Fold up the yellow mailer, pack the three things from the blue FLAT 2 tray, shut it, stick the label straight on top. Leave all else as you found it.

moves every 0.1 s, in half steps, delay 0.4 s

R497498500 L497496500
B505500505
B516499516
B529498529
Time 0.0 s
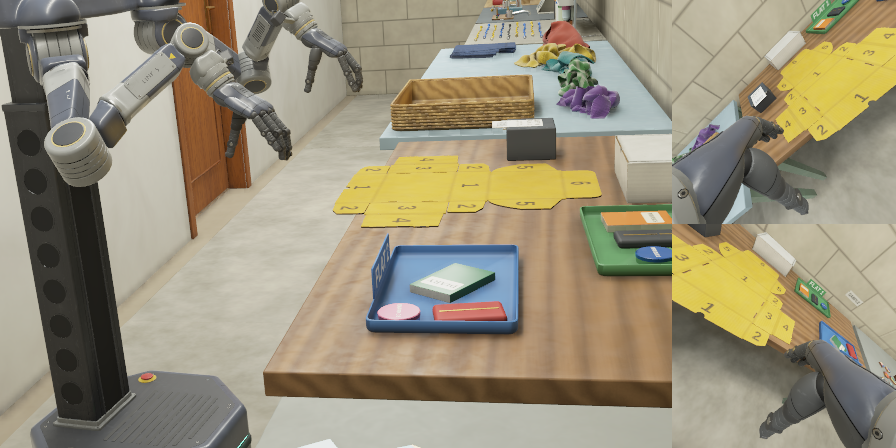C517 R457590671500600500595500469096t515488623i521606624m504606625r487607622l472604602e384575628 L494577776500600500405500531096t515512623i521394624m504394625r487393622l472396602e441572840

B536498535
B534498533
B524499523
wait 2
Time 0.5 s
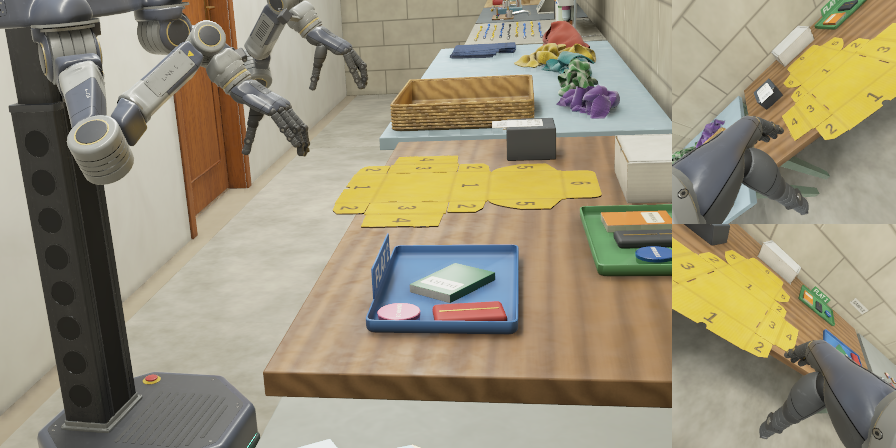C517 R469589674500600500597500474096t515488623i521606624m504606625r487607622l472604602e396575627 L499576781500600500403500525096t515512623i521394624m504394625r487393622l472396602e443572841

hold
R498496499
hold
hold
L500498500
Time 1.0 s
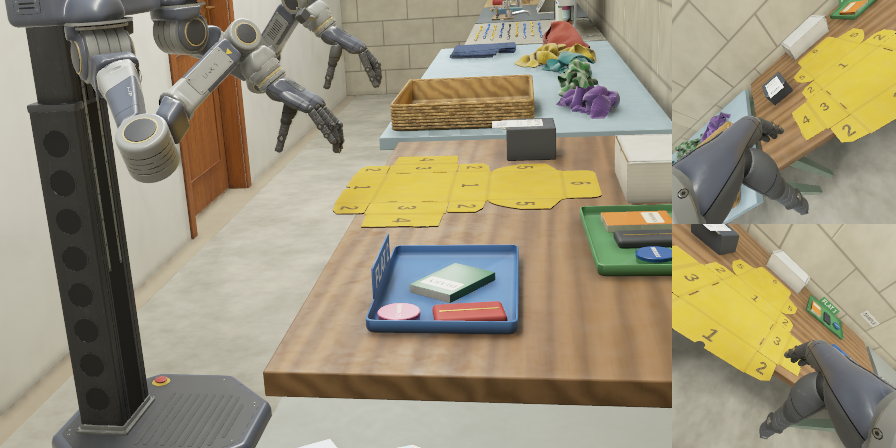C517 R480589678500600500598500480096t515488623i521606624m504606625r487607622l472604602e414575626 L504576786500600500402500520096t515512623i521394624m504394625r487393622l472396602e446572844

hold
hold
hold
R498508496506486492500t500505501i500495501m500494500r500494500l500496502 L494512491492512491500t500495501i500505501m500506500r500506500l500504502
R495516494512472484500t500512501i500488501m500488500r500488500l500491505 L490528483484522481500t500489501i500512501m500512500r500512500l500509505
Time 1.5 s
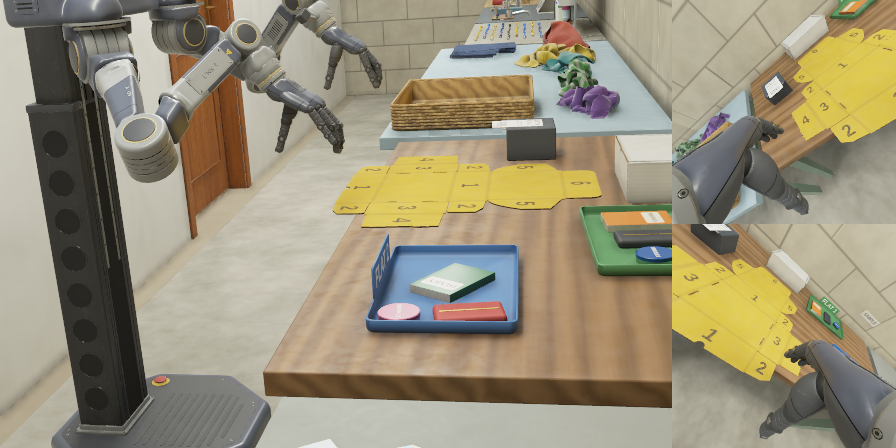C517 R481590677500600500598500480096t515488623i521606624m504606625r487607622l472604602e414574627 L505577785500600500402500520096t515512623i521394624m504394625r487393622l472396602e446572843

R489518492514468481500i500487501m500488500r500488500l500492504 L484532481482526477500t500489501i500513501m500512500r500512500l500508504
R489516492514468481500t500513500i500488500m500488500r500488500l500494503 L484530481482526477500t500487500i500512500m500512500r500512500l500506503
R492518491514466481500t500512500i500489500m500488500r500488500l501492503 L487530480481526478500t500488500i500511500m500512500r500512500l501508503
R494520491514466481500t500513500i500489500m500488500r500488500l501492503 L489532482481526478500t500488500i500511500m500512500r500512500l501508503
R496520492516468479500t500513500i500489500m500488500r500488500l501490502e426530525 L489534482481526478500t500487500i500511500m500512500r500512500l501510502
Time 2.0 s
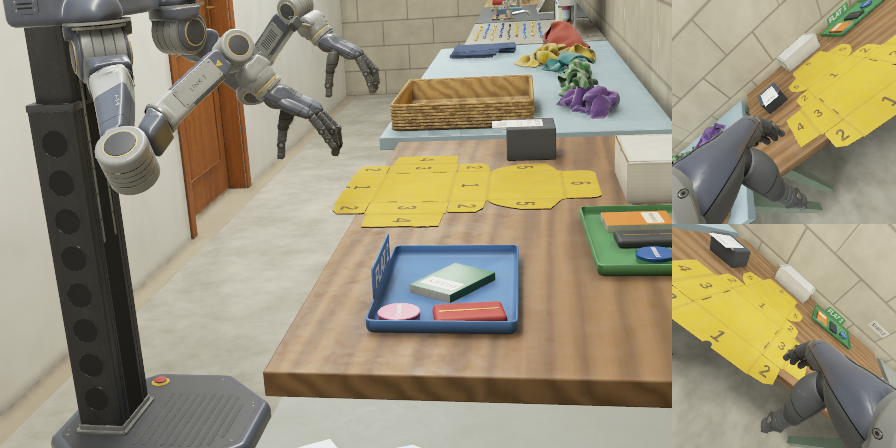C517 R481592677507600506600494493087t515496624i521597626m504598625r488598622l472599605e405579626 L504581783508599492405510530087t515505624i521403626m504402625r488402622l472401605e440579843

R494520491516468479500t500512500i500489500m500488500r500488500l500487500e438524526 L489532482482526477500t500488500i500511500m500512500r500512500l500513501
R493518490512470477500t500510500i500488500m500488500r500488500 L489532482482528477500t500490500i500512500m500512500r500512500
R494518491510474473500t500509500i500489500m500489500r500490500l499491499 L489532482482528477500t500491500i500511500m500511500r500511500l499509499
R493520492510478470500t500507500i500494500m500495500r500495500l500495500 L490534483482526477500t500492500i500506500m500505500r500505500l500509499
R492522494509480467500t500502500i500497500m500496500r500497500l500494500 L490534483482526477500t500497500i500503500m500503500r500503500l500503500
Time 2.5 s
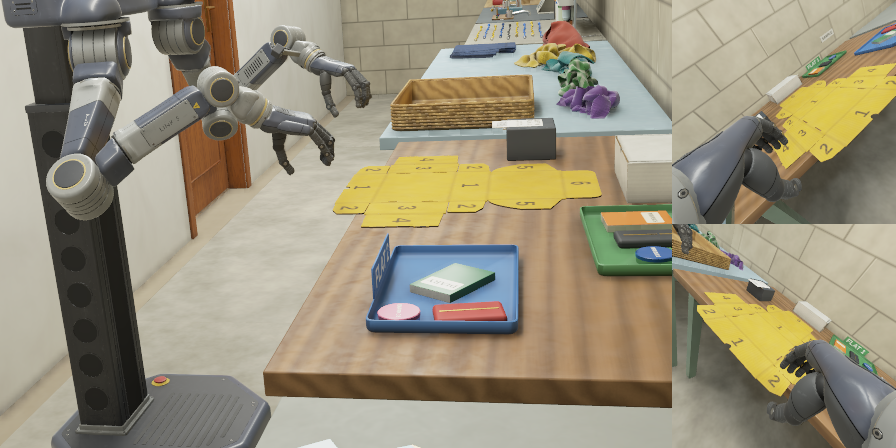C517 R480598675520595524594474521051t515514624i521580626m504580625r488580622l473586610e382591632 L502590777524593471420536548051t515486624i521420626m504420625r488420622l473414610e418599833

R492522494509482464500m500499500l500495500 L490532483482526477500t500497500l500504500e485526426
R493520492507482463500t500504499i500496499m500497499 L490532483484526478500t500496499i500504499m500503499e499522424
R493520492507482463500t500502500i500499500m500499500 L490534480484528478500t500498500i500501500m500501500e504514441
R493520492509482464500t500504499i500498499m500499499 L490536480482528477500e506504472
R493520492509482464500t500500501i500502500m500501500 L490536483481528478500i500498500e507500498
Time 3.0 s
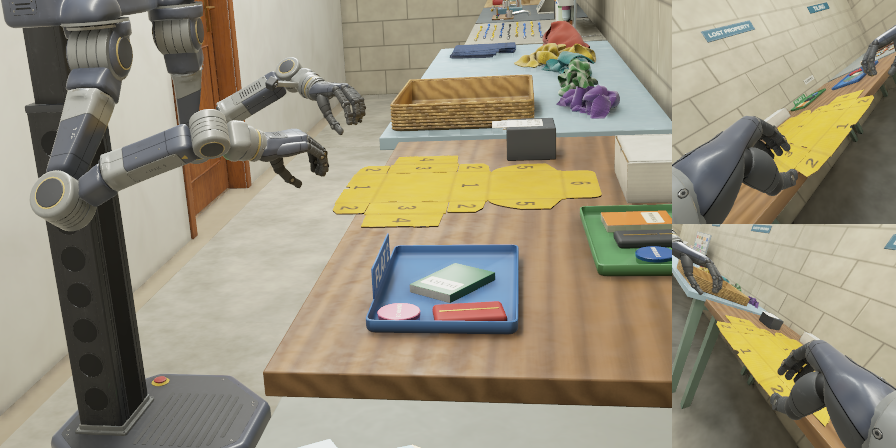C517 R479603673538583540577447536029t515525624i521568626m504568625r488569622l472573609e369600644 L500599771533579449444560557029t515475624i521432626m504432625r488431622l472427609e404610815

R493520492508484466500 L492532484484524481500e511498516
R495512496504490478500 L494518491490514487500
L497504498
hold
hold
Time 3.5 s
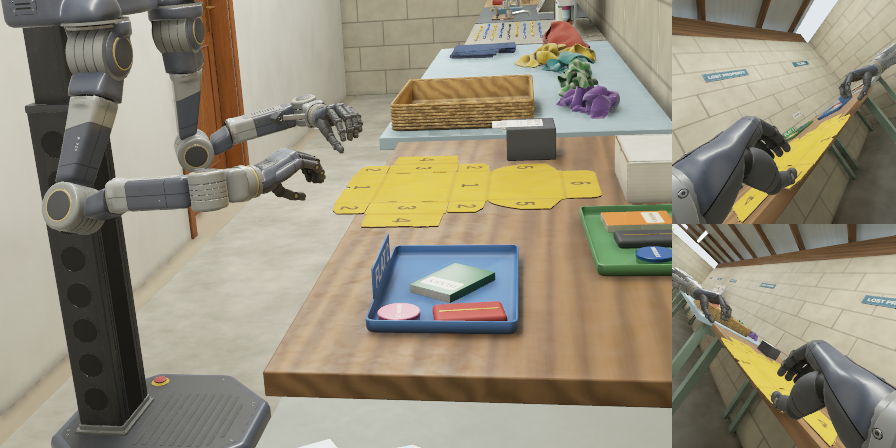C517 R478609672556563554548422540024t515527624i521566625m504567625r488568622l472570609e369608659 L497608765532562428472579555026t515473624i521433625m504433625r488432622l472430609e404613802

hold
hold
R499496502
R498496503 L497496500501502498500
hold
L497496500500500500500
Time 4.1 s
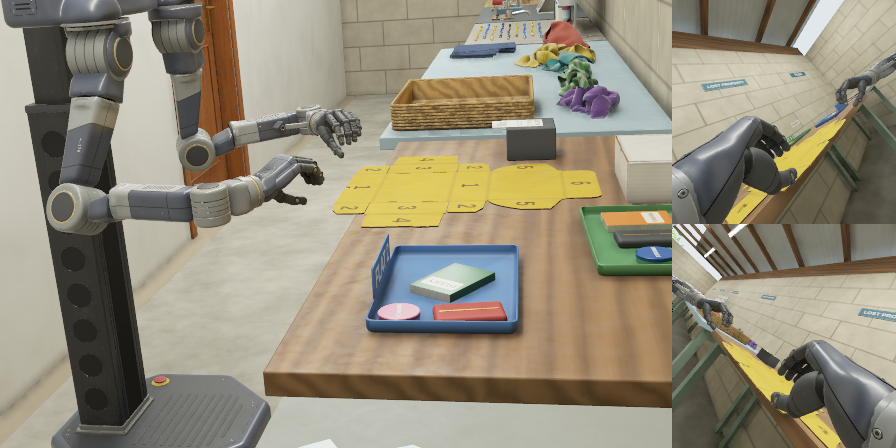C517 R478610671558559556542419541026t515526625i521567625m504567625r488568622l472570609e371609660 L497610764531558425477581554026t515473624i521433625m504433625r488432622l472430609e405613804

hold
hold
R504526501500498500500 L504528498
R512554501t500504499i500497500m500497500r500496500l500496500 L510556493t500496500i500503500m500504500r500504500l500504500
R520556503i500496500m500496500 L517556488t500496499i500501500m500501500
R526540502t500503499i500501500m500501500 L522540487502500501500t501491498i500504499m500502499
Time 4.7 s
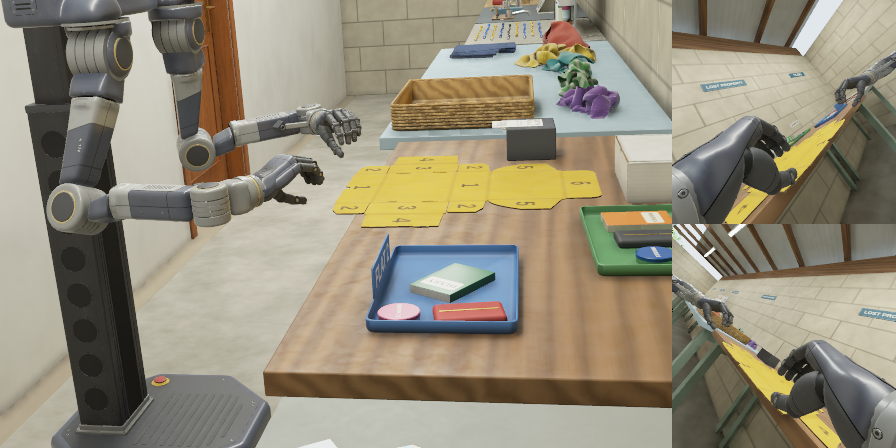C517 R478610672558559556542419541026t515526625i521567625m504567625r488568622l472570609e371609661 L497610763531559425478581554026t515473624i521433625m504433625r488432622l472430609e405613804

R532520504t500506499i500499500m500501500 L529520484t500499500i500499500m500501500
R539504504500500500500t500501500i500499500m500499500e527488468 L534504481t500495499i500503500m500503500
R542496504t500504499i500496500e531486465 L536498479t500491497i500505499m500504499
R539496504t500500501i500498500r500496500l500497500e530490473 L534496481t499498501i500503501m500505500r500505500l500505500
R524498505t500502500i500496500m500496500r500495500l500495500 L521496488i500503500m500504500
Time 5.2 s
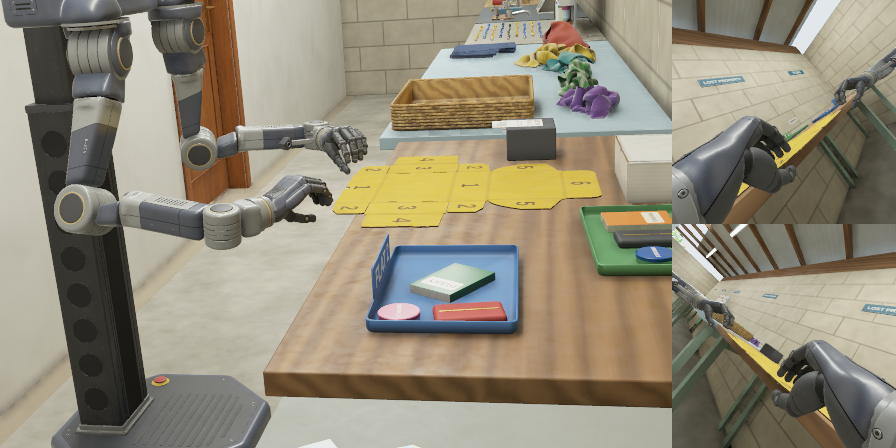C517 R482621672558559557542419541020t515530624i521565625m504565625r488564622l472567609e375609660 L501621761530559425478581554020t515469624i521434625m504435625r488435622l472433609e407613806

R508496503t500501501i500496500m500496500r500495500 L506496495t499508502i500502501m500503501r500505500l500505500
R500496500t500503500i500496500m500496500r500495500l501495500 L500496500i500505500m500504500r500505500l501505500
R500496500t500503500i500496500m500496500r500495500l501495500 L500496500m500499500r500505500l500505500
Rt500504500i500496500m500496500r500495500 L501498498i500505500m500499500r500505500l500505500
R502498501t500504500i500495500m500496500r500494500l500496500 L501498498i500505500r500505500l500505500
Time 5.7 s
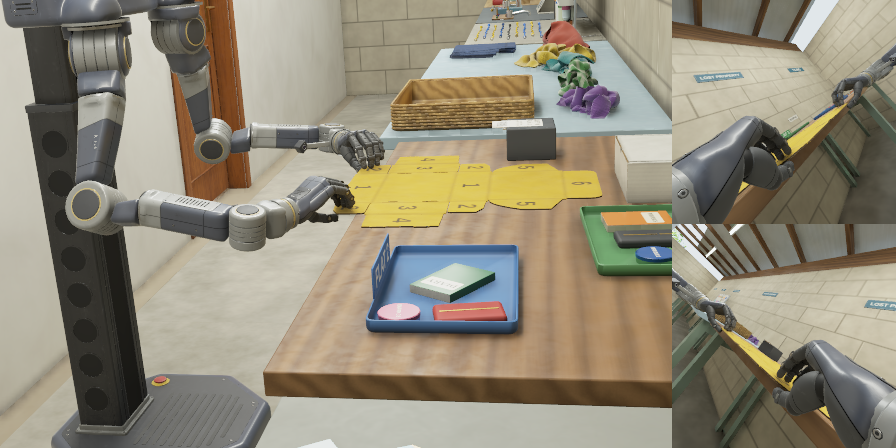C517 R492622673557559557542419541015t515533624i521562625m504563625r488561622l472564609e382607653 L510622756530559425477581555010t515464624i521438625m504440625r488439622l472437609e415610812

R502498501t500499500i501500500m500495500l500496500 L501498498t501495499i500502499m500502499r500503500l500503500
R502494501499498502500t500504498i500499499m500500499r500499499 L501496498t501492498i500503498m500503499r500502499
R500486503488492506500t501512496i499496498m500499499r500498499 L500488497512508501500t501492498m500503499r500502499
R498474506478484509500t502519493i499492497m500498498 L497474498524518501500i500503499m500502500
R492468511474480511500m500497498 L489468494528522499500t500494499i500504499e537472550
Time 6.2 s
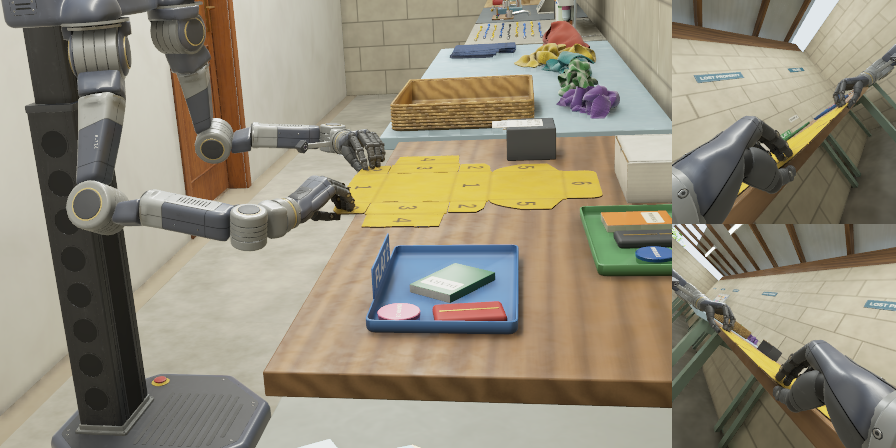C517 R493622673558559557542419541007t515535625i521557626m504557625r487555622l473557609e383606652 L510622756530559425478581555013t514470624i521444626m504441625r488446622l472444609e416610812

R484468518472480511500t501515495i500491497m500496498r501497499 L482468491530520497500t500494499i499505499m500501500
R479468524470480510500 L476470489532520497500t501492498m500502499
R477470528468482509500e510458450 L472470484532520497500t501491497i500504498m500503499r500501500l501501500
R476476532467484508500i499494498m500499500e509456452 L467474481532518494500t501489497i500504499l501502500
R474478535467486508500 L464476478533516492500t502489497m500502500
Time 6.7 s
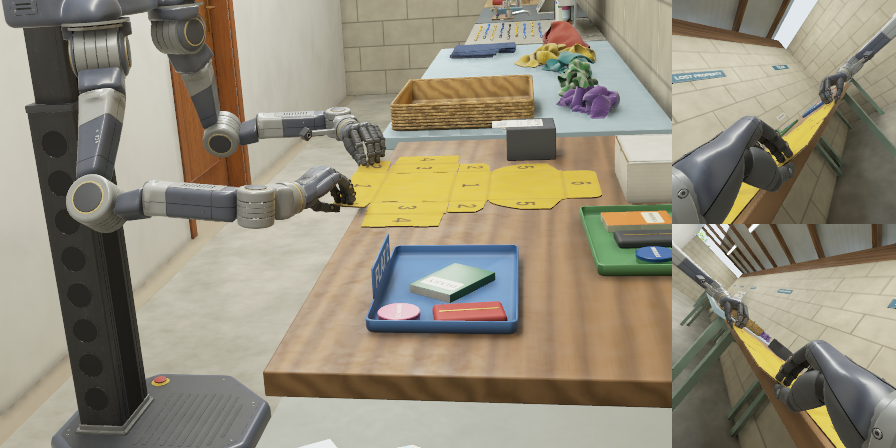C517 R493618674549569554541428555002t516539623i521556625m504556624r487553622l473554609e385602644 L510618755523569432484572568005t515465623i521446625m504444625r487448621l472446609e422607819

R471480539465488507500 L462480477534514491500t503487496r501503499l500501500
R472484541464490505500 L461484476536512489500t503485496i500503499m500502500
R473488542462492504500i500496498 L460488473536510489500t504484495i500503499m500502499r501504498l500501499e534466521
R475492544462492504500r500496498 L464490471537510487500
R481496543460492503500 L467494471536508485500i500501499
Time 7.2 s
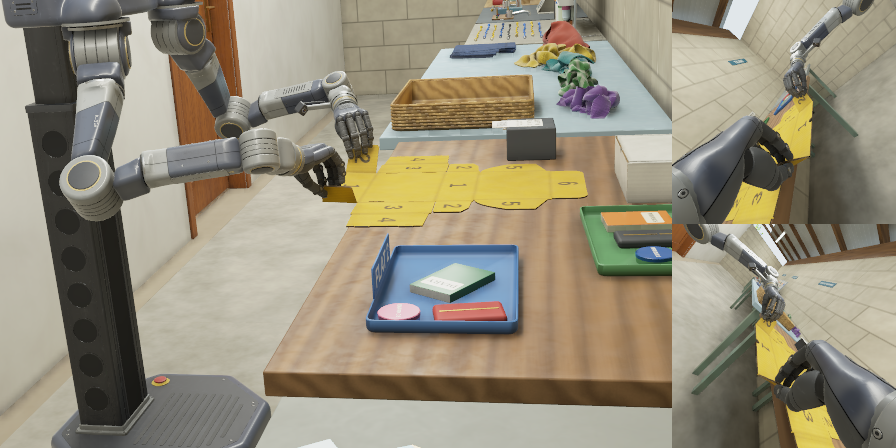C517 R487612680535586536536452580000t515539624i521553624m504555624r488553622l473554609e387591631 L502612752518586453500548588001t514464623i521450624m504447624r487447622l473447609e429599828

R486502542462494501500i500497499e563448479 L471498469534506485500r500503499l499501500
R493506537474498501500i500498499e552466491 L478502469522504491500l498501500
R494506528t502511496r501496498e526492502 L484502478
R493500500514502501500t501504499i500499500r500498499l500499500e475518504 L494498505485498506500i500502500l499502499
R490494470533506499500t501500500i500501500m500501500r500500499l500499500 L503492532468494513500i500501500l499503499
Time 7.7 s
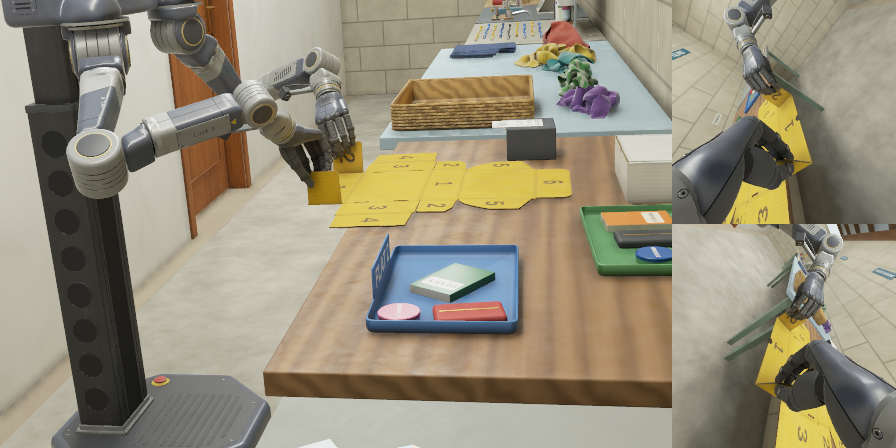C517 R480609689531595505529486595000t514539624i521552624m504555624r487554622l473554609e395578623 L493610747526595483514513598000t514464624i521451624m504449623r488448621l473446609e438591833

R491494458541510498500t501499500i500503500m500503500r500501499l500501500 L509492542460490517500
R491500461542508497500t501498499i500504500m500504500r500502500l500502499 L510498540458490516500t504483494i499504499m500503499
R493506462541508498500t501497499i500505500m500505500r500504500l500503500 L510506537459490515500
R493504465537510497500t502487500i500514502m500512501r501515500l501514500 L508508533462490514500
R494472468524506498500t502479500i500520502m500520501r501518499l501525500e470514513 L504504521476492509500t503484494r501504498
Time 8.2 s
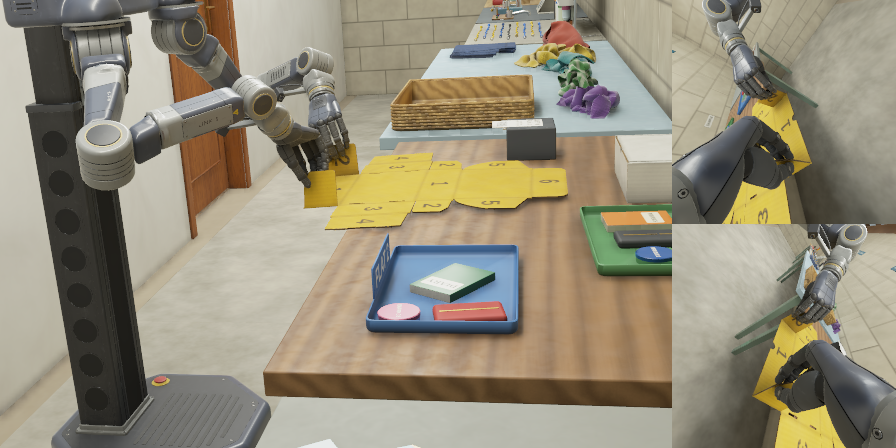C517 R478610692530595503530487595002t513536624i521552624m504555624r486556622l472556610e395577622 L491610746525595483514514598000t514464624i521450624m504448623r487448622l473447609e437591833

R499442474509506502500i500521501m500518501r501515500l501521500e499478482 Ll501500500
R522448504496522512500t500489500i500514500m500512500r500511500l501513499
R547470540492538521500m500505500r500507500 Lr500503499
R557482560493546522500e584456475
R561488565494546521500e599484501
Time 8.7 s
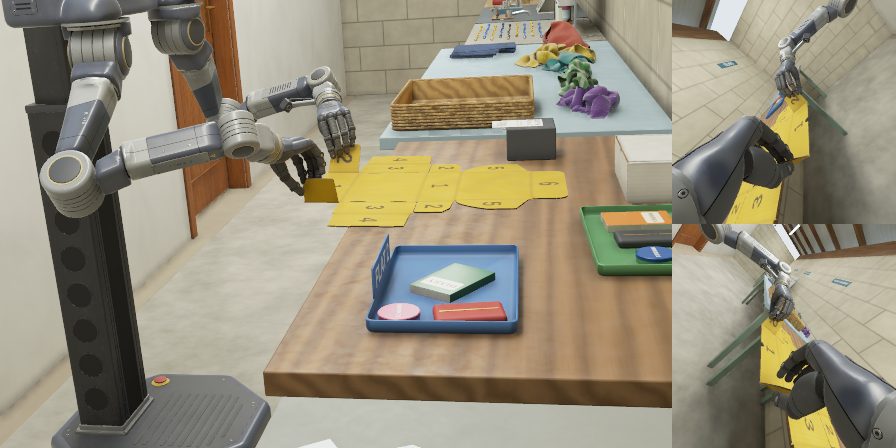C517 R476608683534589532535457583027t515525624i521566625m504568625r487569622l472570610e379588629 L493611754517587453503547588000t515463624i520450625m504448624r487448622l472448609e421601829

R566490569493548522500e619512534
R572492574492556527500e643502552
R577492577491560528500
R580492577491560526500
R570502570492552521500
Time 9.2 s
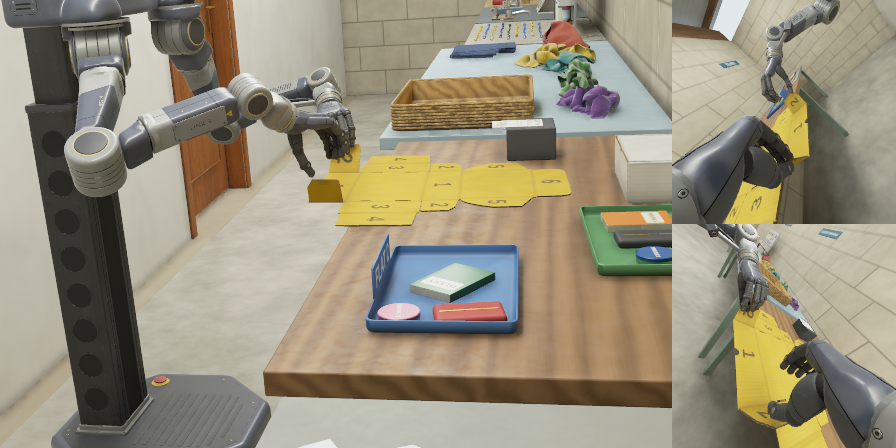C517 R488601692526595518566470569051t515513624i521580625m504580625r487581622l473583609e396578623 L493611754517587453502547588000t515463624i520450625m504448624r487448622l473448609e421601829

R552520554492540517500
R530546530496526512500e545496551
R512568511499512504500e505520524
R500572500e484532508
R494558498
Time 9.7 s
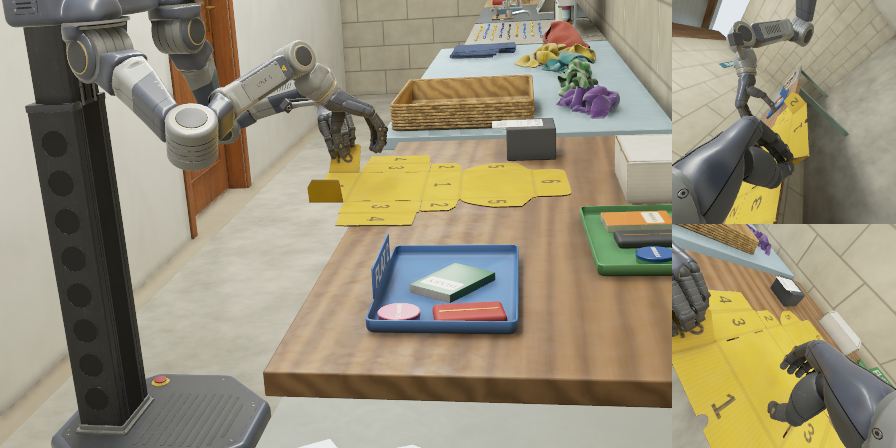C517 R507601711505600503596495528051t515514624i521580625m504580625r487581622l473583609e434573641 L493612754517587453502547588000t515463624i520450625m504448624r487448622l473448609e421601829

R494542498
R494534498
R495522496i500501500
R495524496m500501501
R495524496t500500501
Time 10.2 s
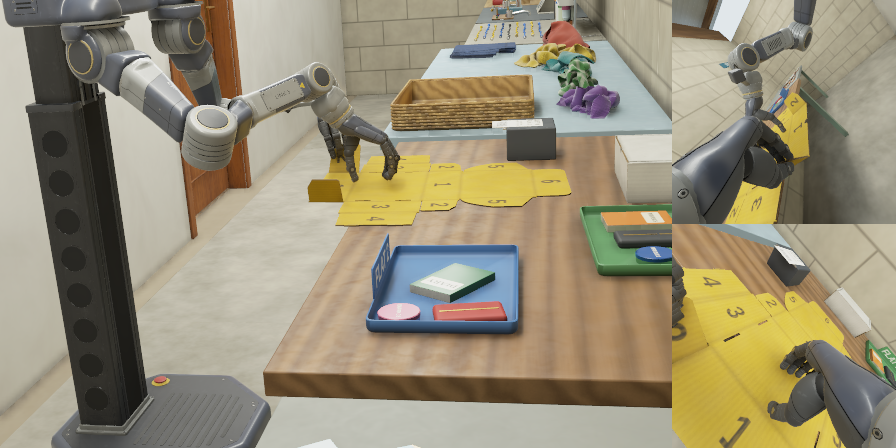C517 R511617714500600500599500516051t515514624i521580625m504580625r487581622l473583609e437577648 L493611754517587453502547588000t515463624i520450625m504448624r487448622l473448609e421601829

Ri500502501
Rm500501501
R495520496
R495512496m500502501
R494508498i500503501
Rt500499501 L499496502
R491508498499502502500 L498496503500502500500
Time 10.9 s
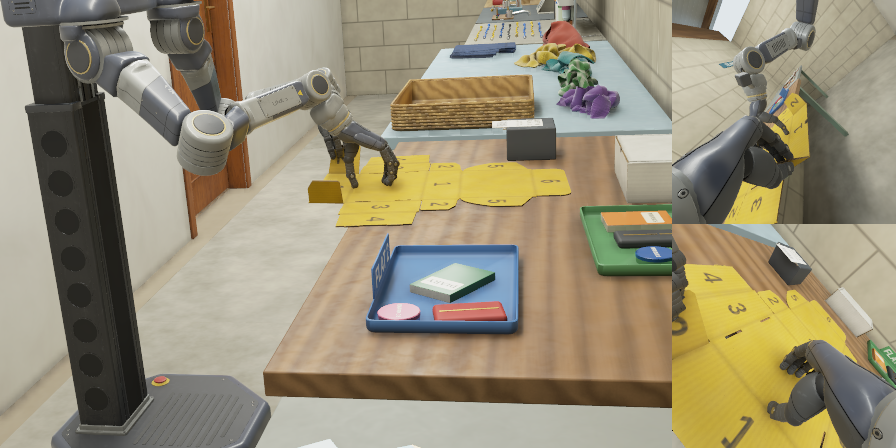C517 R511619715501600501599499516051t515513624i521579625m504580625r487581622l473583609e436579648 L493612754517587453502547588000t514463624i520450625m504448624r487448622l473448609e421601829

R487508500499504502500 L496496505500504500500
R486510502499504502500t501497500i500502499 L495496506500504500500
R486510502499504502500m501499500 L495496506500504500500
R486510502499504502500t502495500 L495496506i500504498m501504498r501503499l500499500
R489510502499504502500t502494500i500499500
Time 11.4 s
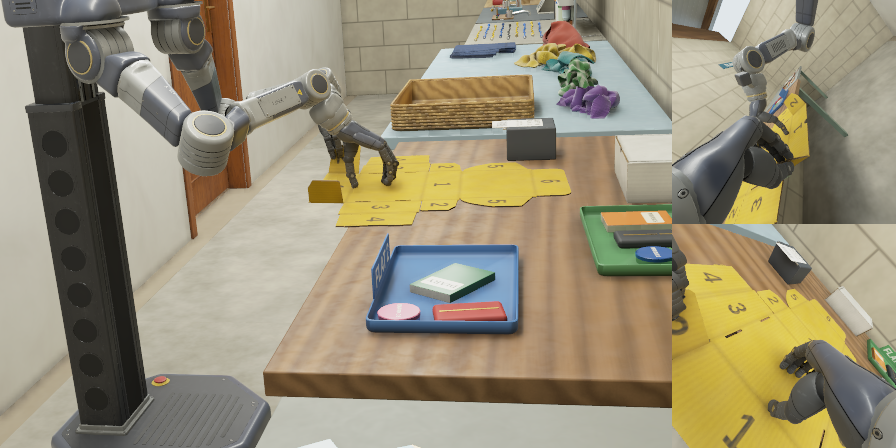C517 R510618715500600501599500515050t514516625i521581626m504582626r487581622l473583609e436579648 L493612754516587453503547588000t514463624i520449625m504448624r487448622l473448609e421601829

R490508500
Rt501494500i500498500m499498500 L497494500500496500500
R493502500t501495500 L497494498499492502500e489504502
R494488498t501495500e505490496 L497494498497490500500
R504482501500496500500t501495500e510484497 L497494498498492499500
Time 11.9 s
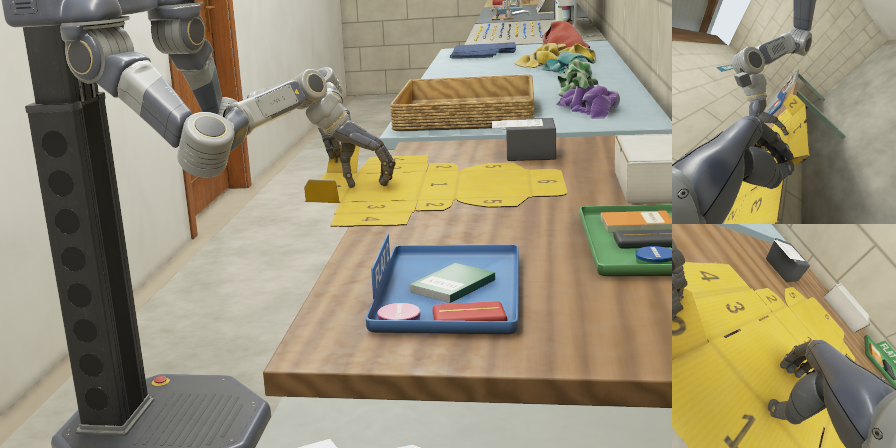C517 R509619715500600500599500512051t515516624i521582625m505582625r487581622l473583609e436580649 L492612755515587453505547588000t515463624i521449625m505448624r488449622l473447609e421601829

R525484504500490500500t499500500
R526500505500488500500t499503500
R512512501
R496522499 Lt502484494i500503499r500504498l499499500
R492524497
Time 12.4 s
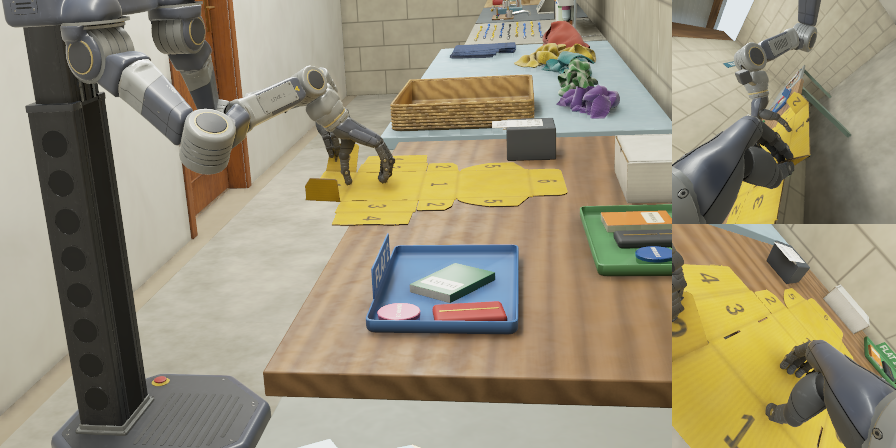C517 R509617716500600500599500514055t516510624i521580625m504580625r487581622l473583609e437578648 L492611755518586452500548588000t515463624i521449624m505448624r488448622l473447609e419602829

R492526497m500501500
Rt500501500
Rt500502500
hold
hold
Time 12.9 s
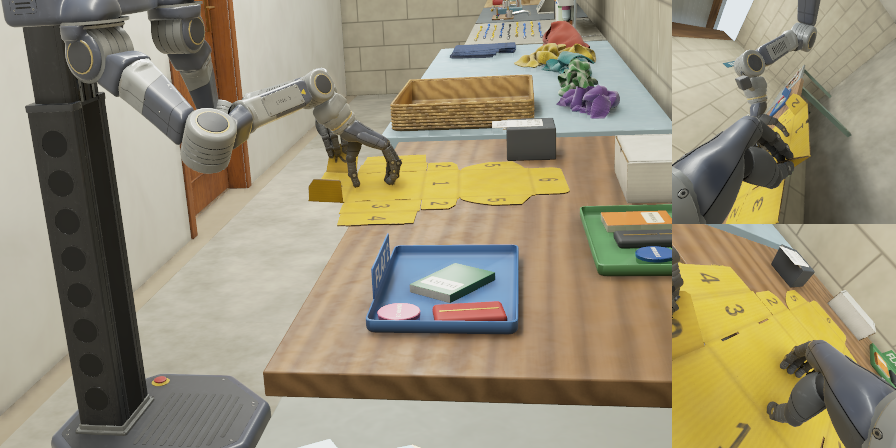C517 R512619716501600501598499519053t515512624i521580625m504580625r487581622l473583609e437578649 L492611755518586452500548588000t515463624i521449625m505448624r487448622l472446609e418602828

Rt500502501m500500501 L503484482521498498500
L506472465542498497500
Rt500503501 L515468459545502496500
Ri500499501 L526470462537506497500i500502500m500505498r502506498
L534474471526506502500
L541478478518502506500
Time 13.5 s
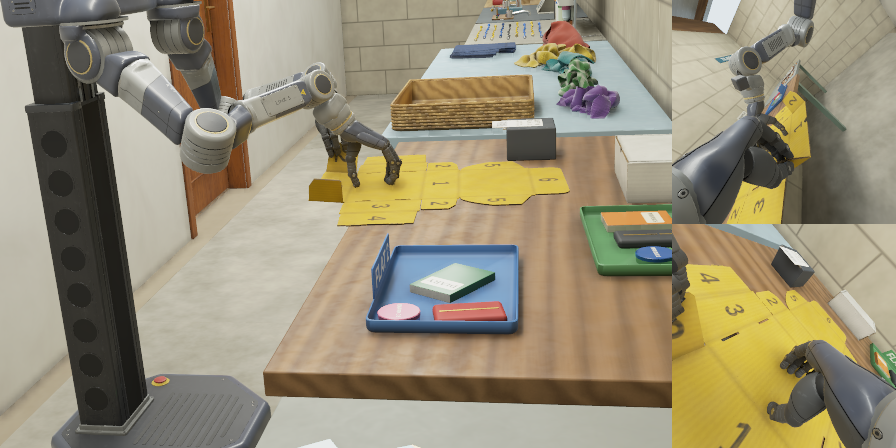C517 R512619716501600501598499518053t515512624i521581625m504580625r487581622l473583609e437578649 L492610753518591462500539592000t515463624i521449624m505448624r487448622l472446609e421600830

L548484483508500509500i500502499r501508496
L550490487503500510500t499484494e550466483
L553498489502498511500t498483494
Rt500503500 L553504489502498511500
Ri501499499 L550512490499498512500i500501500
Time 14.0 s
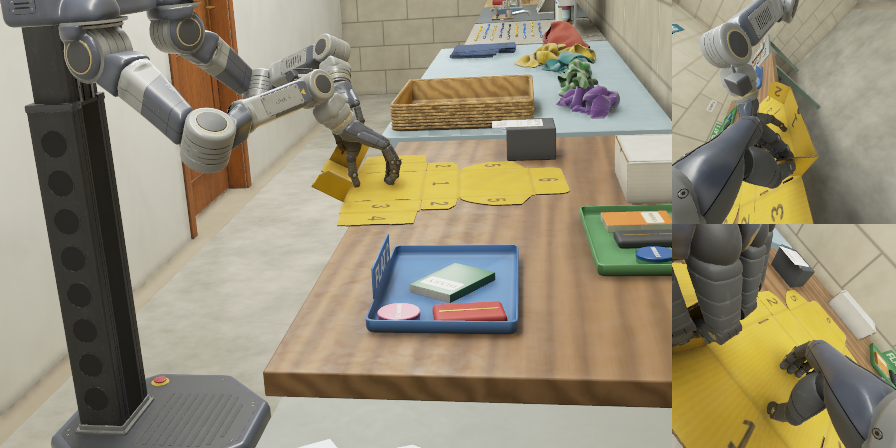C517 R512619716500600501598499518053t515513625i521580626m504580625r487581622l473583609e437578650 L499604746515598488505511599000t518463624i521450625m505448625r488446623l472446609e448584832

L549518491499498512500t497483493
L545524493502498511500
L538526493500498510500
Rt500504500m500501501 L525518494500498507500t497484494m500507496r501506497
Li499503498m500508495r500501500
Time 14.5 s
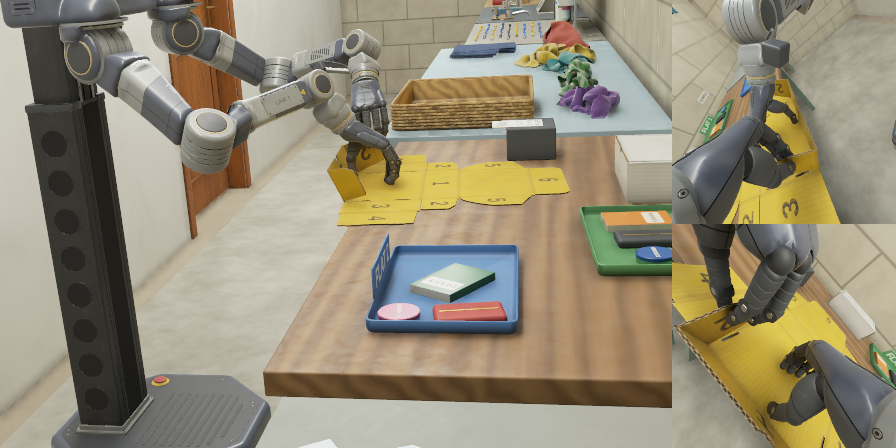C517 R512619716501600501598499518053t515513624i521580625m504580625r487581622l473583609e437578650 L511605744503599490504510599000t517464624i521450625m505448625r487447623l472446609e460576826

Ri499501501 L507506500r500498501
Rt501503500
Rm500502502
hold
Ri500502500 L504506501498500499500t498489496i500502500m500506497
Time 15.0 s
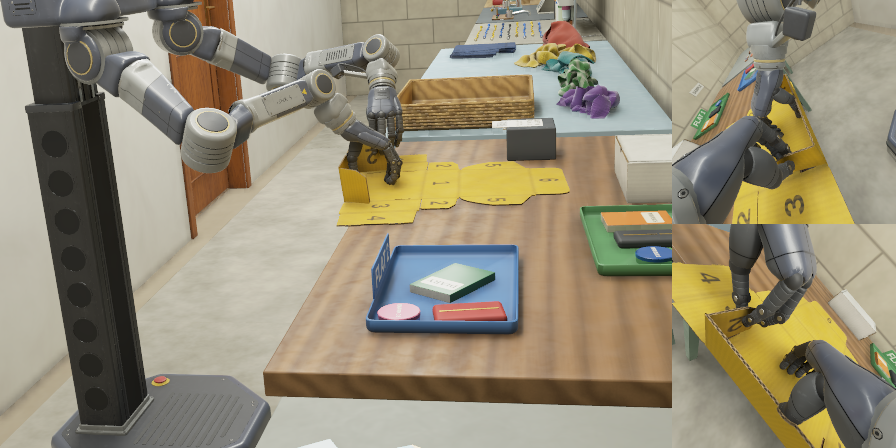C517 R513619716500600501598500518051t515513625i522579625m504580625r487581622l473583609e438578650 L517608743496600491503509600000t516462623i521449625m505447625r488453620l472446609e465574820

L499502502498500496500t499496499i500501500m500502499
Rm501503501 L492496504496498495500t500501500i500499500m500499500r500499500l500499500
L488492506496498495500t500502500i500498500m500498500r500498500l500498500
L484490508496498495500t500503500i500496500m500497500r500496500l500496500e483506522
Rt501501499i499501500 L482490507496498495500t500504500i500495500m500496500r500495500l500495500
L482484507495498496500t500513500i500485500m500487500r500485501l499489501
Rt501500500 L482460511491496496500t500516500i500485500m500487500l500486501
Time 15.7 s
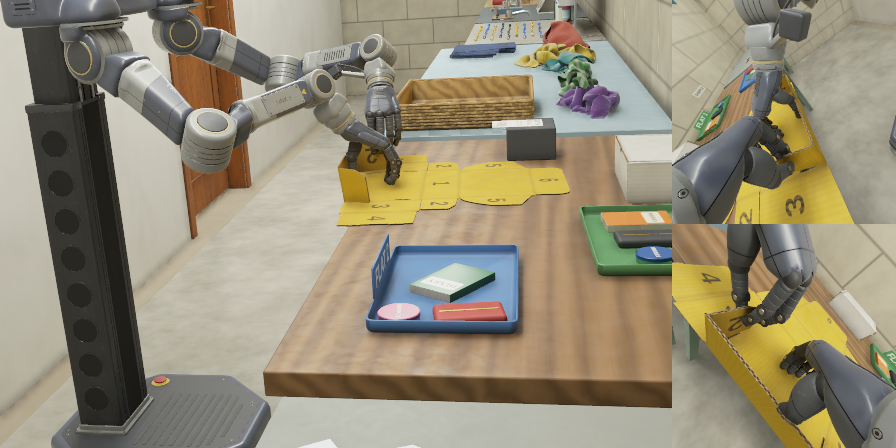C517 R512619716500600501598500519051t515514625i521580625m504580625r487581622l473583609e437578650 L516607743499600490503510599001t516463624i521449625m504446625r488452620l472446609e464575821

L480438523485494494500t500515500m500489501r499484501
R494526498 L489448554476484495500t500508500i500494501l501493500
L503476587468474499500t500499501e421544543
R494526498m500501502 L514498612464466501500t500494500r500498500e402556534
Rt501500501i500500501 L516516619460462500500e392568514
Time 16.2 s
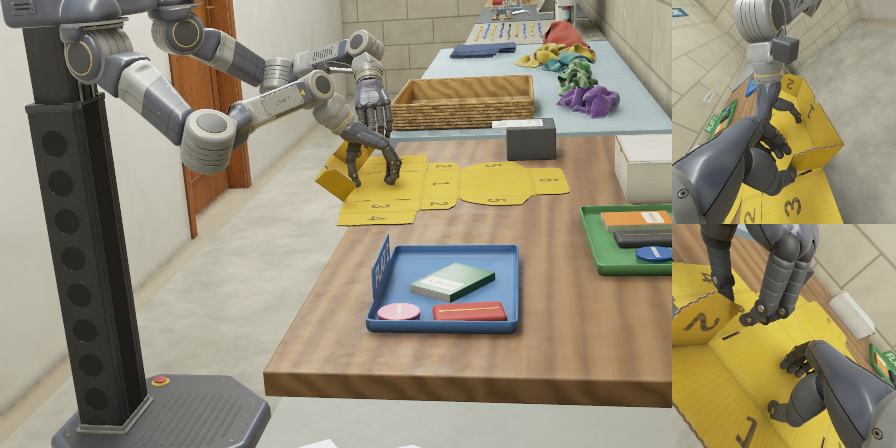C517 R512619716501600501598499519052t515514623i521581625m504581625r487581622l473583609e437578649 L512602745504599485501515599026t516476624i521436625m504435625r488439621l472435610e459577827

L498540600458456496500
Rt501500501 L479556572460452490500
Rt501500501i500501500m500502501 L468560536466458485500e366590408
L464560511474464485500e389570385
Rt501499501 L466558502477468488500
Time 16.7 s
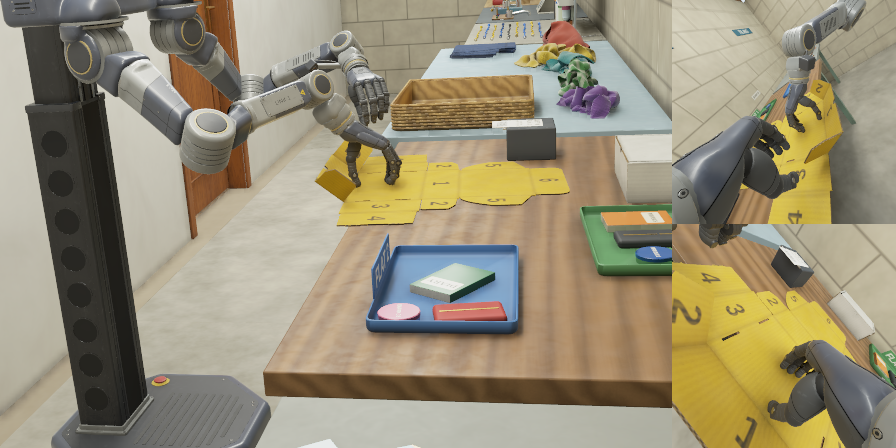C517 R512619716501600501598499519051t515514624i521581625m504580625r487581622l473583609e437578649 L513596768514590459478543587034t516478624i521430626m504430626r487429622l473428610e436590835

L482558497481478488500
L503566490487492490500e493514422
Rt501498500 L525552486492500494500e513502492
Ri500500499 L543524482
Rt501498500 L548494486502508501500
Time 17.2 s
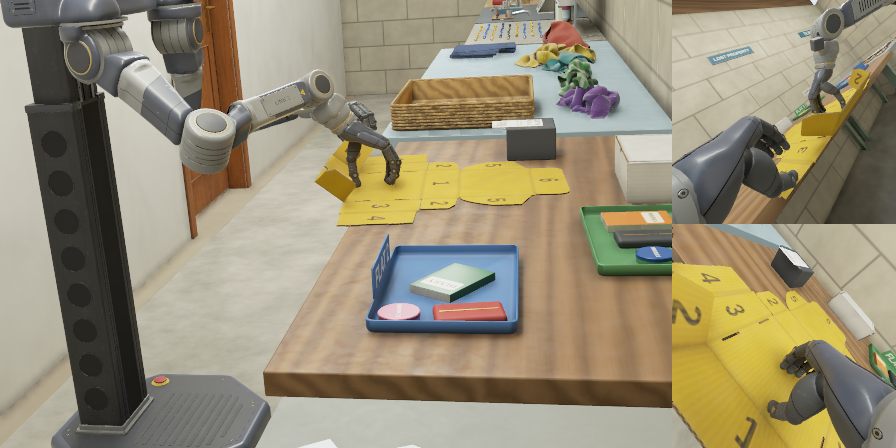C517 R512619716501600501598499519051t515514625i521580626m504580625r487581622l473583609e437578649 L506612778543571444457571556033t516477624i521430626m504430626r487429622l473428609e403612808

Rt501498500 L537470487502518501500i500503500m500502500r500502500l500501500
L523444490503534502500t499496501i500505500m500505500r500505500l500504500
L508424486506550502500t499501501i500506500m500505500
Rt501498501i500500501 L500414477514558505500t499501500i500506499m500506499r500505500l500505500e608426593
L497416463522560507500t500497499i500502499m500500499r500506500l500507500e614414575
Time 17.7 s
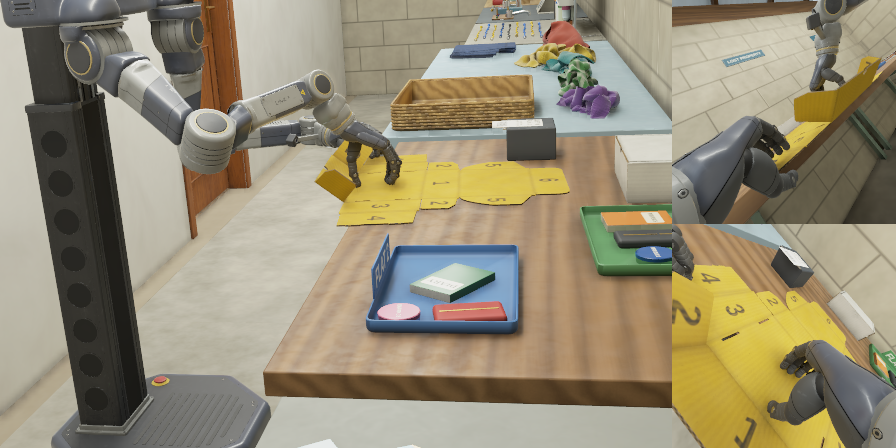C517 R512619716501600501598499519051t515514624i521580625m504580625r487581622l473583609e437578649 L513621774547564440460577550032t516477624i521430626m504430626r487429622l473428609e407612807

Rm499503502 L494426448530550507500t500490498i500503499m500500499e608416546
L491434436534540505500t501483496i500505498m500501499e595422523
L489446424536530502500t501482495i500507498m500503499e584428508
Rt501498500i501500500m500504501 L488458416537520500500e576432495
L488472412536514499500t501490498i500504500m500503500r500502500l500502500
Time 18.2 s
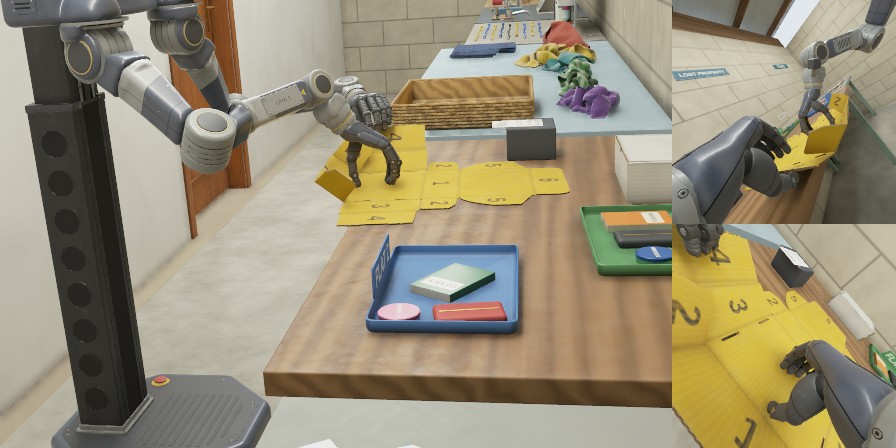C517 R512619716501600500598499519052t515513624i521580625m504580625r487581622l473583609e437578649 L515603769515573433485569571027t515479625i521437625m504436625r487436622l473434610e432596830

L488488409533510499500i500503500m500503500r500503500
L489484422526504499500t501497499i500500501m500501500r500501500l500500499
Rt501497500 L493470440518498499500t500505501i500493501m500496501r500495500l500498499
L496444465510492497500t500511502i500487502m500492501r500491500l498492500e529452494
Rm499504501 L501422488504488498500t499507502i500492501m500496501r500494500l500496500
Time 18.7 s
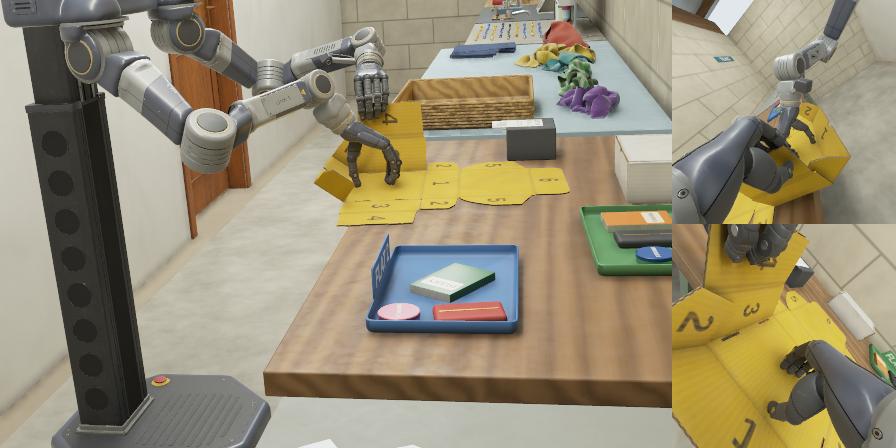C517 R512619716501600501598499519052t515514624i521581626m504580625r487581622l473583609e437578649 L511591749498591460505540591007t516463621i521444623m504438624r487439622l473437610e455577831

R496524499498496496500i501499500 L538434513495488494500t500512502i500490501m500493501r500492500l500491500
R500520503494490488500t501497501 L585460530488490483500t500509501
R501518506493490482500 L611480542484492478500t500505500l500495500e507496490
R498518503494496481500 L615488546484492475500r500498500e510496487
R494518501496498479500t499502501i500502500m500505502 L596506559478492473500t500498500e495520496
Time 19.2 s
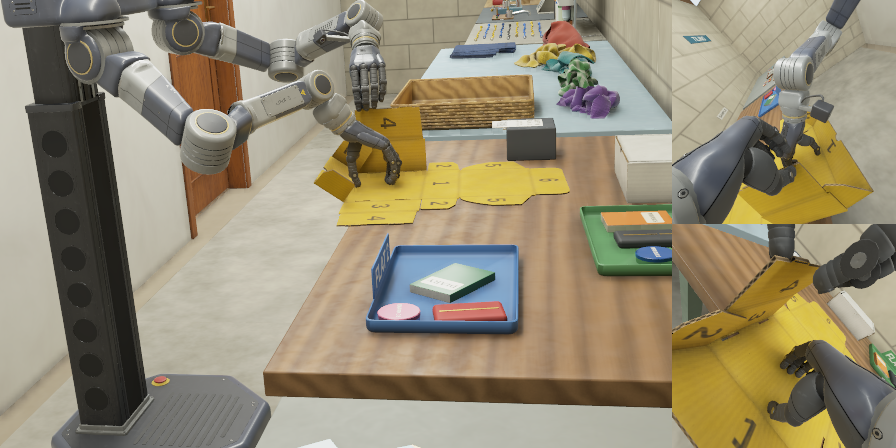C517 R512619716501600501598499519052t515514624i521581625m504580625r487581622l473583609e437578649 L510580737499597475503525597023t515472624i521435625m504433625r487434622l472432609e465564827

R493518500496500479500t499502500i500501500m501502501 L569528574471494471500t500499500
R494520501494500478500t499508500i500499500m501499500 L550552587464494471500
R494520501494500478500t499513499i499495500m501497500e474526498 L535570591461496469500
R496520499496500479500t500519498i499493499m501496499 L525578566469496475500
R497518498496500479500t500517498 L526576529482498487500
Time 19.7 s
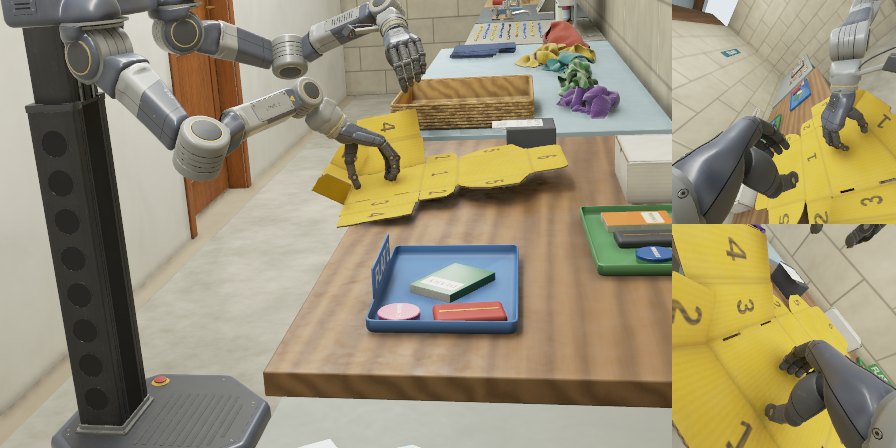C517 R513618717518598497596484524055t517509625i521578625m503580625r487581622l473583609e433582648 L536574747520590461502540592035t515478624i521429625m504429626r487428622l473426609e467564825

R500518497496500485500t501514499i501495500m500499500 L528574496494500495500
Rt501508499i501498500m500501500 L528572476500500497500
Rt500503500i501500501m500502501 L520550477
Rt500500501i500501500m500502500 L510520490
Rt500499501i500502501m500502501
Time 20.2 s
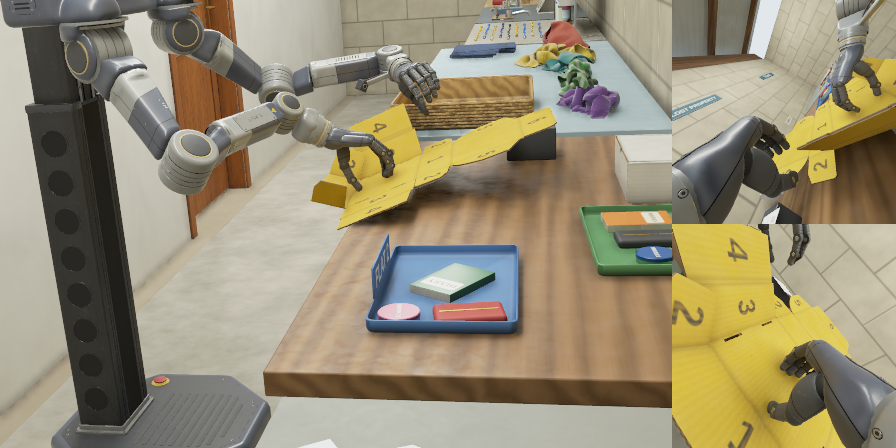C517 R512618717537593493590466525046t515516624i520577625m504576624r487581622l473583609e427588647 L547591765540568439510563577034t515478624i521429625m504429626r487428622l473426609e458581823

Rt500498500
Rt500497500i501503500
Rm500502500
hold
Rt500497501 L502500497
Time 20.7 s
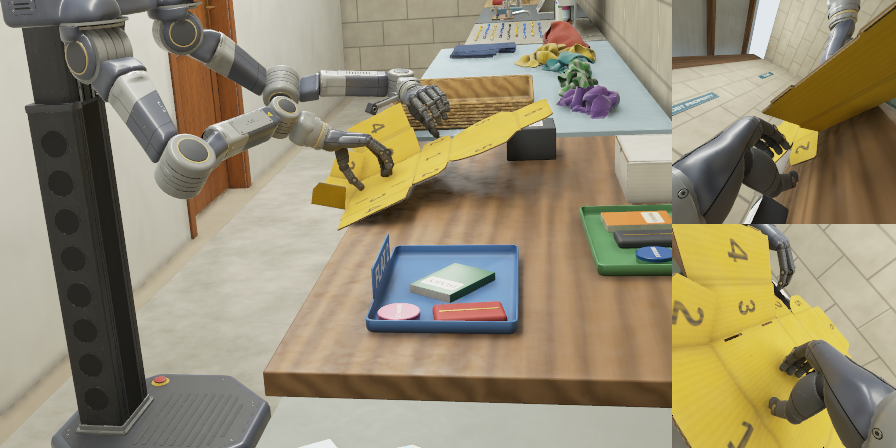C517 R512618717540591493589463526043t515518624i520576625m504578625r487581622l473583609e426589648 L551602762541567438511564576034t515478624i521429625m504429626r487428622l473426609e461581817

Ri500503501
Rt500496501 L501498498
hold
hold
L510516480503500500500e512490491
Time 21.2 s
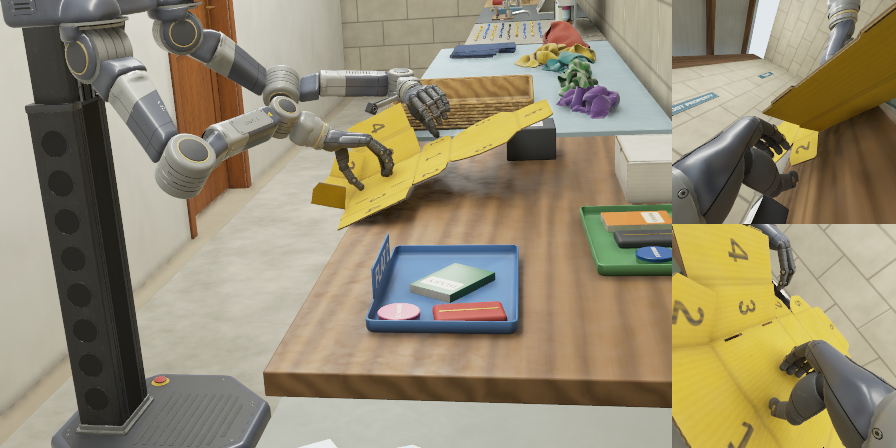C517 R512618717540591492589463526044t515518623i521577624m504578624r487581622l473583609e426589648 L551602762541567439511563577034t515478624i521429625m504429626r487428622l473426609e461581817

L516530462506500499500
L509522452
L496502452503500500500
L485478464510502500500
L480460477520502503500
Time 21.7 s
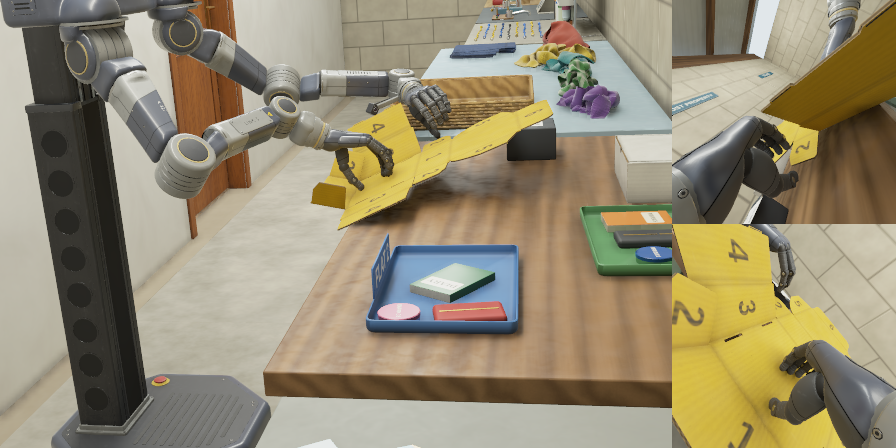C517 R512618717540591493589463526045t515518624i521576625m504579625r487581622l473583609e426589648 L552603760541568439511563577034t515478624i521429625m504429626r487428622l473426609e462580816

L478452476528502503500
L477454468532500501500t500498500
L476462455538498499500e513462522
L478470446544496495500t500497500e524450515
L481482441543496492500e530446500
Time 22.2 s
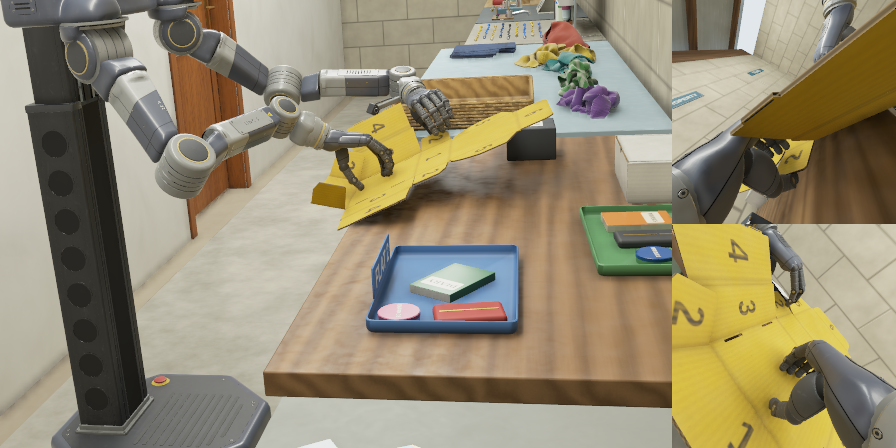C517 R512618717540591493589463526045t515518624i521576625m504579625r487581622l473583609e426589648 L551602750540574445511555583036t515479625i521429625m504429626r487428622l473426609e462581815

L485492439539494491500t501501500i500496500m500496500r500496500l500496500e532450484
L491498438526494495500t501508500i500491500m500491500r500491500l500492500e529462471
L495504439514496498500t501509500e523476465
L499512444507496500500t501508499l500495500e520486463
R505518494500502503500 L500512453506494502500
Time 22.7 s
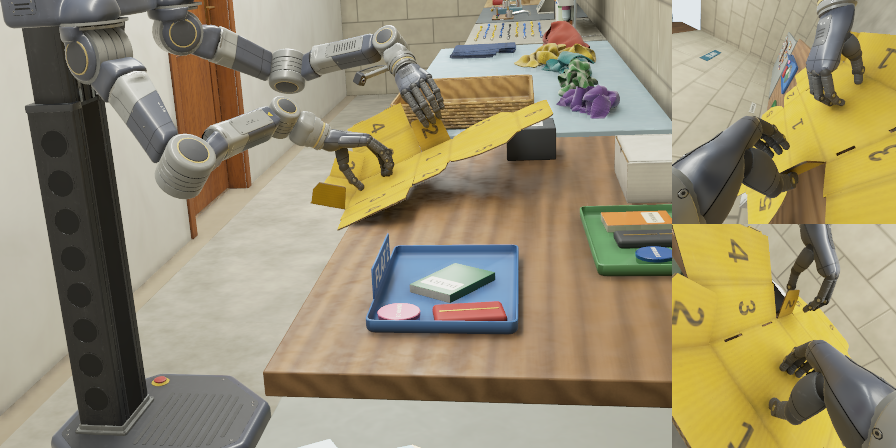C517 R512618717540591493589463526045t515518624i521576625m504579625r487581622l473583609e426589648 L545594740543587476510522597035t514479625i521429625m504429626r487428622l473426609e467570819

R508518493501502516500 L500480483502484514500
R513518492504502528500 L500440513496476525500
R513518492505502536500 L500420530493470530500t500498500
R512520491507502538500e536464505 L499424532493472530500t500497501e507452510
R510520493507502538500 L498454519496482519500
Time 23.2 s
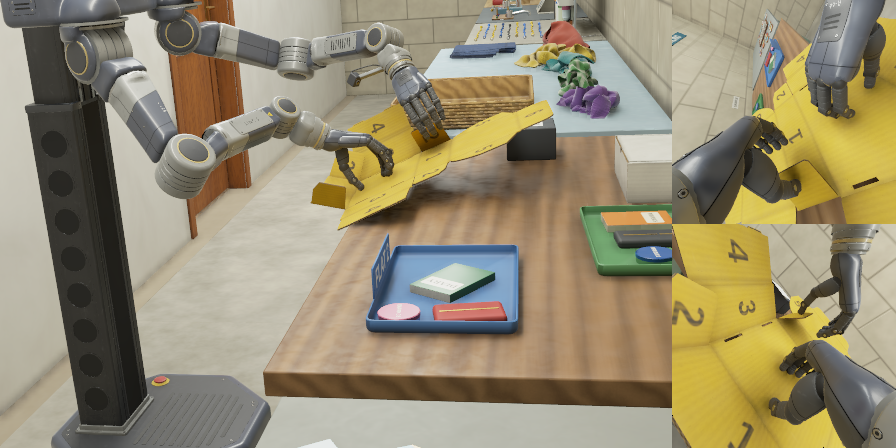C517 R512618717539592493589463526045t515518624i521576625m504579625r487581622l473583609e426589648 L544596725546589492506506600055t515490624i521420625m504420626r487419622l473417609e474563811

R508520493507502535500 L498484506
R500516497503506522500 L500498500
R493508500500510507500
R490496500499508502500
R491476498
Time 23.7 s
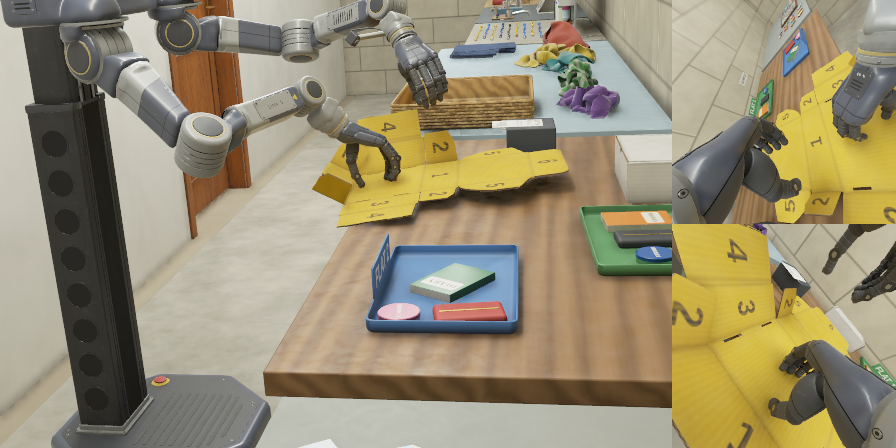C517 R513619717510600499597491524045t515517624i521576625m504579625r487581622l473583609e436579648 L542580730526597496481509598053t515488624i521420625m504420626r487419622l473417609e476552812

R495430486e511468486
R495392469500498497500t500505500i500496500m500496500r500496500l500496500e511448471 L490498497499496502500
R491392456501494496500i500495500r500490500l500495500 L464514485497472508500
R485412446502490497500t500505500i500495500m500496500r500495500l500495500 L435532474495446516500e489526514
R478440426508480489500t500504500i500495500m500496500r500495500l500495500 L418542469494434521500e488554496
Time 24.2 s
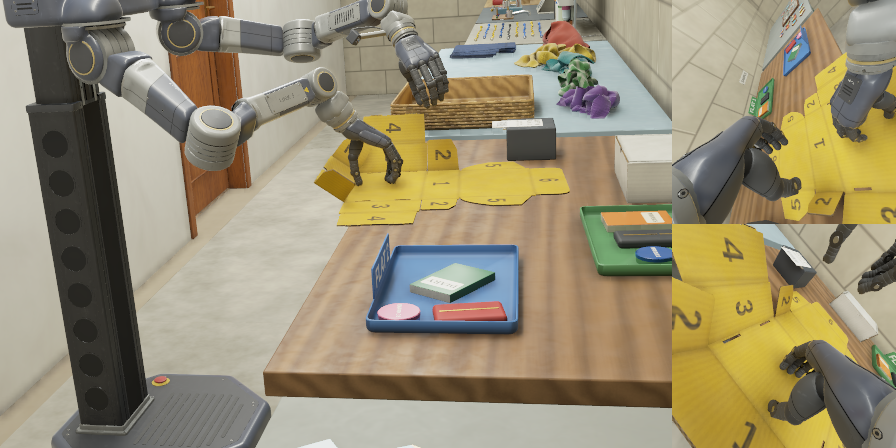C517 R513617717499600501598500519050t515515624i521579625m504580625r487581622l473583609e439576650 L543580730525597496481509598052t516487625i521420625m504420626r487419622l473417609e476552812

R468470402514470478500t500504500i500495500m500496500r500497500l500495500 L415542467495428524500e493554480
R460490383517462470500m500496500 L421546466493428522500
R456496375519460467500m499500500e350562451 L428550469494434521500
R458498376519460467500t500508498i500495499m500498500e363550473 L449560482496454515500
R461502381517462468500t500502499i500498499m500500501e395546497 L475572494498480506500
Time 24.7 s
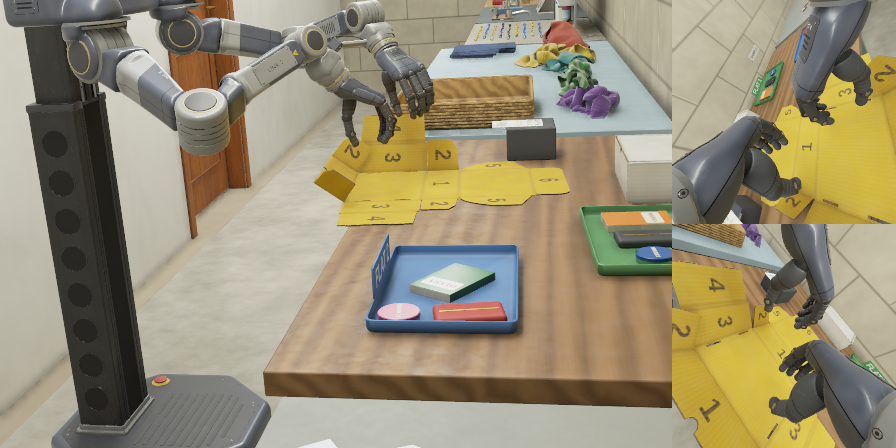C517 R510593704505600503596494528040t515520624i521574626m504575625r487574622l473577609e434568638 L531587726516599500450508586052t516487625i521420625m504420626r487419622l473417609e474558814

R460514393518470466500t500499500i500501500m500498500e418558524 L493578500
R454540414521486466500e421578556 L499580504
R448568436523502465500t500498501e419592589 L499572504
R443592460523518465500e422600629 L498550503500500500500
R450590480520524473500 L496532505
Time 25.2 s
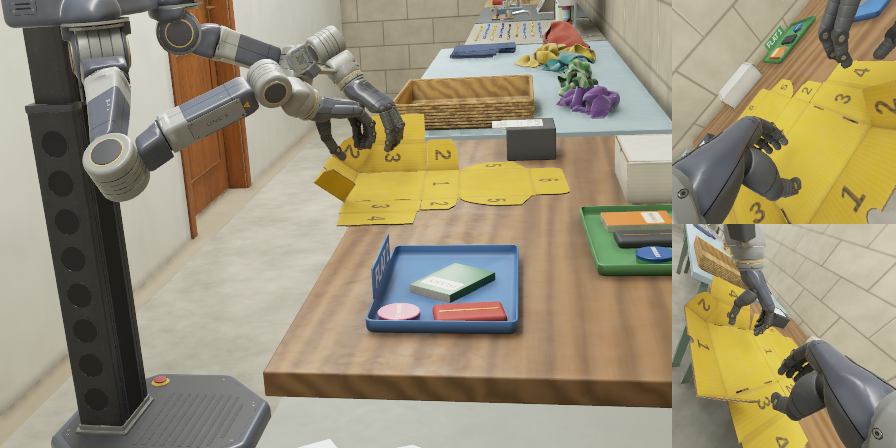C517 R500592672529592526574461555028t515527623i521567625m504572625r487571622l473573609e398583627 L514603720501600500415500553052t516487625i521420625m504420626r487419622l473417609e472569809

R472552497511514486500 L496524505
L495530506
Lt499500500
L496532505m499500500
hold
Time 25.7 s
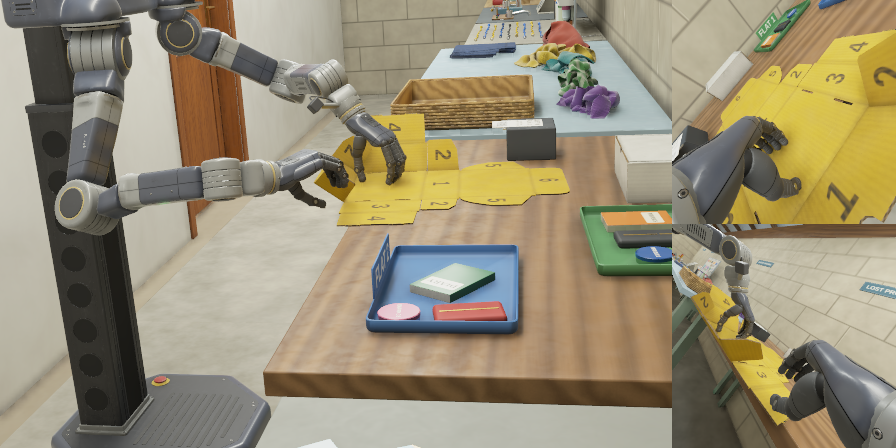C517 R488610656558571540558429540032t515523624i521570625m504571625r487571622l473573609e377607654 L515618720501600500415501553052t515487625i521420625m504420625r487419622l473417609e468576809

R502498501500500500500 L495530506t499499500
Lm500500501
hold
hold
Li501500500
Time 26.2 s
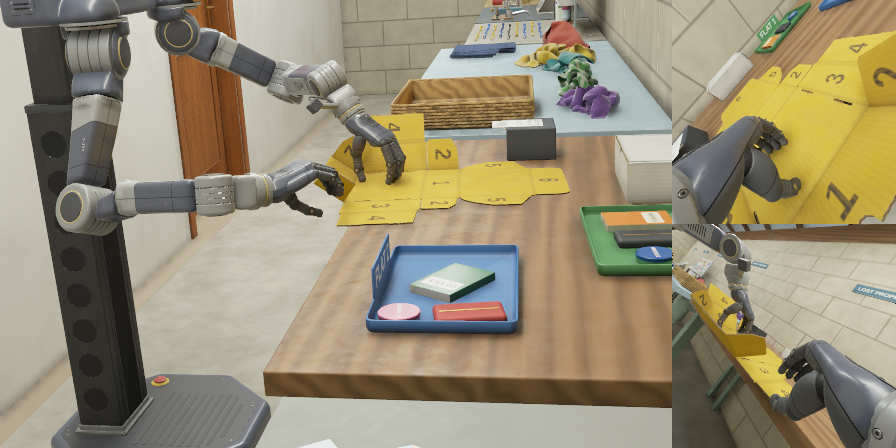C517 R487612657560569540558428538032t515523624i521570625m504571625r487571622l473573609e377608657 L514619720501600499415501553053t515487624i520420625m504420625r487419622l473417609e467577809

R504498501
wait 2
R502496501 L495530506t499498501i501500501
hold
R502498501
R506524505502500497500 Lm500500501
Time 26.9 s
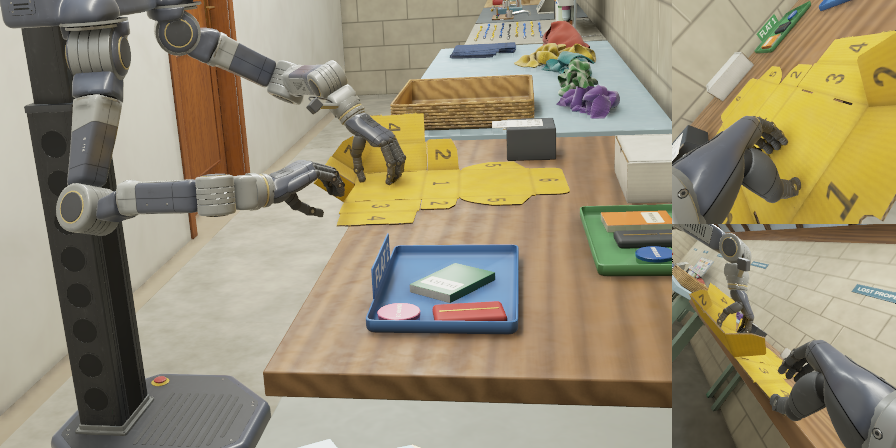C517 R487612656560569540558428538032t515523624i521570625m504571625r487571622l473573609e377608657 L514619720501600499415501553053t515487624i521420625m504420625r487419622l473417609e467577809

R512558507507500490500
R528554509507500490500
R545528506
R543492502500490500500 Lm499501501
R530460503500476500500t500502500i500498500m500499500r500498500l500498500e541464425 Lt498499500
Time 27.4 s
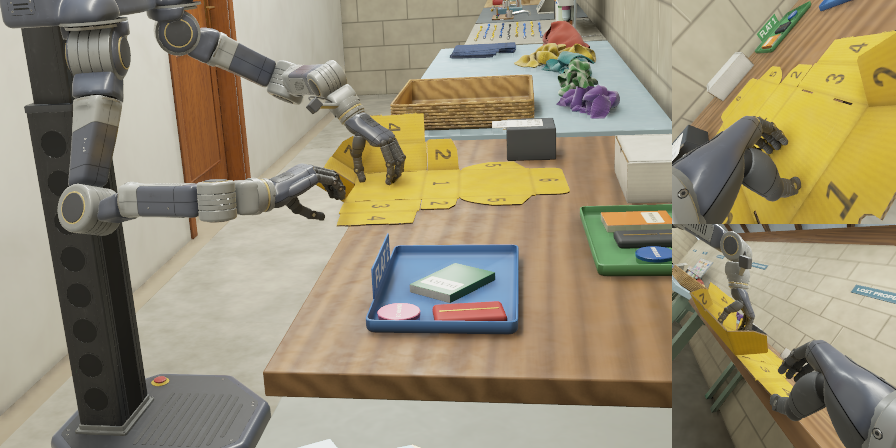C517 R488616657561567541556426537032t515523624i521570625m504571625r487571622l473573609e377609658 L514618720501600499415501553052t515487625i521419626m504419625r487419622l473417609e467577809

R520436507496458502500t500505500i500495500m500496500r500495500l500495500e553444405 Li501501500
R509420514490444507500t500501500r500495500e574424401
R507416528484440511500i500495500m500496500r500495500l500495500e585414416
R511420543478446513500i500495500m500496500r500495500l500495500e586412434
R511428558471456516500i500495500m500496500r500495500l500495500 Lt499498500m500500501
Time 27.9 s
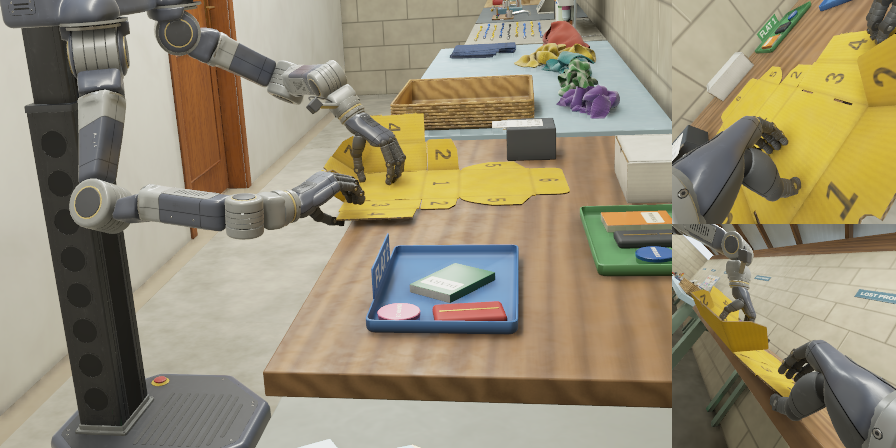C517 R497616659558564550549423542031t515524625i521569625m504570625r487570622l473572609e386605650 L514618720501600499415501553052t515487625i521420626m504420625r487419622l473417609e467577809

R510438570466466515500i500497500m500496500
R511452578465474514500t500506499m500501500r500496500l500496500
R512464584466480512500t501512498i500497499m500500499e562438494 Lt499497500m500499501
R513478590468486509500t502517496i500494498m500499499e559444501 Li500500499
R514492592470492507500t502517495i500493497m500497499
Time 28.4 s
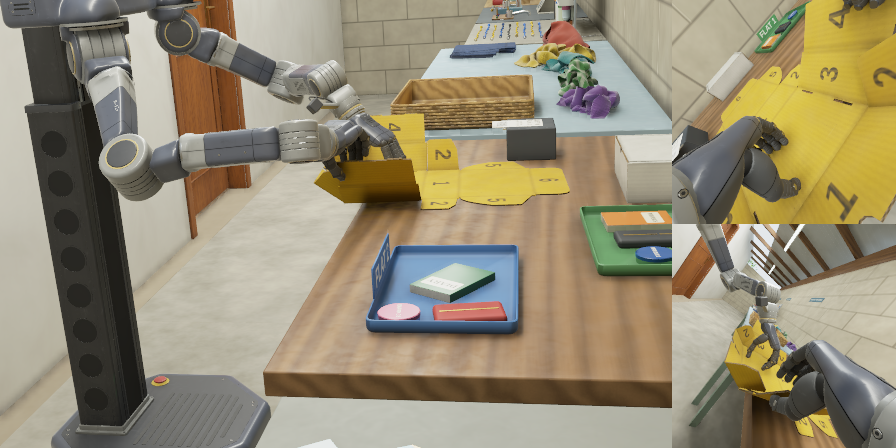C517 R498596669521580555528441575025t515522625i521561625m504564625r487562622l473564609e407583630 L514618720501600499415501553052t515488624i521420626m504420625r487419622l473417609e468577809

R513504587474494505500t502515496i500493498m500496499r500499500l500499500
R513512580480494503500r500497500
R510510560487498500500m500497500 Li500499501
R507500538493500500500t501509497e520486510 Lt499497501
R502476507500502500500t500505499i500499500m500499500r500501500l500499500e504482495
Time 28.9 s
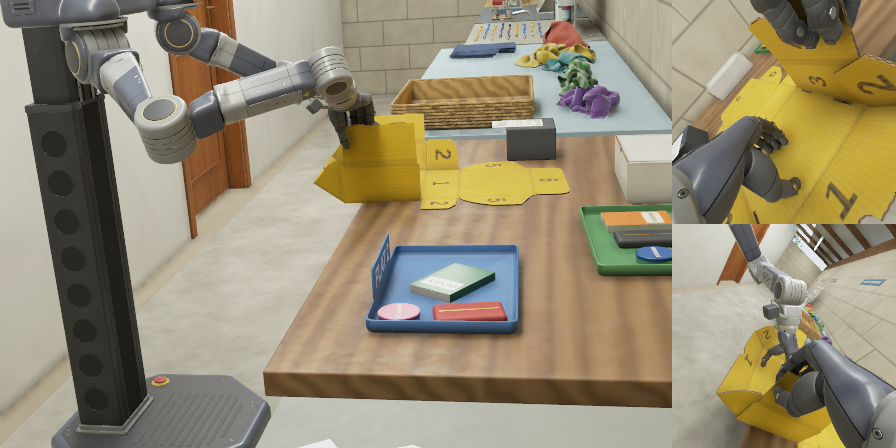C517 R500591692506595530520470593008t515535622i521555623m504562624r487559622l472562609e424568629 L514619720501600499415501553052t515487624i521420625m504419625r487419622l473417609e467577809

R499450482506506499500t500501499i500501500m500502500r500502500l500501500e492480484
R498428469507512498500t500500499i500502500m500504500r500504500l500502500 Li499499500
R499420467507516498500t500502499i500499499m500501500r500499500l500499500
R534434458507514490500t500501500i500500499m500501500r500501500l500499500 L498528506501498496500
R576460445506510482500t500497501i500506501m500503500r500505500l500505500e515482506 L499524504500496487500
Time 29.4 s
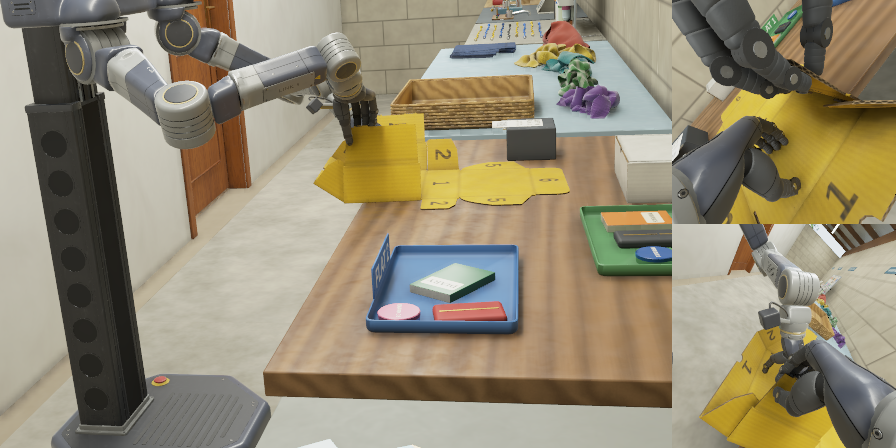C517 R502590701504598521519479596006t515534623i521553623m504558624r487557622l472562610e432563633 L514618720501600499415501553052t515487625i521420625m504420625r487419622l473417609e468577809

R601478435507508478500t500490501i500515502m500509501r500513500l500509500e527484518 L499522504497496480500
R605482433506508475500t500489501i500515502m500509501l501509500e534486525 L498522506496496479500
R585496426510506470500t500491501i500511501m500507501r500509500l500507500e518506519 L497522508496498479500
R558518416515506464500i500506501e496532505 L497522508497498478500t500495499
R529544404521506461500t500497501r500501500 L498524506497498478500m500497501
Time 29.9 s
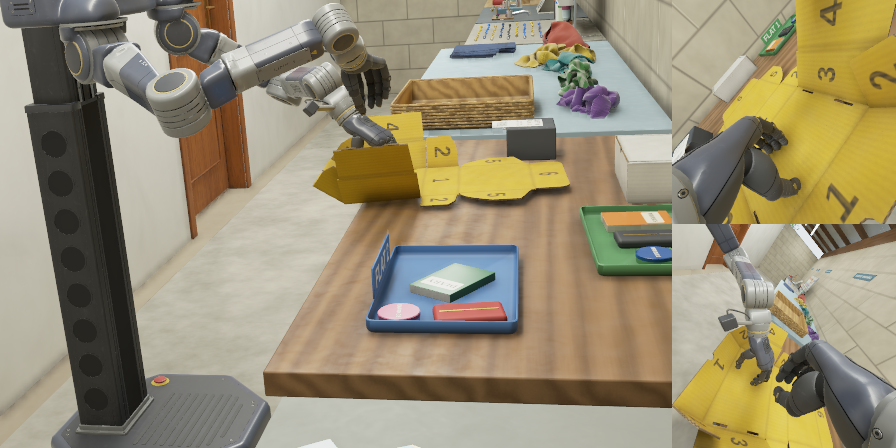C517 R512574689516595526527470592011t515534623i521556623m504562624r487561622l472565610e430557630 L514618720507600498415507552053t514488625i521420625m504421625r487419622l473417609e467578810

R508564399527504458500 L501524506497498478500i501499500
R507574423521504466500 L501522506498498479500t501495500
R518576459513502480500 L501522506497500480500t501494500
R529574494504500491500 L504522505496500485500
R533574512 Lm500498502
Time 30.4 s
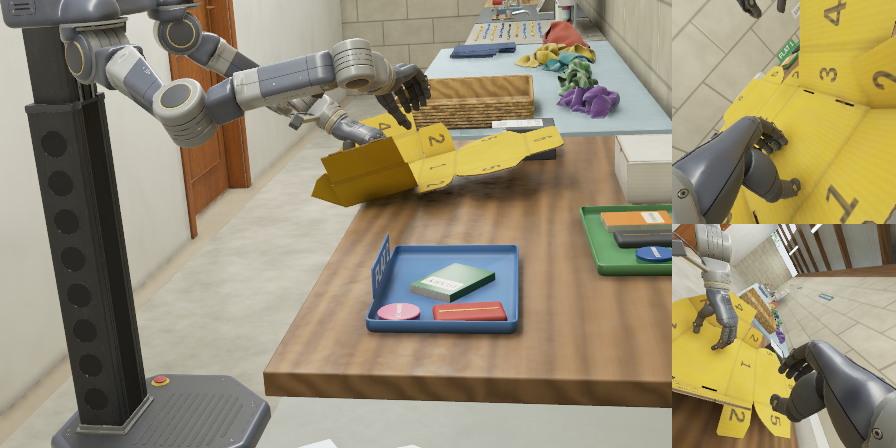C517 R529578666546580538519449584033t515523624i521571625m504571625r487572622l473574610e432562633 L513618720528596494418527550053t514488624i520419625m504420625r487419622l473417609e461584813

R525550514 Li500501501
R512520507 Lt502495501
Li500501500
hold
hold
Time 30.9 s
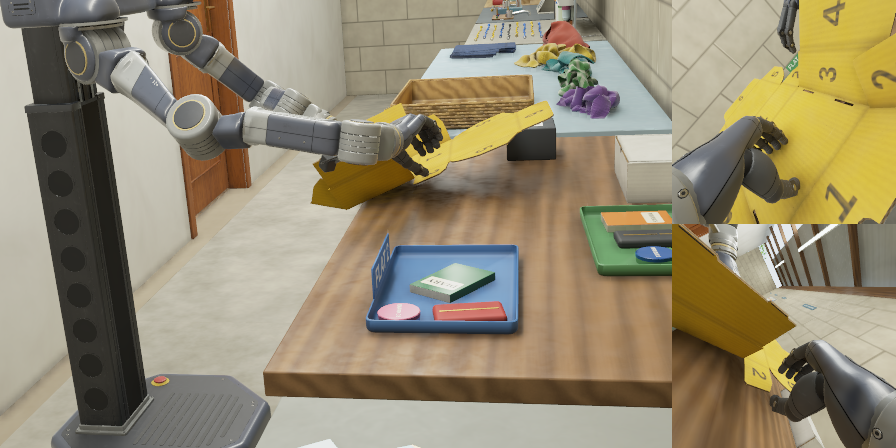C517 R535598660557569544512440579034t515522624i521571625m504571625r487572622l473574610e436570641 L512618720540591491422539550053t514487624i521419625m504419625r487419622l473417609e455590815

Lm500498501
R504500498
R504502498 Lt503495500
hold
hold
R510516507500506500500
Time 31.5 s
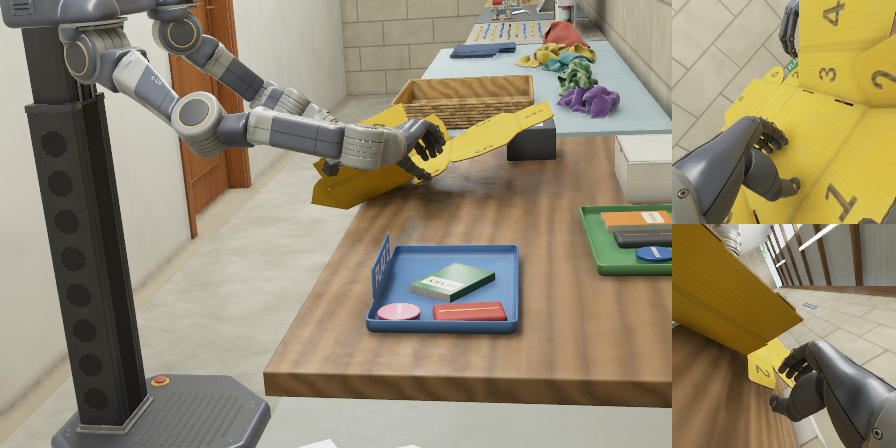C517 R536599660557570544513440579034t515522624i521571625m504571625r487572622l473574610e438569642 L512618720540591491422539550052t514487624i521420626m504419626r487419622l473417609e455590815

R518532516498510499500t500501500m500501500r500498500l500498500
R520534523498508499500t500506499i500498500m500499500 Lm500499501
R517526528500504500500t500502500
R512514531502500501500t500507499i500497500
R506500532500496503500t500501500m500498500r500498500l500498500e504500505 Lt504495501
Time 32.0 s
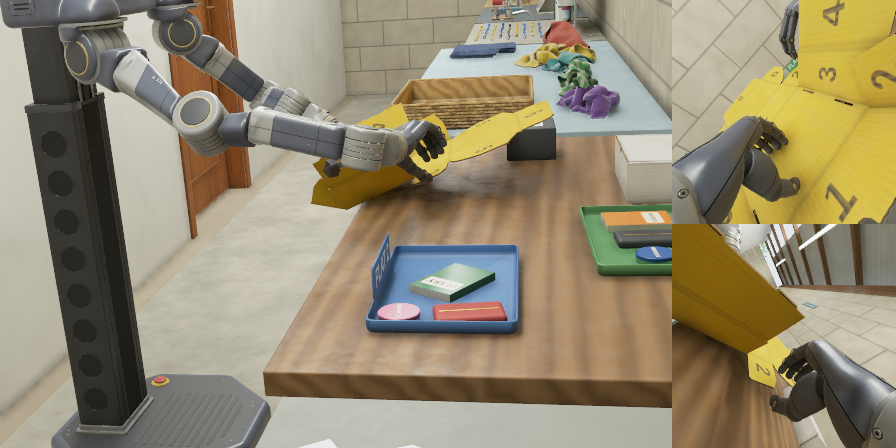C517 R537601660558570543514440579034t515522624i521571625m504571625r487572622l473574610e438570643 L512618720540591491422539550052t514487624i521420626m504419625r487419622l473417609e455590815

R495476526492492507500t500504499i500498499m500499500r500495500l500495500e495492486
R487456520484490511500t500505499i500497499m500499500l500494500e487484470 Lt504495500
R485452524476492512500t501507499i500496500m500499500r500496500e485482466 Lm499499501
R485456534469496512500t501507499i500497500m500498500
R491464546463500510500t501507499i500497500 Li499500500
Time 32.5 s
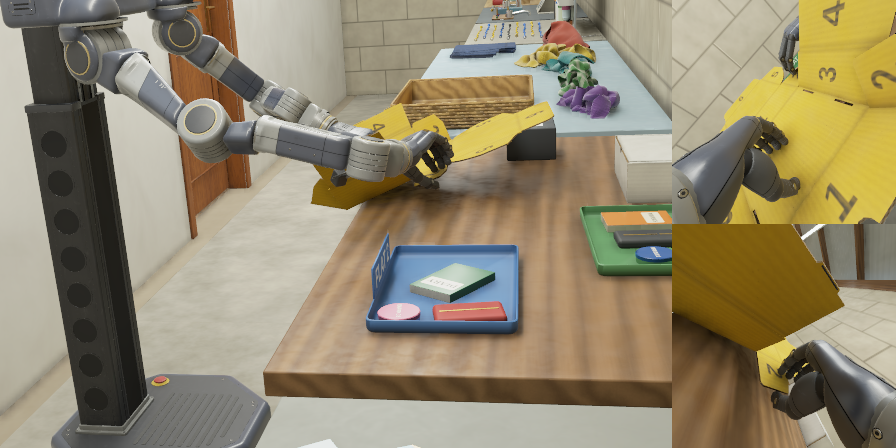C517 R540606668558570541516440579027t515527624i521568625m504570625r487569622l473572610e439573646 L512618720540591491422539550052t514487624i521420625m504419625r487419622l473417609e455589815

R495474554458504506500t501508498i500496499m500497499r500498500l500498500
R500482557458506503500t501508498i500496499m500497499r500498500 Lt505494500i500499500
R504492558460506503500t501508498i500495499m500496500r500497500l500497500
R508500553475504504500t501508498i500496499m500497500 Lm500499501
R511504543489504502500t501508498i500496500m500497500r500498500l500498500e519478512
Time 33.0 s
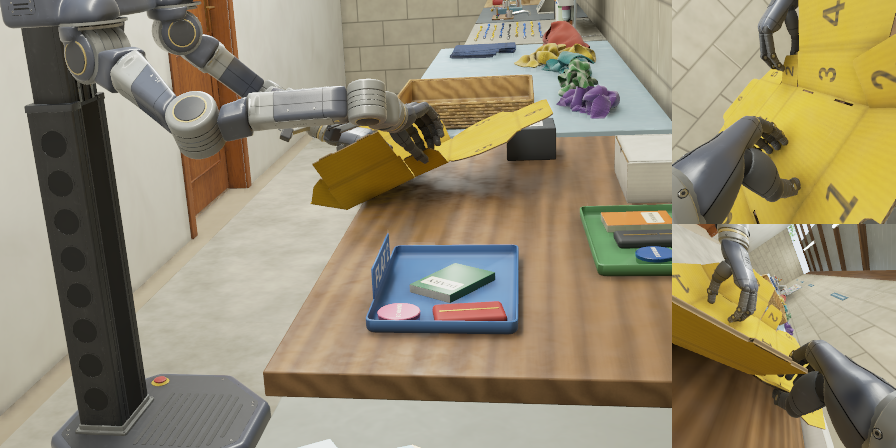C517 R536596675549584524517464592018t516532623i521564625m504567625r487564622l473566610e435568639 L513618720540591491423539550052t514487624i521420625m504420625r487419622l473417609e455590815

R510508530494502501500t501508497i500496499m500497499r500498500l500498500
R508510519496502502500t500508497i500496499m500496499r500497500l500497500 Lt505494500
R500500493502500501500t500509497i499494498m500496499 L512526504
R492492467504498501500t501509497 L514532505500496503500e500502500
R491500461500496507500t501510496i499493498m500496499r500499500l500499500 L515532506503496512500t506494500e512490497
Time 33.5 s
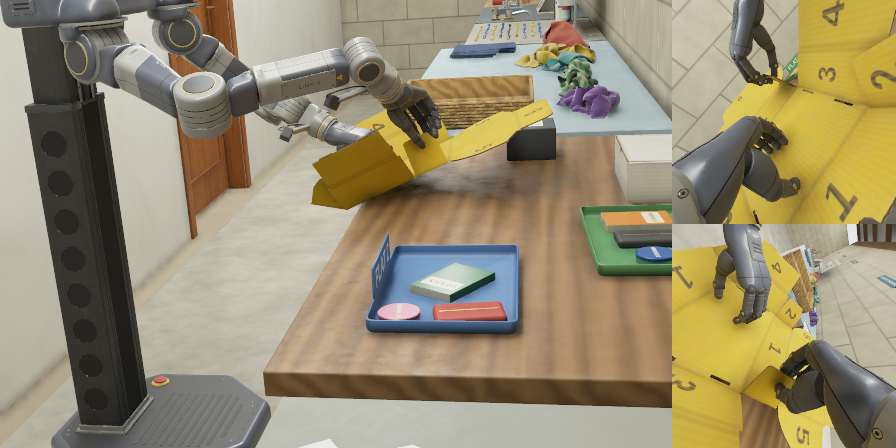C517 R537594688547588497522492597004t516541621i521558623m504563624r487561622l473563610e439560639 L512618720540591491423539550052t514487624i521420625m504419625r487419622l473417609e455589815

R497516470492496517500t502511495i500492497m500496499r500498500l500498500 L519532504506496522500
R502524484494498515500t502512495i500491497r501496499 L521532506507498528500
R502528497t503514495i500491497 L518534506506498529500i499501500
R498530499t503516493i500490496m500497499r501495498 L516534505507496530500
R496530499t504518492i500489496r500496498l500499500 L514536505507494530500m499500502
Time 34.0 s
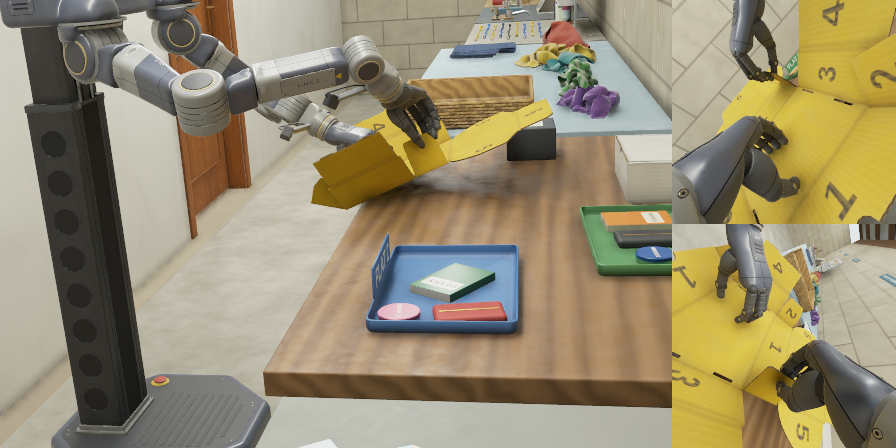C517 R536594685545589496522493597000t515544621i520557624m504560624r487558622l473560610e439559639 L512618720537593492421536550053t515486624i521419625m504418625r487419622l473417609e457588815

R496530499t504519491i500488496m501496499l500498500 L512536507509496529500
R492530501499500502500 L510536507507496528500
R480522503495502496500i499488495r501497499 L507536508506496519500t505493501
R470512507492504494500t505521490i499488495m500496499l500499500e470510470 Lm499498502
R464510508490504493500r501498500e467506468 L497534508t504491501i500499501m499497502
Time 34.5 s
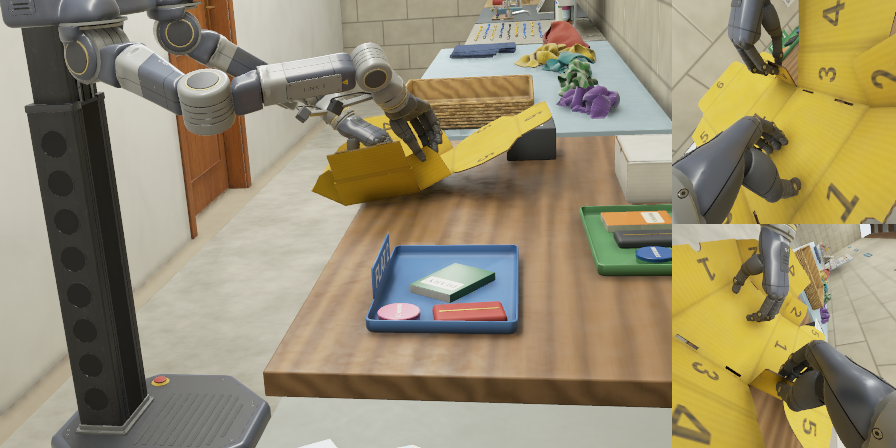C517 R536601683540592494521497598000t515543622i521556624m504558623r488557622l473558610e440560640 L514618720513599496415513552053t515488624i521420625m504420625r487419622l473417609e465580811

R465514507490504493500i499487495r500497499e469506472 Lt503491500i500498501
R467518508492504491500 Lt503491500m499497502
R470518507490504493500 L498532506m499497501e493508502
R479516504 L502512504i500499500e501496498
L504484501t503496500i500495500m499493501r500496500l500496500e508486496
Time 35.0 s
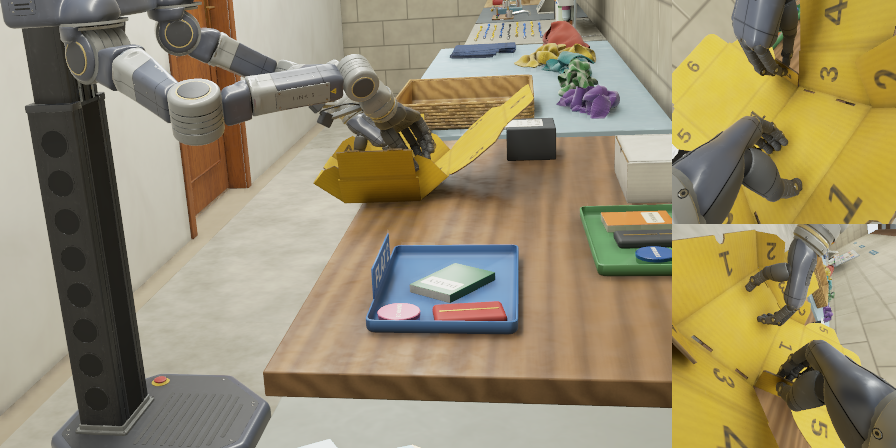C517 R531605684545589489523501597000t514543622i522555624m504557624r488558621l473556610e435563636 L515618720500600499415500552053t516488625i521420625m504421625r487419622l473417609e468576809

R497506500499500502500t507521490i498485493r500498500l500499500 L504438501t501509500i500485499m499483500r500487500l500491499e518470496
R496506499 L502394501500500497500t498521500i500481499m500480499r500484500l500487497e523454500
L503386510495512494500t496520500i500487500m500488499r500487500e515456516
L509396522490526490500t497513499i500495500m501496499r500493500l500493497e501466538
L521410543484544485500
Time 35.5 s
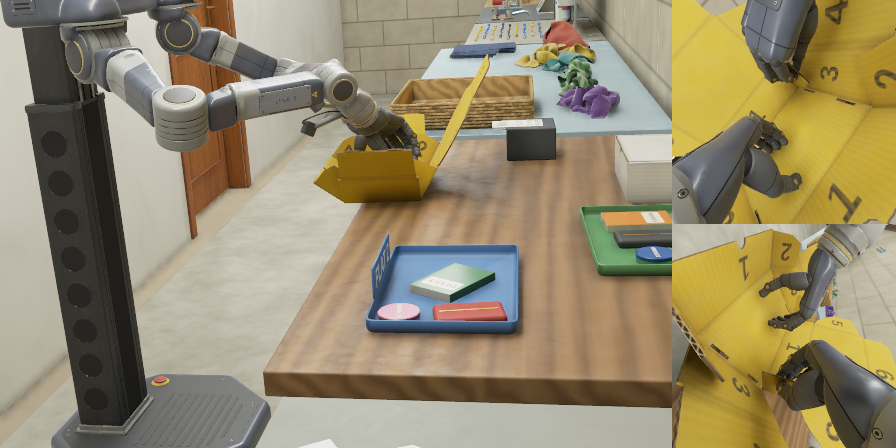C517 R526607685550585483526505597000t514544622i521556625m504557624r487557621l473556610e430564631 L515618720499600500414499551048t519482625i521419626m504418626r487419622l473416609e469575809

L529424559480558480500t499506499i500497500m500497500r500495500l499495497
L528442576476558479500
L527458588474548481500m500497500
L524476602475538484500
L519492612475532486500
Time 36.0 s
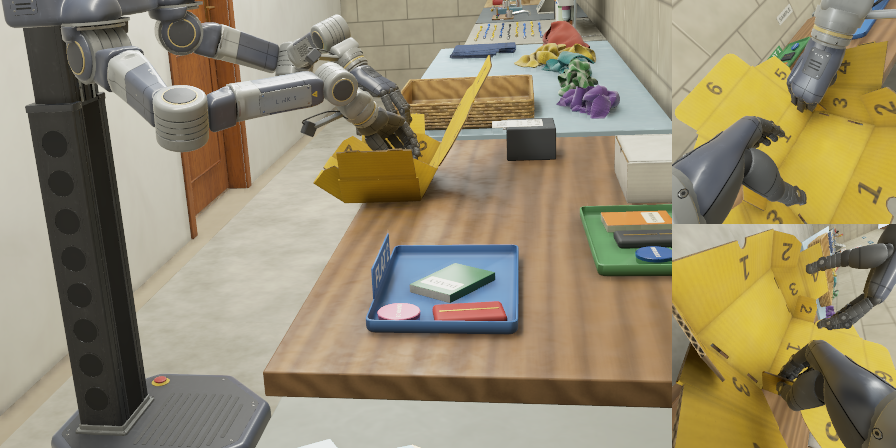C517 R526607685550585482525505597000t514544622i519556625m504557624r487557622l473555610e429564631 L519591725506600493426509566087t516504625i521402626m504401625r487402622l473402606e470566817

Rt509521490m500497500r501497499 L516500616476528489500e453538523
L513506610476526489500e468526513
L506526582476526489500
L500546550476524492500
L497534520484516495500
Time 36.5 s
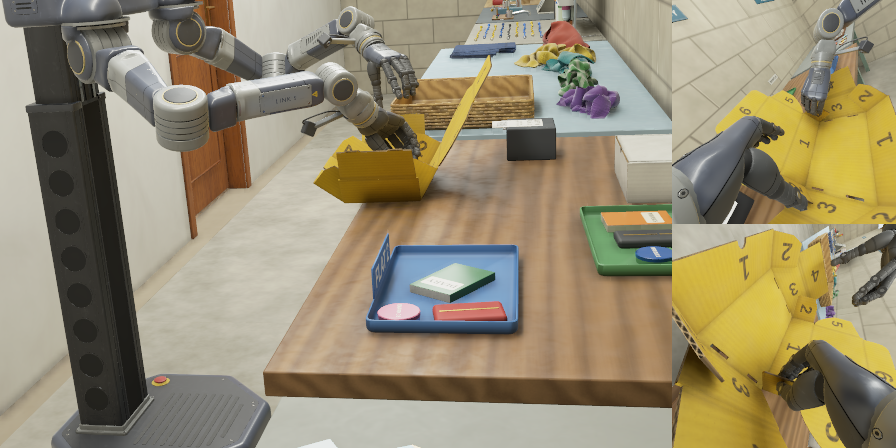C517 R526607685550585482525505597000t514544622i519556625m504557624r487557622l473555610e429564631 L526581749514593465462537585096t515509624i521398625m504398625r487398622l472401605e456576832

L498512503
hold
hold
hold
Ri501484493r500498500
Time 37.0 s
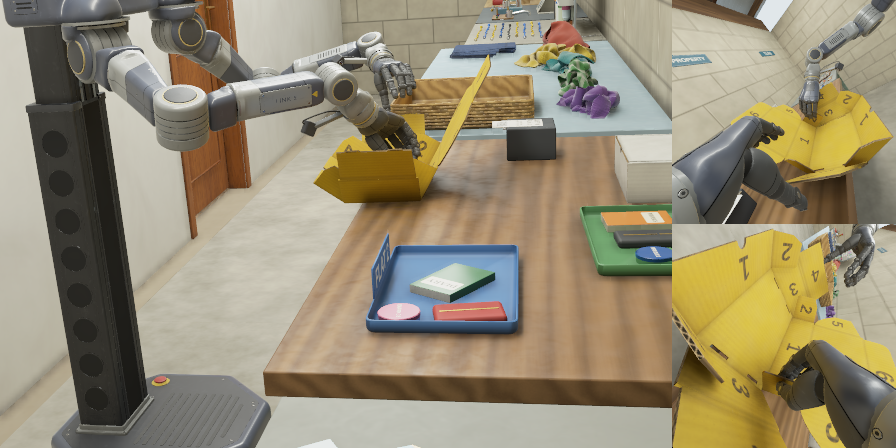C517 R526607685550585482525505597000t515544622i519556625m504557625r488557622l473555610e429564631 L528588768511581443483558580096t515509624i521398625m504398625r487398622l472401605e449584831

L497496498
L496496499
hold
hold
hold
L494510475500508500500
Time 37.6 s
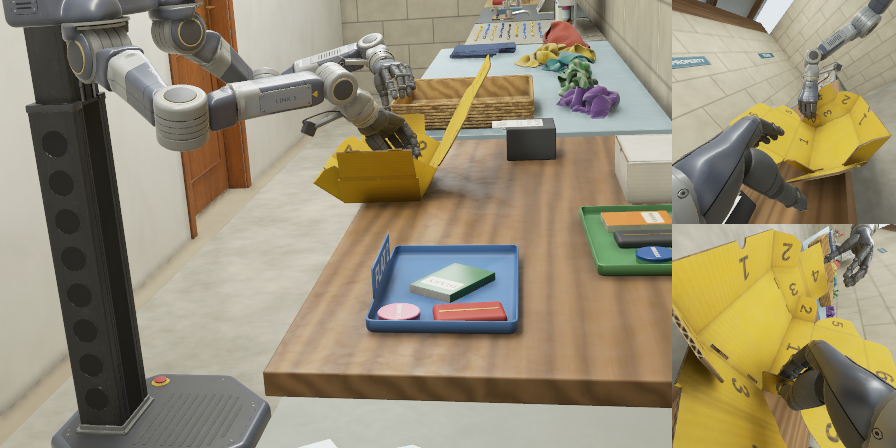C517 R526607685550585482525505597000t515544622i519556625m504557625r487557622l473555610e429564631 L528588767511582443484558580096t515509624i521398625m504398625r487398622l472401605e449583831

L487518450498516499500
L485504439506518499500
L486480442514518501500e538468489
R487512498500502500500t509521489m500496498 L485468439517520500500e546456489
R478518499500502497500 L485468439519518502500e549454481
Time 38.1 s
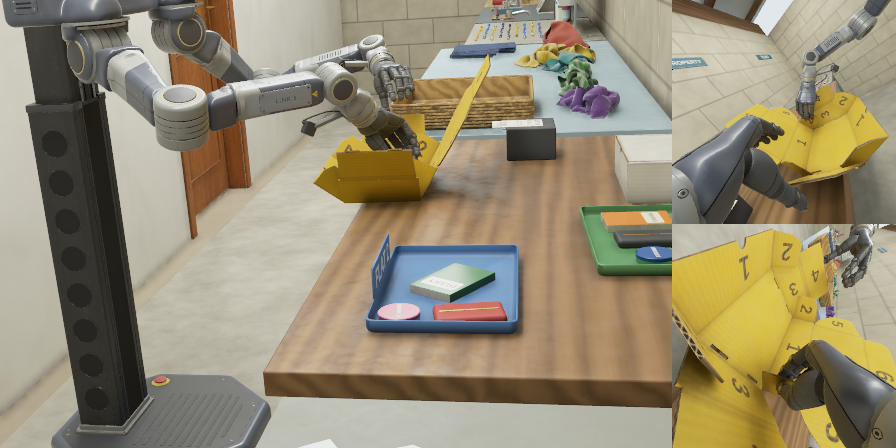C517 R526607685550585482525505597000t515544622i520556625m504557625r487557622l473555610e429564631 L527590764509582443487558581096t515509624i521398625m504398625r487398622l472401605e450584830

R477524500500500497500 L483476435520516500500e545458476
R477524500500500497500 L483486432521514498500
R479526502500500497500 L484494431523514500500
R480526500500502497500 L485496436521514498500
R486526499500502497500 L490496460514508498500t501499500
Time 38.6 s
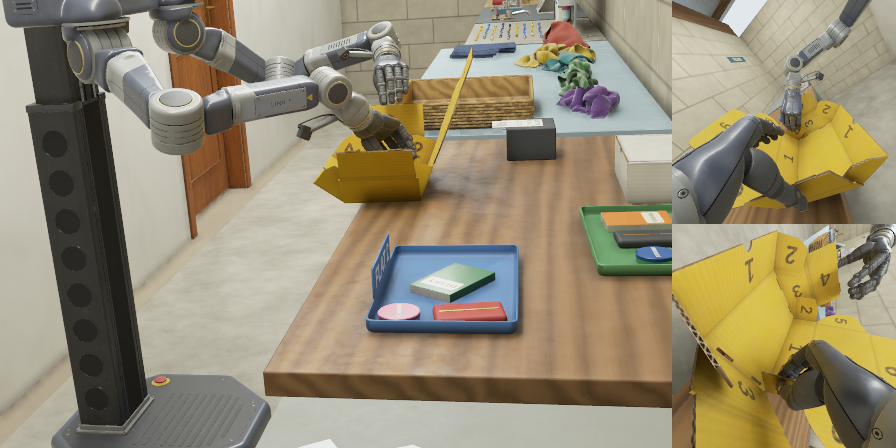C517 R524608685552584482526505596000t516544622i520556625m504557624r487557622l473555610e427565630 L523585748499589454501546589096t515509624i521398625m504398625r487398622l472401605e460576826

R488526499500500497500t506520490i500483492m500497499l500499499
R493520500498500499500
hold
hold
Lt500498501
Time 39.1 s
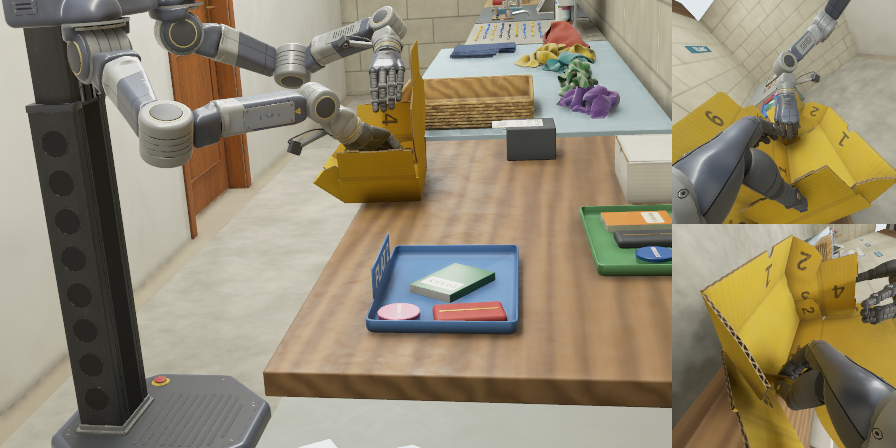C517 R520613686556581482526504596000t518544622i520556625m504557624r487556622l473555610e422569629 L520585734496595470511530595096t515510624i521398625m504398625r487398622l472401605e469567817

L498502499
L498518496508502499500
L496536492517504498500t500497500
Rt505520490i501482492 L496544489520506497500e510490487
L494548491522504497500
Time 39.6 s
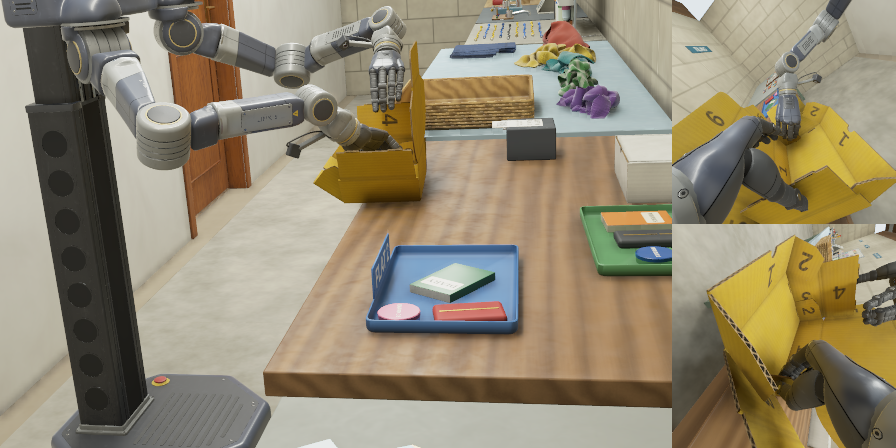C517 R520613686557580482526504596000t517544622i518556624m503557624r487556622l472555609e421570629 L519585735496595470511531595096t515510624i521398625m504398625r487398622l472401605e469567817

L498546493522502497500
Ri504481491 L499546492522500497500t500496501
L499548492528500496500t500495501
L498548493536500495500
L496540495542500494500e522468464
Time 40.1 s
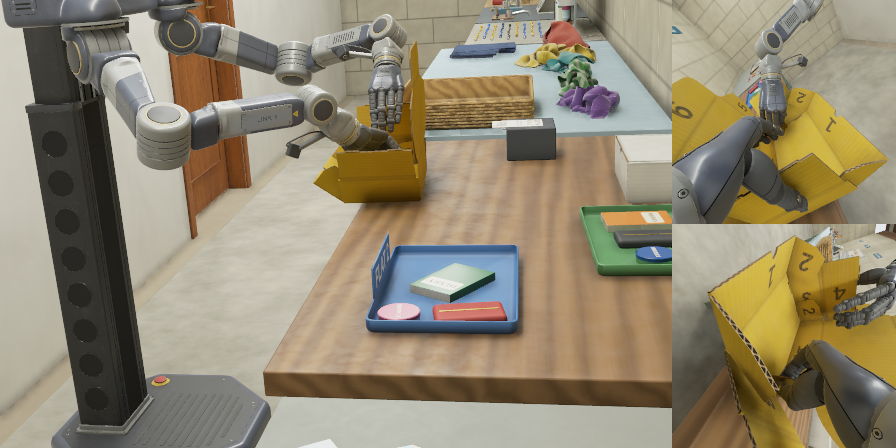C517 R520614686556580482526504596000t516544622i516556624m503557624r487556622l472555609e421571629 L519596734498599486515514598096t515510623i521398625m504398625r487398622l472401605e471566815

L498532496546500492500e525458456
L498530499548500493500
Rr499499500l499500500 L498530503548500493500
L499532504536500495500
L499532502522500497500t500493503i500502500m500503500r500503500l500499500
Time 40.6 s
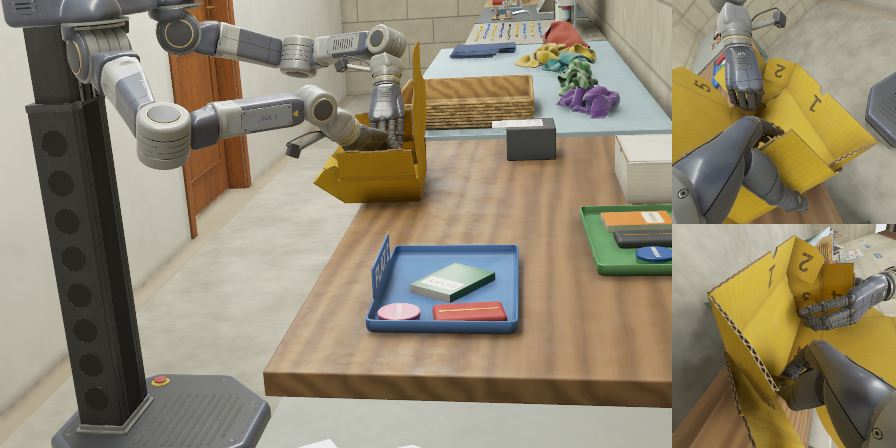C517 R520614686556580481526504596000t516544622i516556624m503557624r487556622l472555609e421570629 L519607735503598519515481597096t515510623i521398625m504398625r487398622l472401605e475561808

L498530499514500498500t500490502i500499500m500501500r500505500l500501501
L500526497510500500500t500482504i500502501m500502501
R498514499 L498526499511500498500t501481504m500501500
L498528499514500498500t500484503i500499500
hold
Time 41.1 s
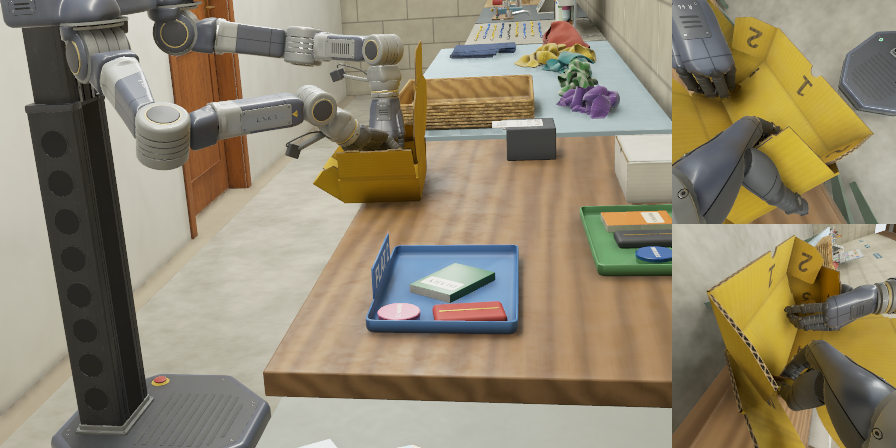C517 R520614686557580481526504596000t515544622i516556624m503557624r486556622l471555609e422570629 L519612736508586550513450585096t515515622i521400626m504399625r487399622l472401605e479554796

L499528502510500500500
Rt505520490i503482492r501498500l501499500
hold
Rt504516493i504485494m500498499r500499500
R498512499t502505498i501495498m500499500l500500499
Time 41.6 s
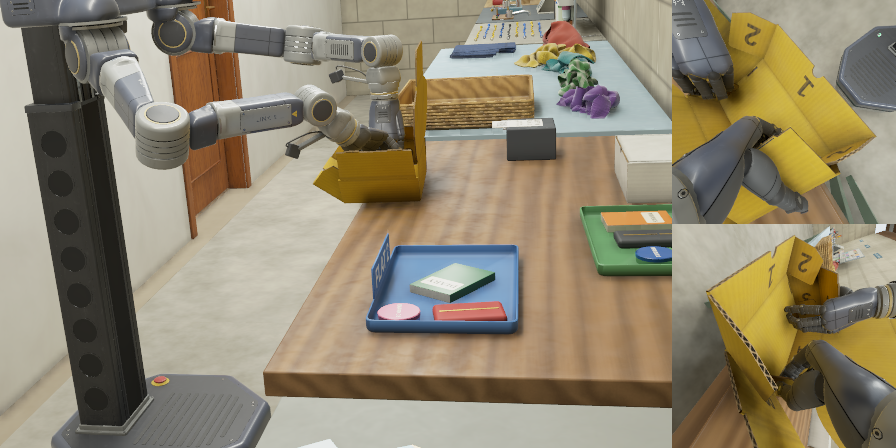C517 R520614686557580481526504596000t515544622i516556624m503557624r486556622l471555609e422571629 L519612735509584553512446584094t515511623i521402627m504401625r487402622l473404606e479553792

Rt500499500i500501500m500501500r499501500l500501500
Rt501498500i497502500m500502500r500503499l500502500
Rt501498500i498503500m500504500r500504500l500504500
Rt501497500i499504500m500505500r500505500l500505500 L498528503t499484503i499498499
Rt500487501i501508500m500508500r501508499l500512500 Lt499483503i499499499
Rt500487502i503507501r501508499 Lt499481503i499500500m500501500
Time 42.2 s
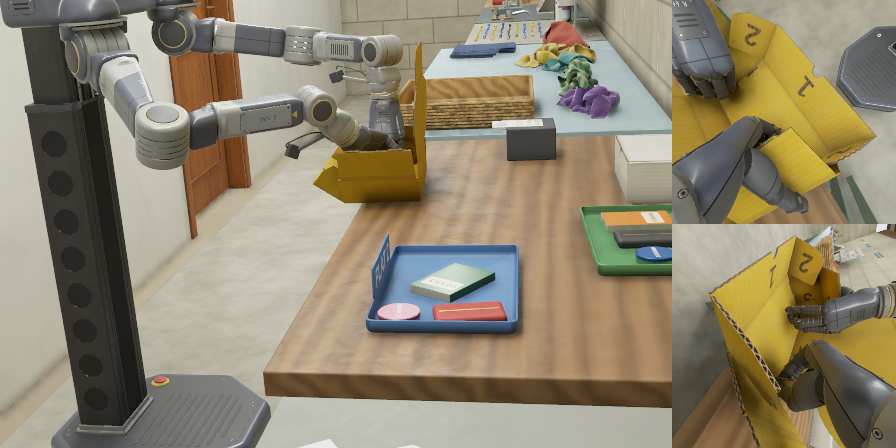C517 R519615686556581481526504596001t514542622i517557624m503557625r486557623l471556609e422571629 L519612735509585553513447584094t516511623i521403627m504401625r487402622l473404606e479553792

Rm501504501l500508500
Ri503503501m501502501l501504500 Lt500479503i499501500
Rt500496501i502501500 Lt500478503i499502500
R502498497i502501500l501501500 Lt500477503m500501500
Rt500497501 Lt500476503i499504501
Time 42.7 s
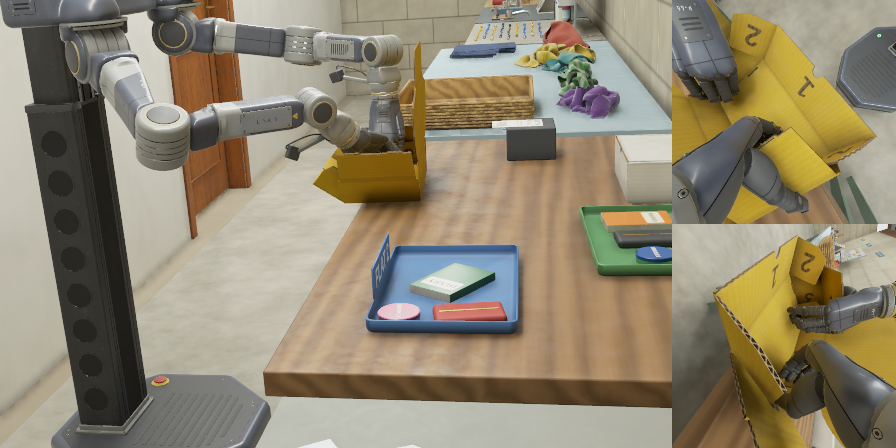C517 R519615686555581481526504596021t515530623i518565625m503566625r487566622l471568609e422571629 L519612735508585553513447584094t516511623i521402627m504401625r487402622l473404606e479553792

R501496498t500497501 Lt500475503m500502500
R503490500 Lt500473503i499505502m500502501
R506462499t501499500 Lt500472503i499506501
R508430503t500501500e514462491 Lt500471503
R506416502t500502499e516454489 Lt500470503i499506501m500501500
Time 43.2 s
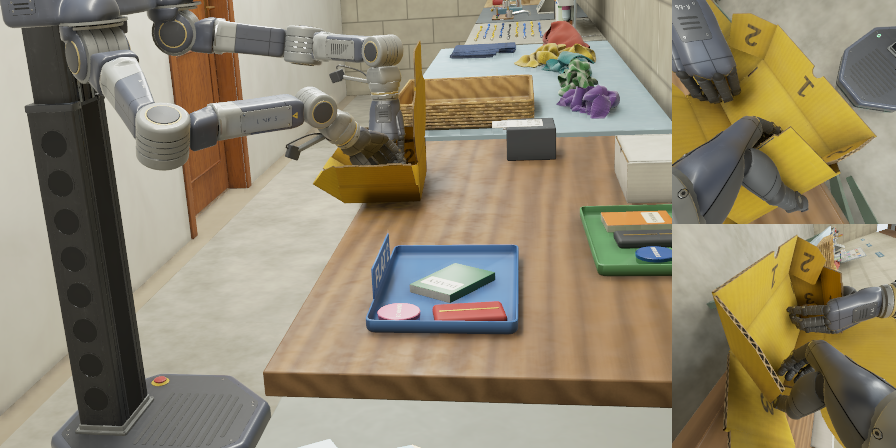C517 R519615686556581481526504596026t515526624i521567625m504567625r487568622l472570609e422571629 L519612735508585553513447584093t516510623i521402626m504402625r487402622l473404606e479553792

R496422499502500501500e508458489 Lt500469502i500501500
R465448494506500509500 Lt500467502i500499500
R434474485510500517500 Lt500469503i500497500
R414492481513500520500 Lt499473502i500495499
R410498480514500521500e439510472 Lt499476503i500494499m500497501
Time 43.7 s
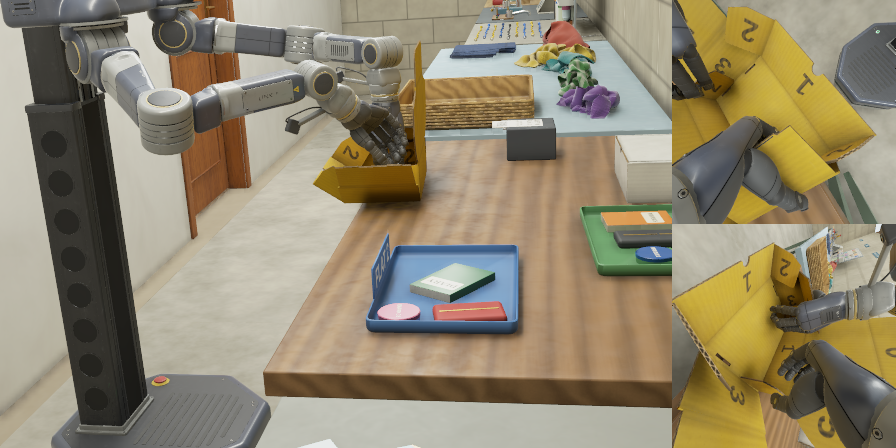C517 R520600686556581481526504596027t515526625i521567625m504567625r487568622l472570609e424564627 L519612736509583556512444582085t516509623i520412629m504406625r487402622l473404606e479553791

R413500483514500521500e441506476 Lt499478503i500493499
R422506484512498521500t500503500i500496500m500496500r500496500l500496500 Lt499479503i500492499
R459524492508498513500i500498500m500499500 Lm500496500
R497540498504500505500t501512497i500494498m500496498
R517546500t500501500i500499500m500499500
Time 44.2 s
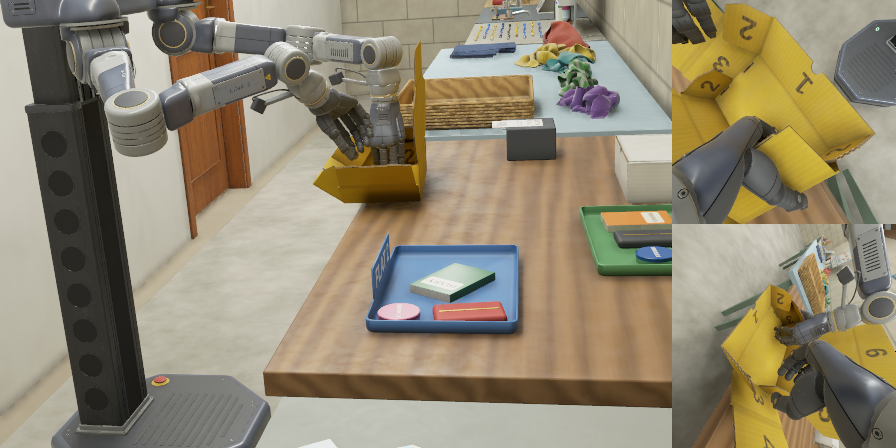C517 R500595682543590490526498597026t515526624i521567625m504567625r487568622l472570609e413562621 L520612736510582557512443581083t516508623i520413629m504407625r487403622l473404606e479553791

R518540503t501507498i500496499m500497499r500495500l500495500
R512524501t499497502i500501501m500499501r500496500l500497500
R504508501t500500501i500497500m500496500r500495500l500495500
R503502500t499500502i500498501m500496501r500495500l500495500
Rt500503500i500497500m500495500r500495500l500495500
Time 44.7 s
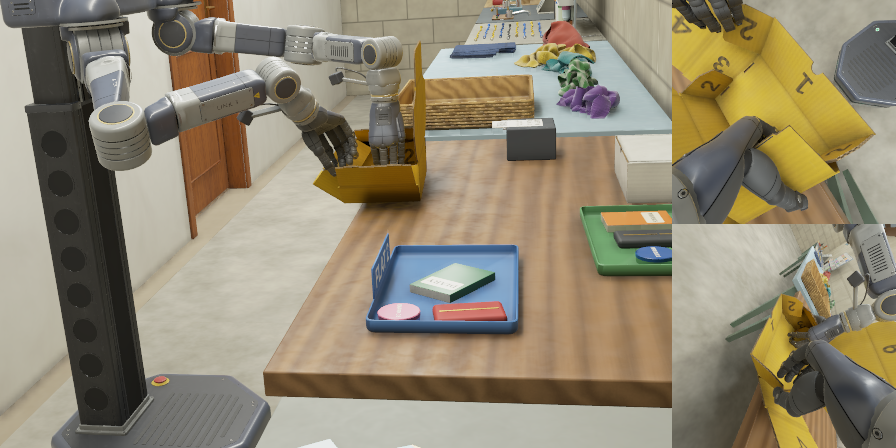C517 R494604681536593495526496597015t515533623i521563625m504564625r487564622l472566609e406568620 L520612736509582556512443581084t516508623i520413629m504407625r487403622l473404606e479553791

R503502500t500504500i500496500m500495500r500494500l500495500
Rt500505500i500495500m500495500r500494500l500495500
R502502501t500504500m500495500l500495500
R503500502t500505500i500495500m500495500
R513500510499496504500t500506498i500497499m500499499
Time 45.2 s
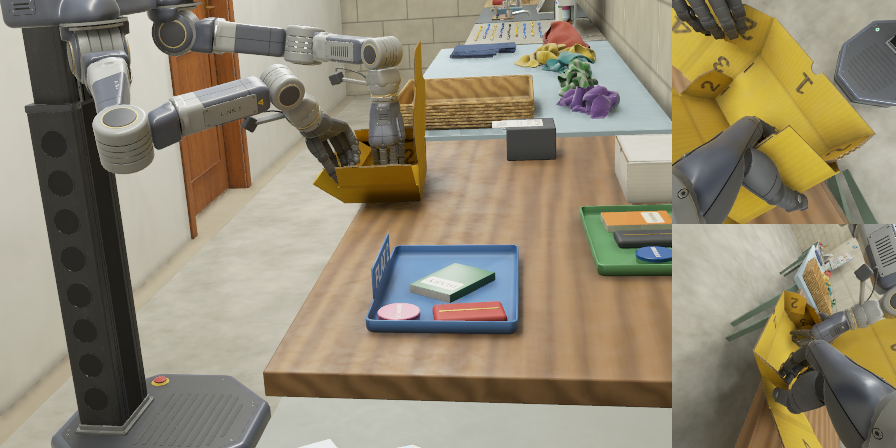C517 R495606681536593495526496597010t515534624i521560625m504558625r487556622l472558609e407569621 L520612736509582556512443581084t516508623i520413629m504407625r487403622l473404606e479553791

R522498517497490508500t502517494i500492497m500498498e544480508
R533502519497488510500t503526488i499488494m500496497e555476513
R537504517499488512500t502525488i499486494m500494497
R536508512498490513500i499486494m500492497r500498500l501498500
R535512506499494514500m501490495
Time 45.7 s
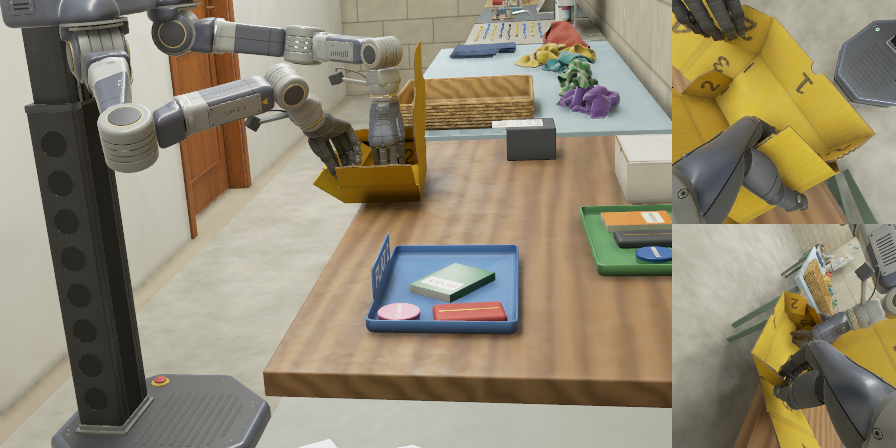C517 R496606683534594495524497597000t515538625i521555626m504553625r487551622l472553609e409569622 L519612736510582557512443581084t516508623i520413629m504407625r487403622l473404606e479553791

R533518502500496513500t503522490
R533522499500496513500
R528526499500496513500
R526528499502498511500
R520530497500500510500
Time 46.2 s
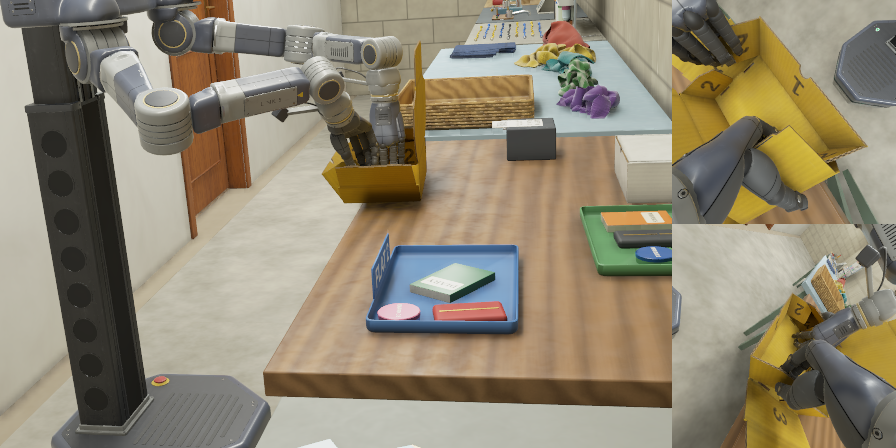C517 R504608687522597497515500599000t515542623i522554625m504555626r487549622l473551609e424564627 L519612736509582556512443581084t516508623i520413629m504407625r487403622l473404606e479553791

R515528496501500508500
R510520497m500488494
Lt500477503i500493499
hold
hold
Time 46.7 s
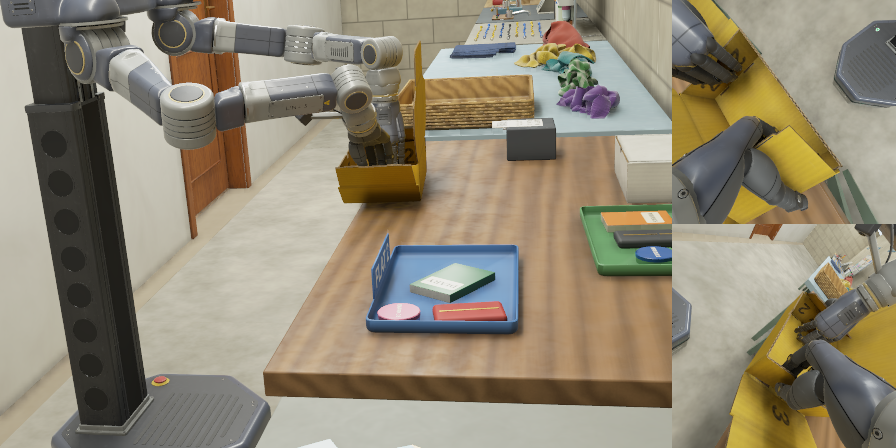C517 R510613687511599499512500599000t515542623i522554625m504555626r487549622l473551609e433564634 L519612736509582556512443581084t516508623i520413629m504406625r487403622l473404606e479553791

Rt502512496i499494498m501494497
R502506497t500501500i500500501m501500500
R502504497t500499500i500502500m500502500r500502500l500502500
R504502498t500498500i500503500m500503500r500503500l500503500
R503500500t500497499i500504499m500504499r500505500l500505500 Lt500478503i501492499
R501492498t500492500i500508500m500509500r500513501l499511500 Lt499479503
R500460500t500488500i500509500m500509499r500517501l500512500e502476491
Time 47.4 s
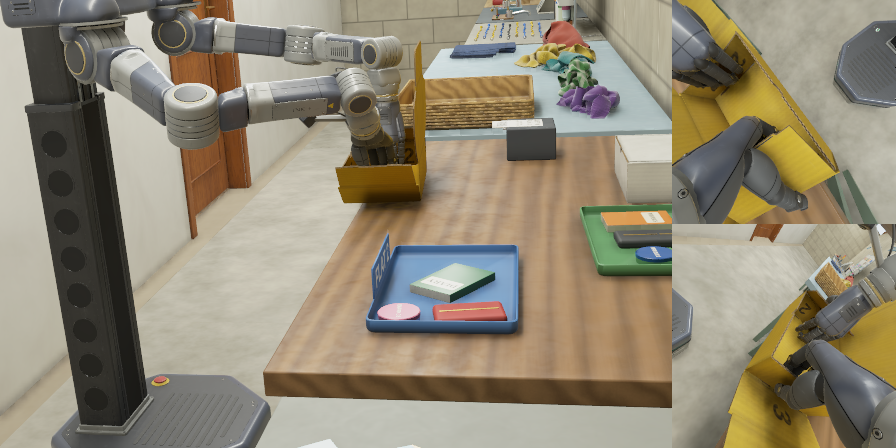C517 R510615687510599499512500599000t515540624i522555625m504555626r487549622l473551609e434564636 L519612736509582556512443581084t516508623i520413629m504406625r487403622l473404606e479553791

R500428497t500494501i499504501m500503500r500508500l500507500e502462487 Lt499478503i500493499
R497416488508506499500t500490501i499509501m500508500r500511499l500509500e490472480 Lt499477503
R494420475520514497500t500487500i499513500m501512500r500512499l500513500e474486471
R488428456534522495500t500488500
R484434441545530493500l500510500
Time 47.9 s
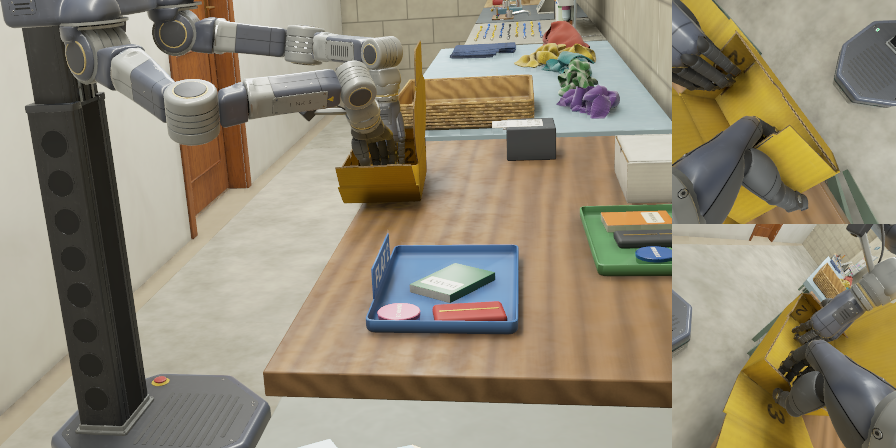C517 R511609687511599499512500599019t515530624i522564625m503565625r487564623l472563609e434562635 L520612736509582556512443581084t516508623i520413629m504406625r487403622l473404606e479553791

R482438437550534493500
R482442437550534493500t500497500i500502500m500502500r500502500l500504500
R485456434542528494500t500495500i500504500m500504500r500505500l500505500e435542487 Lt499478503i500492499
R489478432534522495500e450532493
R495516426520510497500
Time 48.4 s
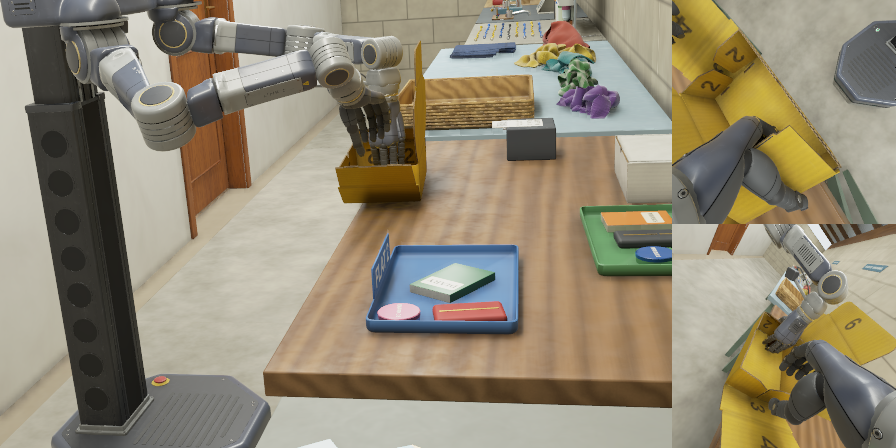C517 R508589677518596523530472591045t515517624i521577625m504577625r487577622l472578609e424562626 L520612736509582556512443581084t516508623i520413629m504406625r487403622l473404606e479553791

R502550424507498500500
R505568434500492500500 Lt500477503i500493499
R501568451499490502500
R502542474499494502500
R502514491
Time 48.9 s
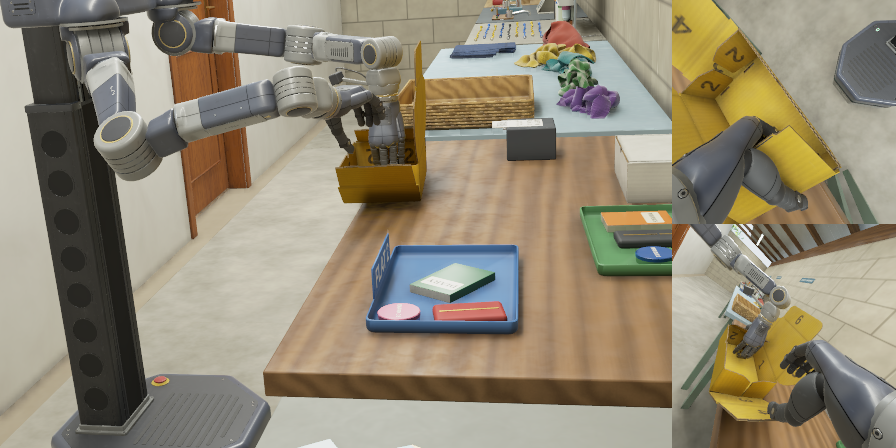C517 R504584659529584547544445571053t514512624i521581625m504581625r487582622l472583609e408573623 L519612736509582556512443581084t516508623i520413629m504406625r487403622l473404606e479553791

hold
hold
R502498501
Lt499478503i500492499
R500514490e502494497
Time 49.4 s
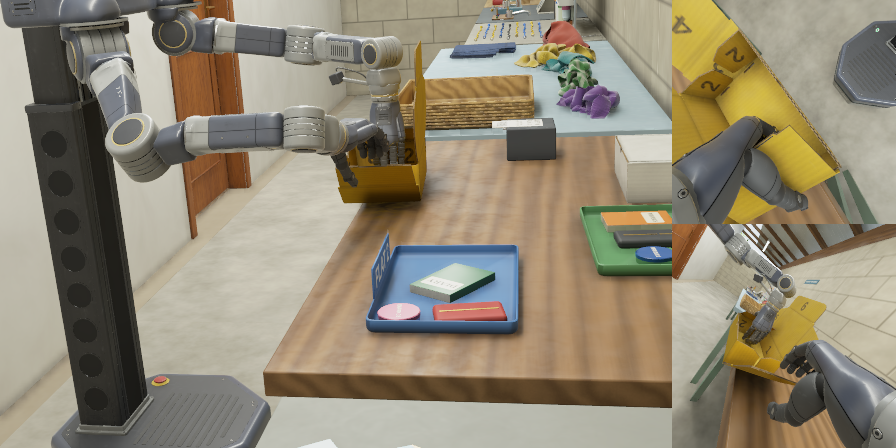C517 R505595650526584548540445573054t514512624i521581625m504581625r487582622l472584609e412574626 L520612736509582556512443581084t516508623i520413629m504406625r487403622l473404606e479553791

R500540470500498500500 Lt499479503
R502548477501492498500 Lt500477503i500493499
R510540510504482498500
R515520541507476498500i500503501
R517496558514476495500m500507502
R515488571516478495500m500512504
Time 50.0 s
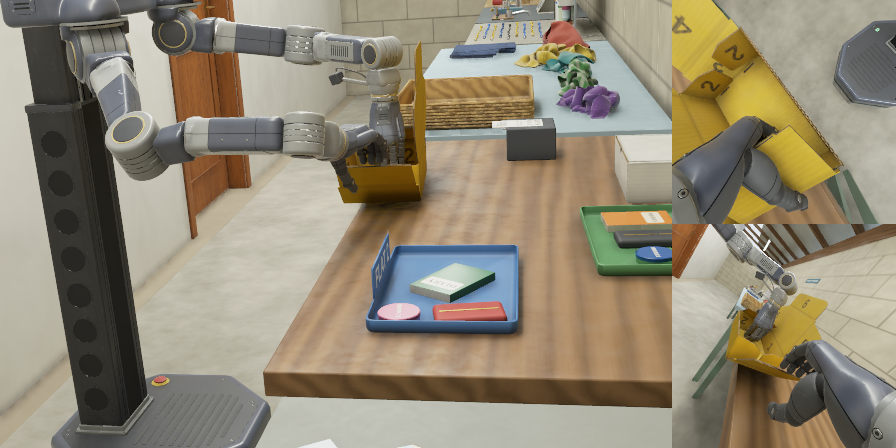C517 R504599647526584548540446574054t514512624i521581625m504581625r487582622l472584609e413574626 L520612736509582556512443581084t516508623i520413629m504406625r487403622l473404606e479553791

R514494575514482498500m501516505
R514494565511486498500m500507502 Lt499478503i500492499
R513494560510490497500t501501500m500501501
R513498560511492498500e517506520
R512502561512492497500m500498500 Lt499477503
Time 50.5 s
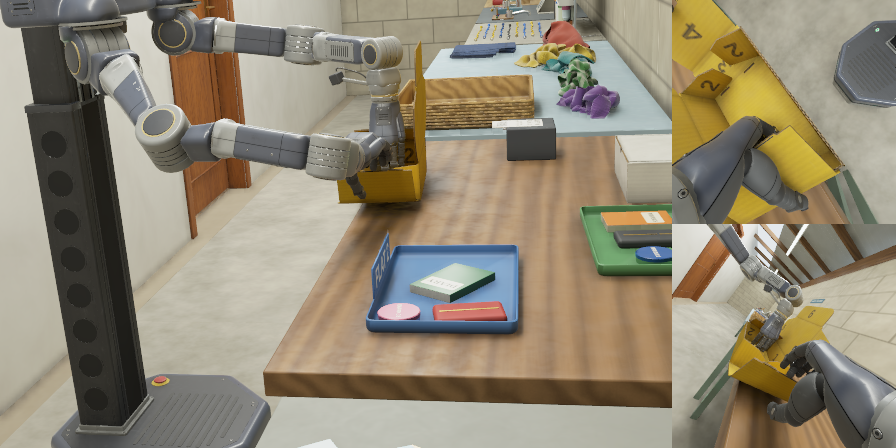C517 R507601655521577560524436573052t514512624i521582626m504577624r487582622l472584609e425572632 L520612736509582556512443581084t516509623i520413629m504407625r487403622l473404606e479553791

R513506562507492498500t501505501 Li500493499
R514508565500492500500t501505501 Lt500476503
R514508565485490504500
R513516570467490508500t500507500
R513532572454492508500t499508500e514482501
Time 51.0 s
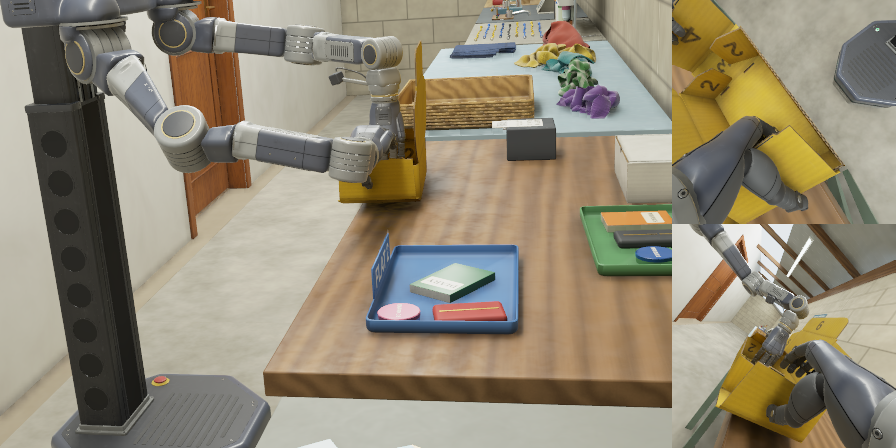C517 R510600672516570570516428568057t515510624i521582626m504582625r487582622l472584609e430575638 L520612736509582556512443581084t516509623i520413629m504407625r487403622l473404606e479553791

R511548568448496509500t498513500e513480500
R508554553461498506500t498520500 Lt500477503i501492499
R507540538486498502500t498527500
R504510508t499516499
Rt499509499
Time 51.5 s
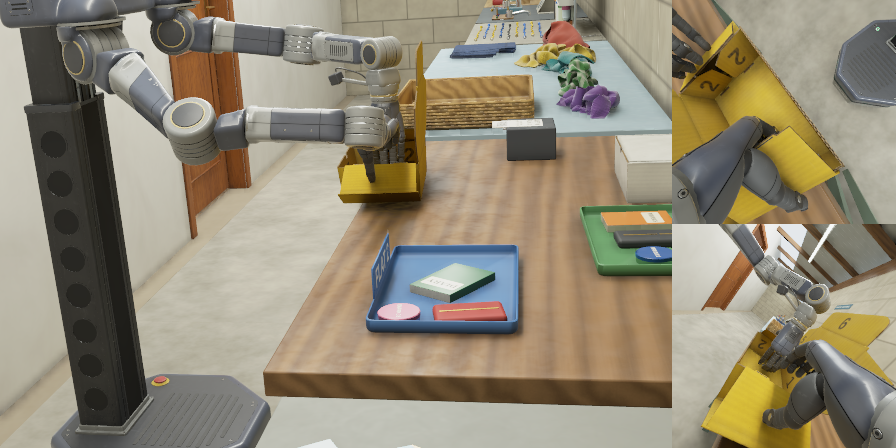C517 R513600684508585552513448584067t517500624i521582626m504582625r487582622l472584609e434570639 L519612736510582557512443581084t516509623i520413629m504407625r487403622l473404606e479553791

Rt500504499
Rt500499500
Rt500495500
R498498499t500493501
Rt501492501
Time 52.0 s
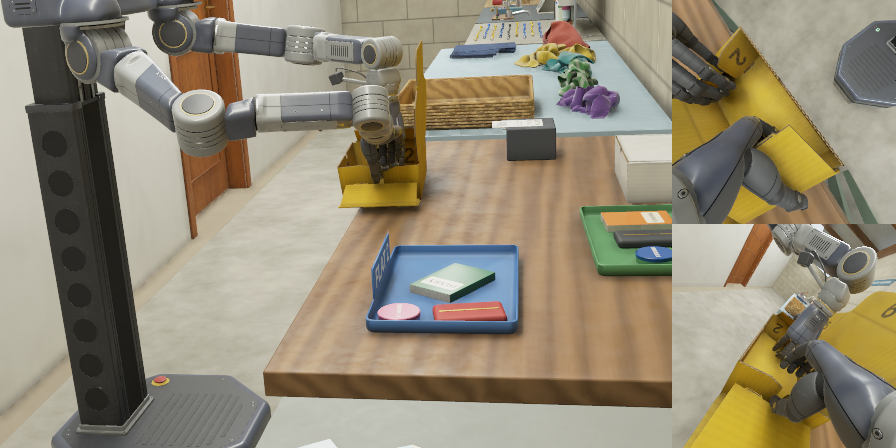C517 R514608691505594534514465593044t514523624i521582626m504582625r487582622l472584609e436568640 L520612736510582556512443581084t516508623i520413629m505406625r487403622l473404606e479553791

R500500497t501492501
Rt502491501
Rt502491500
R501502498498500499500t501496500i500496500m500496500r500496500l500497500
R508510496489500492500t501502500i500498500m500499500l500496500
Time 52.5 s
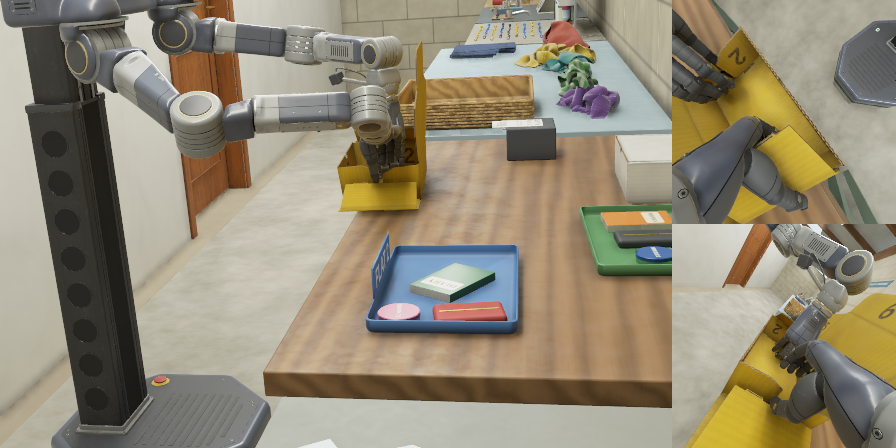C517 R514607690505593535514465592047t514520624i521582626m504582625r487582622l472584609e436569640 L520612736510582556512443581084t516508623i520413629m505406625r487403622l473404606e479553791

R514516495476502485500t501511499i500495499m500497499r500495500l500495500
R518520493470504483500t500520496i500491499m500496499
R519520494470504483500t500520495i500489498m500495499
R519520494472504484500t501524492i500484497m500490498r500495500l500496500
R519520494475504486500t499519493i500485497m500489498r500493500l500494500
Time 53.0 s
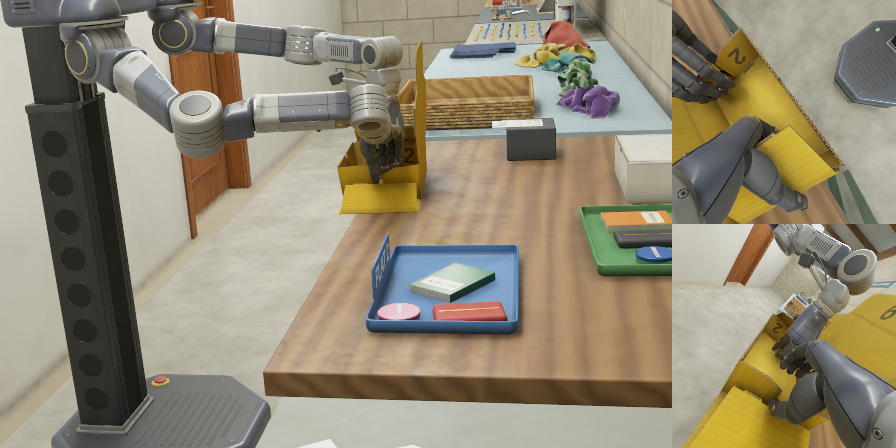C517 R514608690508594532513467594045t516519624i521579626m504580625r487579622l472581609e436569640 L520612736510582556512443581084t516508623i520413629m504406625r487403622l473404606e479553791

R518522493478504489500t499513495i500488497m500490498r500492500l500493500e504488495
R517522490480504493500t497503501i500493499m500493500r500493500l500493500
R512516487488504496500i499492498m500495500r500494500l500494500
R507508490t498505498i499489497m500495500l500495500
R502504491t499508496i499488496m500494499r500497500l501496500
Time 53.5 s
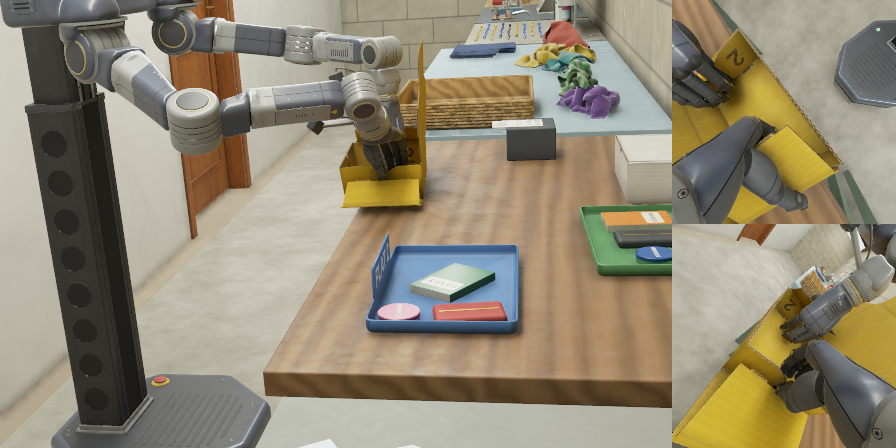C517 R519613688522597506513491599000t521552615i521562623m504570623r487573622l472575609e435567638 L520612736510582556512443581084t516508623i520413629m504406625r487403622l473404606e479553791

R500504493t499509496r500496500l501496500
R502504494i500488496m500494498
R502504494t500510495i500487496m501493498r500497500l500497500
R500504493t500510495r500498500
R502504491r500498500l500498500 Lt500483502
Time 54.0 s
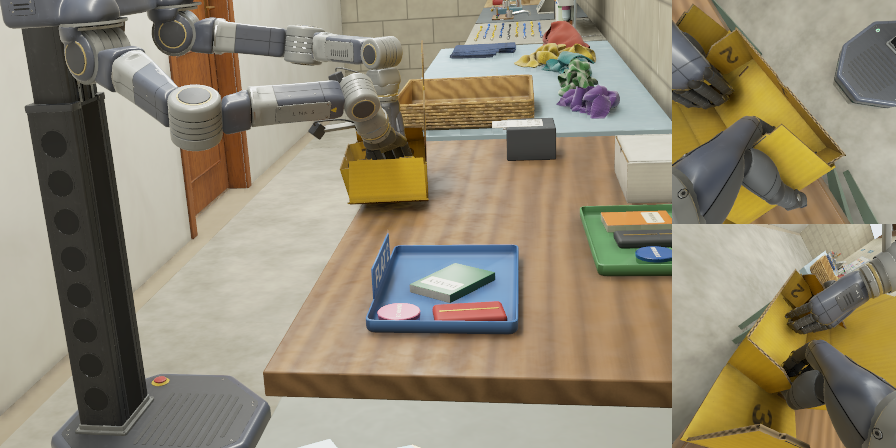C517 R521616686526597496515500599000t519553616i520561623m504563623r487565622l472566609e435565637 L519612735509582556512443581082t515506624i520412629m504406625r487403622l473404606e479553791

R502502494502500501500t500511494i499486495m500493498
R502502497504500501500t499512494r501495498l500499500 Li500492498
R502502497506498499500m500493498l500499500
R502502497507498498500i499486495m500492498l500499500
R502500497508500499500t500513493i499485494l500499500 Lt501485502
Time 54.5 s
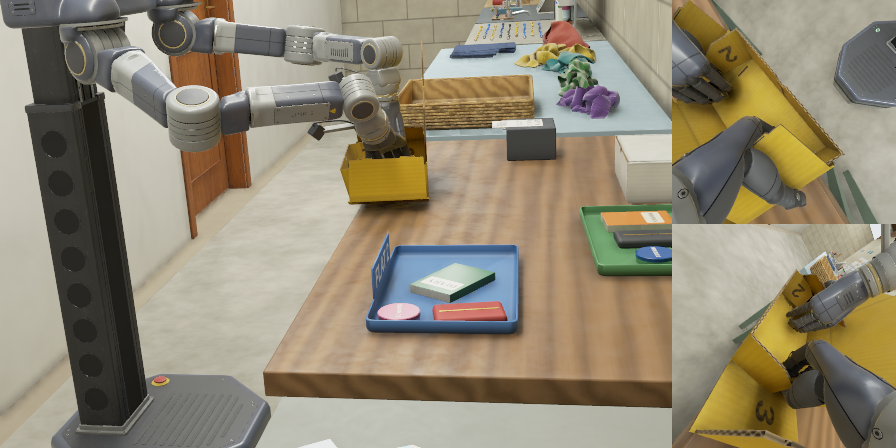C517 R520616684526597497515500599000t519554616i521560624m504562624r487561622l473562609e435565636 L519612735509582556512443581081t515505624i521412629m504406625r487403622l473404606e479553791

R502500497507500500500r500497499l500499500 Lt501486502i501491498m500496500
R502500497507500500500t500514492m501492497l500499500
R501500498506500499500t500515492l500499500 Lt501487502m500495500
Ri499484494 Li500490498
hold
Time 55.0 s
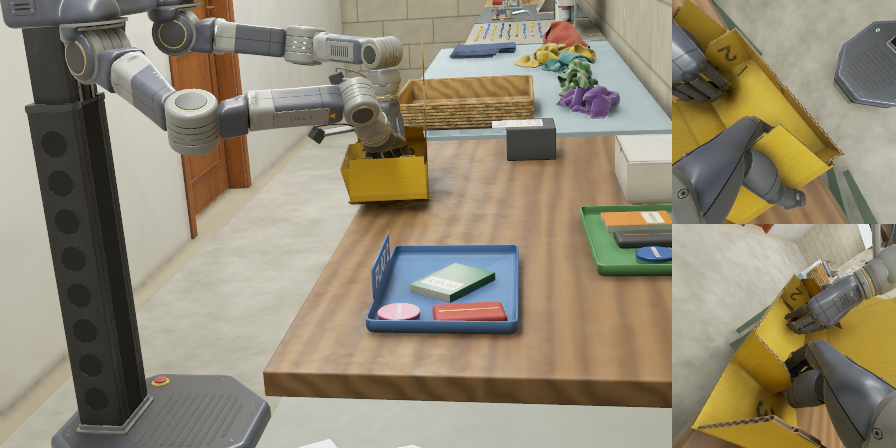C517 R520616684527596502513494599000t519553617i521560624m504561624r488560621l473560609e434567637 L519612735509582556512443581080t514504624i520412629m504406625r487403622l473404606e479553791

Rm500491497l501497499
Rt500515491m500490496
Rt500512493i499487495m500493497r501498499l500498500 Lt501486502i500491498
R503498500t500504498i500496499m501498499r500499500l500500501
R503496500t500499500i500501500m501501500r500501500l500502500
R501494498t500498500i500502500m501502500r500502500l500502500
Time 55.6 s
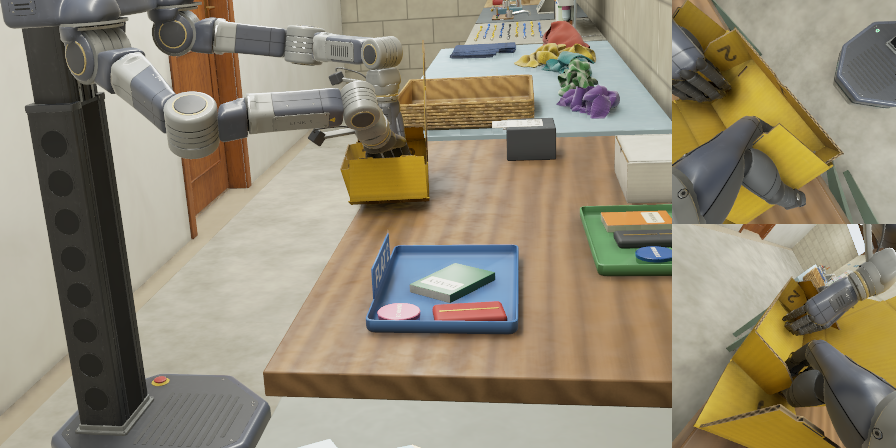C517 R520616684527596506512491599000t519553618i521560625m503561625r487560622l472559609e433568637 L519612735509582556512443581080t515504624i520412629m504406625r487403622l473404606e479553791

R501492498t500496501i500503500m500503500r500504500l500505500
R502492501t499496501i500503500m500504500r500505500l500505500
R500488503t497483504i500502500m500504500l500507500
R500470503t496477505m500501500
R502450501502500501500t495475505e502474491
R500442500t495480503e504470491
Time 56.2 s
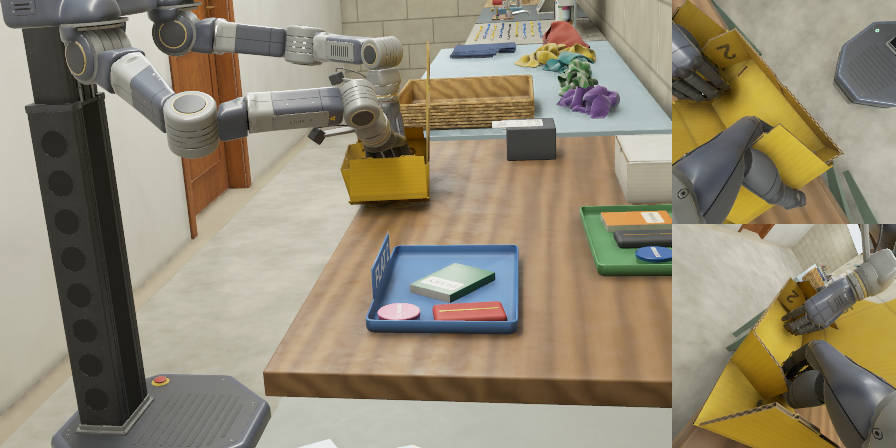C517 R521615684527596506512491599000t520552618i521563625m504563625r487562622l472562610e433568636 L519612735509582556512443581080t515504624i520412629m504406625r487403622l473404606e479553791

R493446500t496486502l500500499e501474488
R480460497496502505500t499500501
R465474494492502511500t501507500
R454484491489504514500t502510499
R453490490490504513500
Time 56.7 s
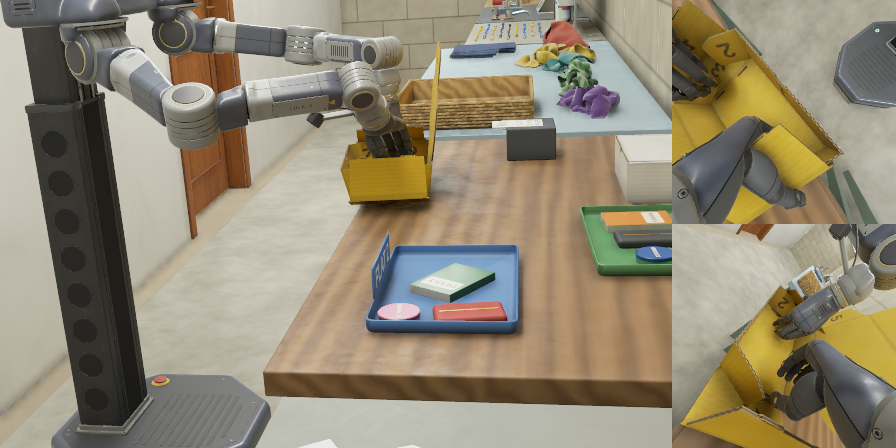C517 R520606684527596507512490599026t515524624i521565625m504566625r487566622l472568610e434563635 L519612735509582556512443581080t515504624i520412629m504406625r487403622l473404606e479553791

R470496493494502508500t501503500
R490498497
hold
hold
hold
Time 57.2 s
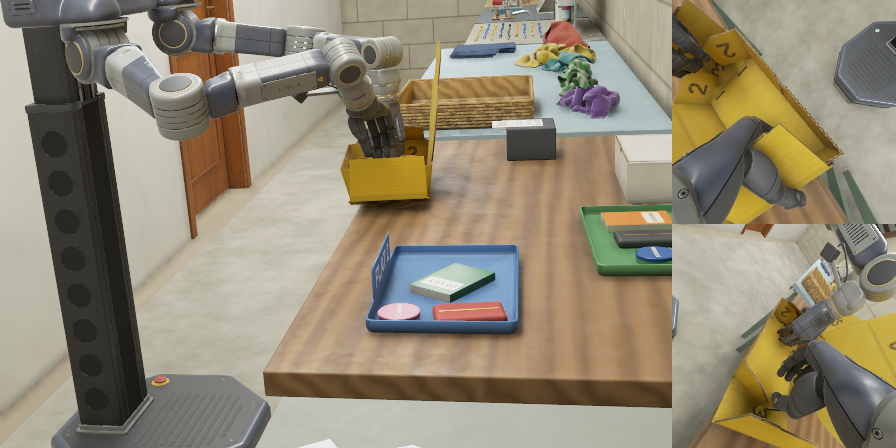C517 R510599682519598499515498599023t515527624i521565625m504566625r487566622l472568609e430558629 L519612735509582556512443581080t515504624i520412629m504406625r487403622l473404606e479553791

hold
R502500504
hold
hold
hold
R516494495488492483500t500499500i500501500m500501501r500501500l500501500
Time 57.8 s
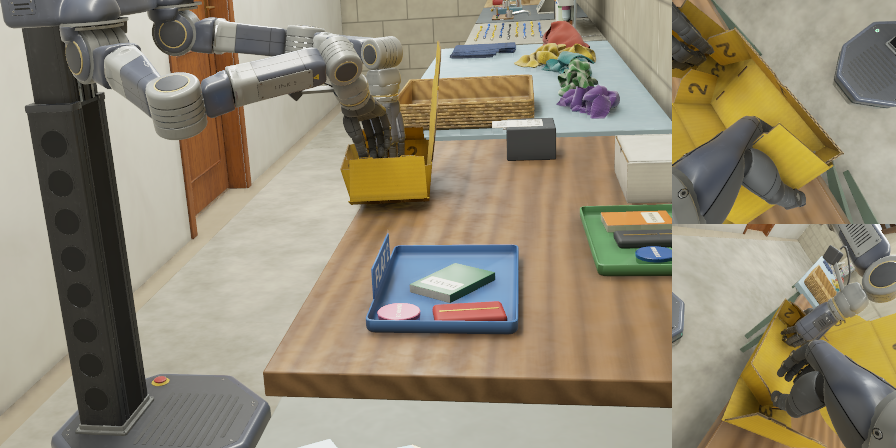C517 R509599681517598498516499599022t515528625i521565625m504566625r487566622l472568609e429558629 L519612735509582556512443581080t515504624i520412629m504406625r487403622l473404606e479553791

R532490487475484466500e499482494
R538490483470482463500m500501500e499480494
R535494483472482464500e496490495
R533510489480486473500e502502501
R531524495489492484500t500503500i500497500m500497500r500497500l500497500
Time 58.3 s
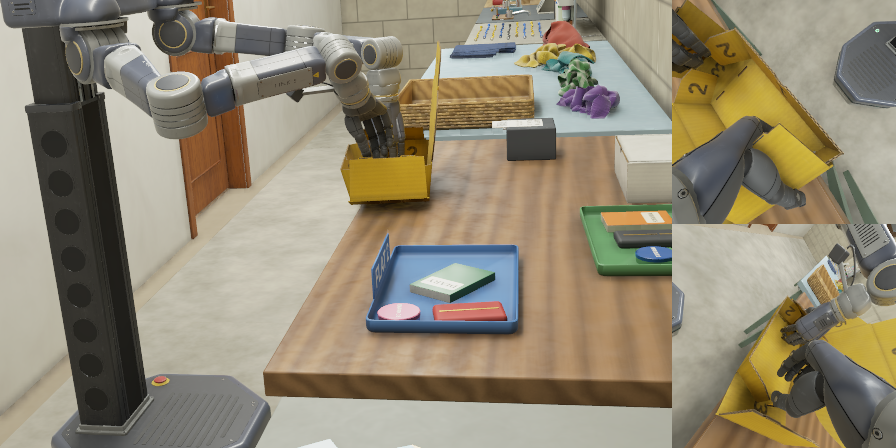C517 R512598680526596493512504599023t515528625i521565625m504566625r487566622l472569609e429558629 L519612735509582556512443581080t515504624i520412629m504406625r487403622l473404606e479553791

R529534501495498494500t500507498i500497499m500498499
R525538504t500502500i500498500m500497500
R519538504t500507498i500497499
R518530503t501512497i500494499m500497500r500495500l500495500
R510518503t500502500i500496500m500496500r500494500
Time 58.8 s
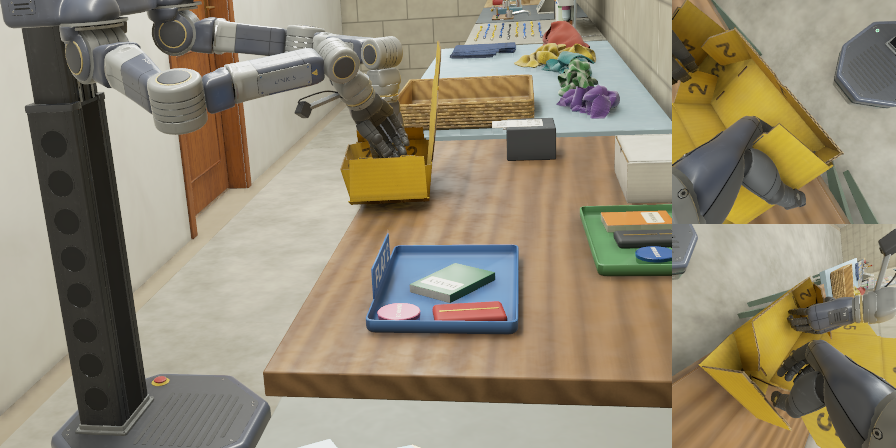C517 R522600677550585481503521598021t515529625i521565625m504565625r487566622l472568609e430556629 L519612735509582556512443581080t514504624i520412629m504406625r487403622l473404606e479553791

R506506502t500499501i500498501m500496500r500494500
Rt499497502i500499501m500496500l500496500
R502502501i500497500m500496500r501500500l500496500
Rt500503500i500495500m500496500r500501500l500496500
R503502500t500504500i500495500m500496500l500496500
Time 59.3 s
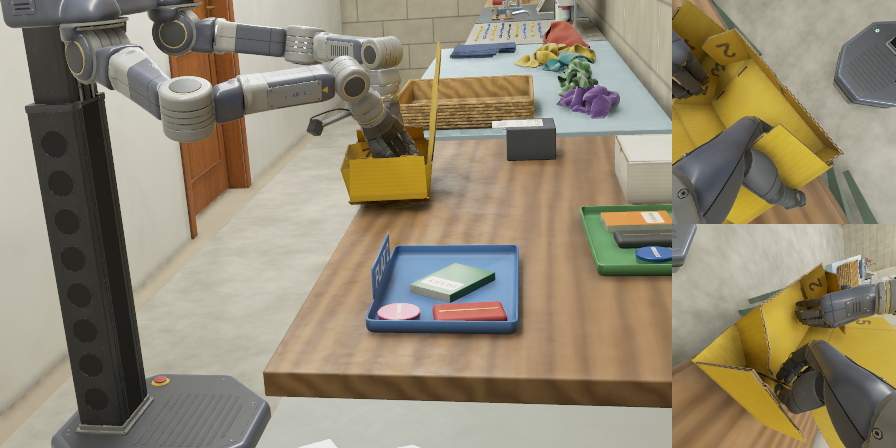C517 R526608677550585480503521598007t515538623i521559625m504561625r487560622l472562609e433560633 L519612735509582556512443581080t514504624i520412629m504406625r487403622l473404606e479553791

Rt501500500i500496500m500496500l500496500
R503502502503500500500t500501500i500497500m500499500r500499500l500495500
R502502511513504500500t501512496i500495498m500497499r500498499
R502500521523510500500t503523490i499490495m500496497r501496499
R500498527528512499500t503528487i499488494m500494497r501496498e484526498
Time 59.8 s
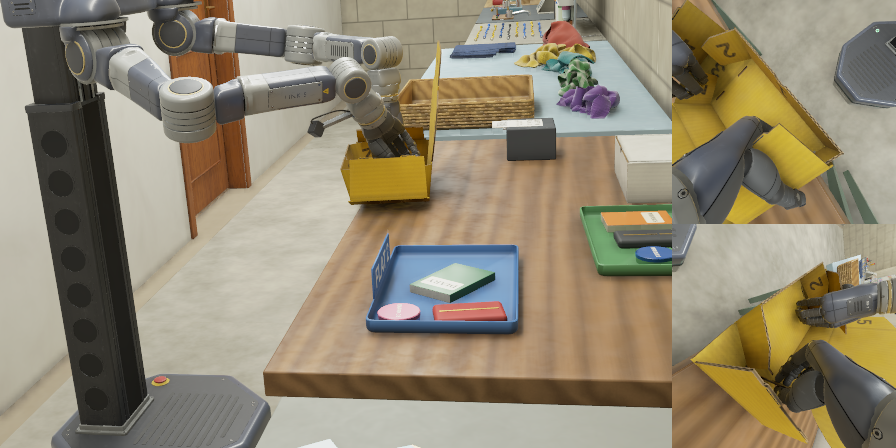C517 R526609677550585480503521598004t515536624i521554625m504556625r487559622l472557609e433561633 L519612735509582556512443581080t514504624i520412629m504406625r487403622l473404606e479553791

R499498524530512497500t503524489i499487494
R496502515518508499500i499484493m500494497 L498518503498498503500t501491502i501489498r500498500l499497499
R493506510m501493497r500499500 L499514502493494502500t501498501i501487497m500493500r500496500l499496498
R491510506 L500510500489494502500t501503501i501486497m500492500r500495500l499495498
R489512502t503521491m501494497 L501506498489494502500t501503500i500485496m500492500r500495499l500497498
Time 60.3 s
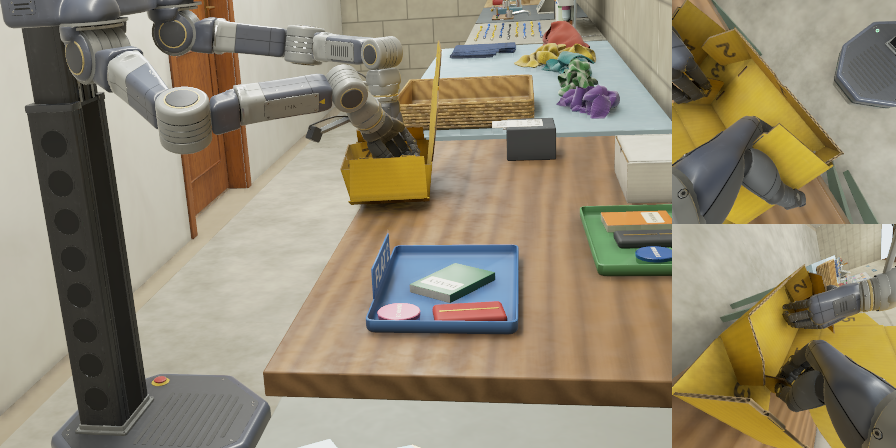C517 R526609682550586492510504599000t515541622i520554625m504555624r488555621l472552609e431565633 L519612735509582556512443581080t514504624i520413629m504406625r487403622l473404606e479553791

R493512500 L501504498489494502500i500485496m499492500
R496512499 L502502497490492503500t501496501i500487496m499493500r500499500
L501500498492494504500i500490497m499493500
Ri503483492r500499500 Lt501494502i500497499
Lt501493502i500503501
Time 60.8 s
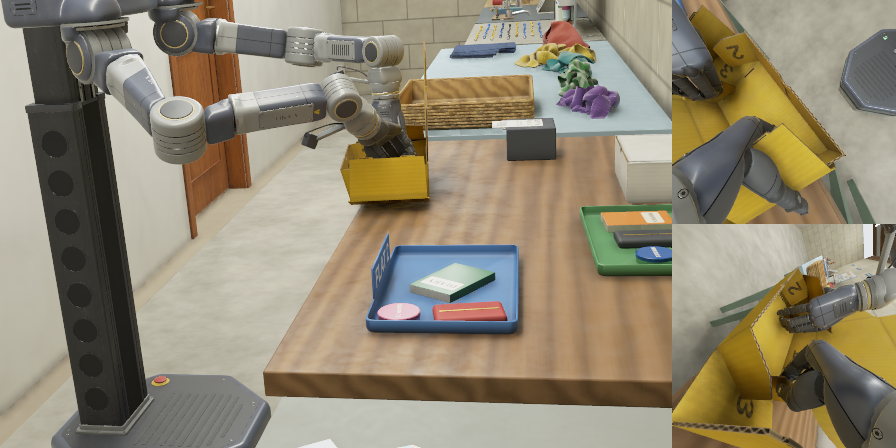C517 R524611684550586496512498599000t514541622i517554625m504554624r488554620l472552609e428569632 L520612734507586550510449586095t515513623i521403627m504401625r487397622l472400605e479554793

Lt501492502m500498499
L502506501500496503500i500504501
L502514501503496502500t502491502
L502522501506496502500t501491503i500504500m500503500r500503500l499499500e502498484
L503528502510496503500t501488503i500503501m500501501r500506500l499501501
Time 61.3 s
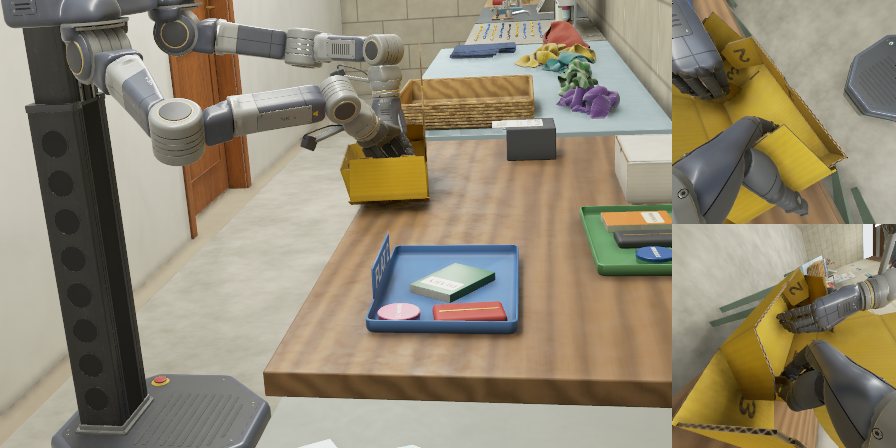C517 R524611684550586496512498599000t513541623i517554625m504554624r488554621l472552609e427570632 L520612734506588547509453588096t514512623i521395624m504396626r487397622l473402605e479555795

L502534504513496502500t500479504i500507502m500503501
Ri503482492m500495498r500498499 L500536503516498502500t501464504i499513503m499506501
L500538503522498501500t501452502i499520503m499510502
R504502498500500500500 L503500500500500500500m500508501
hold
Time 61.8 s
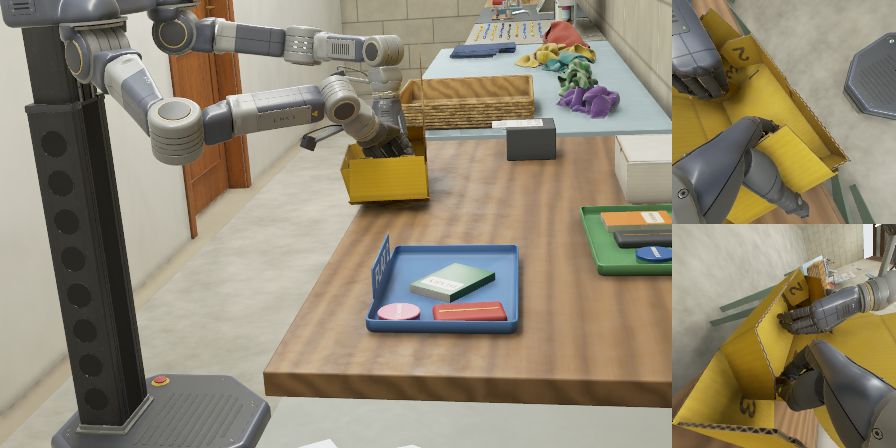C517 R524611684551586495513498599000t513541623i517554625m504554624r488554621l472552609e427570632 L520612733506587549508451587096t515515622i522399625m505398624r487401622l472402606e479553793

R500502500t504521491i501483492 Lt500463499i499506500
Lt499467498
L498514493
Ri503481491 Lt496507499i501484497m500496499
Lt496509498
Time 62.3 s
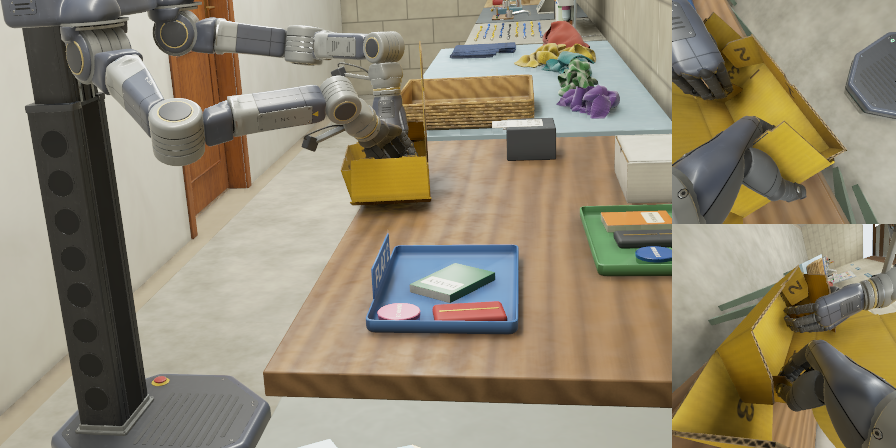C517 R525611684551586495513498599000t514541623i519554625m504553624r488553620l472552609e427570632 L521610734507587548508451587070t518497626i521419629m504407626r487403622l472404607e479553794

Lt495509498
Ri500484492m500496498
Lt495498501
Ri498486493 Lt495496501
Ri495489496 L499502502t495494501
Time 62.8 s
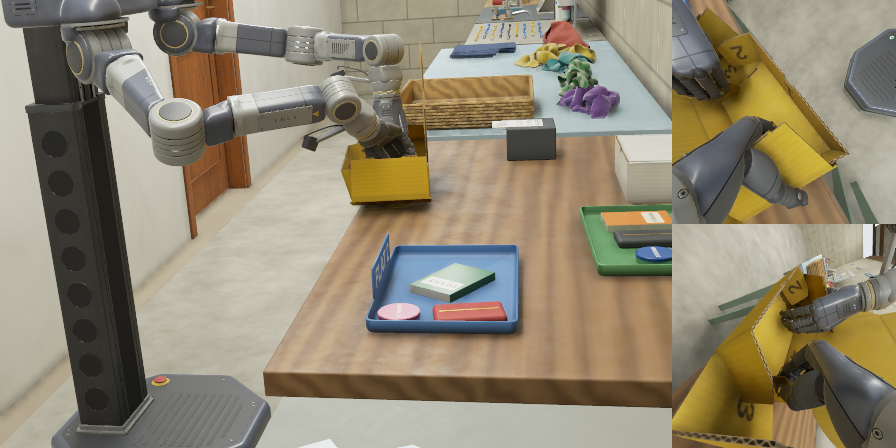C517 R525611683551586495513498599000t515541623i521553625m504553624r488553620l472552609e427570632 L521612732507586550508450586087t517507623i521406626m504404625r487403622l472404607e479553793

Rt503526487i494488494 Lt496497501i500495500m500495500r500495500l500495498
R496506502t504527486i496484492m501495498 L499504502496498505500i500497501m500494500l500494497
R497510500t504528486i496480490m501493497r500498499l500498500 L498506499495496506500i500496500r500495500
R497512498 L498510499495494506500i500498500
R496514499t504529486i493484493 L500512500495494506500t498492502
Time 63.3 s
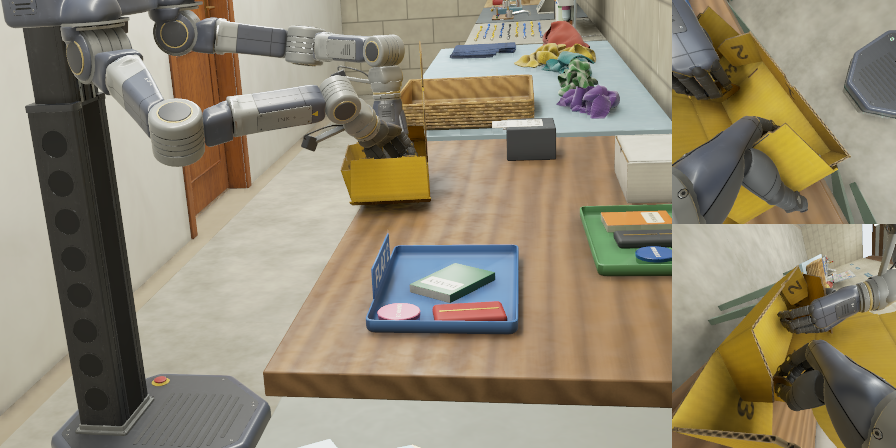C517 R525611683551586495513498599000t515541623i523554625m504553624r488553620l472552609e427570632 L520612732507586550508450586091t515509623i521404625m504403625r487403622l472404607e479553793

R498514499i495482492 L499520502501496506500t499490502
L500528503505496504500t501489504i500501500m500502500r500503500l500502501
R499514502 L499534502510498503500t502485504i499500500r500505500l500504502
Rt507528486i499478489 L499538502513498502500t502476505i499505501m499505501
L499540502518498503500t502474506
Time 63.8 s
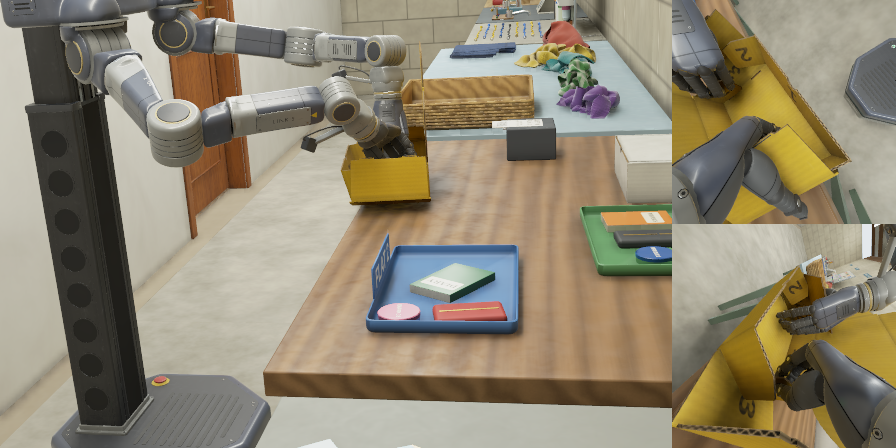C517 R525611683552585495513497599000t514541623i525553625m504553624r488553620l472550609e426570632 L520612732503588547507452588096t513516621i521399626m504398625r487397622l472398604e479554792

L498544499520498503500t502479505i499502501m500501501
R504502498500500500500 L504502498498500499500
L504502501
hold
Rt508528486i498480490 Lt499482504i500499500m500501500
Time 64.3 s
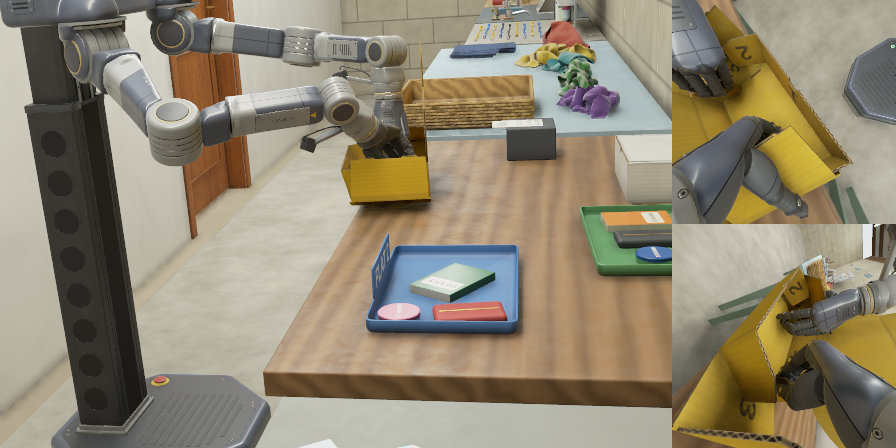C517 R524611683552585495513498599000t513541623i521553625m504553625r488553620l472550609e427570633 L520612731502587550506450587096t514515622i522399626m504403625r487402622l472402606e479554789

R497504500 Lt498481504i500501500
Lt499480504m500502500r500501500
Lt499479504
Ri499479489r501497499 L496508495t499478503i500501500
Lt499477503i500502501m500501500
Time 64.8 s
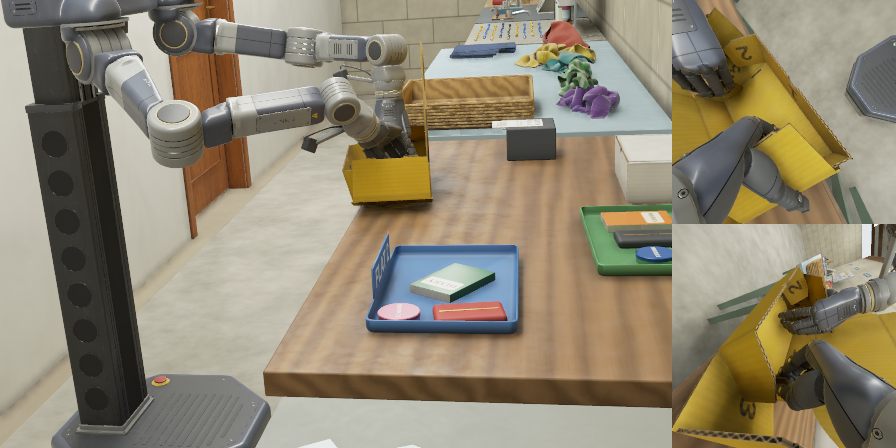C517 R525611683552585495513497599000t513541623i521553625m504553625r488553620l472550609e426571632 L521612731504587548506451587093t517511623i521403627m504402626r487402622l472402606e479554791

Lt499476503m500501500
Lt499477503i500502501m500502500
L496512495500498503500t499476503i500503501
R497508500 L496518499505498504500t499475503
R498510499 L494524501509498504500t499473502i500503500m500501500
R498512499 L495528496513498502500t499472502i500502500m500501500
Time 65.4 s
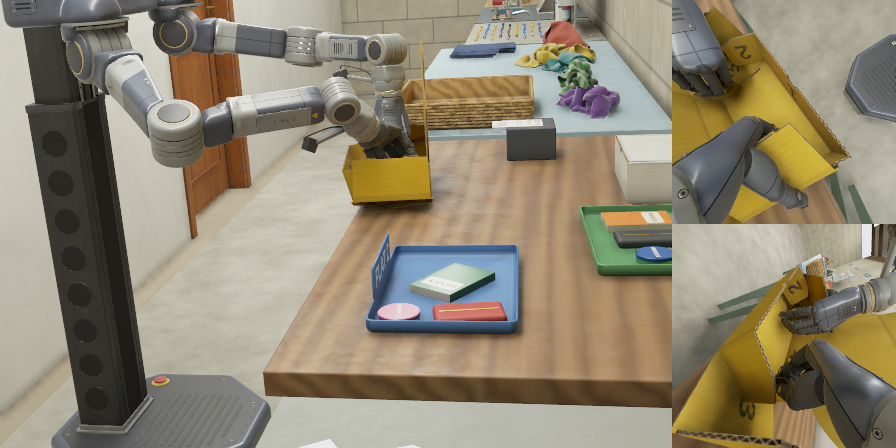C517 R525611683552585495513497599000t514541623i522553625m504553625r488553620l472550609e426570632 L521611732504587549506450587087t517507624i521406628m504404626r487403622l472402606e479554791

L495530494513496502500t500471502i500502500
R500512500 L495528494t500469502i500501500m500501500
Rt509528486i498480490 Lt500472503i500499500
Lt500475503i500497500m500499500
Lt500478503i500495499m500497500
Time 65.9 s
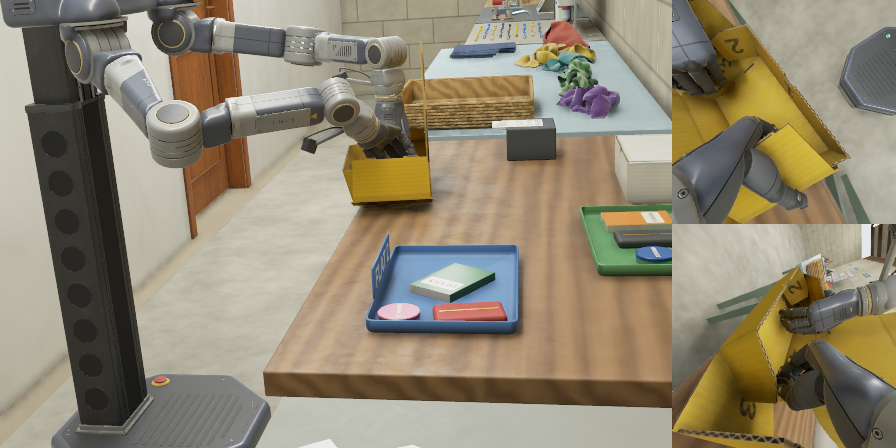C517 R525611682553585495513497599000t513541623i522553625m504553625r488553620l472550609e426571632 L521612732505582557506443582083t516507624i521411628m504406626r487403622l472402606e479553787

Rt506518493i500487494m500496498r500498499 Lt500479503i500493499
Rt501503499i501498499m500499500r500499500 Lt500478503i500493499
R500508497t500499500i501501500m500501500r500501500l500501500 Lt500475503i500494499
Rt500498500i499503500m500503500r500503500l500503500
R501504498t501497500i500504500m500504500r500504500
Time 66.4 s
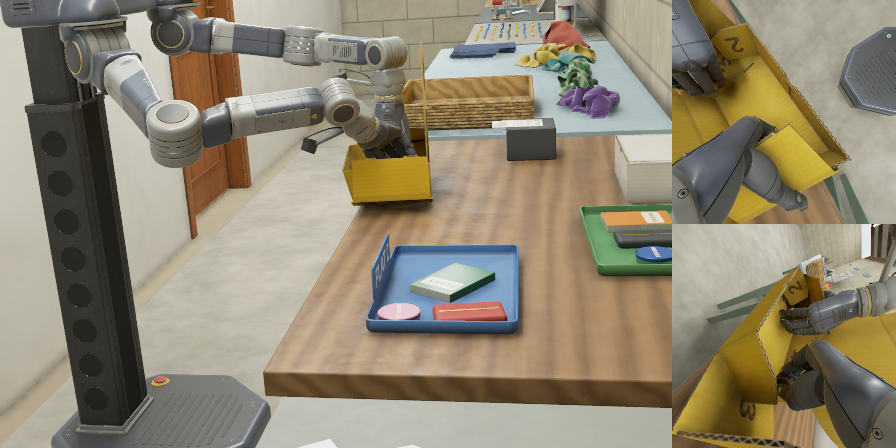C517 R525611683553585495513497599000t513541623i520553625m504553625r488553620l472550609e426571633 L521612732504582557506443582083t515508624i520414629m504407625r487403622l472402606e479553786

R501498498t501494500i500507500m500507500r500507500l500510501 Lt500476503i500493499
R503484500498500499500t502489500i500509500m500509500r500509501l500513500 Lt500478504
R504454498494504495500t502490500r500508501l500510500 Lt500479504i500492499
R501436496488508496500t501495500l501507500e503454480
R489440492489510504500t500499501l501504500e503450480 Lt500476504i500493499
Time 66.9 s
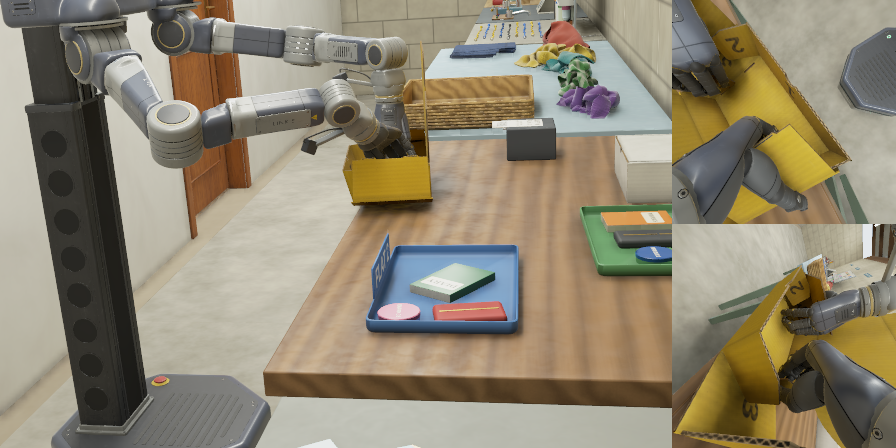C517 R525612683552585495513498599005t513537623i521557625m504557625r488556620l472553609e426571633 L521613732504582557506443582083t515509623i521414629m504408625r487404622l472402606e479553786

R471456486496512519500t500501501r499501500e503452482 Lt500471503i500495499m500498500
R451476479503512537500l500502500e502460487 Lt501469503i500496499
R444492475505512546500e502468491
R448504476505512546500e505476496 Lt500474503i500495499
R461516479504510538500t500503499r500499500l500498500e503490500 Lt500478503i500493499m500497500
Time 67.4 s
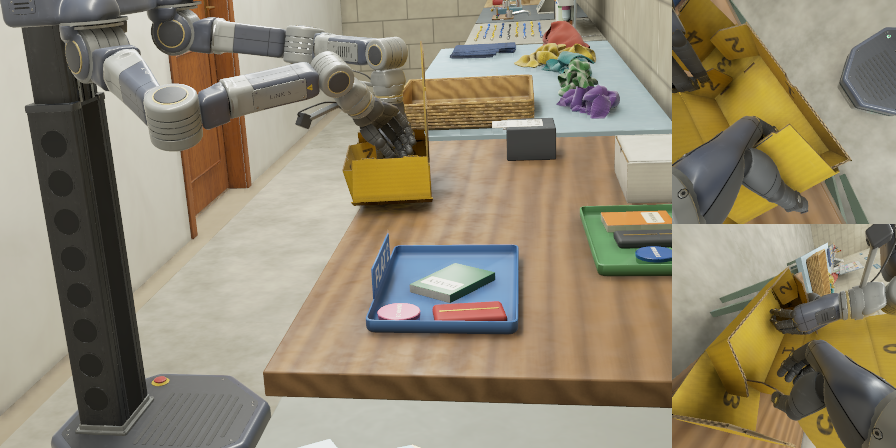C517 R523600681550585486519505598022t515527624i521565625m504565625r488565621l473567609e427563629 L521613732504582557506443582085t515511623i521414629m504408625r487404622l472402606e479553786

R484532488503506520500t501508498i500497499m500499500e502508504 Lt500481503i500492499m500496500
R502542497t500503499i500500501m500501500e502516507 Lt500483503i500491499m500495500
R507544500t501508498i500497499m500499500 Lt500484504i500490499
R508534499t500501501i500497500m500496500r500496500l500495500 Lt500484503
R506518499i500495500 Lt500481504
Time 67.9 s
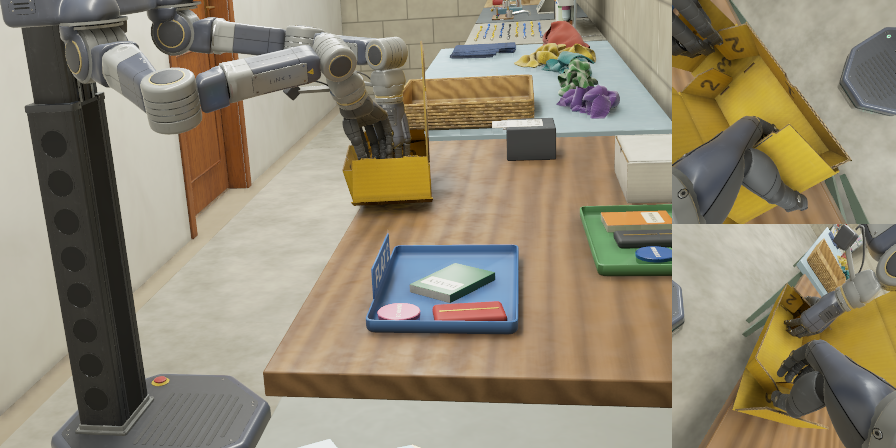C517 R509601676515598486526509596020t515529624i521565625m504565625r487565621l473567609e428556627 L521613732504582557506443582083t515508623i521413628m504408625r487404622l472402606e479553786

R503506500i500498501m500496501r500496500l500495500 Lt500474504i500493499m500497501
R503502500t500502501i500497501m500496501r500496500l500495500 Lt500470504i500495500m500498501
Rt500503500i500495500m500495500r500496500l500495500
R503502500t500504500i500494500m500494500r500496500l500495500
Rt500505500i500493500m500494500r500496500l500495500 Lt500470503i500496499
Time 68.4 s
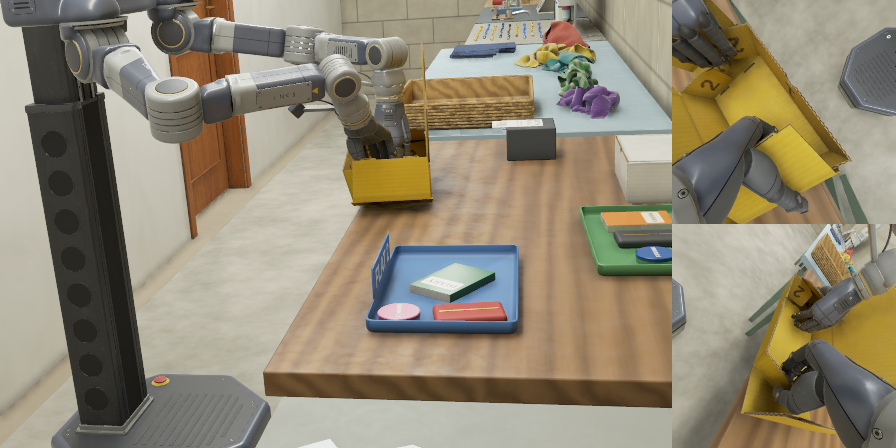C517 R510609676514598486527509596011t515534624i521560625m504561625r487561621l472562609e428560629 L521613732504582557506443582085t515511623i521414629m504408625r487404622l472402606e479553786

R501502498t500501500i500499500m500495500r500496500
R503502502502494501500t500507498i500495498m500499499r500493500l500496500
R508502513506484499500t501518492i499490495m501497497
R512502524508476499500t503527487i499484493m501496496 Lt500473503i500494499
R511506526509474502500i499484493 Lt500474503i500493499
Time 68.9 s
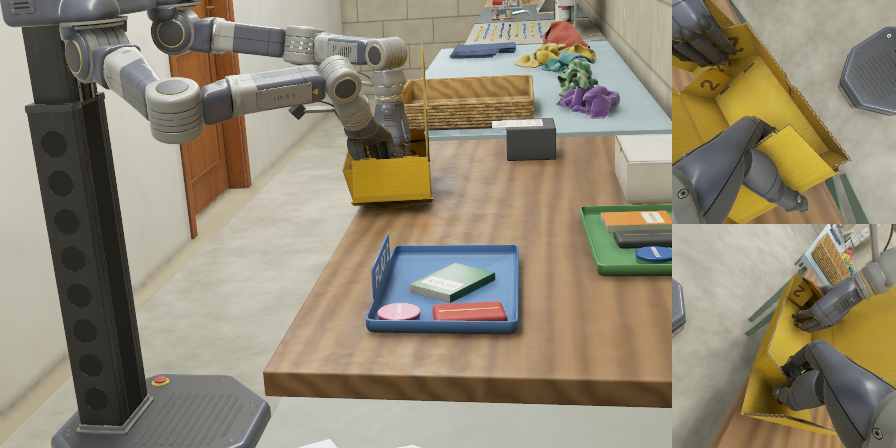C517 R510610676515598486527509596003t515537625i521555627m504554626r487555621l472554609e428560629 L521613732504582557506443582083t515509623i521415629m504408625r487404622l472402606e479553786

R511510518509478504500t503524489i499484493m500494497r500499500l501499500 Lt500475503m500496500
R514520511507486508500t503522490m500492497
R515526506504492508500 Lt500476504i500493499
R513530502501494508500t504523490
R510530500500496507500
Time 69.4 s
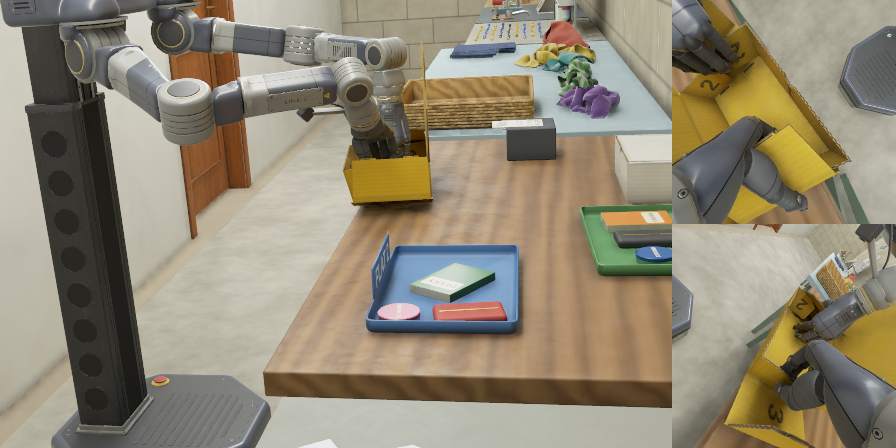C517 R512610681516599495510503599000t515541623i523554625m505554624r487549621l472551609e432562633 L521613732504582557506443582082t515509623i521415629m505408626r488404622l472402606e479553786

Rm501490495 Lt501472503i500495499m500498500
Rt504524488m500493496 Lt501468503i500497499m500499500
R504520495499502502500 Lt501468503i500498500
Lt501471503i500497500
Lt501474503i500496499m500498500
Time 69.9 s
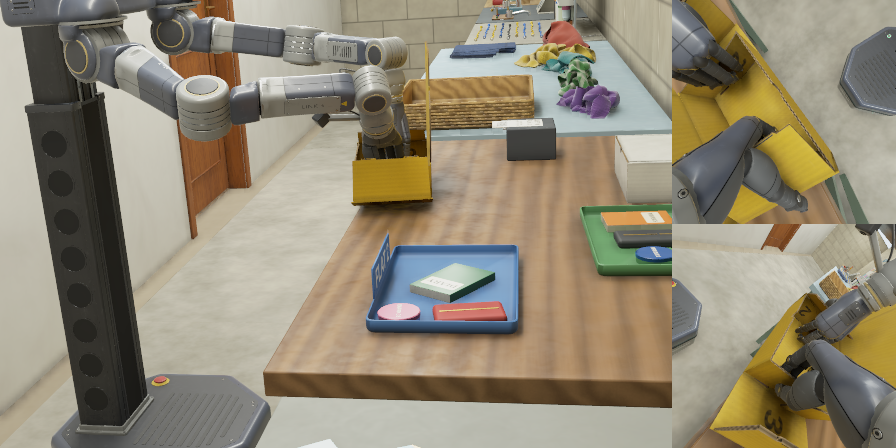C517 R515614683510599500503500600000t515541623i523552625m504554625r487549621l473551609e439562640 L521612732504582557505443582084t515510623i520414629m504407625r487403622l472402606e479553785

Lt501475503i501495499
Rt505528486i496484493m501491496 Lt501474503
Rt505530485 L496528495t501473503
R502518497t503519493i496490496m501495498 L495530494
R501516496t500503499i497497499m500499500
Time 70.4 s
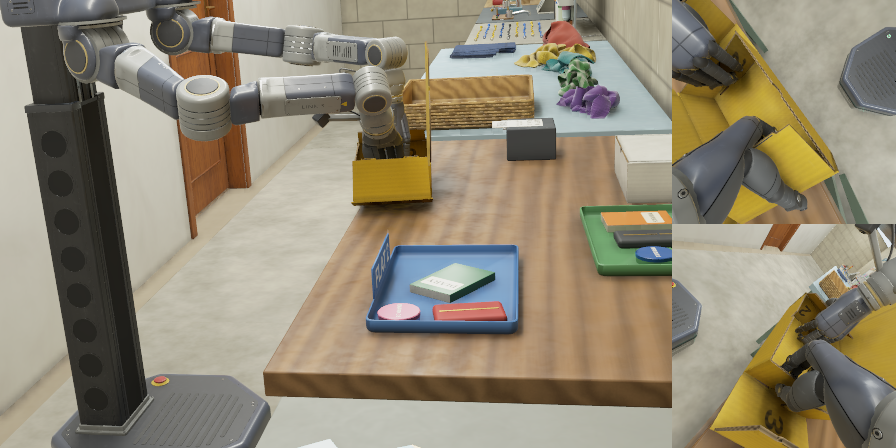C517 R515614683510599500503500600000t514541623i523552625m504554625r487549621l473551609e439562640 L521613732504582557506443582083t515508624i520414629m504407625r487403622l472402606e479553785

R501512496t499499500i498501500m499501500r500501500l500501500 L496530495t501473504
R504510495t500498500i501503500m499503500r500503500l500503500
R504504495t500497500i500504500m500504500r500505500l500504500 L495530496505500504500t501474504i500492499m499496501
R502496497t500494500i501510500m500507500r500507500l500509500
R501484498t500493500i499508500m500506500r500507499l500511500e502486494
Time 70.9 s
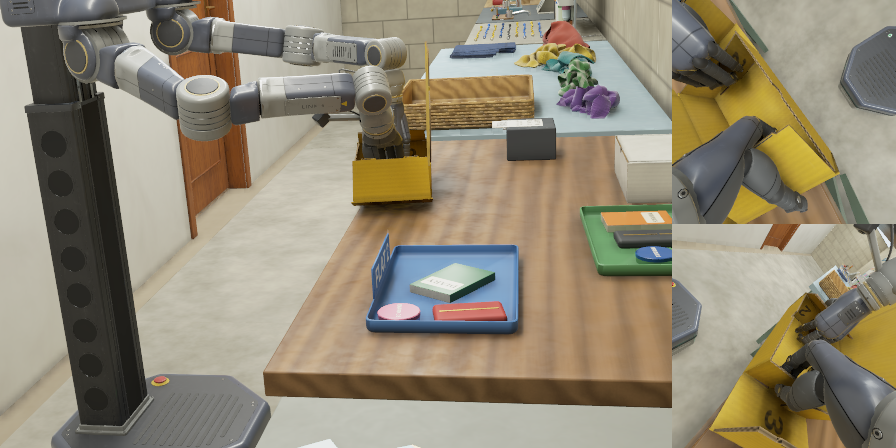C517 R515614683510599500503500600000t514540623i523552625m504554625r487549621l473551609e439562640 L521613732504582557505443582083t515510623i520416629m505408625r488404622l472402606e479553785

R501464498t501486500i499514500m500513500r500518500l499515500e504476491 Lt500472504i500493499
R501446498t501494500i498505500m500506500r500512501l500507500 L495530496
R503440500502500501500t501488501i498511500m501511500r500515501l500511500
R503440500508502503500t500484501i498516500m501515500r500515500l499518500 Lt500474504i500492499
R502440497518506506500t500479501i499521500m501517501r500521500l499523499 Lt500475504
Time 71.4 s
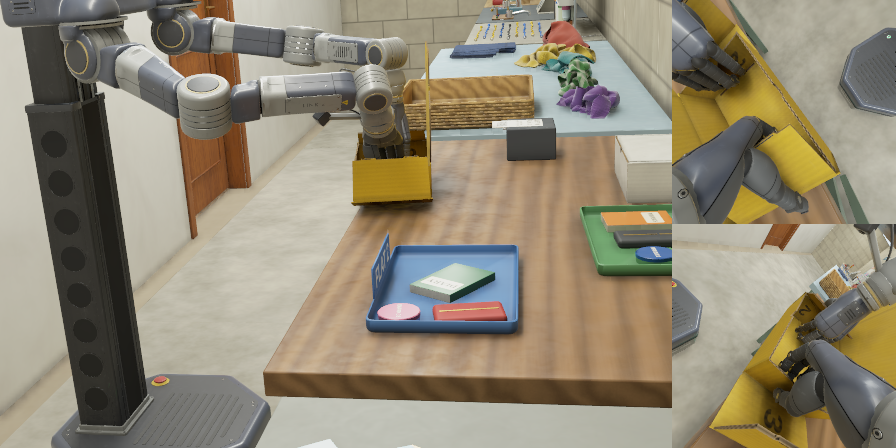C517 R515612683510600499503501600015t514532623i524562625m503562625r487557621l473561609e439561640 L521613732504582556506443582084t515511623i520416629m505409626r487405622l472402606e479553785

R503442492528510509500m500515500l500517499 Li500491499
R503444492533510509500m500509500e500496497 Lt500476504
R505450486533510509500t500500499i500499500m500502500r501500500l501499500e495496496
R509462474533510502500t500494500i500506500m500507500r500507500l500505498e495504494 Lt500474504i500492499
R511474461536510499500t500486500i500511501m500514500r500514500l501508497 Lt500472504
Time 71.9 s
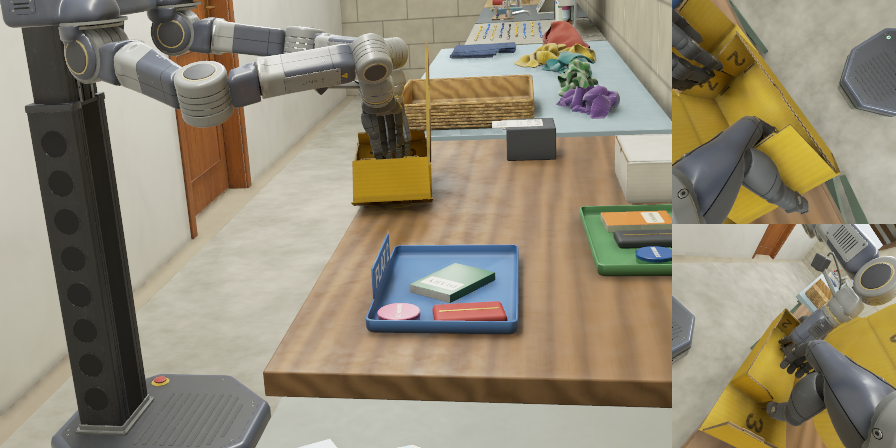C517 R515596683507599508507491599060t515509625i521585625m504583625r487584622l471587609e440556638 L521613732504582556506443582084t515511623i520416629m504409626r487405622l472402606e479553785

R513484452538508496500l500510496 Li500493499
R513494452535508493500l500508496
R511506458529508494500i500503499l499506497 Lt500473504i500492499
R506518462525506496500
R502528467522506494500 Lt500475504i500491499
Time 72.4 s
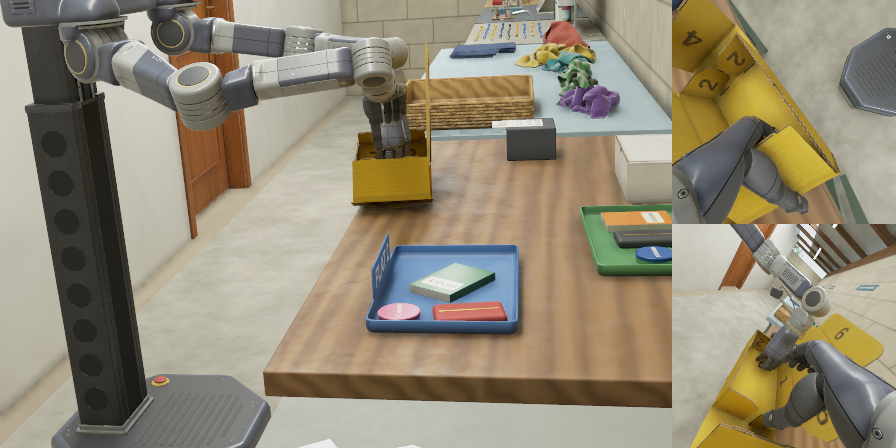C517 R517585678506592539516460590086t515496625i521597626m504597626r487599622l473595607e439556637 L521613732504582556506443582084t515511623i520416629m504409626r487405622l472402606e479553785

R500536473518508493500 Lt500476504
R498542479514510495500
R499546484508510496500 Lt500474504
R500550493505510496500 Lt500473504i500492499
R501550498502508497500 Lt500472504
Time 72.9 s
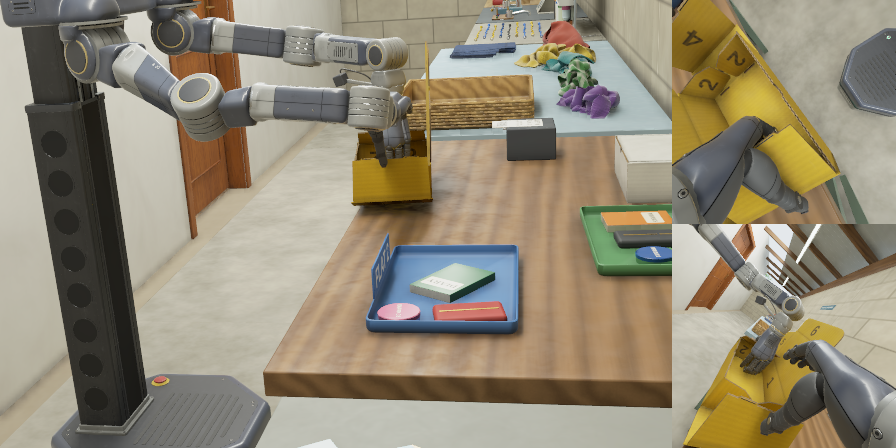C517 R518588669515578560518438576096t515491624i521602625m504602625r487603622l472600605e439561639 L521613732504582556506443582084t515511623i520416629m504409626r487405622l472402606e479553785

R500548500502506497500
R500544503502506497500
R502538507504506498500
R501530508
R502516504501502498500 Lt500474504
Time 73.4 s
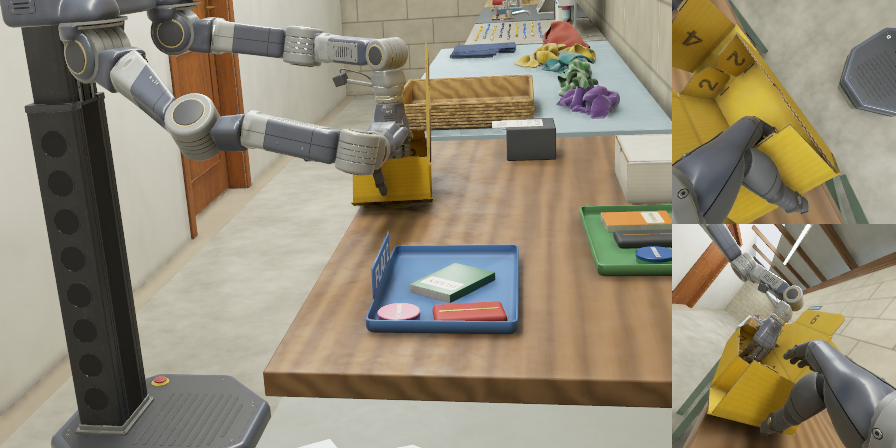C517 R518601666524573564522432570096t515491624i521602625m504602625r487603622l472600604e435570640 L521613732504582556506443582084t515511623i520416629m504409626r487405622l472402606e479553785

hold
hold
hold
hold
hold
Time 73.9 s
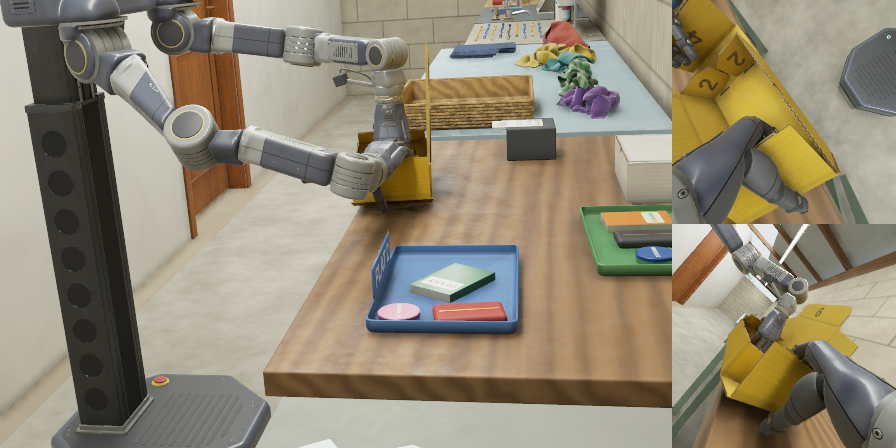C517 R518608668527571564523430568096t515491624i521602625m504602625r487603622l472600604e433575642 L521613732504582556506443582084t515511623i520416629m504409626r487405622l472402606e479553785

hold
R502502497
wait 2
R503496510504498501500
R504492521507496500500
R505484524508494499500e509492504
R503476520508492499500e509488502
R501470518506490499500e511490506
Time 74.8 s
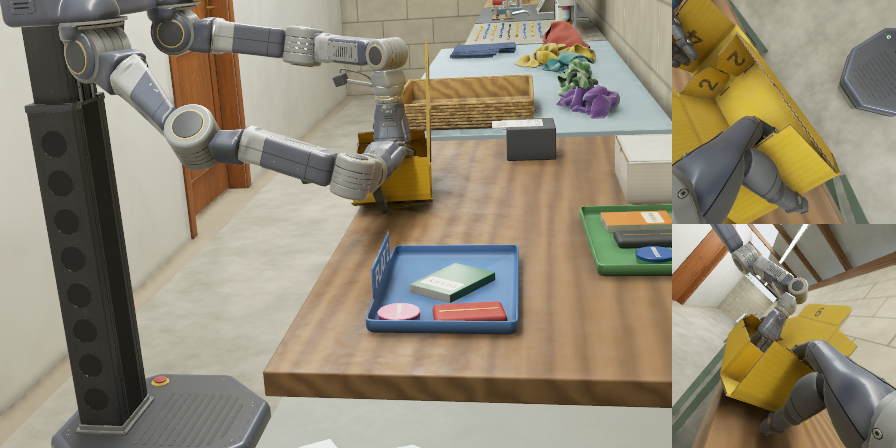C517 R518608668527571565523430568096t515491624i521602625m504602625r487603622l472600604e433575642 L521613732504582556506443582084t515511623i520416629m504409626r487405622l472402606e479553785

R502470521506490499500t500502501e511492508
R504472525503490500500
R503480530499488502500
R503484532493486502500
R504488535490486503500t501502500
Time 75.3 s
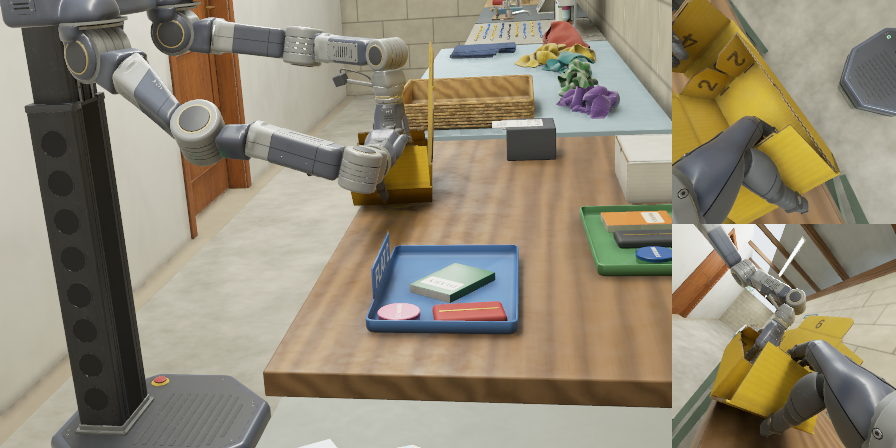C517 R518602674523567571518426564096t515490624i522602625m504602625r487603622l472600604e436573643 L521613732504582556506443582084t515511623i520416629m504409626r487405622l472402606e479553785

R504494538485486504500
R505498536484486505500
R503498522489490504500
R502500507
Rt500503501
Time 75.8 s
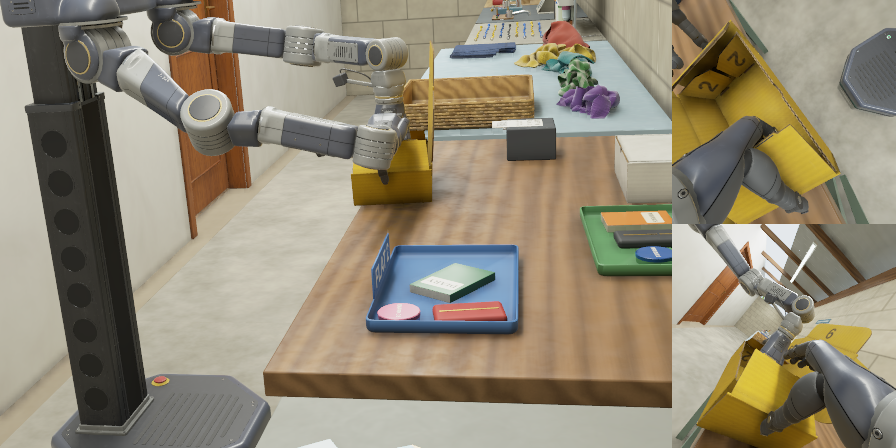C517 R518597683514571570511429570096t515491624i522602625m504602625r487603622l472600604e440570646 L521613732504582556506443582084t515511623i520416629m504409626r487405622l472402606e479553785

hold
Rt500505502i499498500r500497500l500499501
R501504498497500500500m500497500l500499500
R501508498494500501500t500503501i500496500m500496500r500497500l500498501
R503510500494500501500t500505501i500498501m500499500r500495500l500497501
R503508500494498501500t500507501i500497501m500500501
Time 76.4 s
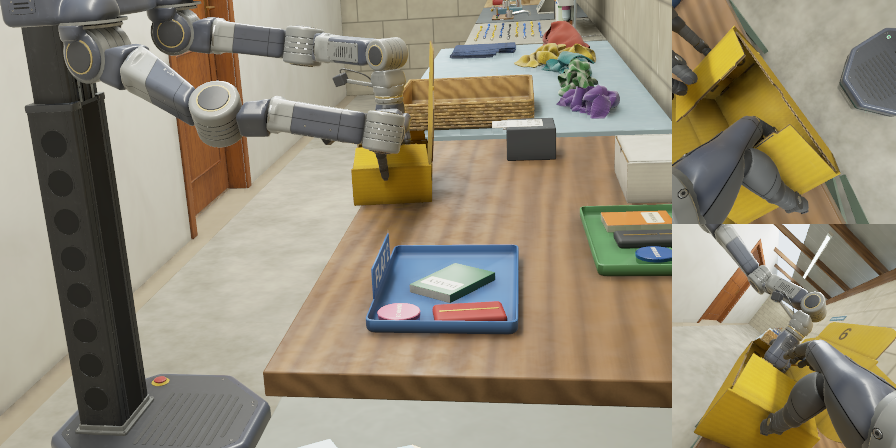C517 R518597687508576565508434575096t515491624i522602625m504602625r487603622l472601604e444566649 L521613732504582556506443582084t515511623i520416629m504409626r487405622l472402606e479553785

R501508498494498501500t500508501i500497501m500500501r500496500l500498501
R502508497494500501500m500499500l500499501
R502508497494500501500
R503508500494498501500
R503510500494498501500t500503500i500499500m500499500r500499500
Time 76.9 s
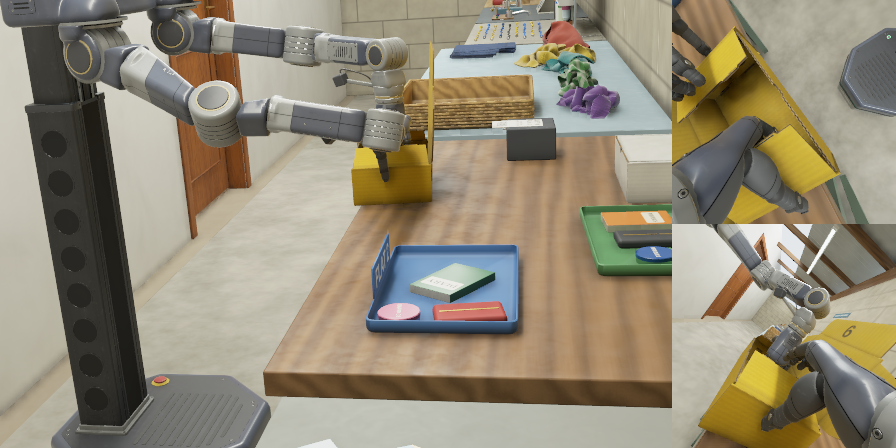C517 R518599687507578562508438578089t515496625i521598626m504600625r487597622l472597606e444566649 L521613732504582556506443582084t515511623i520416629m504409626r487405622l472402606e479553785

R502510497494500501500l500499500
R502508497494500501500
R502508497493500502500t500502500i500499500m500499500r500499500l500499500
R502508497493498502500
R501508498494498501500t500502500m500499500r500498500
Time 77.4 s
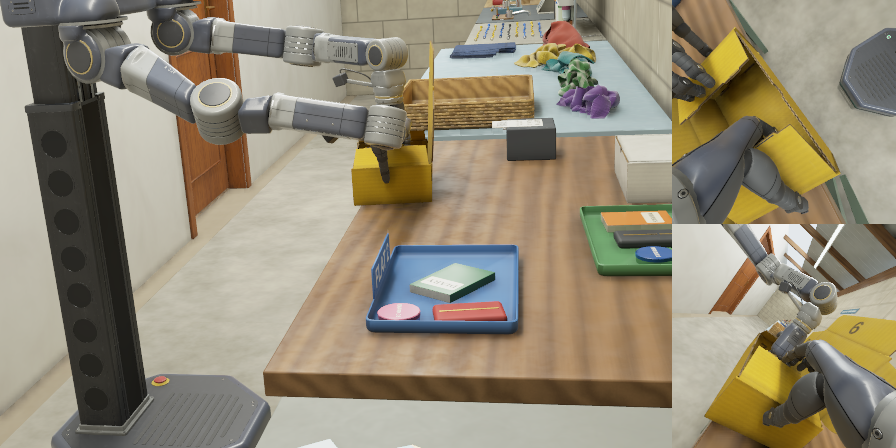C517 R518601686506582557507443582081t515501626i521595626m504599626r487595622l472596607e444565649 L521613732504582556506443582084t515511623i520416629m504409626r487405622l472402606e479553785

R501508498494500501500i500499500m500499500l500499501
R502508497494500501500
Rt500502500i500498500m500498500r500499500
hold
Rt500502500r500499500
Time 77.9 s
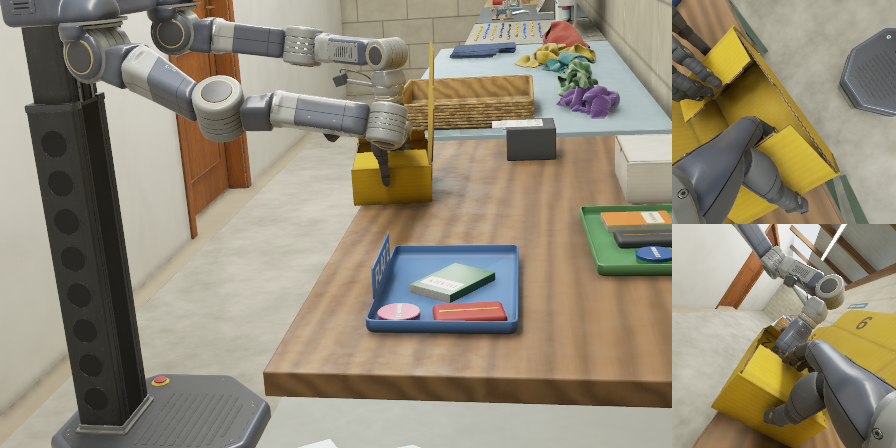C517 R518603686505585552507448585078t515503625i521594626m504598626r487594622l473594607e445564649 L521613732504582556506443582084t515511623i520416629m504409626r487405622l472402606e479553785

Ri500498500m500499500r500499500l500499500
hold
Rt500503500m500499500r500499500
Ri500498500
Rm500499500r500499500l500500501
Rt500503500i500497500m500499500r500499500l500499501
Rr500498500
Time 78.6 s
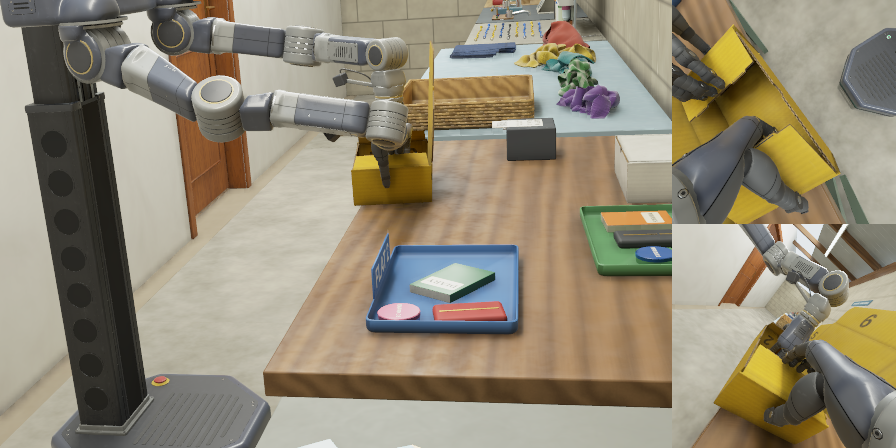C517 R518604685505587549507450586075t515504625i521593626m504595626r488591622l473592608e445564649 L521613732504582556506443582084t515511623i520416629m504409626r487405622l472402606e479553785

Rm500499500
Rt500504500i500497500m500498500l500499500
hold
Rr500499500
Rt500505500i500497500m500499500l500499500
R501500498502500501500r500498500
R501492496512504497500m500498500
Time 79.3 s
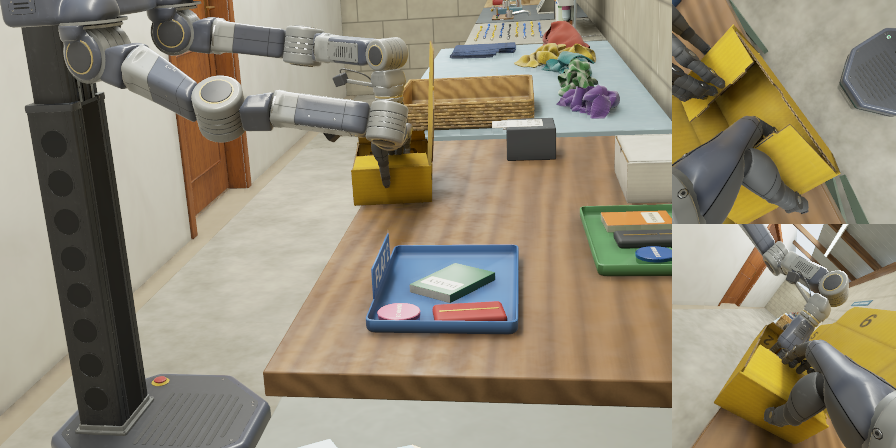C517 R518605685505587550507450586073t515504625i521591626m504594626r488589622l473591609e445564649 L521613732504582556506443582084t515511623i520416629m504409626r487405622l472402606e479553785

R500486493525508494500t500505500i500497500l500499501
R500484490529508494500t500505500m500498500r500499500
R499484492525506496500t500506500i500498500r500498500l500498500
R502490494515506496500i500498500m500498500l500497500
R501496496508504499500t500506500i500498500r500498500
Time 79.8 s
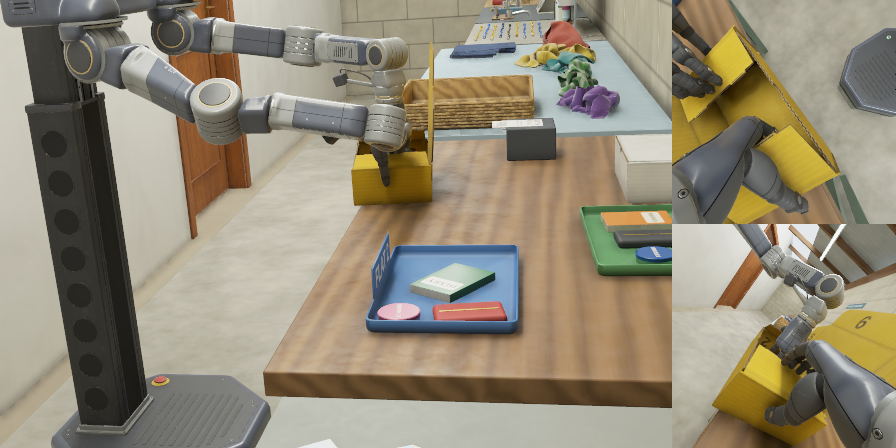C517 R518603685507583555508445583069t515506625i521588626m504592626r488587622l473589609e444565649 L521613732504582556506443582084t515511623i520416629m504409626r487405622l472402606e479553785

R501500496t500506500i500498500m500497500r500498500l500499500
R501504496500500500500i500498500r500497500l500498500
R502506497497500500500t501505500i500497500m500497500
R502506497497500500500t501506500i500497500m500497500r500497500l500497500
Rt501506499i500497499m500497499r500497500l500497500
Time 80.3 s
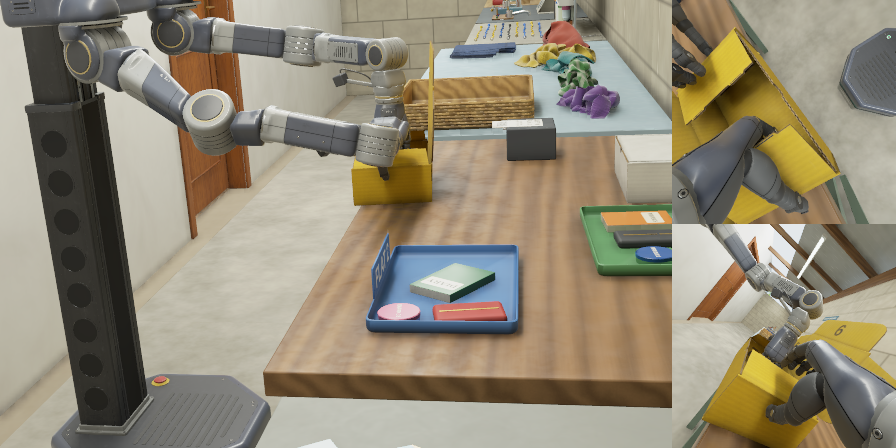C517 R518600684513573567510432572063t514509625i521585626m504589626r488585622l473586609e441570647 L521613732504582556506443582084t515511623i520416629m504409626r487405622l472402606e479553785

R501500498t500506499i500497499m500497499r500496500l500497500
Rt500506499i500496500m500496500r500496500l500497500
Rt500498500i500501500r500502500l500502500
Rt500496500r500503500 L501500498500500500500
hold
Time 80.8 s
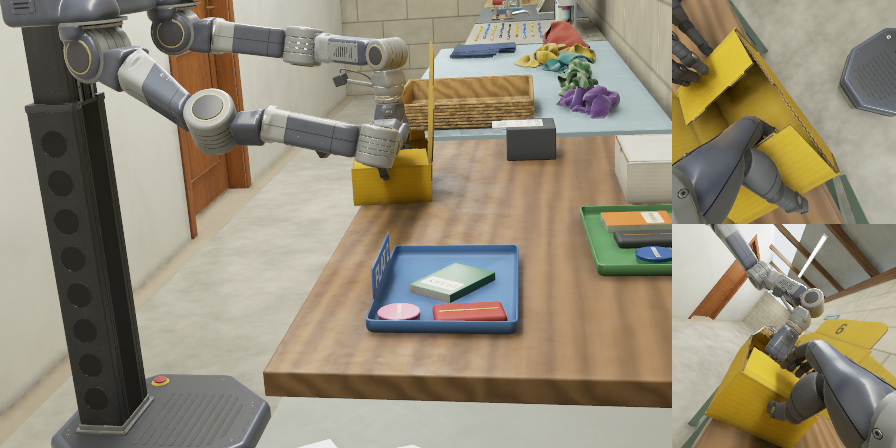C517 R518601683513574566510433574054t515514625i521581625m504585625r488581622l473582609e441570648 L521613732504582556506443582084t515511623i520416629m504409626r487405622l472402606e479553785

Li500495499
hold
Rt501500500
Rt501501500 Lt500472502i500503501m500502500
Rt502502500 Lt500465501i500506501m500504500
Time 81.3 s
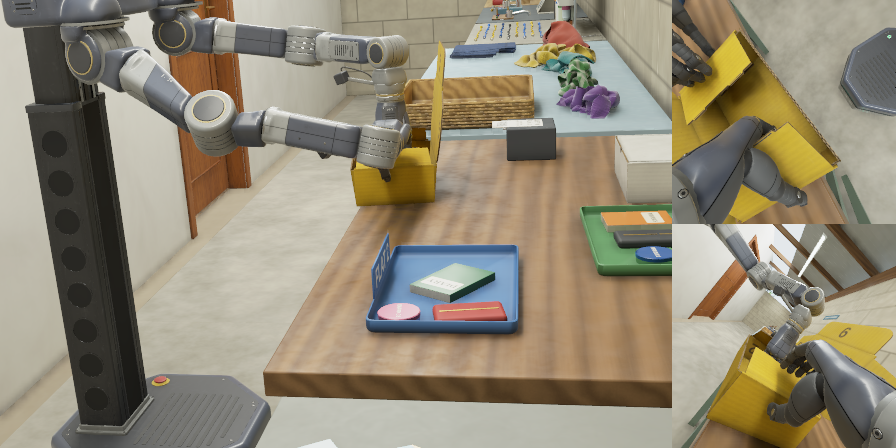C517 R519602683513574566510433573056t514511624i521581625m504581625r488582622l473584609e441570647 L522612731504583556506444582083t517504625i520408628m504405626r487403622l472402606e479553786

Lt501464499i500508500m500506499l501501500
L494516498t500467498r500501500l501502501
R495498504498500499500t502503501 L492530497t500472499i500501500m500501500
R494498505 L490540497499498504500t499506499i501486497m500493500r500500499l501500500
R495500504t503505501 Lt499505499m500493500r500499500
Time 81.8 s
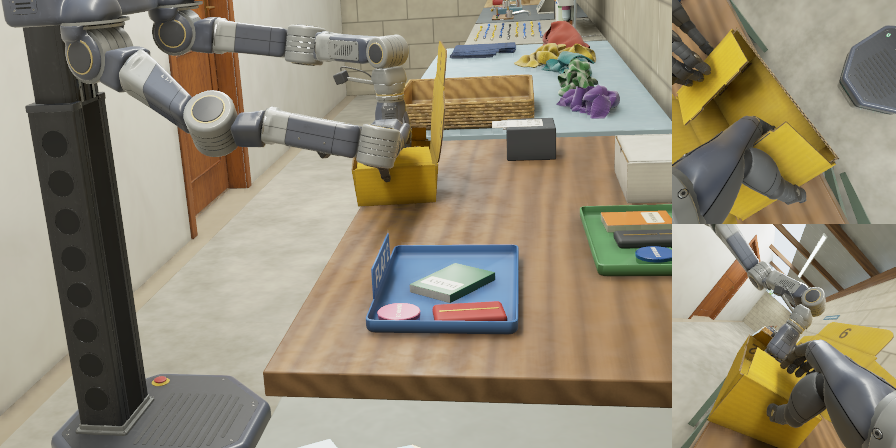C517 R519601683513574566510433574056t514510624i521582625m504581625r488582622l473584609e441570647 L521611732505582557506442582075t516500626i520413629m504407626r487403622l472402606e479552786

Rt503505500 Li501487497
Rt503505500 Lt501495501i501484497m500491500
Rt503505500 Lt501494501i501482496m500490500r500495500l499497499
Lt501493501i501480496m500488500r500494500
Rt504506500 Lt501491502i501479496m500487500
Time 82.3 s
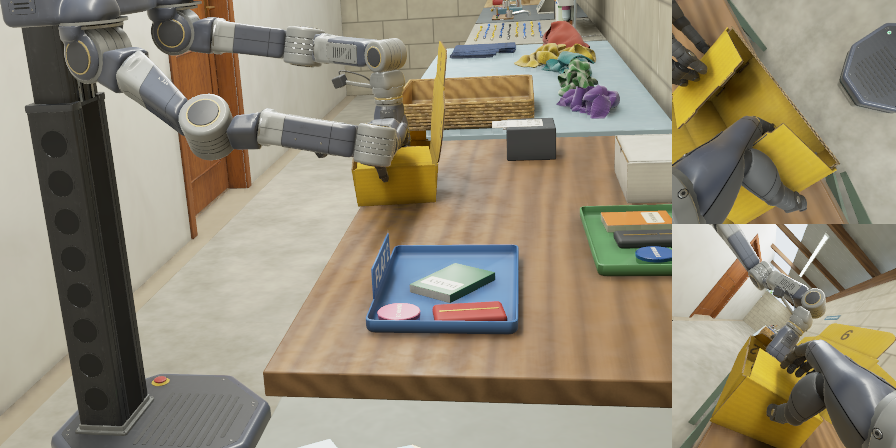C517 R518601683514575565510434574056t514510625i521582625m504581625r488582622l473584609e439571646 L521613731505581558506442581080t514509623i520416627m504411625r487407621l473405607e479553785

Rt504506499 L493528502t501491502i501479497m500486500r501493500
Lt501491502i501478496m500486500
Rt504506499 Lt501489502i501477496m500486500r500493499
Lt501488502i501476495m500485500
Rt504507500 Lt502487502i501475494
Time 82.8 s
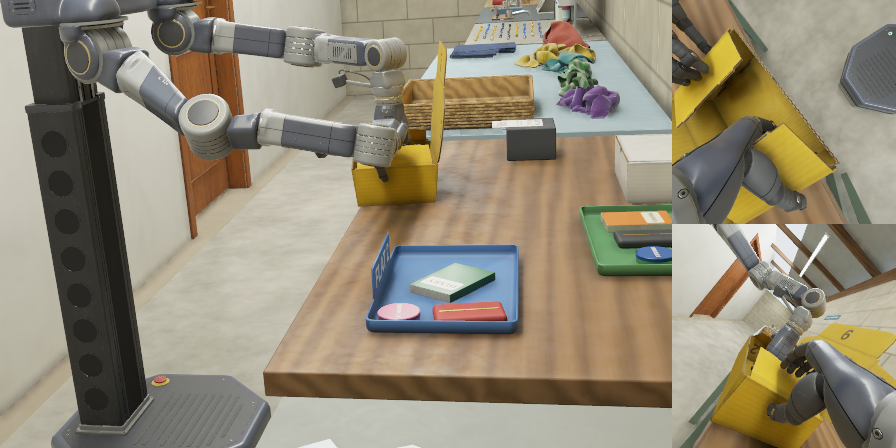C517 R518601683514575565510434574056t514511625i521582625m504581625r488582622l473584609e439571646 L521613731505582557506443582083t514508623i521412625m504409625r487406622l472403606e479553786

Li501474493m500485499r500495499
Lt502487502i502474493
Li502474493m500485499r500498499
Rt505508500 Lt501487502i502474492
Lt501487503i502474492r500502500
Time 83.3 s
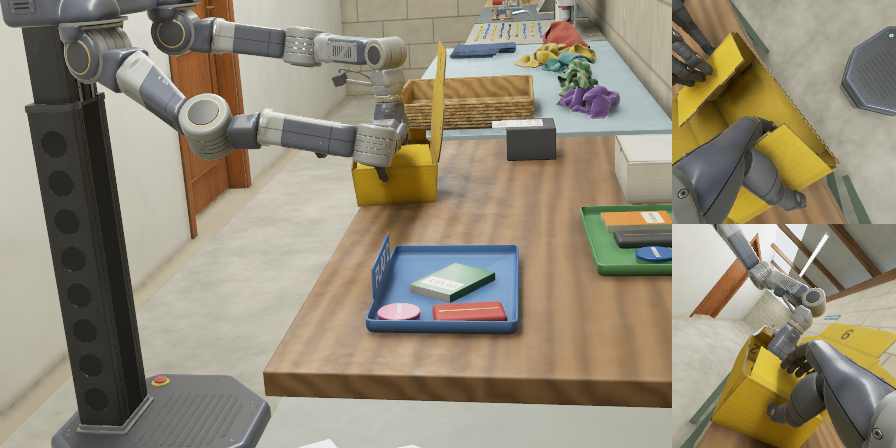C517 R517601683514575565510434574055t514511624i521582625m504581625r488582622l473584609e439571646 L521612731505583556506444583084t515506623i521409626m504406625r488401622l472403606e479553786

Lr500504501
Lt501486503i502475492
Rt504509500
Lt502484502m501491500
Lm501493500
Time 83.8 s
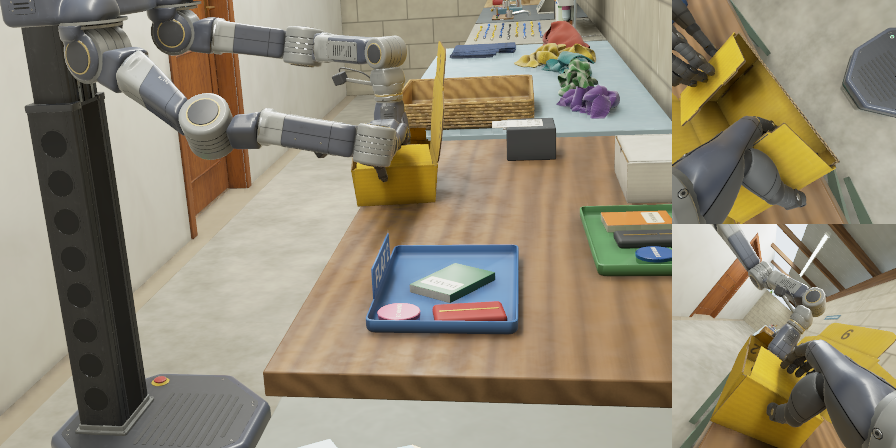C517 R517601683514575565510434574055t515511624i521582625m504581625r488582622l473584609e439571646 L521612731505584554506445584087t515505624i521405626m504402625r488400621l472403606e479553787

Lm501495500
Rt504510500 Lt501485501m500496500
R505502506493496502500 L493540502m500498500
R507510510472490507500 L495542496t501484501i502483492m500499500
R510518513457486508500 L496542495i502484492
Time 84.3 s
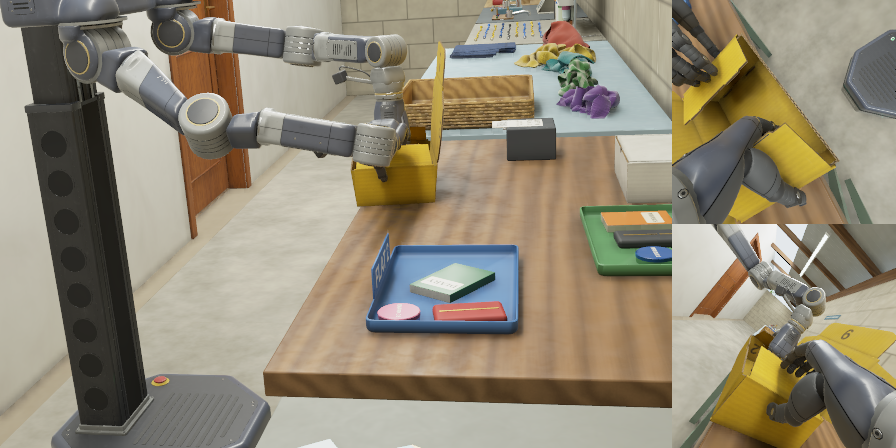C517 R517601683514575565510434574055t515511624i521582625m504581625r488582622l473584609e439571646 L521612731505585553506447584091t515504625i521398625m504398625r488403622l472403606e479553787

R514526515453488510500 L495542496i501486493m500500501
R514528515462492507500 Li501487494m499500501
R510520510480496503500t500505499m499500500 Lt500481502i501488495m499500501
Li501488496m499500501
Rt498505499 Lt500480502i500489497m499499501
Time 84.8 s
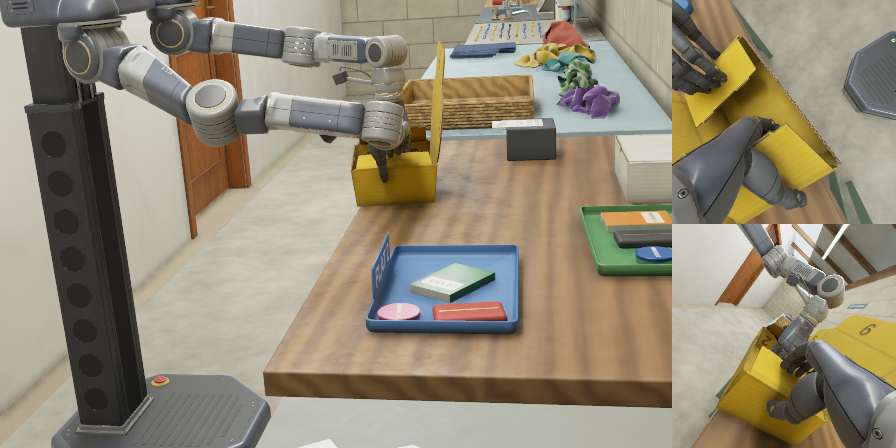C517 R518604683506588547506453588051t518515625i521582625m504581625r488582622l473584609e443566647 L521612730505585552506447585091t516505624i522399624m505400625r488403622l472403606e479554786

Rt497504500 Lt500478502i500491499m499499501
Rt496504500 Li500492500
R509510504495500496500t496505500i500498500m500499500r500495500l500495500 Lt500477503i500493501
R515518504484500488500t498508499i500496500m500498500 Lt500476502m500500501
R520524503476502482500r500495500 Lt500475503
R523524500474502481500 Lt500474503i500493499
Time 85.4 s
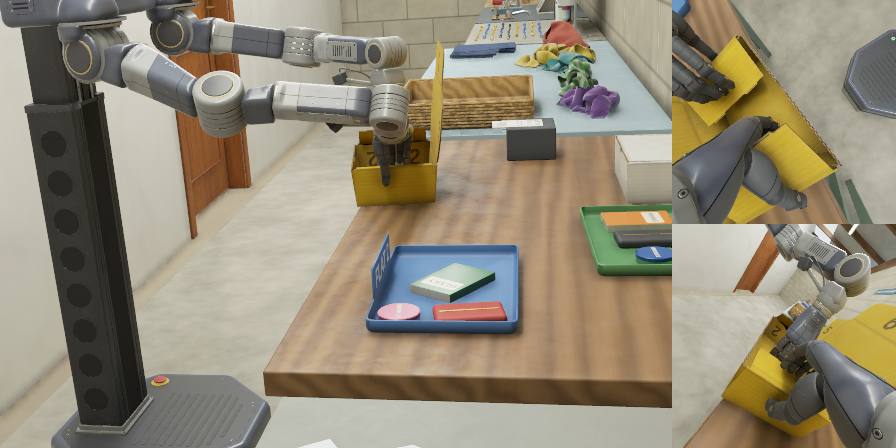C517 R519606684503594535505465593052t519515624i521582625m504582625r488582622l473584609e446562650 L521612730505585553506447584091t516507623i522400622m504403625r488403622l472403606e479554786

R521524498474504481500e486504479 Lt500473503m500501500
R522526497473504482500e486500482 Li500494498m500501499
R521526496476504485500t499506500i500496500m500498500r500498500l500498500e491500488 Lt500472502i500494498
R520526493478506489500i500495500 Lt500471502i500495499
R516522489485504494500t500506500i500494500m500497500r500498500l500497500 Lt500470502i500496499
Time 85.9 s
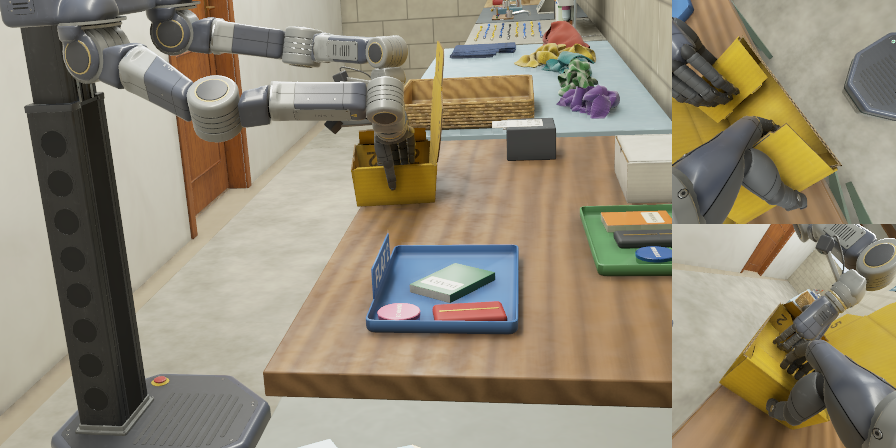C517 R522610684514597521503479598049t518516624i521580625m504580625r488577622l473579609e443564647 L521612730504585552506448585090t515507624i521401625m504403626r488403622l472403606e479554786

R509514492492502497500t501507500i500493500m500497500r500498500l500497500
R504508491t499507499m500496500r500497500l500497500 Lt500469501i500497499
R503504490t499508499i500494500m500496500r500496500l500497500 Li500498500
R504502491t499508498i500493499m500496499r500496500l500496500 Lt500468501
R504502491t500508498i500492498m500496499r500496500 Li500499500
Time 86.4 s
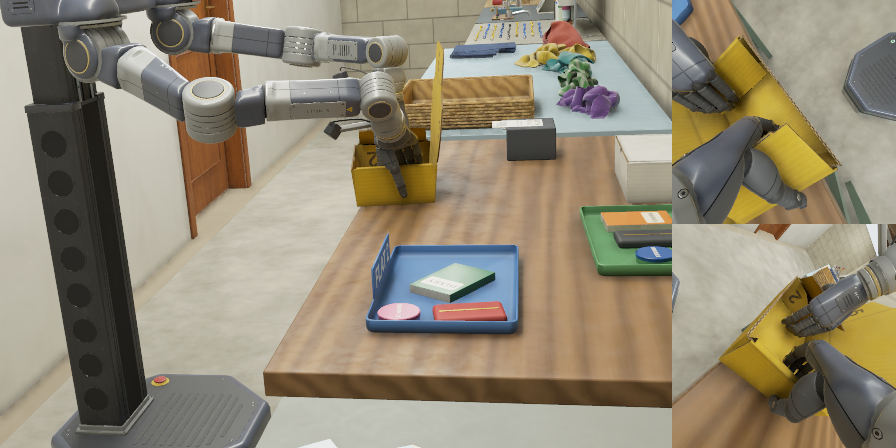C517 R526616682526597500505499600040t517522624i521577625m504578625r488575622l473577609e441564644 L521612730504585552506448585089t515506624i521401625m504404625r488403622l472403606e479553786

Rt500508498i499491498m500496499r500497500l500496500 Lt500468501i500500501
R503502492t500508499i499492499m500496500 Li500501501
R503500492502500501500t500508498i499493499r500498500 Lt500467501
R504500495504498501500t500509498i500493499m500497500r500498500l500498500 Li499502500
R505500496506498502500t501510497i500490498m500496500r500497500l500497500
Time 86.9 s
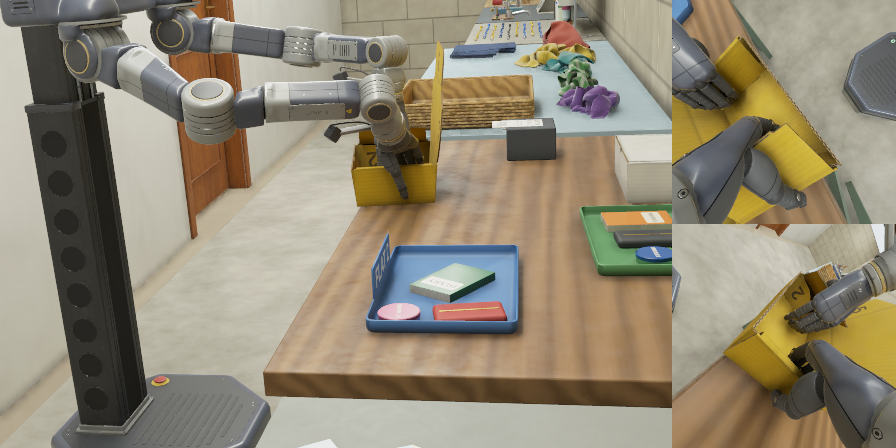C517 R527616680527596498505500600026t517530623i521571625m504572624r488569622l472571609e441564643 L521612730504585552506448585089t515505624i521400625m504404625r488403622l472403606e479553786

R504498498507498500500t501511497i500489498r500497500 Li499503500
R502498497507498500500t501513496i500488497m500495499r500497500l500497500
R502498497507498500500t501515495i500488496m500495498r500497500 Li499504501
R504498498506498499500t501516494i499487496m501494498r500496499l500497500 Lt499467501i499504501
R504496498506498499500t501517494i499486496r500495498 Li499505501
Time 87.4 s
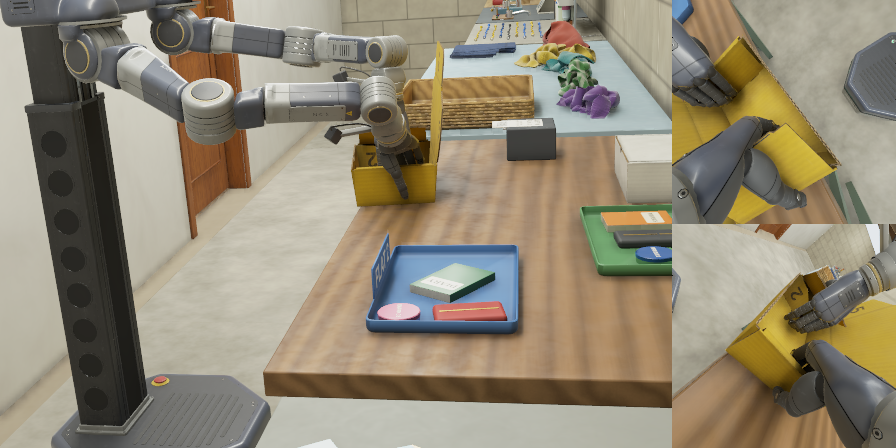C517 R527617679526597501505498600018t517535622i521567625m504568624r488566622l472568609e441564644 L521612730504585552506448585088t515505624i521401625m504404625r488403622l472403606e479553786

R502496497507500500500t501518493
Rt501519493m500496499 Li499505502
Rt502521492i500487496m500495499l500499500 Lt499466501i499505502
Rt502522491i500486495m500494498 Li500506502
Rt502523490i499484495m500493498l500498500
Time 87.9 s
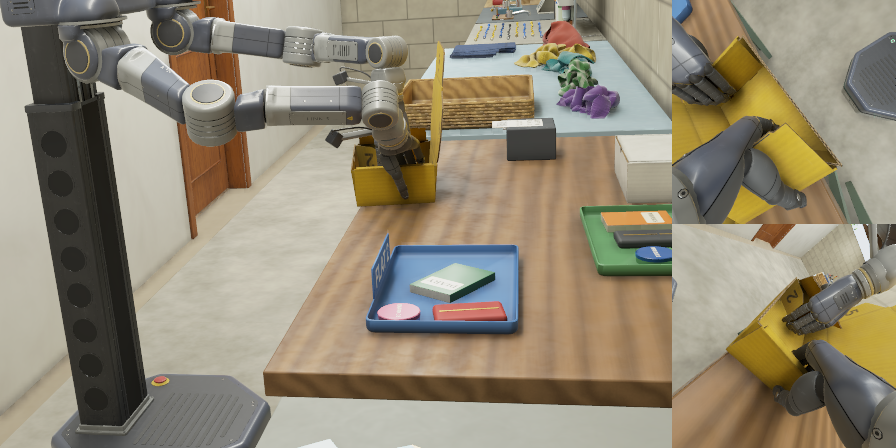C517 R527616679527596507503492600013t517536622i521564625m504564624r488563622l472564609e441565644 L521612729504585553506447585088t515506624i521401625m504404625r488403622l472403606e479553786

Rt502524489i499483494
Rt502525489m500493498
R504496501500500500500t502527488i499483494m500493497
Li499506501
R503496502t503528487i499482493m500492497r500497499l500498500
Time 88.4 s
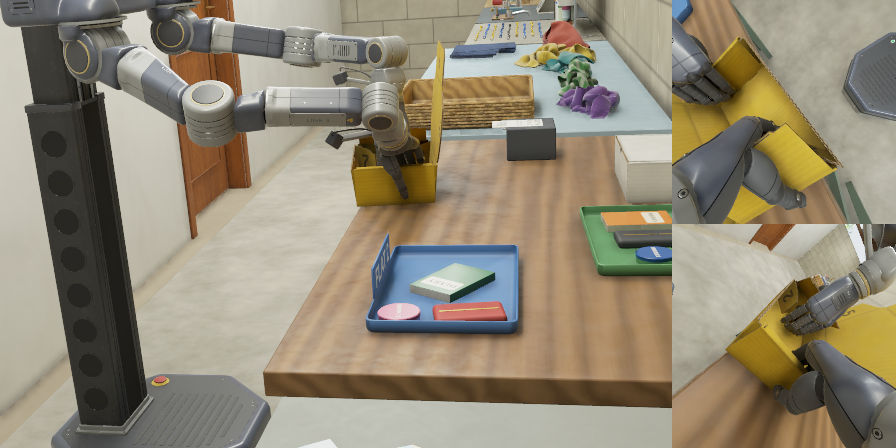C517 R527616679526596509503490599011t517537623i521563625m504563624r488563621l472562609e441565644 L521612729504585553506447585087t515506624i521403626m504404625r488403622l472403606e479553785

Li499506500
Rt503527487l500498500
Rl501497499
Li500499500
R501496506500500497500t502525488i500487495 Li501497500
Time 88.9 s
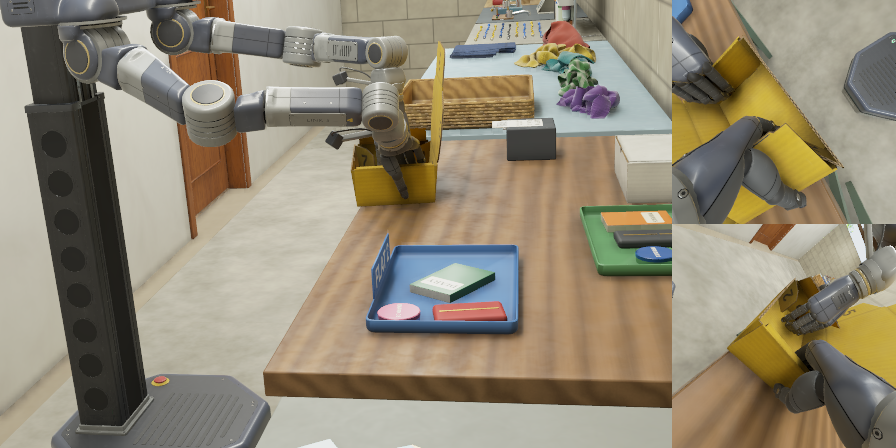C517 R527616678526596508503490599004t517540622i520558624m504560623r488561621l472561609e441565644 L521612729504585553506447585087t515506624i521403626m504404625r488403622l472403606e479553785

R501498506492502484500t501519492i500490496m500497499r500499500l500499500 Li501495500m500497501
R500498507483506465500t501515494i500492497m500498499 Li501494500m500496502
R498500509485506454500t500512496i499493498m500499500r500500501e430540450 Li501493500
R500502507491504446500t499510497i499495499 Lt499467501i501492499
R502506507496500455500t499509497i499496499l500499500 Lt499468501i501491498m500495501
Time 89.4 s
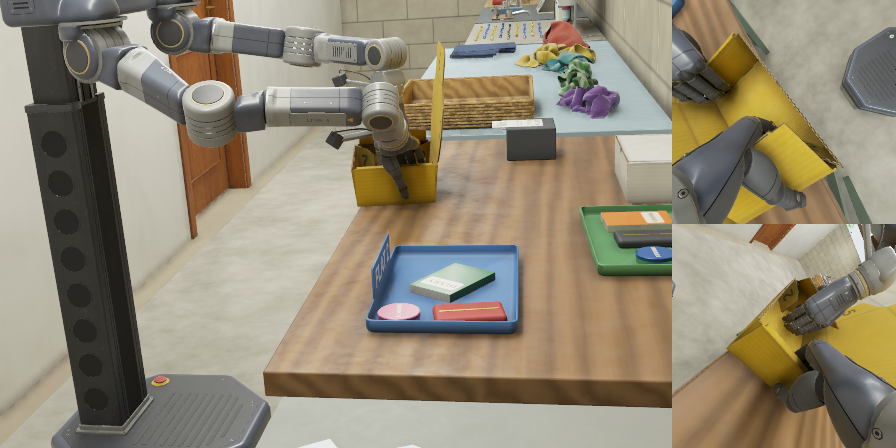C517 R527616678527596508503491600004t517540623i521558624m504559624r488560620l472560609e441565644 L521613729505583556506444583083t515505624i520410626m504406624r488403622l472403606e479553784

R504510505500500477500m500499500r500499500 Li501490498
R504514505500500490500t499509497i500497499m501500500 Li501488498m500493500
R502518504t500508497i500498499 Lt499470501i501488498m500492500
R502518504r500499500 Li501487498
R501518506500500500500 Li501486498m499492500
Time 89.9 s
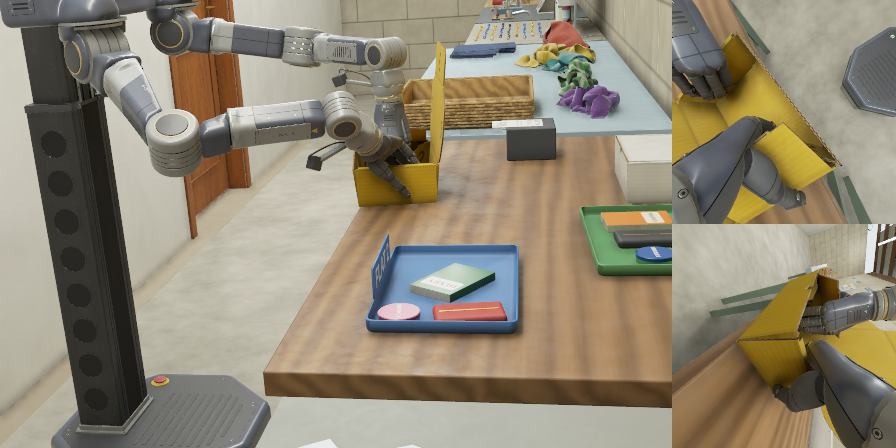C517 R527616679562579497505500600006t517538624i521558625m504559624r487560621l472559609e425576635 L521612730505583556505444583081t515504624i521410626m504407626r488403622l472403606e479553784

R501516506t502509497m499500500 Li501486498m499491501
Ri500499500 Lt499472501i501485497m499491500
Rt503508498
Lt499473502i500484496
Ri500499500 Li500484496m500491500
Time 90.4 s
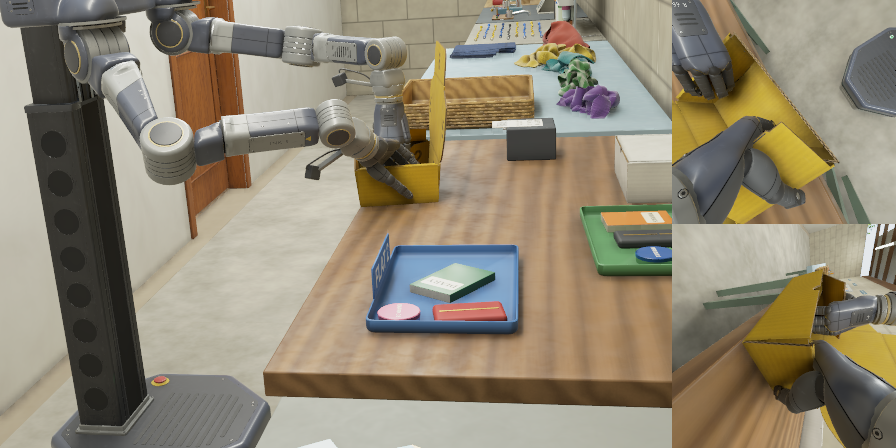C517 R528617679566575496506500600006t515537623i521558624m505559624r487559621l472559609e422579635 L521612730505583556505444583081t515502624i521408626m504406625r488403622l472403606e479553784

Rt503509497 Li499483496
Rr500499500 Lt499473502
R502514504500498500500 Lt499474501i499483495
Li499482495
R501518506 Lt499476501
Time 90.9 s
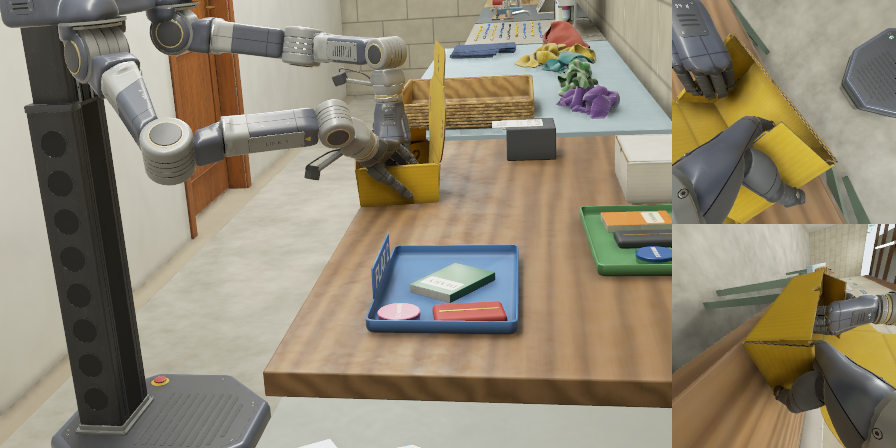C517 R528617679566575496506500600007t515537624i521558624m504559624r487559621l472559609e423579635 L521612730505583556506444583082t515502625i522407626m504404625r488403622l472403606e479553784

R501524506t504509497r500499499 Lt499477501i499482495m500491500
R501532506 Li499481495
R502538504 Lt499478501
R500540503t501509497i500498499 Lt499479501i499481494m501492499
R500540503 Li499481494
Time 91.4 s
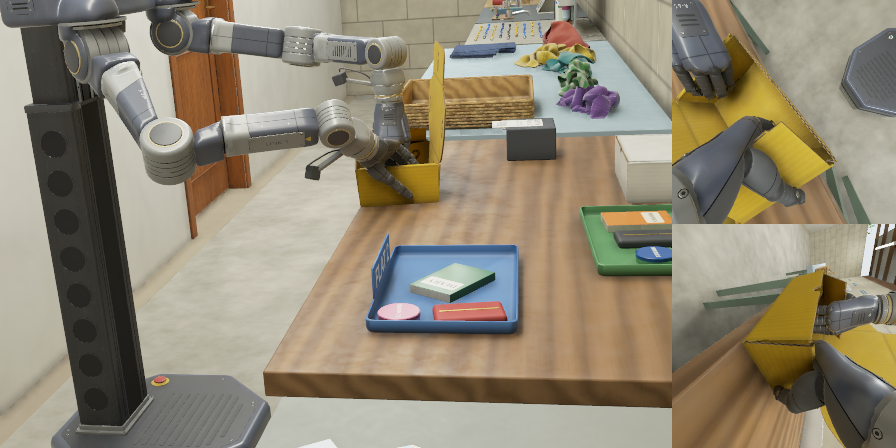C517 R528617679566575496506500600007t515537624i521558625m504559624r487559622l472559609e423579635 L521612730505583556506444583082t514502625i521406626m504404625r488403622l472403606e479553784

R502534504 Lt500481502i499481494
R503520502 Li499480494
R503508502 Lm501492500
R503508502 Lt501480502
Lt501480502i499479494
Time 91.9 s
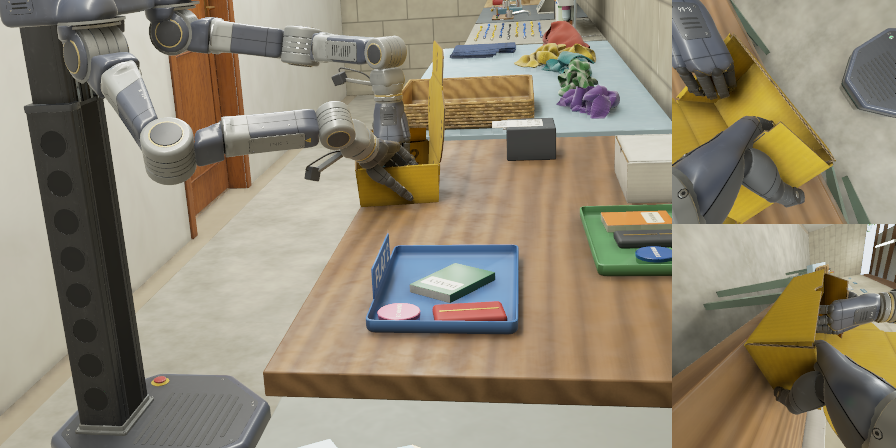C517 R528618679565576496507500600007t514536623i521557624m504559624r487558621l472558609e423579636 L521612731505583555506444583083t514502624i521405625m503403625r488403622l472403606e479553784

Rt501509497 Li499478494
R502510504 Lt500481502m501492501
R503506502500498500500t500506498i500499500 Li499477493
R510490500501494508500t500502500i500499500
R514478501500494517500t500499500i500501500m500501500r500501500l500501500e537458500 Lt500482502
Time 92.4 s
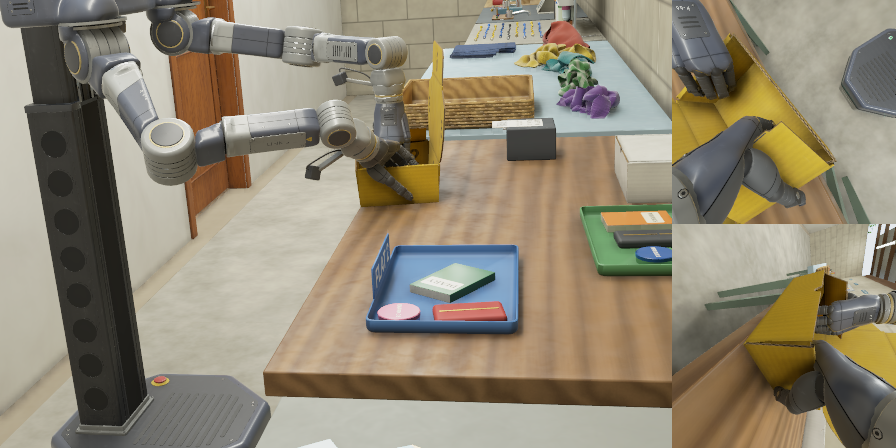C517 R528618679565576496506500600007t515536624i521557624m504559624r487558621l472558609e423579636 L521612730504583555506444583084t514504625i521406625m504403625r488403622l472403606e479553784

R509480504495498524500t500497500i500503500m500503500r500503500l500503500 Li499476491
R501494506490502530500t499497500i500504500m500504500r500505500l500504500 Lt500483501i498475491
R497502508488504536500t500495499i500506500m500506500r500508500l500508500 Li498475491m501492500
R496502505488504536500t500487500i500513501m500512501r500510501l498515500 Li498476492
R496502505487504535500t501486500i500512501r500511501l499514500 Lt500484502
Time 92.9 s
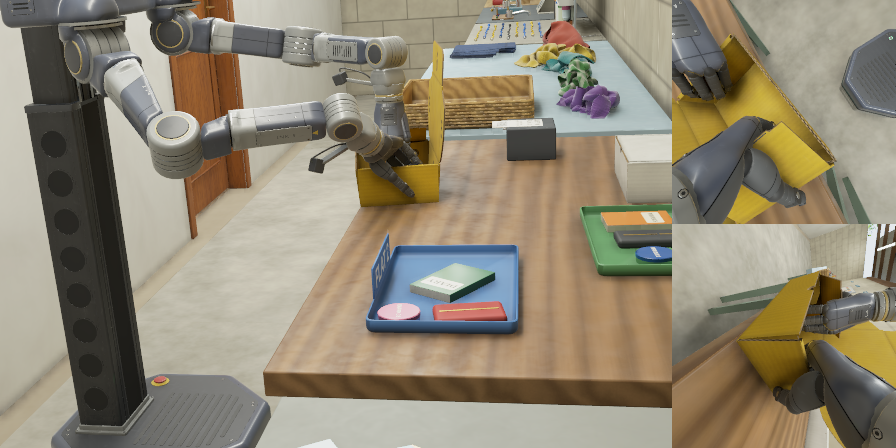C517 R529615679560580498503501600009t515535624i521557624m504559624r487558621l472558609e427575636 L521612730504583555506445583084t515504625i521406626m504404625r488403622l472403606e479553785

R496502505487504535500t501489500i500509501r500509501l501510500
R498500506487506535500t500497500i500504500m500503500r500505500
R499502504488506533500t500501500i500502500
R499502504488504533500
R499504504489504529500 Lt499483502
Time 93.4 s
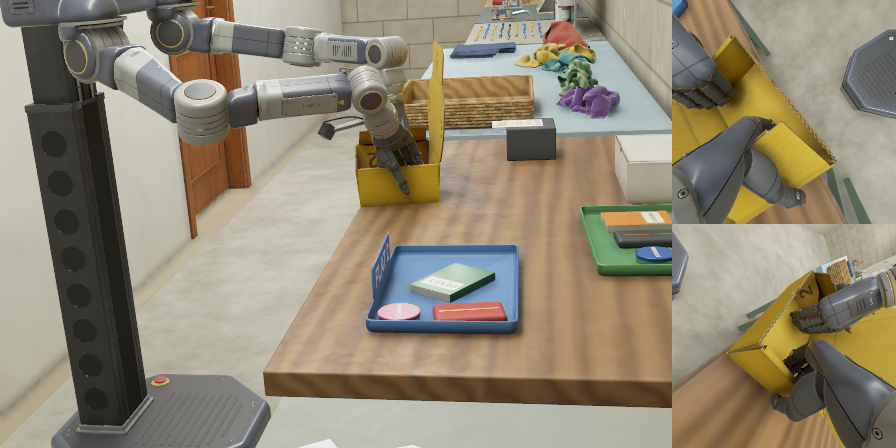C517 R526615681533594487504513599034t515522624i521570625m504571625r487570621l471573609e440563641 L521612730505584554506445584084t515503624i521404625m504404626r488403622l472403606e479553785

R500512503492502517500 Lm500492500
R501522498 L497532500t499489503i499473491m500486499r500495500l500496498
R502526497 L497518508i498476492m500484498r500494500l500495498
R504522498 L498498516499496502500i498479494m500483498
R502520497 L500472523472492504500t500490502i499484494
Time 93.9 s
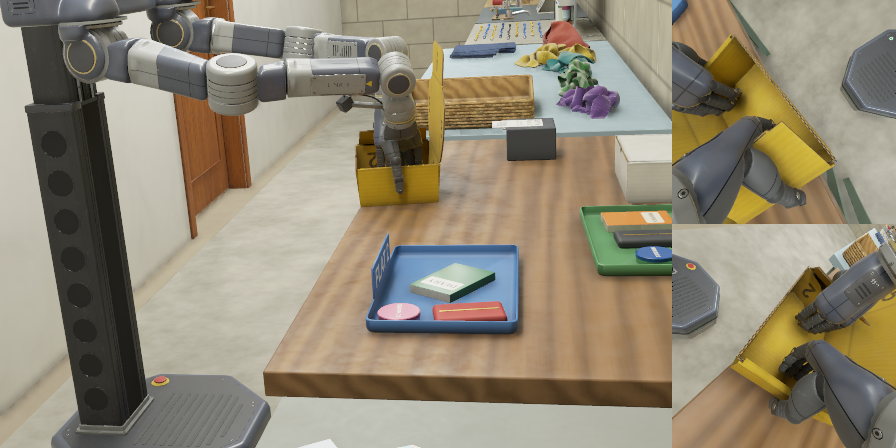C517 R524615682502597475502525597040t515519624i521574625m504574625r487575621l473577609e452554657 L521612730505584554506445584085t515504624i521404625m504404626r488403622l472403606e479553785

Rt500502500i499503501 L502450534449486505500t501493501i501500500e488518613
Rt500503501m500501501 L506438549439484502500t501498501i502512506m500506501e473532627
L506438559437486501500t501502498i502520506m500512501r500506500l500501501e455548621
Rt499504500i499504501m500502501 L505442566437486498500t501499498i501524505m500518502r500512500l501506503e442558609
Ri498504502 L507446570438482496500t500499498r500512500l501507503e431564593
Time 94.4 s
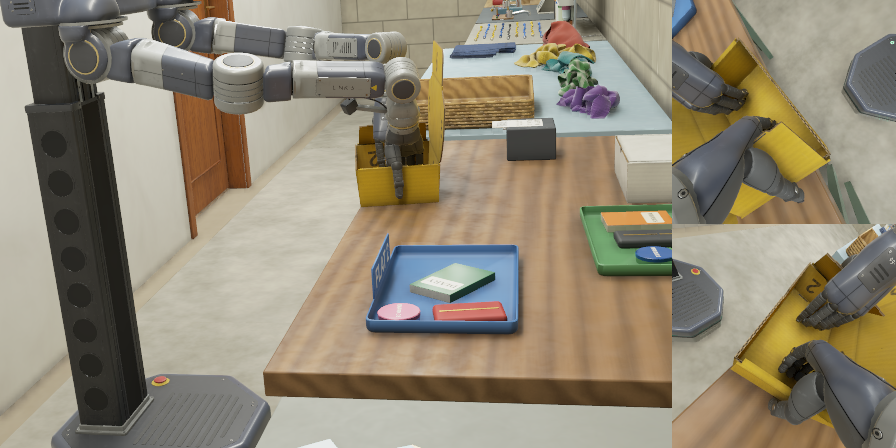C517 R524618683500597475502525597041t515517624i522572624m504573625r487575621l473577609e453555659 L521609732503588548505452588096t514498626i519383619m504388624r488397622l472398604e479554792

Rt499505500i499505502 L508450576438480496500t500496498i500512500m500513500r500512500l501510504e422570574
L503458580440478493500t500498499i500510500m500511500r500511500l500511503e414578558
Ri499506501 L490474580447470491500t500495500i500504500m500511500r500505500l499506501
Rt500504500i499507501 L482494574457468491500t500496500i500504500m500505500r500504500l499502500
L483520562470480493500m500505500l499498499
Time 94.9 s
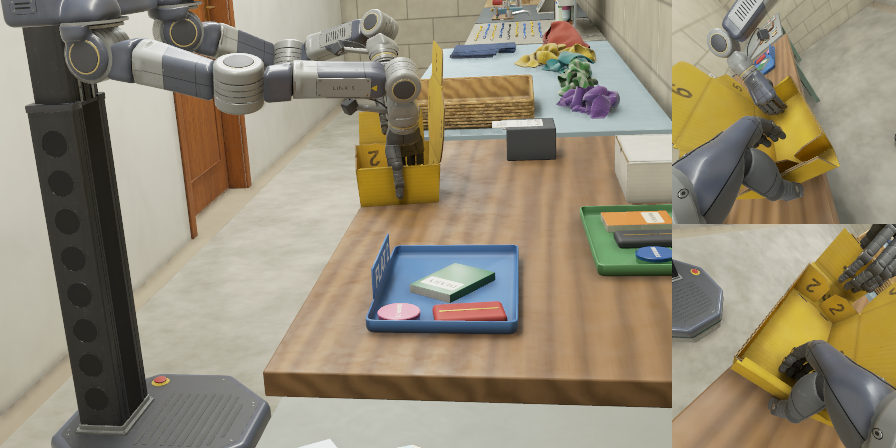C517 R524617682500597476502524597040t515518625i521572625m504574625r487575621l473577609e453555659 L522594746501600491491509599073t515494625i521409626m504403626r488407622l473404606e466567824

Ri499507501 L491536546484492495500t500495500i500503500m500501500l499499498
Rt500504499i499508501 L498526523t500501500i500501500l499497498
Lt499500500m500502500
Ri499509501 Lt500501500l500499499
hold
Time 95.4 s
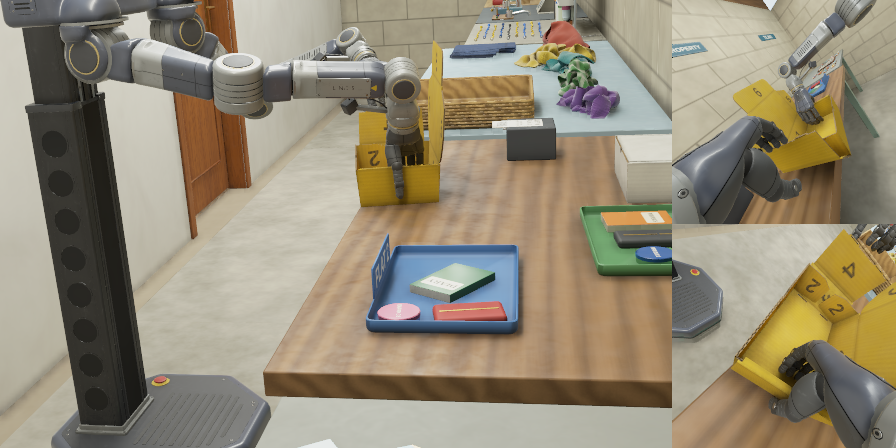C517 R524617682500597476502524597040t515519625i521572625m504574625r487575621l473577609e453555659 L520589766517585451473552581057t515489624i521418626m504416625r488417622l473418611e441589833

Ri499510501
Rm501502501
hold
R500520497t499501500i499511501
Rm500502501
Ri499512501
Rt499500501
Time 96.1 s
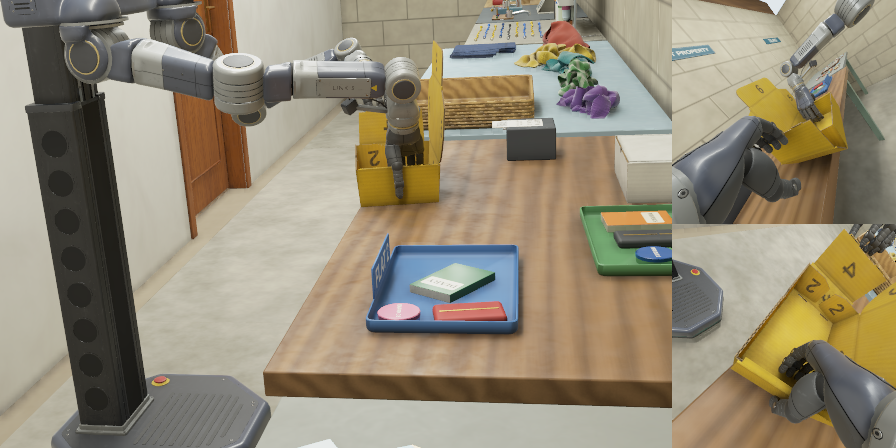C517 R524617682500597476502524597037t515521624i521572625m504574625r487575621l473577609e453555659 L520592768517584449472554579054t515488624i521419626m504419626r488418622l473416609e438592832

L503500500
Ri499513502
Rt500502500
hold
Ri499514501 L500500497
L503508482497508500500
Rm499501501 L509520462496520499500
Ri499515501 L513530452487530498500
L511536456474534495500
L508528456469526495500e530502463
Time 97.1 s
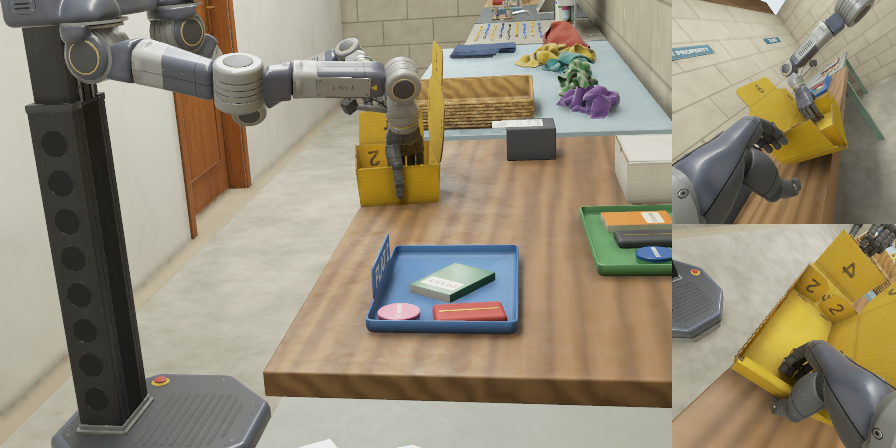C517 R524617682500597476502524597040t515519625i521573626m504575626r487575621l473577609e453555659 L520592768517584449472554579054t515488624i521419626m504419626r488418622l473416609e438591832

Rt500502499i500516500m500502500 L506518452478514496500
L502510447488508499500
L502506444493506500500
Rt500501500i500516501 L502504444500508500500
Ri500517501 L503502442507508500500
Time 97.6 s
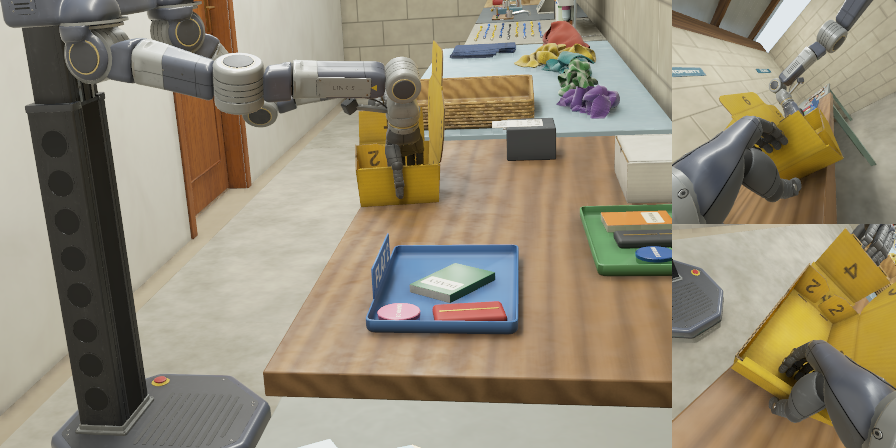C517 R524617682499597476501524597039t515519625i521573626m504574626r487575621l473577609e453555659 L522599757506573432493568573054t515488624i521419626m504419626r488418622l473416609e447591824

L503506442523508500500
L502510444538506499500e541462495
L499518452550504500500e543452499
Rt500500501i499518501 L499526464554502501500m499499500e542450497
Rm499501501 L500522480538500499500m499499500
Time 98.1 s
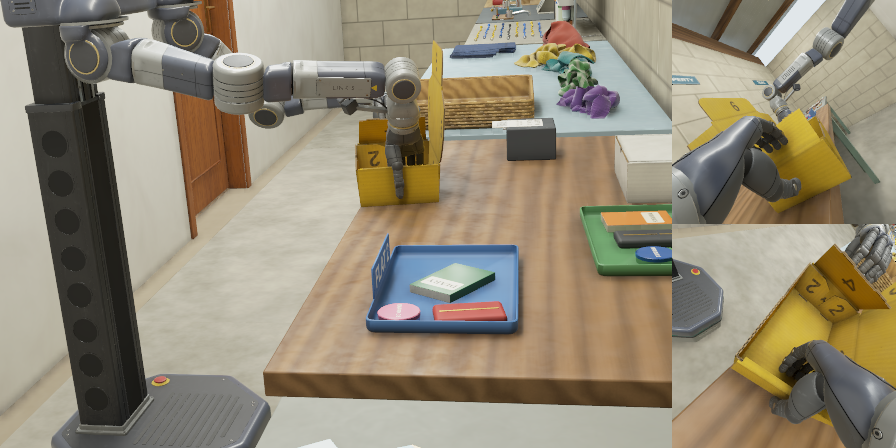C517 R524617682500597475501525597039t515520624i521573625m504575625r487575621l473577609e453555659 L522601742500571429499571571054t515488624i521419626m504419626r488418622l473416609e453591817

L502510491517500498500
Ri500518502 Lt500498500
Lt500497500
Rt500502499 Lt500496500i500501500r500505500l500504500
Rm500500501 L506506499506498495500t500491500i500504500m501502500r500506500l500506500
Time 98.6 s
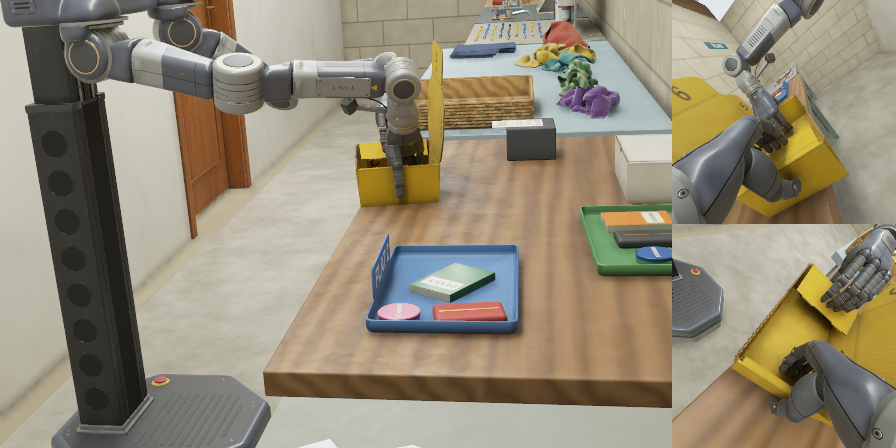C517 R524617682500597475501525597040t515519625i521573625m504575625r487575621l473577609e453555659 L522607732499593462502538593056t515490624i521419626m504418625r488418622l473416609e463580816

Ri500519500 L512514497518498483500l500505500
Rt500501500m501500500 L517518498524498478500i500504500m500503500r500503500
L518518499524498478500l500501500
Ri499520500 L520520500526496479500t498493499i499505499m500502500r500502500l500502500
Ri499520500 L519522502524496481500i499506499m500502500r500503500l500503500
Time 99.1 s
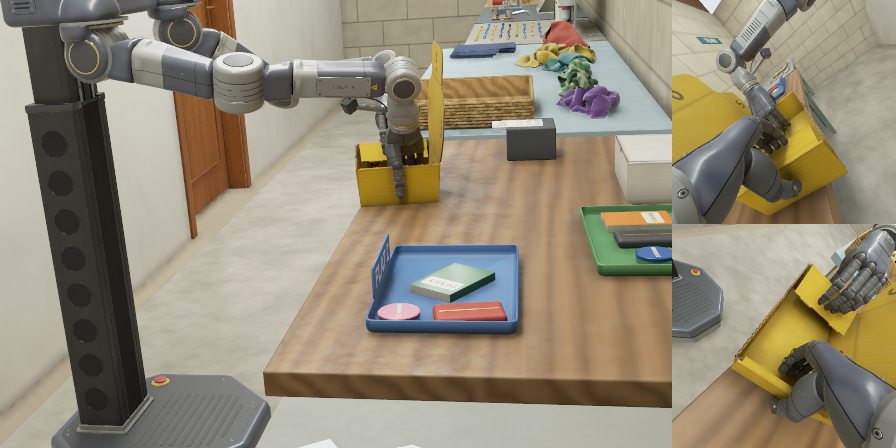C517 R524617682500597476502524597039t515520624i521573626m503575626r487575621l473577609e453554659 L522608732501594466503534594055t516489624i521419626m504418625r488421622l473420609e463579815

Ri499520500 L518522503522496484500t499495499i500507499m500503499r500503500l500503500e511482498
Rt500499500 L516522505520494490500t499495500i500506500m500503500r500503500l500503500e512482497
Rt500499500i499520500 L512518507512496494500t500495500m500503500r500503500e507490498
L507508508t500496500i500504500l500502500e500500500
L501502508t500495500i500505500m500503500r500503500l500503500
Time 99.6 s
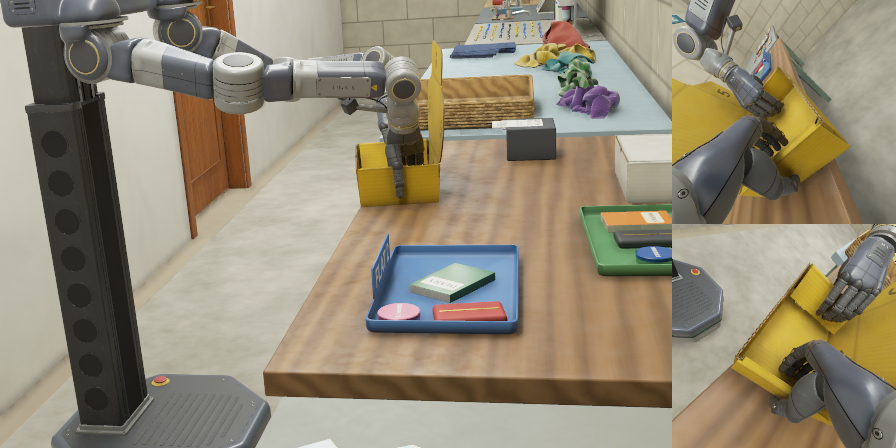C517 R524617682500597476502524597039t515520624i521573625m504575626r487575621l473577609e453554659 L528613733520597489505510599046t516483624i521422625m504422625r488425622l473423609e466575815

Rt500501500i499520500 L500500507502500501500t500493499i500506500m500504500r500503500l500504500
L501500508t501493499r500503500
Rm500499500 L502500507t501493499i500507499m500504500r500504500l500504500
L501500506t501493498i499508498m500504499r500504500
Ri499521501 L501498506t500493498i499510498m500505499r500503499l500503500
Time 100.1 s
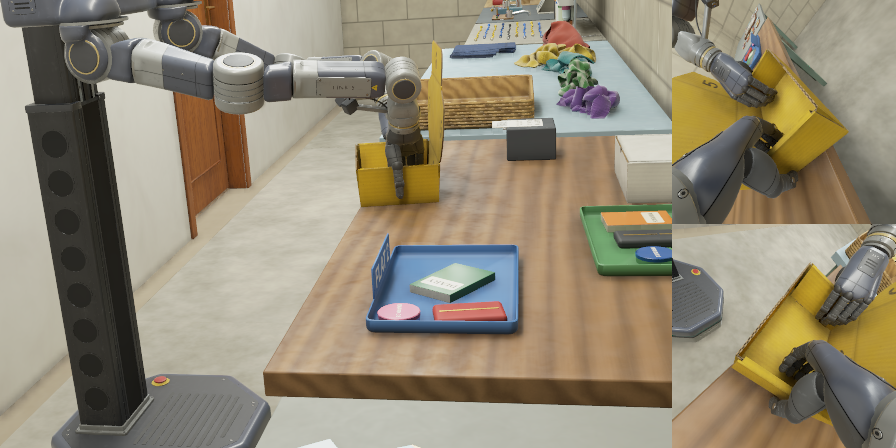C517 R524617682500597475501525597040t515519624i521574625m504575625r487575621l473577609e453554659 L530616735526597498502501600036t515477624i521427625m504426625r488429622l472427609e467573816

L502498507498500499500t500492498i499511498r500503499l500503500
Rm500501500 L501498506496500499500t500492498m500504499r500503499
L501496506493502500500t501490498i500511498m500505499
L502496507493502500500t501489497i500512497
L502496507493500500500t501488497i500513497m500506499l500501500
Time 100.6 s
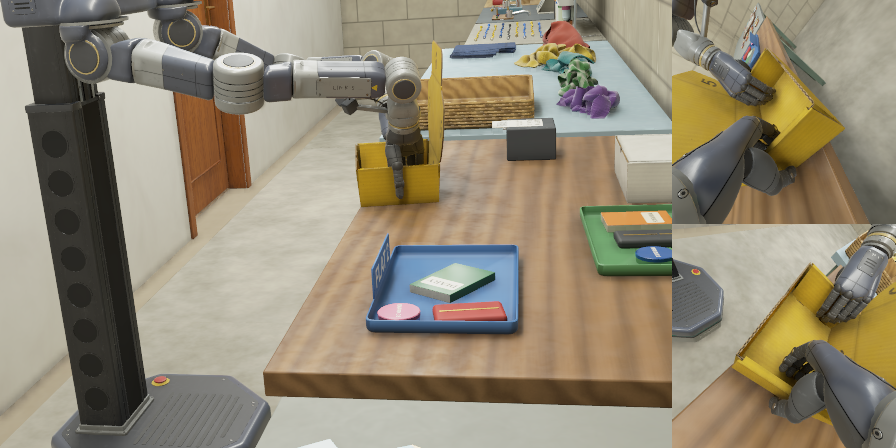C517 R524617682500597475501525597040t515519624i521574625m504574625r487575621l473577609e453554659 L530617736525597499503500600025t516470623i521430625m504431625r488433622l472432609e467573816

L502494504493500500500t501486496i499514496r500503499l500502500
L500494503492502501500t501486496i499515496m501507498
L502494504492502501500t501484495i499515496m501507498
Ri500521500 Lt501483495i500515496m501508498r500503499
Lt501482494i500515496l500501500
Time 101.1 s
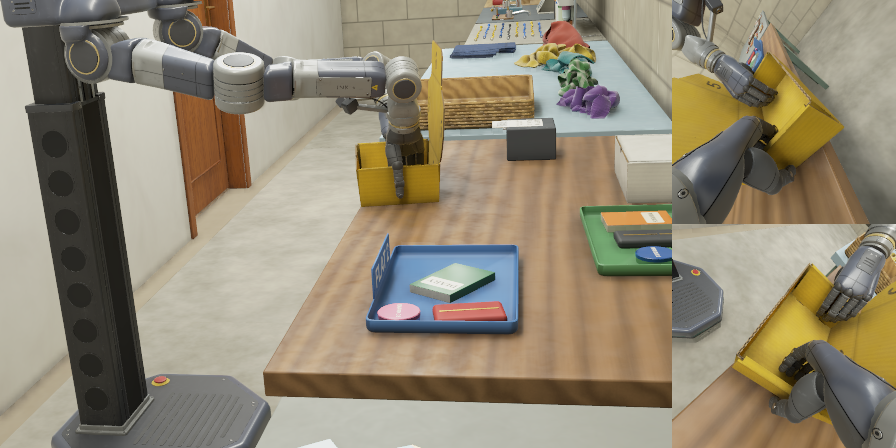C517 R524617682499597476501524597040t515520624i521574626m504575625r487575621l473577609e453554659 L530617736526596494504506600023t515469623i521431626m504432625r488434622l472435609e465575817

L500494500t501481494i499515496m500507498r500503499
Ri500521499 Lt501480493i499515496m500507498l500502500
Rt500499500 Lt501479492i499515495m500507497r500503500l500502500
Lt501478491i499515495m500507497l500503500
Lt502477491i499515495m500507498
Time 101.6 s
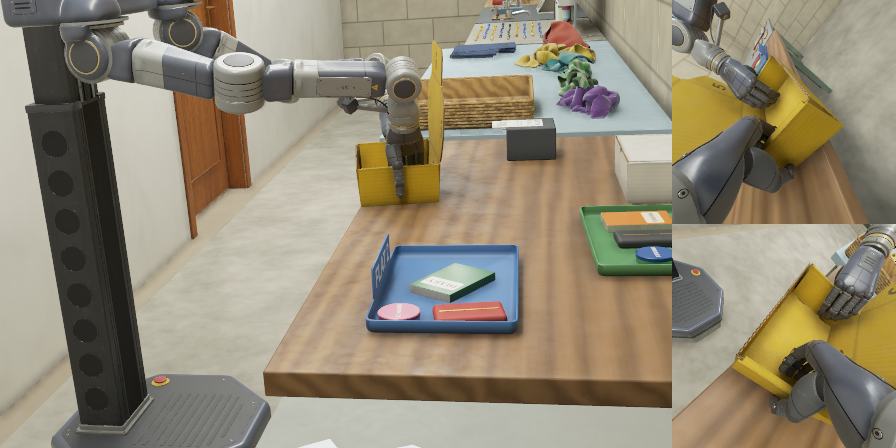C517 R524617682499597476501524597040t515520624i521574626m504575625r487575621l473577609e453554659 L530617737525596489505510599017t516466623i522435625m505435625r487436621l472437609e464577818

Lt502477490r500502500
Lt503476489i500512495m500505498r500502500l501502500
Rt500501500 Lt503475488i499512495m500506498l501503500
Ri499521501 Lt503474488i499513495r500502500l501502500
L498496493496502499500t503473487m500506498r500502499l500502499
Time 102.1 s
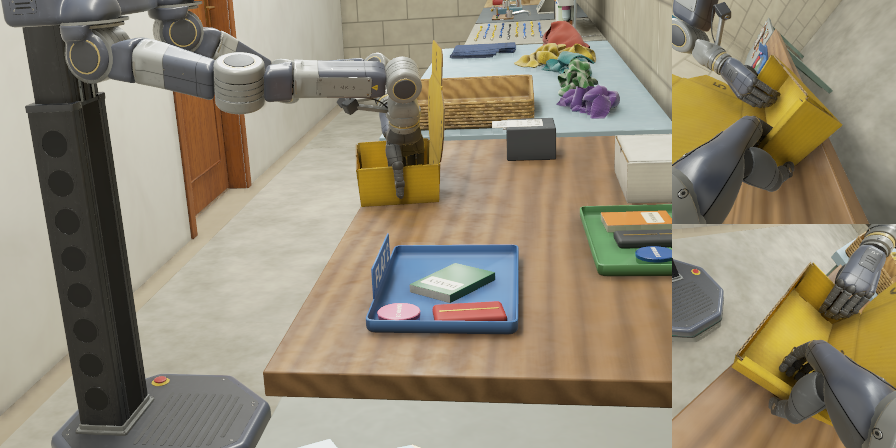C517 R524617682500597475501525597041t515519624i521574625m504574625r487575621l473577609e453554659 L530617738525596489504510599007t515463622i521442624m504440623r487439621l472440609e464577818

L499496494493502500500t503472487i500513495r500503499l500502499
L499494494492502501500
L499494494493502500500
hold
hold
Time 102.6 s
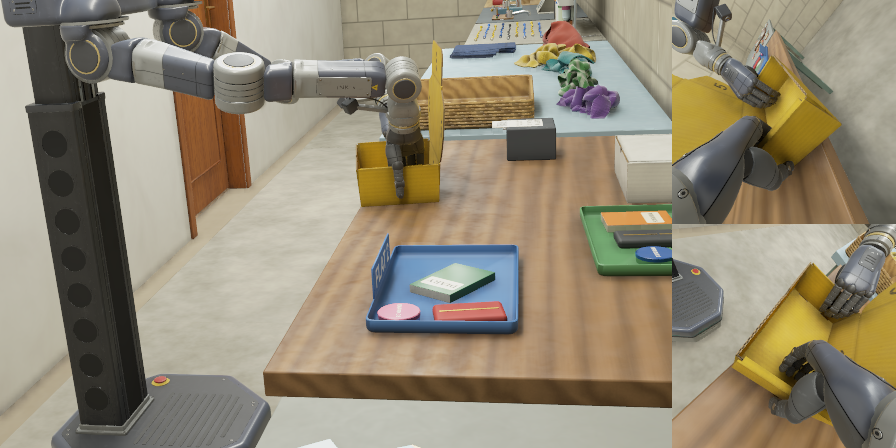C517 R524617682500597475501525597041t515519624i521574625m504575625r487575621l473577609e453554659 L530617738525596487505512599004t515462623i520444624m504443624r487441620l472441609e463577818

L497496490513496480500m501506497
Rt499501501 L497496490524490458500t502479491i499510497m500505498r501501500
Ri500521501 L499498492517490443500t501483493i499507497m500504498e475512531
L500500493507496443500t500487495i499505498m500503498l501501500
Rt500501500 L499504494501500461500t499489496i500504499m500503499
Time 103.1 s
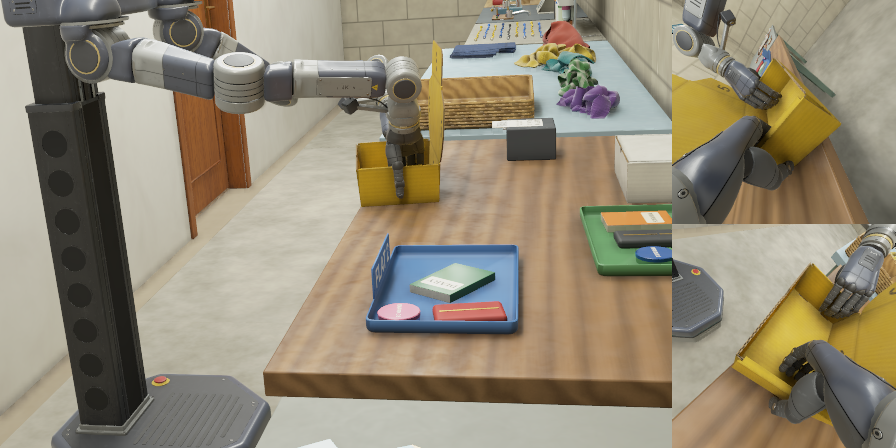C517 R524617682499597475501525597040t515519624i521574625m504575625r487575621l473577609e453554659 L531617738527595486506513599004t515462623i521443624m504443624r487442621l472441609e463579818

L499508494499500482500t499490497i500503500m500502499r499500500
Rt500501499 L499512494499500492500t499491497i500502499
L501516496501500496500t499492497i500501499m500501499
Ri501520499 L501516496
Rt501500500 L500516497502502497500t499492498i500501500
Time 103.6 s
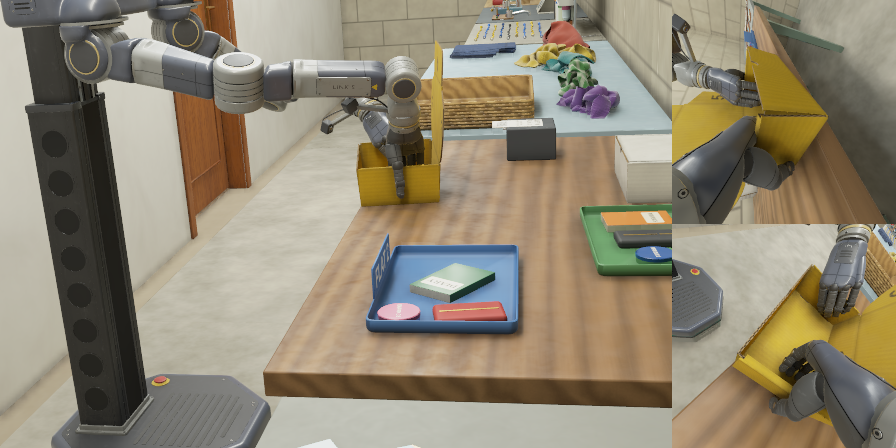C517 R524617682500597475502525597040t514519625i520574626m504575625r487575621l473577609e453554659 L532617737563578498503501600005t516463623i521443624m504442624r488442621l473442609e456583824

hold
Ri502520500
L500516497i500501500
L500522497
L500530497
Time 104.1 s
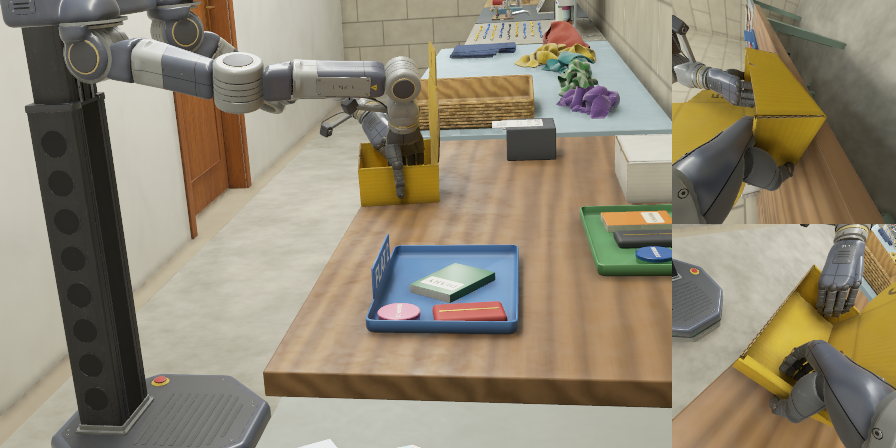C517 R524617682500597475502525597040t515520624i521574625m504575625r487575621l473577609e453554659 L532617737564577498502501600006t515464623i521443624m504442624r487441621l473442609e455584824

Rt500499500 L500536497t502492497i499503498
Ri502520501 L500542497i499503499m500500501
hold
Ri502519501
L501524498
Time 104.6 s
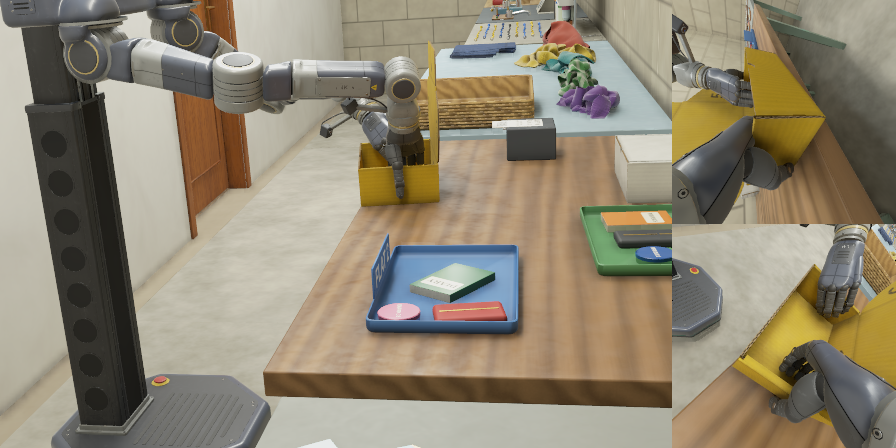C517 R524617682500597475502525597040t515520624i521575625m504575625r487575621l473577609e453554659 L532618737564577498502501600006t513464624i521443625m504442624r487441621l473442609e455584824

L500512500
Rt500501500 L501510498
L501510498t503490497i500503499m500501499
hold
Lt501490498
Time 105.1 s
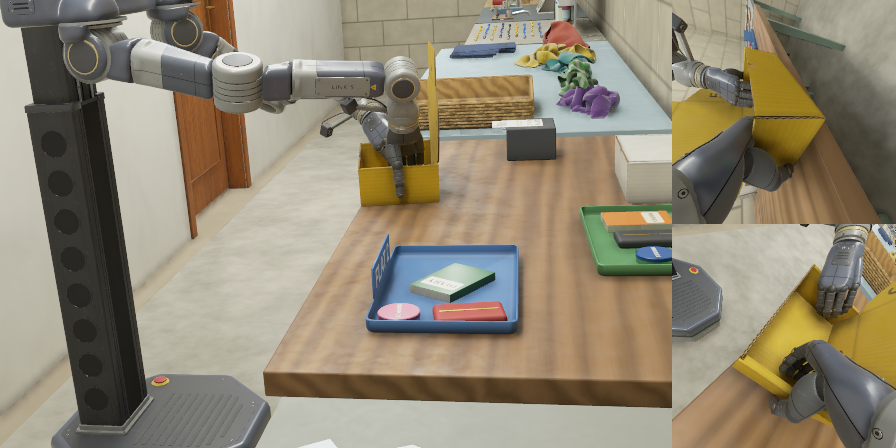C517 R524617682500597475502525597041t515519624i521574625m504575625r487575621l473577609e453555659 L531618737563578498502501600007t513465623i520444624m504442625r487441621l473442609e455584824

L498510499m500501500
R496514499t499500500 L498502499
R497506498 L501496498
R501506498497502500500 L508496496500504497500i500504499
R504506501498506499500 L516496495498506496500t500491497
R510508500498510496500i500514500 L528496493500510497500
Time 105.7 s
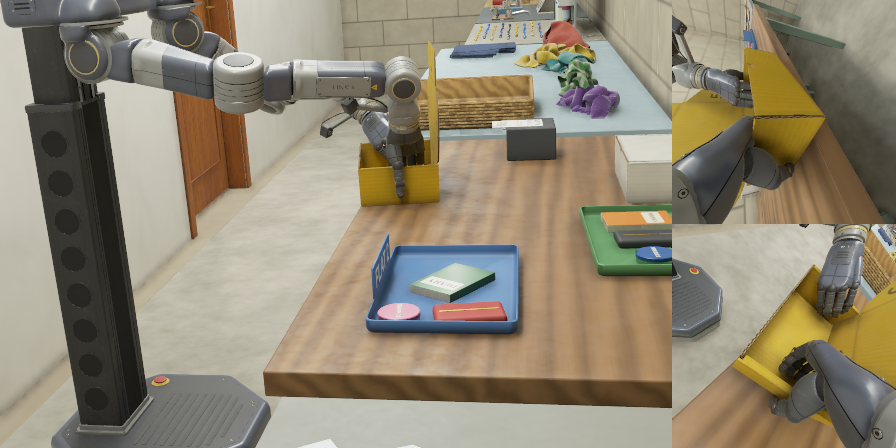C517 R524617682500597475502525597040t515519624i521574625m504575625r487575621l473577609e453554659 L532617737564577498502500600006t514464624i520444624m504443624r487441621l473442609e455584824

R515510496496514495500i500511500 L539496491500514497500e529474484
R519510494496516492500i499507500 L546498489500514497500t499490496i500505498m500503499e531474478
R522512494496516492500i498504499 L543498489500514497500
R516512495498514493500i498502499 L533496492498512499500
R511510496496510495500t501501500i498513498r500503500l500502500 L524496495500508500500t499492498i500504499m500502500
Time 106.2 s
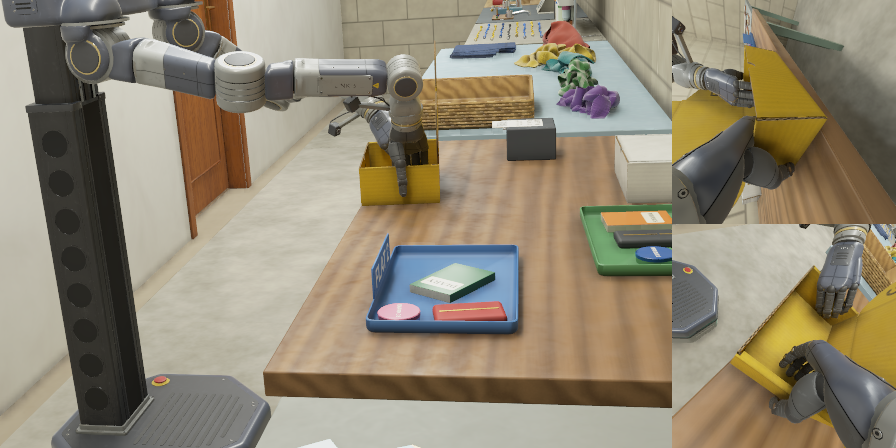C517 R526616682499597475507525597045t515519624i523583627m504575625r487575621l473577609e453554660 L537617736564576495508500600006t515464624i521444625m504442625r487441621l473442609e457582823

R505506494t501506499i499506499m500498499 L510492497t500497500i500501500m500501500
R501500496t501510498i499502500m500497499 L500486500t500501500i500499500m500499500r500499500l500499500
R498496499t501511498i499496500m500497499r500499500l500499500 L497484500t500502500i500498500m500497500r500497500l500497500
R496488499497500500500t500510499m500497500r500499500l500499500 L497478500t500503500i500496500m500496500r500496500
R489452502499500504500t500508499m500497500e507472500 L489450502t500503500i500495500m500495500r500495500l500495500
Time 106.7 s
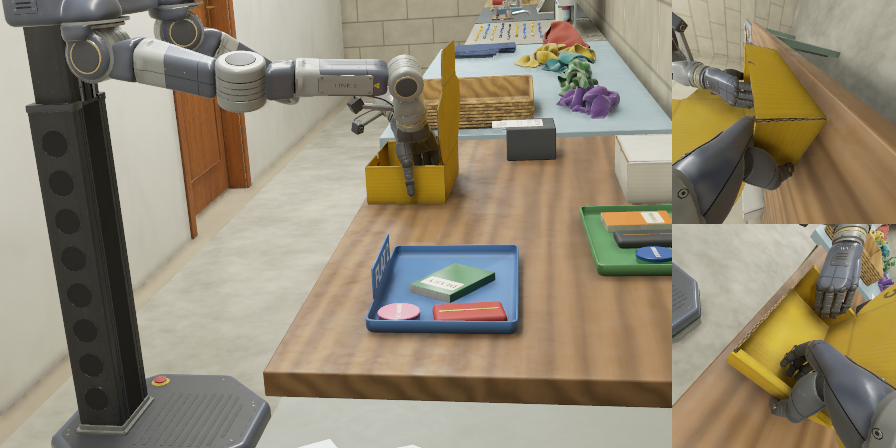C517 R531616681500597475519524595046t515519624i522586626m504575625r487576621l473578609e453554660 L546617734564576488518500598006t514464624i521444625m504443625r487441621l473442609e464577817

R482414504500498510500t500507499i500497500m500496500r500498500l500498500e507450500 L480420503t500504499i500494500m500495500r500496500l500493500
R476398505t500504499r500497500l500497500e503450490 L476404505i500495500e512460524
R475404504t499488501i500491500m500505501r500499500l500499500 L475408506500498500500t501502499r500498501l500496500e509456522
R474430501503508490500t499485502 L473430522495490504500m500499500e494472528
R471464499504516481500t499485502 L469458539488484509500e477498538
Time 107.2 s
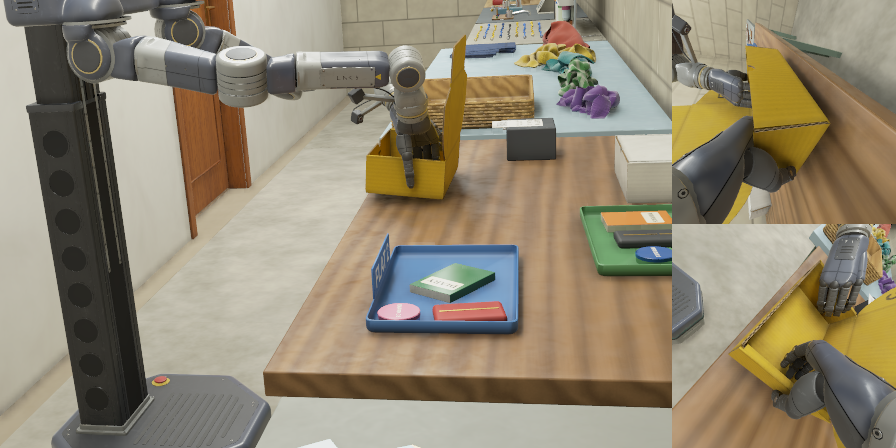C517 R530610681498597474518526595032t516530623i521584625m504570624r487576621l473578609e453551659 L546609734564576488518500598017t515471625i521439625m504438625r487437621l473438609e464575819

R468478496505518476500t500495500 L469470549487480510500t500499500
R467482498505522469500t500501500 L463474563485474514500t500499501
R461486499507526463500 L455478581481466518500
R454488498508530459500 L448476593477462520500e427524561
R451486499509534454500 L442476601473458522500e414526558
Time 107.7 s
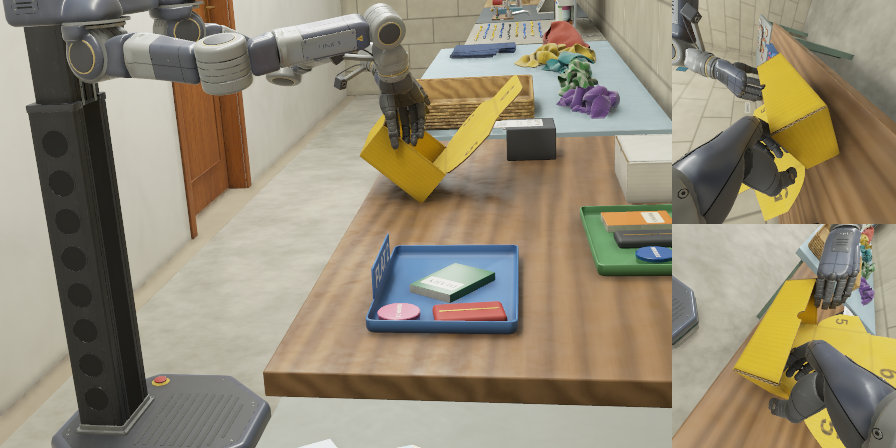C517 R524592681503597476527522594043t515517625i521575625m504574625r487575621l473577609e448543646 L538590741562578489510506599023t515473624i521435625m504435625r487434622l473433609e463568828

R447486501509534452500 L440474607472456524500e407524551
R448486503509534452500e418556466 L439474609474454525500
R450484503513536460500e434570485 L440476610474454525500
R457480501520542483500 L440476610471454526500
R461480499528546506500 L439476612471454526500
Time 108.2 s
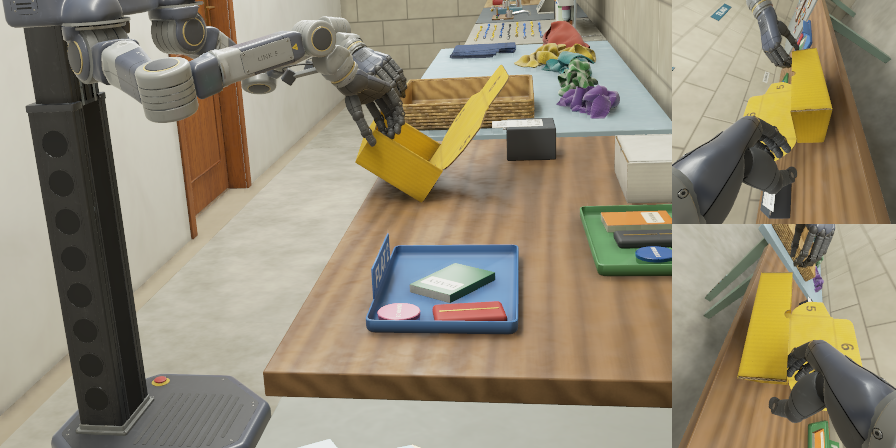C517 R514588680534591477557500582040t515519625i521574625m504574625r487575621l473577609e426550624 L525585765550586491473526593022t515472625i521435625m504435625r487434622l473433609e445574843

R462480497531548518500 L440476615472454527500
R461480496533548522500 L446478602475460524500e424500508
R460480493534548525500 L468486556486478515500
R459482492534548525500 L488494516
R462482491535548523500e515494506 L500498500502500501500
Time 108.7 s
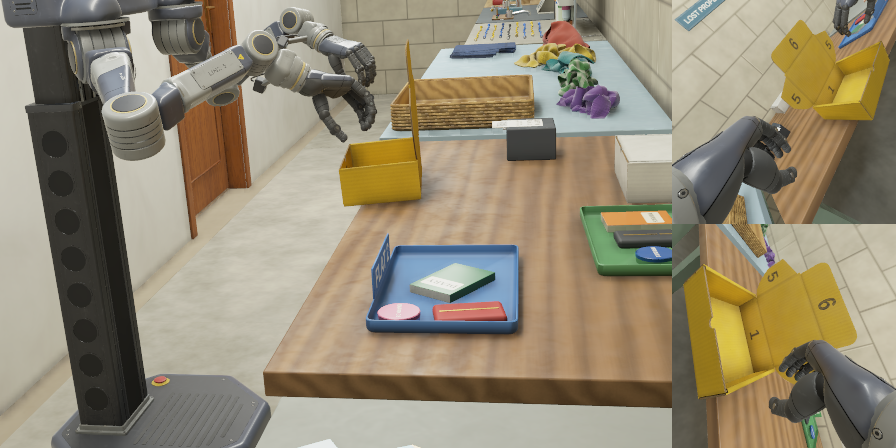C517 R502583680540589477582477552040t515519625i521574625m504574625r487575621l473577609e411564621 L508579795535593485431536563022t515472625i521435625m504435625r487434622l473433609e418580851

R466484492530542520500e512494504
R478490496516524512500e509496504 L498498499
Re504498501
hold
R498498499500500500500
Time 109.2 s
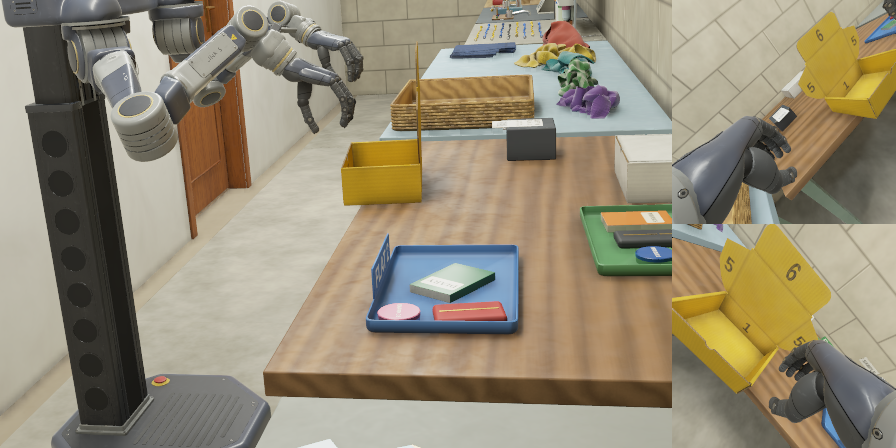C517 R491579679512599496599488505040t515519625i521574625m504574625r487575621l473577609e415565623 L502577805528594482420534549022t515472625i521435625m504435625r487434622l473433609e407580852

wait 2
R496496499 L497496500
R494496498
L497496500
R497498500
hold
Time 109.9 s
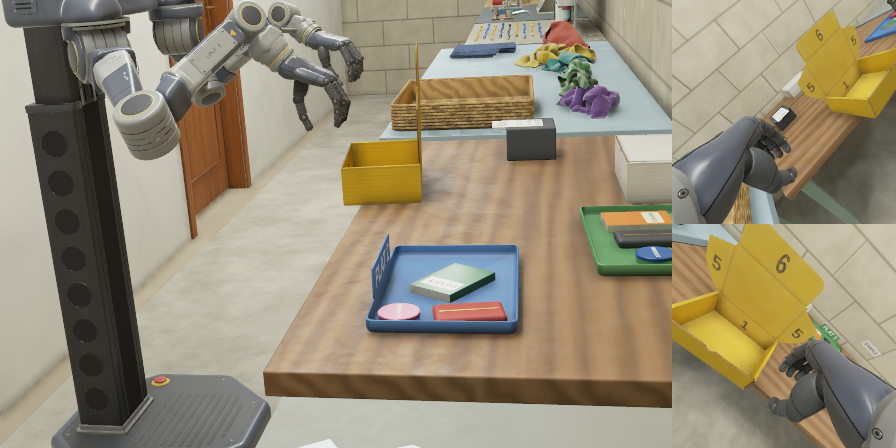C517 R489579679509600500600491497040t515519625i521574625m504574625r487575621l473577609e416564623 L502577805528594482420534549022t515472625i521435625m504435625r487434622l473433609e408580852

hold
B503499500
B512494500
B524488500
B536482500
B545478500
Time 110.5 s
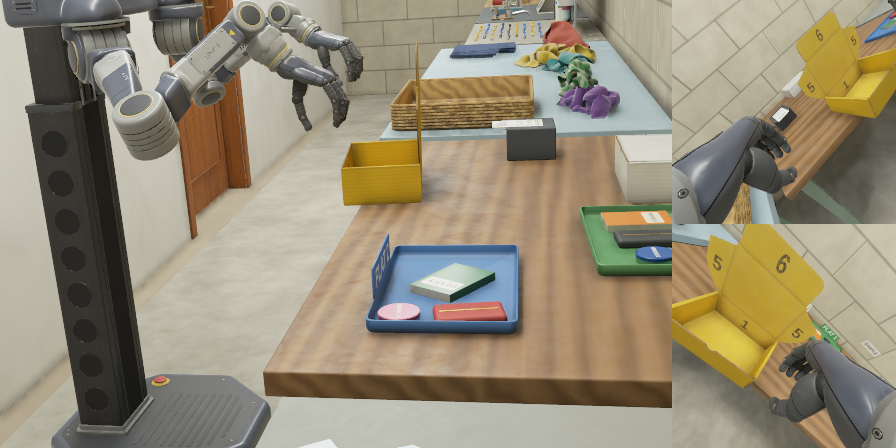C517 R489579679509600500600491497040t515519625i521574625m504574625r487575621l473577609e416564623 L502577805529594482420534549022t515472625i521435625m504435625r487434622l473433609e408580852

B551475500
B553474500
L496496502 B552474500
B547477501
B539481501
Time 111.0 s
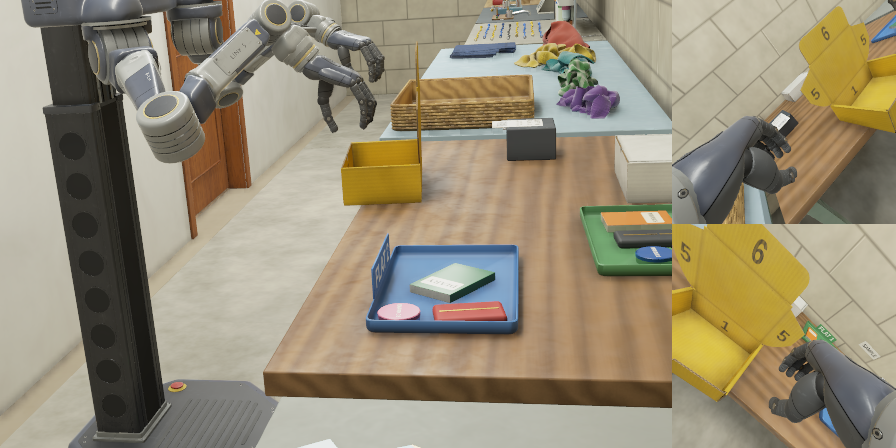C517 R504579667509600500600491497040t515519625i521574625m504574625r487575621l473577609e429564613 L517576794529594482420534549022t515472625i521435625m504435625r487434622l473433609e421580842

B529486500
B517491500
hold
hold
hold
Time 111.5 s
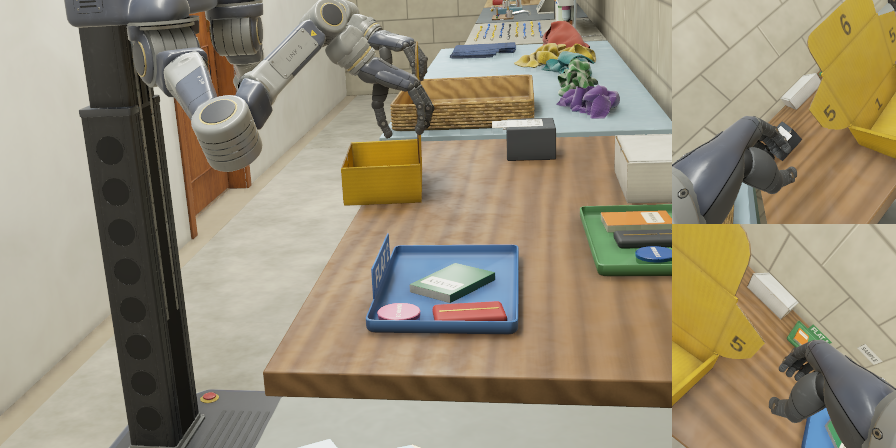C517 R527579649508600500600492498040t515519625i521574625m504574625r487575621l473577609e452564595 L540577776528594482420533549022t515472625i521435625m504435625r487434622l473433609e443580824

hold
hold
hold
hold
hold
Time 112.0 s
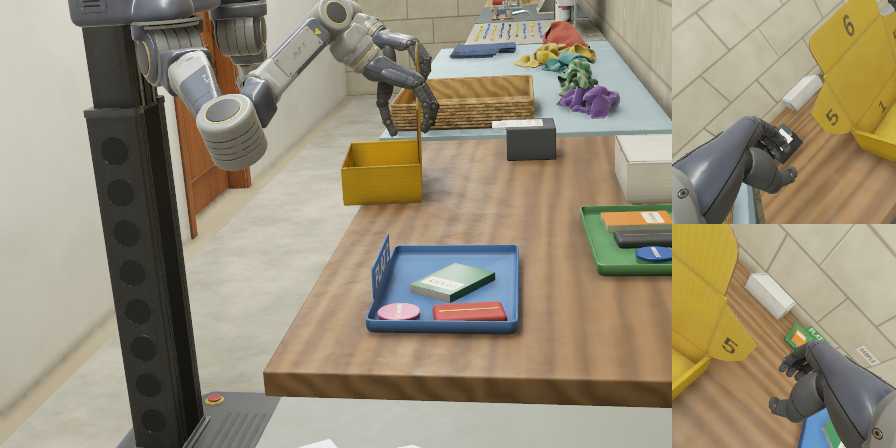C517 R528578649509600500600491498040t515519625i521574625m504574625r487575621l473577609e456564592 L541576775529594482420534549022t515472625i521435625m504435625r487434622l473433609e447580821

hold
hold
Ri500501500
Rt500495501i501507502m500504501r500497499
Rt500485501i501515501m500513501r501480490l502489498
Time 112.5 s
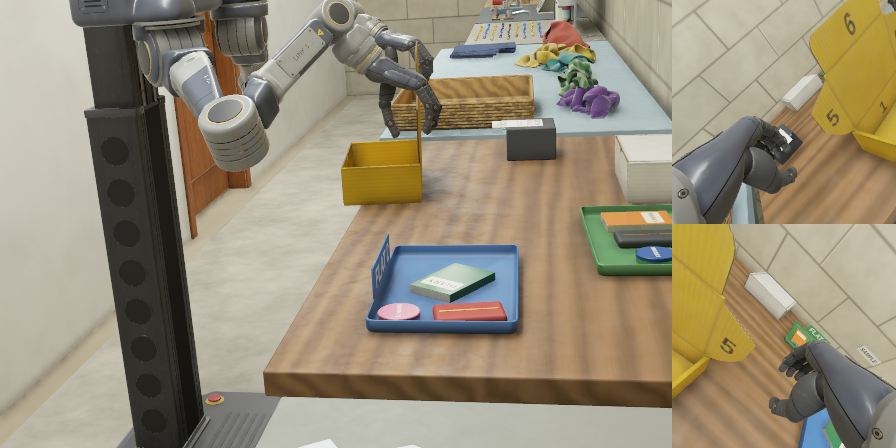C517 R529579648509600500600491498040t515519625i521574625m504574625r487575621l473577609e456564592 L542576775529594482420534549022t515472625i521435625m504435625r487434622l473433609e447580821

Rt500475500i502525500m501522502r502466469l504472486
Rt501478499i502524498m502525500r503470452l506463465
Rt501485498m502520498r502484458l504474456
Rt500491498i501506498r501497478l502490465
hold
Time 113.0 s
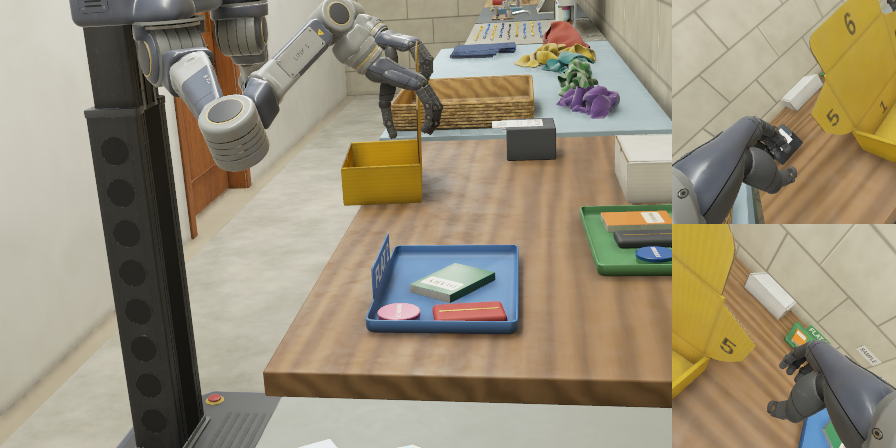C517 R529579648509600500600491498058t515510626i522585627m504582627r488563616l474571609e456564592 L542576775529594482420534549022t515472625i521435625m504435625r487434622l473433609e447580821

Rr500501496
Rl500501498 Li500498501
Lt499507501i500490502m500495501r501503498
Lt499521502i501480503m501483503r502517488l502509497
Lt500533500i502468500m502472503r502526469l506525482
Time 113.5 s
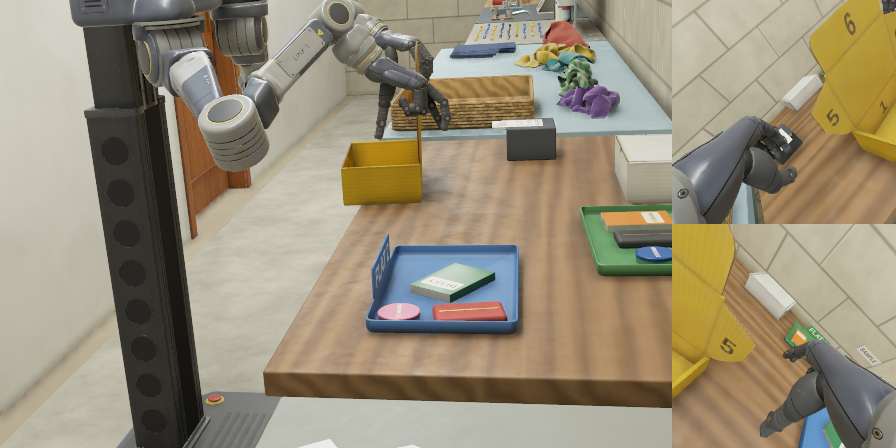C517 R529579648509600500600491498096t515489623i523603625m506606625r490539570l479538561e456564592 L542576775529594482420534549022t515472625i521435625m504435625r487434622l473433609e447580821

Lt500533497i502469497m502469500r502521456l507529463
Lt501522496m502474497r501510461l503518460
Lr500500478l501505472
Lr500500492l500499485
Lt500502500
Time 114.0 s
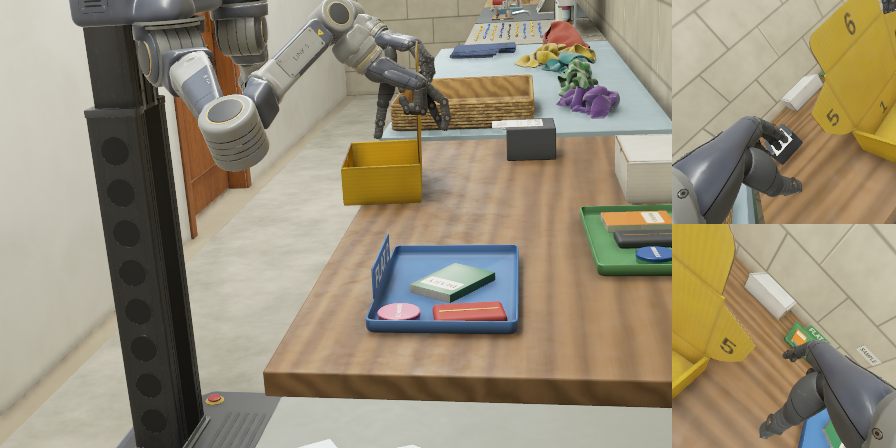C517 R529579648509600500600491498096t515488623i523603625m506606625r490540566l479539560e456564592 L542576775529594482420534549070t515496626i523409628m505414628r489456601l478450599e447580821

Lr501500498l500499497
Lr500500498l500500499
Lr500500498l500500499
Lr500500498
hold
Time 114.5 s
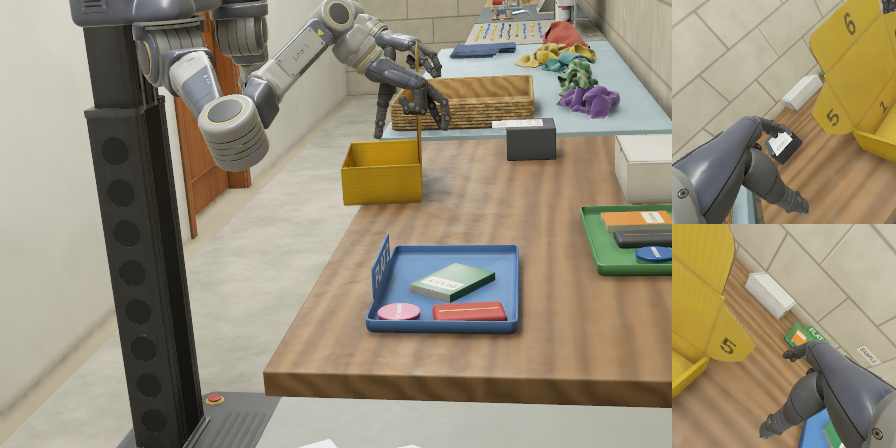C517 R529579648509600500600491498096t515488623i523603625m506606625r490540566l479539560e456564592 L542576775529594482420534549096t515512623i524395624m506394625r490461570l479461561e447580821

hold
R490498450500506500500t500509501i500496500m500494500 Lr500499499
R482498400500512503500i500492500m500488500
R479498377502514504500t500508501i500493500e419510475
R481496378500512503500t500505500m500494500e424506481
R481496381500512503500e432504487
R480498383500514503500t500506501i500501500m500497500r500500499e443502493
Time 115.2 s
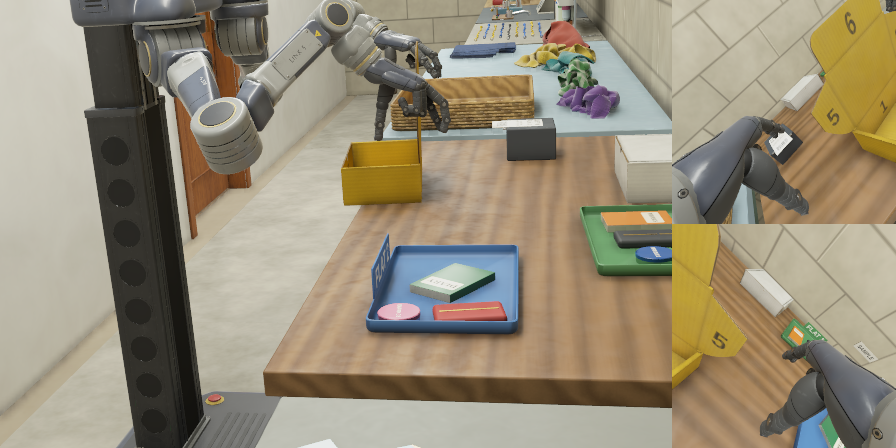C517 R528579641508600499600492495094t515492624i523599626m506603625r490540566l479539560e453565591 L542577775528594482420534549096t515512623i523395624m506394625r490460566l479461560e447580821

R480498383500514503500t500501500i500500499m500499500e449502495
R480498383500512503500t500499500e458498496
R481496381500514503500e464494495
R481496381499514504500m500501500e474490495
R482496384499514504500e481488496
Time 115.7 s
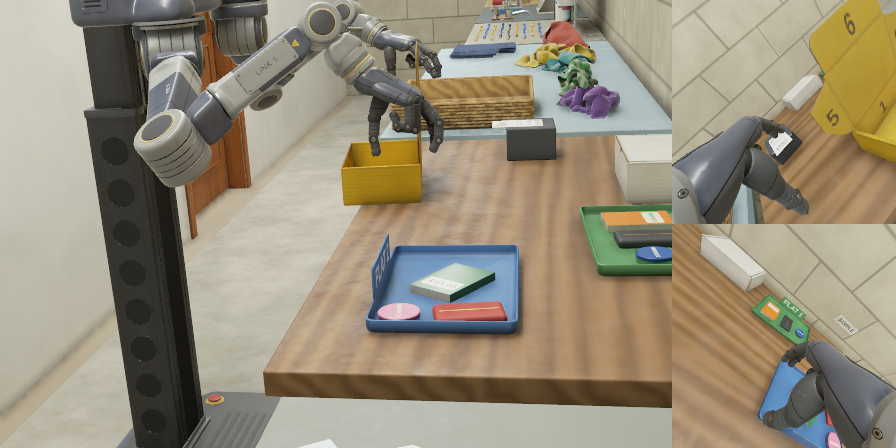C517 R523579608505600500598495482078t515501625i523595626m506593625r490540566l479539560e433567586 L542576775529594482420534549096t515512623i523395624m506394625r490460566l479461560e447580821

R482496384499514502500e486486495
R480498383499514502500e492484494
R481498391500512503500e500480493
R487496433499508502500
R496496479
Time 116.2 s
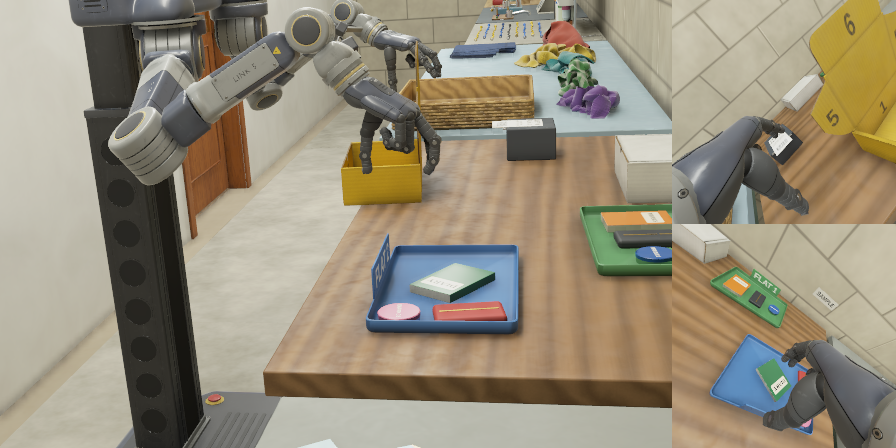C517 R518579576501600500595499470080t515499624i523594625m506594625r490540566l479539560e424565585 L542576775529594482420534549096t515512623i523395624m506394625r490460566l479461560e447580821

hold
hold
hold
hold
hold
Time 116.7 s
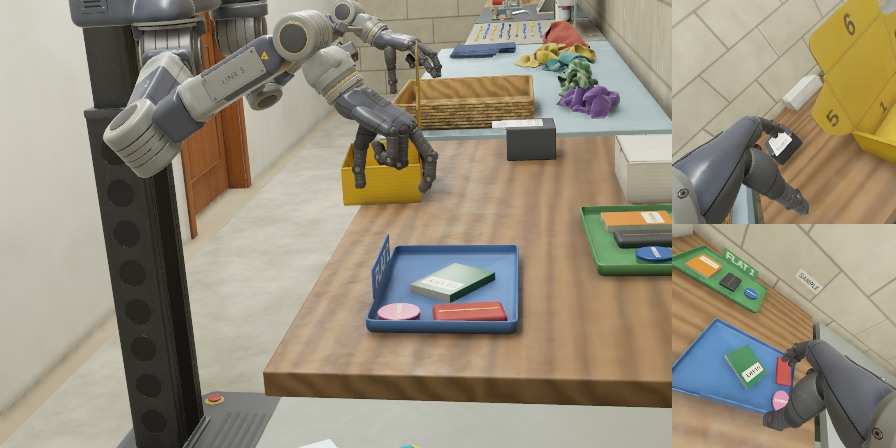C517 R515579557500600500593500463080t515499624i523594625m506594625r490540566l479539560e423562584 L542576774529594482420534549096t515512623i523395624m506394625r490460566l479461560e447580821

hold
R499496504
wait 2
R497498500
L488500496501508498500t500492501i500512501m500509500
L470502487504520498500t500488501i500516501m500513500
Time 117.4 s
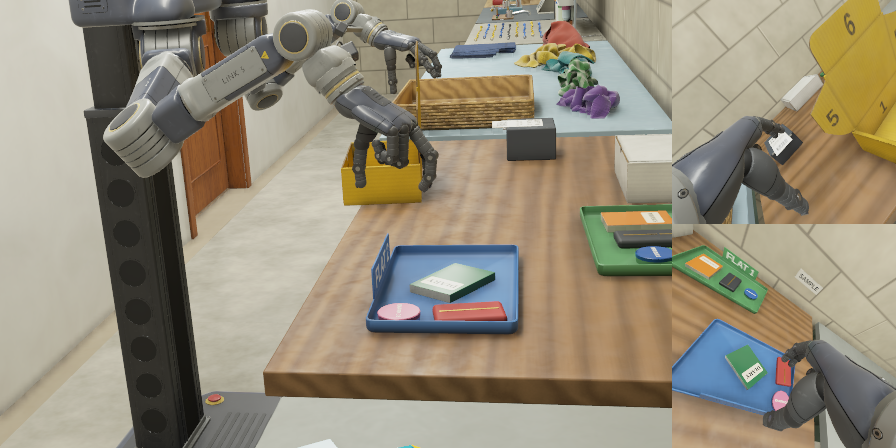C517 R515579558500600500593500463080t515499624i523594625m506594625r490540566l479539560e423562584 L542576775529594482420534549096t515512623i523395624m506394625r490460566l479461560e447580821

L457506481508528499500t500489501m500513500
L451506479508532499500t500489500i500511500m500512500
L451508479507534498500t500490500i500512500m500512500e496522485
L456508479507532498500t500490500i500512500m500512500e505532476
L461508476508532499500t500488500i500512500m500512500e515530476
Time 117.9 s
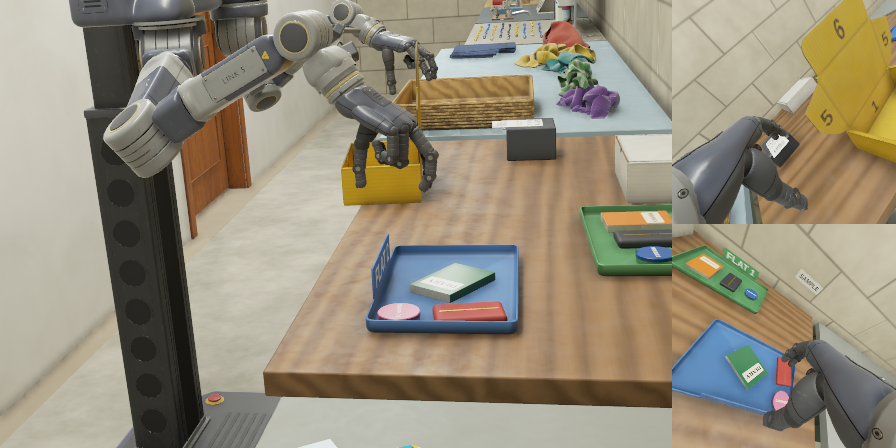C517 R515579558500600500593500463080t515499624i523594625m506594625r490540566l479539560e423562584 L539577773528594481424534555088t515506624i523405626m506401625r490460566l479461560e446581821

L463510473508532499500t500488500i500512500m500512500e518520483
L469512472508532499500t500489500i500505500m500512500e513510492
L473512470508532499500t500490500i500505500m500505500
L478514466508532499500t500496500m500504500
L483518462508532499500t500497499i500505499r500500499
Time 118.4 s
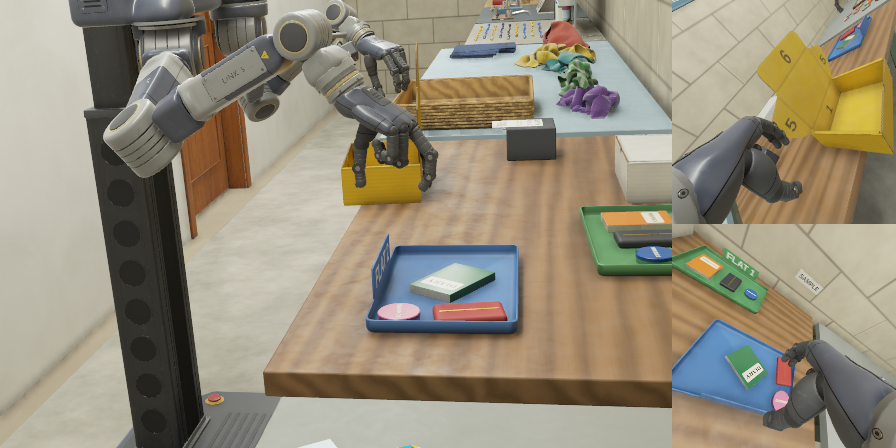C517 R515579558500600500593500463080t515499624i523594625m506594625r490540566l479539560e423562584 L527580767524595481445530578054t515490624i523423625m506420625r490460566l479461560e446587816

L490520460508532499500t500498500i500501500r500501500
L497520458507532498500t500495499i500502499m500502499r500500499
L499520454507532498500t501489498i500505499m500505498r500500498l501499498
L499522454507532498500t500499500i500501500m500501500r500499500l501500500e544488501
L501522456508532499500t500495499i500502500m500503500r500500499l500500499
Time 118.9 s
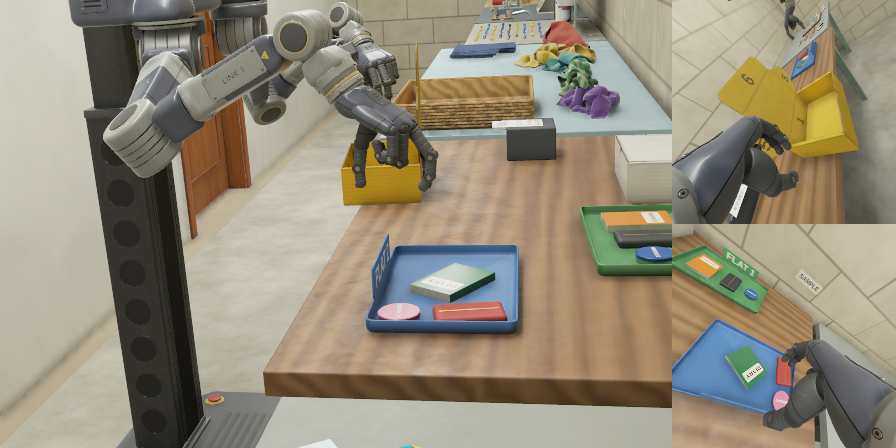C517 R515579558500600500593500463080t515499624i523594625m506594625r490540566l479539560e423562584 L520584758520596482471523593032t515478624i523432625m506431625r490460566l479461560e450588815

L502522454507532498500t499505501i500496501m500497501r500500501l500500501
L502526464505524496500t500501500i500499500m500499500
L499534484t500496500i500502500m500502500r500500499l500500499
L497538498500502500500t500499500i500501500m500501500r500500501l500500501
L498538503t501493498i500503499m500503499r500500499l500500499
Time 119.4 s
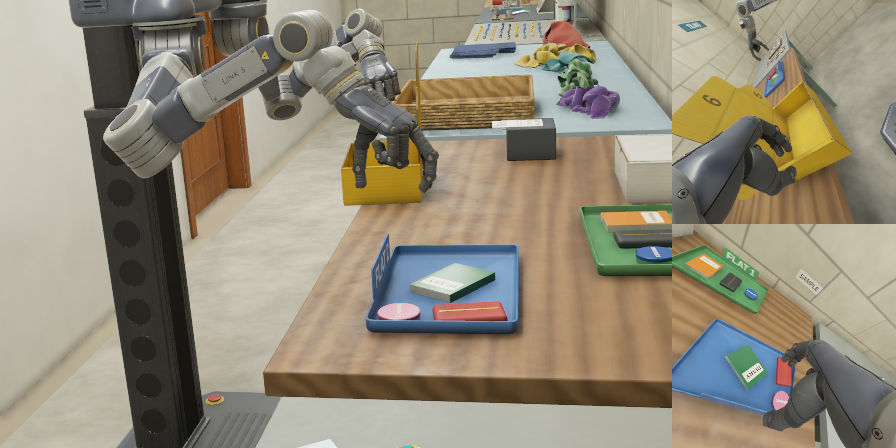C517 R515579558500600500593500463080t515499624i523594625m506594625r490540566l479539560e423562584 L520591745516597484501516599022t516472623i523435625m506434624r490459565l479461559e462586815

L499540504t500503501i500498501m500499501r500500501l500500501
L499542502e480516490
L497532500t499501502i500502501m500503501
L499514502t500497501i500505500m500505500
L499502502t500495500i500506500m500505500
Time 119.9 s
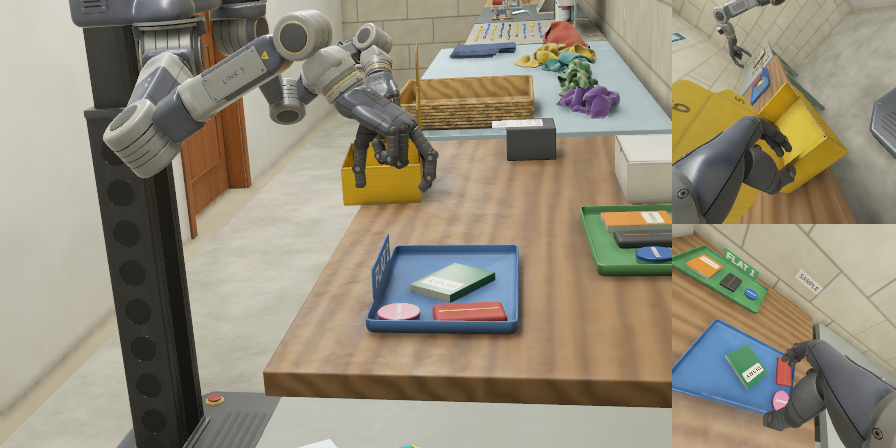C517 R515579558500600500593500463080t515499624i523594625m506594625r490540566l479539560e423562584 L520601740515598484513514598020t515469623i523436625m506435624r490460565l479461559e463589811

Lt500494500i500506500m500505500
L499500502t500495500i500506500m500505500
Lt500496500i500506500m500505500
L499500502t500501500i500505500m500505500
L499502502t500495499i499503499m500502499
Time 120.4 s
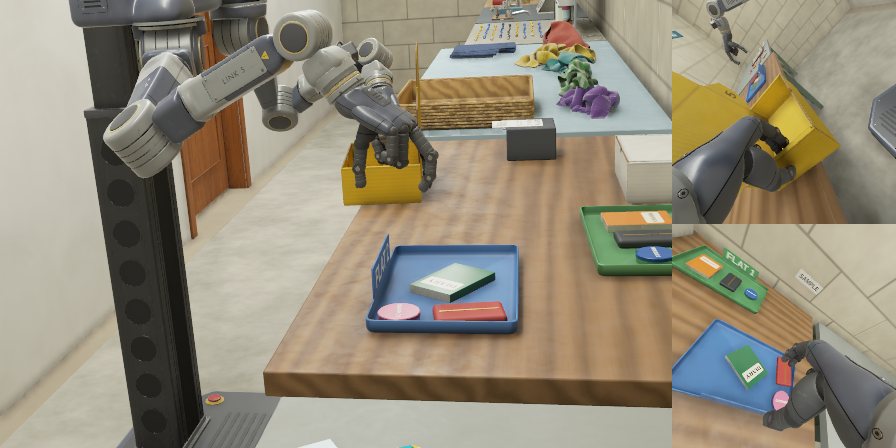C517 R515579558500600500593500463080t515499624i523594625m506594625r490540566l479539560e423562584 L520608740516598484513514598015t515468625i524438626m506438625r490460566l478461560e460592810

L502502501t501487496i499506497m500504497r500500498l501500498
L510500500500502500500t502479492i498509496m500507496r500500497
L522500497500504500500t502479492i498510496m499508496l501500497
L535498493500506500500t502480492i498511496m499509496r500500497l501500497
L544498491500506500500r500500497
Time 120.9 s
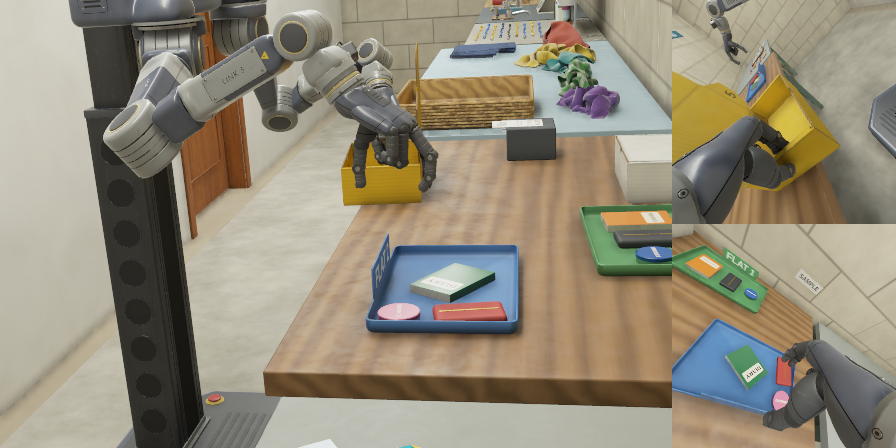C517 R515579558500600500593500463080t515499624i523594625m506594625r490540566l479539560e423562584 L520608740516597484513514598007t515466625i524444626m506444626r490460566l478461560e459593809

L551498488500506500500l500500498
L551498488501508498500r500500497l500500498
L547498490500508497500e549476494
L539498491r500499497l500499498
L526498495498502499500
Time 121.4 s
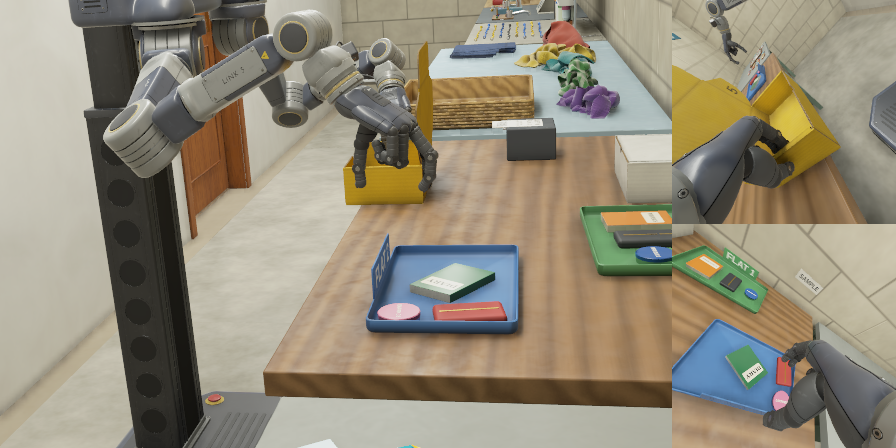C517 R515579558500600500593500463080t515499624i523594625m506594625r490540566l479539560e423562584 L528609739514598484516514598004t515463624i524444626m506443625r490460562l479461556e468590809

L514498498500502500500t502490497i499504498m500505498r500500499l500500499
Lt501500500i500499500m500501500r500501501l500501501
Lt500501500i500498500m500499500
Lt500502500i500497500m500497500
Lt500503500i500496500m500496500
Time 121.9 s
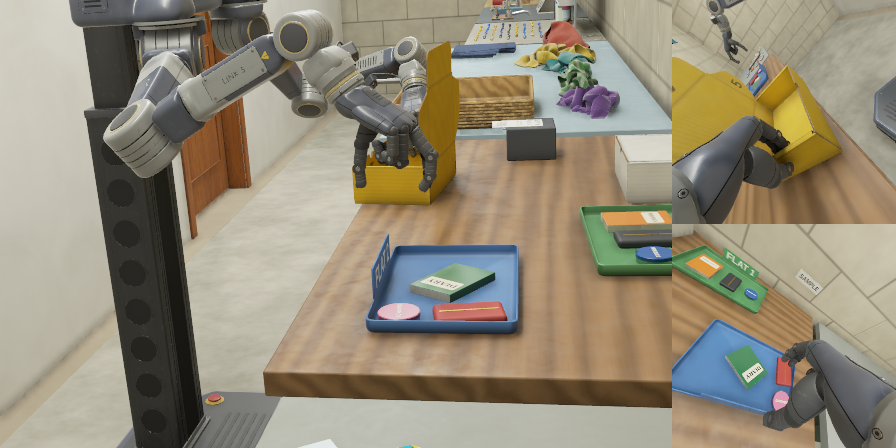C517 R515579558500600500593500463080t515499624i523594625m506594625r490540566l479539560e423562584 L539609736514597483522514597004t514463624i524445625m506443625r491459558l479460553e479585807

Lt501508500i500491500m500492500r500500502l500500502
Lt501510500i500489500m500491500r500500503l500500503
Li499491500r500500503l500500503
Lt500504500l501500503
Lt500501500r500500502l500500503
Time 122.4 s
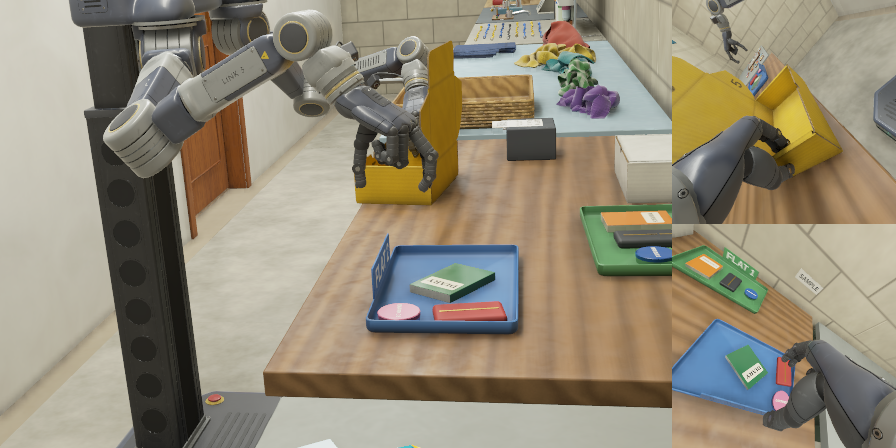C517 R515579558500600500593500463080t515499624i523594625m506594625r490540566l479539560e423562584 L540609736514598483522514597011t514466624i525442625m507440626r491460559l479461554e480584807

hold
Lr500500502
L499496502r499500502
hold
L499496502
L499496502r500499501
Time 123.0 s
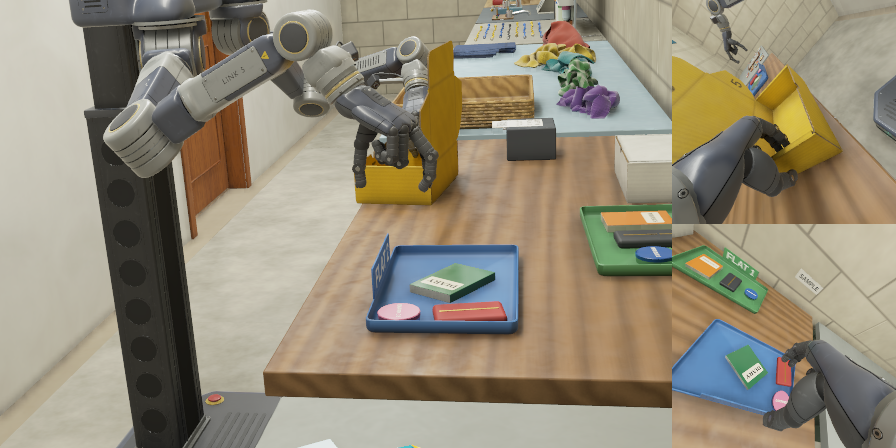C517 R515579558500600500593500463080t515499624i523594625m506594625r490540566l479539560e423562584 L540609736514598483522514597030t515476624i524431625m507431626r491460564l478461559e480585807

L499478502l501500500
L497448500
L498430506500496500500
L498430516497488500500e506472519
L498438536492470501500
L499448564488446503500
L497458580484432505500
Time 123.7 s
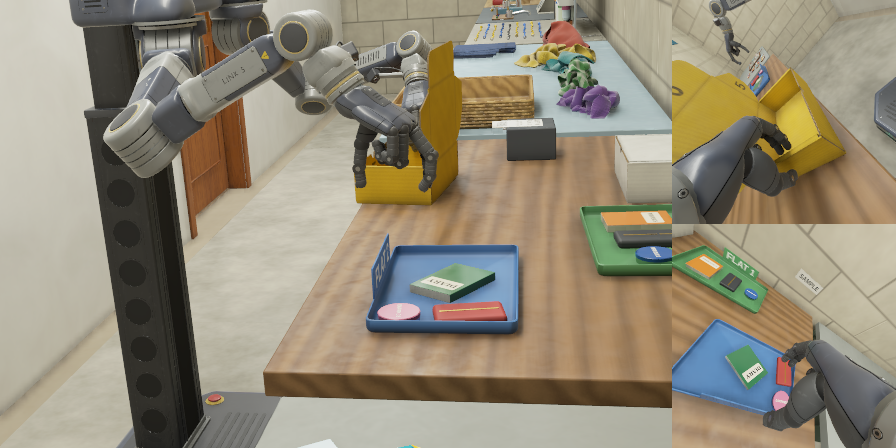C517 R515579558500600500593500463080t515499624i523594625m506594625r490540566l479539560e423562584 L540603736514598483522514597030t515476624i524431625m507431626r490460566l479461559e482583808

L500460584481426506500e414526518
L501460583482426504500e420520513
L501462583484426505500e430518507
L501462583484426505500e439514502
L499460582484426505500e449508502
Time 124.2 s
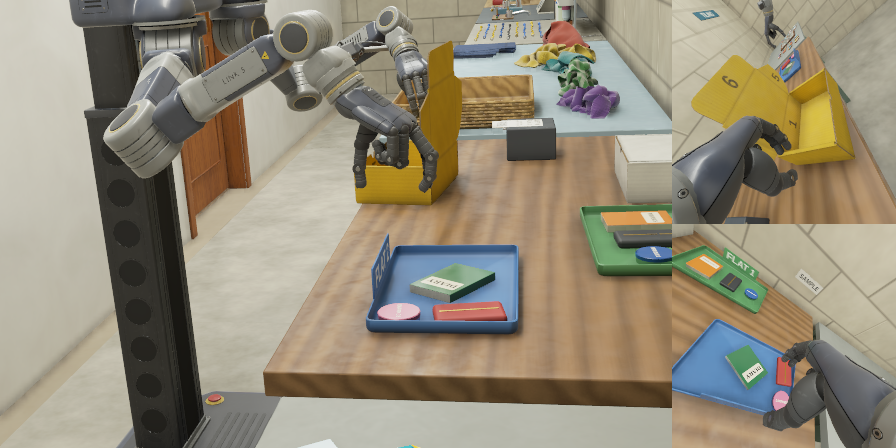C517 R515579558500600500593500463080t515499624i523594625m506594625r490540566l479539560e423562584 L540588748519596481486522597030t515476624i524431625m507431626r490460566l479461559e471582814

L498468563486444505500e466504502
L499484532493474502500e486502502
Le497500500
hold
L498498499500500500500
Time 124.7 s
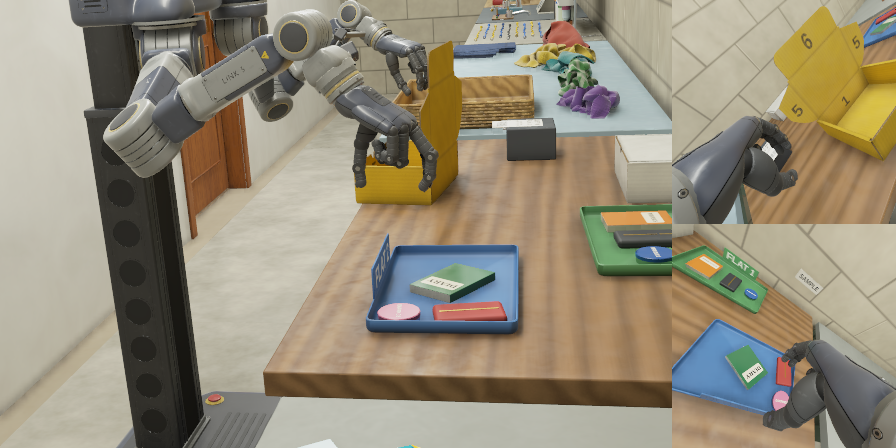C517 R515579558500600500593500463080t515499624i523594625m506594625r490540566l479539560e423562584 L541578771528594482427533559030t515476624i524431625m507431626r490460566l479461559e453587816

hold
hold
R537532507500522500500t500495500i500506500m500506500
R576566515500544500500
R596582519500552500500
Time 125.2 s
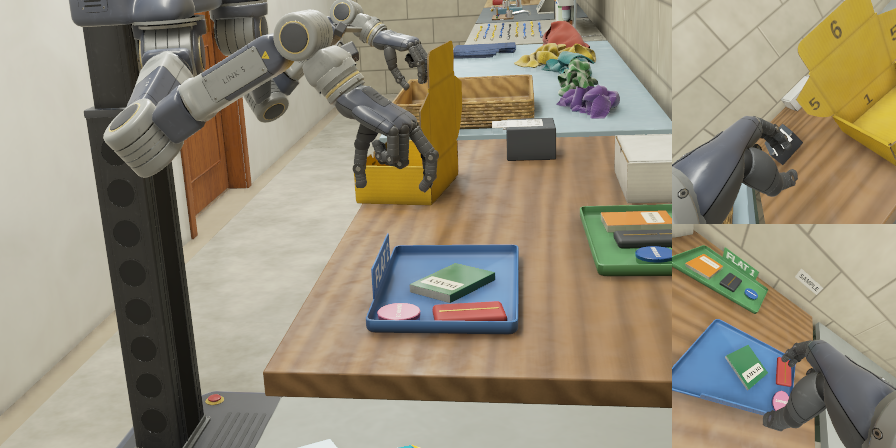C517 R515579558500600500593500463080t515499624i523594625m506594625r490540566l479539560e423562584 L541576775529594482420534549030t515476624i524431625m507431626r490460566l479461559e451587816

R590574517500550500500
R553544512498532499500
R515512506
R497498500
hold
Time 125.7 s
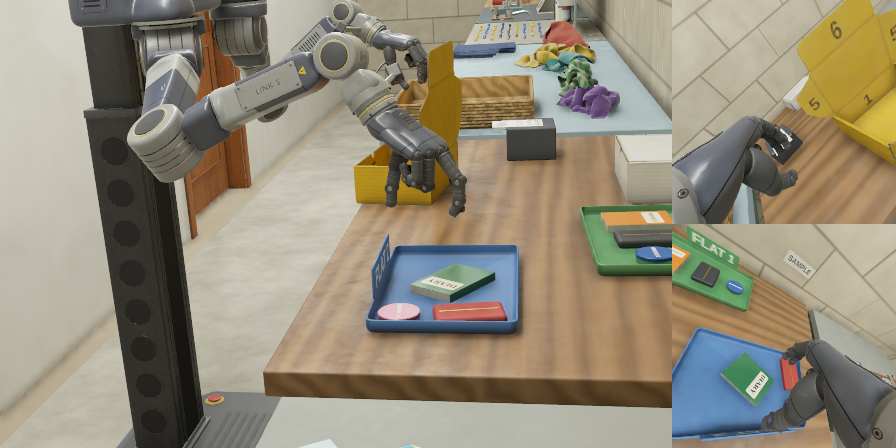C517 R528591560500600501580501441090t515494624i523600625m506600625r490540566l479539559e434566585 L541576774529594482420534549030t515476624i524431625m507431626r490460566l479461559e451587816

R500504500e500496497
R500536500
R497566498500502500500
R497576498
R497568500
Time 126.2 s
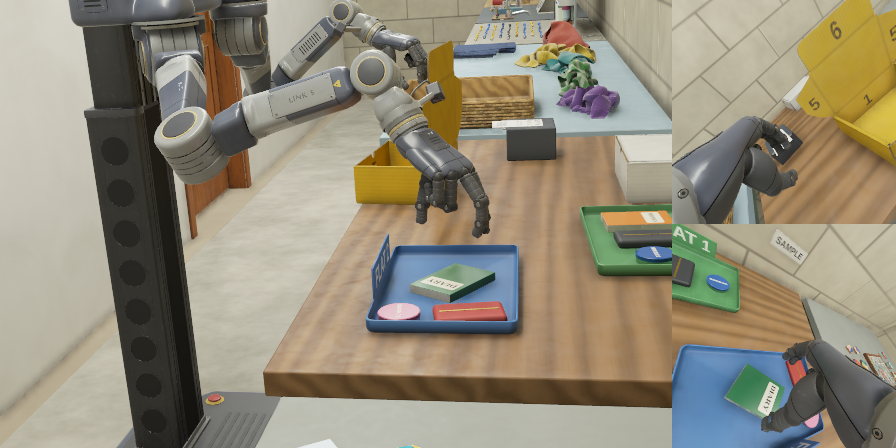C517 R535597561500600500571500430091t515494624i523600625m506600625r490540566l479539560e441567587 L541576775529594482420534549030t515476624i524431625m507431626r490460566l479461559e451587816

R497552500e497520510
R497536500e498510506
R497516500
hold
hold
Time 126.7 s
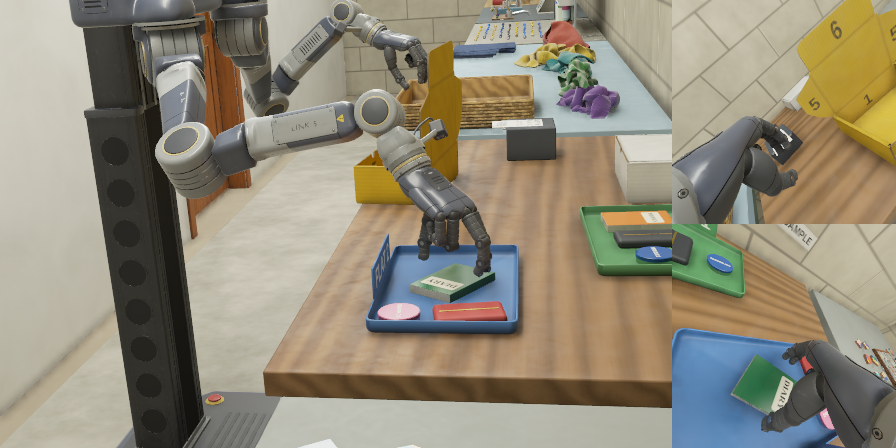C517 R535613561500600500571500429091t515494624i523600625m506600625r490540566l479539560e439574590 L541576774529594482420534549030t515476624i524431625m507431626r490460566l479461559e451587816

Rt500505500i500494500m500495500
Rt500512500i500486500m500487500
R500498500t500512500i500486500
Rt500510500i500493500m500494500
Rt500501500m500500501
Rt500507501i500496501m500498500l500500499
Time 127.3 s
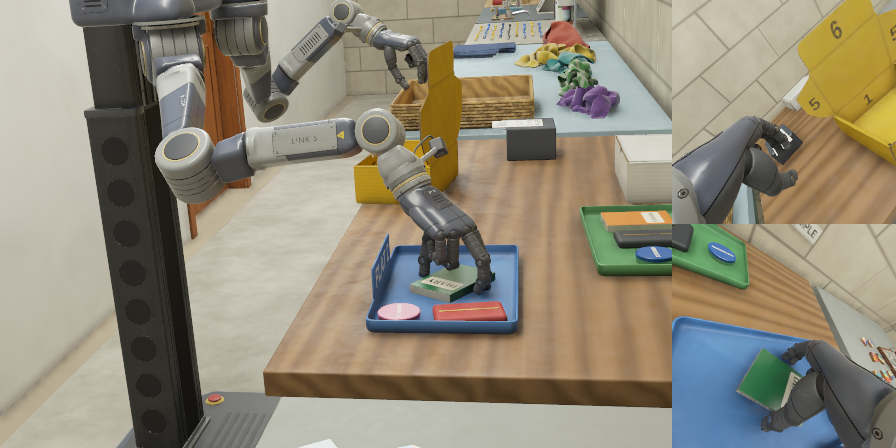C517 R535618561500600500571500429089t515495624i523599625m506599625r490540566l479539559e438576591 L541576775529594482420534549030t515476624i524431625m507431626r490460566l479461559e451587816

Rt501513501i500493501m500494500r500500497l500500497
Rt501517500i500491500m500493499l501500497
Rr500500497
Rr500500497l501501498
R497498500l501501498
Rr500500497l500500498
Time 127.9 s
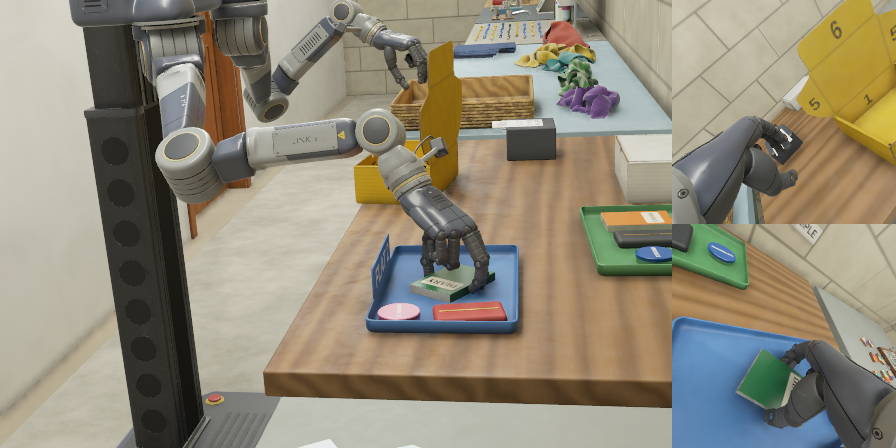C517 R535618561500600500571500429071t515503625i524589625m506589625r490540564l478539558e439576591 L541576775529594482420534549030t515476624i524431625m507431626r490460566l479461559e451587816

R499500502r500500497l500500498
hold
Rt501515500r500501498l500501498
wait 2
R497466500r499501498l500501498
R497432500
R498402499
R498392503r500502499e511450478
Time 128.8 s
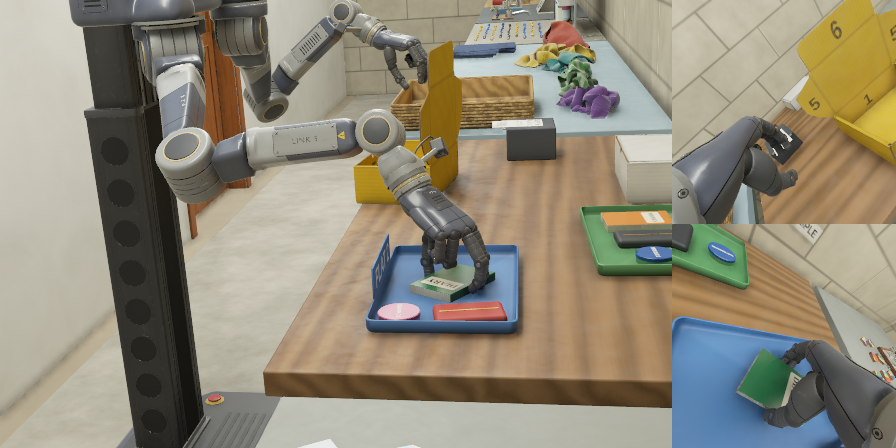C517 R535618561500600500571500429070t515504625i524589625m506589625r491541558l479541552e439576591 L541576775529594482420534549030t515476624i524431625m507431626r490460566l479461559e451587816

R494394518500498500500e507450480
R488408536500496500500e502464487
R477438570500492500500e490486493
R466470602500486500500e478510499
R460488620502484501500e480518503
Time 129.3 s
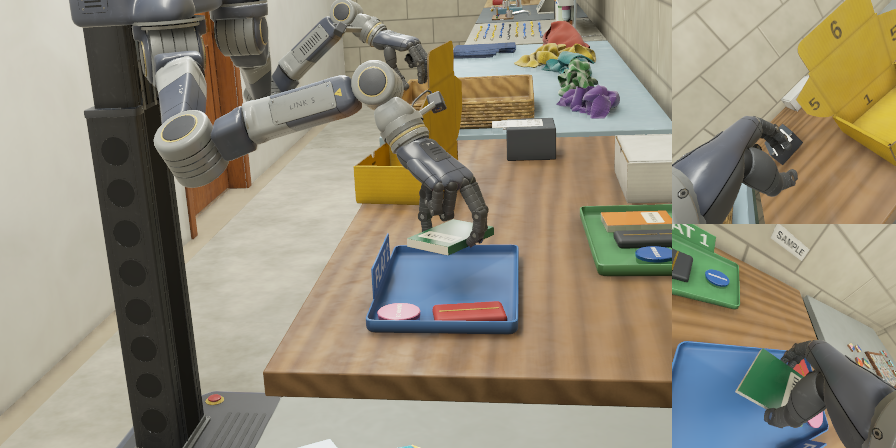C517 R535598561500600500571500429070t515504625i524589625m506589625r490542556l478542551e440568588 L541576774529594482420534549030t515476624i524431625m507431626r490460566l479461559e451587816

R458494626502484501500e486518505
R459496629502482501500e495516506
R459496629502482501500e507516508
R459496629502484501500e518512509
R460496630502484501500e531506508
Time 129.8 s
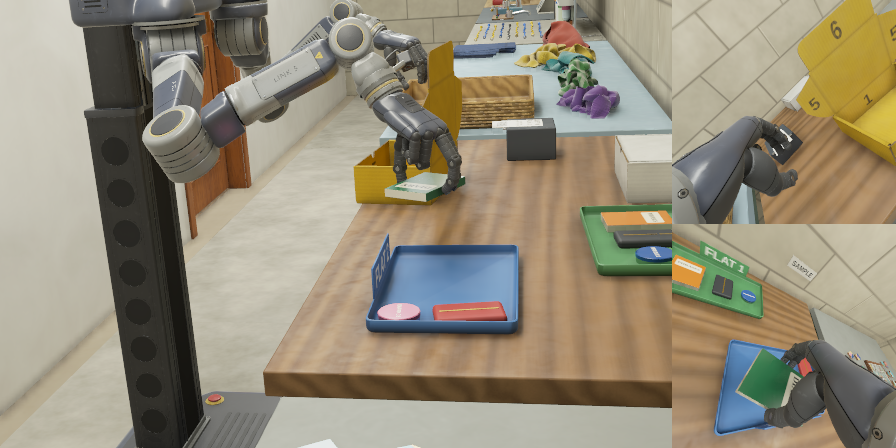C517 R527586585500600500578500437070t515504625i524589625m506589625r490543556l478542551e436566586 L541576774529594482420534549030t515476624i524431625m507431626r490460566l479461559e451587816

R460496630502482501500e543504512
R460496630502482501500e554484508
R462494629502484501500e565442496
R466496627502484501500e581406498
R478498626502484501500e600390517
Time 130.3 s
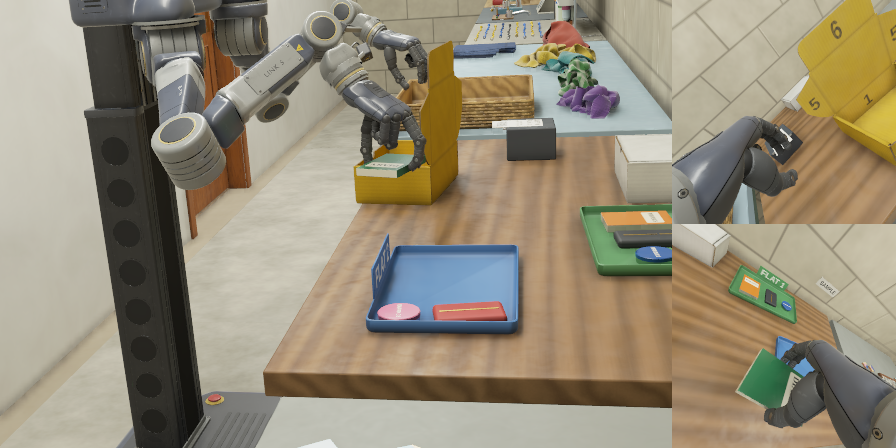C517 R517586620500600500587500450070t515504625i524589625m506589625r490543556l478542551e439569588 L541576775529594482420534549030t515476624i524431625m507431626r490460566l479461559e451587816

R493500627502486501500e617398547
R511504626e623414572
R527506625e617432597 Le501500498
R541508623e605454610
R549510619501500498500e586478616
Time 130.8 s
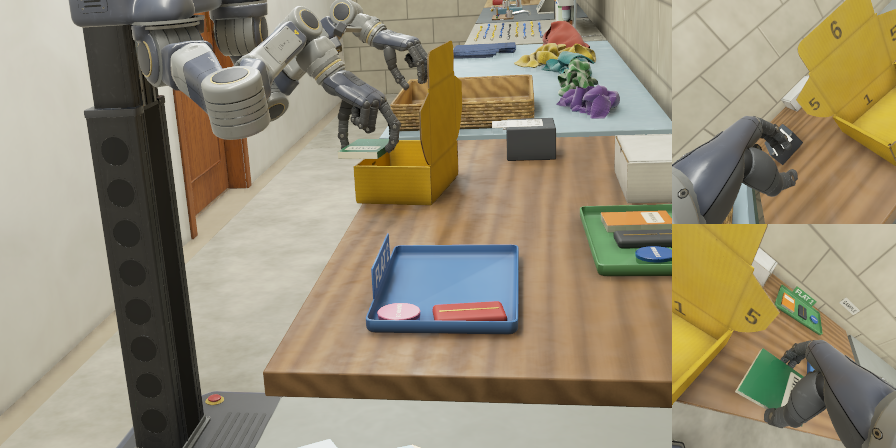C517 R509585654500600499593500464070t515504625i524589625m506589625r490543556l478542551e459552589 L541576775529594482420534549030t515476624i524431625m507431626r490460566l479461559e451587816

R552510618e570500614
R549508611e553508609
R530504567
R509500522
hold
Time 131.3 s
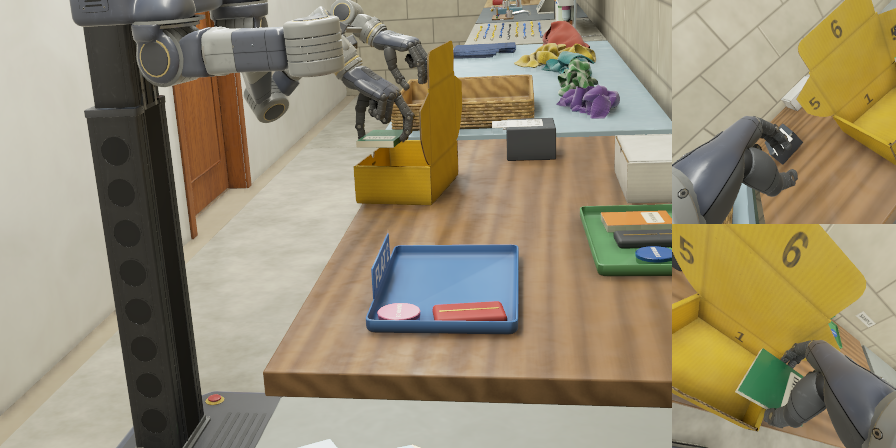C517 R519588688500600500594500465070t515504625i524589625m506589625r490543556l478542551e489536616 L541577775529594482420534549030t515476624i524431625m507431626r490460566l479461559e451587816

R496496495
hold
hold
R498496499
R498496496
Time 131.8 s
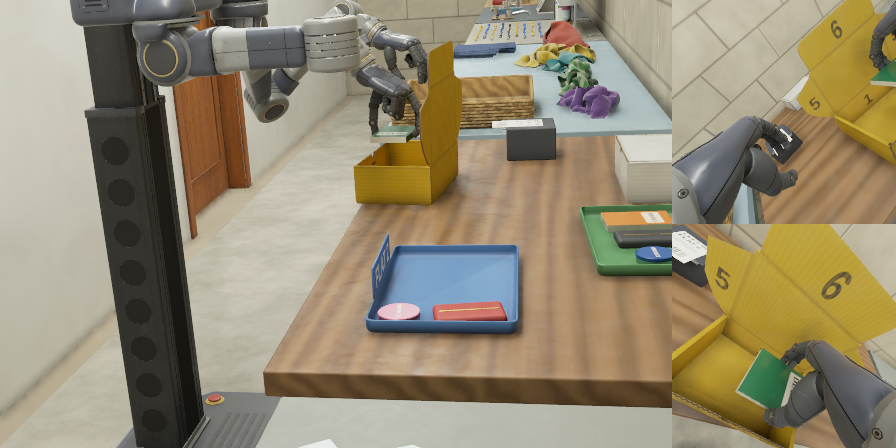C517 R525590700500600500594500465070t515504625i524589625m506589625r490543556l478542551e496537631 L541576775529594482420534549030t515476624i524431625m507431626r490460566l479461559e451587816

hold
hold
hold
Rt502515500i498491500
R498516499
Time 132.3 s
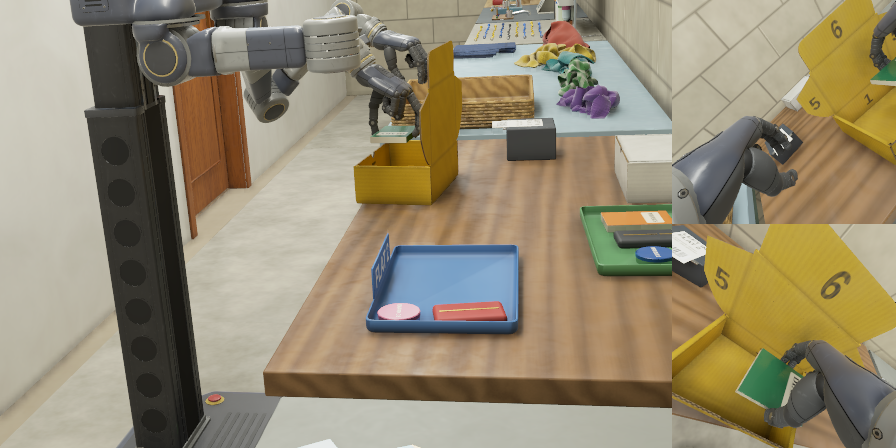C517 R525590700500600500594500465070t515504625i524589625m506589625r490543556l478542551e496537631 L541576775529594482420534549030t515476624i524431625m507431626r490460566l479461559e451587816

R504550498
R505574496e500536497
R505578496e499536502
R504574498e499534502
R501568498
R500556497
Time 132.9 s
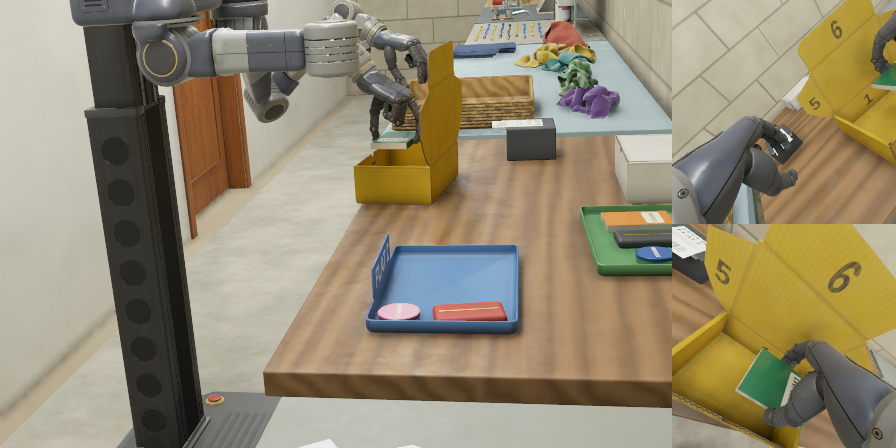C517 R526595700500600500594500466070t516504625i523589625m506589625r490543556l478542551e496540631 L541576775529594482420534549030t515476624i524431625m507431626r490460566l479461559e451587816

R500538497t499515500i500491501
R500522497t500508500i500496500m500497500
R498510499t501500500i499500500m500499500
R498500499t501498500i500501500m500501500
R497496498t501498500i500503500m500503500
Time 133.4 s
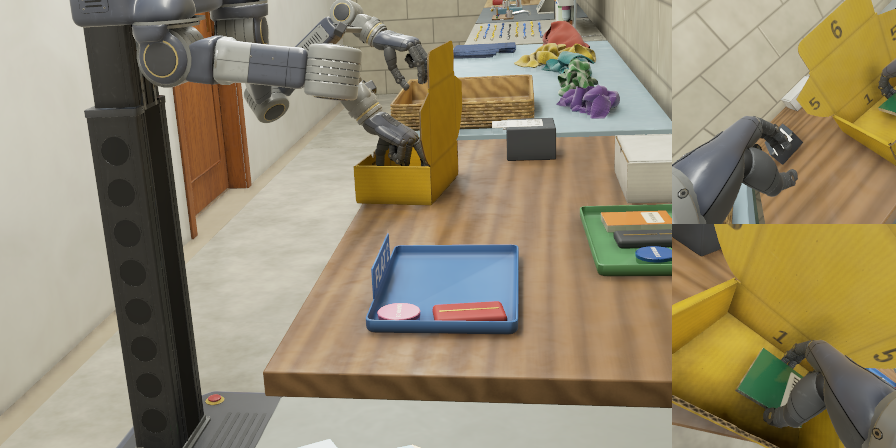C517 R527615700500600500594500466070t516504625i523589625m506589625r490543556l478542551e495550632 L541576775529594482420534549030t515476624i524431625m507431626r490460566l479461559e451587816

Rt500497500i500504500m500504500
Rt500495500i500507500m500506500r500499502l500499501
Rt499497500i500505500r500497503l501498505
Ri501503500r500498506l500499504
Rt499500500i501500500r500499504l501498504
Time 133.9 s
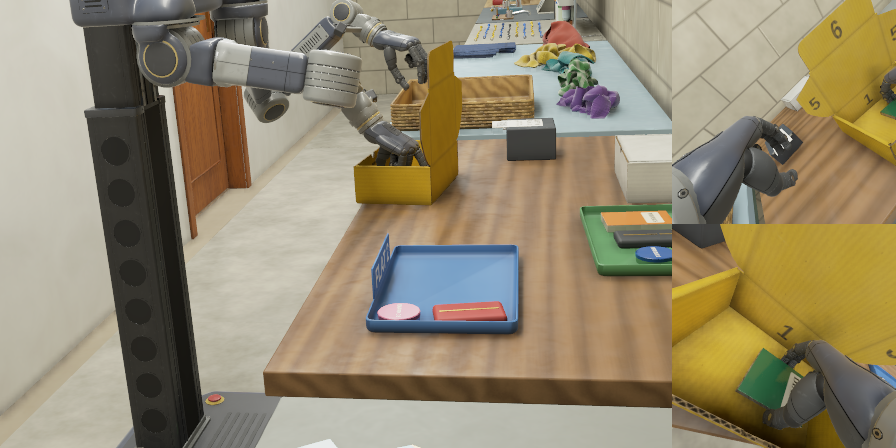C517 R527618699500600500594500466075t516501624i523591625m506591625r490543556l478542551e495552632 L541576775529594482420534549030t515476624i524431625m507431626r490460566l479461559e451587816

R497476500r500500503l500499504
R497440500r500500502l501499504e504468495
R496410499r500500502e504454495
R492396501r500500502e504446495
R484396491r500500502l500500501e501446488
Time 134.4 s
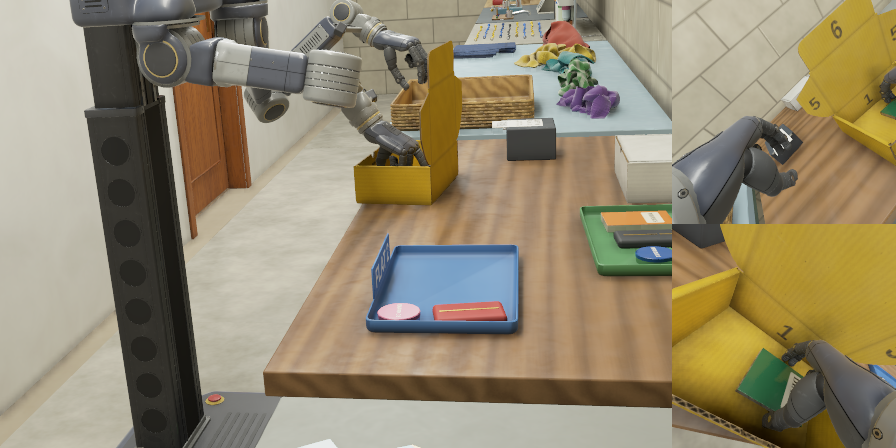C517 R527618699500600500594500465084t516497624i524597625m506596625r490540561l478539555e495552632 L541576775529594482420534549030t515476624i524431625m507431626r490460566l479461559e451587816

R476406475r500500502e490456473
R465428444r500500502e476464445
R449460407e457484411
R442482384e435498387
R440492376e412500377
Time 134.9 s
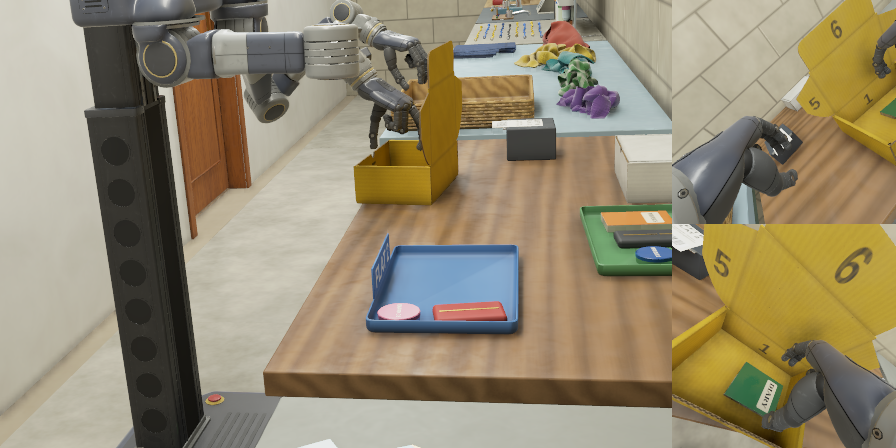C517 R525593698500600500594500466084t515497624i524596625m506596625r490540564l479539559e495540630 L541576775529594482420534549030t515476624i524431625m507431626r490460566l479461559e451587816

R449494375t500505500i500494500m500495500e393504386
R465492377499504502500e377500394
R482494374499516502500t500505500i500494500m500495500e376504415
R498496372499528502500i500498500m500498500e385506437
R514498371500536500500t500508500i500496500m500496500r500500499l500500499e399508455
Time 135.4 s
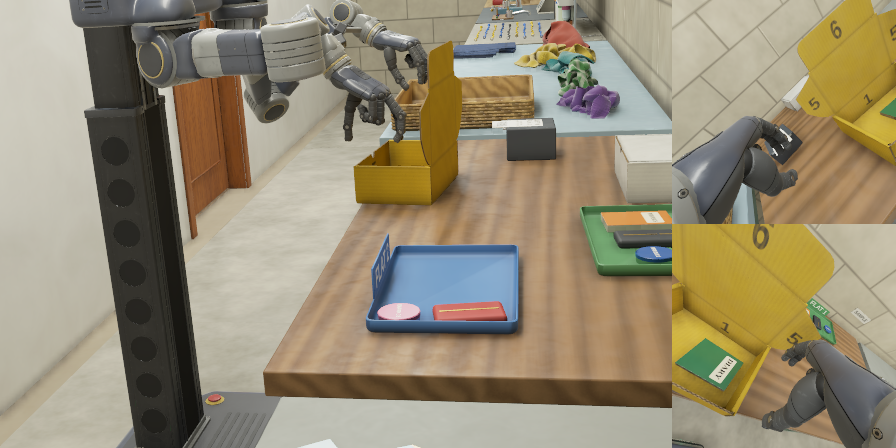C517 R511586671501600500594500466084t515497624i524596625m506596625r490540566l479539559e481536605 L541576774529594482420534549030t515476624i524431625m507431626r490460566l479461559e451587816

R528498369500540500500t500501500i500500501m500499500r500500501l501500500e420504473
R534500368500540500500i500501500e439502485
R535498369498538499500i500501500r500500501l500500501e454506488
R535496369498538499500e468502493 Le496496499
R532500369498538499500e484502498
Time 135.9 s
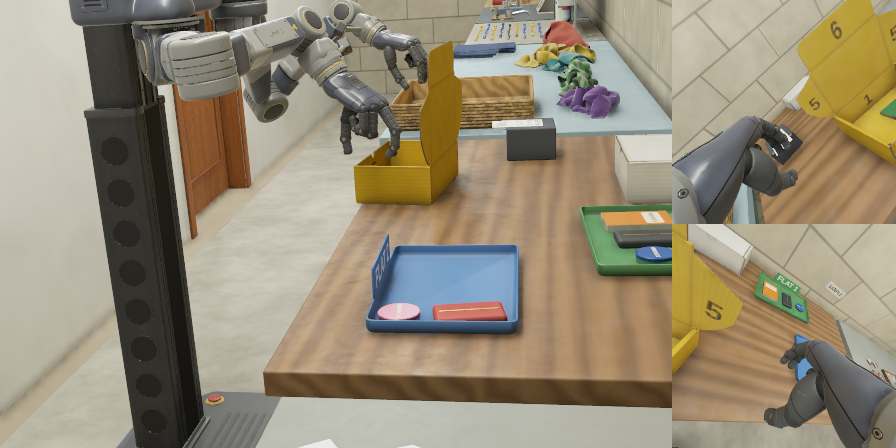C517 R510585636500600501584500446068t515506624i524589625m506590625r490540565l478539559e449537584 L541576775529594482420534549030t515476624i524431625m507431626r490460566l479461559e451587816

R535500369498540499500e496502499
R537498370498540499500e509496502
R537498370498538499500e522502504
R537496370498538499500e532498507
R536498372498538499500e543500509
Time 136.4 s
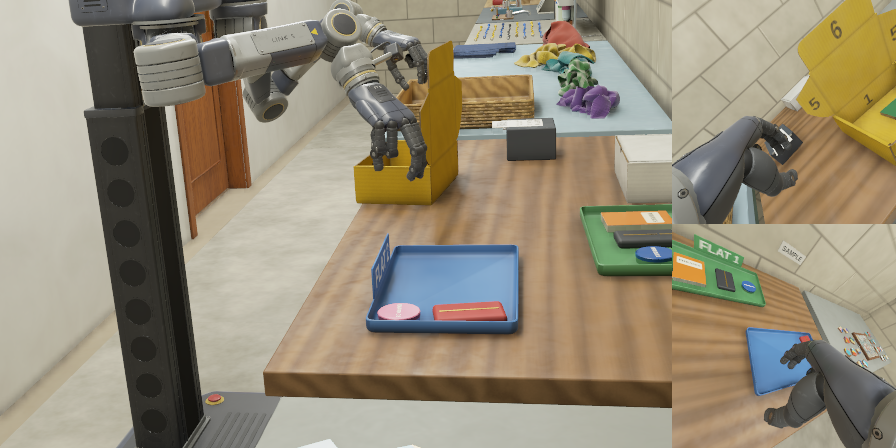C517 R520585600500600501559501419071t515504624i524589625m506590625r490540566l478539560e437538581 L541576775529594482420534549030t515476624i524431625m507431626r490460566l479461559e450587816

R536496372498540499500e556502515
R535498379498538499500e564500521
R533502392498534499500e570500527
R528510406497530500500
R523542430497522500500
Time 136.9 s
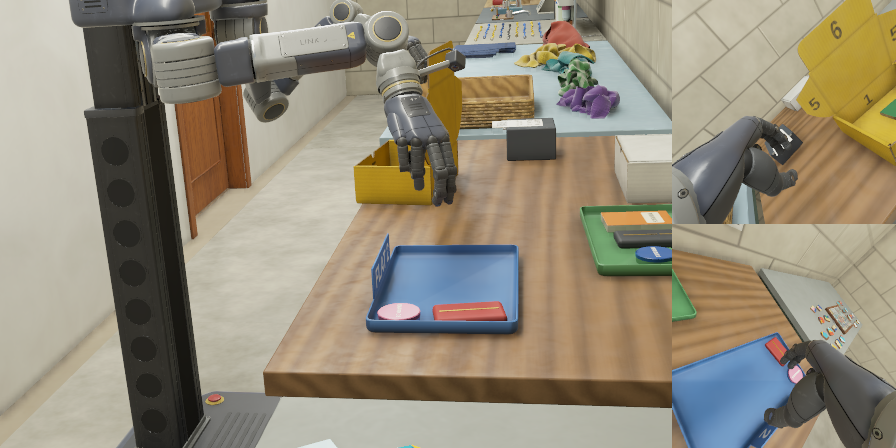C517 R530586564500600501526501403071t515504624i524589625m506590625r490540566l478539560e442538582 L541576774529594482420534549030t515476624i524431625m507431626r490460566l479461559e451587816

R516568455497512498500
R507550480
R502514497498502499500
hold
hold
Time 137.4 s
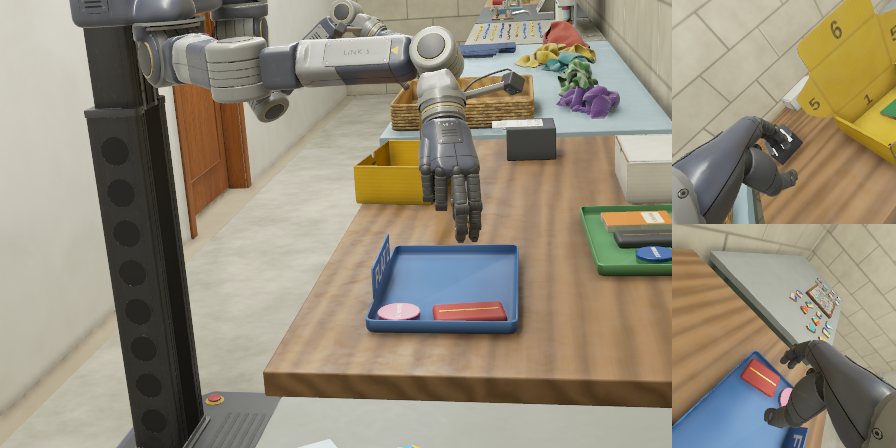C517 R537593538499600501499501400071t515504624i524589625m506590625r490540566l478539560e461540589 L541576775529594482420534549030t515476624i524431625m507431626r490460566l479461559e451587816

hold
hold
R500498503
R502498504
hold
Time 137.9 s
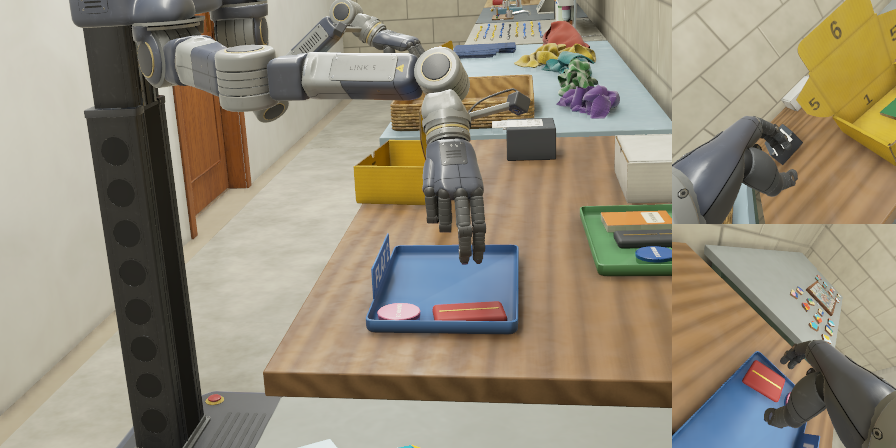C517 R537597536500600500497500400071t515504624i524589625m506590625r490540566l478539560e463543591 L541576775529594482420534549030t515476624i524431625m507431626r490460566l479461559e451587816

hold
hold
R496526482
R497556468
R496568475
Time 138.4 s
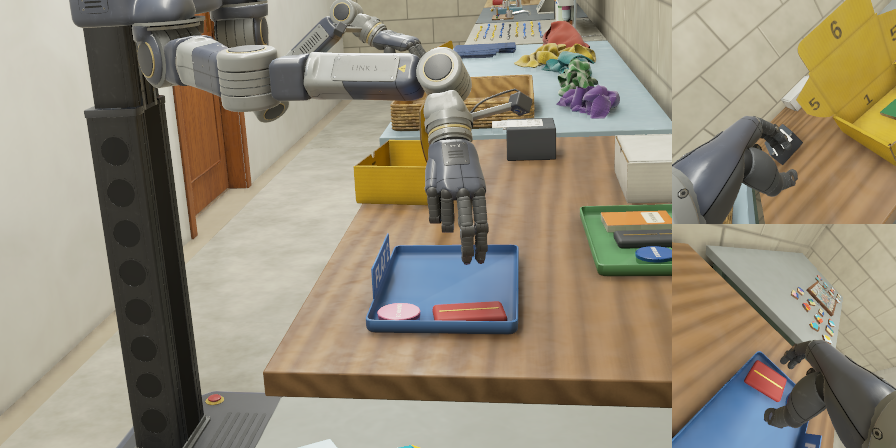C517 R538598537500600500498500400071t515504624i524589625m506590625r490540566l478539560e464543591 L541576774529594482420534549030t515476624i524431625m507431626r490460566l479461559e451587816

R499562492
R497546500
R498528503
R497512508
R496504515e491498496
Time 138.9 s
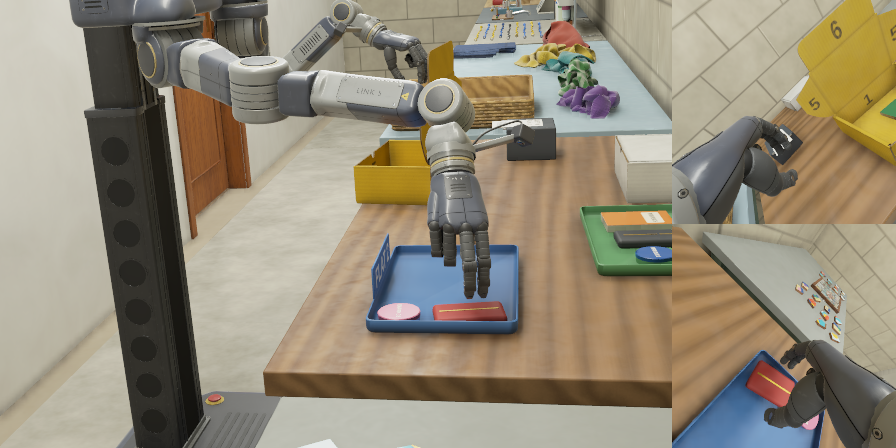C517 R538610532500600501498501400071t515504624i524589625m506590625r490540566l478539560e468548594 L541576774529594482420534549030t515476624i524431625m507431626r490460566l479461559e451587816

R497500518
R497500518
R498500519m500499500
R498502519
R497502518
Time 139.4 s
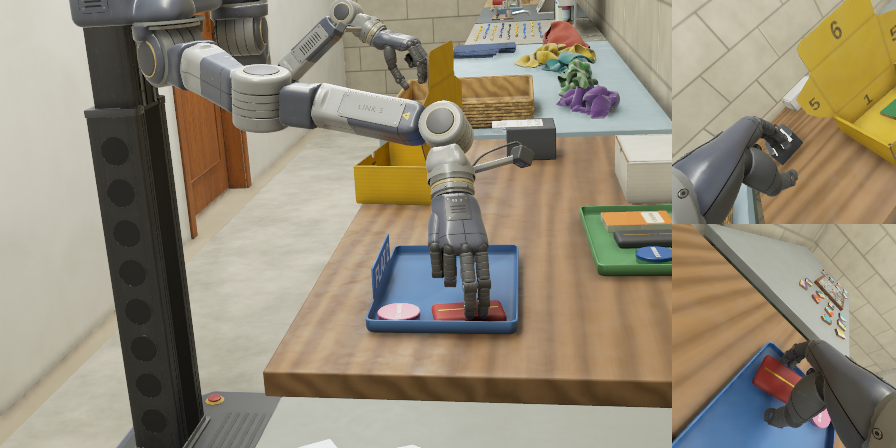C517 R538615534500600500498500400071t515504624i524590625m506591625r490540566l478539560e468552595 L541576775529594482420534549030t515476624i524431625m507431626r490460566l479461559e451587816

R496502515m500498501
R495500504
R490502493
R490508490
R492514494
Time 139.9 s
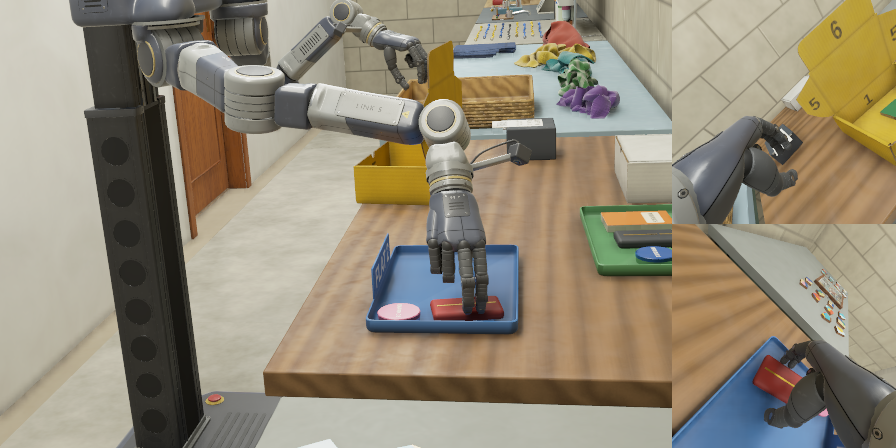C517 R538616538500600499498499400072t515504624i524590625m506591625r490540566l478539560e465552593 L541576775529594482420534549030t515476624i524431625m507431626r490460566l479461559e451587816

R497510498
Rm500501500
hold
Rt500504500i500496500m500496500
Rt500512500i500488500m500488500
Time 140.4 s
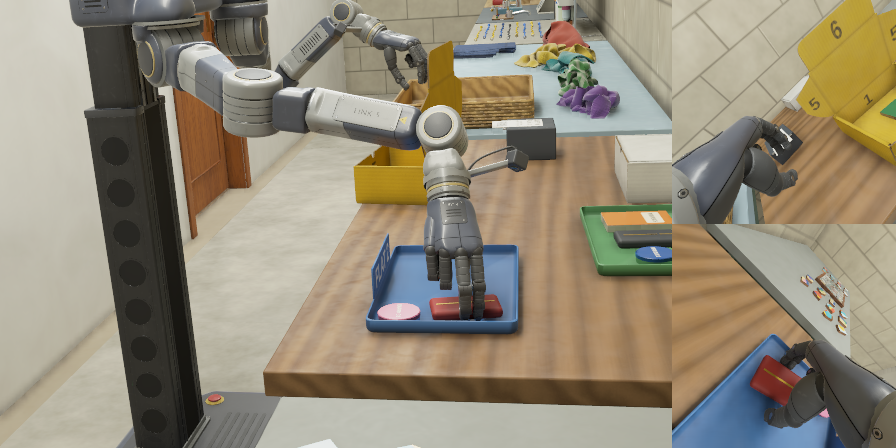C517 R537618537500600500498500400071t515504624i524590625m506589626r490540566l478539560e464553593 L541576774529594482420534549030t515476624i524431625m507431626r490460566l479461559e451587816

Ri500488500
Rt500511500i500489500m500489499
Rt500503500i499500500m500500499r500500499
Rt500509500i499499500m500498499r500500497l501501498
Rt501515498i499497499m500496498
Rt501513499r500500497l501500497
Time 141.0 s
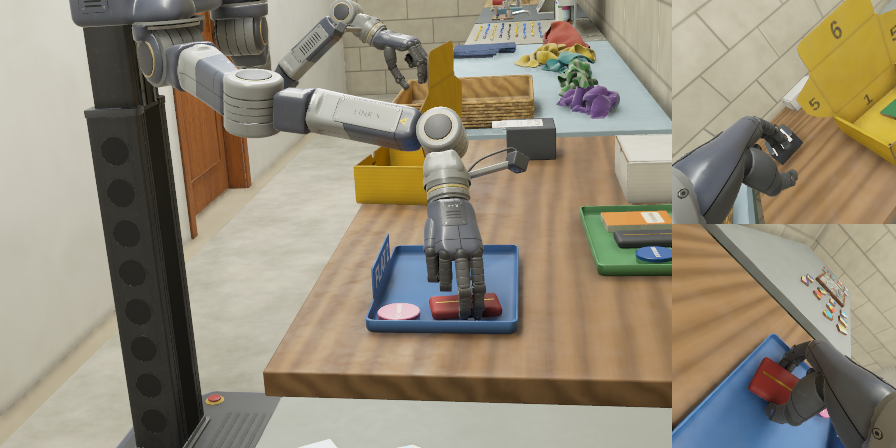C517 R537618537500600500498500400055t515511625i524581625m506581626r490540566l478539560e465553593 L541576774529594482420534549030t515476624i524431625m507431626r490460566l479461559e451587816

Rt501514498i500491499m500491498r500500497l501500497
Ri500490499m500490498
R497498500t500514498r500500497l500500498
Rm500492499r500500497l500500498
R498498499
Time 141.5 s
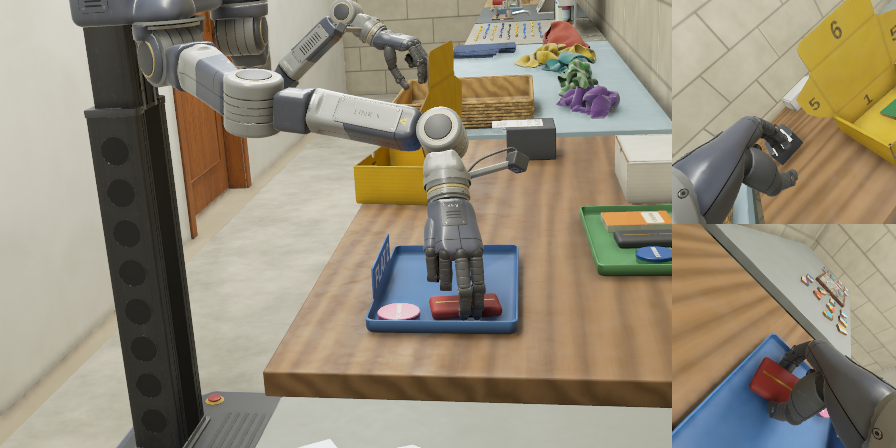C517 R537618537500600500498500400052t516514624i523581625m506581625r490540564l479540558e465553593 L541576774529594482420534549030t515476624i524431625m507431626r490460566l479461559e451587816

Ri499493500r500501497l500501498
hold
hold
Rr499501499l500501498
R497498500
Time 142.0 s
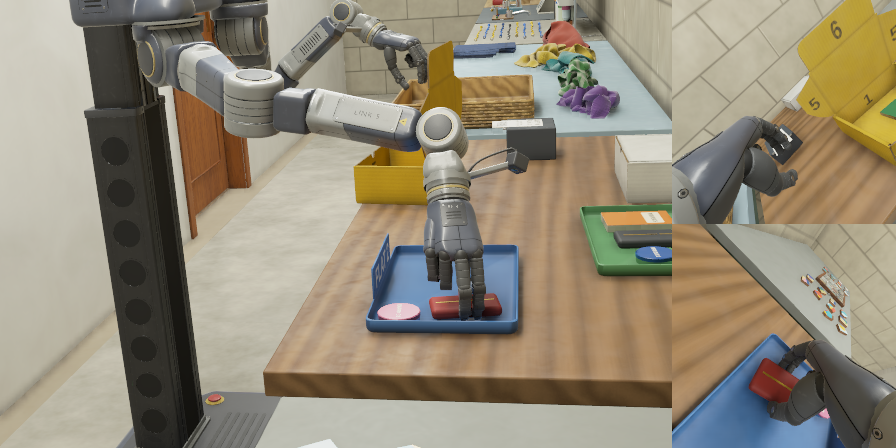C517 R537618537500600500498500400050t515514624i524579625m507579625r491540559l479540554e465553593 L541576775529594482420534549030t515476624i524431625m507431626r490460566l479461559e451587816

R494498498
Rt501515498r500501499
hold
hold
R497466500
R497432500
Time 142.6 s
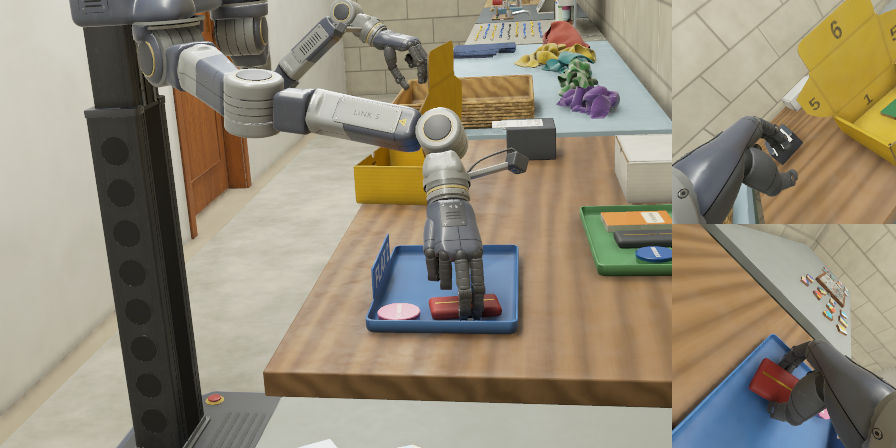C517 R536618536500600500498500400050t515514624i524579626m507579625r490542557l478541551e465553593 L541576775529594482420534549030t515476624i524431625m507431626r490460566l479461559e451587816

R497404500e490450487
R496396505500498500500
R494396515
R492408531500494500500
R483438560500484500500
R474468585500474500500e434484471
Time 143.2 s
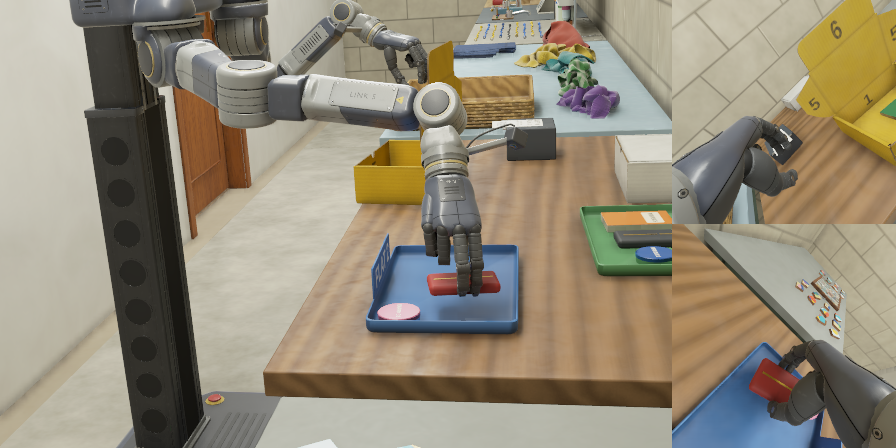C517 R536607536500600500498500400050t515514624i524579626m507579625r490542556l478541551e462547591 L541576774529594482420534549030t515476624i524431625m507431626r490460566l479461559e451587816

R470484605500466500500e435492474
R467492618502464501500e437498481
R466498627502464501500e446504485
R466498629502462501500t502514498i500493499m499493499r500501499e456504489
R467496628503462500500e469500495
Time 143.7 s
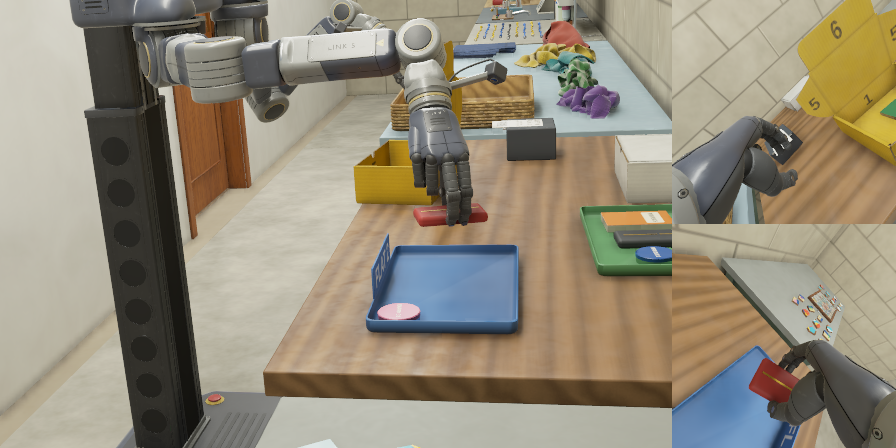C517 R533587548500600499510499400050t515514624i524579626m507579625r490542556l478541551e451538585 L541576774529594482420534549030t515476624i524431625m507431626r490460566l479461559e451587816

R466496627502462501500e478498496
R466494629502462501500e491502498
R466496629502464501500e504500501
R467498628502464501500e510498500
R467496628503462500500e522502504
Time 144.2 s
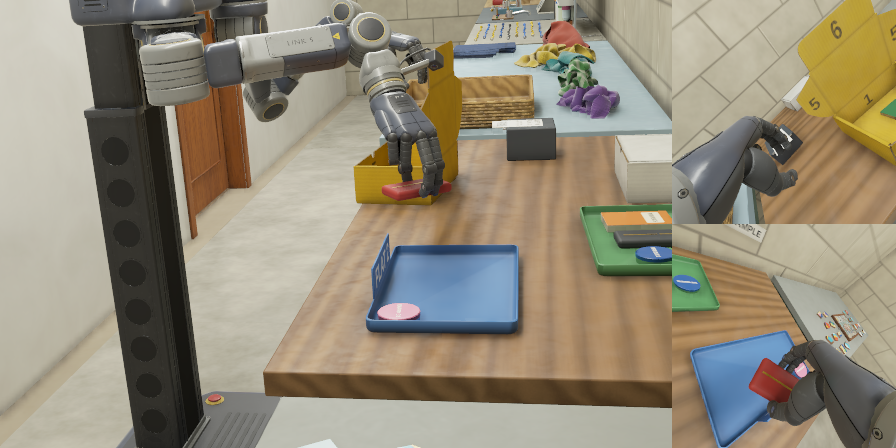C517 R524586581500600499543499410050t516514624i524579626m506579626r490543556l478541551e437538581 L541576775529594482420534549030t515476624i524431625m507431626r490460566l479461559e451587816

R467496628503462502500e534500505
R467496628502462501500e552494514
R469496629502462501500e566496519
R471494626502464501500e578496526
R482498624502466501500e593496536
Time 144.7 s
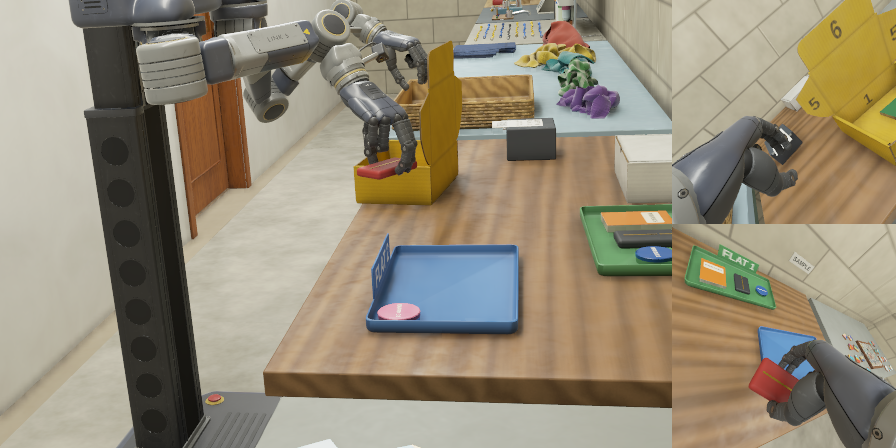C517 R515585616501600499571499430050t516514624i524579626m506579626r490543556l478541551e438538581 L541576775529594482420534549030t515476624i524431625m507431626r490460566l479461559e451587816

R494502622503470500500e605500556
R509504622500480500500e618498573
R526504619500492500500e622498598
R539508619e609500608
R547510617e591504615
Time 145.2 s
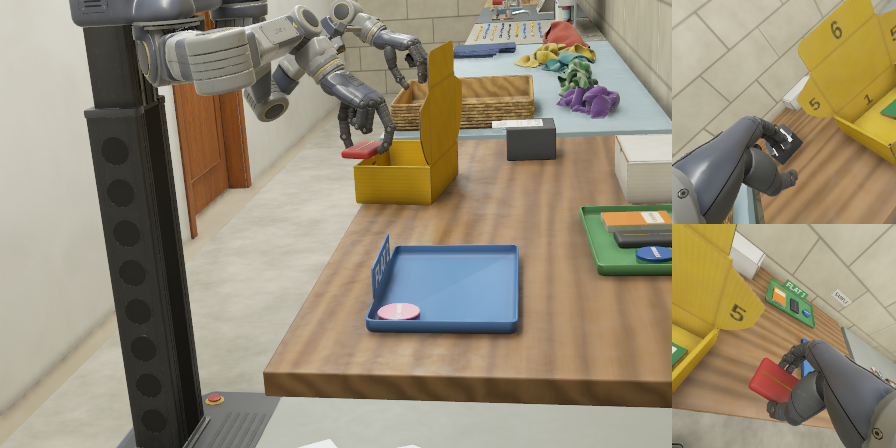C517 R508585650500600500591500458050t516514624i524579626m506579626r490543556l478541551e457536588 L541576775529594482420534549030t515476624i524431625m507431626r490460566l479461559e451587816

R550510617t500514498e574506615
R551508615e558508616
R535506581e535508581
R513500532
hold
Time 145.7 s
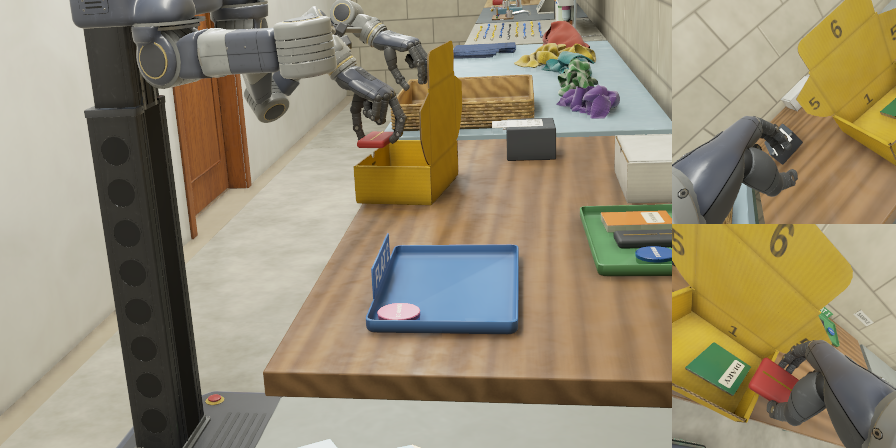C517 R517588683500600499594500466050t516514624i524579626m506579626r490543556l478541551e488536614 L541576775529594482420534549030t515476624i524431625m507431626r490460566l479461559e451587816

hold
hold
hold
R504530501
R508562499
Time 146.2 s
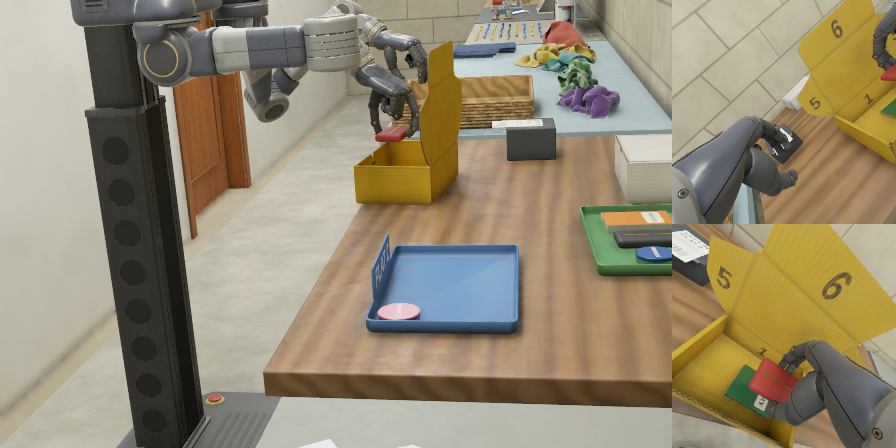C517 R525590700500600499594500466050t516514624i524579625m506579626r490543556l478541551e496537631 L541576775529594482420534549030t515476624i524431625m507431626r490460566l479461559e451587816

R508572496e499538502
R506568495e498530499
R502562497e499528502
R501554498e499528502
R501538498e499518502
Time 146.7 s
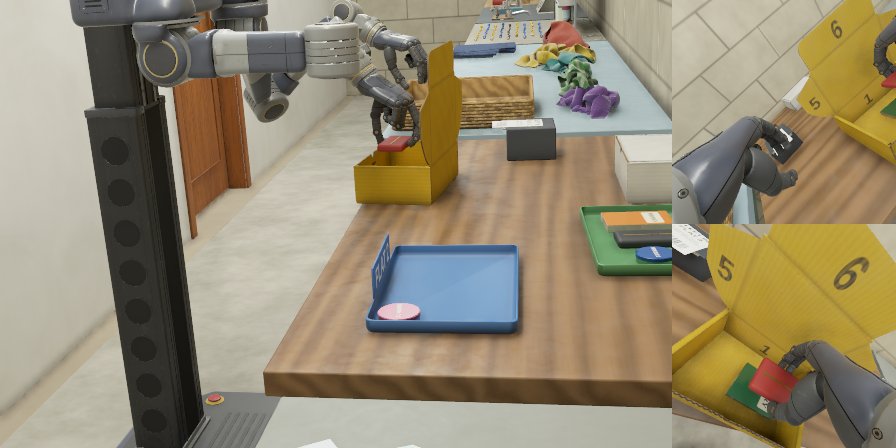C517 R526597700500600500594500466050t516514624i524579625m506579626r490543556l478541551e496541631 L541576775529594482420534549030t515476624i524431625m507431626r490460566l479461559e451587816

R500526497t500511499i499495499m500495499
R497514498t500504500i500498500m500498500
R497504498t500499500i500501500m500501500
Rt500498500i500502500m500502500
R498496499t500497500i500503500m500503500
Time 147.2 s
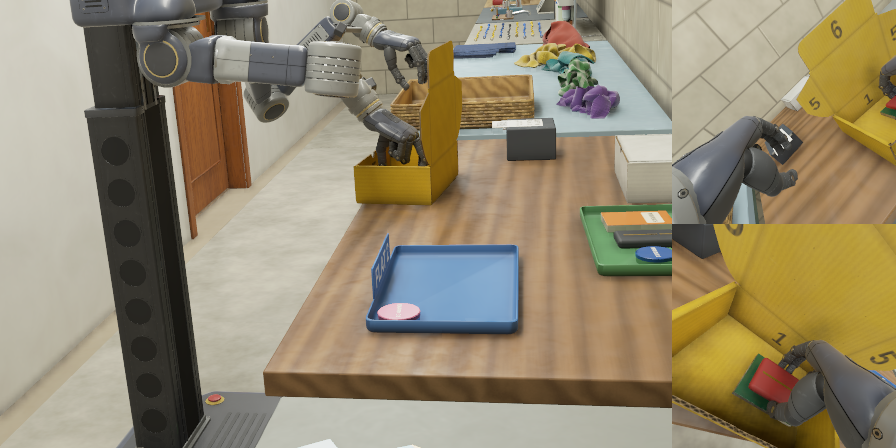C517 R527613700500600500594500466050t516514624i524579625m506579626r490543556l478541551e496548632 L541576775529594482420534549030t515476624i524431625m507431626r490460566l479461559e451587816

Rt500496500i500504500m500504500
Rt500495500i500505500m500506500r500498504l500500503
Rt500497500m500504500l500499503
Rr500498507l501498506
Rl500499504
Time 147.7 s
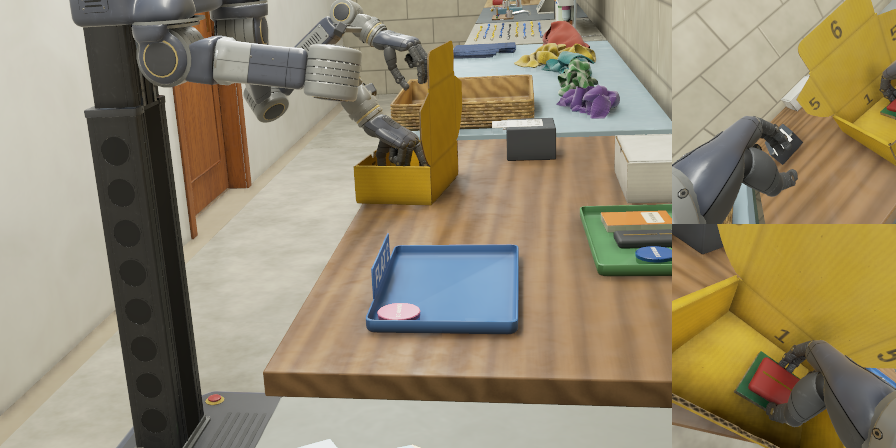C517 R527615700500600500594500466056t516511624i524581625m506581626r490543556l478541551e495549632 L541576775529594482420534549030t515476624i524431625m507431626r490460566l479461559e451587816

Rr500500504l500500503
Rr500500502l500500502
R498496496r500500502
Rr500500502
Rl500500501
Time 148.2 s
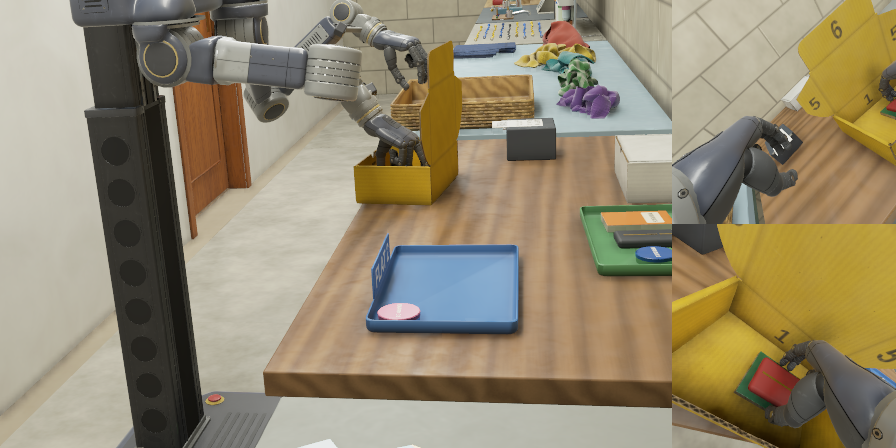C517 R527615700500600500594500466064t515507624i524586625m506586626r490541562l479540556e495549632 L541576775529594482420534549030t515476624i524431625m507431626r490460566l479461559e451587816

hold
hold
R497462500
R496424499l501499501
R491402498e502450497
R485396496e502446494
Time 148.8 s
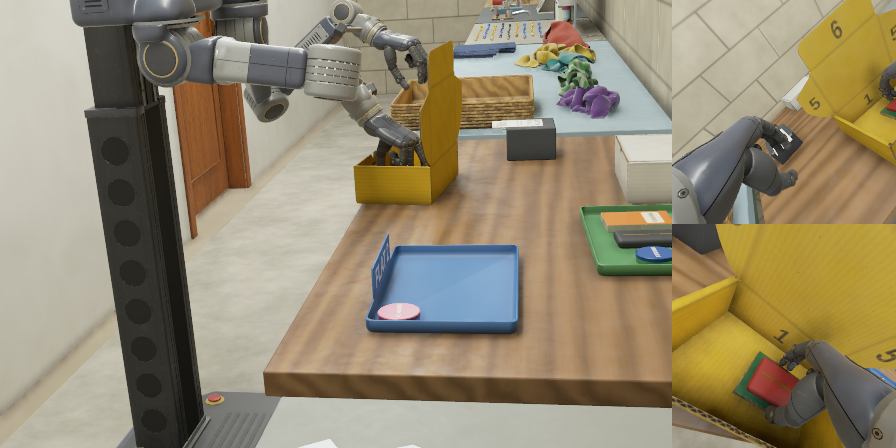C517 R527615699500600500594500466065t515507624i524586625m506586626r490541565l478540559e495549632 L541576775529594482420534549030t515476624i524431625m507431626r490460566l479461559e451587816

R475408474e490454473
R463430445e477468443
R451458411e459482415
R442482387e437496391
R442490377e416500382
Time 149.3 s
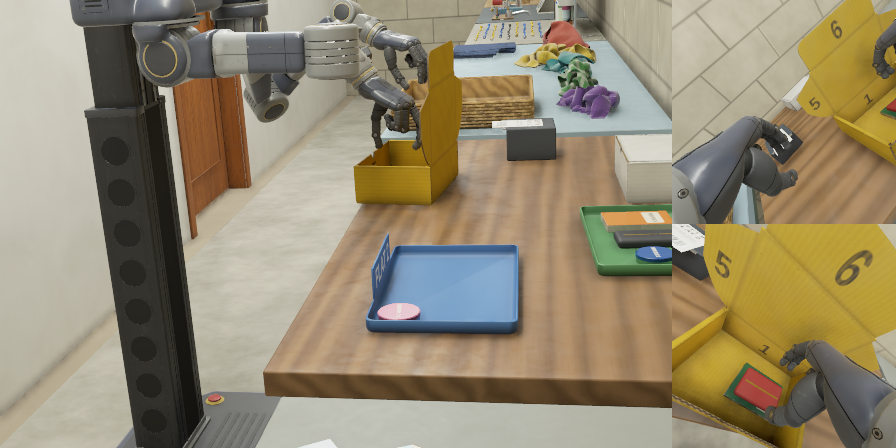C517 R525593699500600500594500466065t516507624i524586625m506586626r490541566l479539560e496540630 L541576775529594482420534549030t515476624i524431625m507431626r490460566l479461559e451587816

R445492377t499497500i500504500m500504500e394500381
R456494375e371500389
R470494373i500503500e348508397
R482496370500498500500t500499500e329520415
R495498366500496500500e327524441
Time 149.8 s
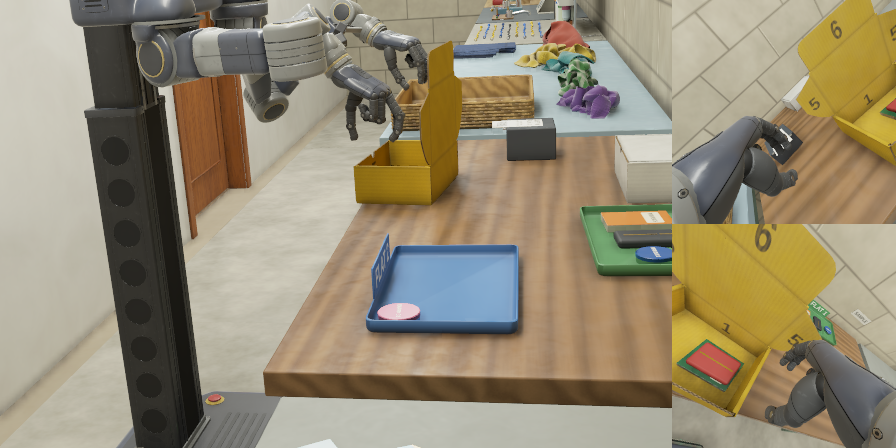C517 R512585672500600500594500466065t516507624i524586625m506586626r490541566l479539560e481535606 L541576775529594482420534549030t515476624i524431625m507431626r490460566l479461559e451587816

R506500365499496502500e342520467
R511500364499496502500e364520489 Le502502501
R511498364500494500500e387520501
R511498364e415520507
R513498365498496499500e440514507
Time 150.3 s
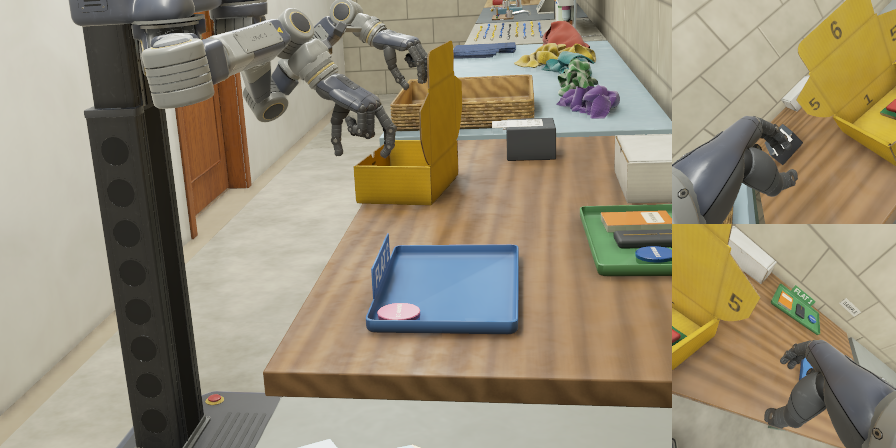C517 R507585637500600500595500468071t515504624i524590625m506590626r490541566l479539560e439539582 L541576775529594482420534549030t515476624i524431625m507431626r490460566l479461559e451587816

R512498367498494499500e460514507
R511496364498494499500e476512505
R511500364498496499500e499512502
R512498367498496499500e511512498
R514496368497494500500e528510496
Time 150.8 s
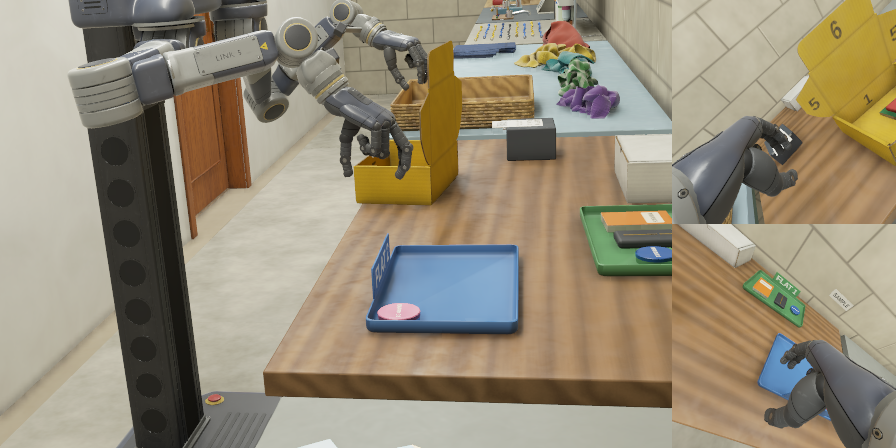C517 R510585600500600501596500472071t515504624i524590625m506590626r490541566l479539560e412544581 L541576774529594482420534549030t515476624i524431625m507431626r490460566l479461559e451587816

R512498367497494500500e542508494
R512500367498496499500e552504494
R511500371498496499500e564502495
R510508383498496499500e572500497
R508542412497496500500e563512502
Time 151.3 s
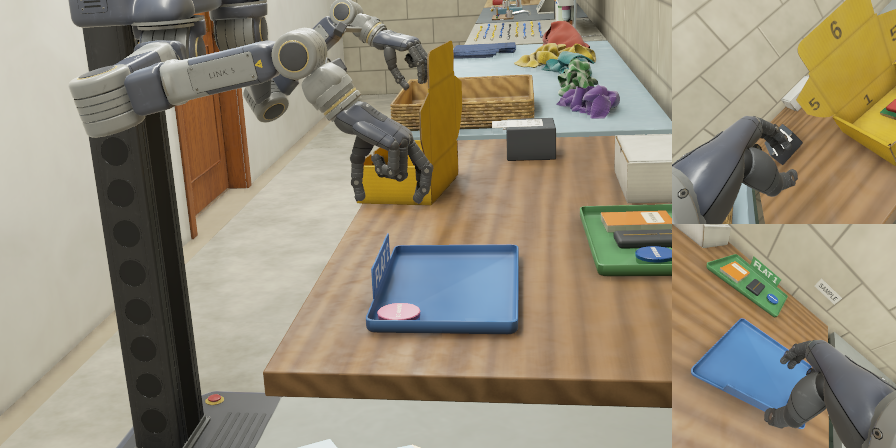C517 R514586563500600501597500477071t515504624i524590625m506590626r490541566l479539560e412547582 L541576774529594482420534549030t515476624i524431625m507431626r490460566l479461559e451587816

R505568444497498500500e548528506
R500552473e526524505
Re506506502
R497496500
hold
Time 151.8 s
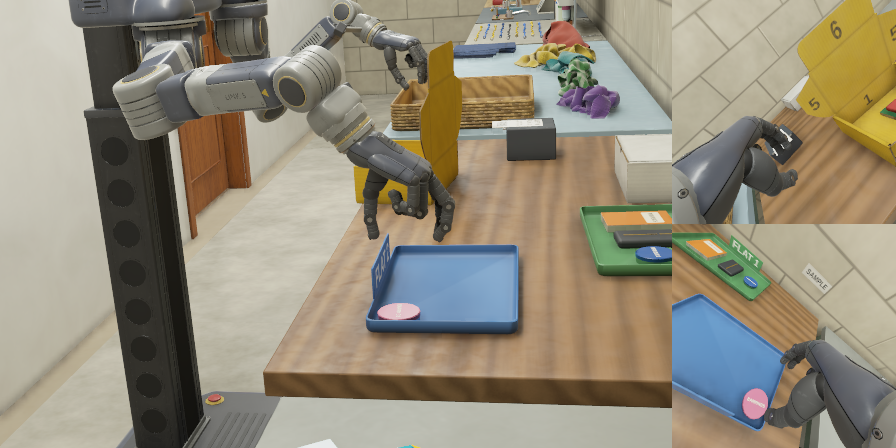C517 R517593533500600501598500481071t515504624i524590625m506590626r490541566l479539560e429548581 L541576774529594482420534549030t515476624i524431625m507431626r490460566l479461559e451587816

R498502503
R495530504
R491560506
R492568504
R496560502
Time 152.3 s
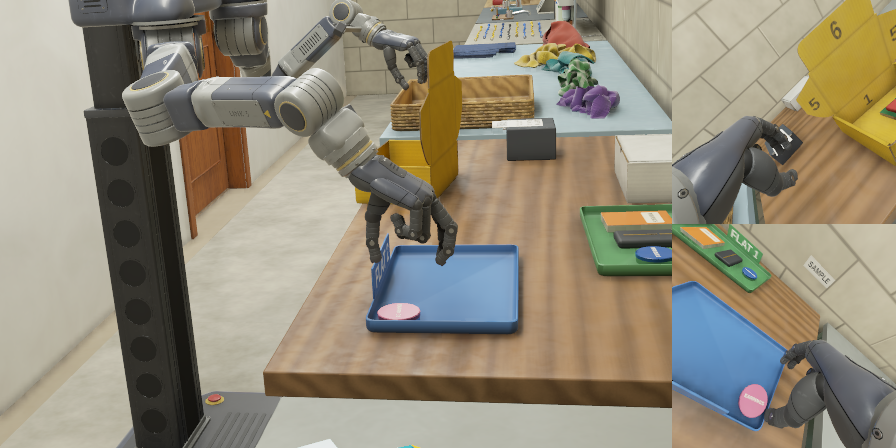C517 R517597531500600500598500481071t515504624i524590625m506590626r490541566l479539560e432551581 L541576774529594482420534549030t515476624i524431625m507431626r490460566l479461559e451587816

R499544502
R500528503
R504512501
R511502498
R516500499
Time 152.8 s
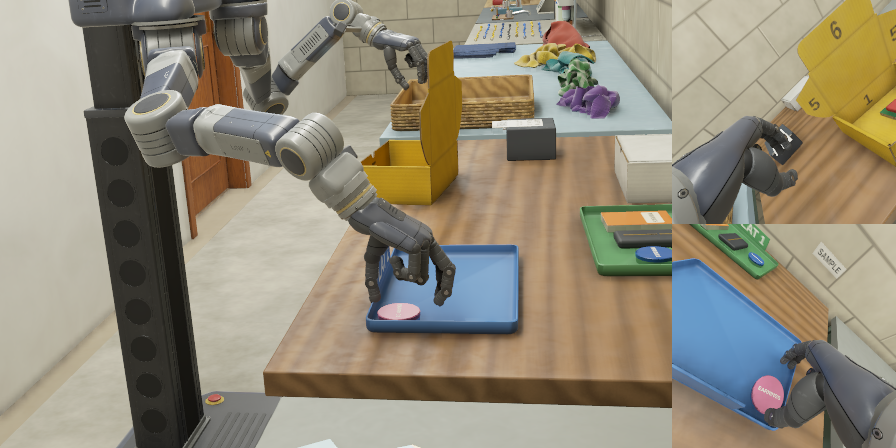C517 R516613531500600500598500481071t515504624i524590625m506590626r490541566l479539560e431559583 L541576774529594482420534549030t515476624i524431625m507431626r490460566l479461559e451587816

R514500498
R502500501
R489502504t500503501
R486508502e483500500
R492510501t501503500e493502500
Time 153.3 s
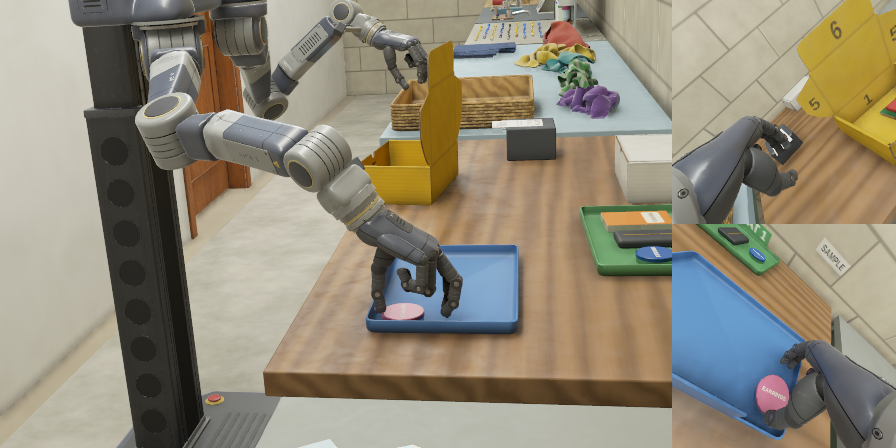C517 R519616531500600500598500481073t515502624i524590625m506590626r490541566l479539560e435560584 L541576775529594482420534549030t515476624i524431625m507431626r490460566l479461559e451587816

R497504500t500501500
Rt500499500
hold
Rt500503500i500496500m500496500
R496496502t500510500i500488500m500488500
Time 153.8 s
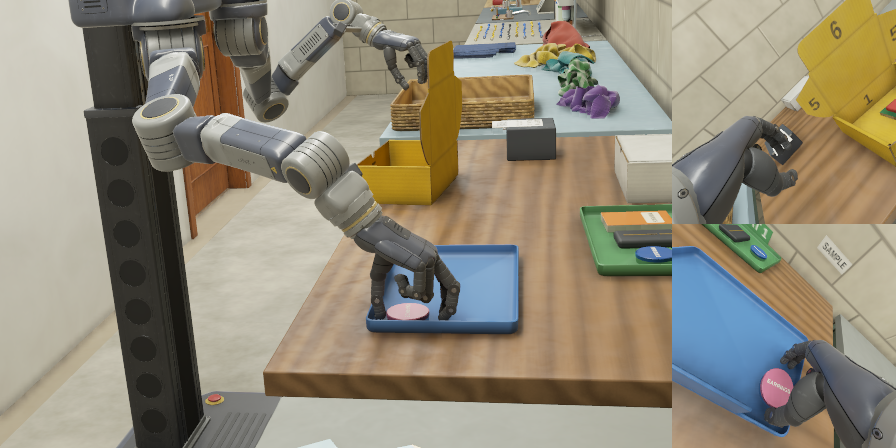C517 R517618531500600500598500481070t515505625i524590625m506590626r490541566l479539560e433561584 L541576774529594482420534549030t515476624i524431625m507431626r490460566l479461559e451587816

Ri500488500
Rt500509500i500489500m500489500
Rt500497500i499500500
Rt501503499i499498499m500498499l500500499
Rt501510499i499496499m500498498r500500498l500500498
Rt501517498i500493499m500496498r500500497l501500497
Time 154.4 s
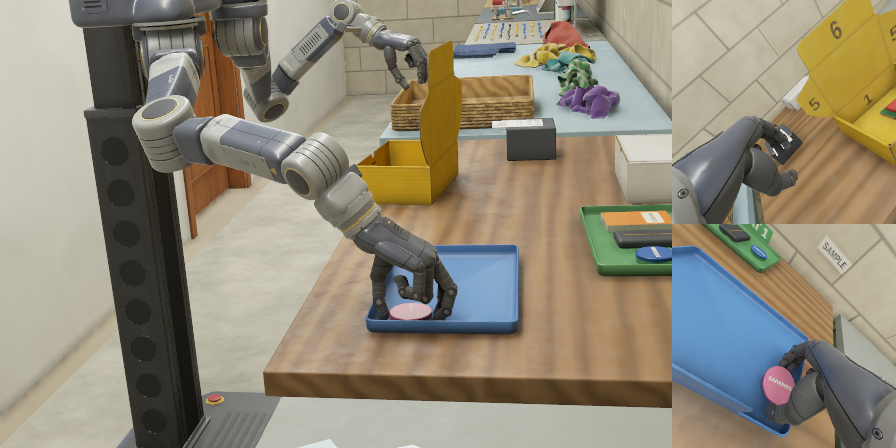C517 R517618531500600500598500481055t515511625i524581626m506581626r490541566l479539560e433561584 L541576774529594482420534549030t515476624i524431625m507431626r490460566l479461559e451587816

Rt500514499
Rt500515498i500491499m500492499r500500497l501501497
R499498502r500500497
Rl500500498
R496498502r500500497l500500498
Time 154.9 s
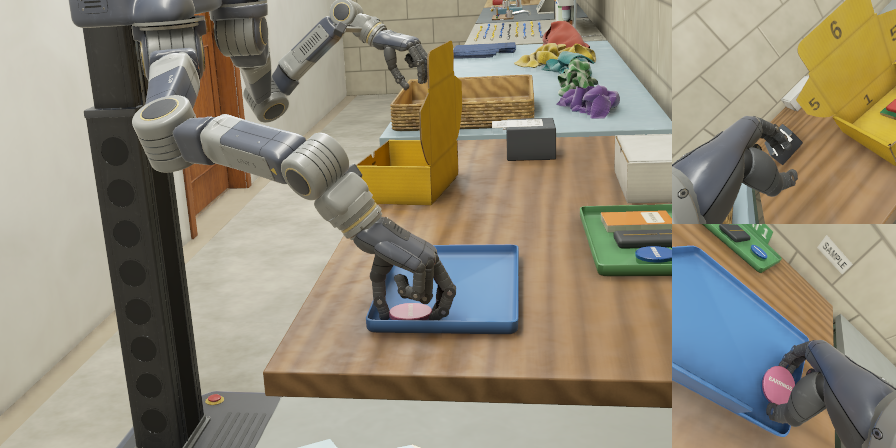C517 R517618531500600500598500481052t515512624i523579625m506578625r490541564l479539558e433561584 L541576774529594482420534549030t515476624i524431625m507431626r490460566l479461559e451587816

hold
Rt502515499r499501497l500501498
hold
hold
Ri498492499r500501498l500501499
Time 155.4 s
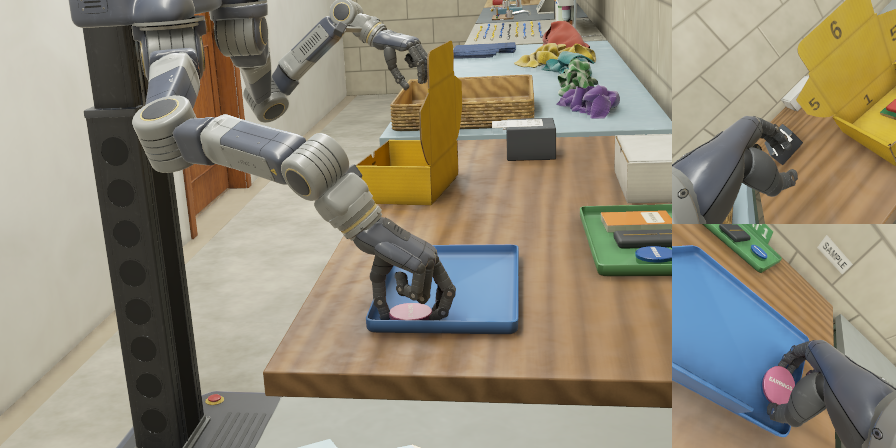C517 R517618531500600500598500481051t515512624i524578625m506578625r491541560l479539554e433561584 L541576774529594482420534549030t515476624i524431625m507431626r490460566l479461559e451587816

hold
R498498503
R499498504
hold
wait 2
R499464502
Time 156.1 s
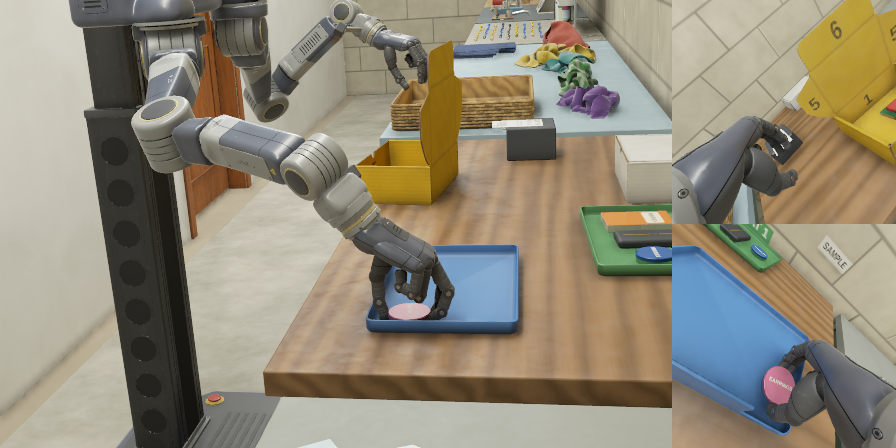C517 R517618531500600500598500481051t515512624i523578625m506577625r490542556l478541552e433561584 L541576774529594482420534549030t515476624i524431625m507431626r490460566l479461559e451587816

R497428500
R497398500
R496390505e488444489
R496394522
R495410544t500516498r500501499l500501499
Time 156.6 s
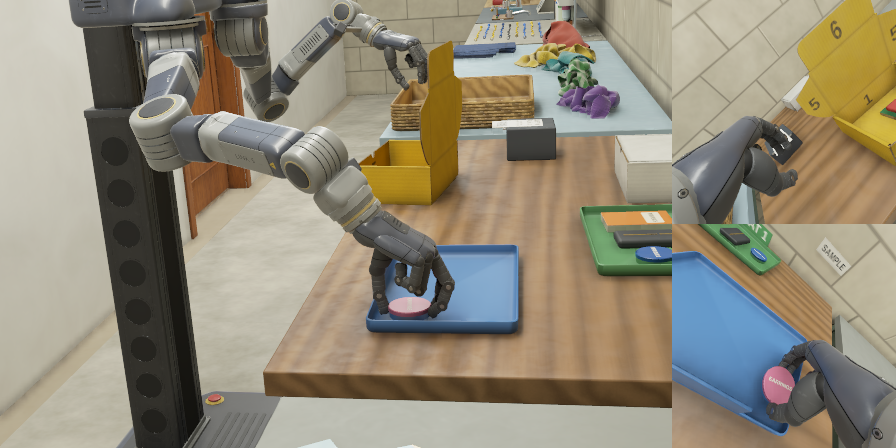C517 R517614531500600500598500481051t516511624i523578625m506577625r490542556l478541552e432561584 L541576774529594482420534549030t515476624i524431625m507431626r490460566l479461559e451587816

R491442578
R486472612e434494501
R485490631500498500500e438496503
R486494636e448500506
R486496639503498500500e461498506
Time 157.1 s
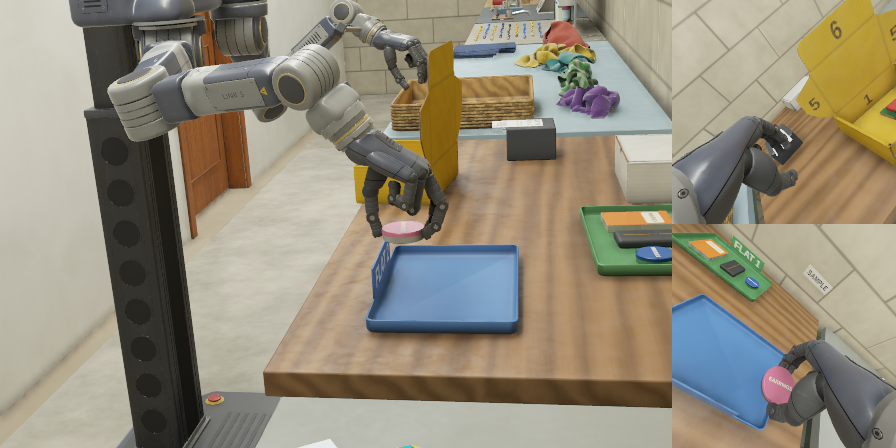C517 R517588538500600500598500481051t515511624i523578625m506577625r490542556l478542551e427549581 L541576774529594482420534549030t515476624i524431625m507431626r490460566l479461559e451587816

R486496639503498500500e472494504
R486496639502498501500e489490502
R487494638502498501500e501486498
R486494636e512488497
R486496636502496501500e529490494
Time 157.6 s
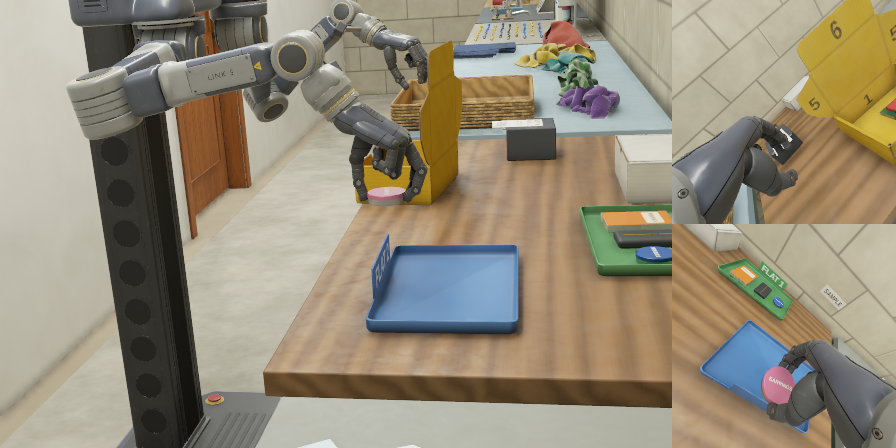C517 R513586573500600500598500482051t515512624i523578625m506577625r490543556l478542551e411547582 L541576774529594482420534549030t515476624i524431625m507431626r490460566l479461559e451587816

R486494636e546484492
R486496636e564484491
R486494636501498498500e584482495
R487494635e610480500 Le500500500
R492496634e638480513
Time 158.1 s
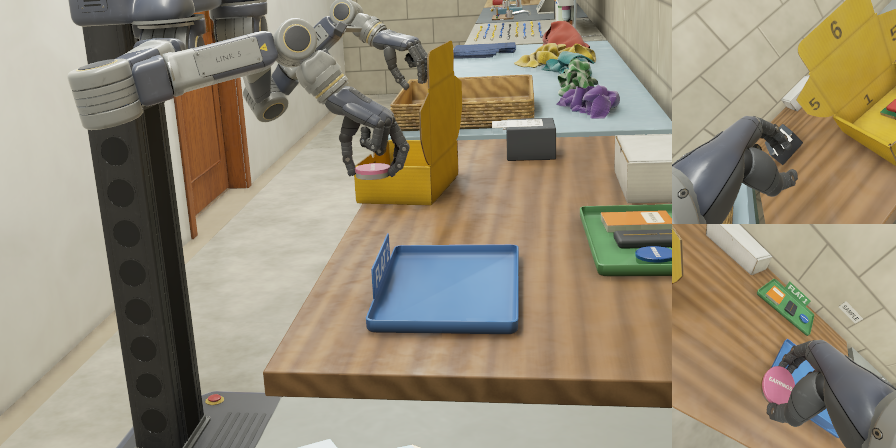C517 R510586611500600499599500484051t515512624i523578625m506577625r490543556l478542551e412544581 L541576775529594482420534549030t515476624i524431625m507431626r490460566l479461559e451587816

R498498633e661482535
R509498632502498501500e667478560
R520500630e664482585
R533502629e651488602
R542504628e630494614
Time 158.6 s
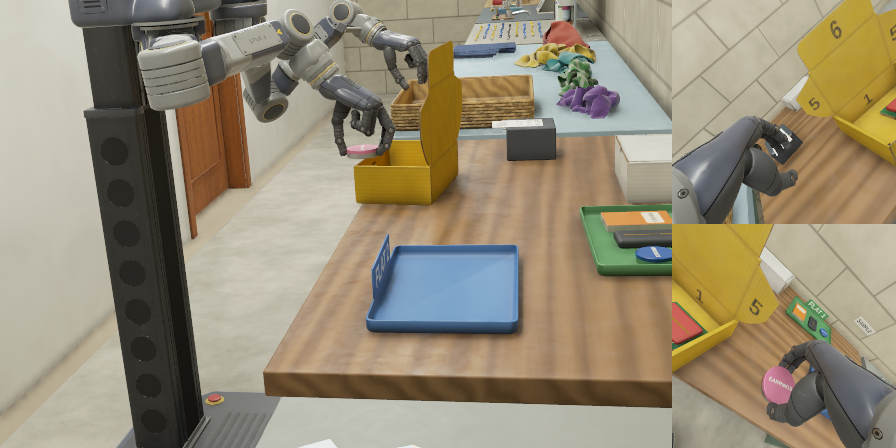C517 R507585648500600500599499485051t515512624i523578625m506577625r490543556l478542551e438539581 L541576774529594482420534549030t515476624i524431625m507431626r490460566l479461559e451587816

R547506627e608500620
R551506625e587504624
R551506625e569508621
R550506624e553510627
R551506623e539508621
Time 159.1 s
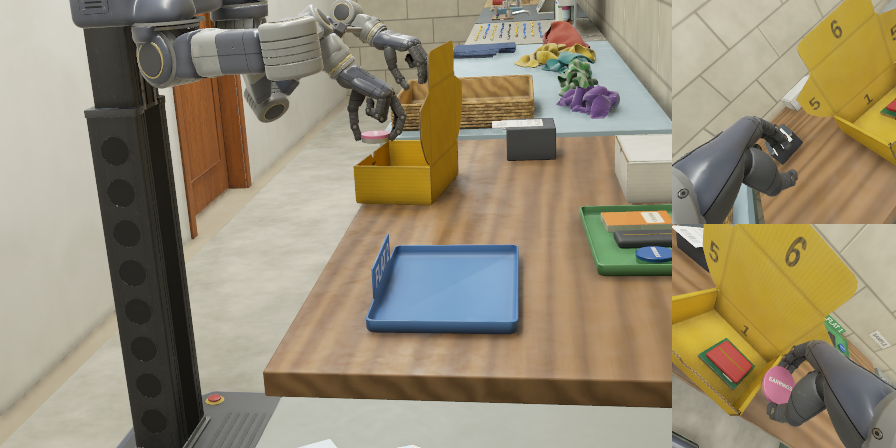C517 R516587683499600500599501486051t515512624i523578625m506577625r490543556l478542551e480535605 L541577775529594482420534549030t515476624i524431625m507431626r490460566l479461559e451587817

R548506616e525508614
R529502571
R506500522
hold
hold
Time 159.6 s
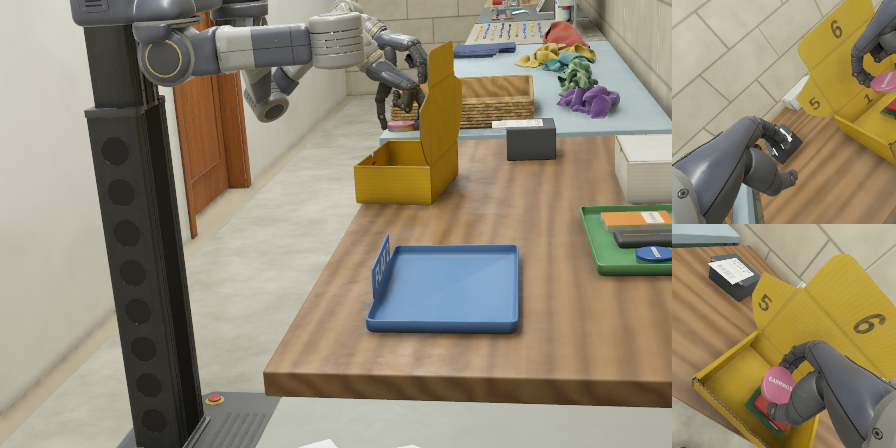C517 R531589717499600500599501486051t515512624i523578625m506577625r490543556l478542551e498537639 L541576775529594482420534549030t515476624i524431625m507431626r490460566l479461559e451587816

R498498499501500498500
hold
R501516498
R505550494
R504574491e499538494
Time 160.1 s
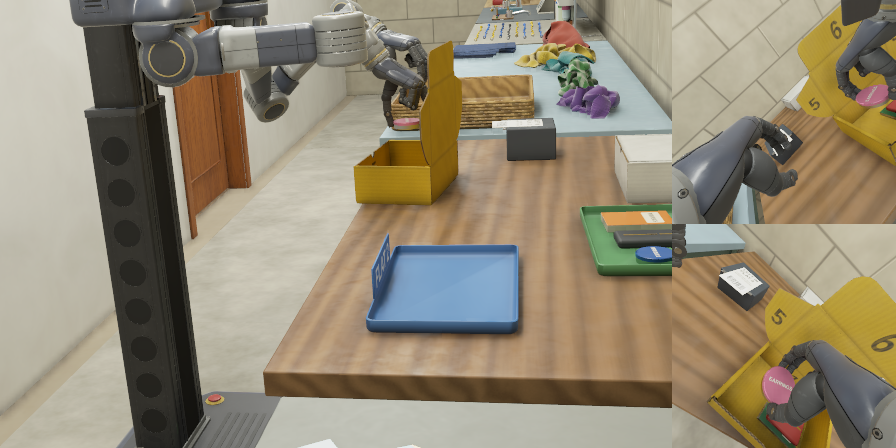C517 R533589723499600500599501486051t515512624i523578625m506577625r490543556l478542551e499537648 L541576774529594482420534549030t515476624i524431625m507431626r490460566l479461559e451587816

R505578494e499536502
R504574495t499515498i500492499e498538503
R502570497e496538505
R500558497e496532505
R498538499e498520506
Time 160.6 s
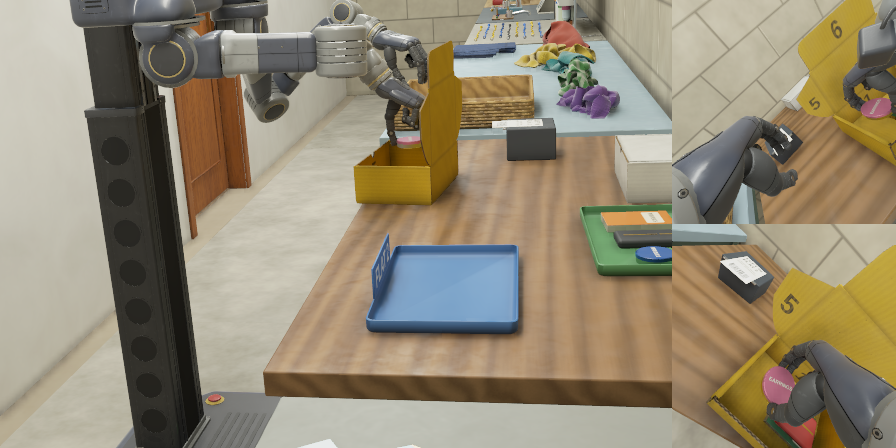C517 R534602722500600500599500486051t515512624i523578625m506577625r490543556l478542551e499542647 L541576775529594482420534549030t515476624i524431625m507431626r490460566l479461559e451587816

R498522499t501508500i499496500m500496500
R498510499t501500500i499500500m500499500
Rt500498500i500502500m500501500
R498496499t500498500i500503500m500503500
Rt500497500i500504500m500505500
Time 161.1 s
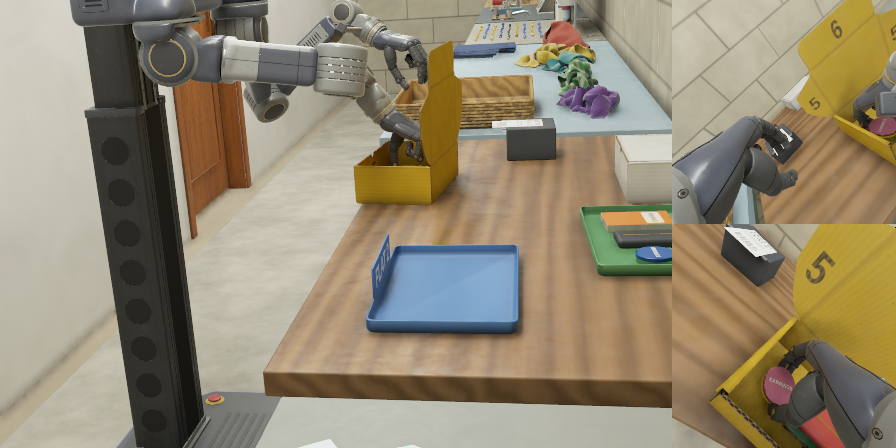C517 R535618722500600500599500486051t513512624i524578625m506577625r490543556l478542551e499550648 L541576775529594482420534549030t515476624i524431625m507431626r490460566l479461559e451587816

Rt501495500i500506500m500509500r500499502l500499501
Rt501497500i500505500r500498506l501497503
Rt501500500m500507500r500499504l500499504
Rm500502500r500497504l501498504
Rm500499500r500499505l501499506
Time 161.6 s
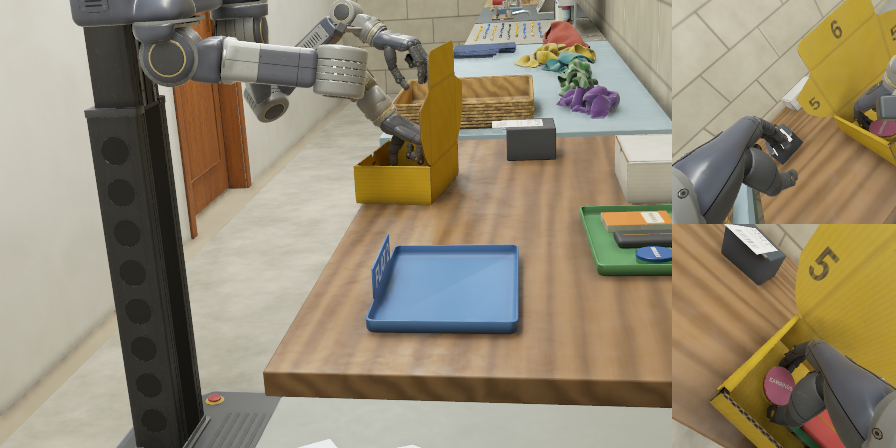C517 R535619722500600500599500486058t514508624i524582625m506581625r490543556l478542551e499551648 L541576775529594482420534549030t515476624i524431625m507431626r490460566l479461559e451587816

R497496498
R498496496
R498496496r500500502
R498496496r500500501
hold
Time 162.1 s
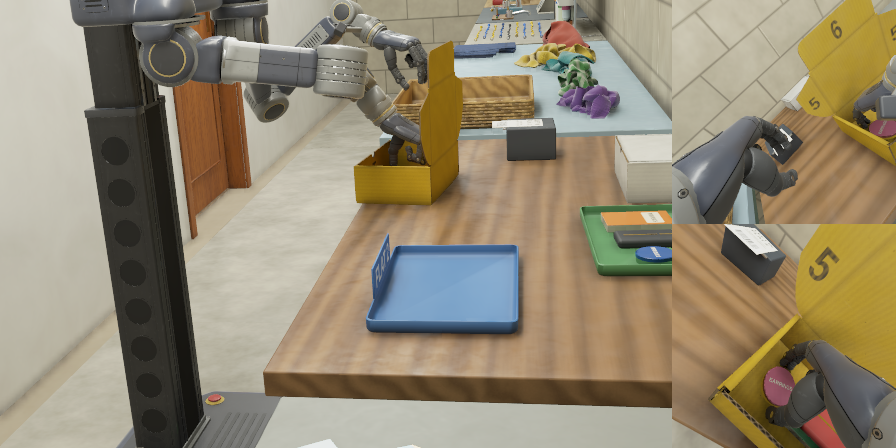C517 R535618722500600500599500486065t515507624i524586625m506587625r490539563l479539557e499551648 L541576775529594482420534549030t515476624i524431625m507431626r490460566l479461559e451587816

hold
R497462500
R497428500
R497406498e505450494
R496396495498500499500t500505500i500495500m500496500e504442498
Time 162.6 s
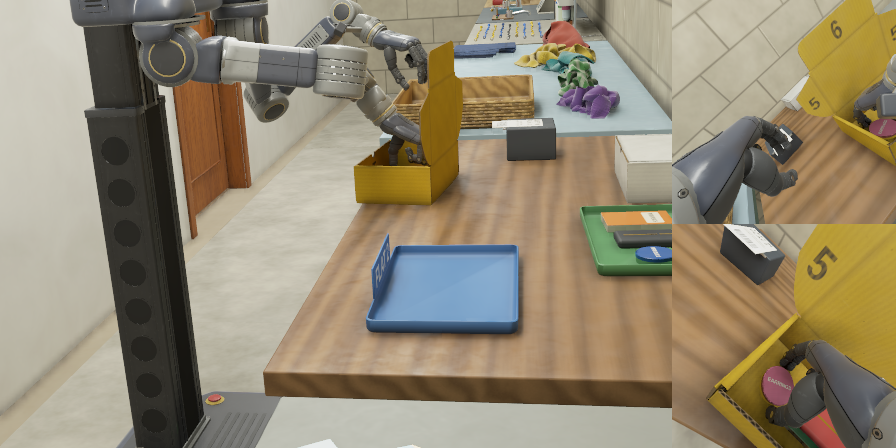C517 R535618721500600500599500486064t515507624i524586625m506586625r490540566l479539559e499551648 L541576775529594482420534549030t515476624i524431625m507431626r490460566l479461559e451587816

R492384487498502493500t500512500i500487500m500488500e500440490
R488380476498504486500t500512500m500488500e496440485
R483380462496504479500t500511500i500488500m500488500e492436474
R479380452495506474500t500508500i500495500m500494500e487434470
R477380448494508468500t500502500i500496500m500495500e484434468
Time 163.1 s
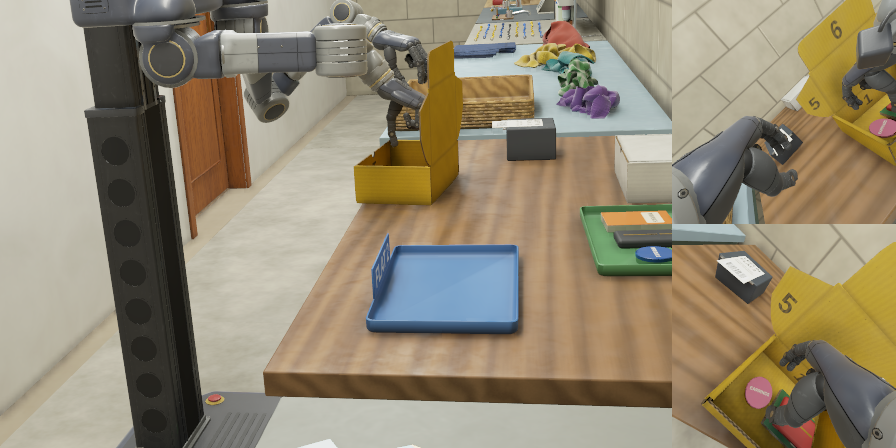C517 R535597721501600500599499486060t515509624i524583625m506584626r490540566l479539559e499542646 L541576775529594482420534549030t515476624i524431625m507431626r490460566l479461559e451587816

R478384446494508468500t500503500i500499500e479436472
R485388446493508470500t500501500i500498500e476438472
R498398449494506471500t501507499i500496500m500496499r500501499l500500499e473444470
R532424447497504480500t500502500i500499500m500499500r500501500l500500501e474466458
R569452444499502492500i500501500m500501500r500500501e479492452
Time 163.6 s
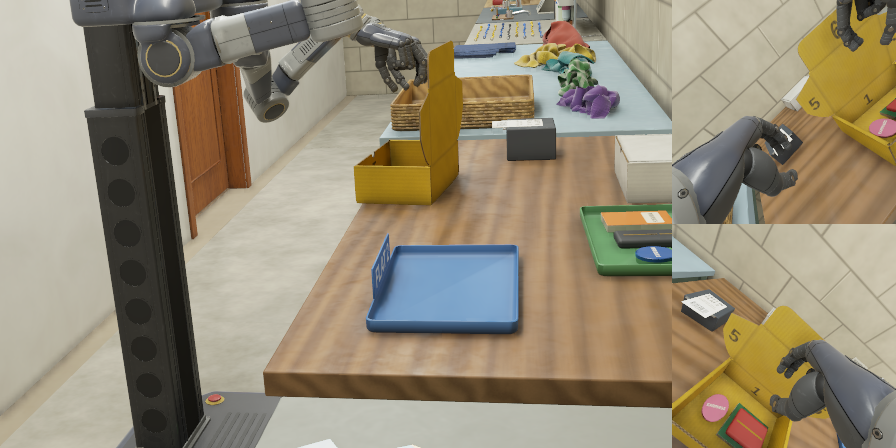C517 R531564709525597495595475481033t515522624i524570625m506570626r490540566l479539559e497524639 L541576775529594482420534549030t515476624i524431625m507431626r490460566l479461559e451587816

R597472443t500498500l500500501e483506455
R612482444e489512464
R616484444t500499500e495516476
R616484444e500518487
R613486445e505520496
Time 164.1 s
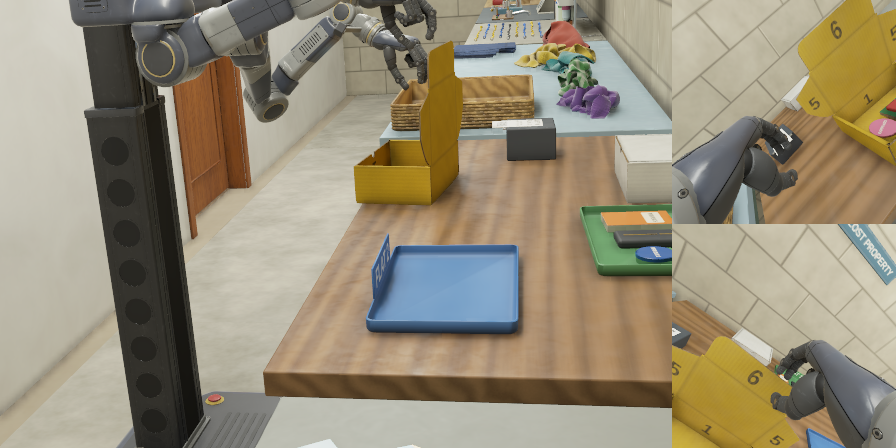C517 R541544695541591490588458478028t515525624i524568625m506568625r490540566l479539560e490513628 L541576775529594482420534549030t515476624i524431625m507431626r490460566l479461559e451587816

R607486447e511518508
R567492467500500497500e508512509
R521498488
hold
L496496499
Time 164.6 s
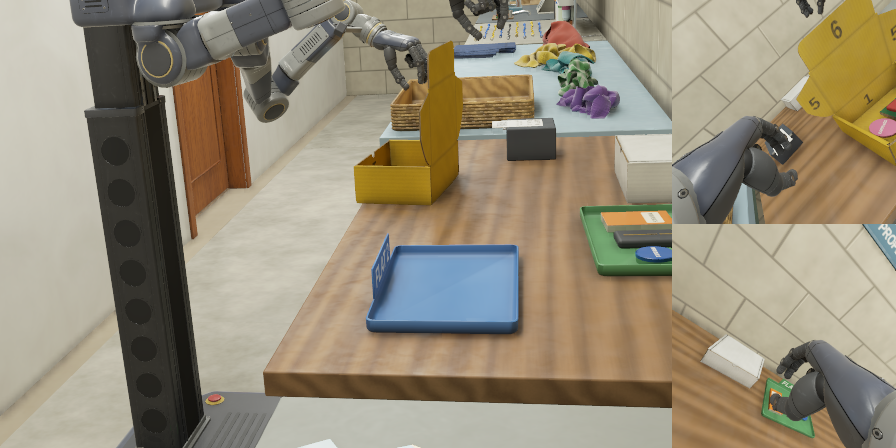C517 R573540680540591490588458478030t515524624i524569625m506569625r490540566l479539560e488516623 L541576775529594482420534549030t515476624i524431625m507431626r490460566l479461559e451587816

hold
hold
hold
R497498500
hold
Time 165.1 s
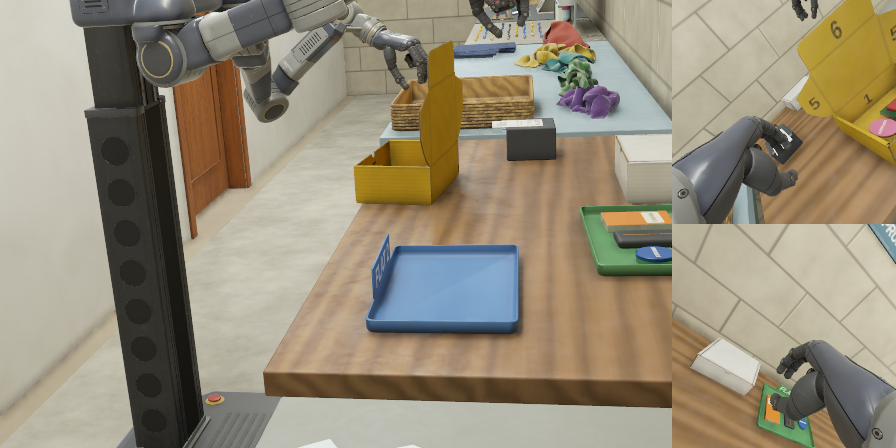C517 R579540677541590490588457478030t515524624i524569625m506570625r490540566l479539560e489518623 L541576775529594482420534549030t515476624i524431625m507431626r490460566l479461559e451587816

hold
hold
B498502499
B490509496
B480520491
B470530487
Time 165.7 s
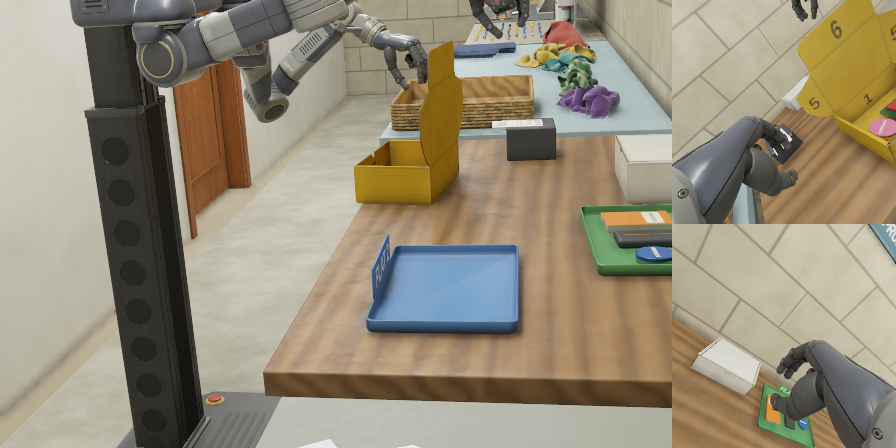C517 R579540677541590490588457478030t515524624i524569625m506570625r490540566l479539560e489518624 L541576775529594482420534549030t515476624i524431625m507431626r490460566l479461559e451587816

B463536484
B459540482
B458541481
B460540482
B465535484
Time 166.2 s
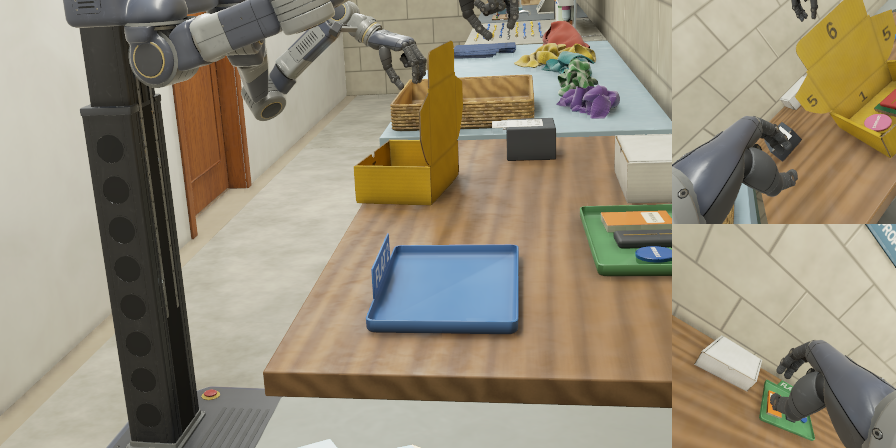C517 R572540681541591489587458476030t515524624i524569625m506570625r490540566l479539560e481518631 L537576779528594482421534551030t515476624i524431625m507431626r490460566l479461559e447587824

B472528487
B481518491
B491508496
hold
hold
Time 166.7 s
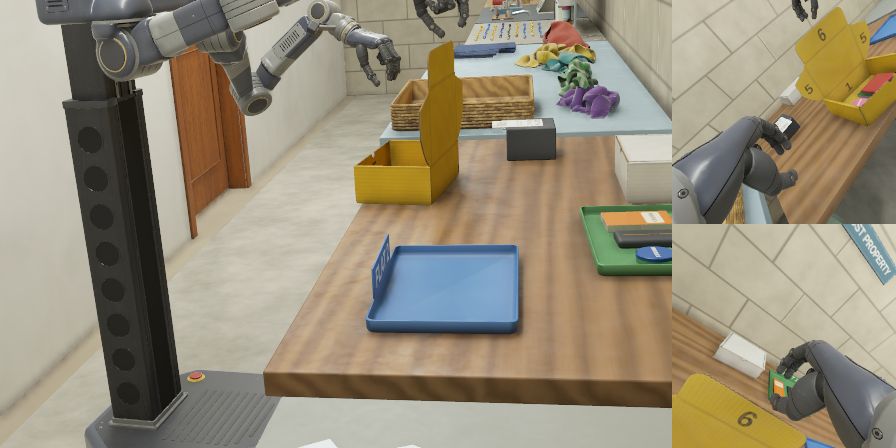C517 R553540698540590486585457471030t515524624i524569625m506570625r490540566l479539560e459518652 L524576798527594479425534556030t515476624i524431625m507431626r490460566l479461559e438587848

hold
hold
hold
hold
R498498496
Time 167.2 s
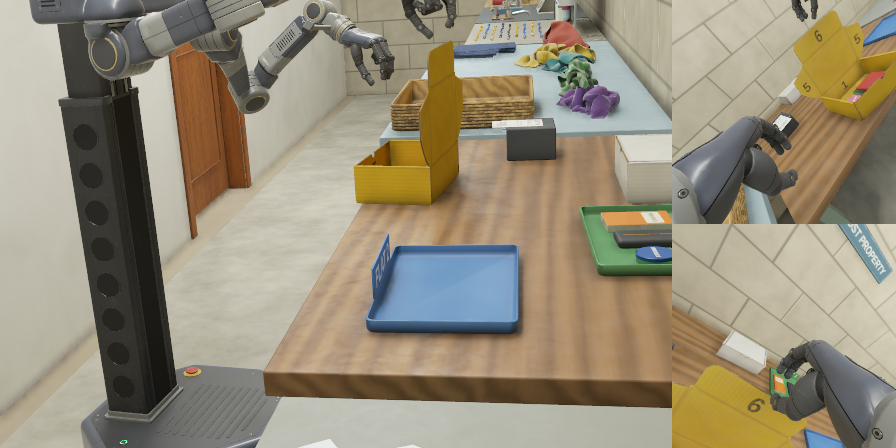C517 R549540700540591486585458469030t515524624i524569625m506570625r490540566l479539560e454518657 L522576801527594479426534558030t515476624i524431625m507431626r490460566l479461559e437587853

hold
hold
R498524499t500502500i500498500m500497500 L504496491496498502500t500499500m500501500
R497550500t500505500i500495500m500495500 L512494484491496506500i500501500
R498562499500502500500m500495500 L517494480490494507500
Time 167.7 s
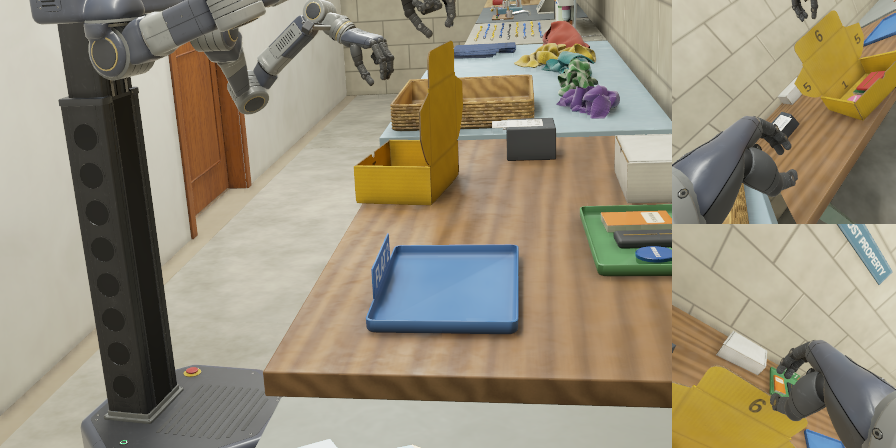C517 R549540701540590485585457469030t515524624i524569625m506570625r490540566l479539560e454518657 L522576802527594479426534557030t515476624i524431625m507431626r490460566l479461559e436587853

R500556497t500504500i500495500m500495500e504526495 L516494479491494506500
R498534499t500504500i500495500m500495500e503512500 L516494479491496506500
R497510498500500497500i500495500m500495500 L514494481491496506500
R496500499t500504500i500495500m500495500 L514494481491494506500
R496500499500500497500t500504500i500495500m500495500 L514494481490494507500
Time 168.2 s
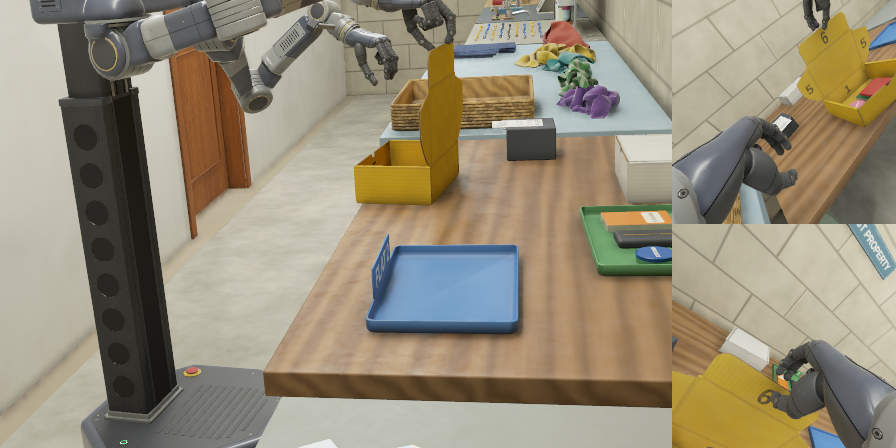C517 R549549701540590485585457468022t515528624i524565625m506565625r490540566l479539560e455523656 L524576799524594475423534554028t515475624i524431625m507432626r490460566l479461559e439586853

R497500498500500497500t500504500i500495500m500495500 L516494479490494507500
R496500499498500493500t500504500i500495500m500494500 L517496480491494506500
R483502502492500481500t500504500i500494500m500494500 L514496481491496506500
R470506507487500468500t500504500i500496500 L514494481491496506500
R464510511486500462500t500504499i499497499m500499499r500500499l500500499e497514490 L514494481489494504500
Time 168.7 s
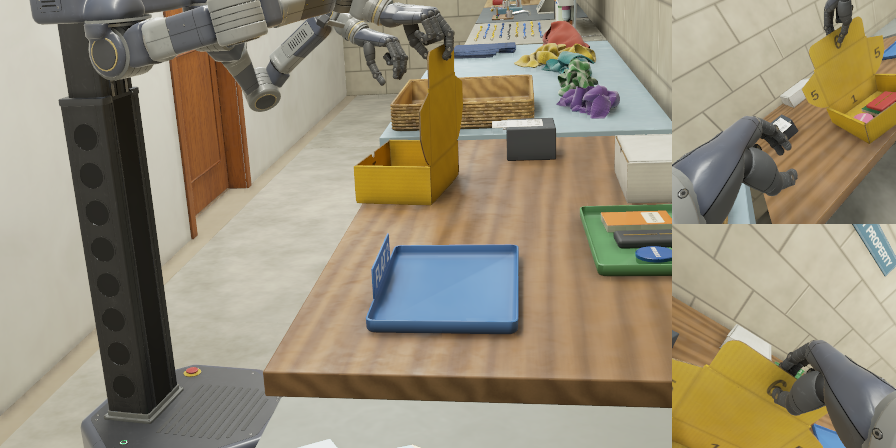C517 R549554701541590485584456468010t515533624i524558625m506558626r490540566l479539560e455525656 L529575794519592467418534547028t515475624i524432625m507432626r490460566l479461559e445586852

R466516509487500463500t501511496i498494497m500497497r500500497l500500498e501518496 L516494479491494506500
R468522509488500469500t501517493i497490495m499494495l501500497e504522501 L517496480490494507500
R470528507490500473500r500500497 L517496480490496507500
R474532508492500477500m499492496r500500497l501501497 L517496480491496506500
R479538504493500482500t501511496 L516496479491494506500
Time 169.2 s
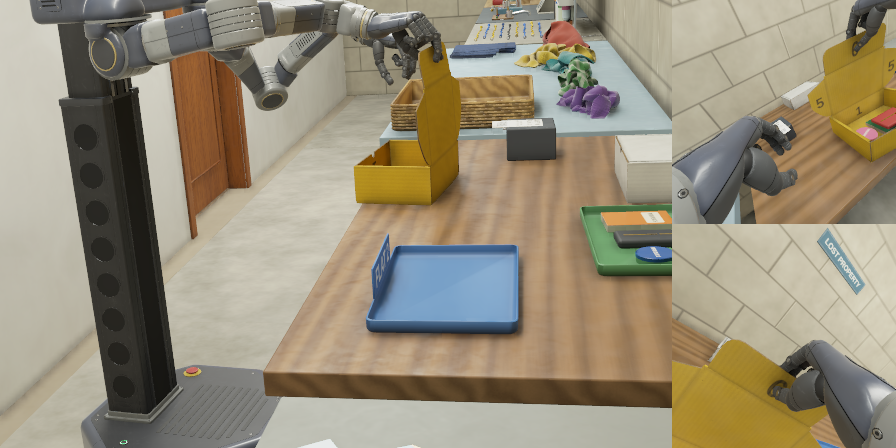C517 R545555702559577478573437473003t515536625i525555627m506552626r490540566l479539560e454527653 L534575788516590459414533540028t515475624i524432625m507432626r490460566l479461559e450585850

R486546502492500484500i498490496m500490495r500500497l501500498 L517496478491494506500e515494496
R490550500492502484500t501506498m499488494r500500497l500500498 L518496479490494507500
R498556499490502477500t501508497i497489496m499489495l500500498e516540522 L520496480490494507500
R505560496488500469500r499501498l500500498e517546528 L520498480491494506500e511500496
R509550494486500462500i497490496l500501498e516550529 L518496479491496506500e514498491
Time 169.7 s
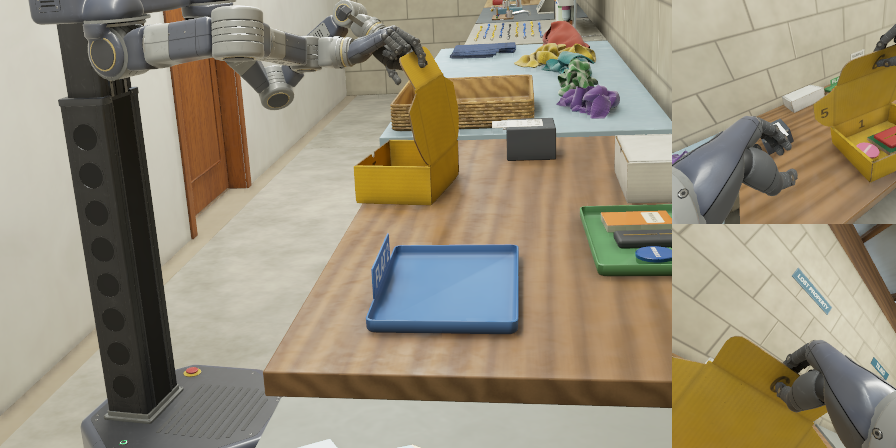C517 R538559705577558472554418479000t515543622i524555625m506555626r491540562l479540556e455533654 L538574783512587452410530532028t515475624i524432625m507432626r490460566l479461559e455585848

R504538495485500466500t501510497i499493498m500492497e509556524 L516494479491496506500
R498520499494500491500t500504499i500497499m500497499r500500501l500500501 L514494481490494507500
R497498498505500516500t500499500i500500499m500499500r501499501 L516496479490494507500
R496482499510500530500t500498499i499501499m499500499 L517496480491494506500
R496476499510500530500t500500499i499498499m500498499 L516496482491494506500
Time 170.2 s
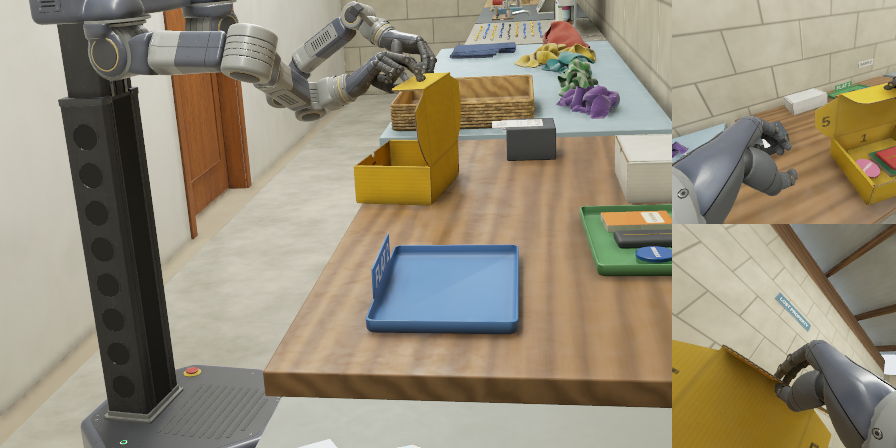C517 R537567705589530466528405489001t515541623i524556626m506557626r490540558l479540553e459543660 L543574777509583445407527525028t515475624i524432625m507432626r490460566l479461559e459583846

R500472497509500524500t500499500i500499500m500499499 L514494481491496506500
R502470497507500520500t500494501i500505500m500506499r500500501 L514494481491496506500
R504472495506500519500t500483502i500516500m500515499r500500502l501499502e493470490 L513494480491494506500e509502492
R500470497507500518500i499516499m500518499r499501505l501498503e493472490 L514496481490494507500
R478462506t500488501i499511499m500509500e495474494 L516496479490496507500
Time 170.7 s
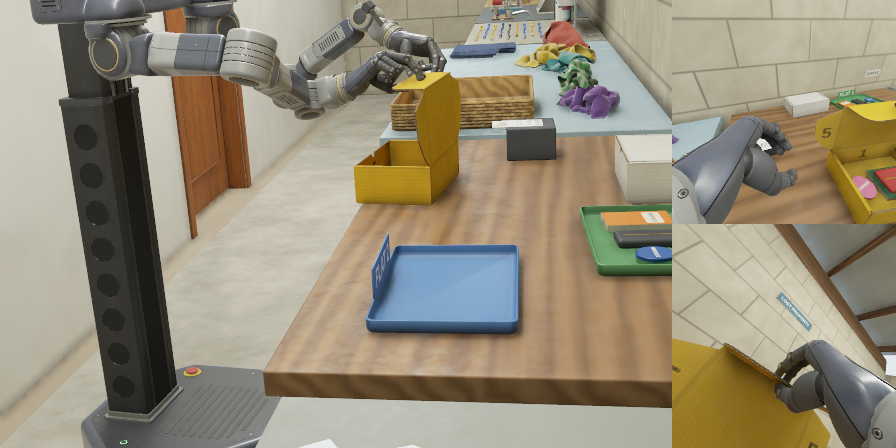C517 R537566705587538467535407487004t515540622i524559626m506559626r491540559l479540554e458543657 L548573772507578437404523518028t515475624i524432625m507432626r490460566l479461559e463584843

R453460513i499502499m500502500l500500502e495476494 L514494481491494506500
R444462505502500501500t500497500i500498500m500498500r500500502 L513494480489494504500
R442468487504500501500r500500502l500500501 L514494481489494504500
R444486441512498501500r500500502l500500502e450492440 L516496479491494506500
R446502398516498502500m500499500e411496402 L516496479491496506500
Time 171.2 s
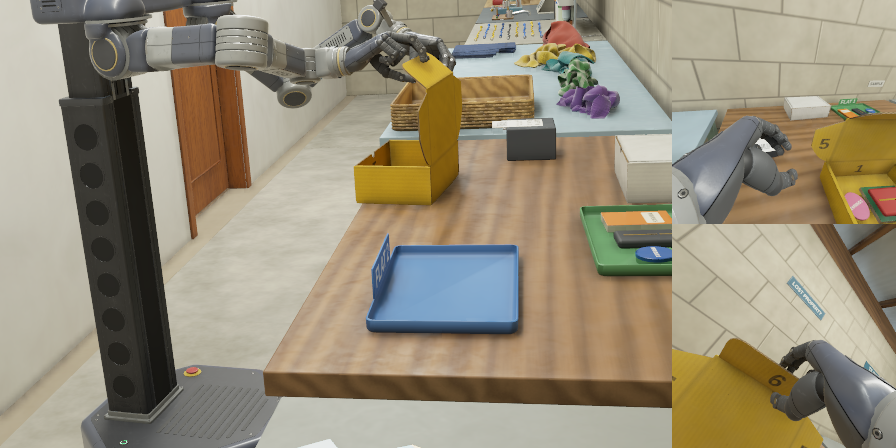C517 R536559706580553470549415481035t515524624i524574625m506575625r490540563l479538556e456535654 L553573767505572431402518512028t515475624i524432625m507432626r490460566l479461559e467583840

R448508376519498504500e382500394 L514496478490496507500
R452512380522500507500t500504500i500497500m500496500l500501501e370502406 L513496480490494507500
R474514394535510516500t500503500i500499500m500499500e397504441 L514496481491494506500
R498516409550524527500t500509499i499497500m500497499r500500498l500501499e437506468 L515494484491494506500
R526522422563538539500t500501500i499500500m500499500r500500501l501500500e489512494 L518498483490494507500
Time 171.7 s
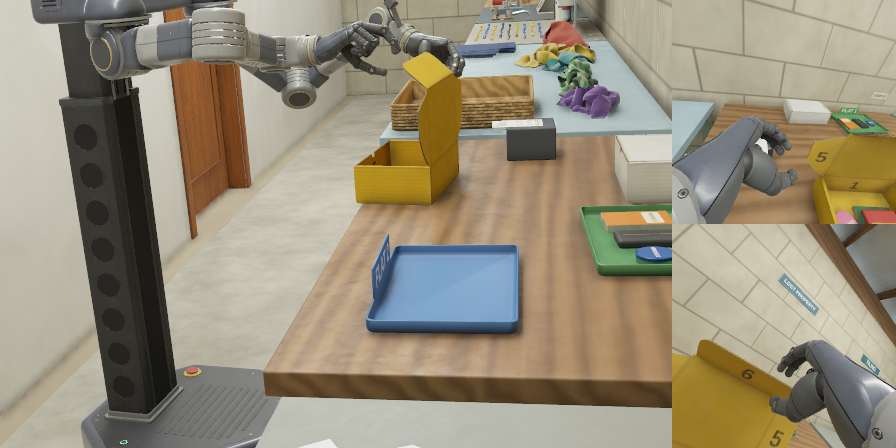C517 R521554696579556475551417476036t515521624i524572625m506573625r490540566l479538559e444532641 L558572761505565424401514505028t515475624i524432625m507432626r490460566l479461559e471583836

R542528434572540544500t500506499i500497500m500496499r500500499l500500499e516522505 L518498483490494507500e510498490
R545534439581514525500t500498501i501499501m500499501r500500501l500500501e476560489 L516498482491496506500e512496487
R541538438582486496500t500503500i500498500m500499500e425598474 L513496482491496506500
R530534440572474477500t500497501e412608482 L509494482491496506500
R523528450560472470500e428594496 L506492485492496504500
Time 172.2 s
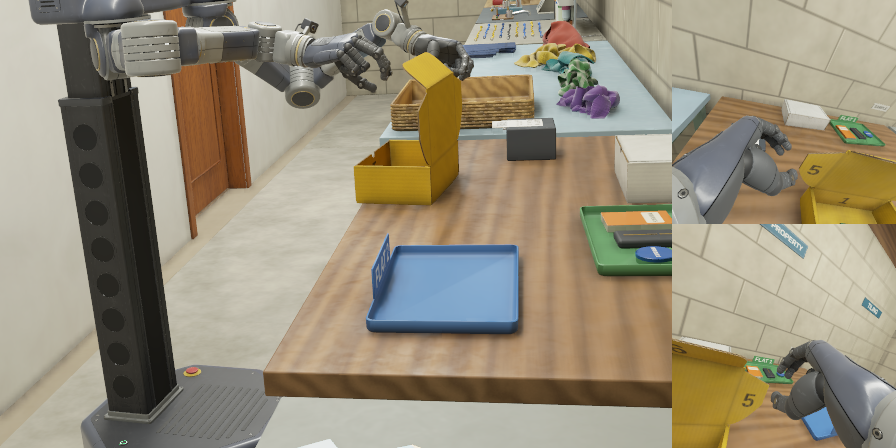C517 R517560668563577490557445439027t515528624i523570625m506570625r490540565l479539559e422533627 L562571756505558419400507499028t515475624i524432625m507432626r490460566l479461559e474583833

R524526458553474469500i500501500e451584509 L508496489495496504500
R518516473536484479500e479560512 L506500495
R506506489513494490500
R499500502
R496498505500500500500
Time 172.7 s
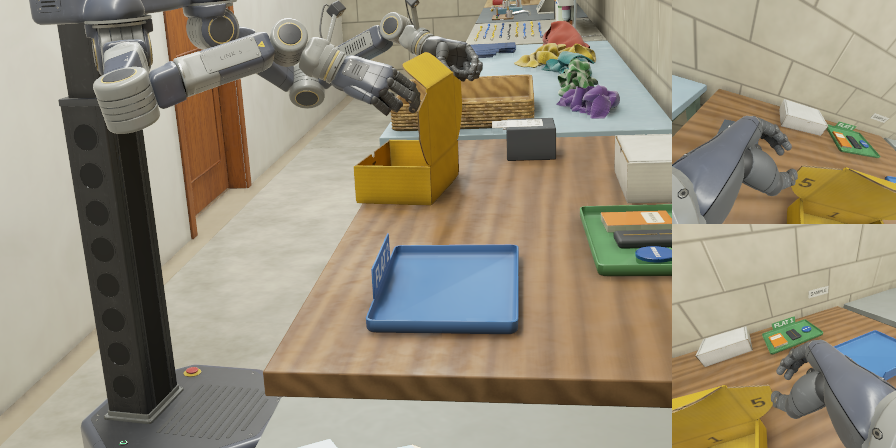C517 R528569655559564548566495425026t515527624i523567625m506568625r490540566l478539560e408555624 L566571751505551414400501495028t515475624i524432625m507432626r490460566l479461559e477582829

hold
hold
hold
R499496504
L497496500
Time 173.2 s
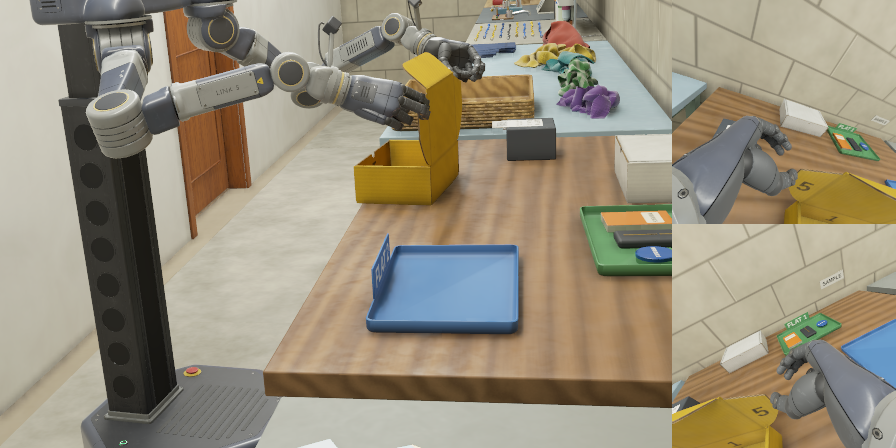C517 R530571651561550562571500430027t515526625i523568625m506568625r490540566l478539560e404563625 L567571750505550414400500494028t515475624i524432625m507432626r490460566l479461559e478582829

hold
hold
R504506518t500505499i500496500m500496500 L490504483t500495500i500505500m500506500
R510514537t500505499 L483512465
R511516546t500505500i500496500 L481516456497500500500t500495500i500505500
R511514543t500503500i500495500m500496500e522516511 L481514461t500497499m500502499
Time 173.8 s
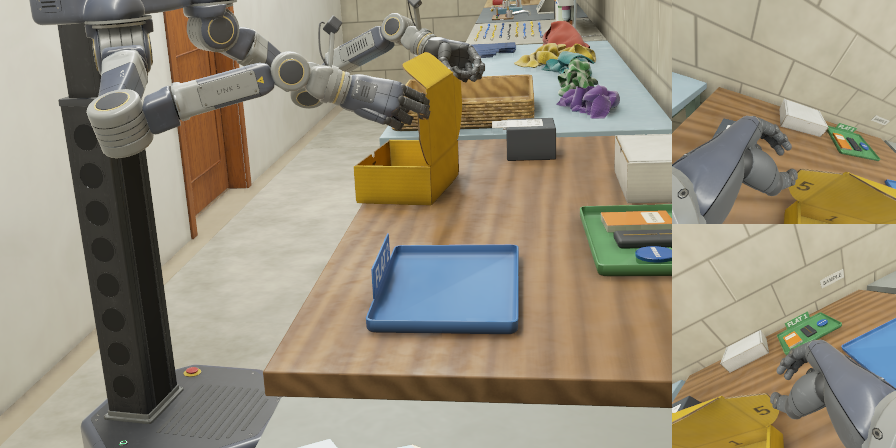C517 R531571652561550562571500430027t515526625i523568625m506568625r490540566l478539560e405563625 L567571750505550414400500494028t515475624i524432625m507432626r490460566l479461559e478582829

R506508529t500502500m500496500e516510509 L486508475500498500500t501491498i499504499m499504498r500500498l500500499
R500502513500502500500t500504500i500495500m500496500e508508506 L493500490t500496500i500505500m500505500r500500501l500500501
R498498503500504500500i500495500m500496500e505506504 L496498499500498500500r500500501
R499498504500504500500t500503500i500495500m500496500e505506504 L496498499500496500500t499499501i501503500m500503501r500500501l500500501
R499498504t500504500i500495500m500496500e505506504 L497498498500496500500t500497500i500505500m500505500
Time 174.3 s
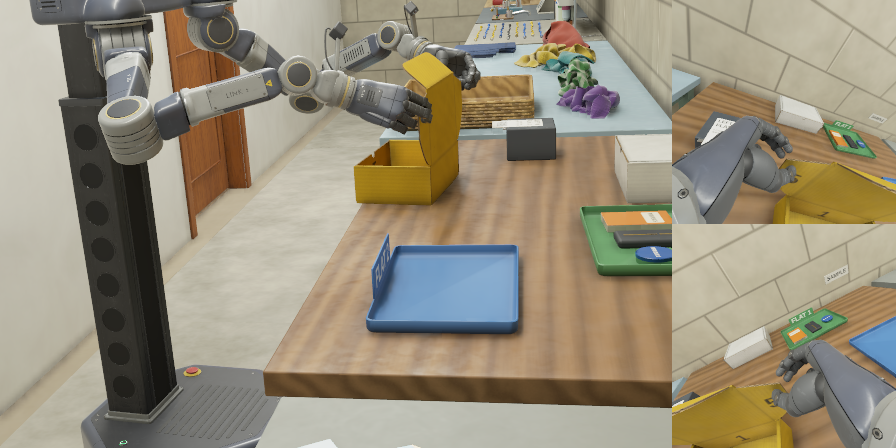C517 R533575660561550562571500430018t515531624i523564625m506564625r490540566l478539560e409567627 L564575742505550413400500494017t515469624i524437625m507438625r490460566l479461559e477585825

R497498508500506500500i500495500m500496500e505512506 L492498497500494500500t500496500i500505500m500505500
R481500518500522500500t499504500i500495500m500496500e504538518 L477500500500480500500t500496500i500505500m500505500
R467500528500538500500t500504500i500495500m501500500 L459500502500462500500t500499500m500502499
R465496534498546499500t500504499i500498499m500497499 L450498497500454500500t501494498i499502499m499505497r500500499l500500499
R469494539498548499500t502509496i499496497m500493496r500500497l501500498 L448498489500452500500t502488496i498504498m499509495r500500497l501500497
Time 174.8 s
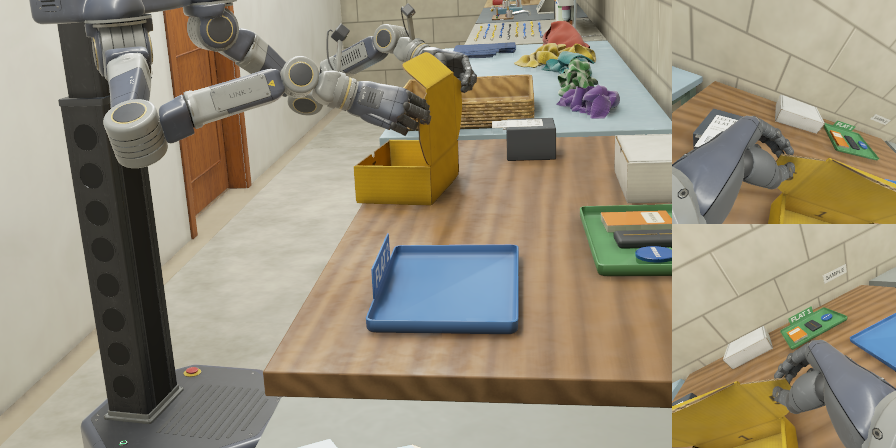C517 R534576662562550560569500428007t516535624i523556625m506558625r490540566l478539560e410569628 L563575740508550414400500491006t515464624i524443625m506443625r490460566l479461560e476586825

R477496545501548498500t503515494i498493496m499489494e561530548 L454498481500452500500t503485494i498506497m499512494
R485498551501544498500t505513495r500500497l501500497e575512546 L456498472500456500500t503488495r500500497l501499497
R493498557500538500500t505510497i498491497m499488494r500500497l501500497 L457498463500462500500t504489496i499509496m499514493r500500497l501500497
R499498559500532500500t505509497i497489496r500500497 L462498457497466500500i498510496e522496444
R504500555500528500500t504511496m499492497r500500497l500500498 L467500453499472502500m499509496r500500497l500500498e525488446
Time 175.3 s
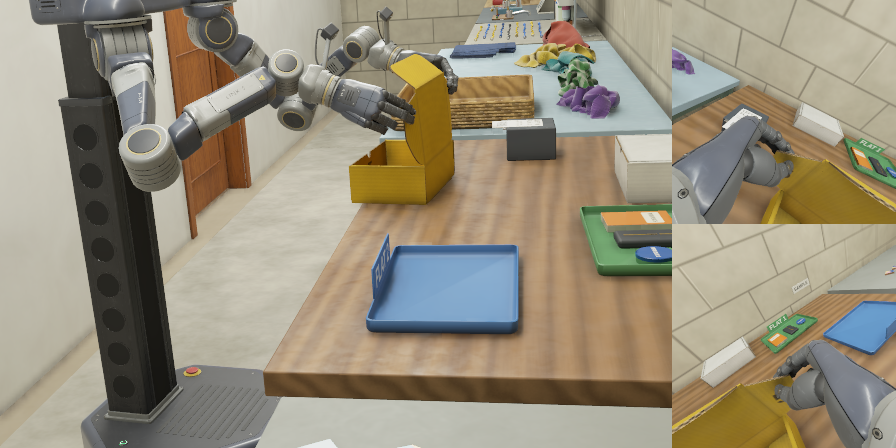C517 R528576667578550536542500409000t513540624i524553625m507558626r490540565l479539559e414582637 L555576740535550421409500459000t514460624i523447625m506443626r490460565l478461559e470595818

R507500550500522500500i497488495m499495498r500500497l500500498 L473502455500480500500t501486495m499506498r500500497l500500498e523486450
R508500536500512500500t502514495i498489496m499497499l500500498 L479502467500490500500
Ri498489496r500501497l500501498 Li498510496r500499497l500499498
L492500481502504501500
R502500514
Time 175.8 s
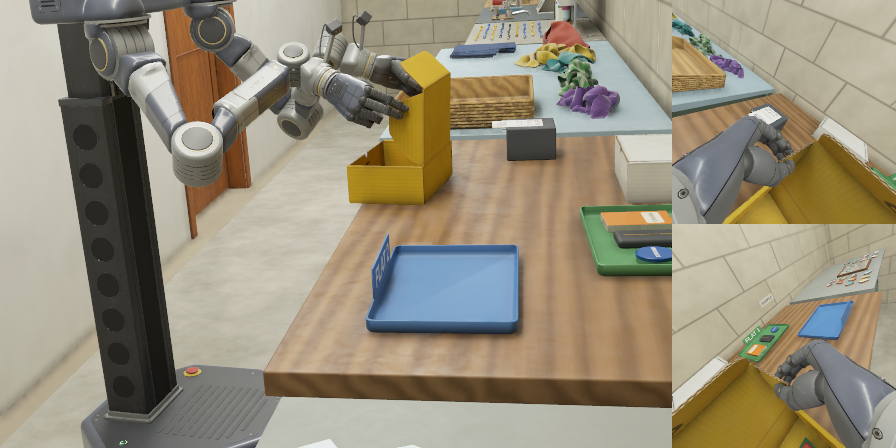C517 R526576678587550507508500400000t516539624i523555626m506553623r490540561l479539555e433583650 L546576733561550438429500430000t516461624i524446625m507448624r490460561l479461555e473597804

Rt499512495i498486495m500494497r499501499l500501499 Lt498486495i498511496m499508496r499499499l500499499
R500502513 L491502486
R488506516 L480506490
R474512521r500501499l500501499 L466512495r500499499l500499499
R466514525 L458514496
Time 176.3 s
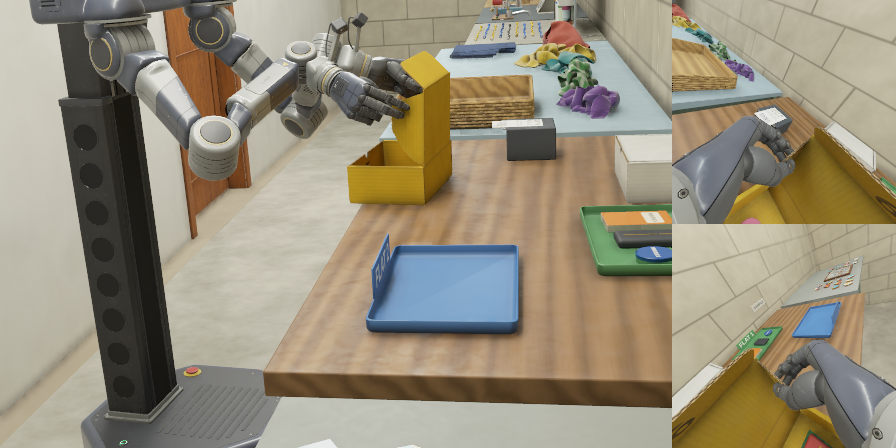C517 R526576681587549500500500400002t518540624i524558627m506555625r490541557l479540553e439582654 L545576731566550444435501424001t517461624i524444626m507446625r490459557l479460552e475595799

R466516525500492503500 L457516498499506502500
R469520522e482514497 L461520499
R472526521e482514497 L464524498
R473530520e478516499 L466528499
R474534518i495484494m500496498r500501500e476520499 L467530501
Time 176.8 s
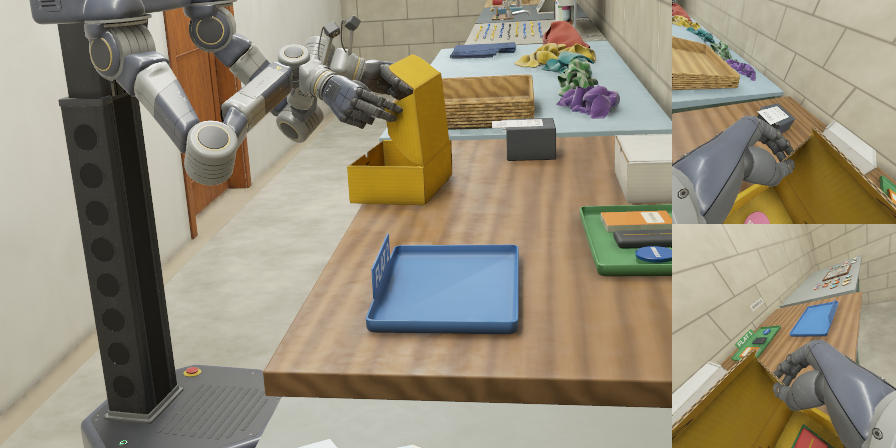C517 R522578683587549500500500400002t517540623i526559627m506555625r490542556l478542551e436585654 L540577732566549443435501424002t516460624i524443626m507445626r490458556l478458551e471598800

R476536515500492503500e466530505 L472532501
R479538512500492503500e456540512 L476534502500508503500
R485540506500492500500t499513495m500497499e450536507 L482538504500510500500e450520520
R490542503500490497500e450526497 L486540502498508499500m499506497r500499500e442520517
R504540498499490494500e457514491 L496538499497506498500e444518508
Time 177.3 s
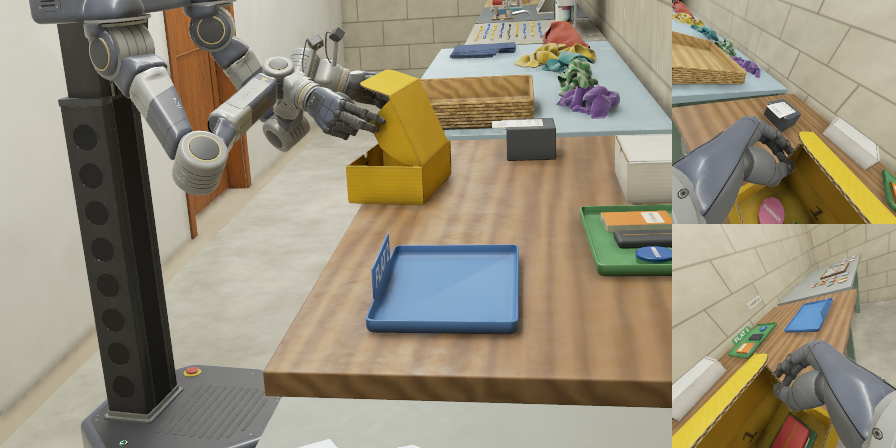C517 R514584686587549501501500400002t517539624i526559627m506553624r490543556l478542551e431589654 L532583735566549443435500424002t515461624i524442626m507446625r490458556l478458551e462604803

R518536493500492493500e470506490 L508536496495502496500e455514504
R527530490502492494500 L519532492494500495500e480506500
R530522490501492498500 L524526491495500496500i497513495
R522512494500494500500 L516516492498500499500
L506508495
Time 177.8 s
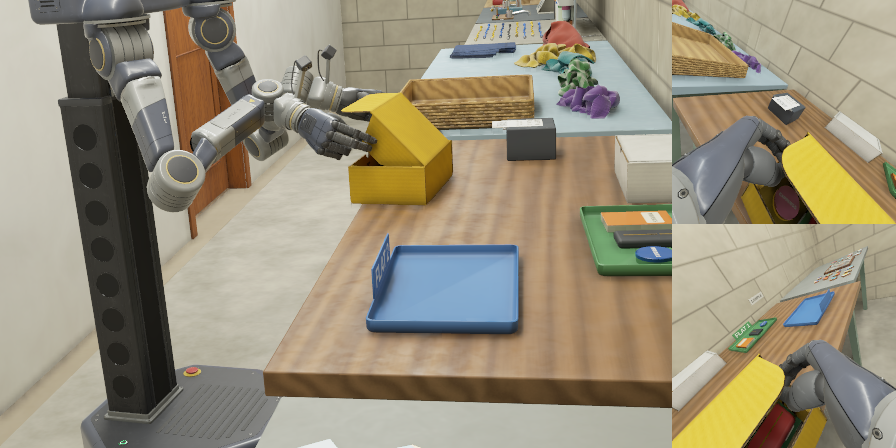C517 R510593686589545505506499400001t516539624i524557626m506553624r490543556l478542551e418597655 L528592737565546440432500427001t515461624i524444626m506447625r490457556l478458551e448610807

hold
hold
R499500504t501511496i498489495m500498499 L496504495502498501500
Rt500504499i499496499m500499500 L496504495502494501500t502486495i498510496m500505498
R498498503t500499500i500501500m500501500 L496504495500492503500t502487495m500504498
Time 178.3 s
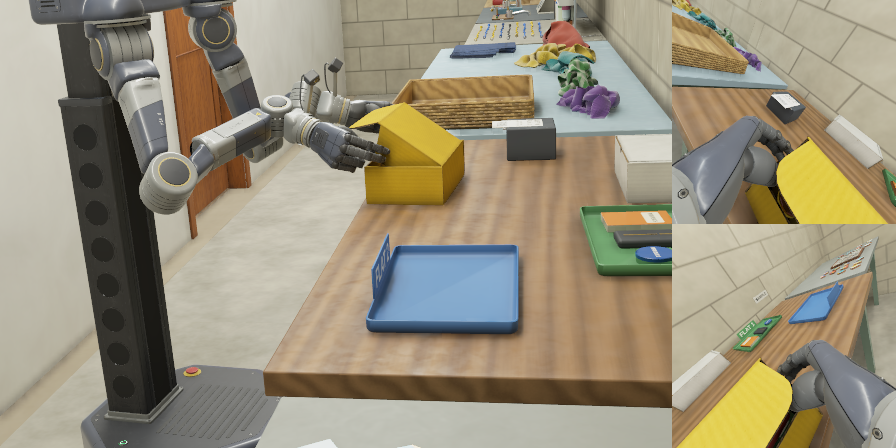C517 R516597683591541508509500400001t515539624i523556626m506553624r490543556l478542551e416597653 L533597736568541440434500425000t514461624i524445625m506447625r490457556l478458551e445611807

Rt500498500i500502500m500502500 L496502495500490503500t502488496
R496498502t500497500i500503500m500504500 L496502495502490501500i497509497m500503499
R493498502t500496500i500504500m500505500 L496502495502492501500t502489496
R473500510t500495500i500506499m500507500r500500503l500500502 Li497511496
R452498514t500495500m500506500r500497506l501498505e474510501 L498502499502498501500
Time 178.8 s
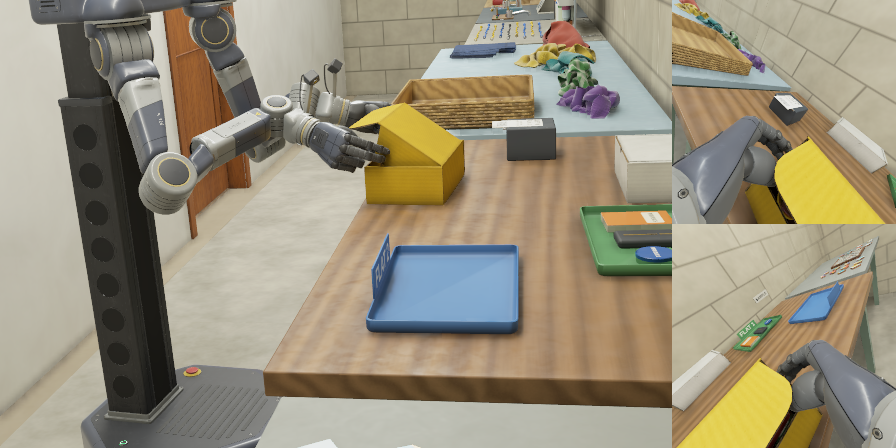C517 R516597683591541508509500400002t515538624i524557626m506554625r490543556l478542551e416597653 L533597736571541443438500422000t514461624i525445625m506447625r490457556l478458551e447610806

R447492498m500504500r500498504l500498503e464502488
R451486471r500498506l501498505e454494475 Li497510496
R460474443i500499500r500499505l500500503e444482461
R471464429499496504500t500494500i500503500m500505500e445468449
R493448442488476523500t500486500i500512500m500513500l500500502e474444438
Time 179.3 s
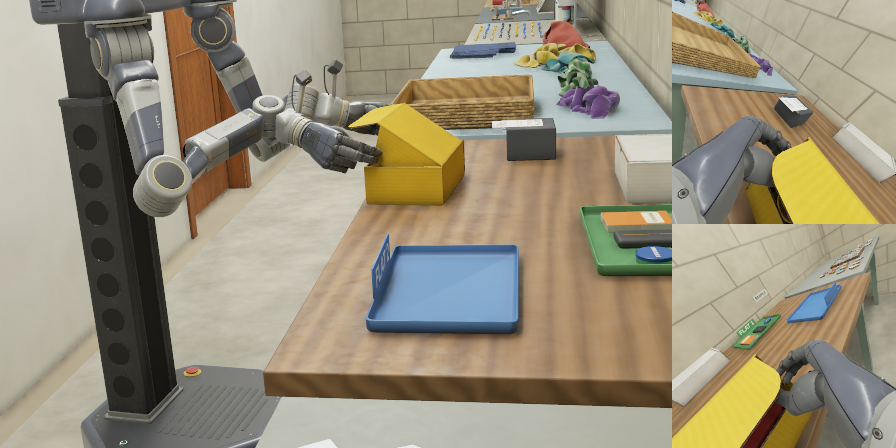C517 R510597685590542509510500401016t515532624i524564626m506562625r490542559l478541553e412599653 L533597736575541448443500418000t515461624i524446625m507447625r490457556l478458551e451610804

R511434468473456542500t500481500i500517500m500518500e511440446
R524424491468444553500i500514500e549444461 L498500499
R532420501467440555500e581428465
R536424515465438557500e600392460
R541430533465438557500e611364471
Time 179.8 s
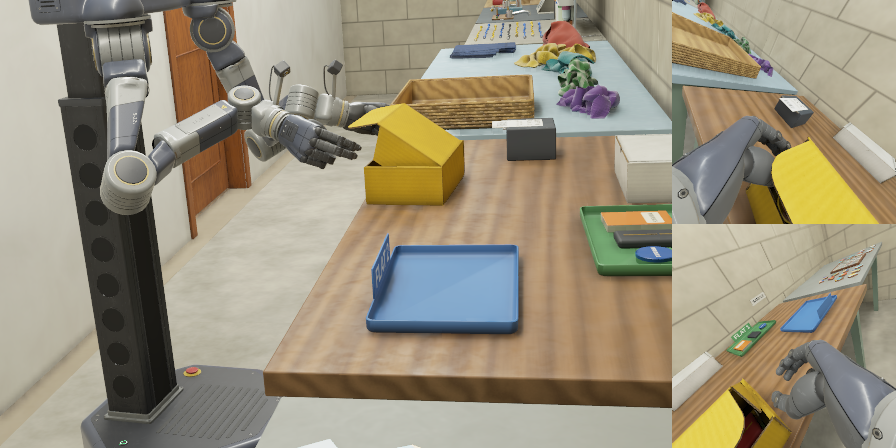C517 R502590672586549514517497402028t514526624i524568625m506568625r490540566l478540558e400591642 L533597736575541448443500418000t515461624i524446625m507447625r490457556l478458551e451610804

R544448565469444552500e619368501
R548472600474450545500e628396543 Lt502490496m499502499
R554490622476456539500e628420576 Lt501495498i499505498m500501499
R554498628477458538500e618426596 L498498503t500501500i500499500m501500500
R546508612479464534500 L498498503t500501500i500498500m500498500
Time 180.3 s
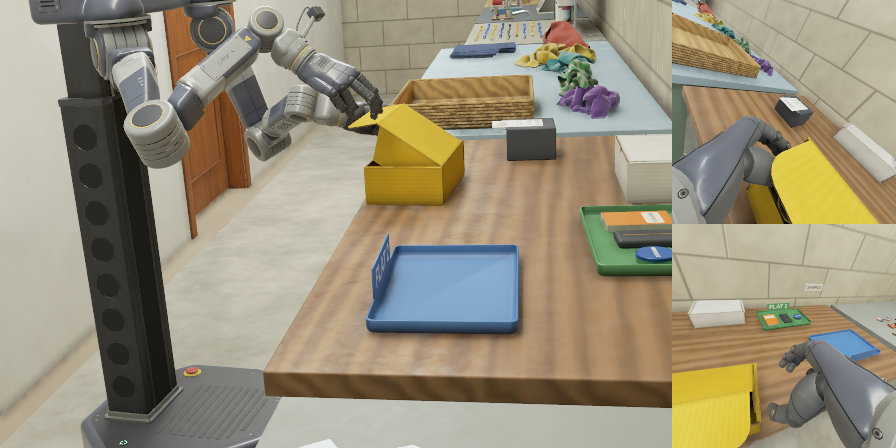C517 R509572674537589527570493429056t514511624i524582625m506582625r490540566l478540559e422566631 L533597736575542448443500418000t515461624i524446625m507447625r490457556l478458551e451609804

R534518585484472525500 L498498503t500502500i500497500m500497500
R519536552490482513500 L498496503t500503500i500496500m500495500
R507550520496492505500 L496494505t500507500i500492500m500491500r500501502l500501502
R500542503 L481496506t500507500r500503504l500501503
Rm500500501 L457498511t500504500r500502506l501502506
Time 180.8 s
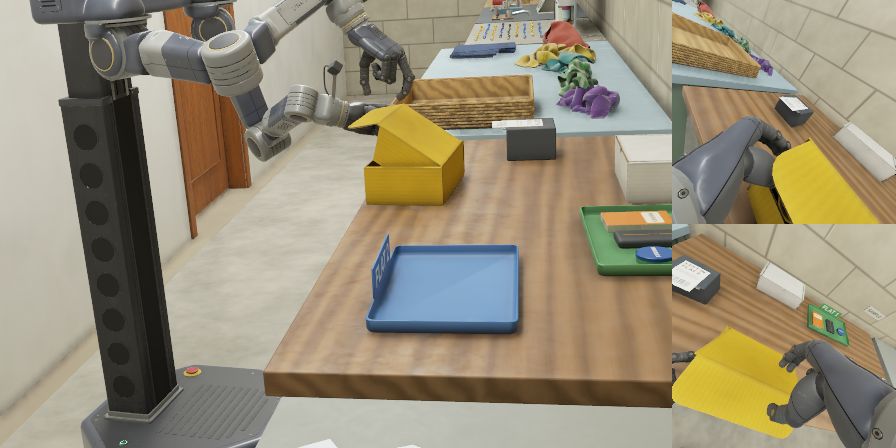C517 R522570703490599511592513463057t514511624i524582625m506582625r490540566l478540559e453543651 L533598736575542448443500418003t515463624i524445625m507447625r490457556l478458551e451610804

Rt501501501 L454494525500500500500t500501500r500501504l501501503
L468488546t500499500e423516503
R497500500 L493480562r500500502l500500502
Rt500501500 L519476574t500499500i500501500r500500504l500501504
L546480559503516502500t500498500
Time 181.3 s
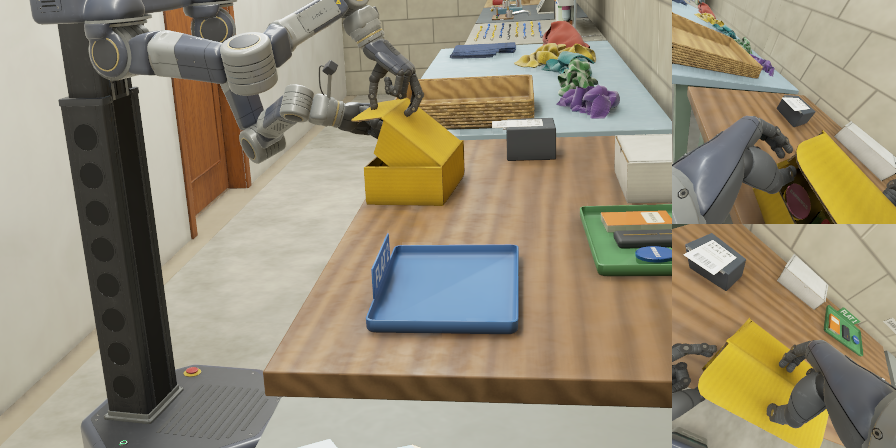C517 R524579709483598505594518470057t515510624i524582625m506583625r490540566l478540559e458546658 L529598738575542448443500418019t515471624i524437625m507437625r490460560l478459554e445611804

Rt500502500 L568488526508540506500t500494498i499503499m500502499r500500501l501501501
Rm499499500 L582492504512554507500t500496500i500503500m500504500r500500501l501500501e593476576
L586494492512558507500t500497500i500501500m500501500l501500500e618454600
L585496486514558508500t501495499i500503499m499502499r500500498l500500498e625430603
Rm500499500 L583498482513556510500t500502500i500499500m500499500r500500501l500500501e625410593
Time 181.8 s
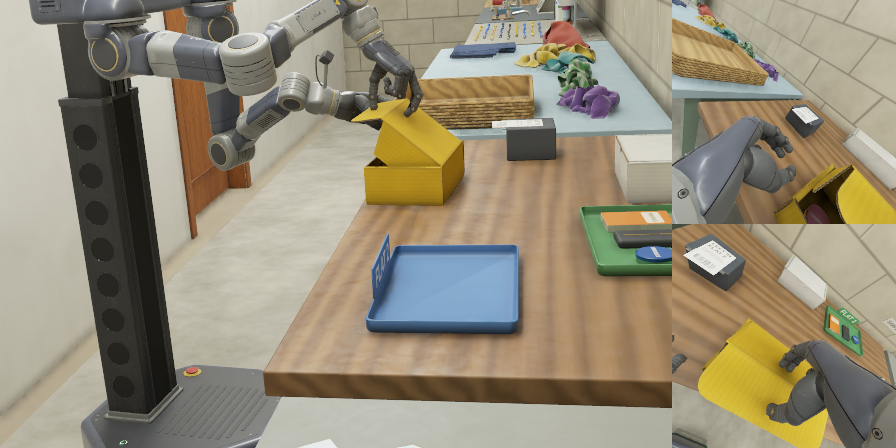C517 R524579709483598505594518470057t515511625i524582625m507583626r490540566l478540559e458546658 L530594753571543445439500421018t515470624i524437625m507437625r490459565l478461559e428614803

L585500473514554508500t500498499i500502500m500502500r500501500l499500500e622404561
Rt501501499 L588506458515554506500t500502501i500498501m500499501r500500502l500500501e614414510
L589510444515554504500t500496499i499501499m500501499r500500499l500500499e610418470
L578510436514548501500t501491498i499503499m500503499r500500497l501500497
L563510435516540499500t500501501i500501501m500501501r500500501l500500501
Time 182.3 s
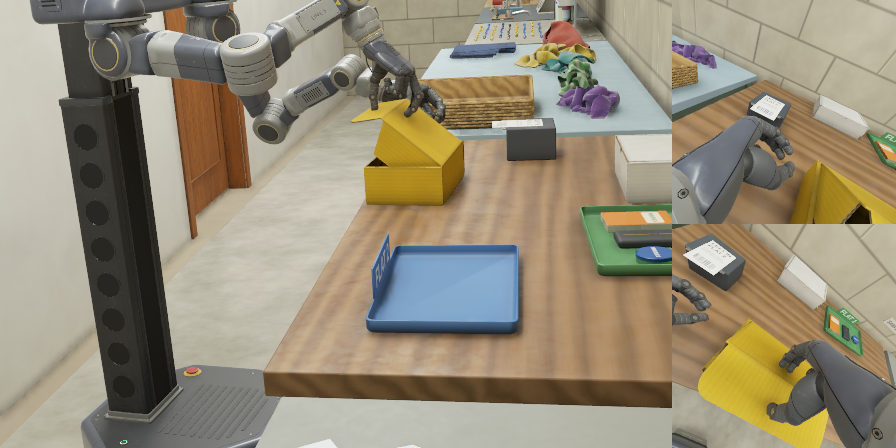C517 R524580710483598505594518470056t515511625i524582625m506582625r490540566l478540559e458546658 L551594750532555423408501462008t516463623i524441624m506440624r490460564l479461558e457600827

Rt500499501 L551514431516536499500t500501500i500500501m500500501r500500501l500500501
L525514416511530498500t500497499i500502499m500502499r500499499l500499500
L495516399507522498500t499504501i500499500m500499500r500500501l500500501
Rm501500500 L477518390507516498500m500500501r500500501
L470518390506516499500i501498501m500499501
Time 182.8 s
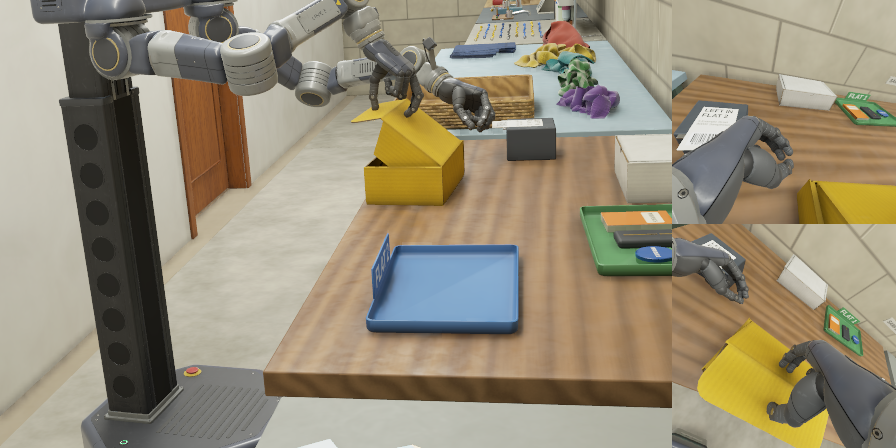C517 R524580710483598505594518470055t515512624i524582625m506582625r490540566l478540559e458546658 L572598736495567426400500507003t516459622i523442625m506441624r490460564l479461558e484579820

Rt499500500 L468516392506516499500e514478418
L468516399506514499500e508476419
Rt499500499 L466516425504512498500e500490440
L466516452501508498500e495502466
L478510479
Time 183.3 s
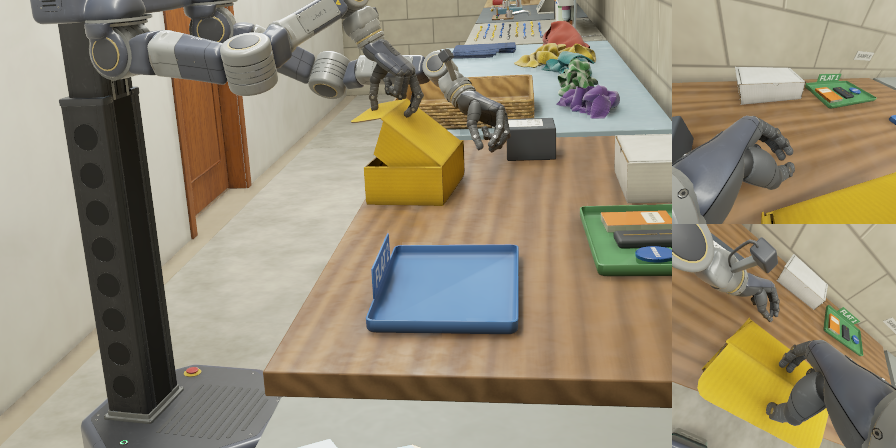C517 R524580709483598505594518470056t515511625i524582625m507582625r490540566l478540559e458546658 L572604711480572433404500528010t515465624i523441625m506441625r490460566l478461560e492572798

Rm499500500
L496498502501500498500
hold
Rt500500501
hold
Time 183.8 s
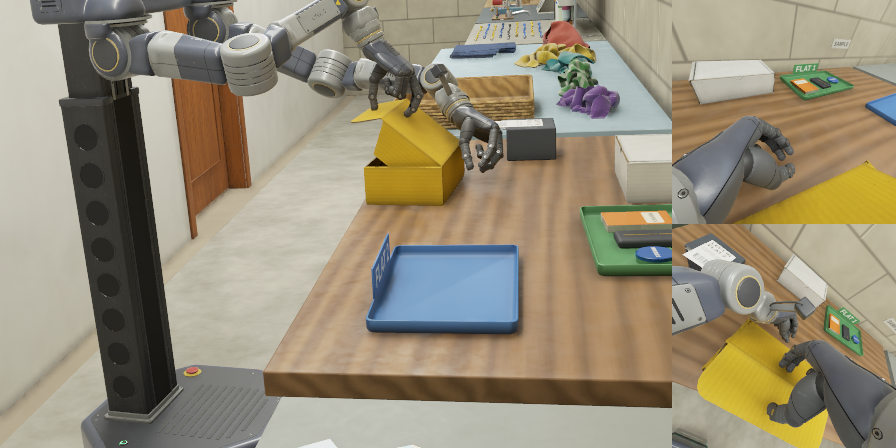C517 R524580709483598505594518470056t515511624i524582625m507582625r490540566l478540559e458546658 L565609693475574437407500537010t515466624i524441625m506441625r490460566l478461560e493570786

hold
R497496498 L496494502
hold
hold
L494496501
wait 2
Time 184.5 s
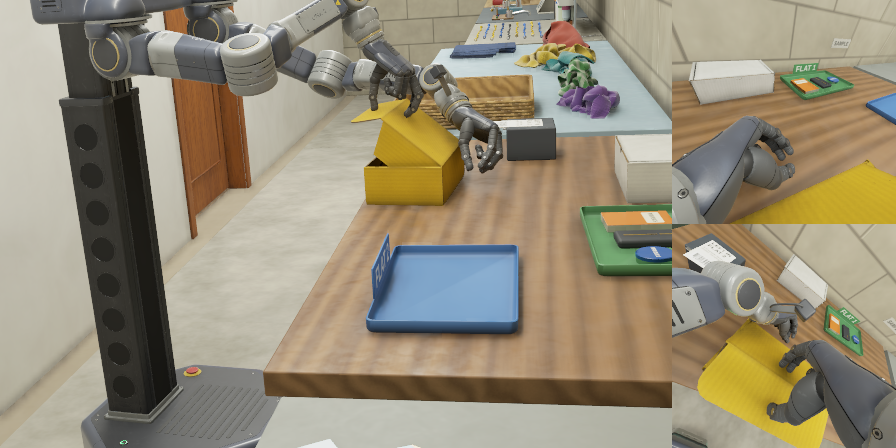C517 R524580709483598505594518470056t515511625i524582625m506582625r490540566l478540559e458546658 L565609693475574438407500537010t515466624i524441625m506441625r490460566l478461560e493570786

R495502496495502484500i500499500 L492496501
R492506494491502468500t501505500i500497500m500497500r500500499e480512470 L484496501
R491508496487500463500t501511499i499495500m500495499r500500497l501500498e478512469 L480498500
R491508498487500463500t500510499 L482498501
R493512502487500463500t500514498i499493499m500493499r500500497l501501497 L487498500
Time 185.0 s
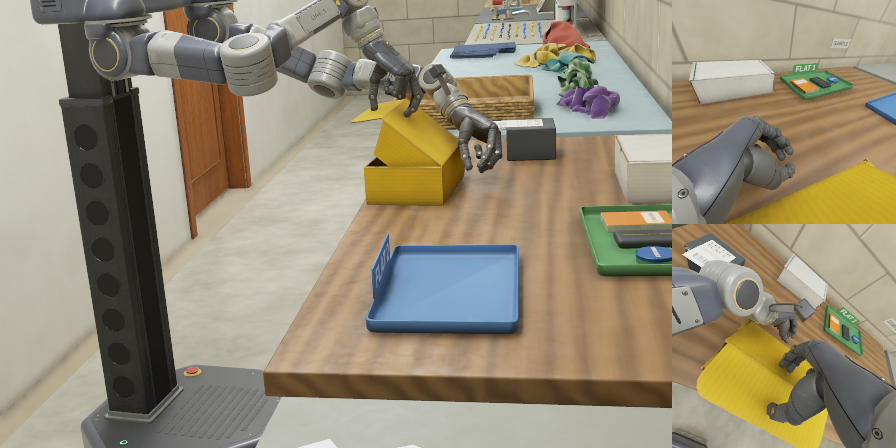C517 R524579709483598505594518470056t515511625i524582625m506582625r490540566l478540559e457546657 L564609693475574438407500537010t515466624i524441625m506441625r490460566l478461560e493570787

R494514501487500463500t500507499i500496500m500496500r500500497
R497514500487500463500t500506499i500496500l500500498
R497514500489500464500t500505499i500496500m500497500r500501498l500500498e490518493 Lt500502500
R497514500489500464500e492516494
R498514499489500462500t500505500m500498500e492520497 Lt501503501
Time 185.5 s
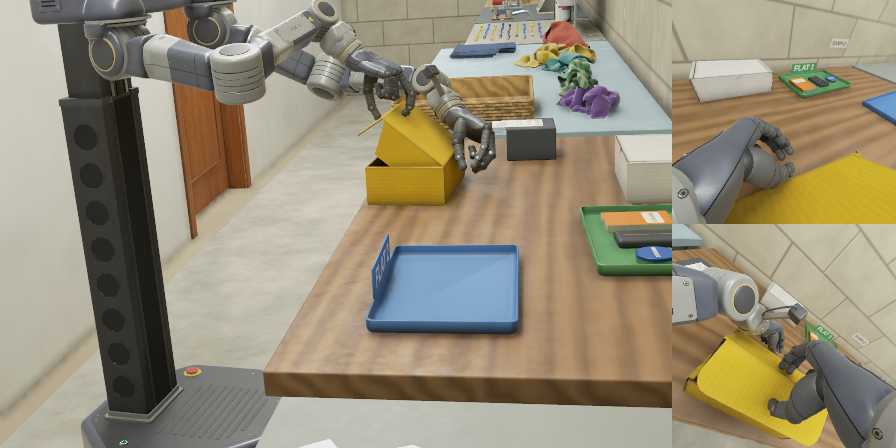C517 R524582708515599495594484469045t516517624i523577625m506578624r490540563l479540557e453549651 L561609693476574438407501537009t515464624i524441625m506441625r490460566l478461560e492572790

R498514499489500462500 Lt500504501
R498516499487500463500l500500501 Lt500505501
R498518499488502466500
R497522500490502470500
R494526501491500476500e502518511 Lt500505501
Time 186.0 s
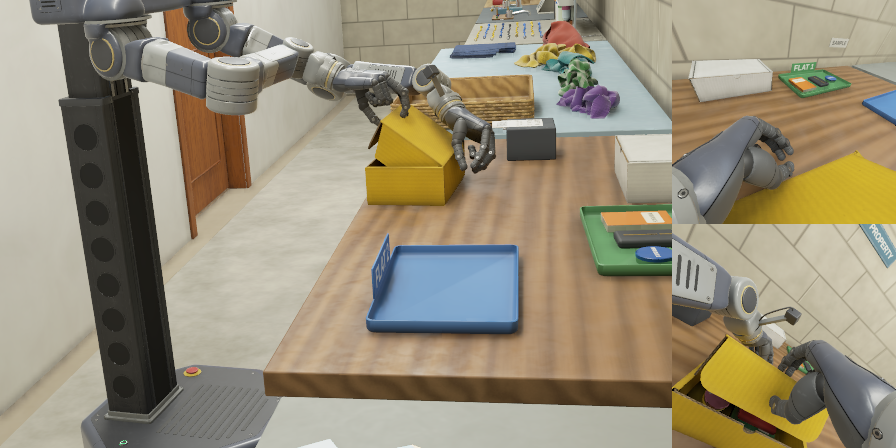C517 R524585708548587485582450473037t515521623i523573625m506573624r490541560l479540554e450554649 L561609694475574438407500537007t515463624i524441625m506441625r490460566l478461560e492572790

R490526500491500478500t501499500
R490526500495502484500t500499500 Lt500505501
R490526503497502490500i500501500m500501500 Lt500505501
R490524503498500493500 L494498501500500500500t500505501
R492524501496500495500
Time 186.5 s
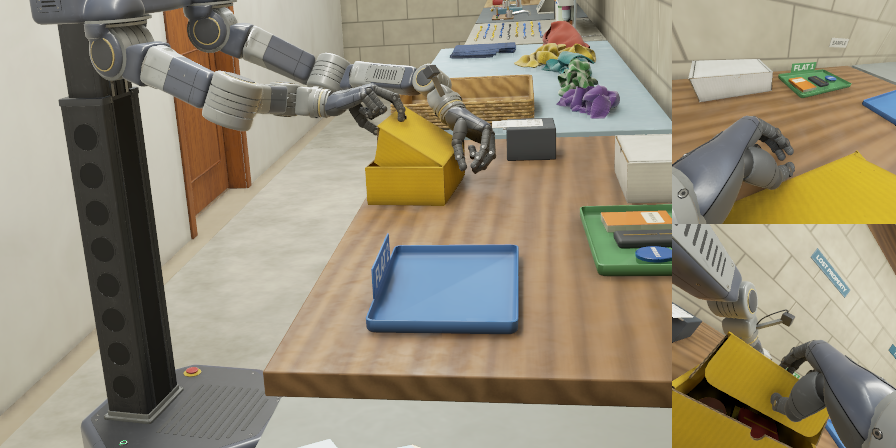C517 R524589708570568478564426479033t515525623i523573625m506573624r490541560l478540555e449561651 L561609693475574438407500537008t515464624i524441625m506441625r490460566l478461560e492572790

R496516499 Lt500506501
Rt500499500
Ri500499500m500499500
hold
Rt501495501i500503500m500503500
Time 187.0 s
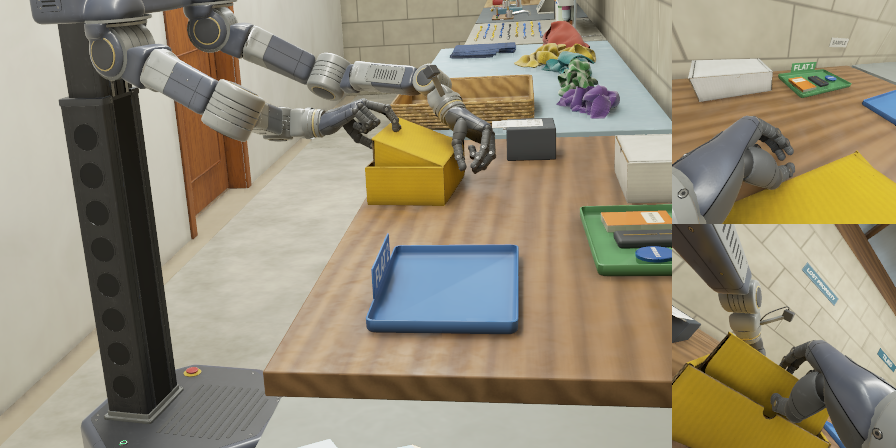C517 R521595709577560476557420482035t515524623i523574625m506574625r490541560l478540555e449566653 L561609694475574438407500537009t515465624i524441625m506441625r490460566l478461560e492572790

R497498498503502512500t501495501i500504500m500504500
R494498498506502525500t501494501m500504500e498486489 L498494499
R491498498509500529500m500501500 L510474497
R490498500510500530500t500498500 L520450503500498500500
R489500502510500530500t500501500i500498500m500498500 L516438542500492500500t500498500
R489500502509498532500m500497500e497488490 L505434584500486500500t500496499
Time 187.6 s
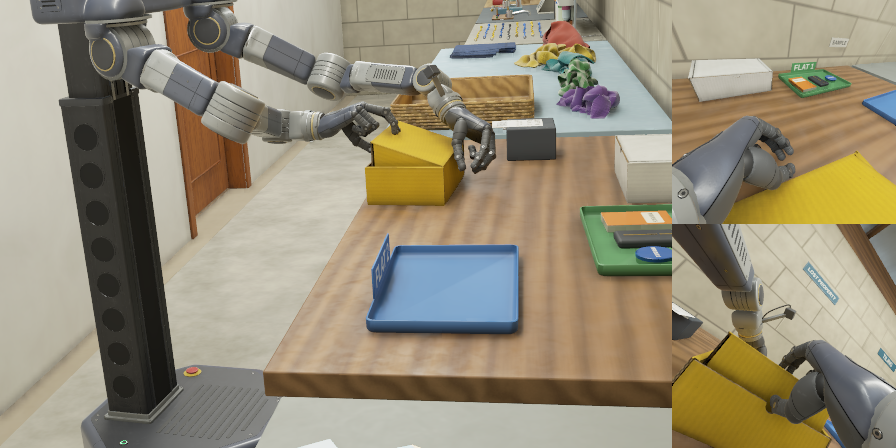C517 R520596710574562476559422481041t515521624i523577625m506577625r490541560l478540555e449566653 L561609694475574438407500537011t515466625i524441625m506441625r490460566l478461560e492572790

R490500503509498532500i499496500e499486492 L500434610500482500500
R493500502509500529500m500496499e501490496 L497438615500484497500t500501499i500496500m500495500
R494502501509500529500t499501500 L500448614507484488500t500505500i500493500m500493500
R497504500510500530500m500496499 L506460612518482473500e479492589
R497508500508500526500m499496499 L514474612529480457500t500504500
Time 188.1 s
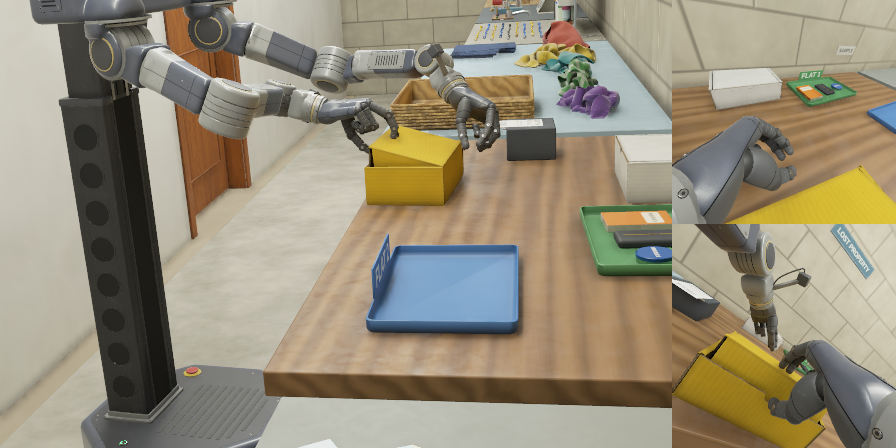C517 R517597710554582483579443475046t516518624i523579625m506580625r490541560l478540555e448563650 L565597702479574437405500532013t515469625i524441625m506441625r490460566l478461560e494569797

R494512501506500522500 L518488616538478446500
R494518501507500518500 L521494616540478440500
R497518500505500514500m500498500 L522496614542478437500e450538547
R498512499i501498499 L524498612542478437500e443554533
R498502499500500503500m501501500 L522498604539478441500e441564516
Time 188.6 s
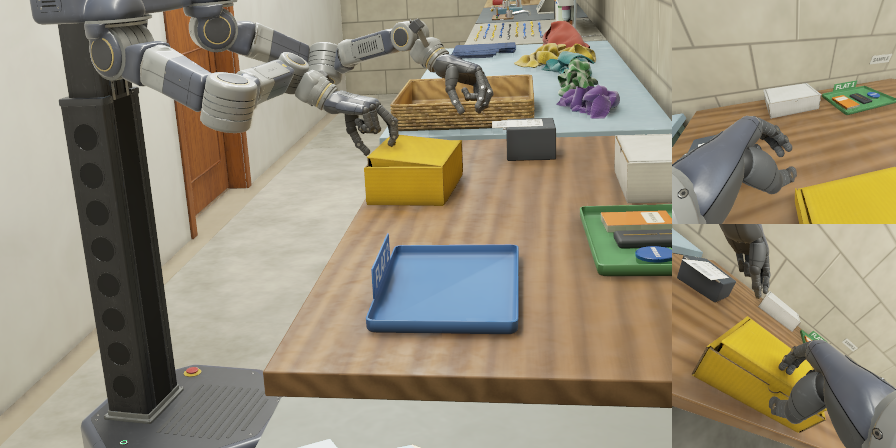C517 R516599710530595491591468472043t515519624i522577625m506578624r490541560l478540555e448561649 L568586734505583444403517516023t515472624i524434625m506434625r490460566l478461560e488568823

Rm501502501 L512498564525486464500e460546503
Rm500502501 L504498521
Ri500498500m500502501 L502498501504500498500
Rm500503501 L498498499
hold
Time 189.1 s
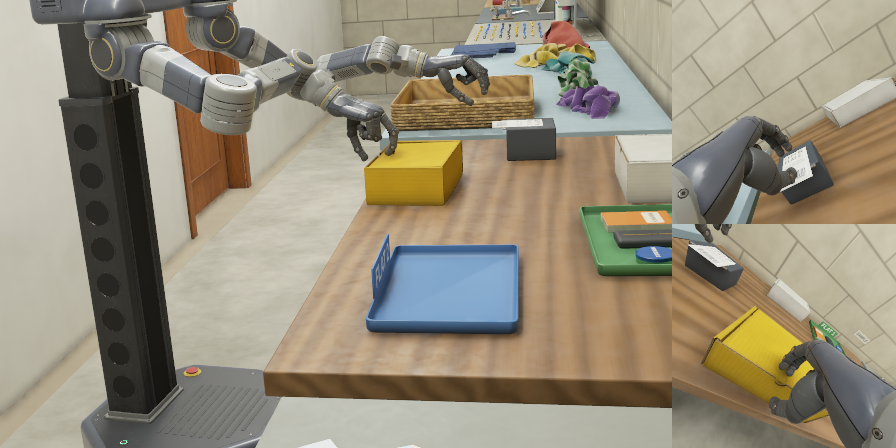C517 R515603711520598494593479471042t515519624i523577625m505575624r490541560l478540555e448562649 L576585766561577483423563512024t515473624i524434625m506434625r490460566l478461560e474581835

R498498499 L497502500500498497500
R498484499m500503501 L499526502496498485500
R498468499i500499501m500503501e506482499 L502552501494500471500
R498470499t500498500i500501501m500501501r500500502l500500501e506482499 L498548499496500475500e432596424
R497484500t500497500i500502500r500499504l500500502 L494524498e456564432
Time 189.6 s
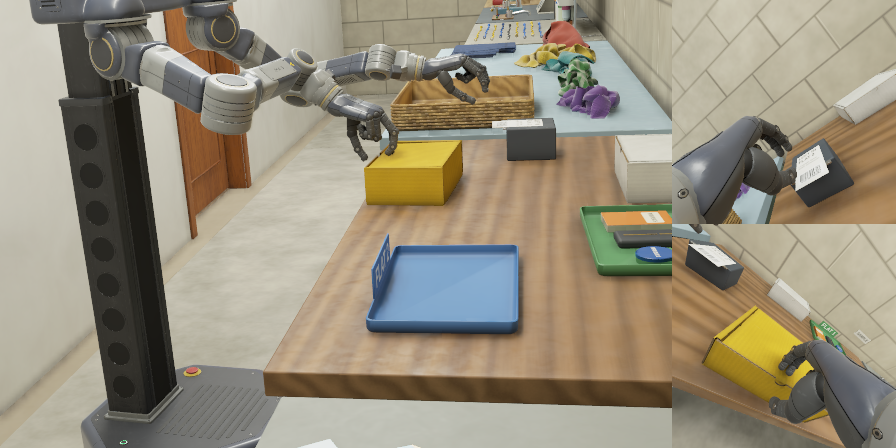C517 R515603711520598494593479471042t515519624i523577625m506576624r490541560l478540555e448562649 L577585769566574487427567514024t515473624i524434625m506434625r490460566l478461560e472583835

Rt500497500i500502500m500499500r500499504 Le475538449
R498496499t500497500r500500502l500500502 Le483526455
Rr500500502 Le487522458
Rl500500501 Le488518459
Rl501499502 Le490516460
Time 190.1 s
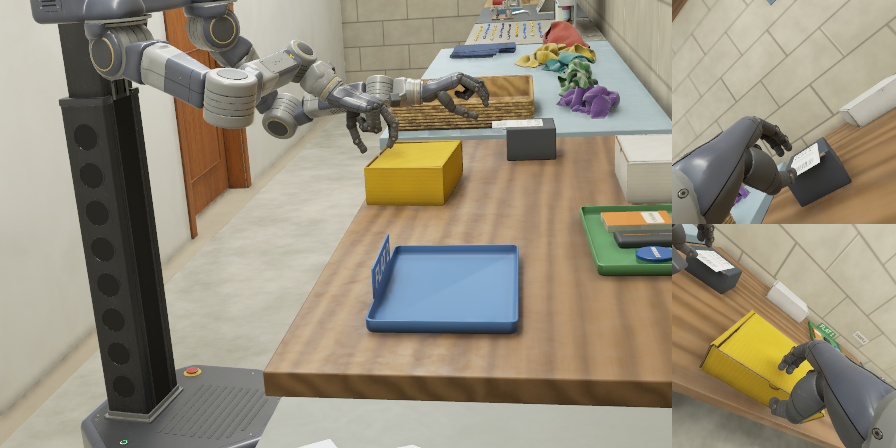C517 R515598711520598494593479471045t515518624i523577625m506579626r490540562l478540556e449559649 L578594769576563486438578511024t515473624i524434625m506434625r490460566l478461560e459601822

Rr500500501 Le491512461
Le491510461
Le493510462
R500496493500494500500t500507500i500493500m500493500 L500508500498500493500t500498500i500501500m500501500e485512464
R508492479501480498500t500512500i500488500m500488500 L502534501497500480500t501494499i499503499m500503499r500500499l501500499e472516457
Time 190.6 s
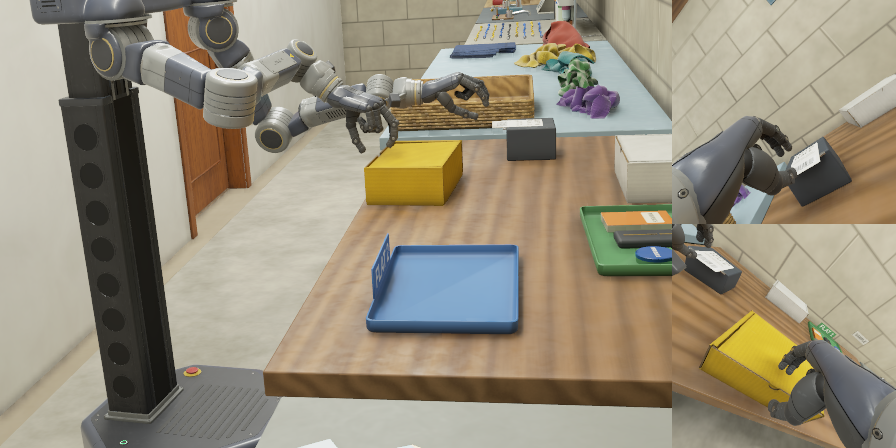C517 R515598711520598494593479471048t515515624i523578625m506578625r490540565l478540558e449559649 L578594769576563486438578511024t515473624i524434625m506434625r490460566l478461560e455606811

R517490468501470498500i500488500m500488500 L504552501496500472500t500499500i500501500m500501500r499500500l501500500
R520488460501462498500t500510500i500488500m500488500 L511544496497500480500t500496499i499502499m500502499r500500499l501500499
R522488457501458498500t500509500i500489500m500490500e447482451 L522524494499500492500t500501500i500499500m500499500r500500501
R523488455501458498500t500509500i500495500m500495500e449476455 L532506497t500496500i500501500m500502500r500500499l500500499
R523486455501456498500t500503500i500496500m500496500e456470462 L534500495t500501501m500501501r500500501l500500501
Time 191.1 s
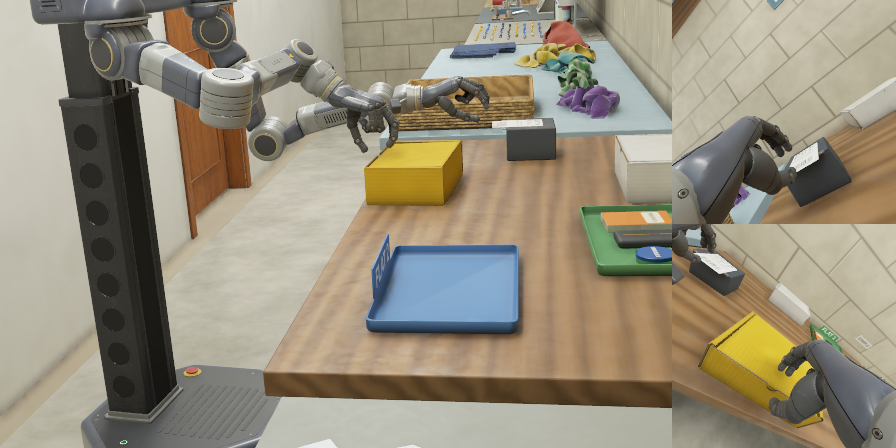C517 R516598709521598495595479477037t515521624i523572625m506572625r490540566l479539559e446559646 L579597769580558485443582510021t515471624i524435625m506435625r490460566l478461560e451610801

R522486457500456497500t500503500 L522496497t500498501i500503501m500504501l500500501
R522486457501456496500t500501499i500497499m500498499 L508496499t500497500i500504500m500504500
R525486456502458497500t500501500i500499500m500499500 L502496501t500495500i500504500m500505500
R526484455501458498500t500502499i500498499m500498499 L502496501t500495500i500505500m500505500
R527486458500456497500t501506499i500497499m500497499r500501498l500500498 Lt500496500i500504500m500505500r500500499
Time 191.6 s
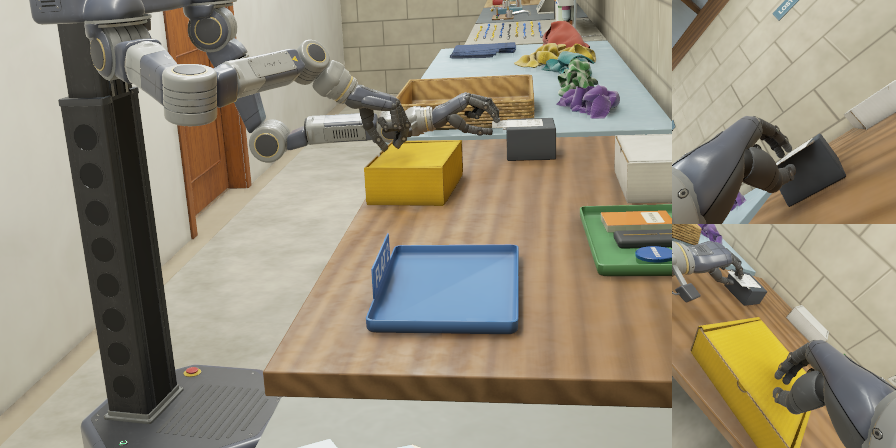C517 R523595698521598504597478515010t515534624i523559626m506559625r490540566l479539559e433553633 L586604768585550484451587509016t515468624i524436625m506437625r490460566l479461559e454609794

R524488461500456497500t500501500i500501500m501500500r499500500l500499500 L502498501t500496500i500505500m500500499
R524486461500454497500i500500501m501500500l500499500 Lt500496500i500505500m500499500
R523486462501456498500i500502501m500502501r500500501l500500501 L502500501t500496500i500502500m500499500
R514490478501472498500t500499501
R503496492500490497500 Lt500495498i499504498m500502499l500500499
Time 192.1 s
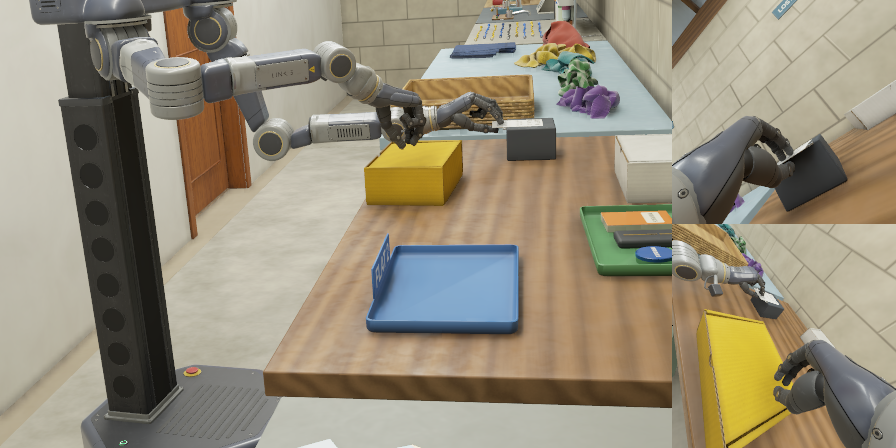C517 R530592685520597513583476551004t515537623i523556625m506556625r490540566l479539559e429552631 L587604768585550484451587509006t515463624i524442626m506443626r490460567l479461560e455608793

R498498499 Lt500492497i499506498m500504498r500500497l500500497
Lt501489495i498508497m500505497l501500497
L500498500t501490496r500500497
L500488500t501492497r500500497l501499497
L502474501m499504499
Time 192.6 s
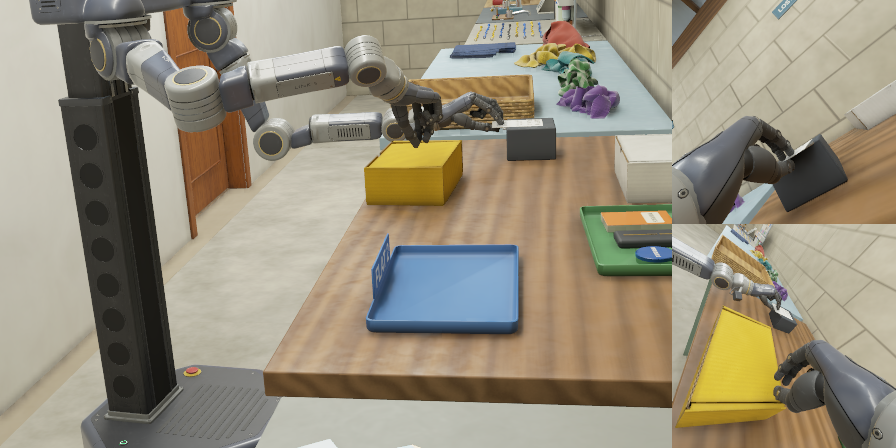C517 R535590678517597520564474572006t515536624i523557626m506557625r490540566l479539559e436557636 L587604768585550484451587509003t515461625i524443626m506442625r490460566l479461560e455608793

L499464502r500500497
L496456502r500500497l500500498
L493452502l500500498
L490446503r500499497l500500498
L490440503l500499498
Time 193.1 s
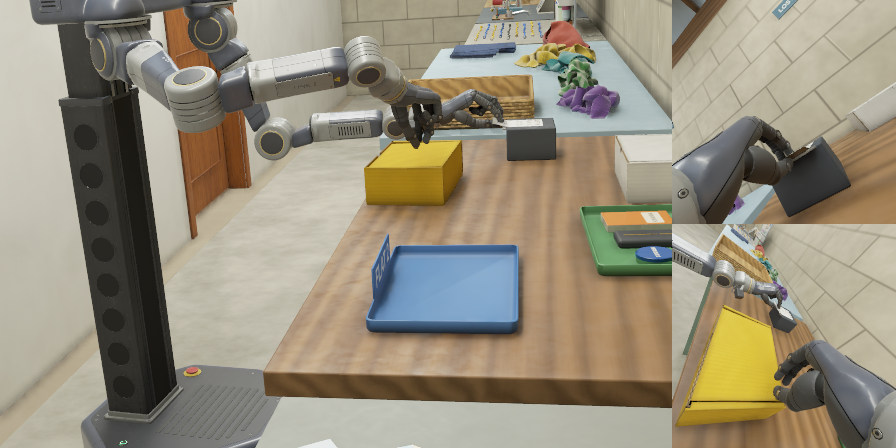C517 R535590678518597519564474572006t515536625i523557626m506557625r490540566l479539559e435557636 L588601767585550484451587509000t515457623i523445625m506445624r490460561l479460555e456608794

L488434503
L480428500
L473430492r499499499l500499499
L458448469500502500500
L443472445500504500500
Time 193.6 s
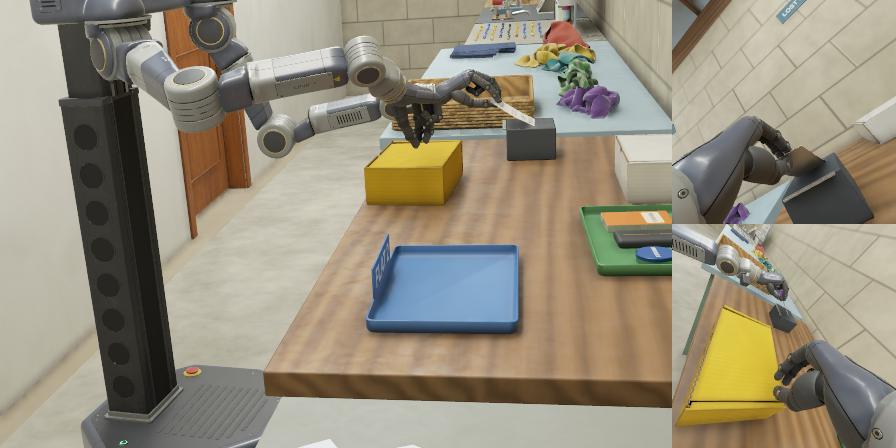C517 R535590678518597519564474572006t515536625i523557626m506557625r490540566l479539559e435557636 L587589768585550485451587509000t515457623i523446625m506445624r490459557l479460552e458607797

L434490431500504500500t501494498r500498499
L429496422500504500500
L427500421500504500500
L427500421500504500500
L427500421500504500500
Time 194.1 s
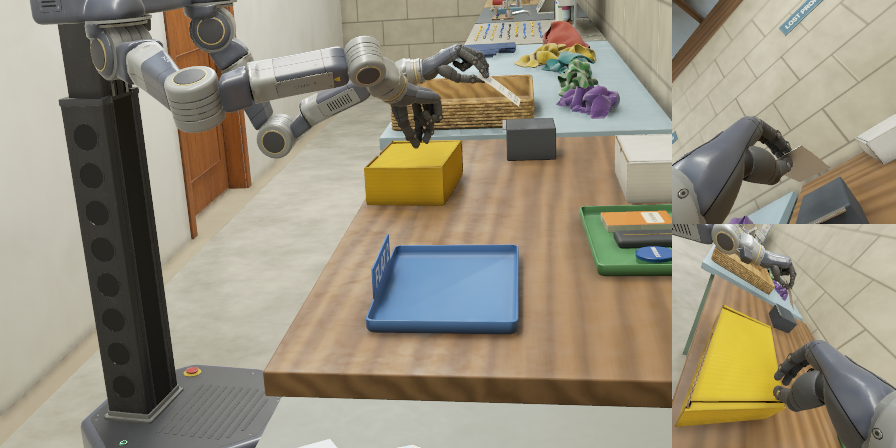C517 R535590678518597519564474572006t515536625i523557626m506557625r490540566l479539559e435557636 L578575761585550483451587510000t515457623i523446625m506445624r490458556l478458551e457608797

L427500421500504500500e472506487
L429498422500504500500
L430498420500504500500
L428500419500504500500
L427500421500504500500
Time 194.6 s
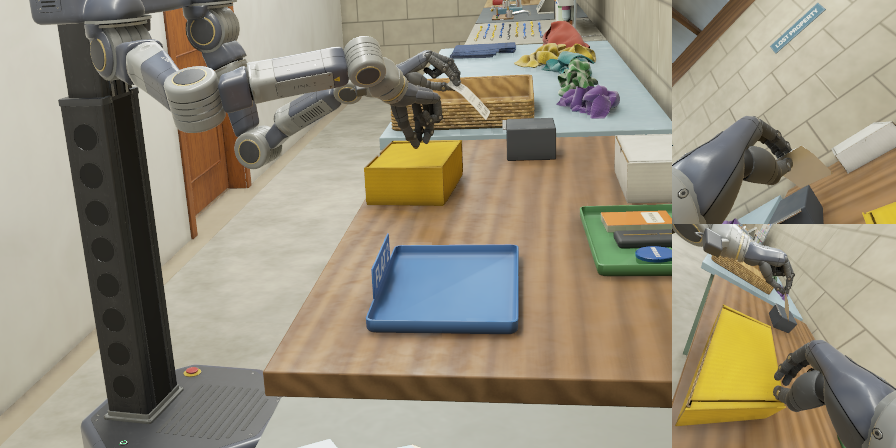C517 R535590678518597519564474572006t515536625i523557626m506557625r490540566l479539559e435557636 L558575739584550480451586511000t515457623i523446625m506445624r490457556l478458551e445612788

L427500421500504500500
L432500424500504500500
L456498452500504500500
L484498485
hold
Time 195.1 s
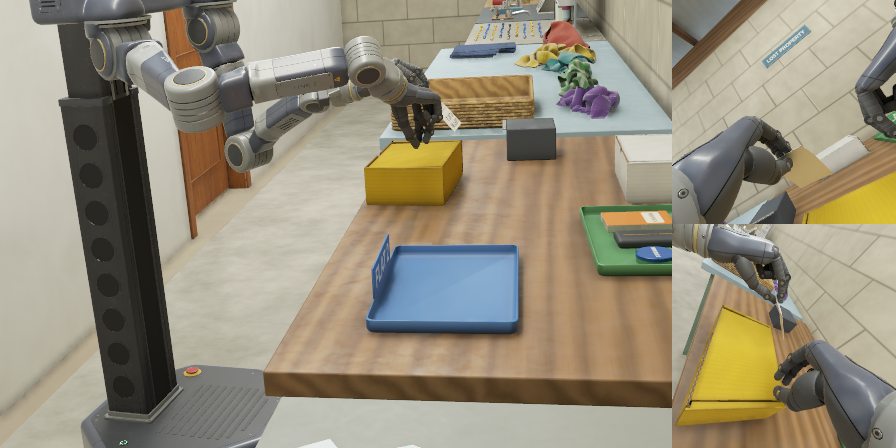C517 R535590678518597519564474572006t515536625i523557626m506557625r490540566l479539559e435557636 L539576717583550477452586513000t515457623i523446625m506445624r490457556l478458551e440612785

Lt500494498i500504499m500504498
hold
L499496502
hold
L500498503
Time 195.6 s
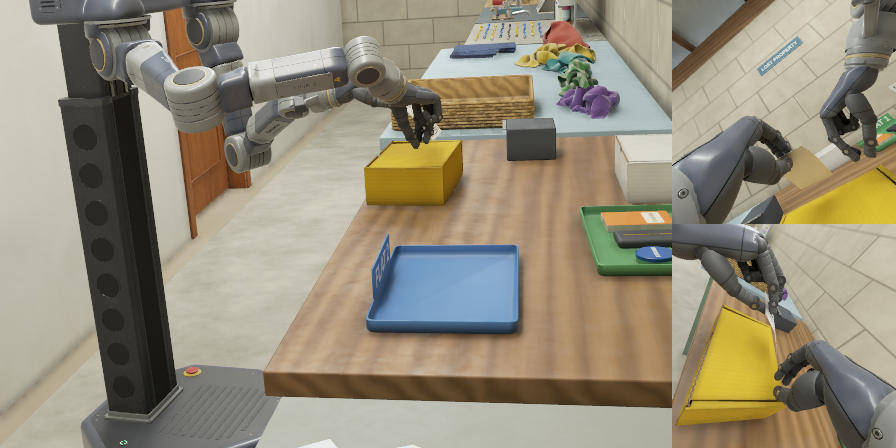C517 R535590678518597519564474572006t515536625i523557626m506557625r490540566l479539559e435557636 L529576706583550475452586514000t515457623i523446625m506445624r490457556l478458551e440612783

hold
L500496503
hold
hold
L503514500
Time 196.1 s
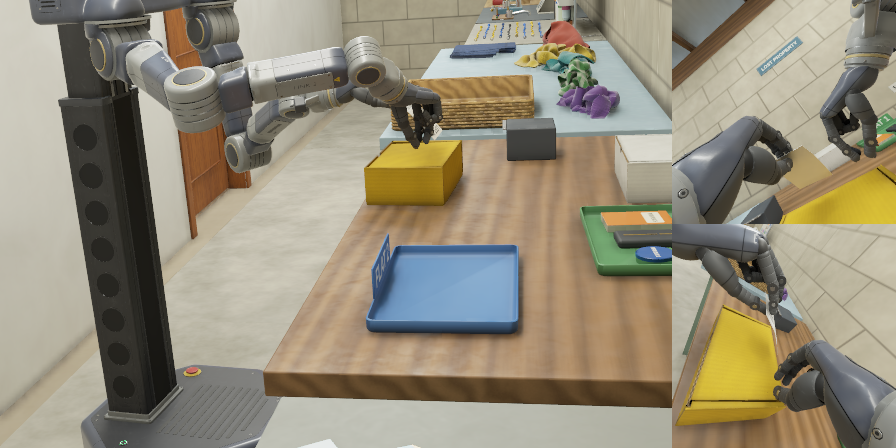C517 R535590678518597519564474572006t515536625i523557626m506557625r490540566l479539559e435557636 L529576706583550475452586514000t515457623i524446625m506445624r490457556l478458551e440612783

L507530498500498500500
L507536498
L502532497
L500528500
L495526504
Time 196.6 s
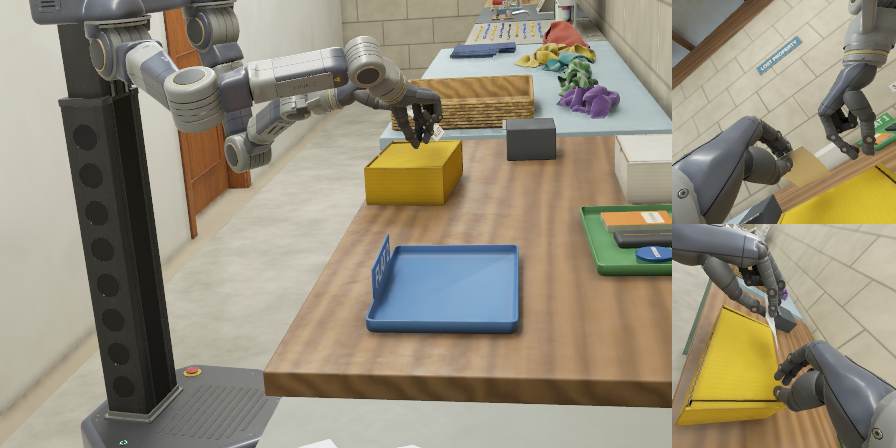C517 R535590678518597519564474572006t515536625i523557626m506557625r490540566l479539559e435557636 L530578706583550475452586514000t515457623i524446625m506445624r490457556l478458551e440612783

L488524506498498499500
L482522507
L480522507500500500500i499505498
L480520507t500495499i499504499m500503499
L482516507t500498500i500501500m500501500
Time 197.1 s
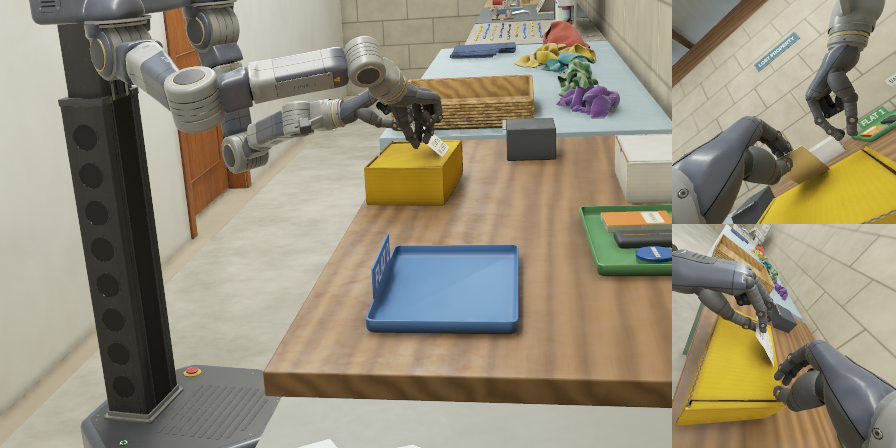C517 R535590678518597519564474572006t515536625i523557626m506557625r490540566l479539559e435557636 L530587705583550476452586514000t515457623i524446625m506445624r490457556l478458551e438613785

L486512505t500501500i500499500m500499500
L488510503t500502500i500497500m500498500
L489508504t500504500i500496500m500496500
L488508506t500505500i500495500m500495500
L488508506t500508500i500494500r500502504l500501504
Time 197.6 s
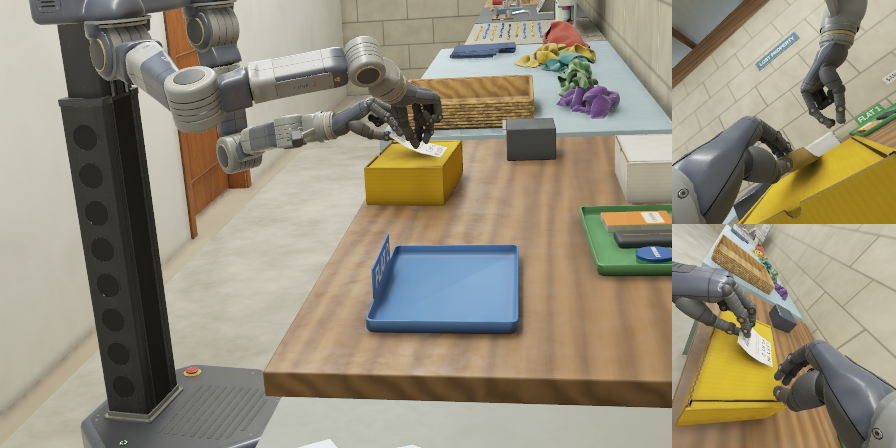C517 R535590678518597519564474572006t515536625i523557626m506557625r490540566l479539559e435557636 L526593707583550476452587513000t515458624i524446626m506445625r490457556l478458551e434614789

Lt500509500m500497500l500501503
Lt500509501m500498501r500502507l501502506
Lt501507501r500500504l500500503
Lr500500503l500500503
Lr500500502l500500502
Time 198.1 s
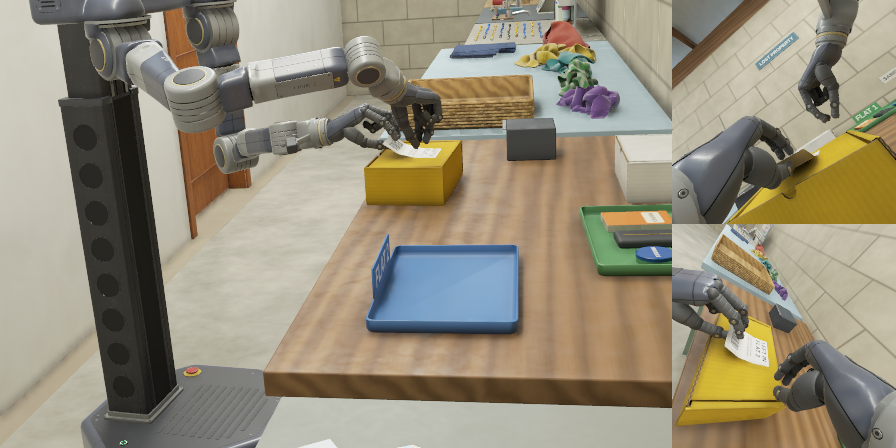C517 R535590678518597519564474572006t515536625i523557626m506557625r490540566l479539559e435557636 L523596707583550476452587513010t515465624i524440625m506439624r490458558l478459553e431614791

Lt501500500r500500502
R500496507499500502500 Lr500500502
R509500534494500505500 L504498501t500498500r500500502l501500501
R522506564488500509500e546472529 L510498503t500498500
R527508578486500512500e557464540 L515498504t500497500r500501501
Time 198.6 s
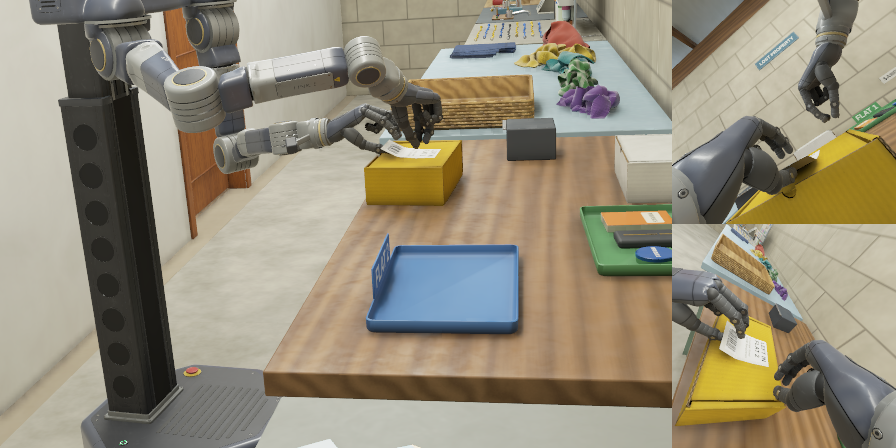C517 R535590678518597519564474572006t515536625i523557626m506557625r490540566l479539559e435557636 L523596708583550476452587513020t515473625i524438625m506438625r490459563l478460558e431614791

R527506578486500512500e559468549 L514498505l500501501
R527506578486500512500e561470558 L508498503t500499500
R525510571487500510500 Lt499500500
R514522545492500507500 Lt499501500
R502534517
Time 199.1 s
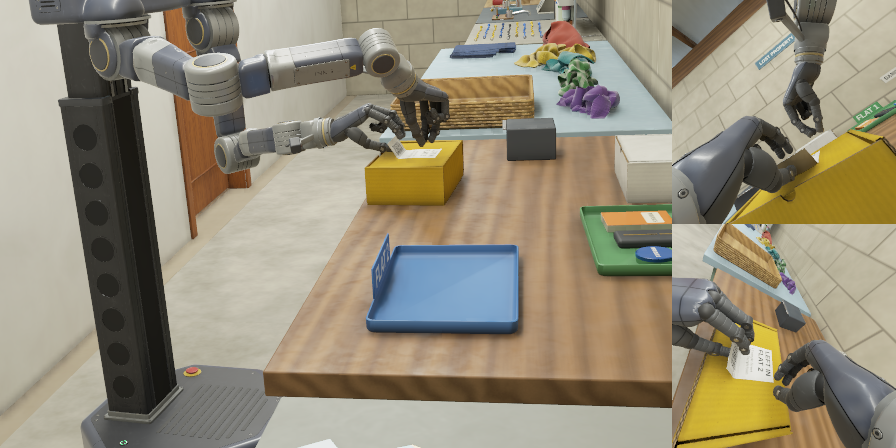C517 R539592690510599511566485574006t515536625i523557626m506557625r490540566l479539559e444551641 L525596707583550476452587513016t516469624i524438625m506438625r490459566l479460559e432614790

R497534500
R497522498 Lt498502501
R498510499
L498498503
L489498504
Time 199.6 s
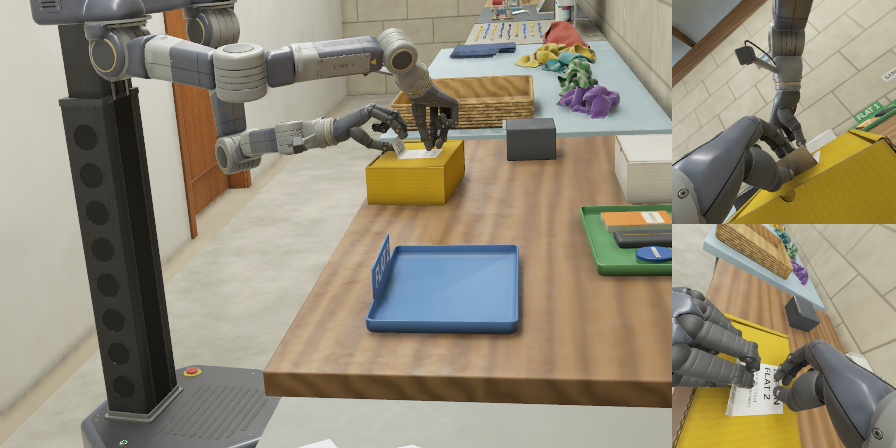C517 R543599702503600504566495575006t515536625i523557626m506557625r490540566l479539559e454549653 L526596708583550476452587513015t516468624i524438625m506438625r490460566l478461560e433614790

Rt499498500 L482498507
L486496505t499499499
Lt499497499
L493492502t499496498
Lt499495498
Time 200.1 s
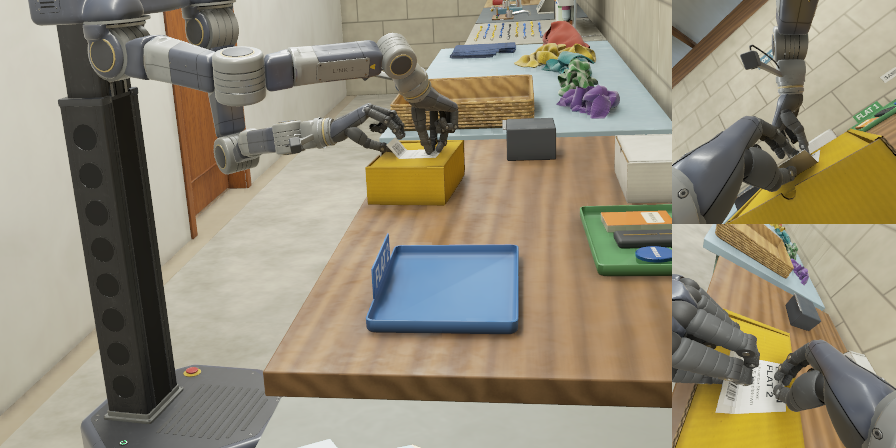C517 R543600702503600504567495574005t516537624i523557626m506557625r490540566l479539559e454550653 L524597708583550476452587513019t515472625i524438625m506438625r490460566l478461560e432614790

Rt498498501 L497494500t499494498
L504494498
L514494495t499495499
Rt498498501 L521496496
Rt498498501 L521498496t500498500
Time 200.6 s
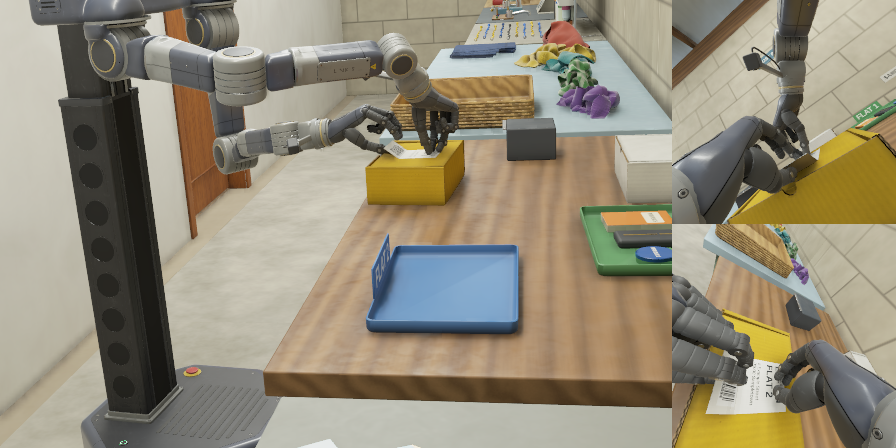C517 R543600702503600504567495574006t516536624i523557626m506557625r490540566l479539559e454550653 L524597708583550476452587513019t515471625i524438625m506438625r490460566l478461560e431615791

L514498498t500501500
Lt500502501
Lt500503501
Lt500504501
Lt500505501
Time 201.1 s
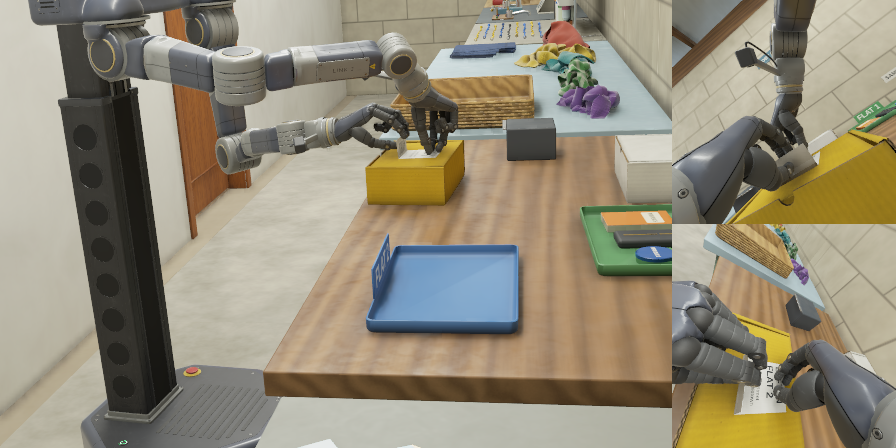C517 R543600702503600504566495575005t515537624i523557626m506557625r490540566l479539559e454550653 L527596707583550476452587513011t515464623i524438625m506438625r490460566l478461560e433614789

Lt500506501
L496500502
Rt498497500 L485500504
L477496508t500500501
L476496509t500499500
L481498506
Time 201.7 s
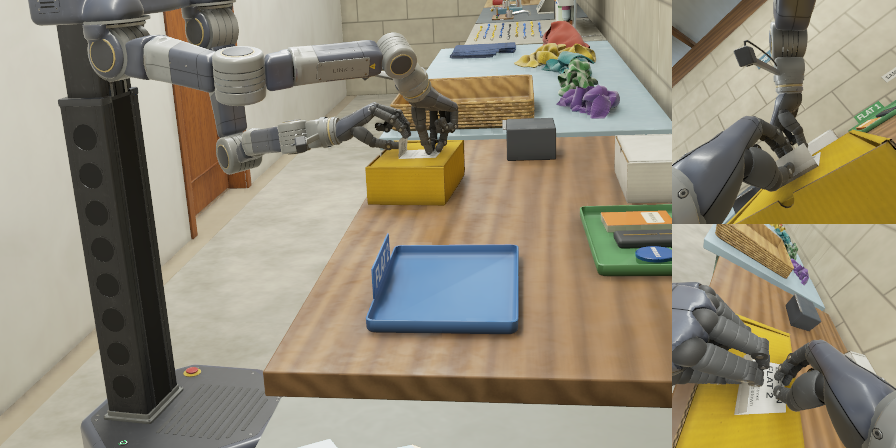C517 R543600702503600504567495575005t515537625i523557626m506557625r490540566l479539559e454550653 L528596707583550476452587513014t515467624i524438625m506438625r490460566l478461560e434614789

L490498503
hold
hold
Rt498498501
hold
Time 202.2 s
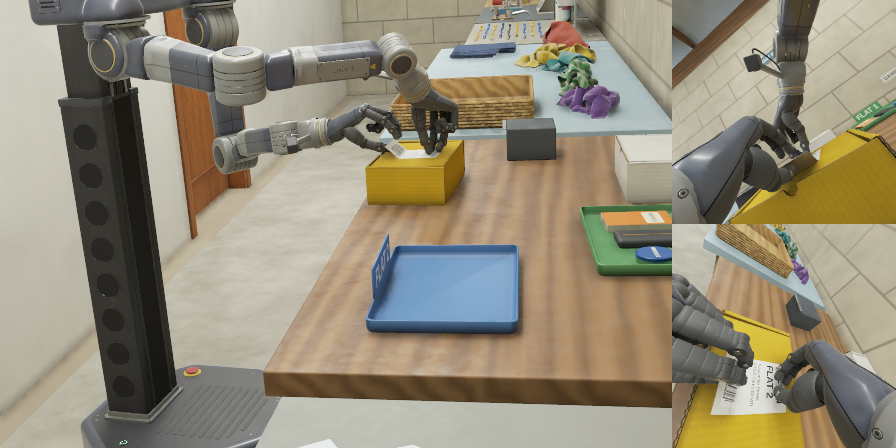C517 R543600702503600504567495575006t515536624i523557626m506557625r490540566l479539559e454550653 L523596709583550476452587513016t515469624i524438625m506438625r490460566l478461560e431615791

hold
L500500500
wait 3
Rt498497501 L474496511
R497506500 L446496519500502500500
R495492504 L433498523
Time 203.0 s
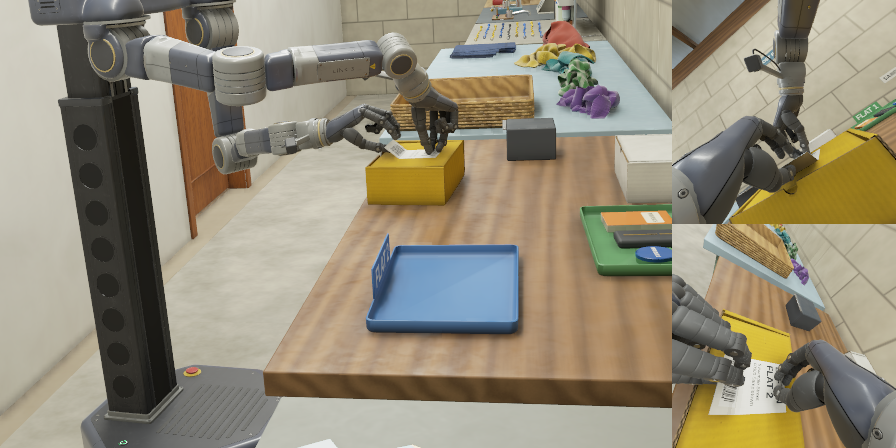C517 R543600702503600504567495575006t515536624i523557626m506557625r490540566l479539559e454550653 L523597709583550476452587513016t515469624i524438625m506438625r490460566l478461560e431615792

R488480506 L440496527500502500500t500504500i500495500m500496500
R460476513t500499500e478486469 L471490549t500512500i500487500m500487500
R436488519t501502499e466486455 L503486570t500514500i500485500m500486500
R449510515t502502499e473506470 L518480576m500489500
R480526507e490518493 L521476573
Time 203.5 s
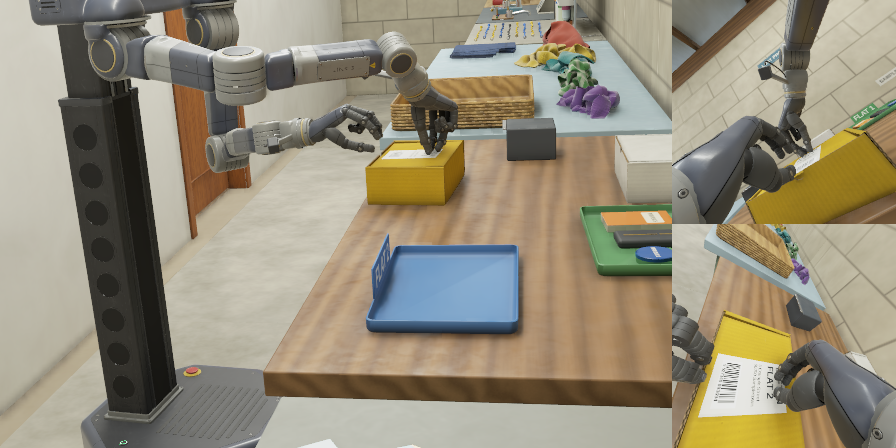C517 R543599702503600504566495575008t513534625i523557626m506557625r490540566l479539559e454550653 L512597713583550475452587514016t515469624i524438625m506438625r490460566l478461560e425615797

R499522502500500500500 L525474571
L526472572
R496494502 L526470572
R489478504t499501500 L526472572
R463476513 L525470571
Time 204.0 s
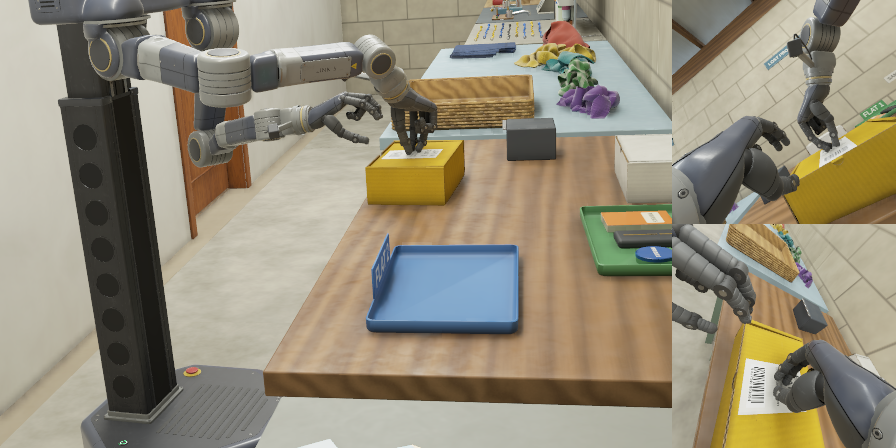C517 R533600705504600504567494574007t515536624i523557626m506557625r490540566l479539559e448549646 L514592730583550475452586514045t515483624i524423625m506423626r490460566l479461560e414613807

R440488517 L522468571
R453510513e478500479 L522468571
R482524504 L523470567
R499522502 L516480539
R502512501 L506492515
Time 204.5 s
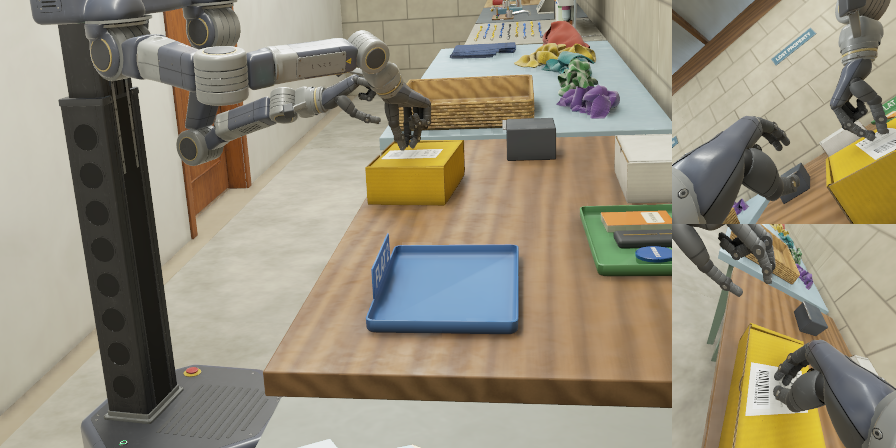C517 R528598707504600504566495575006t515537624i523557626m506557625r490540566l479539559e447548644 L521585750583550475452586514046t515483624i524422625m506423626r490460566l479461560e407612808

hold
hold
Rt499500500
hold
R499506502
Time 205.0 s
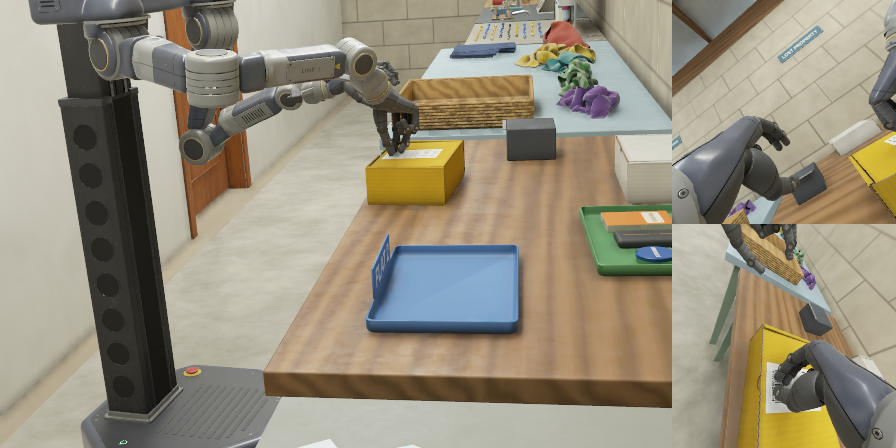C517 R524600708504600504567495574006t515536624i523557626m506557625r490540566l479539559e444549641 L525580761583550475452587514046t515483624i524422625m506422626r490460566l479461560e408611811

R499490502
R496472495t499495501i500505500m500505500
R481458461504506495500t500486501i500513500m500513500e464488468
R463454425506512492500t500485500i500515500m500514500e433488445
R455456407509514492500e419496442
R456460405509514492500i500505500e411508449
R459460407506514492500e415508460
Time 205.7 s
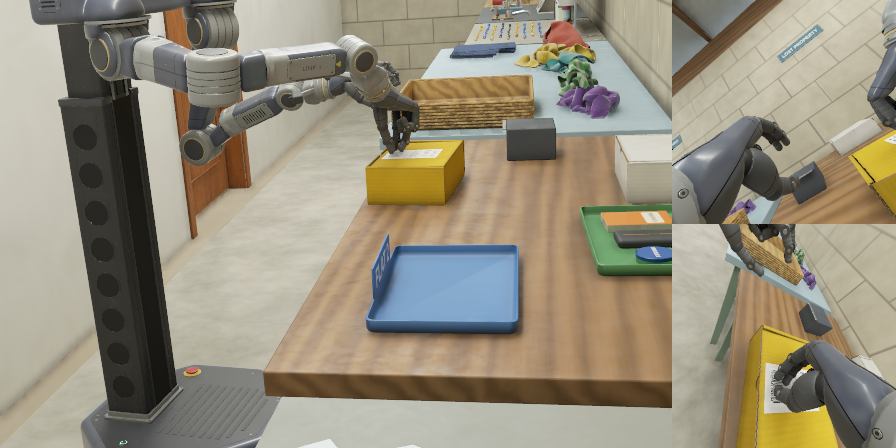C517 R524598708503600504566495575007t515536624i523558625m506558625r490540566l479539559e443548641 L525580761583550475452586514046t515483624i524422625m506422626r490460566l479461560e408612810

R458462409506512492500e415508467
R457462411508512493500e419512475
R457460411508514493500e420508480
R457460411508514493500e425508487
R460462416506512492500e433512493
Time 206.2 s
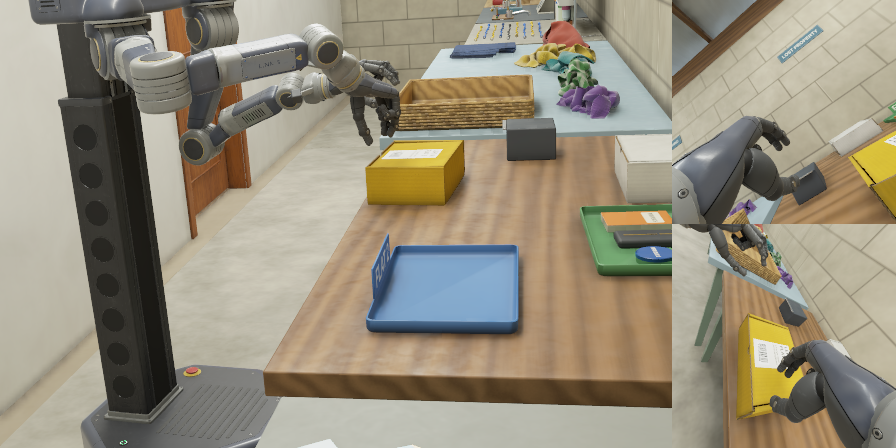C517 R514587684512599509575485565036t514521624i523572626m506572625r490540566l479539559e421547627 L525580761583550475452587514046t515483624i524422625m506422626r490460566l479461560e408611810

R475476449504508495500e464510498 L499498502
R492490484e490504500
Re503498500
hold
hold
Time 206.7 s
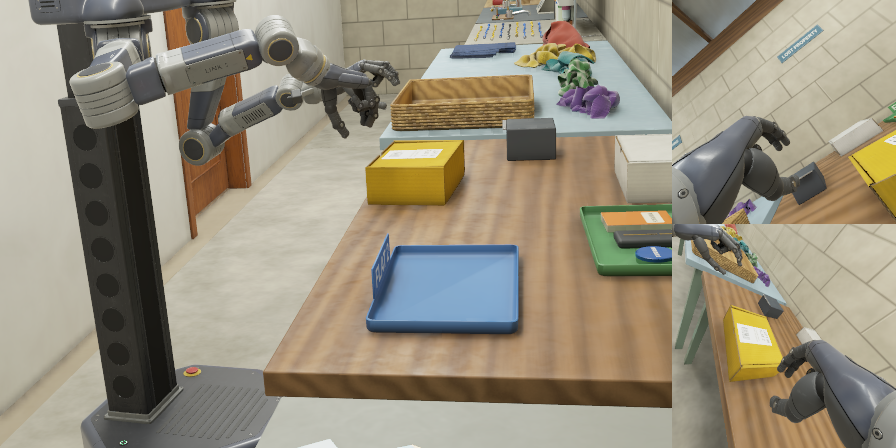C517 R503577660521597514580475554036t514521624i523572626m506572625r490540566l479539559e399550622 L525580761583550475452587514046t515483624i524422625m506422626r490460566l479461560e408611810

hold
hold
hold
R499498504
hold
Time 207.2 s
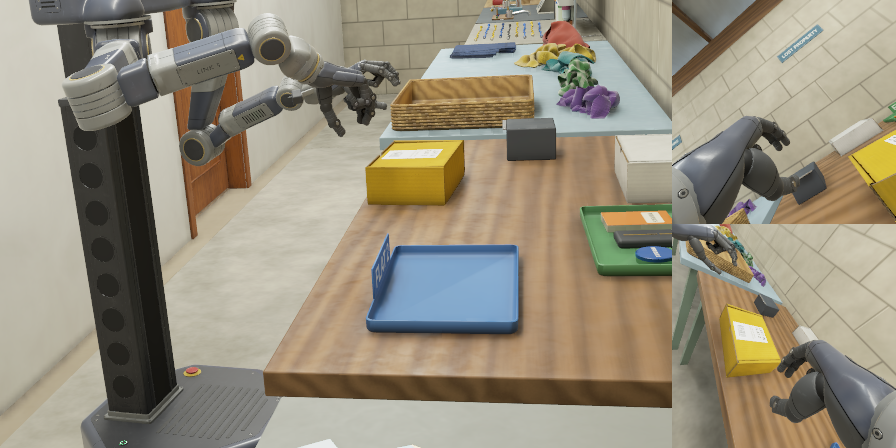C517 R503576657522597514581474553036t514521624i523572626m506572625r490540566l479539559e398551621 L525580761583550475452587514046t515483624i524422625m506422626r490460566l479461560e408612810

hold
hold
hold
hold
hold
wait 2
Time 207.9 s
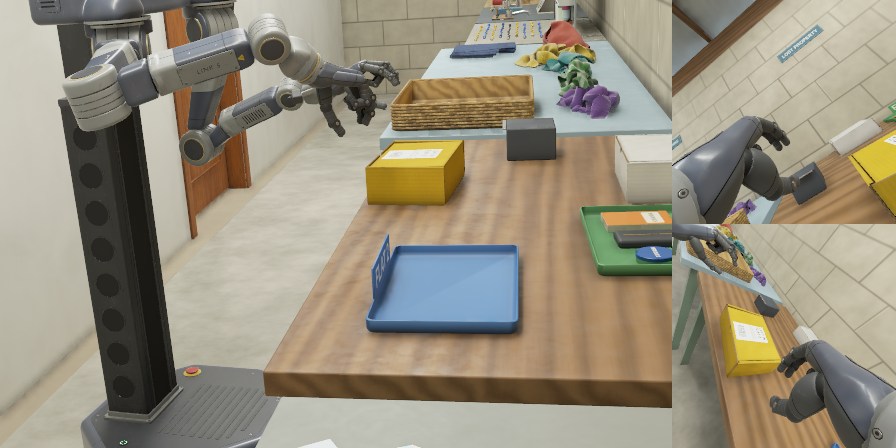C517 R503576658522597514581474553036t514521624i523572626m506572625r490540566l479539559e398551621 L525580761583550475452587514046t515483624i524422625m506422626r490460566l479461560e408612810

hold
hold
hold
hold
hold
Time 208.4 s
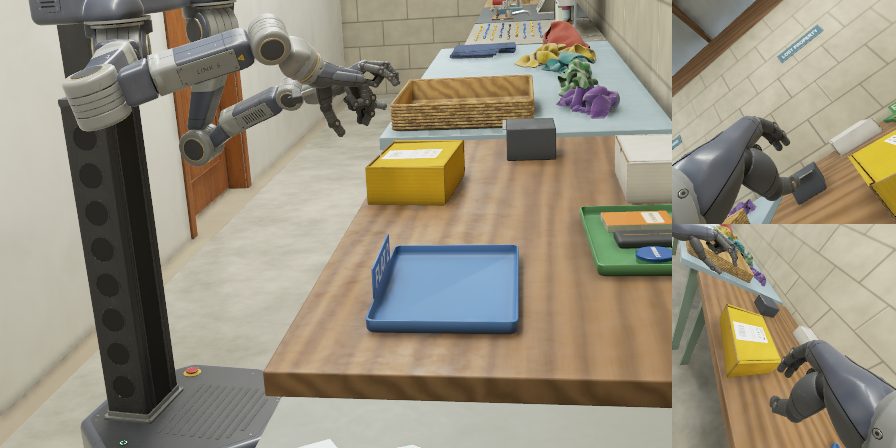C517 R503576658522597514581474553036t514521624i523572626m506572625r490540566l479539559e398551621 L525580761583550475452587514046t515483624i524422625m506422626r490460566l479461560e408612810

done
